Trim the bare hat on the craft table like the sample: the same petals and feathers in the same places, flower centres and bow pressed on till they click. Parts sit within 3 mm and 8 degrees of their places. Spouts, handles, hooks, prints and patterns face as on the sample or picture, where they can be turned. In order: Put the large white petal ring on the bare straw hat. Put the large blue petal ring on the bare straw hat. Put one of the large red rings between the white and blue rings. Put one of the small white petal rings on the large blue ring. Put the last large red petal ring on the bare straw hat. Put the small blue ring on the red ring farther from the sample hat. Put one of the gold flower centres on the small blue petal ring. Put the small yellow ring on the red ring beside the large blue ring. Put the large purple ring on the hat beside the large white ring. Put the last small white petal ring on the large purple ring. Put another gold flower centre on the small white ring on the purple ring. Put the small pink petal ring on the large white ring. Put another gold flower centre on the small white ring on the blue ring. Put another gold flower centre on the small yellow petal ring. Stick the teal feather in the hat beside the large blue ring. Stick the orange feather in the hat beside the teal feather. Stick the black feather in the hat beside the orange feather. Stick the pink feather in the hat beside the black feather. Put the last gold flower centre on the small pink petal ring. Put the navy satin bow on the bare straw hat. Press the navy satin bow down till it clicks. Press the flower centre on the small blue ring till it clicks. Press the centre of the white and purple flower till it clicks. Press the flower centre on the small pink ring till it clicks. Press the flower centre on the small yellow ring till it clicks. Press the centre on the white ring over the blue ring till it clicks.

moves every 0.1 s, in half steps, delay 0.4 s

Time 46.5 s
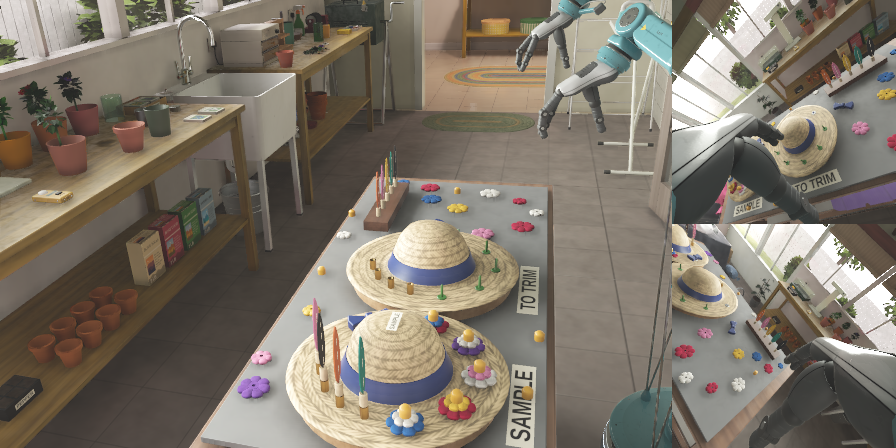C524 R631587681500600500400500499096t515488623i521606624m504606625e715513715 L613596566500600500600500500096t515512623i521394624m504394625e650560495

hold
R490508499 L497504488
R474522498 L492510473
R464534497500502500500 L487514461500498500500
R462534497 L487516459
R464534501500504500500e464556507 L489516459
R464532503500504500500e455502494 L489516459
R456540499500504500500e432454477 L484518447500498500500
R437554495500504502500e403444462 L478526428500496500500
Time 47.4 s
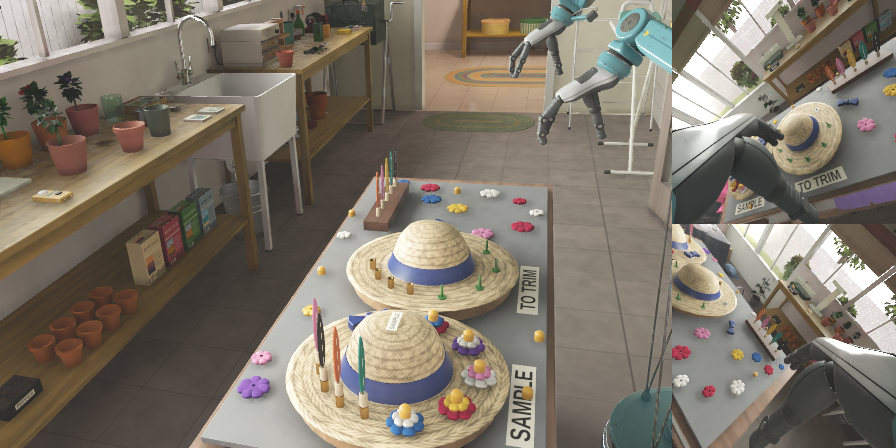C524 R624592680500600500400500500096t515488623i521606624m504606625e709526718 L610599559500600500600500501096t515512623i521394624m504394625e653561489

R425568492500504502500 L473532414
R419576490500504500500 L471534408500498500500
R419576494500504500500 L472536406500496500500
R421574496500504502500e403528443 L472534406
R428566498498504502500e415528443 L472534406500496500500e539490461
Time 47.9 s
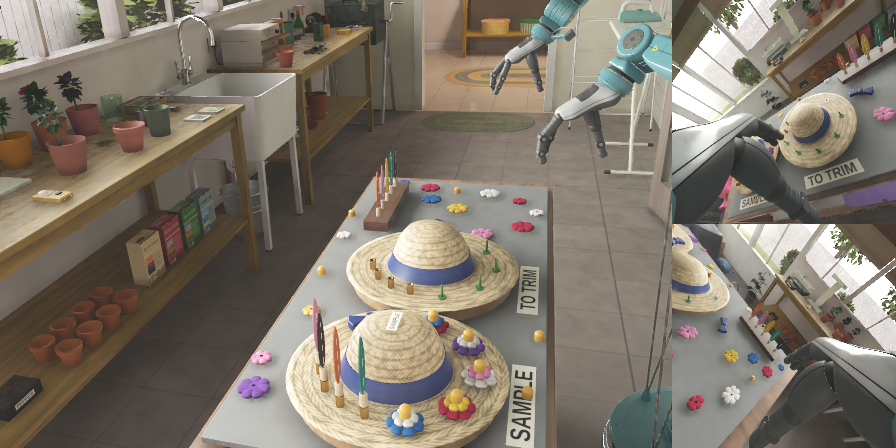C524 R610605680500600500400500504096t515488623i521606624m504606625e688519711 L606605543500600500600500503096t515512623i521394624m504394625e662561477

R444552496500504502500e429518441 L472534404
R462534499e445498442 L472534404500496500500
R482514501e469494464 L472536406
R496502502500502500500e491500491 L473534408500498502500
L473532412500496502500
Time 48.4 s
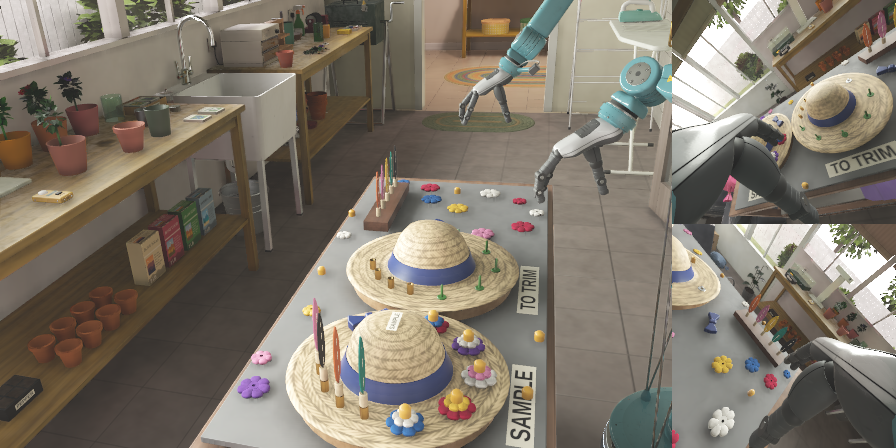C524 R591623678500600500400500508096t515488623i521606624m504606625e664525696 L598614518500600500600500506096t515512623i521394624m504394625e673560466

L478530420
L481522437
L487516457
L494508480
hold
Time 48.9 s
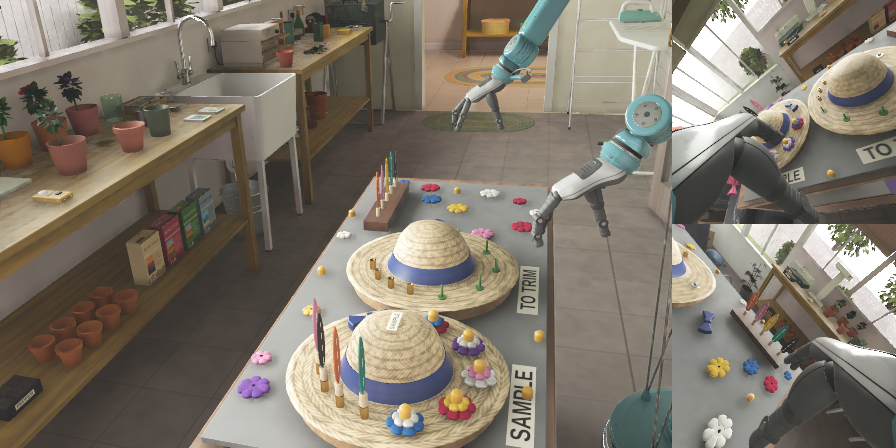C524 R588625678500600500400500509096t515488623i521606624m504606625e660524691 L590623492500600500600500509096t515512623i521394624m504394625e678559462

hold
L500500500500498500500 B501502499
B504509494
B508519487
B513530480
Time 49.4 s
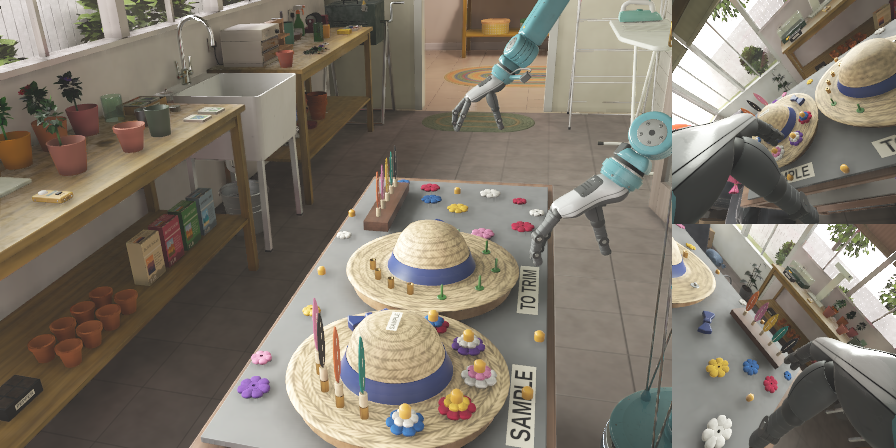C524 R588625678500600500400500509096t515488623i521606624m504606625e660524691 L589625488500600500600500509096t515512623i521394624m504394625e679560462

B517540473
R498500496 B521548468
B523554465
B525557462
B526557461
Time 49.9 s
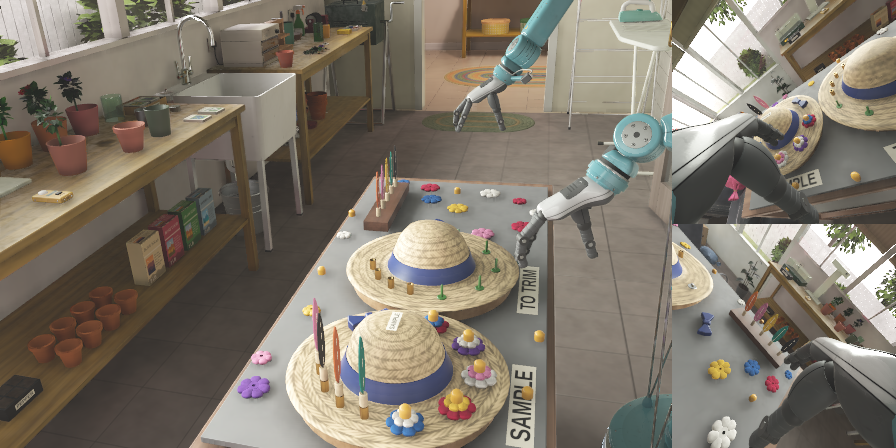C524 R589625674500600500401500515096t515488623i521606624m504606625e661524683 L579625484500600500600500503096t515512623i521394624m504394625e666560452

B525555463
B523551465
B520546469
B516538474
B512528481
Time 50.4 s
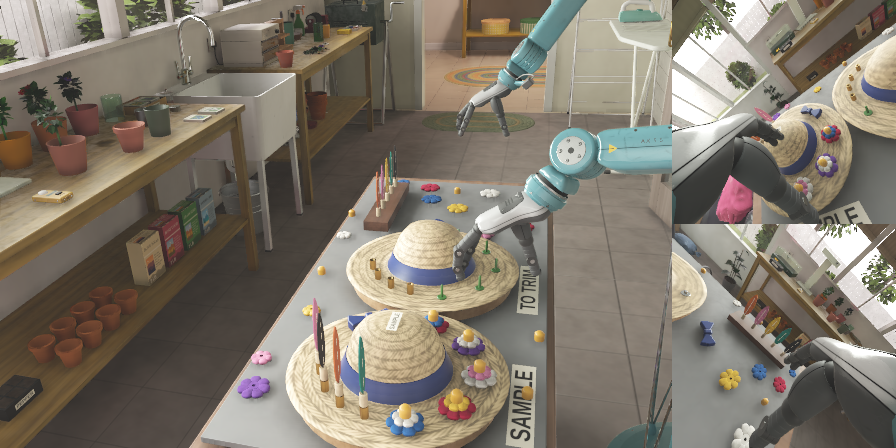C524 R588625660500600500405500530096t515488623i521606624m504606625e661524660 L548625475500600500599500488096t515512623i521394624m504394625e633560431

B508518488
hold
hold
hold
hold
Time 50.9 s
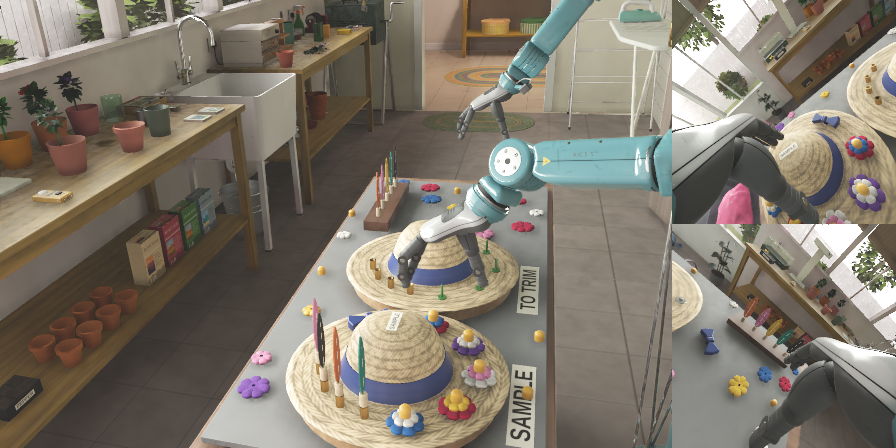C524 R587625654500600500407500537096t515488623i521606624m504606625e660524647 L533625472500600500598500480096t515512623i521394624m504394625e611560421

hold
hold
hold
hold
hold
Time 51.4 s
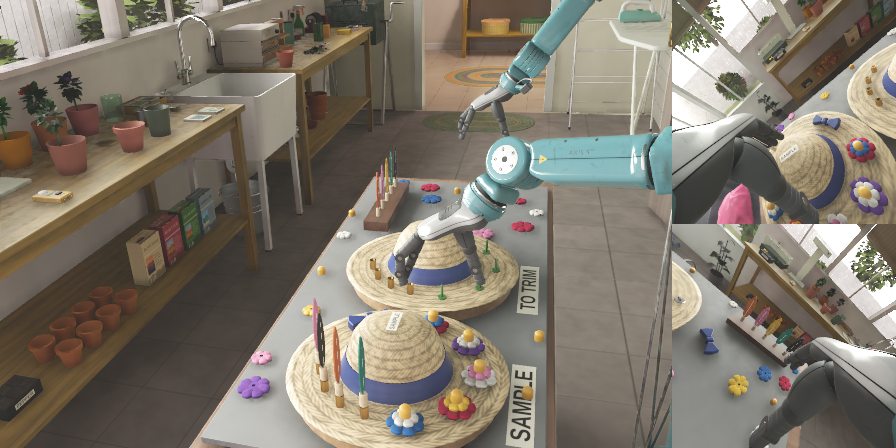C524 R587625655500600500407500537096t515488623i521606624m504606625e660524647 L533625473500600500598500480096t515512623i521394624m504394625e611560421

hold
hold
hold
hold
R500498500e502500499 L500498500e499504498
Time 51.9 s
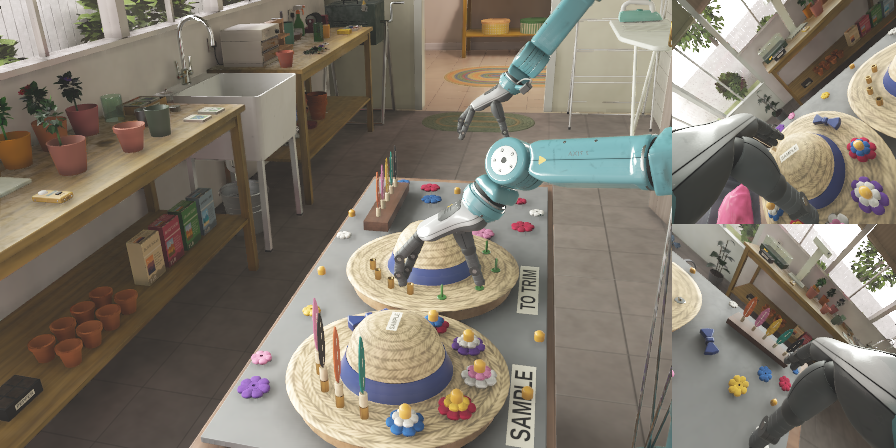C524 R587625655500600500407500537096t515488623i521606624m504606625e660524647 L533625472500600500598500480096t515512623i521394624m504394625e611560421

Re501500497 Le502506495
Re501500497 Le500510496
Re501500497 Le500510496
Re500500496 Le500512496
Re500500496 Le500512496
Re500500496 Le500514496
Re500500494 Le500516494
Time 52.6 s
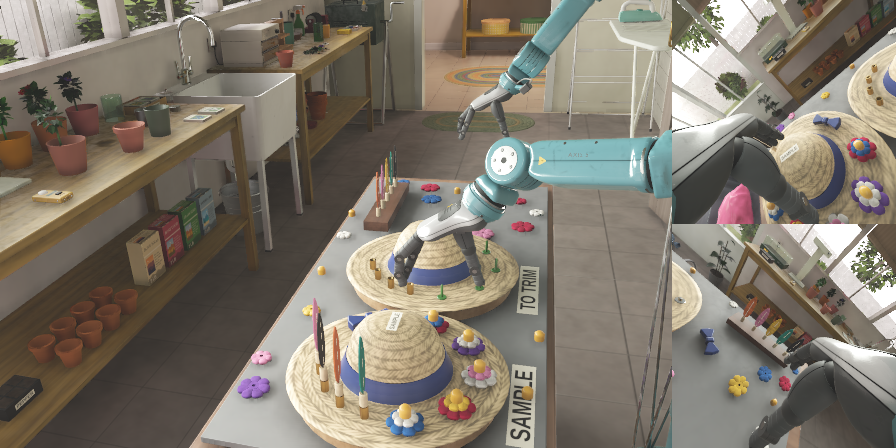C524 R587625655500600500407500537096t515488623i521606624m504606625e660524646 L533625472500600500598500480096t515512623i521394624m504394625e611562420

Re501500491 Le500520494
Re500500489 Le500522494
Re499498487 L500498500e498522494
Re499498486 Le498522494
R500498500e498500484 Le498524494
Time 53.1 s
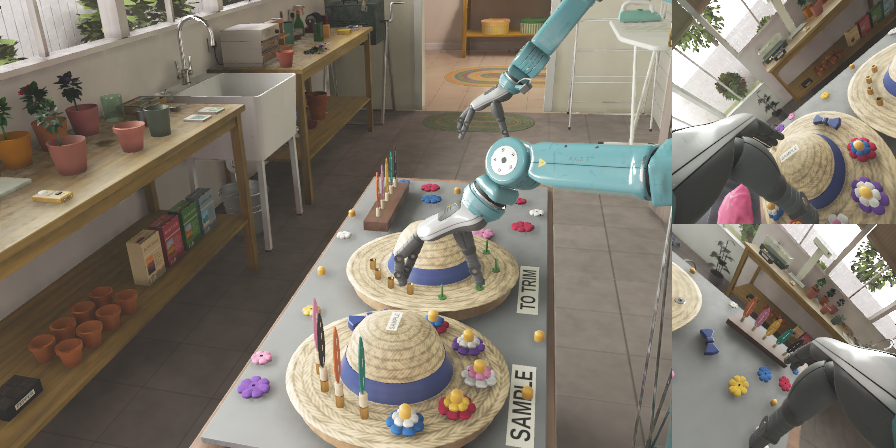C524 R587625655500600500407500537096t515488623i521606624m504606625e660525645 L533625472500600500598500480096t515512623i521394624m504394625e611566419

Re499500481 Le498526494
Re499502481 Le496528495
Re506506487 Le496528495
Re512512493 Le496528495
Re515514494 L500498500e496530495
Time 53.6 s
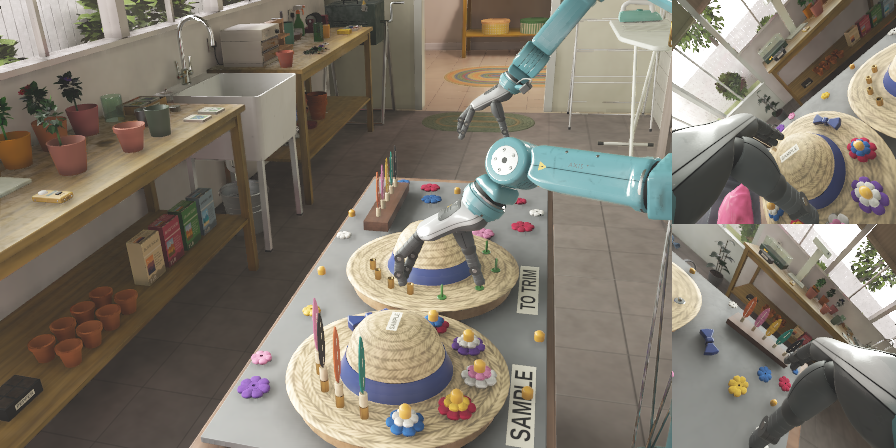C524 R587625655500600500407500537096t515488623i521606624m504606625e660525641 L533625472500600500598500480096t515512623i521394624m504394625e611572417

Re514514492 Le495532498
Re512514491 Le495532498
Re515516494 Le495530498
Re519520499 Le493530498
Re524528508 Le493532498
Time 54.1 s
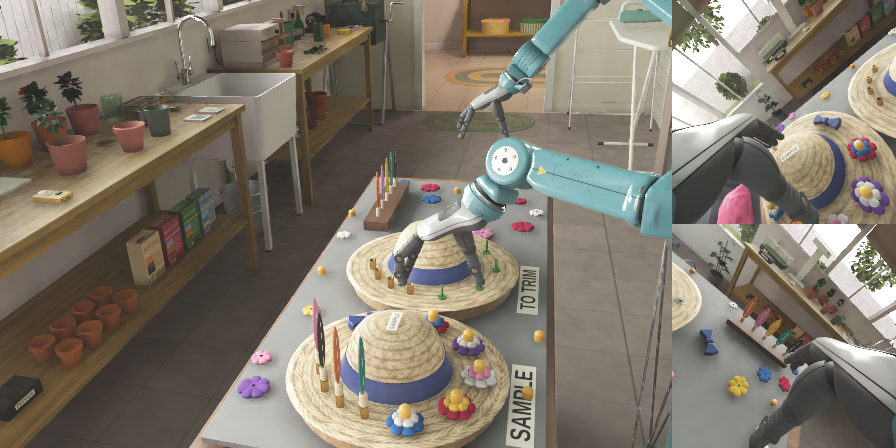C524 R587624655500600500407500537096t515488623i521606624m504606625e663528639 L533624472500600500598500480096t515512623i521394624m504394625e610580416

R500500500e528532511 Le491532499
Re528536513 Le491534499
Re528536511 Le490534502
Re525536510 Le490534502
Re523536508 Le490532502
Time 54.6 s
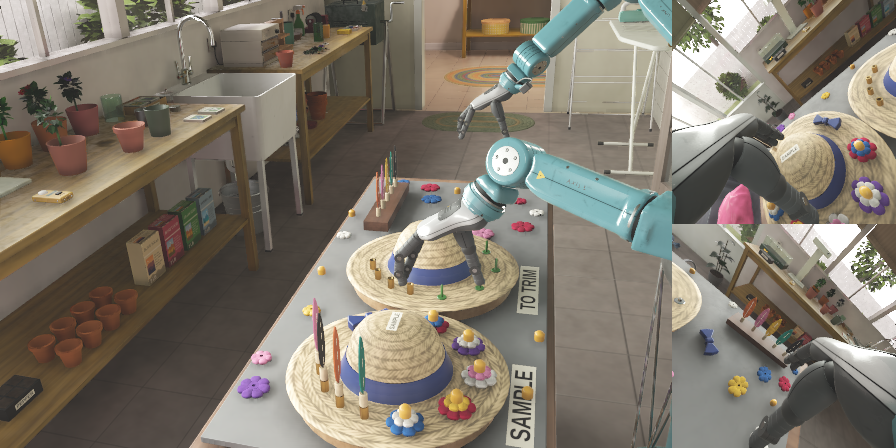C524 R587624655500600500407500537096t515488623i521606624m504606625e668534640 L533624472500600500598500480096t515512623i521394624m504394625e608589416

Re520536507 Le488532502
Re519536505 Le488532502
Re517538506 Le486532503
Re517538504 Le486532503
Re514538503 Le485534506
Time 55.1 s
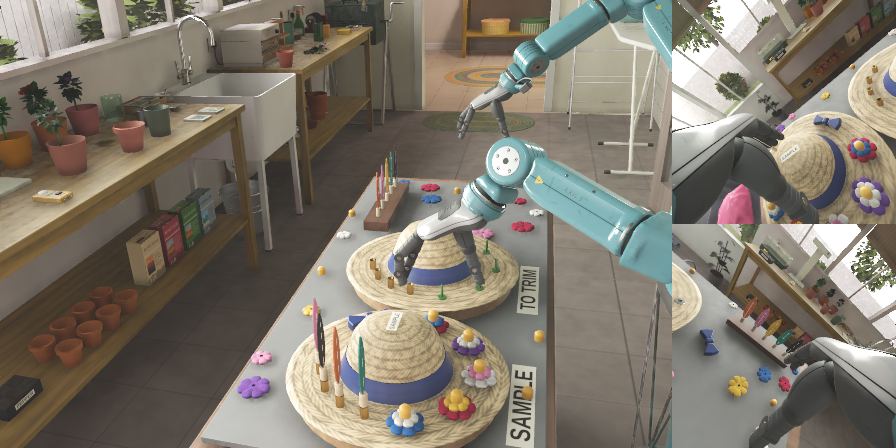C524 R587624655500600500407500537096t515488623i521606624m504606625e675544642 L533624472500600500598500480096t515512623i521394624m504394625e605597416

R500502500e514538503 Le485534506
Re511536502 Le483532507
Re509534501 L500502500e483530507
Re509532501 Le485526506
Re506528500 Le487522505
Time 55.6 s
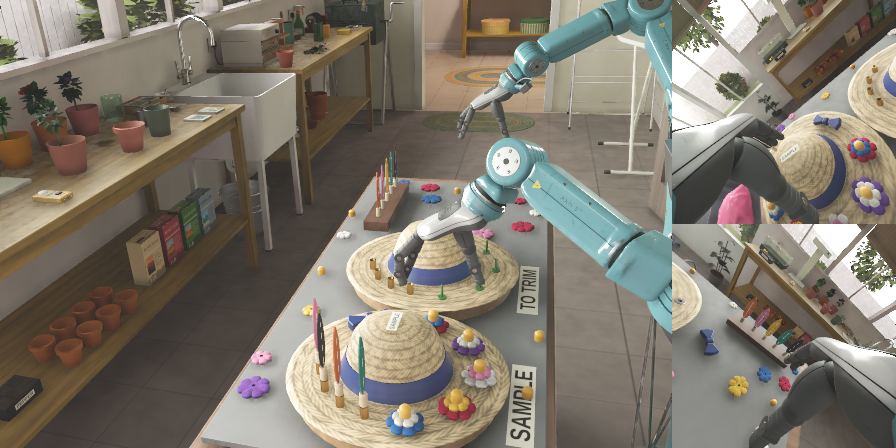C524 R587624655500600500407500537096t515488623i521606624m504606625e679554643 L533624472500600500598500480096t515512623i521394624m504394625e601606417

Re504524500 Le487520505
R500502500e503520501 Le489518504
Re503518501 Le491514504
Re501516502 Le491512504
Re500514500 L498502501e493512503
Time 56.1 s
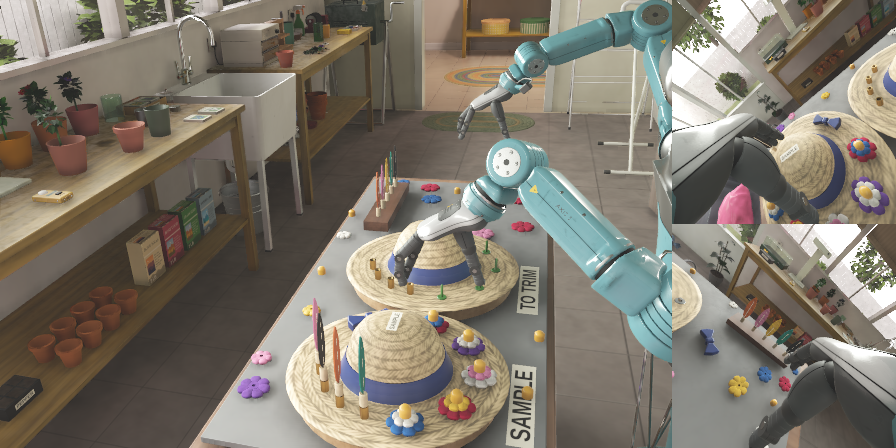C524 R587625655500600500407500537096t515488623i521606624m504606625e681562643 L533625472500600500598500480096t515512623i521394624m504394625e598613419

R498502501 Le494510502
L500504500
R500502500
hold
hold
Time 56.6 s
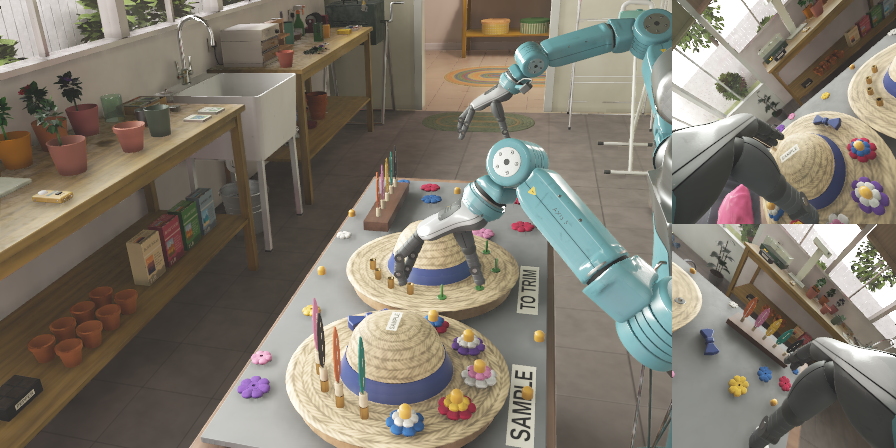C524 R587625655500600500407500537096t515488623i521606624m504606625e682566643 L533625472500600500598500480096t515512623i521394624m504394625e595616420

hold
E502495
L500500500 E509477
E518456
E522446
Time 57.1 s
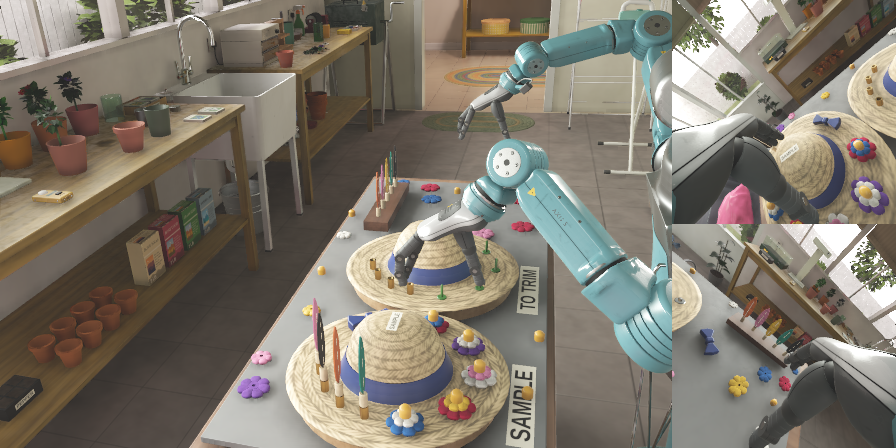C524 R587625655500600500407500537096t515488623i521606624m504606625e682566643 L533625472500600500598500480096t515512623i521394624m504394625e595616420

E517458
hold
hold
hold
hold
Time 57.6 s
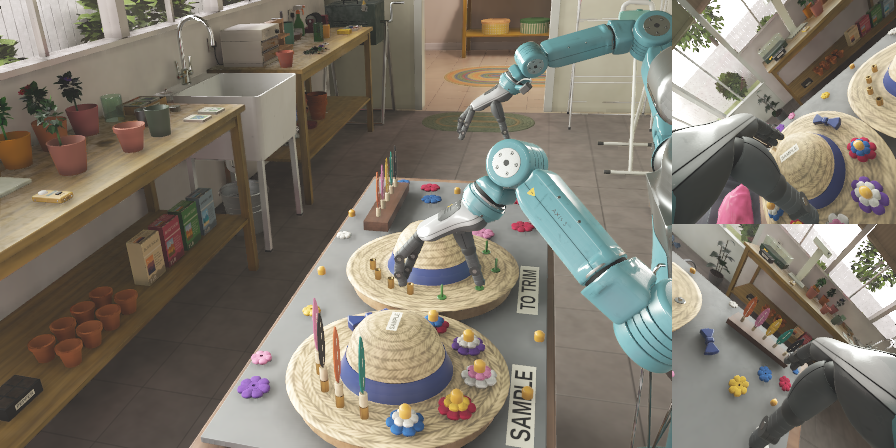C524 R587625655500600500407500537096t515488623i521606624m504606625e682566643 L533625472500600500598500480096t515512623i521394624m504394625e595616420

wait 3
Ri499500500m500496500
Ri497500500m500476497
Ri496500500m501449480
Ri495500500m502445456
Rm502466457
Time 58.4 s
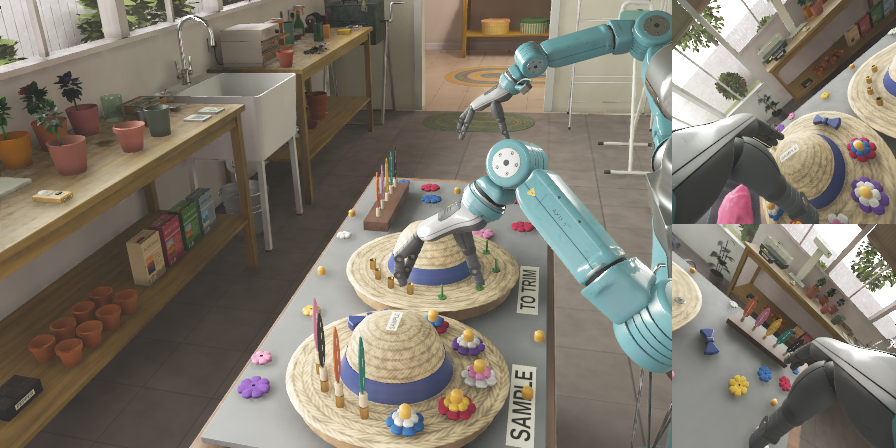C524 R587625655500600500407500537096t515488623i521606624m504605625e682566643 L533625472500600500598500480096t515512623i521394624m504394625e595616420

Rm501488474
Rm500497491
Rm500499494
hold
hold
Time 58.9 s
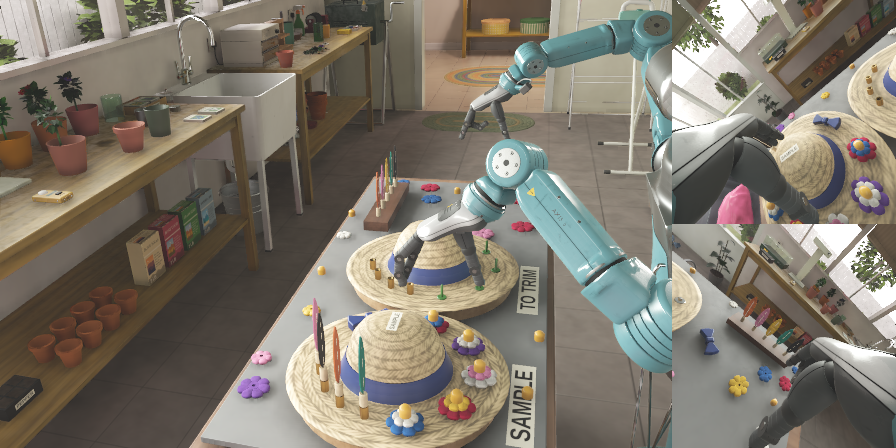C524 R587625655500600500407500537072t515488623i515605624m506545580e682566643 L533625472500600500598500480096t515512623i521394624m504394625e595616420

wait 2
R504496505
R508492514501502502500
R515490523501504502500
R521486531501504502500
R528482540499506502500e531512506
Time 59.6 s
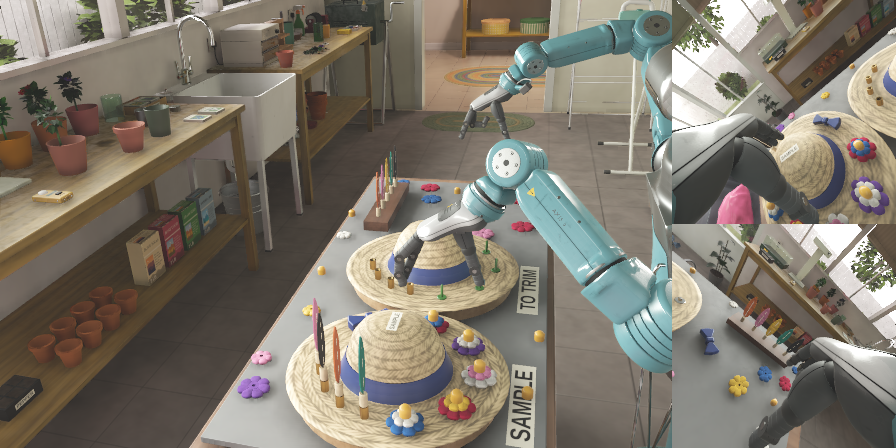C524 R587625655500600500407500537072t515488623i515605624m506544574e682566643 L533625472500600500598500480096t515512623i521394624m504394625e595616420

R534480546499506504500e535514505
R540480553499508504500e540518507
R548482557497508505500e545524512
R555486559495506506500e548528513
R557490561495504506500e548534515
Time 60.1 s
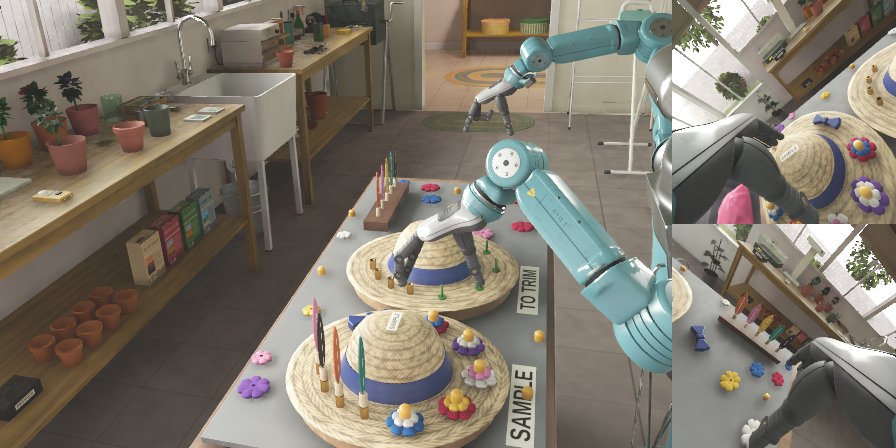C524 R593621663498600500409498541072t515488623i515605624m506544574e689569645 L533625472500600500598500480096t515512623i521394624m504394625e595617420

R560496558493504506500e548540515
R562506555491502505500
R561514551489500505500
R554522545489496505500
R548528536487492506500
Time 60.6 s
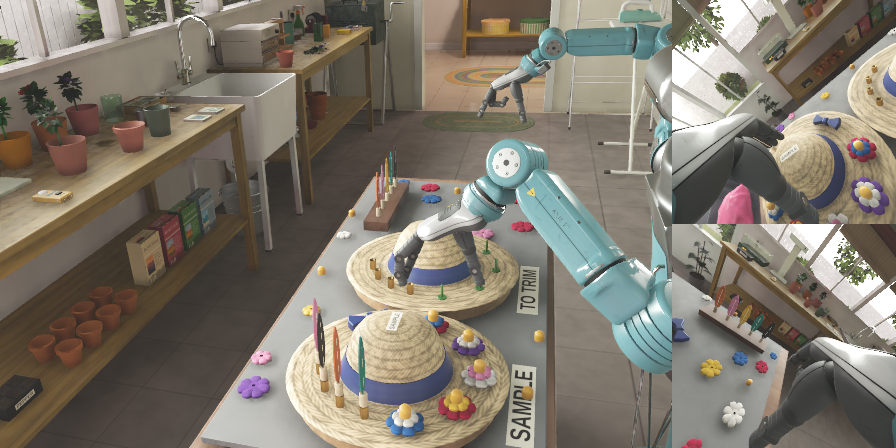C524 R606617678492600496411494546072t515488623i515605624m506544574e702578649 L533625472500600500598500480096t515512623i521394624m504394625e595617420

R540536530487488506500e523566521
R529542521488484508500e515570523
R516544512488480508500e501570525
R504542501488474510500e492568523
R491542492490470509500e478564525
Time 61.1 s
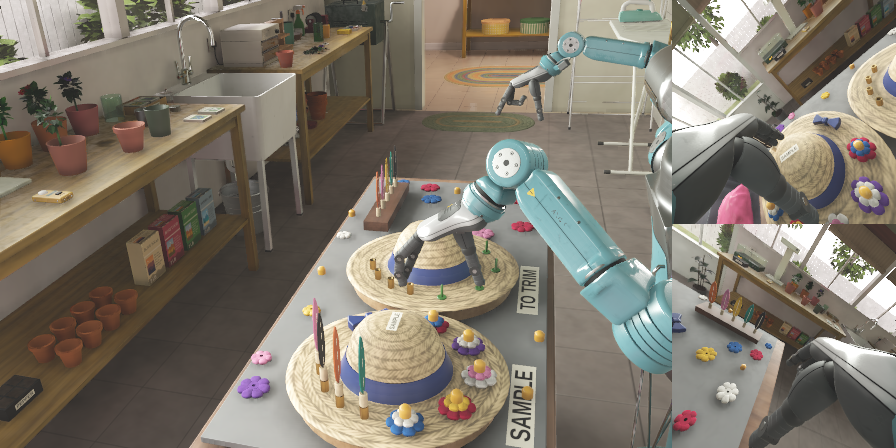C524 R620622689486598485410494543072t515488623i515605624m506544574e711594654 L533625472500600500598500480096t515512623i521394624m504394625e595617420

R479536485495466510500e471558523
R469530480497462511500e462550521
R461520474499460511500e452542522
R454512470501460510500e444532522
R449504467501462510500
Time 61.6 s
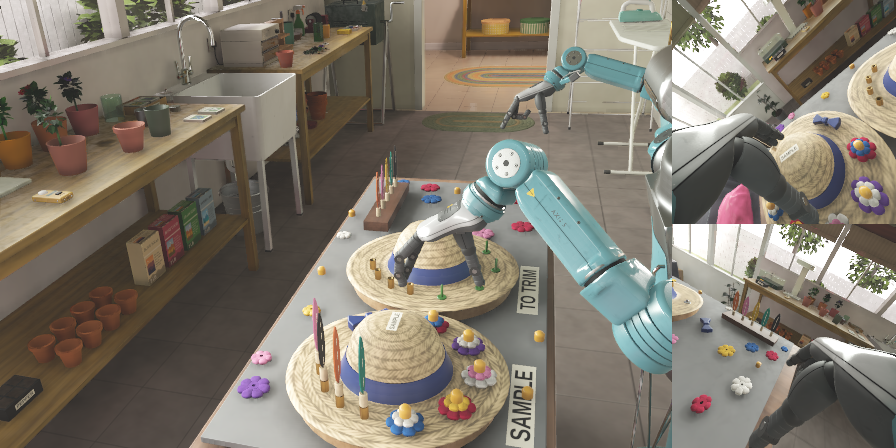C524 R622633690483594471403489522072t515488623i515605624m506544574e709611660 L533625472500600500598500480096t515512623i521394624m504394625e595617420

R446500465502466506500
R444494466503470503500e432500511 Le499500498
R447486467506472500500e435486506 Le499500498
R452474470508474500500e439474505
R457468473512476499500e442468502
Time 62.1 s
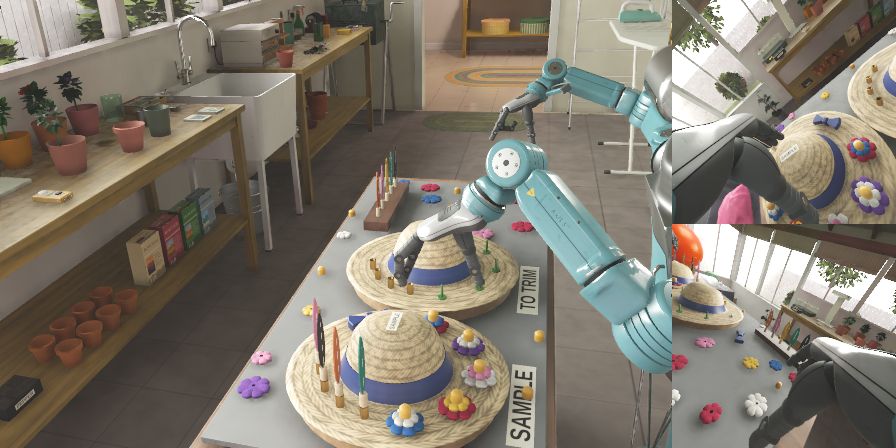C524 R611637682485593465403479487072t515488623i515605624m506544574e694619665 L533625472500600500598500480096t515512623i521394624m504394625e595617420

R462462476514478498500e448462498
R471456479516480497500e453460495
R477454484516484499500e462456490 Le500498500
R482452487516486499500e468454489
R489452491518488499500e475452486
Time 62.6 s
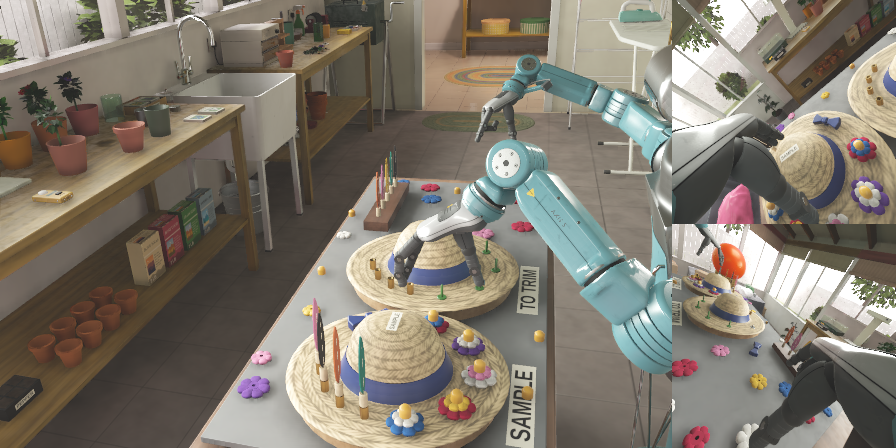C524 R598632674494595470409482462072t515488623i515605624m506544574e677612666 L533625472500600500598500480096t515512623i521394624m504394625e595617420

R493450491518490497500e477454486
R499452496516494497500e483458486
R499456498515494500500e489458484
R502462499515496500500e494468487
R501466498512498499500e496468487
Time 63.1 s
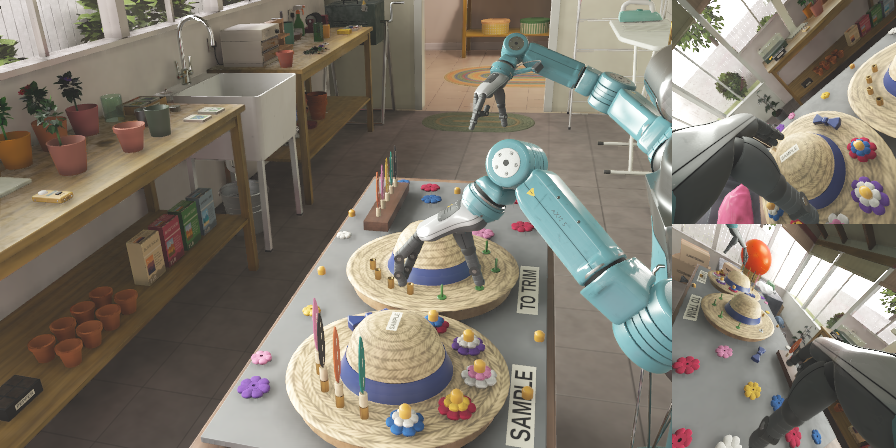C524 R593619671498599485415490447072t515488623i515605624m506544574e669600663 L533625472500600500598500480096t515512623i521394624m504394625e595617420

R506470498508498500500
R504476501506498500500
R502486501506500498500
R500494500504500499500
R500498500
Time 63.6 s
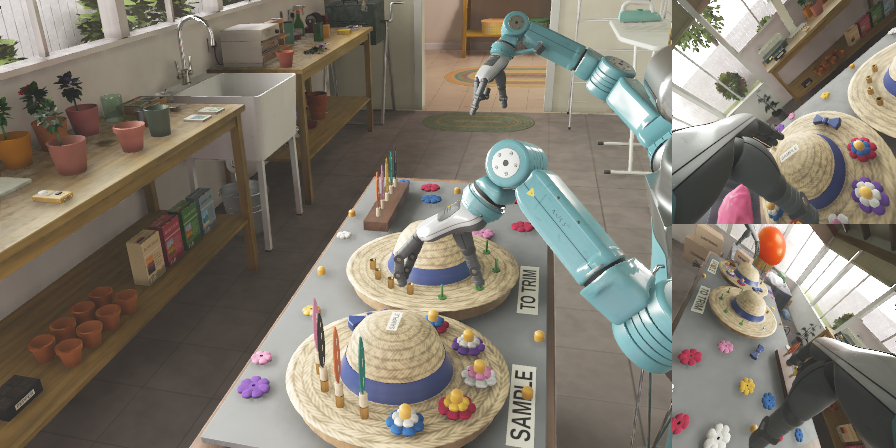C524 R594609671500600497417498444072t515488623i515605624m506544574e667591659 L533625472500600500598500480096t515512623i521394624m504394625e595617420

hold
hold
hold
hold
hold
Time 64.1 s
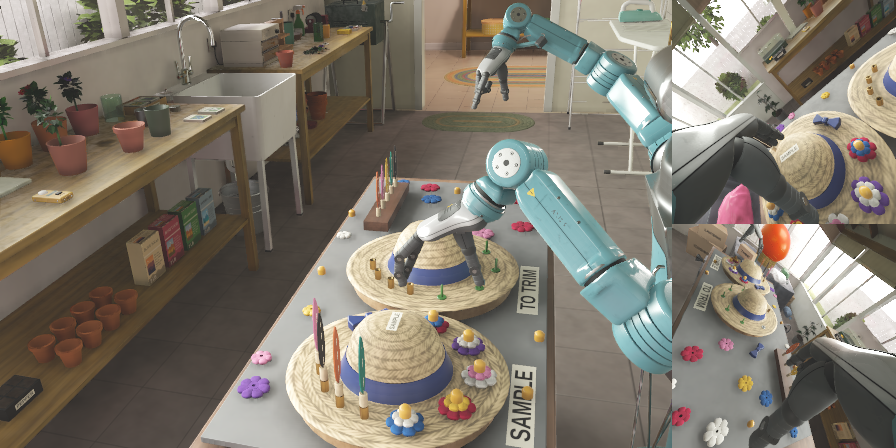C524 R594606671500600500418500443072t515488623i515605624m506544574e667590658 L533625472500600500598500480096t515512623i521394624m504394625e595617420

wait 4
R502518501500496500500t500502501i500494502 L498486501
R503538503500492500500t500507502i500487502 L494472502
R505564509500488500500t500512501i500484501 L493464504
R503582512500484500500t500512501i500488500e515532515 L493466504
R505594511500480500500t500510500i500497500 L496478501
R505598511500480500500t500505499i500496500
R505600511498480501500t500504499
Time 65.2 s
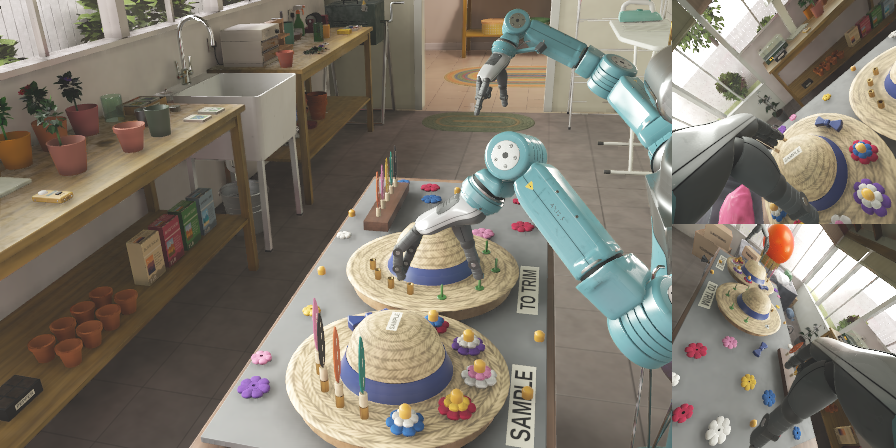C524 R595613672500600500421500439059t515494625i515592626m506544574e669594660 L532620473500600500598500480096t515512623i521394624m504394625e593615422

R505600511498480501500t500499500
R505600511500480500500t501516500i501483499m500500498e497528505
R508598512500480500500t500502500i500499500m500500501
R505594511500480500500t500500499i500504500m500500501
R505590511500482500500t499497499i499508500
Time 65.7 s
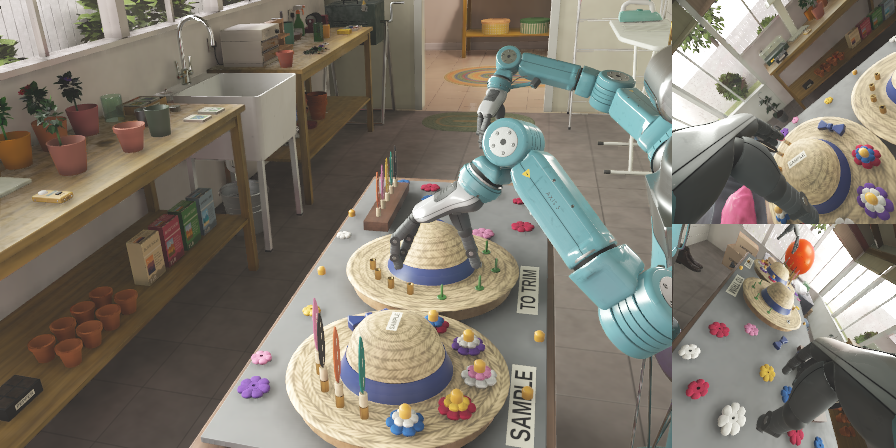C524 R596640675500600500433500425045t515505625i515585625m506544574e670605664 L532617473500600500598500480096t515512623i521394624m504394625e592614423

R502572508500486500500t500499500i500503500
R504550505500492500500i500501500
R502526501
hold
hold
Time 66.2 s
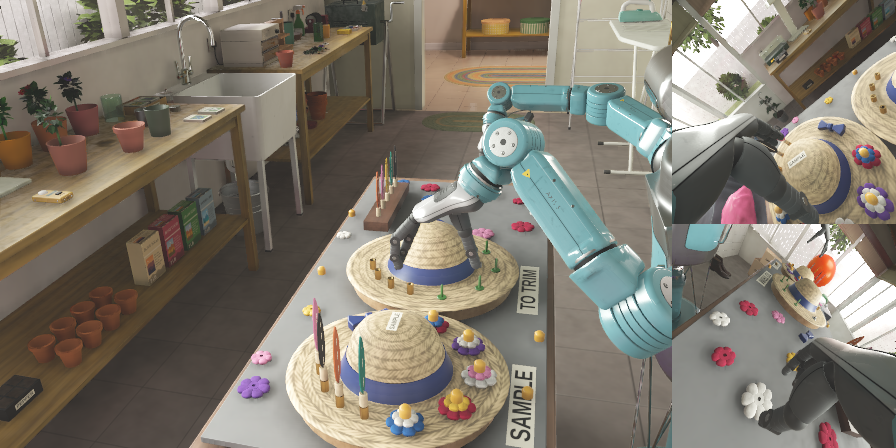C524 R597663678500600499447500415040t515509624i515584625m506544574e667612665 L532617473500600500598500480096t515512623i521394624m504394625e592614423

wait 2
R500504500i500498500
R501508498t500503500i500495500
R501510498
R501510498502502501500
R501510498t500502500
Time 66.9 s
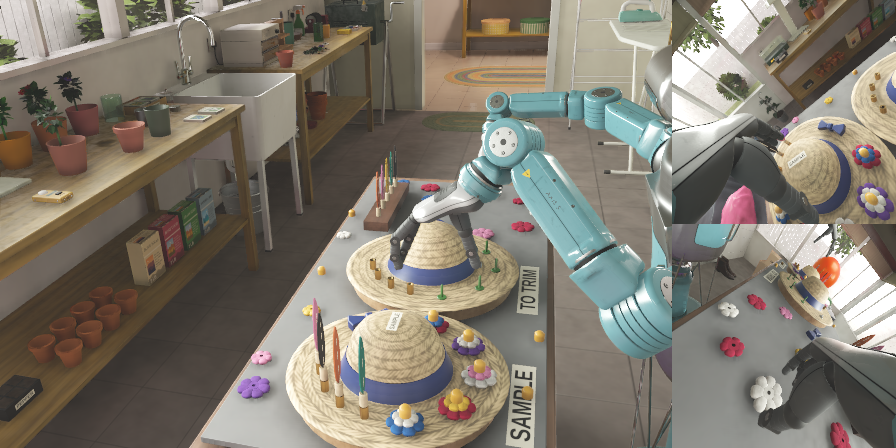C524 R598667678500600499448500415041t515508625i515584626m506544574e667613665 L532617473500600500598500480096t515512623i521394624m504394625e592614423

R502510499500502500500t500502500
R500512500t500502500
R500512500500502500500t500499500i500498500
R499510498m500500499
R500510500500502500500t500500499i500499500m500500499
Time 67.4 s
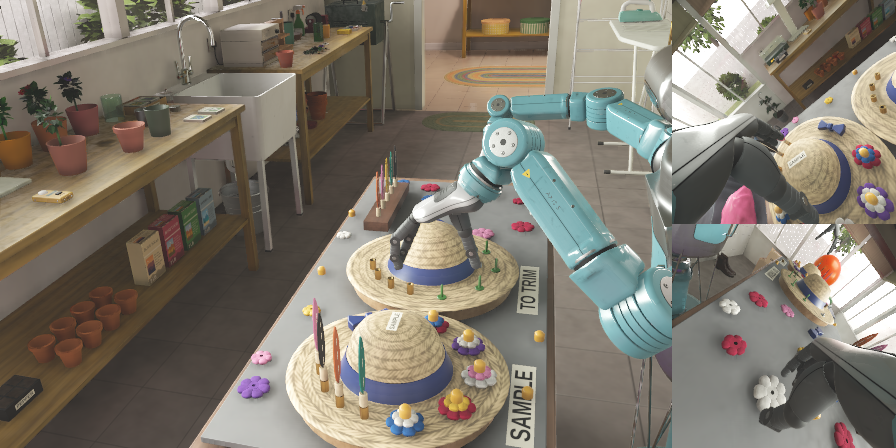C524 R598670677500600500447500415035t515512625i515580626m506544574e668614665 L532617473500600500598500480096t515512623i521394624m504394625e592614423

R500512500500502500500t500502500
R500512500500502500500m500500499
Rt500502500i500499500
hold
hold
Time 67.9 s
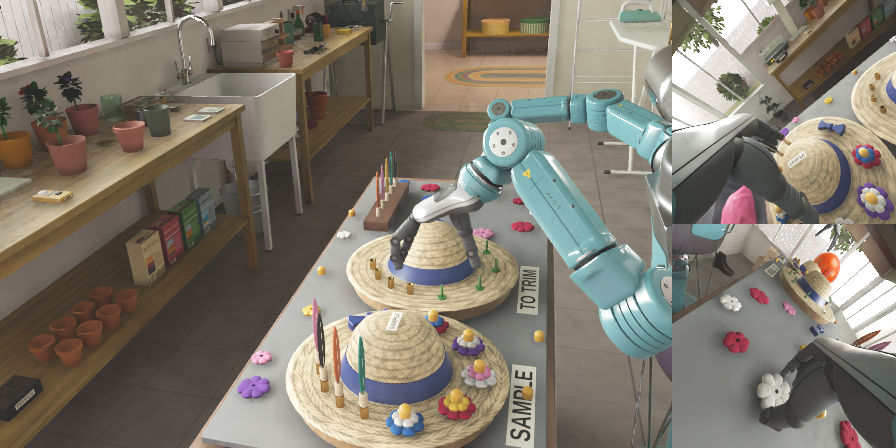C524 R598672677500600500446500416034t515512625i515579626m506544574e668615665 L532617473500600500598500480096t515512623i521394624m504394625e592614423

hold
R501504502e499490498
R501498502e503490497
R501496502
R500494500m500500499
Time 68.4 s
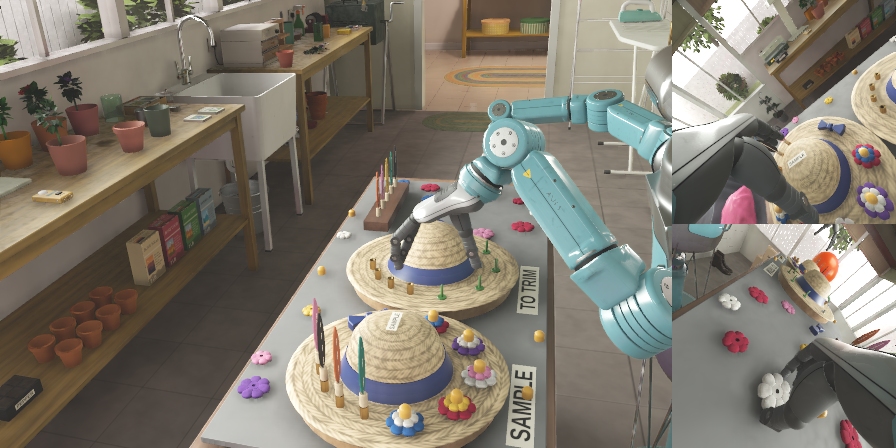C524 R598672677499600500445500416034t515511625i515578625m506544573e669615665 L532617473500600500598500480096t515512623i521394624m504394625e592614423

R500492500
R500488500
R500480500t500502500i499500500
R500474500i500501500
R500482500
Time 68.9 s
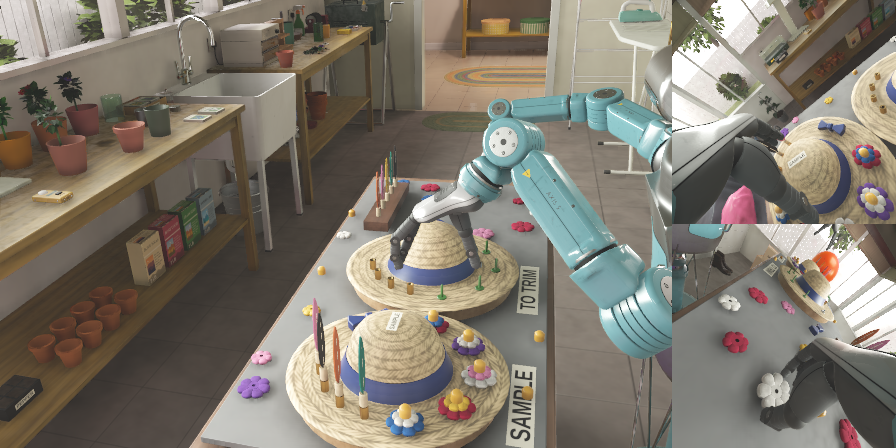C524 R598671677500600500445500416033t515513624i515578625m506544572e668614665 L532617473500600500598500480096t515512623i521394624m504394625e592614423

Rm500500501
hold
R500500500
R499498498
R499496488500502500500
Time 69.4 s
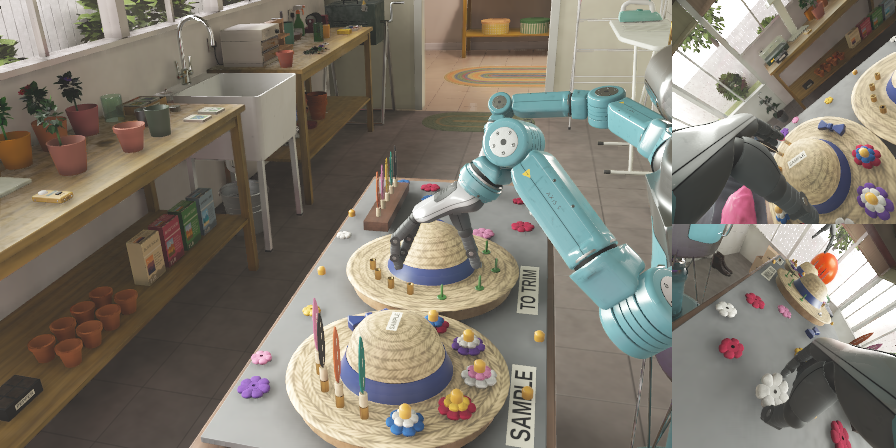C524 R598667677500600500445500416032t515514624i515579626m506544572e669613665 L532617473500600500598500480096t515512623i521394624m504394625e592614423

R495496476
R493494462500504500500
R490490451500506500500
R489486439500506500500
R486484431500506500500
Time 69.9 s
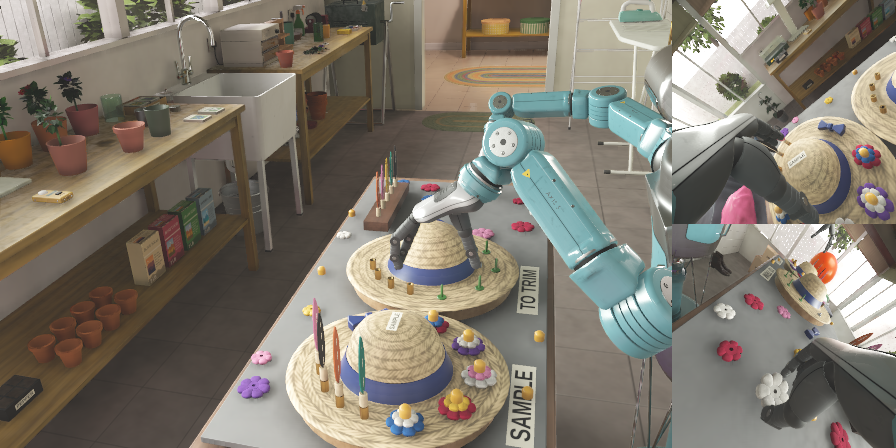C524 R598666675500600500444500417032t515514624i515579626m506544573e670613665 L532617473500600500598500480096t515512623i521394624m504394625e592614423

R484484421500508500500e515490502
R483482413498508501500e510488499
R483480411498508501500e504490501
R482480409498508501500e497490497
R482482409500510500500e491486496
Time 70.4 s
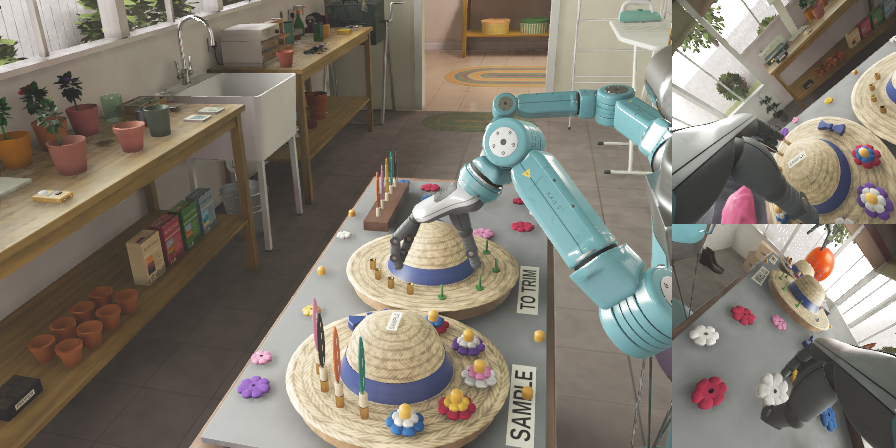C524 R594663658500600501439501420032t515514624i515579626m506544573e675612666 L532617473500600500598500480096t515512623i521394624m504394625e592614423

R482482409500510500500e484478494
R482480409498508501500
R482480409498508501500
R482482409498510501500
R484482409500510500500e465464485
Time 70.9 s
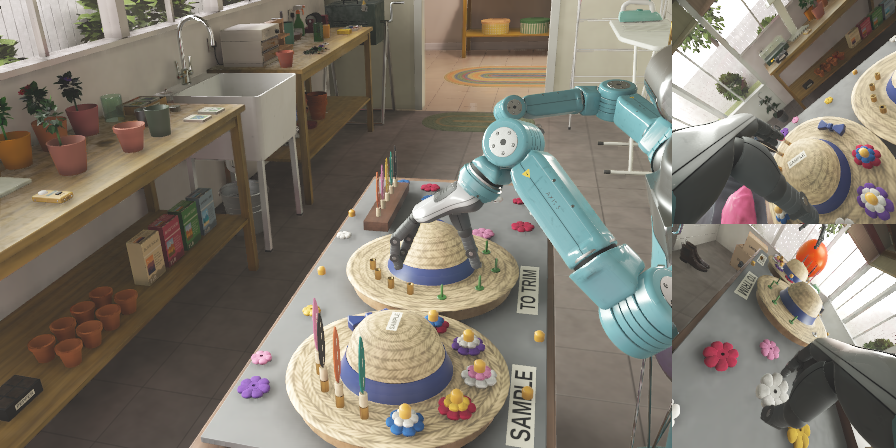C524 R589658634500600501433501426032t515514624i515579626m506544573e673608665 L532617473500600500598500480096t515512623i521394624m504394625e592614423

R485480411500508500500e458454479
R483480411498508501500
R482482409498510501500
R482482409500510500500
R482480409500508500500e447448455
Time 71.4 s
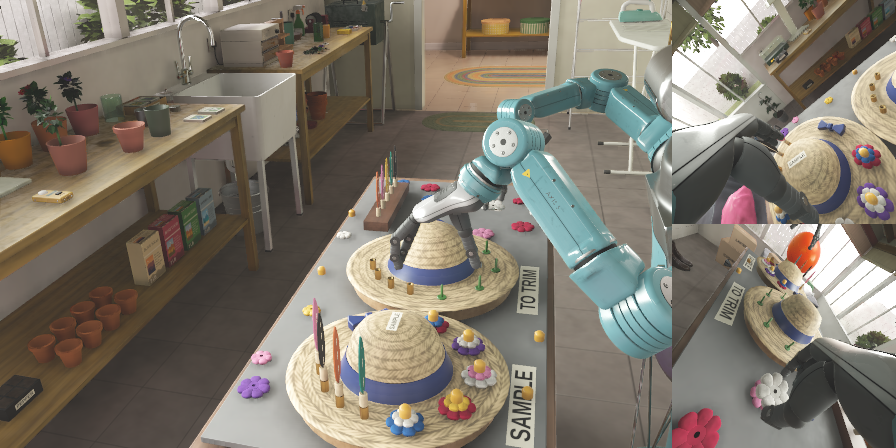C524 R585653610500600501427501431032t515514624i515579626m506544573e664599661 L532617473500600500598500480096t515512623i521394624m504394625e592614423

R482480409498508501500e447446447
R482480409498510501500
R482480409499510502500
R483482411501510502500
R483482413500508500500e456458427
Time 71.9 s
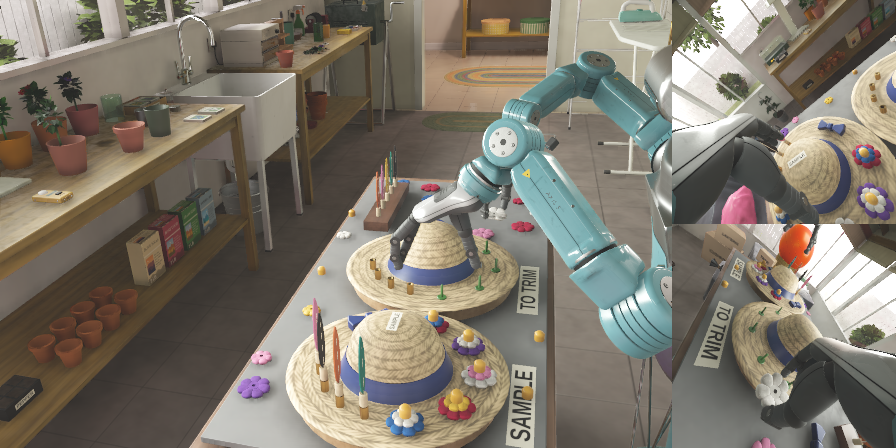C524 R580648586500600501422501437032t515514624i515579626m506544573e650586650 L532617473500600500598500480096t515512623i521394624m504394625e592614423

R484484417498508501500e462464428
R485490425498508501500e468472432
R486500437500506500500
R489506449500504500500
R494516466498504501500
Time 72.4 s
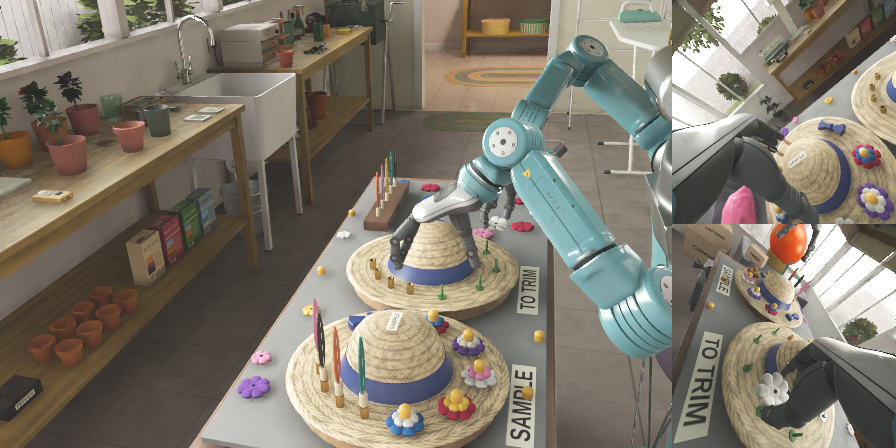C524 R576643562500600501417500444032t515514624i515579626m506544573e637574632 L532617473500600500598500480096t515512623i521394624m504394625e592614423

R497522484
R498516494
hold
hold
hold
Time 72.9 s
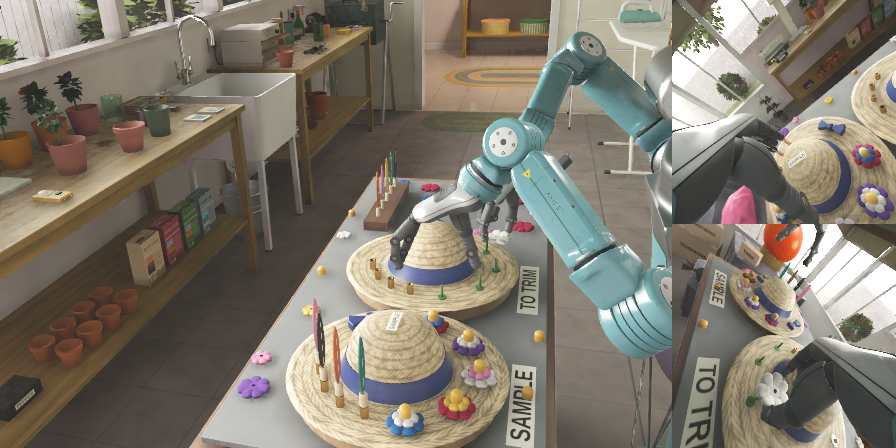C524 R573645551500600500415500448032t515514624i515579626m506544573e631572621 L532617473500600500598500480096t515512623i521394624m504394625e592614423

R501516502
R500532500
R500536500e490502486
R500530500e492500488
R500520500e493502491
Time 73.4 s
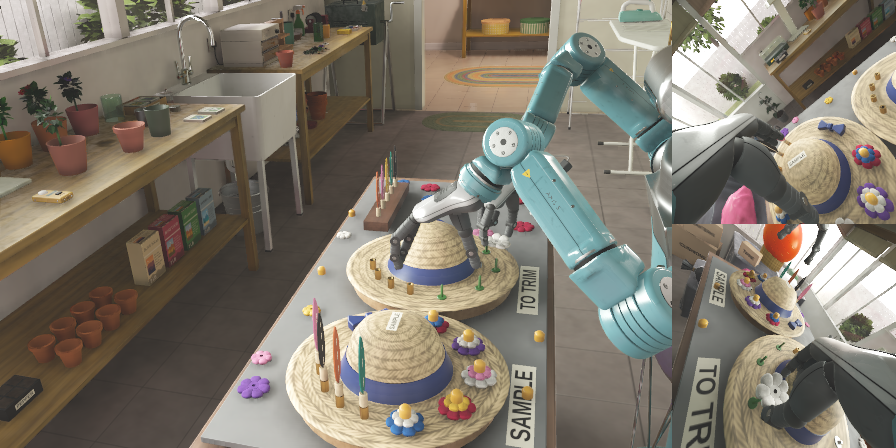C524 R573647550500600500415500448032t515514624i515579626m506544573e631573620 L532617473500600500598500480096t515512623i521394624m504394625e592614423

R500516500500502500500e494504495
R500510500
R500508500
R500504500
hold
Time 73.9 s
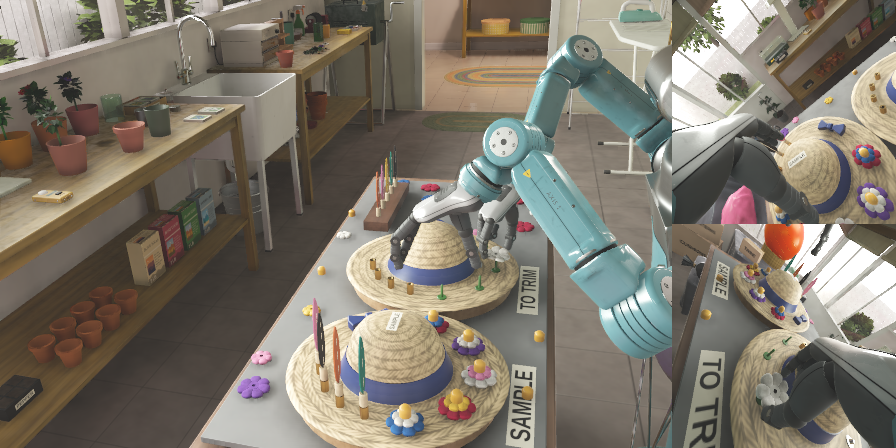C524 R573654550500600500415500448032t515514624i515579626m506544573e629573618 L532617473500600500598500480096t515512623i521394624m504394625e592614423

hold
R500506500
R502512501
R502514501
R501514502i500498500
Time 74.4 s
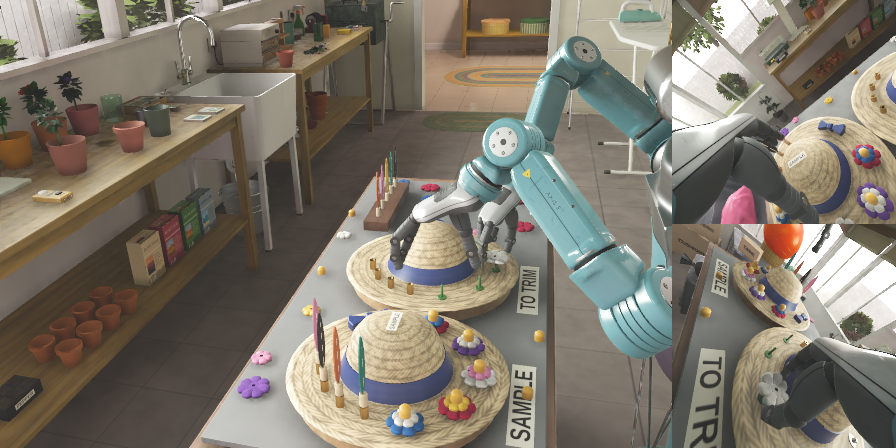C524 R573655550500600500414500448032t515514624i515579626m506544573e628574618 L532617473500600500598500480096t515512623i521394624m504394625e592614423

R500514500i500497500
R500516500e489516505
R500514500e489520512
R498512501i500501500e491518511
R500508500e495510506
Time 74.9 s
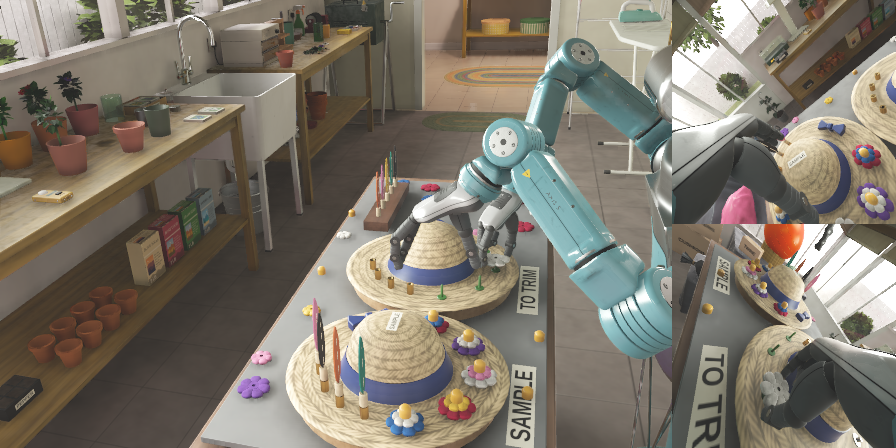C524 R574659550500600500414500448032t515514625i515579626m506544573e627575618 L532617473500600500598500480096t515512623i521394624m504394625e592614423

Re499504502
hold
hold
hold
Rt500498500i500502500m500500501
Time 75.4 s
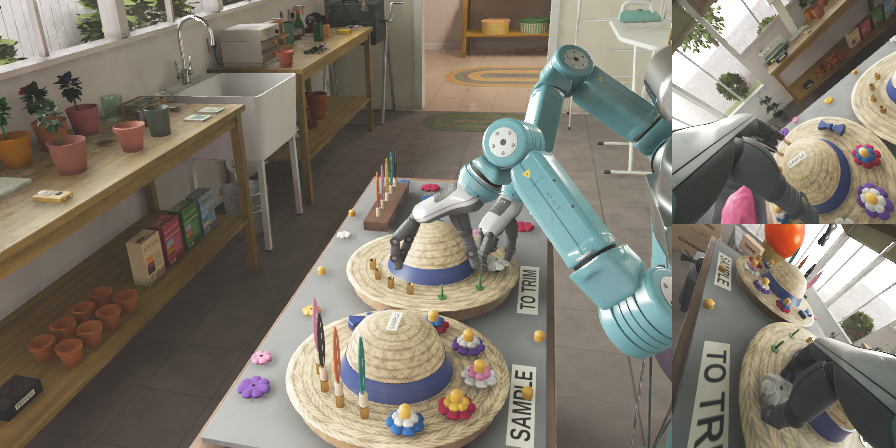C524 R573662550500600500414500448032t515514625i515579626m506544573e625579620 L532617473500600500598500480096t515512623i521394624m504394625e592614423

Rt500496500i500504500
Rt500496500i500505500m500500501
Rt500497500
hold
hold
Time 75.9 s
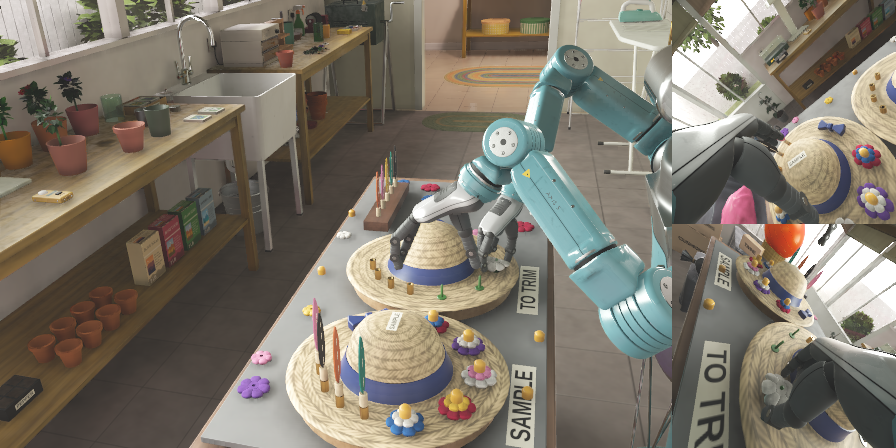C524 R574661550500600500414500448035t515512625i515581626m506544574e625579620 L532617473500600500598500480096t515512623i521394624m504394625e592614423

hold
hold
hold
hold
hold
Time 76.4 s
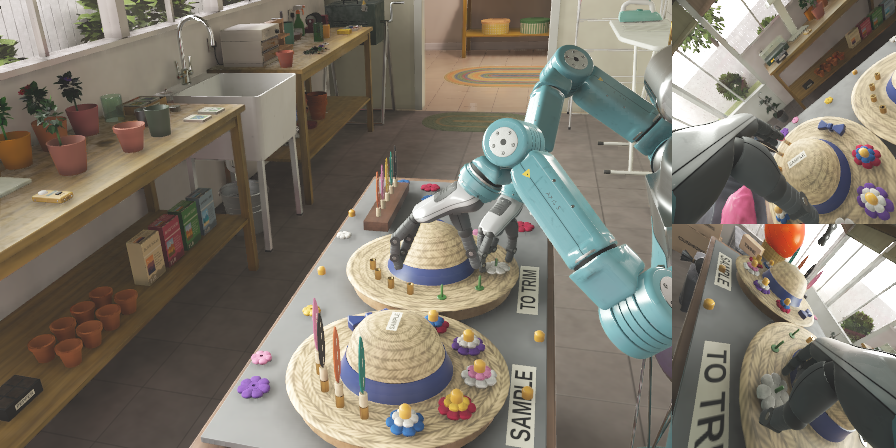C524 R574661550500600500414500448039t515510625i515584626m506544574e625579620 L532617473500600500598500480096t515512623i521394624m504394625e592614423

hold
R499478502
R498454509500502500500t500499500i500501500
R495432526500514500500
R493424548500528500500t500499500
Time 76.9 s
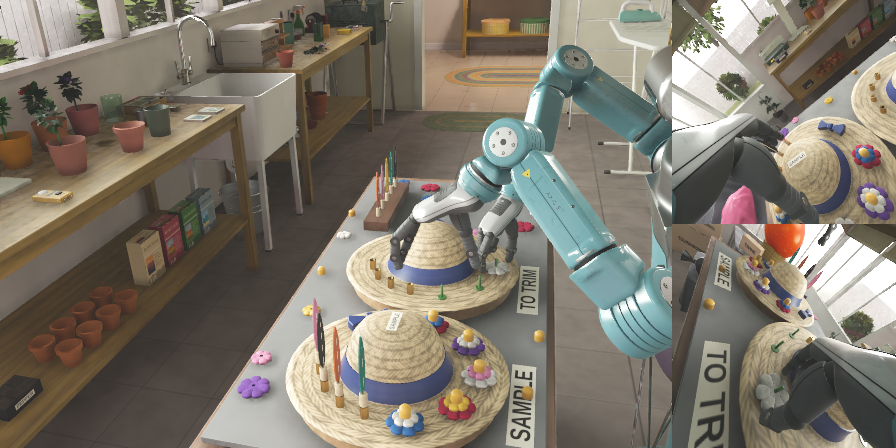C524 R574661551500600500414500448039t515510625i515584626m506544574e625579620 L532617473500600500598500480096t515512623i521394624m504394625e592614423

R490442574500536500500e541488542
R487468593502538499500e536504552
R484492604500540500500e528524561
R483506607500540500500e527528559
R485516606502538499500
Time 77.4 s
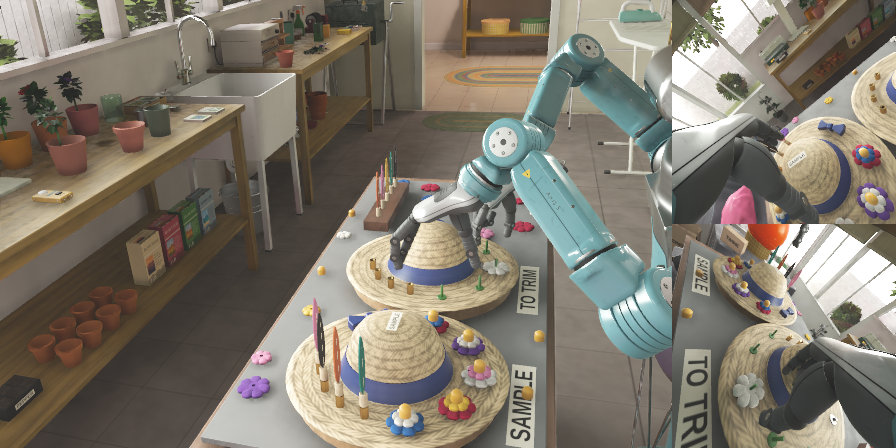C524 R572645563500600500406500467040t515509625i515585626m506544574e634573626 L532617473500600500598500480096t515512623i521394624m504394625e592614423

R485516606502538499500e522534548
R485516606502538499500
R483518609500538500500
R483518607501538502500
R485518606502540499500e515534531
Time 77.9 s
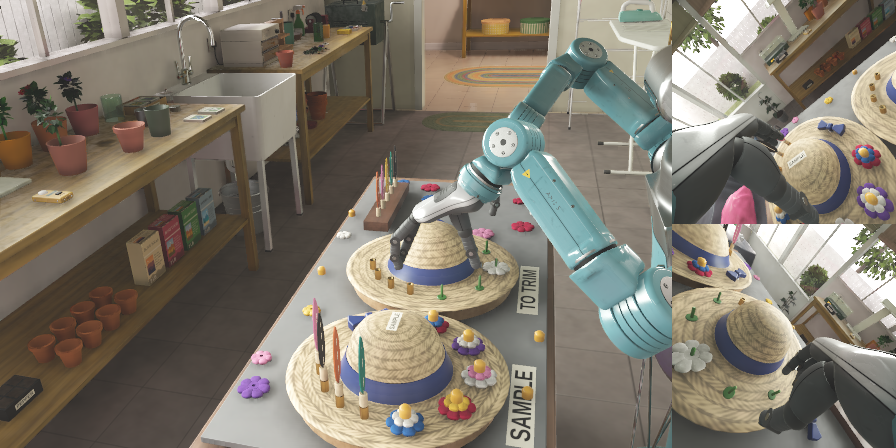C524 R568647588500600500400500499040t515509625i515585626m506544574e641580641 L532617473500600500598500480096t515512623i521394624m504394625e592614423

R485516606502540499500e512532526
R485518606502538499500
R484516604501538502500e508532521
R484518604500538500500e506534519
R483518607502538499500e499526511
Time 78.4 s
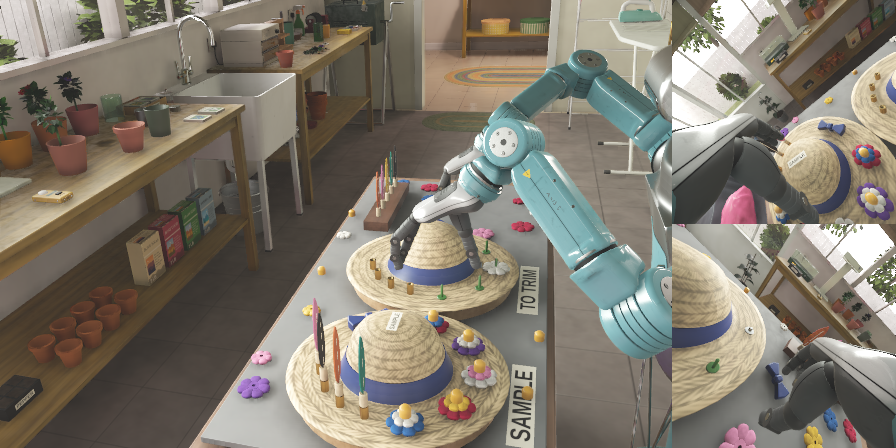C524 R564652617501600500406501534040t515509625i515585626m506544574e646589650 L532617473500600500598500480096t515512623i521394624m504394625e592614423

R485518606502538499500e495516504
R485516606501538502500e488518501
R484516604501538502500e485530504
R486522602502538499500
R486526596502536499500
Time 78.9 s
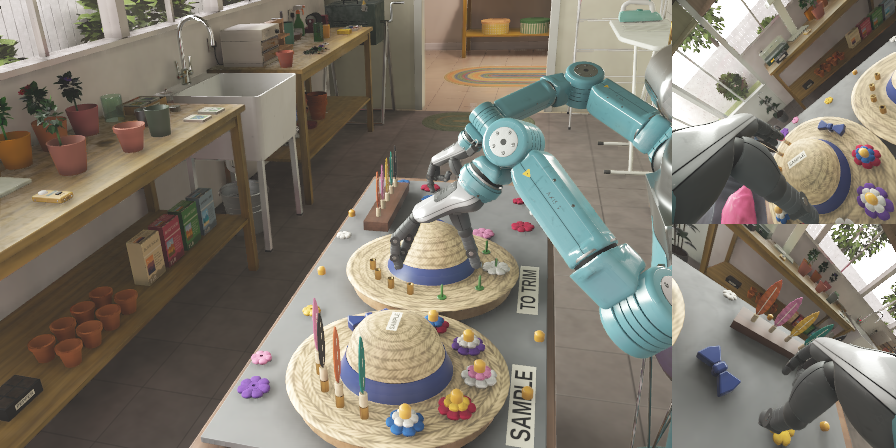C524 R560656646501600500424501565040t515509625i515585626m506544574e647596653 L532617473500600500598500480096t515512623i521394624m504394625e592614423

R489532570502528501500
R495534539502518501500
R498524515
R499508504500502500500
hold
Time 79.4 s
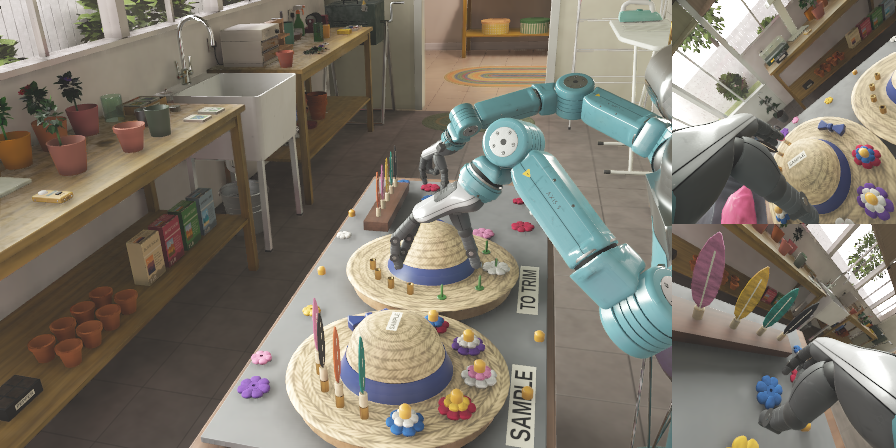C524 R556664672501600500450501586040t515509625i515585626m506544574e642603653 L532617473500600500598500480096t515512623i521394624m504394625e592613423

hold
R499504498t500502500i500498500
R498508499t500504500i500496500
R500512500t500504500i500496500
R500512500t500501500i500499500
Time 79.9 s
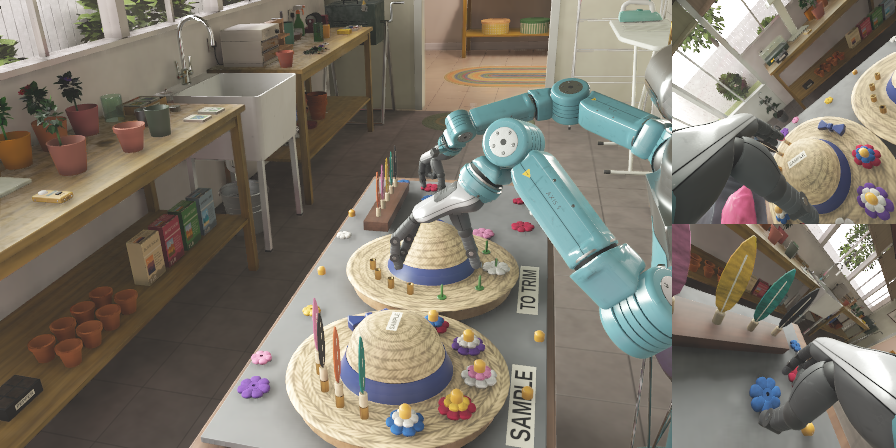C524 R556666673501600500451500587040t515509625i515585626m506544574e640605652 L532617473500600500598500480096t515512623i521394624m504394625e592613423

R500512500t500501500i500499500m500500499
R500510500t500499500m500500501
R500510500501498502500t500500499i500499500m500500499
R500512500t500501500i500499500m500500501
R500512500i500499500m500500499
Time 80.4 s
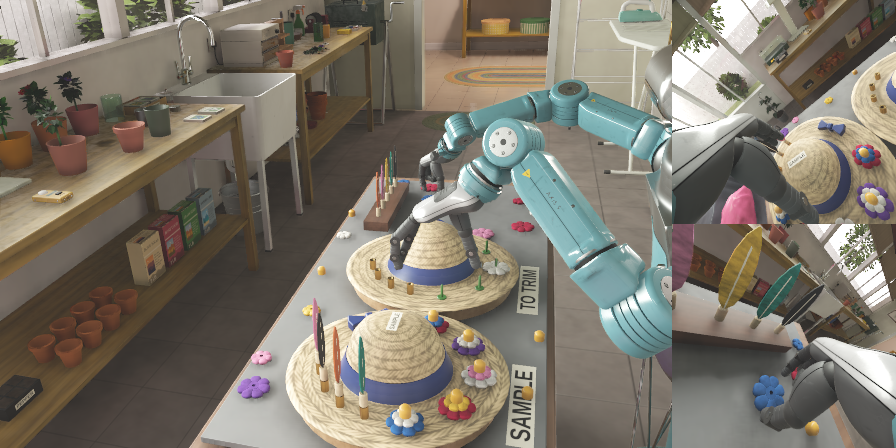C524 R556668673501600500451500587035t515512625i515581626m506544574e640606653 L532617473500600500598500480096t515512623i521394624m504394625e592613423

R500510500m500500501
R500510500t500501500i500499500m500500499
R500510500m500500501
hold
R500504500
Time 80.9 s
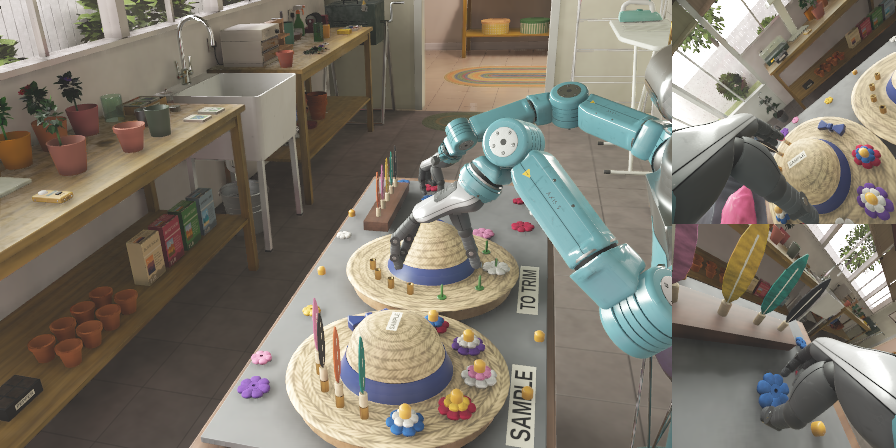C524 R556671673500600500451500587034t515513624i515580626m506544574e640607653 L532617473500600500598500480096t515512623i521394624m504394625e592613423

hold
Rt500501500
hold
R500500500
R500498500
R500494500
R500492500t500502500
R500492500
R500490500t500501500
R500482500t500499500
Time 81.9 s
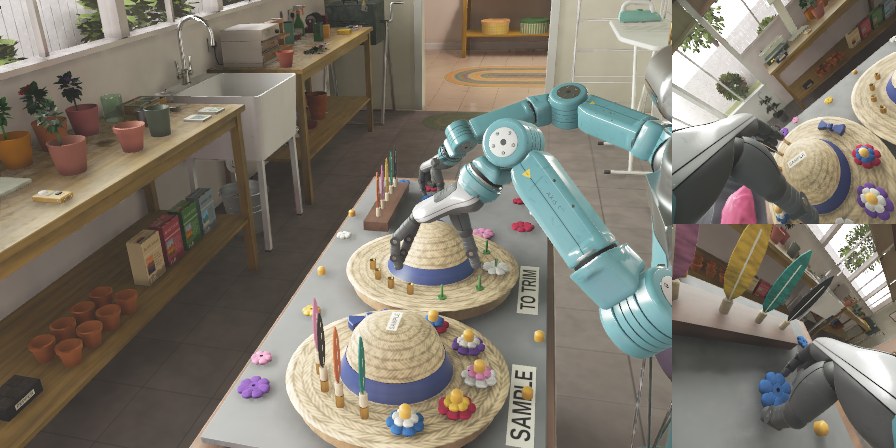C524 R556672673500600500451500587033t515513624i515580626m506544575e640607653 L532617473500600500598500480096t515512623i521394624m504394625e592613423

R500474500t500499500
R500480500
hold
hold
hold
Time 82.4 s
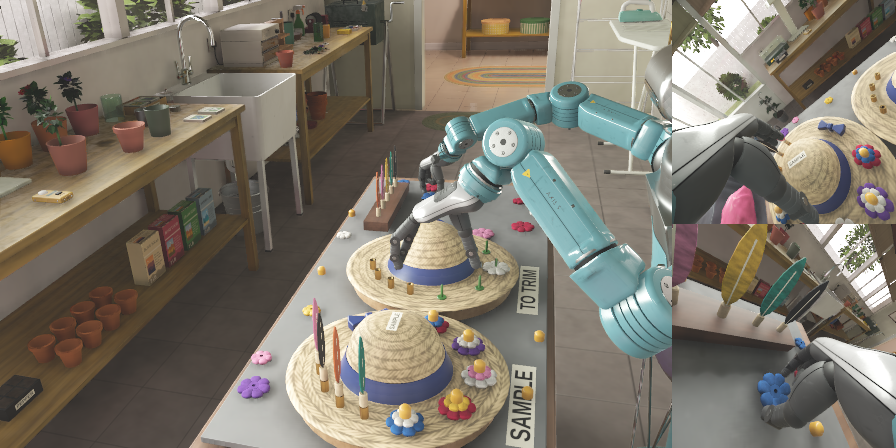C524 R556669673500600500451500587032t515514624i515580626m506544575e641606653 L532617473500600500598500480096t515512623i521394624m504394625e592613423

R499496488500496500500e499492498
R497492476500490500500e501484498
R497488461500486500500e504484499
R497486453500484500500
R494480441500482500500
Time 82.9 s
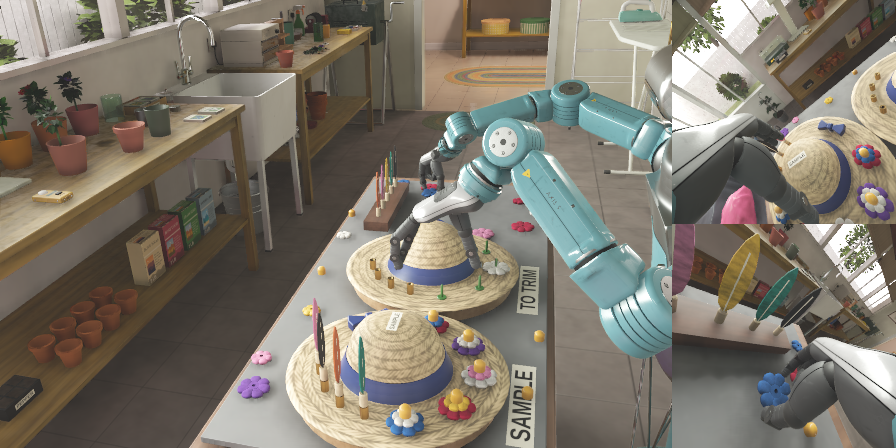C524 R556667672500600500450500587033t515514624i515580626m506544575e641605653 L532617473500600500598500480096t515512623i521394624m504394625e592613423

R493476431499478498500
R492474421499474498500
R492472415500472500500
R492472413500472500500e494480487
R491470411500472500500e489478484
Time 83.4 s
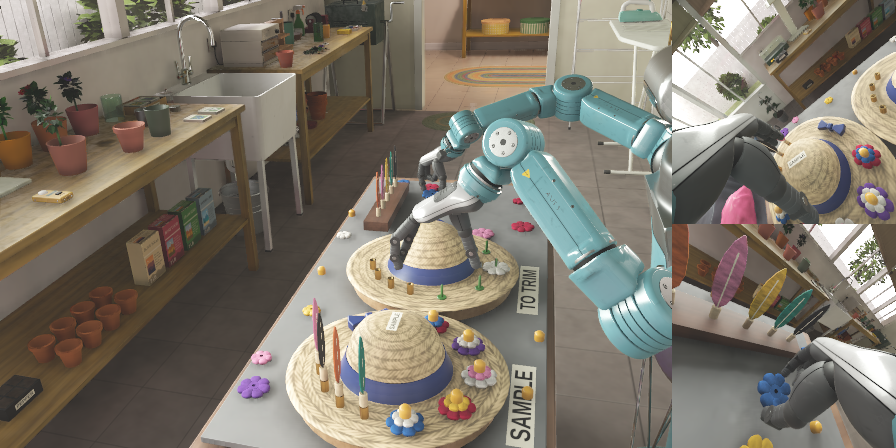C524 R554662658500600500437500577033t515514624i515580626m506544575e641601652 L532617473500600500598500480096t515512623i521394624m504394625e592614424

R491472411498472501500e486476481
R491472411498470501500e486478481
R491470411500470500500e484482480
R491470411500472500500
R492472413499472498500
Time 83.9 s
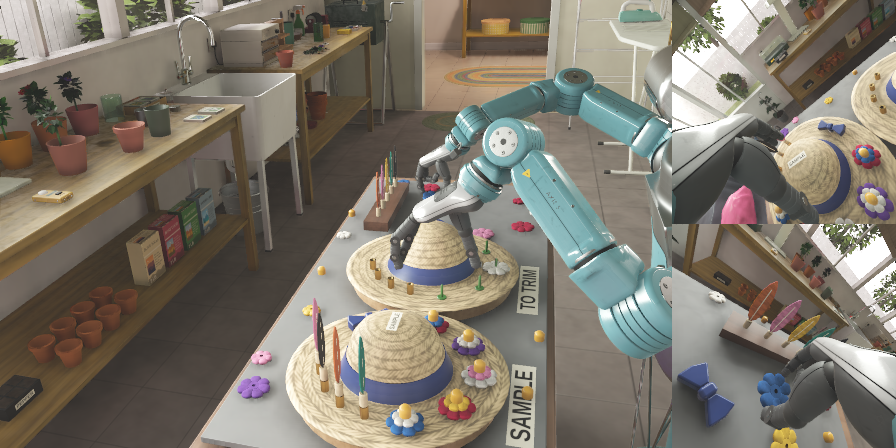C524 R552655637500600501420500561033t515514624i515580626m506544575e639596649 L532617473500600500598500480096t515512623i521394624m504394625e592614423

R492472413499470498500
R491470411498470501500
R491470411498472501500e478480467
R491470411500472500500
R491470411500472500500
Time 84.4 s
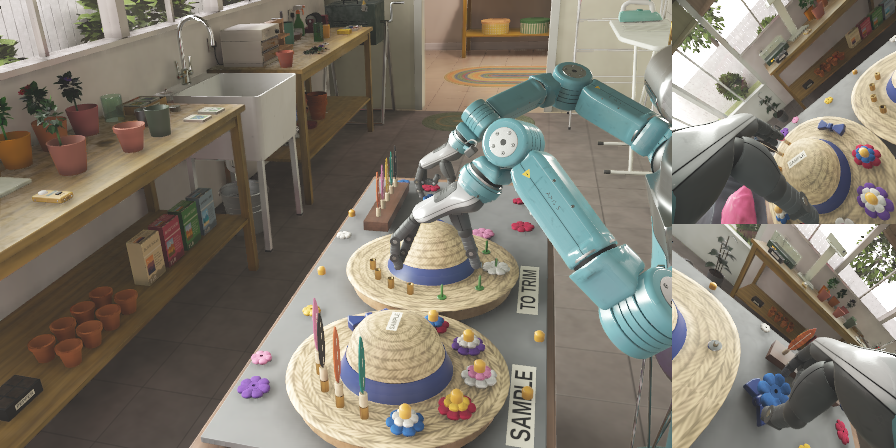C524 R550647614500600501407500537033t515514624i515580626m506544575e634592643 L532617473500600500598500480096t515512623i521394624m504394625e592614423

R492472413498470501500
R490472413498470501500
R491472411500472500500e473492456
R491472411500472500500e476488453
R491470411500472500500e473494450
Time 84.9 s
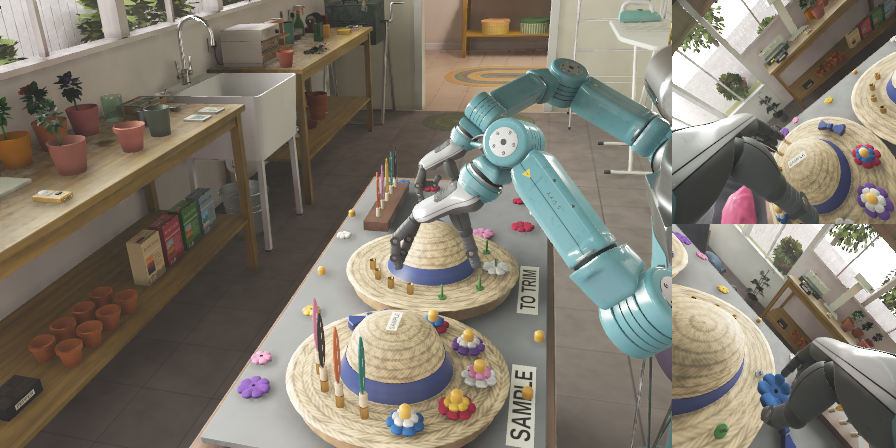C524 R548639590500600501401500512033t515514624i515580626m506544575e627589634 L532617473500600500598500480096t515512623i521394624m504394625e592614423

R491470411500470500500e474494445
R491472411498470501500
R491472411498472501500
R491482411500472500500
R490494409500472500500
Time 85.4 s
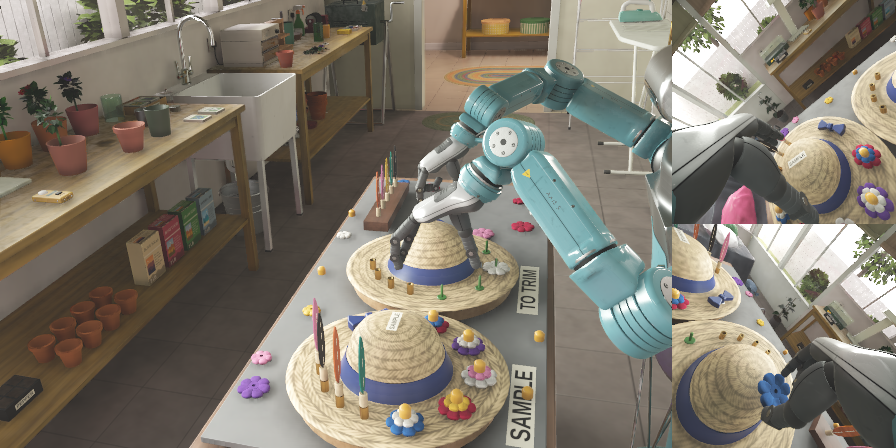C524 R545631564500600501402501482033t515514624i515580626m506544575e620587620 L532617473500600500598500480096t515512623i521394624m504394625e592614423

R492518413498472501500
R492538421498472501500e476528446
R492552438501472502500
R495558454501476502500
R498556465498480501500
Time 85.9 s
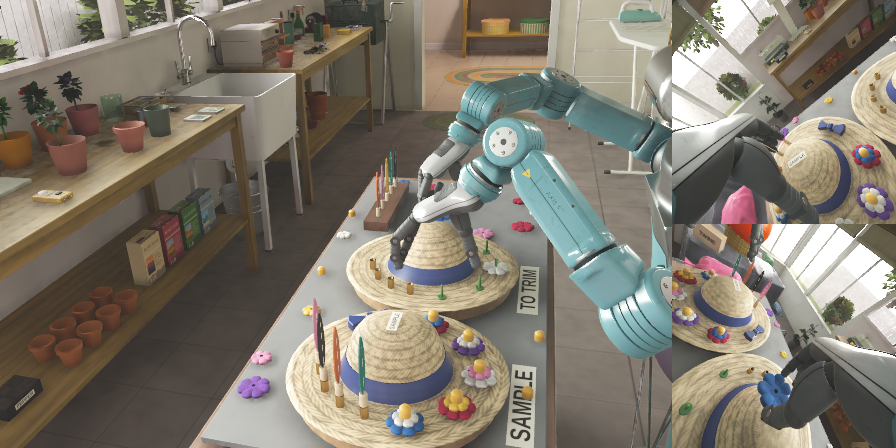C524 R543628540500600500410501457033t515514624i515580626m506544575e613590604 L532617473500600500598500480096t515512623i521394624m504394625e592614423

R499550473498484501500
R496540480500488500500
R498530486500492500500
R500516494500496500500
hold
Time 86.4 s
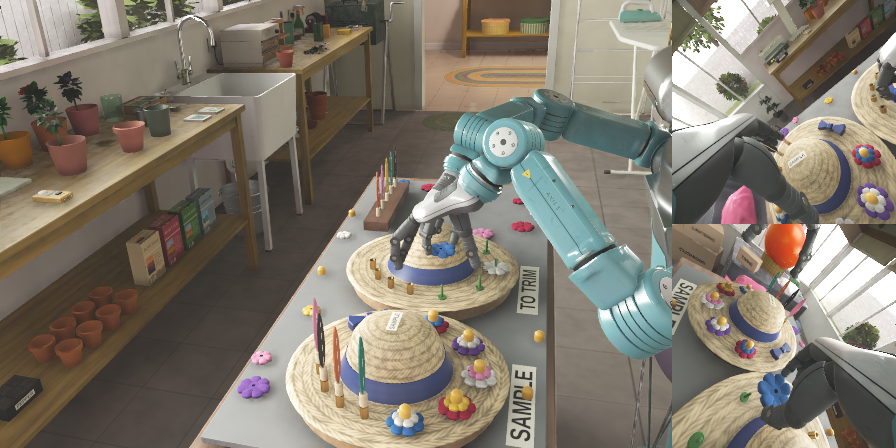C524 R542641528500600500420500440033t515514624i515580626m506544575e608600597 L532617473500600500598500480096t515512623i521394624m504394625e592614424

hold
hold
hold
hold
hold
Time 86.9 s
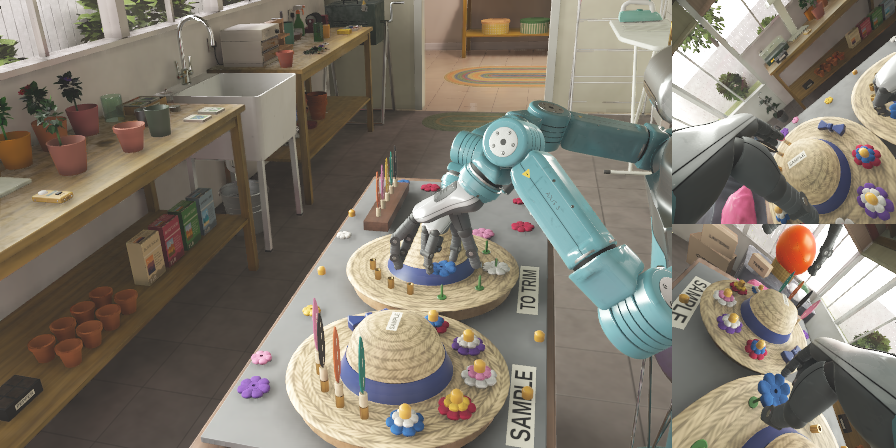C524 R541647526500600500423500436033t515514624i515580626m506544575e607602595 L532617473500600500598500480096t515512623i521394624m504394625e592614424

hold
hold
hold
hold
hold
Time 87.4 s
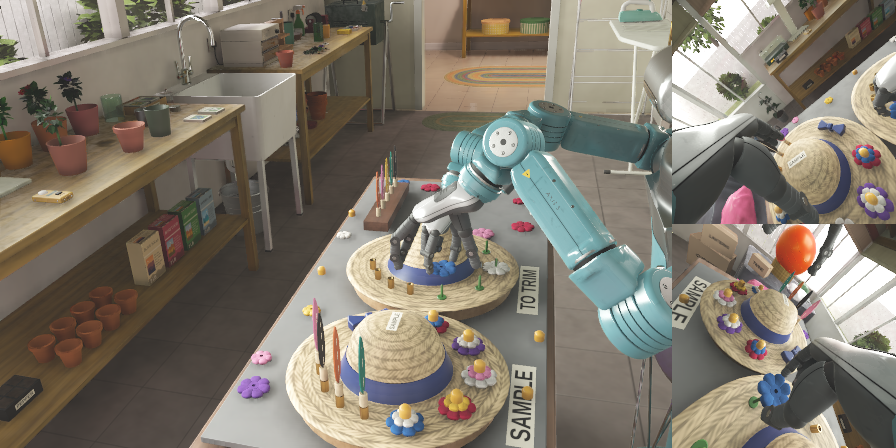C524 R541646526500600500423500436033t515514624i515580626m506544575e607602595 L532617473500600500598500480096t515512623i521394624m504394625e592614424

hold
hold
hold
hold
R499516498
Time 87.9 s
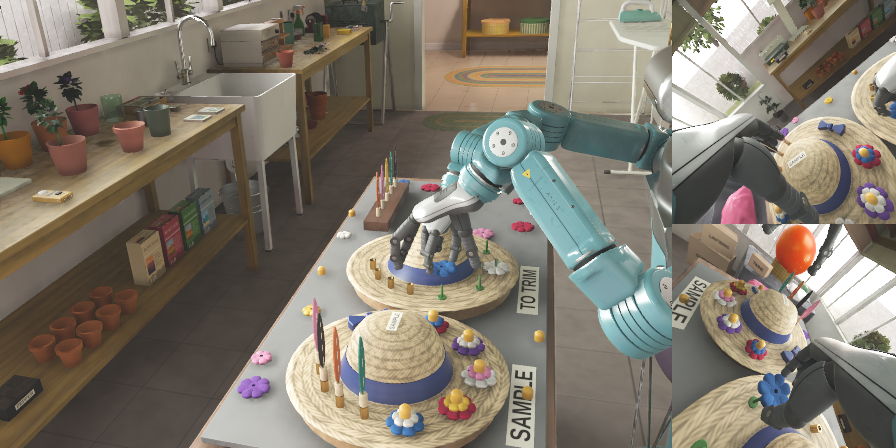C524 R541646526500600500423500436033t515514624i515580626m506544575e607602595 L532617473500600500598500480096t515512623i521394624m504394625e592614424

R499530498e494524502
R500534500e495528506
R501530502
R500522500
R500516500
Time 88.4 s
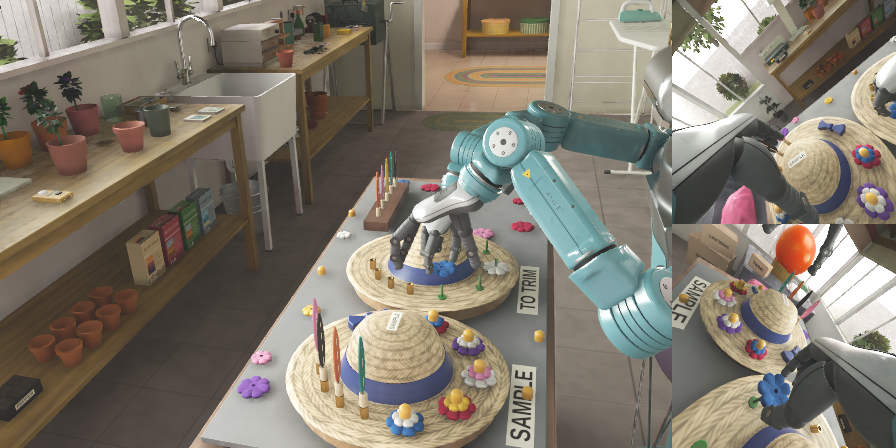C524 R541649525500600500423500436033t515514624i515580626m506544575e607605596 L532617473500600500598500480096t515512623i521394624m504394625e592614424

R500510500
R500508500
hold
R500502500
hold
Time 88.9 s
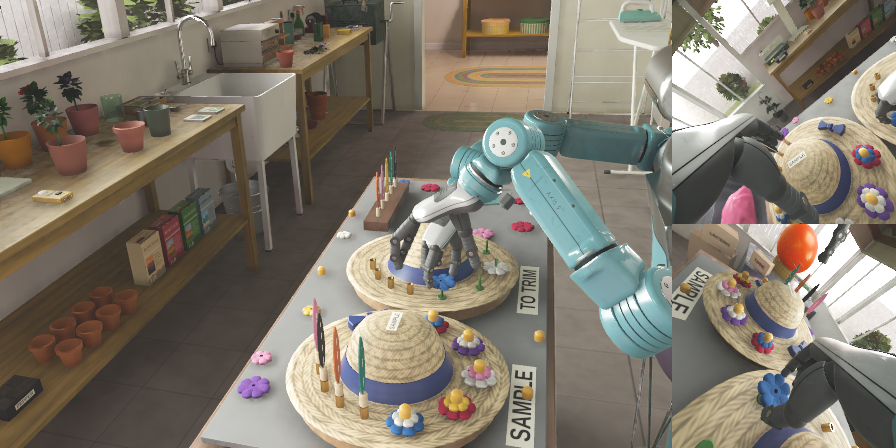C524 R541655526500600500423500436033t515514624i515580626m506544575e606608596 L532617473500600500598500480096t515512623i521394624m504394625e592613423

hold
hold
R500506500
R502512501
R502514501
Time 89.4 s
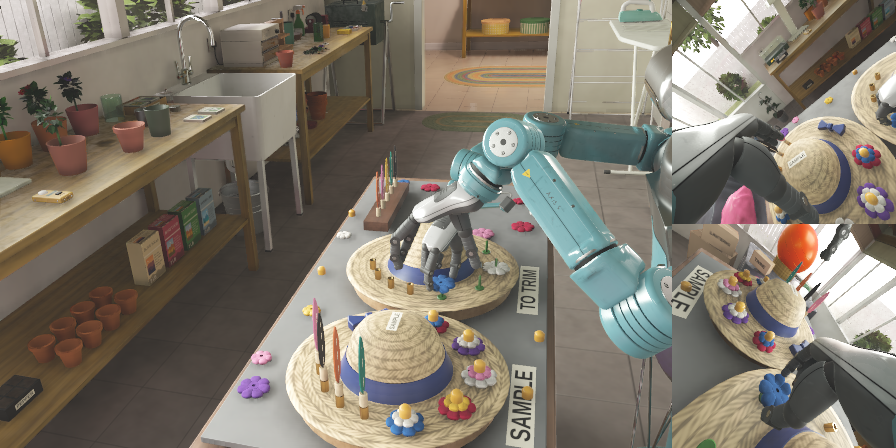C524 R541656526500600500423500436033t515514624i515580626m506544575e606608596 L532617473500600500598500480096t515512623i521394624m504394625e592613423

R500514500
R500514500e496520501
R500514500e497522503
R500514500
R500512500
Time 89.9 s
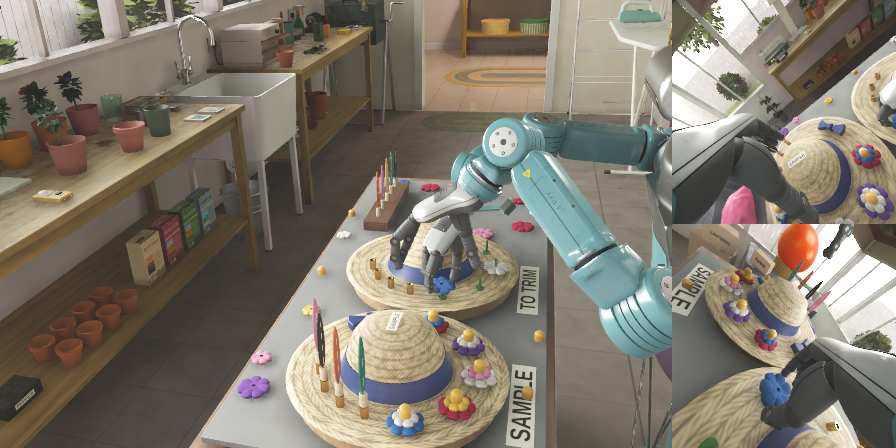C524 R542658526500600500423500436033t515513624i515580626m506544575e606610597 L532617473500600500598500480096t515512623i521394624m504394625e592613423

R500508500
hold
hold
hold
Rt500496500i500504500
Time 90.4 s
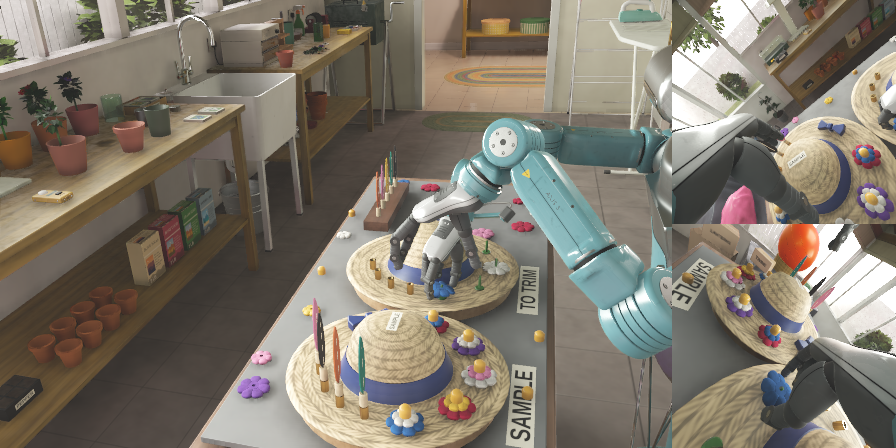C524 R542661526500600500423500436033t515514624i515580626m506544575e606613597 L532617473500600500598500480096t515512623i521394624m504394625e592614423

hold
hold
hold
hold
hold
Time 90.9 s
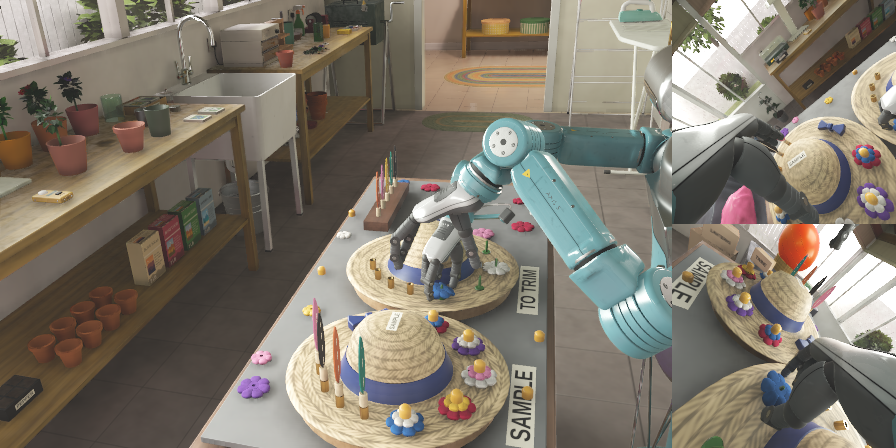C524 R541662526500600500423500436036t515512624i515581626m506544575e606613597 L532617473500600500598500480096t515512623i521394624m504394625e592614423

hold
hold
hold
R503478503
R507454509500496500500t500499500i500502500
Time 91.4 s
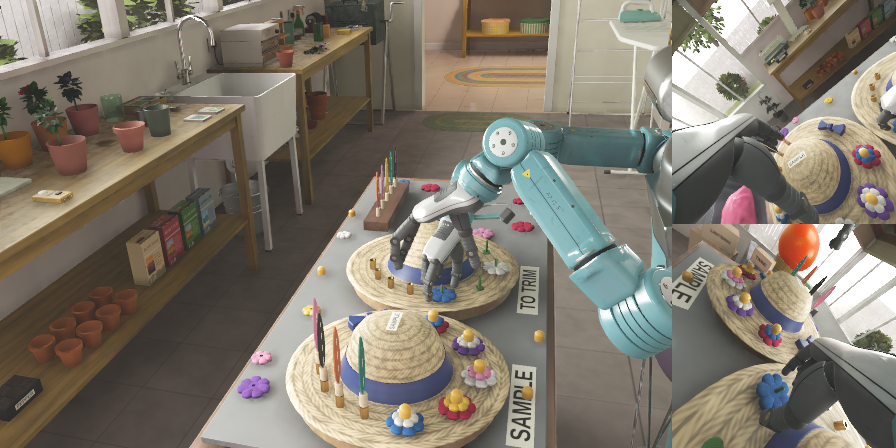C524 R541662526500600500423500436039t515510624i515583626m506544575e606613597 L532617473500600500598500480096t515512623i521394624m504394625e592614423

R514428521500484500500
R525418536500472500500i500501500
R540426559500464500500
R551448575500462500500e521488581
R558476587499460498500e529504594
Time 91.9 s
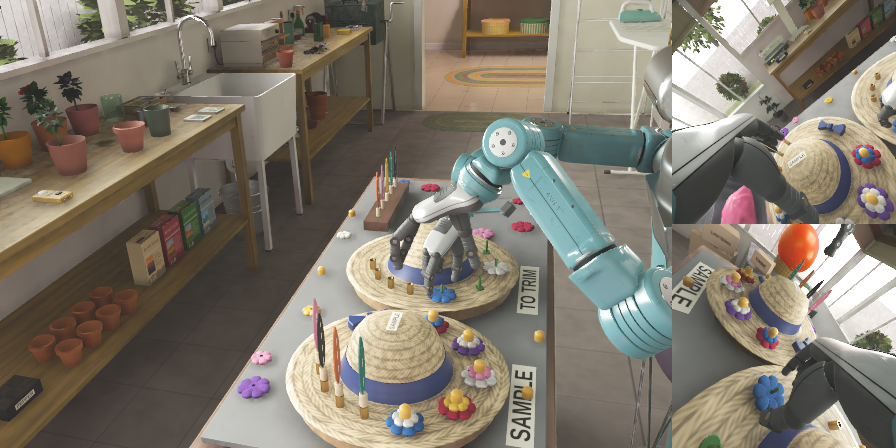C524 R543653528500600500426500432040t515509624i515585626m506544575e606610600 L532617473500600500598500480096t515512623i521394624m504394625e592614423

R564500592499460498500
R564518594501460498500
R564526592501462498500
R564528592499462498500
R564528594499460498500e550532571
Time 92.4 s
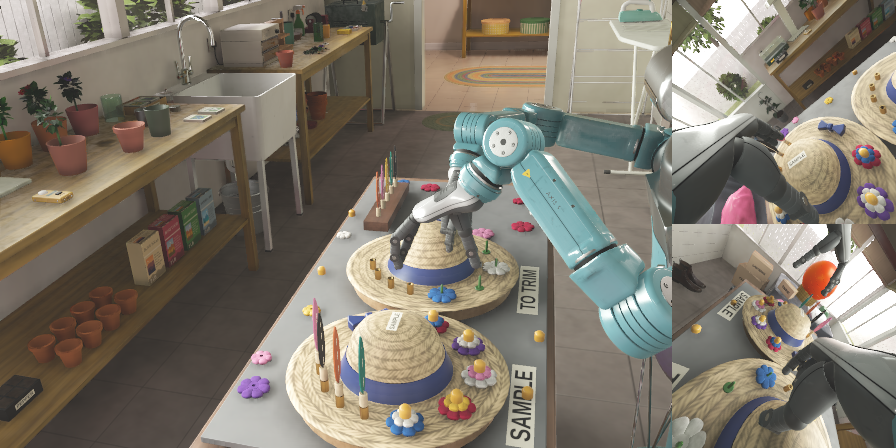C524 R555641545499600500451499413040t515509624i515585626m506544575e613609622 L532617473500600500598500480096t515512623i521394624m504394625e592614423

R564528594501460498500e552526564
R564526592501462498500e552526558
R564528592501462498500e552526552
R564528592501460498500e553524545
R564526592501460498500e553520541
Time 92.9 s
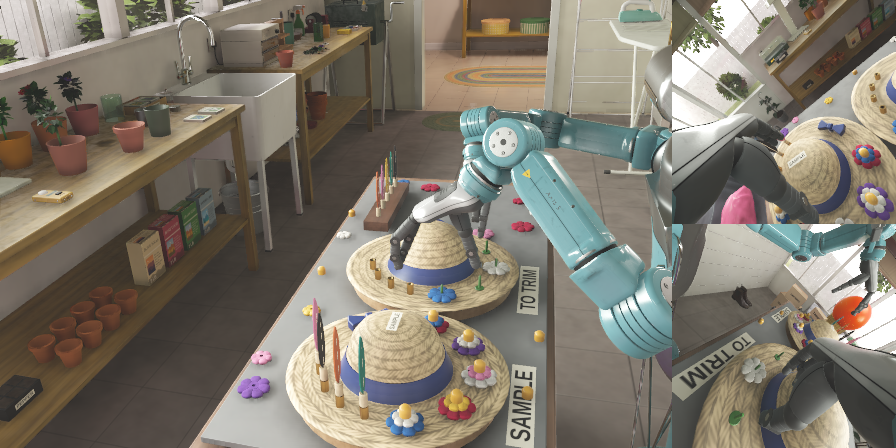C524 R572647569499600499484499401040t515509624i515585626m506544575e625618642 L532617473500600500598500480096t515512623i521394624m504394625e592614423

R564528592501460498500e555516538
R564528592499462498500
R564528592499462498500
R561530591501462498500
R557534583501464498500
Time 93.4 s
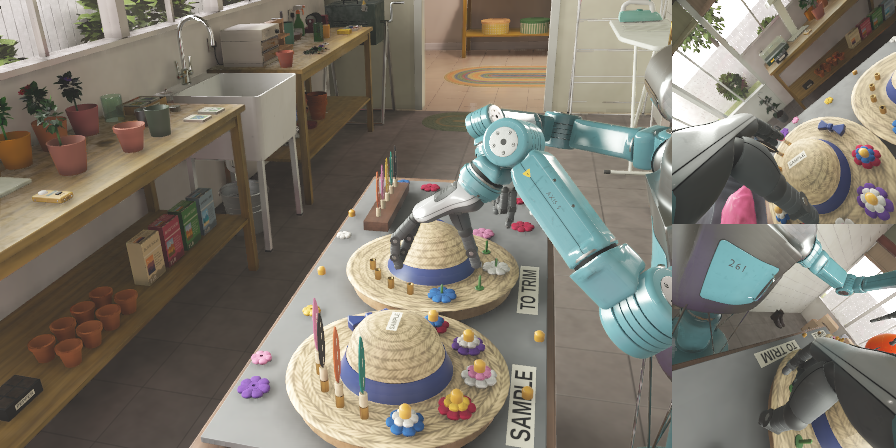C524 R589654593499600500519500402040t515509624i515585626m506544575e640624654 L532617473500600500598500480096t515512623i521394624m504394625e592614423

R542540561502472499500
R525540536502480499500
R511526516
R504510505501496498500
hold
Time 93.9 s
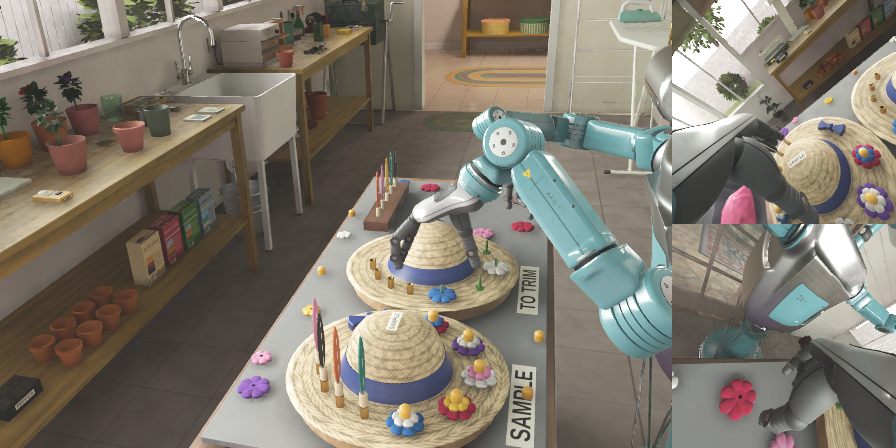C524 R604661616499600499550499414040t515509624i515585626m506544575e653628661 L532617473500600500598500480096t515512623i521394624m504394625e592614423

hold
R499506498t500503500i500498500e502496501
R500510500t500505500i500496500e502496501
R500512500500498500500i500496500
R500512500t500501500i500499500m500500499
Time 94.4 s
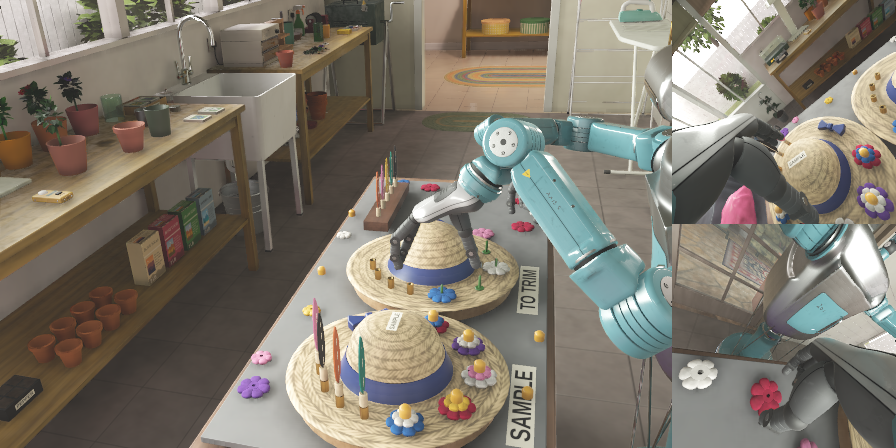C524 R607666619500600500556500417040t515509624i515585626m506544575e654629661 L532617473500600500598500480096t515512623i521394624m504394625e592614423

R500512500t500501500i500499500
R500510500t500499500i500499500
R500510500500498500500t500500499
R500510500t500501500i500499500
R500512500i500499500
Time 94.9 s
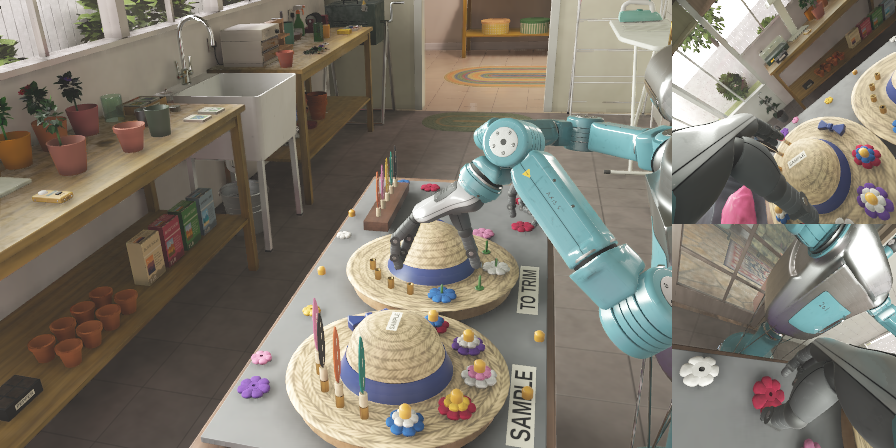C524 R607669619500600500557500418034t515513624i515581626m506544574e654629661 L532617473500600500598500480096t515512623i521394624m504394625e592614423

R500512500500498500500m500500501
R500512500
R500510500
R500508500
hold
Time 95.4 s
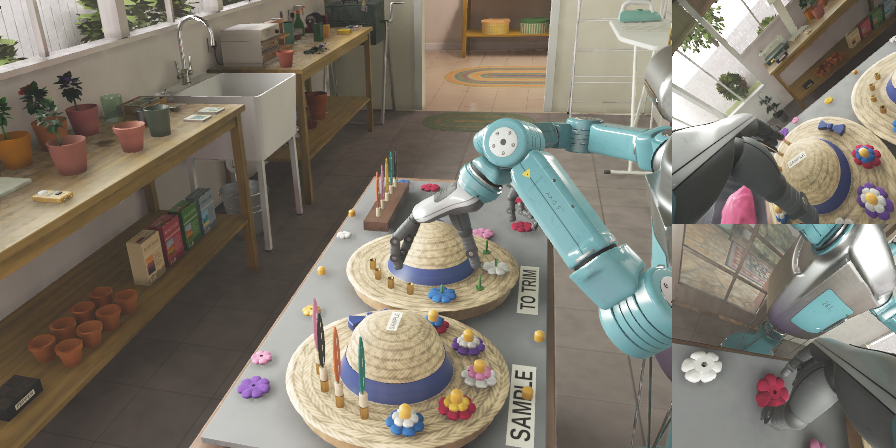C524 R606671619500600500558500418033t515514624i515580626m506544574e654630661 L532617473500600500598500480096t515512623i521394624m504394625e592614423

hold
R500502500
R500498500t500501500
R500496500
R500494500
R500492500
R500490500
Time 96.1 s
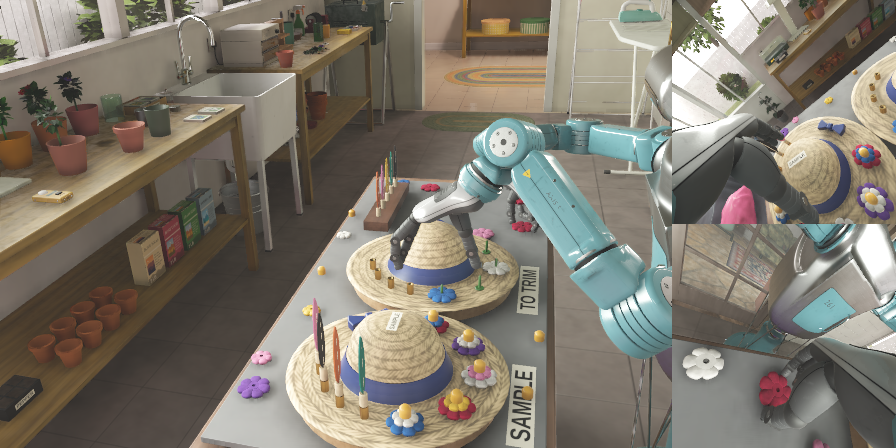C524 R606672619500600500558500419033t515513624i515580626m506544575e654631661 L532617473500600500598500480096t515512623i521394624m504394625e592614423

R500482500
R500474500
R500480500
hold
hold
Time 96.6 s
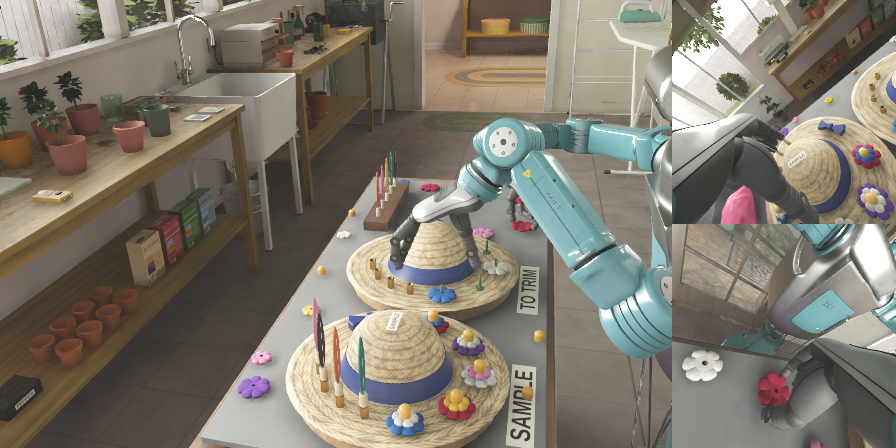C524 R607670619500600500558500419033t515514624i515580626m506544575e654630661 L532617473500600500598500480096t515512623i521394624m504394625e592614423

hold
hold
hold
R495498489500504500500
R488494479500508500500
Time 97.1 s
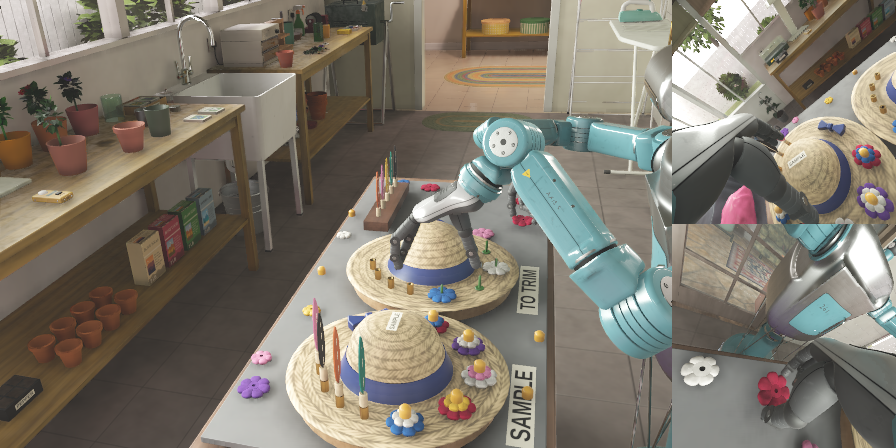C524 R607667619500600500558500419033t515514624i515580626m506544575e654629661 L532617473500600500598500480096t515512623i521394624m504394625e592614423

R482488466500512500500
R477486457500518500500
R472484446500522500500e476494490
R468482439500526500500e471490487
R463478429500528500500e466488485
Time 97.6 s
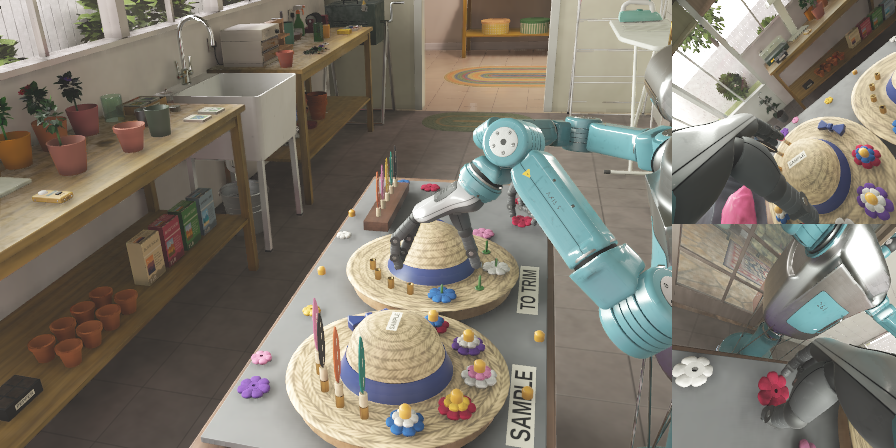C524 R605666616500600500555500417033t515514624i515580626m506544575e651629660 L532617473500600500598500480096t515512623i521394624m504394625e592614423

R461476424501530502500
R458476420501532502500
R458474420498534501500
R458474420498534501500
R458476420498532501500
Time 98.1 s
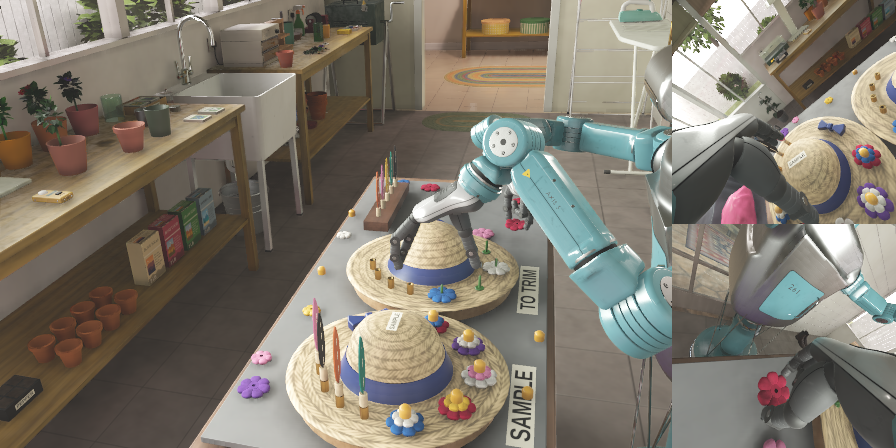C524 R596661600500600500535500406033t515514624i515580626m506544575e642627656 L532617473500600500598500480096t515512623i521394624m504394625e592614423

R458476420498532501500e457478465
R458476420500532500500e458472462
R458474420501532502500
R460476420499534502500
R458476420498534501500
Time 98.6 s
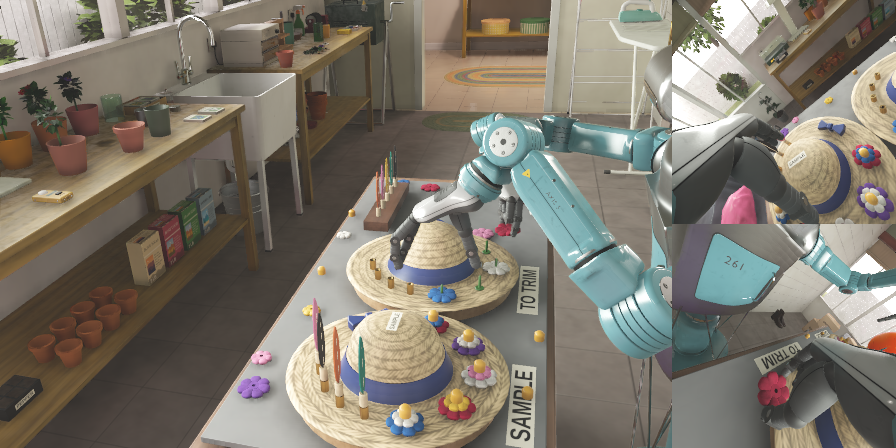C524 R585655579500600500506500400033t515514624i515580626m506544575e630623647 L532617473500600500598500480096t515512623i521394624m504394625e592614423

R458476420500532500500
R458474420501532502500e463462442
R461476422499532502500e469458442
R462480428498530501500e473466441
R467486435500528500500
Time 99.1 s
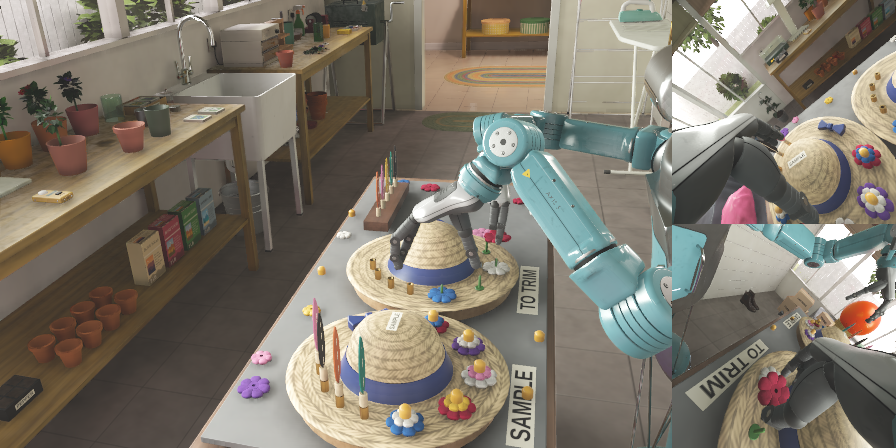C524 R574648558501600500476500403033t515514624i515580626m506544575e619616634 L532617473500600500598500480096t515512623i521394624m504394625e592614423

R471496444501524502500
R477506455501520502500
R483516471498514501500
R491520484498508501500
R496516495
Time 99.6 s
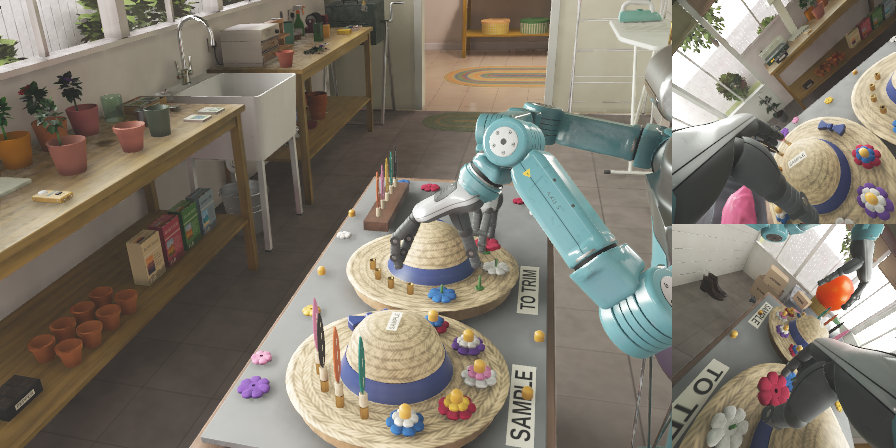C524 R564643538501600500451501413033t515514624i515580626m506544575e612607618 L532617473500600500598500480096t515512623i521394624m504394625e592614423

hold
hold
hold
R501516502
R501530502
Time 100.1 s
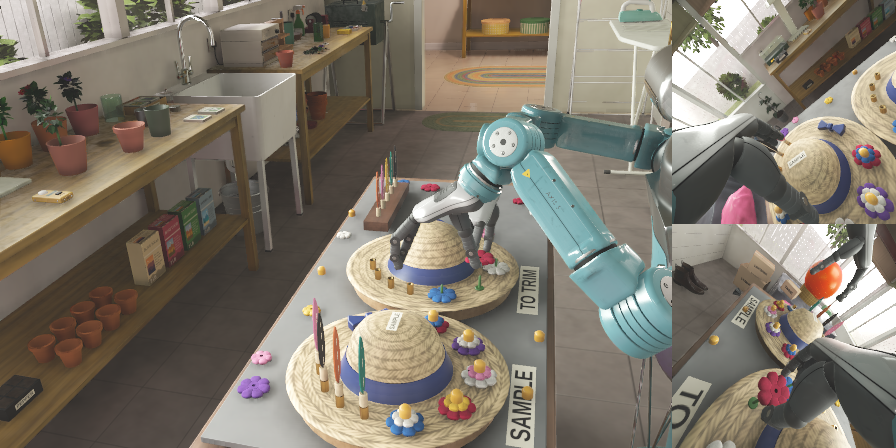C524 R561646532500600500443500418033t515514624i515580626m506544575e610608614 L532617473500600500598500480096t515512623i521394624m504394625e592614423

R500534500500502500500
R500530500
R500522500
R500514500
R500510500
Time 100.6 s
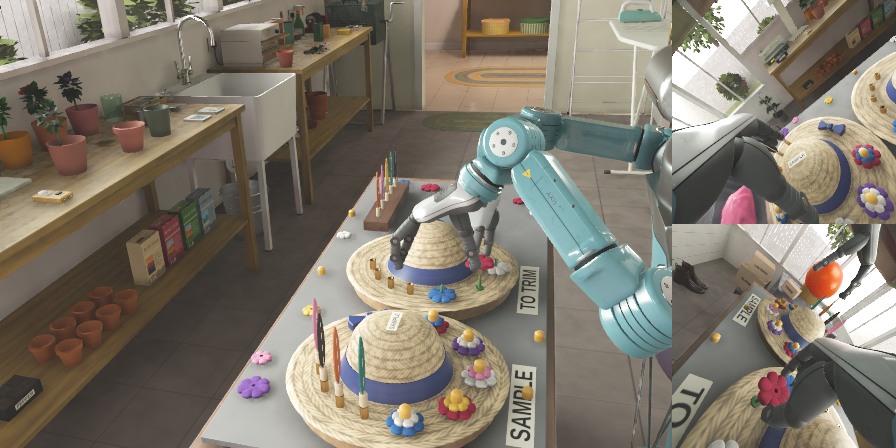C524 R561650533500600500443500418033t515514624i515580626m506544575e610611615 L532617473500600500598500480096t515512623i521394624m504394625e592614423

R500510500
hold
hold
hold
hold
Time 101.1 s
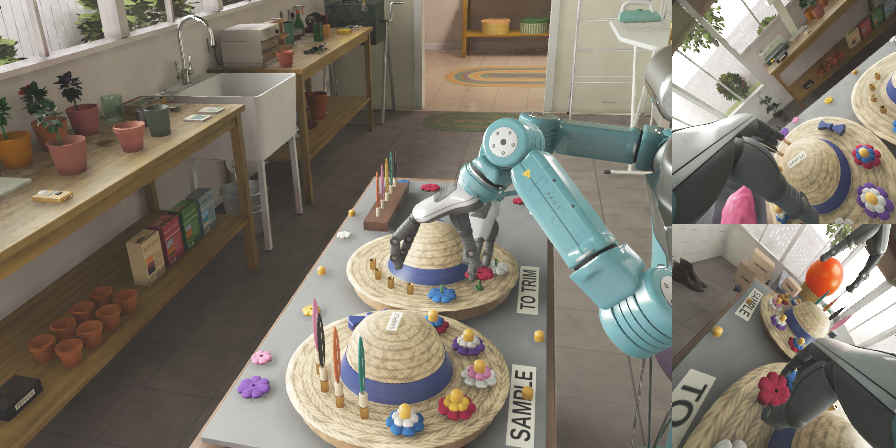C524 R561655533500600500442500418033t515514624i515580626m506544575e610613616 L532617473500600500598500480096t515512623i521394624m504394625e592614423

hold
R501506502
R501512502
R501514502
R500514500e501498502
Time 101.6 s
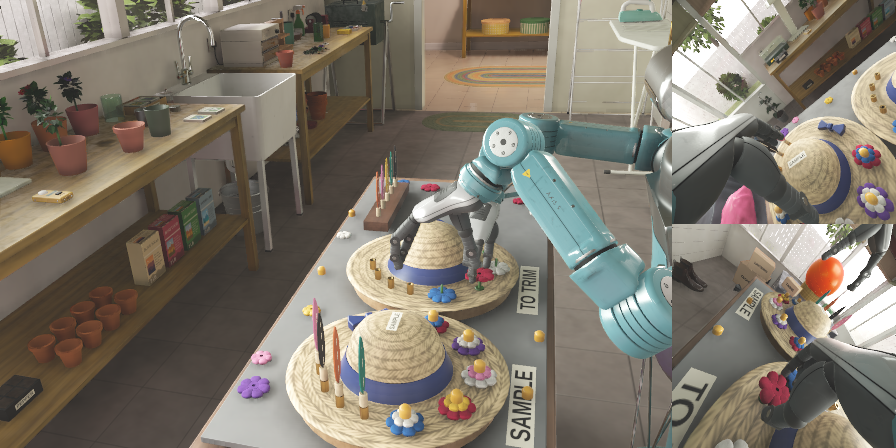C524 R561656533500600500442500418033t515514624i515580626m506544575e610613616 L532617473500600500598500480096t515512623i521394624m504394625e592614423

R500514500e500498500
R500514500
R500514500
R500514500
hold
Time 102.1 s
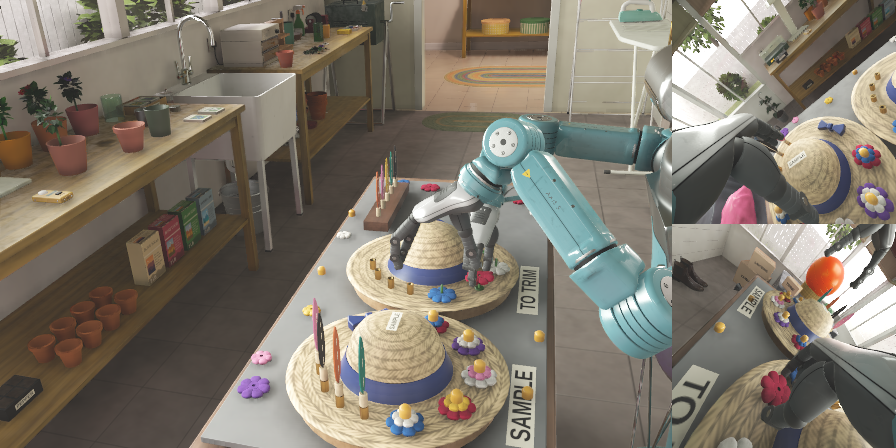C524 R561659533500600500442500418033t515514624i515580626m506544575e610614616 L532617473500600500598500480096t515512623i521394624m504394625e592614423

hold
hold
hold
hold
Rt500496500i500504500
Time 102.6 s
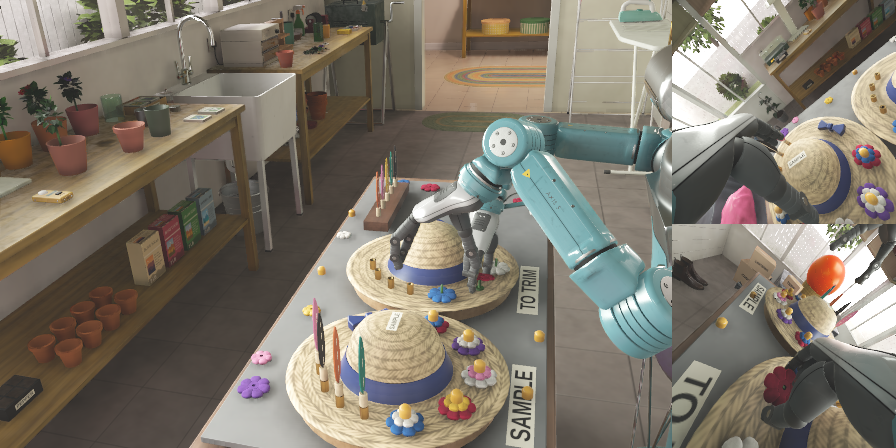C524 R561662533500600500442500418033t515514624i515580626m506544575e610615616 L532617473500600500598500480096t515512623i521394624m504394625e592614423

hold
Rt500496500
hold
hold
hold
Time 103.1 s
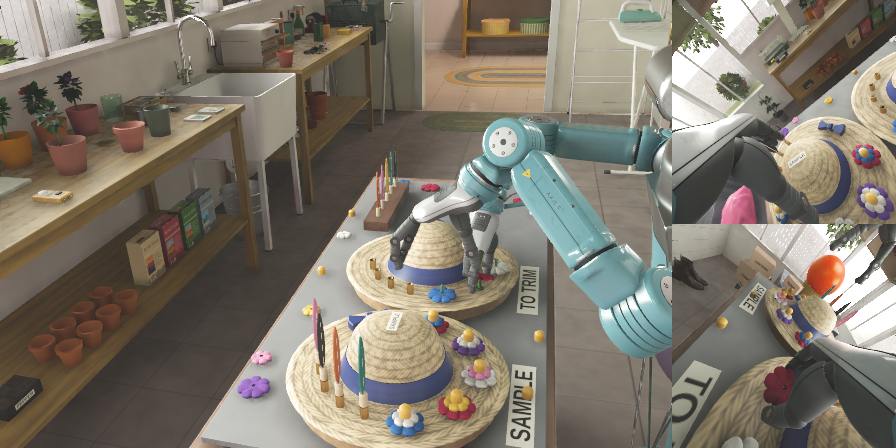C524 R561662533500600500442500418035t515512624i515582626m506544575e610615616 L532617473500600500598500480096t515512623i521394624m504394625e592614423

hold
hold
hold
hold
hold
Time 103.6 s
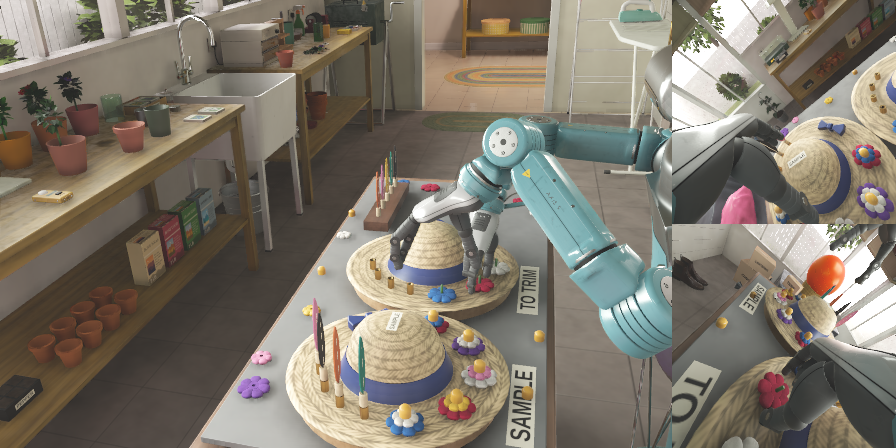C524 R561662533500600500442500418039t515510624i515584626m506544575e610615616 L532617473500600500598500480096t515512623i521394624m504394625e592614423

hold
hold
hold
hold
R500504500
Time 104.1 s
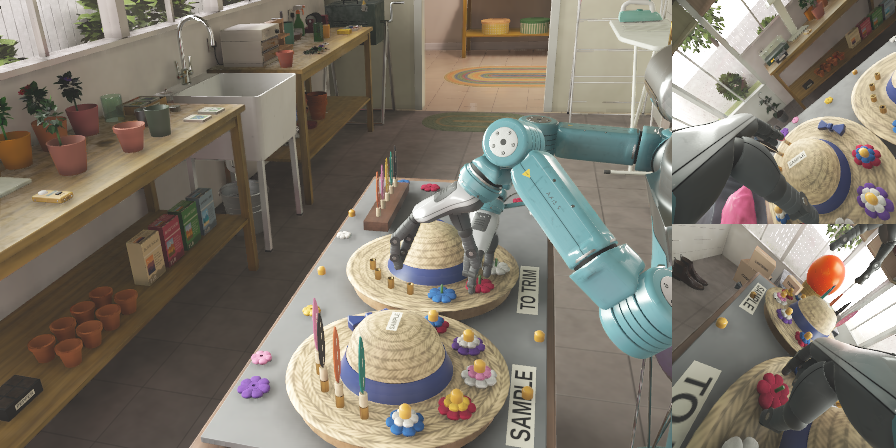C524 R561662533500600500442500418039t515510624i515584626m506544575e610615616 L532617473500600500598500480096t515512623i521394624m504394625e592614423

R502506499t500503500i500498500
R502506499t500506500i500496500
Ri500496500
Rt500501500i500499500
Rt500501500i500498500m500500498
Rm500500497
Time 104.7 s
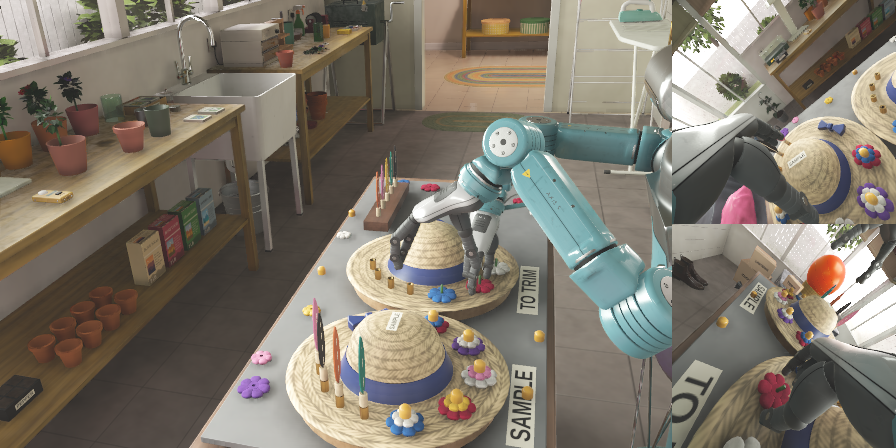C524 R562662533500600500442500418035t515512624i515582626m506544575e610616616 L532617473500600500598500480096t515512623i521394624m504394625e592614423

Rt500502500m500500497
R500500500500506500500t500503500i500498500m500500498
R500500500500514500500
R500500500501522502500i500497500m500500499
R500500500500526500500
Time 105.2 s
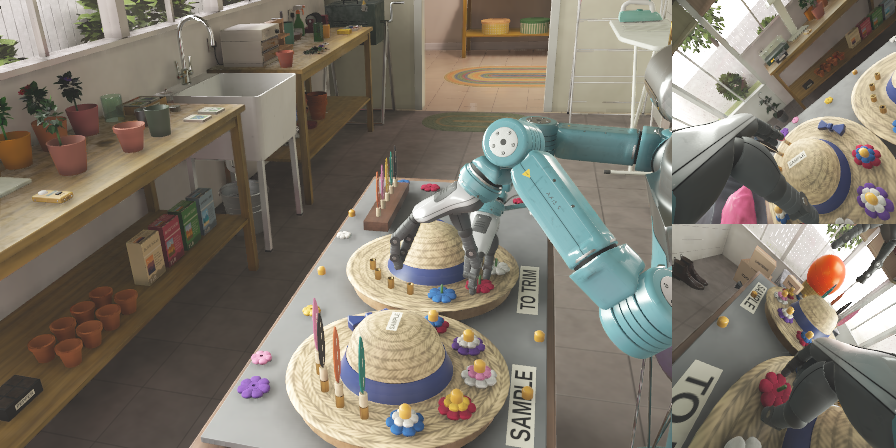C524 R562663533500600500442500419033t515513625i515580626m506544572e610616616 L532617473500600500598500480096t515512623i521394624m504394625e592614423

R500500500500522500500
R499500498500518500500
R499500498
Ri500498500
Rt500501500i500499500
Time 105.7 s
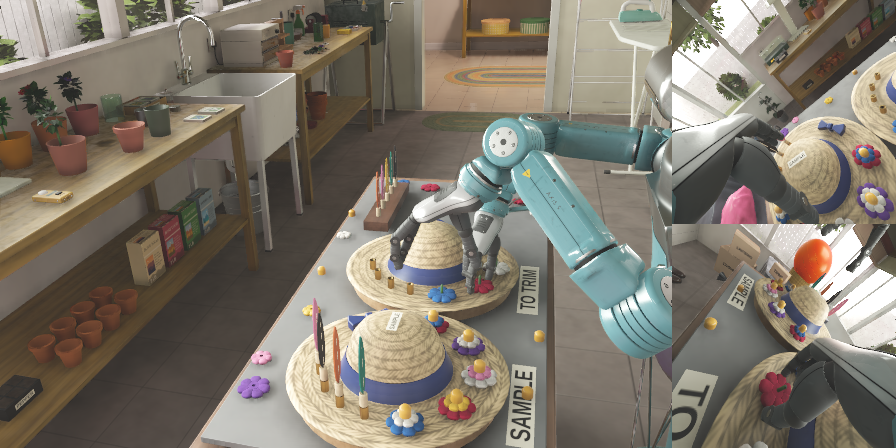C524 R562662533500600500429500430033t515514625i515580626m506544571e610614616 L532617473500600500598500480096t515512623i521394624m504394625e592614423

Rt500499500i500501500
Ri500502500
Rt500498500i500503500
Rt500497500i500503500
Ri500503500
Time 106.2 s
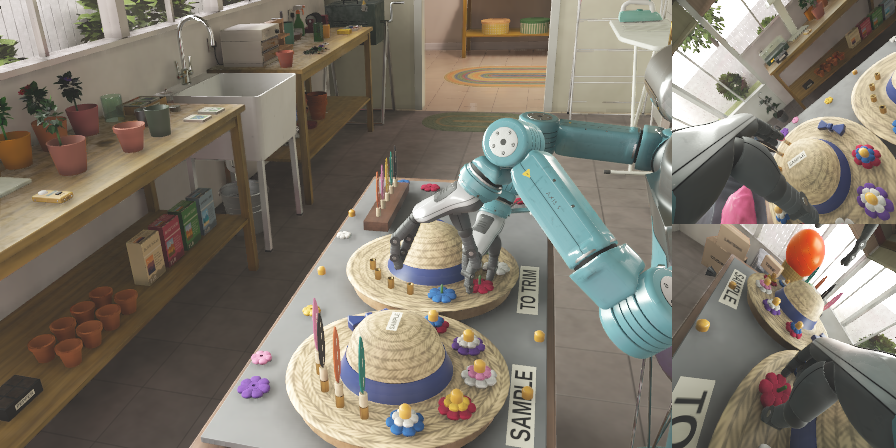C524 R562662533500600500426500433034t515513625i515580626m506544571e610613616 L532617473500600500598500480096t515512623i521394624m504394625e592614423

Rm500500501
Rm500500502
Rm500500503
hold
hold
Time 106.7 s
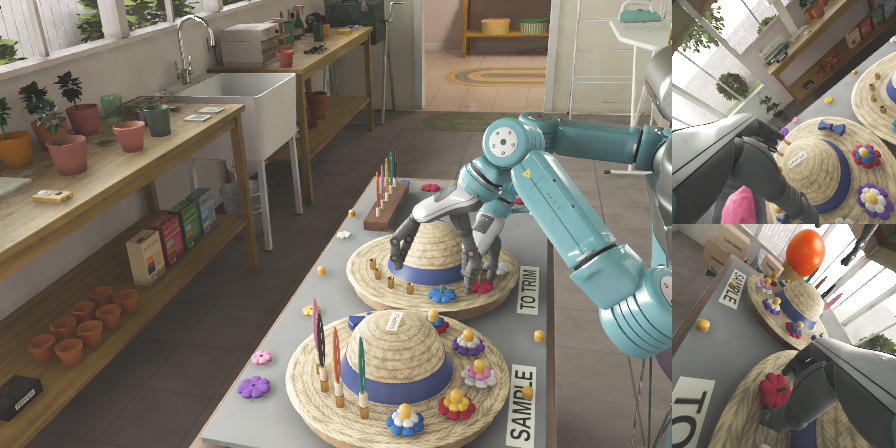C524 R562662533500600500426500433039t515510625i515584626m506544572e610613616 L532617473500600500598500480096t515512623i521394624m504394625e592614423

R498486501m500500501
R496468499
R483450492
R471442485
R461438480e492468459
R458442479
R466454483
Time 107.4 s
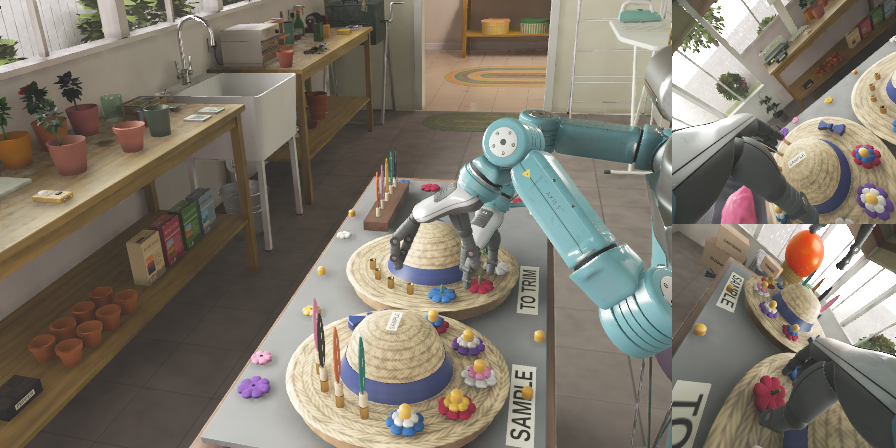C524 R560656532500600500426500433039t515510625i515584626m506544574e610611614 L532617473500600500598500480096t515512623i521394624m504394625e592614423

R476468488
R486482494
hold
hold
hold
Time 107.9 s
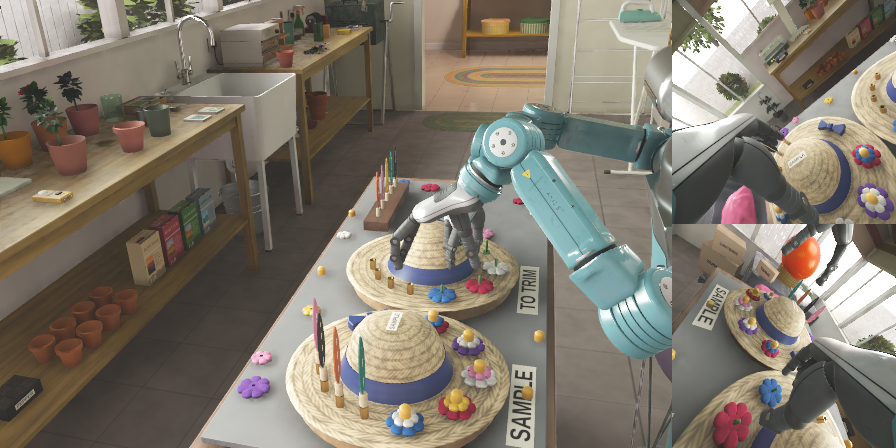C524 R551643527500600500426500433039t515510625i515584626m506544574e608605604 L532617473500600500598500480096t515512623i521394624m504394625e592614423

B504500500
B516502500
B532505501
B543507501
B546507501
B540506501
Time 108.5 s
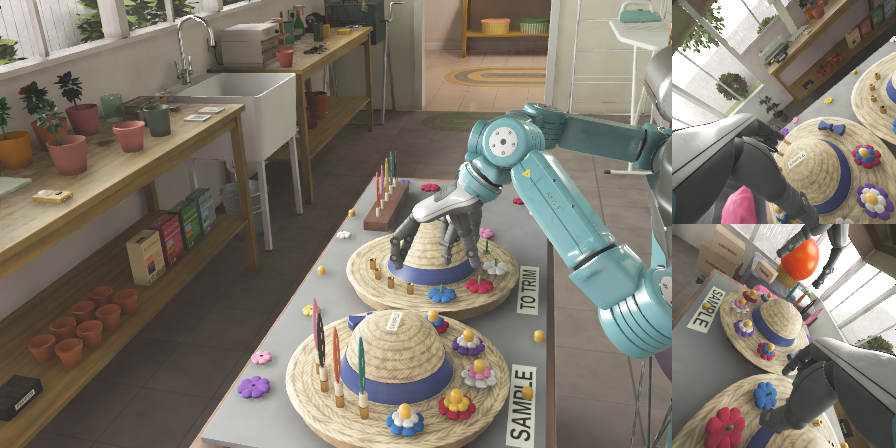C524 R549642528499600500426499433039t515510625i515584626m506544574e605605604 L530617473500600500598501480096t515512623i521394624m504394625e589614424

B527504500
hold
hold
hold
hold
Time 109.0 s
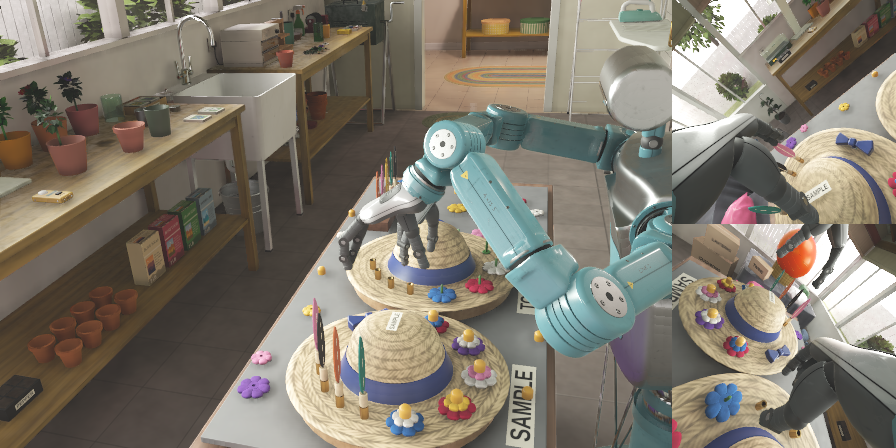C524 R527643530500600500426500433039t515510625i515584626m506544574e583605607 L508618476500600500598500481096t515512623i521394624m504394625e568614427

hold
hold
hold
hold
R499498502t500499500i500501500
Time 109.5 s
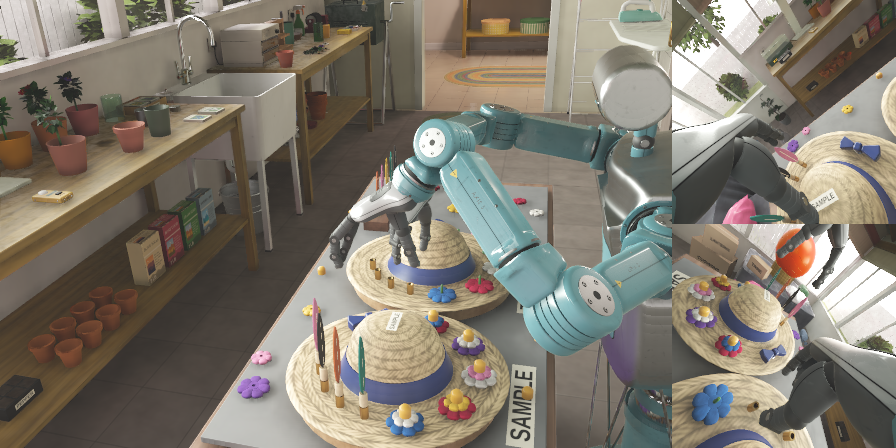C524 R526643530500600500426500433039t515510625i515584626m506544574e584605607 L508617476500600500598500480096t515512623i521394624m504394625e568614427

R495482512500506500500t500505500i500495500
R491466526500510500500t500504500
R480468555500516500500t500502500i500499500m500500499
R470482583500522500500i500499500m500500501
R462500600500526500500t500503500i500495500m500500501
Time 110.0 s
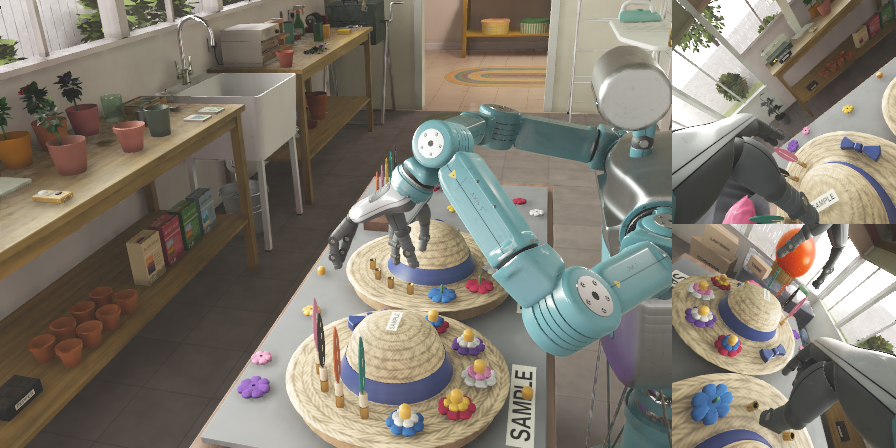C524 R526642531500600500426500433039t515509625i515584626m506544574e584604607 L508617476500600500598500480096t515512623i521394624m504394625e568614427

R461516603500526500500i500495500e515506552
R461526603500526500500t500504500i500496500e514508548
R463528602500526500500t501500500i500498500m500500499
R463530602500526500500t500502499i500496499m500500498
R461530603502526499500t500502500i500499500m500500499
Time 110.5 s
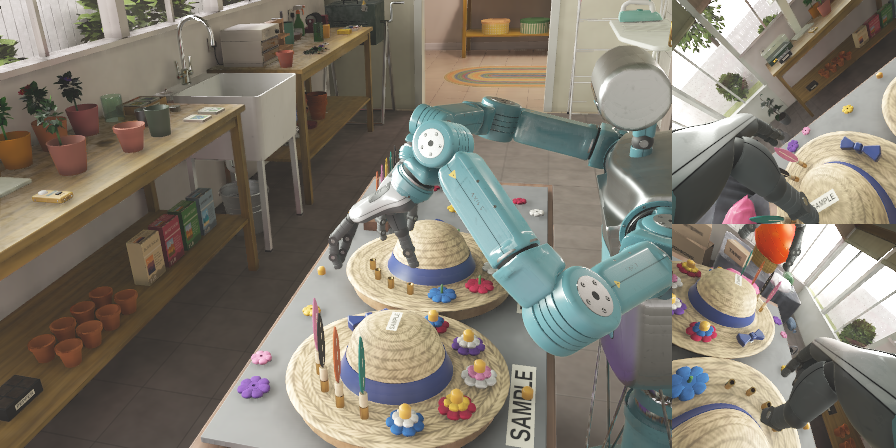C524 R519638550500600500415500448032t515514625i515578626m506544575e587603618 L508617476500600500598500480096t515512623i521394624m504394625e568614427

R461528603502526499500t500503500
R463528602500526500500i500501500m500500501
R463530604500526500500e507510519
R461530603501526502500
R462530600501526502500
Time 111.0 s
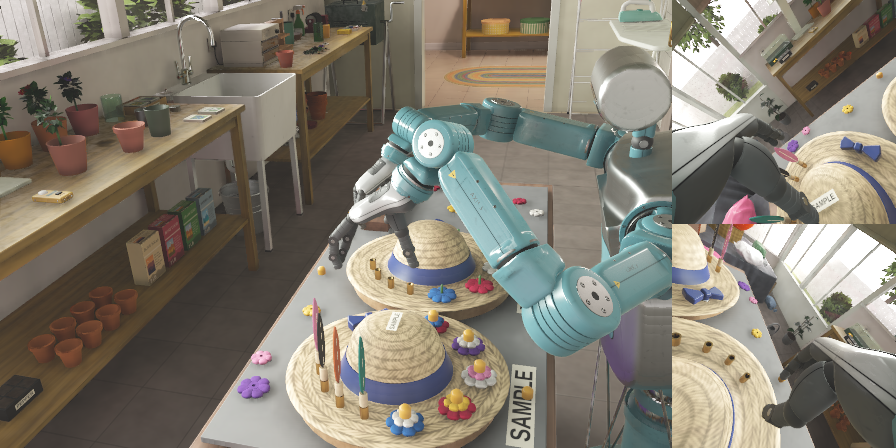C524 R509645577500600500405500470027t515517624i515574626m506543573e590608628 L508617476500600500598500480096t515512623i521394624m504394625e568614427

R462534600502526499500
R465542595502526499500
R469552582500524500500
R479552556501518502500
R488546532502512501500
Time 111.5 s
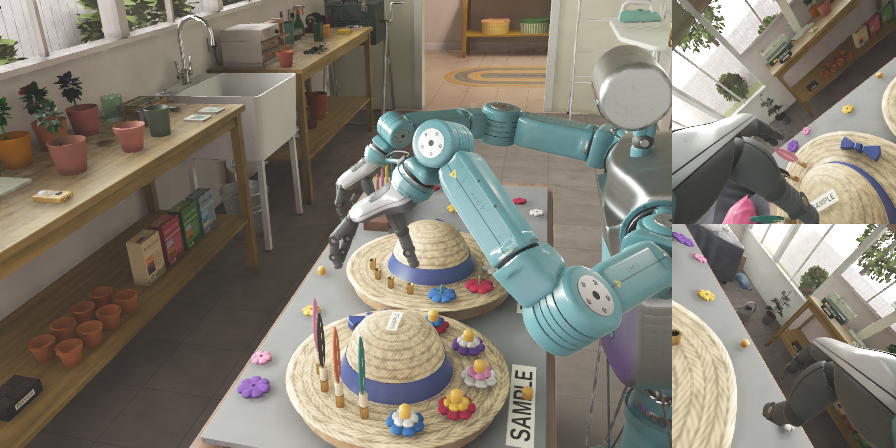C524 R499653604500600499400500493026t515518625i515575625m506543574e591612630 L508617476500600500598500480096t515512623i521394624m504394625e568614427

R493528512
R497510503500502500500
hold
hold
R502504499500508500500
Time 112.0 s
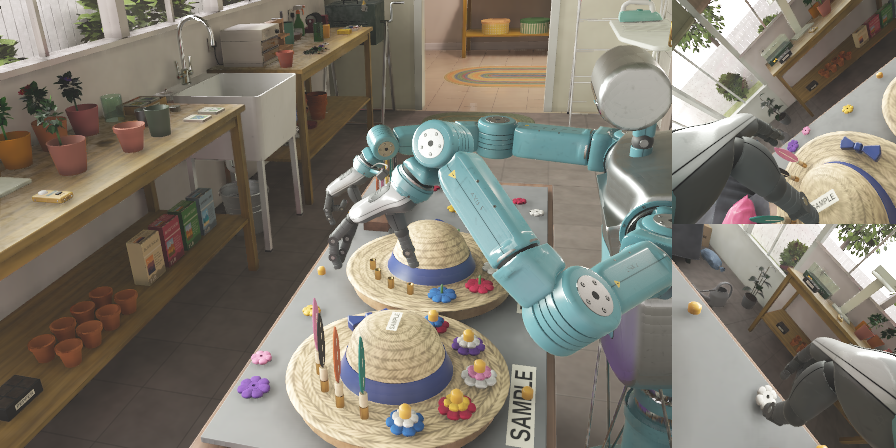C524 R493665621500600500401500510026t515518625i515575625m506543574e589619628 L508617476500600500598500480096t515512623i521394624m504394625e568614427

R502510499501516502500
R501518502501524502500
R500524500500530500500
R501524498500528500500
R500518500502524499500e494496487
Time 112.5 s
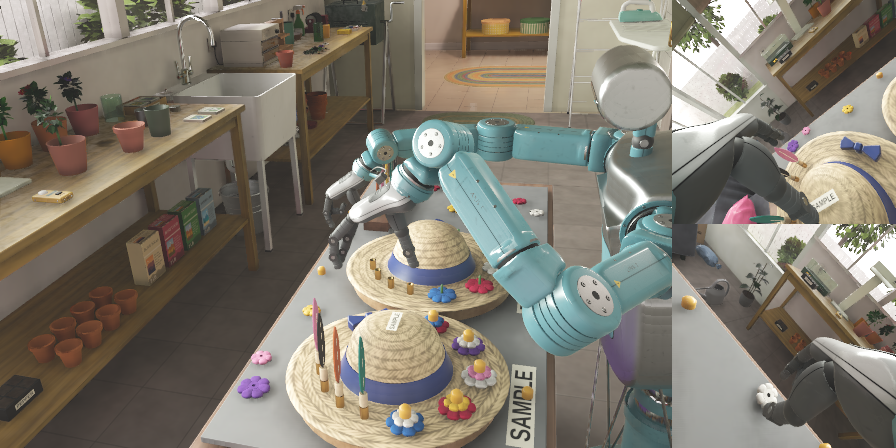C524 R493667621500600500401500514026t515518625i515575625m506543574e589619628 L508617476500600500598500480096t515512623i521394624m504394625e568614427

R500512500502516499500
R500504500500510500500
R500502500
hold
hold
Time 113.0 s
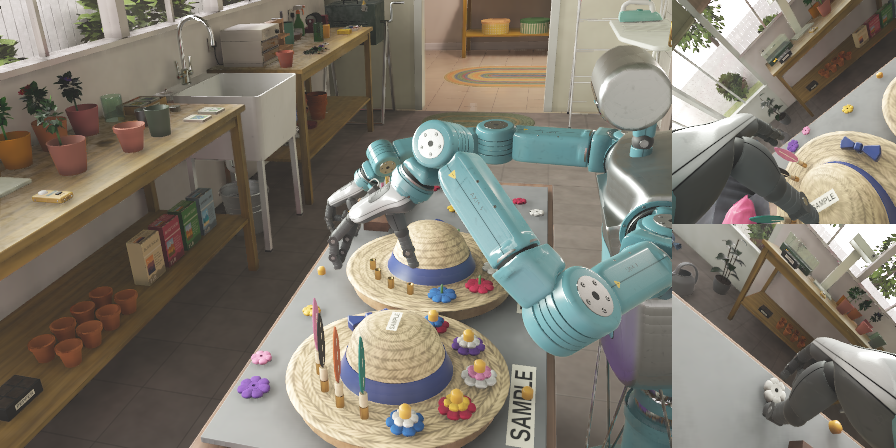C524 R493672621500600500407500537026t515518625i515575625m506543574e588619625 L508617476500600500598500480096t515512623i521394624m504394625e568614427

Rt500503500i500497500
Rt500505500i500495500
Ri500495500
Rt500503500i500498500
Rt500506499i500495499m500500498
Rm500500497
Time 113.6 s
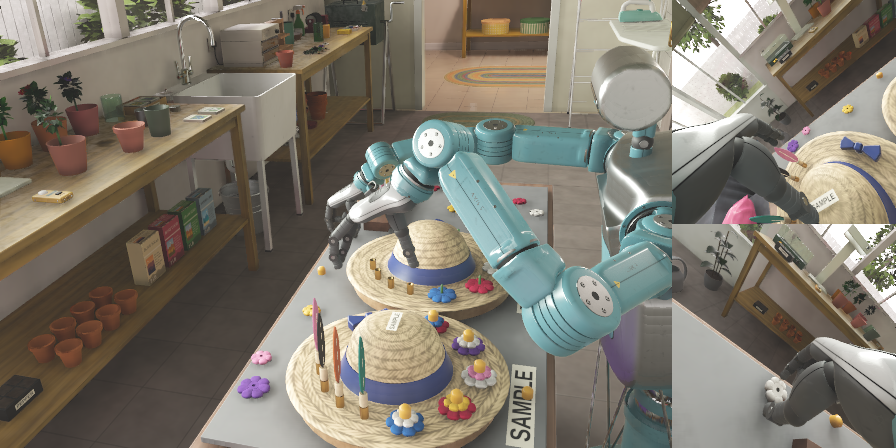C524 R493672621500600500408500539024t515519625i515574625m506543574e587619625 L508617476500600500598500480096t515512623i521394624m504394625e568614427

Rm500500497
Rm500500497
Rm500500497
Rm500500497
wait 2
R500498500
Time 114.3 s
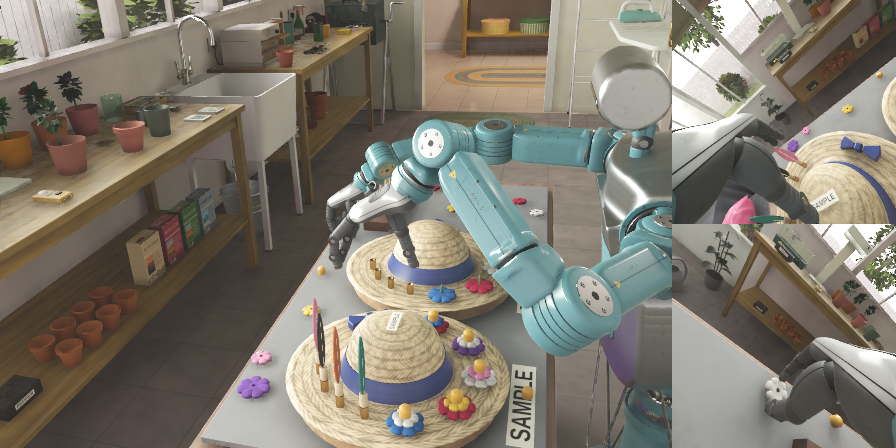C524 R493672621500600500408500539018t515523624i515569625m506544570e587619625 L508617476500600500598500480096t515512623i521394624m504394625e568614427

R500492500
R503476495500498500500
R507460488500494500500
R513440473500486500500
R521428459500480500500
R531424441500476500500
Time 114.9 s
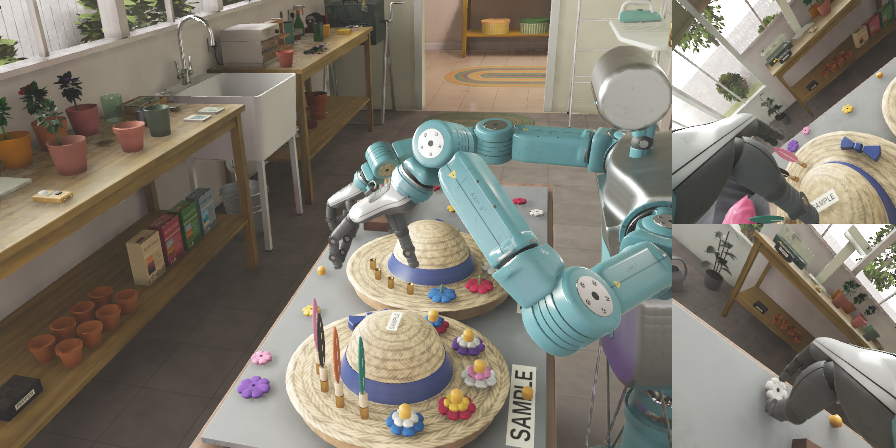C524 R493671621500600500408500539018t515524624i515569625m506544568e588618625 L508617476500600500598500480096t515512623i521394624m504394625e568614427

R539432424499474498500
R544444413499474498500e513460509
R546456406500472500500
R550466405500472500500
R551472402498472499500
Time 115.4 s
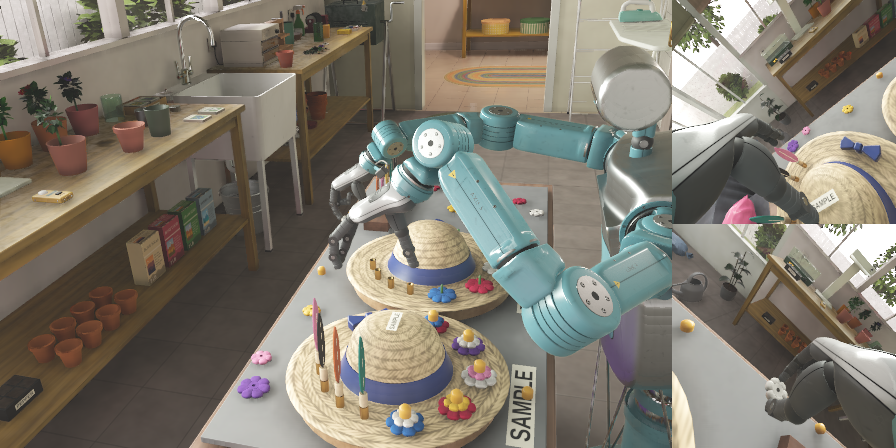C524 R500652608500600500402500522017t515524624i515569625m506544568e591609631 L508617476500600500598500480096t515512623i521394624m504394625e568614427

R551472400498474499500
R551470400499474498500
R551470400499472498500e495474476
R551472400500472500500
R549472403500472500500
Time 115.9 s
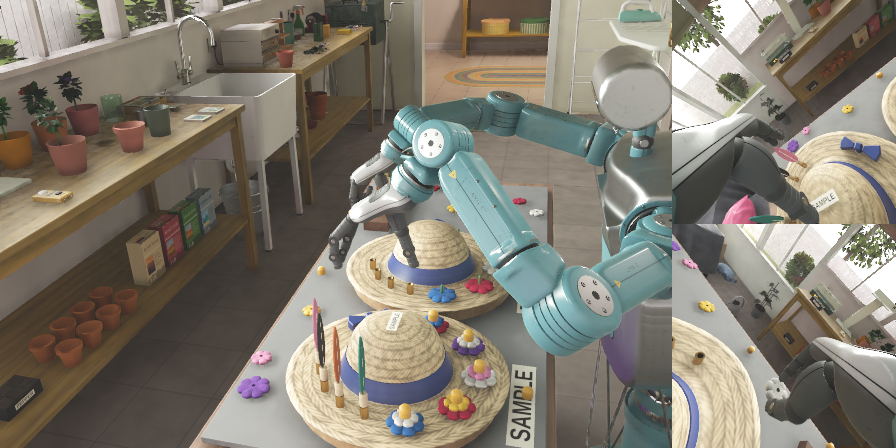C524 R513643582499600500400499497017t515524624i515569625m506544568e593603630 L508617476500600500598500480096t515512623i521394624m504394625e568614427

R549472403499472498500
R551474400499472498500
R551482400500474500500
R549500403500474500500e487492454
R548522407498474501500e485502456
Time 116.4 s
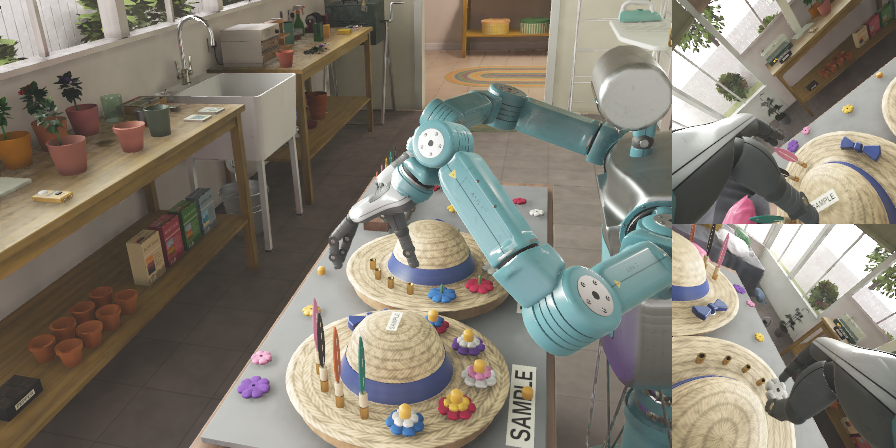C524 R525636558499600500403500474017t515524624i515569625m506544568e591597623 L508617476500600500598500480096t515512623i521394624m504394625e568614427

R539550424498474501500e485518471
R528568444499476498500
R517562464499482498500
R510546478498490501500
R507524490
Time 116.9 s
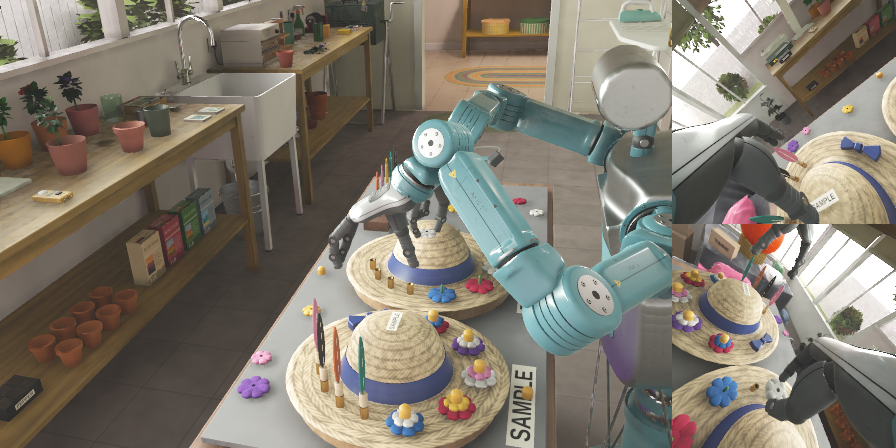C524 R538636533499600500413500451017t515524624i515569625m506544568e587597611 L508617476500600500598500480096t515512623i521394624m504394625e568614427

R501510498500498500500
hold
R500500500
hold
hold
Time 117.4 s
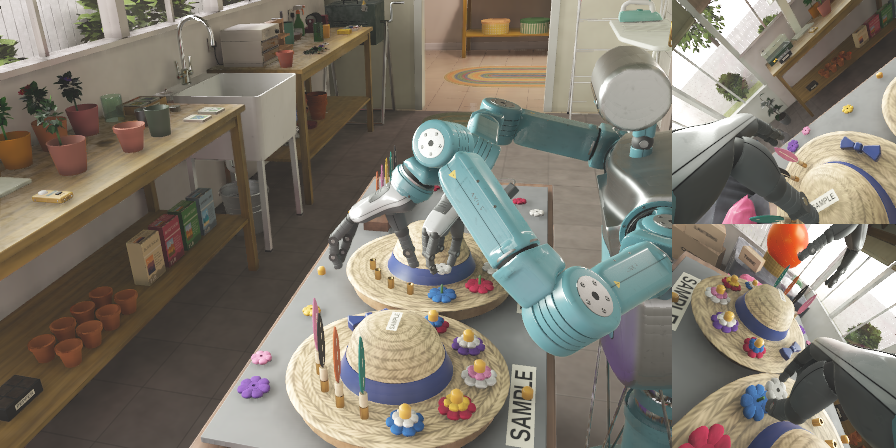C524 R542648525500600500419500441017t515524624i515569625m506544568e585603609 L508617476500600500598500480096t515512623i521394624m504394625e568614427

R498502501
R498506501
R500510500i501496499
R500512500
R500512500
R501512502
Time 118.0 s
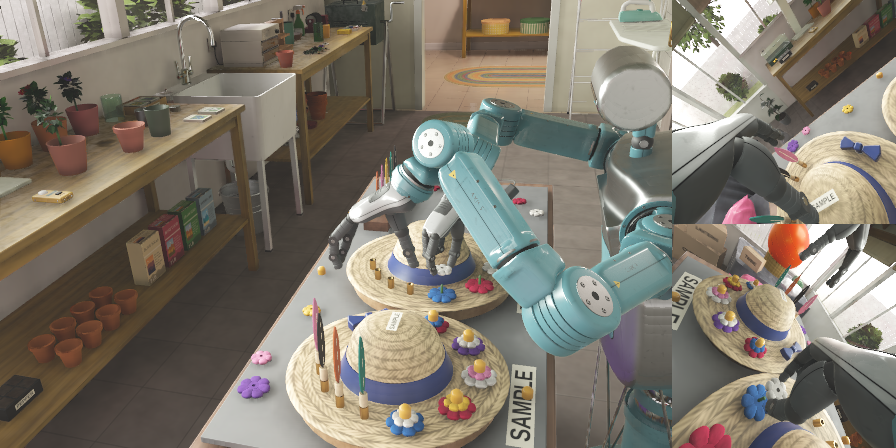C524 R541649525500600500419500441017t515524624i515569625m506544568e585603609 L508617476500600500598500480096t515512623i521394624m504394625e568614427

R502510501500498500500
R502510499
R500512500
R500512500
R500512500
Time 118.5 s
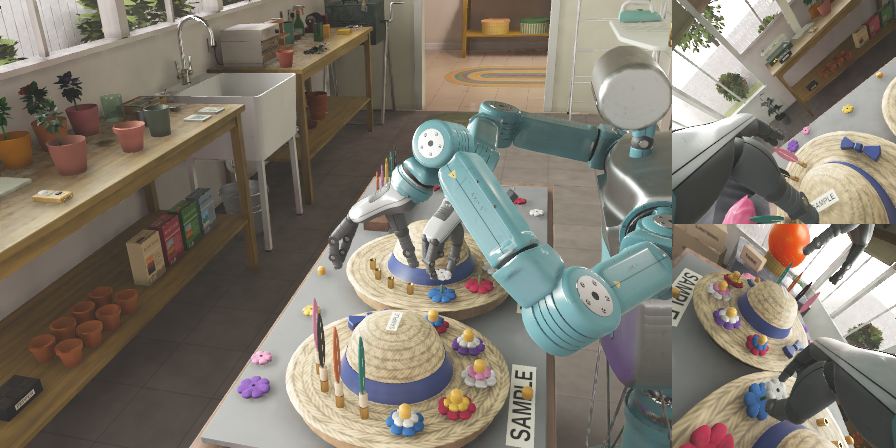C524 R542652526500600500419500441017t515524624i516568625m506544568e584605610 L508617476500600500598500480096t515512623i521394624m504394625e568614427

R500510500
R500510500
R500512500
R500512500
R500512500
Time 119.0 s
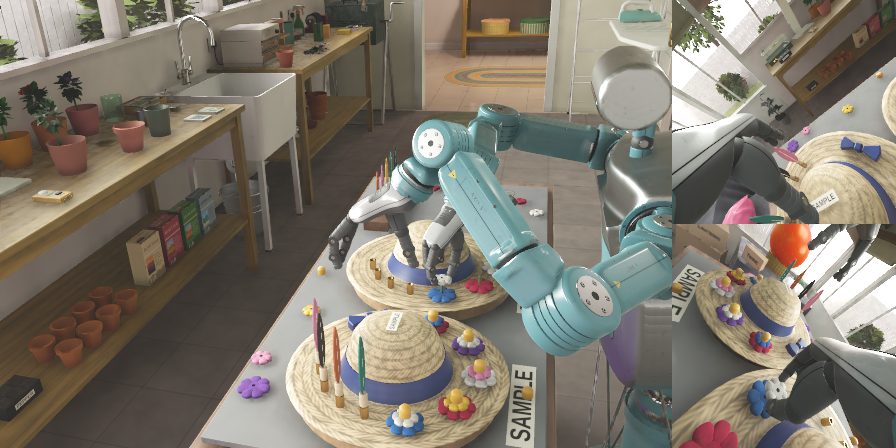C524 R542655526500600500420500441017t515524624i516568625m506544568e584606610 L508617476500600500598500480096t515512623i521394624m504394625e568614427

R500512500
R500510500
R500510500
R500512500
R500510500
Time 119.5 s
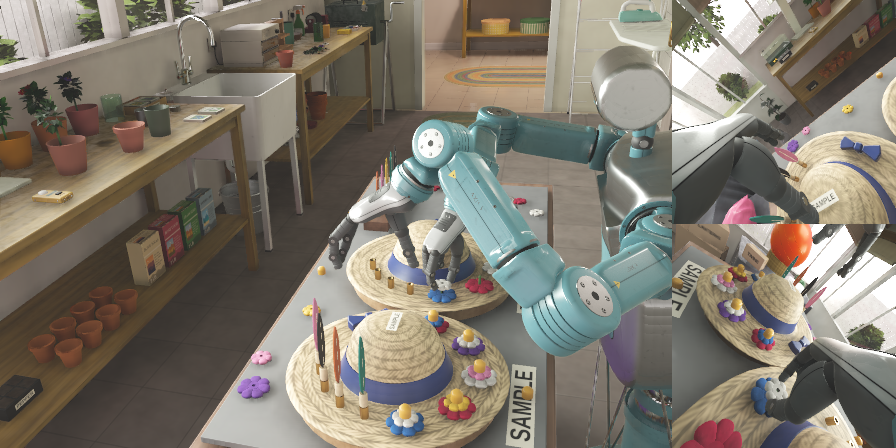C524 R542658526500600500420500441017t515524624i516568625m506544568e584608610 L508617476500600500598500480096t515512623i521394624m504394625e568614427

hold
hold
hold
Rt500502500i500499500
Rt501500500i500499500
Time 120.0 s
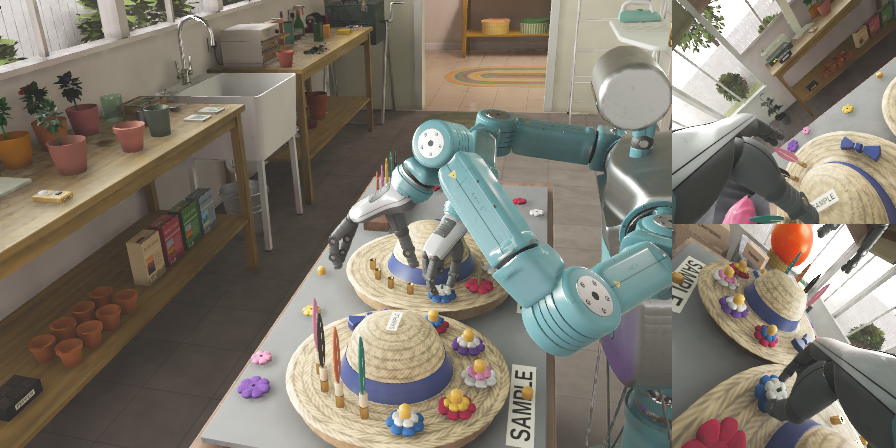C524 R542660526500600500420500441017t515524624i516568625m506544568e583609610 L508617476500600500598500480096t515512623i521394624m504394625e568614427

Rt500499500i500501500
Rt500498500i500502500
Rt500498500i500503500
Rt500498500i500502500
Rt500498500m500500502
Ri500502500m500500504
Rm500500505
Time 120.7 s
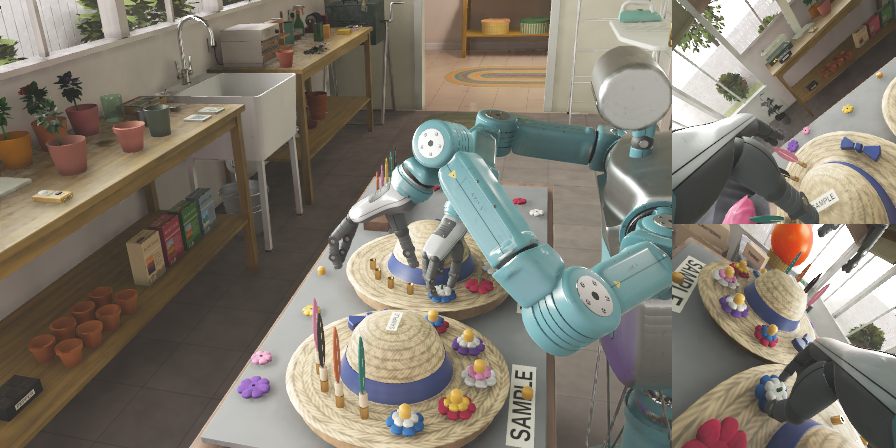C524 R542660526500600500420500441020t515522624i516571625m506544568e583609610 L508617476500600500598500480096t515512623i521394624m504394625e568614427

Rm500500504
hold
hold
R501478504500504500500i500501500m500500501
R501454512500508500500t501497500i500503500e509466508
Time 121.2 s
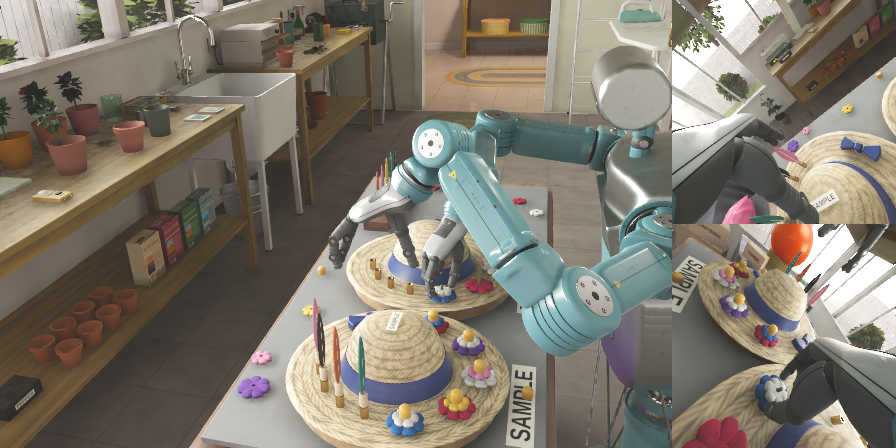C524 R542660526500600500420500441023t515520624i516573625m506543573e583609610 L508617476500600500598500480096t515512623i521394624m504394625e568614427

R502432529500518500500t501491500i500509500e515450515
R504418543500530500500t500489500i499510500
R505414555500538500500i500508500
R505420563500540500500
R507436577500540500500
R509454591502538499500e535464550
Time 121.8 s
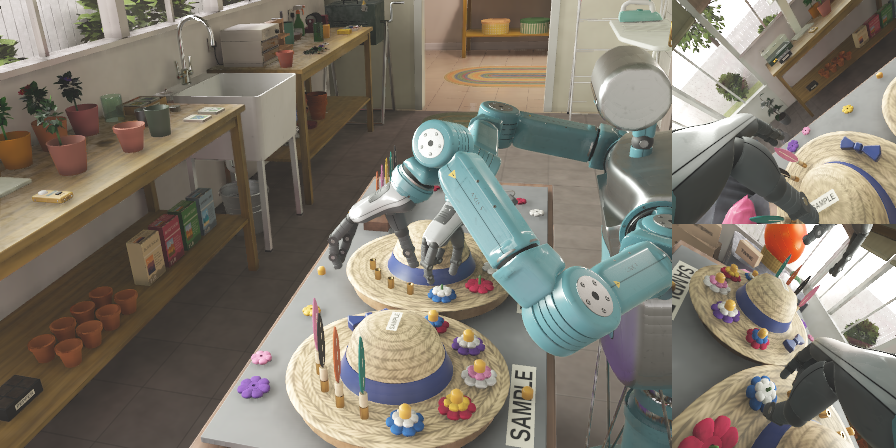C524 R542647531500600500412500452034t515513624i515581625m506543574e586600613 L508617476500600500598500480096t515512623i521394624m504394625e568614427

R510480601501538498500e537476558
R509500604499540498500e536490560
R509514604500540500500e536500560
R509518604502538499500
R511522603502538499500
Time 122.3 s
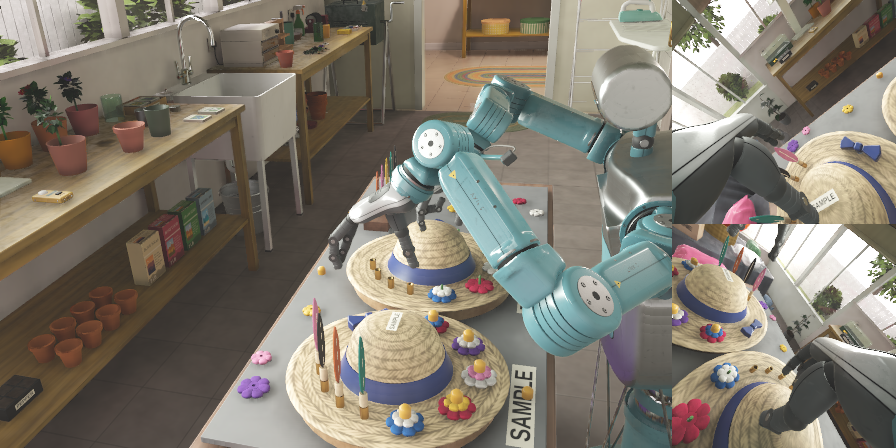C524 R544633553500600500401500486040t515509624i515585625m506543574e595590625 L508617476500600500598500480096t515512623i521394624m504394625e568614427

R509520604502540499500
R509522604502540499500
R508522602500540500500e539508543
R511522603500538500500
R511520603500538500500
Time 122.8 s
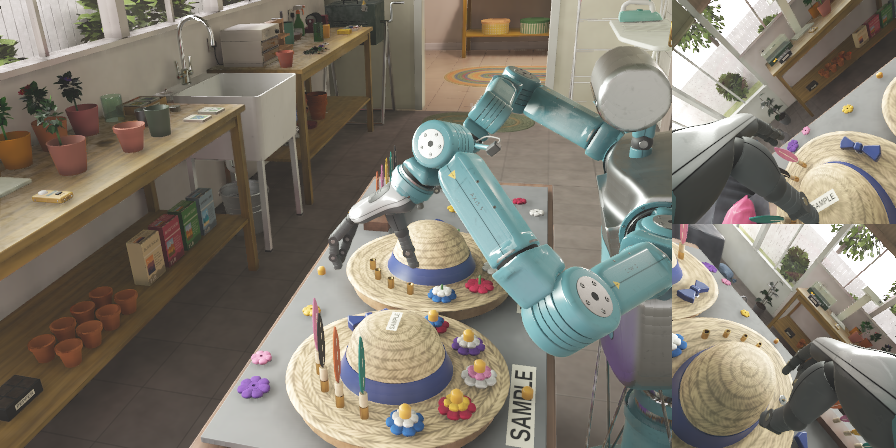C524 R547637578499600500402499519040t515509624i515585625m506543574e604593641 L508617476500600500598500480096t515512623i521394624m504394625e568614427

R511522603501540498500
R509522604501540498500
R508520602502540499500e535516529
R509522604502540499500e537516529
R511522603500538500500e536516525
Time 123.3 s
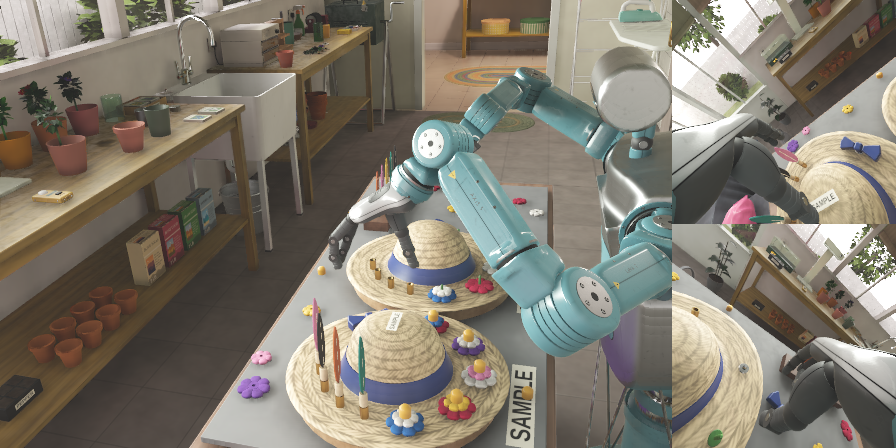C524 R549642605499600499415500552040t515509624i515585625m506543574e615597653 L508617476500600500598500480096t515512623i521394624m504394625e568614427

R511522603500538500500
R508520602502540499500
R508520602502540499500
R509522604502538501500
R511522605501538502500e520512511
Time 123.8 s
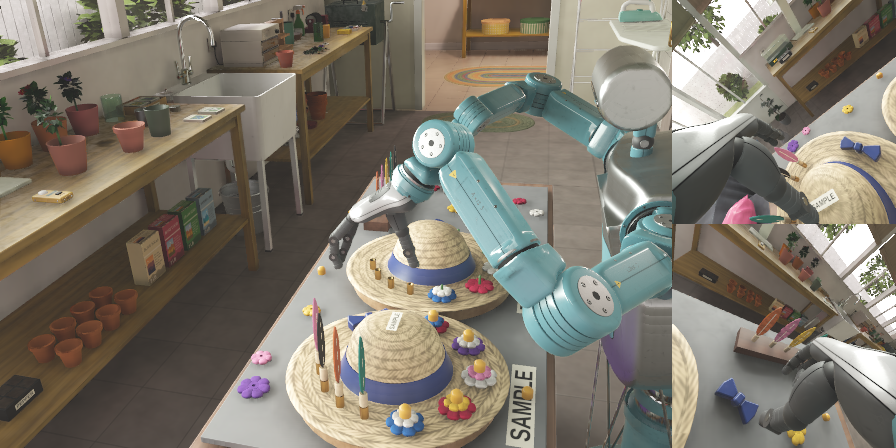C524 R552648633500600499439501579040t515509624i515585625m506543574e625602660 L508617476500600500598500480096t515512623i521394624m504394625e568614427

R511522603500540500500e512510507
R510520601502540499500e503510503
R508522602502538499500e501510502
R508522602500538500500
R510524599501538502500
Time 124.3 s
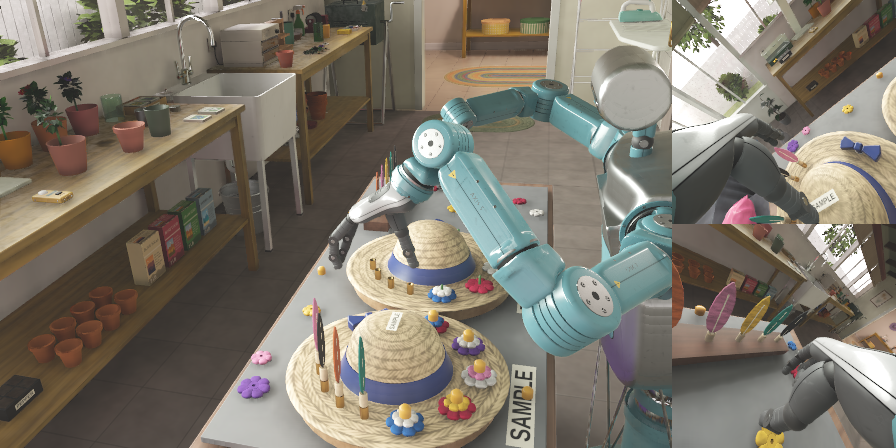C524 R555654663500600499475501597040t515509624i515585625m506543574e630606663 L508617476500600500598500480096t515512623i521394624m504394625e568614427

R510528593502536501500
R507534569502528499500
R503536539502520499500
R498524515
R499508504
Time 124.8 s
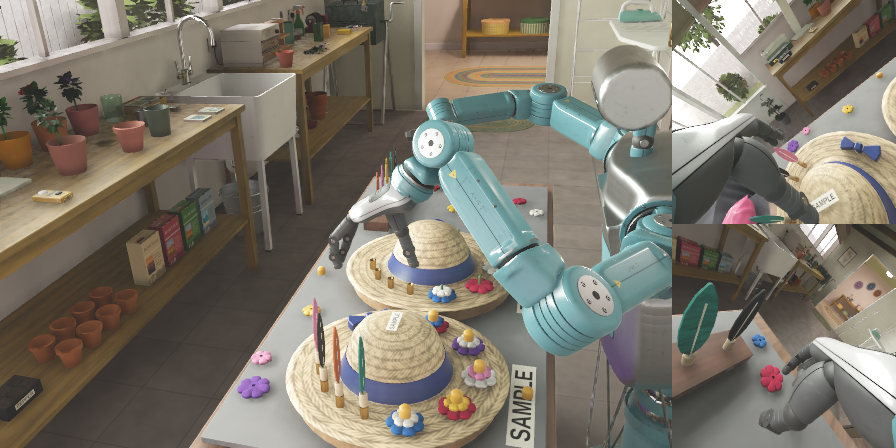C524 R557660687500600499507501600040t515509624i515585625m506543574e628610663 L508617476500600500598500480096t515512623i521394624m504394625e568614427

hold
hold
R500504500t501504500i500496500
R500508500t501503500i500498500
R500512500500498500500t500502500i500498500m500500499
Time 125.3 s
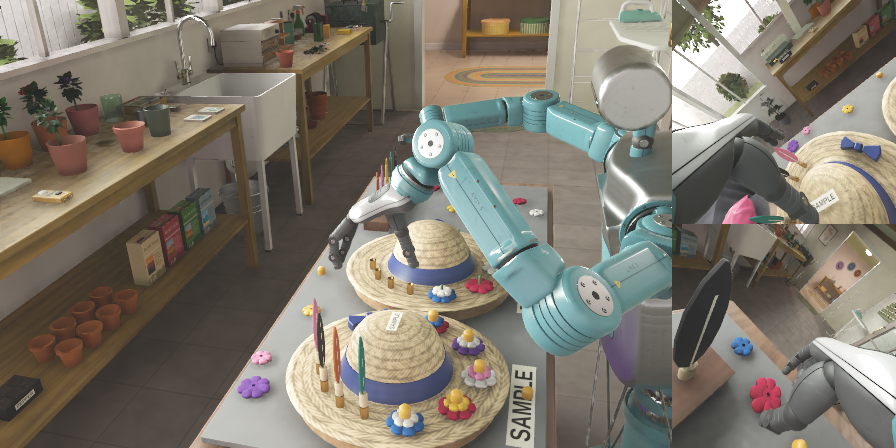C524 R558666695500600500519500598040t515509624i515585625m506543574e626612663 L508617476500600500598500480096t515512623i521394624m504394625e568614427

R500510500m500501500
R500510500500498500500i500498500m500500499
R500510500
R500512500500498500500m500500501
R500512500t500501500m499500500
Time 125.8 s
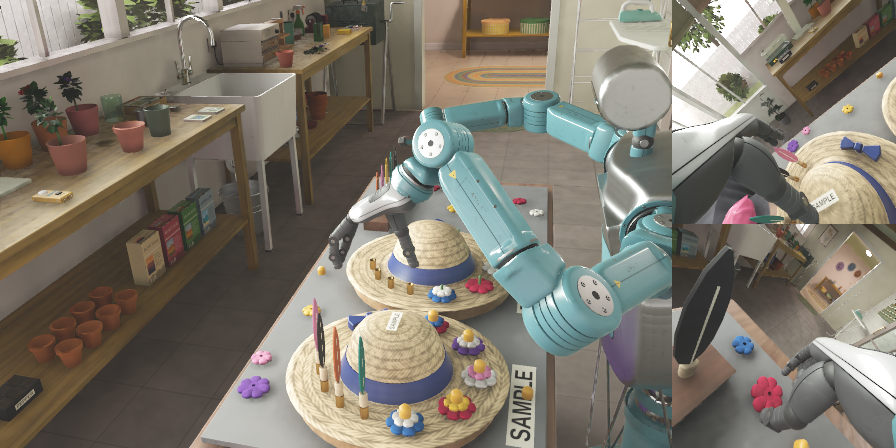C524 R558668695500600500518500598036t515512624i515582625m506544574e626613663 L508617476500600500598500480096t515512623i521394624m504394625e568614427

R500512500500498500500t500502500i499499500m500500501
R500510500t500501500m500500499
R500510500500498500500i500498500
R500510500t500501500m501500500
R500506500500498500500
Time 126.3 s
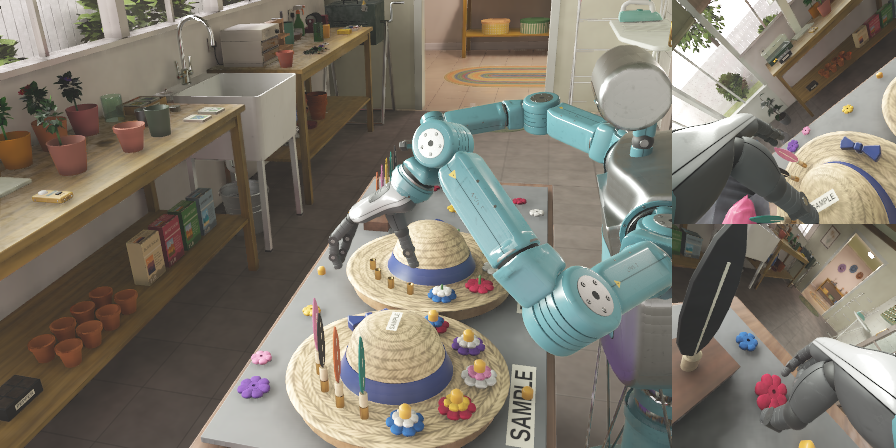C524 R558671695500600500517500599035t515512624i515581625m506544574e626615663 L508617476500600500598500480096t515512623i521394624m504394625e568614427

Rm500500499
hold
hold
R500500500
R500498500
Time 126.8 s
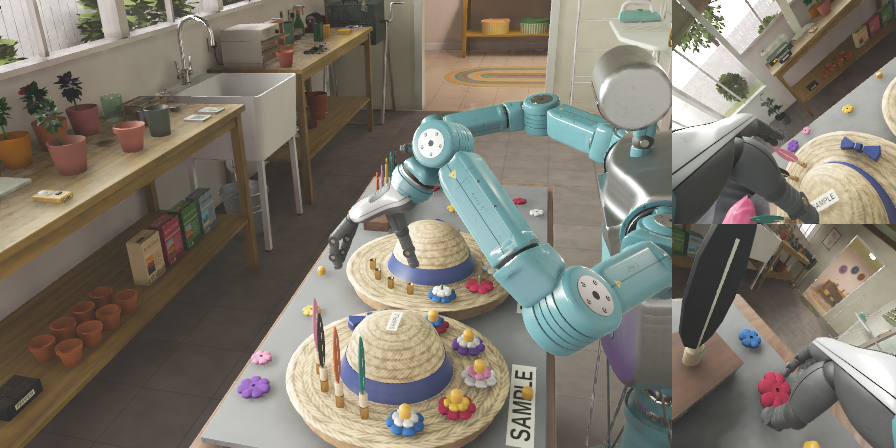C524 R558672695500600500515500599034t515513624i515580625m507543574e627615663 L508617476500600500598500480096t515512623i521394624m504394625e568614427

R500496500
R499494498e502492499
R499492498e502492499
R500488500t500501500e502492499
R501480502e502490499
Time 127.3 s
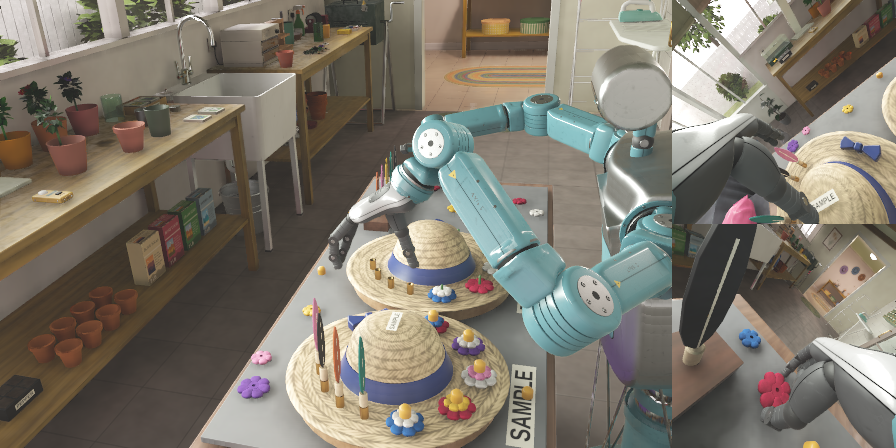C524 R558672695500600500515500599034t515513624i515579625m506544573e627615663 L508617476500600500598500480096t515512623i521394624m504394625e568614427

R501474502t500501500
R500482500
hold
R500500500
hold
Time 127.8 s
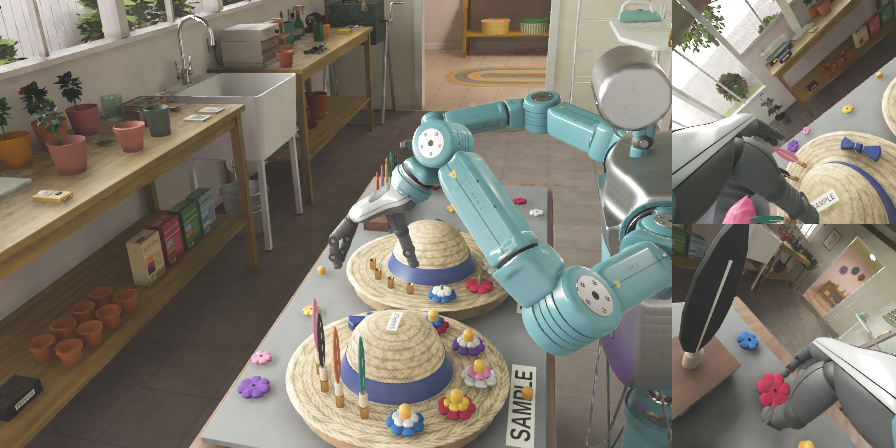C524 R558668695500600500515500599033t515514624i515579625m506544573e627613663 L508617476500600500598500480096t515512623i521394624m504394625e568614427

R499500498
R501496489500496500500
R500494477500490500500
R500490465500486500500
R500488456500482500500
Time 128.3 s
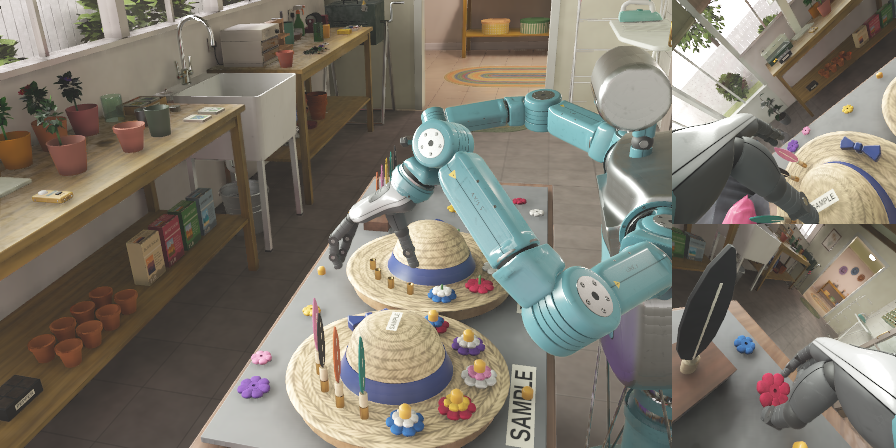C524 R558667695500600500515500599032t515514624i515579625m506544573e627612663 L508617476500600500598500480096t515512623i521394624m504394625e568614427

R501486446498478501500
R503484437498474501500
R503482429500470500500
R501480423500468500500e513488502
R502480418499468498500e511484501
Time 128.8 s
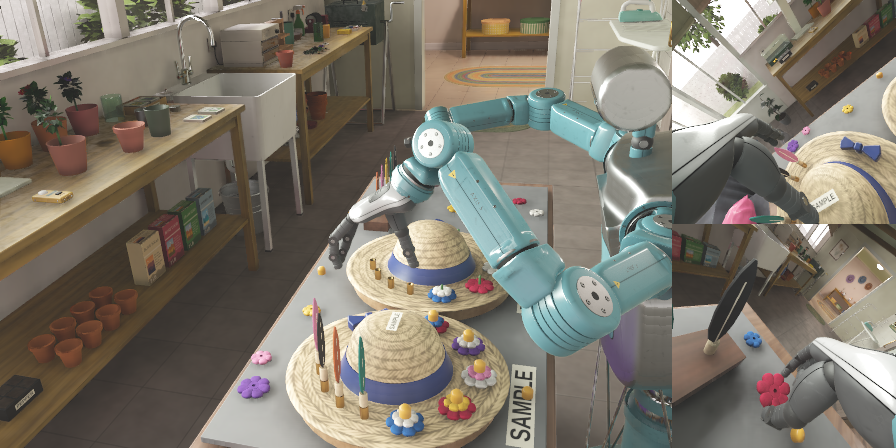C524 R558665687500600501503499600032t515514624i515579625m506544572e631611665 L508617476500600500598500480096t515512623i521394624m504394625e568614427

R502480418498468499500e504486499
R502480418498466499500e504488499
R502478418498466501500
R504478418500466500500
R502480418500468500500
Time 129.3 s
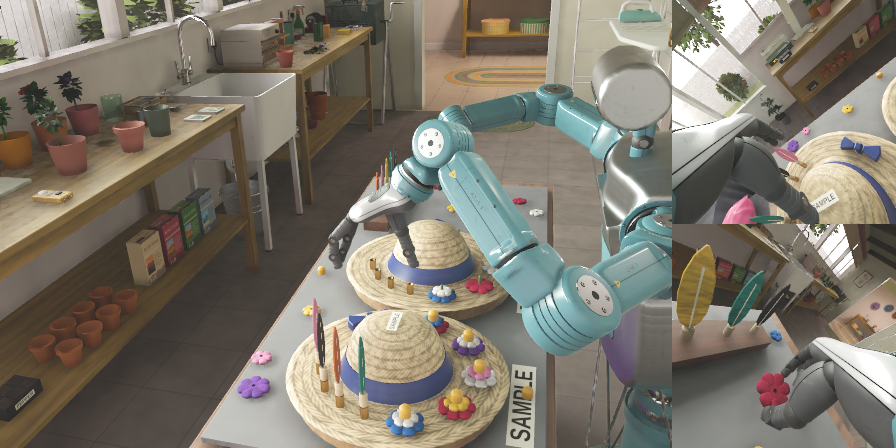C524 R558660667500600501476499597032t515514624i515579625m506544572e634609665 L508617476500600500598500480096t515512623i521394624m504394625e568614427

R500480421500468500500
R502480420498466499500
R502478418498466499500e483480490
R502478418500468500500e482478487
R502480418500468500500e477480486
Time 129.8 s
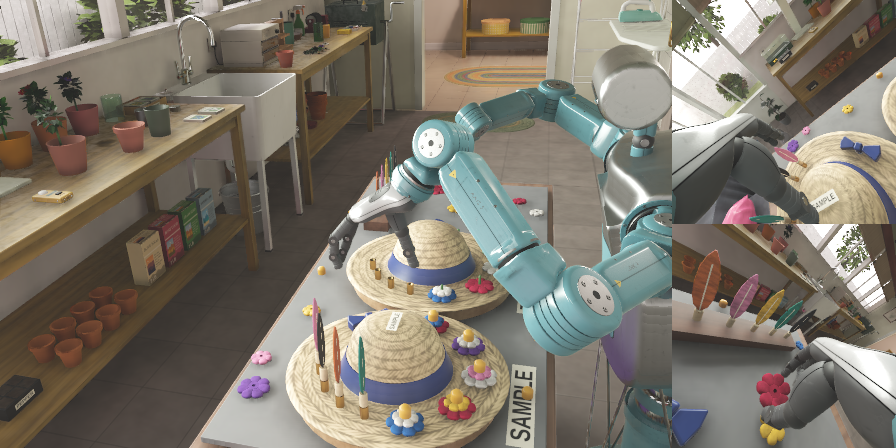C524 R559654645500600501447499585032t515514624i515579625m506544572e633606664 L508617476500600500598500480096t515512623i521394624m504394625e568614426

R502480418498466501500e476478482
R502478418498466499500e474480482
R502478418499466498500e472480481
R500482421500468500500
R500482421498468501500
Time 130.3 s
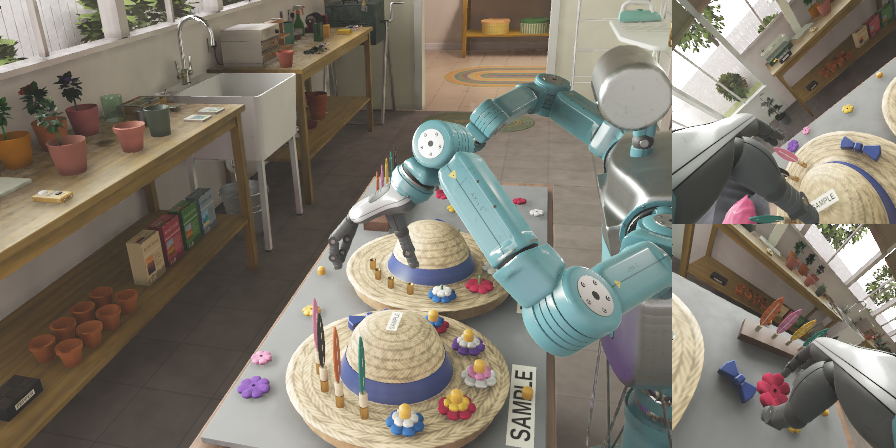C524 R559649623500600500424500565032t515514624i515579625m506544572e628601661 L508617476500600500598500480096t515512623i521394624m504394625e568614427

R501484425498470501500
R501488431500472500500
R502498441500476500500
R501508454500480500500
R500516471498484501500e490502493
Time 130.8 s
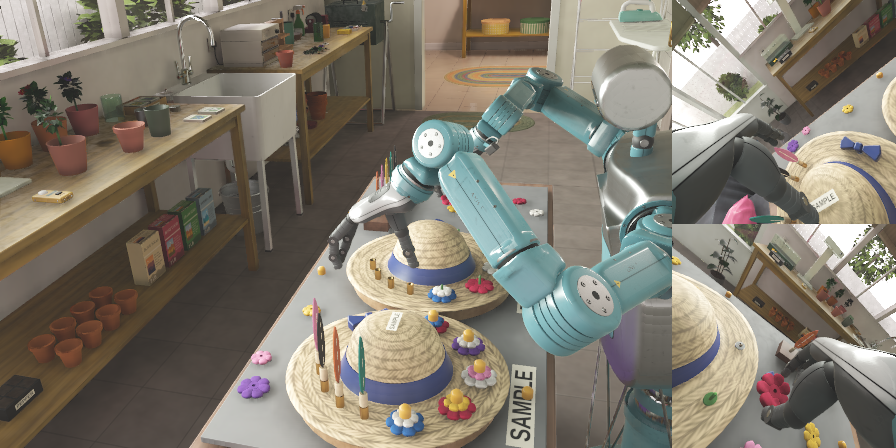C524 R560643602500600500408500539032t515514624i515579625m506544572e619596655 L508617476500600500598500480096t515512623i521394624m504394625e568614427

R501520483498490499500
R500514494
R499506498500498500500
hold
hold
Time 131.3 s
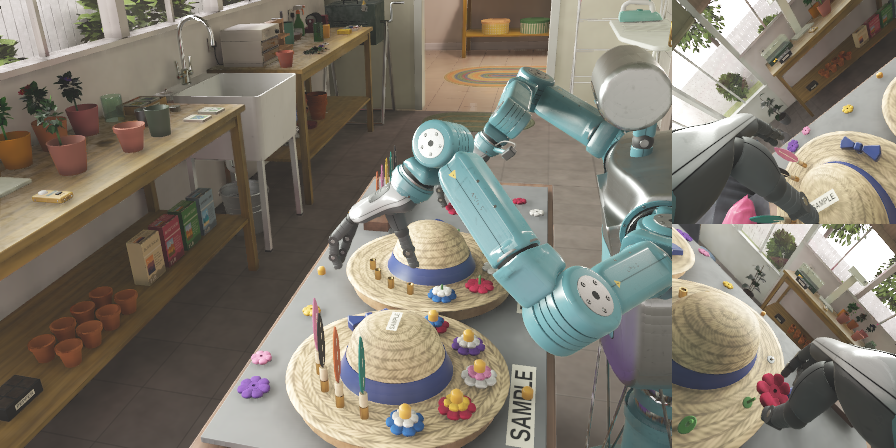C524 R560644589500600500402500521032t515514624i515579625m506544572e614596652 L508617476500600500598500481096t515512623i521394624m504394625e568614427

R501516502
R500530500
R500536500
R500532500
R500522500
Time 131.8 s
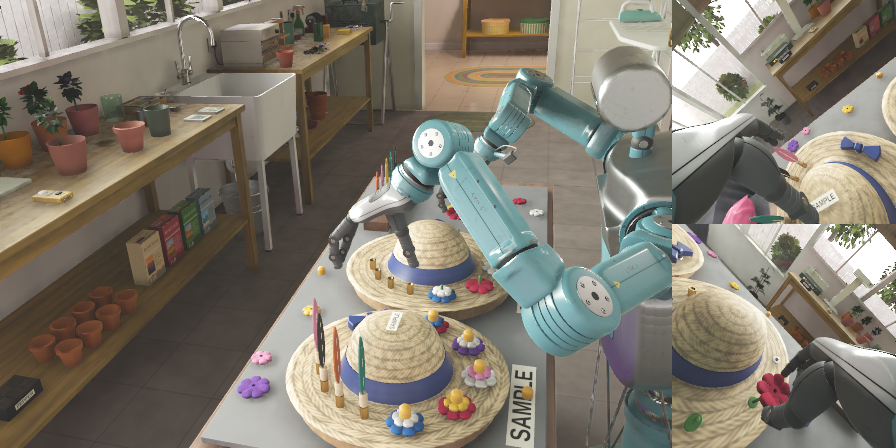C524 R560646589500600500402500520032t515514624i515579625m506544572e614597652 L508617476500600500598500480096t515512623i521394624m504394625e568614427

R500514500
R500510500
R500508500
hold
R500502500
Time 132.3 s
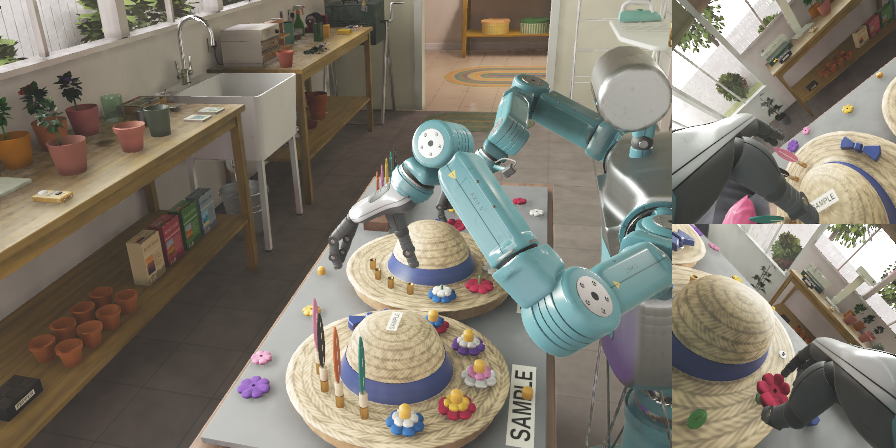C524 R560654589500600500402500520032t515514624i515579625m506544572e613600652 L508617476500600500598500480096t515512623i521394624m504394625e568614427

hold
hold
R500508500
R500514500
R500518500
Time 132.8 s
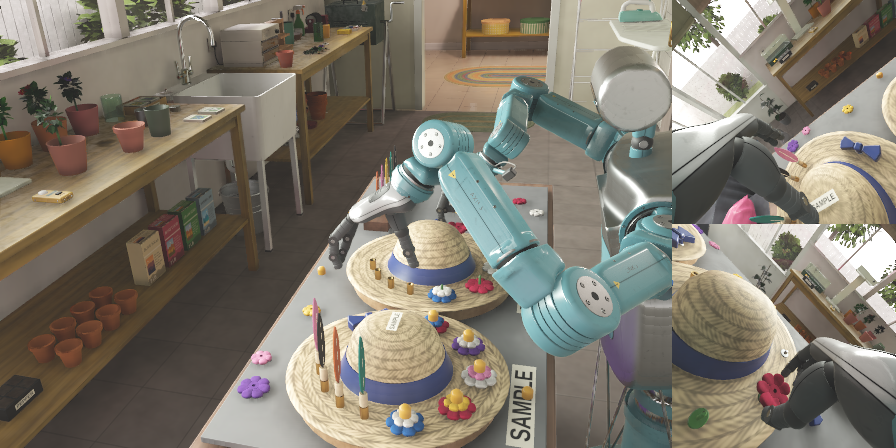C524 R560655589500600500402500520032t515514624i515579625m506544572e612601652 L508617476500600500598500480096t515512623i521394624m504394625e568614427

R500520500
R500520500
R500518500e498504499
Re500498500
R500502500
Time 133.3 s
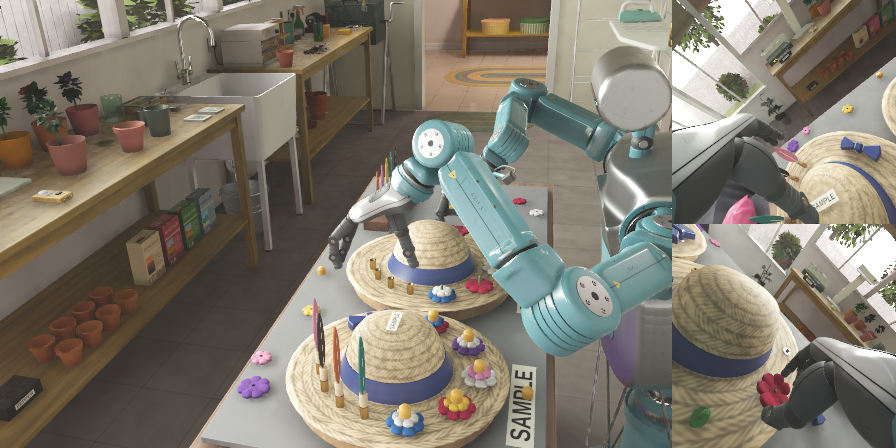C524 R560658589500600500402500520032t515514624i515579625m506544572e612603652 L508617476500600500598500480096t515512623i521394624m504394625e568614427

hold
hold
hold
Rt500499500i500501500m500500501
Rt500497500i500503500
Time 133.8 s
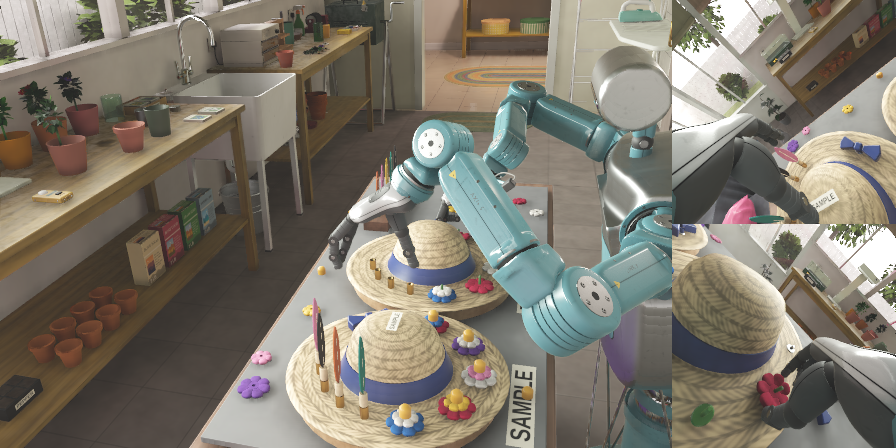C524 R560661589500600500402500520032t515514624i515579625m506544572e611604652 L508617476500600500598500480096t515512623i521394624m504394625e568614427

Rt500496500i500505500m500500502
hold
hold
hold
hold
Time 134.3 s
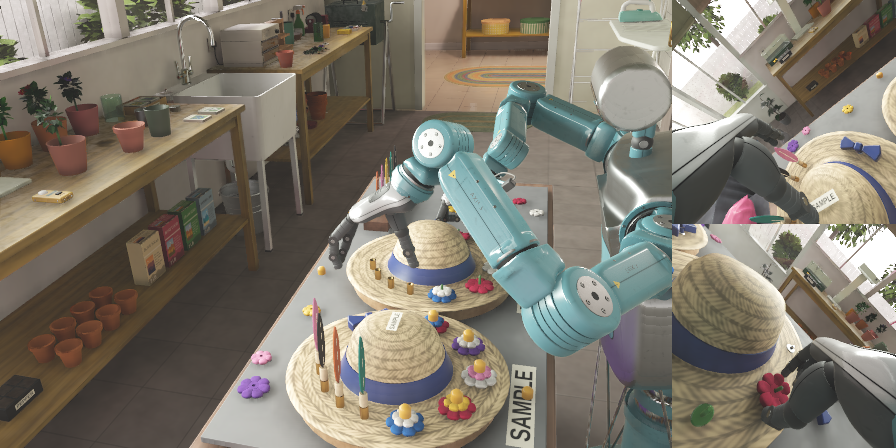C524 R560661589500600500402500520036t515512624i515582625m506544574e611604652 L508617476500600500598500480096t515512623i521394624m504394625e568614427

hold
hold
hold
hold
hold
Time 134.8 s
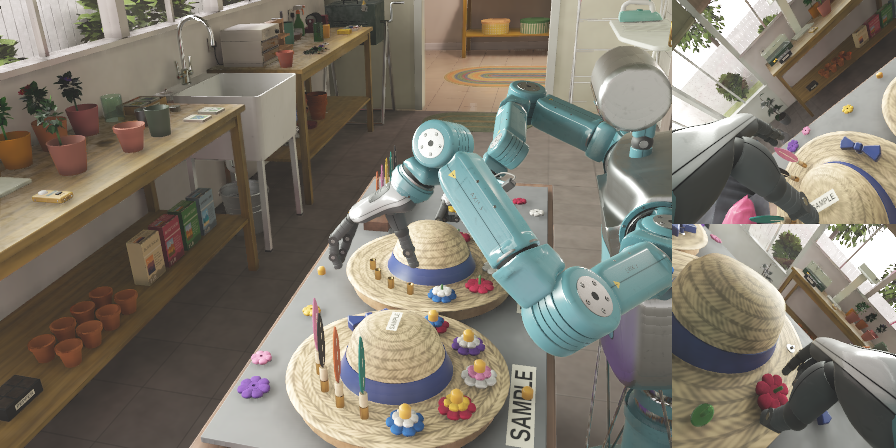C524 R560661589500600500402500520038t515510624i515584625m506544574e611604652 L508617476500600500598500480096t515512623i521394624m504394625e568614427

hold
hold
R501480502
R500460508500502500500t500504500i500496500
R499454534500508500500t500506500i500494500
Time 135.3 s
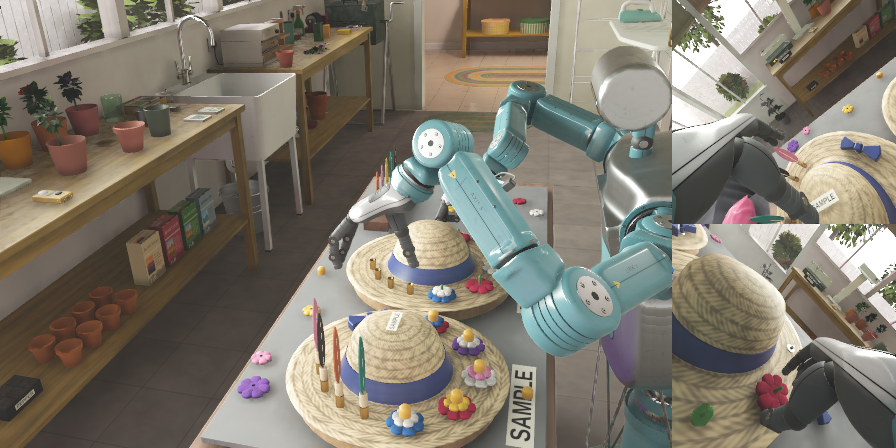C524 R560661589500600500402500520038t515510624i515584625m506544574e611604652 L508617476500600500598500480096t515512623i521394624m504394625e568614427

R498464565500512500500
R499480590500516500500t500504500i500495500e566502543
R502496601500516500500t500503500
R505506605500516500500t500501500m500500499
R505510607502516499500t501506499i501493499m500500497
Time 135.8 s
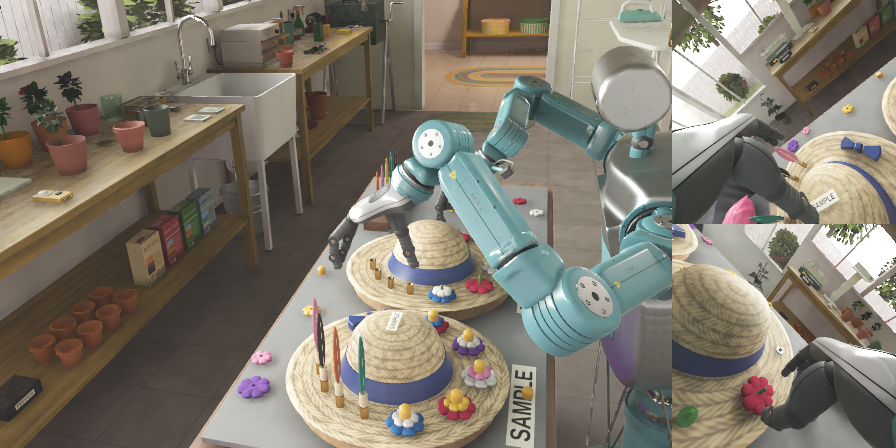C524 R560652598500600500403500526030t515515624i515578625m506544575e618601656 L508617476500600500598500480096t515512623i521394624m504394625e568614427

R504508607502518499500t501501500i500499500m499500500
R503508605500518500500t500505500i500495500m500500499
R501508606500516500500t500499501i499503501m500500502e559516517
R499508606502516499500
R493508606502516501500m500500501
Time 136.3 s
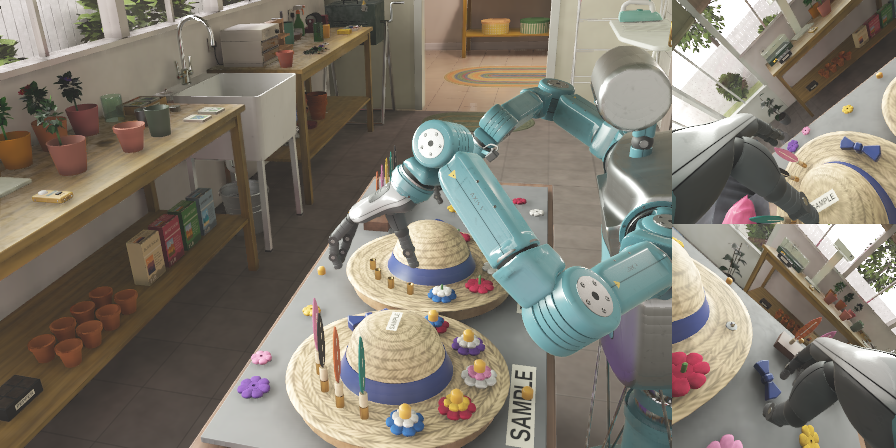C524 R561654624500600500408500539023t515520624i516572625m506544573e636607666 L508617476500600500598500480096t515512623i521394624m504394625e568614427

R486510604500518500500t500499500
R480508604500518500500
R473508601502516501500
R466508599502516501500
R461508598500516500500
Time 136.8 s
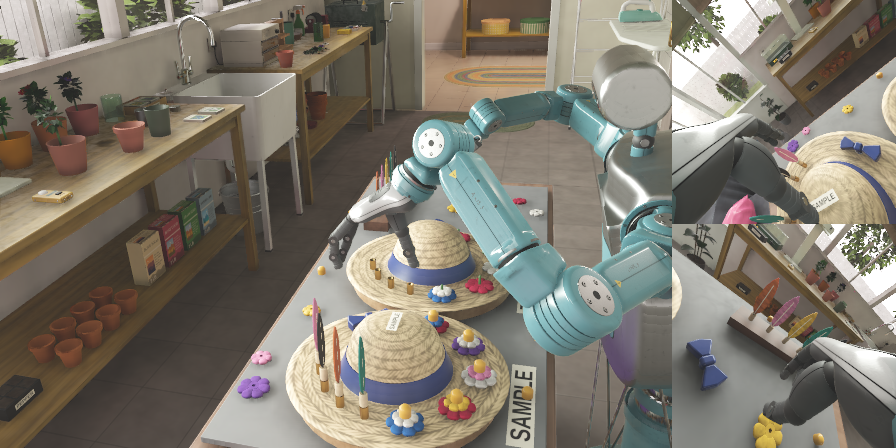C524 R560656652500600499415501553025t515519625i515575626m506543574e648612669 L508617476500600500598500480096t515512623i521394624m504394625e568614426

R459508597500518500500e465494493
R459508597502518501500e454490490
R459506597502516501500
R459508597501516502500
R460514594501516502500
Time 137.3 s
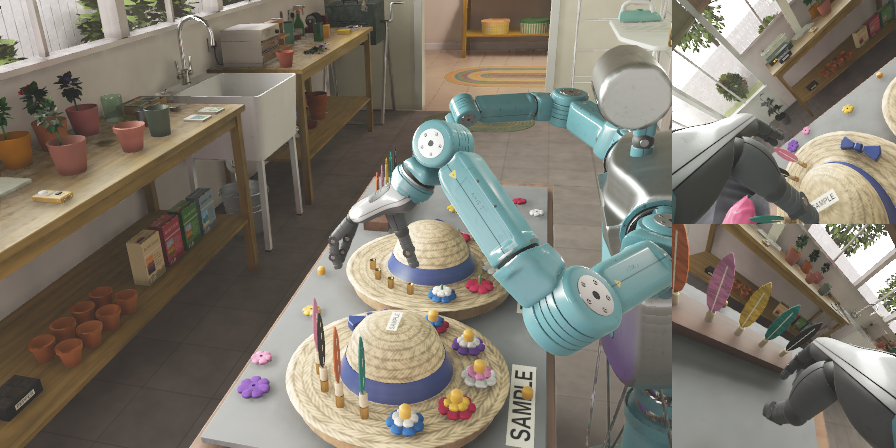C524 R551658679501600499424501565025t515519625i515575626m506543574e643613668 L508617476500600500598500481096t515512623i521394624m504394625e568614427

R464518585502516501500
R475526559502512501500
R485532535502508499500
R492522515
R497508503
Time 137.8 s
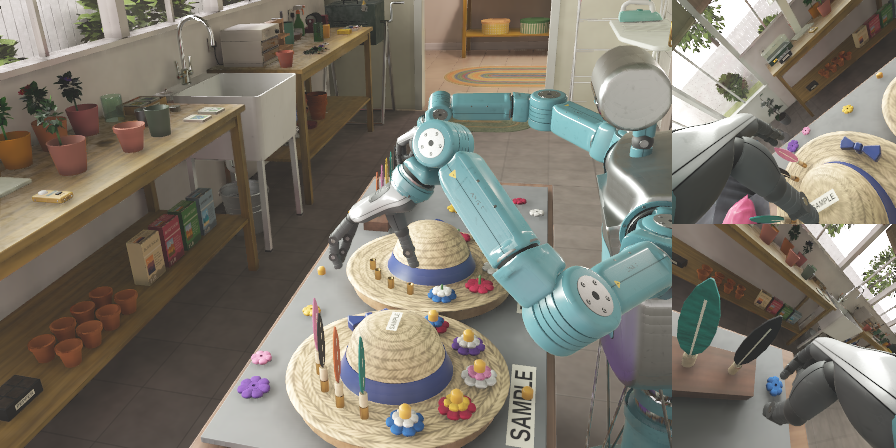C524 R541661704500600499435501576025t515519625i515575626m506543574e627613663 L508617476500600500598500480096t515512623i521394624m504394625e568614427

hold
hold
R498518499501502502500
R499534498501504502500
R500536500500506500500
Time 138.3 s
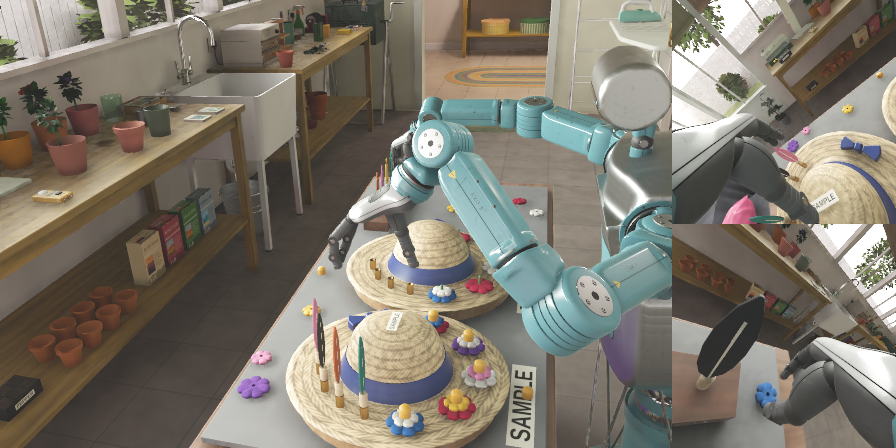C524 R539666709500600500437500578025t515519625i515575626m506543574e621616661 L508617476500600500598500480096t515512623i521394624m504394625e568614427

R501524502
R500512500
hold
hold
Rt500504500i500496500
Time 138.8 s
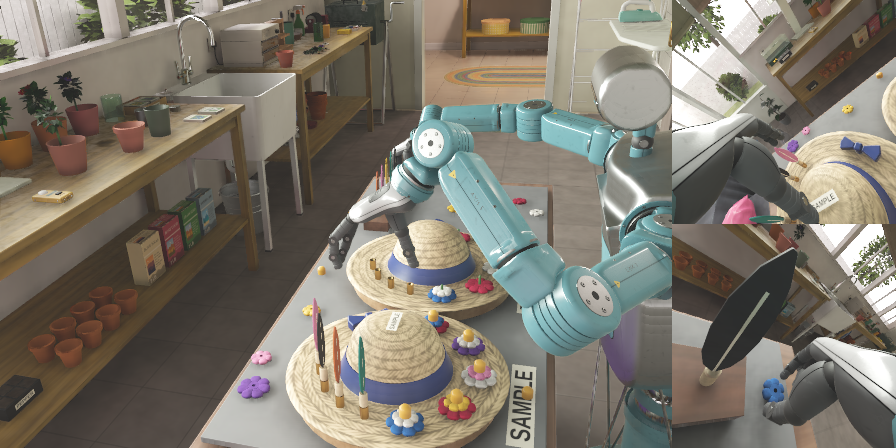C524 R539672709500600500440500580025t515519625i515575626m506543574e621619661 L508617476500600500598500480096t515512623i521394624m504394625e568614427

Rt500506500i500494500
hold
Rt500505499i500494499m500500499
Rt500506499i501493499m500500497
Rm500500497
Rm500500497
Rm500500497
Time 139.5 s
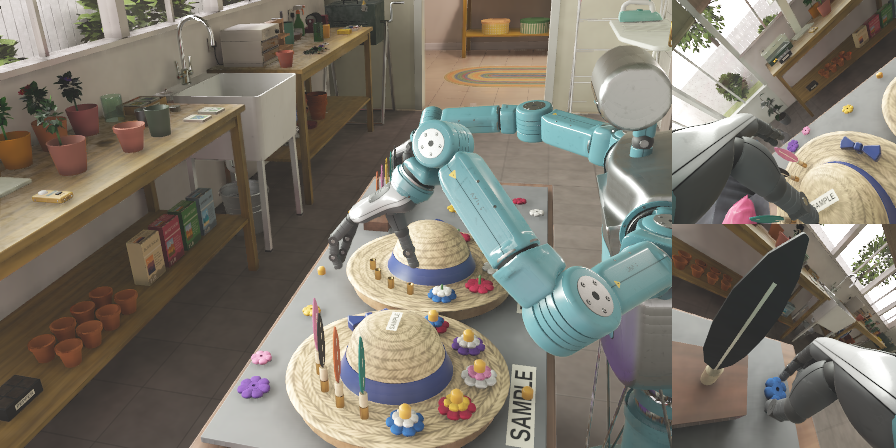C524 R539672709500600500440500580019t515524625i515571626m506543573e621619661 L508617476500600500598500480096t515512623i521394624m504394625e568614427

Rm500500497
hold
R500498500
R499492498
R500478494i500496499
R502464487500496500500t501503499i500497499m500500501
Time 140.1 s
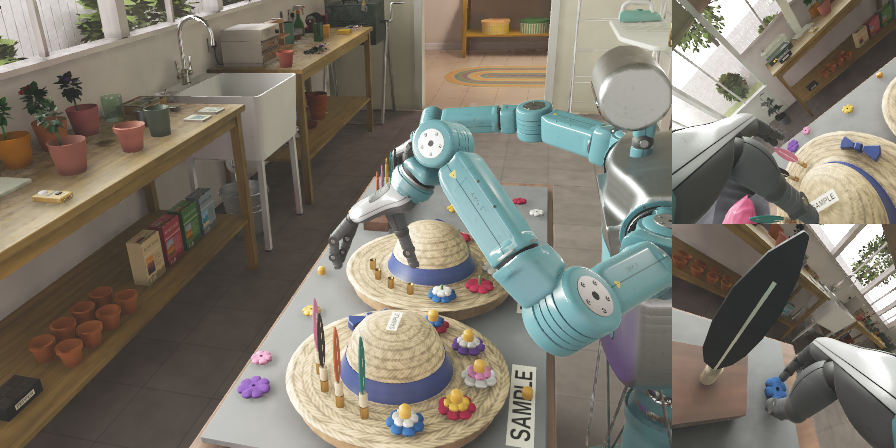C524 R539672709500600500440500580017t515525624i515570626m506543568e621619661 L508617476500600500598500480096t515512623i521394624m504394625e568614427

R512462463500490500500t501502500e535470515
R524468437500486500500i500498500m500500502e557472523
R534474415500484500500t500504499i500496499
R538476406498482501500t500505499m500501500
R540478401498482499500t500504499
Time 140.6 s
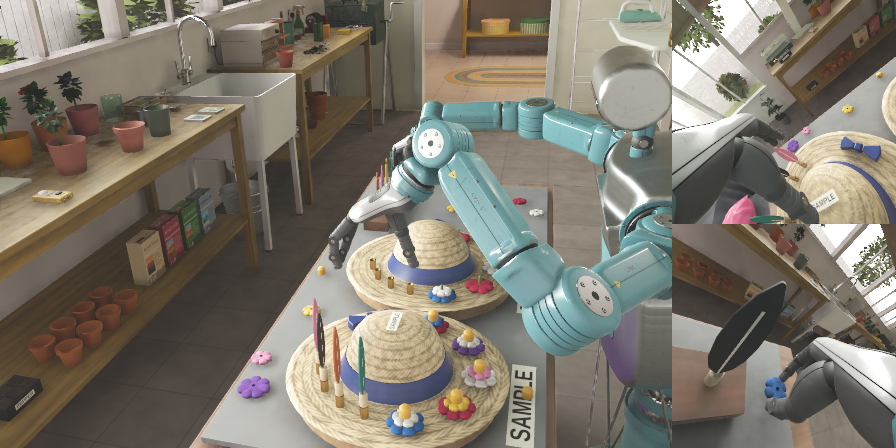C524 R540666705500600500437500578017t515525624i515570625m506543569e625615663 L508617476500600500598500480096t515512623i521394624m504394625e568614427

R540480399498482499500
R540480399499480498500t500505499i501495500m500500499
R540480399499480498500
R538478400498482501500m500500499
R535480398498482501500t500504499i500496499e517490501
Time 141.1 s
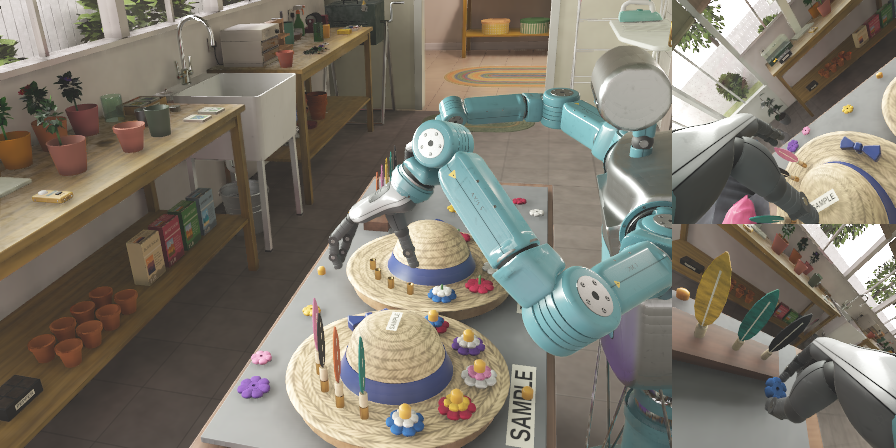C524 R550660681499600500426499567017t516525624i515569625m506544569e642613668 L508617476500600500598500480096t515512623i521394624m504394625e568614427

R529480396498480499500t500503499i500497499
R522480394499480498500t500502500m500500501
R513480392499480498500i500498500m500500502
R507480392499482498500t500504500i500496500
R498480392498482499500e451472487
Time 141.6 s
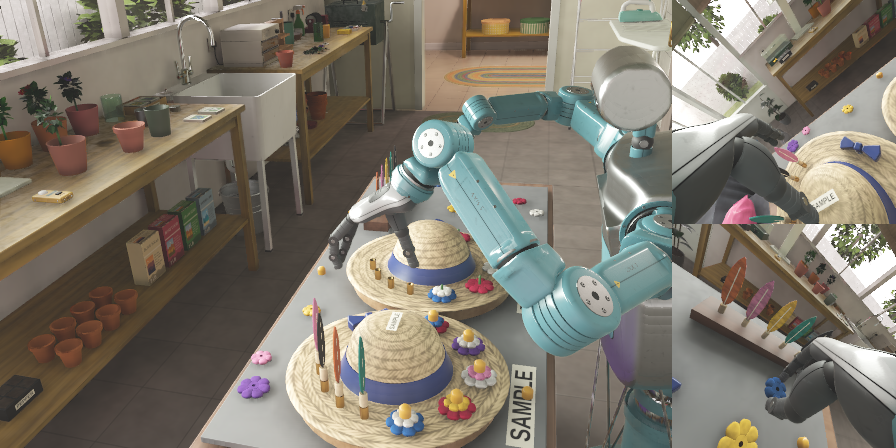C524 R560654654499600500415499553016t515525624i515569625m506544568e649611669 L508617476500600500598500480096t515512623i521394624m504394625e568614427

R496480393498480499500t500503499i501497499e449468481
R496480393500480500500t500502499e441466477
R496482393500482500500i500498499e436468472
R495480393498482501500t500501500m500500501e433464463
R497482395498480499500t500504500i500496500
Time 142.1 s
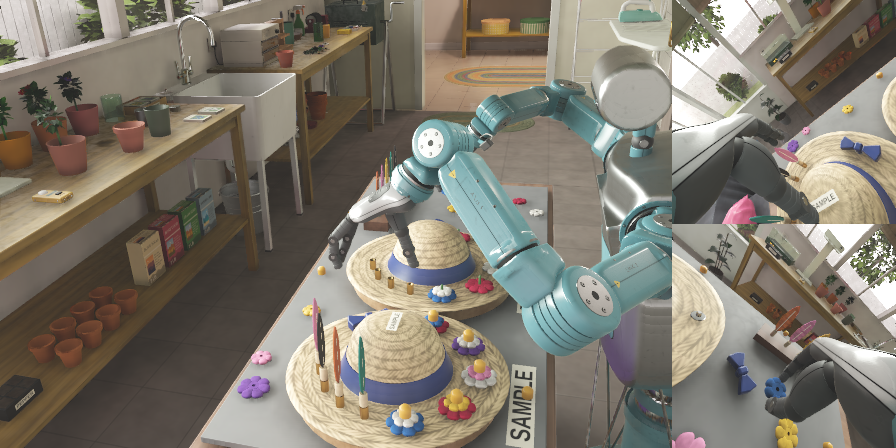C524 R561648622500600500407500536016t515525624i515569626m506544569e638605666 L508617476500600500598500480096t515512623i521394624m504394625e568614427

R499490401499482498500t500505499m500500499
R498498413500484500500m500500498
R500514442498488501500t500504499
R501526468498492501500t500503500
R501520489t500502500i500497499m500500501
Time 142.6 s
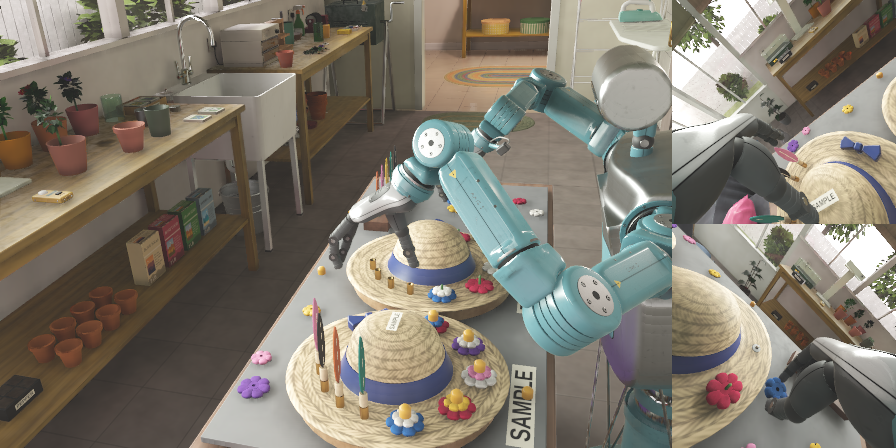C524 R560644595500600501402500520016t515525624i515570626m506544569e621597656 L508617476500600500598500480096t515512623i521394624m504394625e568614427

Rm500500502
hold
Rt500502500i500498500m500500502
R500502500
R500506500m500500502
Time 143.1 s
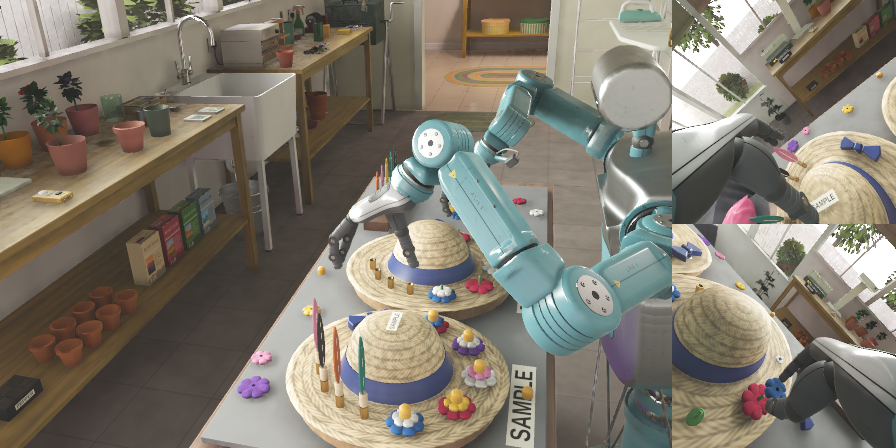C524 R560648589500600500401500515017t515525625i515569625m506544569e615597653 L508617476500600500598500480096t515512623i521394624m504394625e568614427

R500510500501498502500
R500510500499498504500
R500510500
R500512500499498502500
R500512500t500502499
R501512502501498502500e502500501
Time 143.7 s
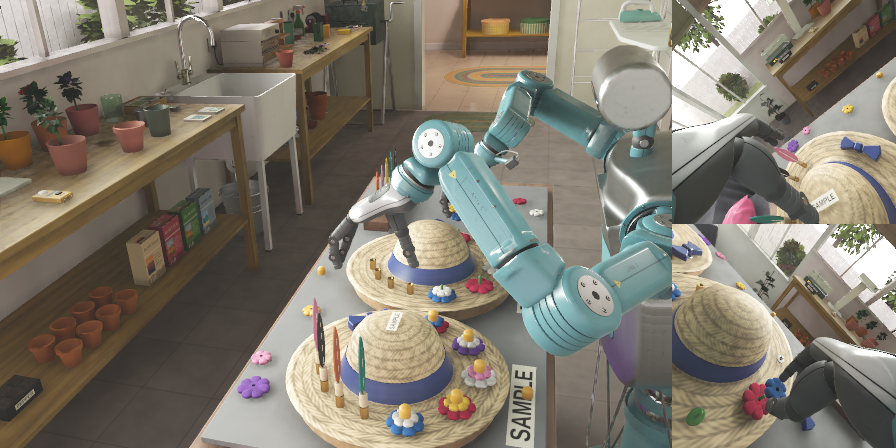C524 R560650589499600500401499514017t515525625i515570626m507544572e615598653 L508617476500600500598500480096t515512623i521394624m504394625e568614427

R500510500501498502500m500500501
R500510500
R500512500
R500512500
R500510500
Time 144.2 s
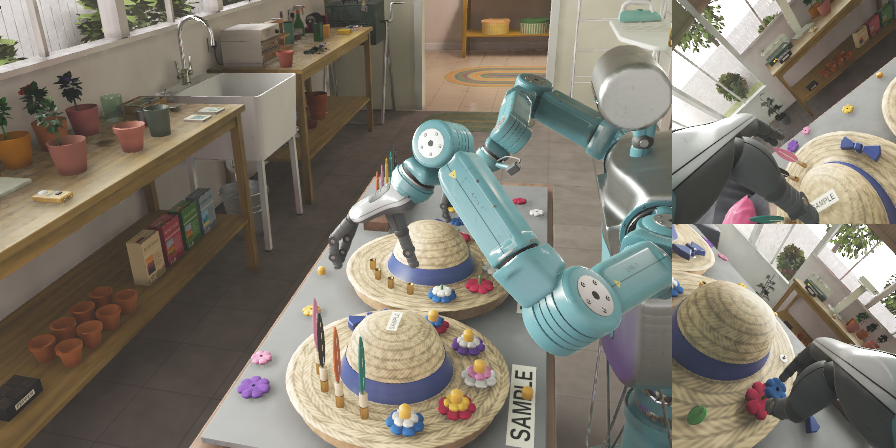C524 R560653589497600499401497513017t515525624i515570626m507544572e615599654 L508617476500600500598500480096t515512623i521394624m504394625e568614427

R500510500
R500512500
R500512500
R500512500
R500512500
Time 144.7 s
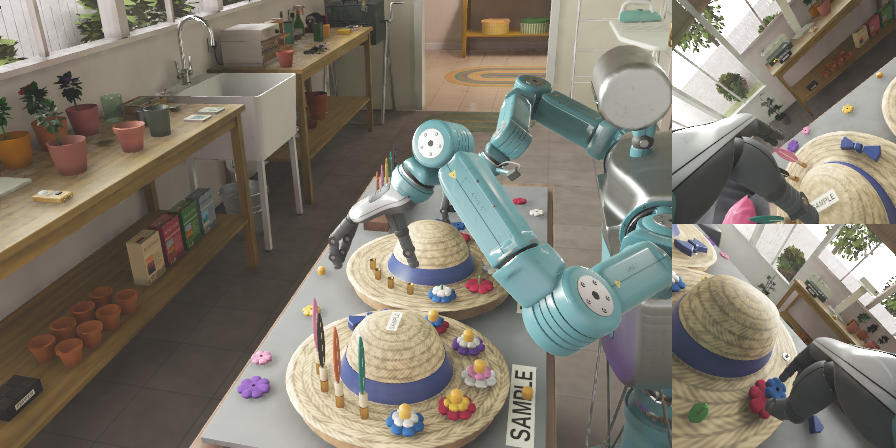C524 R560656589496600499401497512017t515525624i515570626m507543573e615601654 L508617476500600500598500480096t515512623i521394624m504394625e568614427

R500512500
R500510500
R500510500
hold
hold
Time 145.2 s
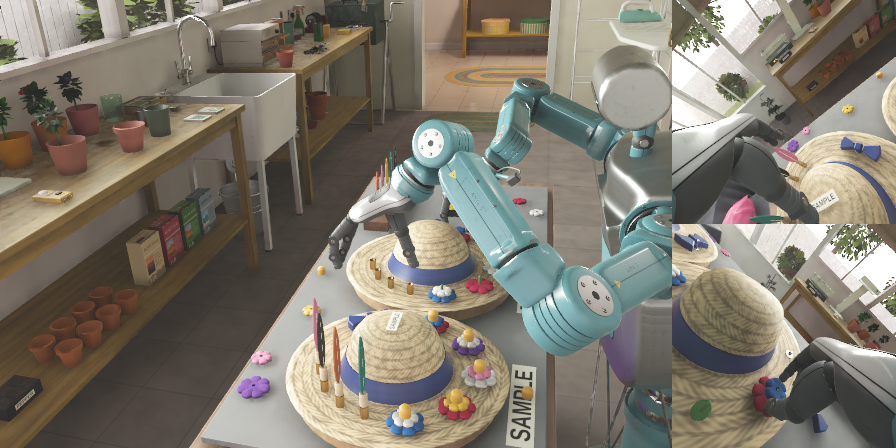C524 R560659589497600499401497513017t515524624i515570626m507543573e614603654 L508617476500600500598500480096t515512623i521394624m504394625e568614427

hold
R500500500t500501500i500499500
hold
Rt500499500i500501500
Rt500499500i500501500
Rt500498500i500502500
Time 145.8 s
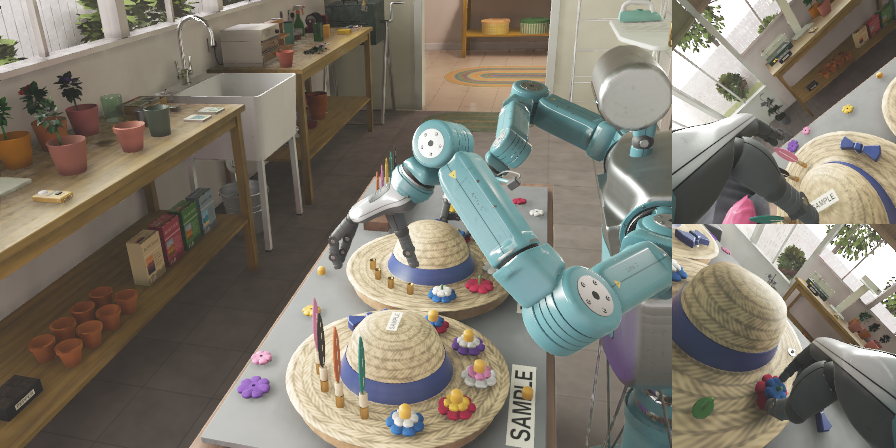C524 R560660589497600499401497513018t515524624i515570626m507543573e614604654 L508617476500600500598500480096t515512623i521394624m504394625e568614427

Rt500497500i500503500
Rt500496500i500504500
Rt500498500
Rt500499500i500501500m500500501
hold
hold
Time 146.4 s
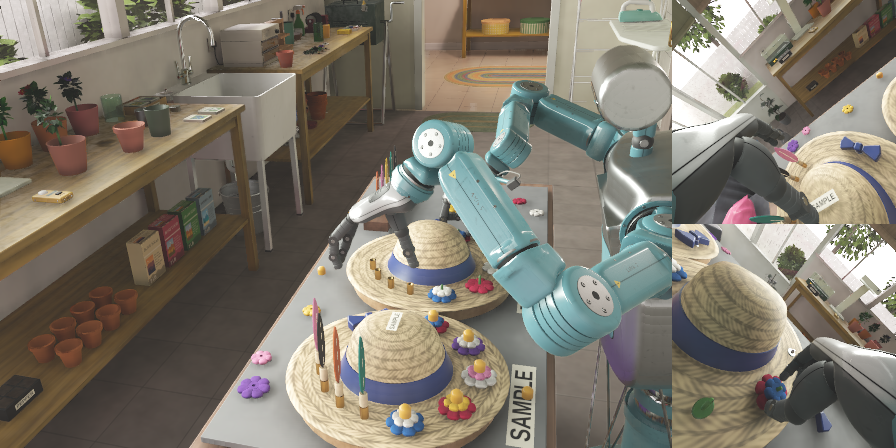C524 R560660589497600499401497513024t515520624i515574626m507544573e614604654 L508617476500600500598500480096t515512623i521394624m504394625e568614427

Ri500499499
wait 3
R500480500
R500462500
R500452500
R500456500
R500472500e506482498
Re506488498
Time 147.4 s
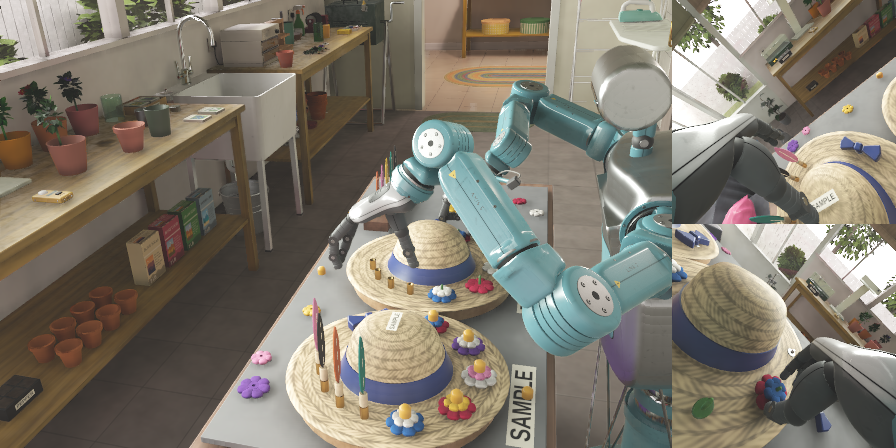C524 R560656589496600499401497512024t515520624i515574625m507544574e615602654 L508617476500600500598500480096t515512623i521394624m504394625e568614427

hold
hold
B500500499
B500500489
B499500472
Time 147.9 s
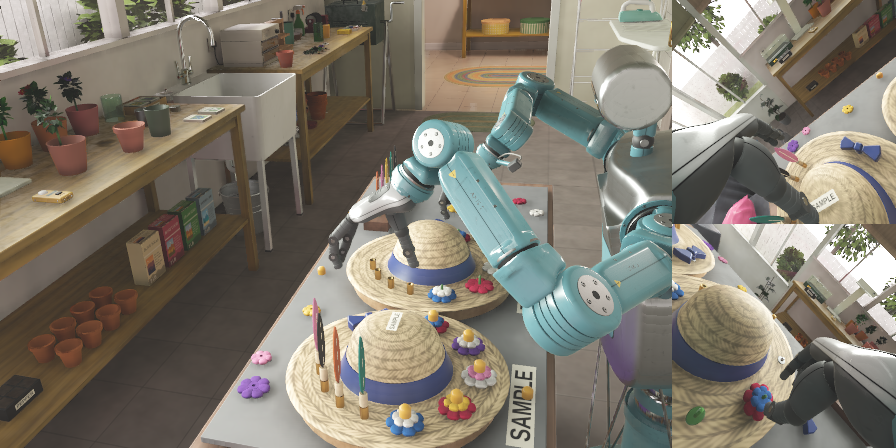C524 R560650589496600499401497513024t515520624i515574625m507544574e616598654 L508617476500600500598500480096t515512623i521394624m504394625e568614427

B499500456
B499500447
B500500446
B500500455
B500500471
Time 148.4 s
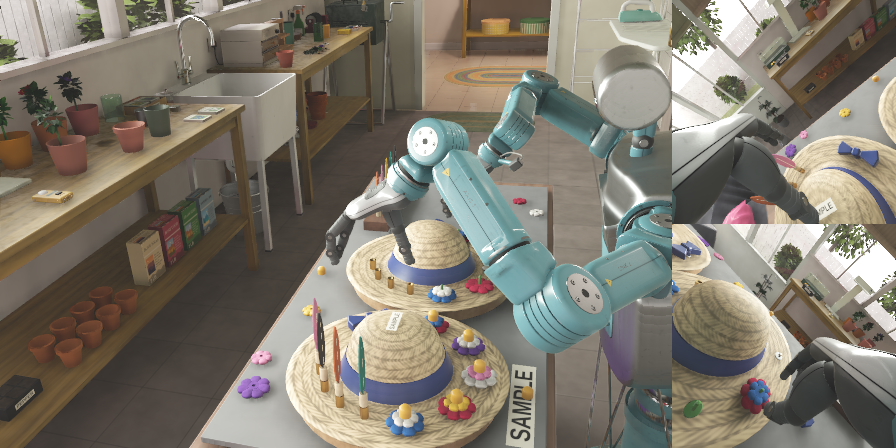C524 R564650594497600500402497518024t515520624i515574625m507544574e626598657 L505617485500600500597500475096t515512623i521394624m504394625e561614434

hold
hold
hold
hold
hold
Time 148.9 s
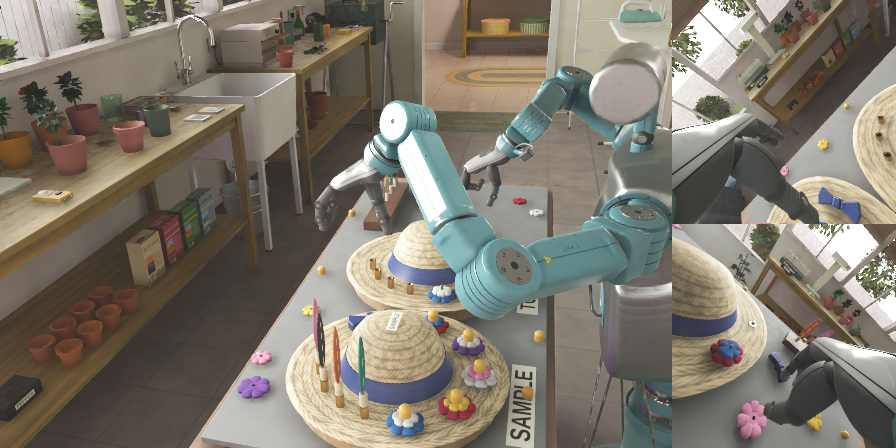C524 R576650610496600500406497534024t515520624i515574625m507544574e645598662 L501617511500600500592500460096t515512623i521394624m504394625e549614450

R500502521500496500500t500504500i500497500
R500506543500494500500t500505500i500496500
R501508570499490498500t500505500i500496500
R501510590499486498500i500496500
R500512602500484500500t500503500
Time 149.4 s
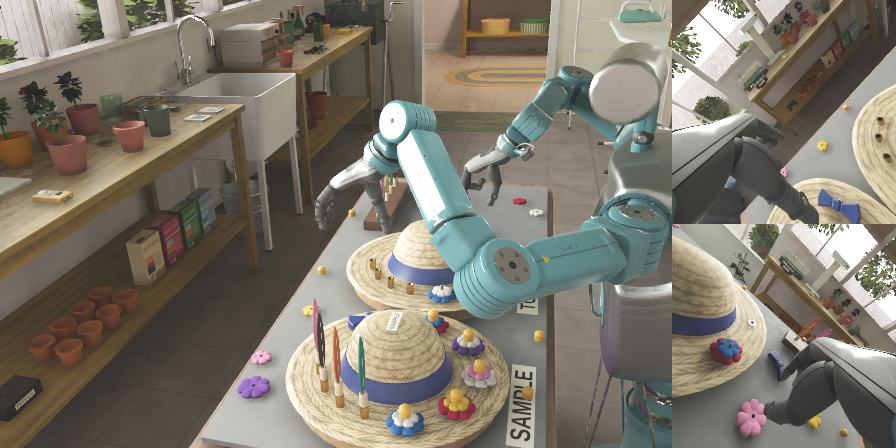C524 R576650610496600500406497533024t515520624i515574625m507544574e645599662 L501617510500600500592500460096t515512623i521394624m504394625e549614449

R500512606502484499500t500501500i500499500
R500512606502484499500t500503500i500498500e562520510
R498512607502484499500t501508498i501493498m500500498
R499512609502484499500t500499500i500499500m500500501
R501512608501482497500
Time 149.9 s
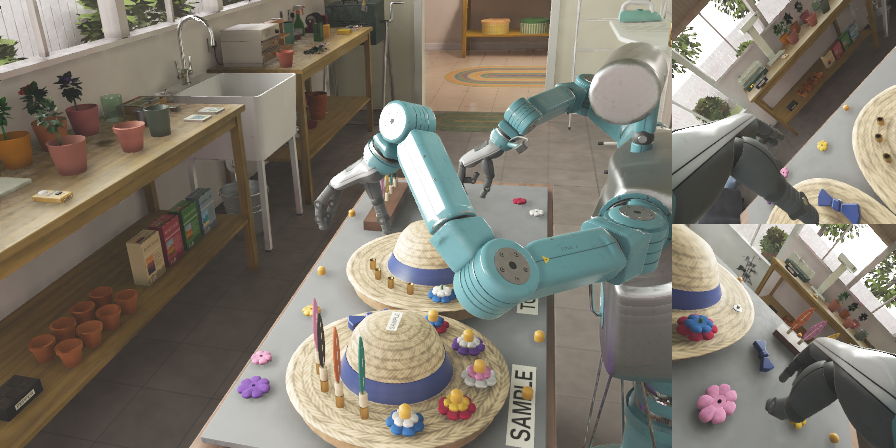C524 R576653632497600499402498522015t515526624i515569625m507544574e663608669 L501617511500600500592500460096t515512623i521394624m504394625e549614449

R500512606502482499500
R499512605502484499500
R500518602502484499500
R501522595502484499500
R500530568502488499500
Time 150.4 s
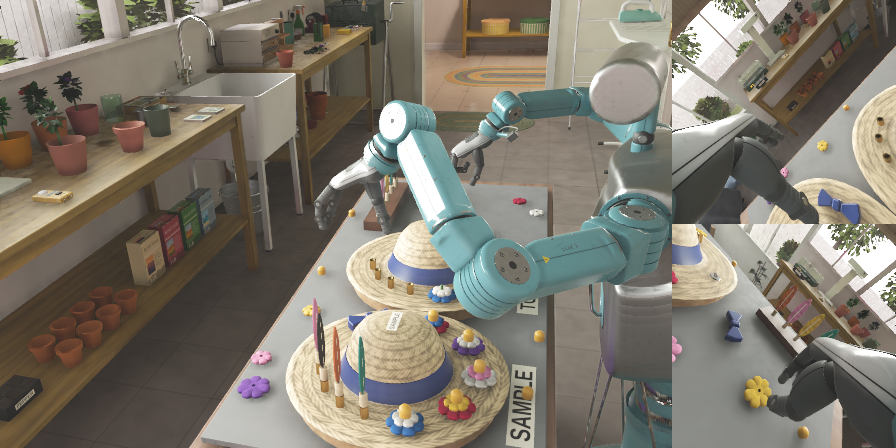C524 R576656660499600499400499507013t515527624i515567625m507543574e672612670 L501617510500600500592500460096t515512623i521394624m504394625e549614449

R500534538502492499500e487504500
R500522516
hold
hold
hold
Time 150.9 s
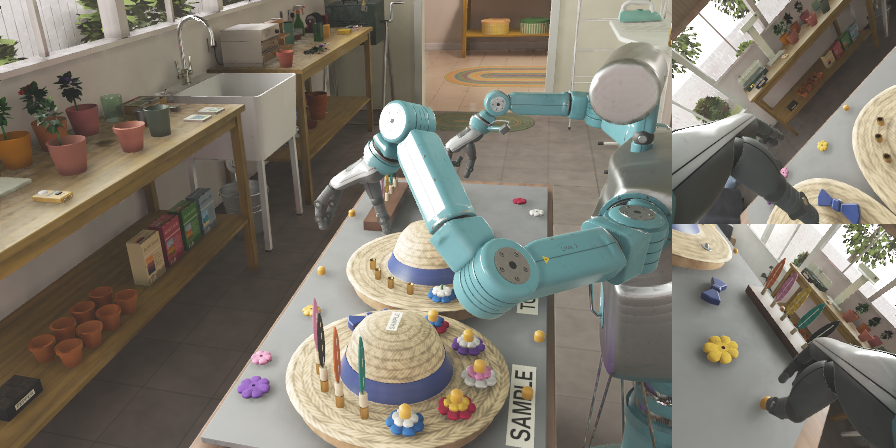C524 R576662683500600499400500494015t515526624i515568625m507543574e669616670 L501617511500600500592500460096t515512623i521394624m504394625e549614449

hold
R500512500
R500526500
R500532500
R500532500
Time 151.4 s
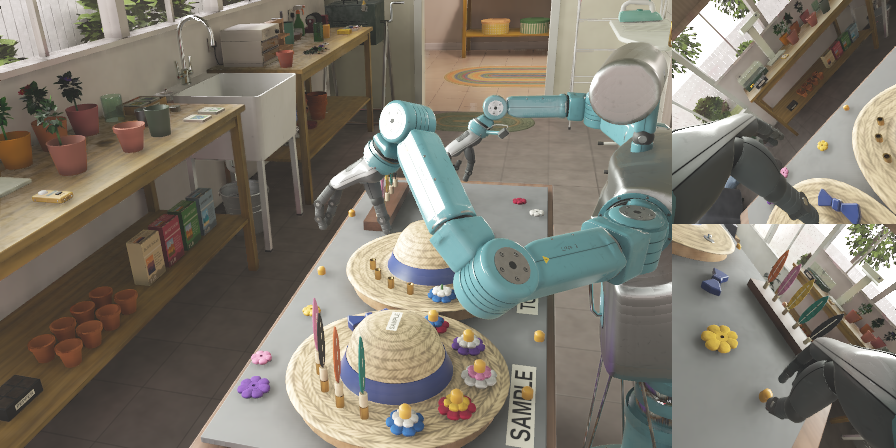C524 R576664684500600500400500493015t515526624i515568625m507543574e669615670 L501617510500600500592500460096t515512623i521394624m504394625e549614450

R500524500
R500516500
hold
hold
Rt500503500i500498500
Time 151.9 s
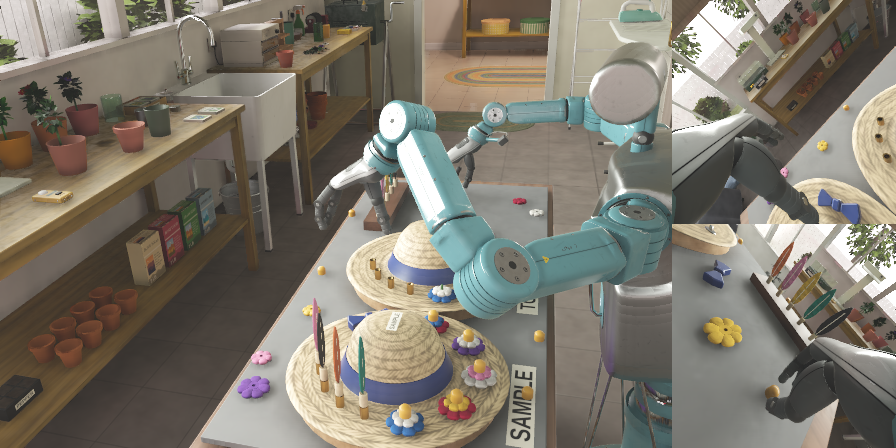C524 R576671684500600500400500493015t515526624i515568625m507543574e669618670 L501617510500600500592500460096t515512623i521394624m504394625e549614450

Rt500505500i500496500
Rt500505500
Rt500504500i500496500
Rt500501500i500499500
Rt501505499i501495499m500500497
hold
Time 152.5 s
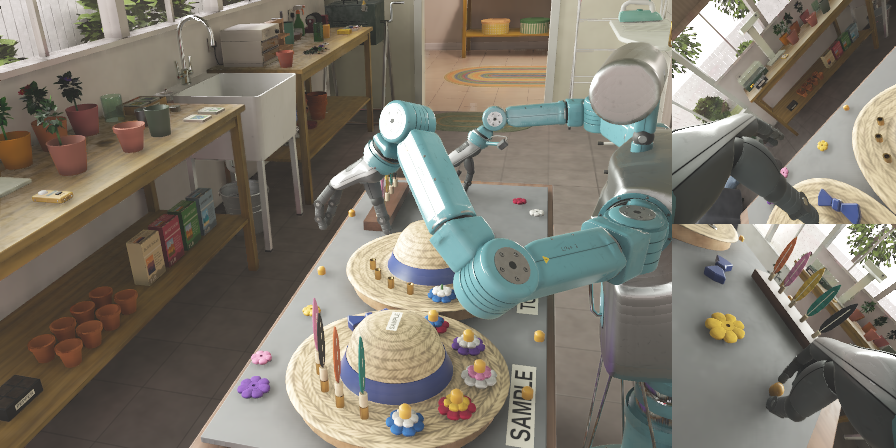C524 R576672684500600500400500493010t515529624i515565625m507543574e669618670 L501617510500600500592500460096t515512623i521394624m504394625e549614450

Rt500505499m500500497
Ri500496499m500500497
Rm500500497
Rm500500497
R501498497m500500497
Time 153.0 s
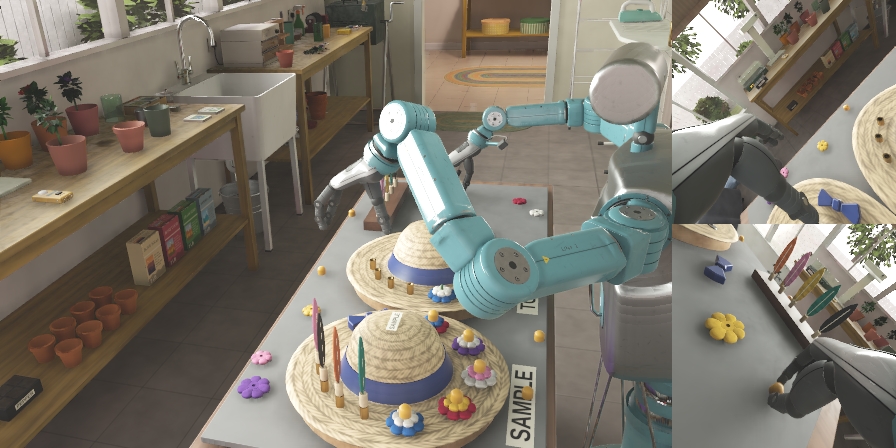C524 R576672684500600500400500493006t516532624i516562625m507544572e669618670 L501617510500600500592500460096t515512623i521394624m504394625e549614450

R500484496
R498470488
R495464464
R489466438
R485468417
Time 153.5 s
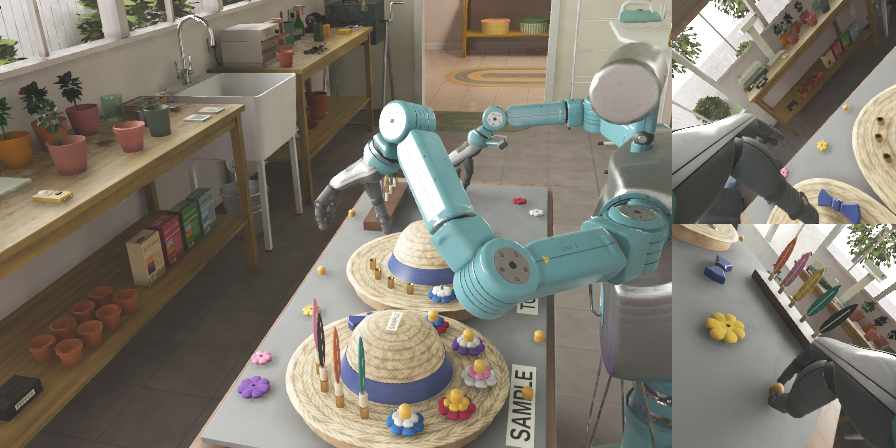C524 R576671684500600500400500493006t515532624i515562625m507544568e669618670 L501617510500600500592500460096t515512623i521394624m504394625e549614450

R485472404e495480498
R485474399e487478498
R484476398498498501500e480480497
R482476398
R482476398
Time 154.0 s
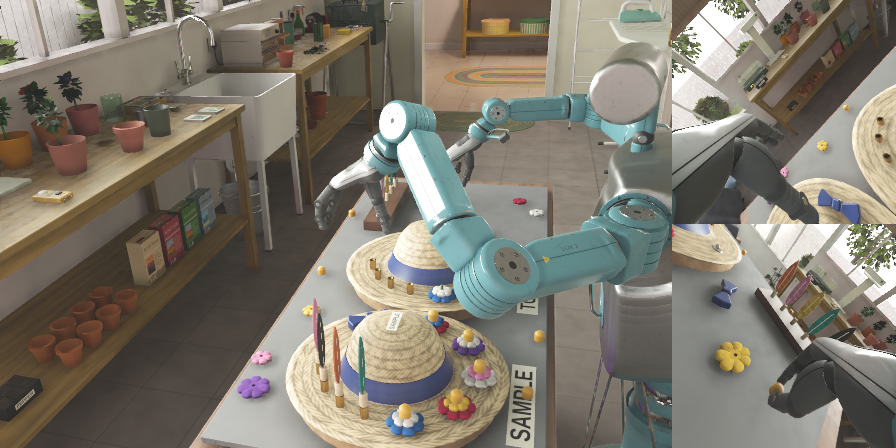C524 R573663669500600500400500493005t515532624i515562625m507544567e669614670 L501617510500600500592500460096t515512623i521394624m504394625e549614450

R482476398
R484476398
R484474398e446468484
R483476400e440464477
R483476400e435464471
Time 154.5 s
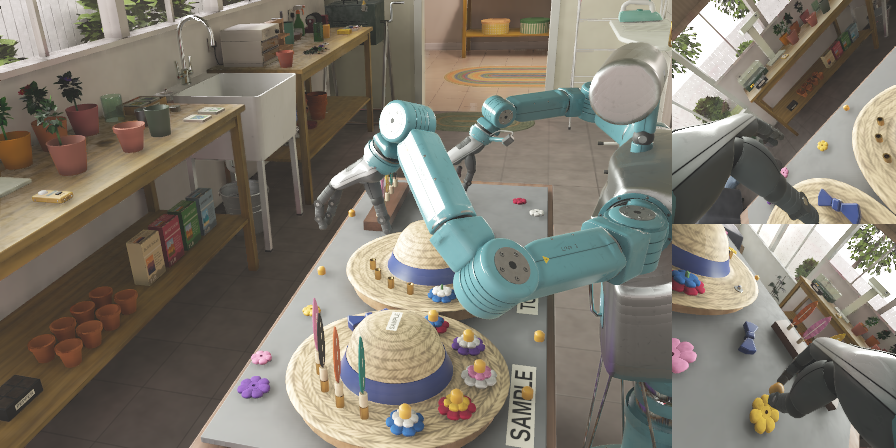C524 R569656642500600500400500493005t515532624i515562625m507544567e660609668 L501617510500600500592500460096t515512623i521394624m504394625e549614450

R484476398
R484478398
R483478400
R484484406
R486496419e444476455
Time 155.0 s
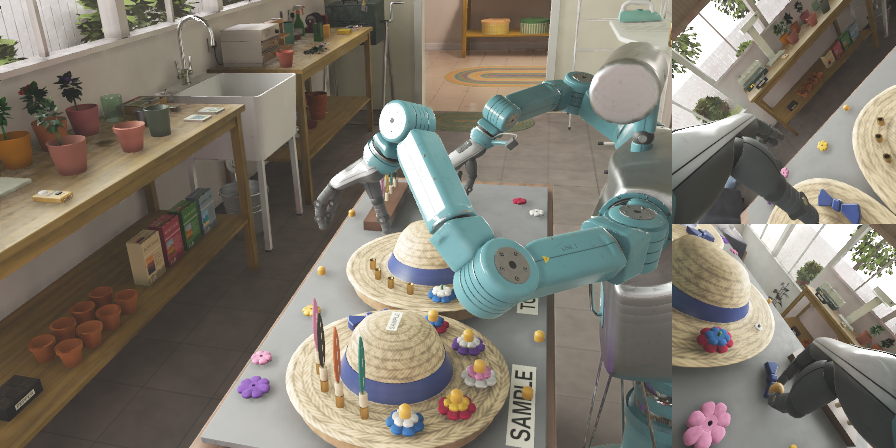C524 R564649612500600500400500493005t515532624i515562625m507544567e644600662 L501617510500600500592500460096t515512623i521394624m504394625e549614450

R491512446
R496524471
R499522489
hold
hold
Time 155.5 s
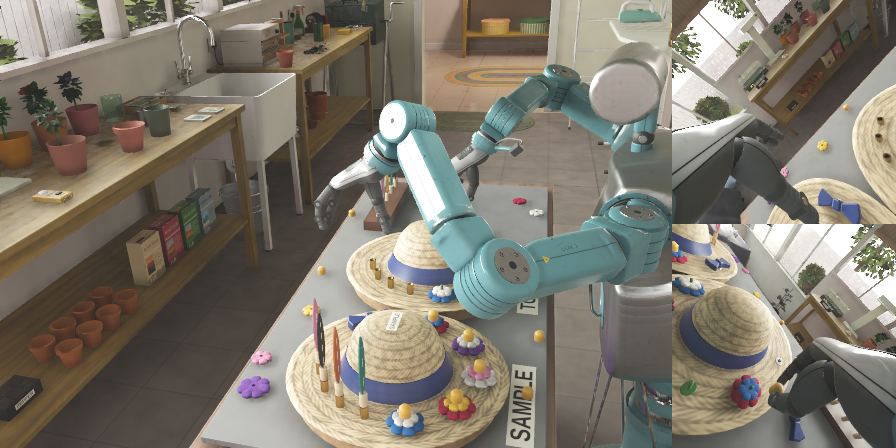C524 R561646591500600500400500493005t515532624i515562625m507544567e629594651 L501617510500600500592500460096t515512623i521394624m504394625e549613449

hold
R500502500
R500506500
R500510500
R500512500
R500510500
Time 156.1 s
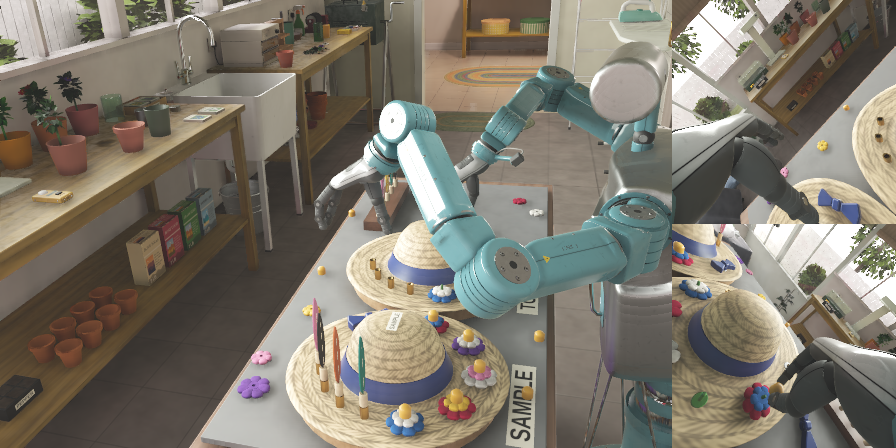C524 R560649589500600500400500493005t515532624i515562625m507544567e627595651 L501617510500600500592500460096t515512623i521394624m504394625e549613449

R500510500
R500510500
R500510500
R500510500
R500510500
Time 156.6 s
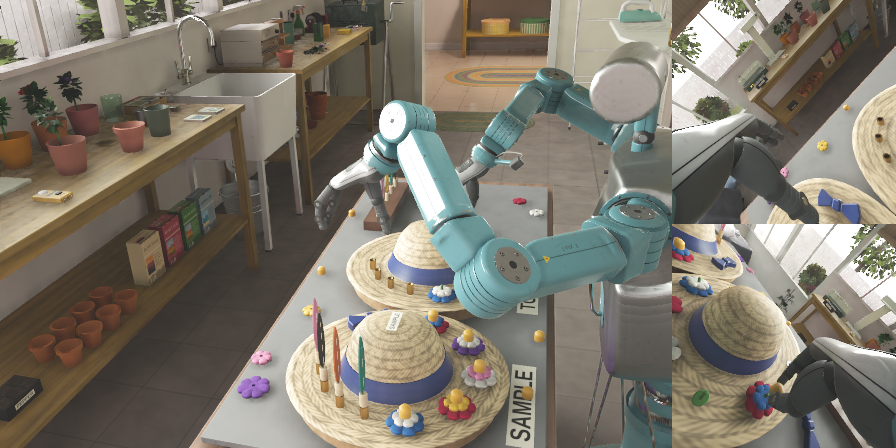C524 R560652589500600500400500493005t515532624i515562625m507544567e627597651 L501617510500600500592500460096t515512623i521394624m504394625e549613449

R500512500502500499500
R500512500
R500510500
R500510500
R500508500
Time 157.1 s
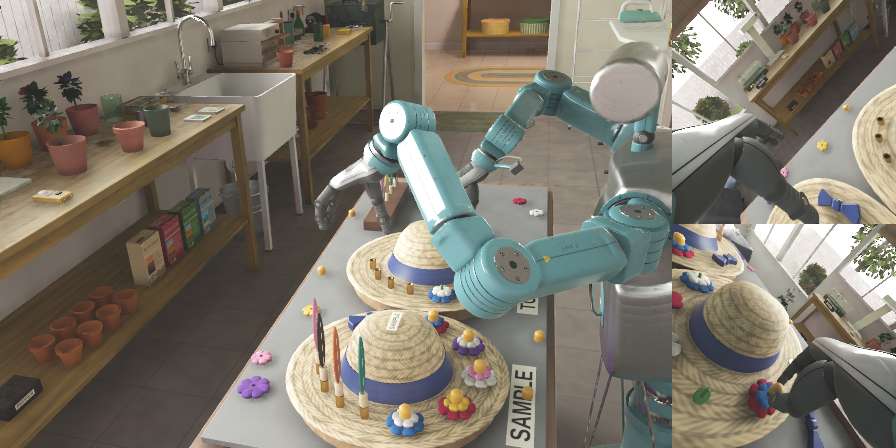C524 R560655589500600500400500493005t515532624i515562625m507544567e626598651 L501617510500600500592500460096t515512623i521394624m504394625e549613449

hold
hold
hold
Rt500502499i500498499
Rt500499500i500499500
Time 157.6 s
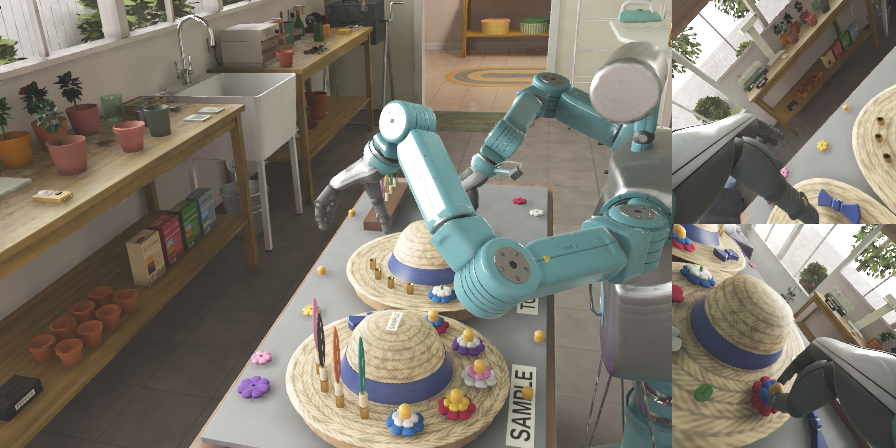C524 R560657589500600500400500493005t515532624i515562625m507544567e626599651 L501617510500600500592500460096t515512623i521394624m504394625e549614449

Ri500501500
Rt500499500i500502500
Rt500498500i500503500
Rt500498500
Rt500497500m500500502
Rm500501503
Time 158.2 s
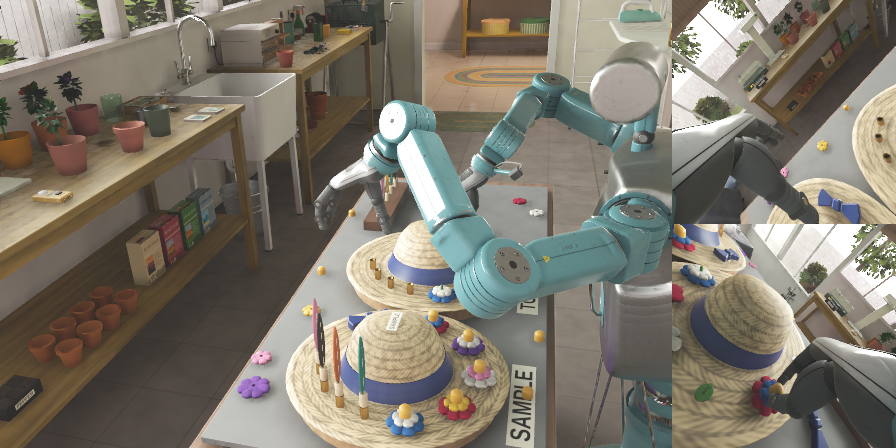C524 R560657589500600500400500493007t515531624i515563625m507544567e626599651 L501617510500600500592500460096t515512623i521394624m504394625e549613449

Rm499501504
Ri500501500m499501503
hold
Rm500500502
hold
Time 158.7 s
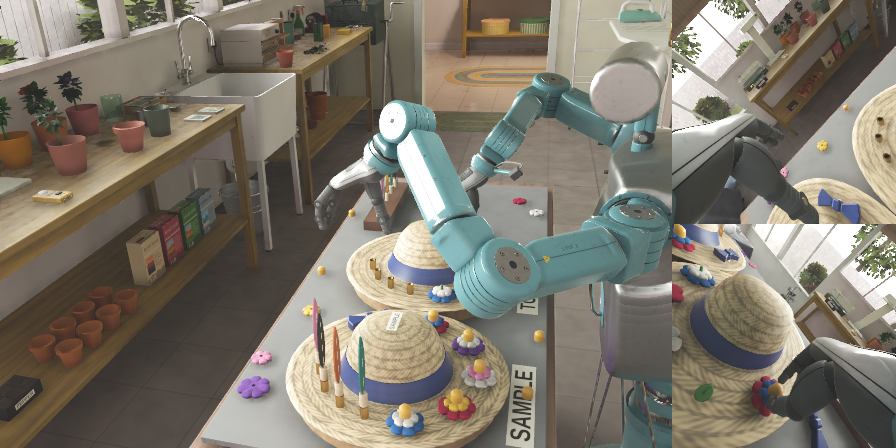C524 R560657589500600500400500493012t515528624i515566625m507544570e626599651 L501617510500600500592500460096t515512623i521394624m504394625e549613449

Rm500500502 Lm500501500
Li498500500m500515500
Rm500499501 Li496500500m500547485
Rm500499501 Li495500500m501555465
Lm502541453
Li498500500m502518464
hold
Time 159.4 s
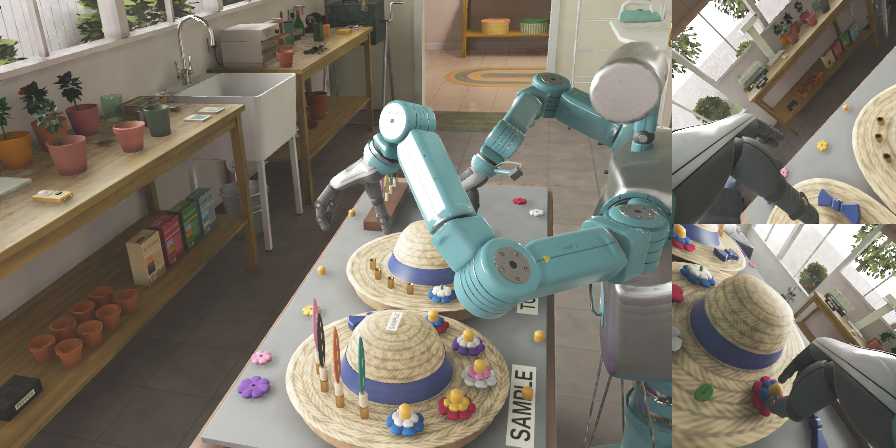C524 R560657589500600500400500493013t515528624i515567625m506544573e626599651 L501617510500600500592500460092t515512623i519394624m504415624e549613449

hold
hold
R504486512500502500500 L490518507500510500500t500495501i500505501
R510470527500506500500 L480536518500522500500t500489501i500511501
R519462553500510500500e549480528 L474550523500532500500t500487501i500512501
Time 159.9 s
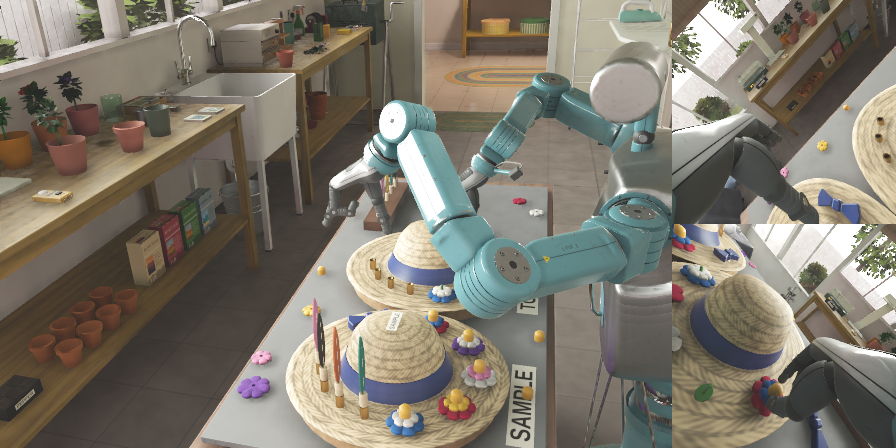C524 R560657589500600500400500493012t515528624i515567625m506543574e626599651 L501617510500600500592500460072t515512623i516395624m506457575e549613449

R528460578500516500500e566482535 L471558527500536500500t500487500i500513500
R533458591500520500500e579490542 L468560529500536500500t500488500i500513500
R535456595500520500500e581494536 L468560529500536500500t500487500i500513500
R535458595500520500500e580496530 L468562529501538502500t500487500i500512500
R533460596499522498500 L468562529501538502500t500489500i500510500m500500499
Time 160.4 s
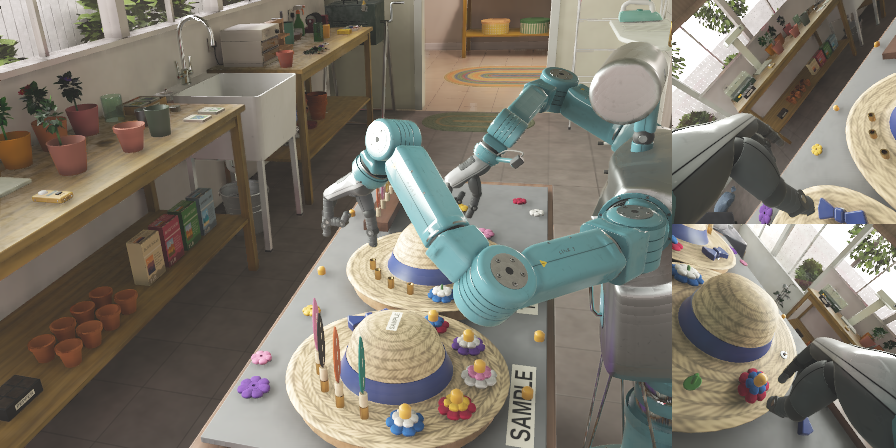C524 R565649602500600500400500502012t515528624i515567625m506543574e635596656 L495629516500600500579500439048t515496624i516411625m506457574e548618450

R534460597501522497500 L468560529500536500500t500501500i500501500m500499500
R534458597502520499500 L468560529500536500500t500499500i500501500
R535458595500520500500 L469562528501538502500t501490498i501511498m500500499
R533458596500522500500 L469562528501538502500t501475495i502525494m500500497
R533458596502522499500e552502504 L468560529500538500500t499500500i499499500m500501500
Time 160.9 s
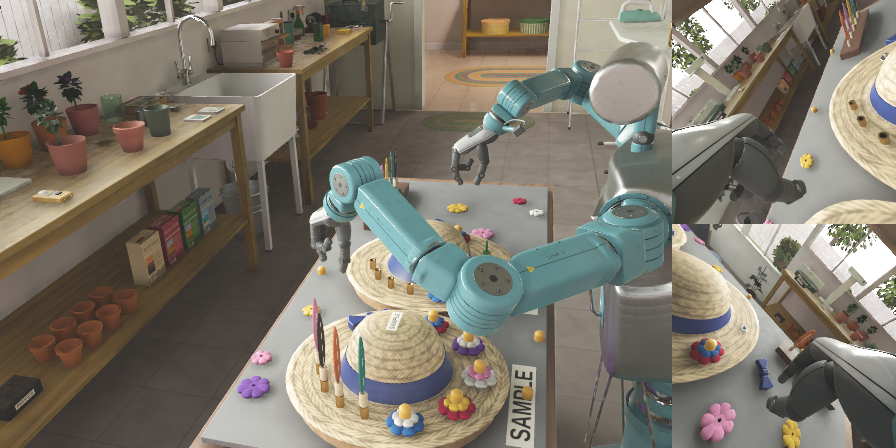C524 R573639625500600500402500519012t515528624i515567625m506543574e656596664 L487643522500600500557500418027t515483624i516425625m506457574e545624456

R533458596502520499500e544502501 L468560529498536501500i498489502m500500501
R535460595500520500500e541504501 L472554524499530503500t499513502m500500502
R536460597500520500500 L480544518499524503500i500494501
R534460593502520499500 L490526510500514500500
R531462588502520499500
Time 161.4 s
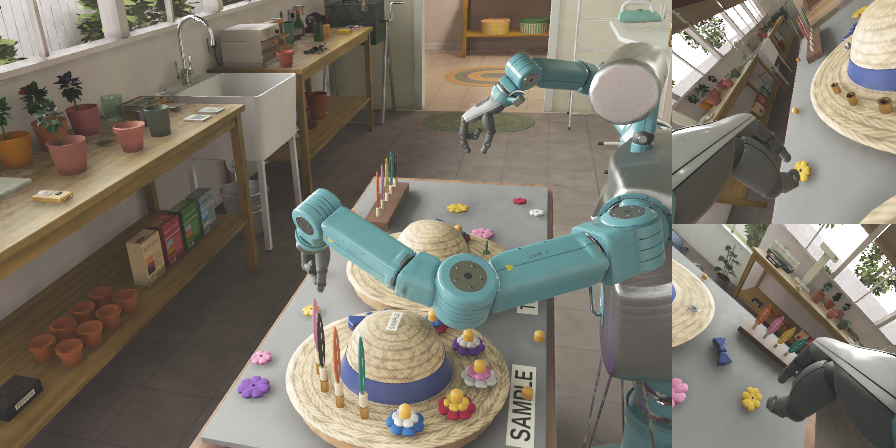C524 R582627650500600500407500537012t515528624i515567625m506543574e671599667 L479660530501600500526500404017t515476624i515431625m506457573e540629471

R524470571502516499500
R518478551502512499500
R510488527
R505496509500502500500
R500500500
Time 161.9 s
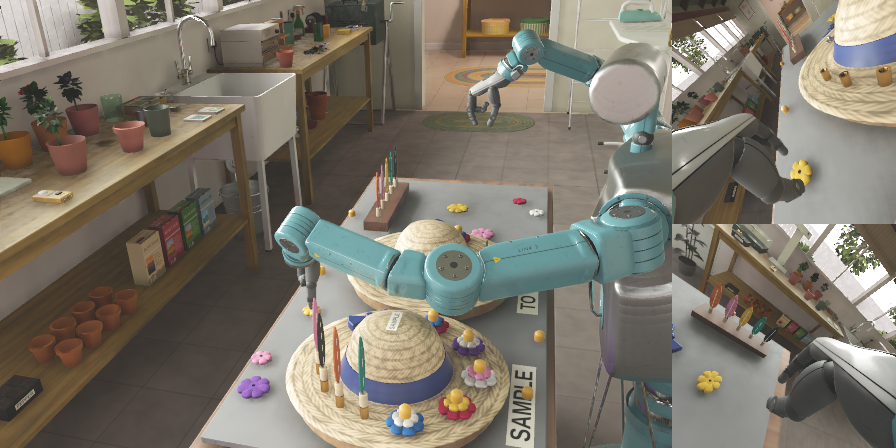C524 R591617675500600500416500554012t515528624i515567625m506543574e678600667 L476666533500600500515500401026t515482624i515425625m506457574e539630478

hold
hold
hold
hold
R497500499
hold
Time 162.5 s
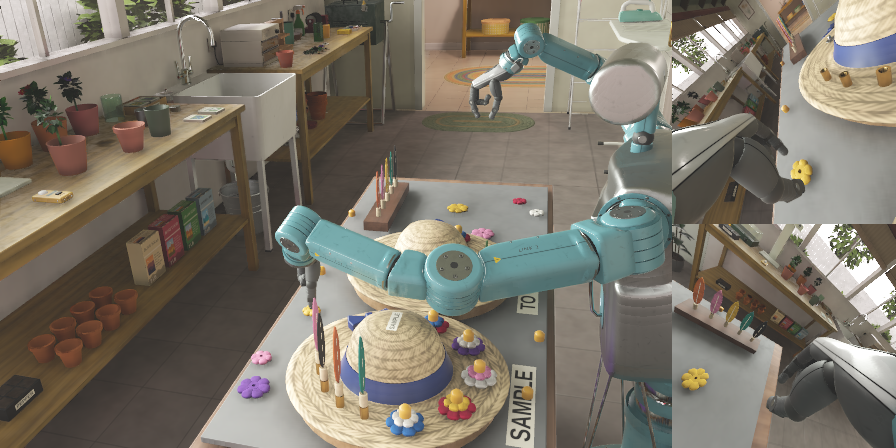C524 R592616677500600500417500555012t515528624i515567625m506543574e678600667 L476666533500600500515500401026t515482624i515425625m506457574e539630478

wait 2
L499506498500494500500
L499512498500486500500
L499520498500480500500
L500522500501476502500
L500522500500476500500
L500518500500480500500
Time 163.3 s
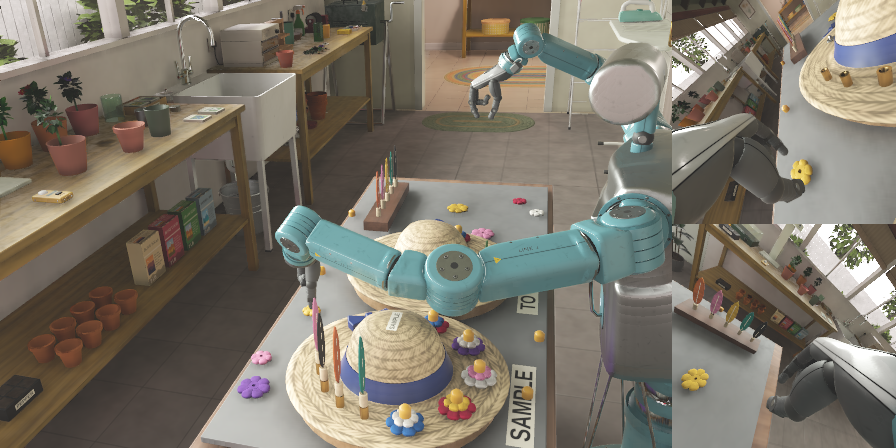C524 R592616677500600500417500555012t515528624i515567625m506543574e678600667 L476666532500600500518500402026t515482624i515425625m506457574e539631477

L500512500500486500500
L500508500500492500500
hold
hold
Lt501497500i500503500
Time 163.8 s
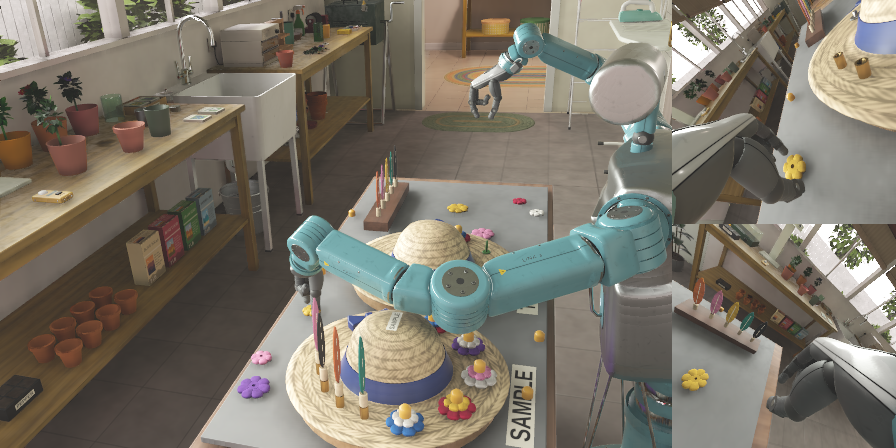C524 R592616677500600500417500555012t515528624i515567625m506543574e678600667 L476672532500600500537500407026t515482624i515425625m506457574e541635471

Lt501495500i500505500
Lt500495500
Lt500499501i500502500
Lt500497500i500505499m500500499
Lt500496499i500506499m500500497
hold
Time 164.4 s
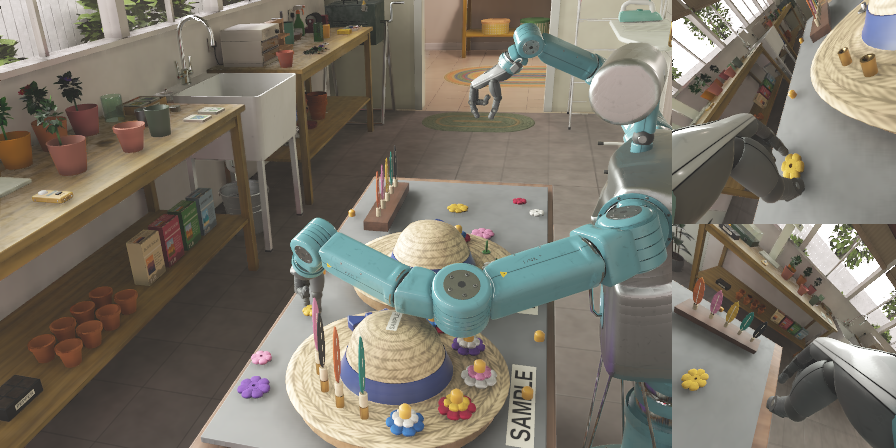C524 R592616677500600500417500555012t515528624i515567625m506543574e678600667 L476672532500600500539500408022t515479624i515427626m506457574e541635471

Lt500496499m500500497
Lm500500497
Lm500500497
Lm500500497
hold
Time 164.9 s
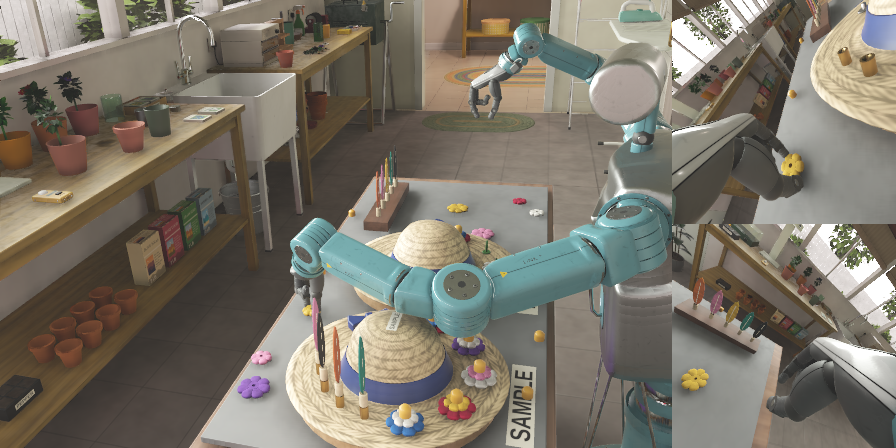C524 R592616677500600500417500555012t515528624i515567625m506543574e678600667 L476672532500600500539500408018t515477624i515430625m506457572e541635471

L500496500
L502490499
L504478500500502500500
L513464500500504500500e501482488
L535452502500508500500e505478475
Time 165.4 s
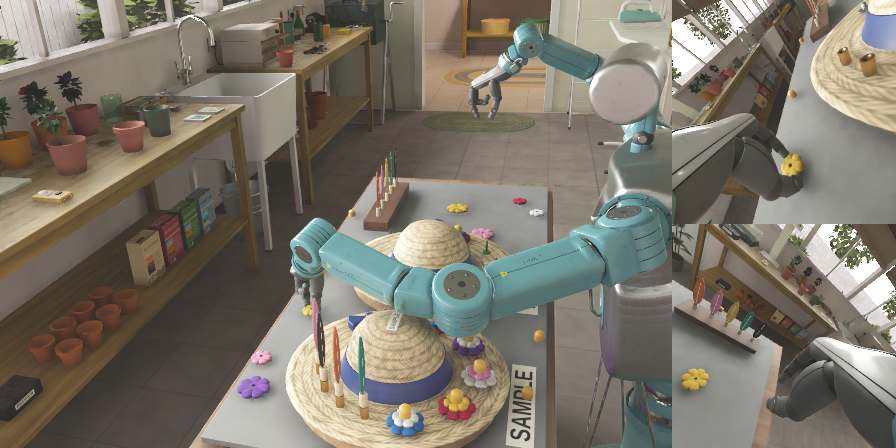C524 R592616677500600500417500555012t515528624i515567625m506543574e678600667 L476672532500600500539500408018t515476624i515431625m507456567e541635471

L556444499500514500500
L578448501500518500500
L594458502500518500500
L605464501499520498500
L606466500501520497500
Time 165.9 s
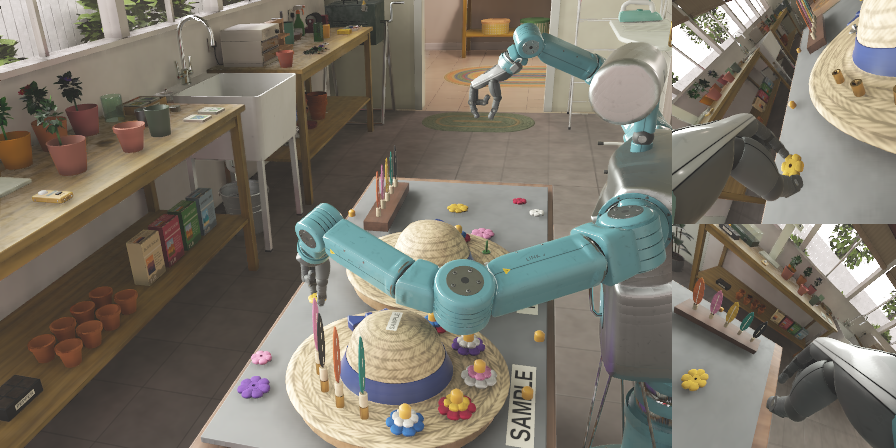C524 R592616677500600500417500555012t515528624i515567625m506543574e678599667 L483662532500600500533500406017t515476624i515431625m507456567e542631466

L607468502501520497500
L607470502501520497500
L606470500499520498500
L606468500499520498500e514482472
L607468502501520497500
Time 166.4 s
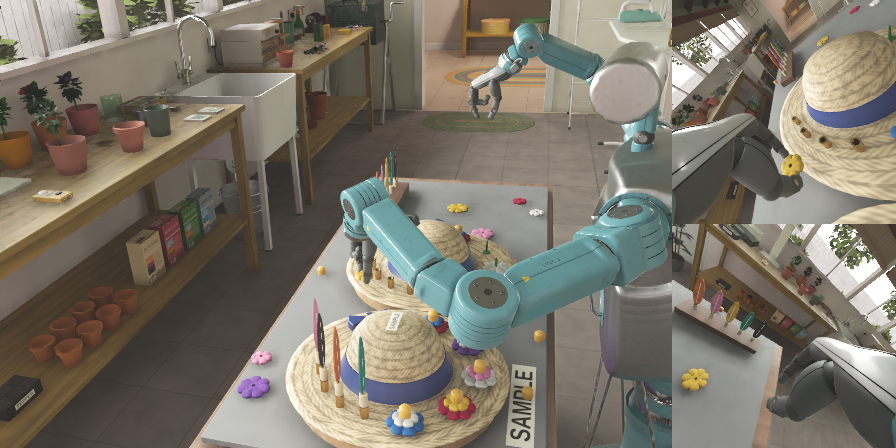C524 R592616677500600500417500555012t515528624i515567625m506543574e678600667 L509652533499600500517500401017t515476624i515431625m507457567e547629453

L607470502501520497500
L607472502502520499500
L606480502502520499500
L597500503501518497500
L581520502499516498500
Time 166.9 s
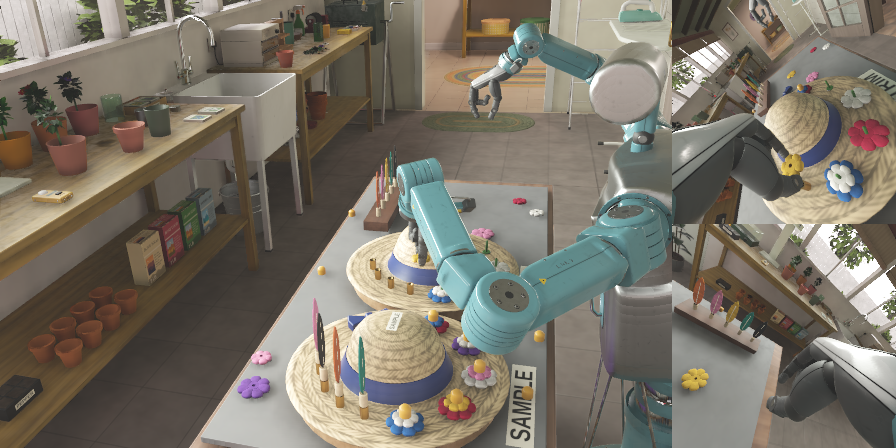C524 R592616677500600500417500555012t515528624i515567625m506543574e678600667 L538644533499600500499500400017t515476624i515431625m507457567e551626446

L553534501499512498500
L528534501501508497500
L512522501
hold
hold
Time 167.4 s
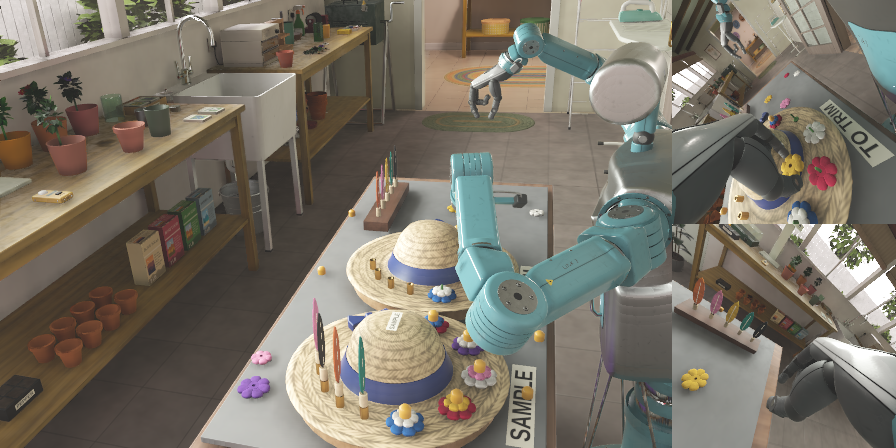C524 R592616677500600500417500555012t515528624i515567625m506543574e678600667 L560645533499600500484500401017t515476624i515431625m507457567e552626444

L500500500
hold
L500504500
L498510501
L498512501502502499500
L500512500
L499510498503500501500
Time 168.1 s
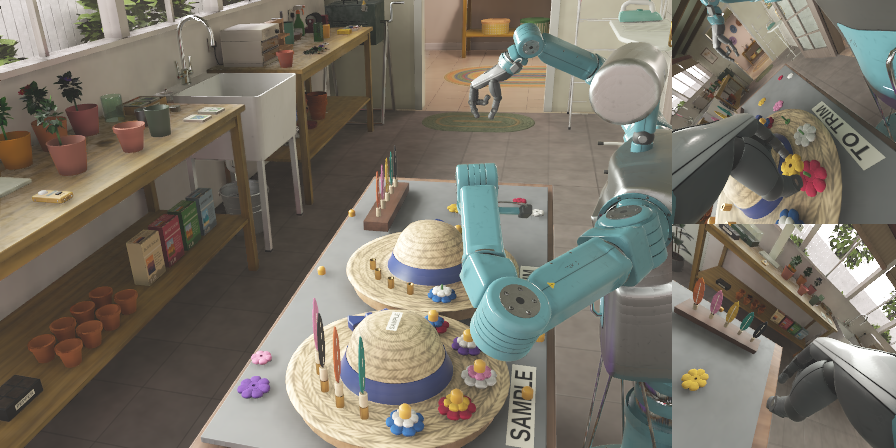C524 R592616677500600500417500555012t515528624i515567625m506543574e678600667 L562649533500600500482500402017t515476624i515431625m507457567e553627443

L500510500503500501500
L500512500
L500512500502502499500
L498512501
L500512500
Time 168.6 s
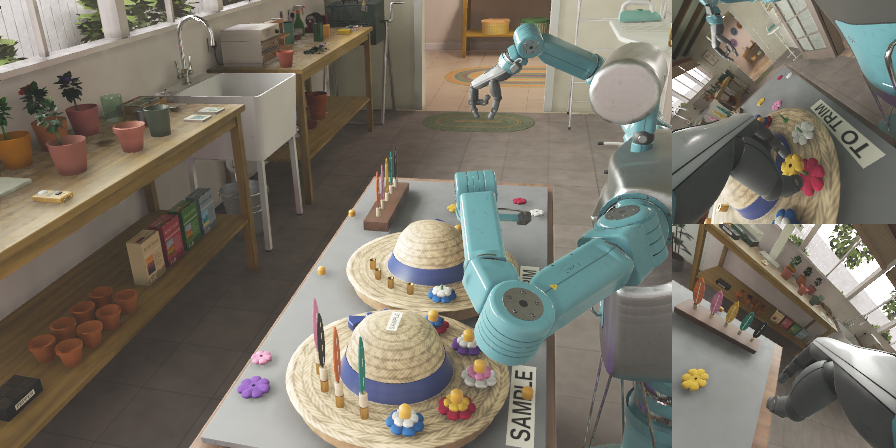C524 R592616677500600500417500555012t515528624i515567625m506543574e678600667 L561651533500600502482502402017t515476624i515431625m507457567e555627441

L500510500
L500510500
L500512500
L500512500
L500510500
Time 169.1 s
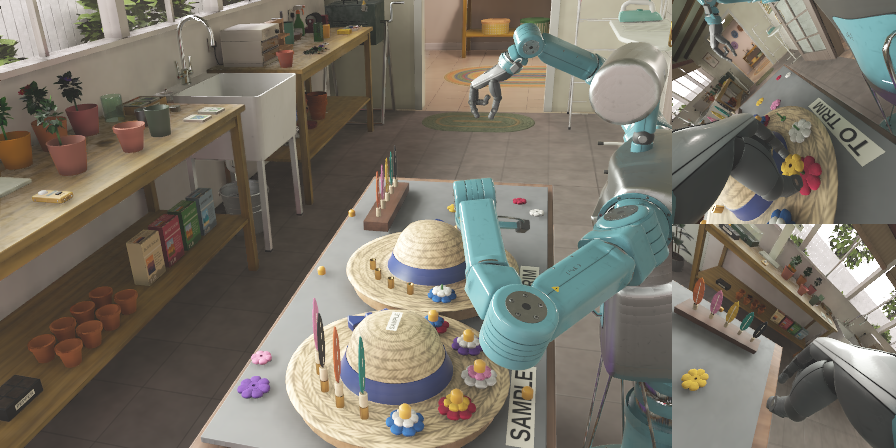C524 R592616677500600500417500555012t515528624i515567625m506543574e678600667 L561655533501600503481503402017t515476624i515431625m507457567e556628440

L500510500
L500512500
L500512500i501504499
L500512500
L500510500
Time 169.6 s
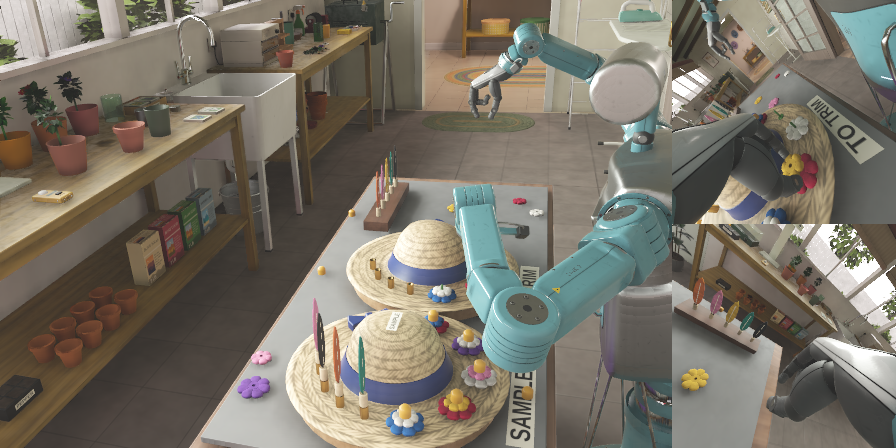C524 R592616677500600500417500555012t515528624i515567625m506543574e678600667 L561658533501600503481503402017t515476624i515431625m507457567e556629440

L500506500
hold
hold
Li500502500
Lt500499500i500501500
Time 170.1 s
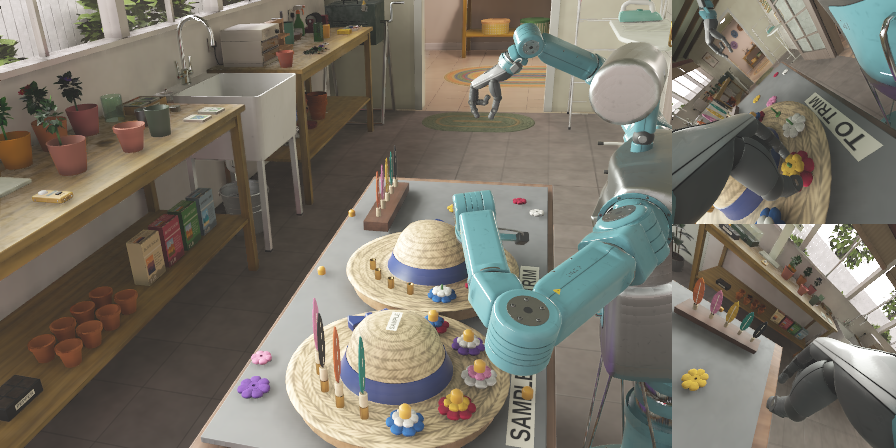C524 R592616677500600500417500555012t515528624i515567625m506543574e678600667 L561660533501600503481503402017t515476624i516432625m507457567e557630439

Lt500501500i500499500
Lt500502500i500499500
Lt500502500i500498500
Lt500502500i500498500
hold
Li500498500m500500502
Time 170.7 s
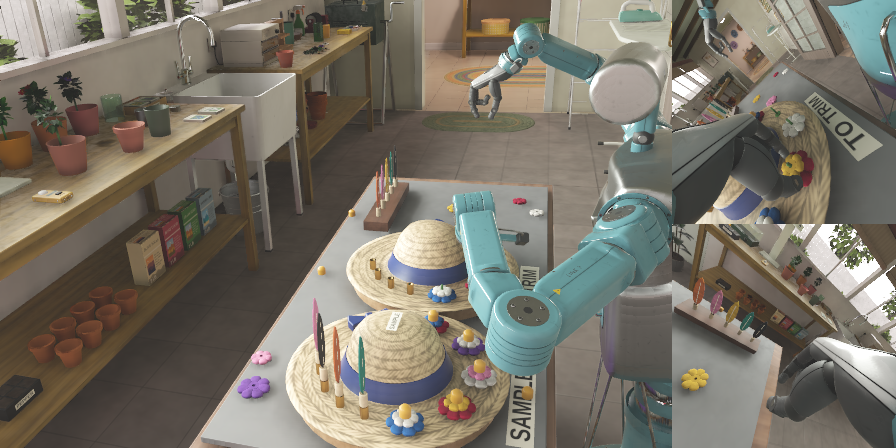C524 R592616677500600500417500555012t515528624i515567625m506543574e678600667 L561660533501600503481503402019t515478624i516430625m507457567e557630439

Lt500501500i500498500m500500505
Lm500500505
Lm500500504
Li499499500
Lm500500502
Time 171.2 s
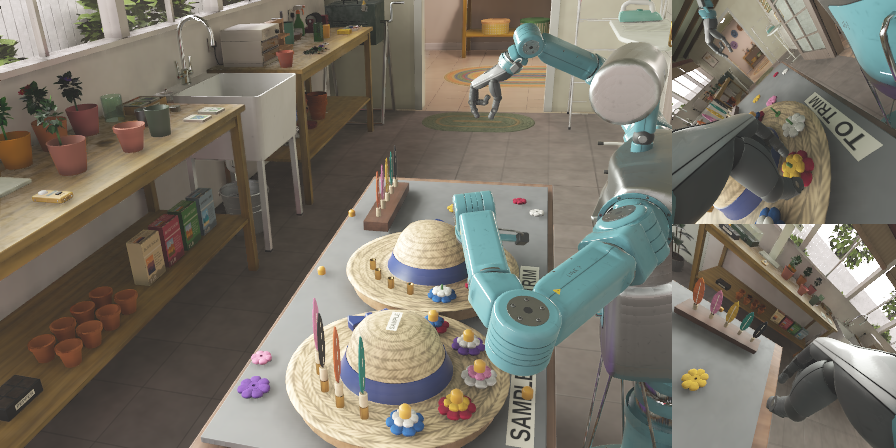C524 R592616677500600500417500555012t515528624i515567625m506543574e678600667 L561660533501600503481503402022t515479624i516428625m507457569e557630439

L499498498i500499500
L496480497500496500500
L491462496500492500500t500504500i500497500
L485450492500480500500t500509500i500492500
L475446486500468500500t500511500i500490500
L463450481500464500500
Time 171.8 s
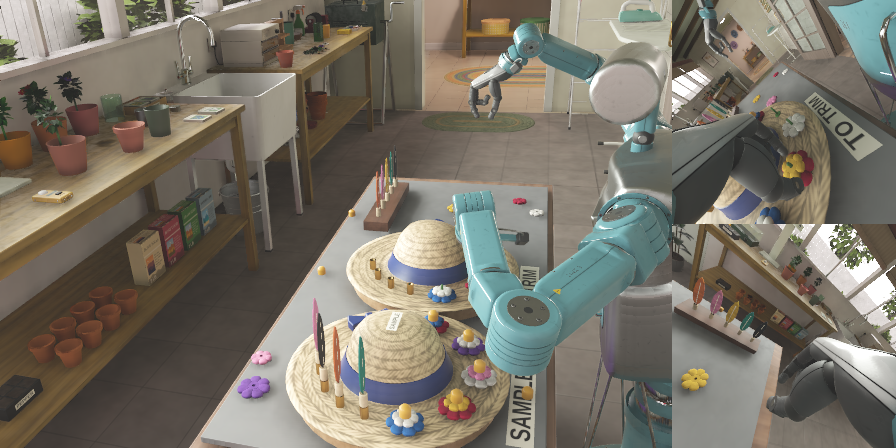C524 R592616677500600500417500555012t515528624i515567625m506543574e678600667 L561659533500600503482503402023t515480624i515426625m507457574e557629439

L453462480499462498500
L442476481500460500500
L437486479498460501500
L434496479498460501500
L435502480500460500500
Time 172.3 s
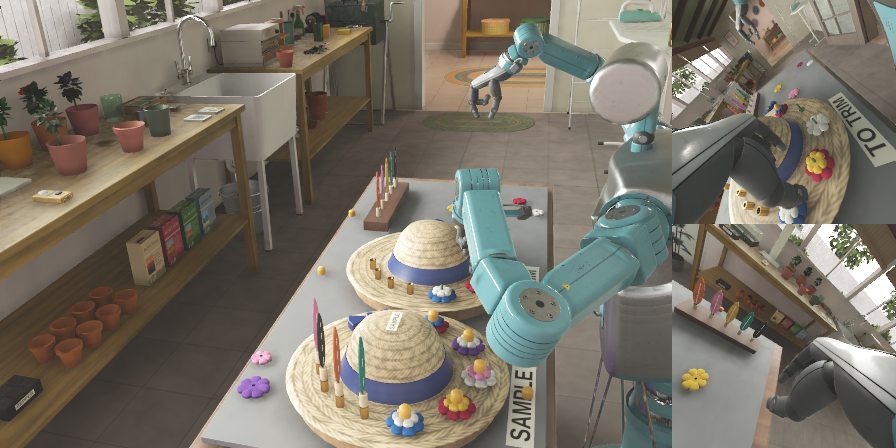C524 R592616677500600500417500555012t515528624i515567625m506543574e678600667 L553646529500600503509503400039t515491624i515416625m507457574e558624437

L436506482500462500500
L435508480498462501500e503494496
L433508481498460501500
L433508481500460500500
L436508482500460500500
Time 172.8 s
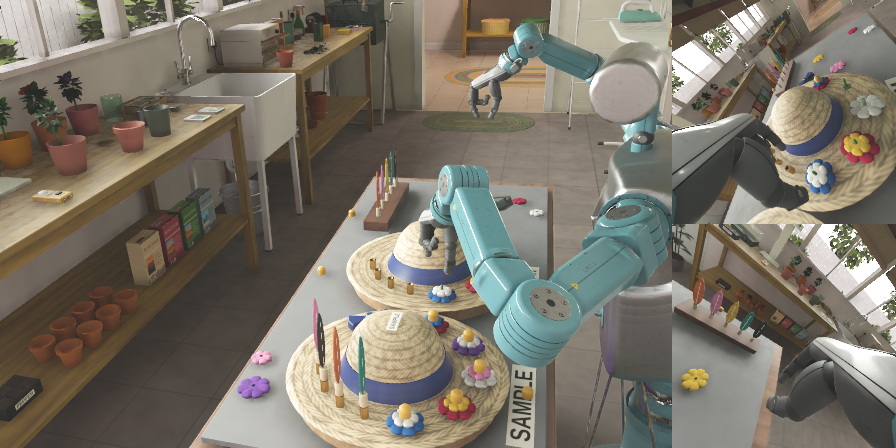C524 R592616677500600500417500555012t515528624i515567625m506543574e678600667 L536645524500600502544502410040t515491624i515416625m507457574e560623435

L436508482499460503500
L435508480499462503500
L436508478500462500500
L437508475500460500500
L438508472498460501500
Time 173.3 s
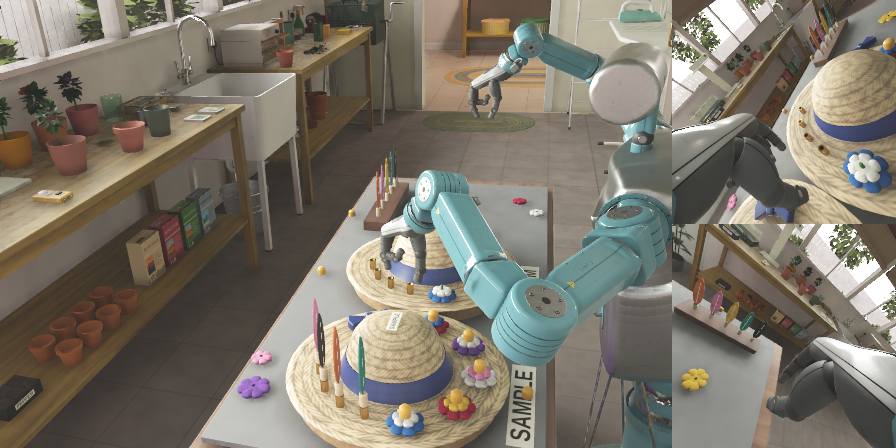C524 R592616677500600500417500555012t515528624i515567625m506543574e678600667 L518647519499600501573502432040t515491624i515416625m507457574e559624436

L440508469498460501500
L442508468500460500500
L444508464500460500500
L445508461498462501500
L446508459498462501500
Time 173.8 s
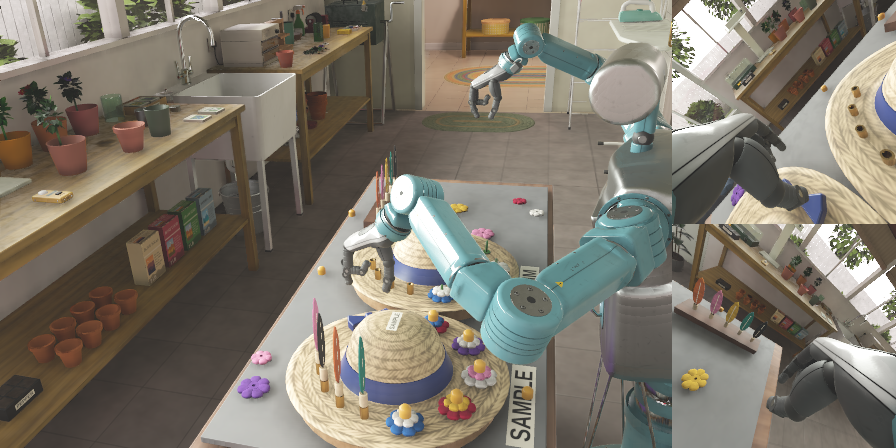C524 R592616677500600500417500555012t515528624i515567625m506543574e678600667 L502649512499600501593501463040t515491624i515416625m507457574e555625440

L447508456498460501500
L449508455500460500500
L449508455500462500500
L449508455498462501500
L450508454498460501500e486496521
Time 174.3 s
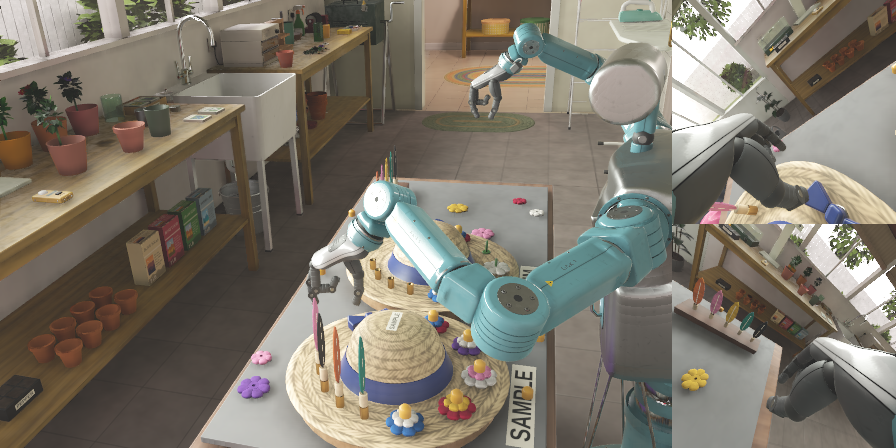C524 R592616677500600500417500555012t515528624i515567625m506543574e678600667 L487651501500600500600500498040t515491624i515416625m507457574e552627444

L451506456499460503500
L450506457501460502500
L450510457500462500500
L449512455500462500500
L450516457498460501500
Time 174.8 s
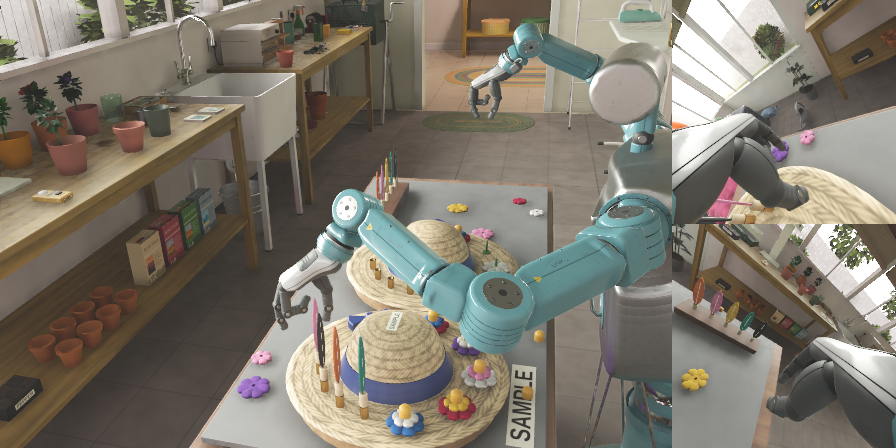C524 R592616677500600500417500555012t515528624i515567625m506543574e678600667 L473653489500600500594500534040t515491624i515416625m507457574e549627450

L449520459498460501500
L453530466498462501500
L461538473500464500500
L472540481500472500500
L483534489498480501500
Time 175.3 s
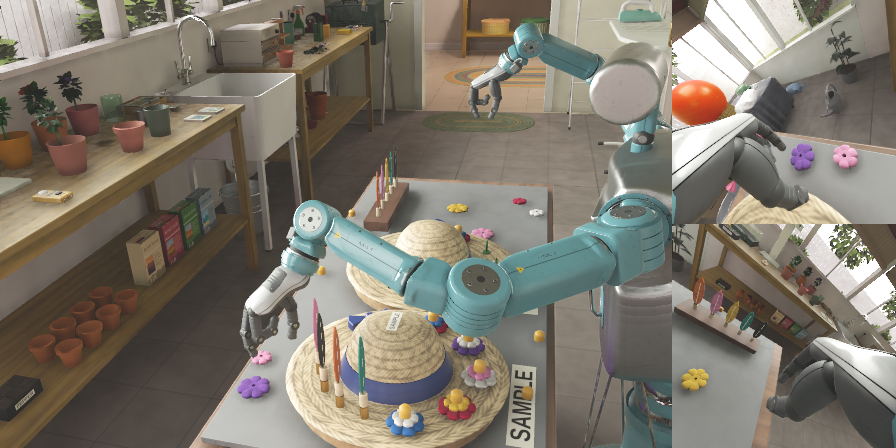C524 R592616677500600500417500555012t515528624i515567625m506543574e678600667 L460657477500600500576500566040t515491624i515416625m507457574e543626462

L491520496
hold
hold
L500500500
Lt501495500i500503500
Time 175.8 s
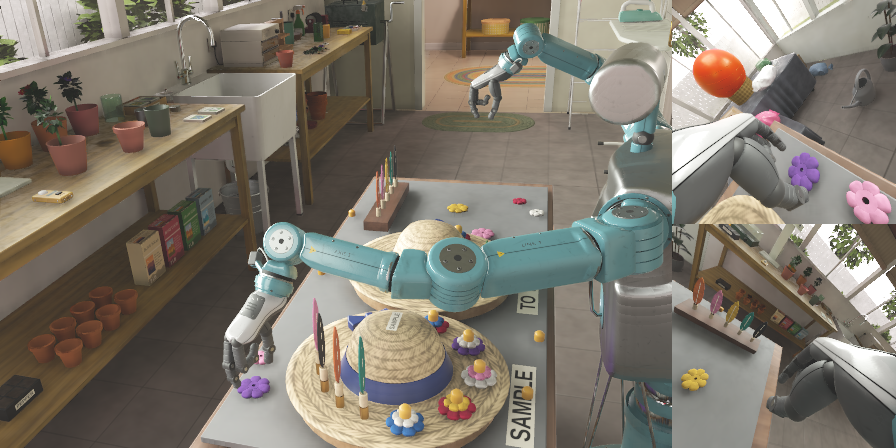C524 R592616677500600500417500555012t515528624i515567625m506543574e678600667 L453666473501600500559500581040t515491624i515416625m506457574e539625476

L500504500501504502500t501497500i500502500
L499508503501508502500t500497500m500500499
L498512501500510500500t500500501i500501500m499500500
L498512501500510500500t500499500i500502500m500500499
L499512503500510500500m500500501
L500512500500510500500m501500500
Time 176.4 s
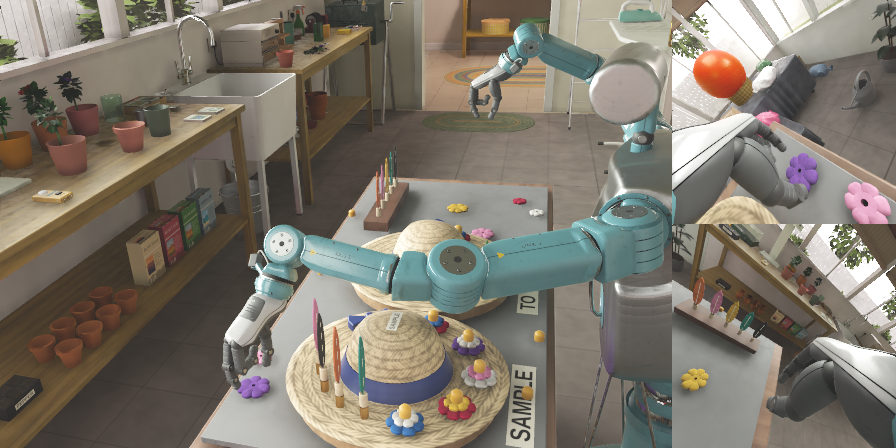C524 R592616677500600500417500555012t515528624i515567625m506543574e678600667 L453667473500600500561500579036t515488624i515417625m507457574e539627474

L500512500500510500500t500499500i500501500m500500499
L500510500500510500500i500502500m499500500
L500510500500510500500t500499500m500500499
L502512499502510499500i500501500m500500501
L500510500502510499500
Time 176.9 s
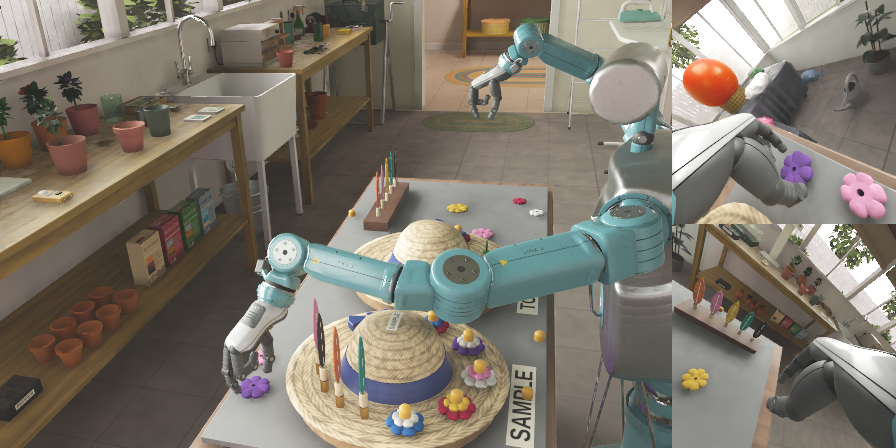C524 R592616677500600500417500555012t515528624i515567625m506543574e678600667 L453670473500600500569500572034t515487624i515419625m506457574e540629470

L500510500500510500500
hold
hold
hold
L500500500
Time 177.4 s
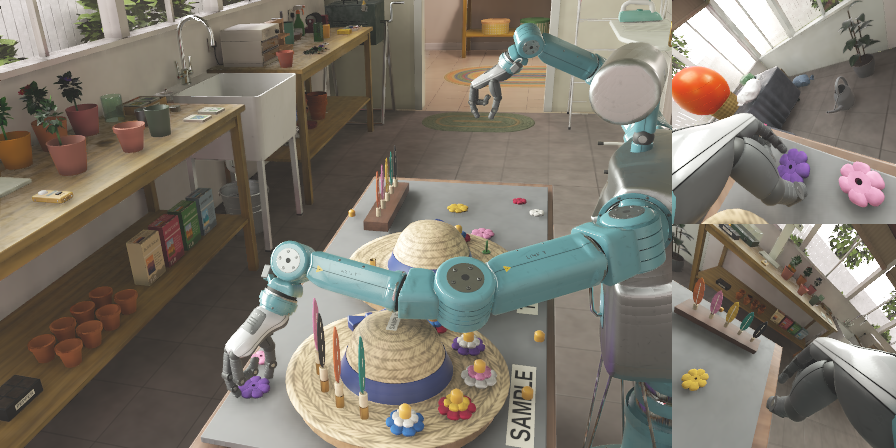C524 R592616677500600500417500555012t515528624i515567625m506543574e678600667 L453672473500600500575500566033t515487624i515420625m506457574e541631467

L499498498
L499496498t499499501
L500494500
L500492500
L500490500
L500482500
L500474500t501500499
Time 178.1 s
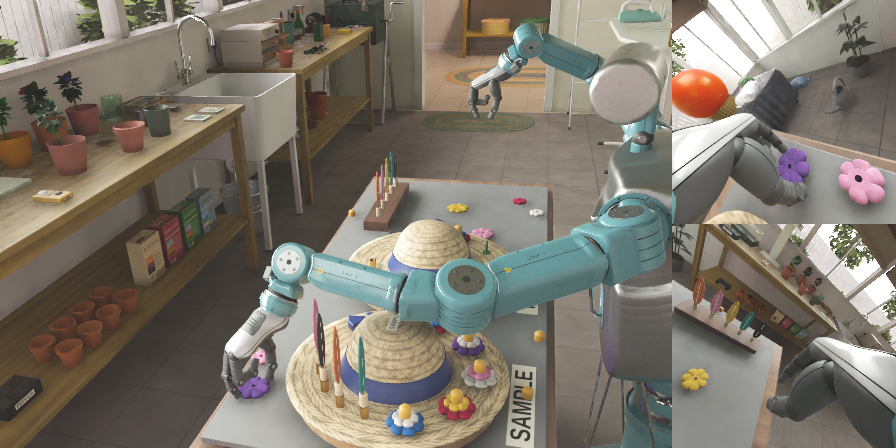C524 R592616677500600500417500555012t515528624i515567625m506543574e678600667 L453672473500600500575500566033t515487625i515420625m506457574e542631467

L500480500
hold
hold
hold
hold
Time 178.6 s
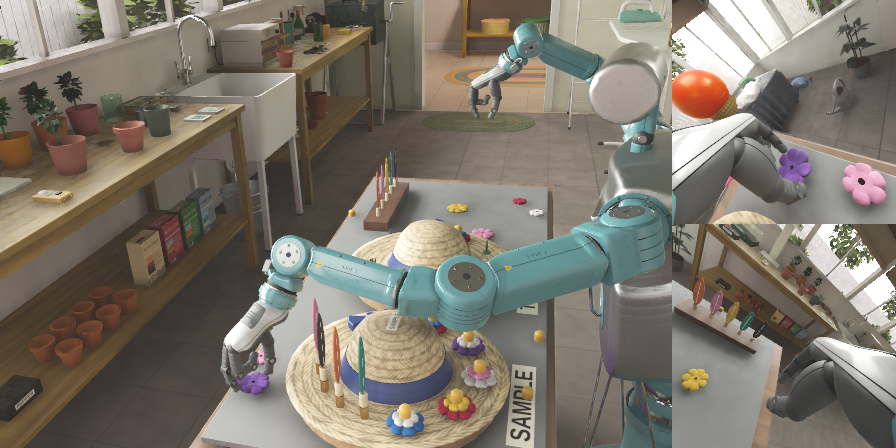C524 R592616677500600500417500555012t515528624i515567625m506543574e678600667 L453667473500600500575500566032t515486625i515420625m506457574e541629467

hold
L505490504500504500500
L510478510500510500500e507490478
L520466516500516500500
L528462523500518500500
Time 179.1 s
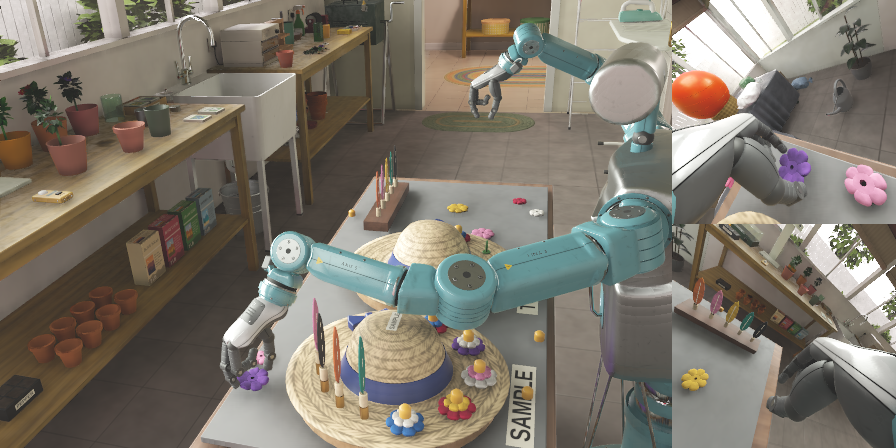C524 R592616677500600500417500555012t515528624i515567625m506543574e678600667 L453667473500600500575500566032t515486624i515420625m506457574e541629467

L541464535500522500500
L553468544502526499500
L563472550502530499500
L569474556500532500500
L572476559499534498500
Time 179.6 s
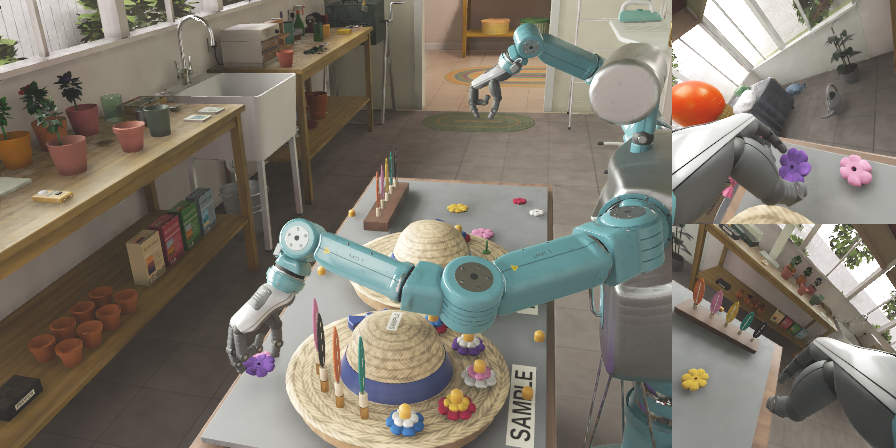C524 R592616677500600500417500555012t515528624i515567625m506543574e678600667 L458660477500600500583501556032t515486624i515421625m506457574e544627459

L573478561501534497500
L573480561501534497500e515492476
L573480561502534499500e511490483
L574478562502534499500e506492490
L574480562501534497500e501494497
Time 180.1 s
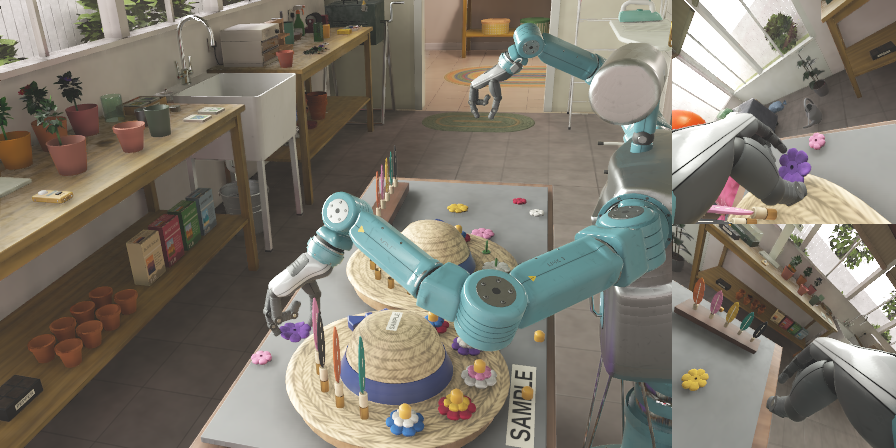C524 R592616677500600500417500555012t515528624i515567625m506543574e678600667 L475653491499600499595501531032t515486624i515421625m506457574e549627449

L572480563501534497500
L571478562502534499500
L573478561502534499500
L573478561499534498500
L573478561499534498500
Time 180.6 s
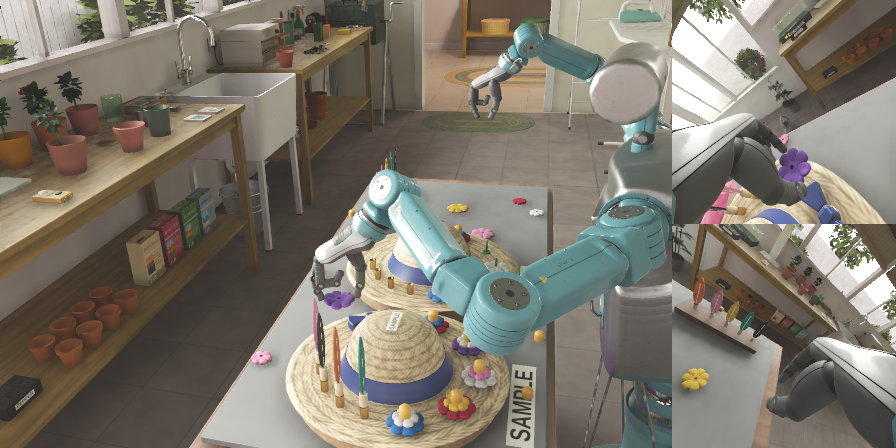C524 R592616677500600500417500555012t515528624i515567625m506543574e678600667 L495647507500600500600500500032t515486624i515421625m506457574e551626446

L573480561502532499500
L573480561502532499500
L571478562499534498500e480486538
L571478562499534498500
L573480561502534499500
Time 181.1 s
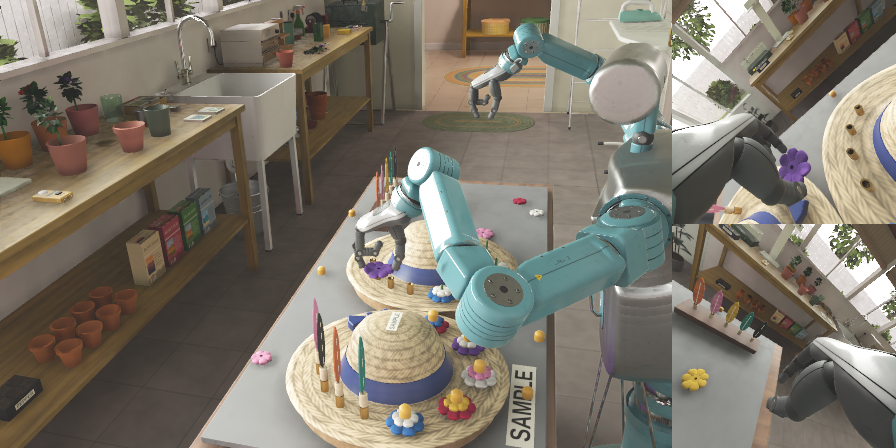C524 R592616677500600500417500555012t515528624i515567625m506543574e677600667 L515642524499600500595500469032t515486624i515421625m506457574e548625451

L573480561502534499500
L572480559500534500500
L572480559499534498500e484470551
L573480561499532498500e486464555
L573480561502532499500e488472563
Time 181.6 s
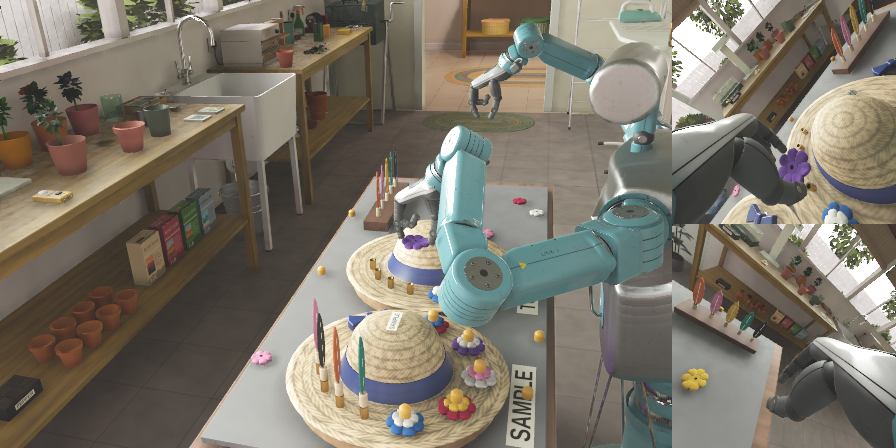C524 R592616677500600500417500555012t515528624i515567625m506543574e678600667 L534636540499600500581501442032t515486624i515421625m506457574e542622463

L573486561502534499500
R500500500 L572500559500534500500
L570514558500532500500
L559534550501530497500
L546550539501528497500
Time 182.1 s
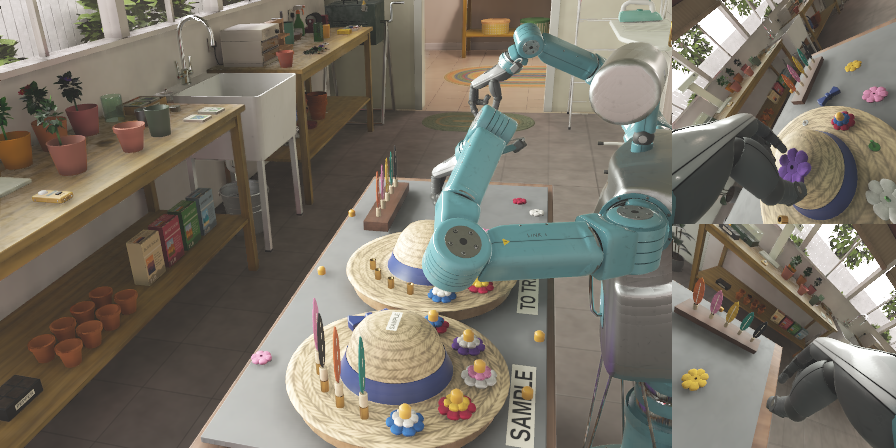C524 R592616677500600500417500555012t515528624i515567625m506543574e677600667 L554631556500600500560500420032t515486624i515421625m506457574e538615480

L533554528502526499500
L524548519500522500500
L516540514500514500500
L512532510500508500500
L506518503502504499500
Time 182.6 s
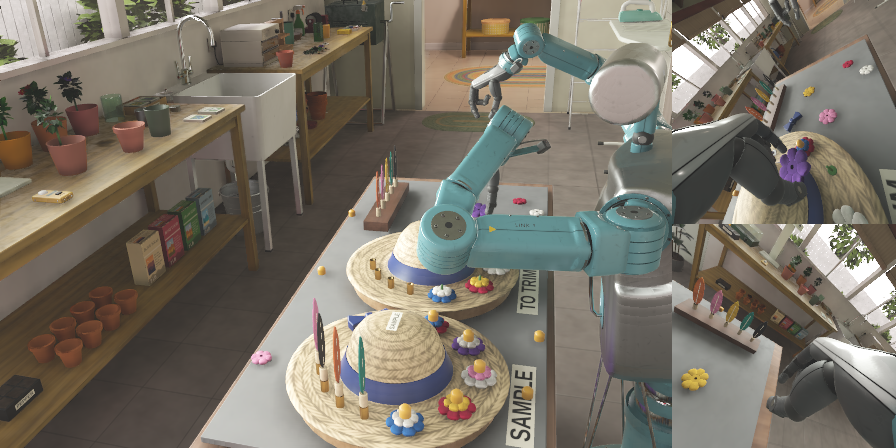C524 R592616677500600500417500555012t515528624i515567625m506543574e677600667 L569639569500600500535500406032t515486624i515421625m506457574e538621492

hold
hold
hold
hold
hold
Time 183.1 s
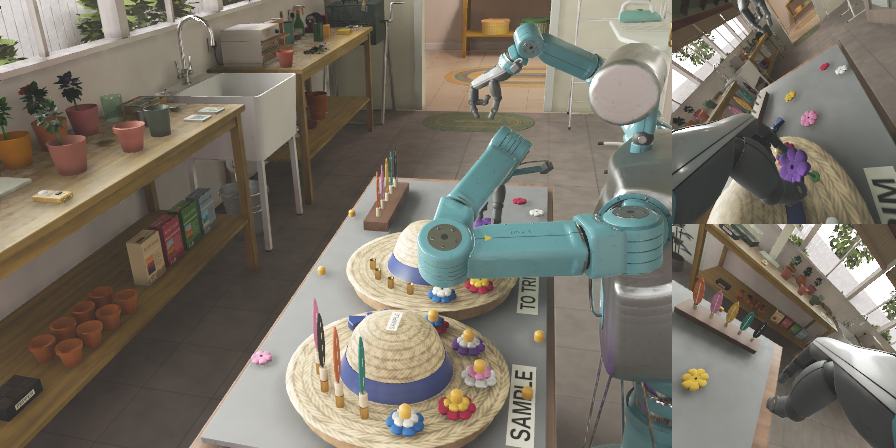C524 R592616677500600500417500555012t515528624i515567625m506543574e678600667 L573647571500600500526500403032t515486624i515421625m506457574e538626493

hold
hold
hold
hold
hold
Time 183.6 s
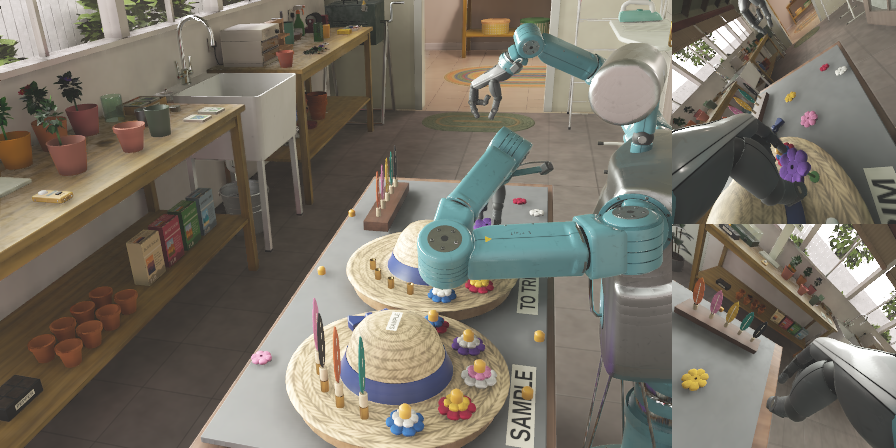C524 R592616677500600500417500555012t515528624i515567625m506543574e678600667 L573647571500600500526500403032t515486624i515421625m506457574e538626493

L501514502
L501528502
L500534500498502501500
L500530500
L500520500
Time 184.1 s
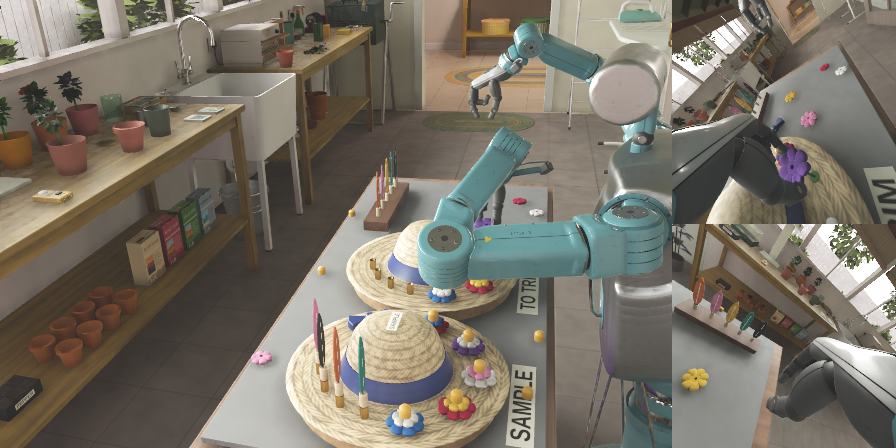C524 R592616677500600500417500555012t515528624i515567625m506543574e678600667 L573647572500600500526500403032t515486624i515421625m506457574e538626493

L500512500
L500510500
L501510502
hold
hold
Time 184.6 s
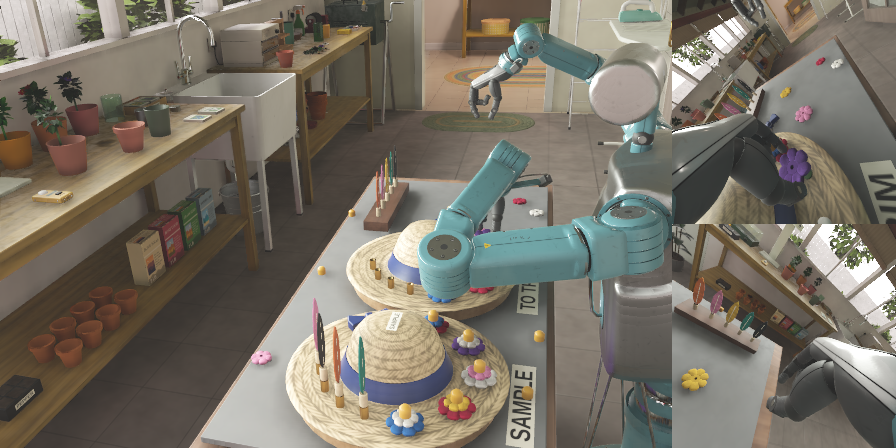C524 R592616677500600500417500555012t515528624i515567625m506543574e678600667 L573654572500600500525500403032t515486624i515421625m506457574e538630492

hold
hold
hold
hold
hold
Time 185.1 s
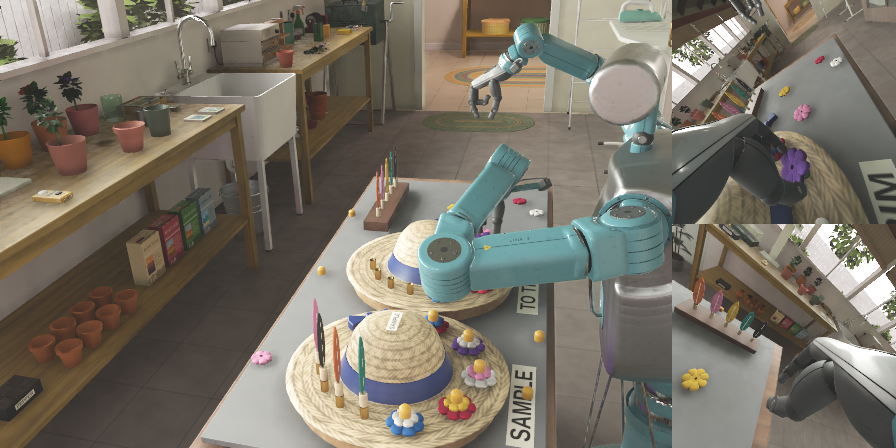C524 R592616677500600500417500555012t515528624i515567625m506543574e678600667 L573655572500600500525500403032t515486624i515421625m506457574e538631492

hold
hold
hold
hold
hold
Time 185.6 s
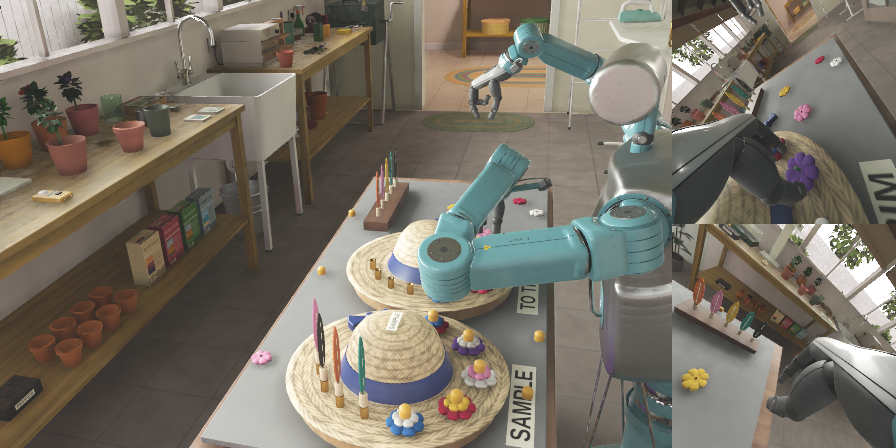C524 R592616677500600500417500555012t515528624i515567625m506543574e678600667 L573655572500600500525500403032t515486624i515421625m506457574e538631492

hold
hold
Lt500501500i500499500
Lt500504500i500496500
hold
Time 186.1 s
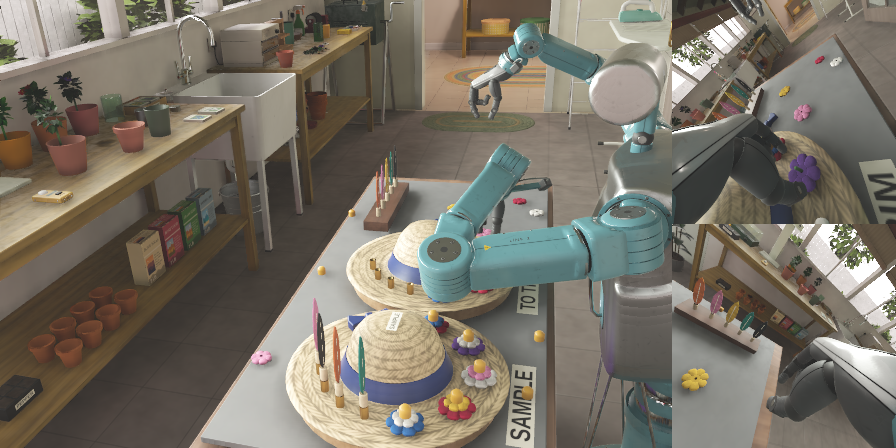C524 R592616677500600500417500555012t515528624i515567625m506543574e678600667 L573655572500600500525500403032t515486624i515421625m506457574e538631492

Li500497500
hold
hold
hold
hold
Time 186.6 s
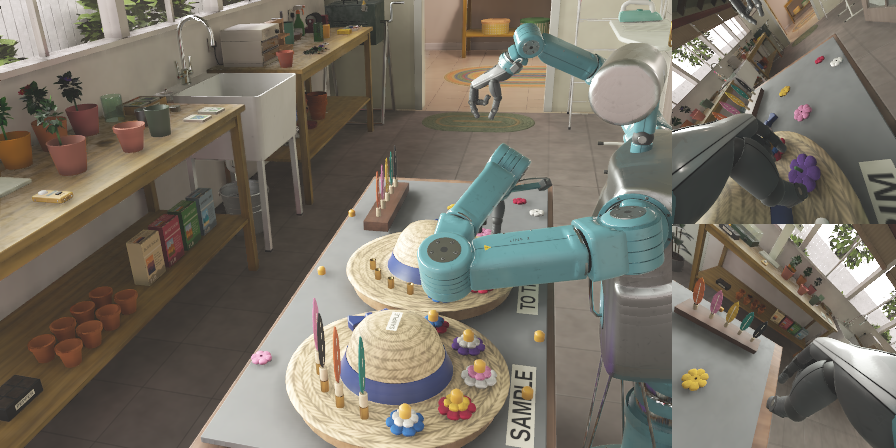C524 R592616677500600500417500555012t515528624i515567625m506543574e678600667 L573655572500600500525500403038t515490624i515417625m506457574e538631492

R502506495500494500500t500496500i499504500 L498478496
R504512486500484500500t500491500i499508500 L494454492500498500500
R504520478500474500500i500508500 L475436479500488500500
R506526472500468500500 L455430463500478500500
R505528468500464500500 L437438445500472500500e500460436
R504530466500464500500 L425452436500470500500
R505530468500464500500 L418462431500470500500
R505532468498462501500 L417468429500472500500
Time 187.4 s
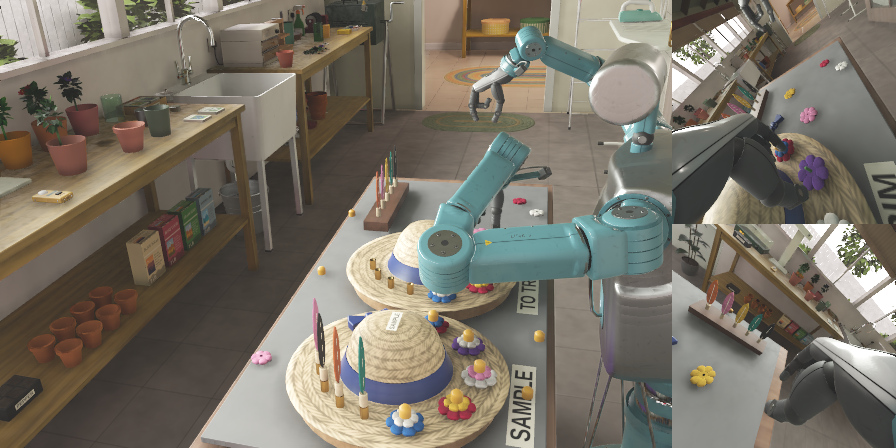C524 R593620673500600500408500540025t515519624i515575625m506543574e680603667 L568643567500600500533500406038t515490624i515417625m506457574e538624489

R505530468498462501500 L417470429500472500500
R507530467500462500500 L417470429498470501500
R508530468500462500500 L417470429498470501500
R509530470500462500500 L415470430500472500500
R511530469499462498500 L415470430500472500500
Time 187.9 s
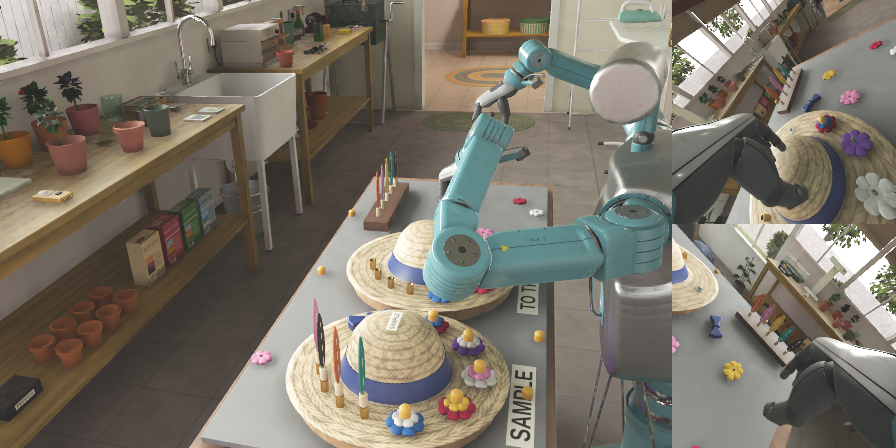C524 R594628665500600500401500510025t515519624i515575625m506543574e685608668 L549633551500600500555500416038t515490624i515417625m506457574e541620468

R514532470499464498500 L417470429498470501500
R515532474498464501500e511506499 L417470429499470503500e509494486
R516532475498462501500 L418470431499470503500e514488475
R518532474500462500500 L419472430500472500500e515480476
R521532475499462498500 L423472432500474500500
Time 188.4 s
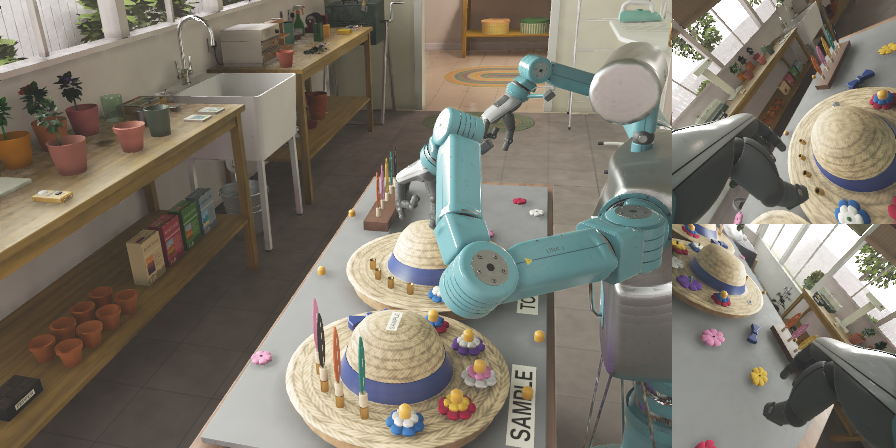C524 R596635656500600501403500475025t515519624i515575625m506543574e687611668 L526625532501600500575500434038t515490624i515417625m506457574e546618455

R523532479499462498500 L438478447499478503500
R524532481500464500500 L455484463499484503500
R526532481500464500500 L476492481498490501500
R527530483500462500500
R528530485500462500500
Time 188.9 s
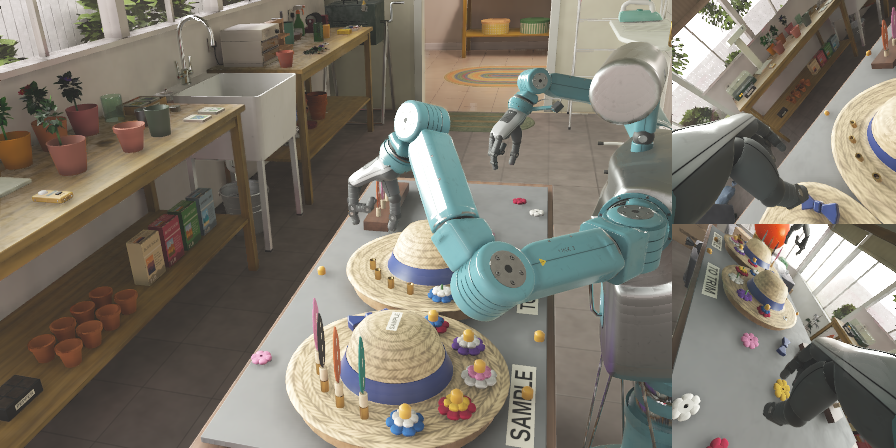C524 R601644650500600500417500444025t515519624i515575625m506543574e689613668 L505618514501600500589499455038t515490624i515417625m506457574e548615451

R529530487500462500500
R531530486499462498500
R531530486499462498500
R529530487500462500500
R529530487500464500500
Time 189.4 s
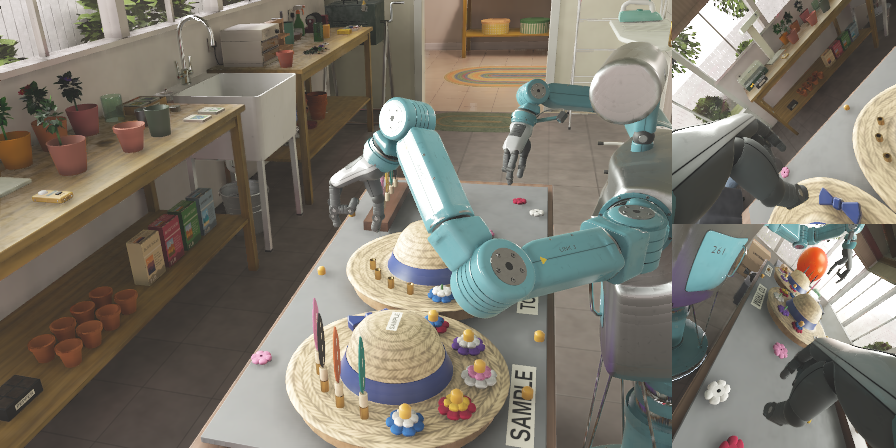C524 R608652645499600500441500419025t515519624i515575625m506543574e690616667 L501616510500600500592500460038t515490624i515417625m506457574e548614451

R529530487500464500500
R527530488500466500500
R522526490502474499500
R514520492501482497500
R507510496
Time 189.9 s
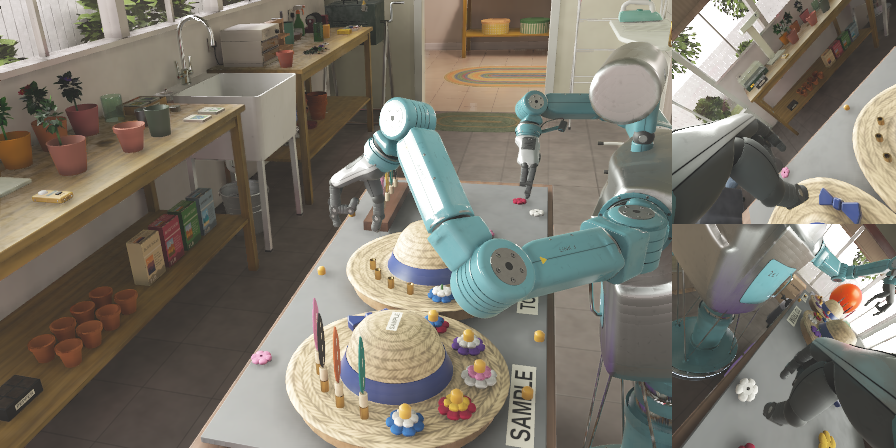C524 R617661641499600500475499403025t515519624i515575625m506543574e690618668 L501616510500600500592500460038t515490624i515417625m506457574e548614451

R504504498500498500500
hold
R500500500
R498502501
R498518501
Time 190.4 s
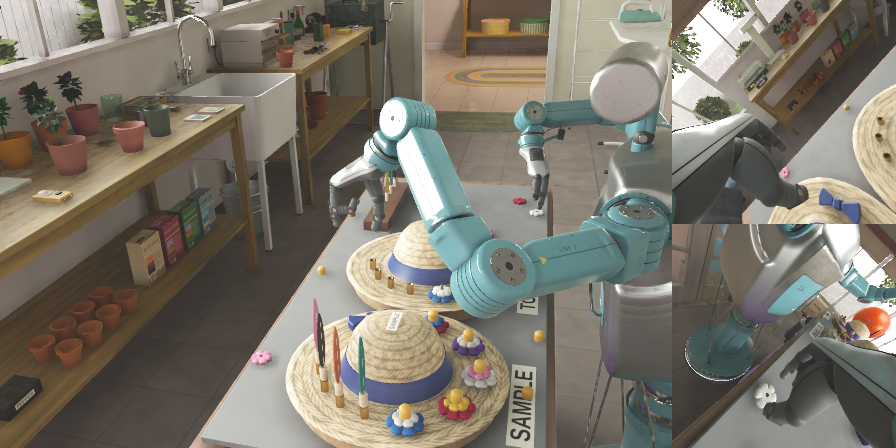C524 R621666639500600500490500401025t515519624i515575625m506543574e690618668 L501616510500600500592500460038t515490624i515417625m506457574e548614451

R500532500
R500532500
R500524500
R500512500
hold
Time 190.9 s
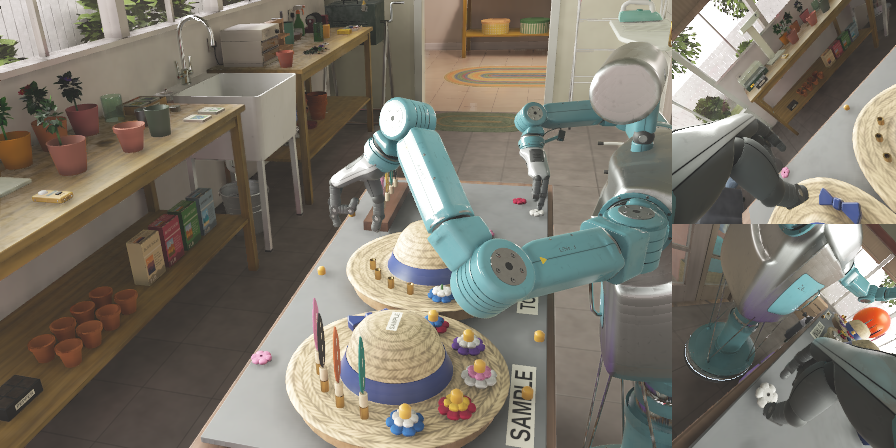C524 R621669639500600500489500401025t515519624i515575625m506543574e690619668 L501616510500600500592500460038t515490624i515417625m506457574e548614451

hold
Rt501505500i500496500
hold
Rt500505500i500496500
Rt500499500i500498500
Rt500503499i500496499m500500499
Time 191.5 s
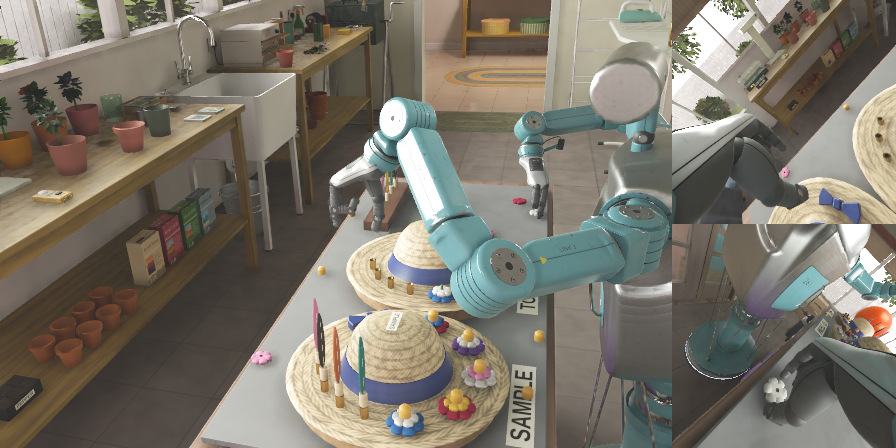C524 R621672639500600500489500401024t515520624i515575625m506543574e690620668 L501616510500600500592500460038t515490624i515417625m506457574e548614451

Rt500504499i500495499m500500497
hold
Rm500500497
Rm500500497
Rm500500497
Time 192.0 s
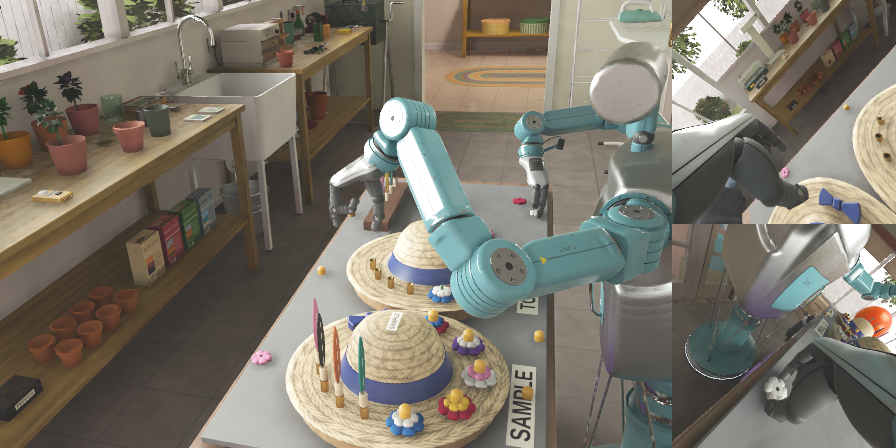C524 R621672639500600500489500401019t515524624i515571625m506543573e690620668 L501616510500600500592500460038t515490624i515417625m506457574e548614451

hold
R500498500
R500494500
R499486498
R497474495500504500500
R487466480500512500500
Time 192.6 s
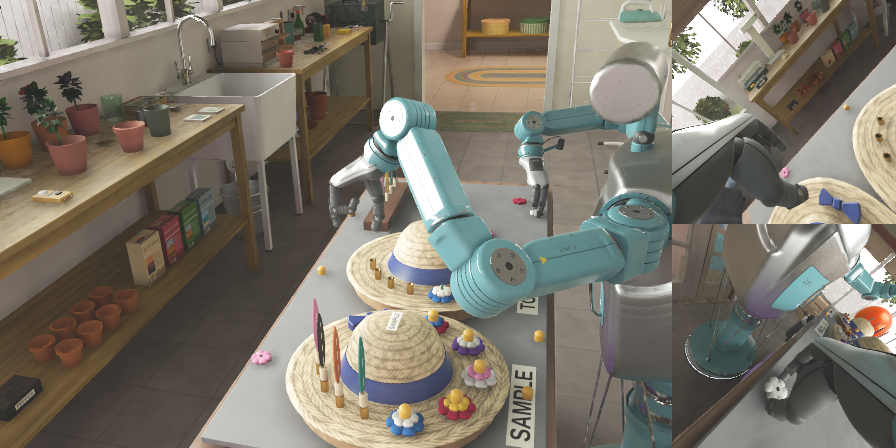C524 R621672639500600500489500401018t515524624i515570625m506543568e690620668 L501616510500600500592500460038t515490624i515417625m506457574e548614451

R472462460500520500500
R458464443500526500500e476482506
R451468429500532500500e467476506
R444470421500536500500e454476507
R442470417498536501500e446476506
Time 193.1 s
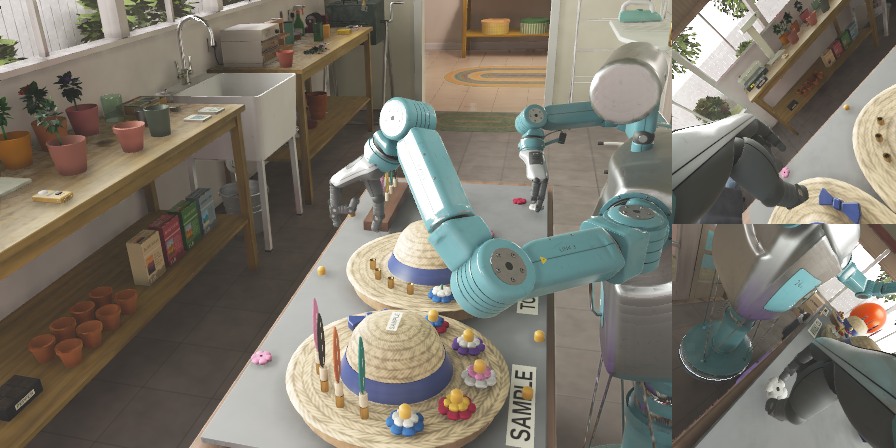C524 R617664633500600500479500402017t515525624i515570625m506543568e689618668 L501616510500600500592500460038t515490624i515417625m506457574e548614451

R442470417498536501500e440468503
R442470417498536501500m500501499
R442472417498536501500
R441474418498536501500
R441472418499536503500e412438472
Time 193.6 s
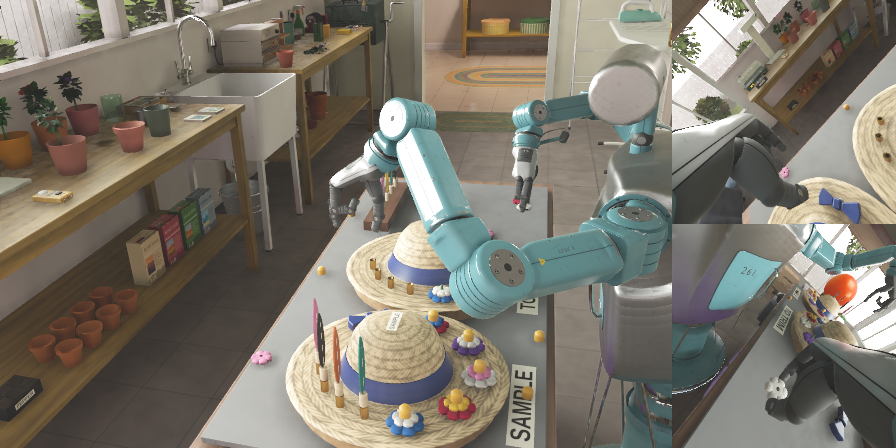C524 R603657615501600501452501412017t515525624i515570625m506543568e675611669 L501616510500600499592500460038t515490624i515417625m506457574e548615451

R442470417499536503500
R442470417499536503500
R441474418498536501500
R444478421498536501500e416442432
R450486427498532501500e427446428
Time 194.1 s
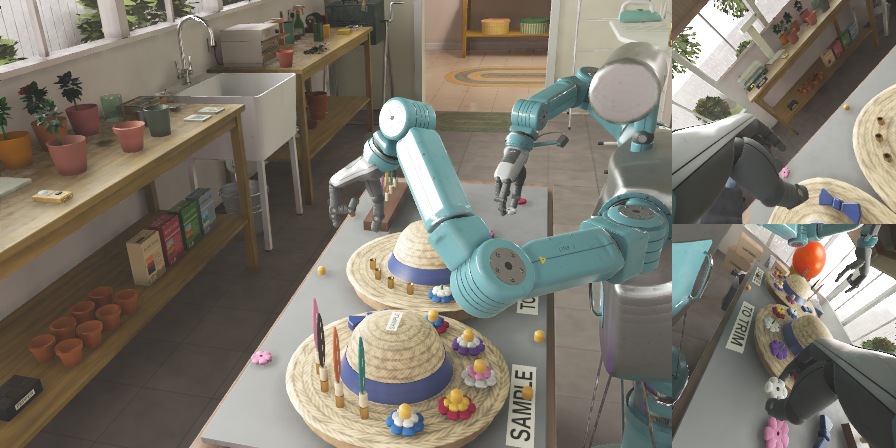C524 R587649591500600500424500435018t515525624i515570625m506544567e653596664 L501616510500600500592500460038t515490624i515417625m506457574e548614451

R461502444501526502500
R476518468501518502500
R488522486498510501500
R496514497
hold
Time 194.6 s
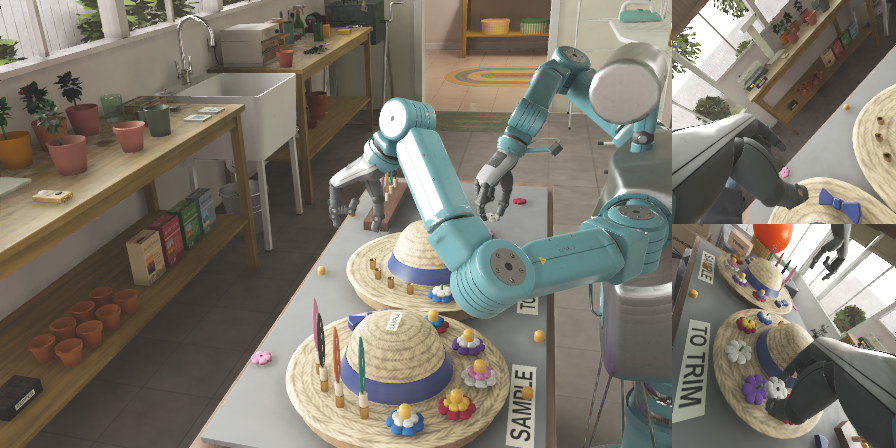C524 R575645574500600500410500457018t515525624i515570625m506544567e632582647 L501616510500600500592500460038t515490624i515417625m506457574e548614451

hold
hold
hold
hold
hold
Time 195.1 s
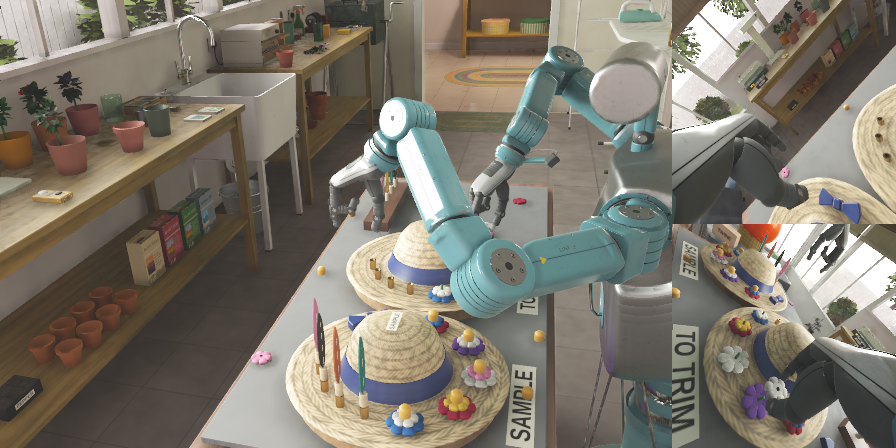C524 R573648572500600500408500461018t515525624i515570625m506544567e629583645 L501616510500600500592500460038t515490624i515417625m506457574e548614451

hold
R501502502
R501506502
R500510500
R500512500
R500512500
R500512500500498500500
R500512500
R500510500
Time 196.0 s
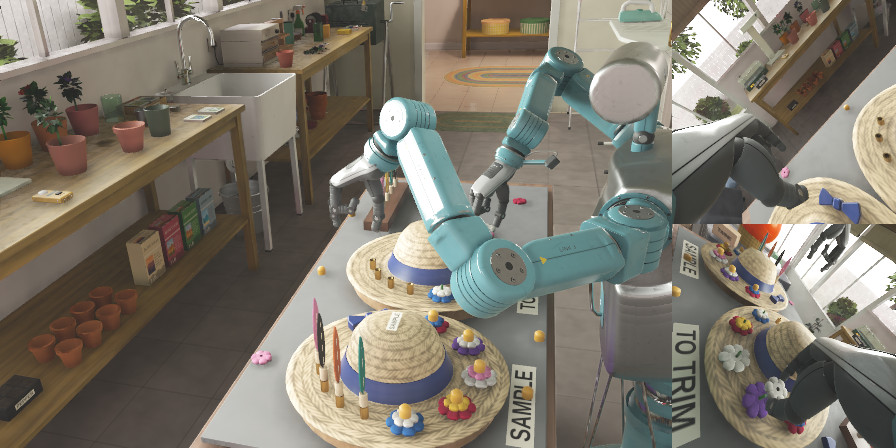C524 R573650572500600500408500460018t515525624i515570625m506544567e629584645 L501616510500600500592500460038t515490624i515417625m506457574e548614451

R500510500
R500510500
R500512500
R500512500
R500512500
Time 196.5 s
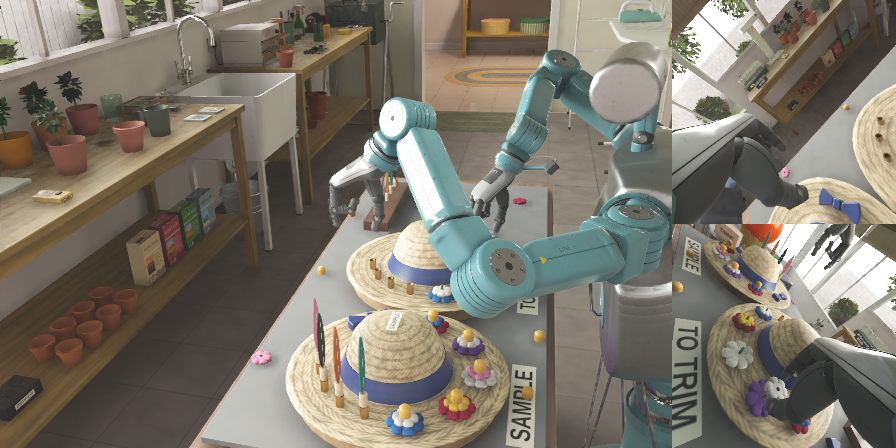C524 R573653572500600500408500460018t515525624i515570625m506544567e628586645 L501616510500600500592500460038t515490624i515417625m506457574e548614451

R500510500
R500510500
R500512500
R500512500t499503500
R502512499
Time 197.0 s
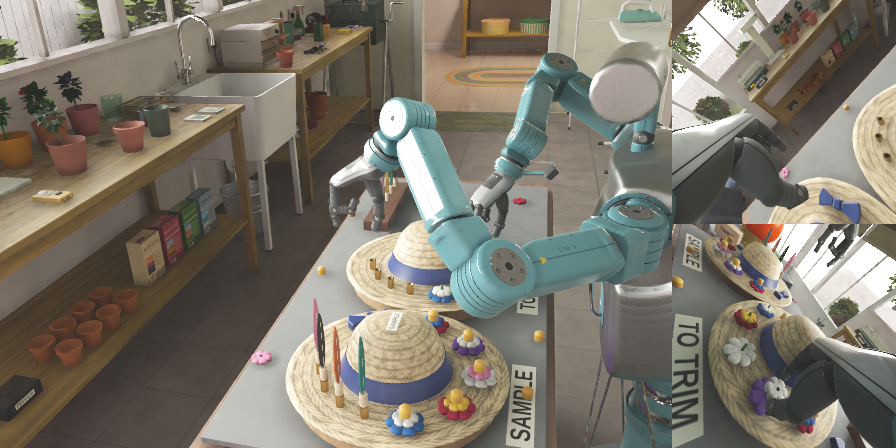C524 R573656572500600500408500460018t515525624i515570625m506544567e626587646 L501616510500600500592500460038t515490624i515417625m506457574e548614451

R500512500i501497500
R500512500
R500508500i501496500
Rt501504499
hold
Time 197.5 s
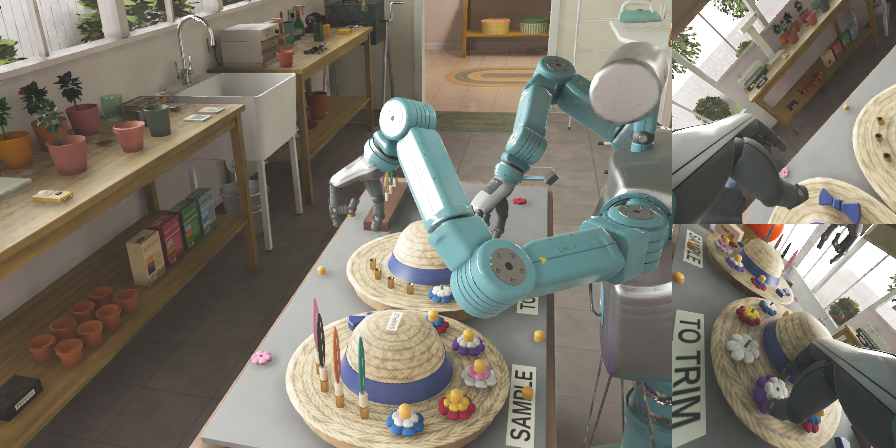C524 R573659572500600500409500460017t514525624i515570625m506544567e625589646 L501616510500600500592500460038t515490624i515417625m506457574e548614451

hold
Rt500502500i500498500
Rt500499500i500499500
Ri500501500
Rt500498500i500502500
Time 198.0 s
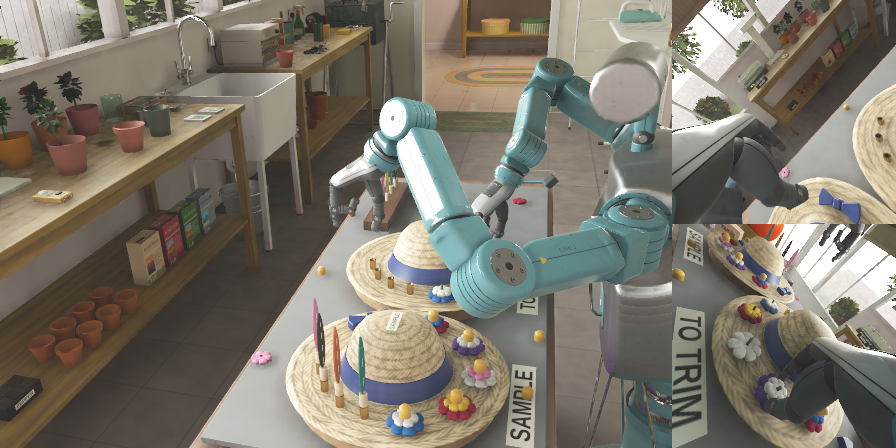C524 R573660572500600500408500460017t515525624i516570625m506544567e625590646 L501616510500600500592500460038t515490624i515417625m506457574e548614451

Rt500498500i500503500
Rt500497500i500503500
Rt500497500i500501500m500500502
Ri500501500m500499504
Rt501498500m500499505
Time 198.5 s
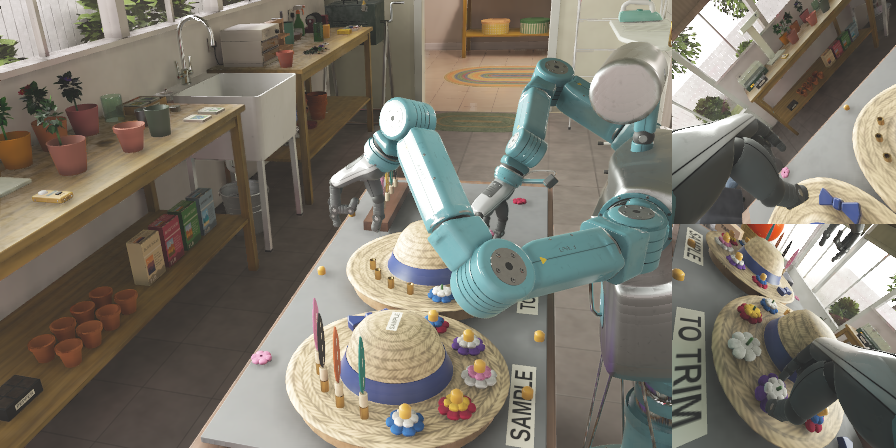C524 R573660572500600500408500460020t514523624i516572626m506544567e625590646 L501616510500600500592500460038t515490624i515417625m506457574e548614451

Rm500500504
Rm500500503
Ri499500500m500500502
hold
R501488502e505486493 L496506509500502500500t500493500i500506500
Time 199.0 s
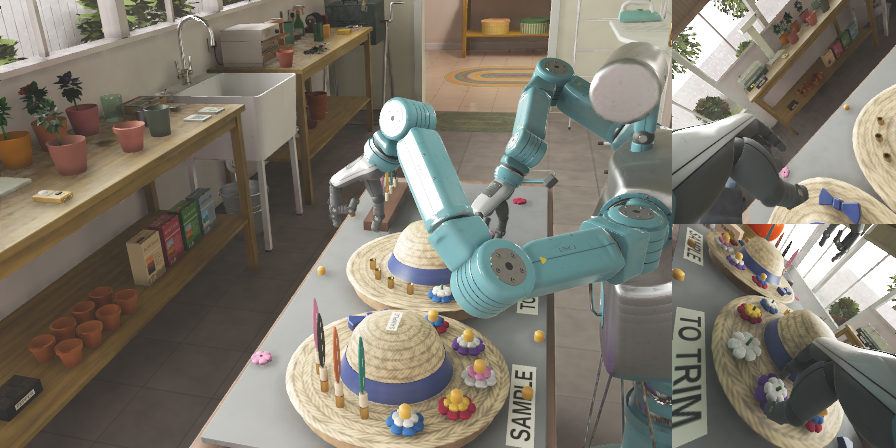C524 R573660572500600500408500460024t515520624i516574626m506543572e625590646 L501616510500600500592500460038t515490624i515417625m506457574e548614451

R500468504500502500500 L491518525500506500500t500488500i500512500
R503452528500510500500 L484534547500508500500t500488500i500512500
R510448561500518500500 L477550567500512500500t500490500i500510500
R517452586500524500500 L474560582500514500500t500499500i500503500m500500499
R519458599500528500500e585494545 L472564588500516500500t500502500i500501500m500499500
R519462603502530499500e587496540 L472564588501516502500t500498500i500502500m500499500
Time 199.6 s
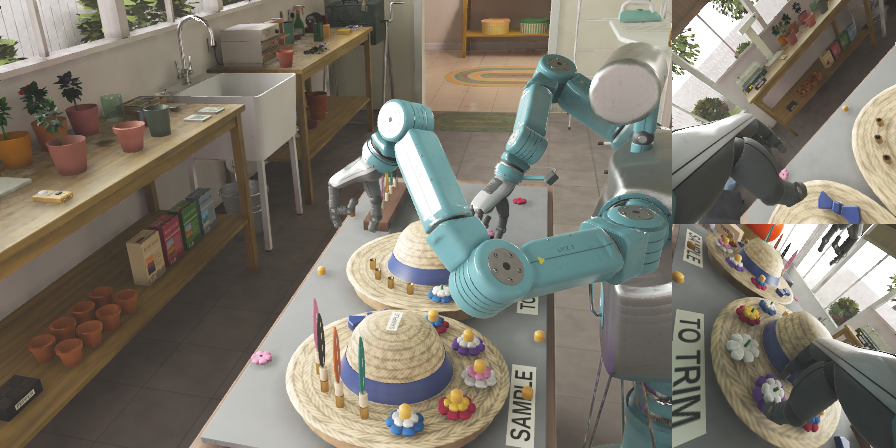C524 R574654574500600500407500462024t515520624i515574626m506543574e629586647 L499620515500600500590500457023t515480624i515427625m506457574e546616454

R518462606502528499500e588504537 L471564586501516502500i500505499
R518462606502528499500e583512533 L471566586500516500500t500499500i500502500
R518464606500528500500e578518527 L472566588502516499500t500499500i500501500
R518464606500530500500e573520522 L470564588503514501500t500494499i500505499m500501499
R518464606502530499500e563520516 L472564588501514502500t500499500i500501500m500501500
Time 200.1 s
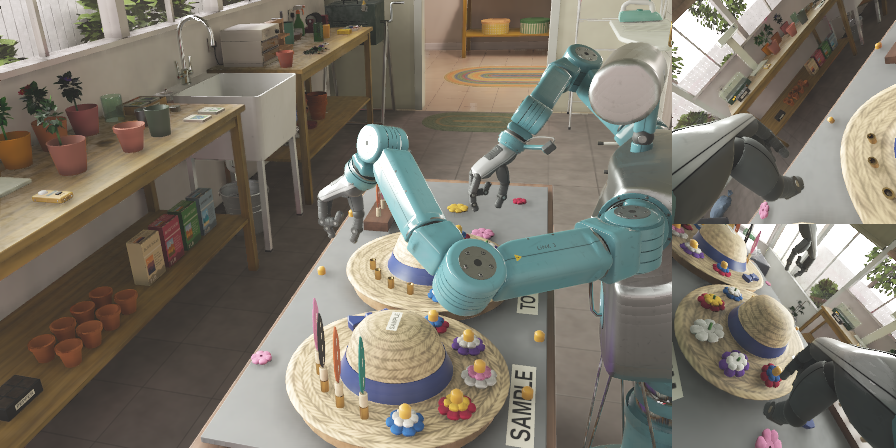C524 R578643600499600500401499486024t515520624i515574626m506543574e651585658 L492637538500600499583500445017t515476624i515432625m506456574e541622467

R518464606501528497500e557520513 L471564586501516502500t500494499i500505499m500500499
R518464606501528497500e550518509 L472564583501516502500t500501501i500497501m500500501
R517464604500528500500e540522508 L475556572501512502500
R519464603501528502500e534528509 L483542552501508502500
R520464605502528499500 L489528531501506502500
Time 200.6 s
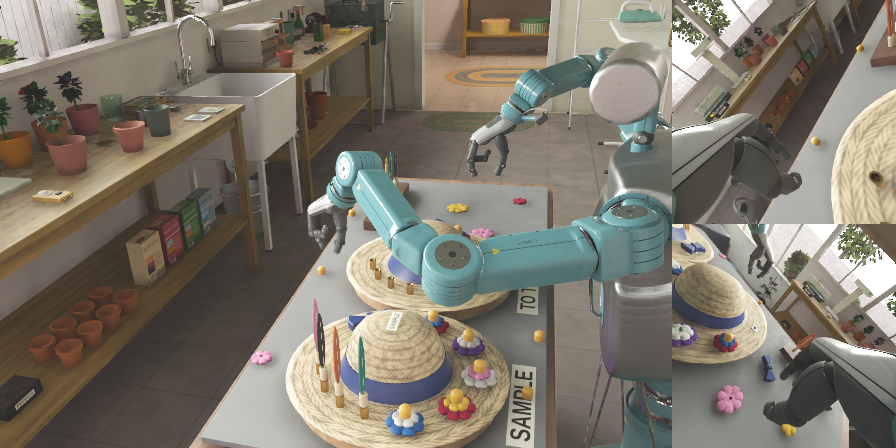C524 R583634625500600500401500510024t515520624i515574626m506543574e670591664 L485652559501600500576499435012t515473624i515435625m506457574e538628487

R518462606502528499500 L495512512t500501500
R516462602502528499500
R518464602502528499500 L500500500
R516470589503526501500
R512478569503520501500
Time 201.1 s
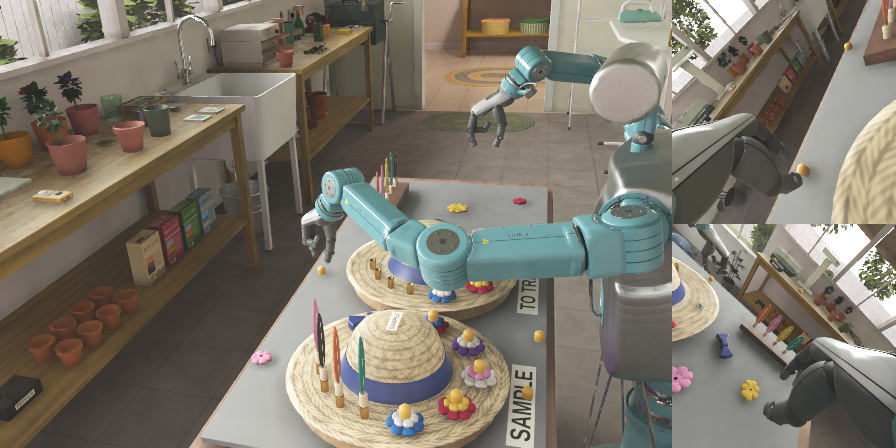C524 R588624653500600499406500535024t515520624i515574626m506543574e679596666 L480664573500600500569500428014t515474625i516433626m506457574e539630499

R507484542502512499500
R502494517
hold
R500500500
hold
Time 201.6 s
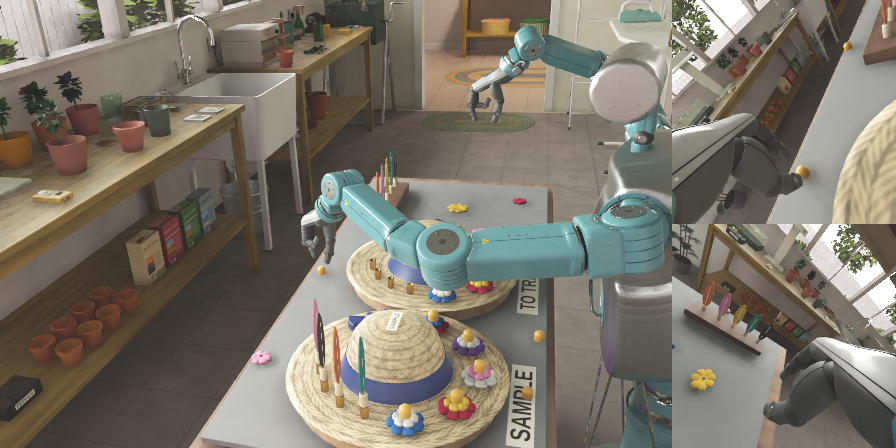C524 R592616677500600500416500555024t515520624i515574626m506543574e679597666 L480664573500600500569500428015t515474625i516433626m506457574e539630499

L500506500
L500518500
L500528500
L500532500
L500528500
L500520500
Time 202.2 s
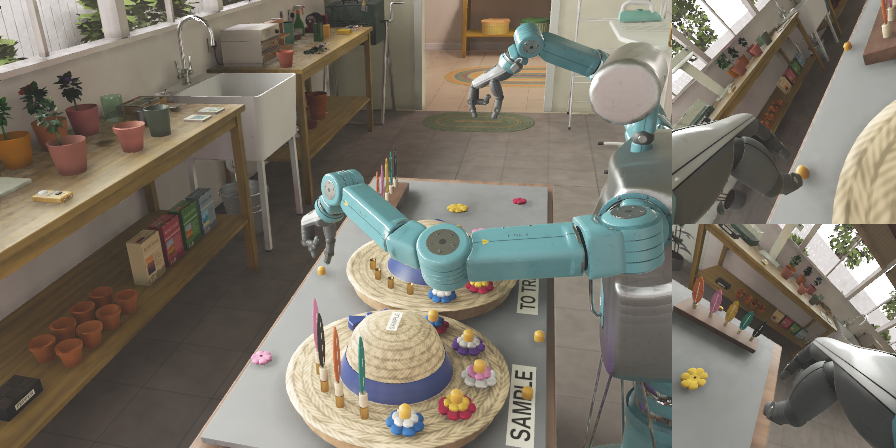C524 R592616677500600500417500555024t515520624i515574626m506543574e679596666 L480665573500600500569500428015t515474625i516433626m506457574e539631499

L500510500
L500504500
hold
Lt500496500i500503500
Lt500494500i500506500
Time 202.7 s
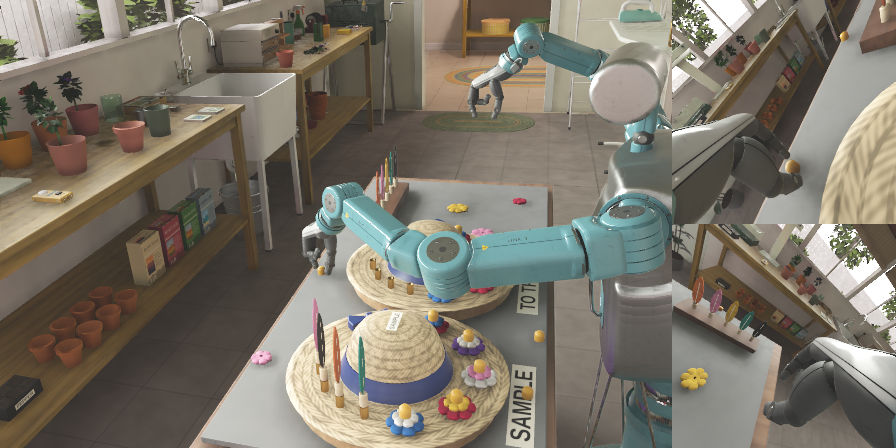C524 R592616677500600500417500555024t515520624i515574626m506543574e679596666 L480672573500600500569500428015t515474625i516433626m506457574e540634499

Lt500494500
Lt500495499i500504499m500500499
Lt500498500i500502500m499500500
Lm499500500
Li500502500
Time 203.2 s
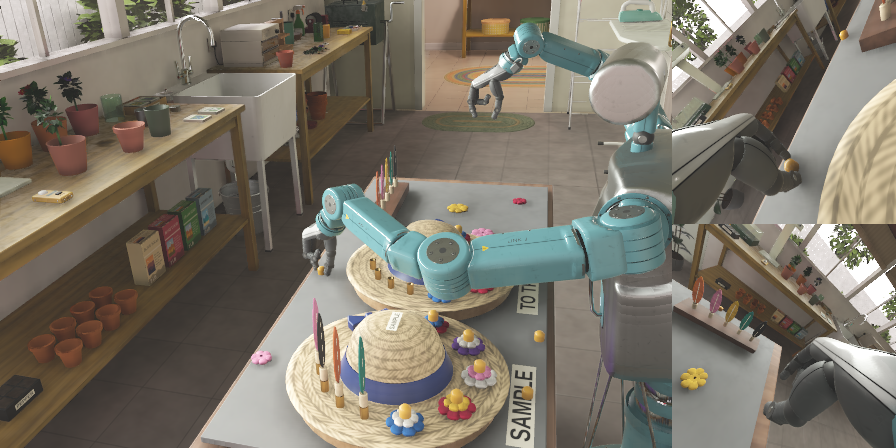C524 R592616677500600500417500555024t515520624i515574626m506543574e679596666 L480672573500600500569500428008t515469625i516437626m506457574e540634499

Lt500495498i500505498m501500498
Lt500496499i500504499m501500497
L501498502t500495499
L507482501500502500500t500495499i500504499m500500498
L513464500500504500500m500500498
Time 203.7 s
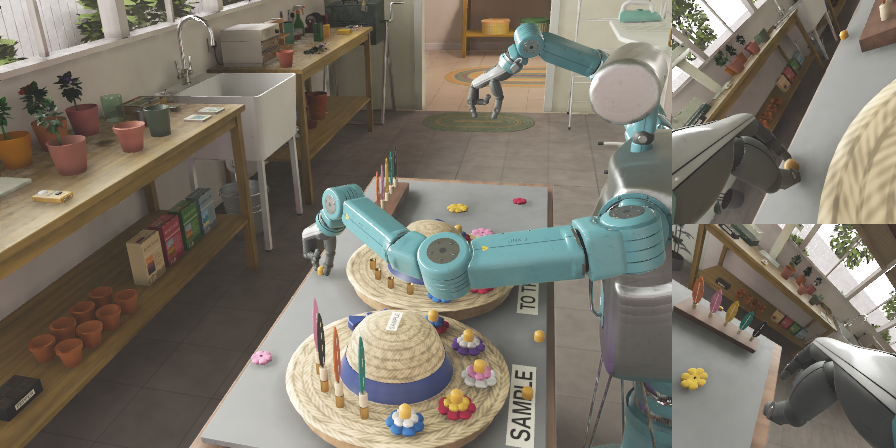C524 R592616677500600500417500555024t515520624i515574626m506543574e679596666 L480672573500600500569500428006t515468625i515439625m506457573e540634499

L527442499500510500500t500496499e493474483
L544428501500514500500t500497499i500503499e493468479
L565426506499518498500m500500501
L582432513499520498500
L594446523500520500500i500502500
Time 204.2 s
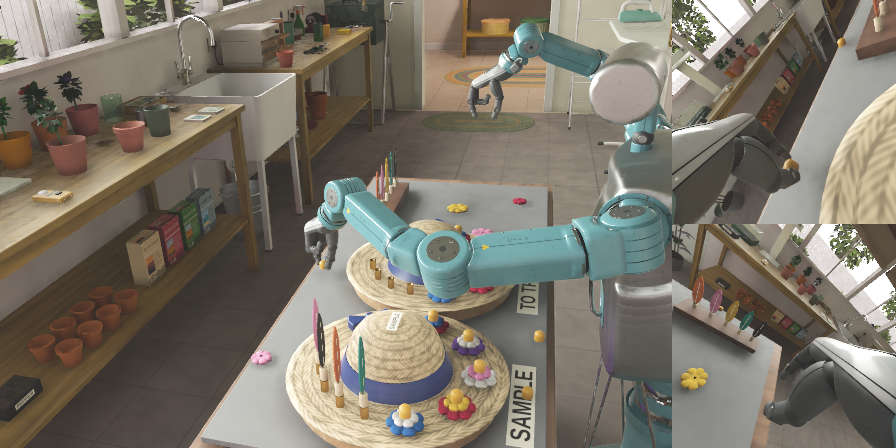C524 R592616677500600500417500555024t515520624i515574626m506543574e679596666 L484663573500600500566500424005t515468625i515439626m507456570e539632497

L599460529500520500500t500497500m500500501
L605470530499520498500
L606472529499522498500
L608474519499522498500
L609474510501520497500m500500501e499490498
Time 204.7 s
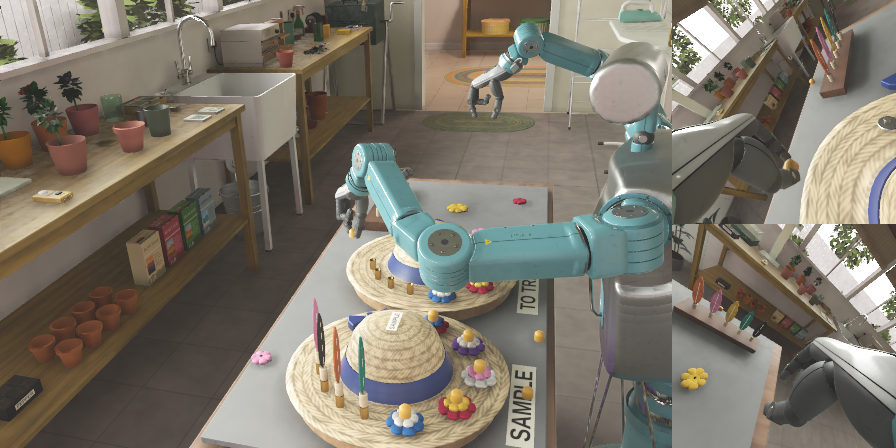C524 R592616677500600500417500555024t515520624i515574626m506543574e679596666 L505649578499600500553501415006t515468624i515438626m507456571e538627493

L608476494501520497500t500498499
L609476483499520498500
L608478472499520498500
L605480467500522500500
L605488467499522498500
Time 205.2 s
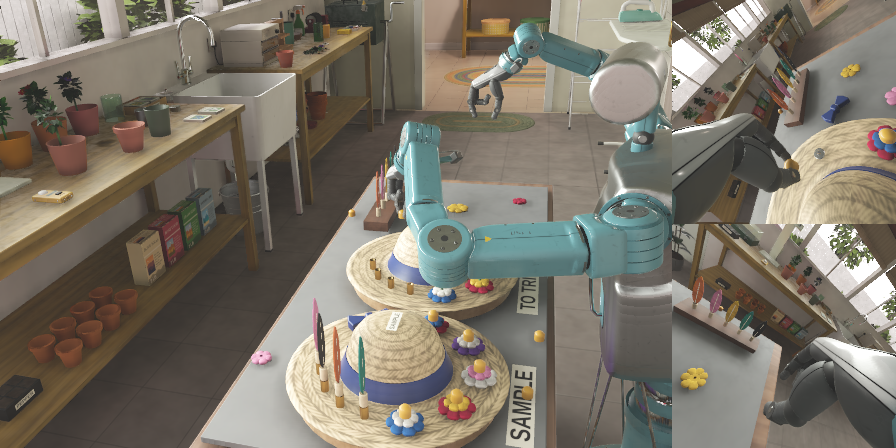C524 R592616677500600500417500555024t515520624i515574626m506543574e679596666 L536641581500600500534500406006t515468625i515438626m507457572e538625493

L604502469499520498500
L588528478499518498500
L569552488499518498500e501526497
L546554496499514498500
L527542499501508497500
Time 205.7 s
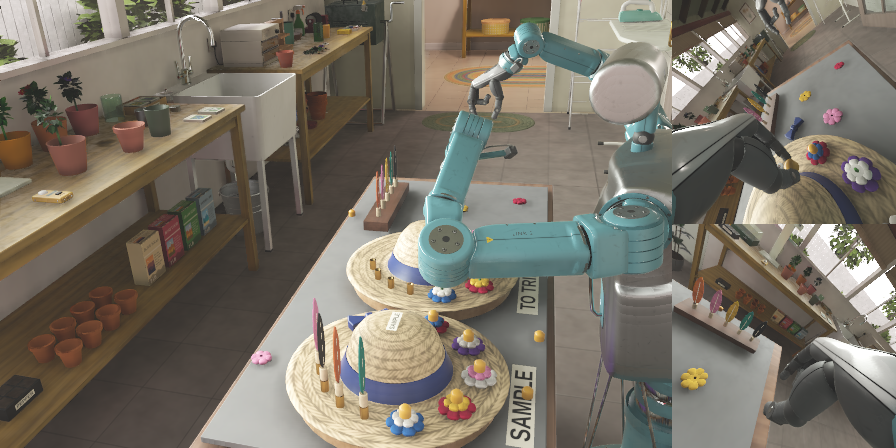C524 R592616677500600500417500555024t515520624i515574626m506543574e679596666 L562638573499600500517500402006t515468625i515438626m507456572e538625492

L512524501
L504510500500502500500
hold
hold
hold
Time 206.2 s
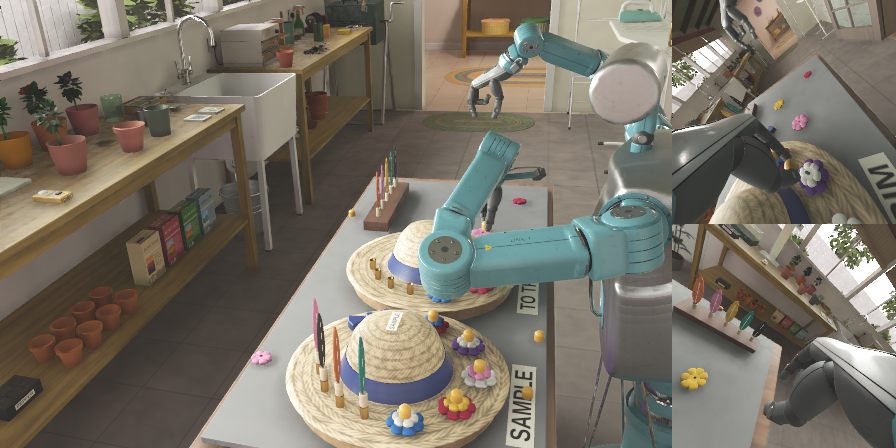C524 R592616677500600500417500555024t515520624i515574626m506543574e679596666 L573649572500600500507500400006t515468625i515438626m507456572e538631491

L497504499
L500508500
L500510500
L500510500
L500512500
L500512500
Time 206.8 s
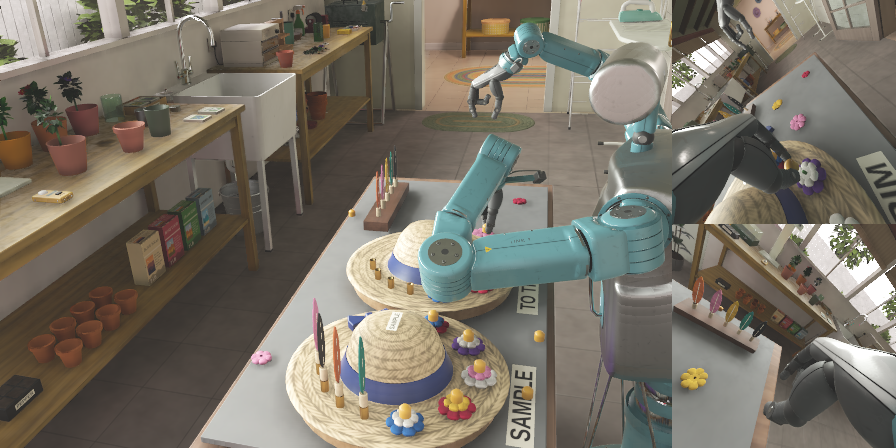C524 R592616677500600500417500555024t515520624i515574626m506543574e679596666 L573650572500600500507500400006t515468625i515438626m507456572e538631491

L500510500
L500510500
L500510500
L500510500
L500510500
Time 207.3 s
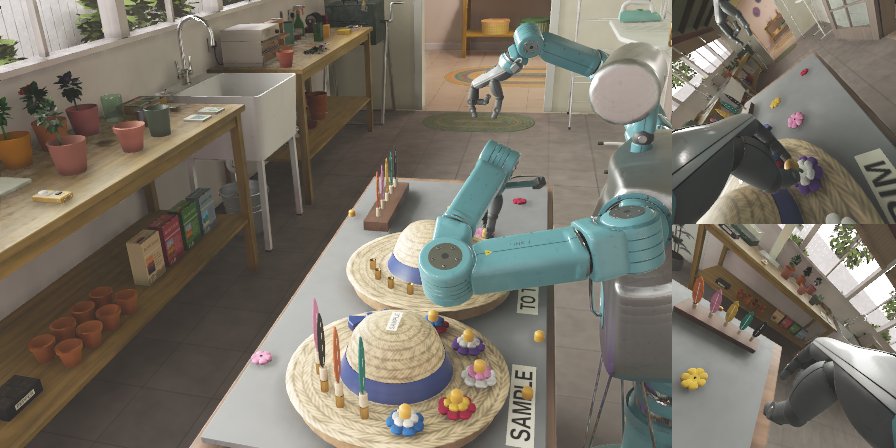C524 R592616677500600500417500555024t515520624i515574626m506543574e679596666 L573653572500600500507500400006t515468625i515438626m507456572e539633491

L500512500
L500512500
L500510500
hold
hold
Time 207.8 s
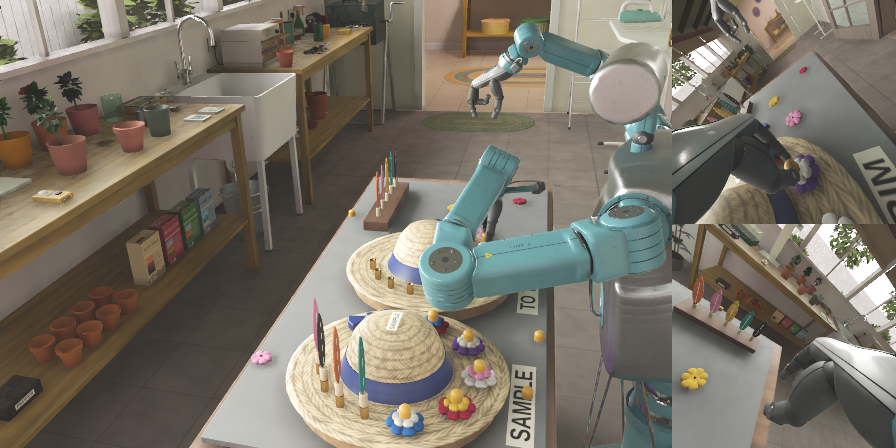C524 R592616677500600500417500555024t515520624i515574626m506543574e679596666 L573656572500600500507500400006t515468625i515438626m507456572e539635490

hold
Lt500499500i500501500
Lt500499500i500499500
Lt500501500
Lt500502500i500498500
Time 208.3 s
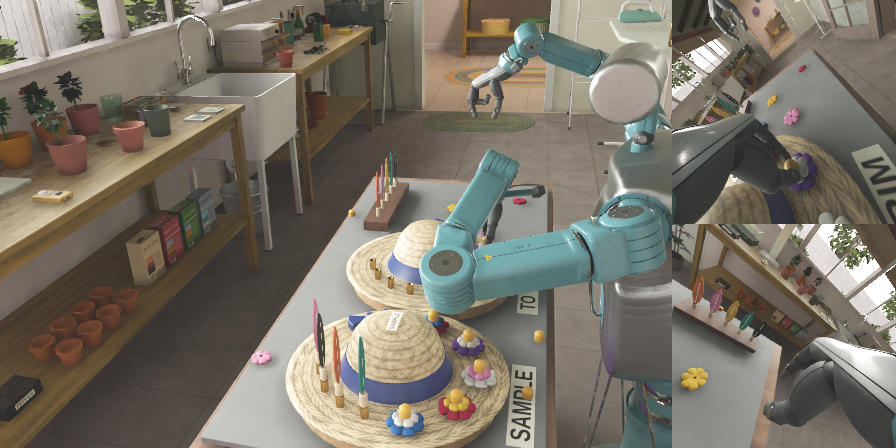C524 R592616677500600500417500555024t515520624i515574626m506543574e679596666 L573657572500600500507500400006t515468625i515438626m507456572e539636490

Lt500503500i500498500
Lt500503500i499497500
Lt500503500i499496500m500500501
Li500497499
Li500499499
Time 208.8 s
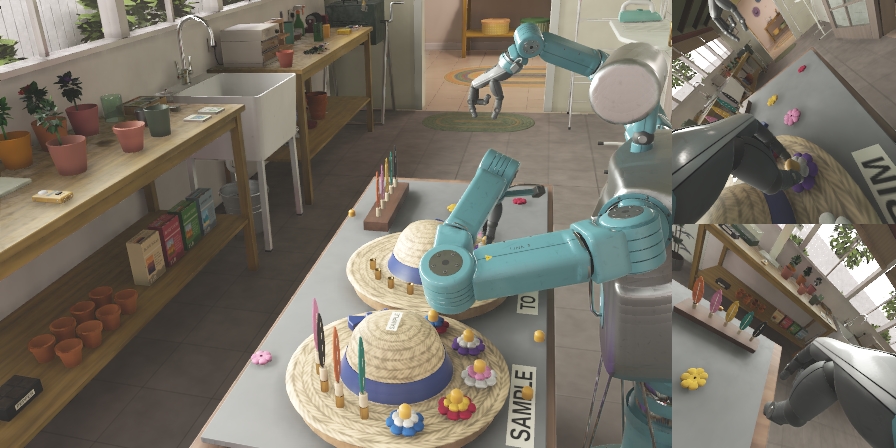C524 R592616677500600500417500555024t515520624i515574626m506543574e679596666 L573657572500600500507500400010t515471625i515436626m507456573e539636490

hold
Lm499500501
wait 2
L495480496500498500500
L486456491500494500500t500502499i500498500
L473434483500484500500t500508499i500492500
L462420475499478498500t500508500i500492500
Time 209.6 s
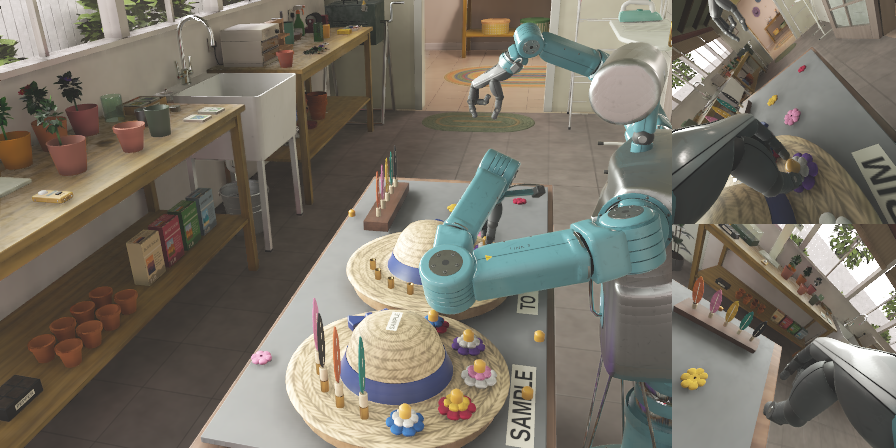C524 R592616677500600500417500555024t515520624i515574626m506543574e679596666 L573657572500600500507500400013t515473625i515433625m506456574e539636490

L447420465499474498500
L433432456500472500500
L420456448500472500500
L413480442500472500500
L409502440498472501500
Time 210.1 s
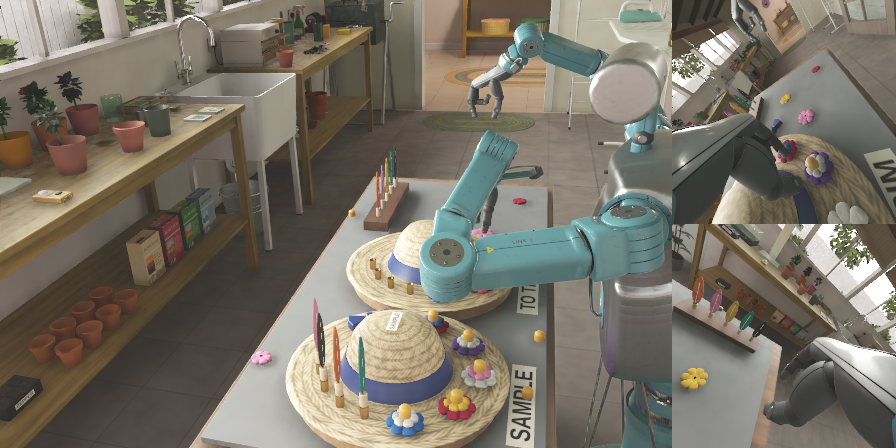C524 R592616677500600500417500555024t515520624i515574626m506543574e679596666 L566642568500600500519500402024t515480624i515426625m506456574e538625486

L409512440498472501500
L407518441498472501500
L407518441501472502500
L409518440501472502500e523502442
L409518440500472500500
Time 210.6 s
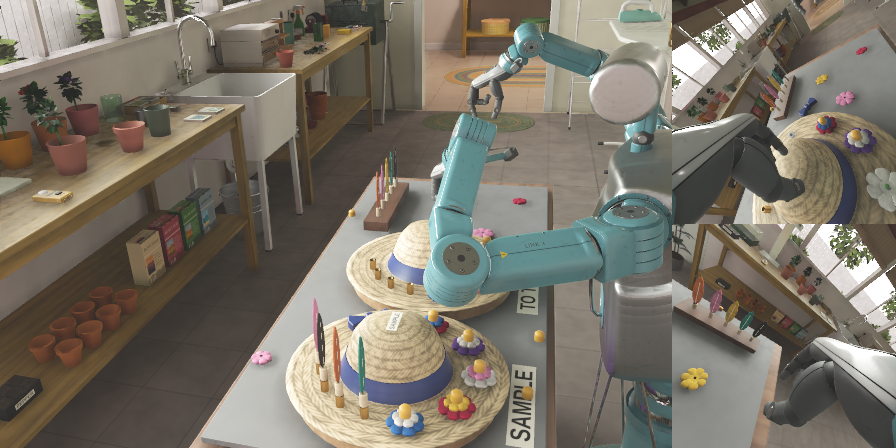C524 R592616677500600500417500555024t515520624i515574626m506543574e679596666 L544635553501600500544500410026t515482625i515425625m506456574e541624468

L409516440498472501500
L410518442498472501500
L410518442500472500500
L409518440501472502500
L409518440499472503500
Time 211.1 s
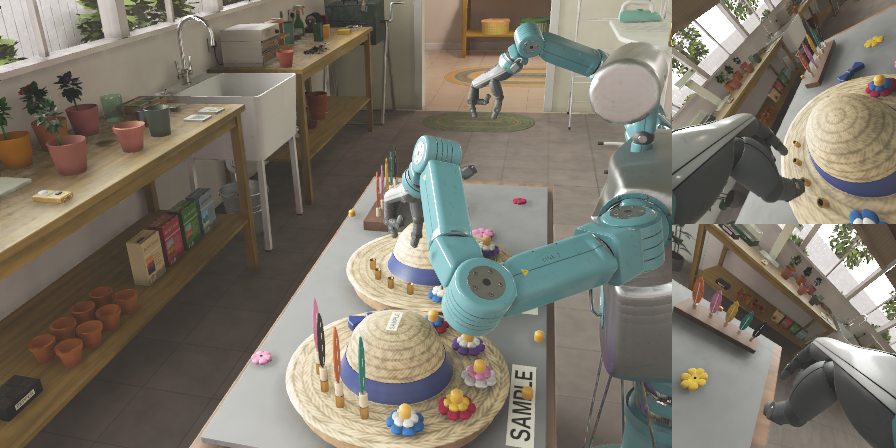C524 R592616677500600500417500555024t515520624i515574626m506543574e679596666 L520640537501600500565500424026t515482625i515425625m506456574e546626454

L409516440498472501500
L408518443500472500500
L408518443501472502500
L410518442499472503500e494496510
L410520442498472501500
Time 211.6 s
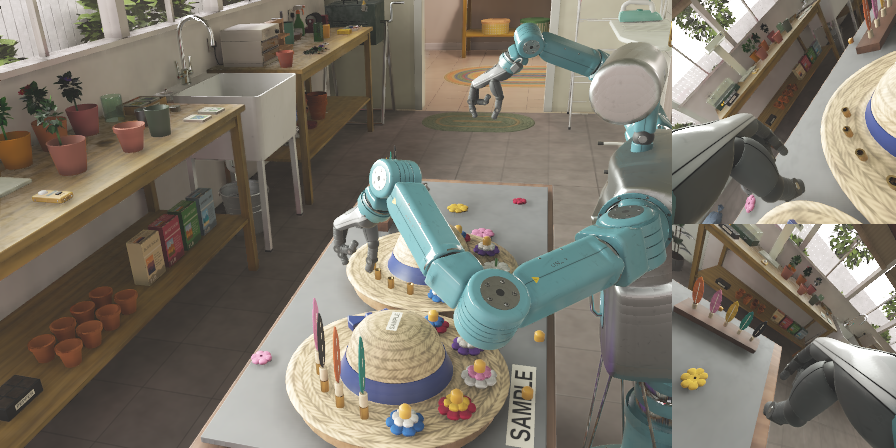C524 R592616677500600500417500555024t515520624i515574626m506543574e679596666 L495644521501600500582500443026t515482625i515425625m506456574e548627451

L411524443498472501500
L414534446499472503500
L423550453499472503500
L436562461501474502500
L456562473501480502500
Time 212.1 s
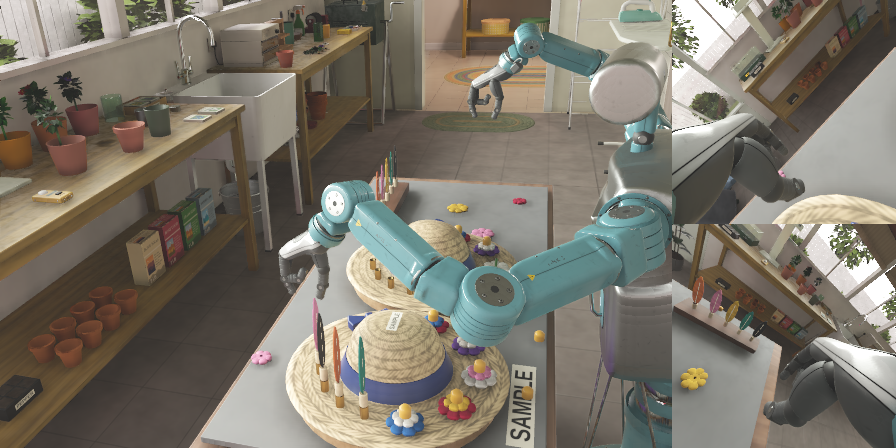C524 R592616677500600500417500555024t515520624i515574626m506543574e679596666 L471649505501600500594499466026t515482625i515425625m506456574e546627455

L474550485499486503500
L488528495
hold
L501502502500500500500
hold
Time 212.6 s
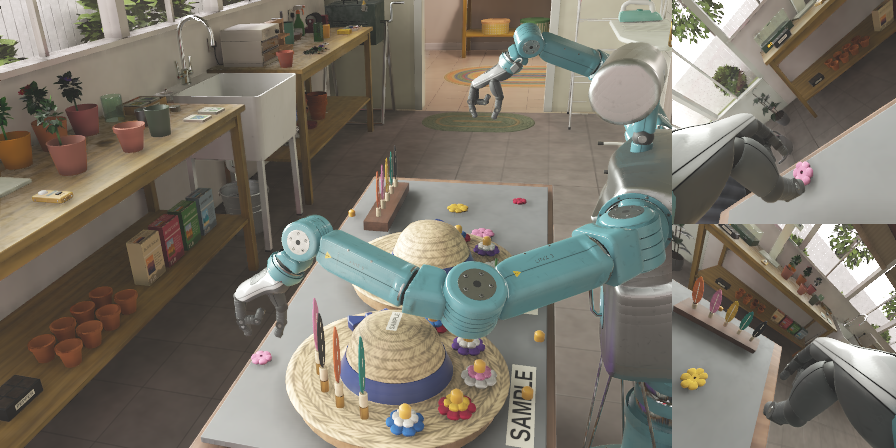C524 R592616677500600500417500555024t515520624i515574626m506543574e679596666 L455663494501600500599499488026t515482625i515425625m506456574e543630462

hold
L498498501e500486496
Le501478493
Le501476493
Le502480495
Le502480495
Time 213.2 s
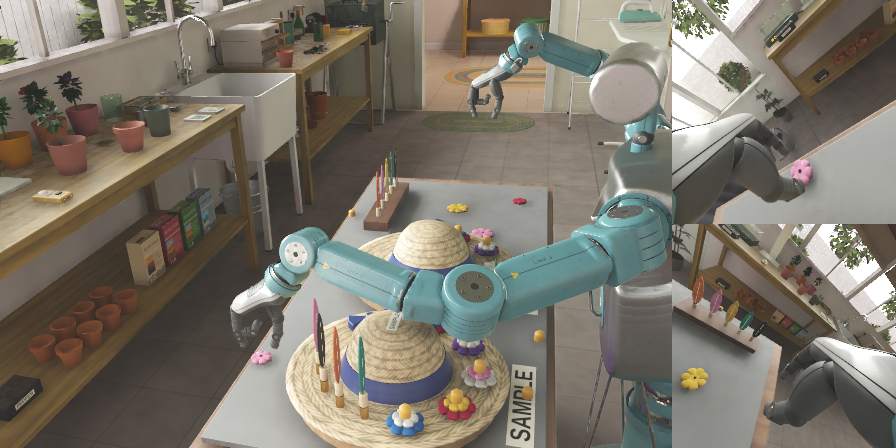C524 R592616677500600500417500555024t515520624i515574626m506543574e679597666 L454666494500600500599500489026t515482625i515425625m506456574e543630462

hold
hold
Le501492497
hold
L500500500
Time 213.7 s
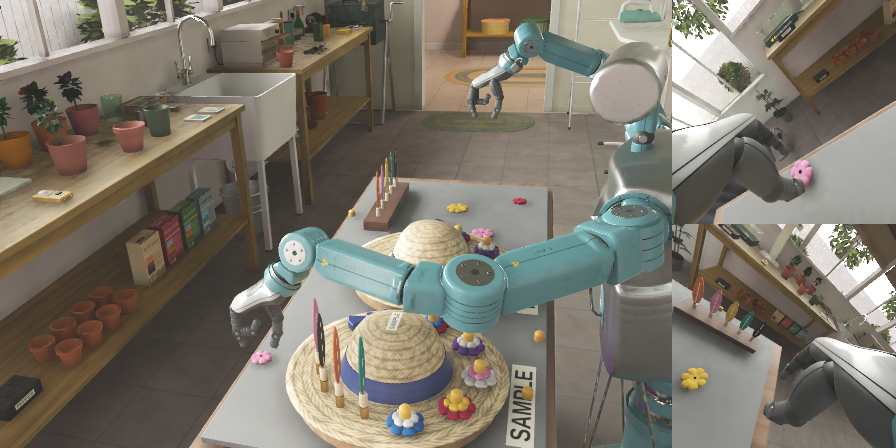C524 R592616677500600500417500555024t515520624i515574626m506543574e679596666 L454666494500600500599500489026t515482625i515425625m506456574e543625460

hold
L500508500500498500500
L500524500500496500500
L501534502500496500500
L501530502500496500500
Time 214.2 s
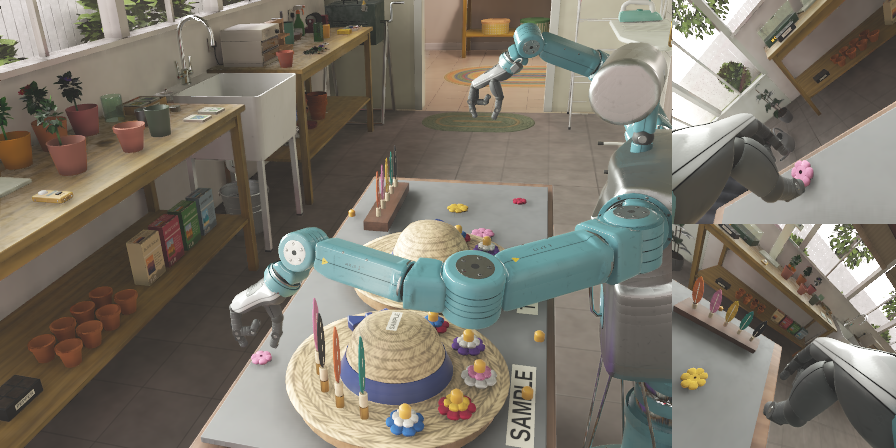C524 R592616677500600500417500555024t515520624i515574626m506543574e679596666 L454666494500600500599500489026t515482625i515425625m506456574e543624460

L500520500
L500508500500498500500
hold
hold
Lt501494500i500504500
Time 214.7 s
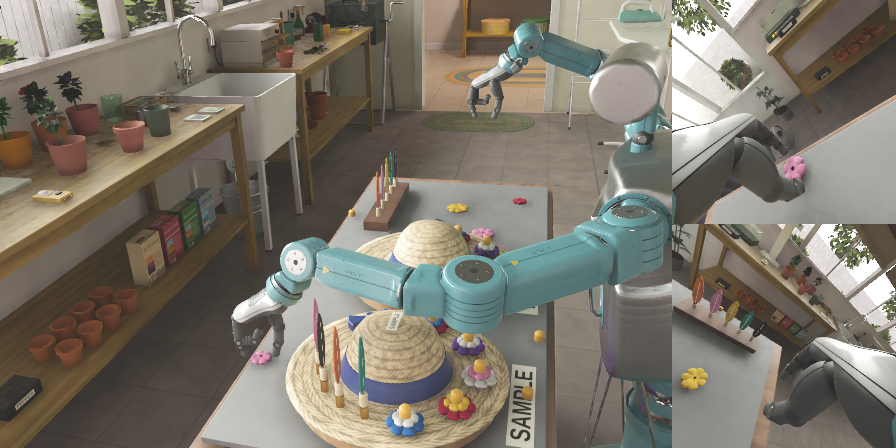C524 R592616677500600500417500555024t515520624i515574626m506543574e679596666 L454672494500600500600500493026t515482625i515425625m506456574e543626460

hold
Li500505500
Li500502500
Lt500495499i500504499m500500497
hold
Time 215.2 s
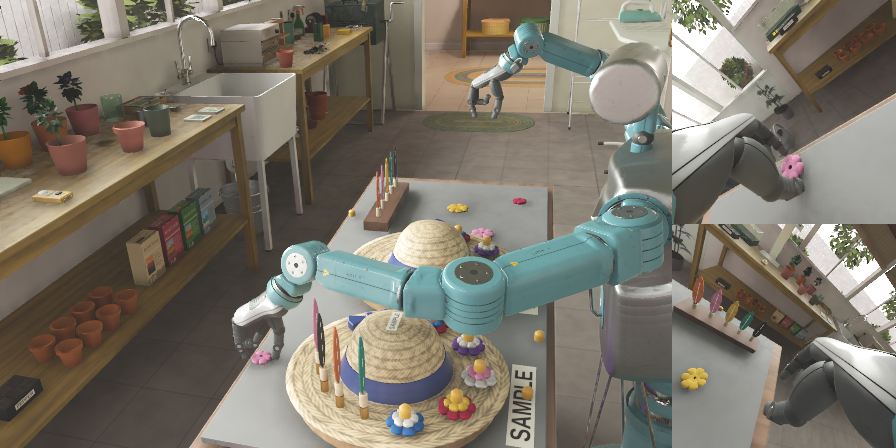C524 R592616677500600500417500555024t515520624i515574626m506543574e679596666 L454672494500600500600500493021t515478625i515428625m506456574e543626460

Lt500495499i500504499m500500497
Lm500500497
Lm501500497
Lm500500497
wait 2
L500496500
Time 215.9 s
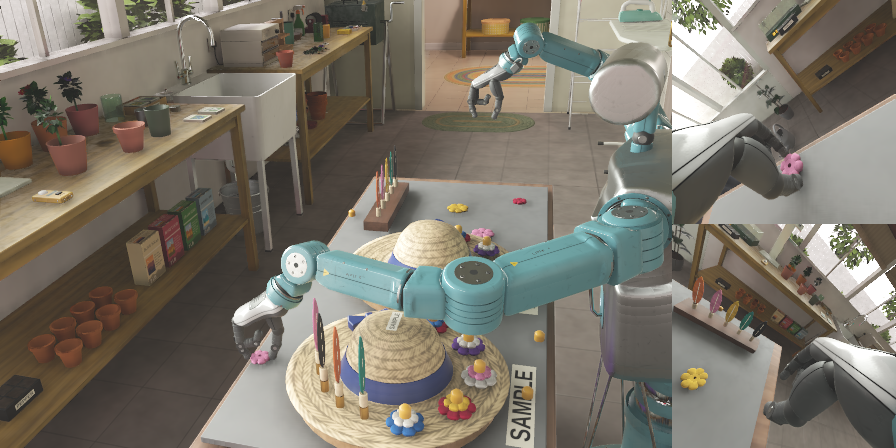C524 R592616677500600500417500555024t515520624i515574626m506543574e679596666 L454672494500600500600500493017t515475624i515429625m506456569e543626460

L504488500
L509478500
L520466499
L535456497
L551446498
L561438499
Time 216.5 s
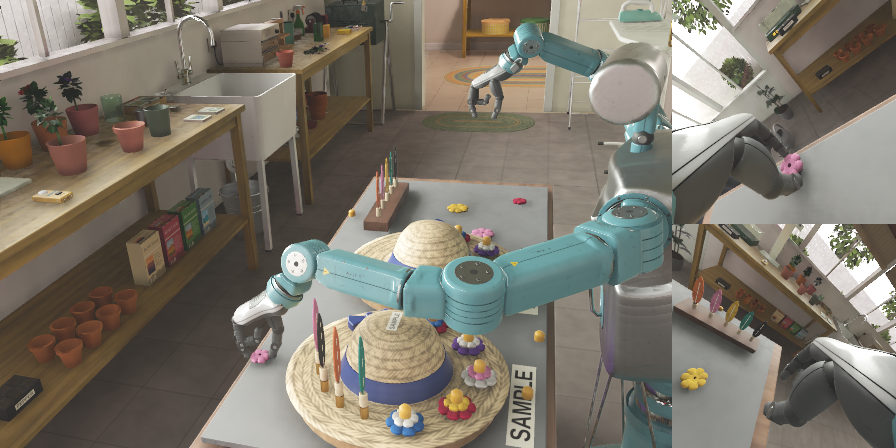C524 R592616677500600500417500555024t515520624i515574626m506543574e679596666 L455670494500600500600500493017t515475624i515430625m506456568e544626459

L567432498
L569430497
L571430496
L572432498
L567434498
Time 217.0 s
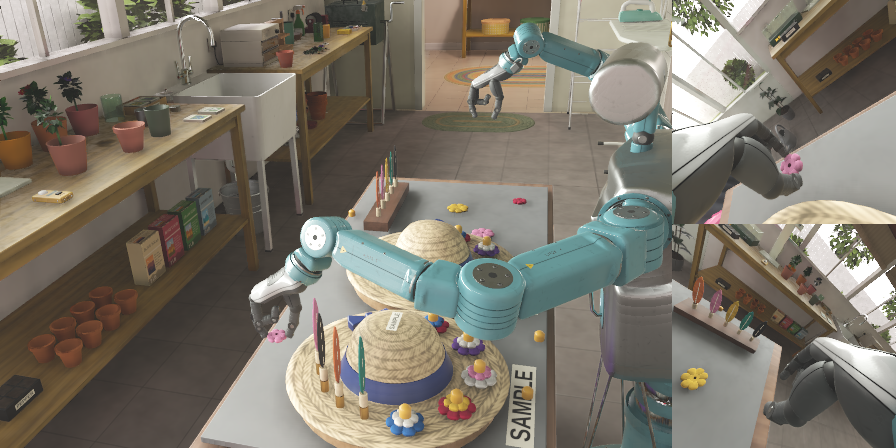C524 R592616677500600500417500555024t515520624i515574626m506543574e679596666 L466657494499600500600501493017t515475624i515430625m506456568e550621448

L558440498
L549452499
L536464499
L523476501
Le504490495
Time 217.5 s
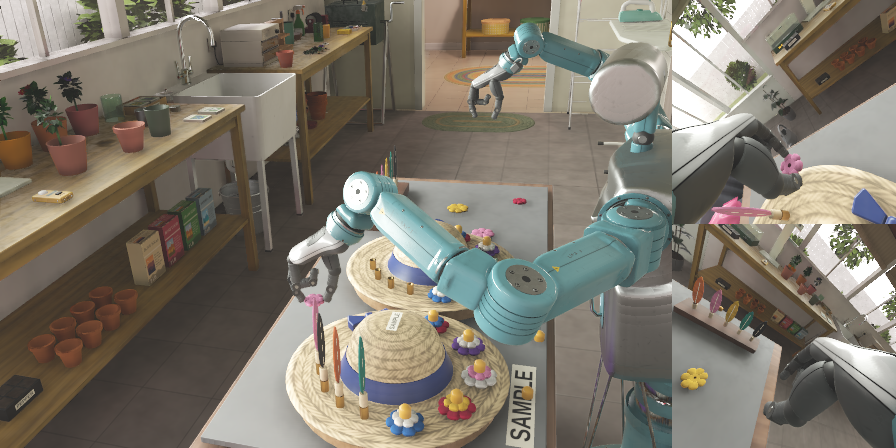C524 R592616677500600500417500555024t515520624i515574626m506543574e679596666 L486638493499600500600501493016t515475624i515430625m506456568e555617440

L503498501
hold
hold
B500499503
B500496511
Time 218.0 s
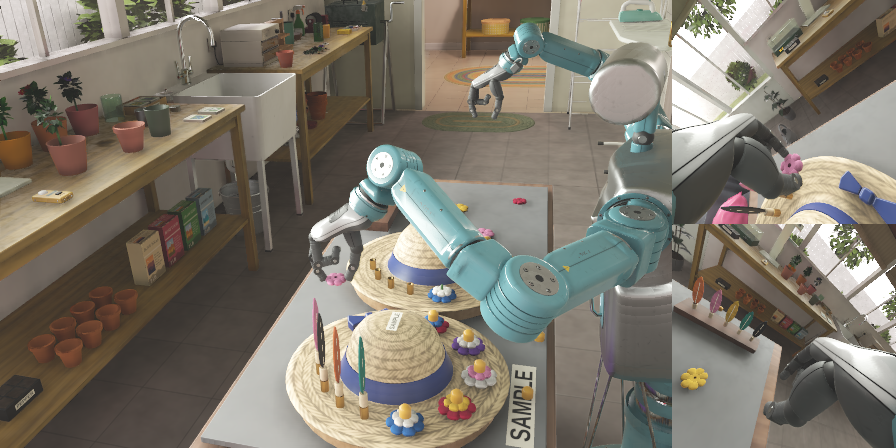C524 R592616677500600500417500555024t515520624i515574626m506543574e679596666 L491632493500600500600500493016t515475624i515430625m506456568e557615439

B499490523
B499485536
B499480548
B499476558
B498473565
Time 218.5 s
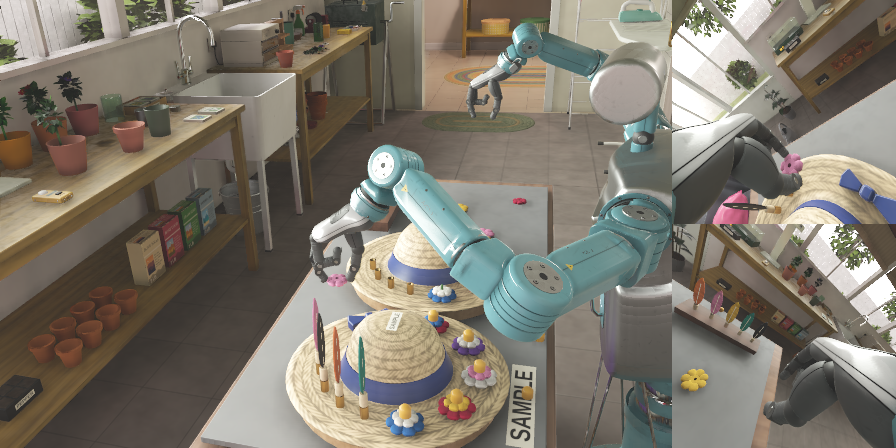C524 R589616677500600500415500553024t515520624i515574626m506543574e676596668 L493632490500600500600500496016t515475624i515430625m506456568e561615437

B498471570
B499469573
B499469574
B499470572
B499472568
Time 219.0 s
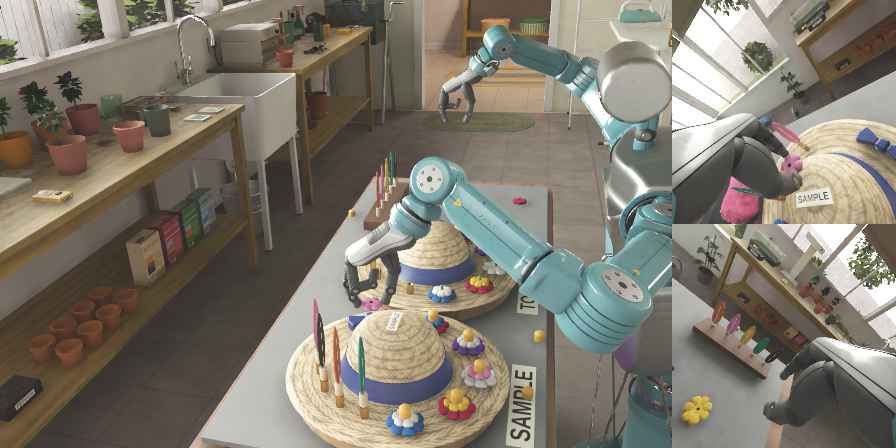C524 R566616668500600500406500534024t515520624i515574626m506543574e650596678 L511632465500600500599500517016t515475624i515430625m506456568e591615427

L500500498 B499475562
B499478553
B499482542
B499487531
B499493518
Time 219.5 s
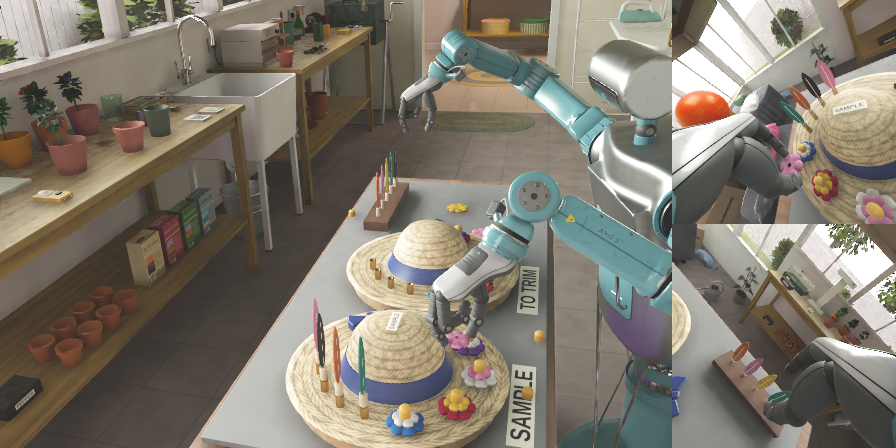C524 R539616650500600501400500507024t515520624i515574626m506543574e618596683 L541632440500600500590500543016t515475624i515430625m506456568e628615425

hold
hold
hold
hold
hold
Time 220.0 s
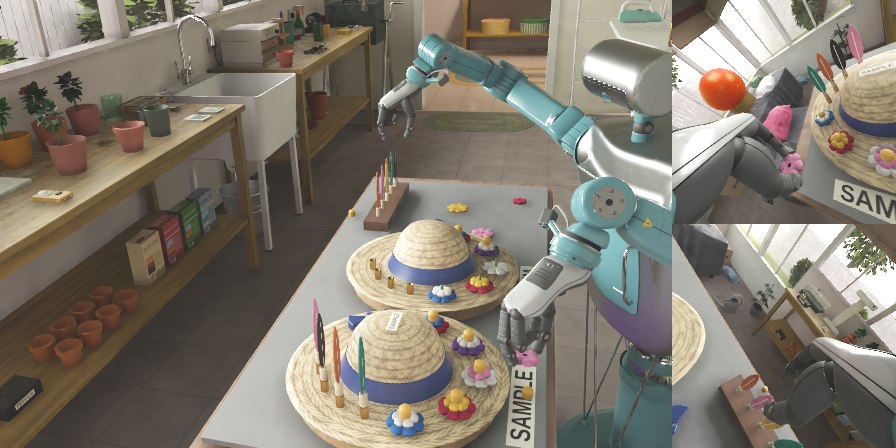C524 R529616640500600501400500495024t515520624i515574626m506543574e606596682 L557632431500600500584500554016t515475624i515430625m506456568e642615427

L503502519500506500500
L506504539500512500500
L509506562500518500500
L511506580500524500500
L513508595500530500500
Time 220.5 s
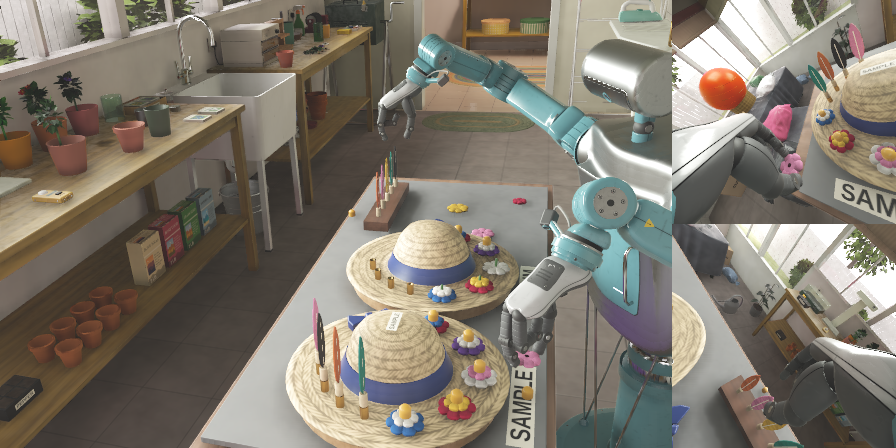C524 R529616640500600500400500495024t515520624i515574626m506543574e606596682 L557633434500600500586500551016t515475624i515430625m506456568e642615427

L515510605500532500500
L517510609502532498500
L517510609502534498500
L515510609500534500500e471494508
L515510609500534500500e464492511
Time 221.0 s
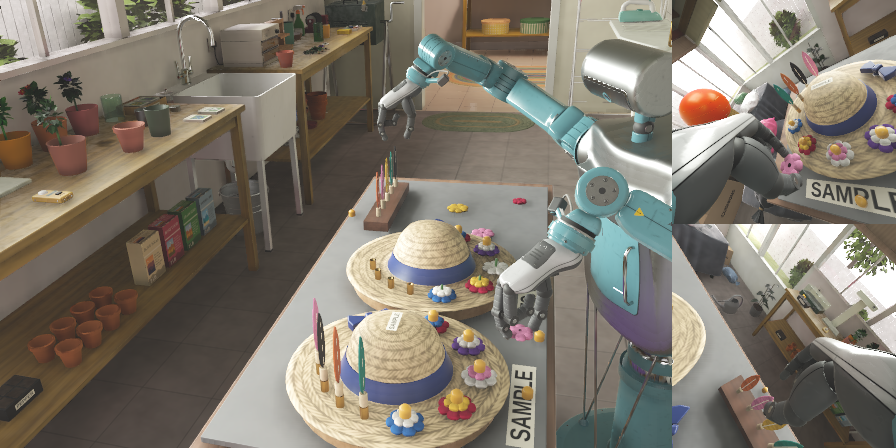C524 R529616640500600500400500495024t515520624i515574626m506543574e606596682 L561635458500600499596501529016t515475624i515430625m506456568e641616427

L517508609502534500500e455492518
L517510609502532498500e449492521
L515510607500532498500
L515510609500534500500
L517510609502534500500
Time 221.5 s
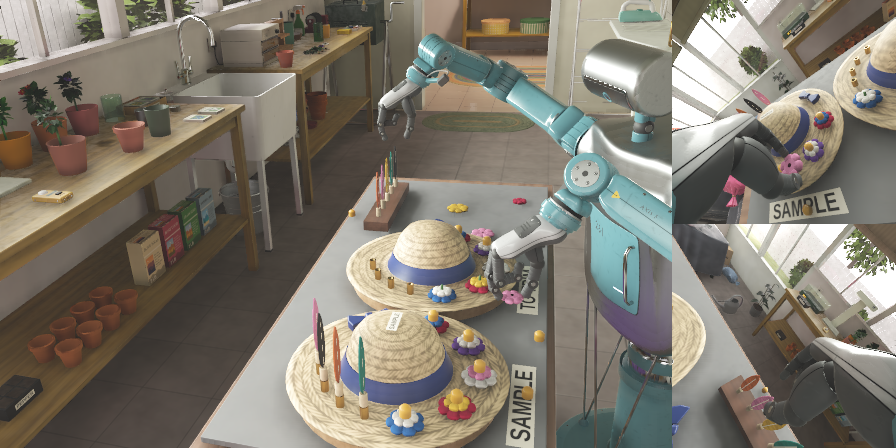C524 R529616640500600500400500495024t515520624i515574626m506543574e606596682 L565637484500600500600500501016t515475624i515430625m506456568e631614430

L515510609502534500500
L515510609502534500500t499497500i501504500e432494551
L517510609500532500500e431492557
L517510607500532500500e434492563
L515510607502532500500t500495499i500505499e438498568
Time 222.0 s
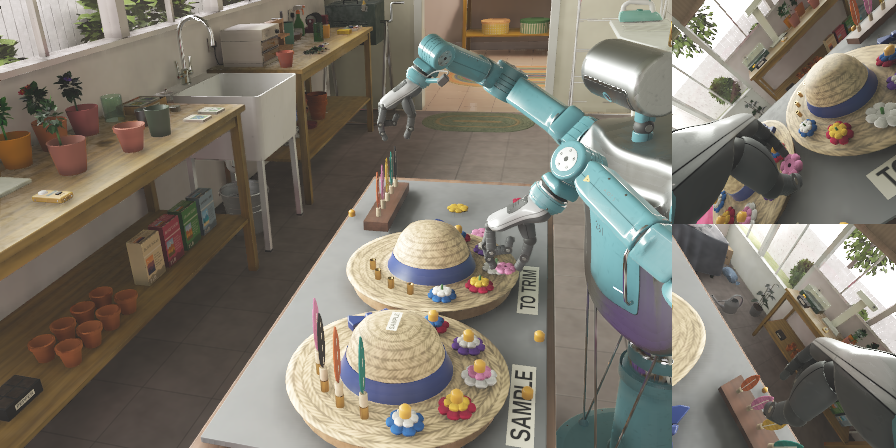C524 R529616640500600501400500495024t515520624i515574626m506543574e606596682 L569640516500600500595500468016t515475624i515430625m506456568e614613439

L514514599502532500500t500496499i500504499e446502565
L512520585500528498500t500497499i500503499m500500501e455508560
L508528558500520500500i500502500e472512540
L505530533502512500500m500500502
L504520513502506500500t501495499i501504499
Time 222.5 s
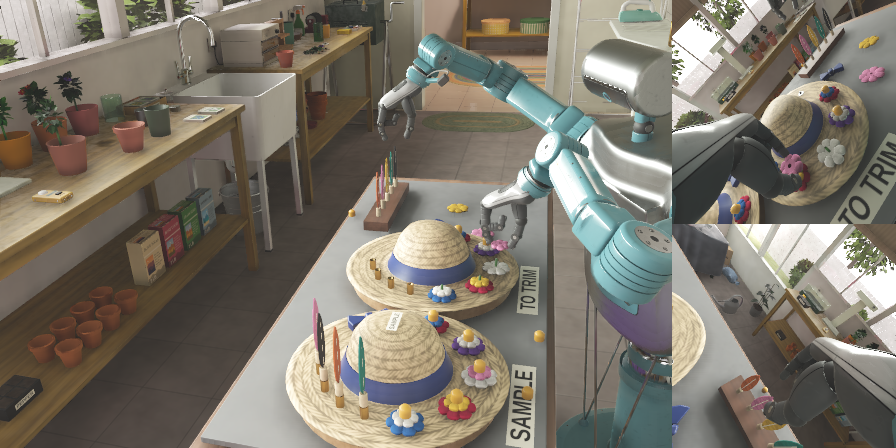C524 R529616640500600501400500495024t515520624i515574626m506543574e606597682 L573643542500600500583500444016t514475624i515431625m506456568e597612456

L500508502i501505499m501500500
hold
hold
L500500500m500500499
hold
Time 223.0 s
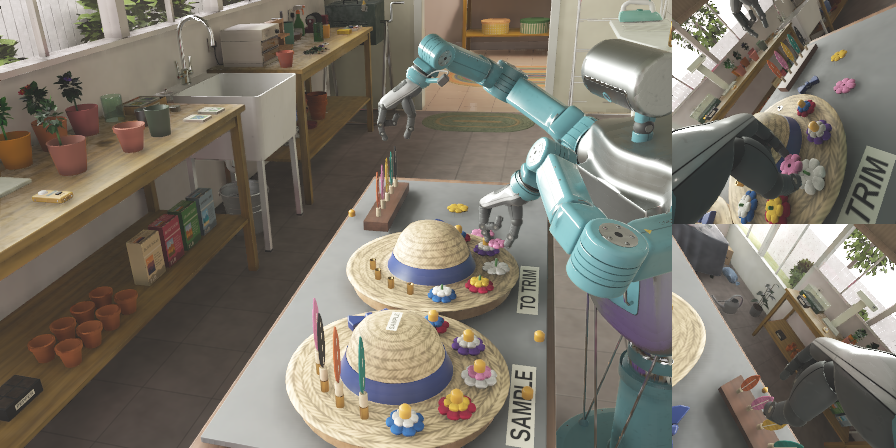C524 R529616640500600500400500495024t515520624i515574626m506543574e606596682 L574648550500600500576500435016t514474624i516430625m506457569e593614462

L500502500
L500506500
L500510500
L500512502
L498512502500498500500
L500512500
L500512500500498500500
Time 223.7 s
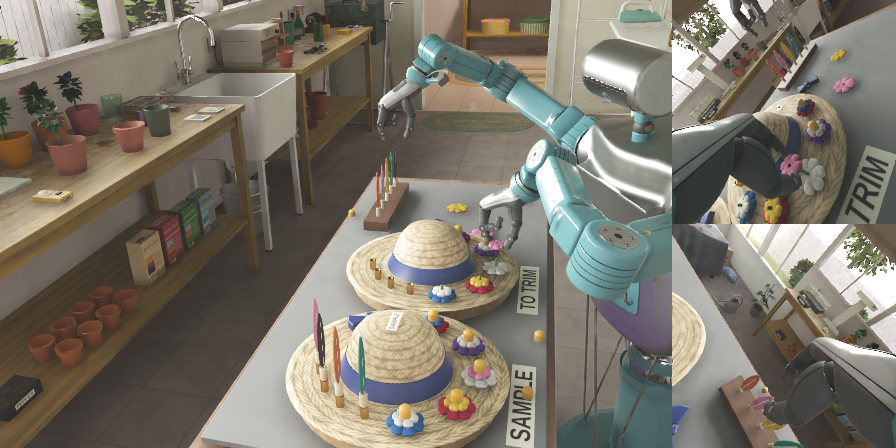C524 R529616640500600500400500495024t515520624i515574626m506543574e606596682 L574649550500600500576500435016t515474624i516431625m507457568e593615462

L500512500
L500512502
L500512500
L500510500
L500510500
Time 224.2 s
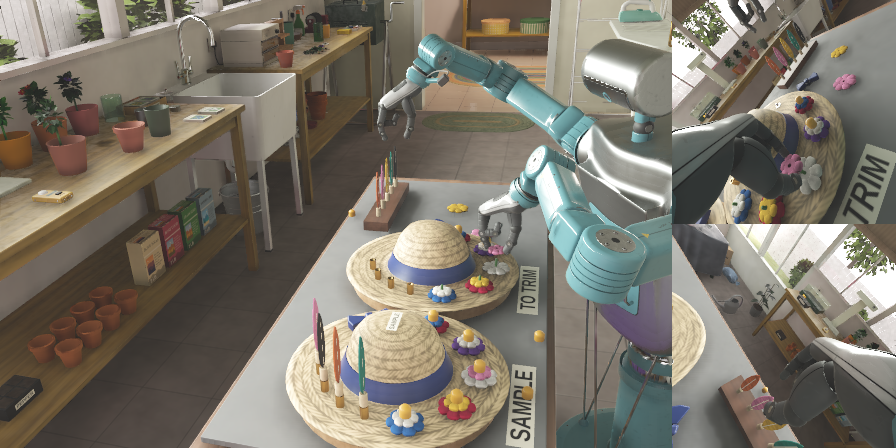C524 R529616640500600500400500495024t515520624i515574626m506543574e606596682 L574653550500600500577500436016t515474624i516431625m507457568e593617462

L500512500t502495499i500504499m500499499
L500512500
L500512500
L500512500
L500512500
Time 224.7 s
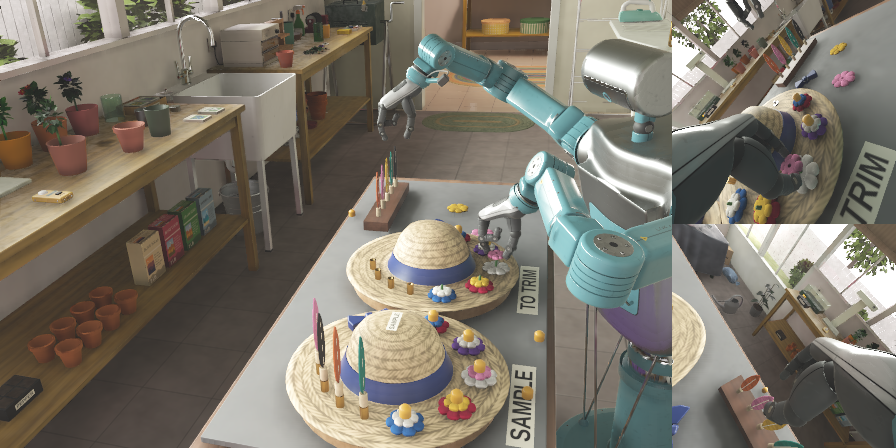C524 R529616640500600500400500495024t515520624i515574626m506543574e606596682 L574656551500600500577500436016t515474624i516431625m507456568e592619462

L500510500
L500510500
L500512500
L500510500
hold
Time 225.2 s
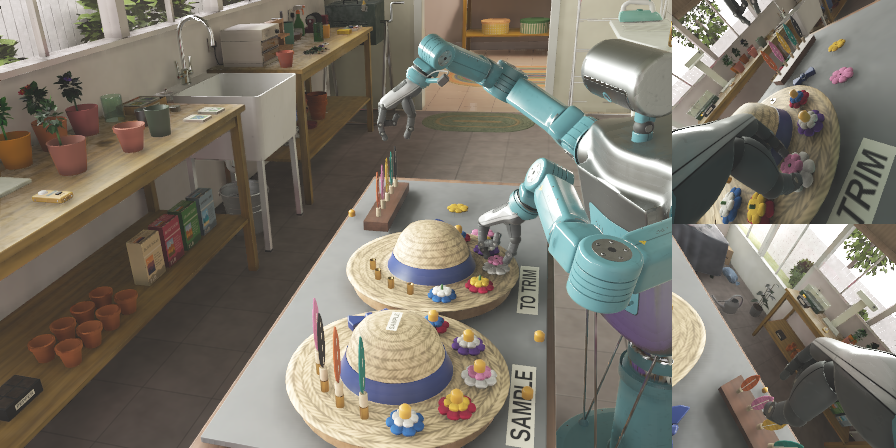C524 R529616640500600500400500495024t515520624i515574626m506543574e606596682 L574659551500600500577500436016t516474624i515431625m507456567e593621462

hold
hold
Lt500498500i500502500
Lt500501500i500501500
Li500499500
Lt500502500i500498500
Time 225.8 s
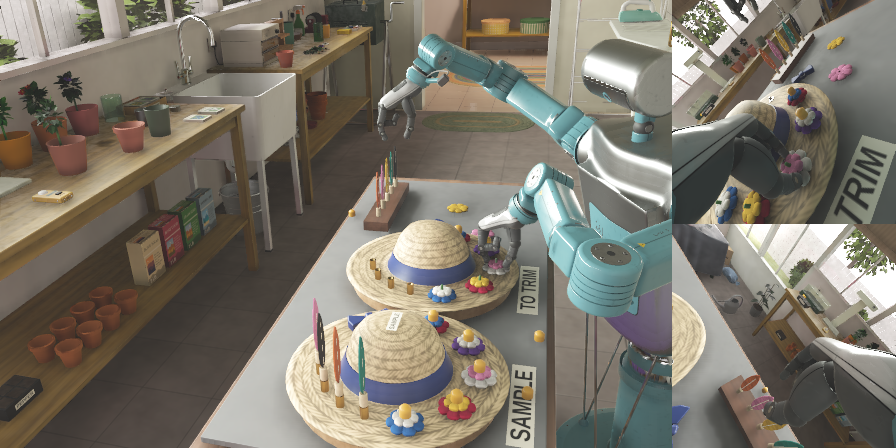C524 R529616640500600500400500495024t515520624i515574626m506543574e606596682 L574660550500600500577500436016t516474624i515431625m507456567e593622462

Lt500502500i500497500
Lt500502500
Lt500503500m500500501
Lt500503500m500501504
Li500499500m500501505
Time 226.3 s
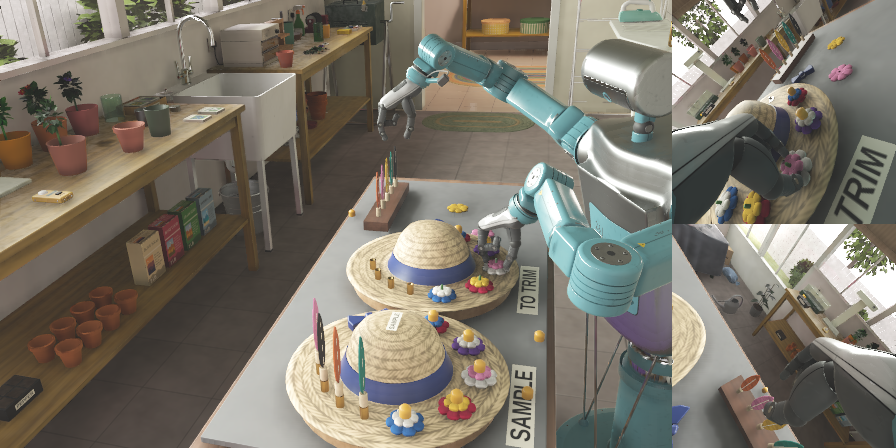C524 R529616640500600500400500495024t515520624i515574626m506543574e606596682 L574660550500600500577500436019t516476624i515428625m507456567e593622462

Lm500500505
hold
hold
L500482498m500500501
L499464490500502500500t500497500i500502500
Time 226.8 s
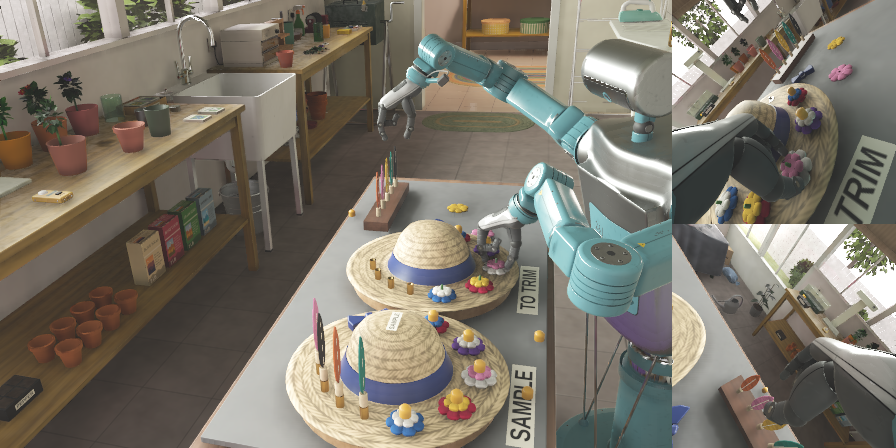C524 R529616640500600500400500495024t515520624i515574626m506543574e606596682 L574660550500600500577500436023t516479624i515426625m507457572e593622462

L496462459500512500500t500495500i500504500
L494472428500520500500i500504500
L493486406500524500500i500504500
L492500398500526500500t499498500
L493506396500528500500t500499500i500501500e588512422
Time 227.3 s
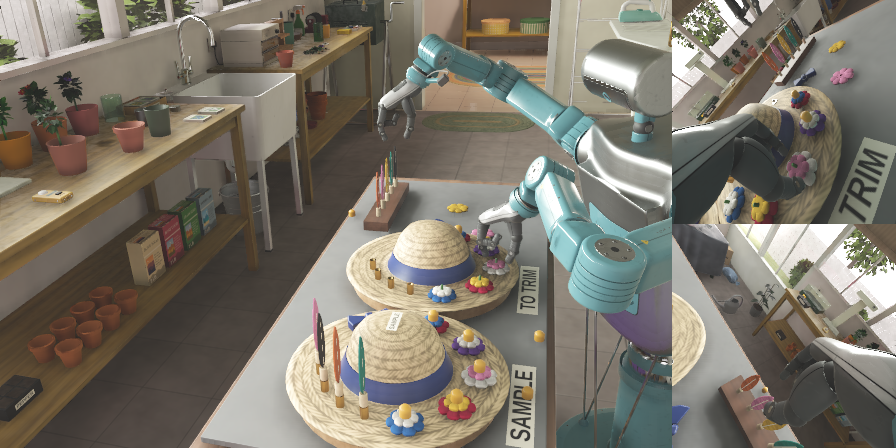C524 R529616640500600500400500495024t515520624i515574626m506543574e606596682 L574655547500600500575500434020t516477624i515428625m507456574e595620458

L493508394500528500500t500498500i500502500e586508436
L491508394500526500500t501493499i501507499m500500498e580508449
L491508396498526500500t500498500i500502500m499500500
L493510396498526500500t500502500i500499500m499500501
L493510396498528500500
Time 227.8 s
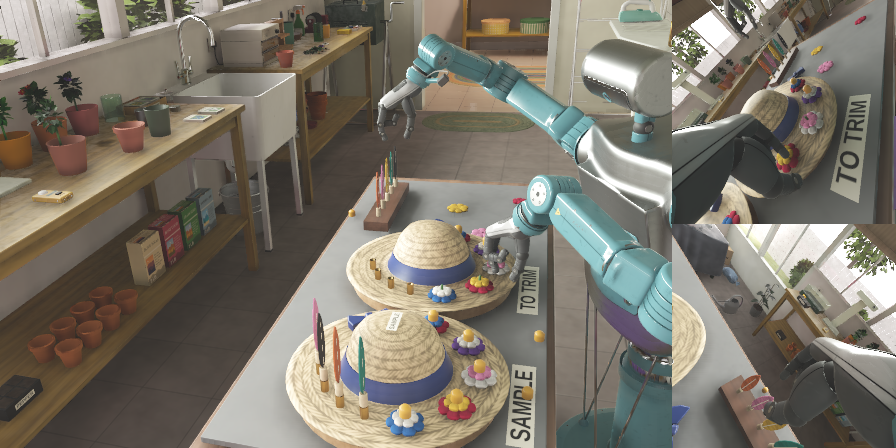C524 R529616640500600500400500495024t515520624i515574626m506543574e606597682 L572654520500600501557501418015t515474624i515432625m507456574e616622437

L491508394498528500500m500500501
L491508396498528500500
L493510396500526500500
L493510396500526500500
L492514398498526500500e500498500
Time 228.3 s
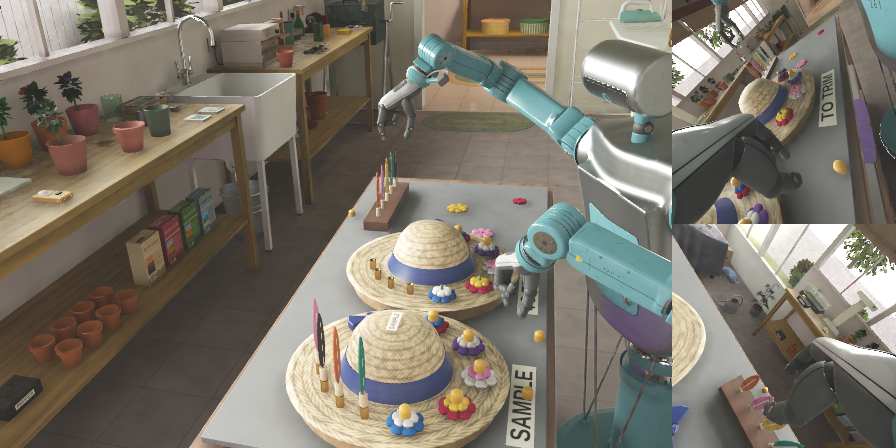C524 R529616640500600500400500495024t515520624i515574626m506543574e606597682 L569656490500600500534500406014t515474624i516433625m506456574e632625429

L493518408498526502500e496496501
L495528437498520502500
L497534465498512500500
L498524486
L499508496498502500500
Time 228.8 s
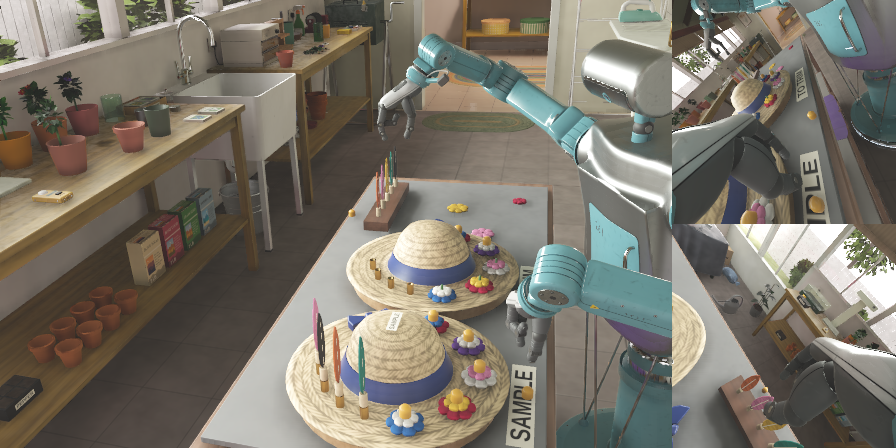C524 R529616640500600500400500495024t515520624i515574626m506543574e606596682 L568659466500600501513501401015t515474624i516433625m506456574e635625428

hold
hold
L498512500
L498524500
L498532500
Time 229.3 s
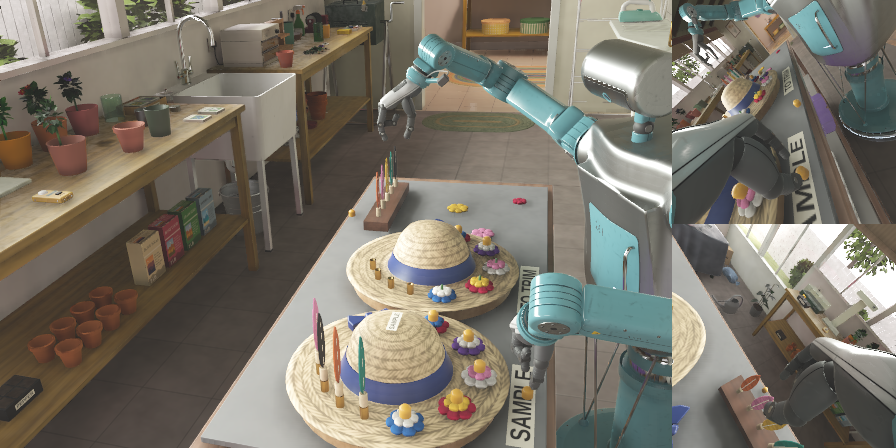C524 R529616640500600500400500495024t515520624i515574626m506543574e606596682 L567664461500600500507500400015t515474624i516433625m506456574e634626429

L498532500
L500524500
L500514500
hold
L500502500
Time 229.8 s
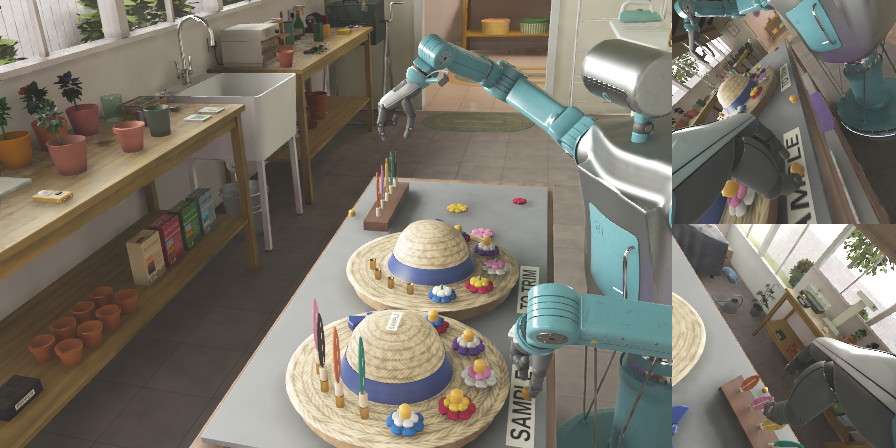C524 R529616640500600500400500495024t515520624i515574626m506543574e606596682 L567670461500600500507500400015t515474624i516433625m506456574e635628429

Lt500498500i500501500
Lt500495500i500503500
hold
Lt500496500i500503500
Lt500497500i500504500
Lt499501500i499499500
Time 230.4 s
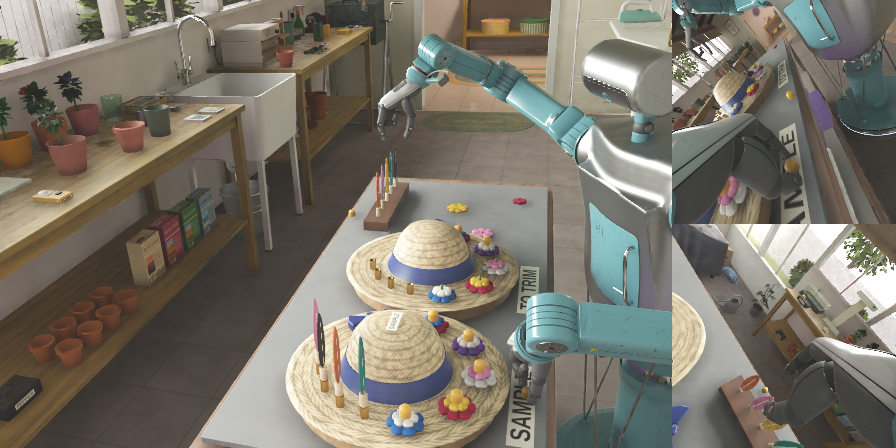C524 R529616640500600500400500495024t515520624i515574626m506543574e606596682 L567672461500600500507500400012t516472624i516434625m506456574e635629429

Lt500497499i500503499m500500499
Lt500495499i500505499m500500497
hold
Lm500500497
Lt500496499m500500497
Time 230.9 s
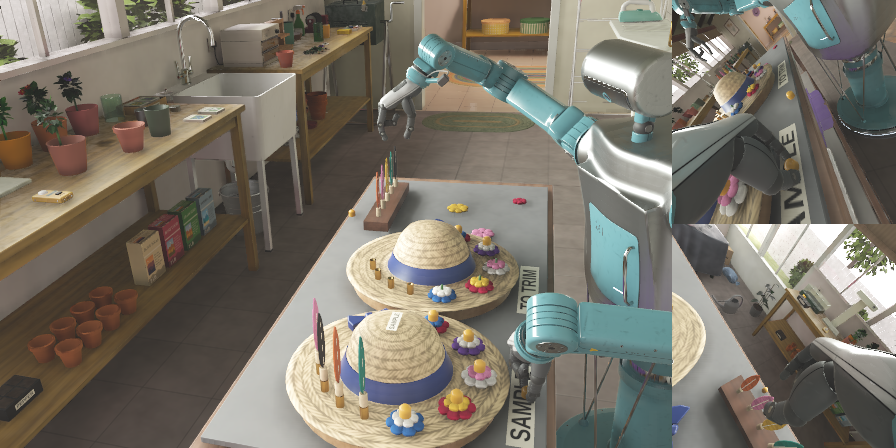C524 R529616640500600500400500495024t515520624i515574626m506543574e606596682 L567672461500600500507500400008t515469624i516437625m506456574e635629429

Lt500495499i501504499m500500497
Lm500500497
L500498498m500500497
L500484498500498500500
L500466502500494500500
L493450517500488500500
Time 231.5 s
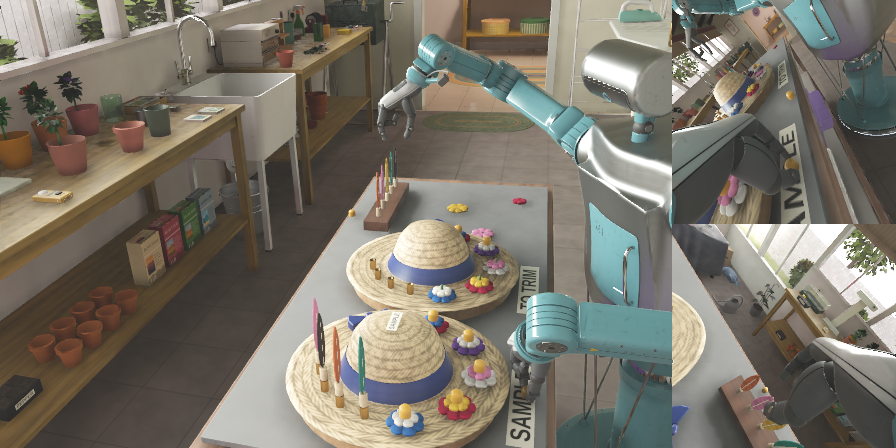C524 R529616640500600500400500495024t515520624i515574626m506543574e606596682 L567672461500600500507500400006t515468624i516438625m506456569e635629429

L485442536500482500500
L475450563500478500500
L468460584500474500500
L462468596500472500500e457488516
L462472598500474500500e453486519
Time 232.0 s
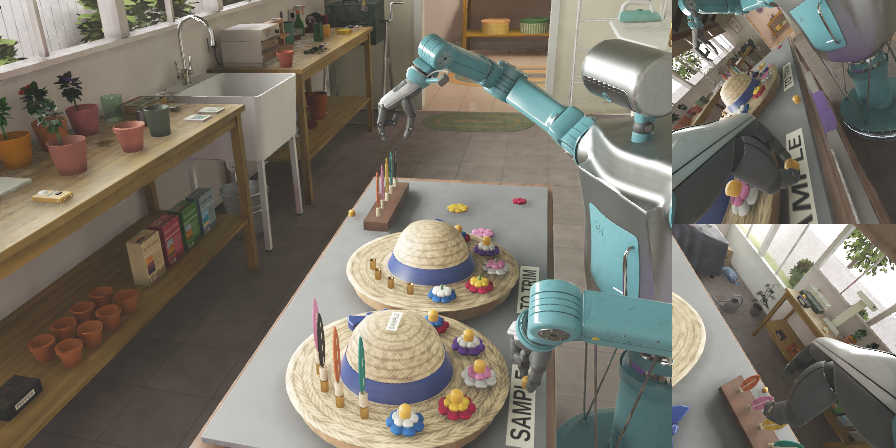C524 R529616640500600500400500495024t515520624i515574626m506543574e606596682 L566664463500600500514500401005t515467624i516438625m506456567e634626429

L462474598500474500500
L462476598502472500500
L462476598502472502500
L462476598500474502500
L462474598500474500500e439476546
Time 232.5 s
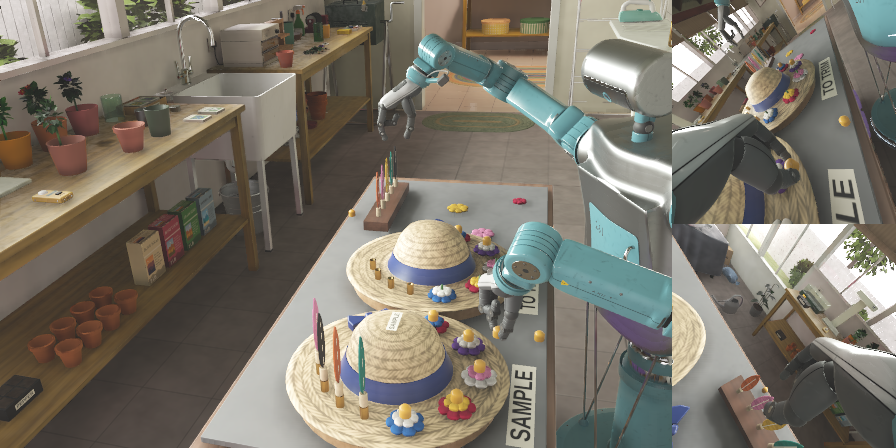C524 R529616640500600501400500495024t515520624i515574626m506543574e606596682 L556654488501600499538499408005t515467624i516438625m506456567e623624434

L462476596502474500500
L465482588502474500500
L471492577500478500500
L481510550500484502500
L491524521500490502500
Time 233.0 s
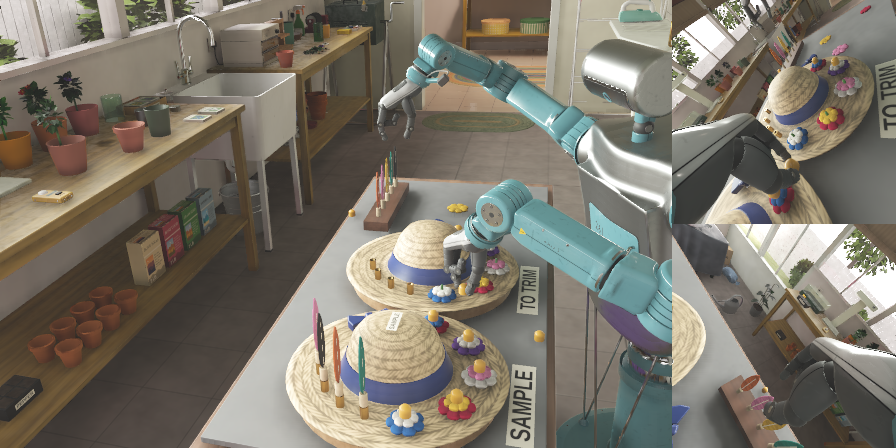C524 R529616640500600501400500495024t515520624i515574626m506543574e606596682 L546647514500600500560499420005t515467624i516438625m506456567e606619445

L499520504
L500508500502498500500
hold
hold
hold
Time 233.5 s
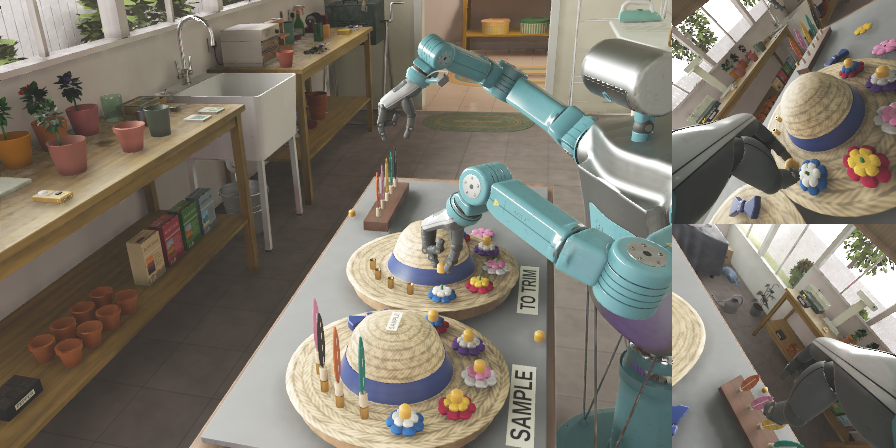C524 R529616640500600501400500495024t515520624i515574626m506543574e606596682 L541649526500600499570499428005t515467624i516438625m506456567e599618452

L502504500
L500510500
L500512500
L500510498t502496499
L500510498
L500510500
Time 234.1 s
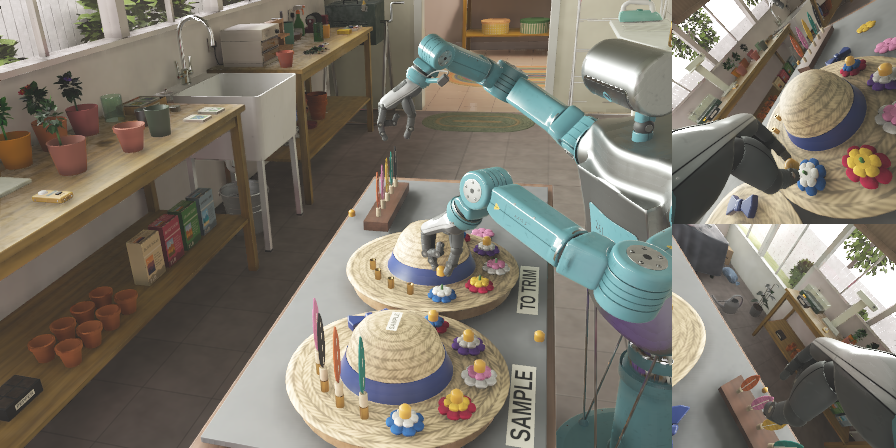C524 R529616640500600500400500495024t515520624i515574626m506543574e606596682 L541650526500600500570500428005t515467624i516438625m506456567e600619452

L500512500
L500512500
L500510500
L500510500
L500510500
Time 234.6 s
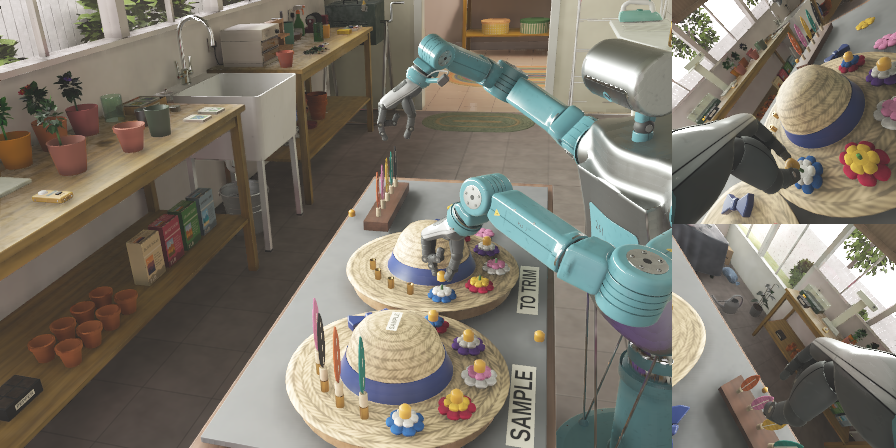C524 R529616640500600500400500495024t515520624i515574626m506543574e606596682 L541653526500600500570500428006t516468624i516438625m506456567e600621452

L500510500t499495499
L500510500
L500510500
hold
L500502500
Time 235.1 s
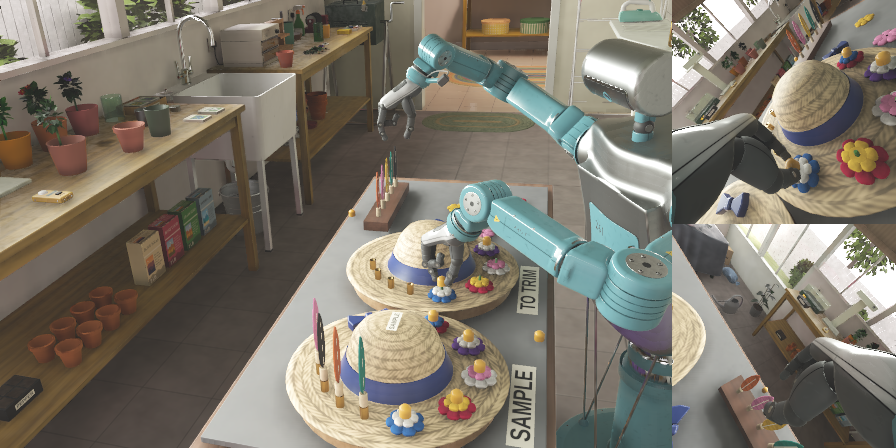C524 R529616640500600500400500495024t515520624i515574626m506543574e606596682 L541656526500600500570500428006t516468624i516438625m506456567e600622451

hold
hold
Lt500498499i500502499
Lt501500500i500501500
Lt500501500i500499500
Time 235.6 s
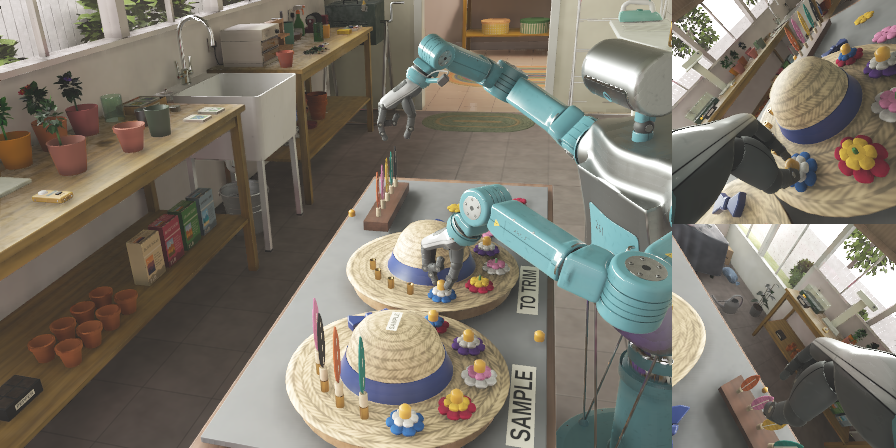C524 R529616640500600500400500495024t515520624i515574626m506543574e606596682 L541657526500600500570500428005t515467624i516438625m506456567e600623451

Lt500502500i500498500
Lt500502500i500497500
Lt500503500i500497500
Lt500503500i500498500m500500502
Lm500499503
Li499500500m500499504
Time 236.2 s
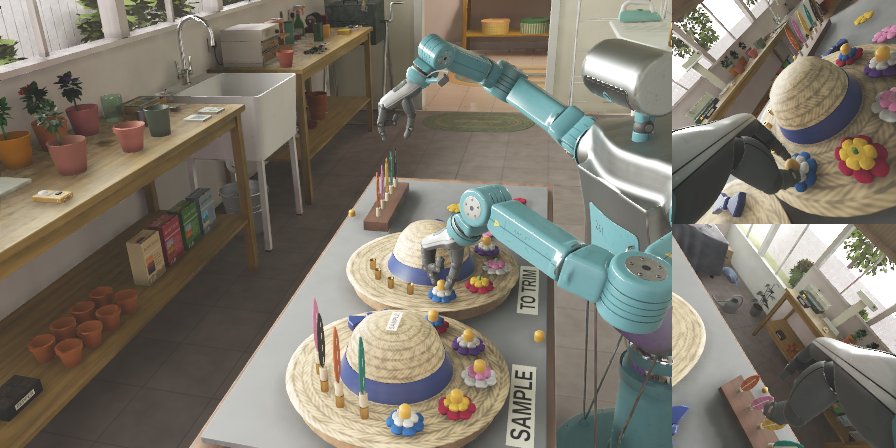C524 R529616640500600500400500495024t515520624i515574626m506543574e606596682 L541657526500600500570500428009t516470624i516436625m506456567e600623451

Lm500499503
Lm500500502
Lm500500502
hold
L502490498m500500502e500488498
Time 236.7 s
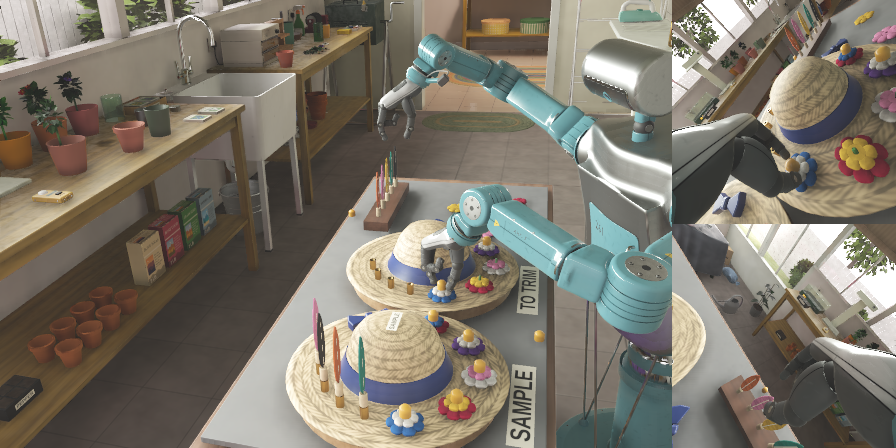C524 R529616640500600500400500495024t515520624i515574626m506543574e606596682 L541657526500600500570500428013t515472624i515434625m506455571e600623451

L507470497500502500500
L527466484500508500500t500502500i500499500
L558480464500514500500m500501501
L580498449500518500500i500499500
L591512442500522500500m500501501
L593518441500522500500
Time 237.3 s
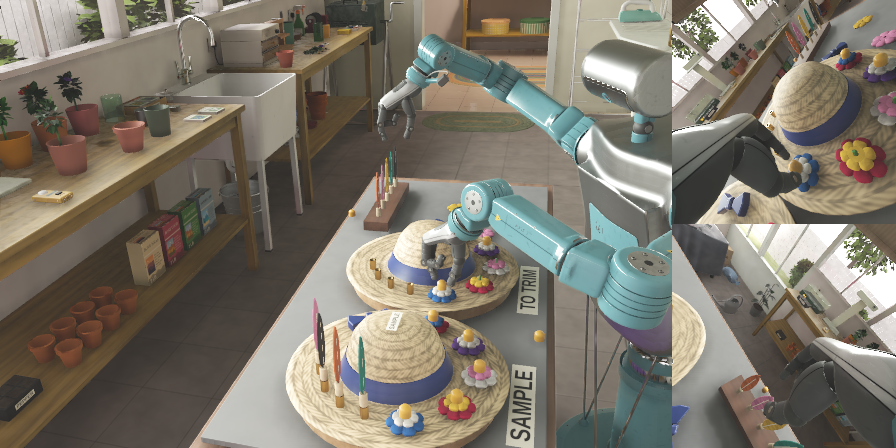C524 R529616640500600500400500495024t515520624i515574626m506543574e606597682 L544653524500600500568500427013t515473624i515434625m506456573e602620450

L593522441500522498500
L591524442498522498500e596504449
L589528444498520498500e599500458
L573532456500518498500e585500470
L547538470500514498500
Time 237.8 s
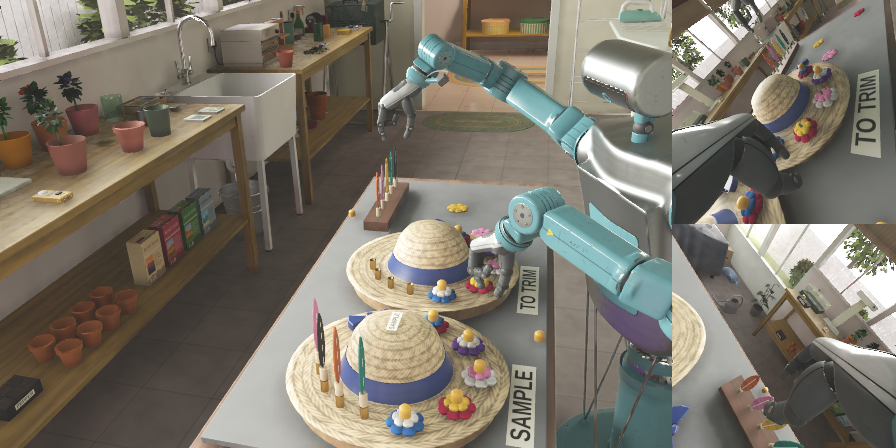C524 R529616640500600500400500495024t515520624i515574626m506543574e606597682 L567655510499600500554501416015t515474624i515433625m506457574e622623434

L522532485
L509516495
hold
L500500500
L498500500500502500500
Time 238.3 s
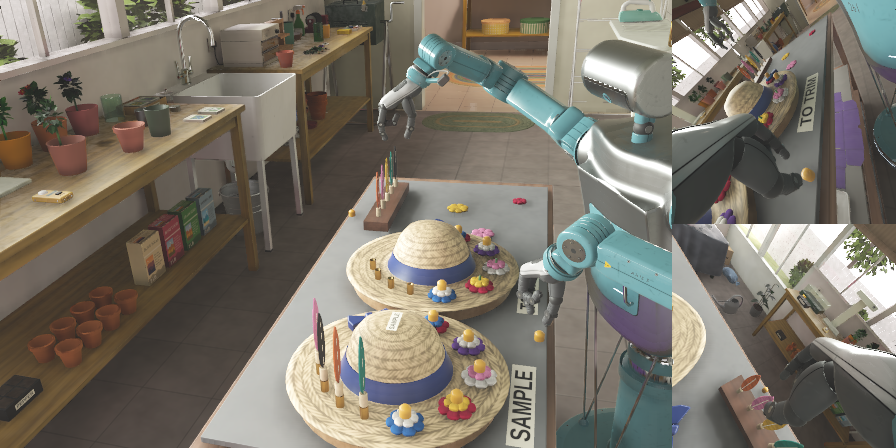C524 R529616640500600500400500495024t515520624i515574626m506543574e606597682 L583663500500600500542500409015t515474624i515433625m506457574e641624427

hold
L500500500500500500500
L500508500
L500520500
L500528500
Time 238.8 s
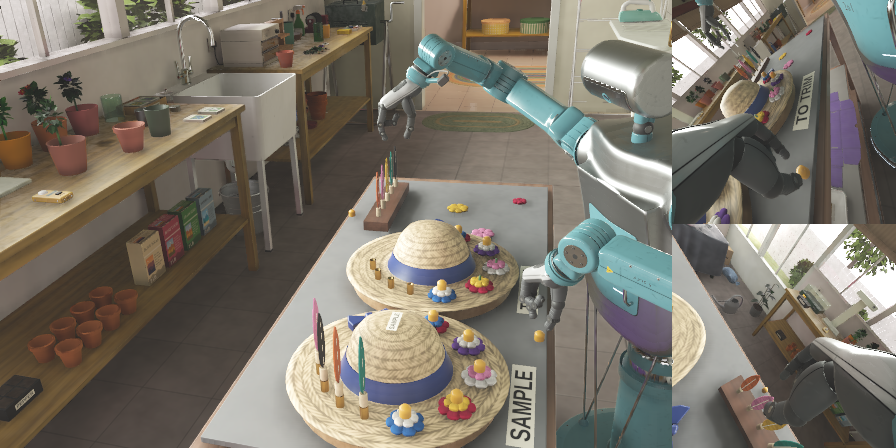C524 R529616640500600500400500495024t515520624i515574626m506543574e606597682 L583664500500600500541500409015t515474624i515433625m506457574e641624427

L500532500
L500528498
L500520500
L500510500
L500504500
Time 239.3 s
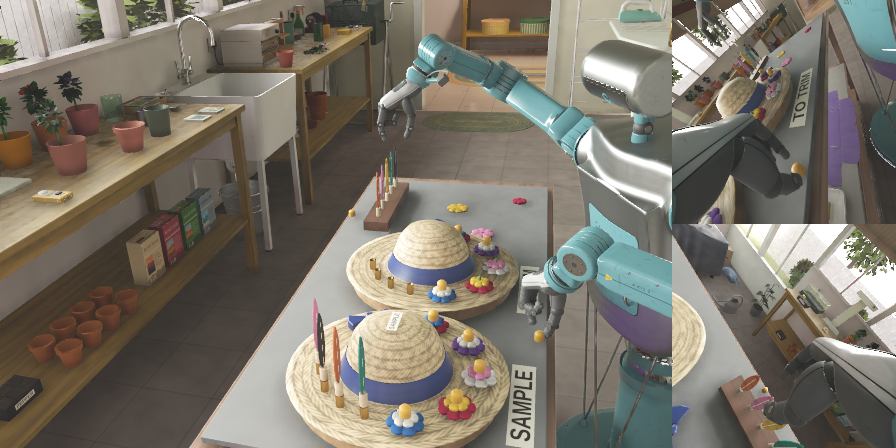C524 R529616640500600500400500495024t515520624i515574626m506543574e606597682 L583670500500600500541500409015t515474624i515433625m506457574e641625427

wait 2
Lt500495500i500505500
hold
Lt500495500i500505500
Lt500499500i500502500
Lt500495499i501505499m500500498
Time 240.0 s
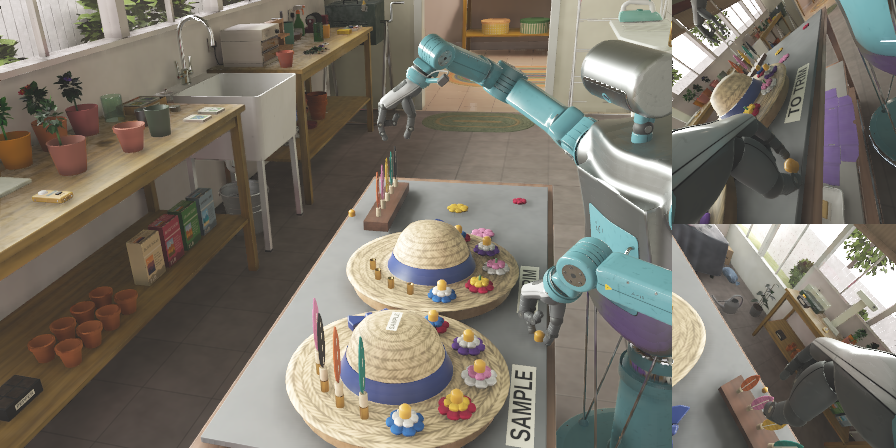C524 R529616640500600500400500495024t515520624i515574626m506543574e606597682 L583672499500600500541500409014t515474624i515433625m506457574e642626427

Lm500500497
Lt500495499i501505499m500500497
Li500505499m500500497
Lt500495499m500500497
Lm500500497
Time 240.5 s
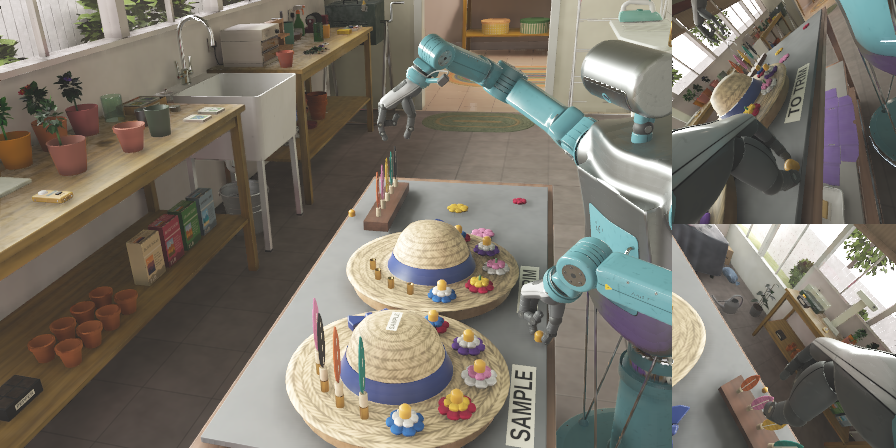C524 R529616640500600500400500495024t515520624i515574626m506543574e606597682 L583672499500600500541500409006t515469624i516438625m507457573e642626427

Lm500500497
L497494506t501496499
L492480513500496500500i501503499
L482466528500492500500t500497499m500500501
L471456544500488500500i500503499
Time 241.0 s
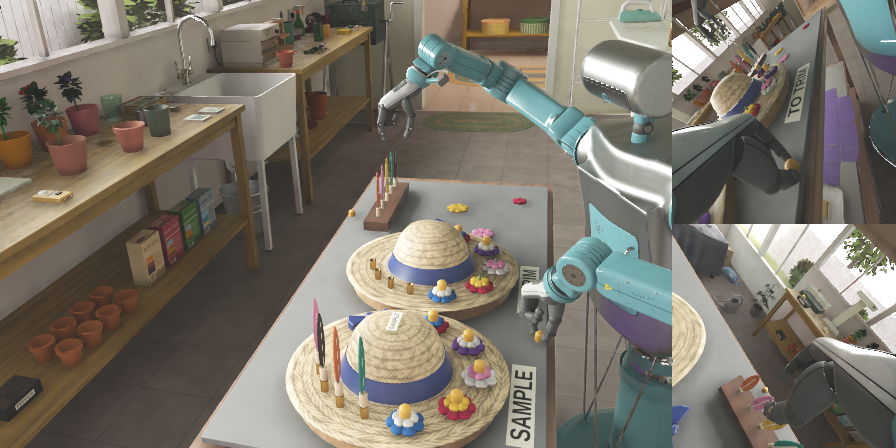C524 R529616640500600500400500495024t515520624i515574626m506543574e606597682 L583672499500600500541500409006t515469624i515439626m507456568e642626427

L461448559500482500500t500496499i500504499
L456440568500478500500t500495499i500505499
L451436574500478500500t501495499m500500499
L451438576500478500500e409466554
L453444574500478500500e417462559
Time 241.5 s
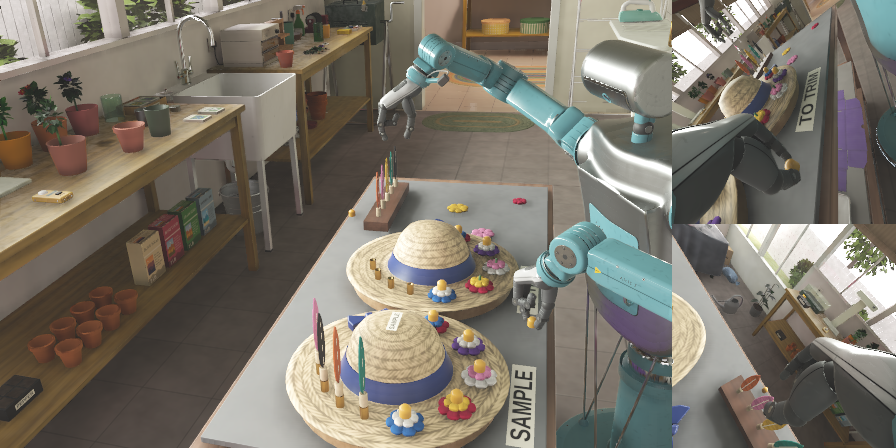C524 R529616640500600501400500495024t515520624i515574626m506543574e606597682 L578664507500600500547500412006t515469624i515439625m507456568e630625430

L456454570502478502500t500496499i501504499e429466559
L463478557502482502500t500497499
L477508535500488500500i500503499m500500501
L490520517500494500500t500498500m500500502
L495514505t500497500i500503499
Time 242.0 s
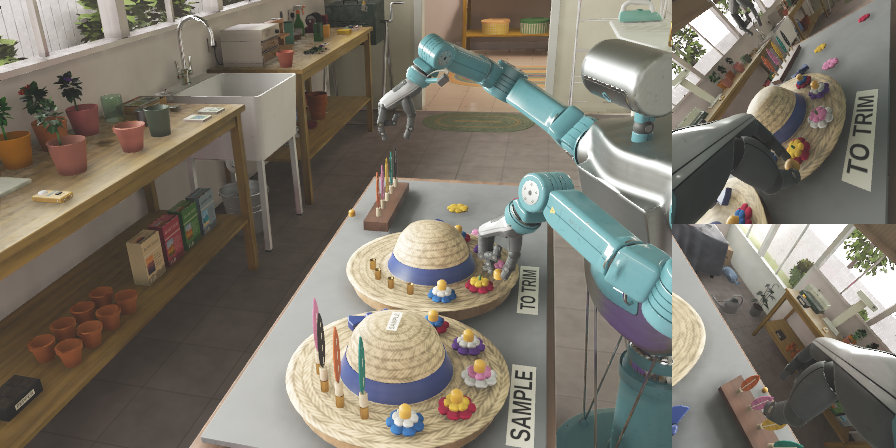C524 R529616640500600501400500495024t515520624i515574626m506543574e606597682 L566648526501600499564499423006t516468624i515439626m507456567e607617445

Lt500495499i501505499
Lm500500499
Li500504499
L500502500t500497499i500503499m499500500
L500506500m499500502
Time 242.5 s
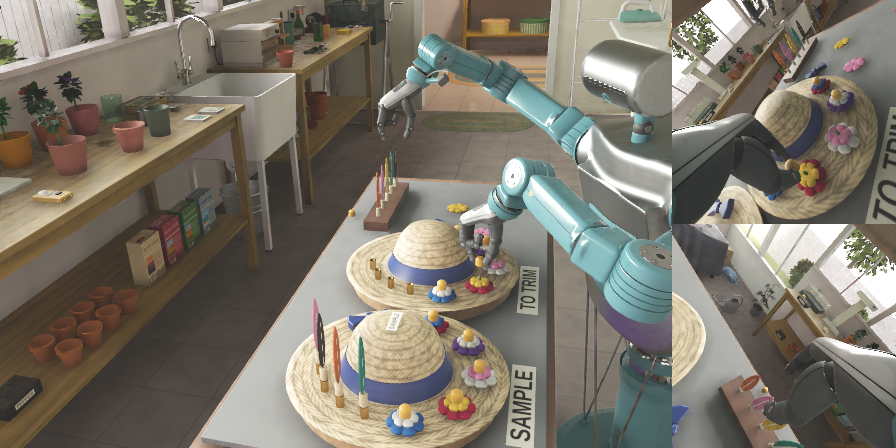C524 R529616640500600501400500495024t515520624i515574626m506543574e606597682 L561649533500600500570500429006t516469625i515439626m507456569e602617449

L500510498t500498499i500502499
L500512498t500498500m500500502
L500510500t501496499i501504499
L500510500t501494499i501506499m500500499
L500510500m500500498
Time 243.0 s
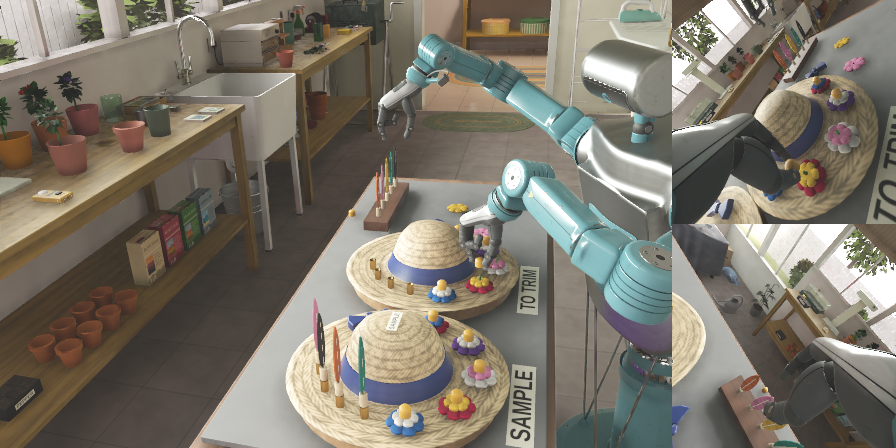C524 R529616640500600500400500495024t515520624i515574626m506543574e606597682 L561651533500600500570500428006t515469624i515439626m506457570e603618449

L500512500m500500497
L500512500t500495499
L500510500t500496499i500504499
L500510500t500497499i500503499m500500501
L500510500m500500502
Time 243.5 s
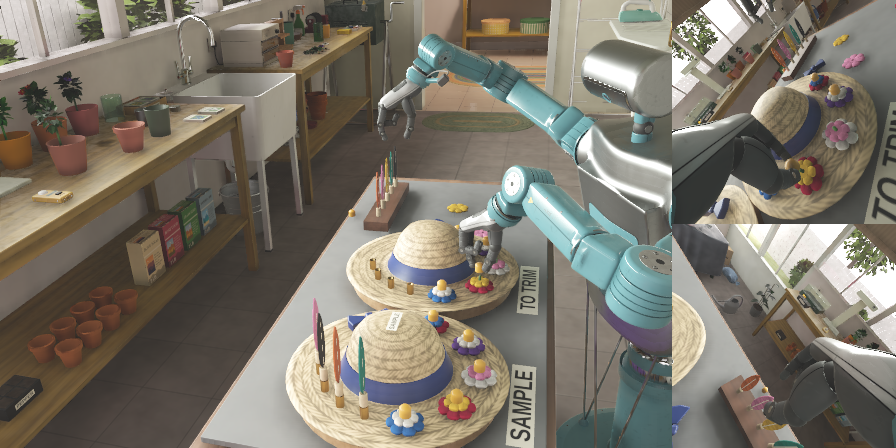C524 R529616640500600500400500495024t515520624i515574626m506543574e606597682 L561653533500600500570500428006t516468624i516439626m506457569e603620448

L500510500t500498499i500502499
L500510500t500498500m500500502
L500508500m500500502
Lt501494499i501505499m500500501
Lm500500499
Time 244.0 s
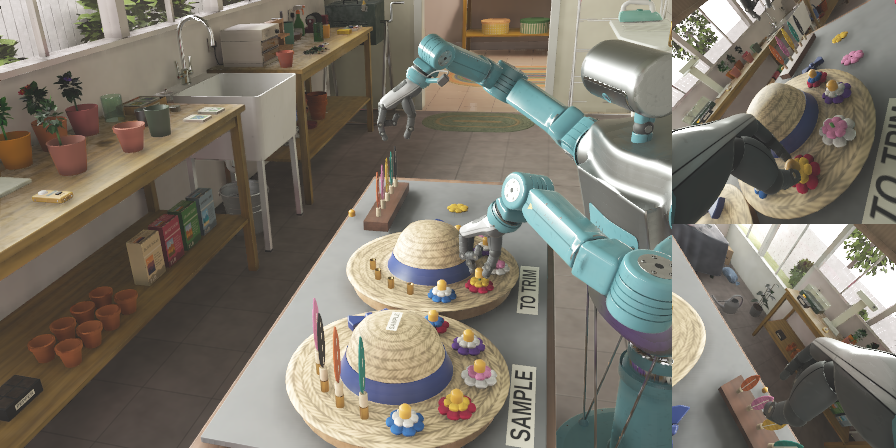C524 R529616640500600500400500495024t515520624i515574626m506543574e606597682 L561656533500600500570500428006t516469624i515439626m506457569e603621448

Lt500495499m500500498
Lt500496499i500503499
Lt500498500i500502500m500499500
Lt500499500i500499500m500500501
Lt500501500
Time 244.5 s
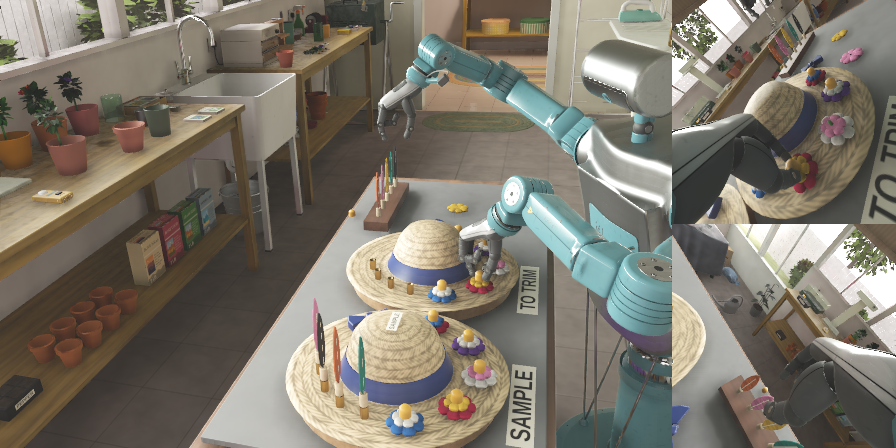C524 R529616640500600500400500495024t515520624i515574626m506543574e606597682 L561657533500600500570500428006t516469625i516439626m506457570e603622448

Lt500502500i500498500
Lt500502500i500498500
Lt500503500i499497500
Li500496500m500500502
hold
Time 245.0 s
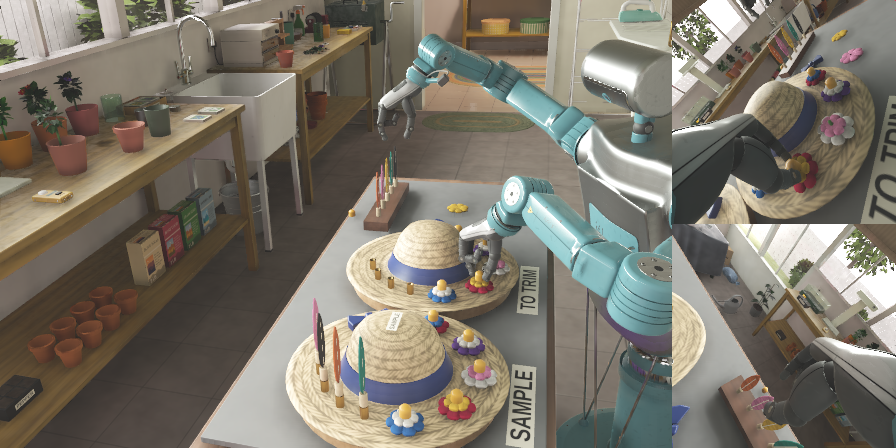C524 R529616640500600500400500495024t515520624i515574626m506543574e606597682 L561657533500600500570500428008t516470625i516438626m506456570e603622448

Li500498500m500500502
Lm500500502
Lm500500502
hold
hold
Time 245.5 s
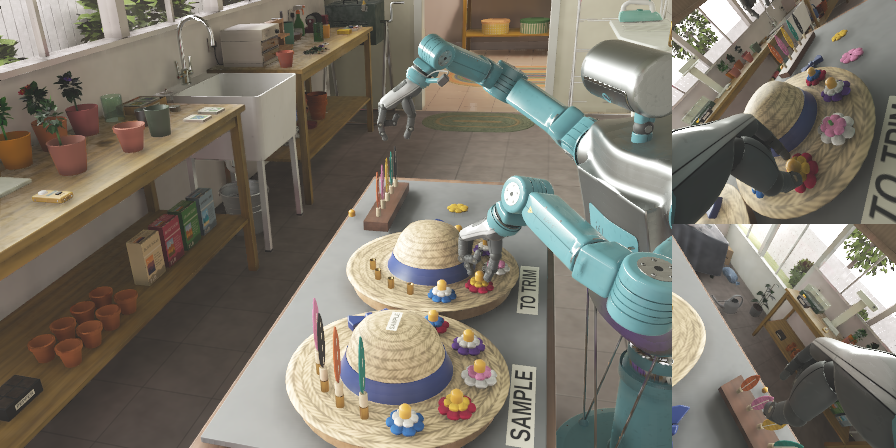C524 R529616640500600500400500495024t515520624i515574626m506543574e606597682 L561657533500600500570500428013t516473625i516434626m506457573e603622448

L504488499
L508476497
L519464495
L530460490
L532466488
L525476492
L513488496
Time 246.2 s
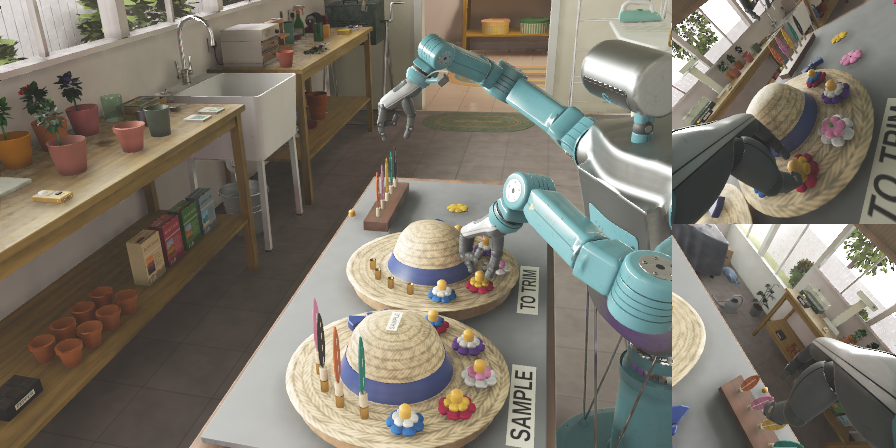C524 R529616640500600500400500495024t515520624i515574626m506543574e606597682 L562654532500600500570500428013t516473625i515433626m506457574e604620447

hold
hold
B500501499
B503509489
B508523473
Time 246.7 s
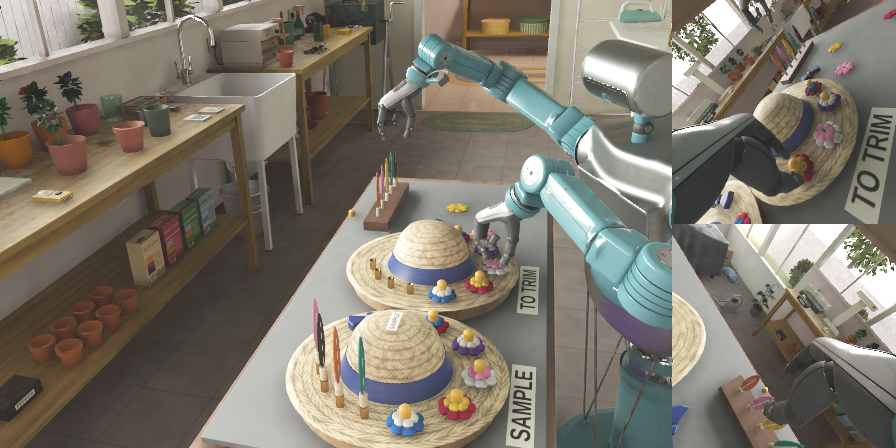C524 R529616640500600500400500495024t515520624i515574626m506543574e606597682 L568647530500600500570500428013t516473625i515433626m506457574e606617445

B513537457
B516544448
B516543448
B513536457
B508522474
hold
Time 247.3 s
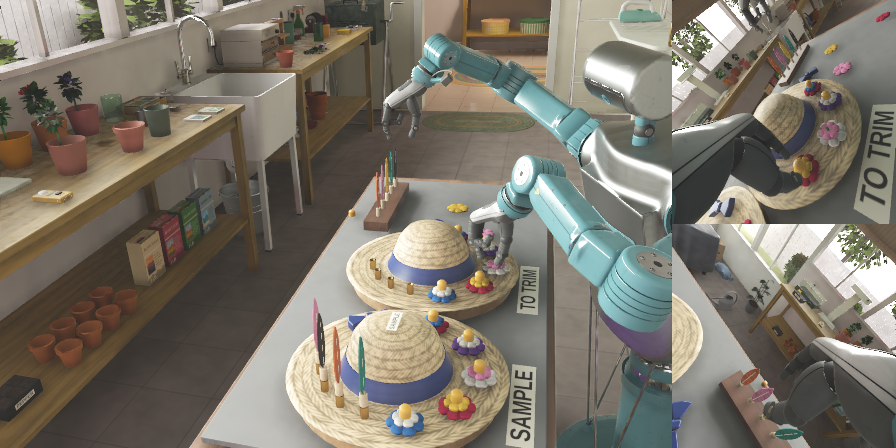C524 R534616642500600500400500505024t515520624i515574626m506543574e617597675 L563647529500600500563500422013t516473625i515433626m506457574e589617440

hold
hold
hold
hold
hold
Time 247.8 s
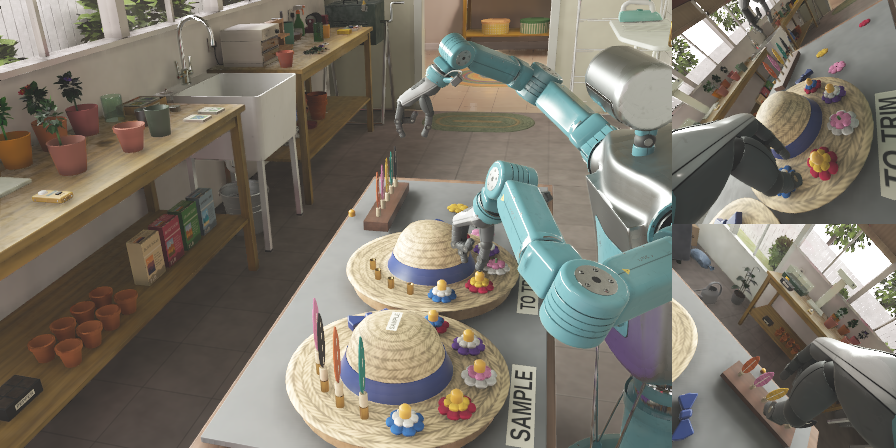C524 R540616643500600501401500516024t515520624i515574626m506543574e624597669 L556647528500600500554500416013t516473625i515433626m506457574e576617437

R495508514500502500500t500501501i500497500 L493492484500494500500
R488516531500504500500t500507501i500492500 L486484463500486500500
R479526551500506500500t500512500i500489500 L476476441500476500500
R474532566500508500500t500505499i500494499 L471470426500470500500
R469536576500510500500t500502500i500497500 L467464416500468500500
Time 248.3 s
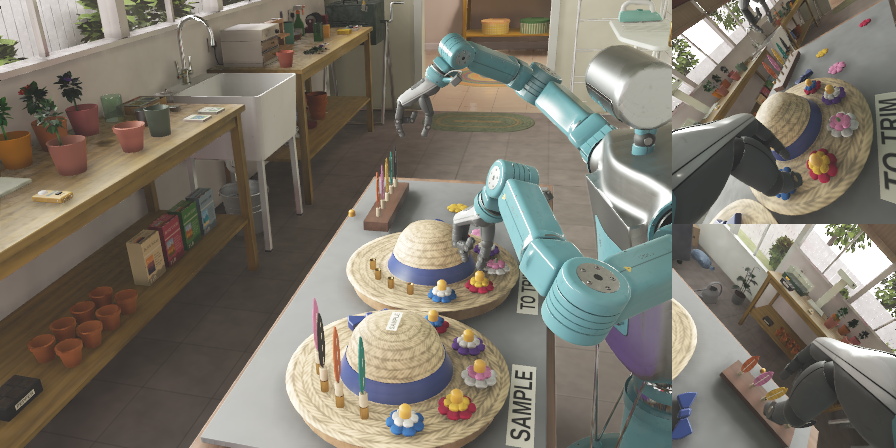C524 R540616644500600500401500515024t515520624i515574626m506543574e624597669 L557647528500600500554500416013t516473625i515433626m506457574e577617436

R467540580500510500500i500498500 L464462410500466500500
R469540578500510502500t500505499i501493499m500500499 L464462410500464500500
R472536572500510502500t500502500i500498500m500500501e492504498 L464462410498464500500
R477530553500508502500t500503499i500497499e492504498 L464464410498464500500
R484522535t501507498i501494498m500500499e492504498 L462462408500464500500
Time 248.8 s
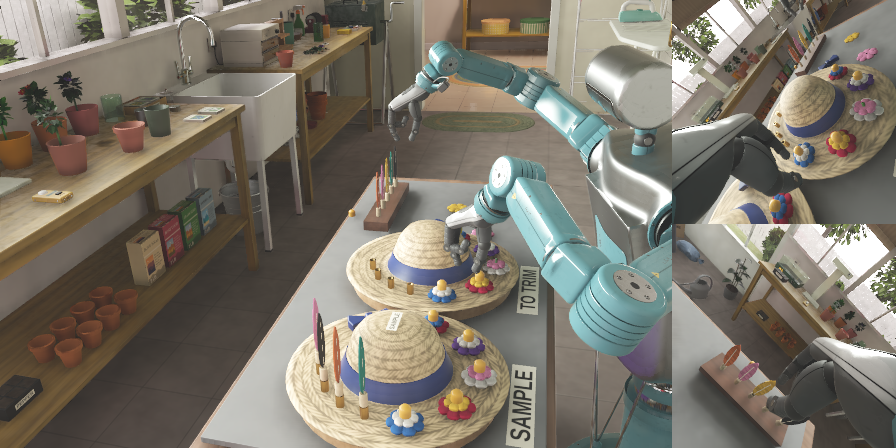C524 R533625662501600500403501523012t515527625i515565626m506543574e623601670 L548639507500600500575500434013t516473625i515433626m506457574e587614425

R493514518502502500500t500501500i500499500m500501500 L464462408500464500500
Rt500503499i500497499m500500499 L464464410498464500500e523486487
Rt499497501i499505501m500500501 L464462410498464500500
L465462412498464500500
R500502500 L465464414500466500500
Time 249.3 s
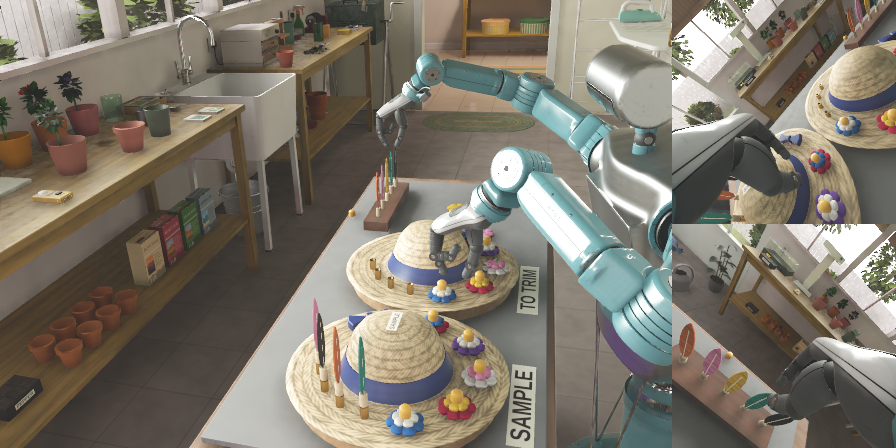C524 R528632674500600500404500528002t516533623i516558624m506543574e621603670 L540630485500600501591500459013t516473625i515433626m506457574e597612418

L467466420500468500500
L474472435498474502500
L481480455498482502500
L491490477
hold
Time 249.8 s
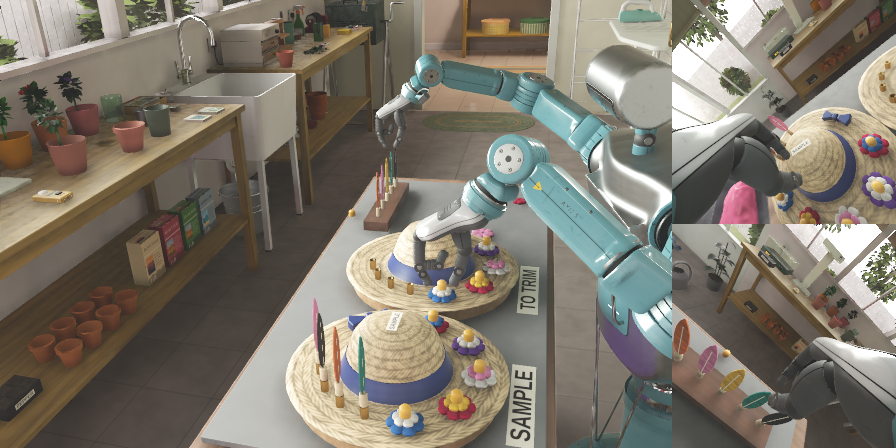C524 R528632674500600500404500529006t515531624i515562625m506544574e621602670 L530620462501600501600499490013t516473625i515433626m506457574e600609417

L500500500
hold
R500502500
R498518500
R498534500498498500500
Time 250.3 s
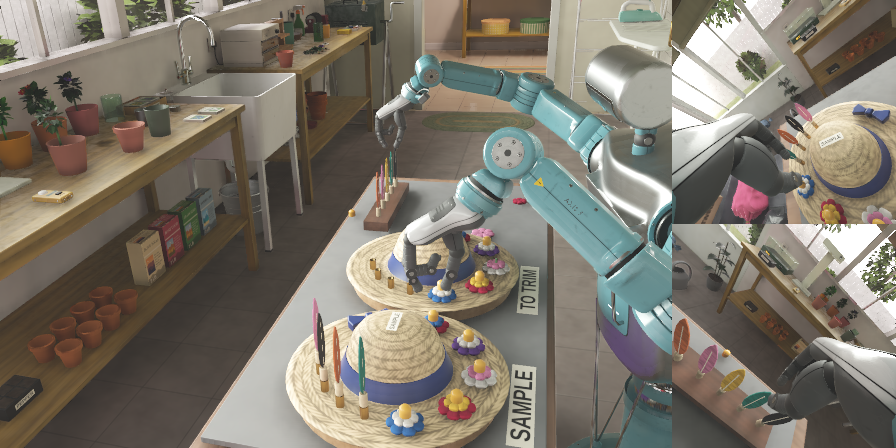C524 R528632674500600500404500529007t515531624i515562625m506544574e621602670 L527616454500600500600500501013t516473625i515433626m506457574e599609417

R500546500
R500546500500498500500
R500536500
R500522500
hold
R500502500 L500500500500498500500
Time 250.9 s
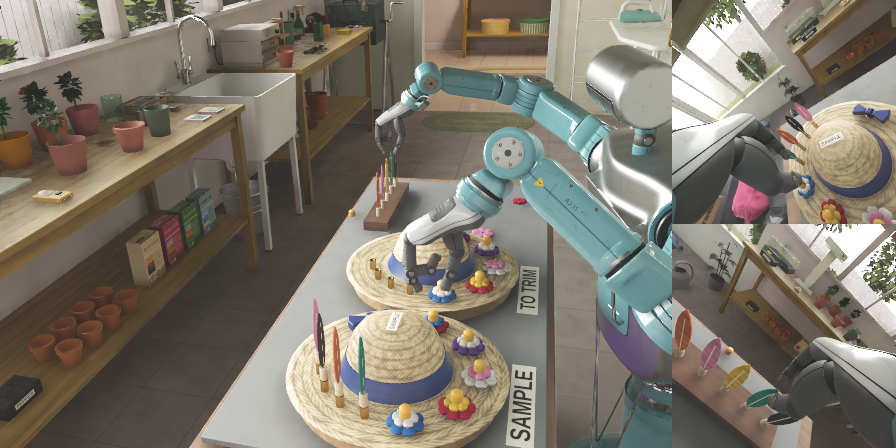C524 R527640674500600499404500528007t515531624i515562625m506544574e622606671 L527616454500600500600500501013t516473625i515433626m506457574e599609417

hold
Rt500505500i500497500
hold
Ri500496500
Rt500504500i500496500
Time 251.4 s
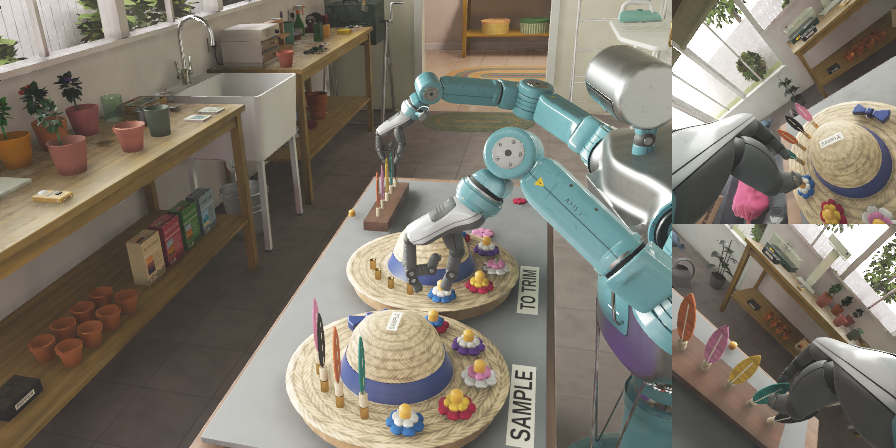C524 R527644674500600500404500527007t515531624i515562625m506544574e622607671 L527616454500600500600500502013t516473625i515433626m506457574e599609417

Rt500504500i500496500
Ri500496500
Rt500504500i501496500
Rt500504500i501496500
Rt500501500i500498500
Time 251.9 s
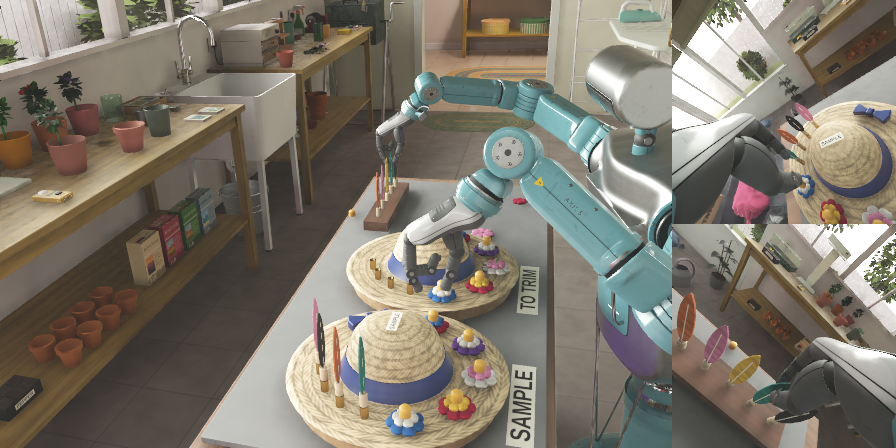C524 R527644674500600500404500527000t515537624i516557625m506544574e622607671 L527616454500600500600500502013t516473625i515433626m506457574e599609417

Rt500503498i500496498m500500498
Rm500500497
Rt501506498i501494498m500500497
Ri501495499m500500497
Rm500500497
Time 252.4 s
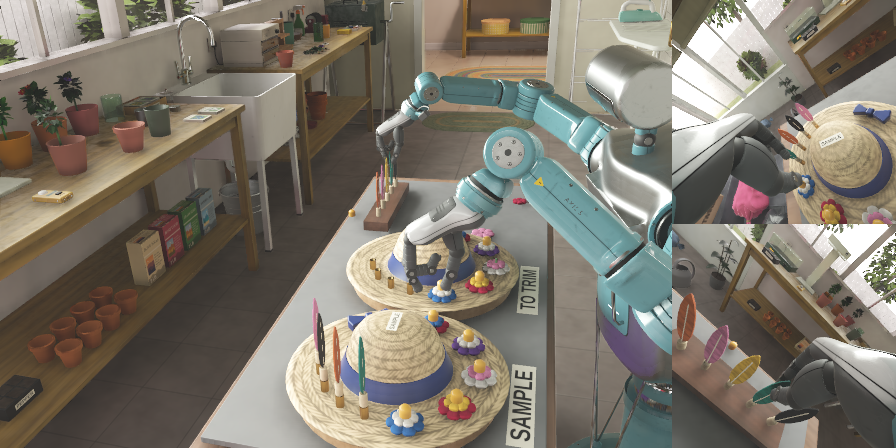C524 R527644674500600500404500527000t515539625i516554626m506544574e622607671 L527616454500600500600500502013t516473625i515433626m506457574e599609417

Rm500500497
R500492498
R502474494
R504460474
R509458443
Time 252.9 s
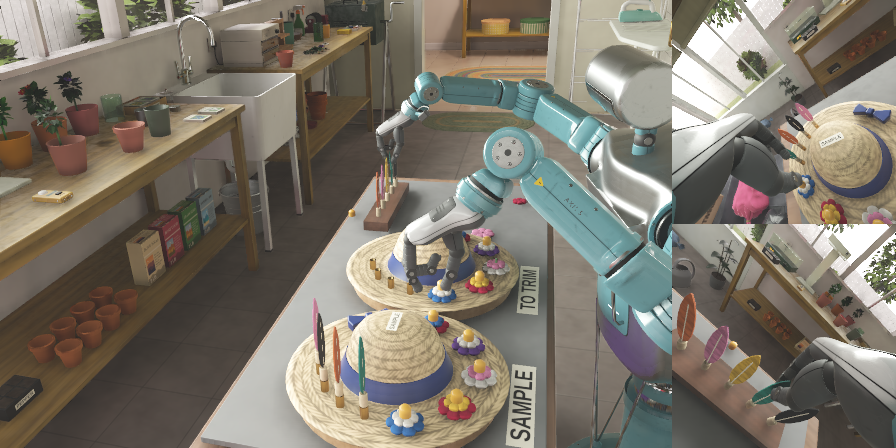C524 R527644674500600500404500527000t515540624i517554626m506544569e622607671 L527616454500600500600500502013t516473625i515433626m506457574e599609417

R513462417
R516466401e496476492
R518470393e493474490
R519470391e487472487
R517472393498502500500e483468483
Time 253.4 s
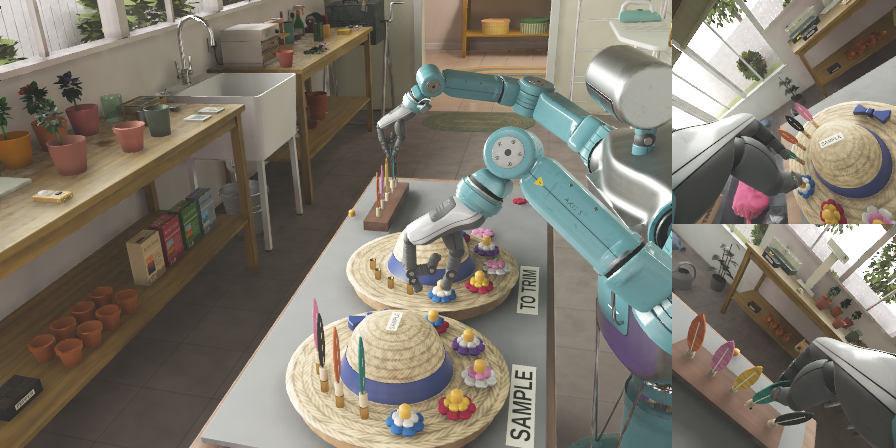C524 R529635664500600500404500527000t515540624i517554626m506544568e622604671 L527616454500600500600500502013t516473625i515433626m506457574e599609417

R518472393
R517472391
R517472391
R515472391
R511472391500502500500e461448448
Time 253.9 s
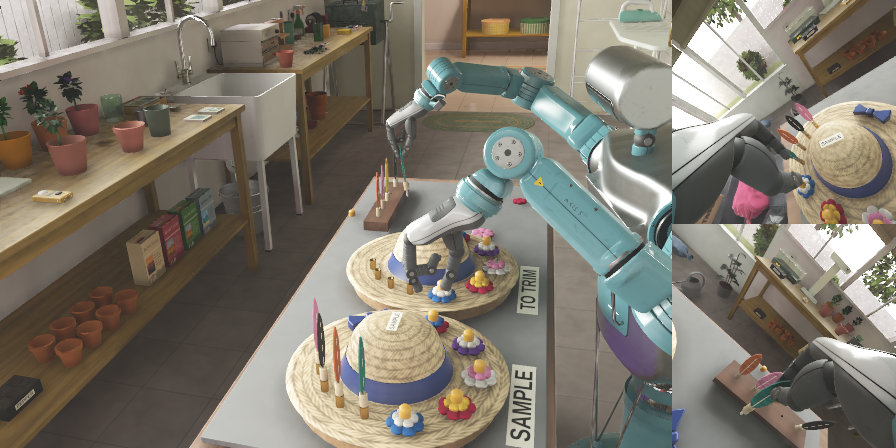C524 R534627635499600500404499528000t515540624i517554626m506544568e618596666 L527616454500600500600500502013t516473625i515433626m506457574e599609417

R507470391e458446438
R499468392e456448431
R491468392
R483466393
R479468393
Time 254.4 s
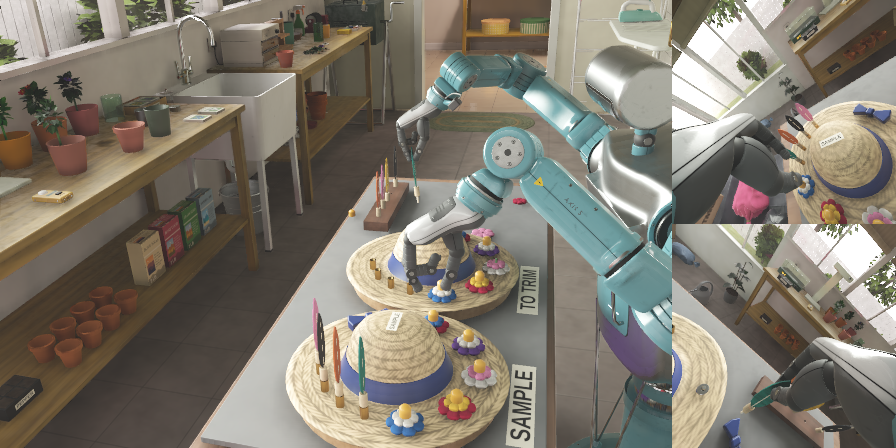C524 R537620609499600500404499529000t515540624i517554626m506544568e608584654 L527616454500600500600500502013t516473625i515433626m506457574e599609417

R477468393500502500500e462468404
R475466393e468470396
R475466393e471478394
R477472393e475488393
R477482393e479498393
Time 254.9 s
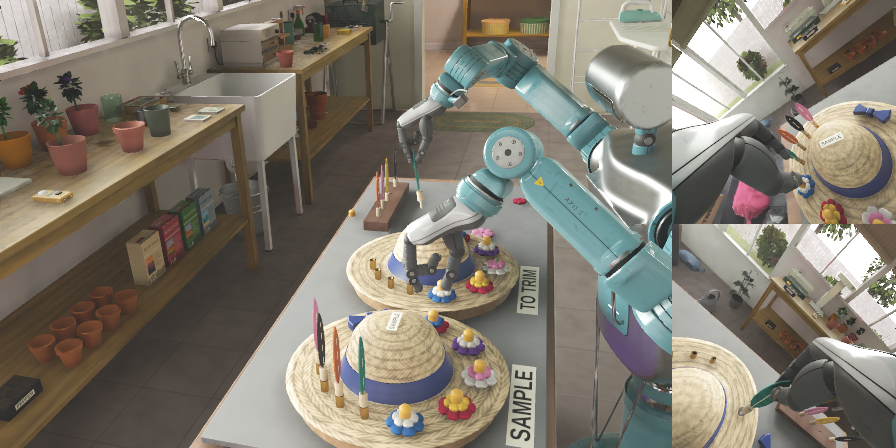C524 R533611577500600500405500530000t515540624i517554626m506544568e596574632 L527616454500600500600500502013t516473625i515433626m506457574e599609417

R480506395498500500500e480508395
R484536403498502500500e478522409
R491560418e470540434
R496574436e462556460 L500500500
R497570456500500502500e466552476
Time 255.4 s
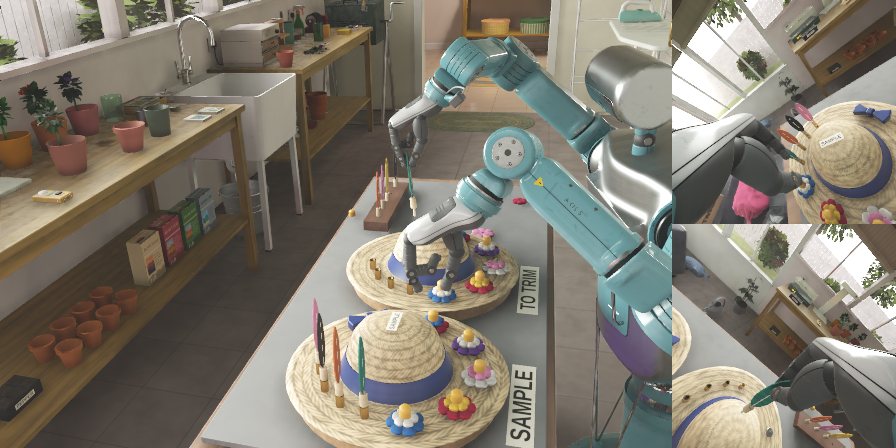C524 R527606549501600500405501530000t515540624i517554626m506544568e589571602 L527616454500600500600500502013t516473625i515433626m506457574e599609417

R500556470e475544487
R501536482e483530491
hold
hold
hold
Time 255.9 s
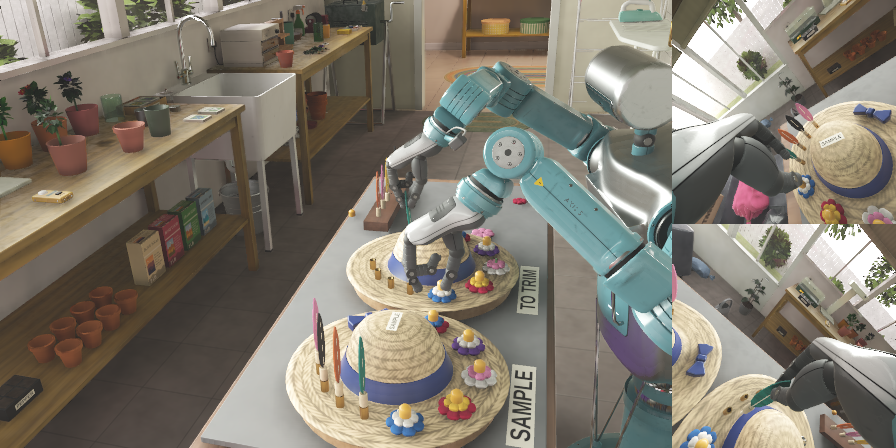C524 R526621534500600500405500531000t515540624i517554626m506544568e582583591 L527616454500600500600500502013t516473625i515433626m506457574e599609417

hold
R498504500
R498508500500500502500
R500510500500500504500
R500510502500500504500
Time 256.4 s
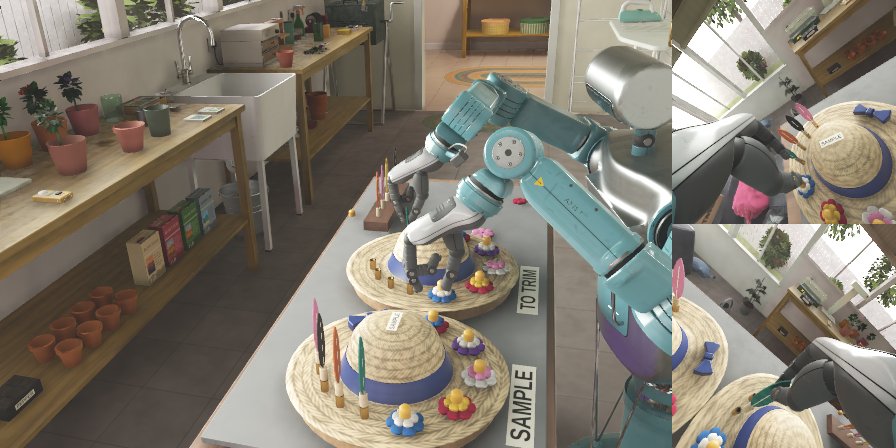C524 R526624532500600500405500531000t515540624i517554626m506544568e581585591 L527616454500600500600500502013t516473625i515433626m506457574e599609417

R498512502500500504500
R498512500500500504500
R500510500t502505499i501494498m500500499
R500510500500500502500
R500512502500500502500
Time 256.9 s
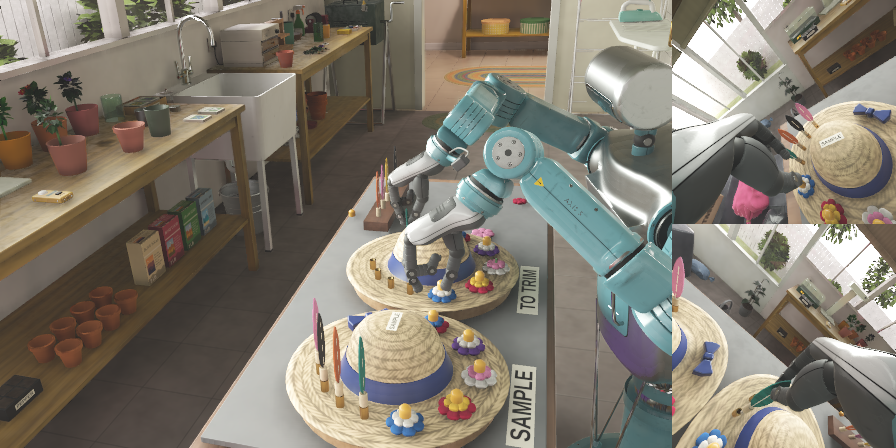C524 R526626532497600500405497531000t515540624i517554626m506544568e580586592 L527616454500600500600500502013t516473625i515433626m506457574e599609417

R500512500
R500510500e492514502
R500510500e490518501
R500512500e492516502
R500512500
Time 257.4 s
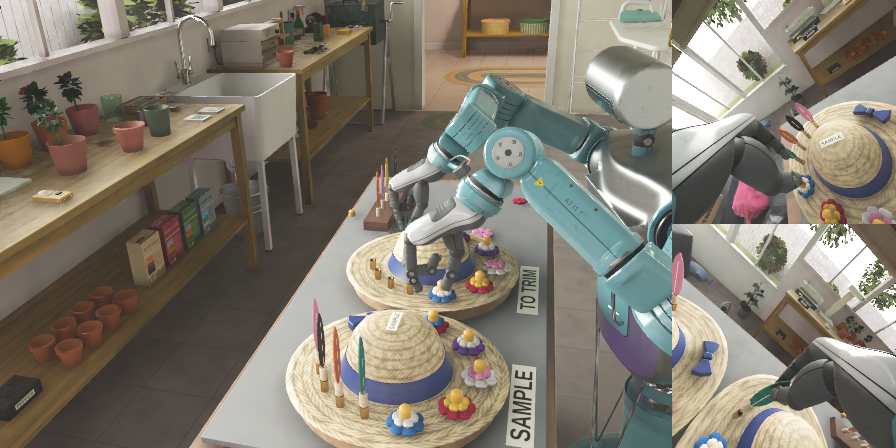C524 R526629532495600500405495531000t516540625i517553626m507544567e579587593 L527616454500600500600500502013t516473625i515433626m506457574e599609417

R500510500
R500510500
R500512500
R500512500
R500510500
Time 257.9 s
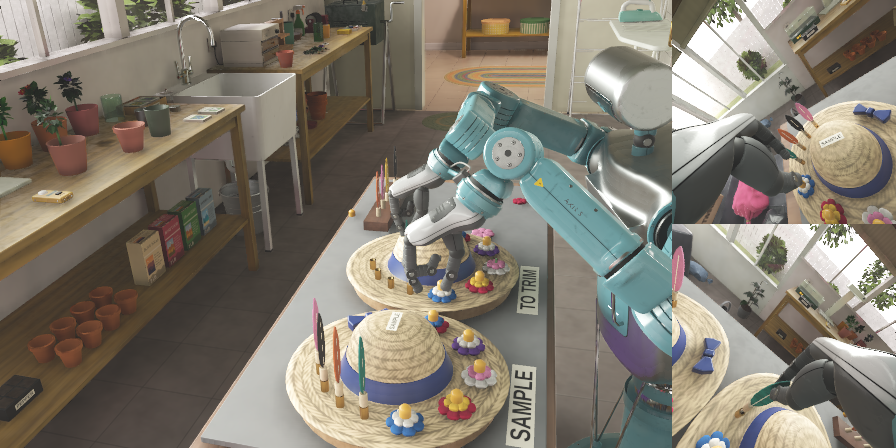C524 R525632532495600500405495531000t516540625i517553626m507544567e578590593 L527616454500600500600500502013t516473625i515433626m506457574e599609417

R500510500
R500508500
hold
R500502500
hold
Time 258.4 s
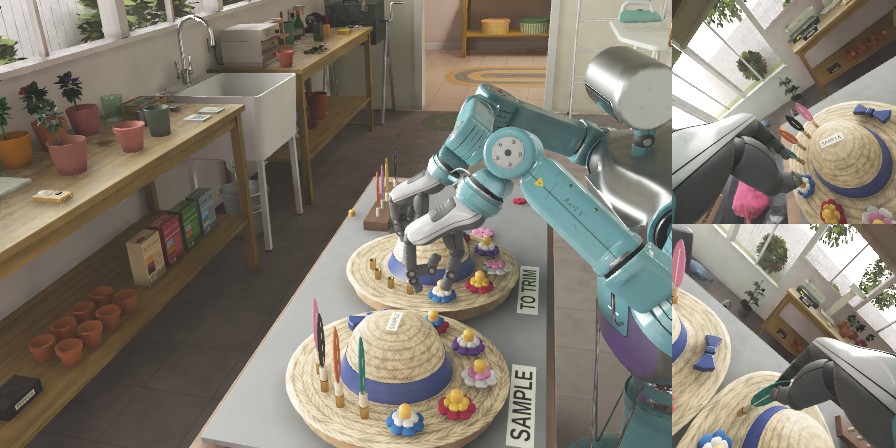C524 R526635532495600500405495531000t516540625i517553626m507544567e577592594 L527616454500600500600500502013t516473625i515433626m506457574e599609417

hold
Rt500503499i500497499
Rt500499500i500499500
Ri500501500
Rt500498500i500502500
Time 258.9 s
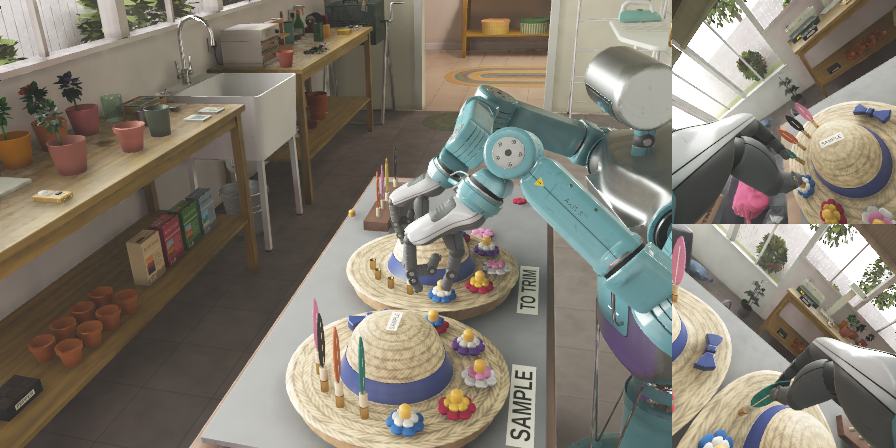C524 R526636532495600500405495531000t516540625i517553626m507544567e577592594 L527616454500600500600500502013t516473625i515433626m506457574e599609417

Rt500498500i500503500
Rt501497500i500503500
Rt500497500i499504500m500500502
Rm500499503
Rm500500505
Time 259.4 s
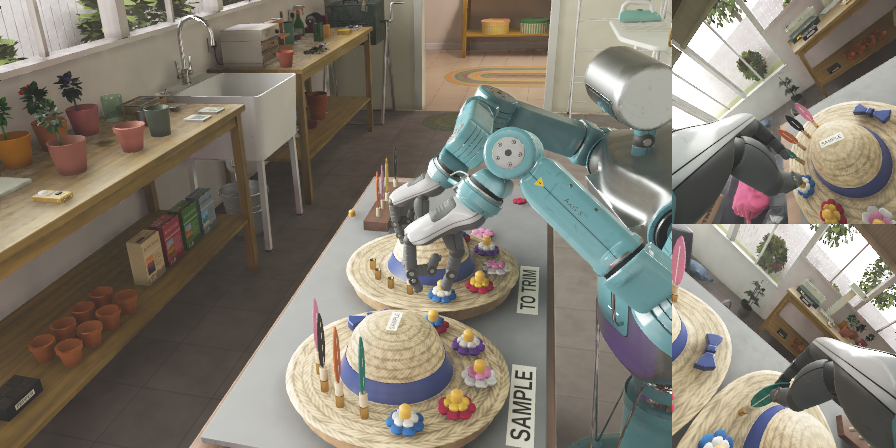C524 R526636532495600500405495531000t516537625i517555626m507544567e577592594 L527616454500600500600500502013t516473625i515433626m506457574e599609417

Rm500500504
hold
Rm500500502
hold
hold
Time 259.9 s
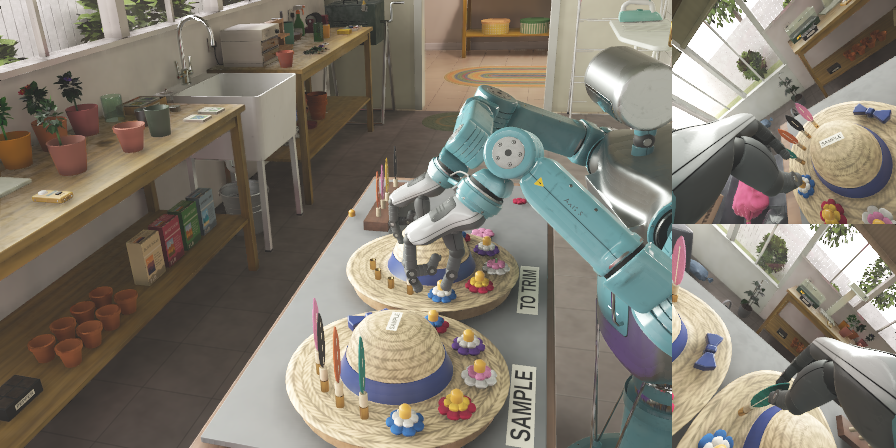C524 R526636532495600500405495531002t516535625i516559626m507543571e577592594 L527616454500600500600500502013t516473625i515433626m506457574e599609417

R500478500
R498454504t500498500i500502500
R497438524500502500500t500497500i500503500
R495440550
R493460579
R490486601500502498500e507490590
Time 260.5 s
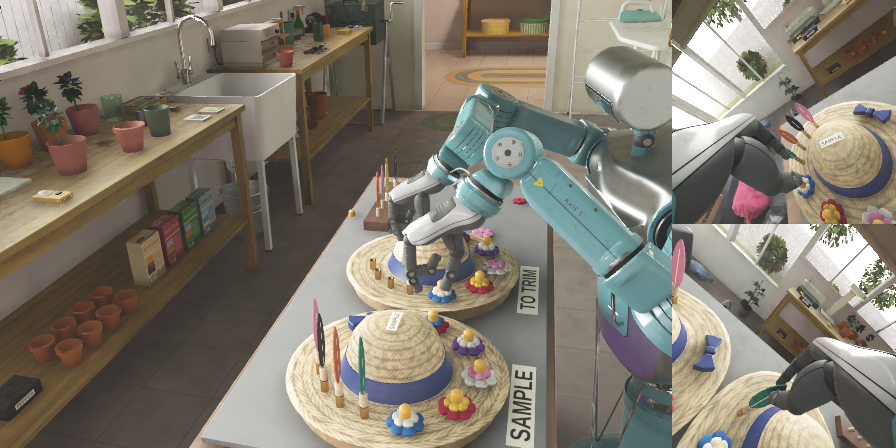C524 R525631533495600500405495531002t516534625i516560626m507543574e578590593 L527616454500600500600500502013t516473625i515433626m506457574e599609417

R489500611
R489504613500502498500
R489508611
R489506611500502498500e521512585
R491504611e529510582
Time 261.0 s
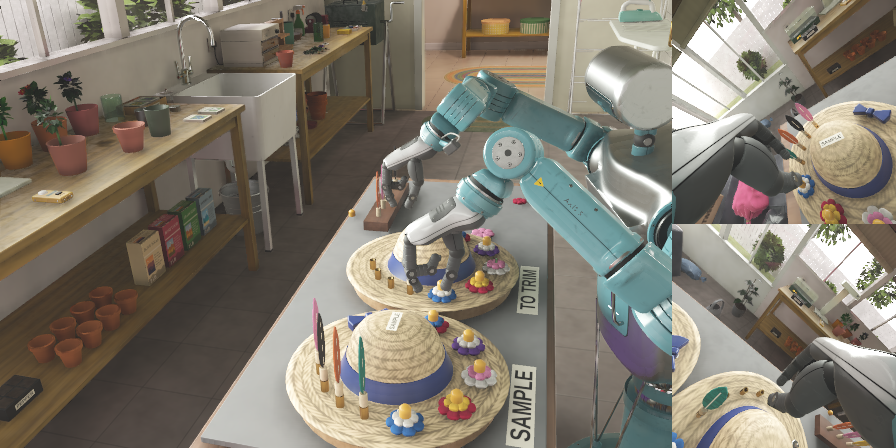C524 R523623554495600500406496533006t515532625i516562626m507543574e580586612 L527616454500600500600500502013t516473625i515433626m506457574e599609417

R491504611500502498500e531514576
R489506611e533522574
R489506611502502498500e532520564
R491506611502502498500e536518560
R489506611500502498500e537518556
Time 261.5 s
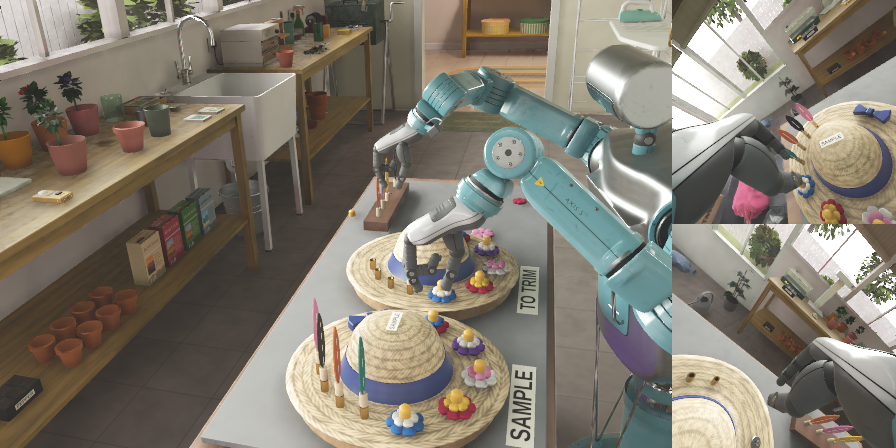C524 R520625586497600499406497534006t515532625i516562626m507543574e586591635 L527616454500600500600500502013t516473625i515433626m506457574e599609417

R489506611500502498500
R489506611500502498500
R489510609
R490514601500502498500
R492526573
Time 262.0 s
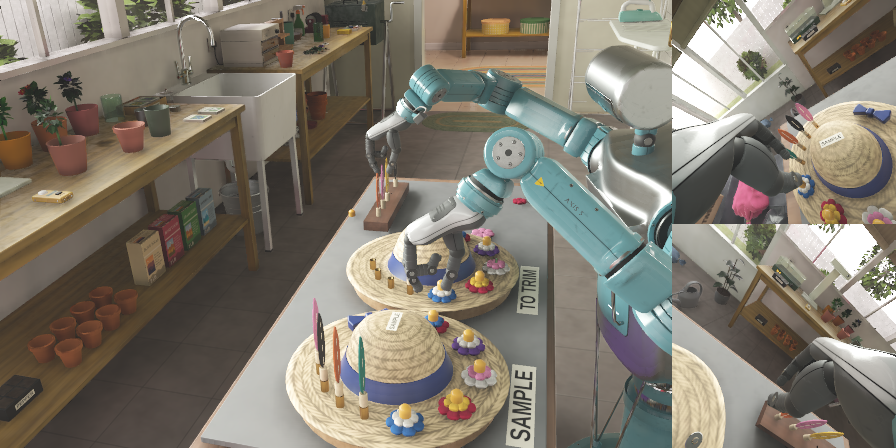C524 R518626613499600500406499535006t515532625i516562626m507543574e596596651 L527616454500600500600500502013t516473625i515433626m506457574e599609417

R497534542
R499524516
R500508504
hold
hold
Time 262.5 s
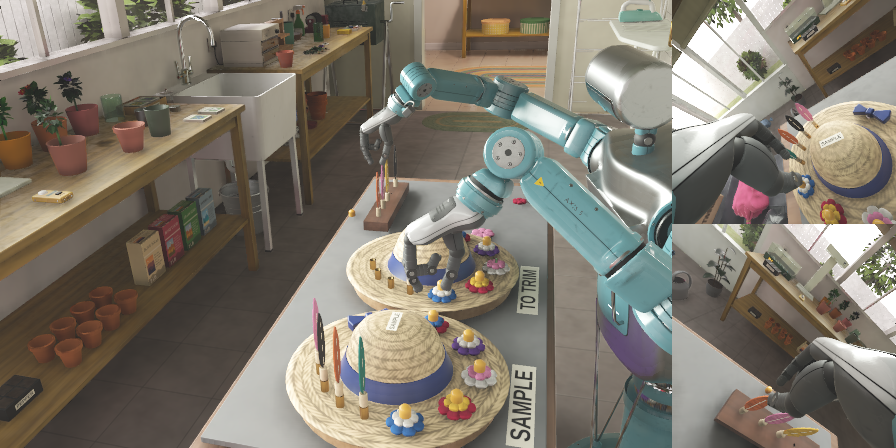C524 R516631635500600499407500536006t515532625i516562626m507543574e602602659 L527616454500600500600500502013t516473625i515433626m506457574e599609417

R500516500500496500500e506500506
R500534500500492500500
R500546500500490500500
R500548500500490500500
R500536500500492500500
R500522500500494500500
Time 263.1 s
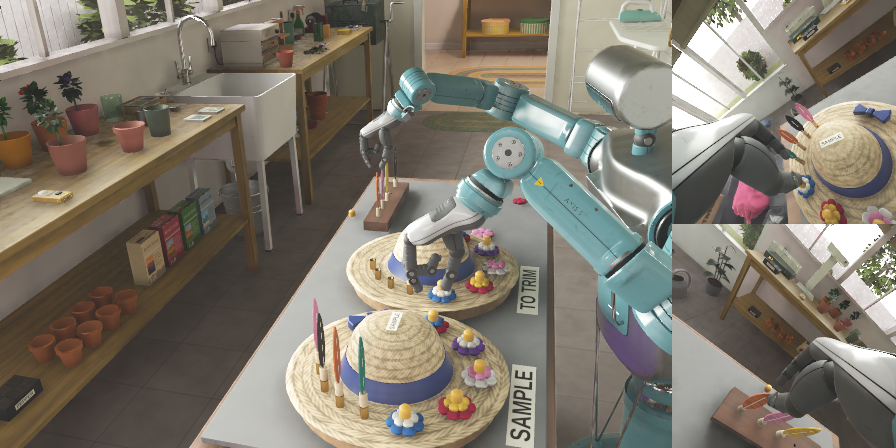C524 R516636636500600500406500534006t515532625i516562626m507543574e603604660 L527616454500600500600500502013t516473625i515433626m506457574e599609417

hold
hold
R500500500
Rt499506500i500494500
hold
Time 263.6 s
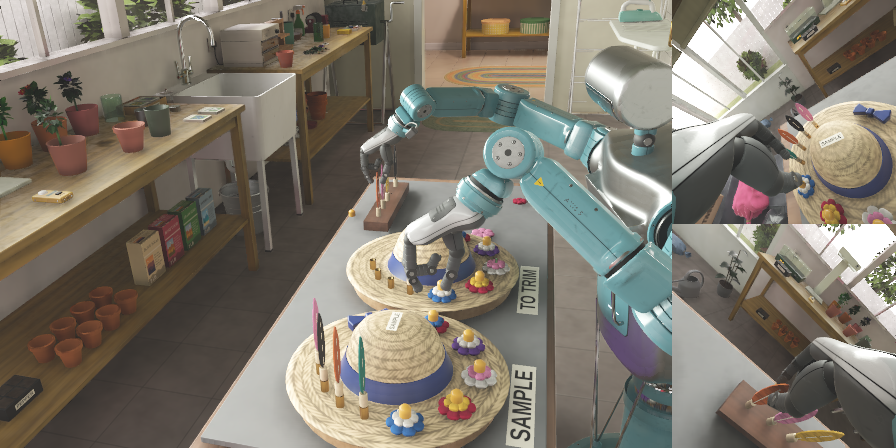C524 R516644636500600500404500528006t515532625i516562626m507543574e604607662 L527616454500600500600500502013t516473625i515433626m506457574e599609417

Rt500506500i501493500
Rt500506500i501493500
Rt500505500
Rt500502499i500497499
Rt501505498i501494498m500500499
Rm500500497
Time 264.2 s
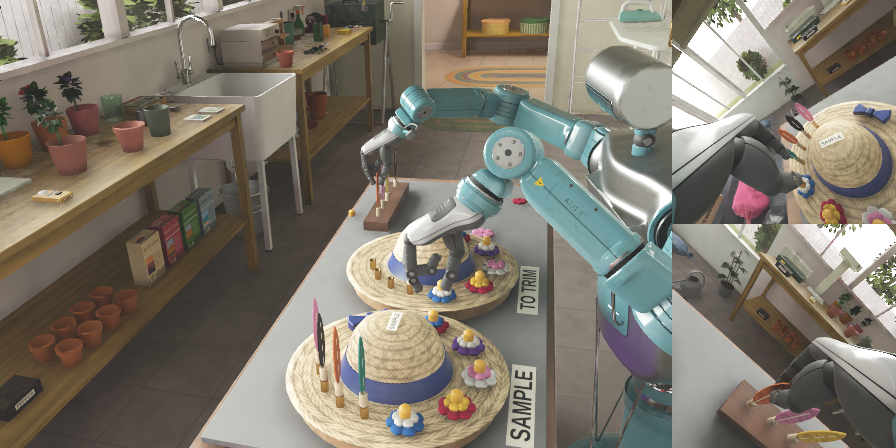C524 R516644636500600500404500528000t515538625i516556626m507543574e604607662 L527616454500600500600500502013t516473625i515433626m506457574e599609417

Rt501506498i501494498
Rm500500497
Rm500500497
hold
hold
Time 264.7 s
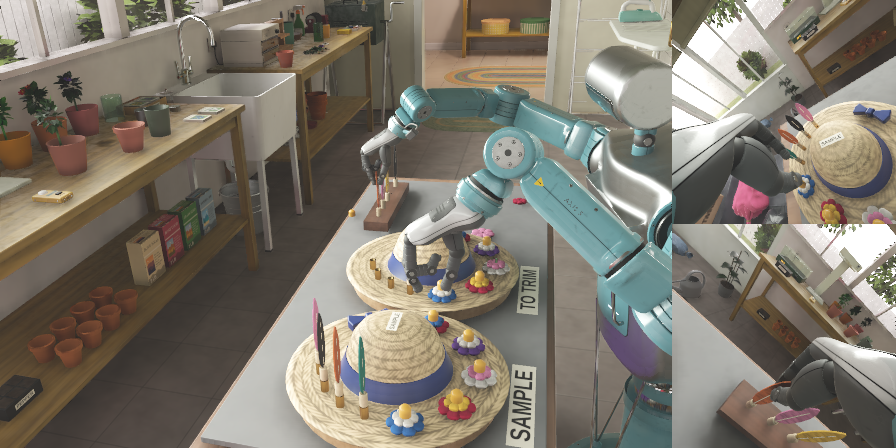C524 R516644636500600500404500528000t515540624i517553626m507543572e604607662 L527616454500600500600500502013t516473625i515433626m506457574e599609417

R500482500m500500498
R500464496
R501450478
R501448454
R499456426500502500500e472468470
R500470406e467466460
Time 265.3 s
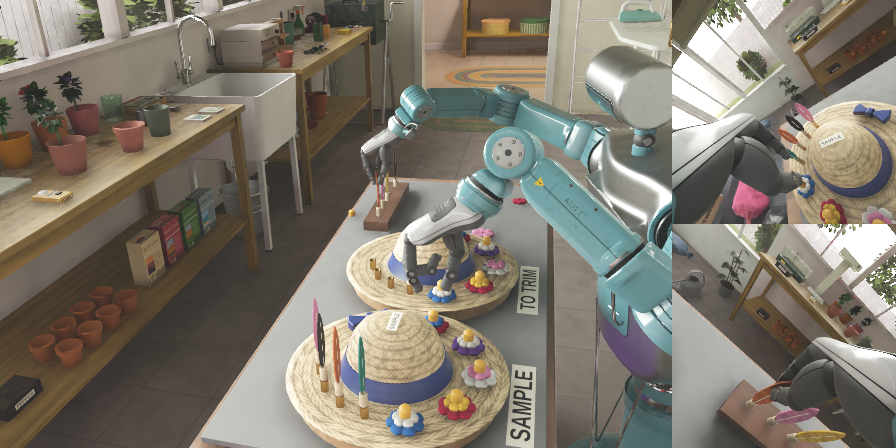C524 R516641636500600500404500528000t515540624i516553626m507544568e604606662 L527616454500600500600500502013t516473625i515433626m506457574e599609417

R502478396
R501484392
R499484392500502500500
R501484392e460470434
R502482394
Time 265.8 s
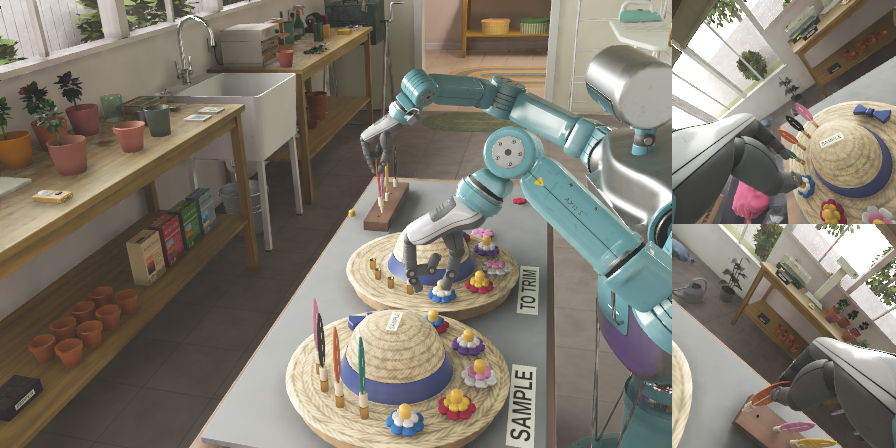C524 R516630615500600500404500528000t515540624i516553626m507544567e596599653 L527616454500600500600500502013t516473625i515433626m506457574e599609417

R502484394
R500484394500502500500
R501484392
R501484392e477478411
R502484394
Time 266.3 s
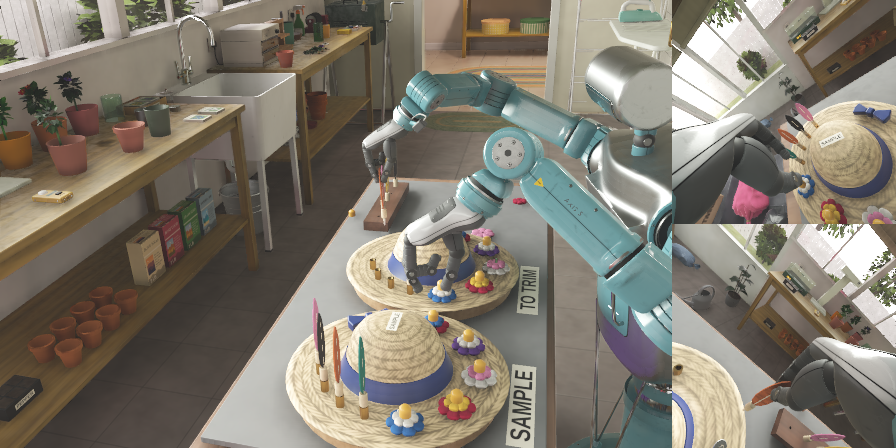C524 R516626590500600500404500529000t515540624i516553626m507544567e586592636 L527616454500600500600500502013t516473625i515433626m506457574e599609417

R502482394
R502486394500502500500
R500492402
R501502416
R500516442
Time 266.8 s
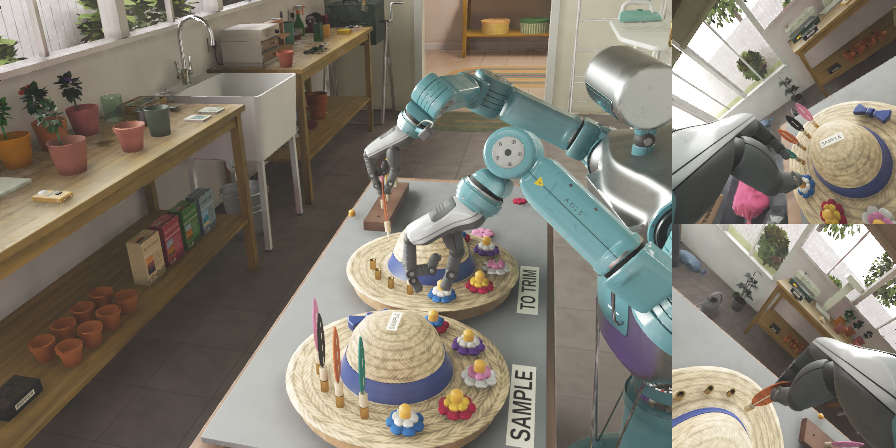C524 R517622561500600500405500530000t515540624i516553626m507544567e579588611 L527616454500600500600500502013t516473625i515433626m506457574e599609417

R500526468e501506478
R499520488
hold
hold
hold
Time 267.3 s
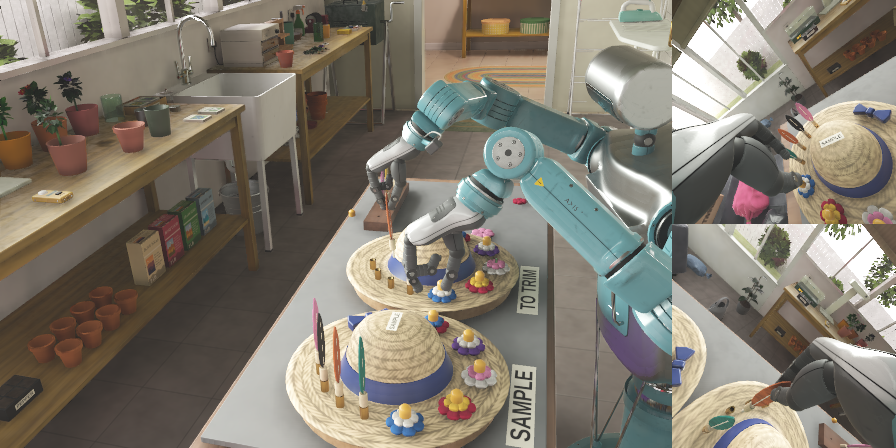C524 R517622540500600500405500531000t515540624i516553626m507544567e578589593 L527616453500600500600500502013t516473625i515433626m506457574e599609417

hold
R500504502500500502500
R500510500
R500512500500500502500
R500512500500500502500
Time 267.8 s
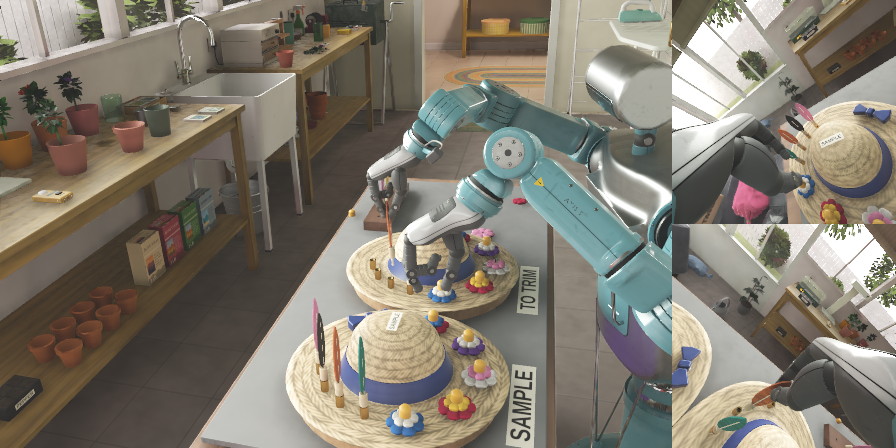C524 R517624539500600500405500531000t515540624i516553626m507544567e578589593 L527616454500600500600500502013t516473625i515433626m506457574e599609417

R500510502500502502500
R500512500500500502500
R498512500500500502500
R498510500500500502500
R500510500
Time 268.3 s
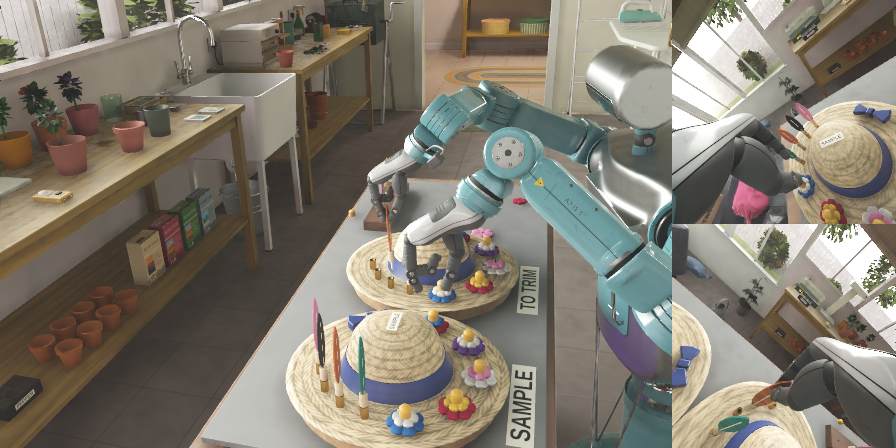C524 R517627539498600500405498532000t515540624i516553626m507544567e578590594 L527616454500600500600500502013t516473625i515433626m506457574e599609417

R502510500
R500512500
R500512500
R500510500
R500510500
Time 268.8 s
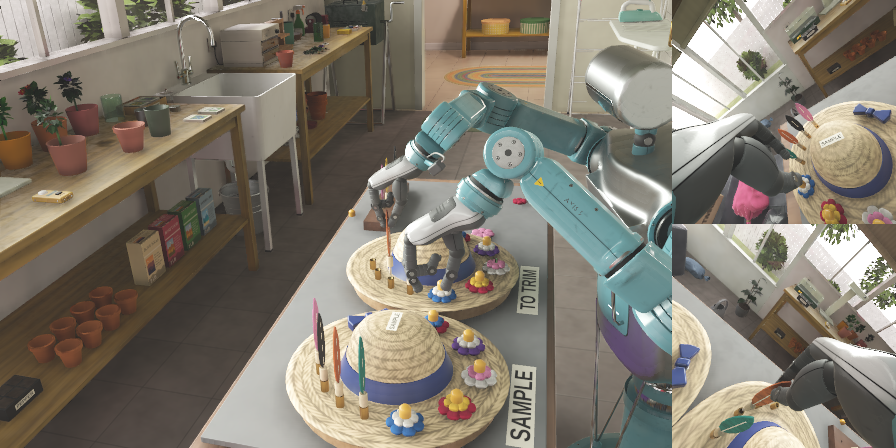C524 R517630539497600500405497532000t515540624i516553626m507544567e577591595 L527616454500600500600500502013t516473625i515433626m506457574e599609417

R500512500
R500512500
R500510500
R500510500
R500512500
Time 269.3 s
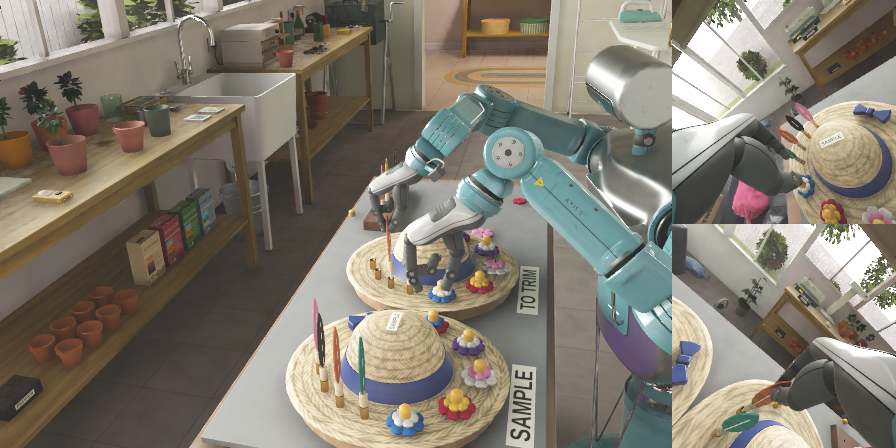C524 R517633539497600500405497532000t515540624i516553626m507544567e577592596 L527616454500600500600500502013t516473625i515433626m506457574e599609417

R500512500
hold
hold
hold
Rt500503499i500497499
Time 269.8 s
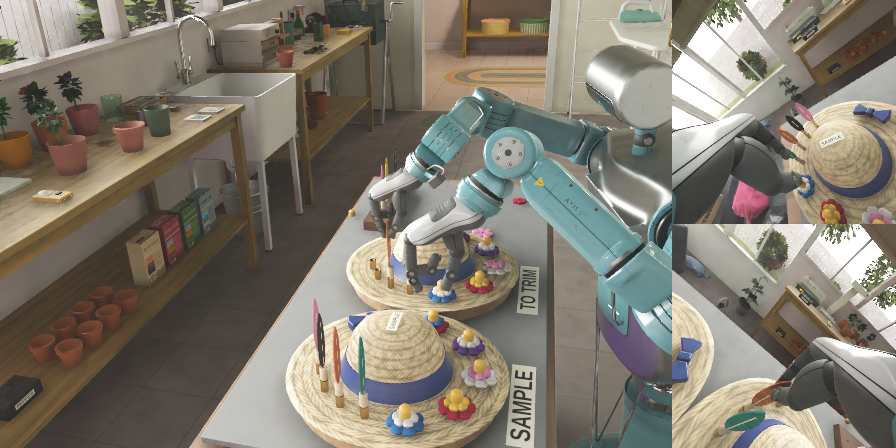C524 R516636539497600500405497532000t515540624i516553626m507544567e576594596 L527616454500600500600500502013t516473625i515433626m506457574e599609417

Rt500501500i500499500
Rt500499500i500501500
Rt500498500i500501500
Rt500498500i500502500
Rt500497500i499503500
Rt500496500i499505500m500500502
Rt500498500m500501503
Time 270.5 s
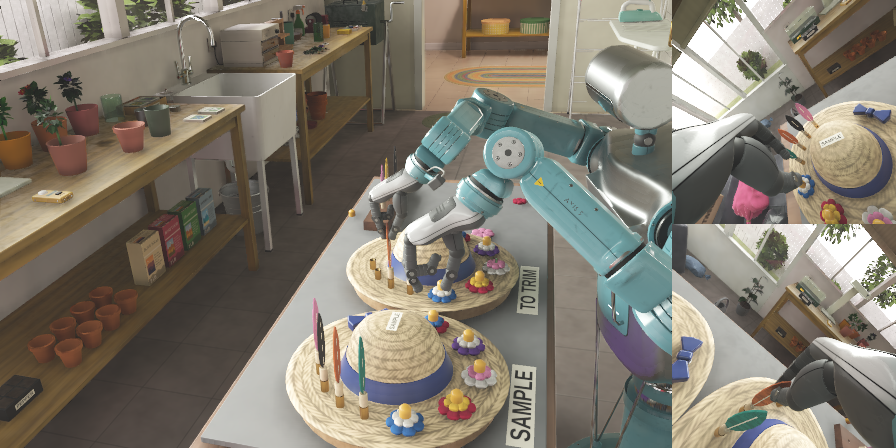C524 R516636539497600500405497532000t515538625i516554626m507544567e576594596 L527616454500600500600500502013t516473625i515433626m506457574e599609417

Rm500501504
hold
Rm500500502
Rm500500502
hold
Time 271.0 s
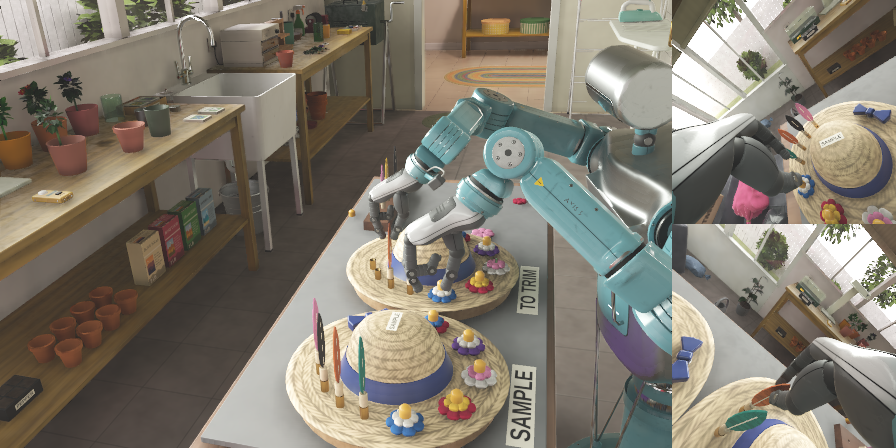C524 R516636539497600500405497532002t514534625i516559626m507544569e576594596 L527616454500600500600500502013t516473625i515433626m506457574e599609417

hold
R500478500m499499501
R500456504t501498500i500501500
R503440524t501497500i500503500m500499501
R505438548
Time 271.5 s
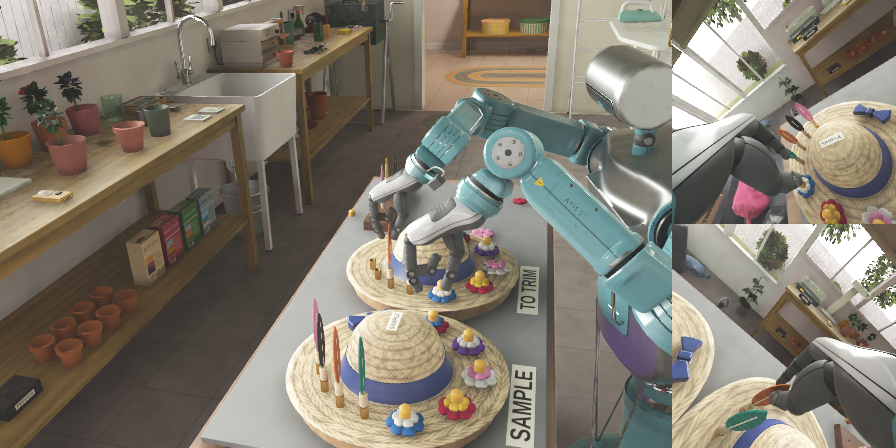C524 R516636539497600500405497532002t515534625i516560626m507544573e576594596 L527616454500600500600500502013t516473625i515433626m506457574e599609417

R507458578500498500500t500498500
R508484598
R511500610
R511502612500498498500
R511502610e528506598
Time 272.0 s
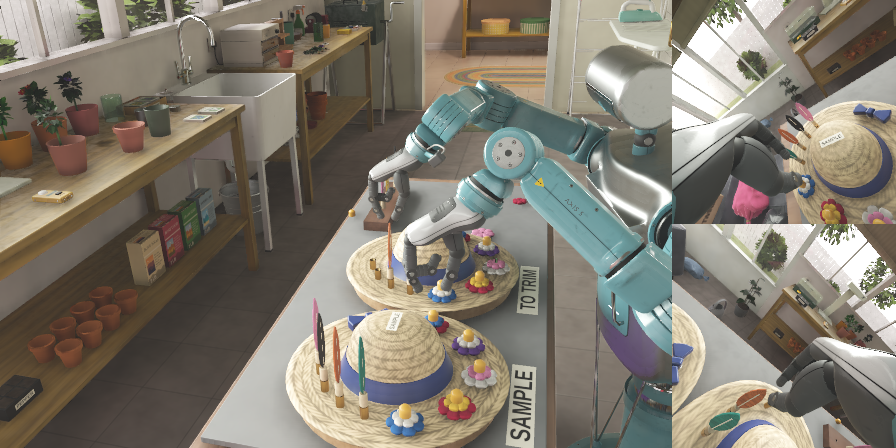C524 R517624546496600500405497531006t515532625i516562626m506543574e578589604 L527616454500600500600500502013t516473625i515433626m506457574e599609417

R511504610500498498500e534510594
R511504610e537514588
R511506610502498498500e543518586
R511502610502498498500e545516575
R513502607500498498500e546522571
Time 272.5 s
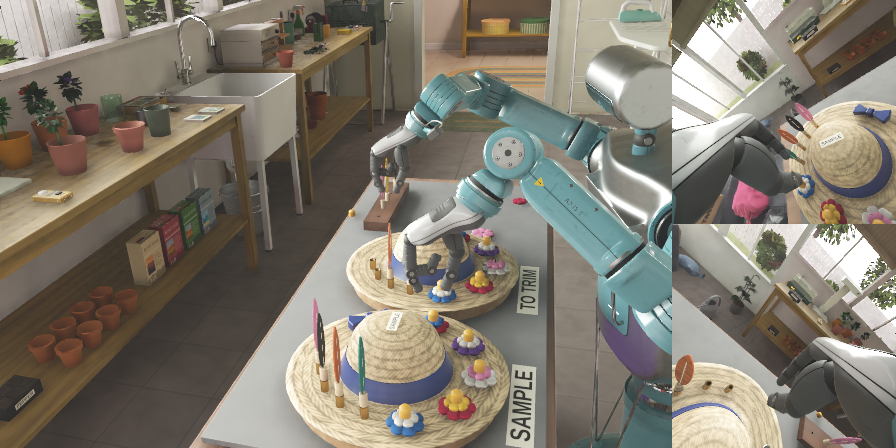C524 R520623575497600500405497530007t515531625i516562626m506543574e584591631 L527616454500600500600500502013t516473625i515433626m506457574e599609417

R511504608500498498500e550522567
R511504610
R511504610500498500500
R511504610
R509504610500498498500
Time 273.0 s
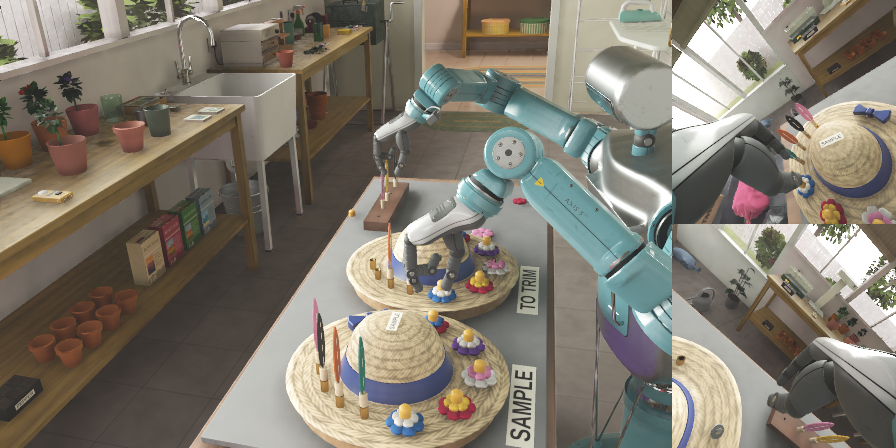C524 R523624604498600500404498528007t515531625i516562626m506543574e596596652 L527616454500600500600500502013t516473625i515433626m506457574e599609417

R511504610
R513502607502498500500e546514529
R511502608502498500500
R511502610500498500500
R511504610
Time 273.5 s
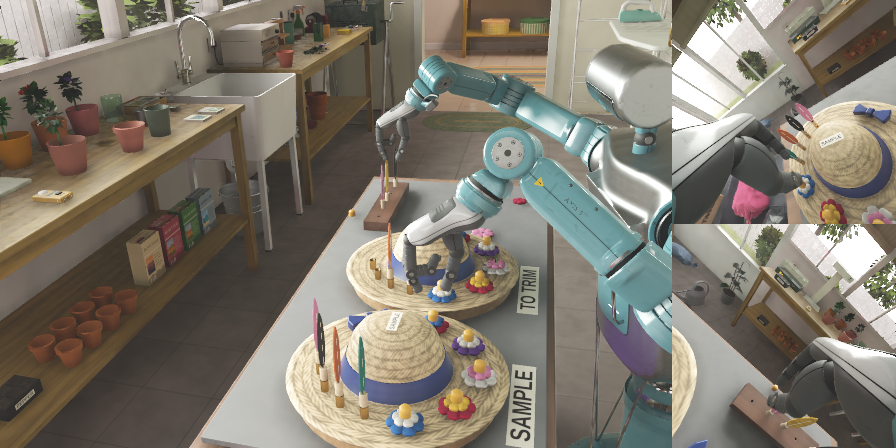C524 R526625633499600500403499526007t515531625i516562626m506543574e610603665 L527616454500600500600500502013t516473625i515433626m506457574e600608417

R511506610500498498500
R511504608
R510508606502498500500
R510514598502498500500
R506526572
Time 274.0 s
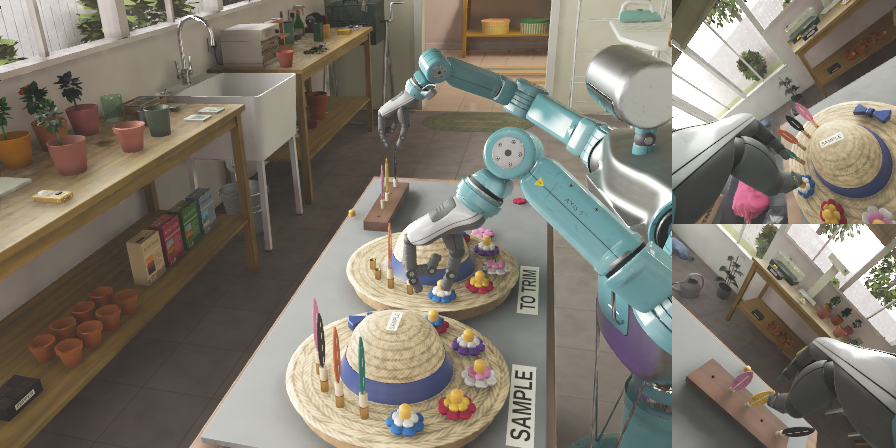C524 R529626662499600500403499524007t515531625i516562626m506543574e619607670 L527616454500600500600500502013t516473625i515433626m506457574e599609417

R505532542e508506506
R503522518e508504506
Re504500504
hold
R498500498
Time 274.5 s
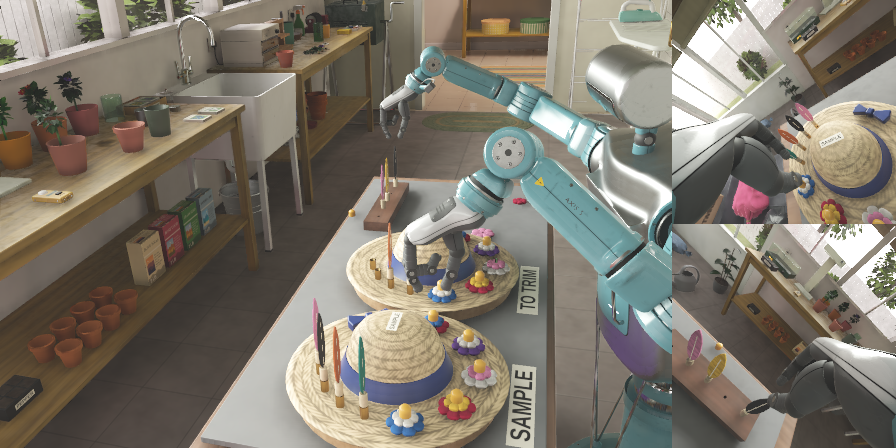C524 R531631686500600500403500523007t515531625i516562626m506543574e621610671 L527616454500600500600500502013t516473625i515433626m506457574e600608417

R500504500
R498518500
R496534500500504500500
R498544502500506500500
R500546502500506500500
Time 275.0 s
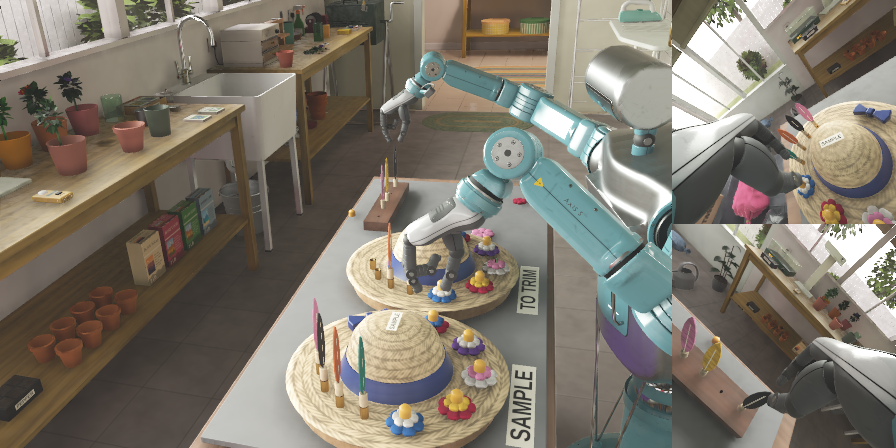C524 R532632687500600500403500523007t515531625i516562626m506543574e621610671 L527616454500600500600500502013t516473625i515433626m506457574e599609417

R500536500
R500522500
R500510500
hold
hold
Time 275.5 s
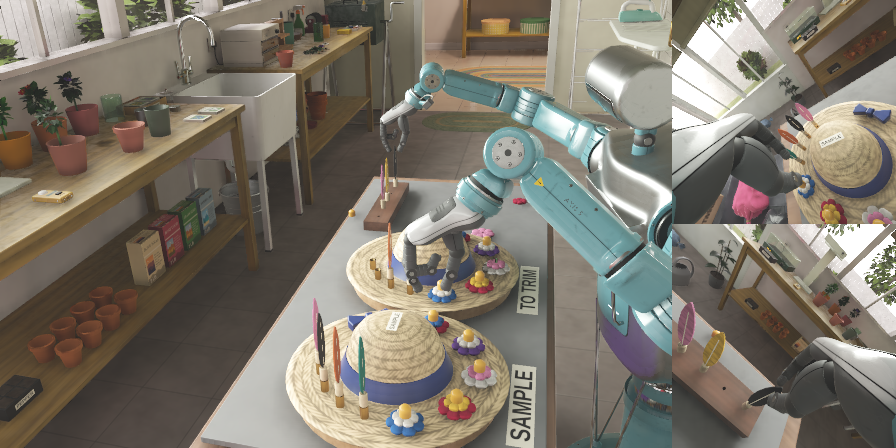C524 R531643687500600500403500526007t515531625i516562626m506543574e623613673 L527616454500600500600500502013t516473625i515433626m506457574e599609417

Rt500504500i500495500
Rt500506500i501493500
Rt500506500i501493500
Rt500506499i501492499
Rt500505500
Rt499505500
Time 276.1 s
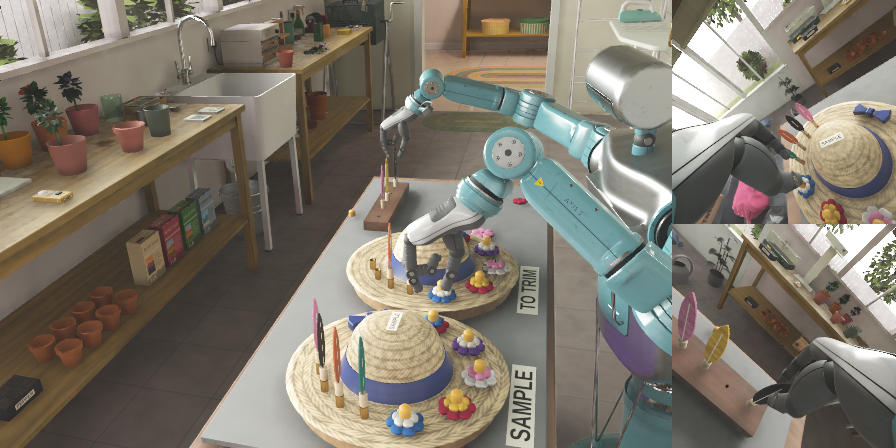C524 R531644687500600500404500526004t515533625i516560626m506543574e624614673 L527616454500600500600500502013t516473625i515433626m506457574e599609417

Rt500502499i500497499
Rt501504498i501494498m500500497
Rt501503498
R500498500t500506498i501493498m500500497
R500484500m500500497
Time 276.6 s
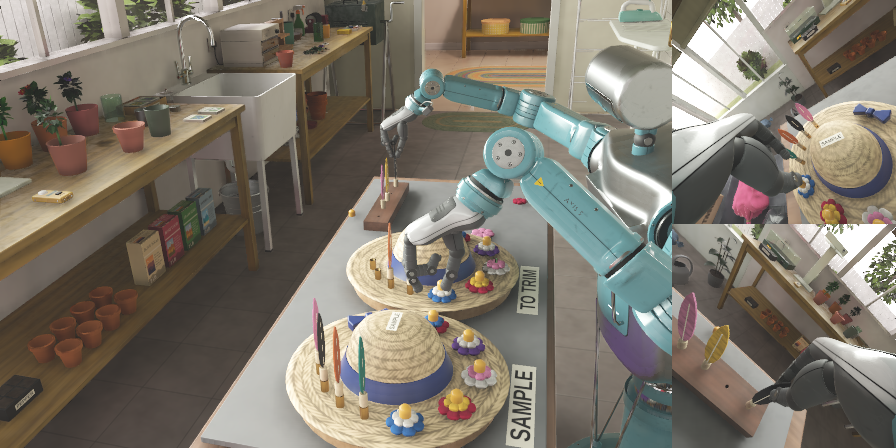C524 R531644687500600500403500526000t515539625i516553626m506543574e624614673 L527616454500600500600500502013t516473625i515433626m506457574e599609417

R500466496
R499452478500502500500
R499448456m500501498
R500458428
R502474406e498486498
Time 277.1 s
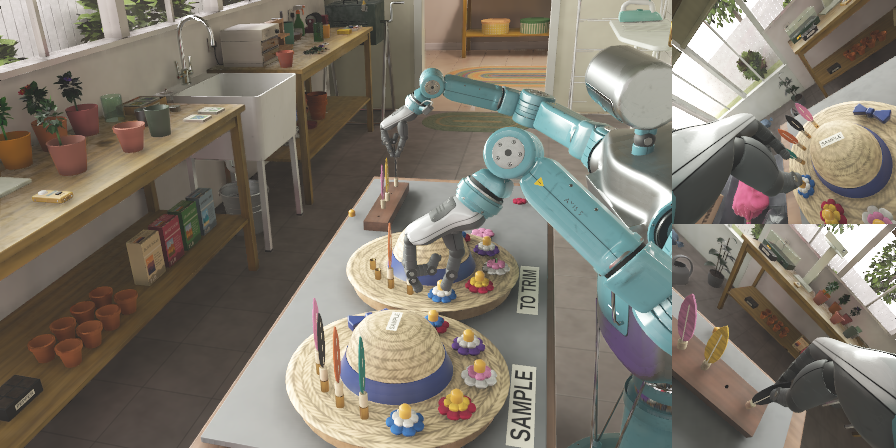C524 R531642687500600500403500526000t515539624i516552626m506543570e623613672 L527616454500600500600500502013t516473625i515433626m506457574e599609417

R504486396e498486498
R503490392e488488495
R503490392498502498500e481488489
R503488392e475484485
R504488394e471480484
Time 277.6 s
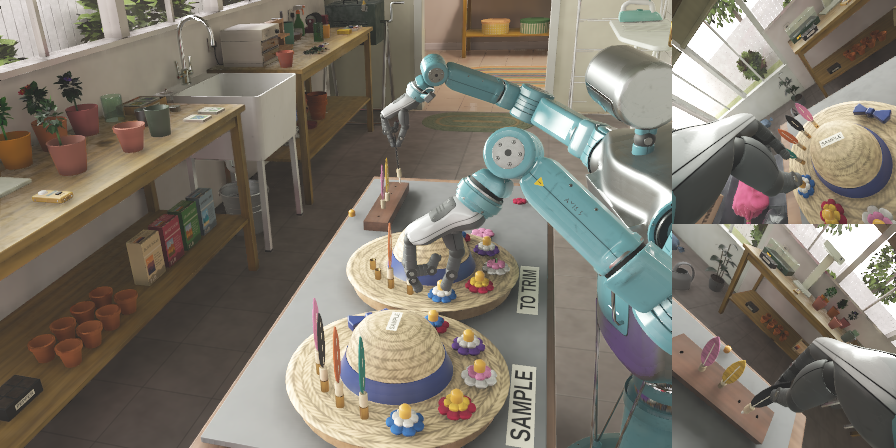C524 R531631670500600501404500527000t515539624i517552626m506544568e622609671 L527616454500600500600500502013t516473625i515433626m506457574e600608417

R504490394500500500500
R502488394500502500500
R500488394
R494488394t502506498e447470459
R490490394e445470453
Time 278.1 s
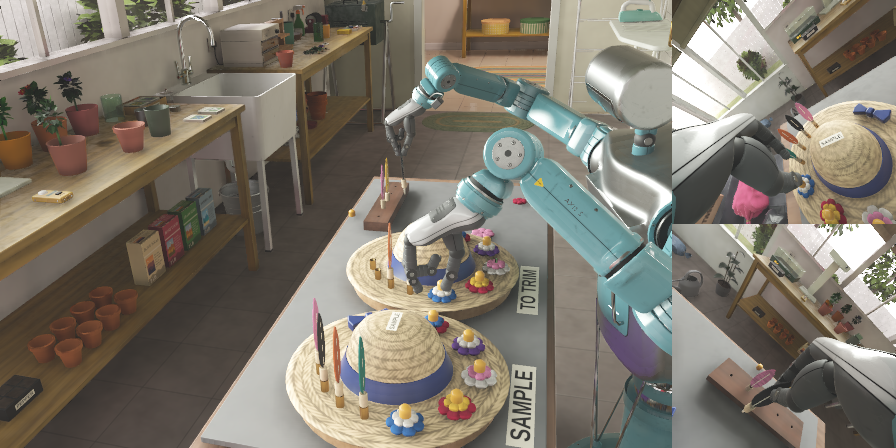C524 R532628639500600500404500528000t515539624i517552626m506544568e615605668 L527616454500600500600500502013t516473625i515433626m506457574e599609417

R484490395e443470445
R476490395498502500500e442470437
R470490398
R468488400
R466488400
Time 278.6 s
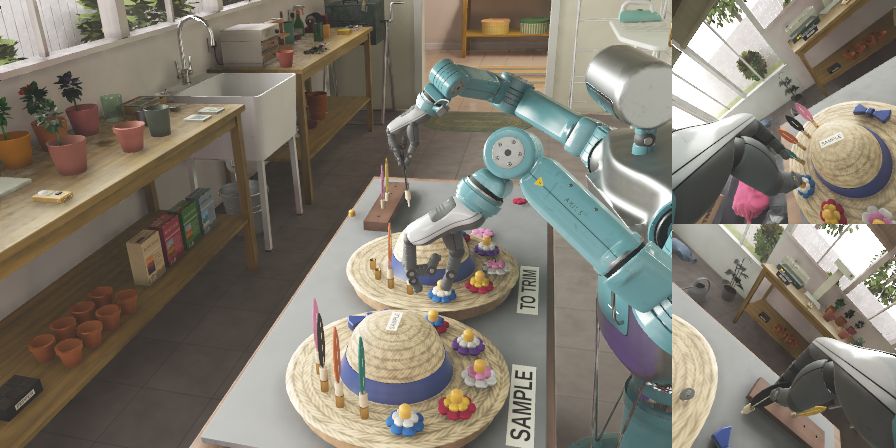C524 R531625613500600500404500529000t516539624i517552626m506544568e601597656 L527616454500600500600500502013t516473625i515433626m506457574e599609417

R466488400
R466490398e458478404
R466490398500502502500
R466490400
R466492402
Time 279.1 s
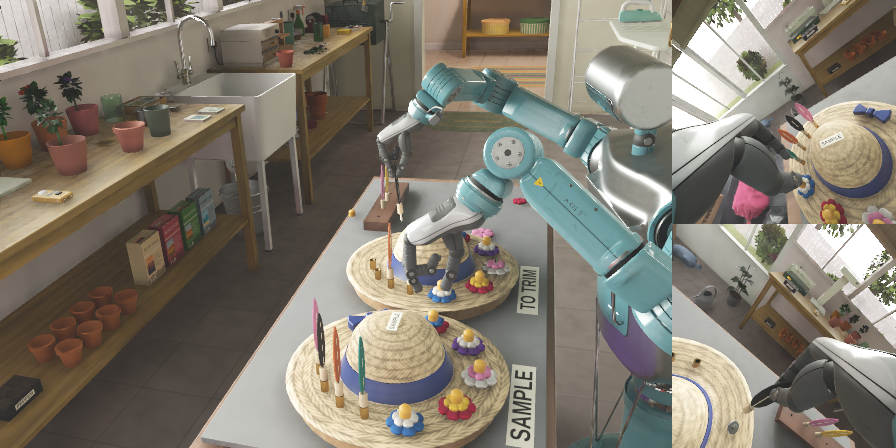C524 R523622586500600500405501530000t516539624i517552626m506544568e586591635 L527616454500600500600500502013t516473625i515433626m506457574e599609417

R468498408
R473504419
R483518445500502500500
R492526470
R497520488
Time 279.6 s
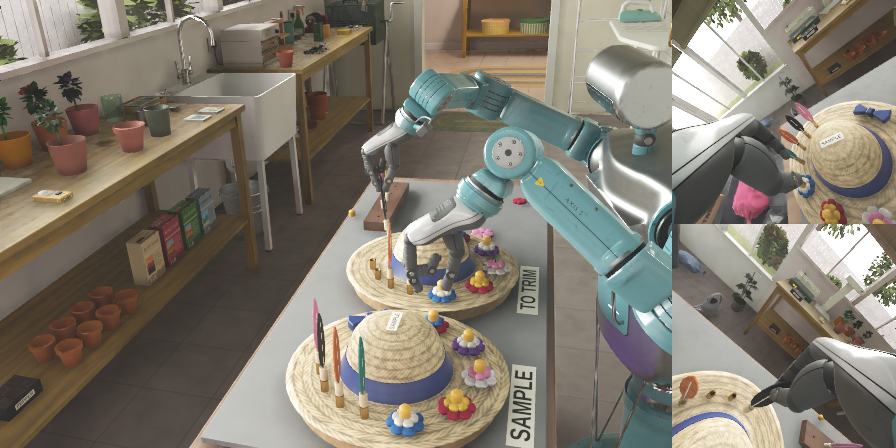C524 R513620559500600500405500531000t516539624i517552626m506544568e578589607 L527616454500600500600500502013t516473625i515433626m506457574e599609417

hold
hold
hold
hold
R500504500500500502500
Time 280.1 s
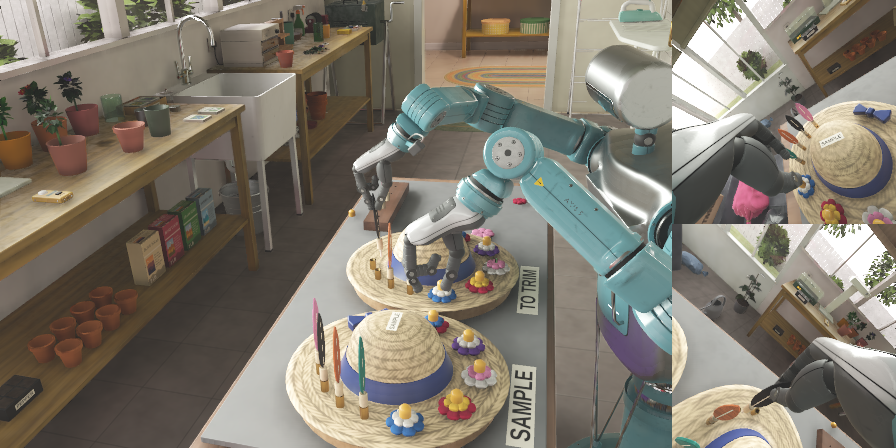C524 R510624549501600500405500532000t516539624i517552626m506544567e577592598 L527616454500600500600500502013t516473625i515433626m506457574e599609417

R500510500500500504500e503496510
R502512500500500506500
R502510502502500506500
R500512500502500504500
R500512500500500504500
R500510500500500504500
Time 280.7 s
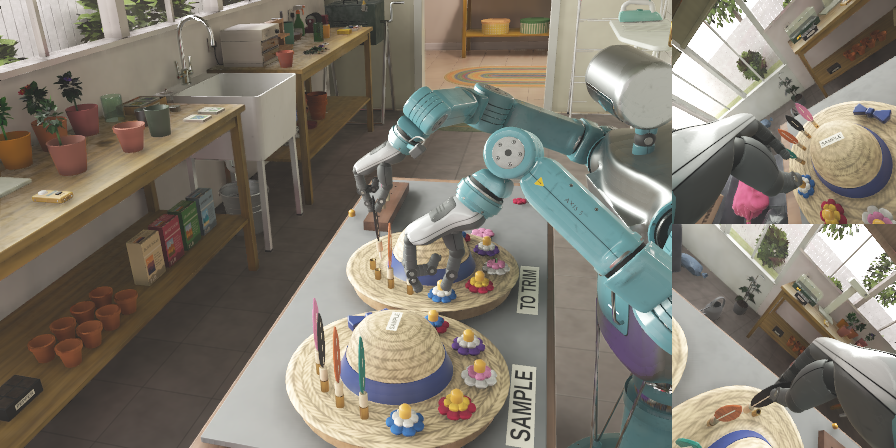C524 R510625549498600500405498532000t516539624i517552626m506544567e577591600 L527616454500600500600500502013t516473625i515433626m506457574e600608417

R502510500500500504500
R500512500
R500512500
R500510500
R500510500
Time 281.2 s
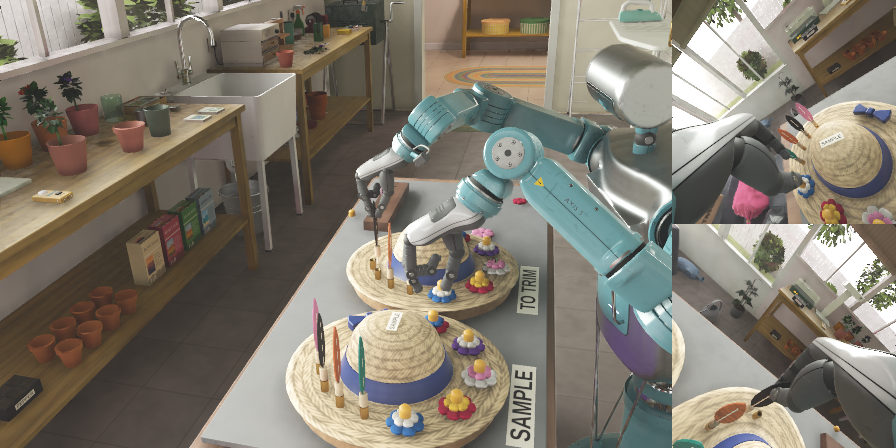C524 R510628549494600501405494532000t516539624i517552626m506544567e576592602 L527616454500600500600500502013t516473625i515433626m506457574e600608417

R500512500
R500512500
R500510500
R500510500
R500512500
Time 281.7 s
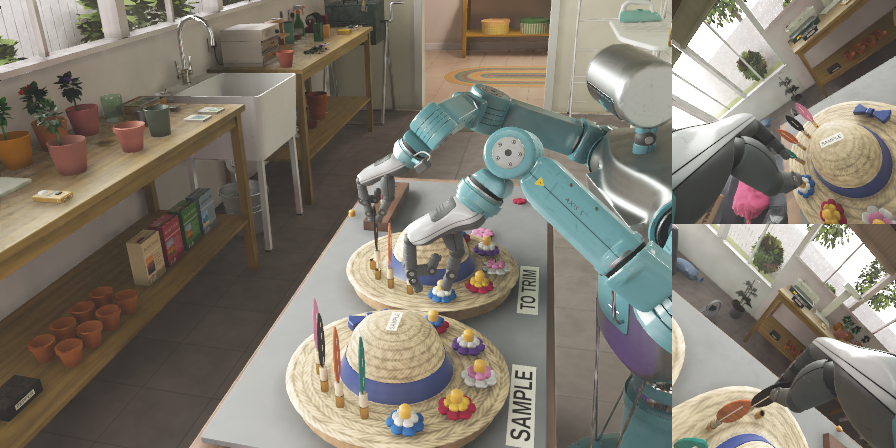C524 R510631549493600501405493532000t516539624i517552626m506544567e576594603 L527616454500600500600500502013t516473625i515433626m506457574e600608417

R500512500
R500510500
R500510500
hold
hold
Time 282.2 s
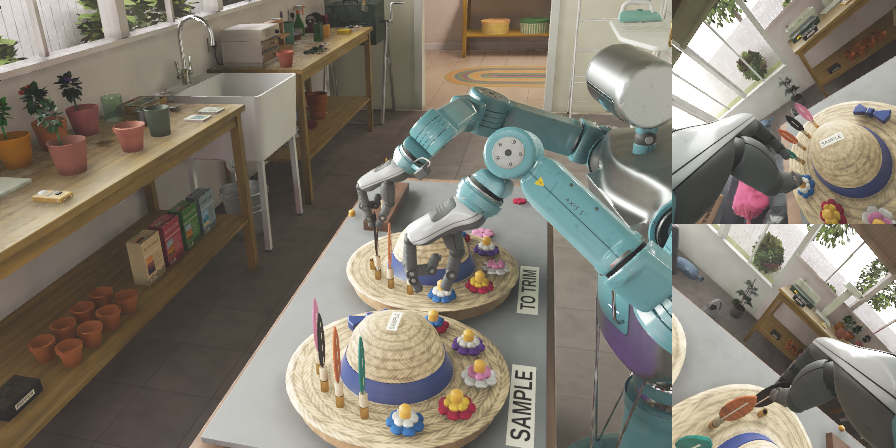C524 R510634549493600501405493532000t516539624i517552626m506544567e575595603 L527616454500600500600500502013t516473625i515433626m506457574e600608417

R500500500
hold
Rt500504499i501496499
Rt500501500i500499500
Rt500499500i500501500
Rt500499500
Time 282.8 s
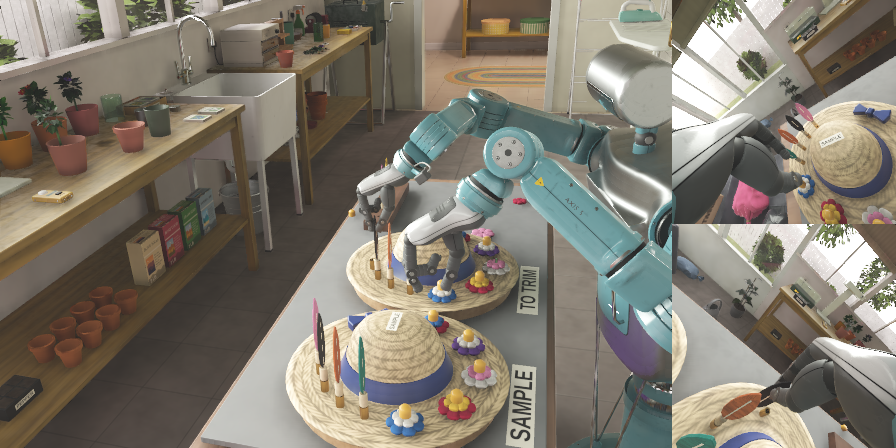C524 R510636549493600501405493532000t516539624i517552626m506544567e575596603 L527616454500600500600500502013t516473625i515433626m506457574e600608417

Rt500499500i499503500
Rt500498499i499504500
Rt501497499i499508500
Rt501497499i499509499
Rt500498500i499508499m500500501
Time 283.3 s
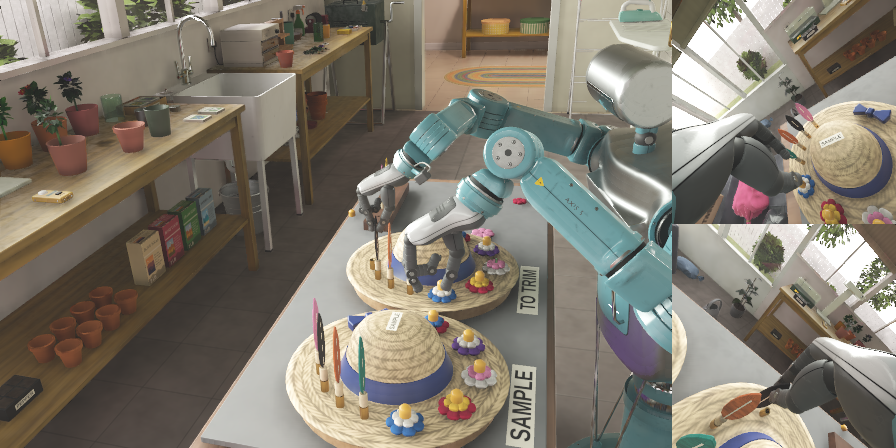C524 R510636549493600501405493532000t515535625i517551625m506544567e575596603 L527616454500600500600500502013t516473625i515433626m506457574e600608417

Rt500501500i500504500m500500502
Ri500501501
Rm500500502
Rm500500502
Rm500500502
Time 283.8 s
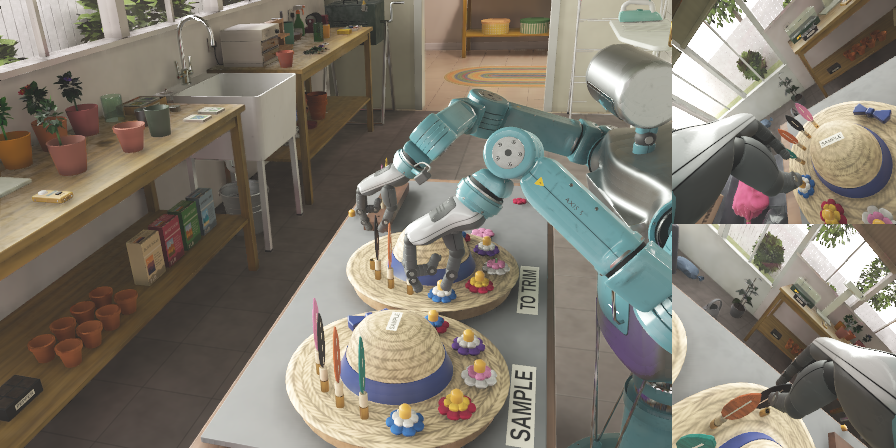C524 R510636549493600501405493532004t516533624i516560625m507544568e575596603 L527616454500600500600500502013t516473625i515433626m506457574e600608417

Rm500500502
Rm500500502
R500498500
R500480500m500500502
R500458504
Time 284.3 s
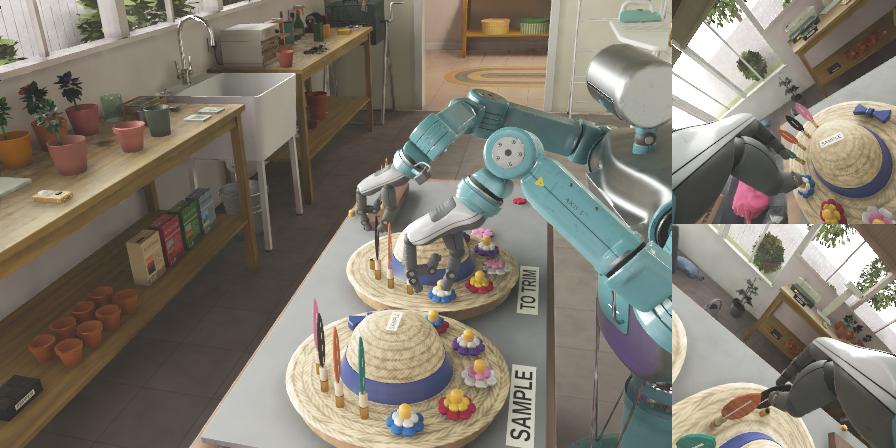C524 R510636549493600501405493532003t516534624i516559626m507544572e575596603 L527616454500600500600500502013t516473625i515433626m506457574e600608417

R501442522m500499501
R505438544t499497501i499503500
R506458574500500498500e516476559
R508484598e519490589
R509500610500498496500t500499500e522502599
R511504610e524510595
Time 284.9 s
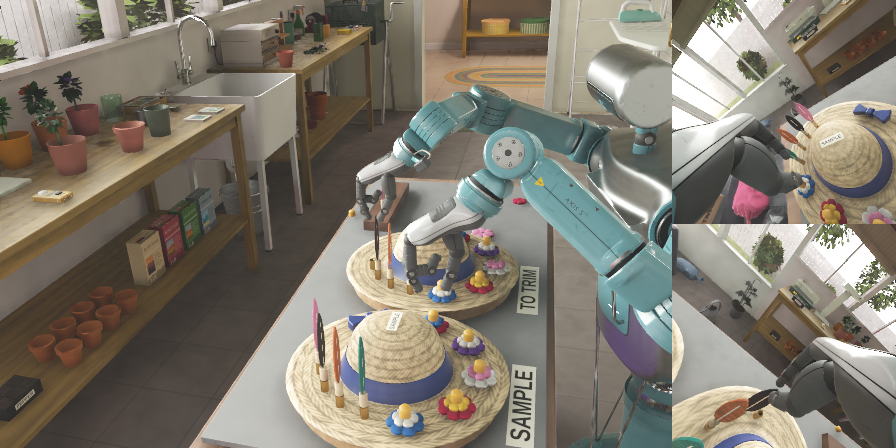C524 R511627552493600501405493532002t516534624i516559626m507544574e577591606 L527616453500600500600500502013t516473625i515433626m506457574e600608417

R511504608e527514588
R511506608500500498500e533514584
R509508608500500496500e539514580
R509506608e543516576
R511506608e542516568
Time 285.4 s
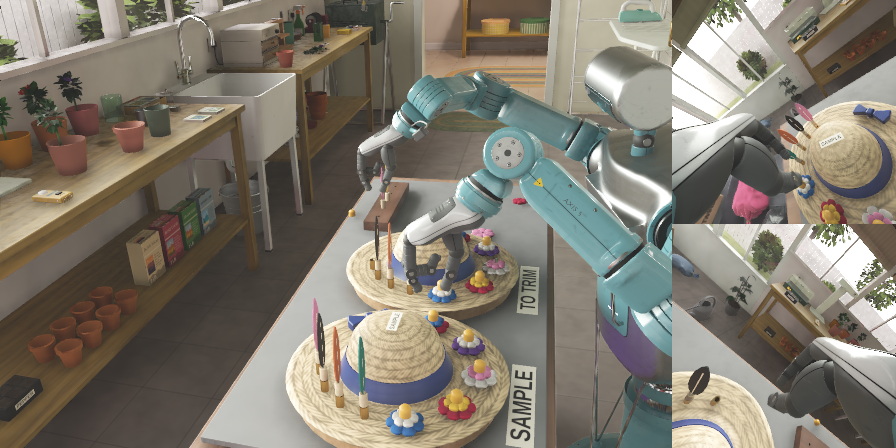C524 R513623578495600501405495531006t515531625i515562626m507543574e583592630 L527616454500600500600500502013t516473625i515433626m506457574e599609417

R511506610500500498500
R509506608500498496500
R509504608
R509504608500500498500
R511506608500500498500
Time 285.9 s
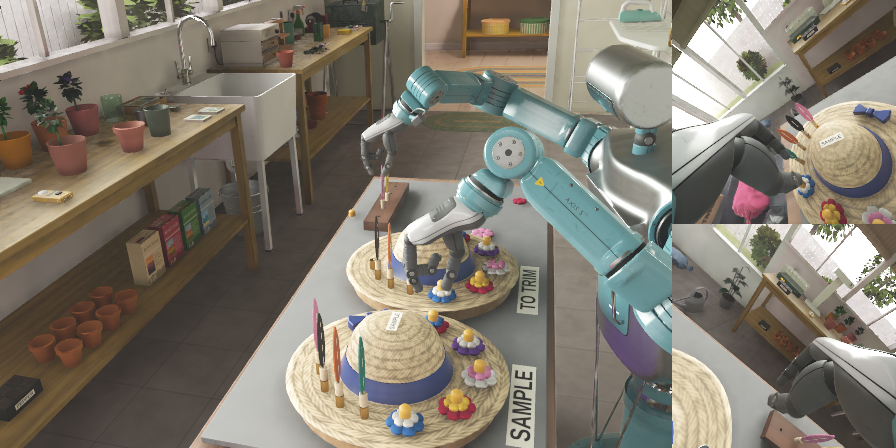C524 R516625607497600501405497531006t515531625i515562626m507543574e594596650 L527616454500600500600500502013t516473625i515433626m506457574e600608417

R510512606e540516534
R508516596500500498500e538516530
R506524570e525516520
R504532540
R501524516
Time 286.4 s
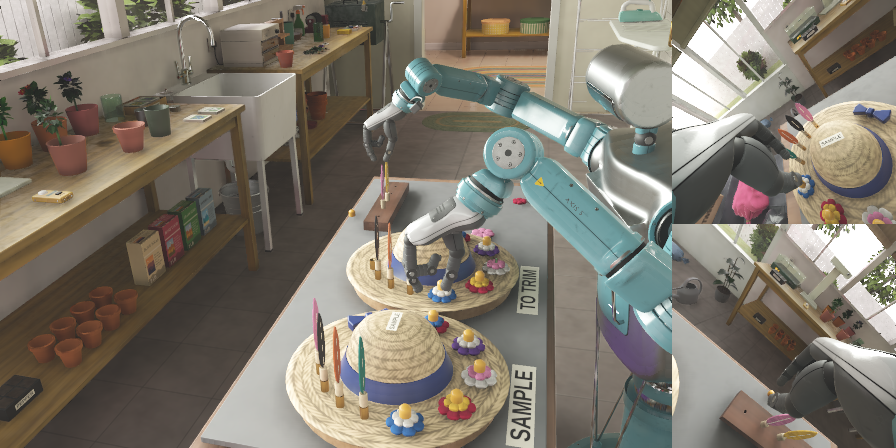C524 R519627636499600500405499530006t515531625i515562626m507543574e605602661 L527616454500600500600500502013t516473625i515433626m506457574e599609417

R500508504
hold
hold
R500516500
R500534500500498500500
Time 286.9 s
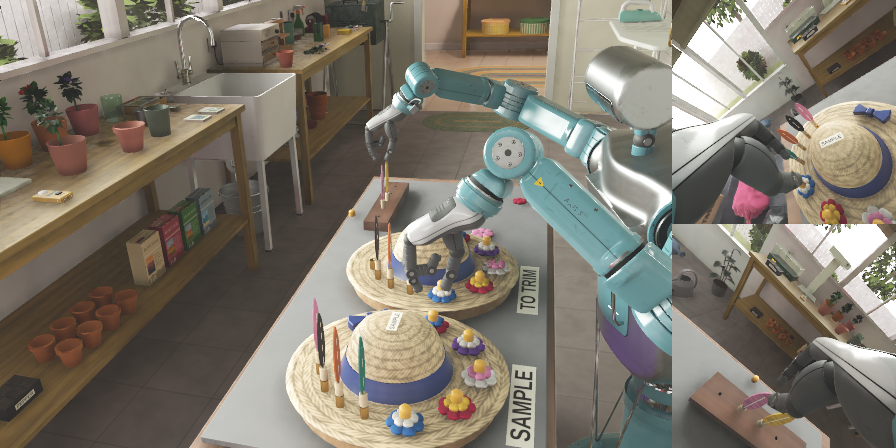C524 R520633649500600500405500530006t515531625i515562626m507543574e609605665 L527616454500600500600500502013t516473625i515433626m506457574e599609417

R500548500
R500546500
R500536500500498500500
R500522500
R500510500
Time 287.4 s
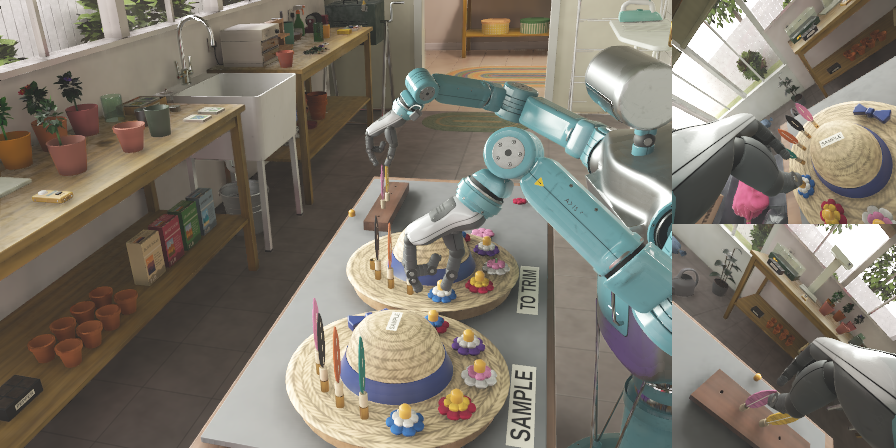C524 R520638649500600500404500529006t515531625i515562626m507543574e610608666 L527616454500600500600500502013t516473625i515433626m506457574e599609417

hold
hold
Rt500506500i501494500
hold
Rt500506500i501494500
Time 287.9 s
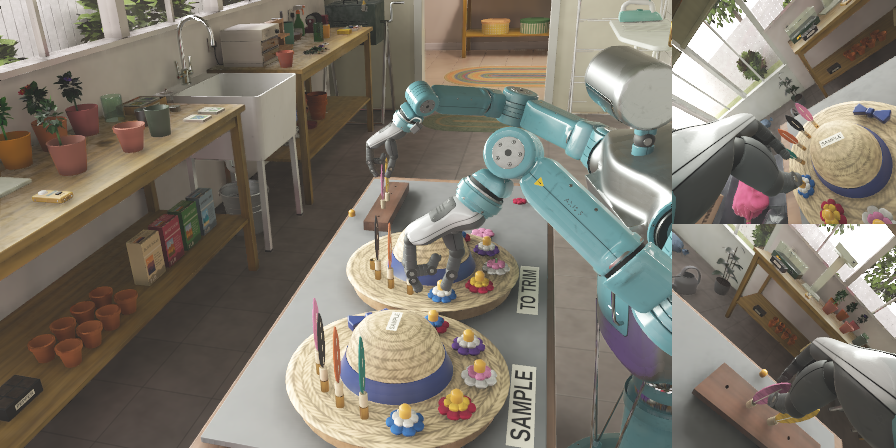C524 R520644649500600500404500528006t515531625i515562626m507543574e611610667 L527616454500600500600500502013t516473625i515433626m506457574e599609417

Rt500505500i501494500
Rt500505500i501494500
Rt500505500
Rt500504498i500495498
Rt500505498i500494498m500500497
hold
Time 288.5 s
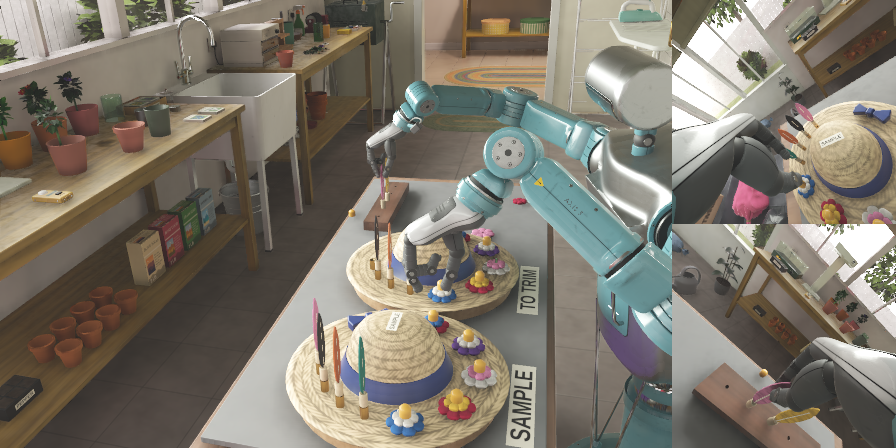C524 R520644649500600500404500528000t515539625i517554626m507543574e611610667 L527616454500600500600500502013t516473625i515433626m506457574e599609417

Ri501495498m500500497
Rm500500497
R500490500
R500472500
R497456486m500501498
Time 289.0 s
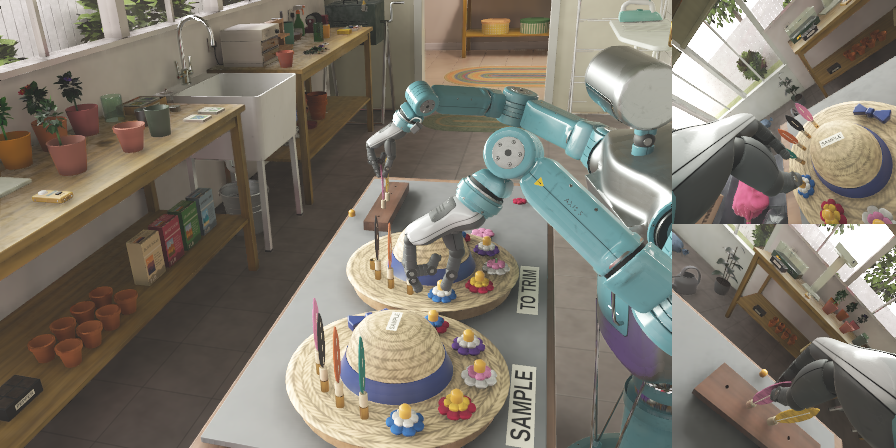C524 R520644649500600500404500528000t515539625i516553626m507543571e611610667 L527616454500600500600500502013t516473625i515433626m506457574e599609417

R494446462e481472483
R492450434e468466474
R489462411500502500500e460468466
R488476395e451472457
R485480389500502500500e451470451
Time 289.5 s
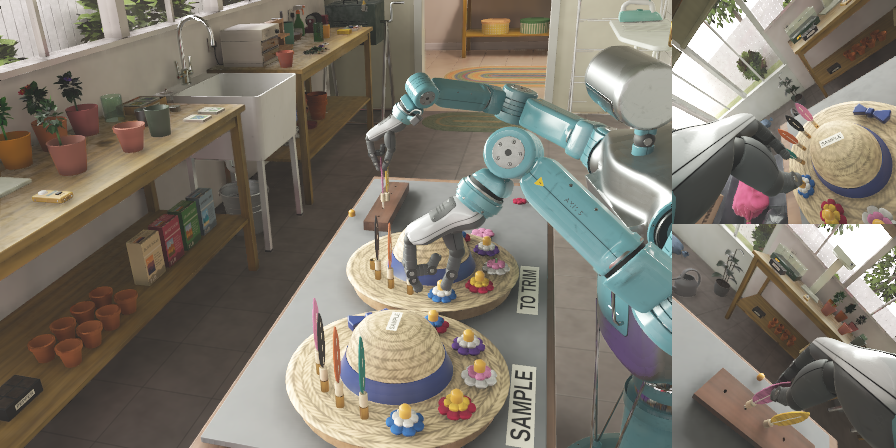C524 R519636645500600500404500528000t515539625i517553626m507544568e608606665 L527616454500600500600500502013t516473625i515433626m506457574e599609417

R485482389
R487480391
R487480391
R485482391500502500500
R485482389e455476421
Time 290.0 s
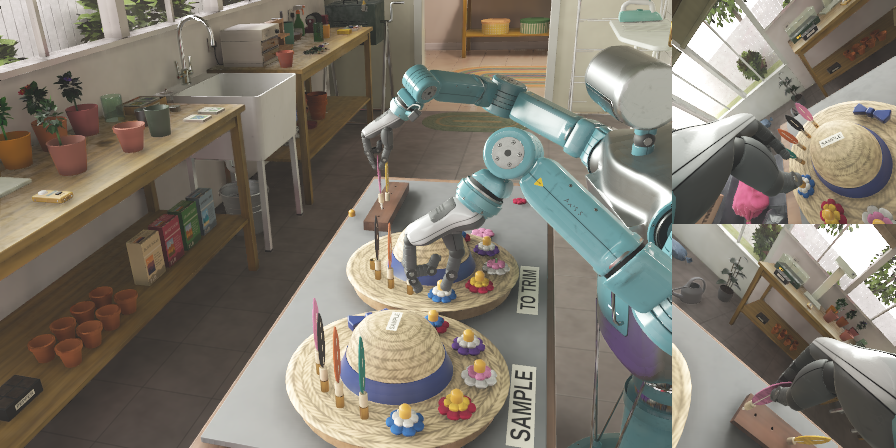C524 R516628618500600500404500530000t515539625i517553626m507544567e597598653 L527616454500600500600500502013t516473625i515433626m506457574e599609417

R485482389e461474416
R487482391e467476414
R487482391e470480408
R486486395500502500500e474484401
R486494403
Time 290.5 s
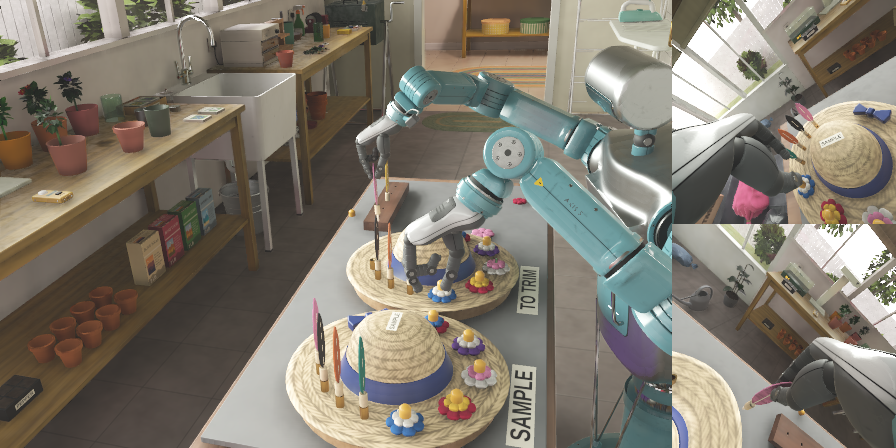C524 R512623589500600500405500530000t515539625i517553626m507544567e584592634 L527616454500600500600500502013t516473625i515433626m506457574e599609417

R491506422t502505498
R495522452
R497526478
hold
hold
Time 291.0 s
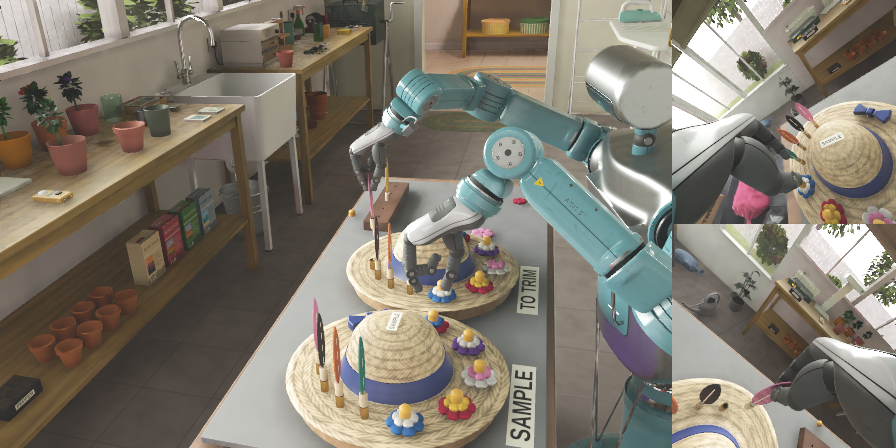C524 R509622561501600500405500531000t515540624i517553626m507544567e578589610 L527616453500600500600500502013t516473625i515433626m506457574e599609417

hold
R500502500
R498508500500500502500
R498512502
R500512502502500504500
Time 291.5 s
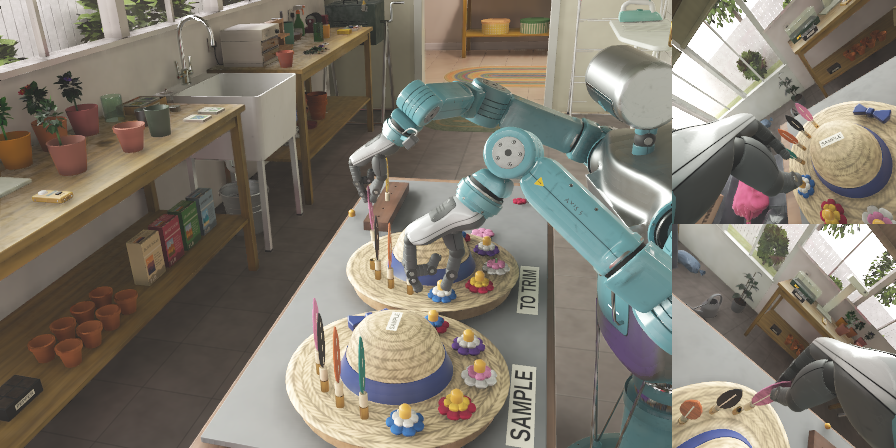C524 R509624560500600500405500531000t516540624i517553626m507544567e577591608 L527616454500600500600500502013t516473625i515433626m506457574e599609417

R500510502
R500510502500502504500
R498512502
R498512500500500502500
R500510500
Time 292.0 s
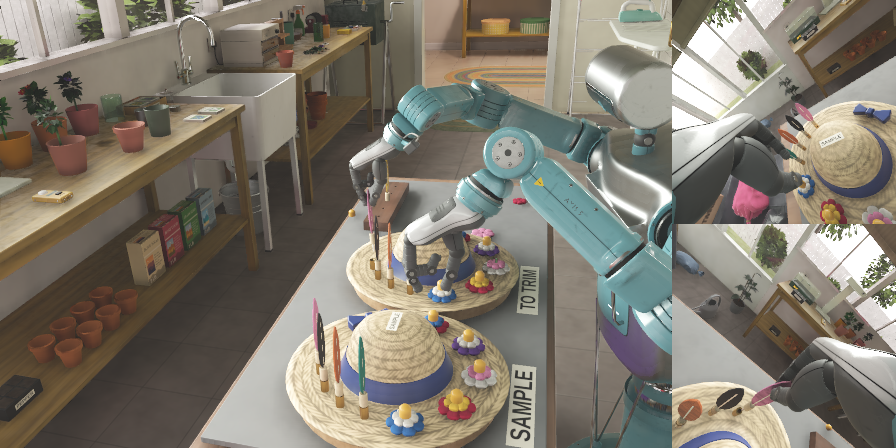C524 R508627560498600501405498531000t516540624i517553626m507544567e577592609 L527616454500600500600500502013t516473625i515433626m506457574e599609417

R500510500
R500510500
R500512500
R500512500
R500512500
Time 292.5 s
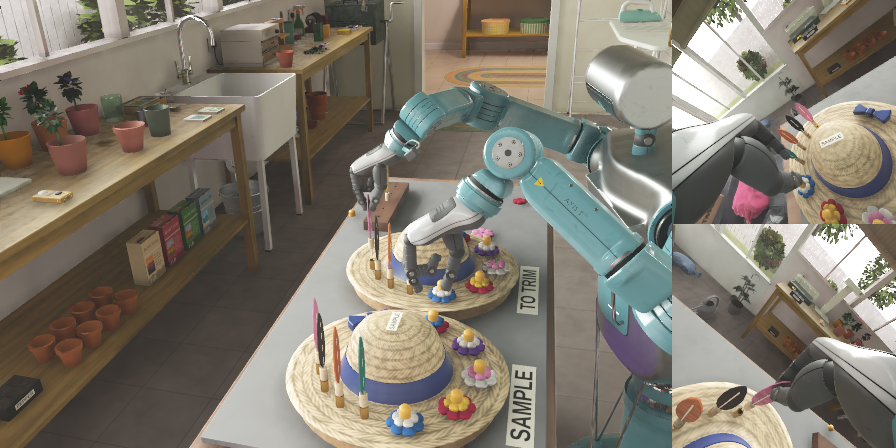C524 R508630560496600501405496532000t516540624i517553626m507544567e577593611 L527616454500600500600500502013t516473625i515433626m506457574e599609417

R500510500
R500510500
R500510500
R500510500
R500512500
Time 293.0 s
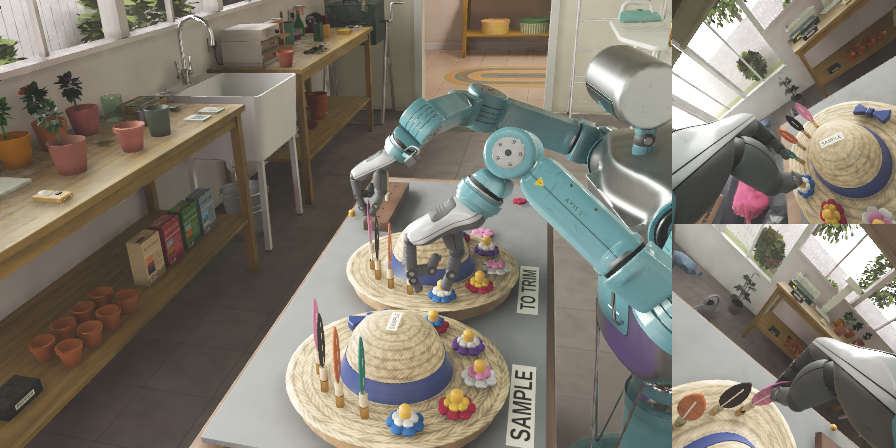C524 R508633560496600501405496532000t516540624i517553626m507544567e576595611 L527616454500600500600500502013t516473625i515433626m506457574e599609417

R500512500
R500510500
hold
hold
hold
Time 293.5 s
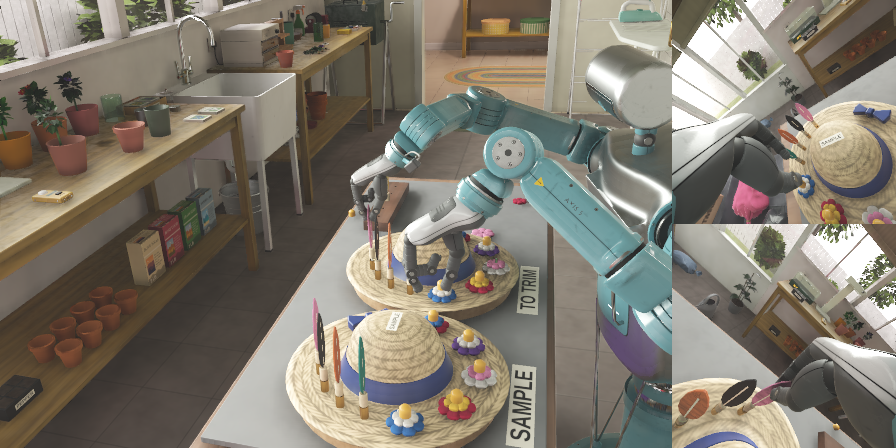C524 R508635560496600501405496532000t516540624i517553626m507544567e576596612 L527616454500600500600500502013t516473625i515433626m506457574e599609417

Rt500502499i500498499
Rt500501500i500499500
Rt500499500i500501500
Rt500498500i500502500
Rt500498500i500502500
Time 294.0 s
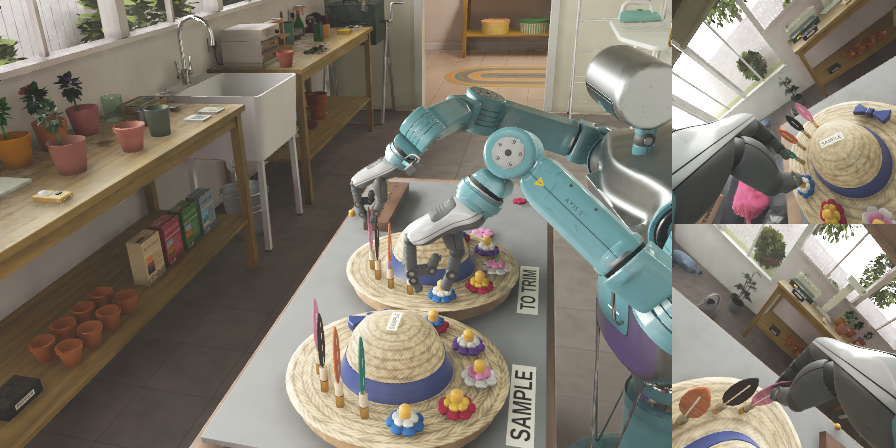C524 R508636560496600501405496532000t516539624i516553625m507544567e576597612 L527616454500600500600500502013t516473625i515433626m506457574e599609417

Rt501497500i500503500
Rt500497500i499504500m500500502
Rt500498500m500499503
Rm500498504
Ri500501500m500499504
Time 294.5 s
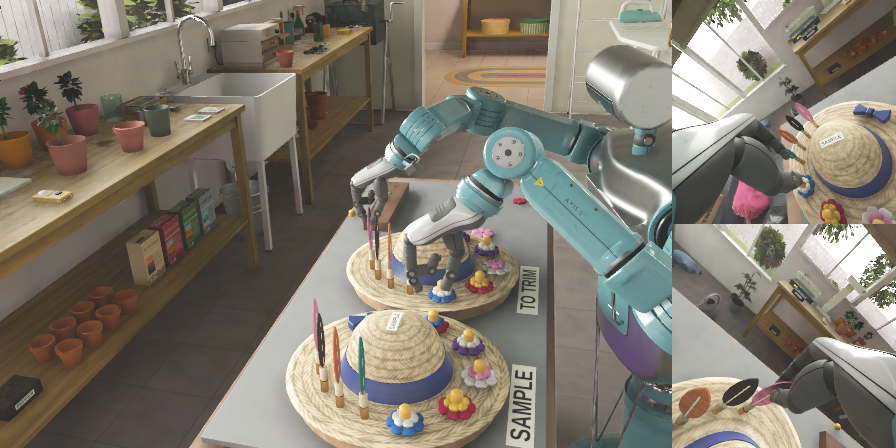C524 R508636560496600501405496532000t515537624i516556626m507544567e576597612 L527616454500600500600500502013t516473625i515433626m506457574e599609417

hold
hold
Rm500501501
R500488500
R500468500e508478496
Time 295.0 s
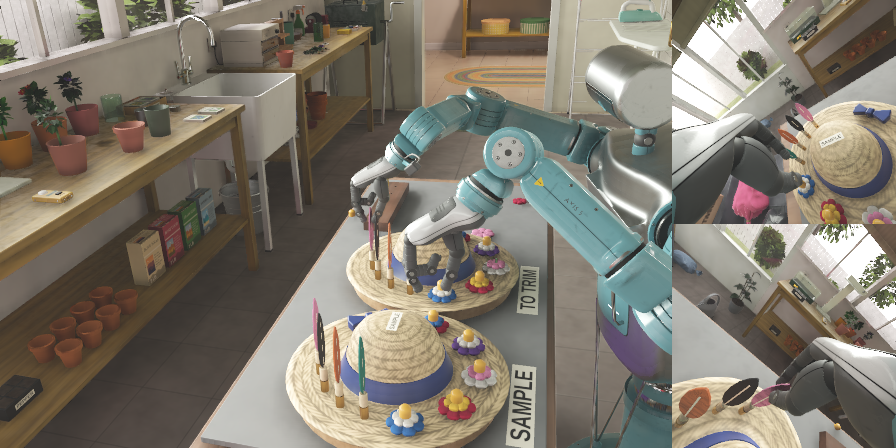C524 R508636560496600501405496532001t515535624i516559626m507543573e576597612 L527616454500600500600500502013t516473625i515433626m506457574e599609417

R499452512
R498444532
R494464559500502500500t500494500i500506500
R491500583500504500500t499491500i499509500
R490532597500504498500t500492500
R490542601500504498500e514522573
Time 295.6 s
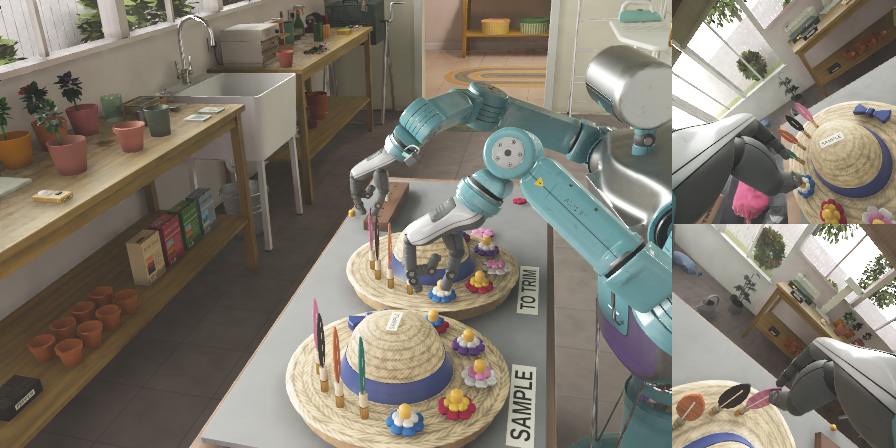C524 R508627563496600501405496532002t515535624i516559626m507544574e578592613 L527616453500600500600500502013t516473625i515433626m506457574e599609417

R490544599500504498500e518524569
R490544599500504498500e522526567
R490546599500504498500e522528561
R490544599500504500500e523528557
R490544599500504500500e523526551
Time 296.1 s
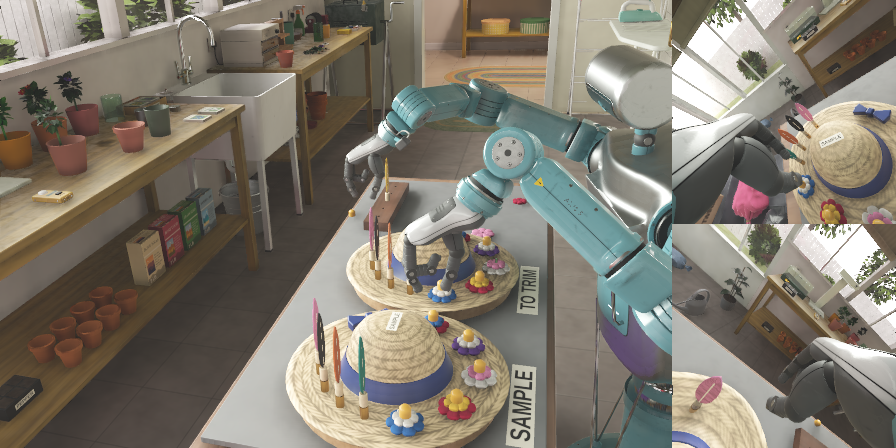C524 R505633588497600501406497535015t515526624i515568626m507544574e581596630 L527616454500600500600500502013t516473625i515433626m506457574e599609417

R490544599500504498500
R490544599500504498500
R490544599500504500500
R490544597500504500500
R490544599500504500500
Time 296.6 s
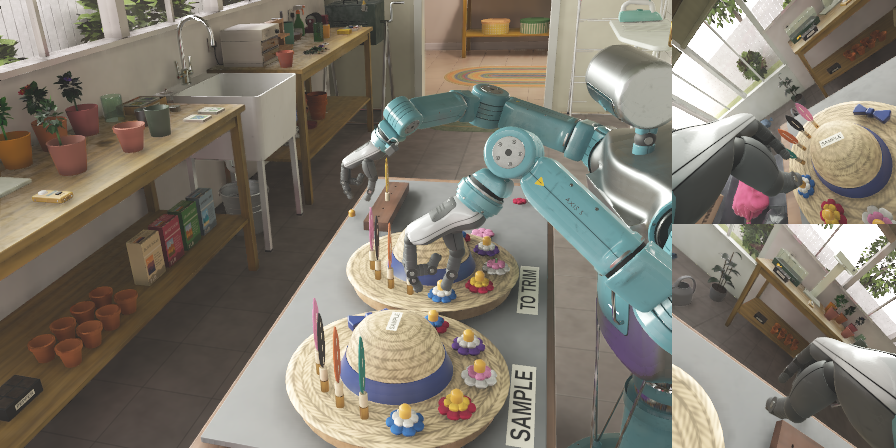C524 R503645614499600501408498538015t515526624i515568626m507544574e587604645 L527616454500600500600500502013t516473625i515433626m506457574e599609417

R490544597500504498500e517520521
R492542593500504498500
R493538579500504500500
R494532560
R496522536500502500500
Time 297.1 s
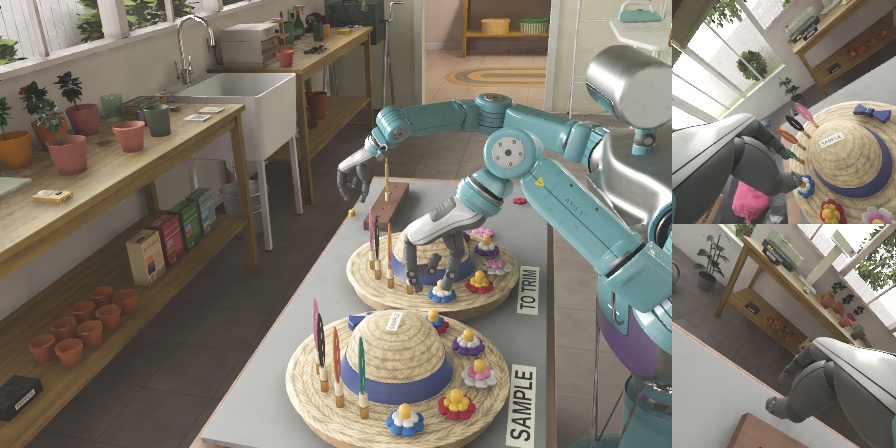C524 R500656637499600500409499541015t515526624i515568626m507544574e592611653 L527616454500600500600500502013t516473625i515433626m506457574e599609417

R499510514
hold
hold
R500512500
R498524500
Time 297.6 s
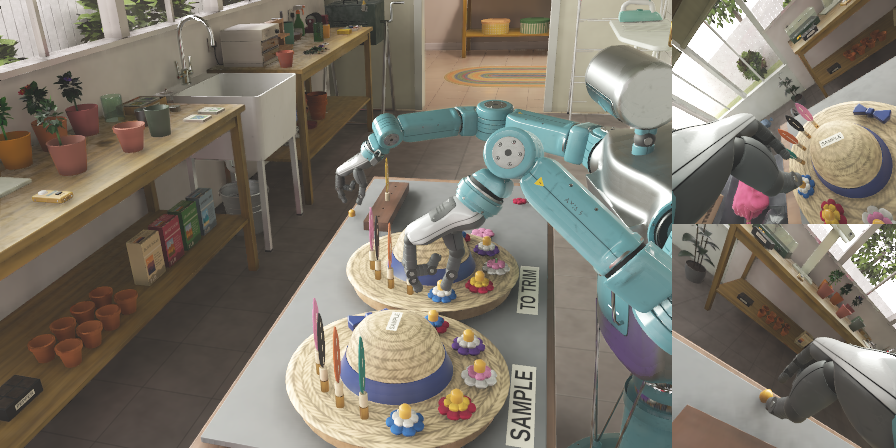C524 R499664654500600500410500544015t515526624i515568626m507544574e593615654 L527616454500600500600500502013t516473625i515433626m506457574e599609417

R500532500
R500530498
R500524500
R500514500
R500506500
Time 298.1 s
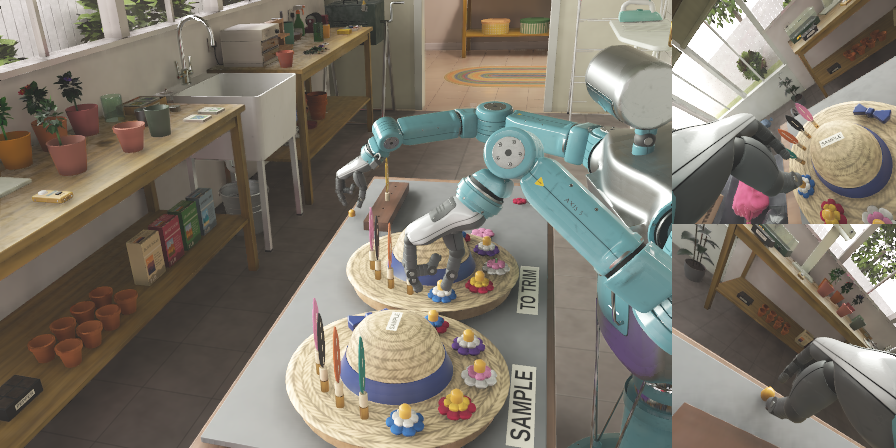C524 R499668654500600500410500544015t515526624i515568626m507544574e593617655 L527616454500600500600500502013t516473625i515433626m506457574e599609417

R500502500
Rt500503500i500496500
Rt500505500i500494500
Ri501494500
Rt500504500
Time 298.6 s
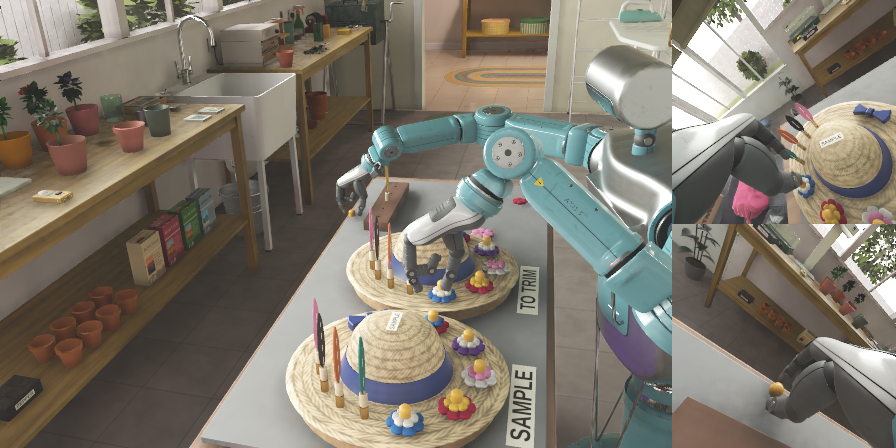C524 R499672654500600500410500544015t515526624i515568626m507544574e593619655 L527616454500600500600500502013t516473625i515433626m506457574e599609417

Ri501496499
Rt500504499i500494498m500500497
hold
Rt500505499m500500497
Ri501495499m500500497
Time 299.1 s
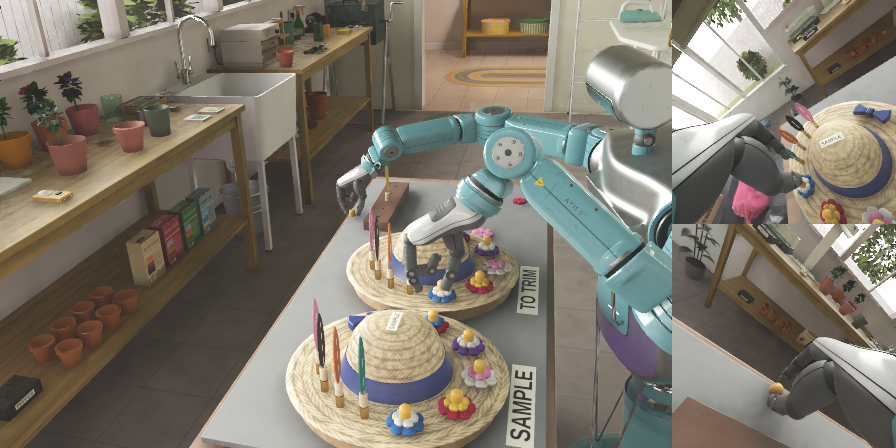C524 R499672654500600500410500544007t515531624i516562626m507544574e593619655 L527616454500600500600500502013t516473625i515433626m506457574e599609417

Rm500500497
Rm500500497
R500498500
R504484496500496500500
R509468487500492500500
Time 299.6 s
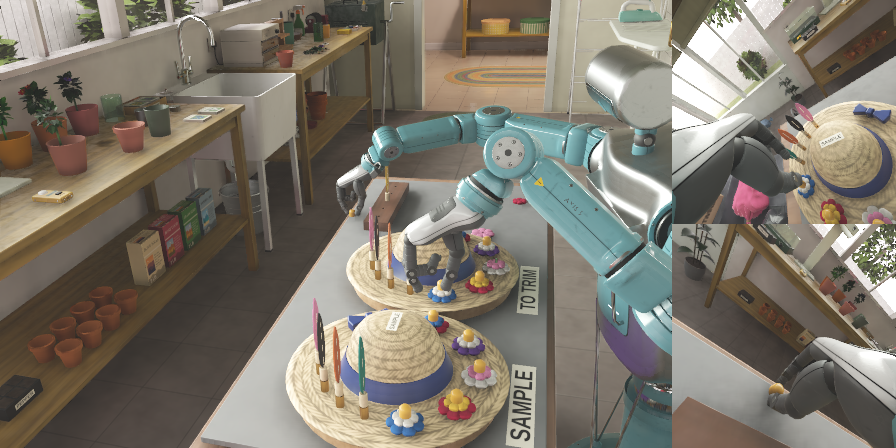C524 R499672654500600500410500544006t515531624i516560625m507544569e593619655 L527616454500600500600500502013t516473625i515433626m506457574e599609417

R520454473500484500500e521474517
R532446458500476500500
R544452439500470500500
R554462425500466500500
R559470416500466500500i500496499
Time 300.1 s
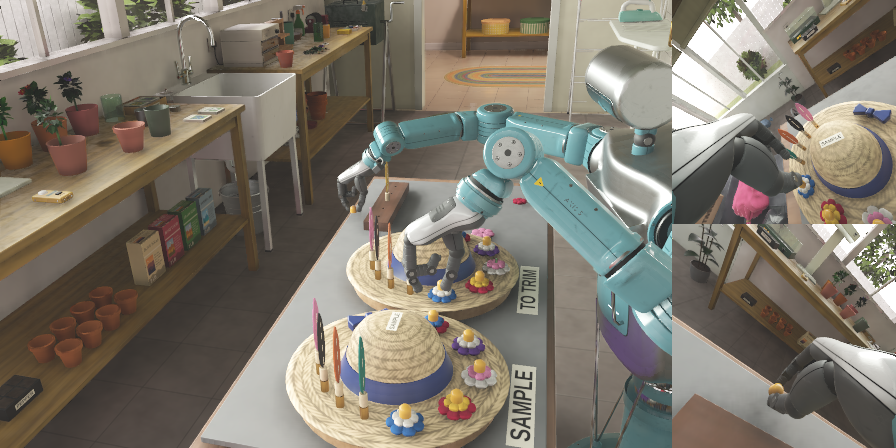C524 R502664650500600500407500536006t515531624i516560625m507544567e595616656 L527616454500600500600500502013t516473625i515433626m506457574e599609417

R563474414498466498500
R563476414498464498500e527488516
R561476414500464498500t500504499
R561476414500464498500t500503499i500497499
R561476414498464498500m500500501
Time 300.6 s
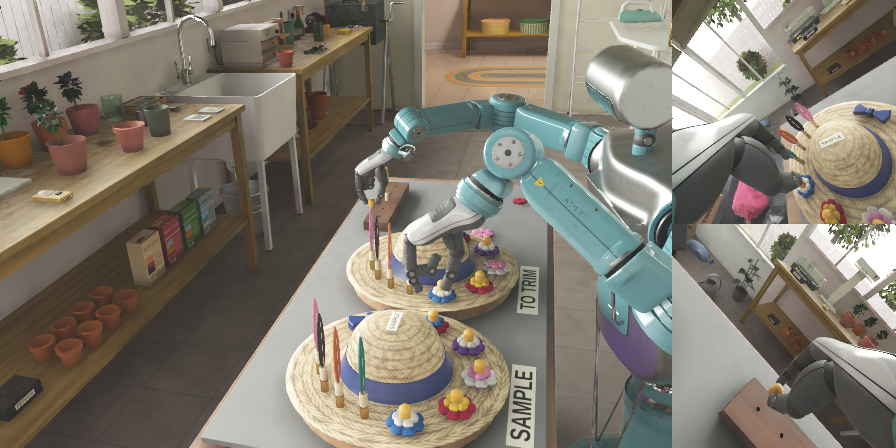C524 R517655629499600500400499506006t515531624i515561625m507544567e604612663 L527616454500600500600500502013t516473625i515433626m506457574e599609417

R561476414498464498500
R561476414498466500500t501505499i501496499
R561476414500466500500m499500500e494482492
R563476414500464498500i501495499m500500499e489478489
R563476414500464498500t500505499e483482485
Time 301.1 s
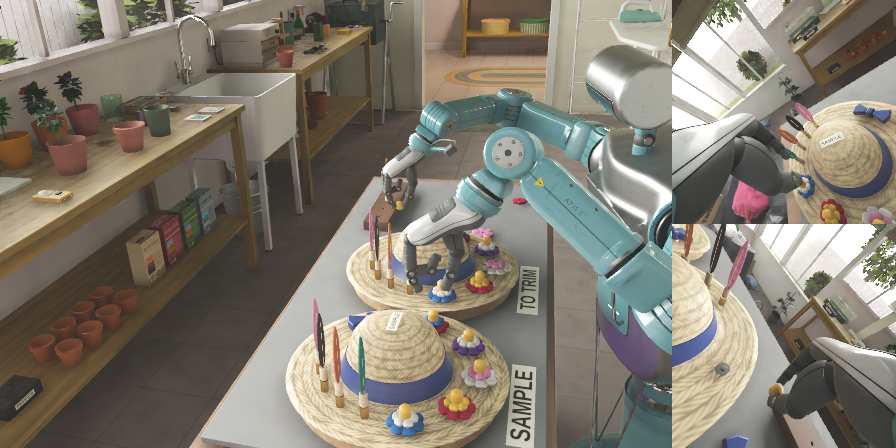C524 R531649608500600500403500476007t515531624i515561625m507544568e607610665 L527616454500600500600500502013t516473625i515433626m506457574e599609417

R561478414498466498500m500500499e479482481
R559478414498466498500
R561474414500464500500t500504499i500496499
R563476414500464500500t500503499i500497499
R561482414500466498500t500502499i500498499m500500501
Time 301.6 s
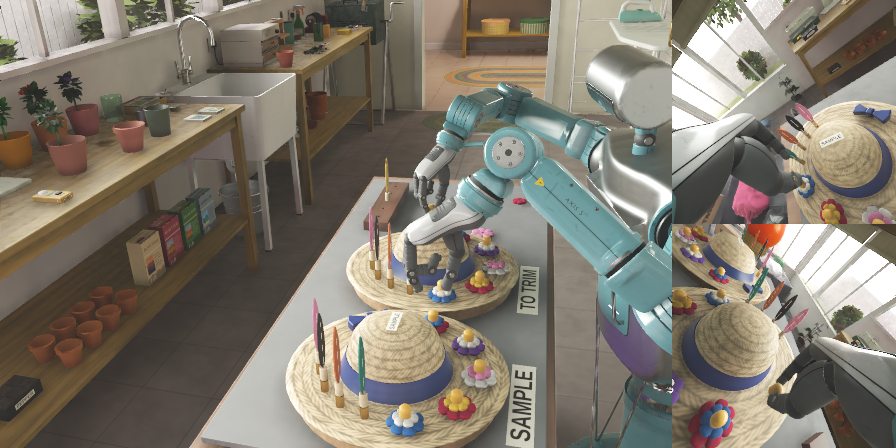C524 R549643583500600500417500444006t516531624i516561626m507544567e604605662 L527616454500600500600500502013t516473625i515433626m506457574e599609417

R561492414498466498500m500499502e463478458
R559506416498466500500t500504499i500497499
R550530433498468500500t500505499i500495499m500500501
R537552450500470498500t500506499i501495499m500500499
R522552469500478498500m500501498
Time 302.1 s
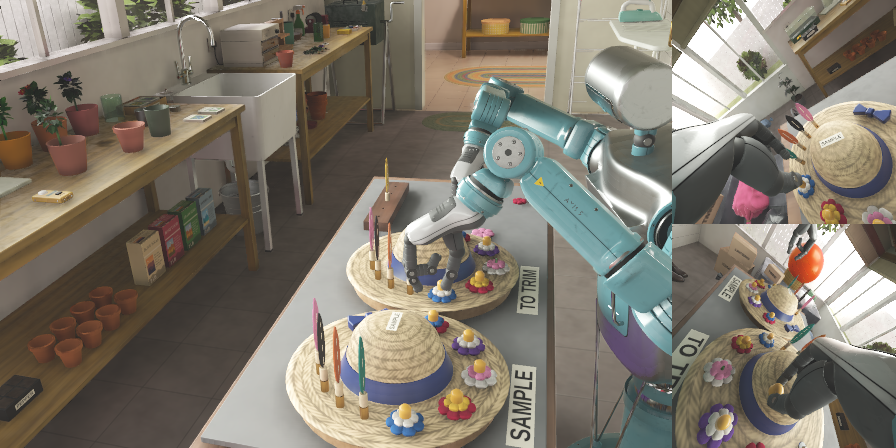C524 R564638563500600500437500423007t515531624i516561625m507544568e595599652 L527616454500600500600500502013t516473625i515433626m506457574e599609417

R515540481498486500500
R507522492
hold
hold
R500500500t500504499
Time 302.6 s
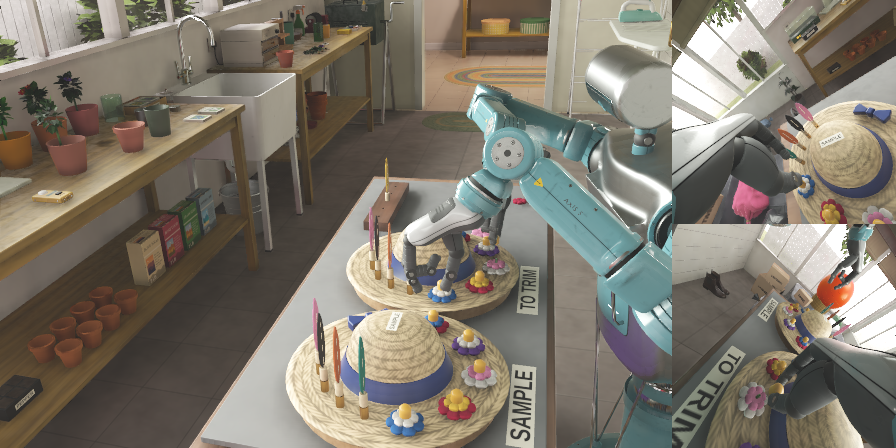C524 R573648550500600500456500410006t515532624i516561626m507544567e587603645 L527616453500600500600500502013t516473625i515433626m506457574e599609417

Ri500496499
R500504500t500503499
R500508500m500499501
R500512500
R498512500t501504499
R498510502t501505499i501495499
R500510502t501506499m500501499
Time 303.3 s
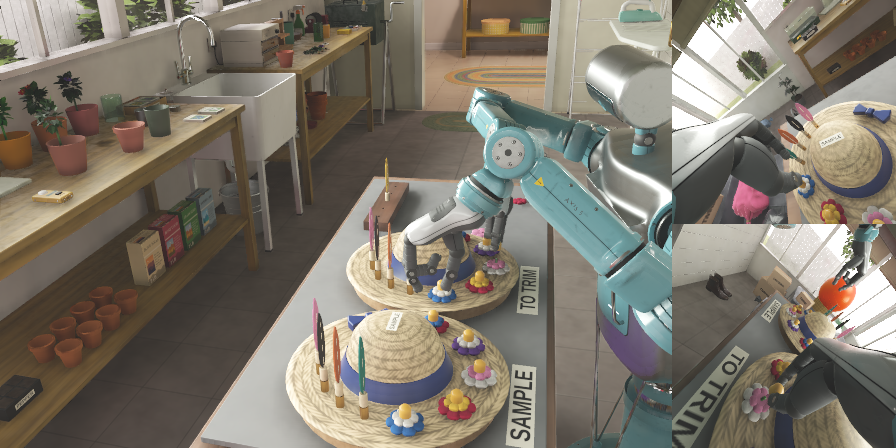C524 R574650550500600500456500410006t515531624i515561626m507544567e587604645 L527616454500600500600500502013t516473625i515433626m506457574e599609417

R500510500t500506499
R500510500t500505499
R500510500t500503499i500496499
R500512500t500502499i500497499m500499501
R500512500m500499502e500498498
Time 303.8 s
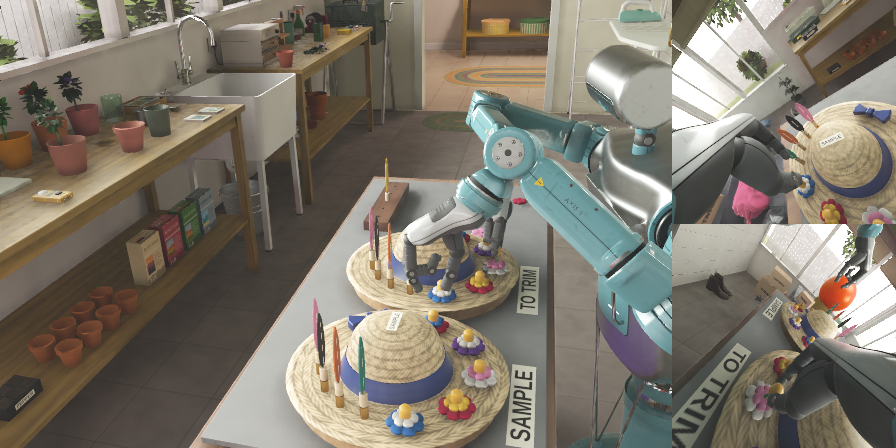C524 R573653550500600499456499410006t516532624i516561626m507544567e587606645 L527616454500600500600500502013t516473625i515433626m506457574e599609417

R500510500i500498499m500499503
R500508500t500504499i501497499
R500510500t500505499i501495499m500501500
Rm500501498
Rt500505499
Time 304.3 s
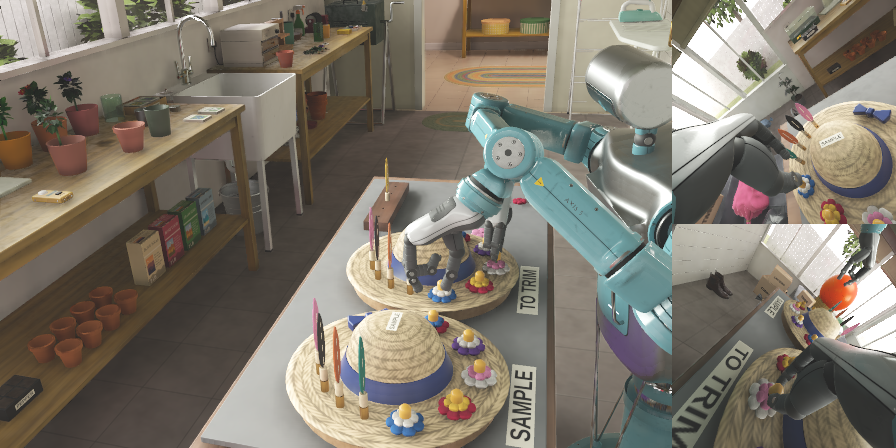C524 R573656550500600500456500410006t515531624i515561626m507543568e587607645 L527616454500600500600500502013t516473625i515433626m506457574e599609417

Rt500506499m500500498
hold
Rt500504499i500497499
Rt500501500i500499500
Rt500499500i500501500m500500501
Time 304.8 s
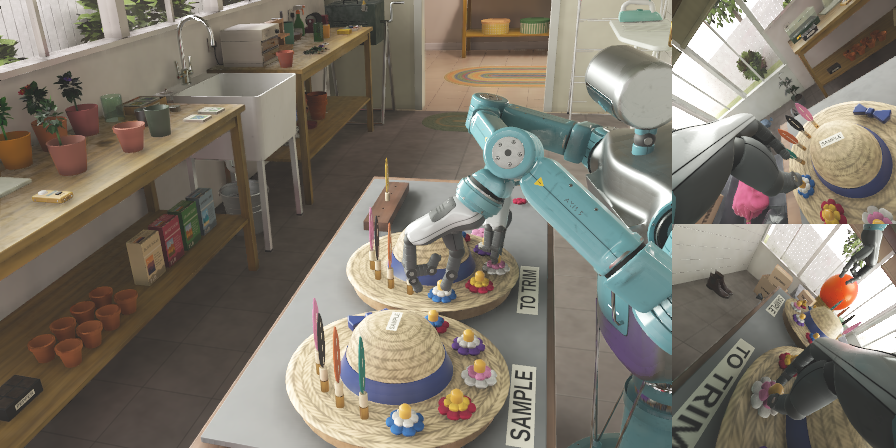C524 R573657550500600500456500410006t515531624i516560626m507544568e587608645 L527616454500600500600500502013t516473625i515433626m506457574e599609417

Rt500499500i500501500
Rt500498500i500502500
Rt500498500i500503500
Rt500497500i500504500
Rt500498500i499504500m500500502
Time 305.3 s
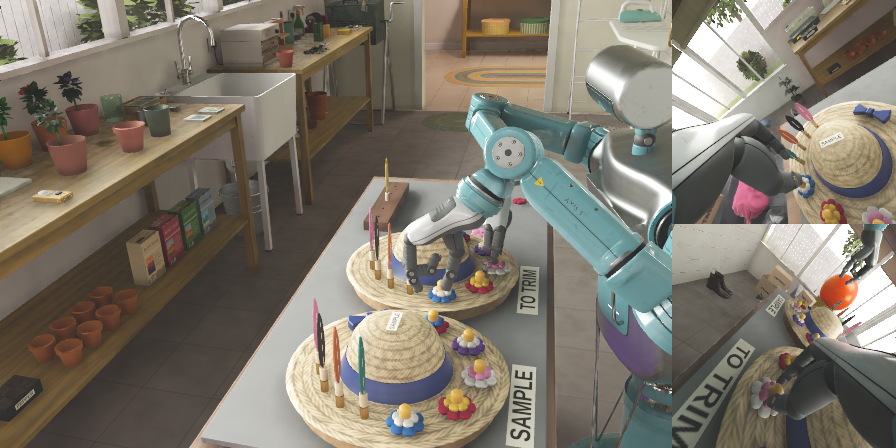C524 R573657550500600500456500410008t515529625i516561626m507544568e587608645 L527616454500600500600500502013t516473625i515433626m506457574e599609417

Rt500500499
Rt500501500
Rm499500502
hold
Rm500500502
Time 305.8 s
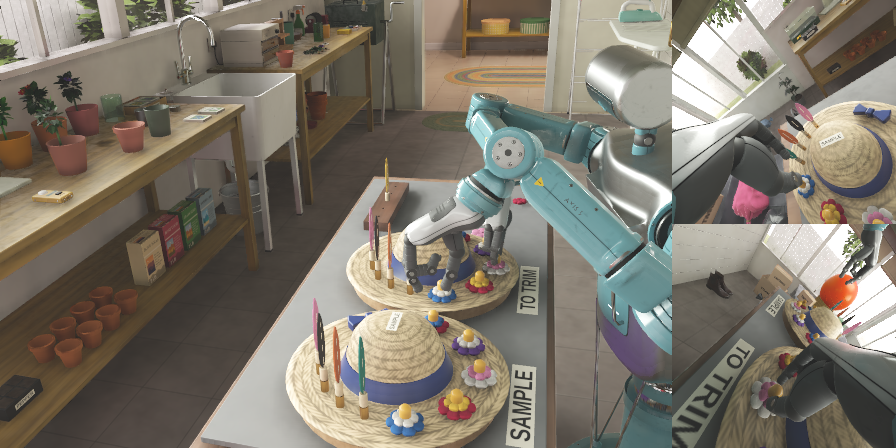C524 R573657550500600500456500410013t515526625i515566626m507544569e587608645 L527616454500600500600500502013t516473625i515433626m506457574e599609417

Rm500500502
Rm500500502
R500498500m500500502
R498482504
R495464512502502500500
R488454537502510500500
R480454561500514500500
R471470582500516500500
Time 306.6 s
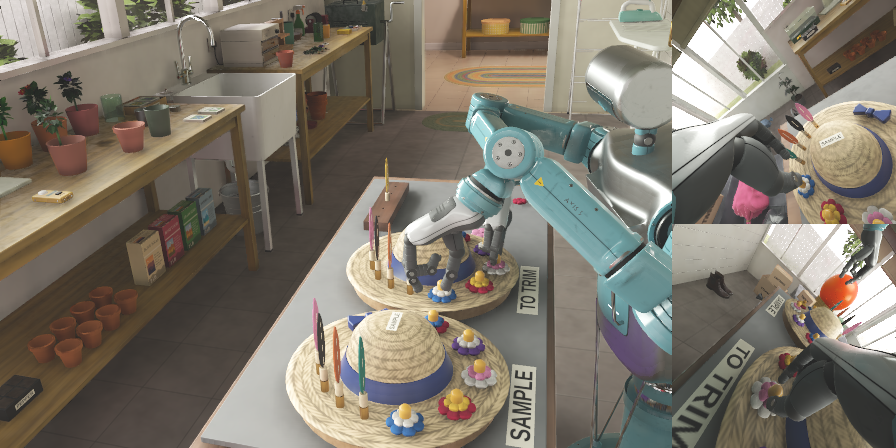C524 R573656550500600500456500410013t515527625i515567626m506544574e587607645 L527616454500600500600500502013t516473625i515433626m506457574e599609417

R466492594500518500500
R466508598500518498500
R466512600500518500500e569522554
R466514600500518500500e567518544
R466514598502518500500
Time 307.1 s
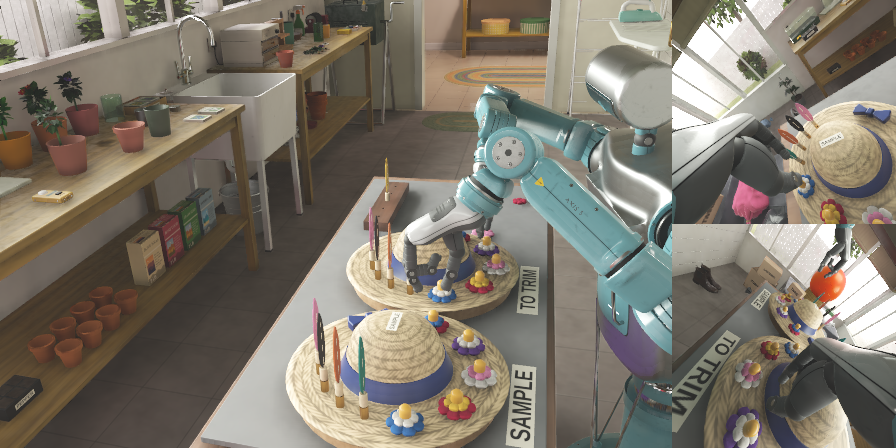C524 R567647567500600500446500416013t515527625i515567626m506544574e599606658 L527616454500600500600500502013t516473625i515433626m506457574e599609417

R464514598502518500500
R466512598500520500500
R468516598500520500500
R466520596502518500500
R467530590502516500500
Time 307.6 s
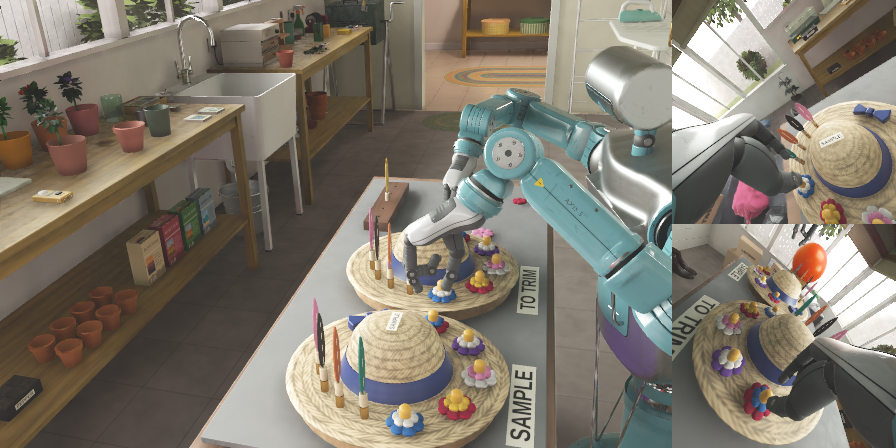C524 R558651594500600500433500426013t515527625i515567626m506544574e616613670 L527616454500600500600500502013t516473625i515433626m506457574e599609417

R471540580502516500500
R479544557502514500500
R488538533500510502500
R495524514
hold
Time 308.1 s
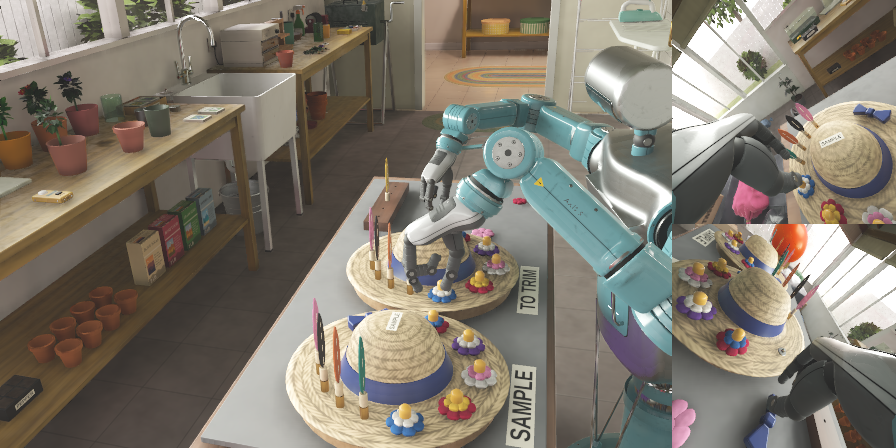C524 R550658618501600500421500438013t515527625i515567626m506544574e627618674 L527616454500600500600500502013t516473625i515433626m506457574e599609417

hold
hold
Rt500499500i500502500m500500501
Rt500491501i500511501m499501510
Rt500477502i504525502m498513534
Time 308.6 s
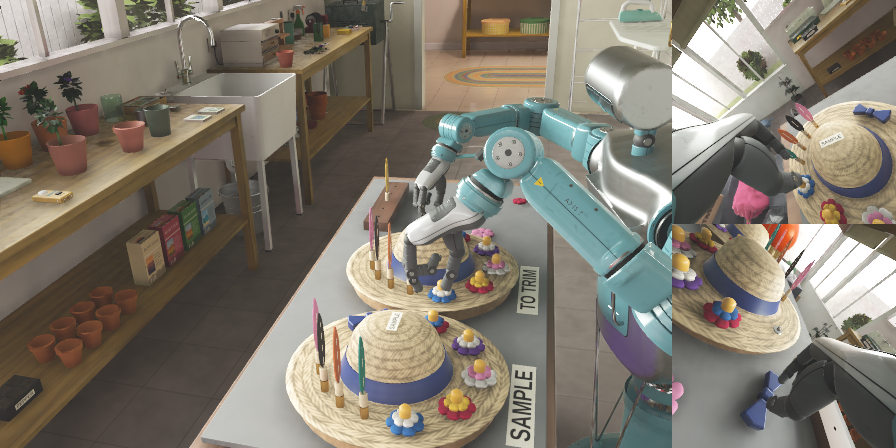C524 R548663623500600500419500442013t515527625i515567626m506544574e628619674 L527616454500600500600500502013t516473625i515433626m506457574e599609417

Rt500467499i507533499m497540547
Rt500470497i506526497m500559538
Ri506515496m502544516
Ri503506498m503526502
Rm501511499
Rm500506500
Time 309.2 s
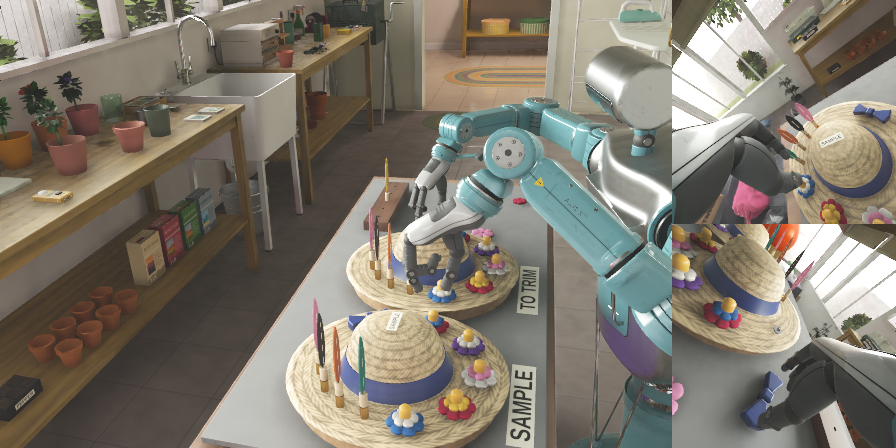C524 R548663623500600500419500442078t515497625i521600626m504579623e628619674 L527616454500600500600500502013t516473625i515433626m506457574e599609417

hold
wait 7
R500514500
R500528500
R500534500e500500500
R500534500500498500500
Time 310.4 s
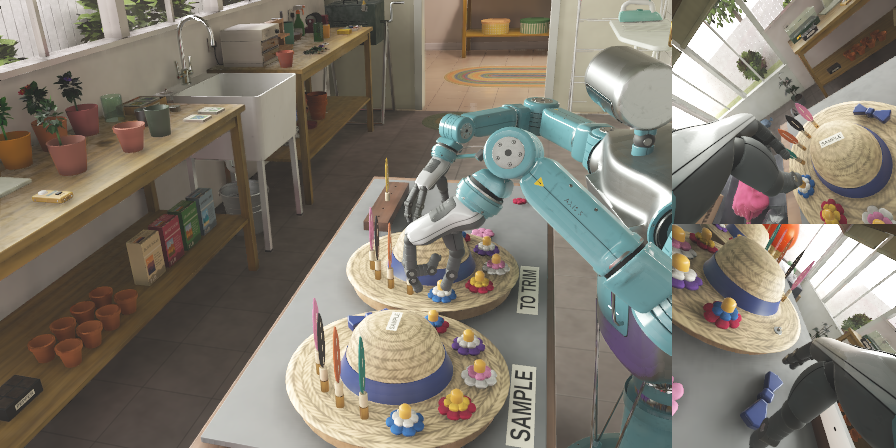C524 R548663623500600500419500442096t515488623i523603625m506606625e628619674 L527616454500600500600500502013t516473625i515433626m506457574e599609417

R500526500
R502518500
hold
hold
hold
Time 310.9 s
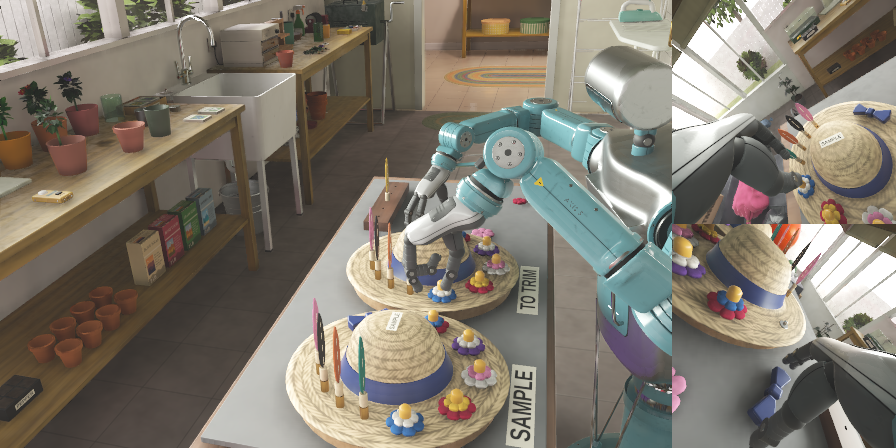C524 R548670623500600500419500441096t515488623i523604625m506606625e628620674 L527616454500600500600500502013t516473625i515433626m506457574e599609417

Rt500509501i500495500m500495500
Ri500495500
Rt500508501i500497500m500495500
Rt500506500m500495500
Rt500501500i501508498m500495500
Rm500495500
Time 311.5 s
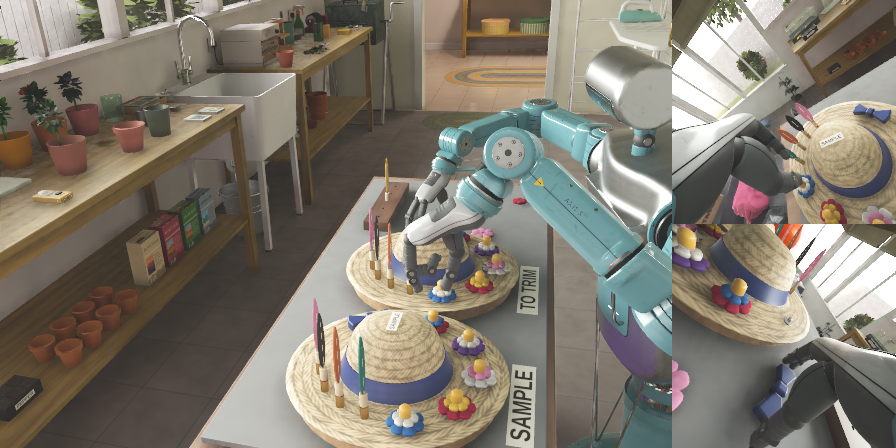C524 R548672623500600500419500441090t515495624i523597627m506603625e629620674 L527616454500600500600500502013t516473625i515433626m506457574e599609417

Rm500495500
Rm500495500
Rm500495500
Rt500505501i500499500m500499500
Rt500510501i500497501m500498500
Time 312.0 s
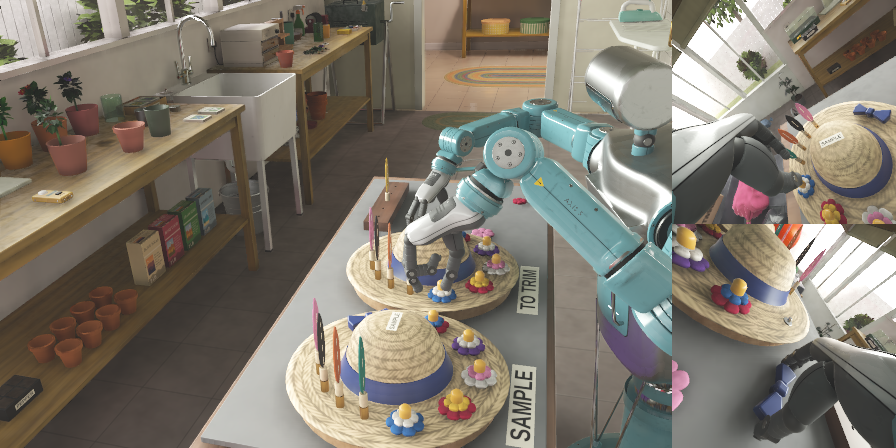C524 R548672623500600500419500441087t515497624i524602625m506596625e629620674 L527616454500600500600500502013t516473625i515433626m506457574e599609417

Rt500514501i500496501m500496500
Rm500494500
Ri500498501m500492500
Rm500491500
Ri500498501m500490500
hold
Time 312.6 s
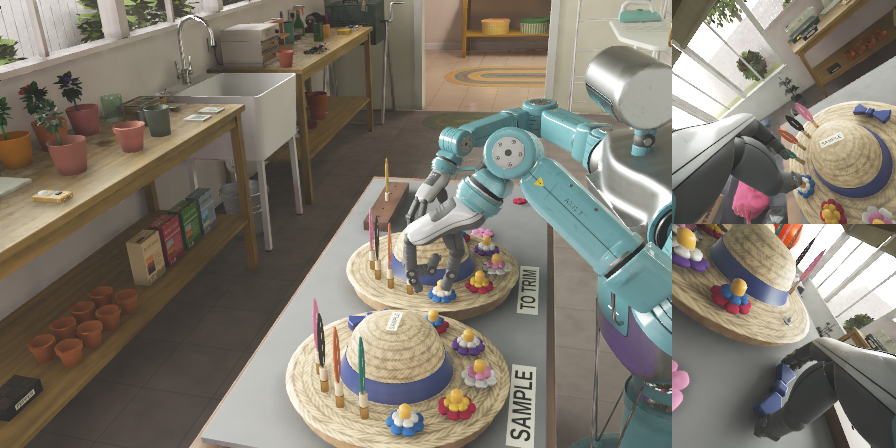C524 R548672623500600500419500441081t515501624i524599626m506596625e629620674 L527616454500600500600500502013t516473625i515433626m506457574e599609417

R498492498
R496476494500504500500
R491454487500508500500
R489434477502514500500
R482420465502520500500
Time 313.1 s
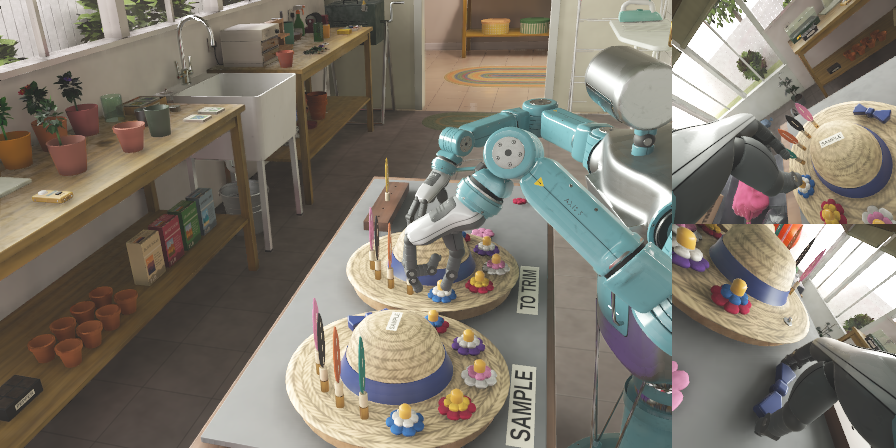C524 R548671622500600500419500441081t515501624i524598627m506595625e628620674 L527616454500600500600500502013t516473625i515433626m506457574e599609417

R475416453500522500500
R466424440500524500500
R457442424500524500500e421454459
R453464417500524500500e417462451
R455486419500522500500e421474447
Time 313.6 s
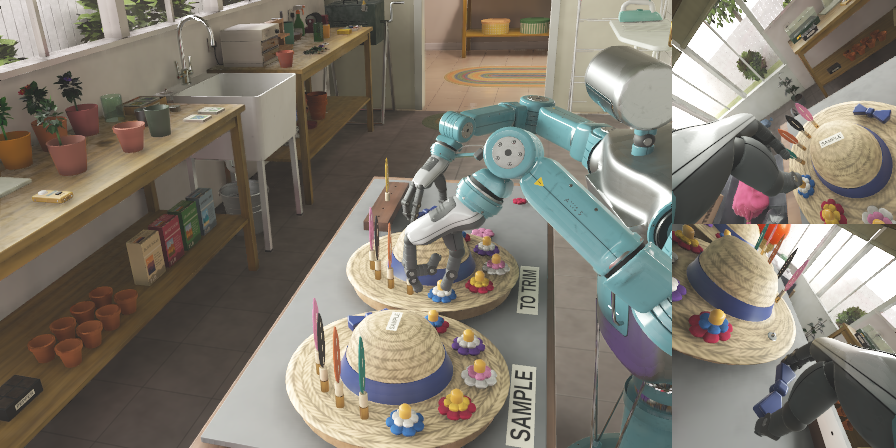C524 R545656617500600500413500451081t515501624i524598627m506595625e621615672 L527616454500600500600500502013t516473625i515433626m506457574e599609417

R466508436500518500500e439488456
R480522461500512500500e466496474
R491524483498506500500
R496514494
R500506500500500502500
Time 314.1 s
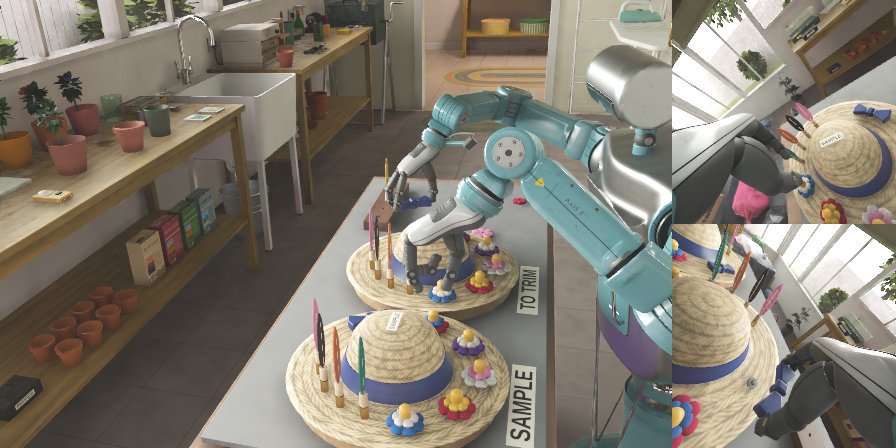C524 R534645597501600500405501470081t515501624i524598627m506595625e601607660 L527616453500600500600500502013t516473625i515433626m506457574e599609417

hold
hold
R500502500t498510501m501491500
R498506500
R500510500
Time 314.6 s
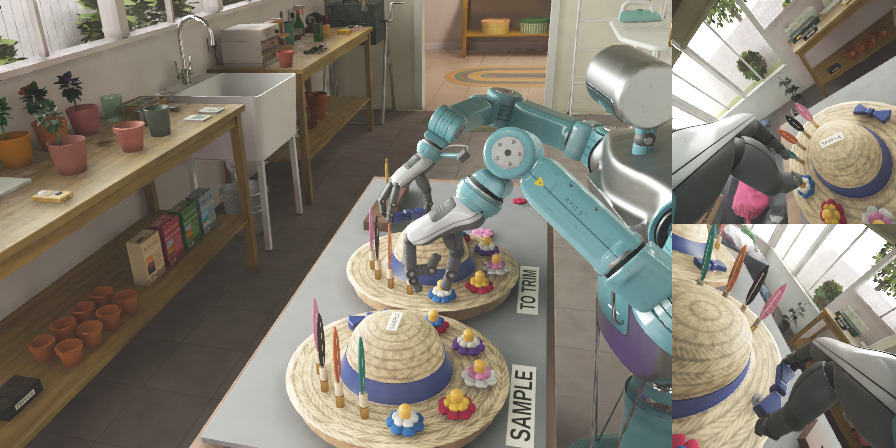C524 R532649593500600500403500474081t515501624i524598627m506595625e599608658 L527616454500600500600500502013t516473625i515433626m506457574e599609417

R500512500
R500512502500502500500
R498512502t501511500
R500510500
R500510500
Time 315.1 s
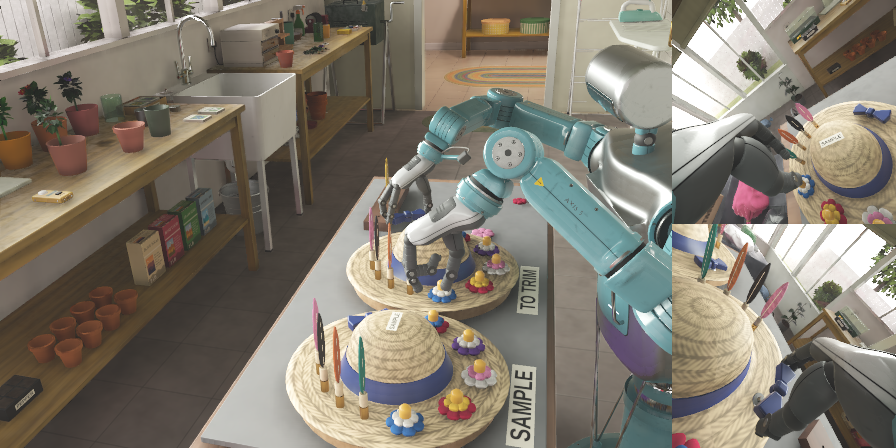C524 R532651593500600500403500474081t514501625i524598627m507595625e599609658 L527616454500600500600500502013t516473625i515433626m506457574e599609417

R500512500
R500512500
R500512500
R500510500
R500510500
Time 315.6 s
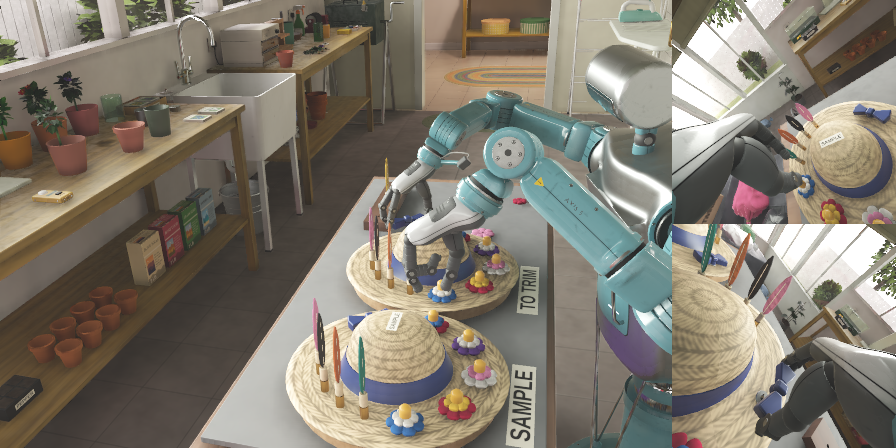C524 R532654593500600500403500475081t515501624i524598627m507595625e599610659 L527616454500600500600500502013t516473625i515433626m506457574e599609417

R500512500
R500512500
R500512500
R500512500
R500512500
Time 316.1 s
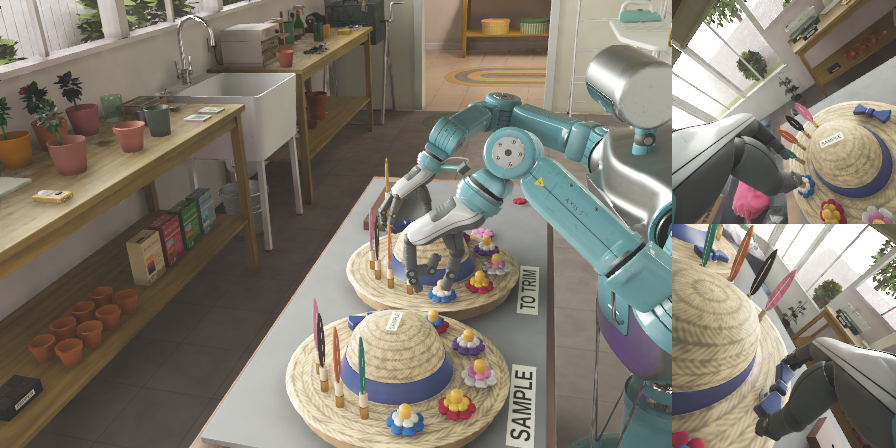C524 R532657593500600500403500475081t515501624i524598627m507595625e599612659 L527616454500600500600500502013t516473625i515433626m506457574e599609417

R500510500
R500510500
R500510500
hold
R500502500
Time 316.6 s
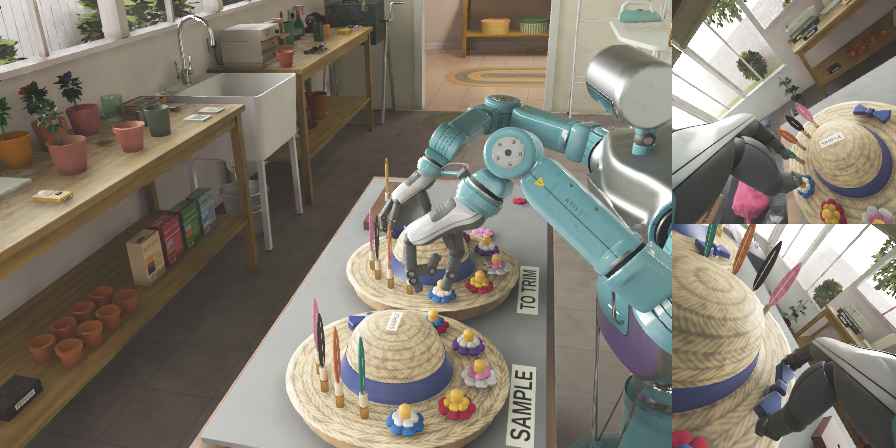C524 R532660593500600500403500475081t515501624i524598627m507595625e599613659 L527616454500600500600500502013t516473625i515433626m506457574e599609417

Rt501511501m499491500
hold
Rt501505501m500495500
Rt499500500i501500500m501500500
Rt499499500i500501500m501501500
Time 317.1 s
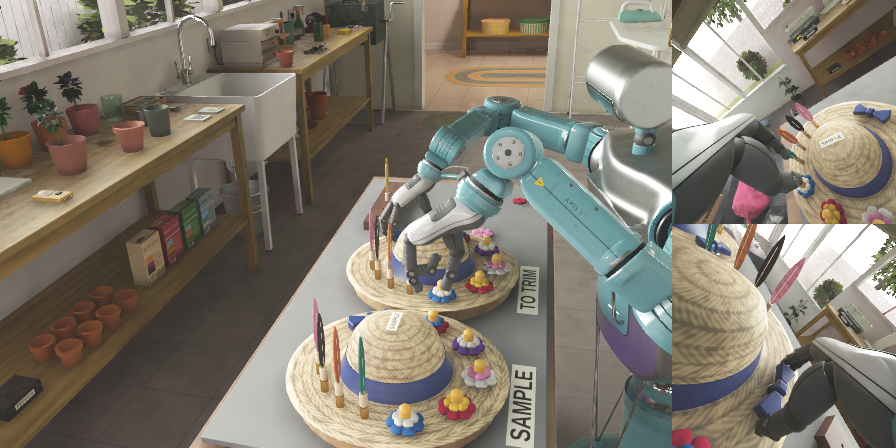C524 R532661593500600500403500475081t515501624i524598627m507595625e599614659 L527616454500600500600500502013t516473625i515433626m506457574e599609417

Rt499499500i500502500m500502500
Rt500498500i500502499m500502500
Rt500498500m500503500
Rt500497500i500502500m500503500
Rt500495500i500503500
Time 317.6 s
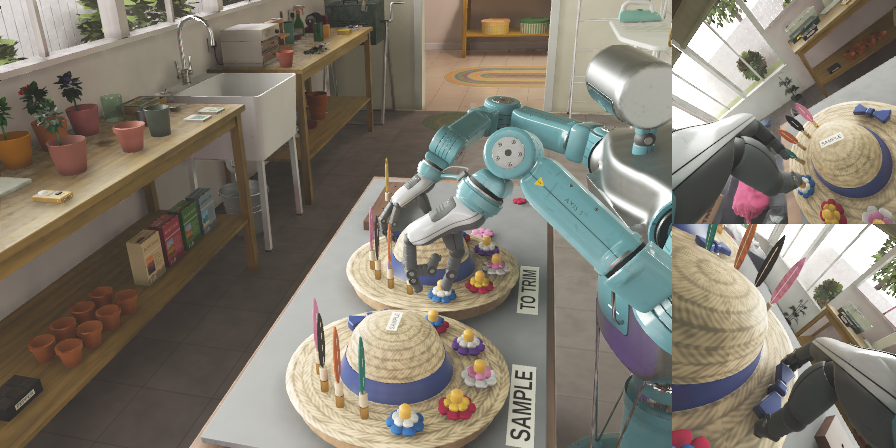C524 R532661593500600500403500475084t515499624i524599626m507596625e599614659 L527616454500600500600500502013t516473625i515433626m506457574e599609417

Rt500497500
Ri499500500
Ri499499500
Ri500499500
hold
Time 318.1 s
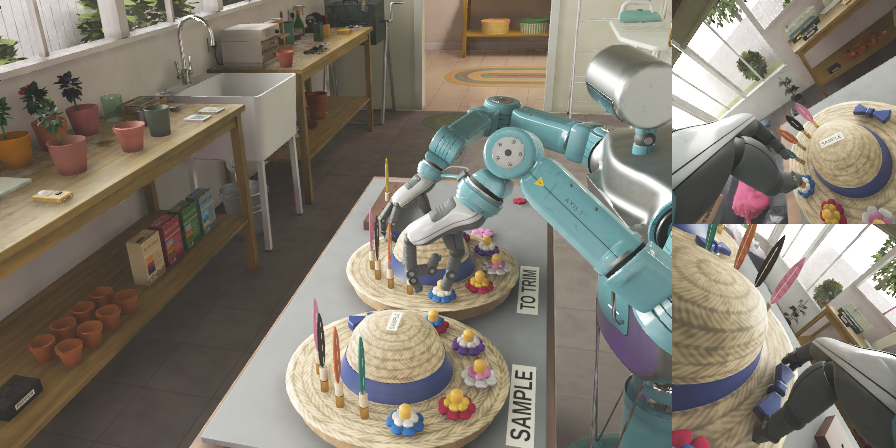C524 R532661593500600500403500475093t515493624i524601626m507600625e599614659 L527616454500600500600500502013t516473625i515433626m506457574e599609417

Ri501503499
Ri500504498
R500494500i500505497
R500482500i500506497
R500468502500496500500i500503498
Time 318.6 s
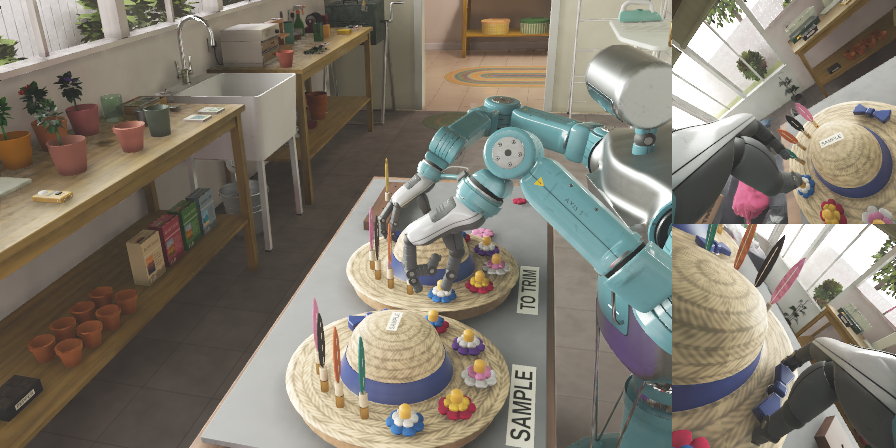C524 R532661593500600500403500475091t515493624i524598627m507600625e599614659 L527616454500600500600500502013t516473625i515433626m506457574e599609417

R498458504500492500500i501500500e506478502
R498456504500490500500i500498501
R498464504500490500500
R498476504500492500500
hold
hold
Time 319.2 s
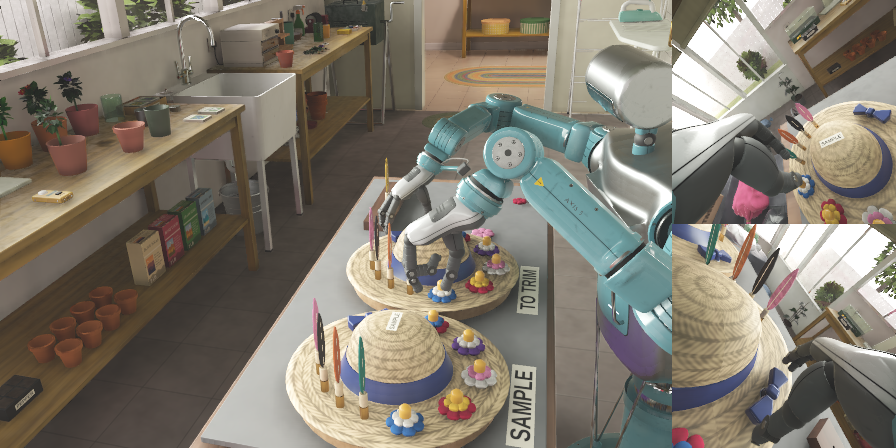C524 R532654594500600500404500471093t515493624i524602625m507600625e600610659 L527616454500600500600500502013t516473625i515433626m506457574e599609417

hold
Rt505503501i500503499m500501500
Rt534523501i500510497m500509499
Rt556551488i502528486m499525496
Rt552576467i502535477m498538488
Rt515584453i502530476m498541479
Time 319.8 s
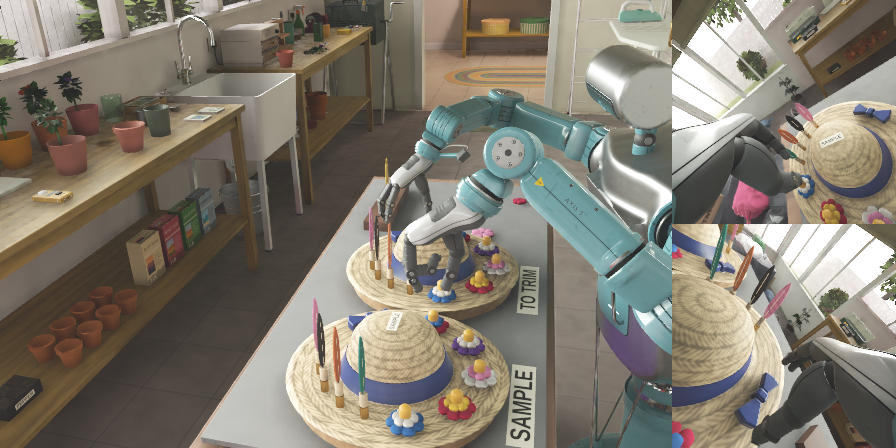C524 R531650594500600500406500467092t515493624i524601625m507600625e600609659 L527616454500600500600500502013t516473625i515433626m506457574e599609417

Rt488563461
Rt480534478m499512490
Rt491511492i499498502m500501498
Rt496495505i494479518m499479514
Rt493480512i490448530m499432519
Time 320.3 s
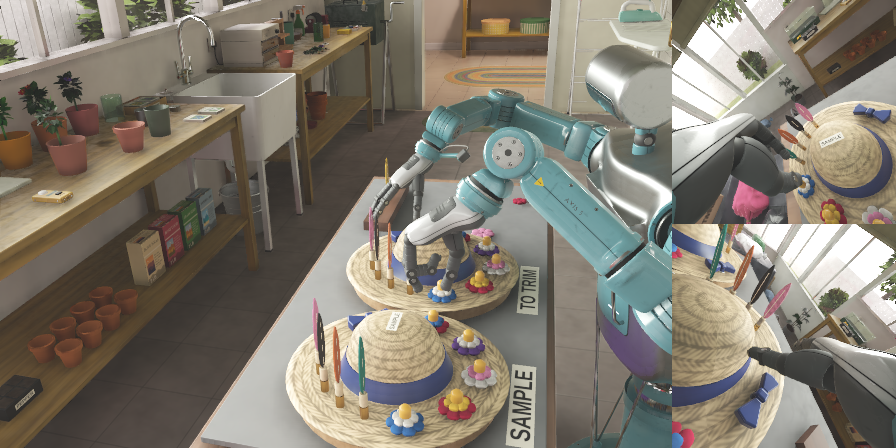C524 R531650594500600500406500467041t571589583i526641599m505649607e600609659 L527616454500600500600500502013t516473625i515433626m506457574e599609417

Rt482466512i492418523m501402488
Rt470457502i497431510m502421458
Rt471463494i500460499m503461453
Rt481477494
Rt489488497i500496499m501498491
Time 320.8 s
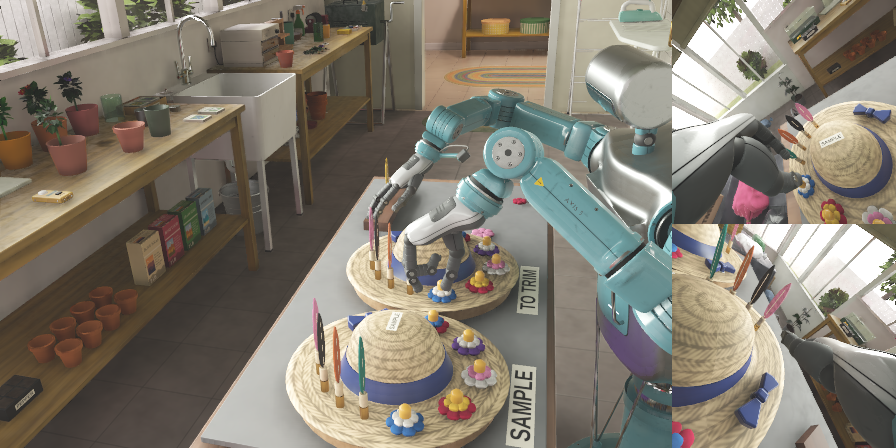C524 R531650594500600500406500467003t555588586i518609623m503604625e600609659 L527616454500600500600500502013t516473625i515433626m506457574e599609417

Rt497498498
R502508500t497498498i500497499m500500499
R502522500i501495499
R502532500
R502532500
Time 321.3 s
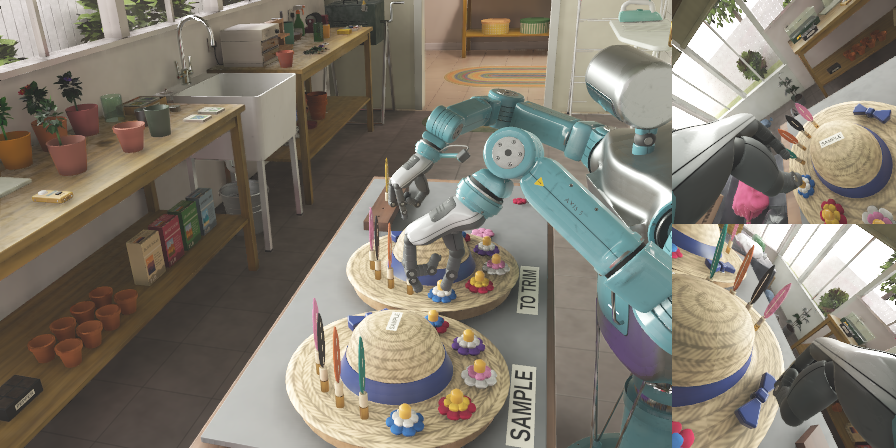C524 R531650594500600500406500467000t523546583i516553626m506543575e600609659 L527616454500600500600500502013t516473625i515433626m506457574e599609417

R502526500
R500520500
R500516500
R500520502
R502526502i499502501
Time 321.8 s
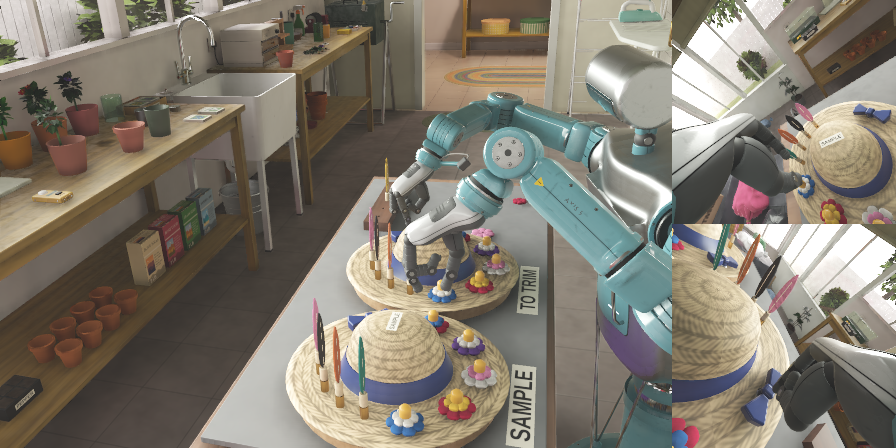C524 R532656594500600500406500467000t521544581i518547624m506543574e600612660 L527616454500600500600500502013t516473625i515433626m506457574e599609417

R502532502
R504534502
Ri499505502
Ri498507502
hold
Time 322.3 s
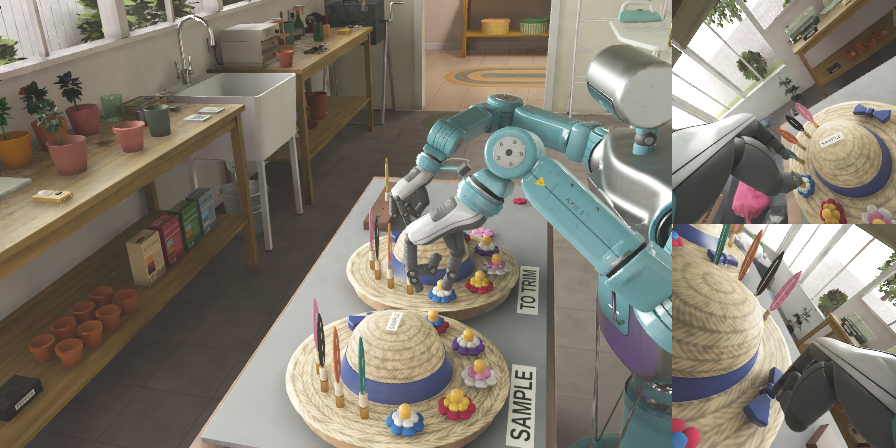C524 R531657594498600500406498467000t521544581i518544623m506543574e600613660 L527616453500600500600500502013t516473625i515433626m506457574e599609417

hold
R506516502i498509503
R512498501502498494500i498510503
R528480496502490496500i498507502e512484507
R546464491500478500500i499505501
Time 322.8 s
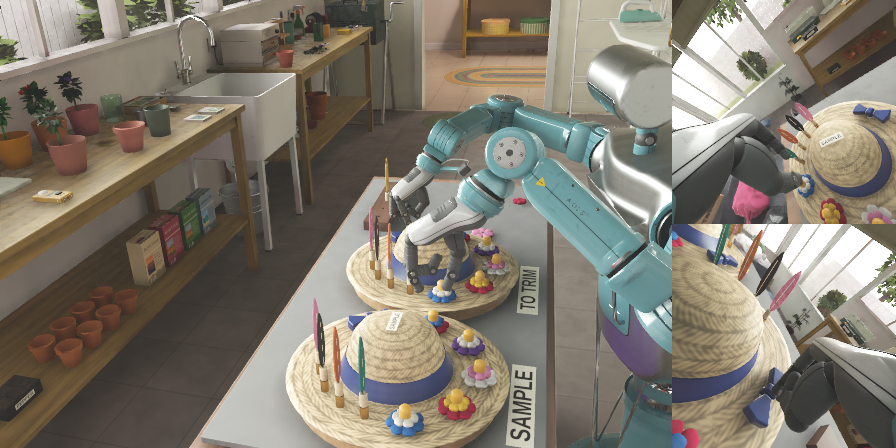C524 R531658594498600499406498467000t521544581i518544623m506543574e600613660 L528616453500600500600500502013t516473625i515433626m506457574e599609417

R557454488500470500500i499500500
R562460490500466500500i500499500
R563466488500464500500i500499500
R565468488500464498500
R563476488500466498500i500499500
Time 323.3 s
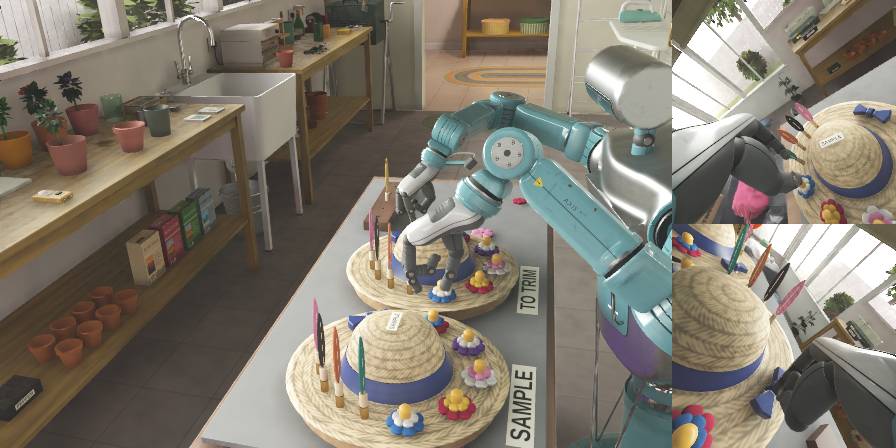C524 R538652593500600500410499457000t521544581i517550625m506543574e604610663 L527616454500600500600500502013t516473625i515433626m506457574e599609417

R557488488500470498500
R542508491500476498500
R522522497500484498500
R508520500
R502508500500498500500
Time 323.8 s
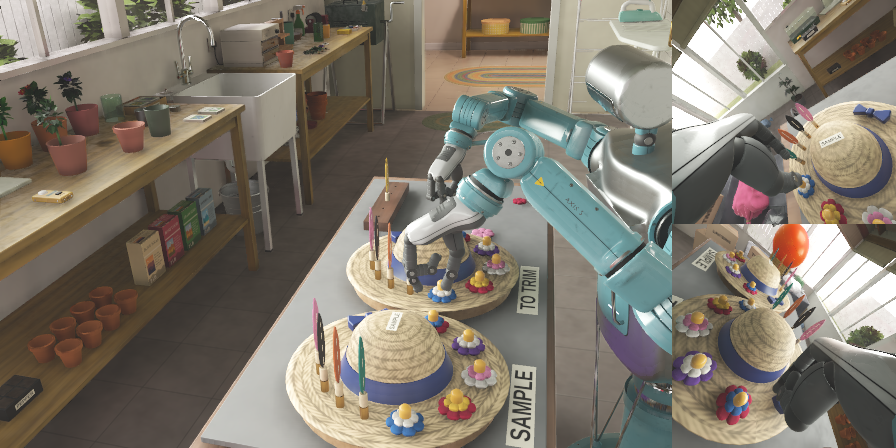C524 R555644590499600500427500431000t521544581i517548625m506543574e612610667 L527616454500600500600500502013t516473625i515433626m506457574e599609417

hold
hold
R500514502e504498502
R500528502
R500532502
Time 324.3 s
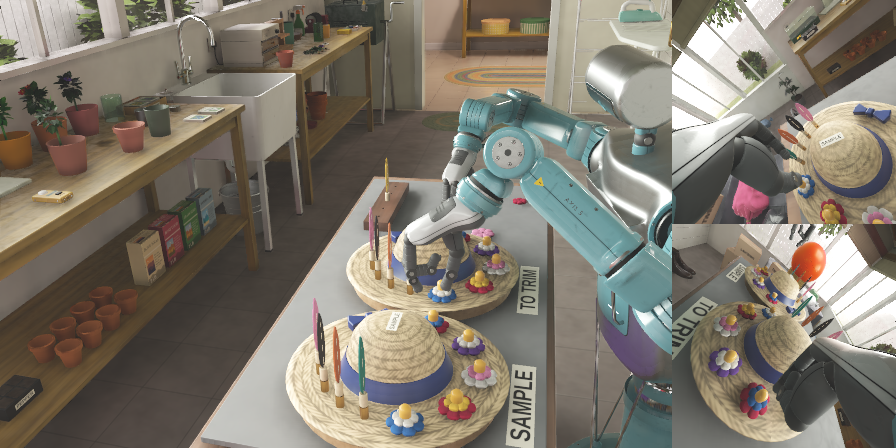C524 R560647589500600500435500424000t521544581i517548625m506543574e613612668 L527616454500600500600500502013t516473625i515433626m506457574e599609417

R502528500
R500522500
R500518500
R500518502i500499500
R500524502i500501500
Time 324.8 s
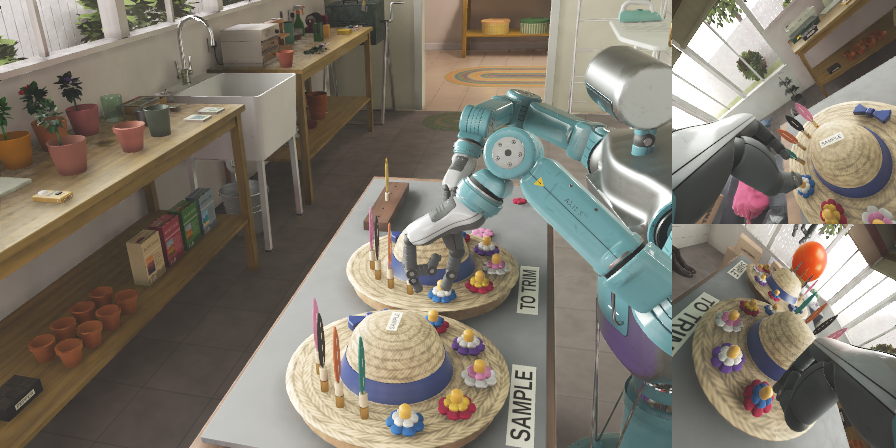C524 R560652590500600500435500424000t521544581i517548625m506543574e614613669 L527616454500600500600500502013t516473625i515433626m506457574e599609417

R502528502i500503501
R502532504i500502501
hold
hold
Ri499506502
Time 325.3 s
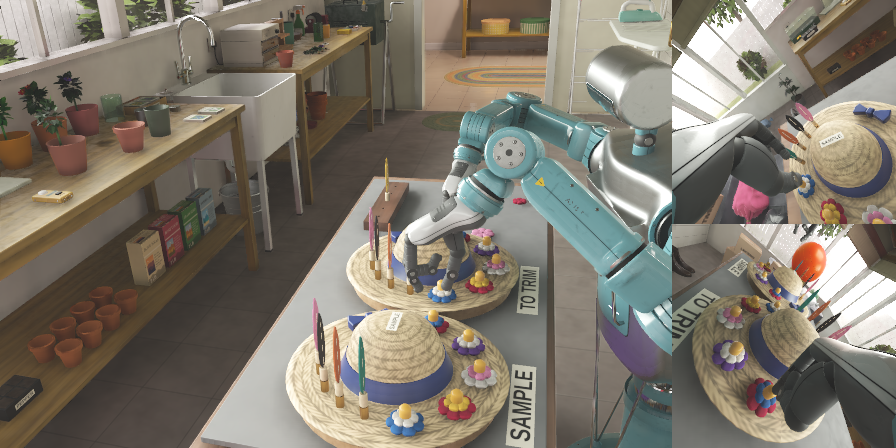C524 R559655589499600499435499424000t521544581i518544623m506543574e614614669 L527616453500600500600500502013t516473625i515433626m506457574e599609417

R506532506
R506530506i498508503
R506516506
R510500501504498496500i498508503
R517480485502490498500i498509503
R526462464500482500500i498507502
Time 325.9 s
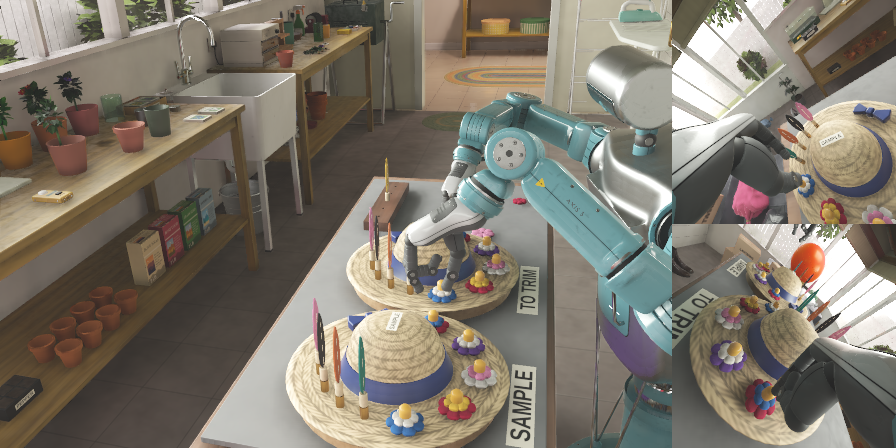C524 R559655589498600499434498424000t521544581i518543623m506543574e614614669 L527616453500600500600500502013t516473625i515433626m506457574e599609417

R535454452500474500500i500499500
R539460448500470500500i501496499e473470480
R537472446500468500500e468474476
R535486450500470500500
R526506464500478498500
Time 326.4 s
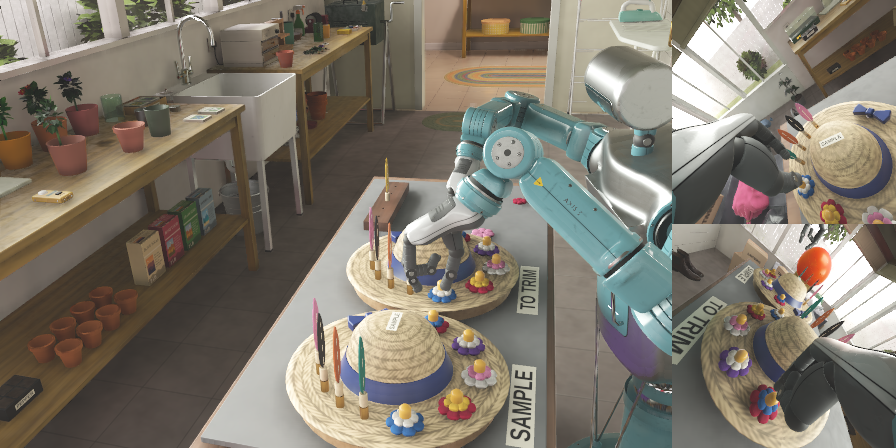C524 R564649584500600500442500419000t521544581i516553626m506543574e610611667 L527616454500600500600500502013t516473625i515433626m506457574e599609417

R513522481500486498500i500499500
R504518494
R502508500
hold
hold
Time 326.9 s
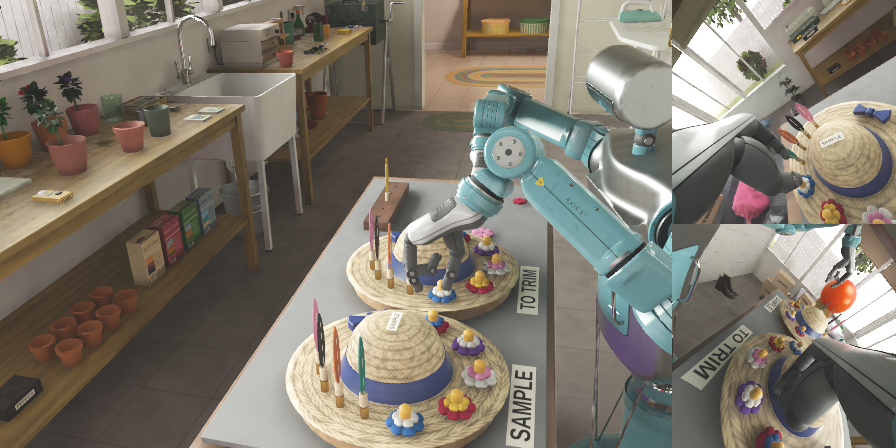C524 R572646572500600500464501407000t521544581i517548625m506543574e604608662 L527616454500600500600500502013t516473625i515433626m506457574e599609417

R500516500
R500528500
R500532500
R500528502
R500522502
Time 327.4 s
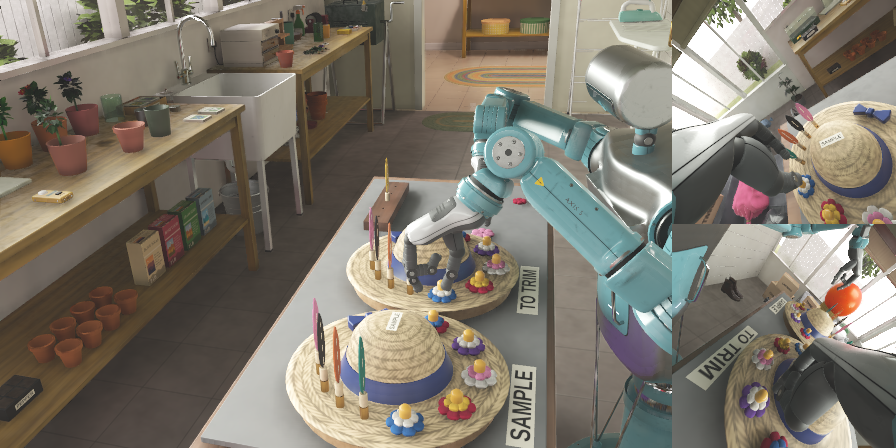C524 R573647572500600500465500406000t521544581i517548624m506543574e604609662 L527616454500600500600500502013t516473625i515433626m506457574e599609417

R500518500
R500518500500500500500
R500522502i500501500
R502528504
R502532506i499502501
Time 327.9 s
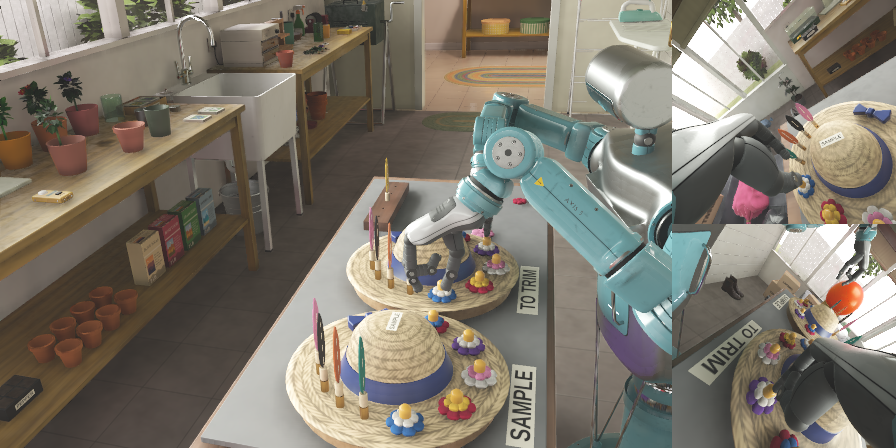C524 R573654572500600500465500407000t521544581i518547624m506543574e604612663 L527616454500600500600500502013t516473625i515433626m506457574e599609417

hold
R504532508
Ri499506502
Ri499507503
R504528508i498508503
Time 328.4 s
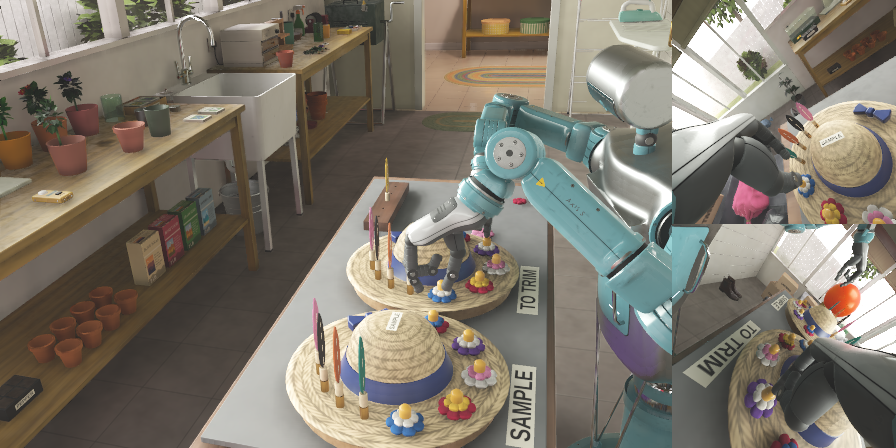C524 R572655571499600499464498407000t521544581i518543622m506543574e604613663 L527616453500600500600500502013t516473625i515433626m506457574e599609417

R504512506i498510503
R504494496
R502470466i498510503e472468476
R502448436i499505501
R503448418i500498500
R501462416i501496499
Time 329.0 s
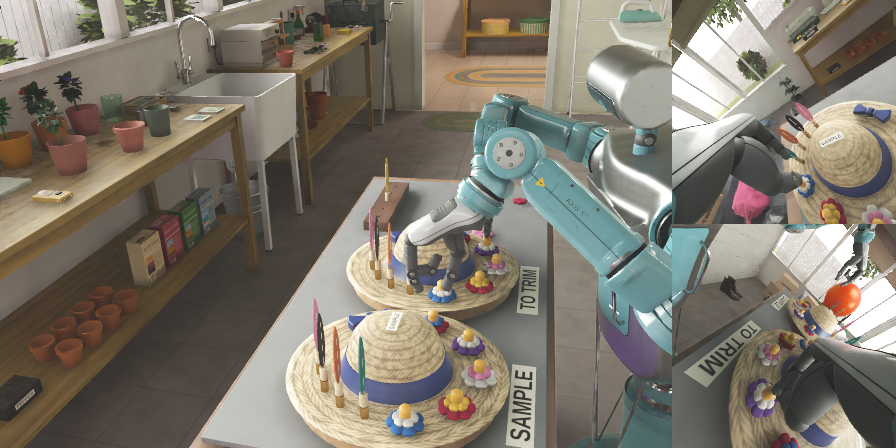C524 R572654572500600500464500407000t521544581i518546624m506543574e603612662 L527616454500600500600500502013t516473625i515433626m506457574e599609417

R500492436i500498500
R502518462i501497499
R501520486
R500508496
R500502500i500499500
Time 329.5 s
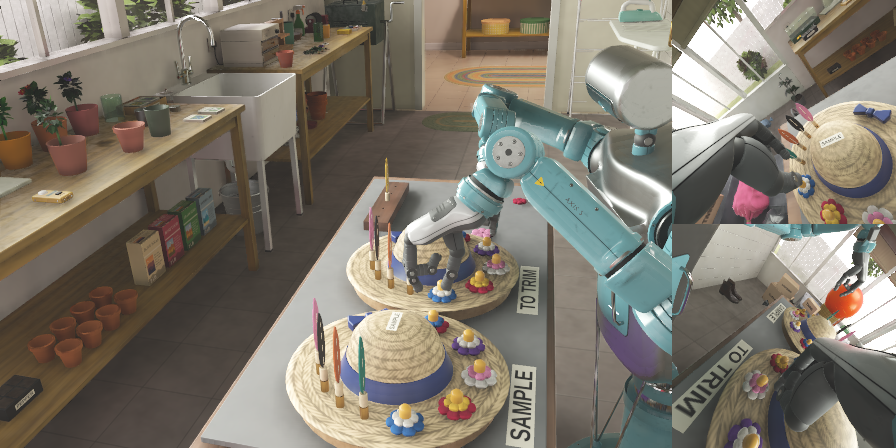C524 R573644554500600501465501406000t521544581i517551625m506543574e589603647 L527616454500600500600500502013t516473625i515433626m506457574e599609417

hold
hold
hold
R500516500
R500530502
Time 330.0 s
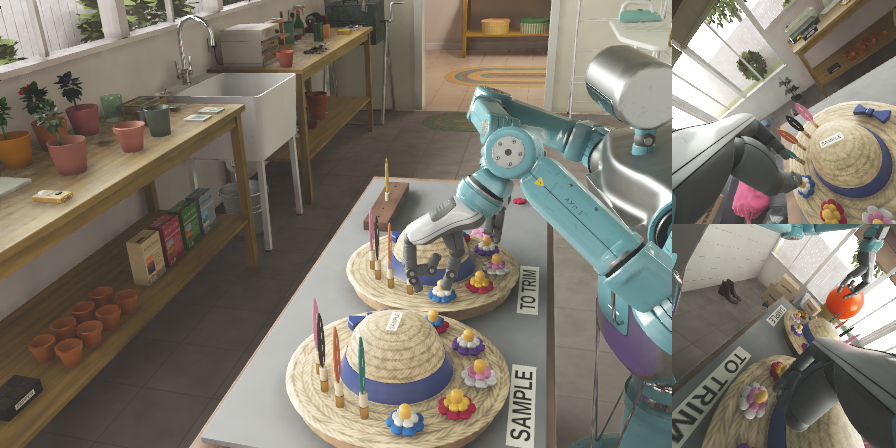C524 R573647551500600500464500407000t521544581i517548625m506543574e588603646 L527616454500600500600500502013t516473625i515433626m506457574e599609417

R500532502
R500528502
R500522500
R500518500
R500518502e500504502
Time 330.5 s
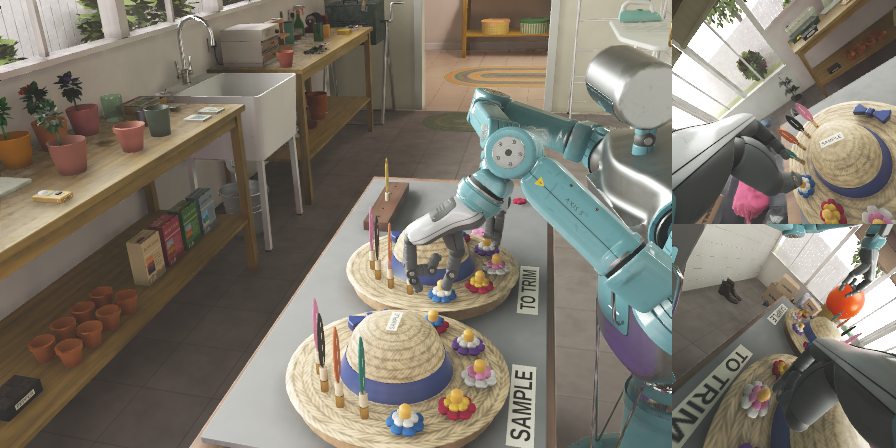C524 R573651551500600500465500407000t521544581i517548625m506543574e588606646 L527616454500600500600500502013t516473625i515433626m506457574e599609417

R500524504i499502501e500504502
R500528504
R502532504
R502532506i499503501
Ri499507502
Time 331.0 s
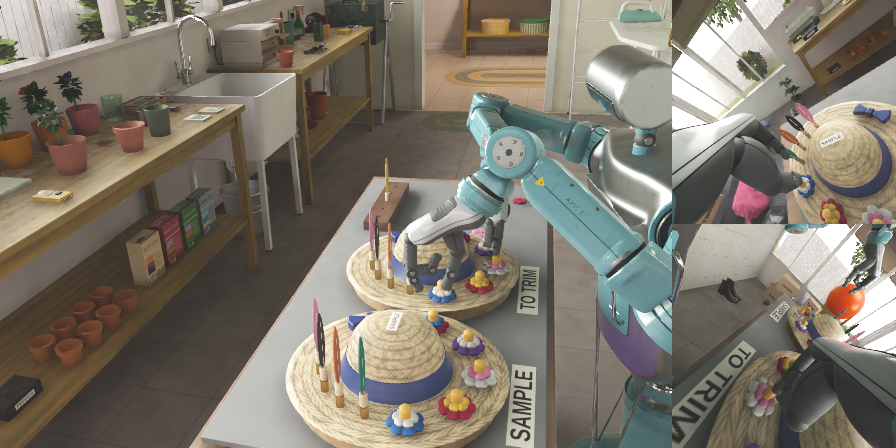C524 R573654551499600499465499407000t521544581i518545624m506543574e588607646 L527616453500600500600500502013t516473625i515433626m506457574e599609417

hold
Ri498508503
R502528506i498510503
R500512504
R496494496i498510503
R478470471i499508502
R463448446
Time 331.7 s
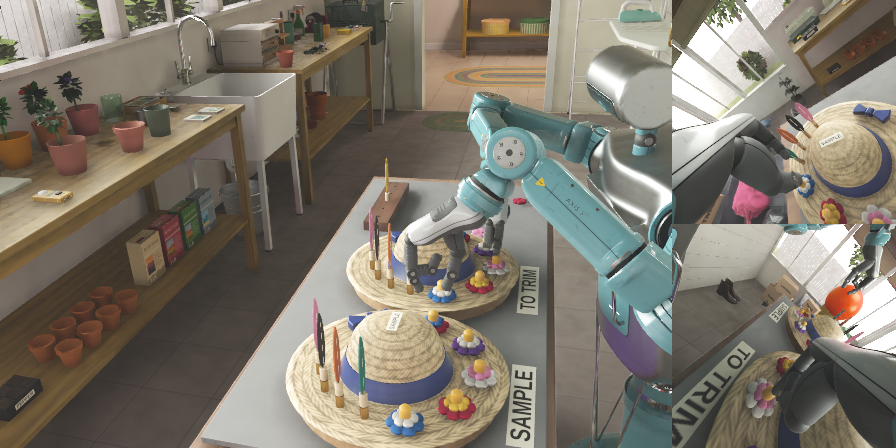C524 R573655550499600498464498407000t521543581i518544623m506543574e587607646 L527616453500600500600500502013t516473625i515433626m506457574e599609417

R454446431i500499500
R452462431i500501500e469472426
R463492448i500499500e479488449
R480518469
R491522487
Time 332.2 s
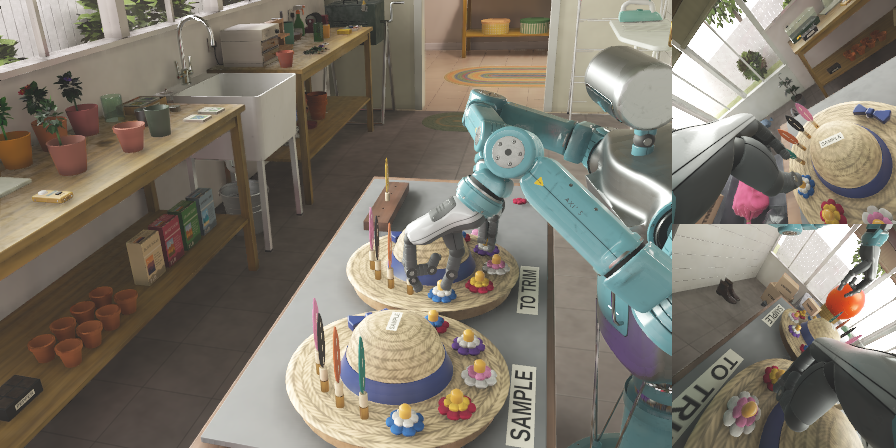C524 R566646541500600500465500406000t521544581i517548625m506543574e582603636 L527616453500600500600500502013t516473625i515433626m506457574e599609417

hold
hold
hold
R500514502
R502528502
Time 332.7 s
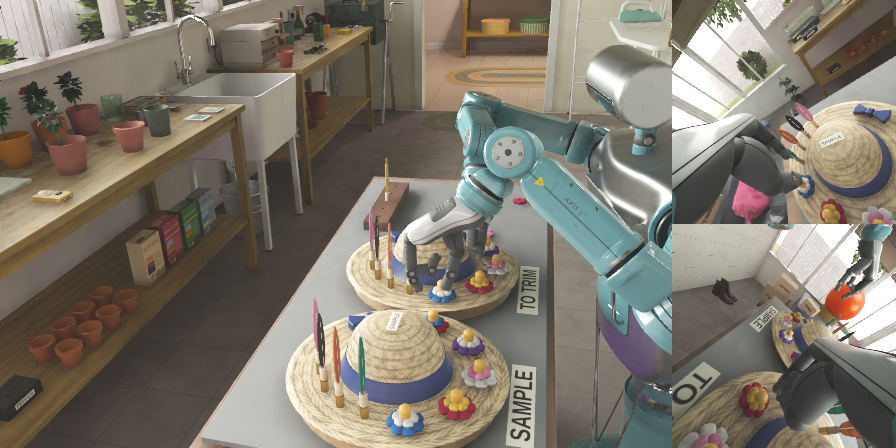C524 R561647533500600500465500407000t521544581i517548624m506543574e578602628 L527616454500600500600500502013t516473625i515433626m506457574e599609417

R502532502
R500528502
R500522502
R500518500
R500518500
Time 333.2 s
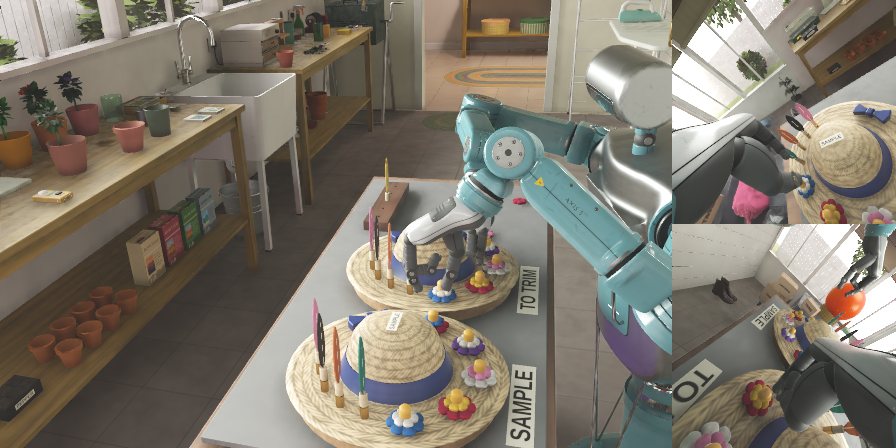C524 R561652533500600500465500406000t521544581i517548624m506543574e578605628 L527616454500600500600500502013t516473625i515433626m506457574e599609417

R500524502
R500528504
R502532504
R502532506i499504501
R502532506i499505502
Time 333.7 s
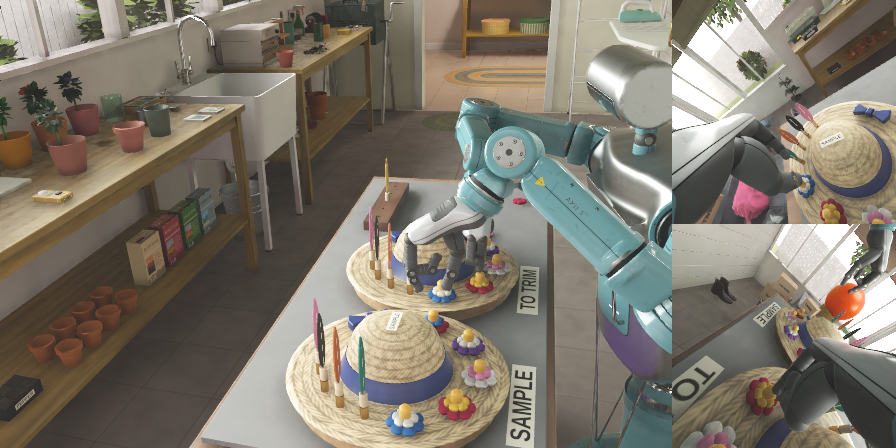C524 R561654533499600499464499407000t521544581i518545623m506543574e577606628 L527616453500600500600500502013t516473625i515433626m506457574e599609417

Ri499507503
Ri499508503
R502528508
R500514506
R492494502i498509503
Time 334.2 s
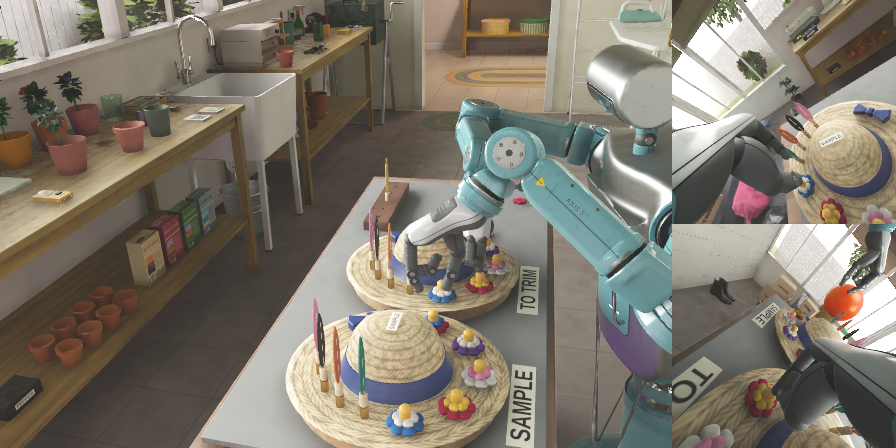C524 R561655533499600498464498407000t521544581i518543623m506543574e577607628 L527616453500600500600500502013t516473625i515433626m506457574e599609417

R465470490i498509503
R439448478i499505501e492478464
R424448473i500498499e489480453
R422462471i501496499
R441492480i500499500
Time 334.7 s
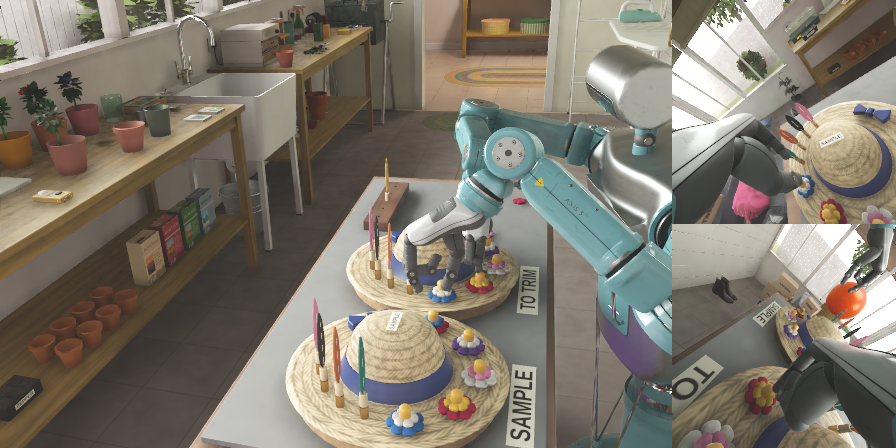C524 R558652533500600500464500407000t521544581i517552626m506543574e577606627 L527616454500600500600500502013t516473625i515433626m506457574e599609417

R465518488
R484522495
hold
hold
hold
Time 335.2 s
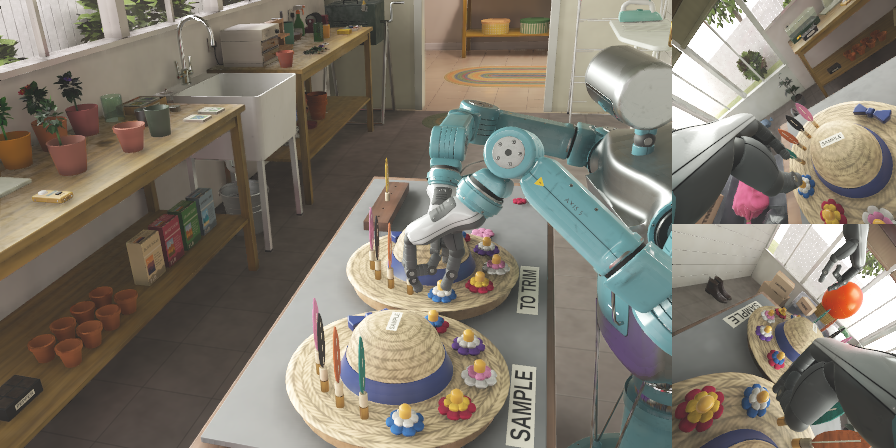C524 R542646527501600500465500406000t521544581i517548624m506543574e574605616 L527616454500600500600500502013t516473625i515433626m506457574e599609417

R500514500
R500528500
R500534502
R502528502
R502522500
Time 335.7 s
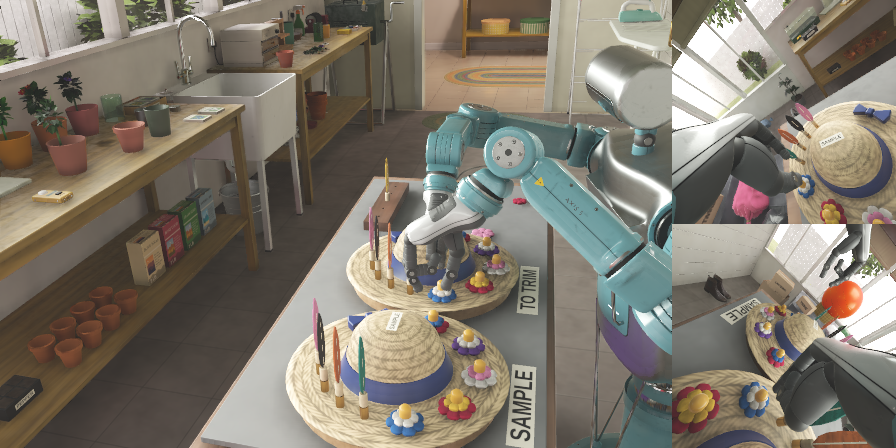C524 R541648526500600500465500406000t521544581i517548624m506543574e574607616 L527616454500600500600500502013t516473625i515433626m506457574e599609417

R500518500
R500518500
R500524502500500500500
R500528502
R500532504
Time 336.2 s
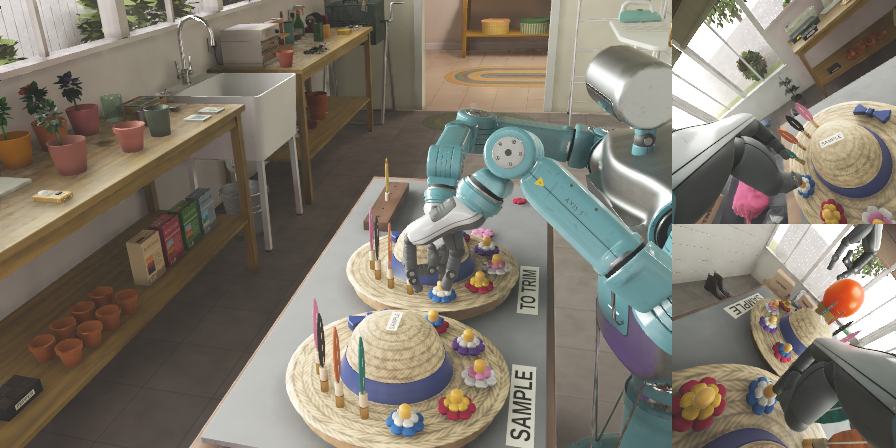C524 R541654526500600500464500407000t521544581i517547624m506543574e573610617 L527616454500600500600500502013t516473625i515433626m506457574e599609417

R500532504
hold
Ri499505502
hold
R500528506i499507502
R500510508e502492502
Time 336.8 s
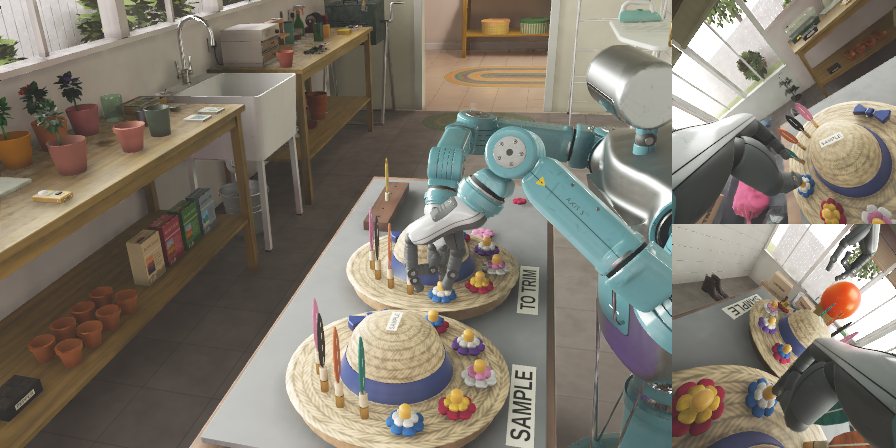C524 R541655526499600498464497407000t521544581i518544623m506543574e573611617 L527616454500600500600500502013t516473625i515433626m506457574e599609417

R501486514504502498500i499506502
R500452530502514500500i499505502
R501420548500526500500i500499500
R500422572500532500500
R500440590502534500500e538456570
R498458602502536500500e545466577
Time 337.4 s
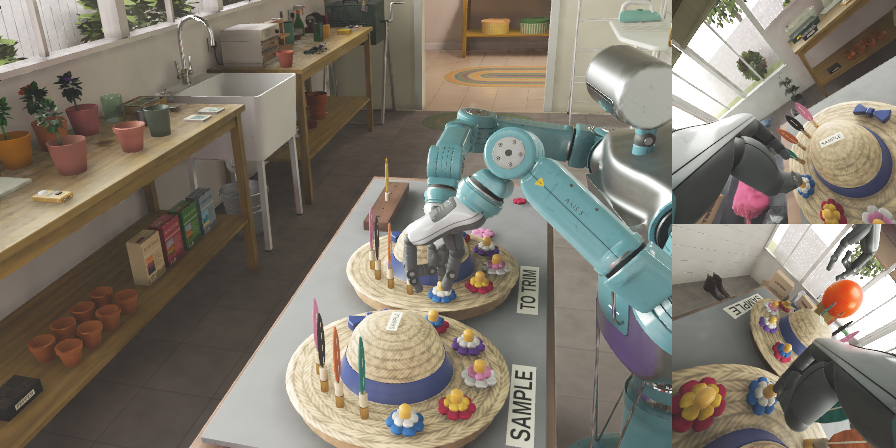C524 R541652528500600499463499407000t521544581i517550625m506543574e574607619 L527616454500600500600500502013t516473625i515433626m506457574e599609417

R501468608500536500500i500499500e549478579
R501474610500536500500e553488577
R499478612502536498500e552492569
R499478610502534498500e556496567
R499476610500534500500e556502561
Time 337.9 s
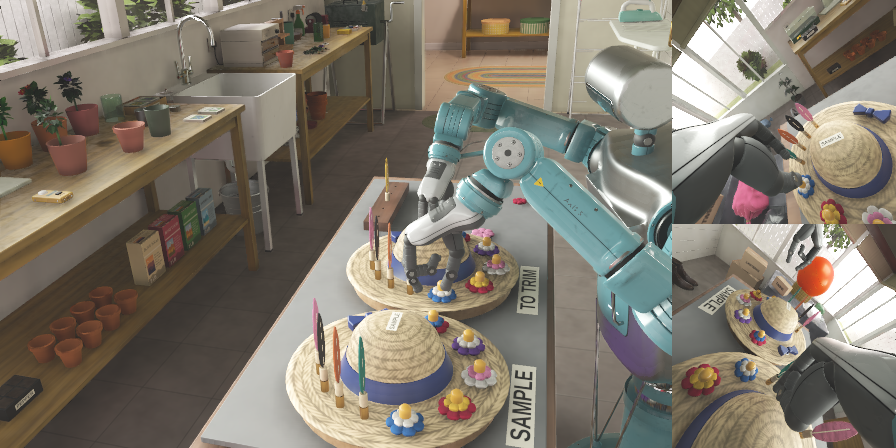C524 R541636550499600500436499423000t521544581i517549625m506543574e585597638 L527616454500600500600500502013t516473625i515433626m506457574e599609417

R499478610500536500500e558504557
R499478610502536500500e555504549
R501476610502536498500e555506545
R501478610502534498500e552508539
R499478610502536500500e548510533
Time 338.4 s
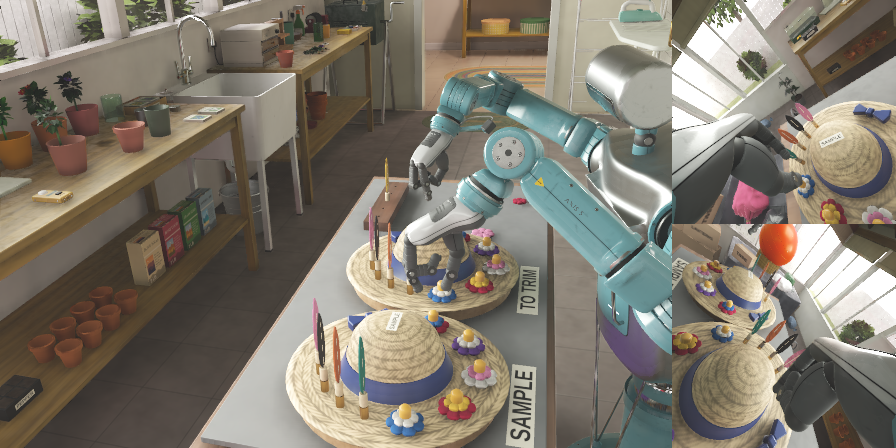C524 R541629582499600499413499450000t521544581i517548624m506543574e600597655 L527616454500600500600500502013t516473625i515433626m506457574e599609417

R497478610502536500500e546510529
R499476610500536500500e542508524
R501478610500536500500e537508520
R499478608502534500500e533506516
R498478602502532500500
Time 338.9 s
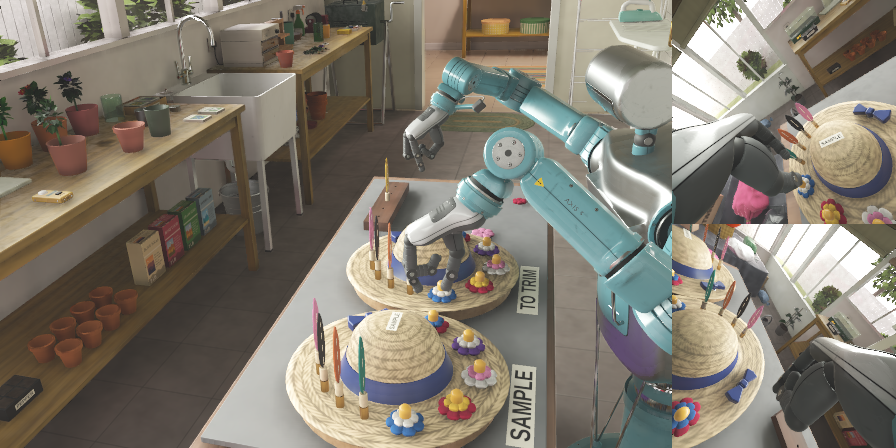C524 R541623609499600500402499478000t521544581i517548624m506543574e614599665 L527616454500600500600500502013t516473625i515433626m506457574e599609417

R499482584502526500500
R500488560500520500500
R500494532
R501498510502504500500
hold
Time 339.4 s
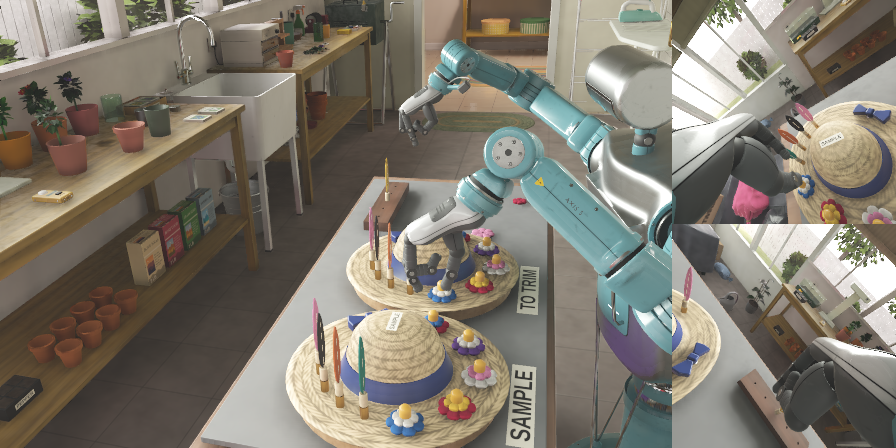C524 R541617637500600500400500509000t521544581i517548624m506543574e622601670 L527616454500600500600500502013t516473625i515433626m506457574e599609417

hold
hold
Lt499504501i500495501m500500505
Lt499515502i500482502m499498520
Lt499529500i503471500m497477542
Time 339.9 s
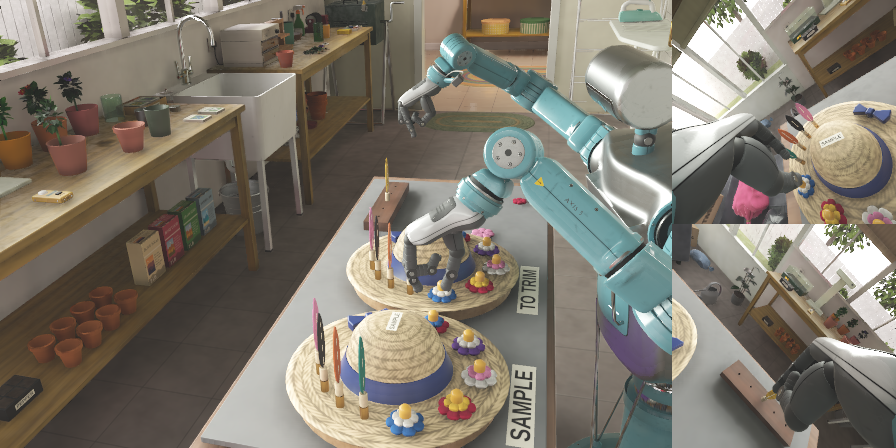C524 R541616643500600500401500516000t521544581i517548624m506543574e622601670 L527616454500600500600500502013t516473625i515433626m506457574e599609417

Lt500533497i502472498m496445544
Lt501525496i505478496m499447528
Lm501460508
Li503495499m501482501
Lm500492500
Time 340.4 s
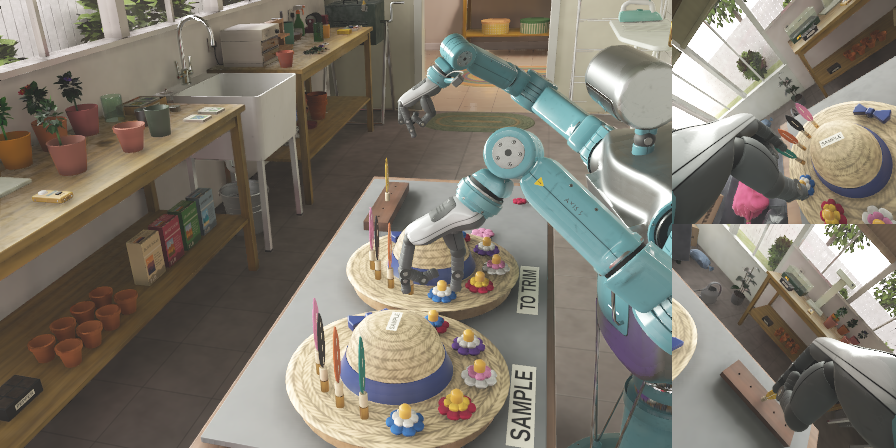C524 R541616643500600501401500516000t521544581i517548624m506543574e622601670 L527616454500600500600500502064t515499626i517406627m504435617e599609417

Lm500497500
hold
hold
Rt500500508i499509503m500500504
Rt498491529i499528505m499502521
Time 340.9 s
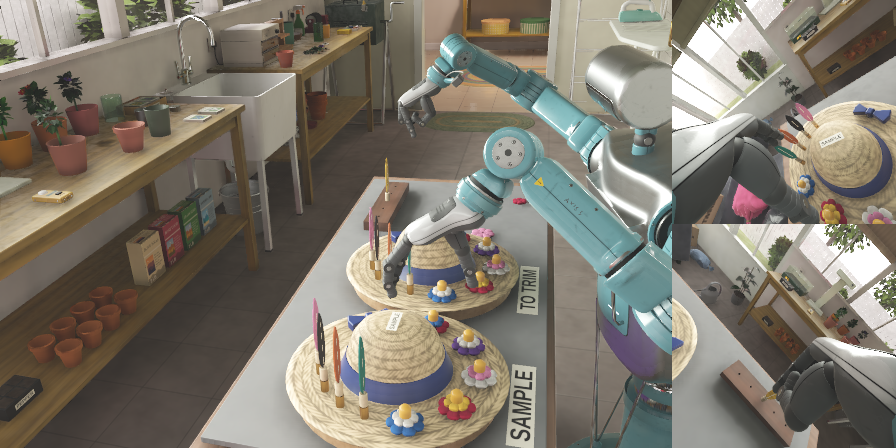C524 R541616643500600501401500516000t521544581i517548624m506543574e622601670 L527616454500600500600500502096t515512623i521394624m504394625e599609417

Rt496467542i501542503m498522542
Rt495449533i503545498m498555544
Rt497455515i505532495m499553528
Rt498472500m500539508
Rt499488498m500518500
hold
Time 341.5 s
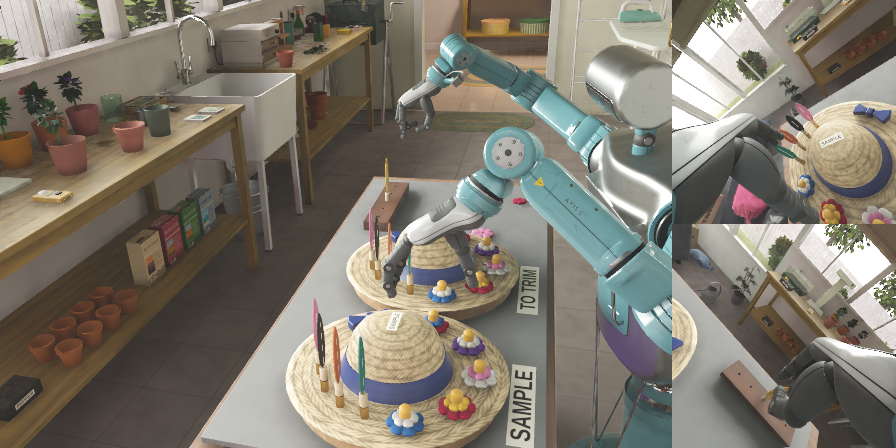C524 R541616643500600500401500516045t517516623i517589628m504565617e622601670 L527616454500600500600500502096t515512623i521394624m504394625e599609417

hold
Rt500499500
hold
hold
hold
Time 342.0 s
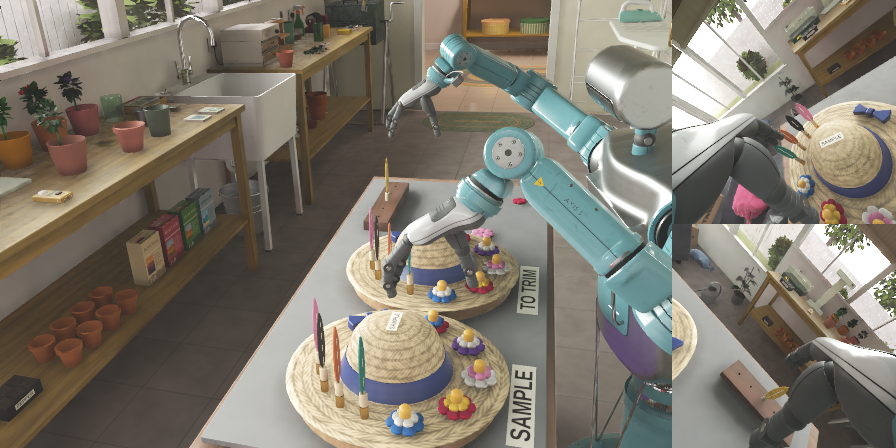C524 R541616643500600500401500516096t515488623i521606624m504606626e622601670 L527616454500600500600500502096t515512623i521394624m504394625e599609417

hold
hold
hold
hold
hold
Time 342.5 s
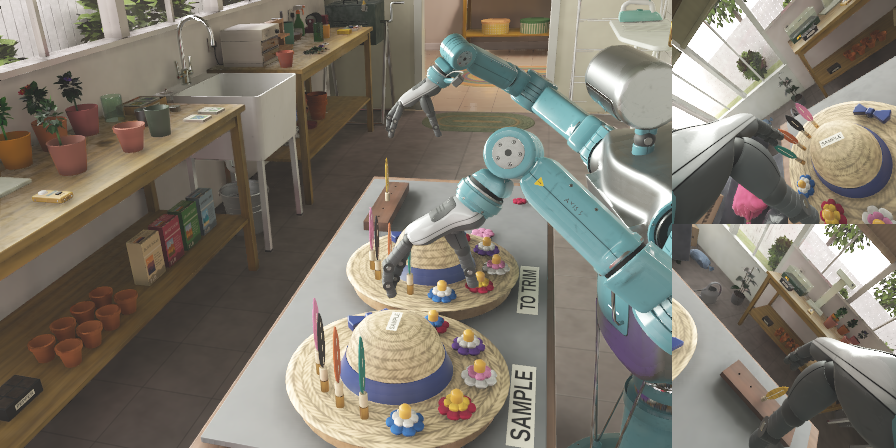C524 R541616643500600500401500516096t515488623i521606624m504606626e622601670 L527616454500600500600500502096t515512623i521394624m504394625e599609417

hold
hold
hold
hold
hold
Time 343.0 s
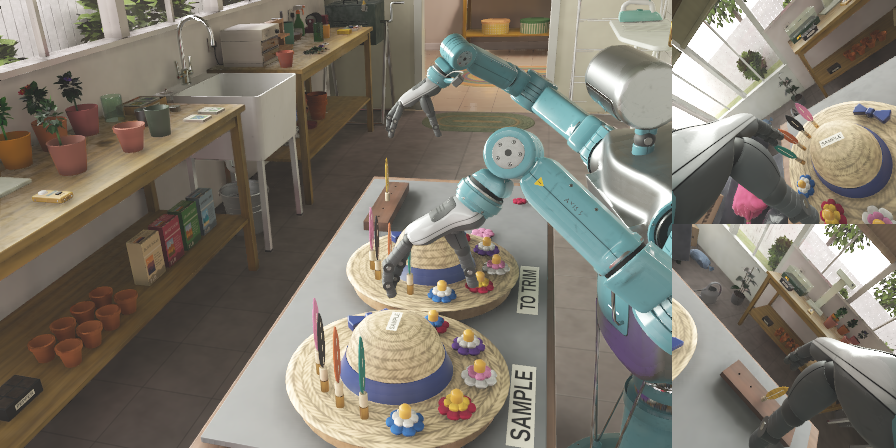C524 R541616643500600500401500516096t515488623i521606624m504606626e622601670 L527616454500600500600500502096t515512623i521394624m504394625e599609417

done
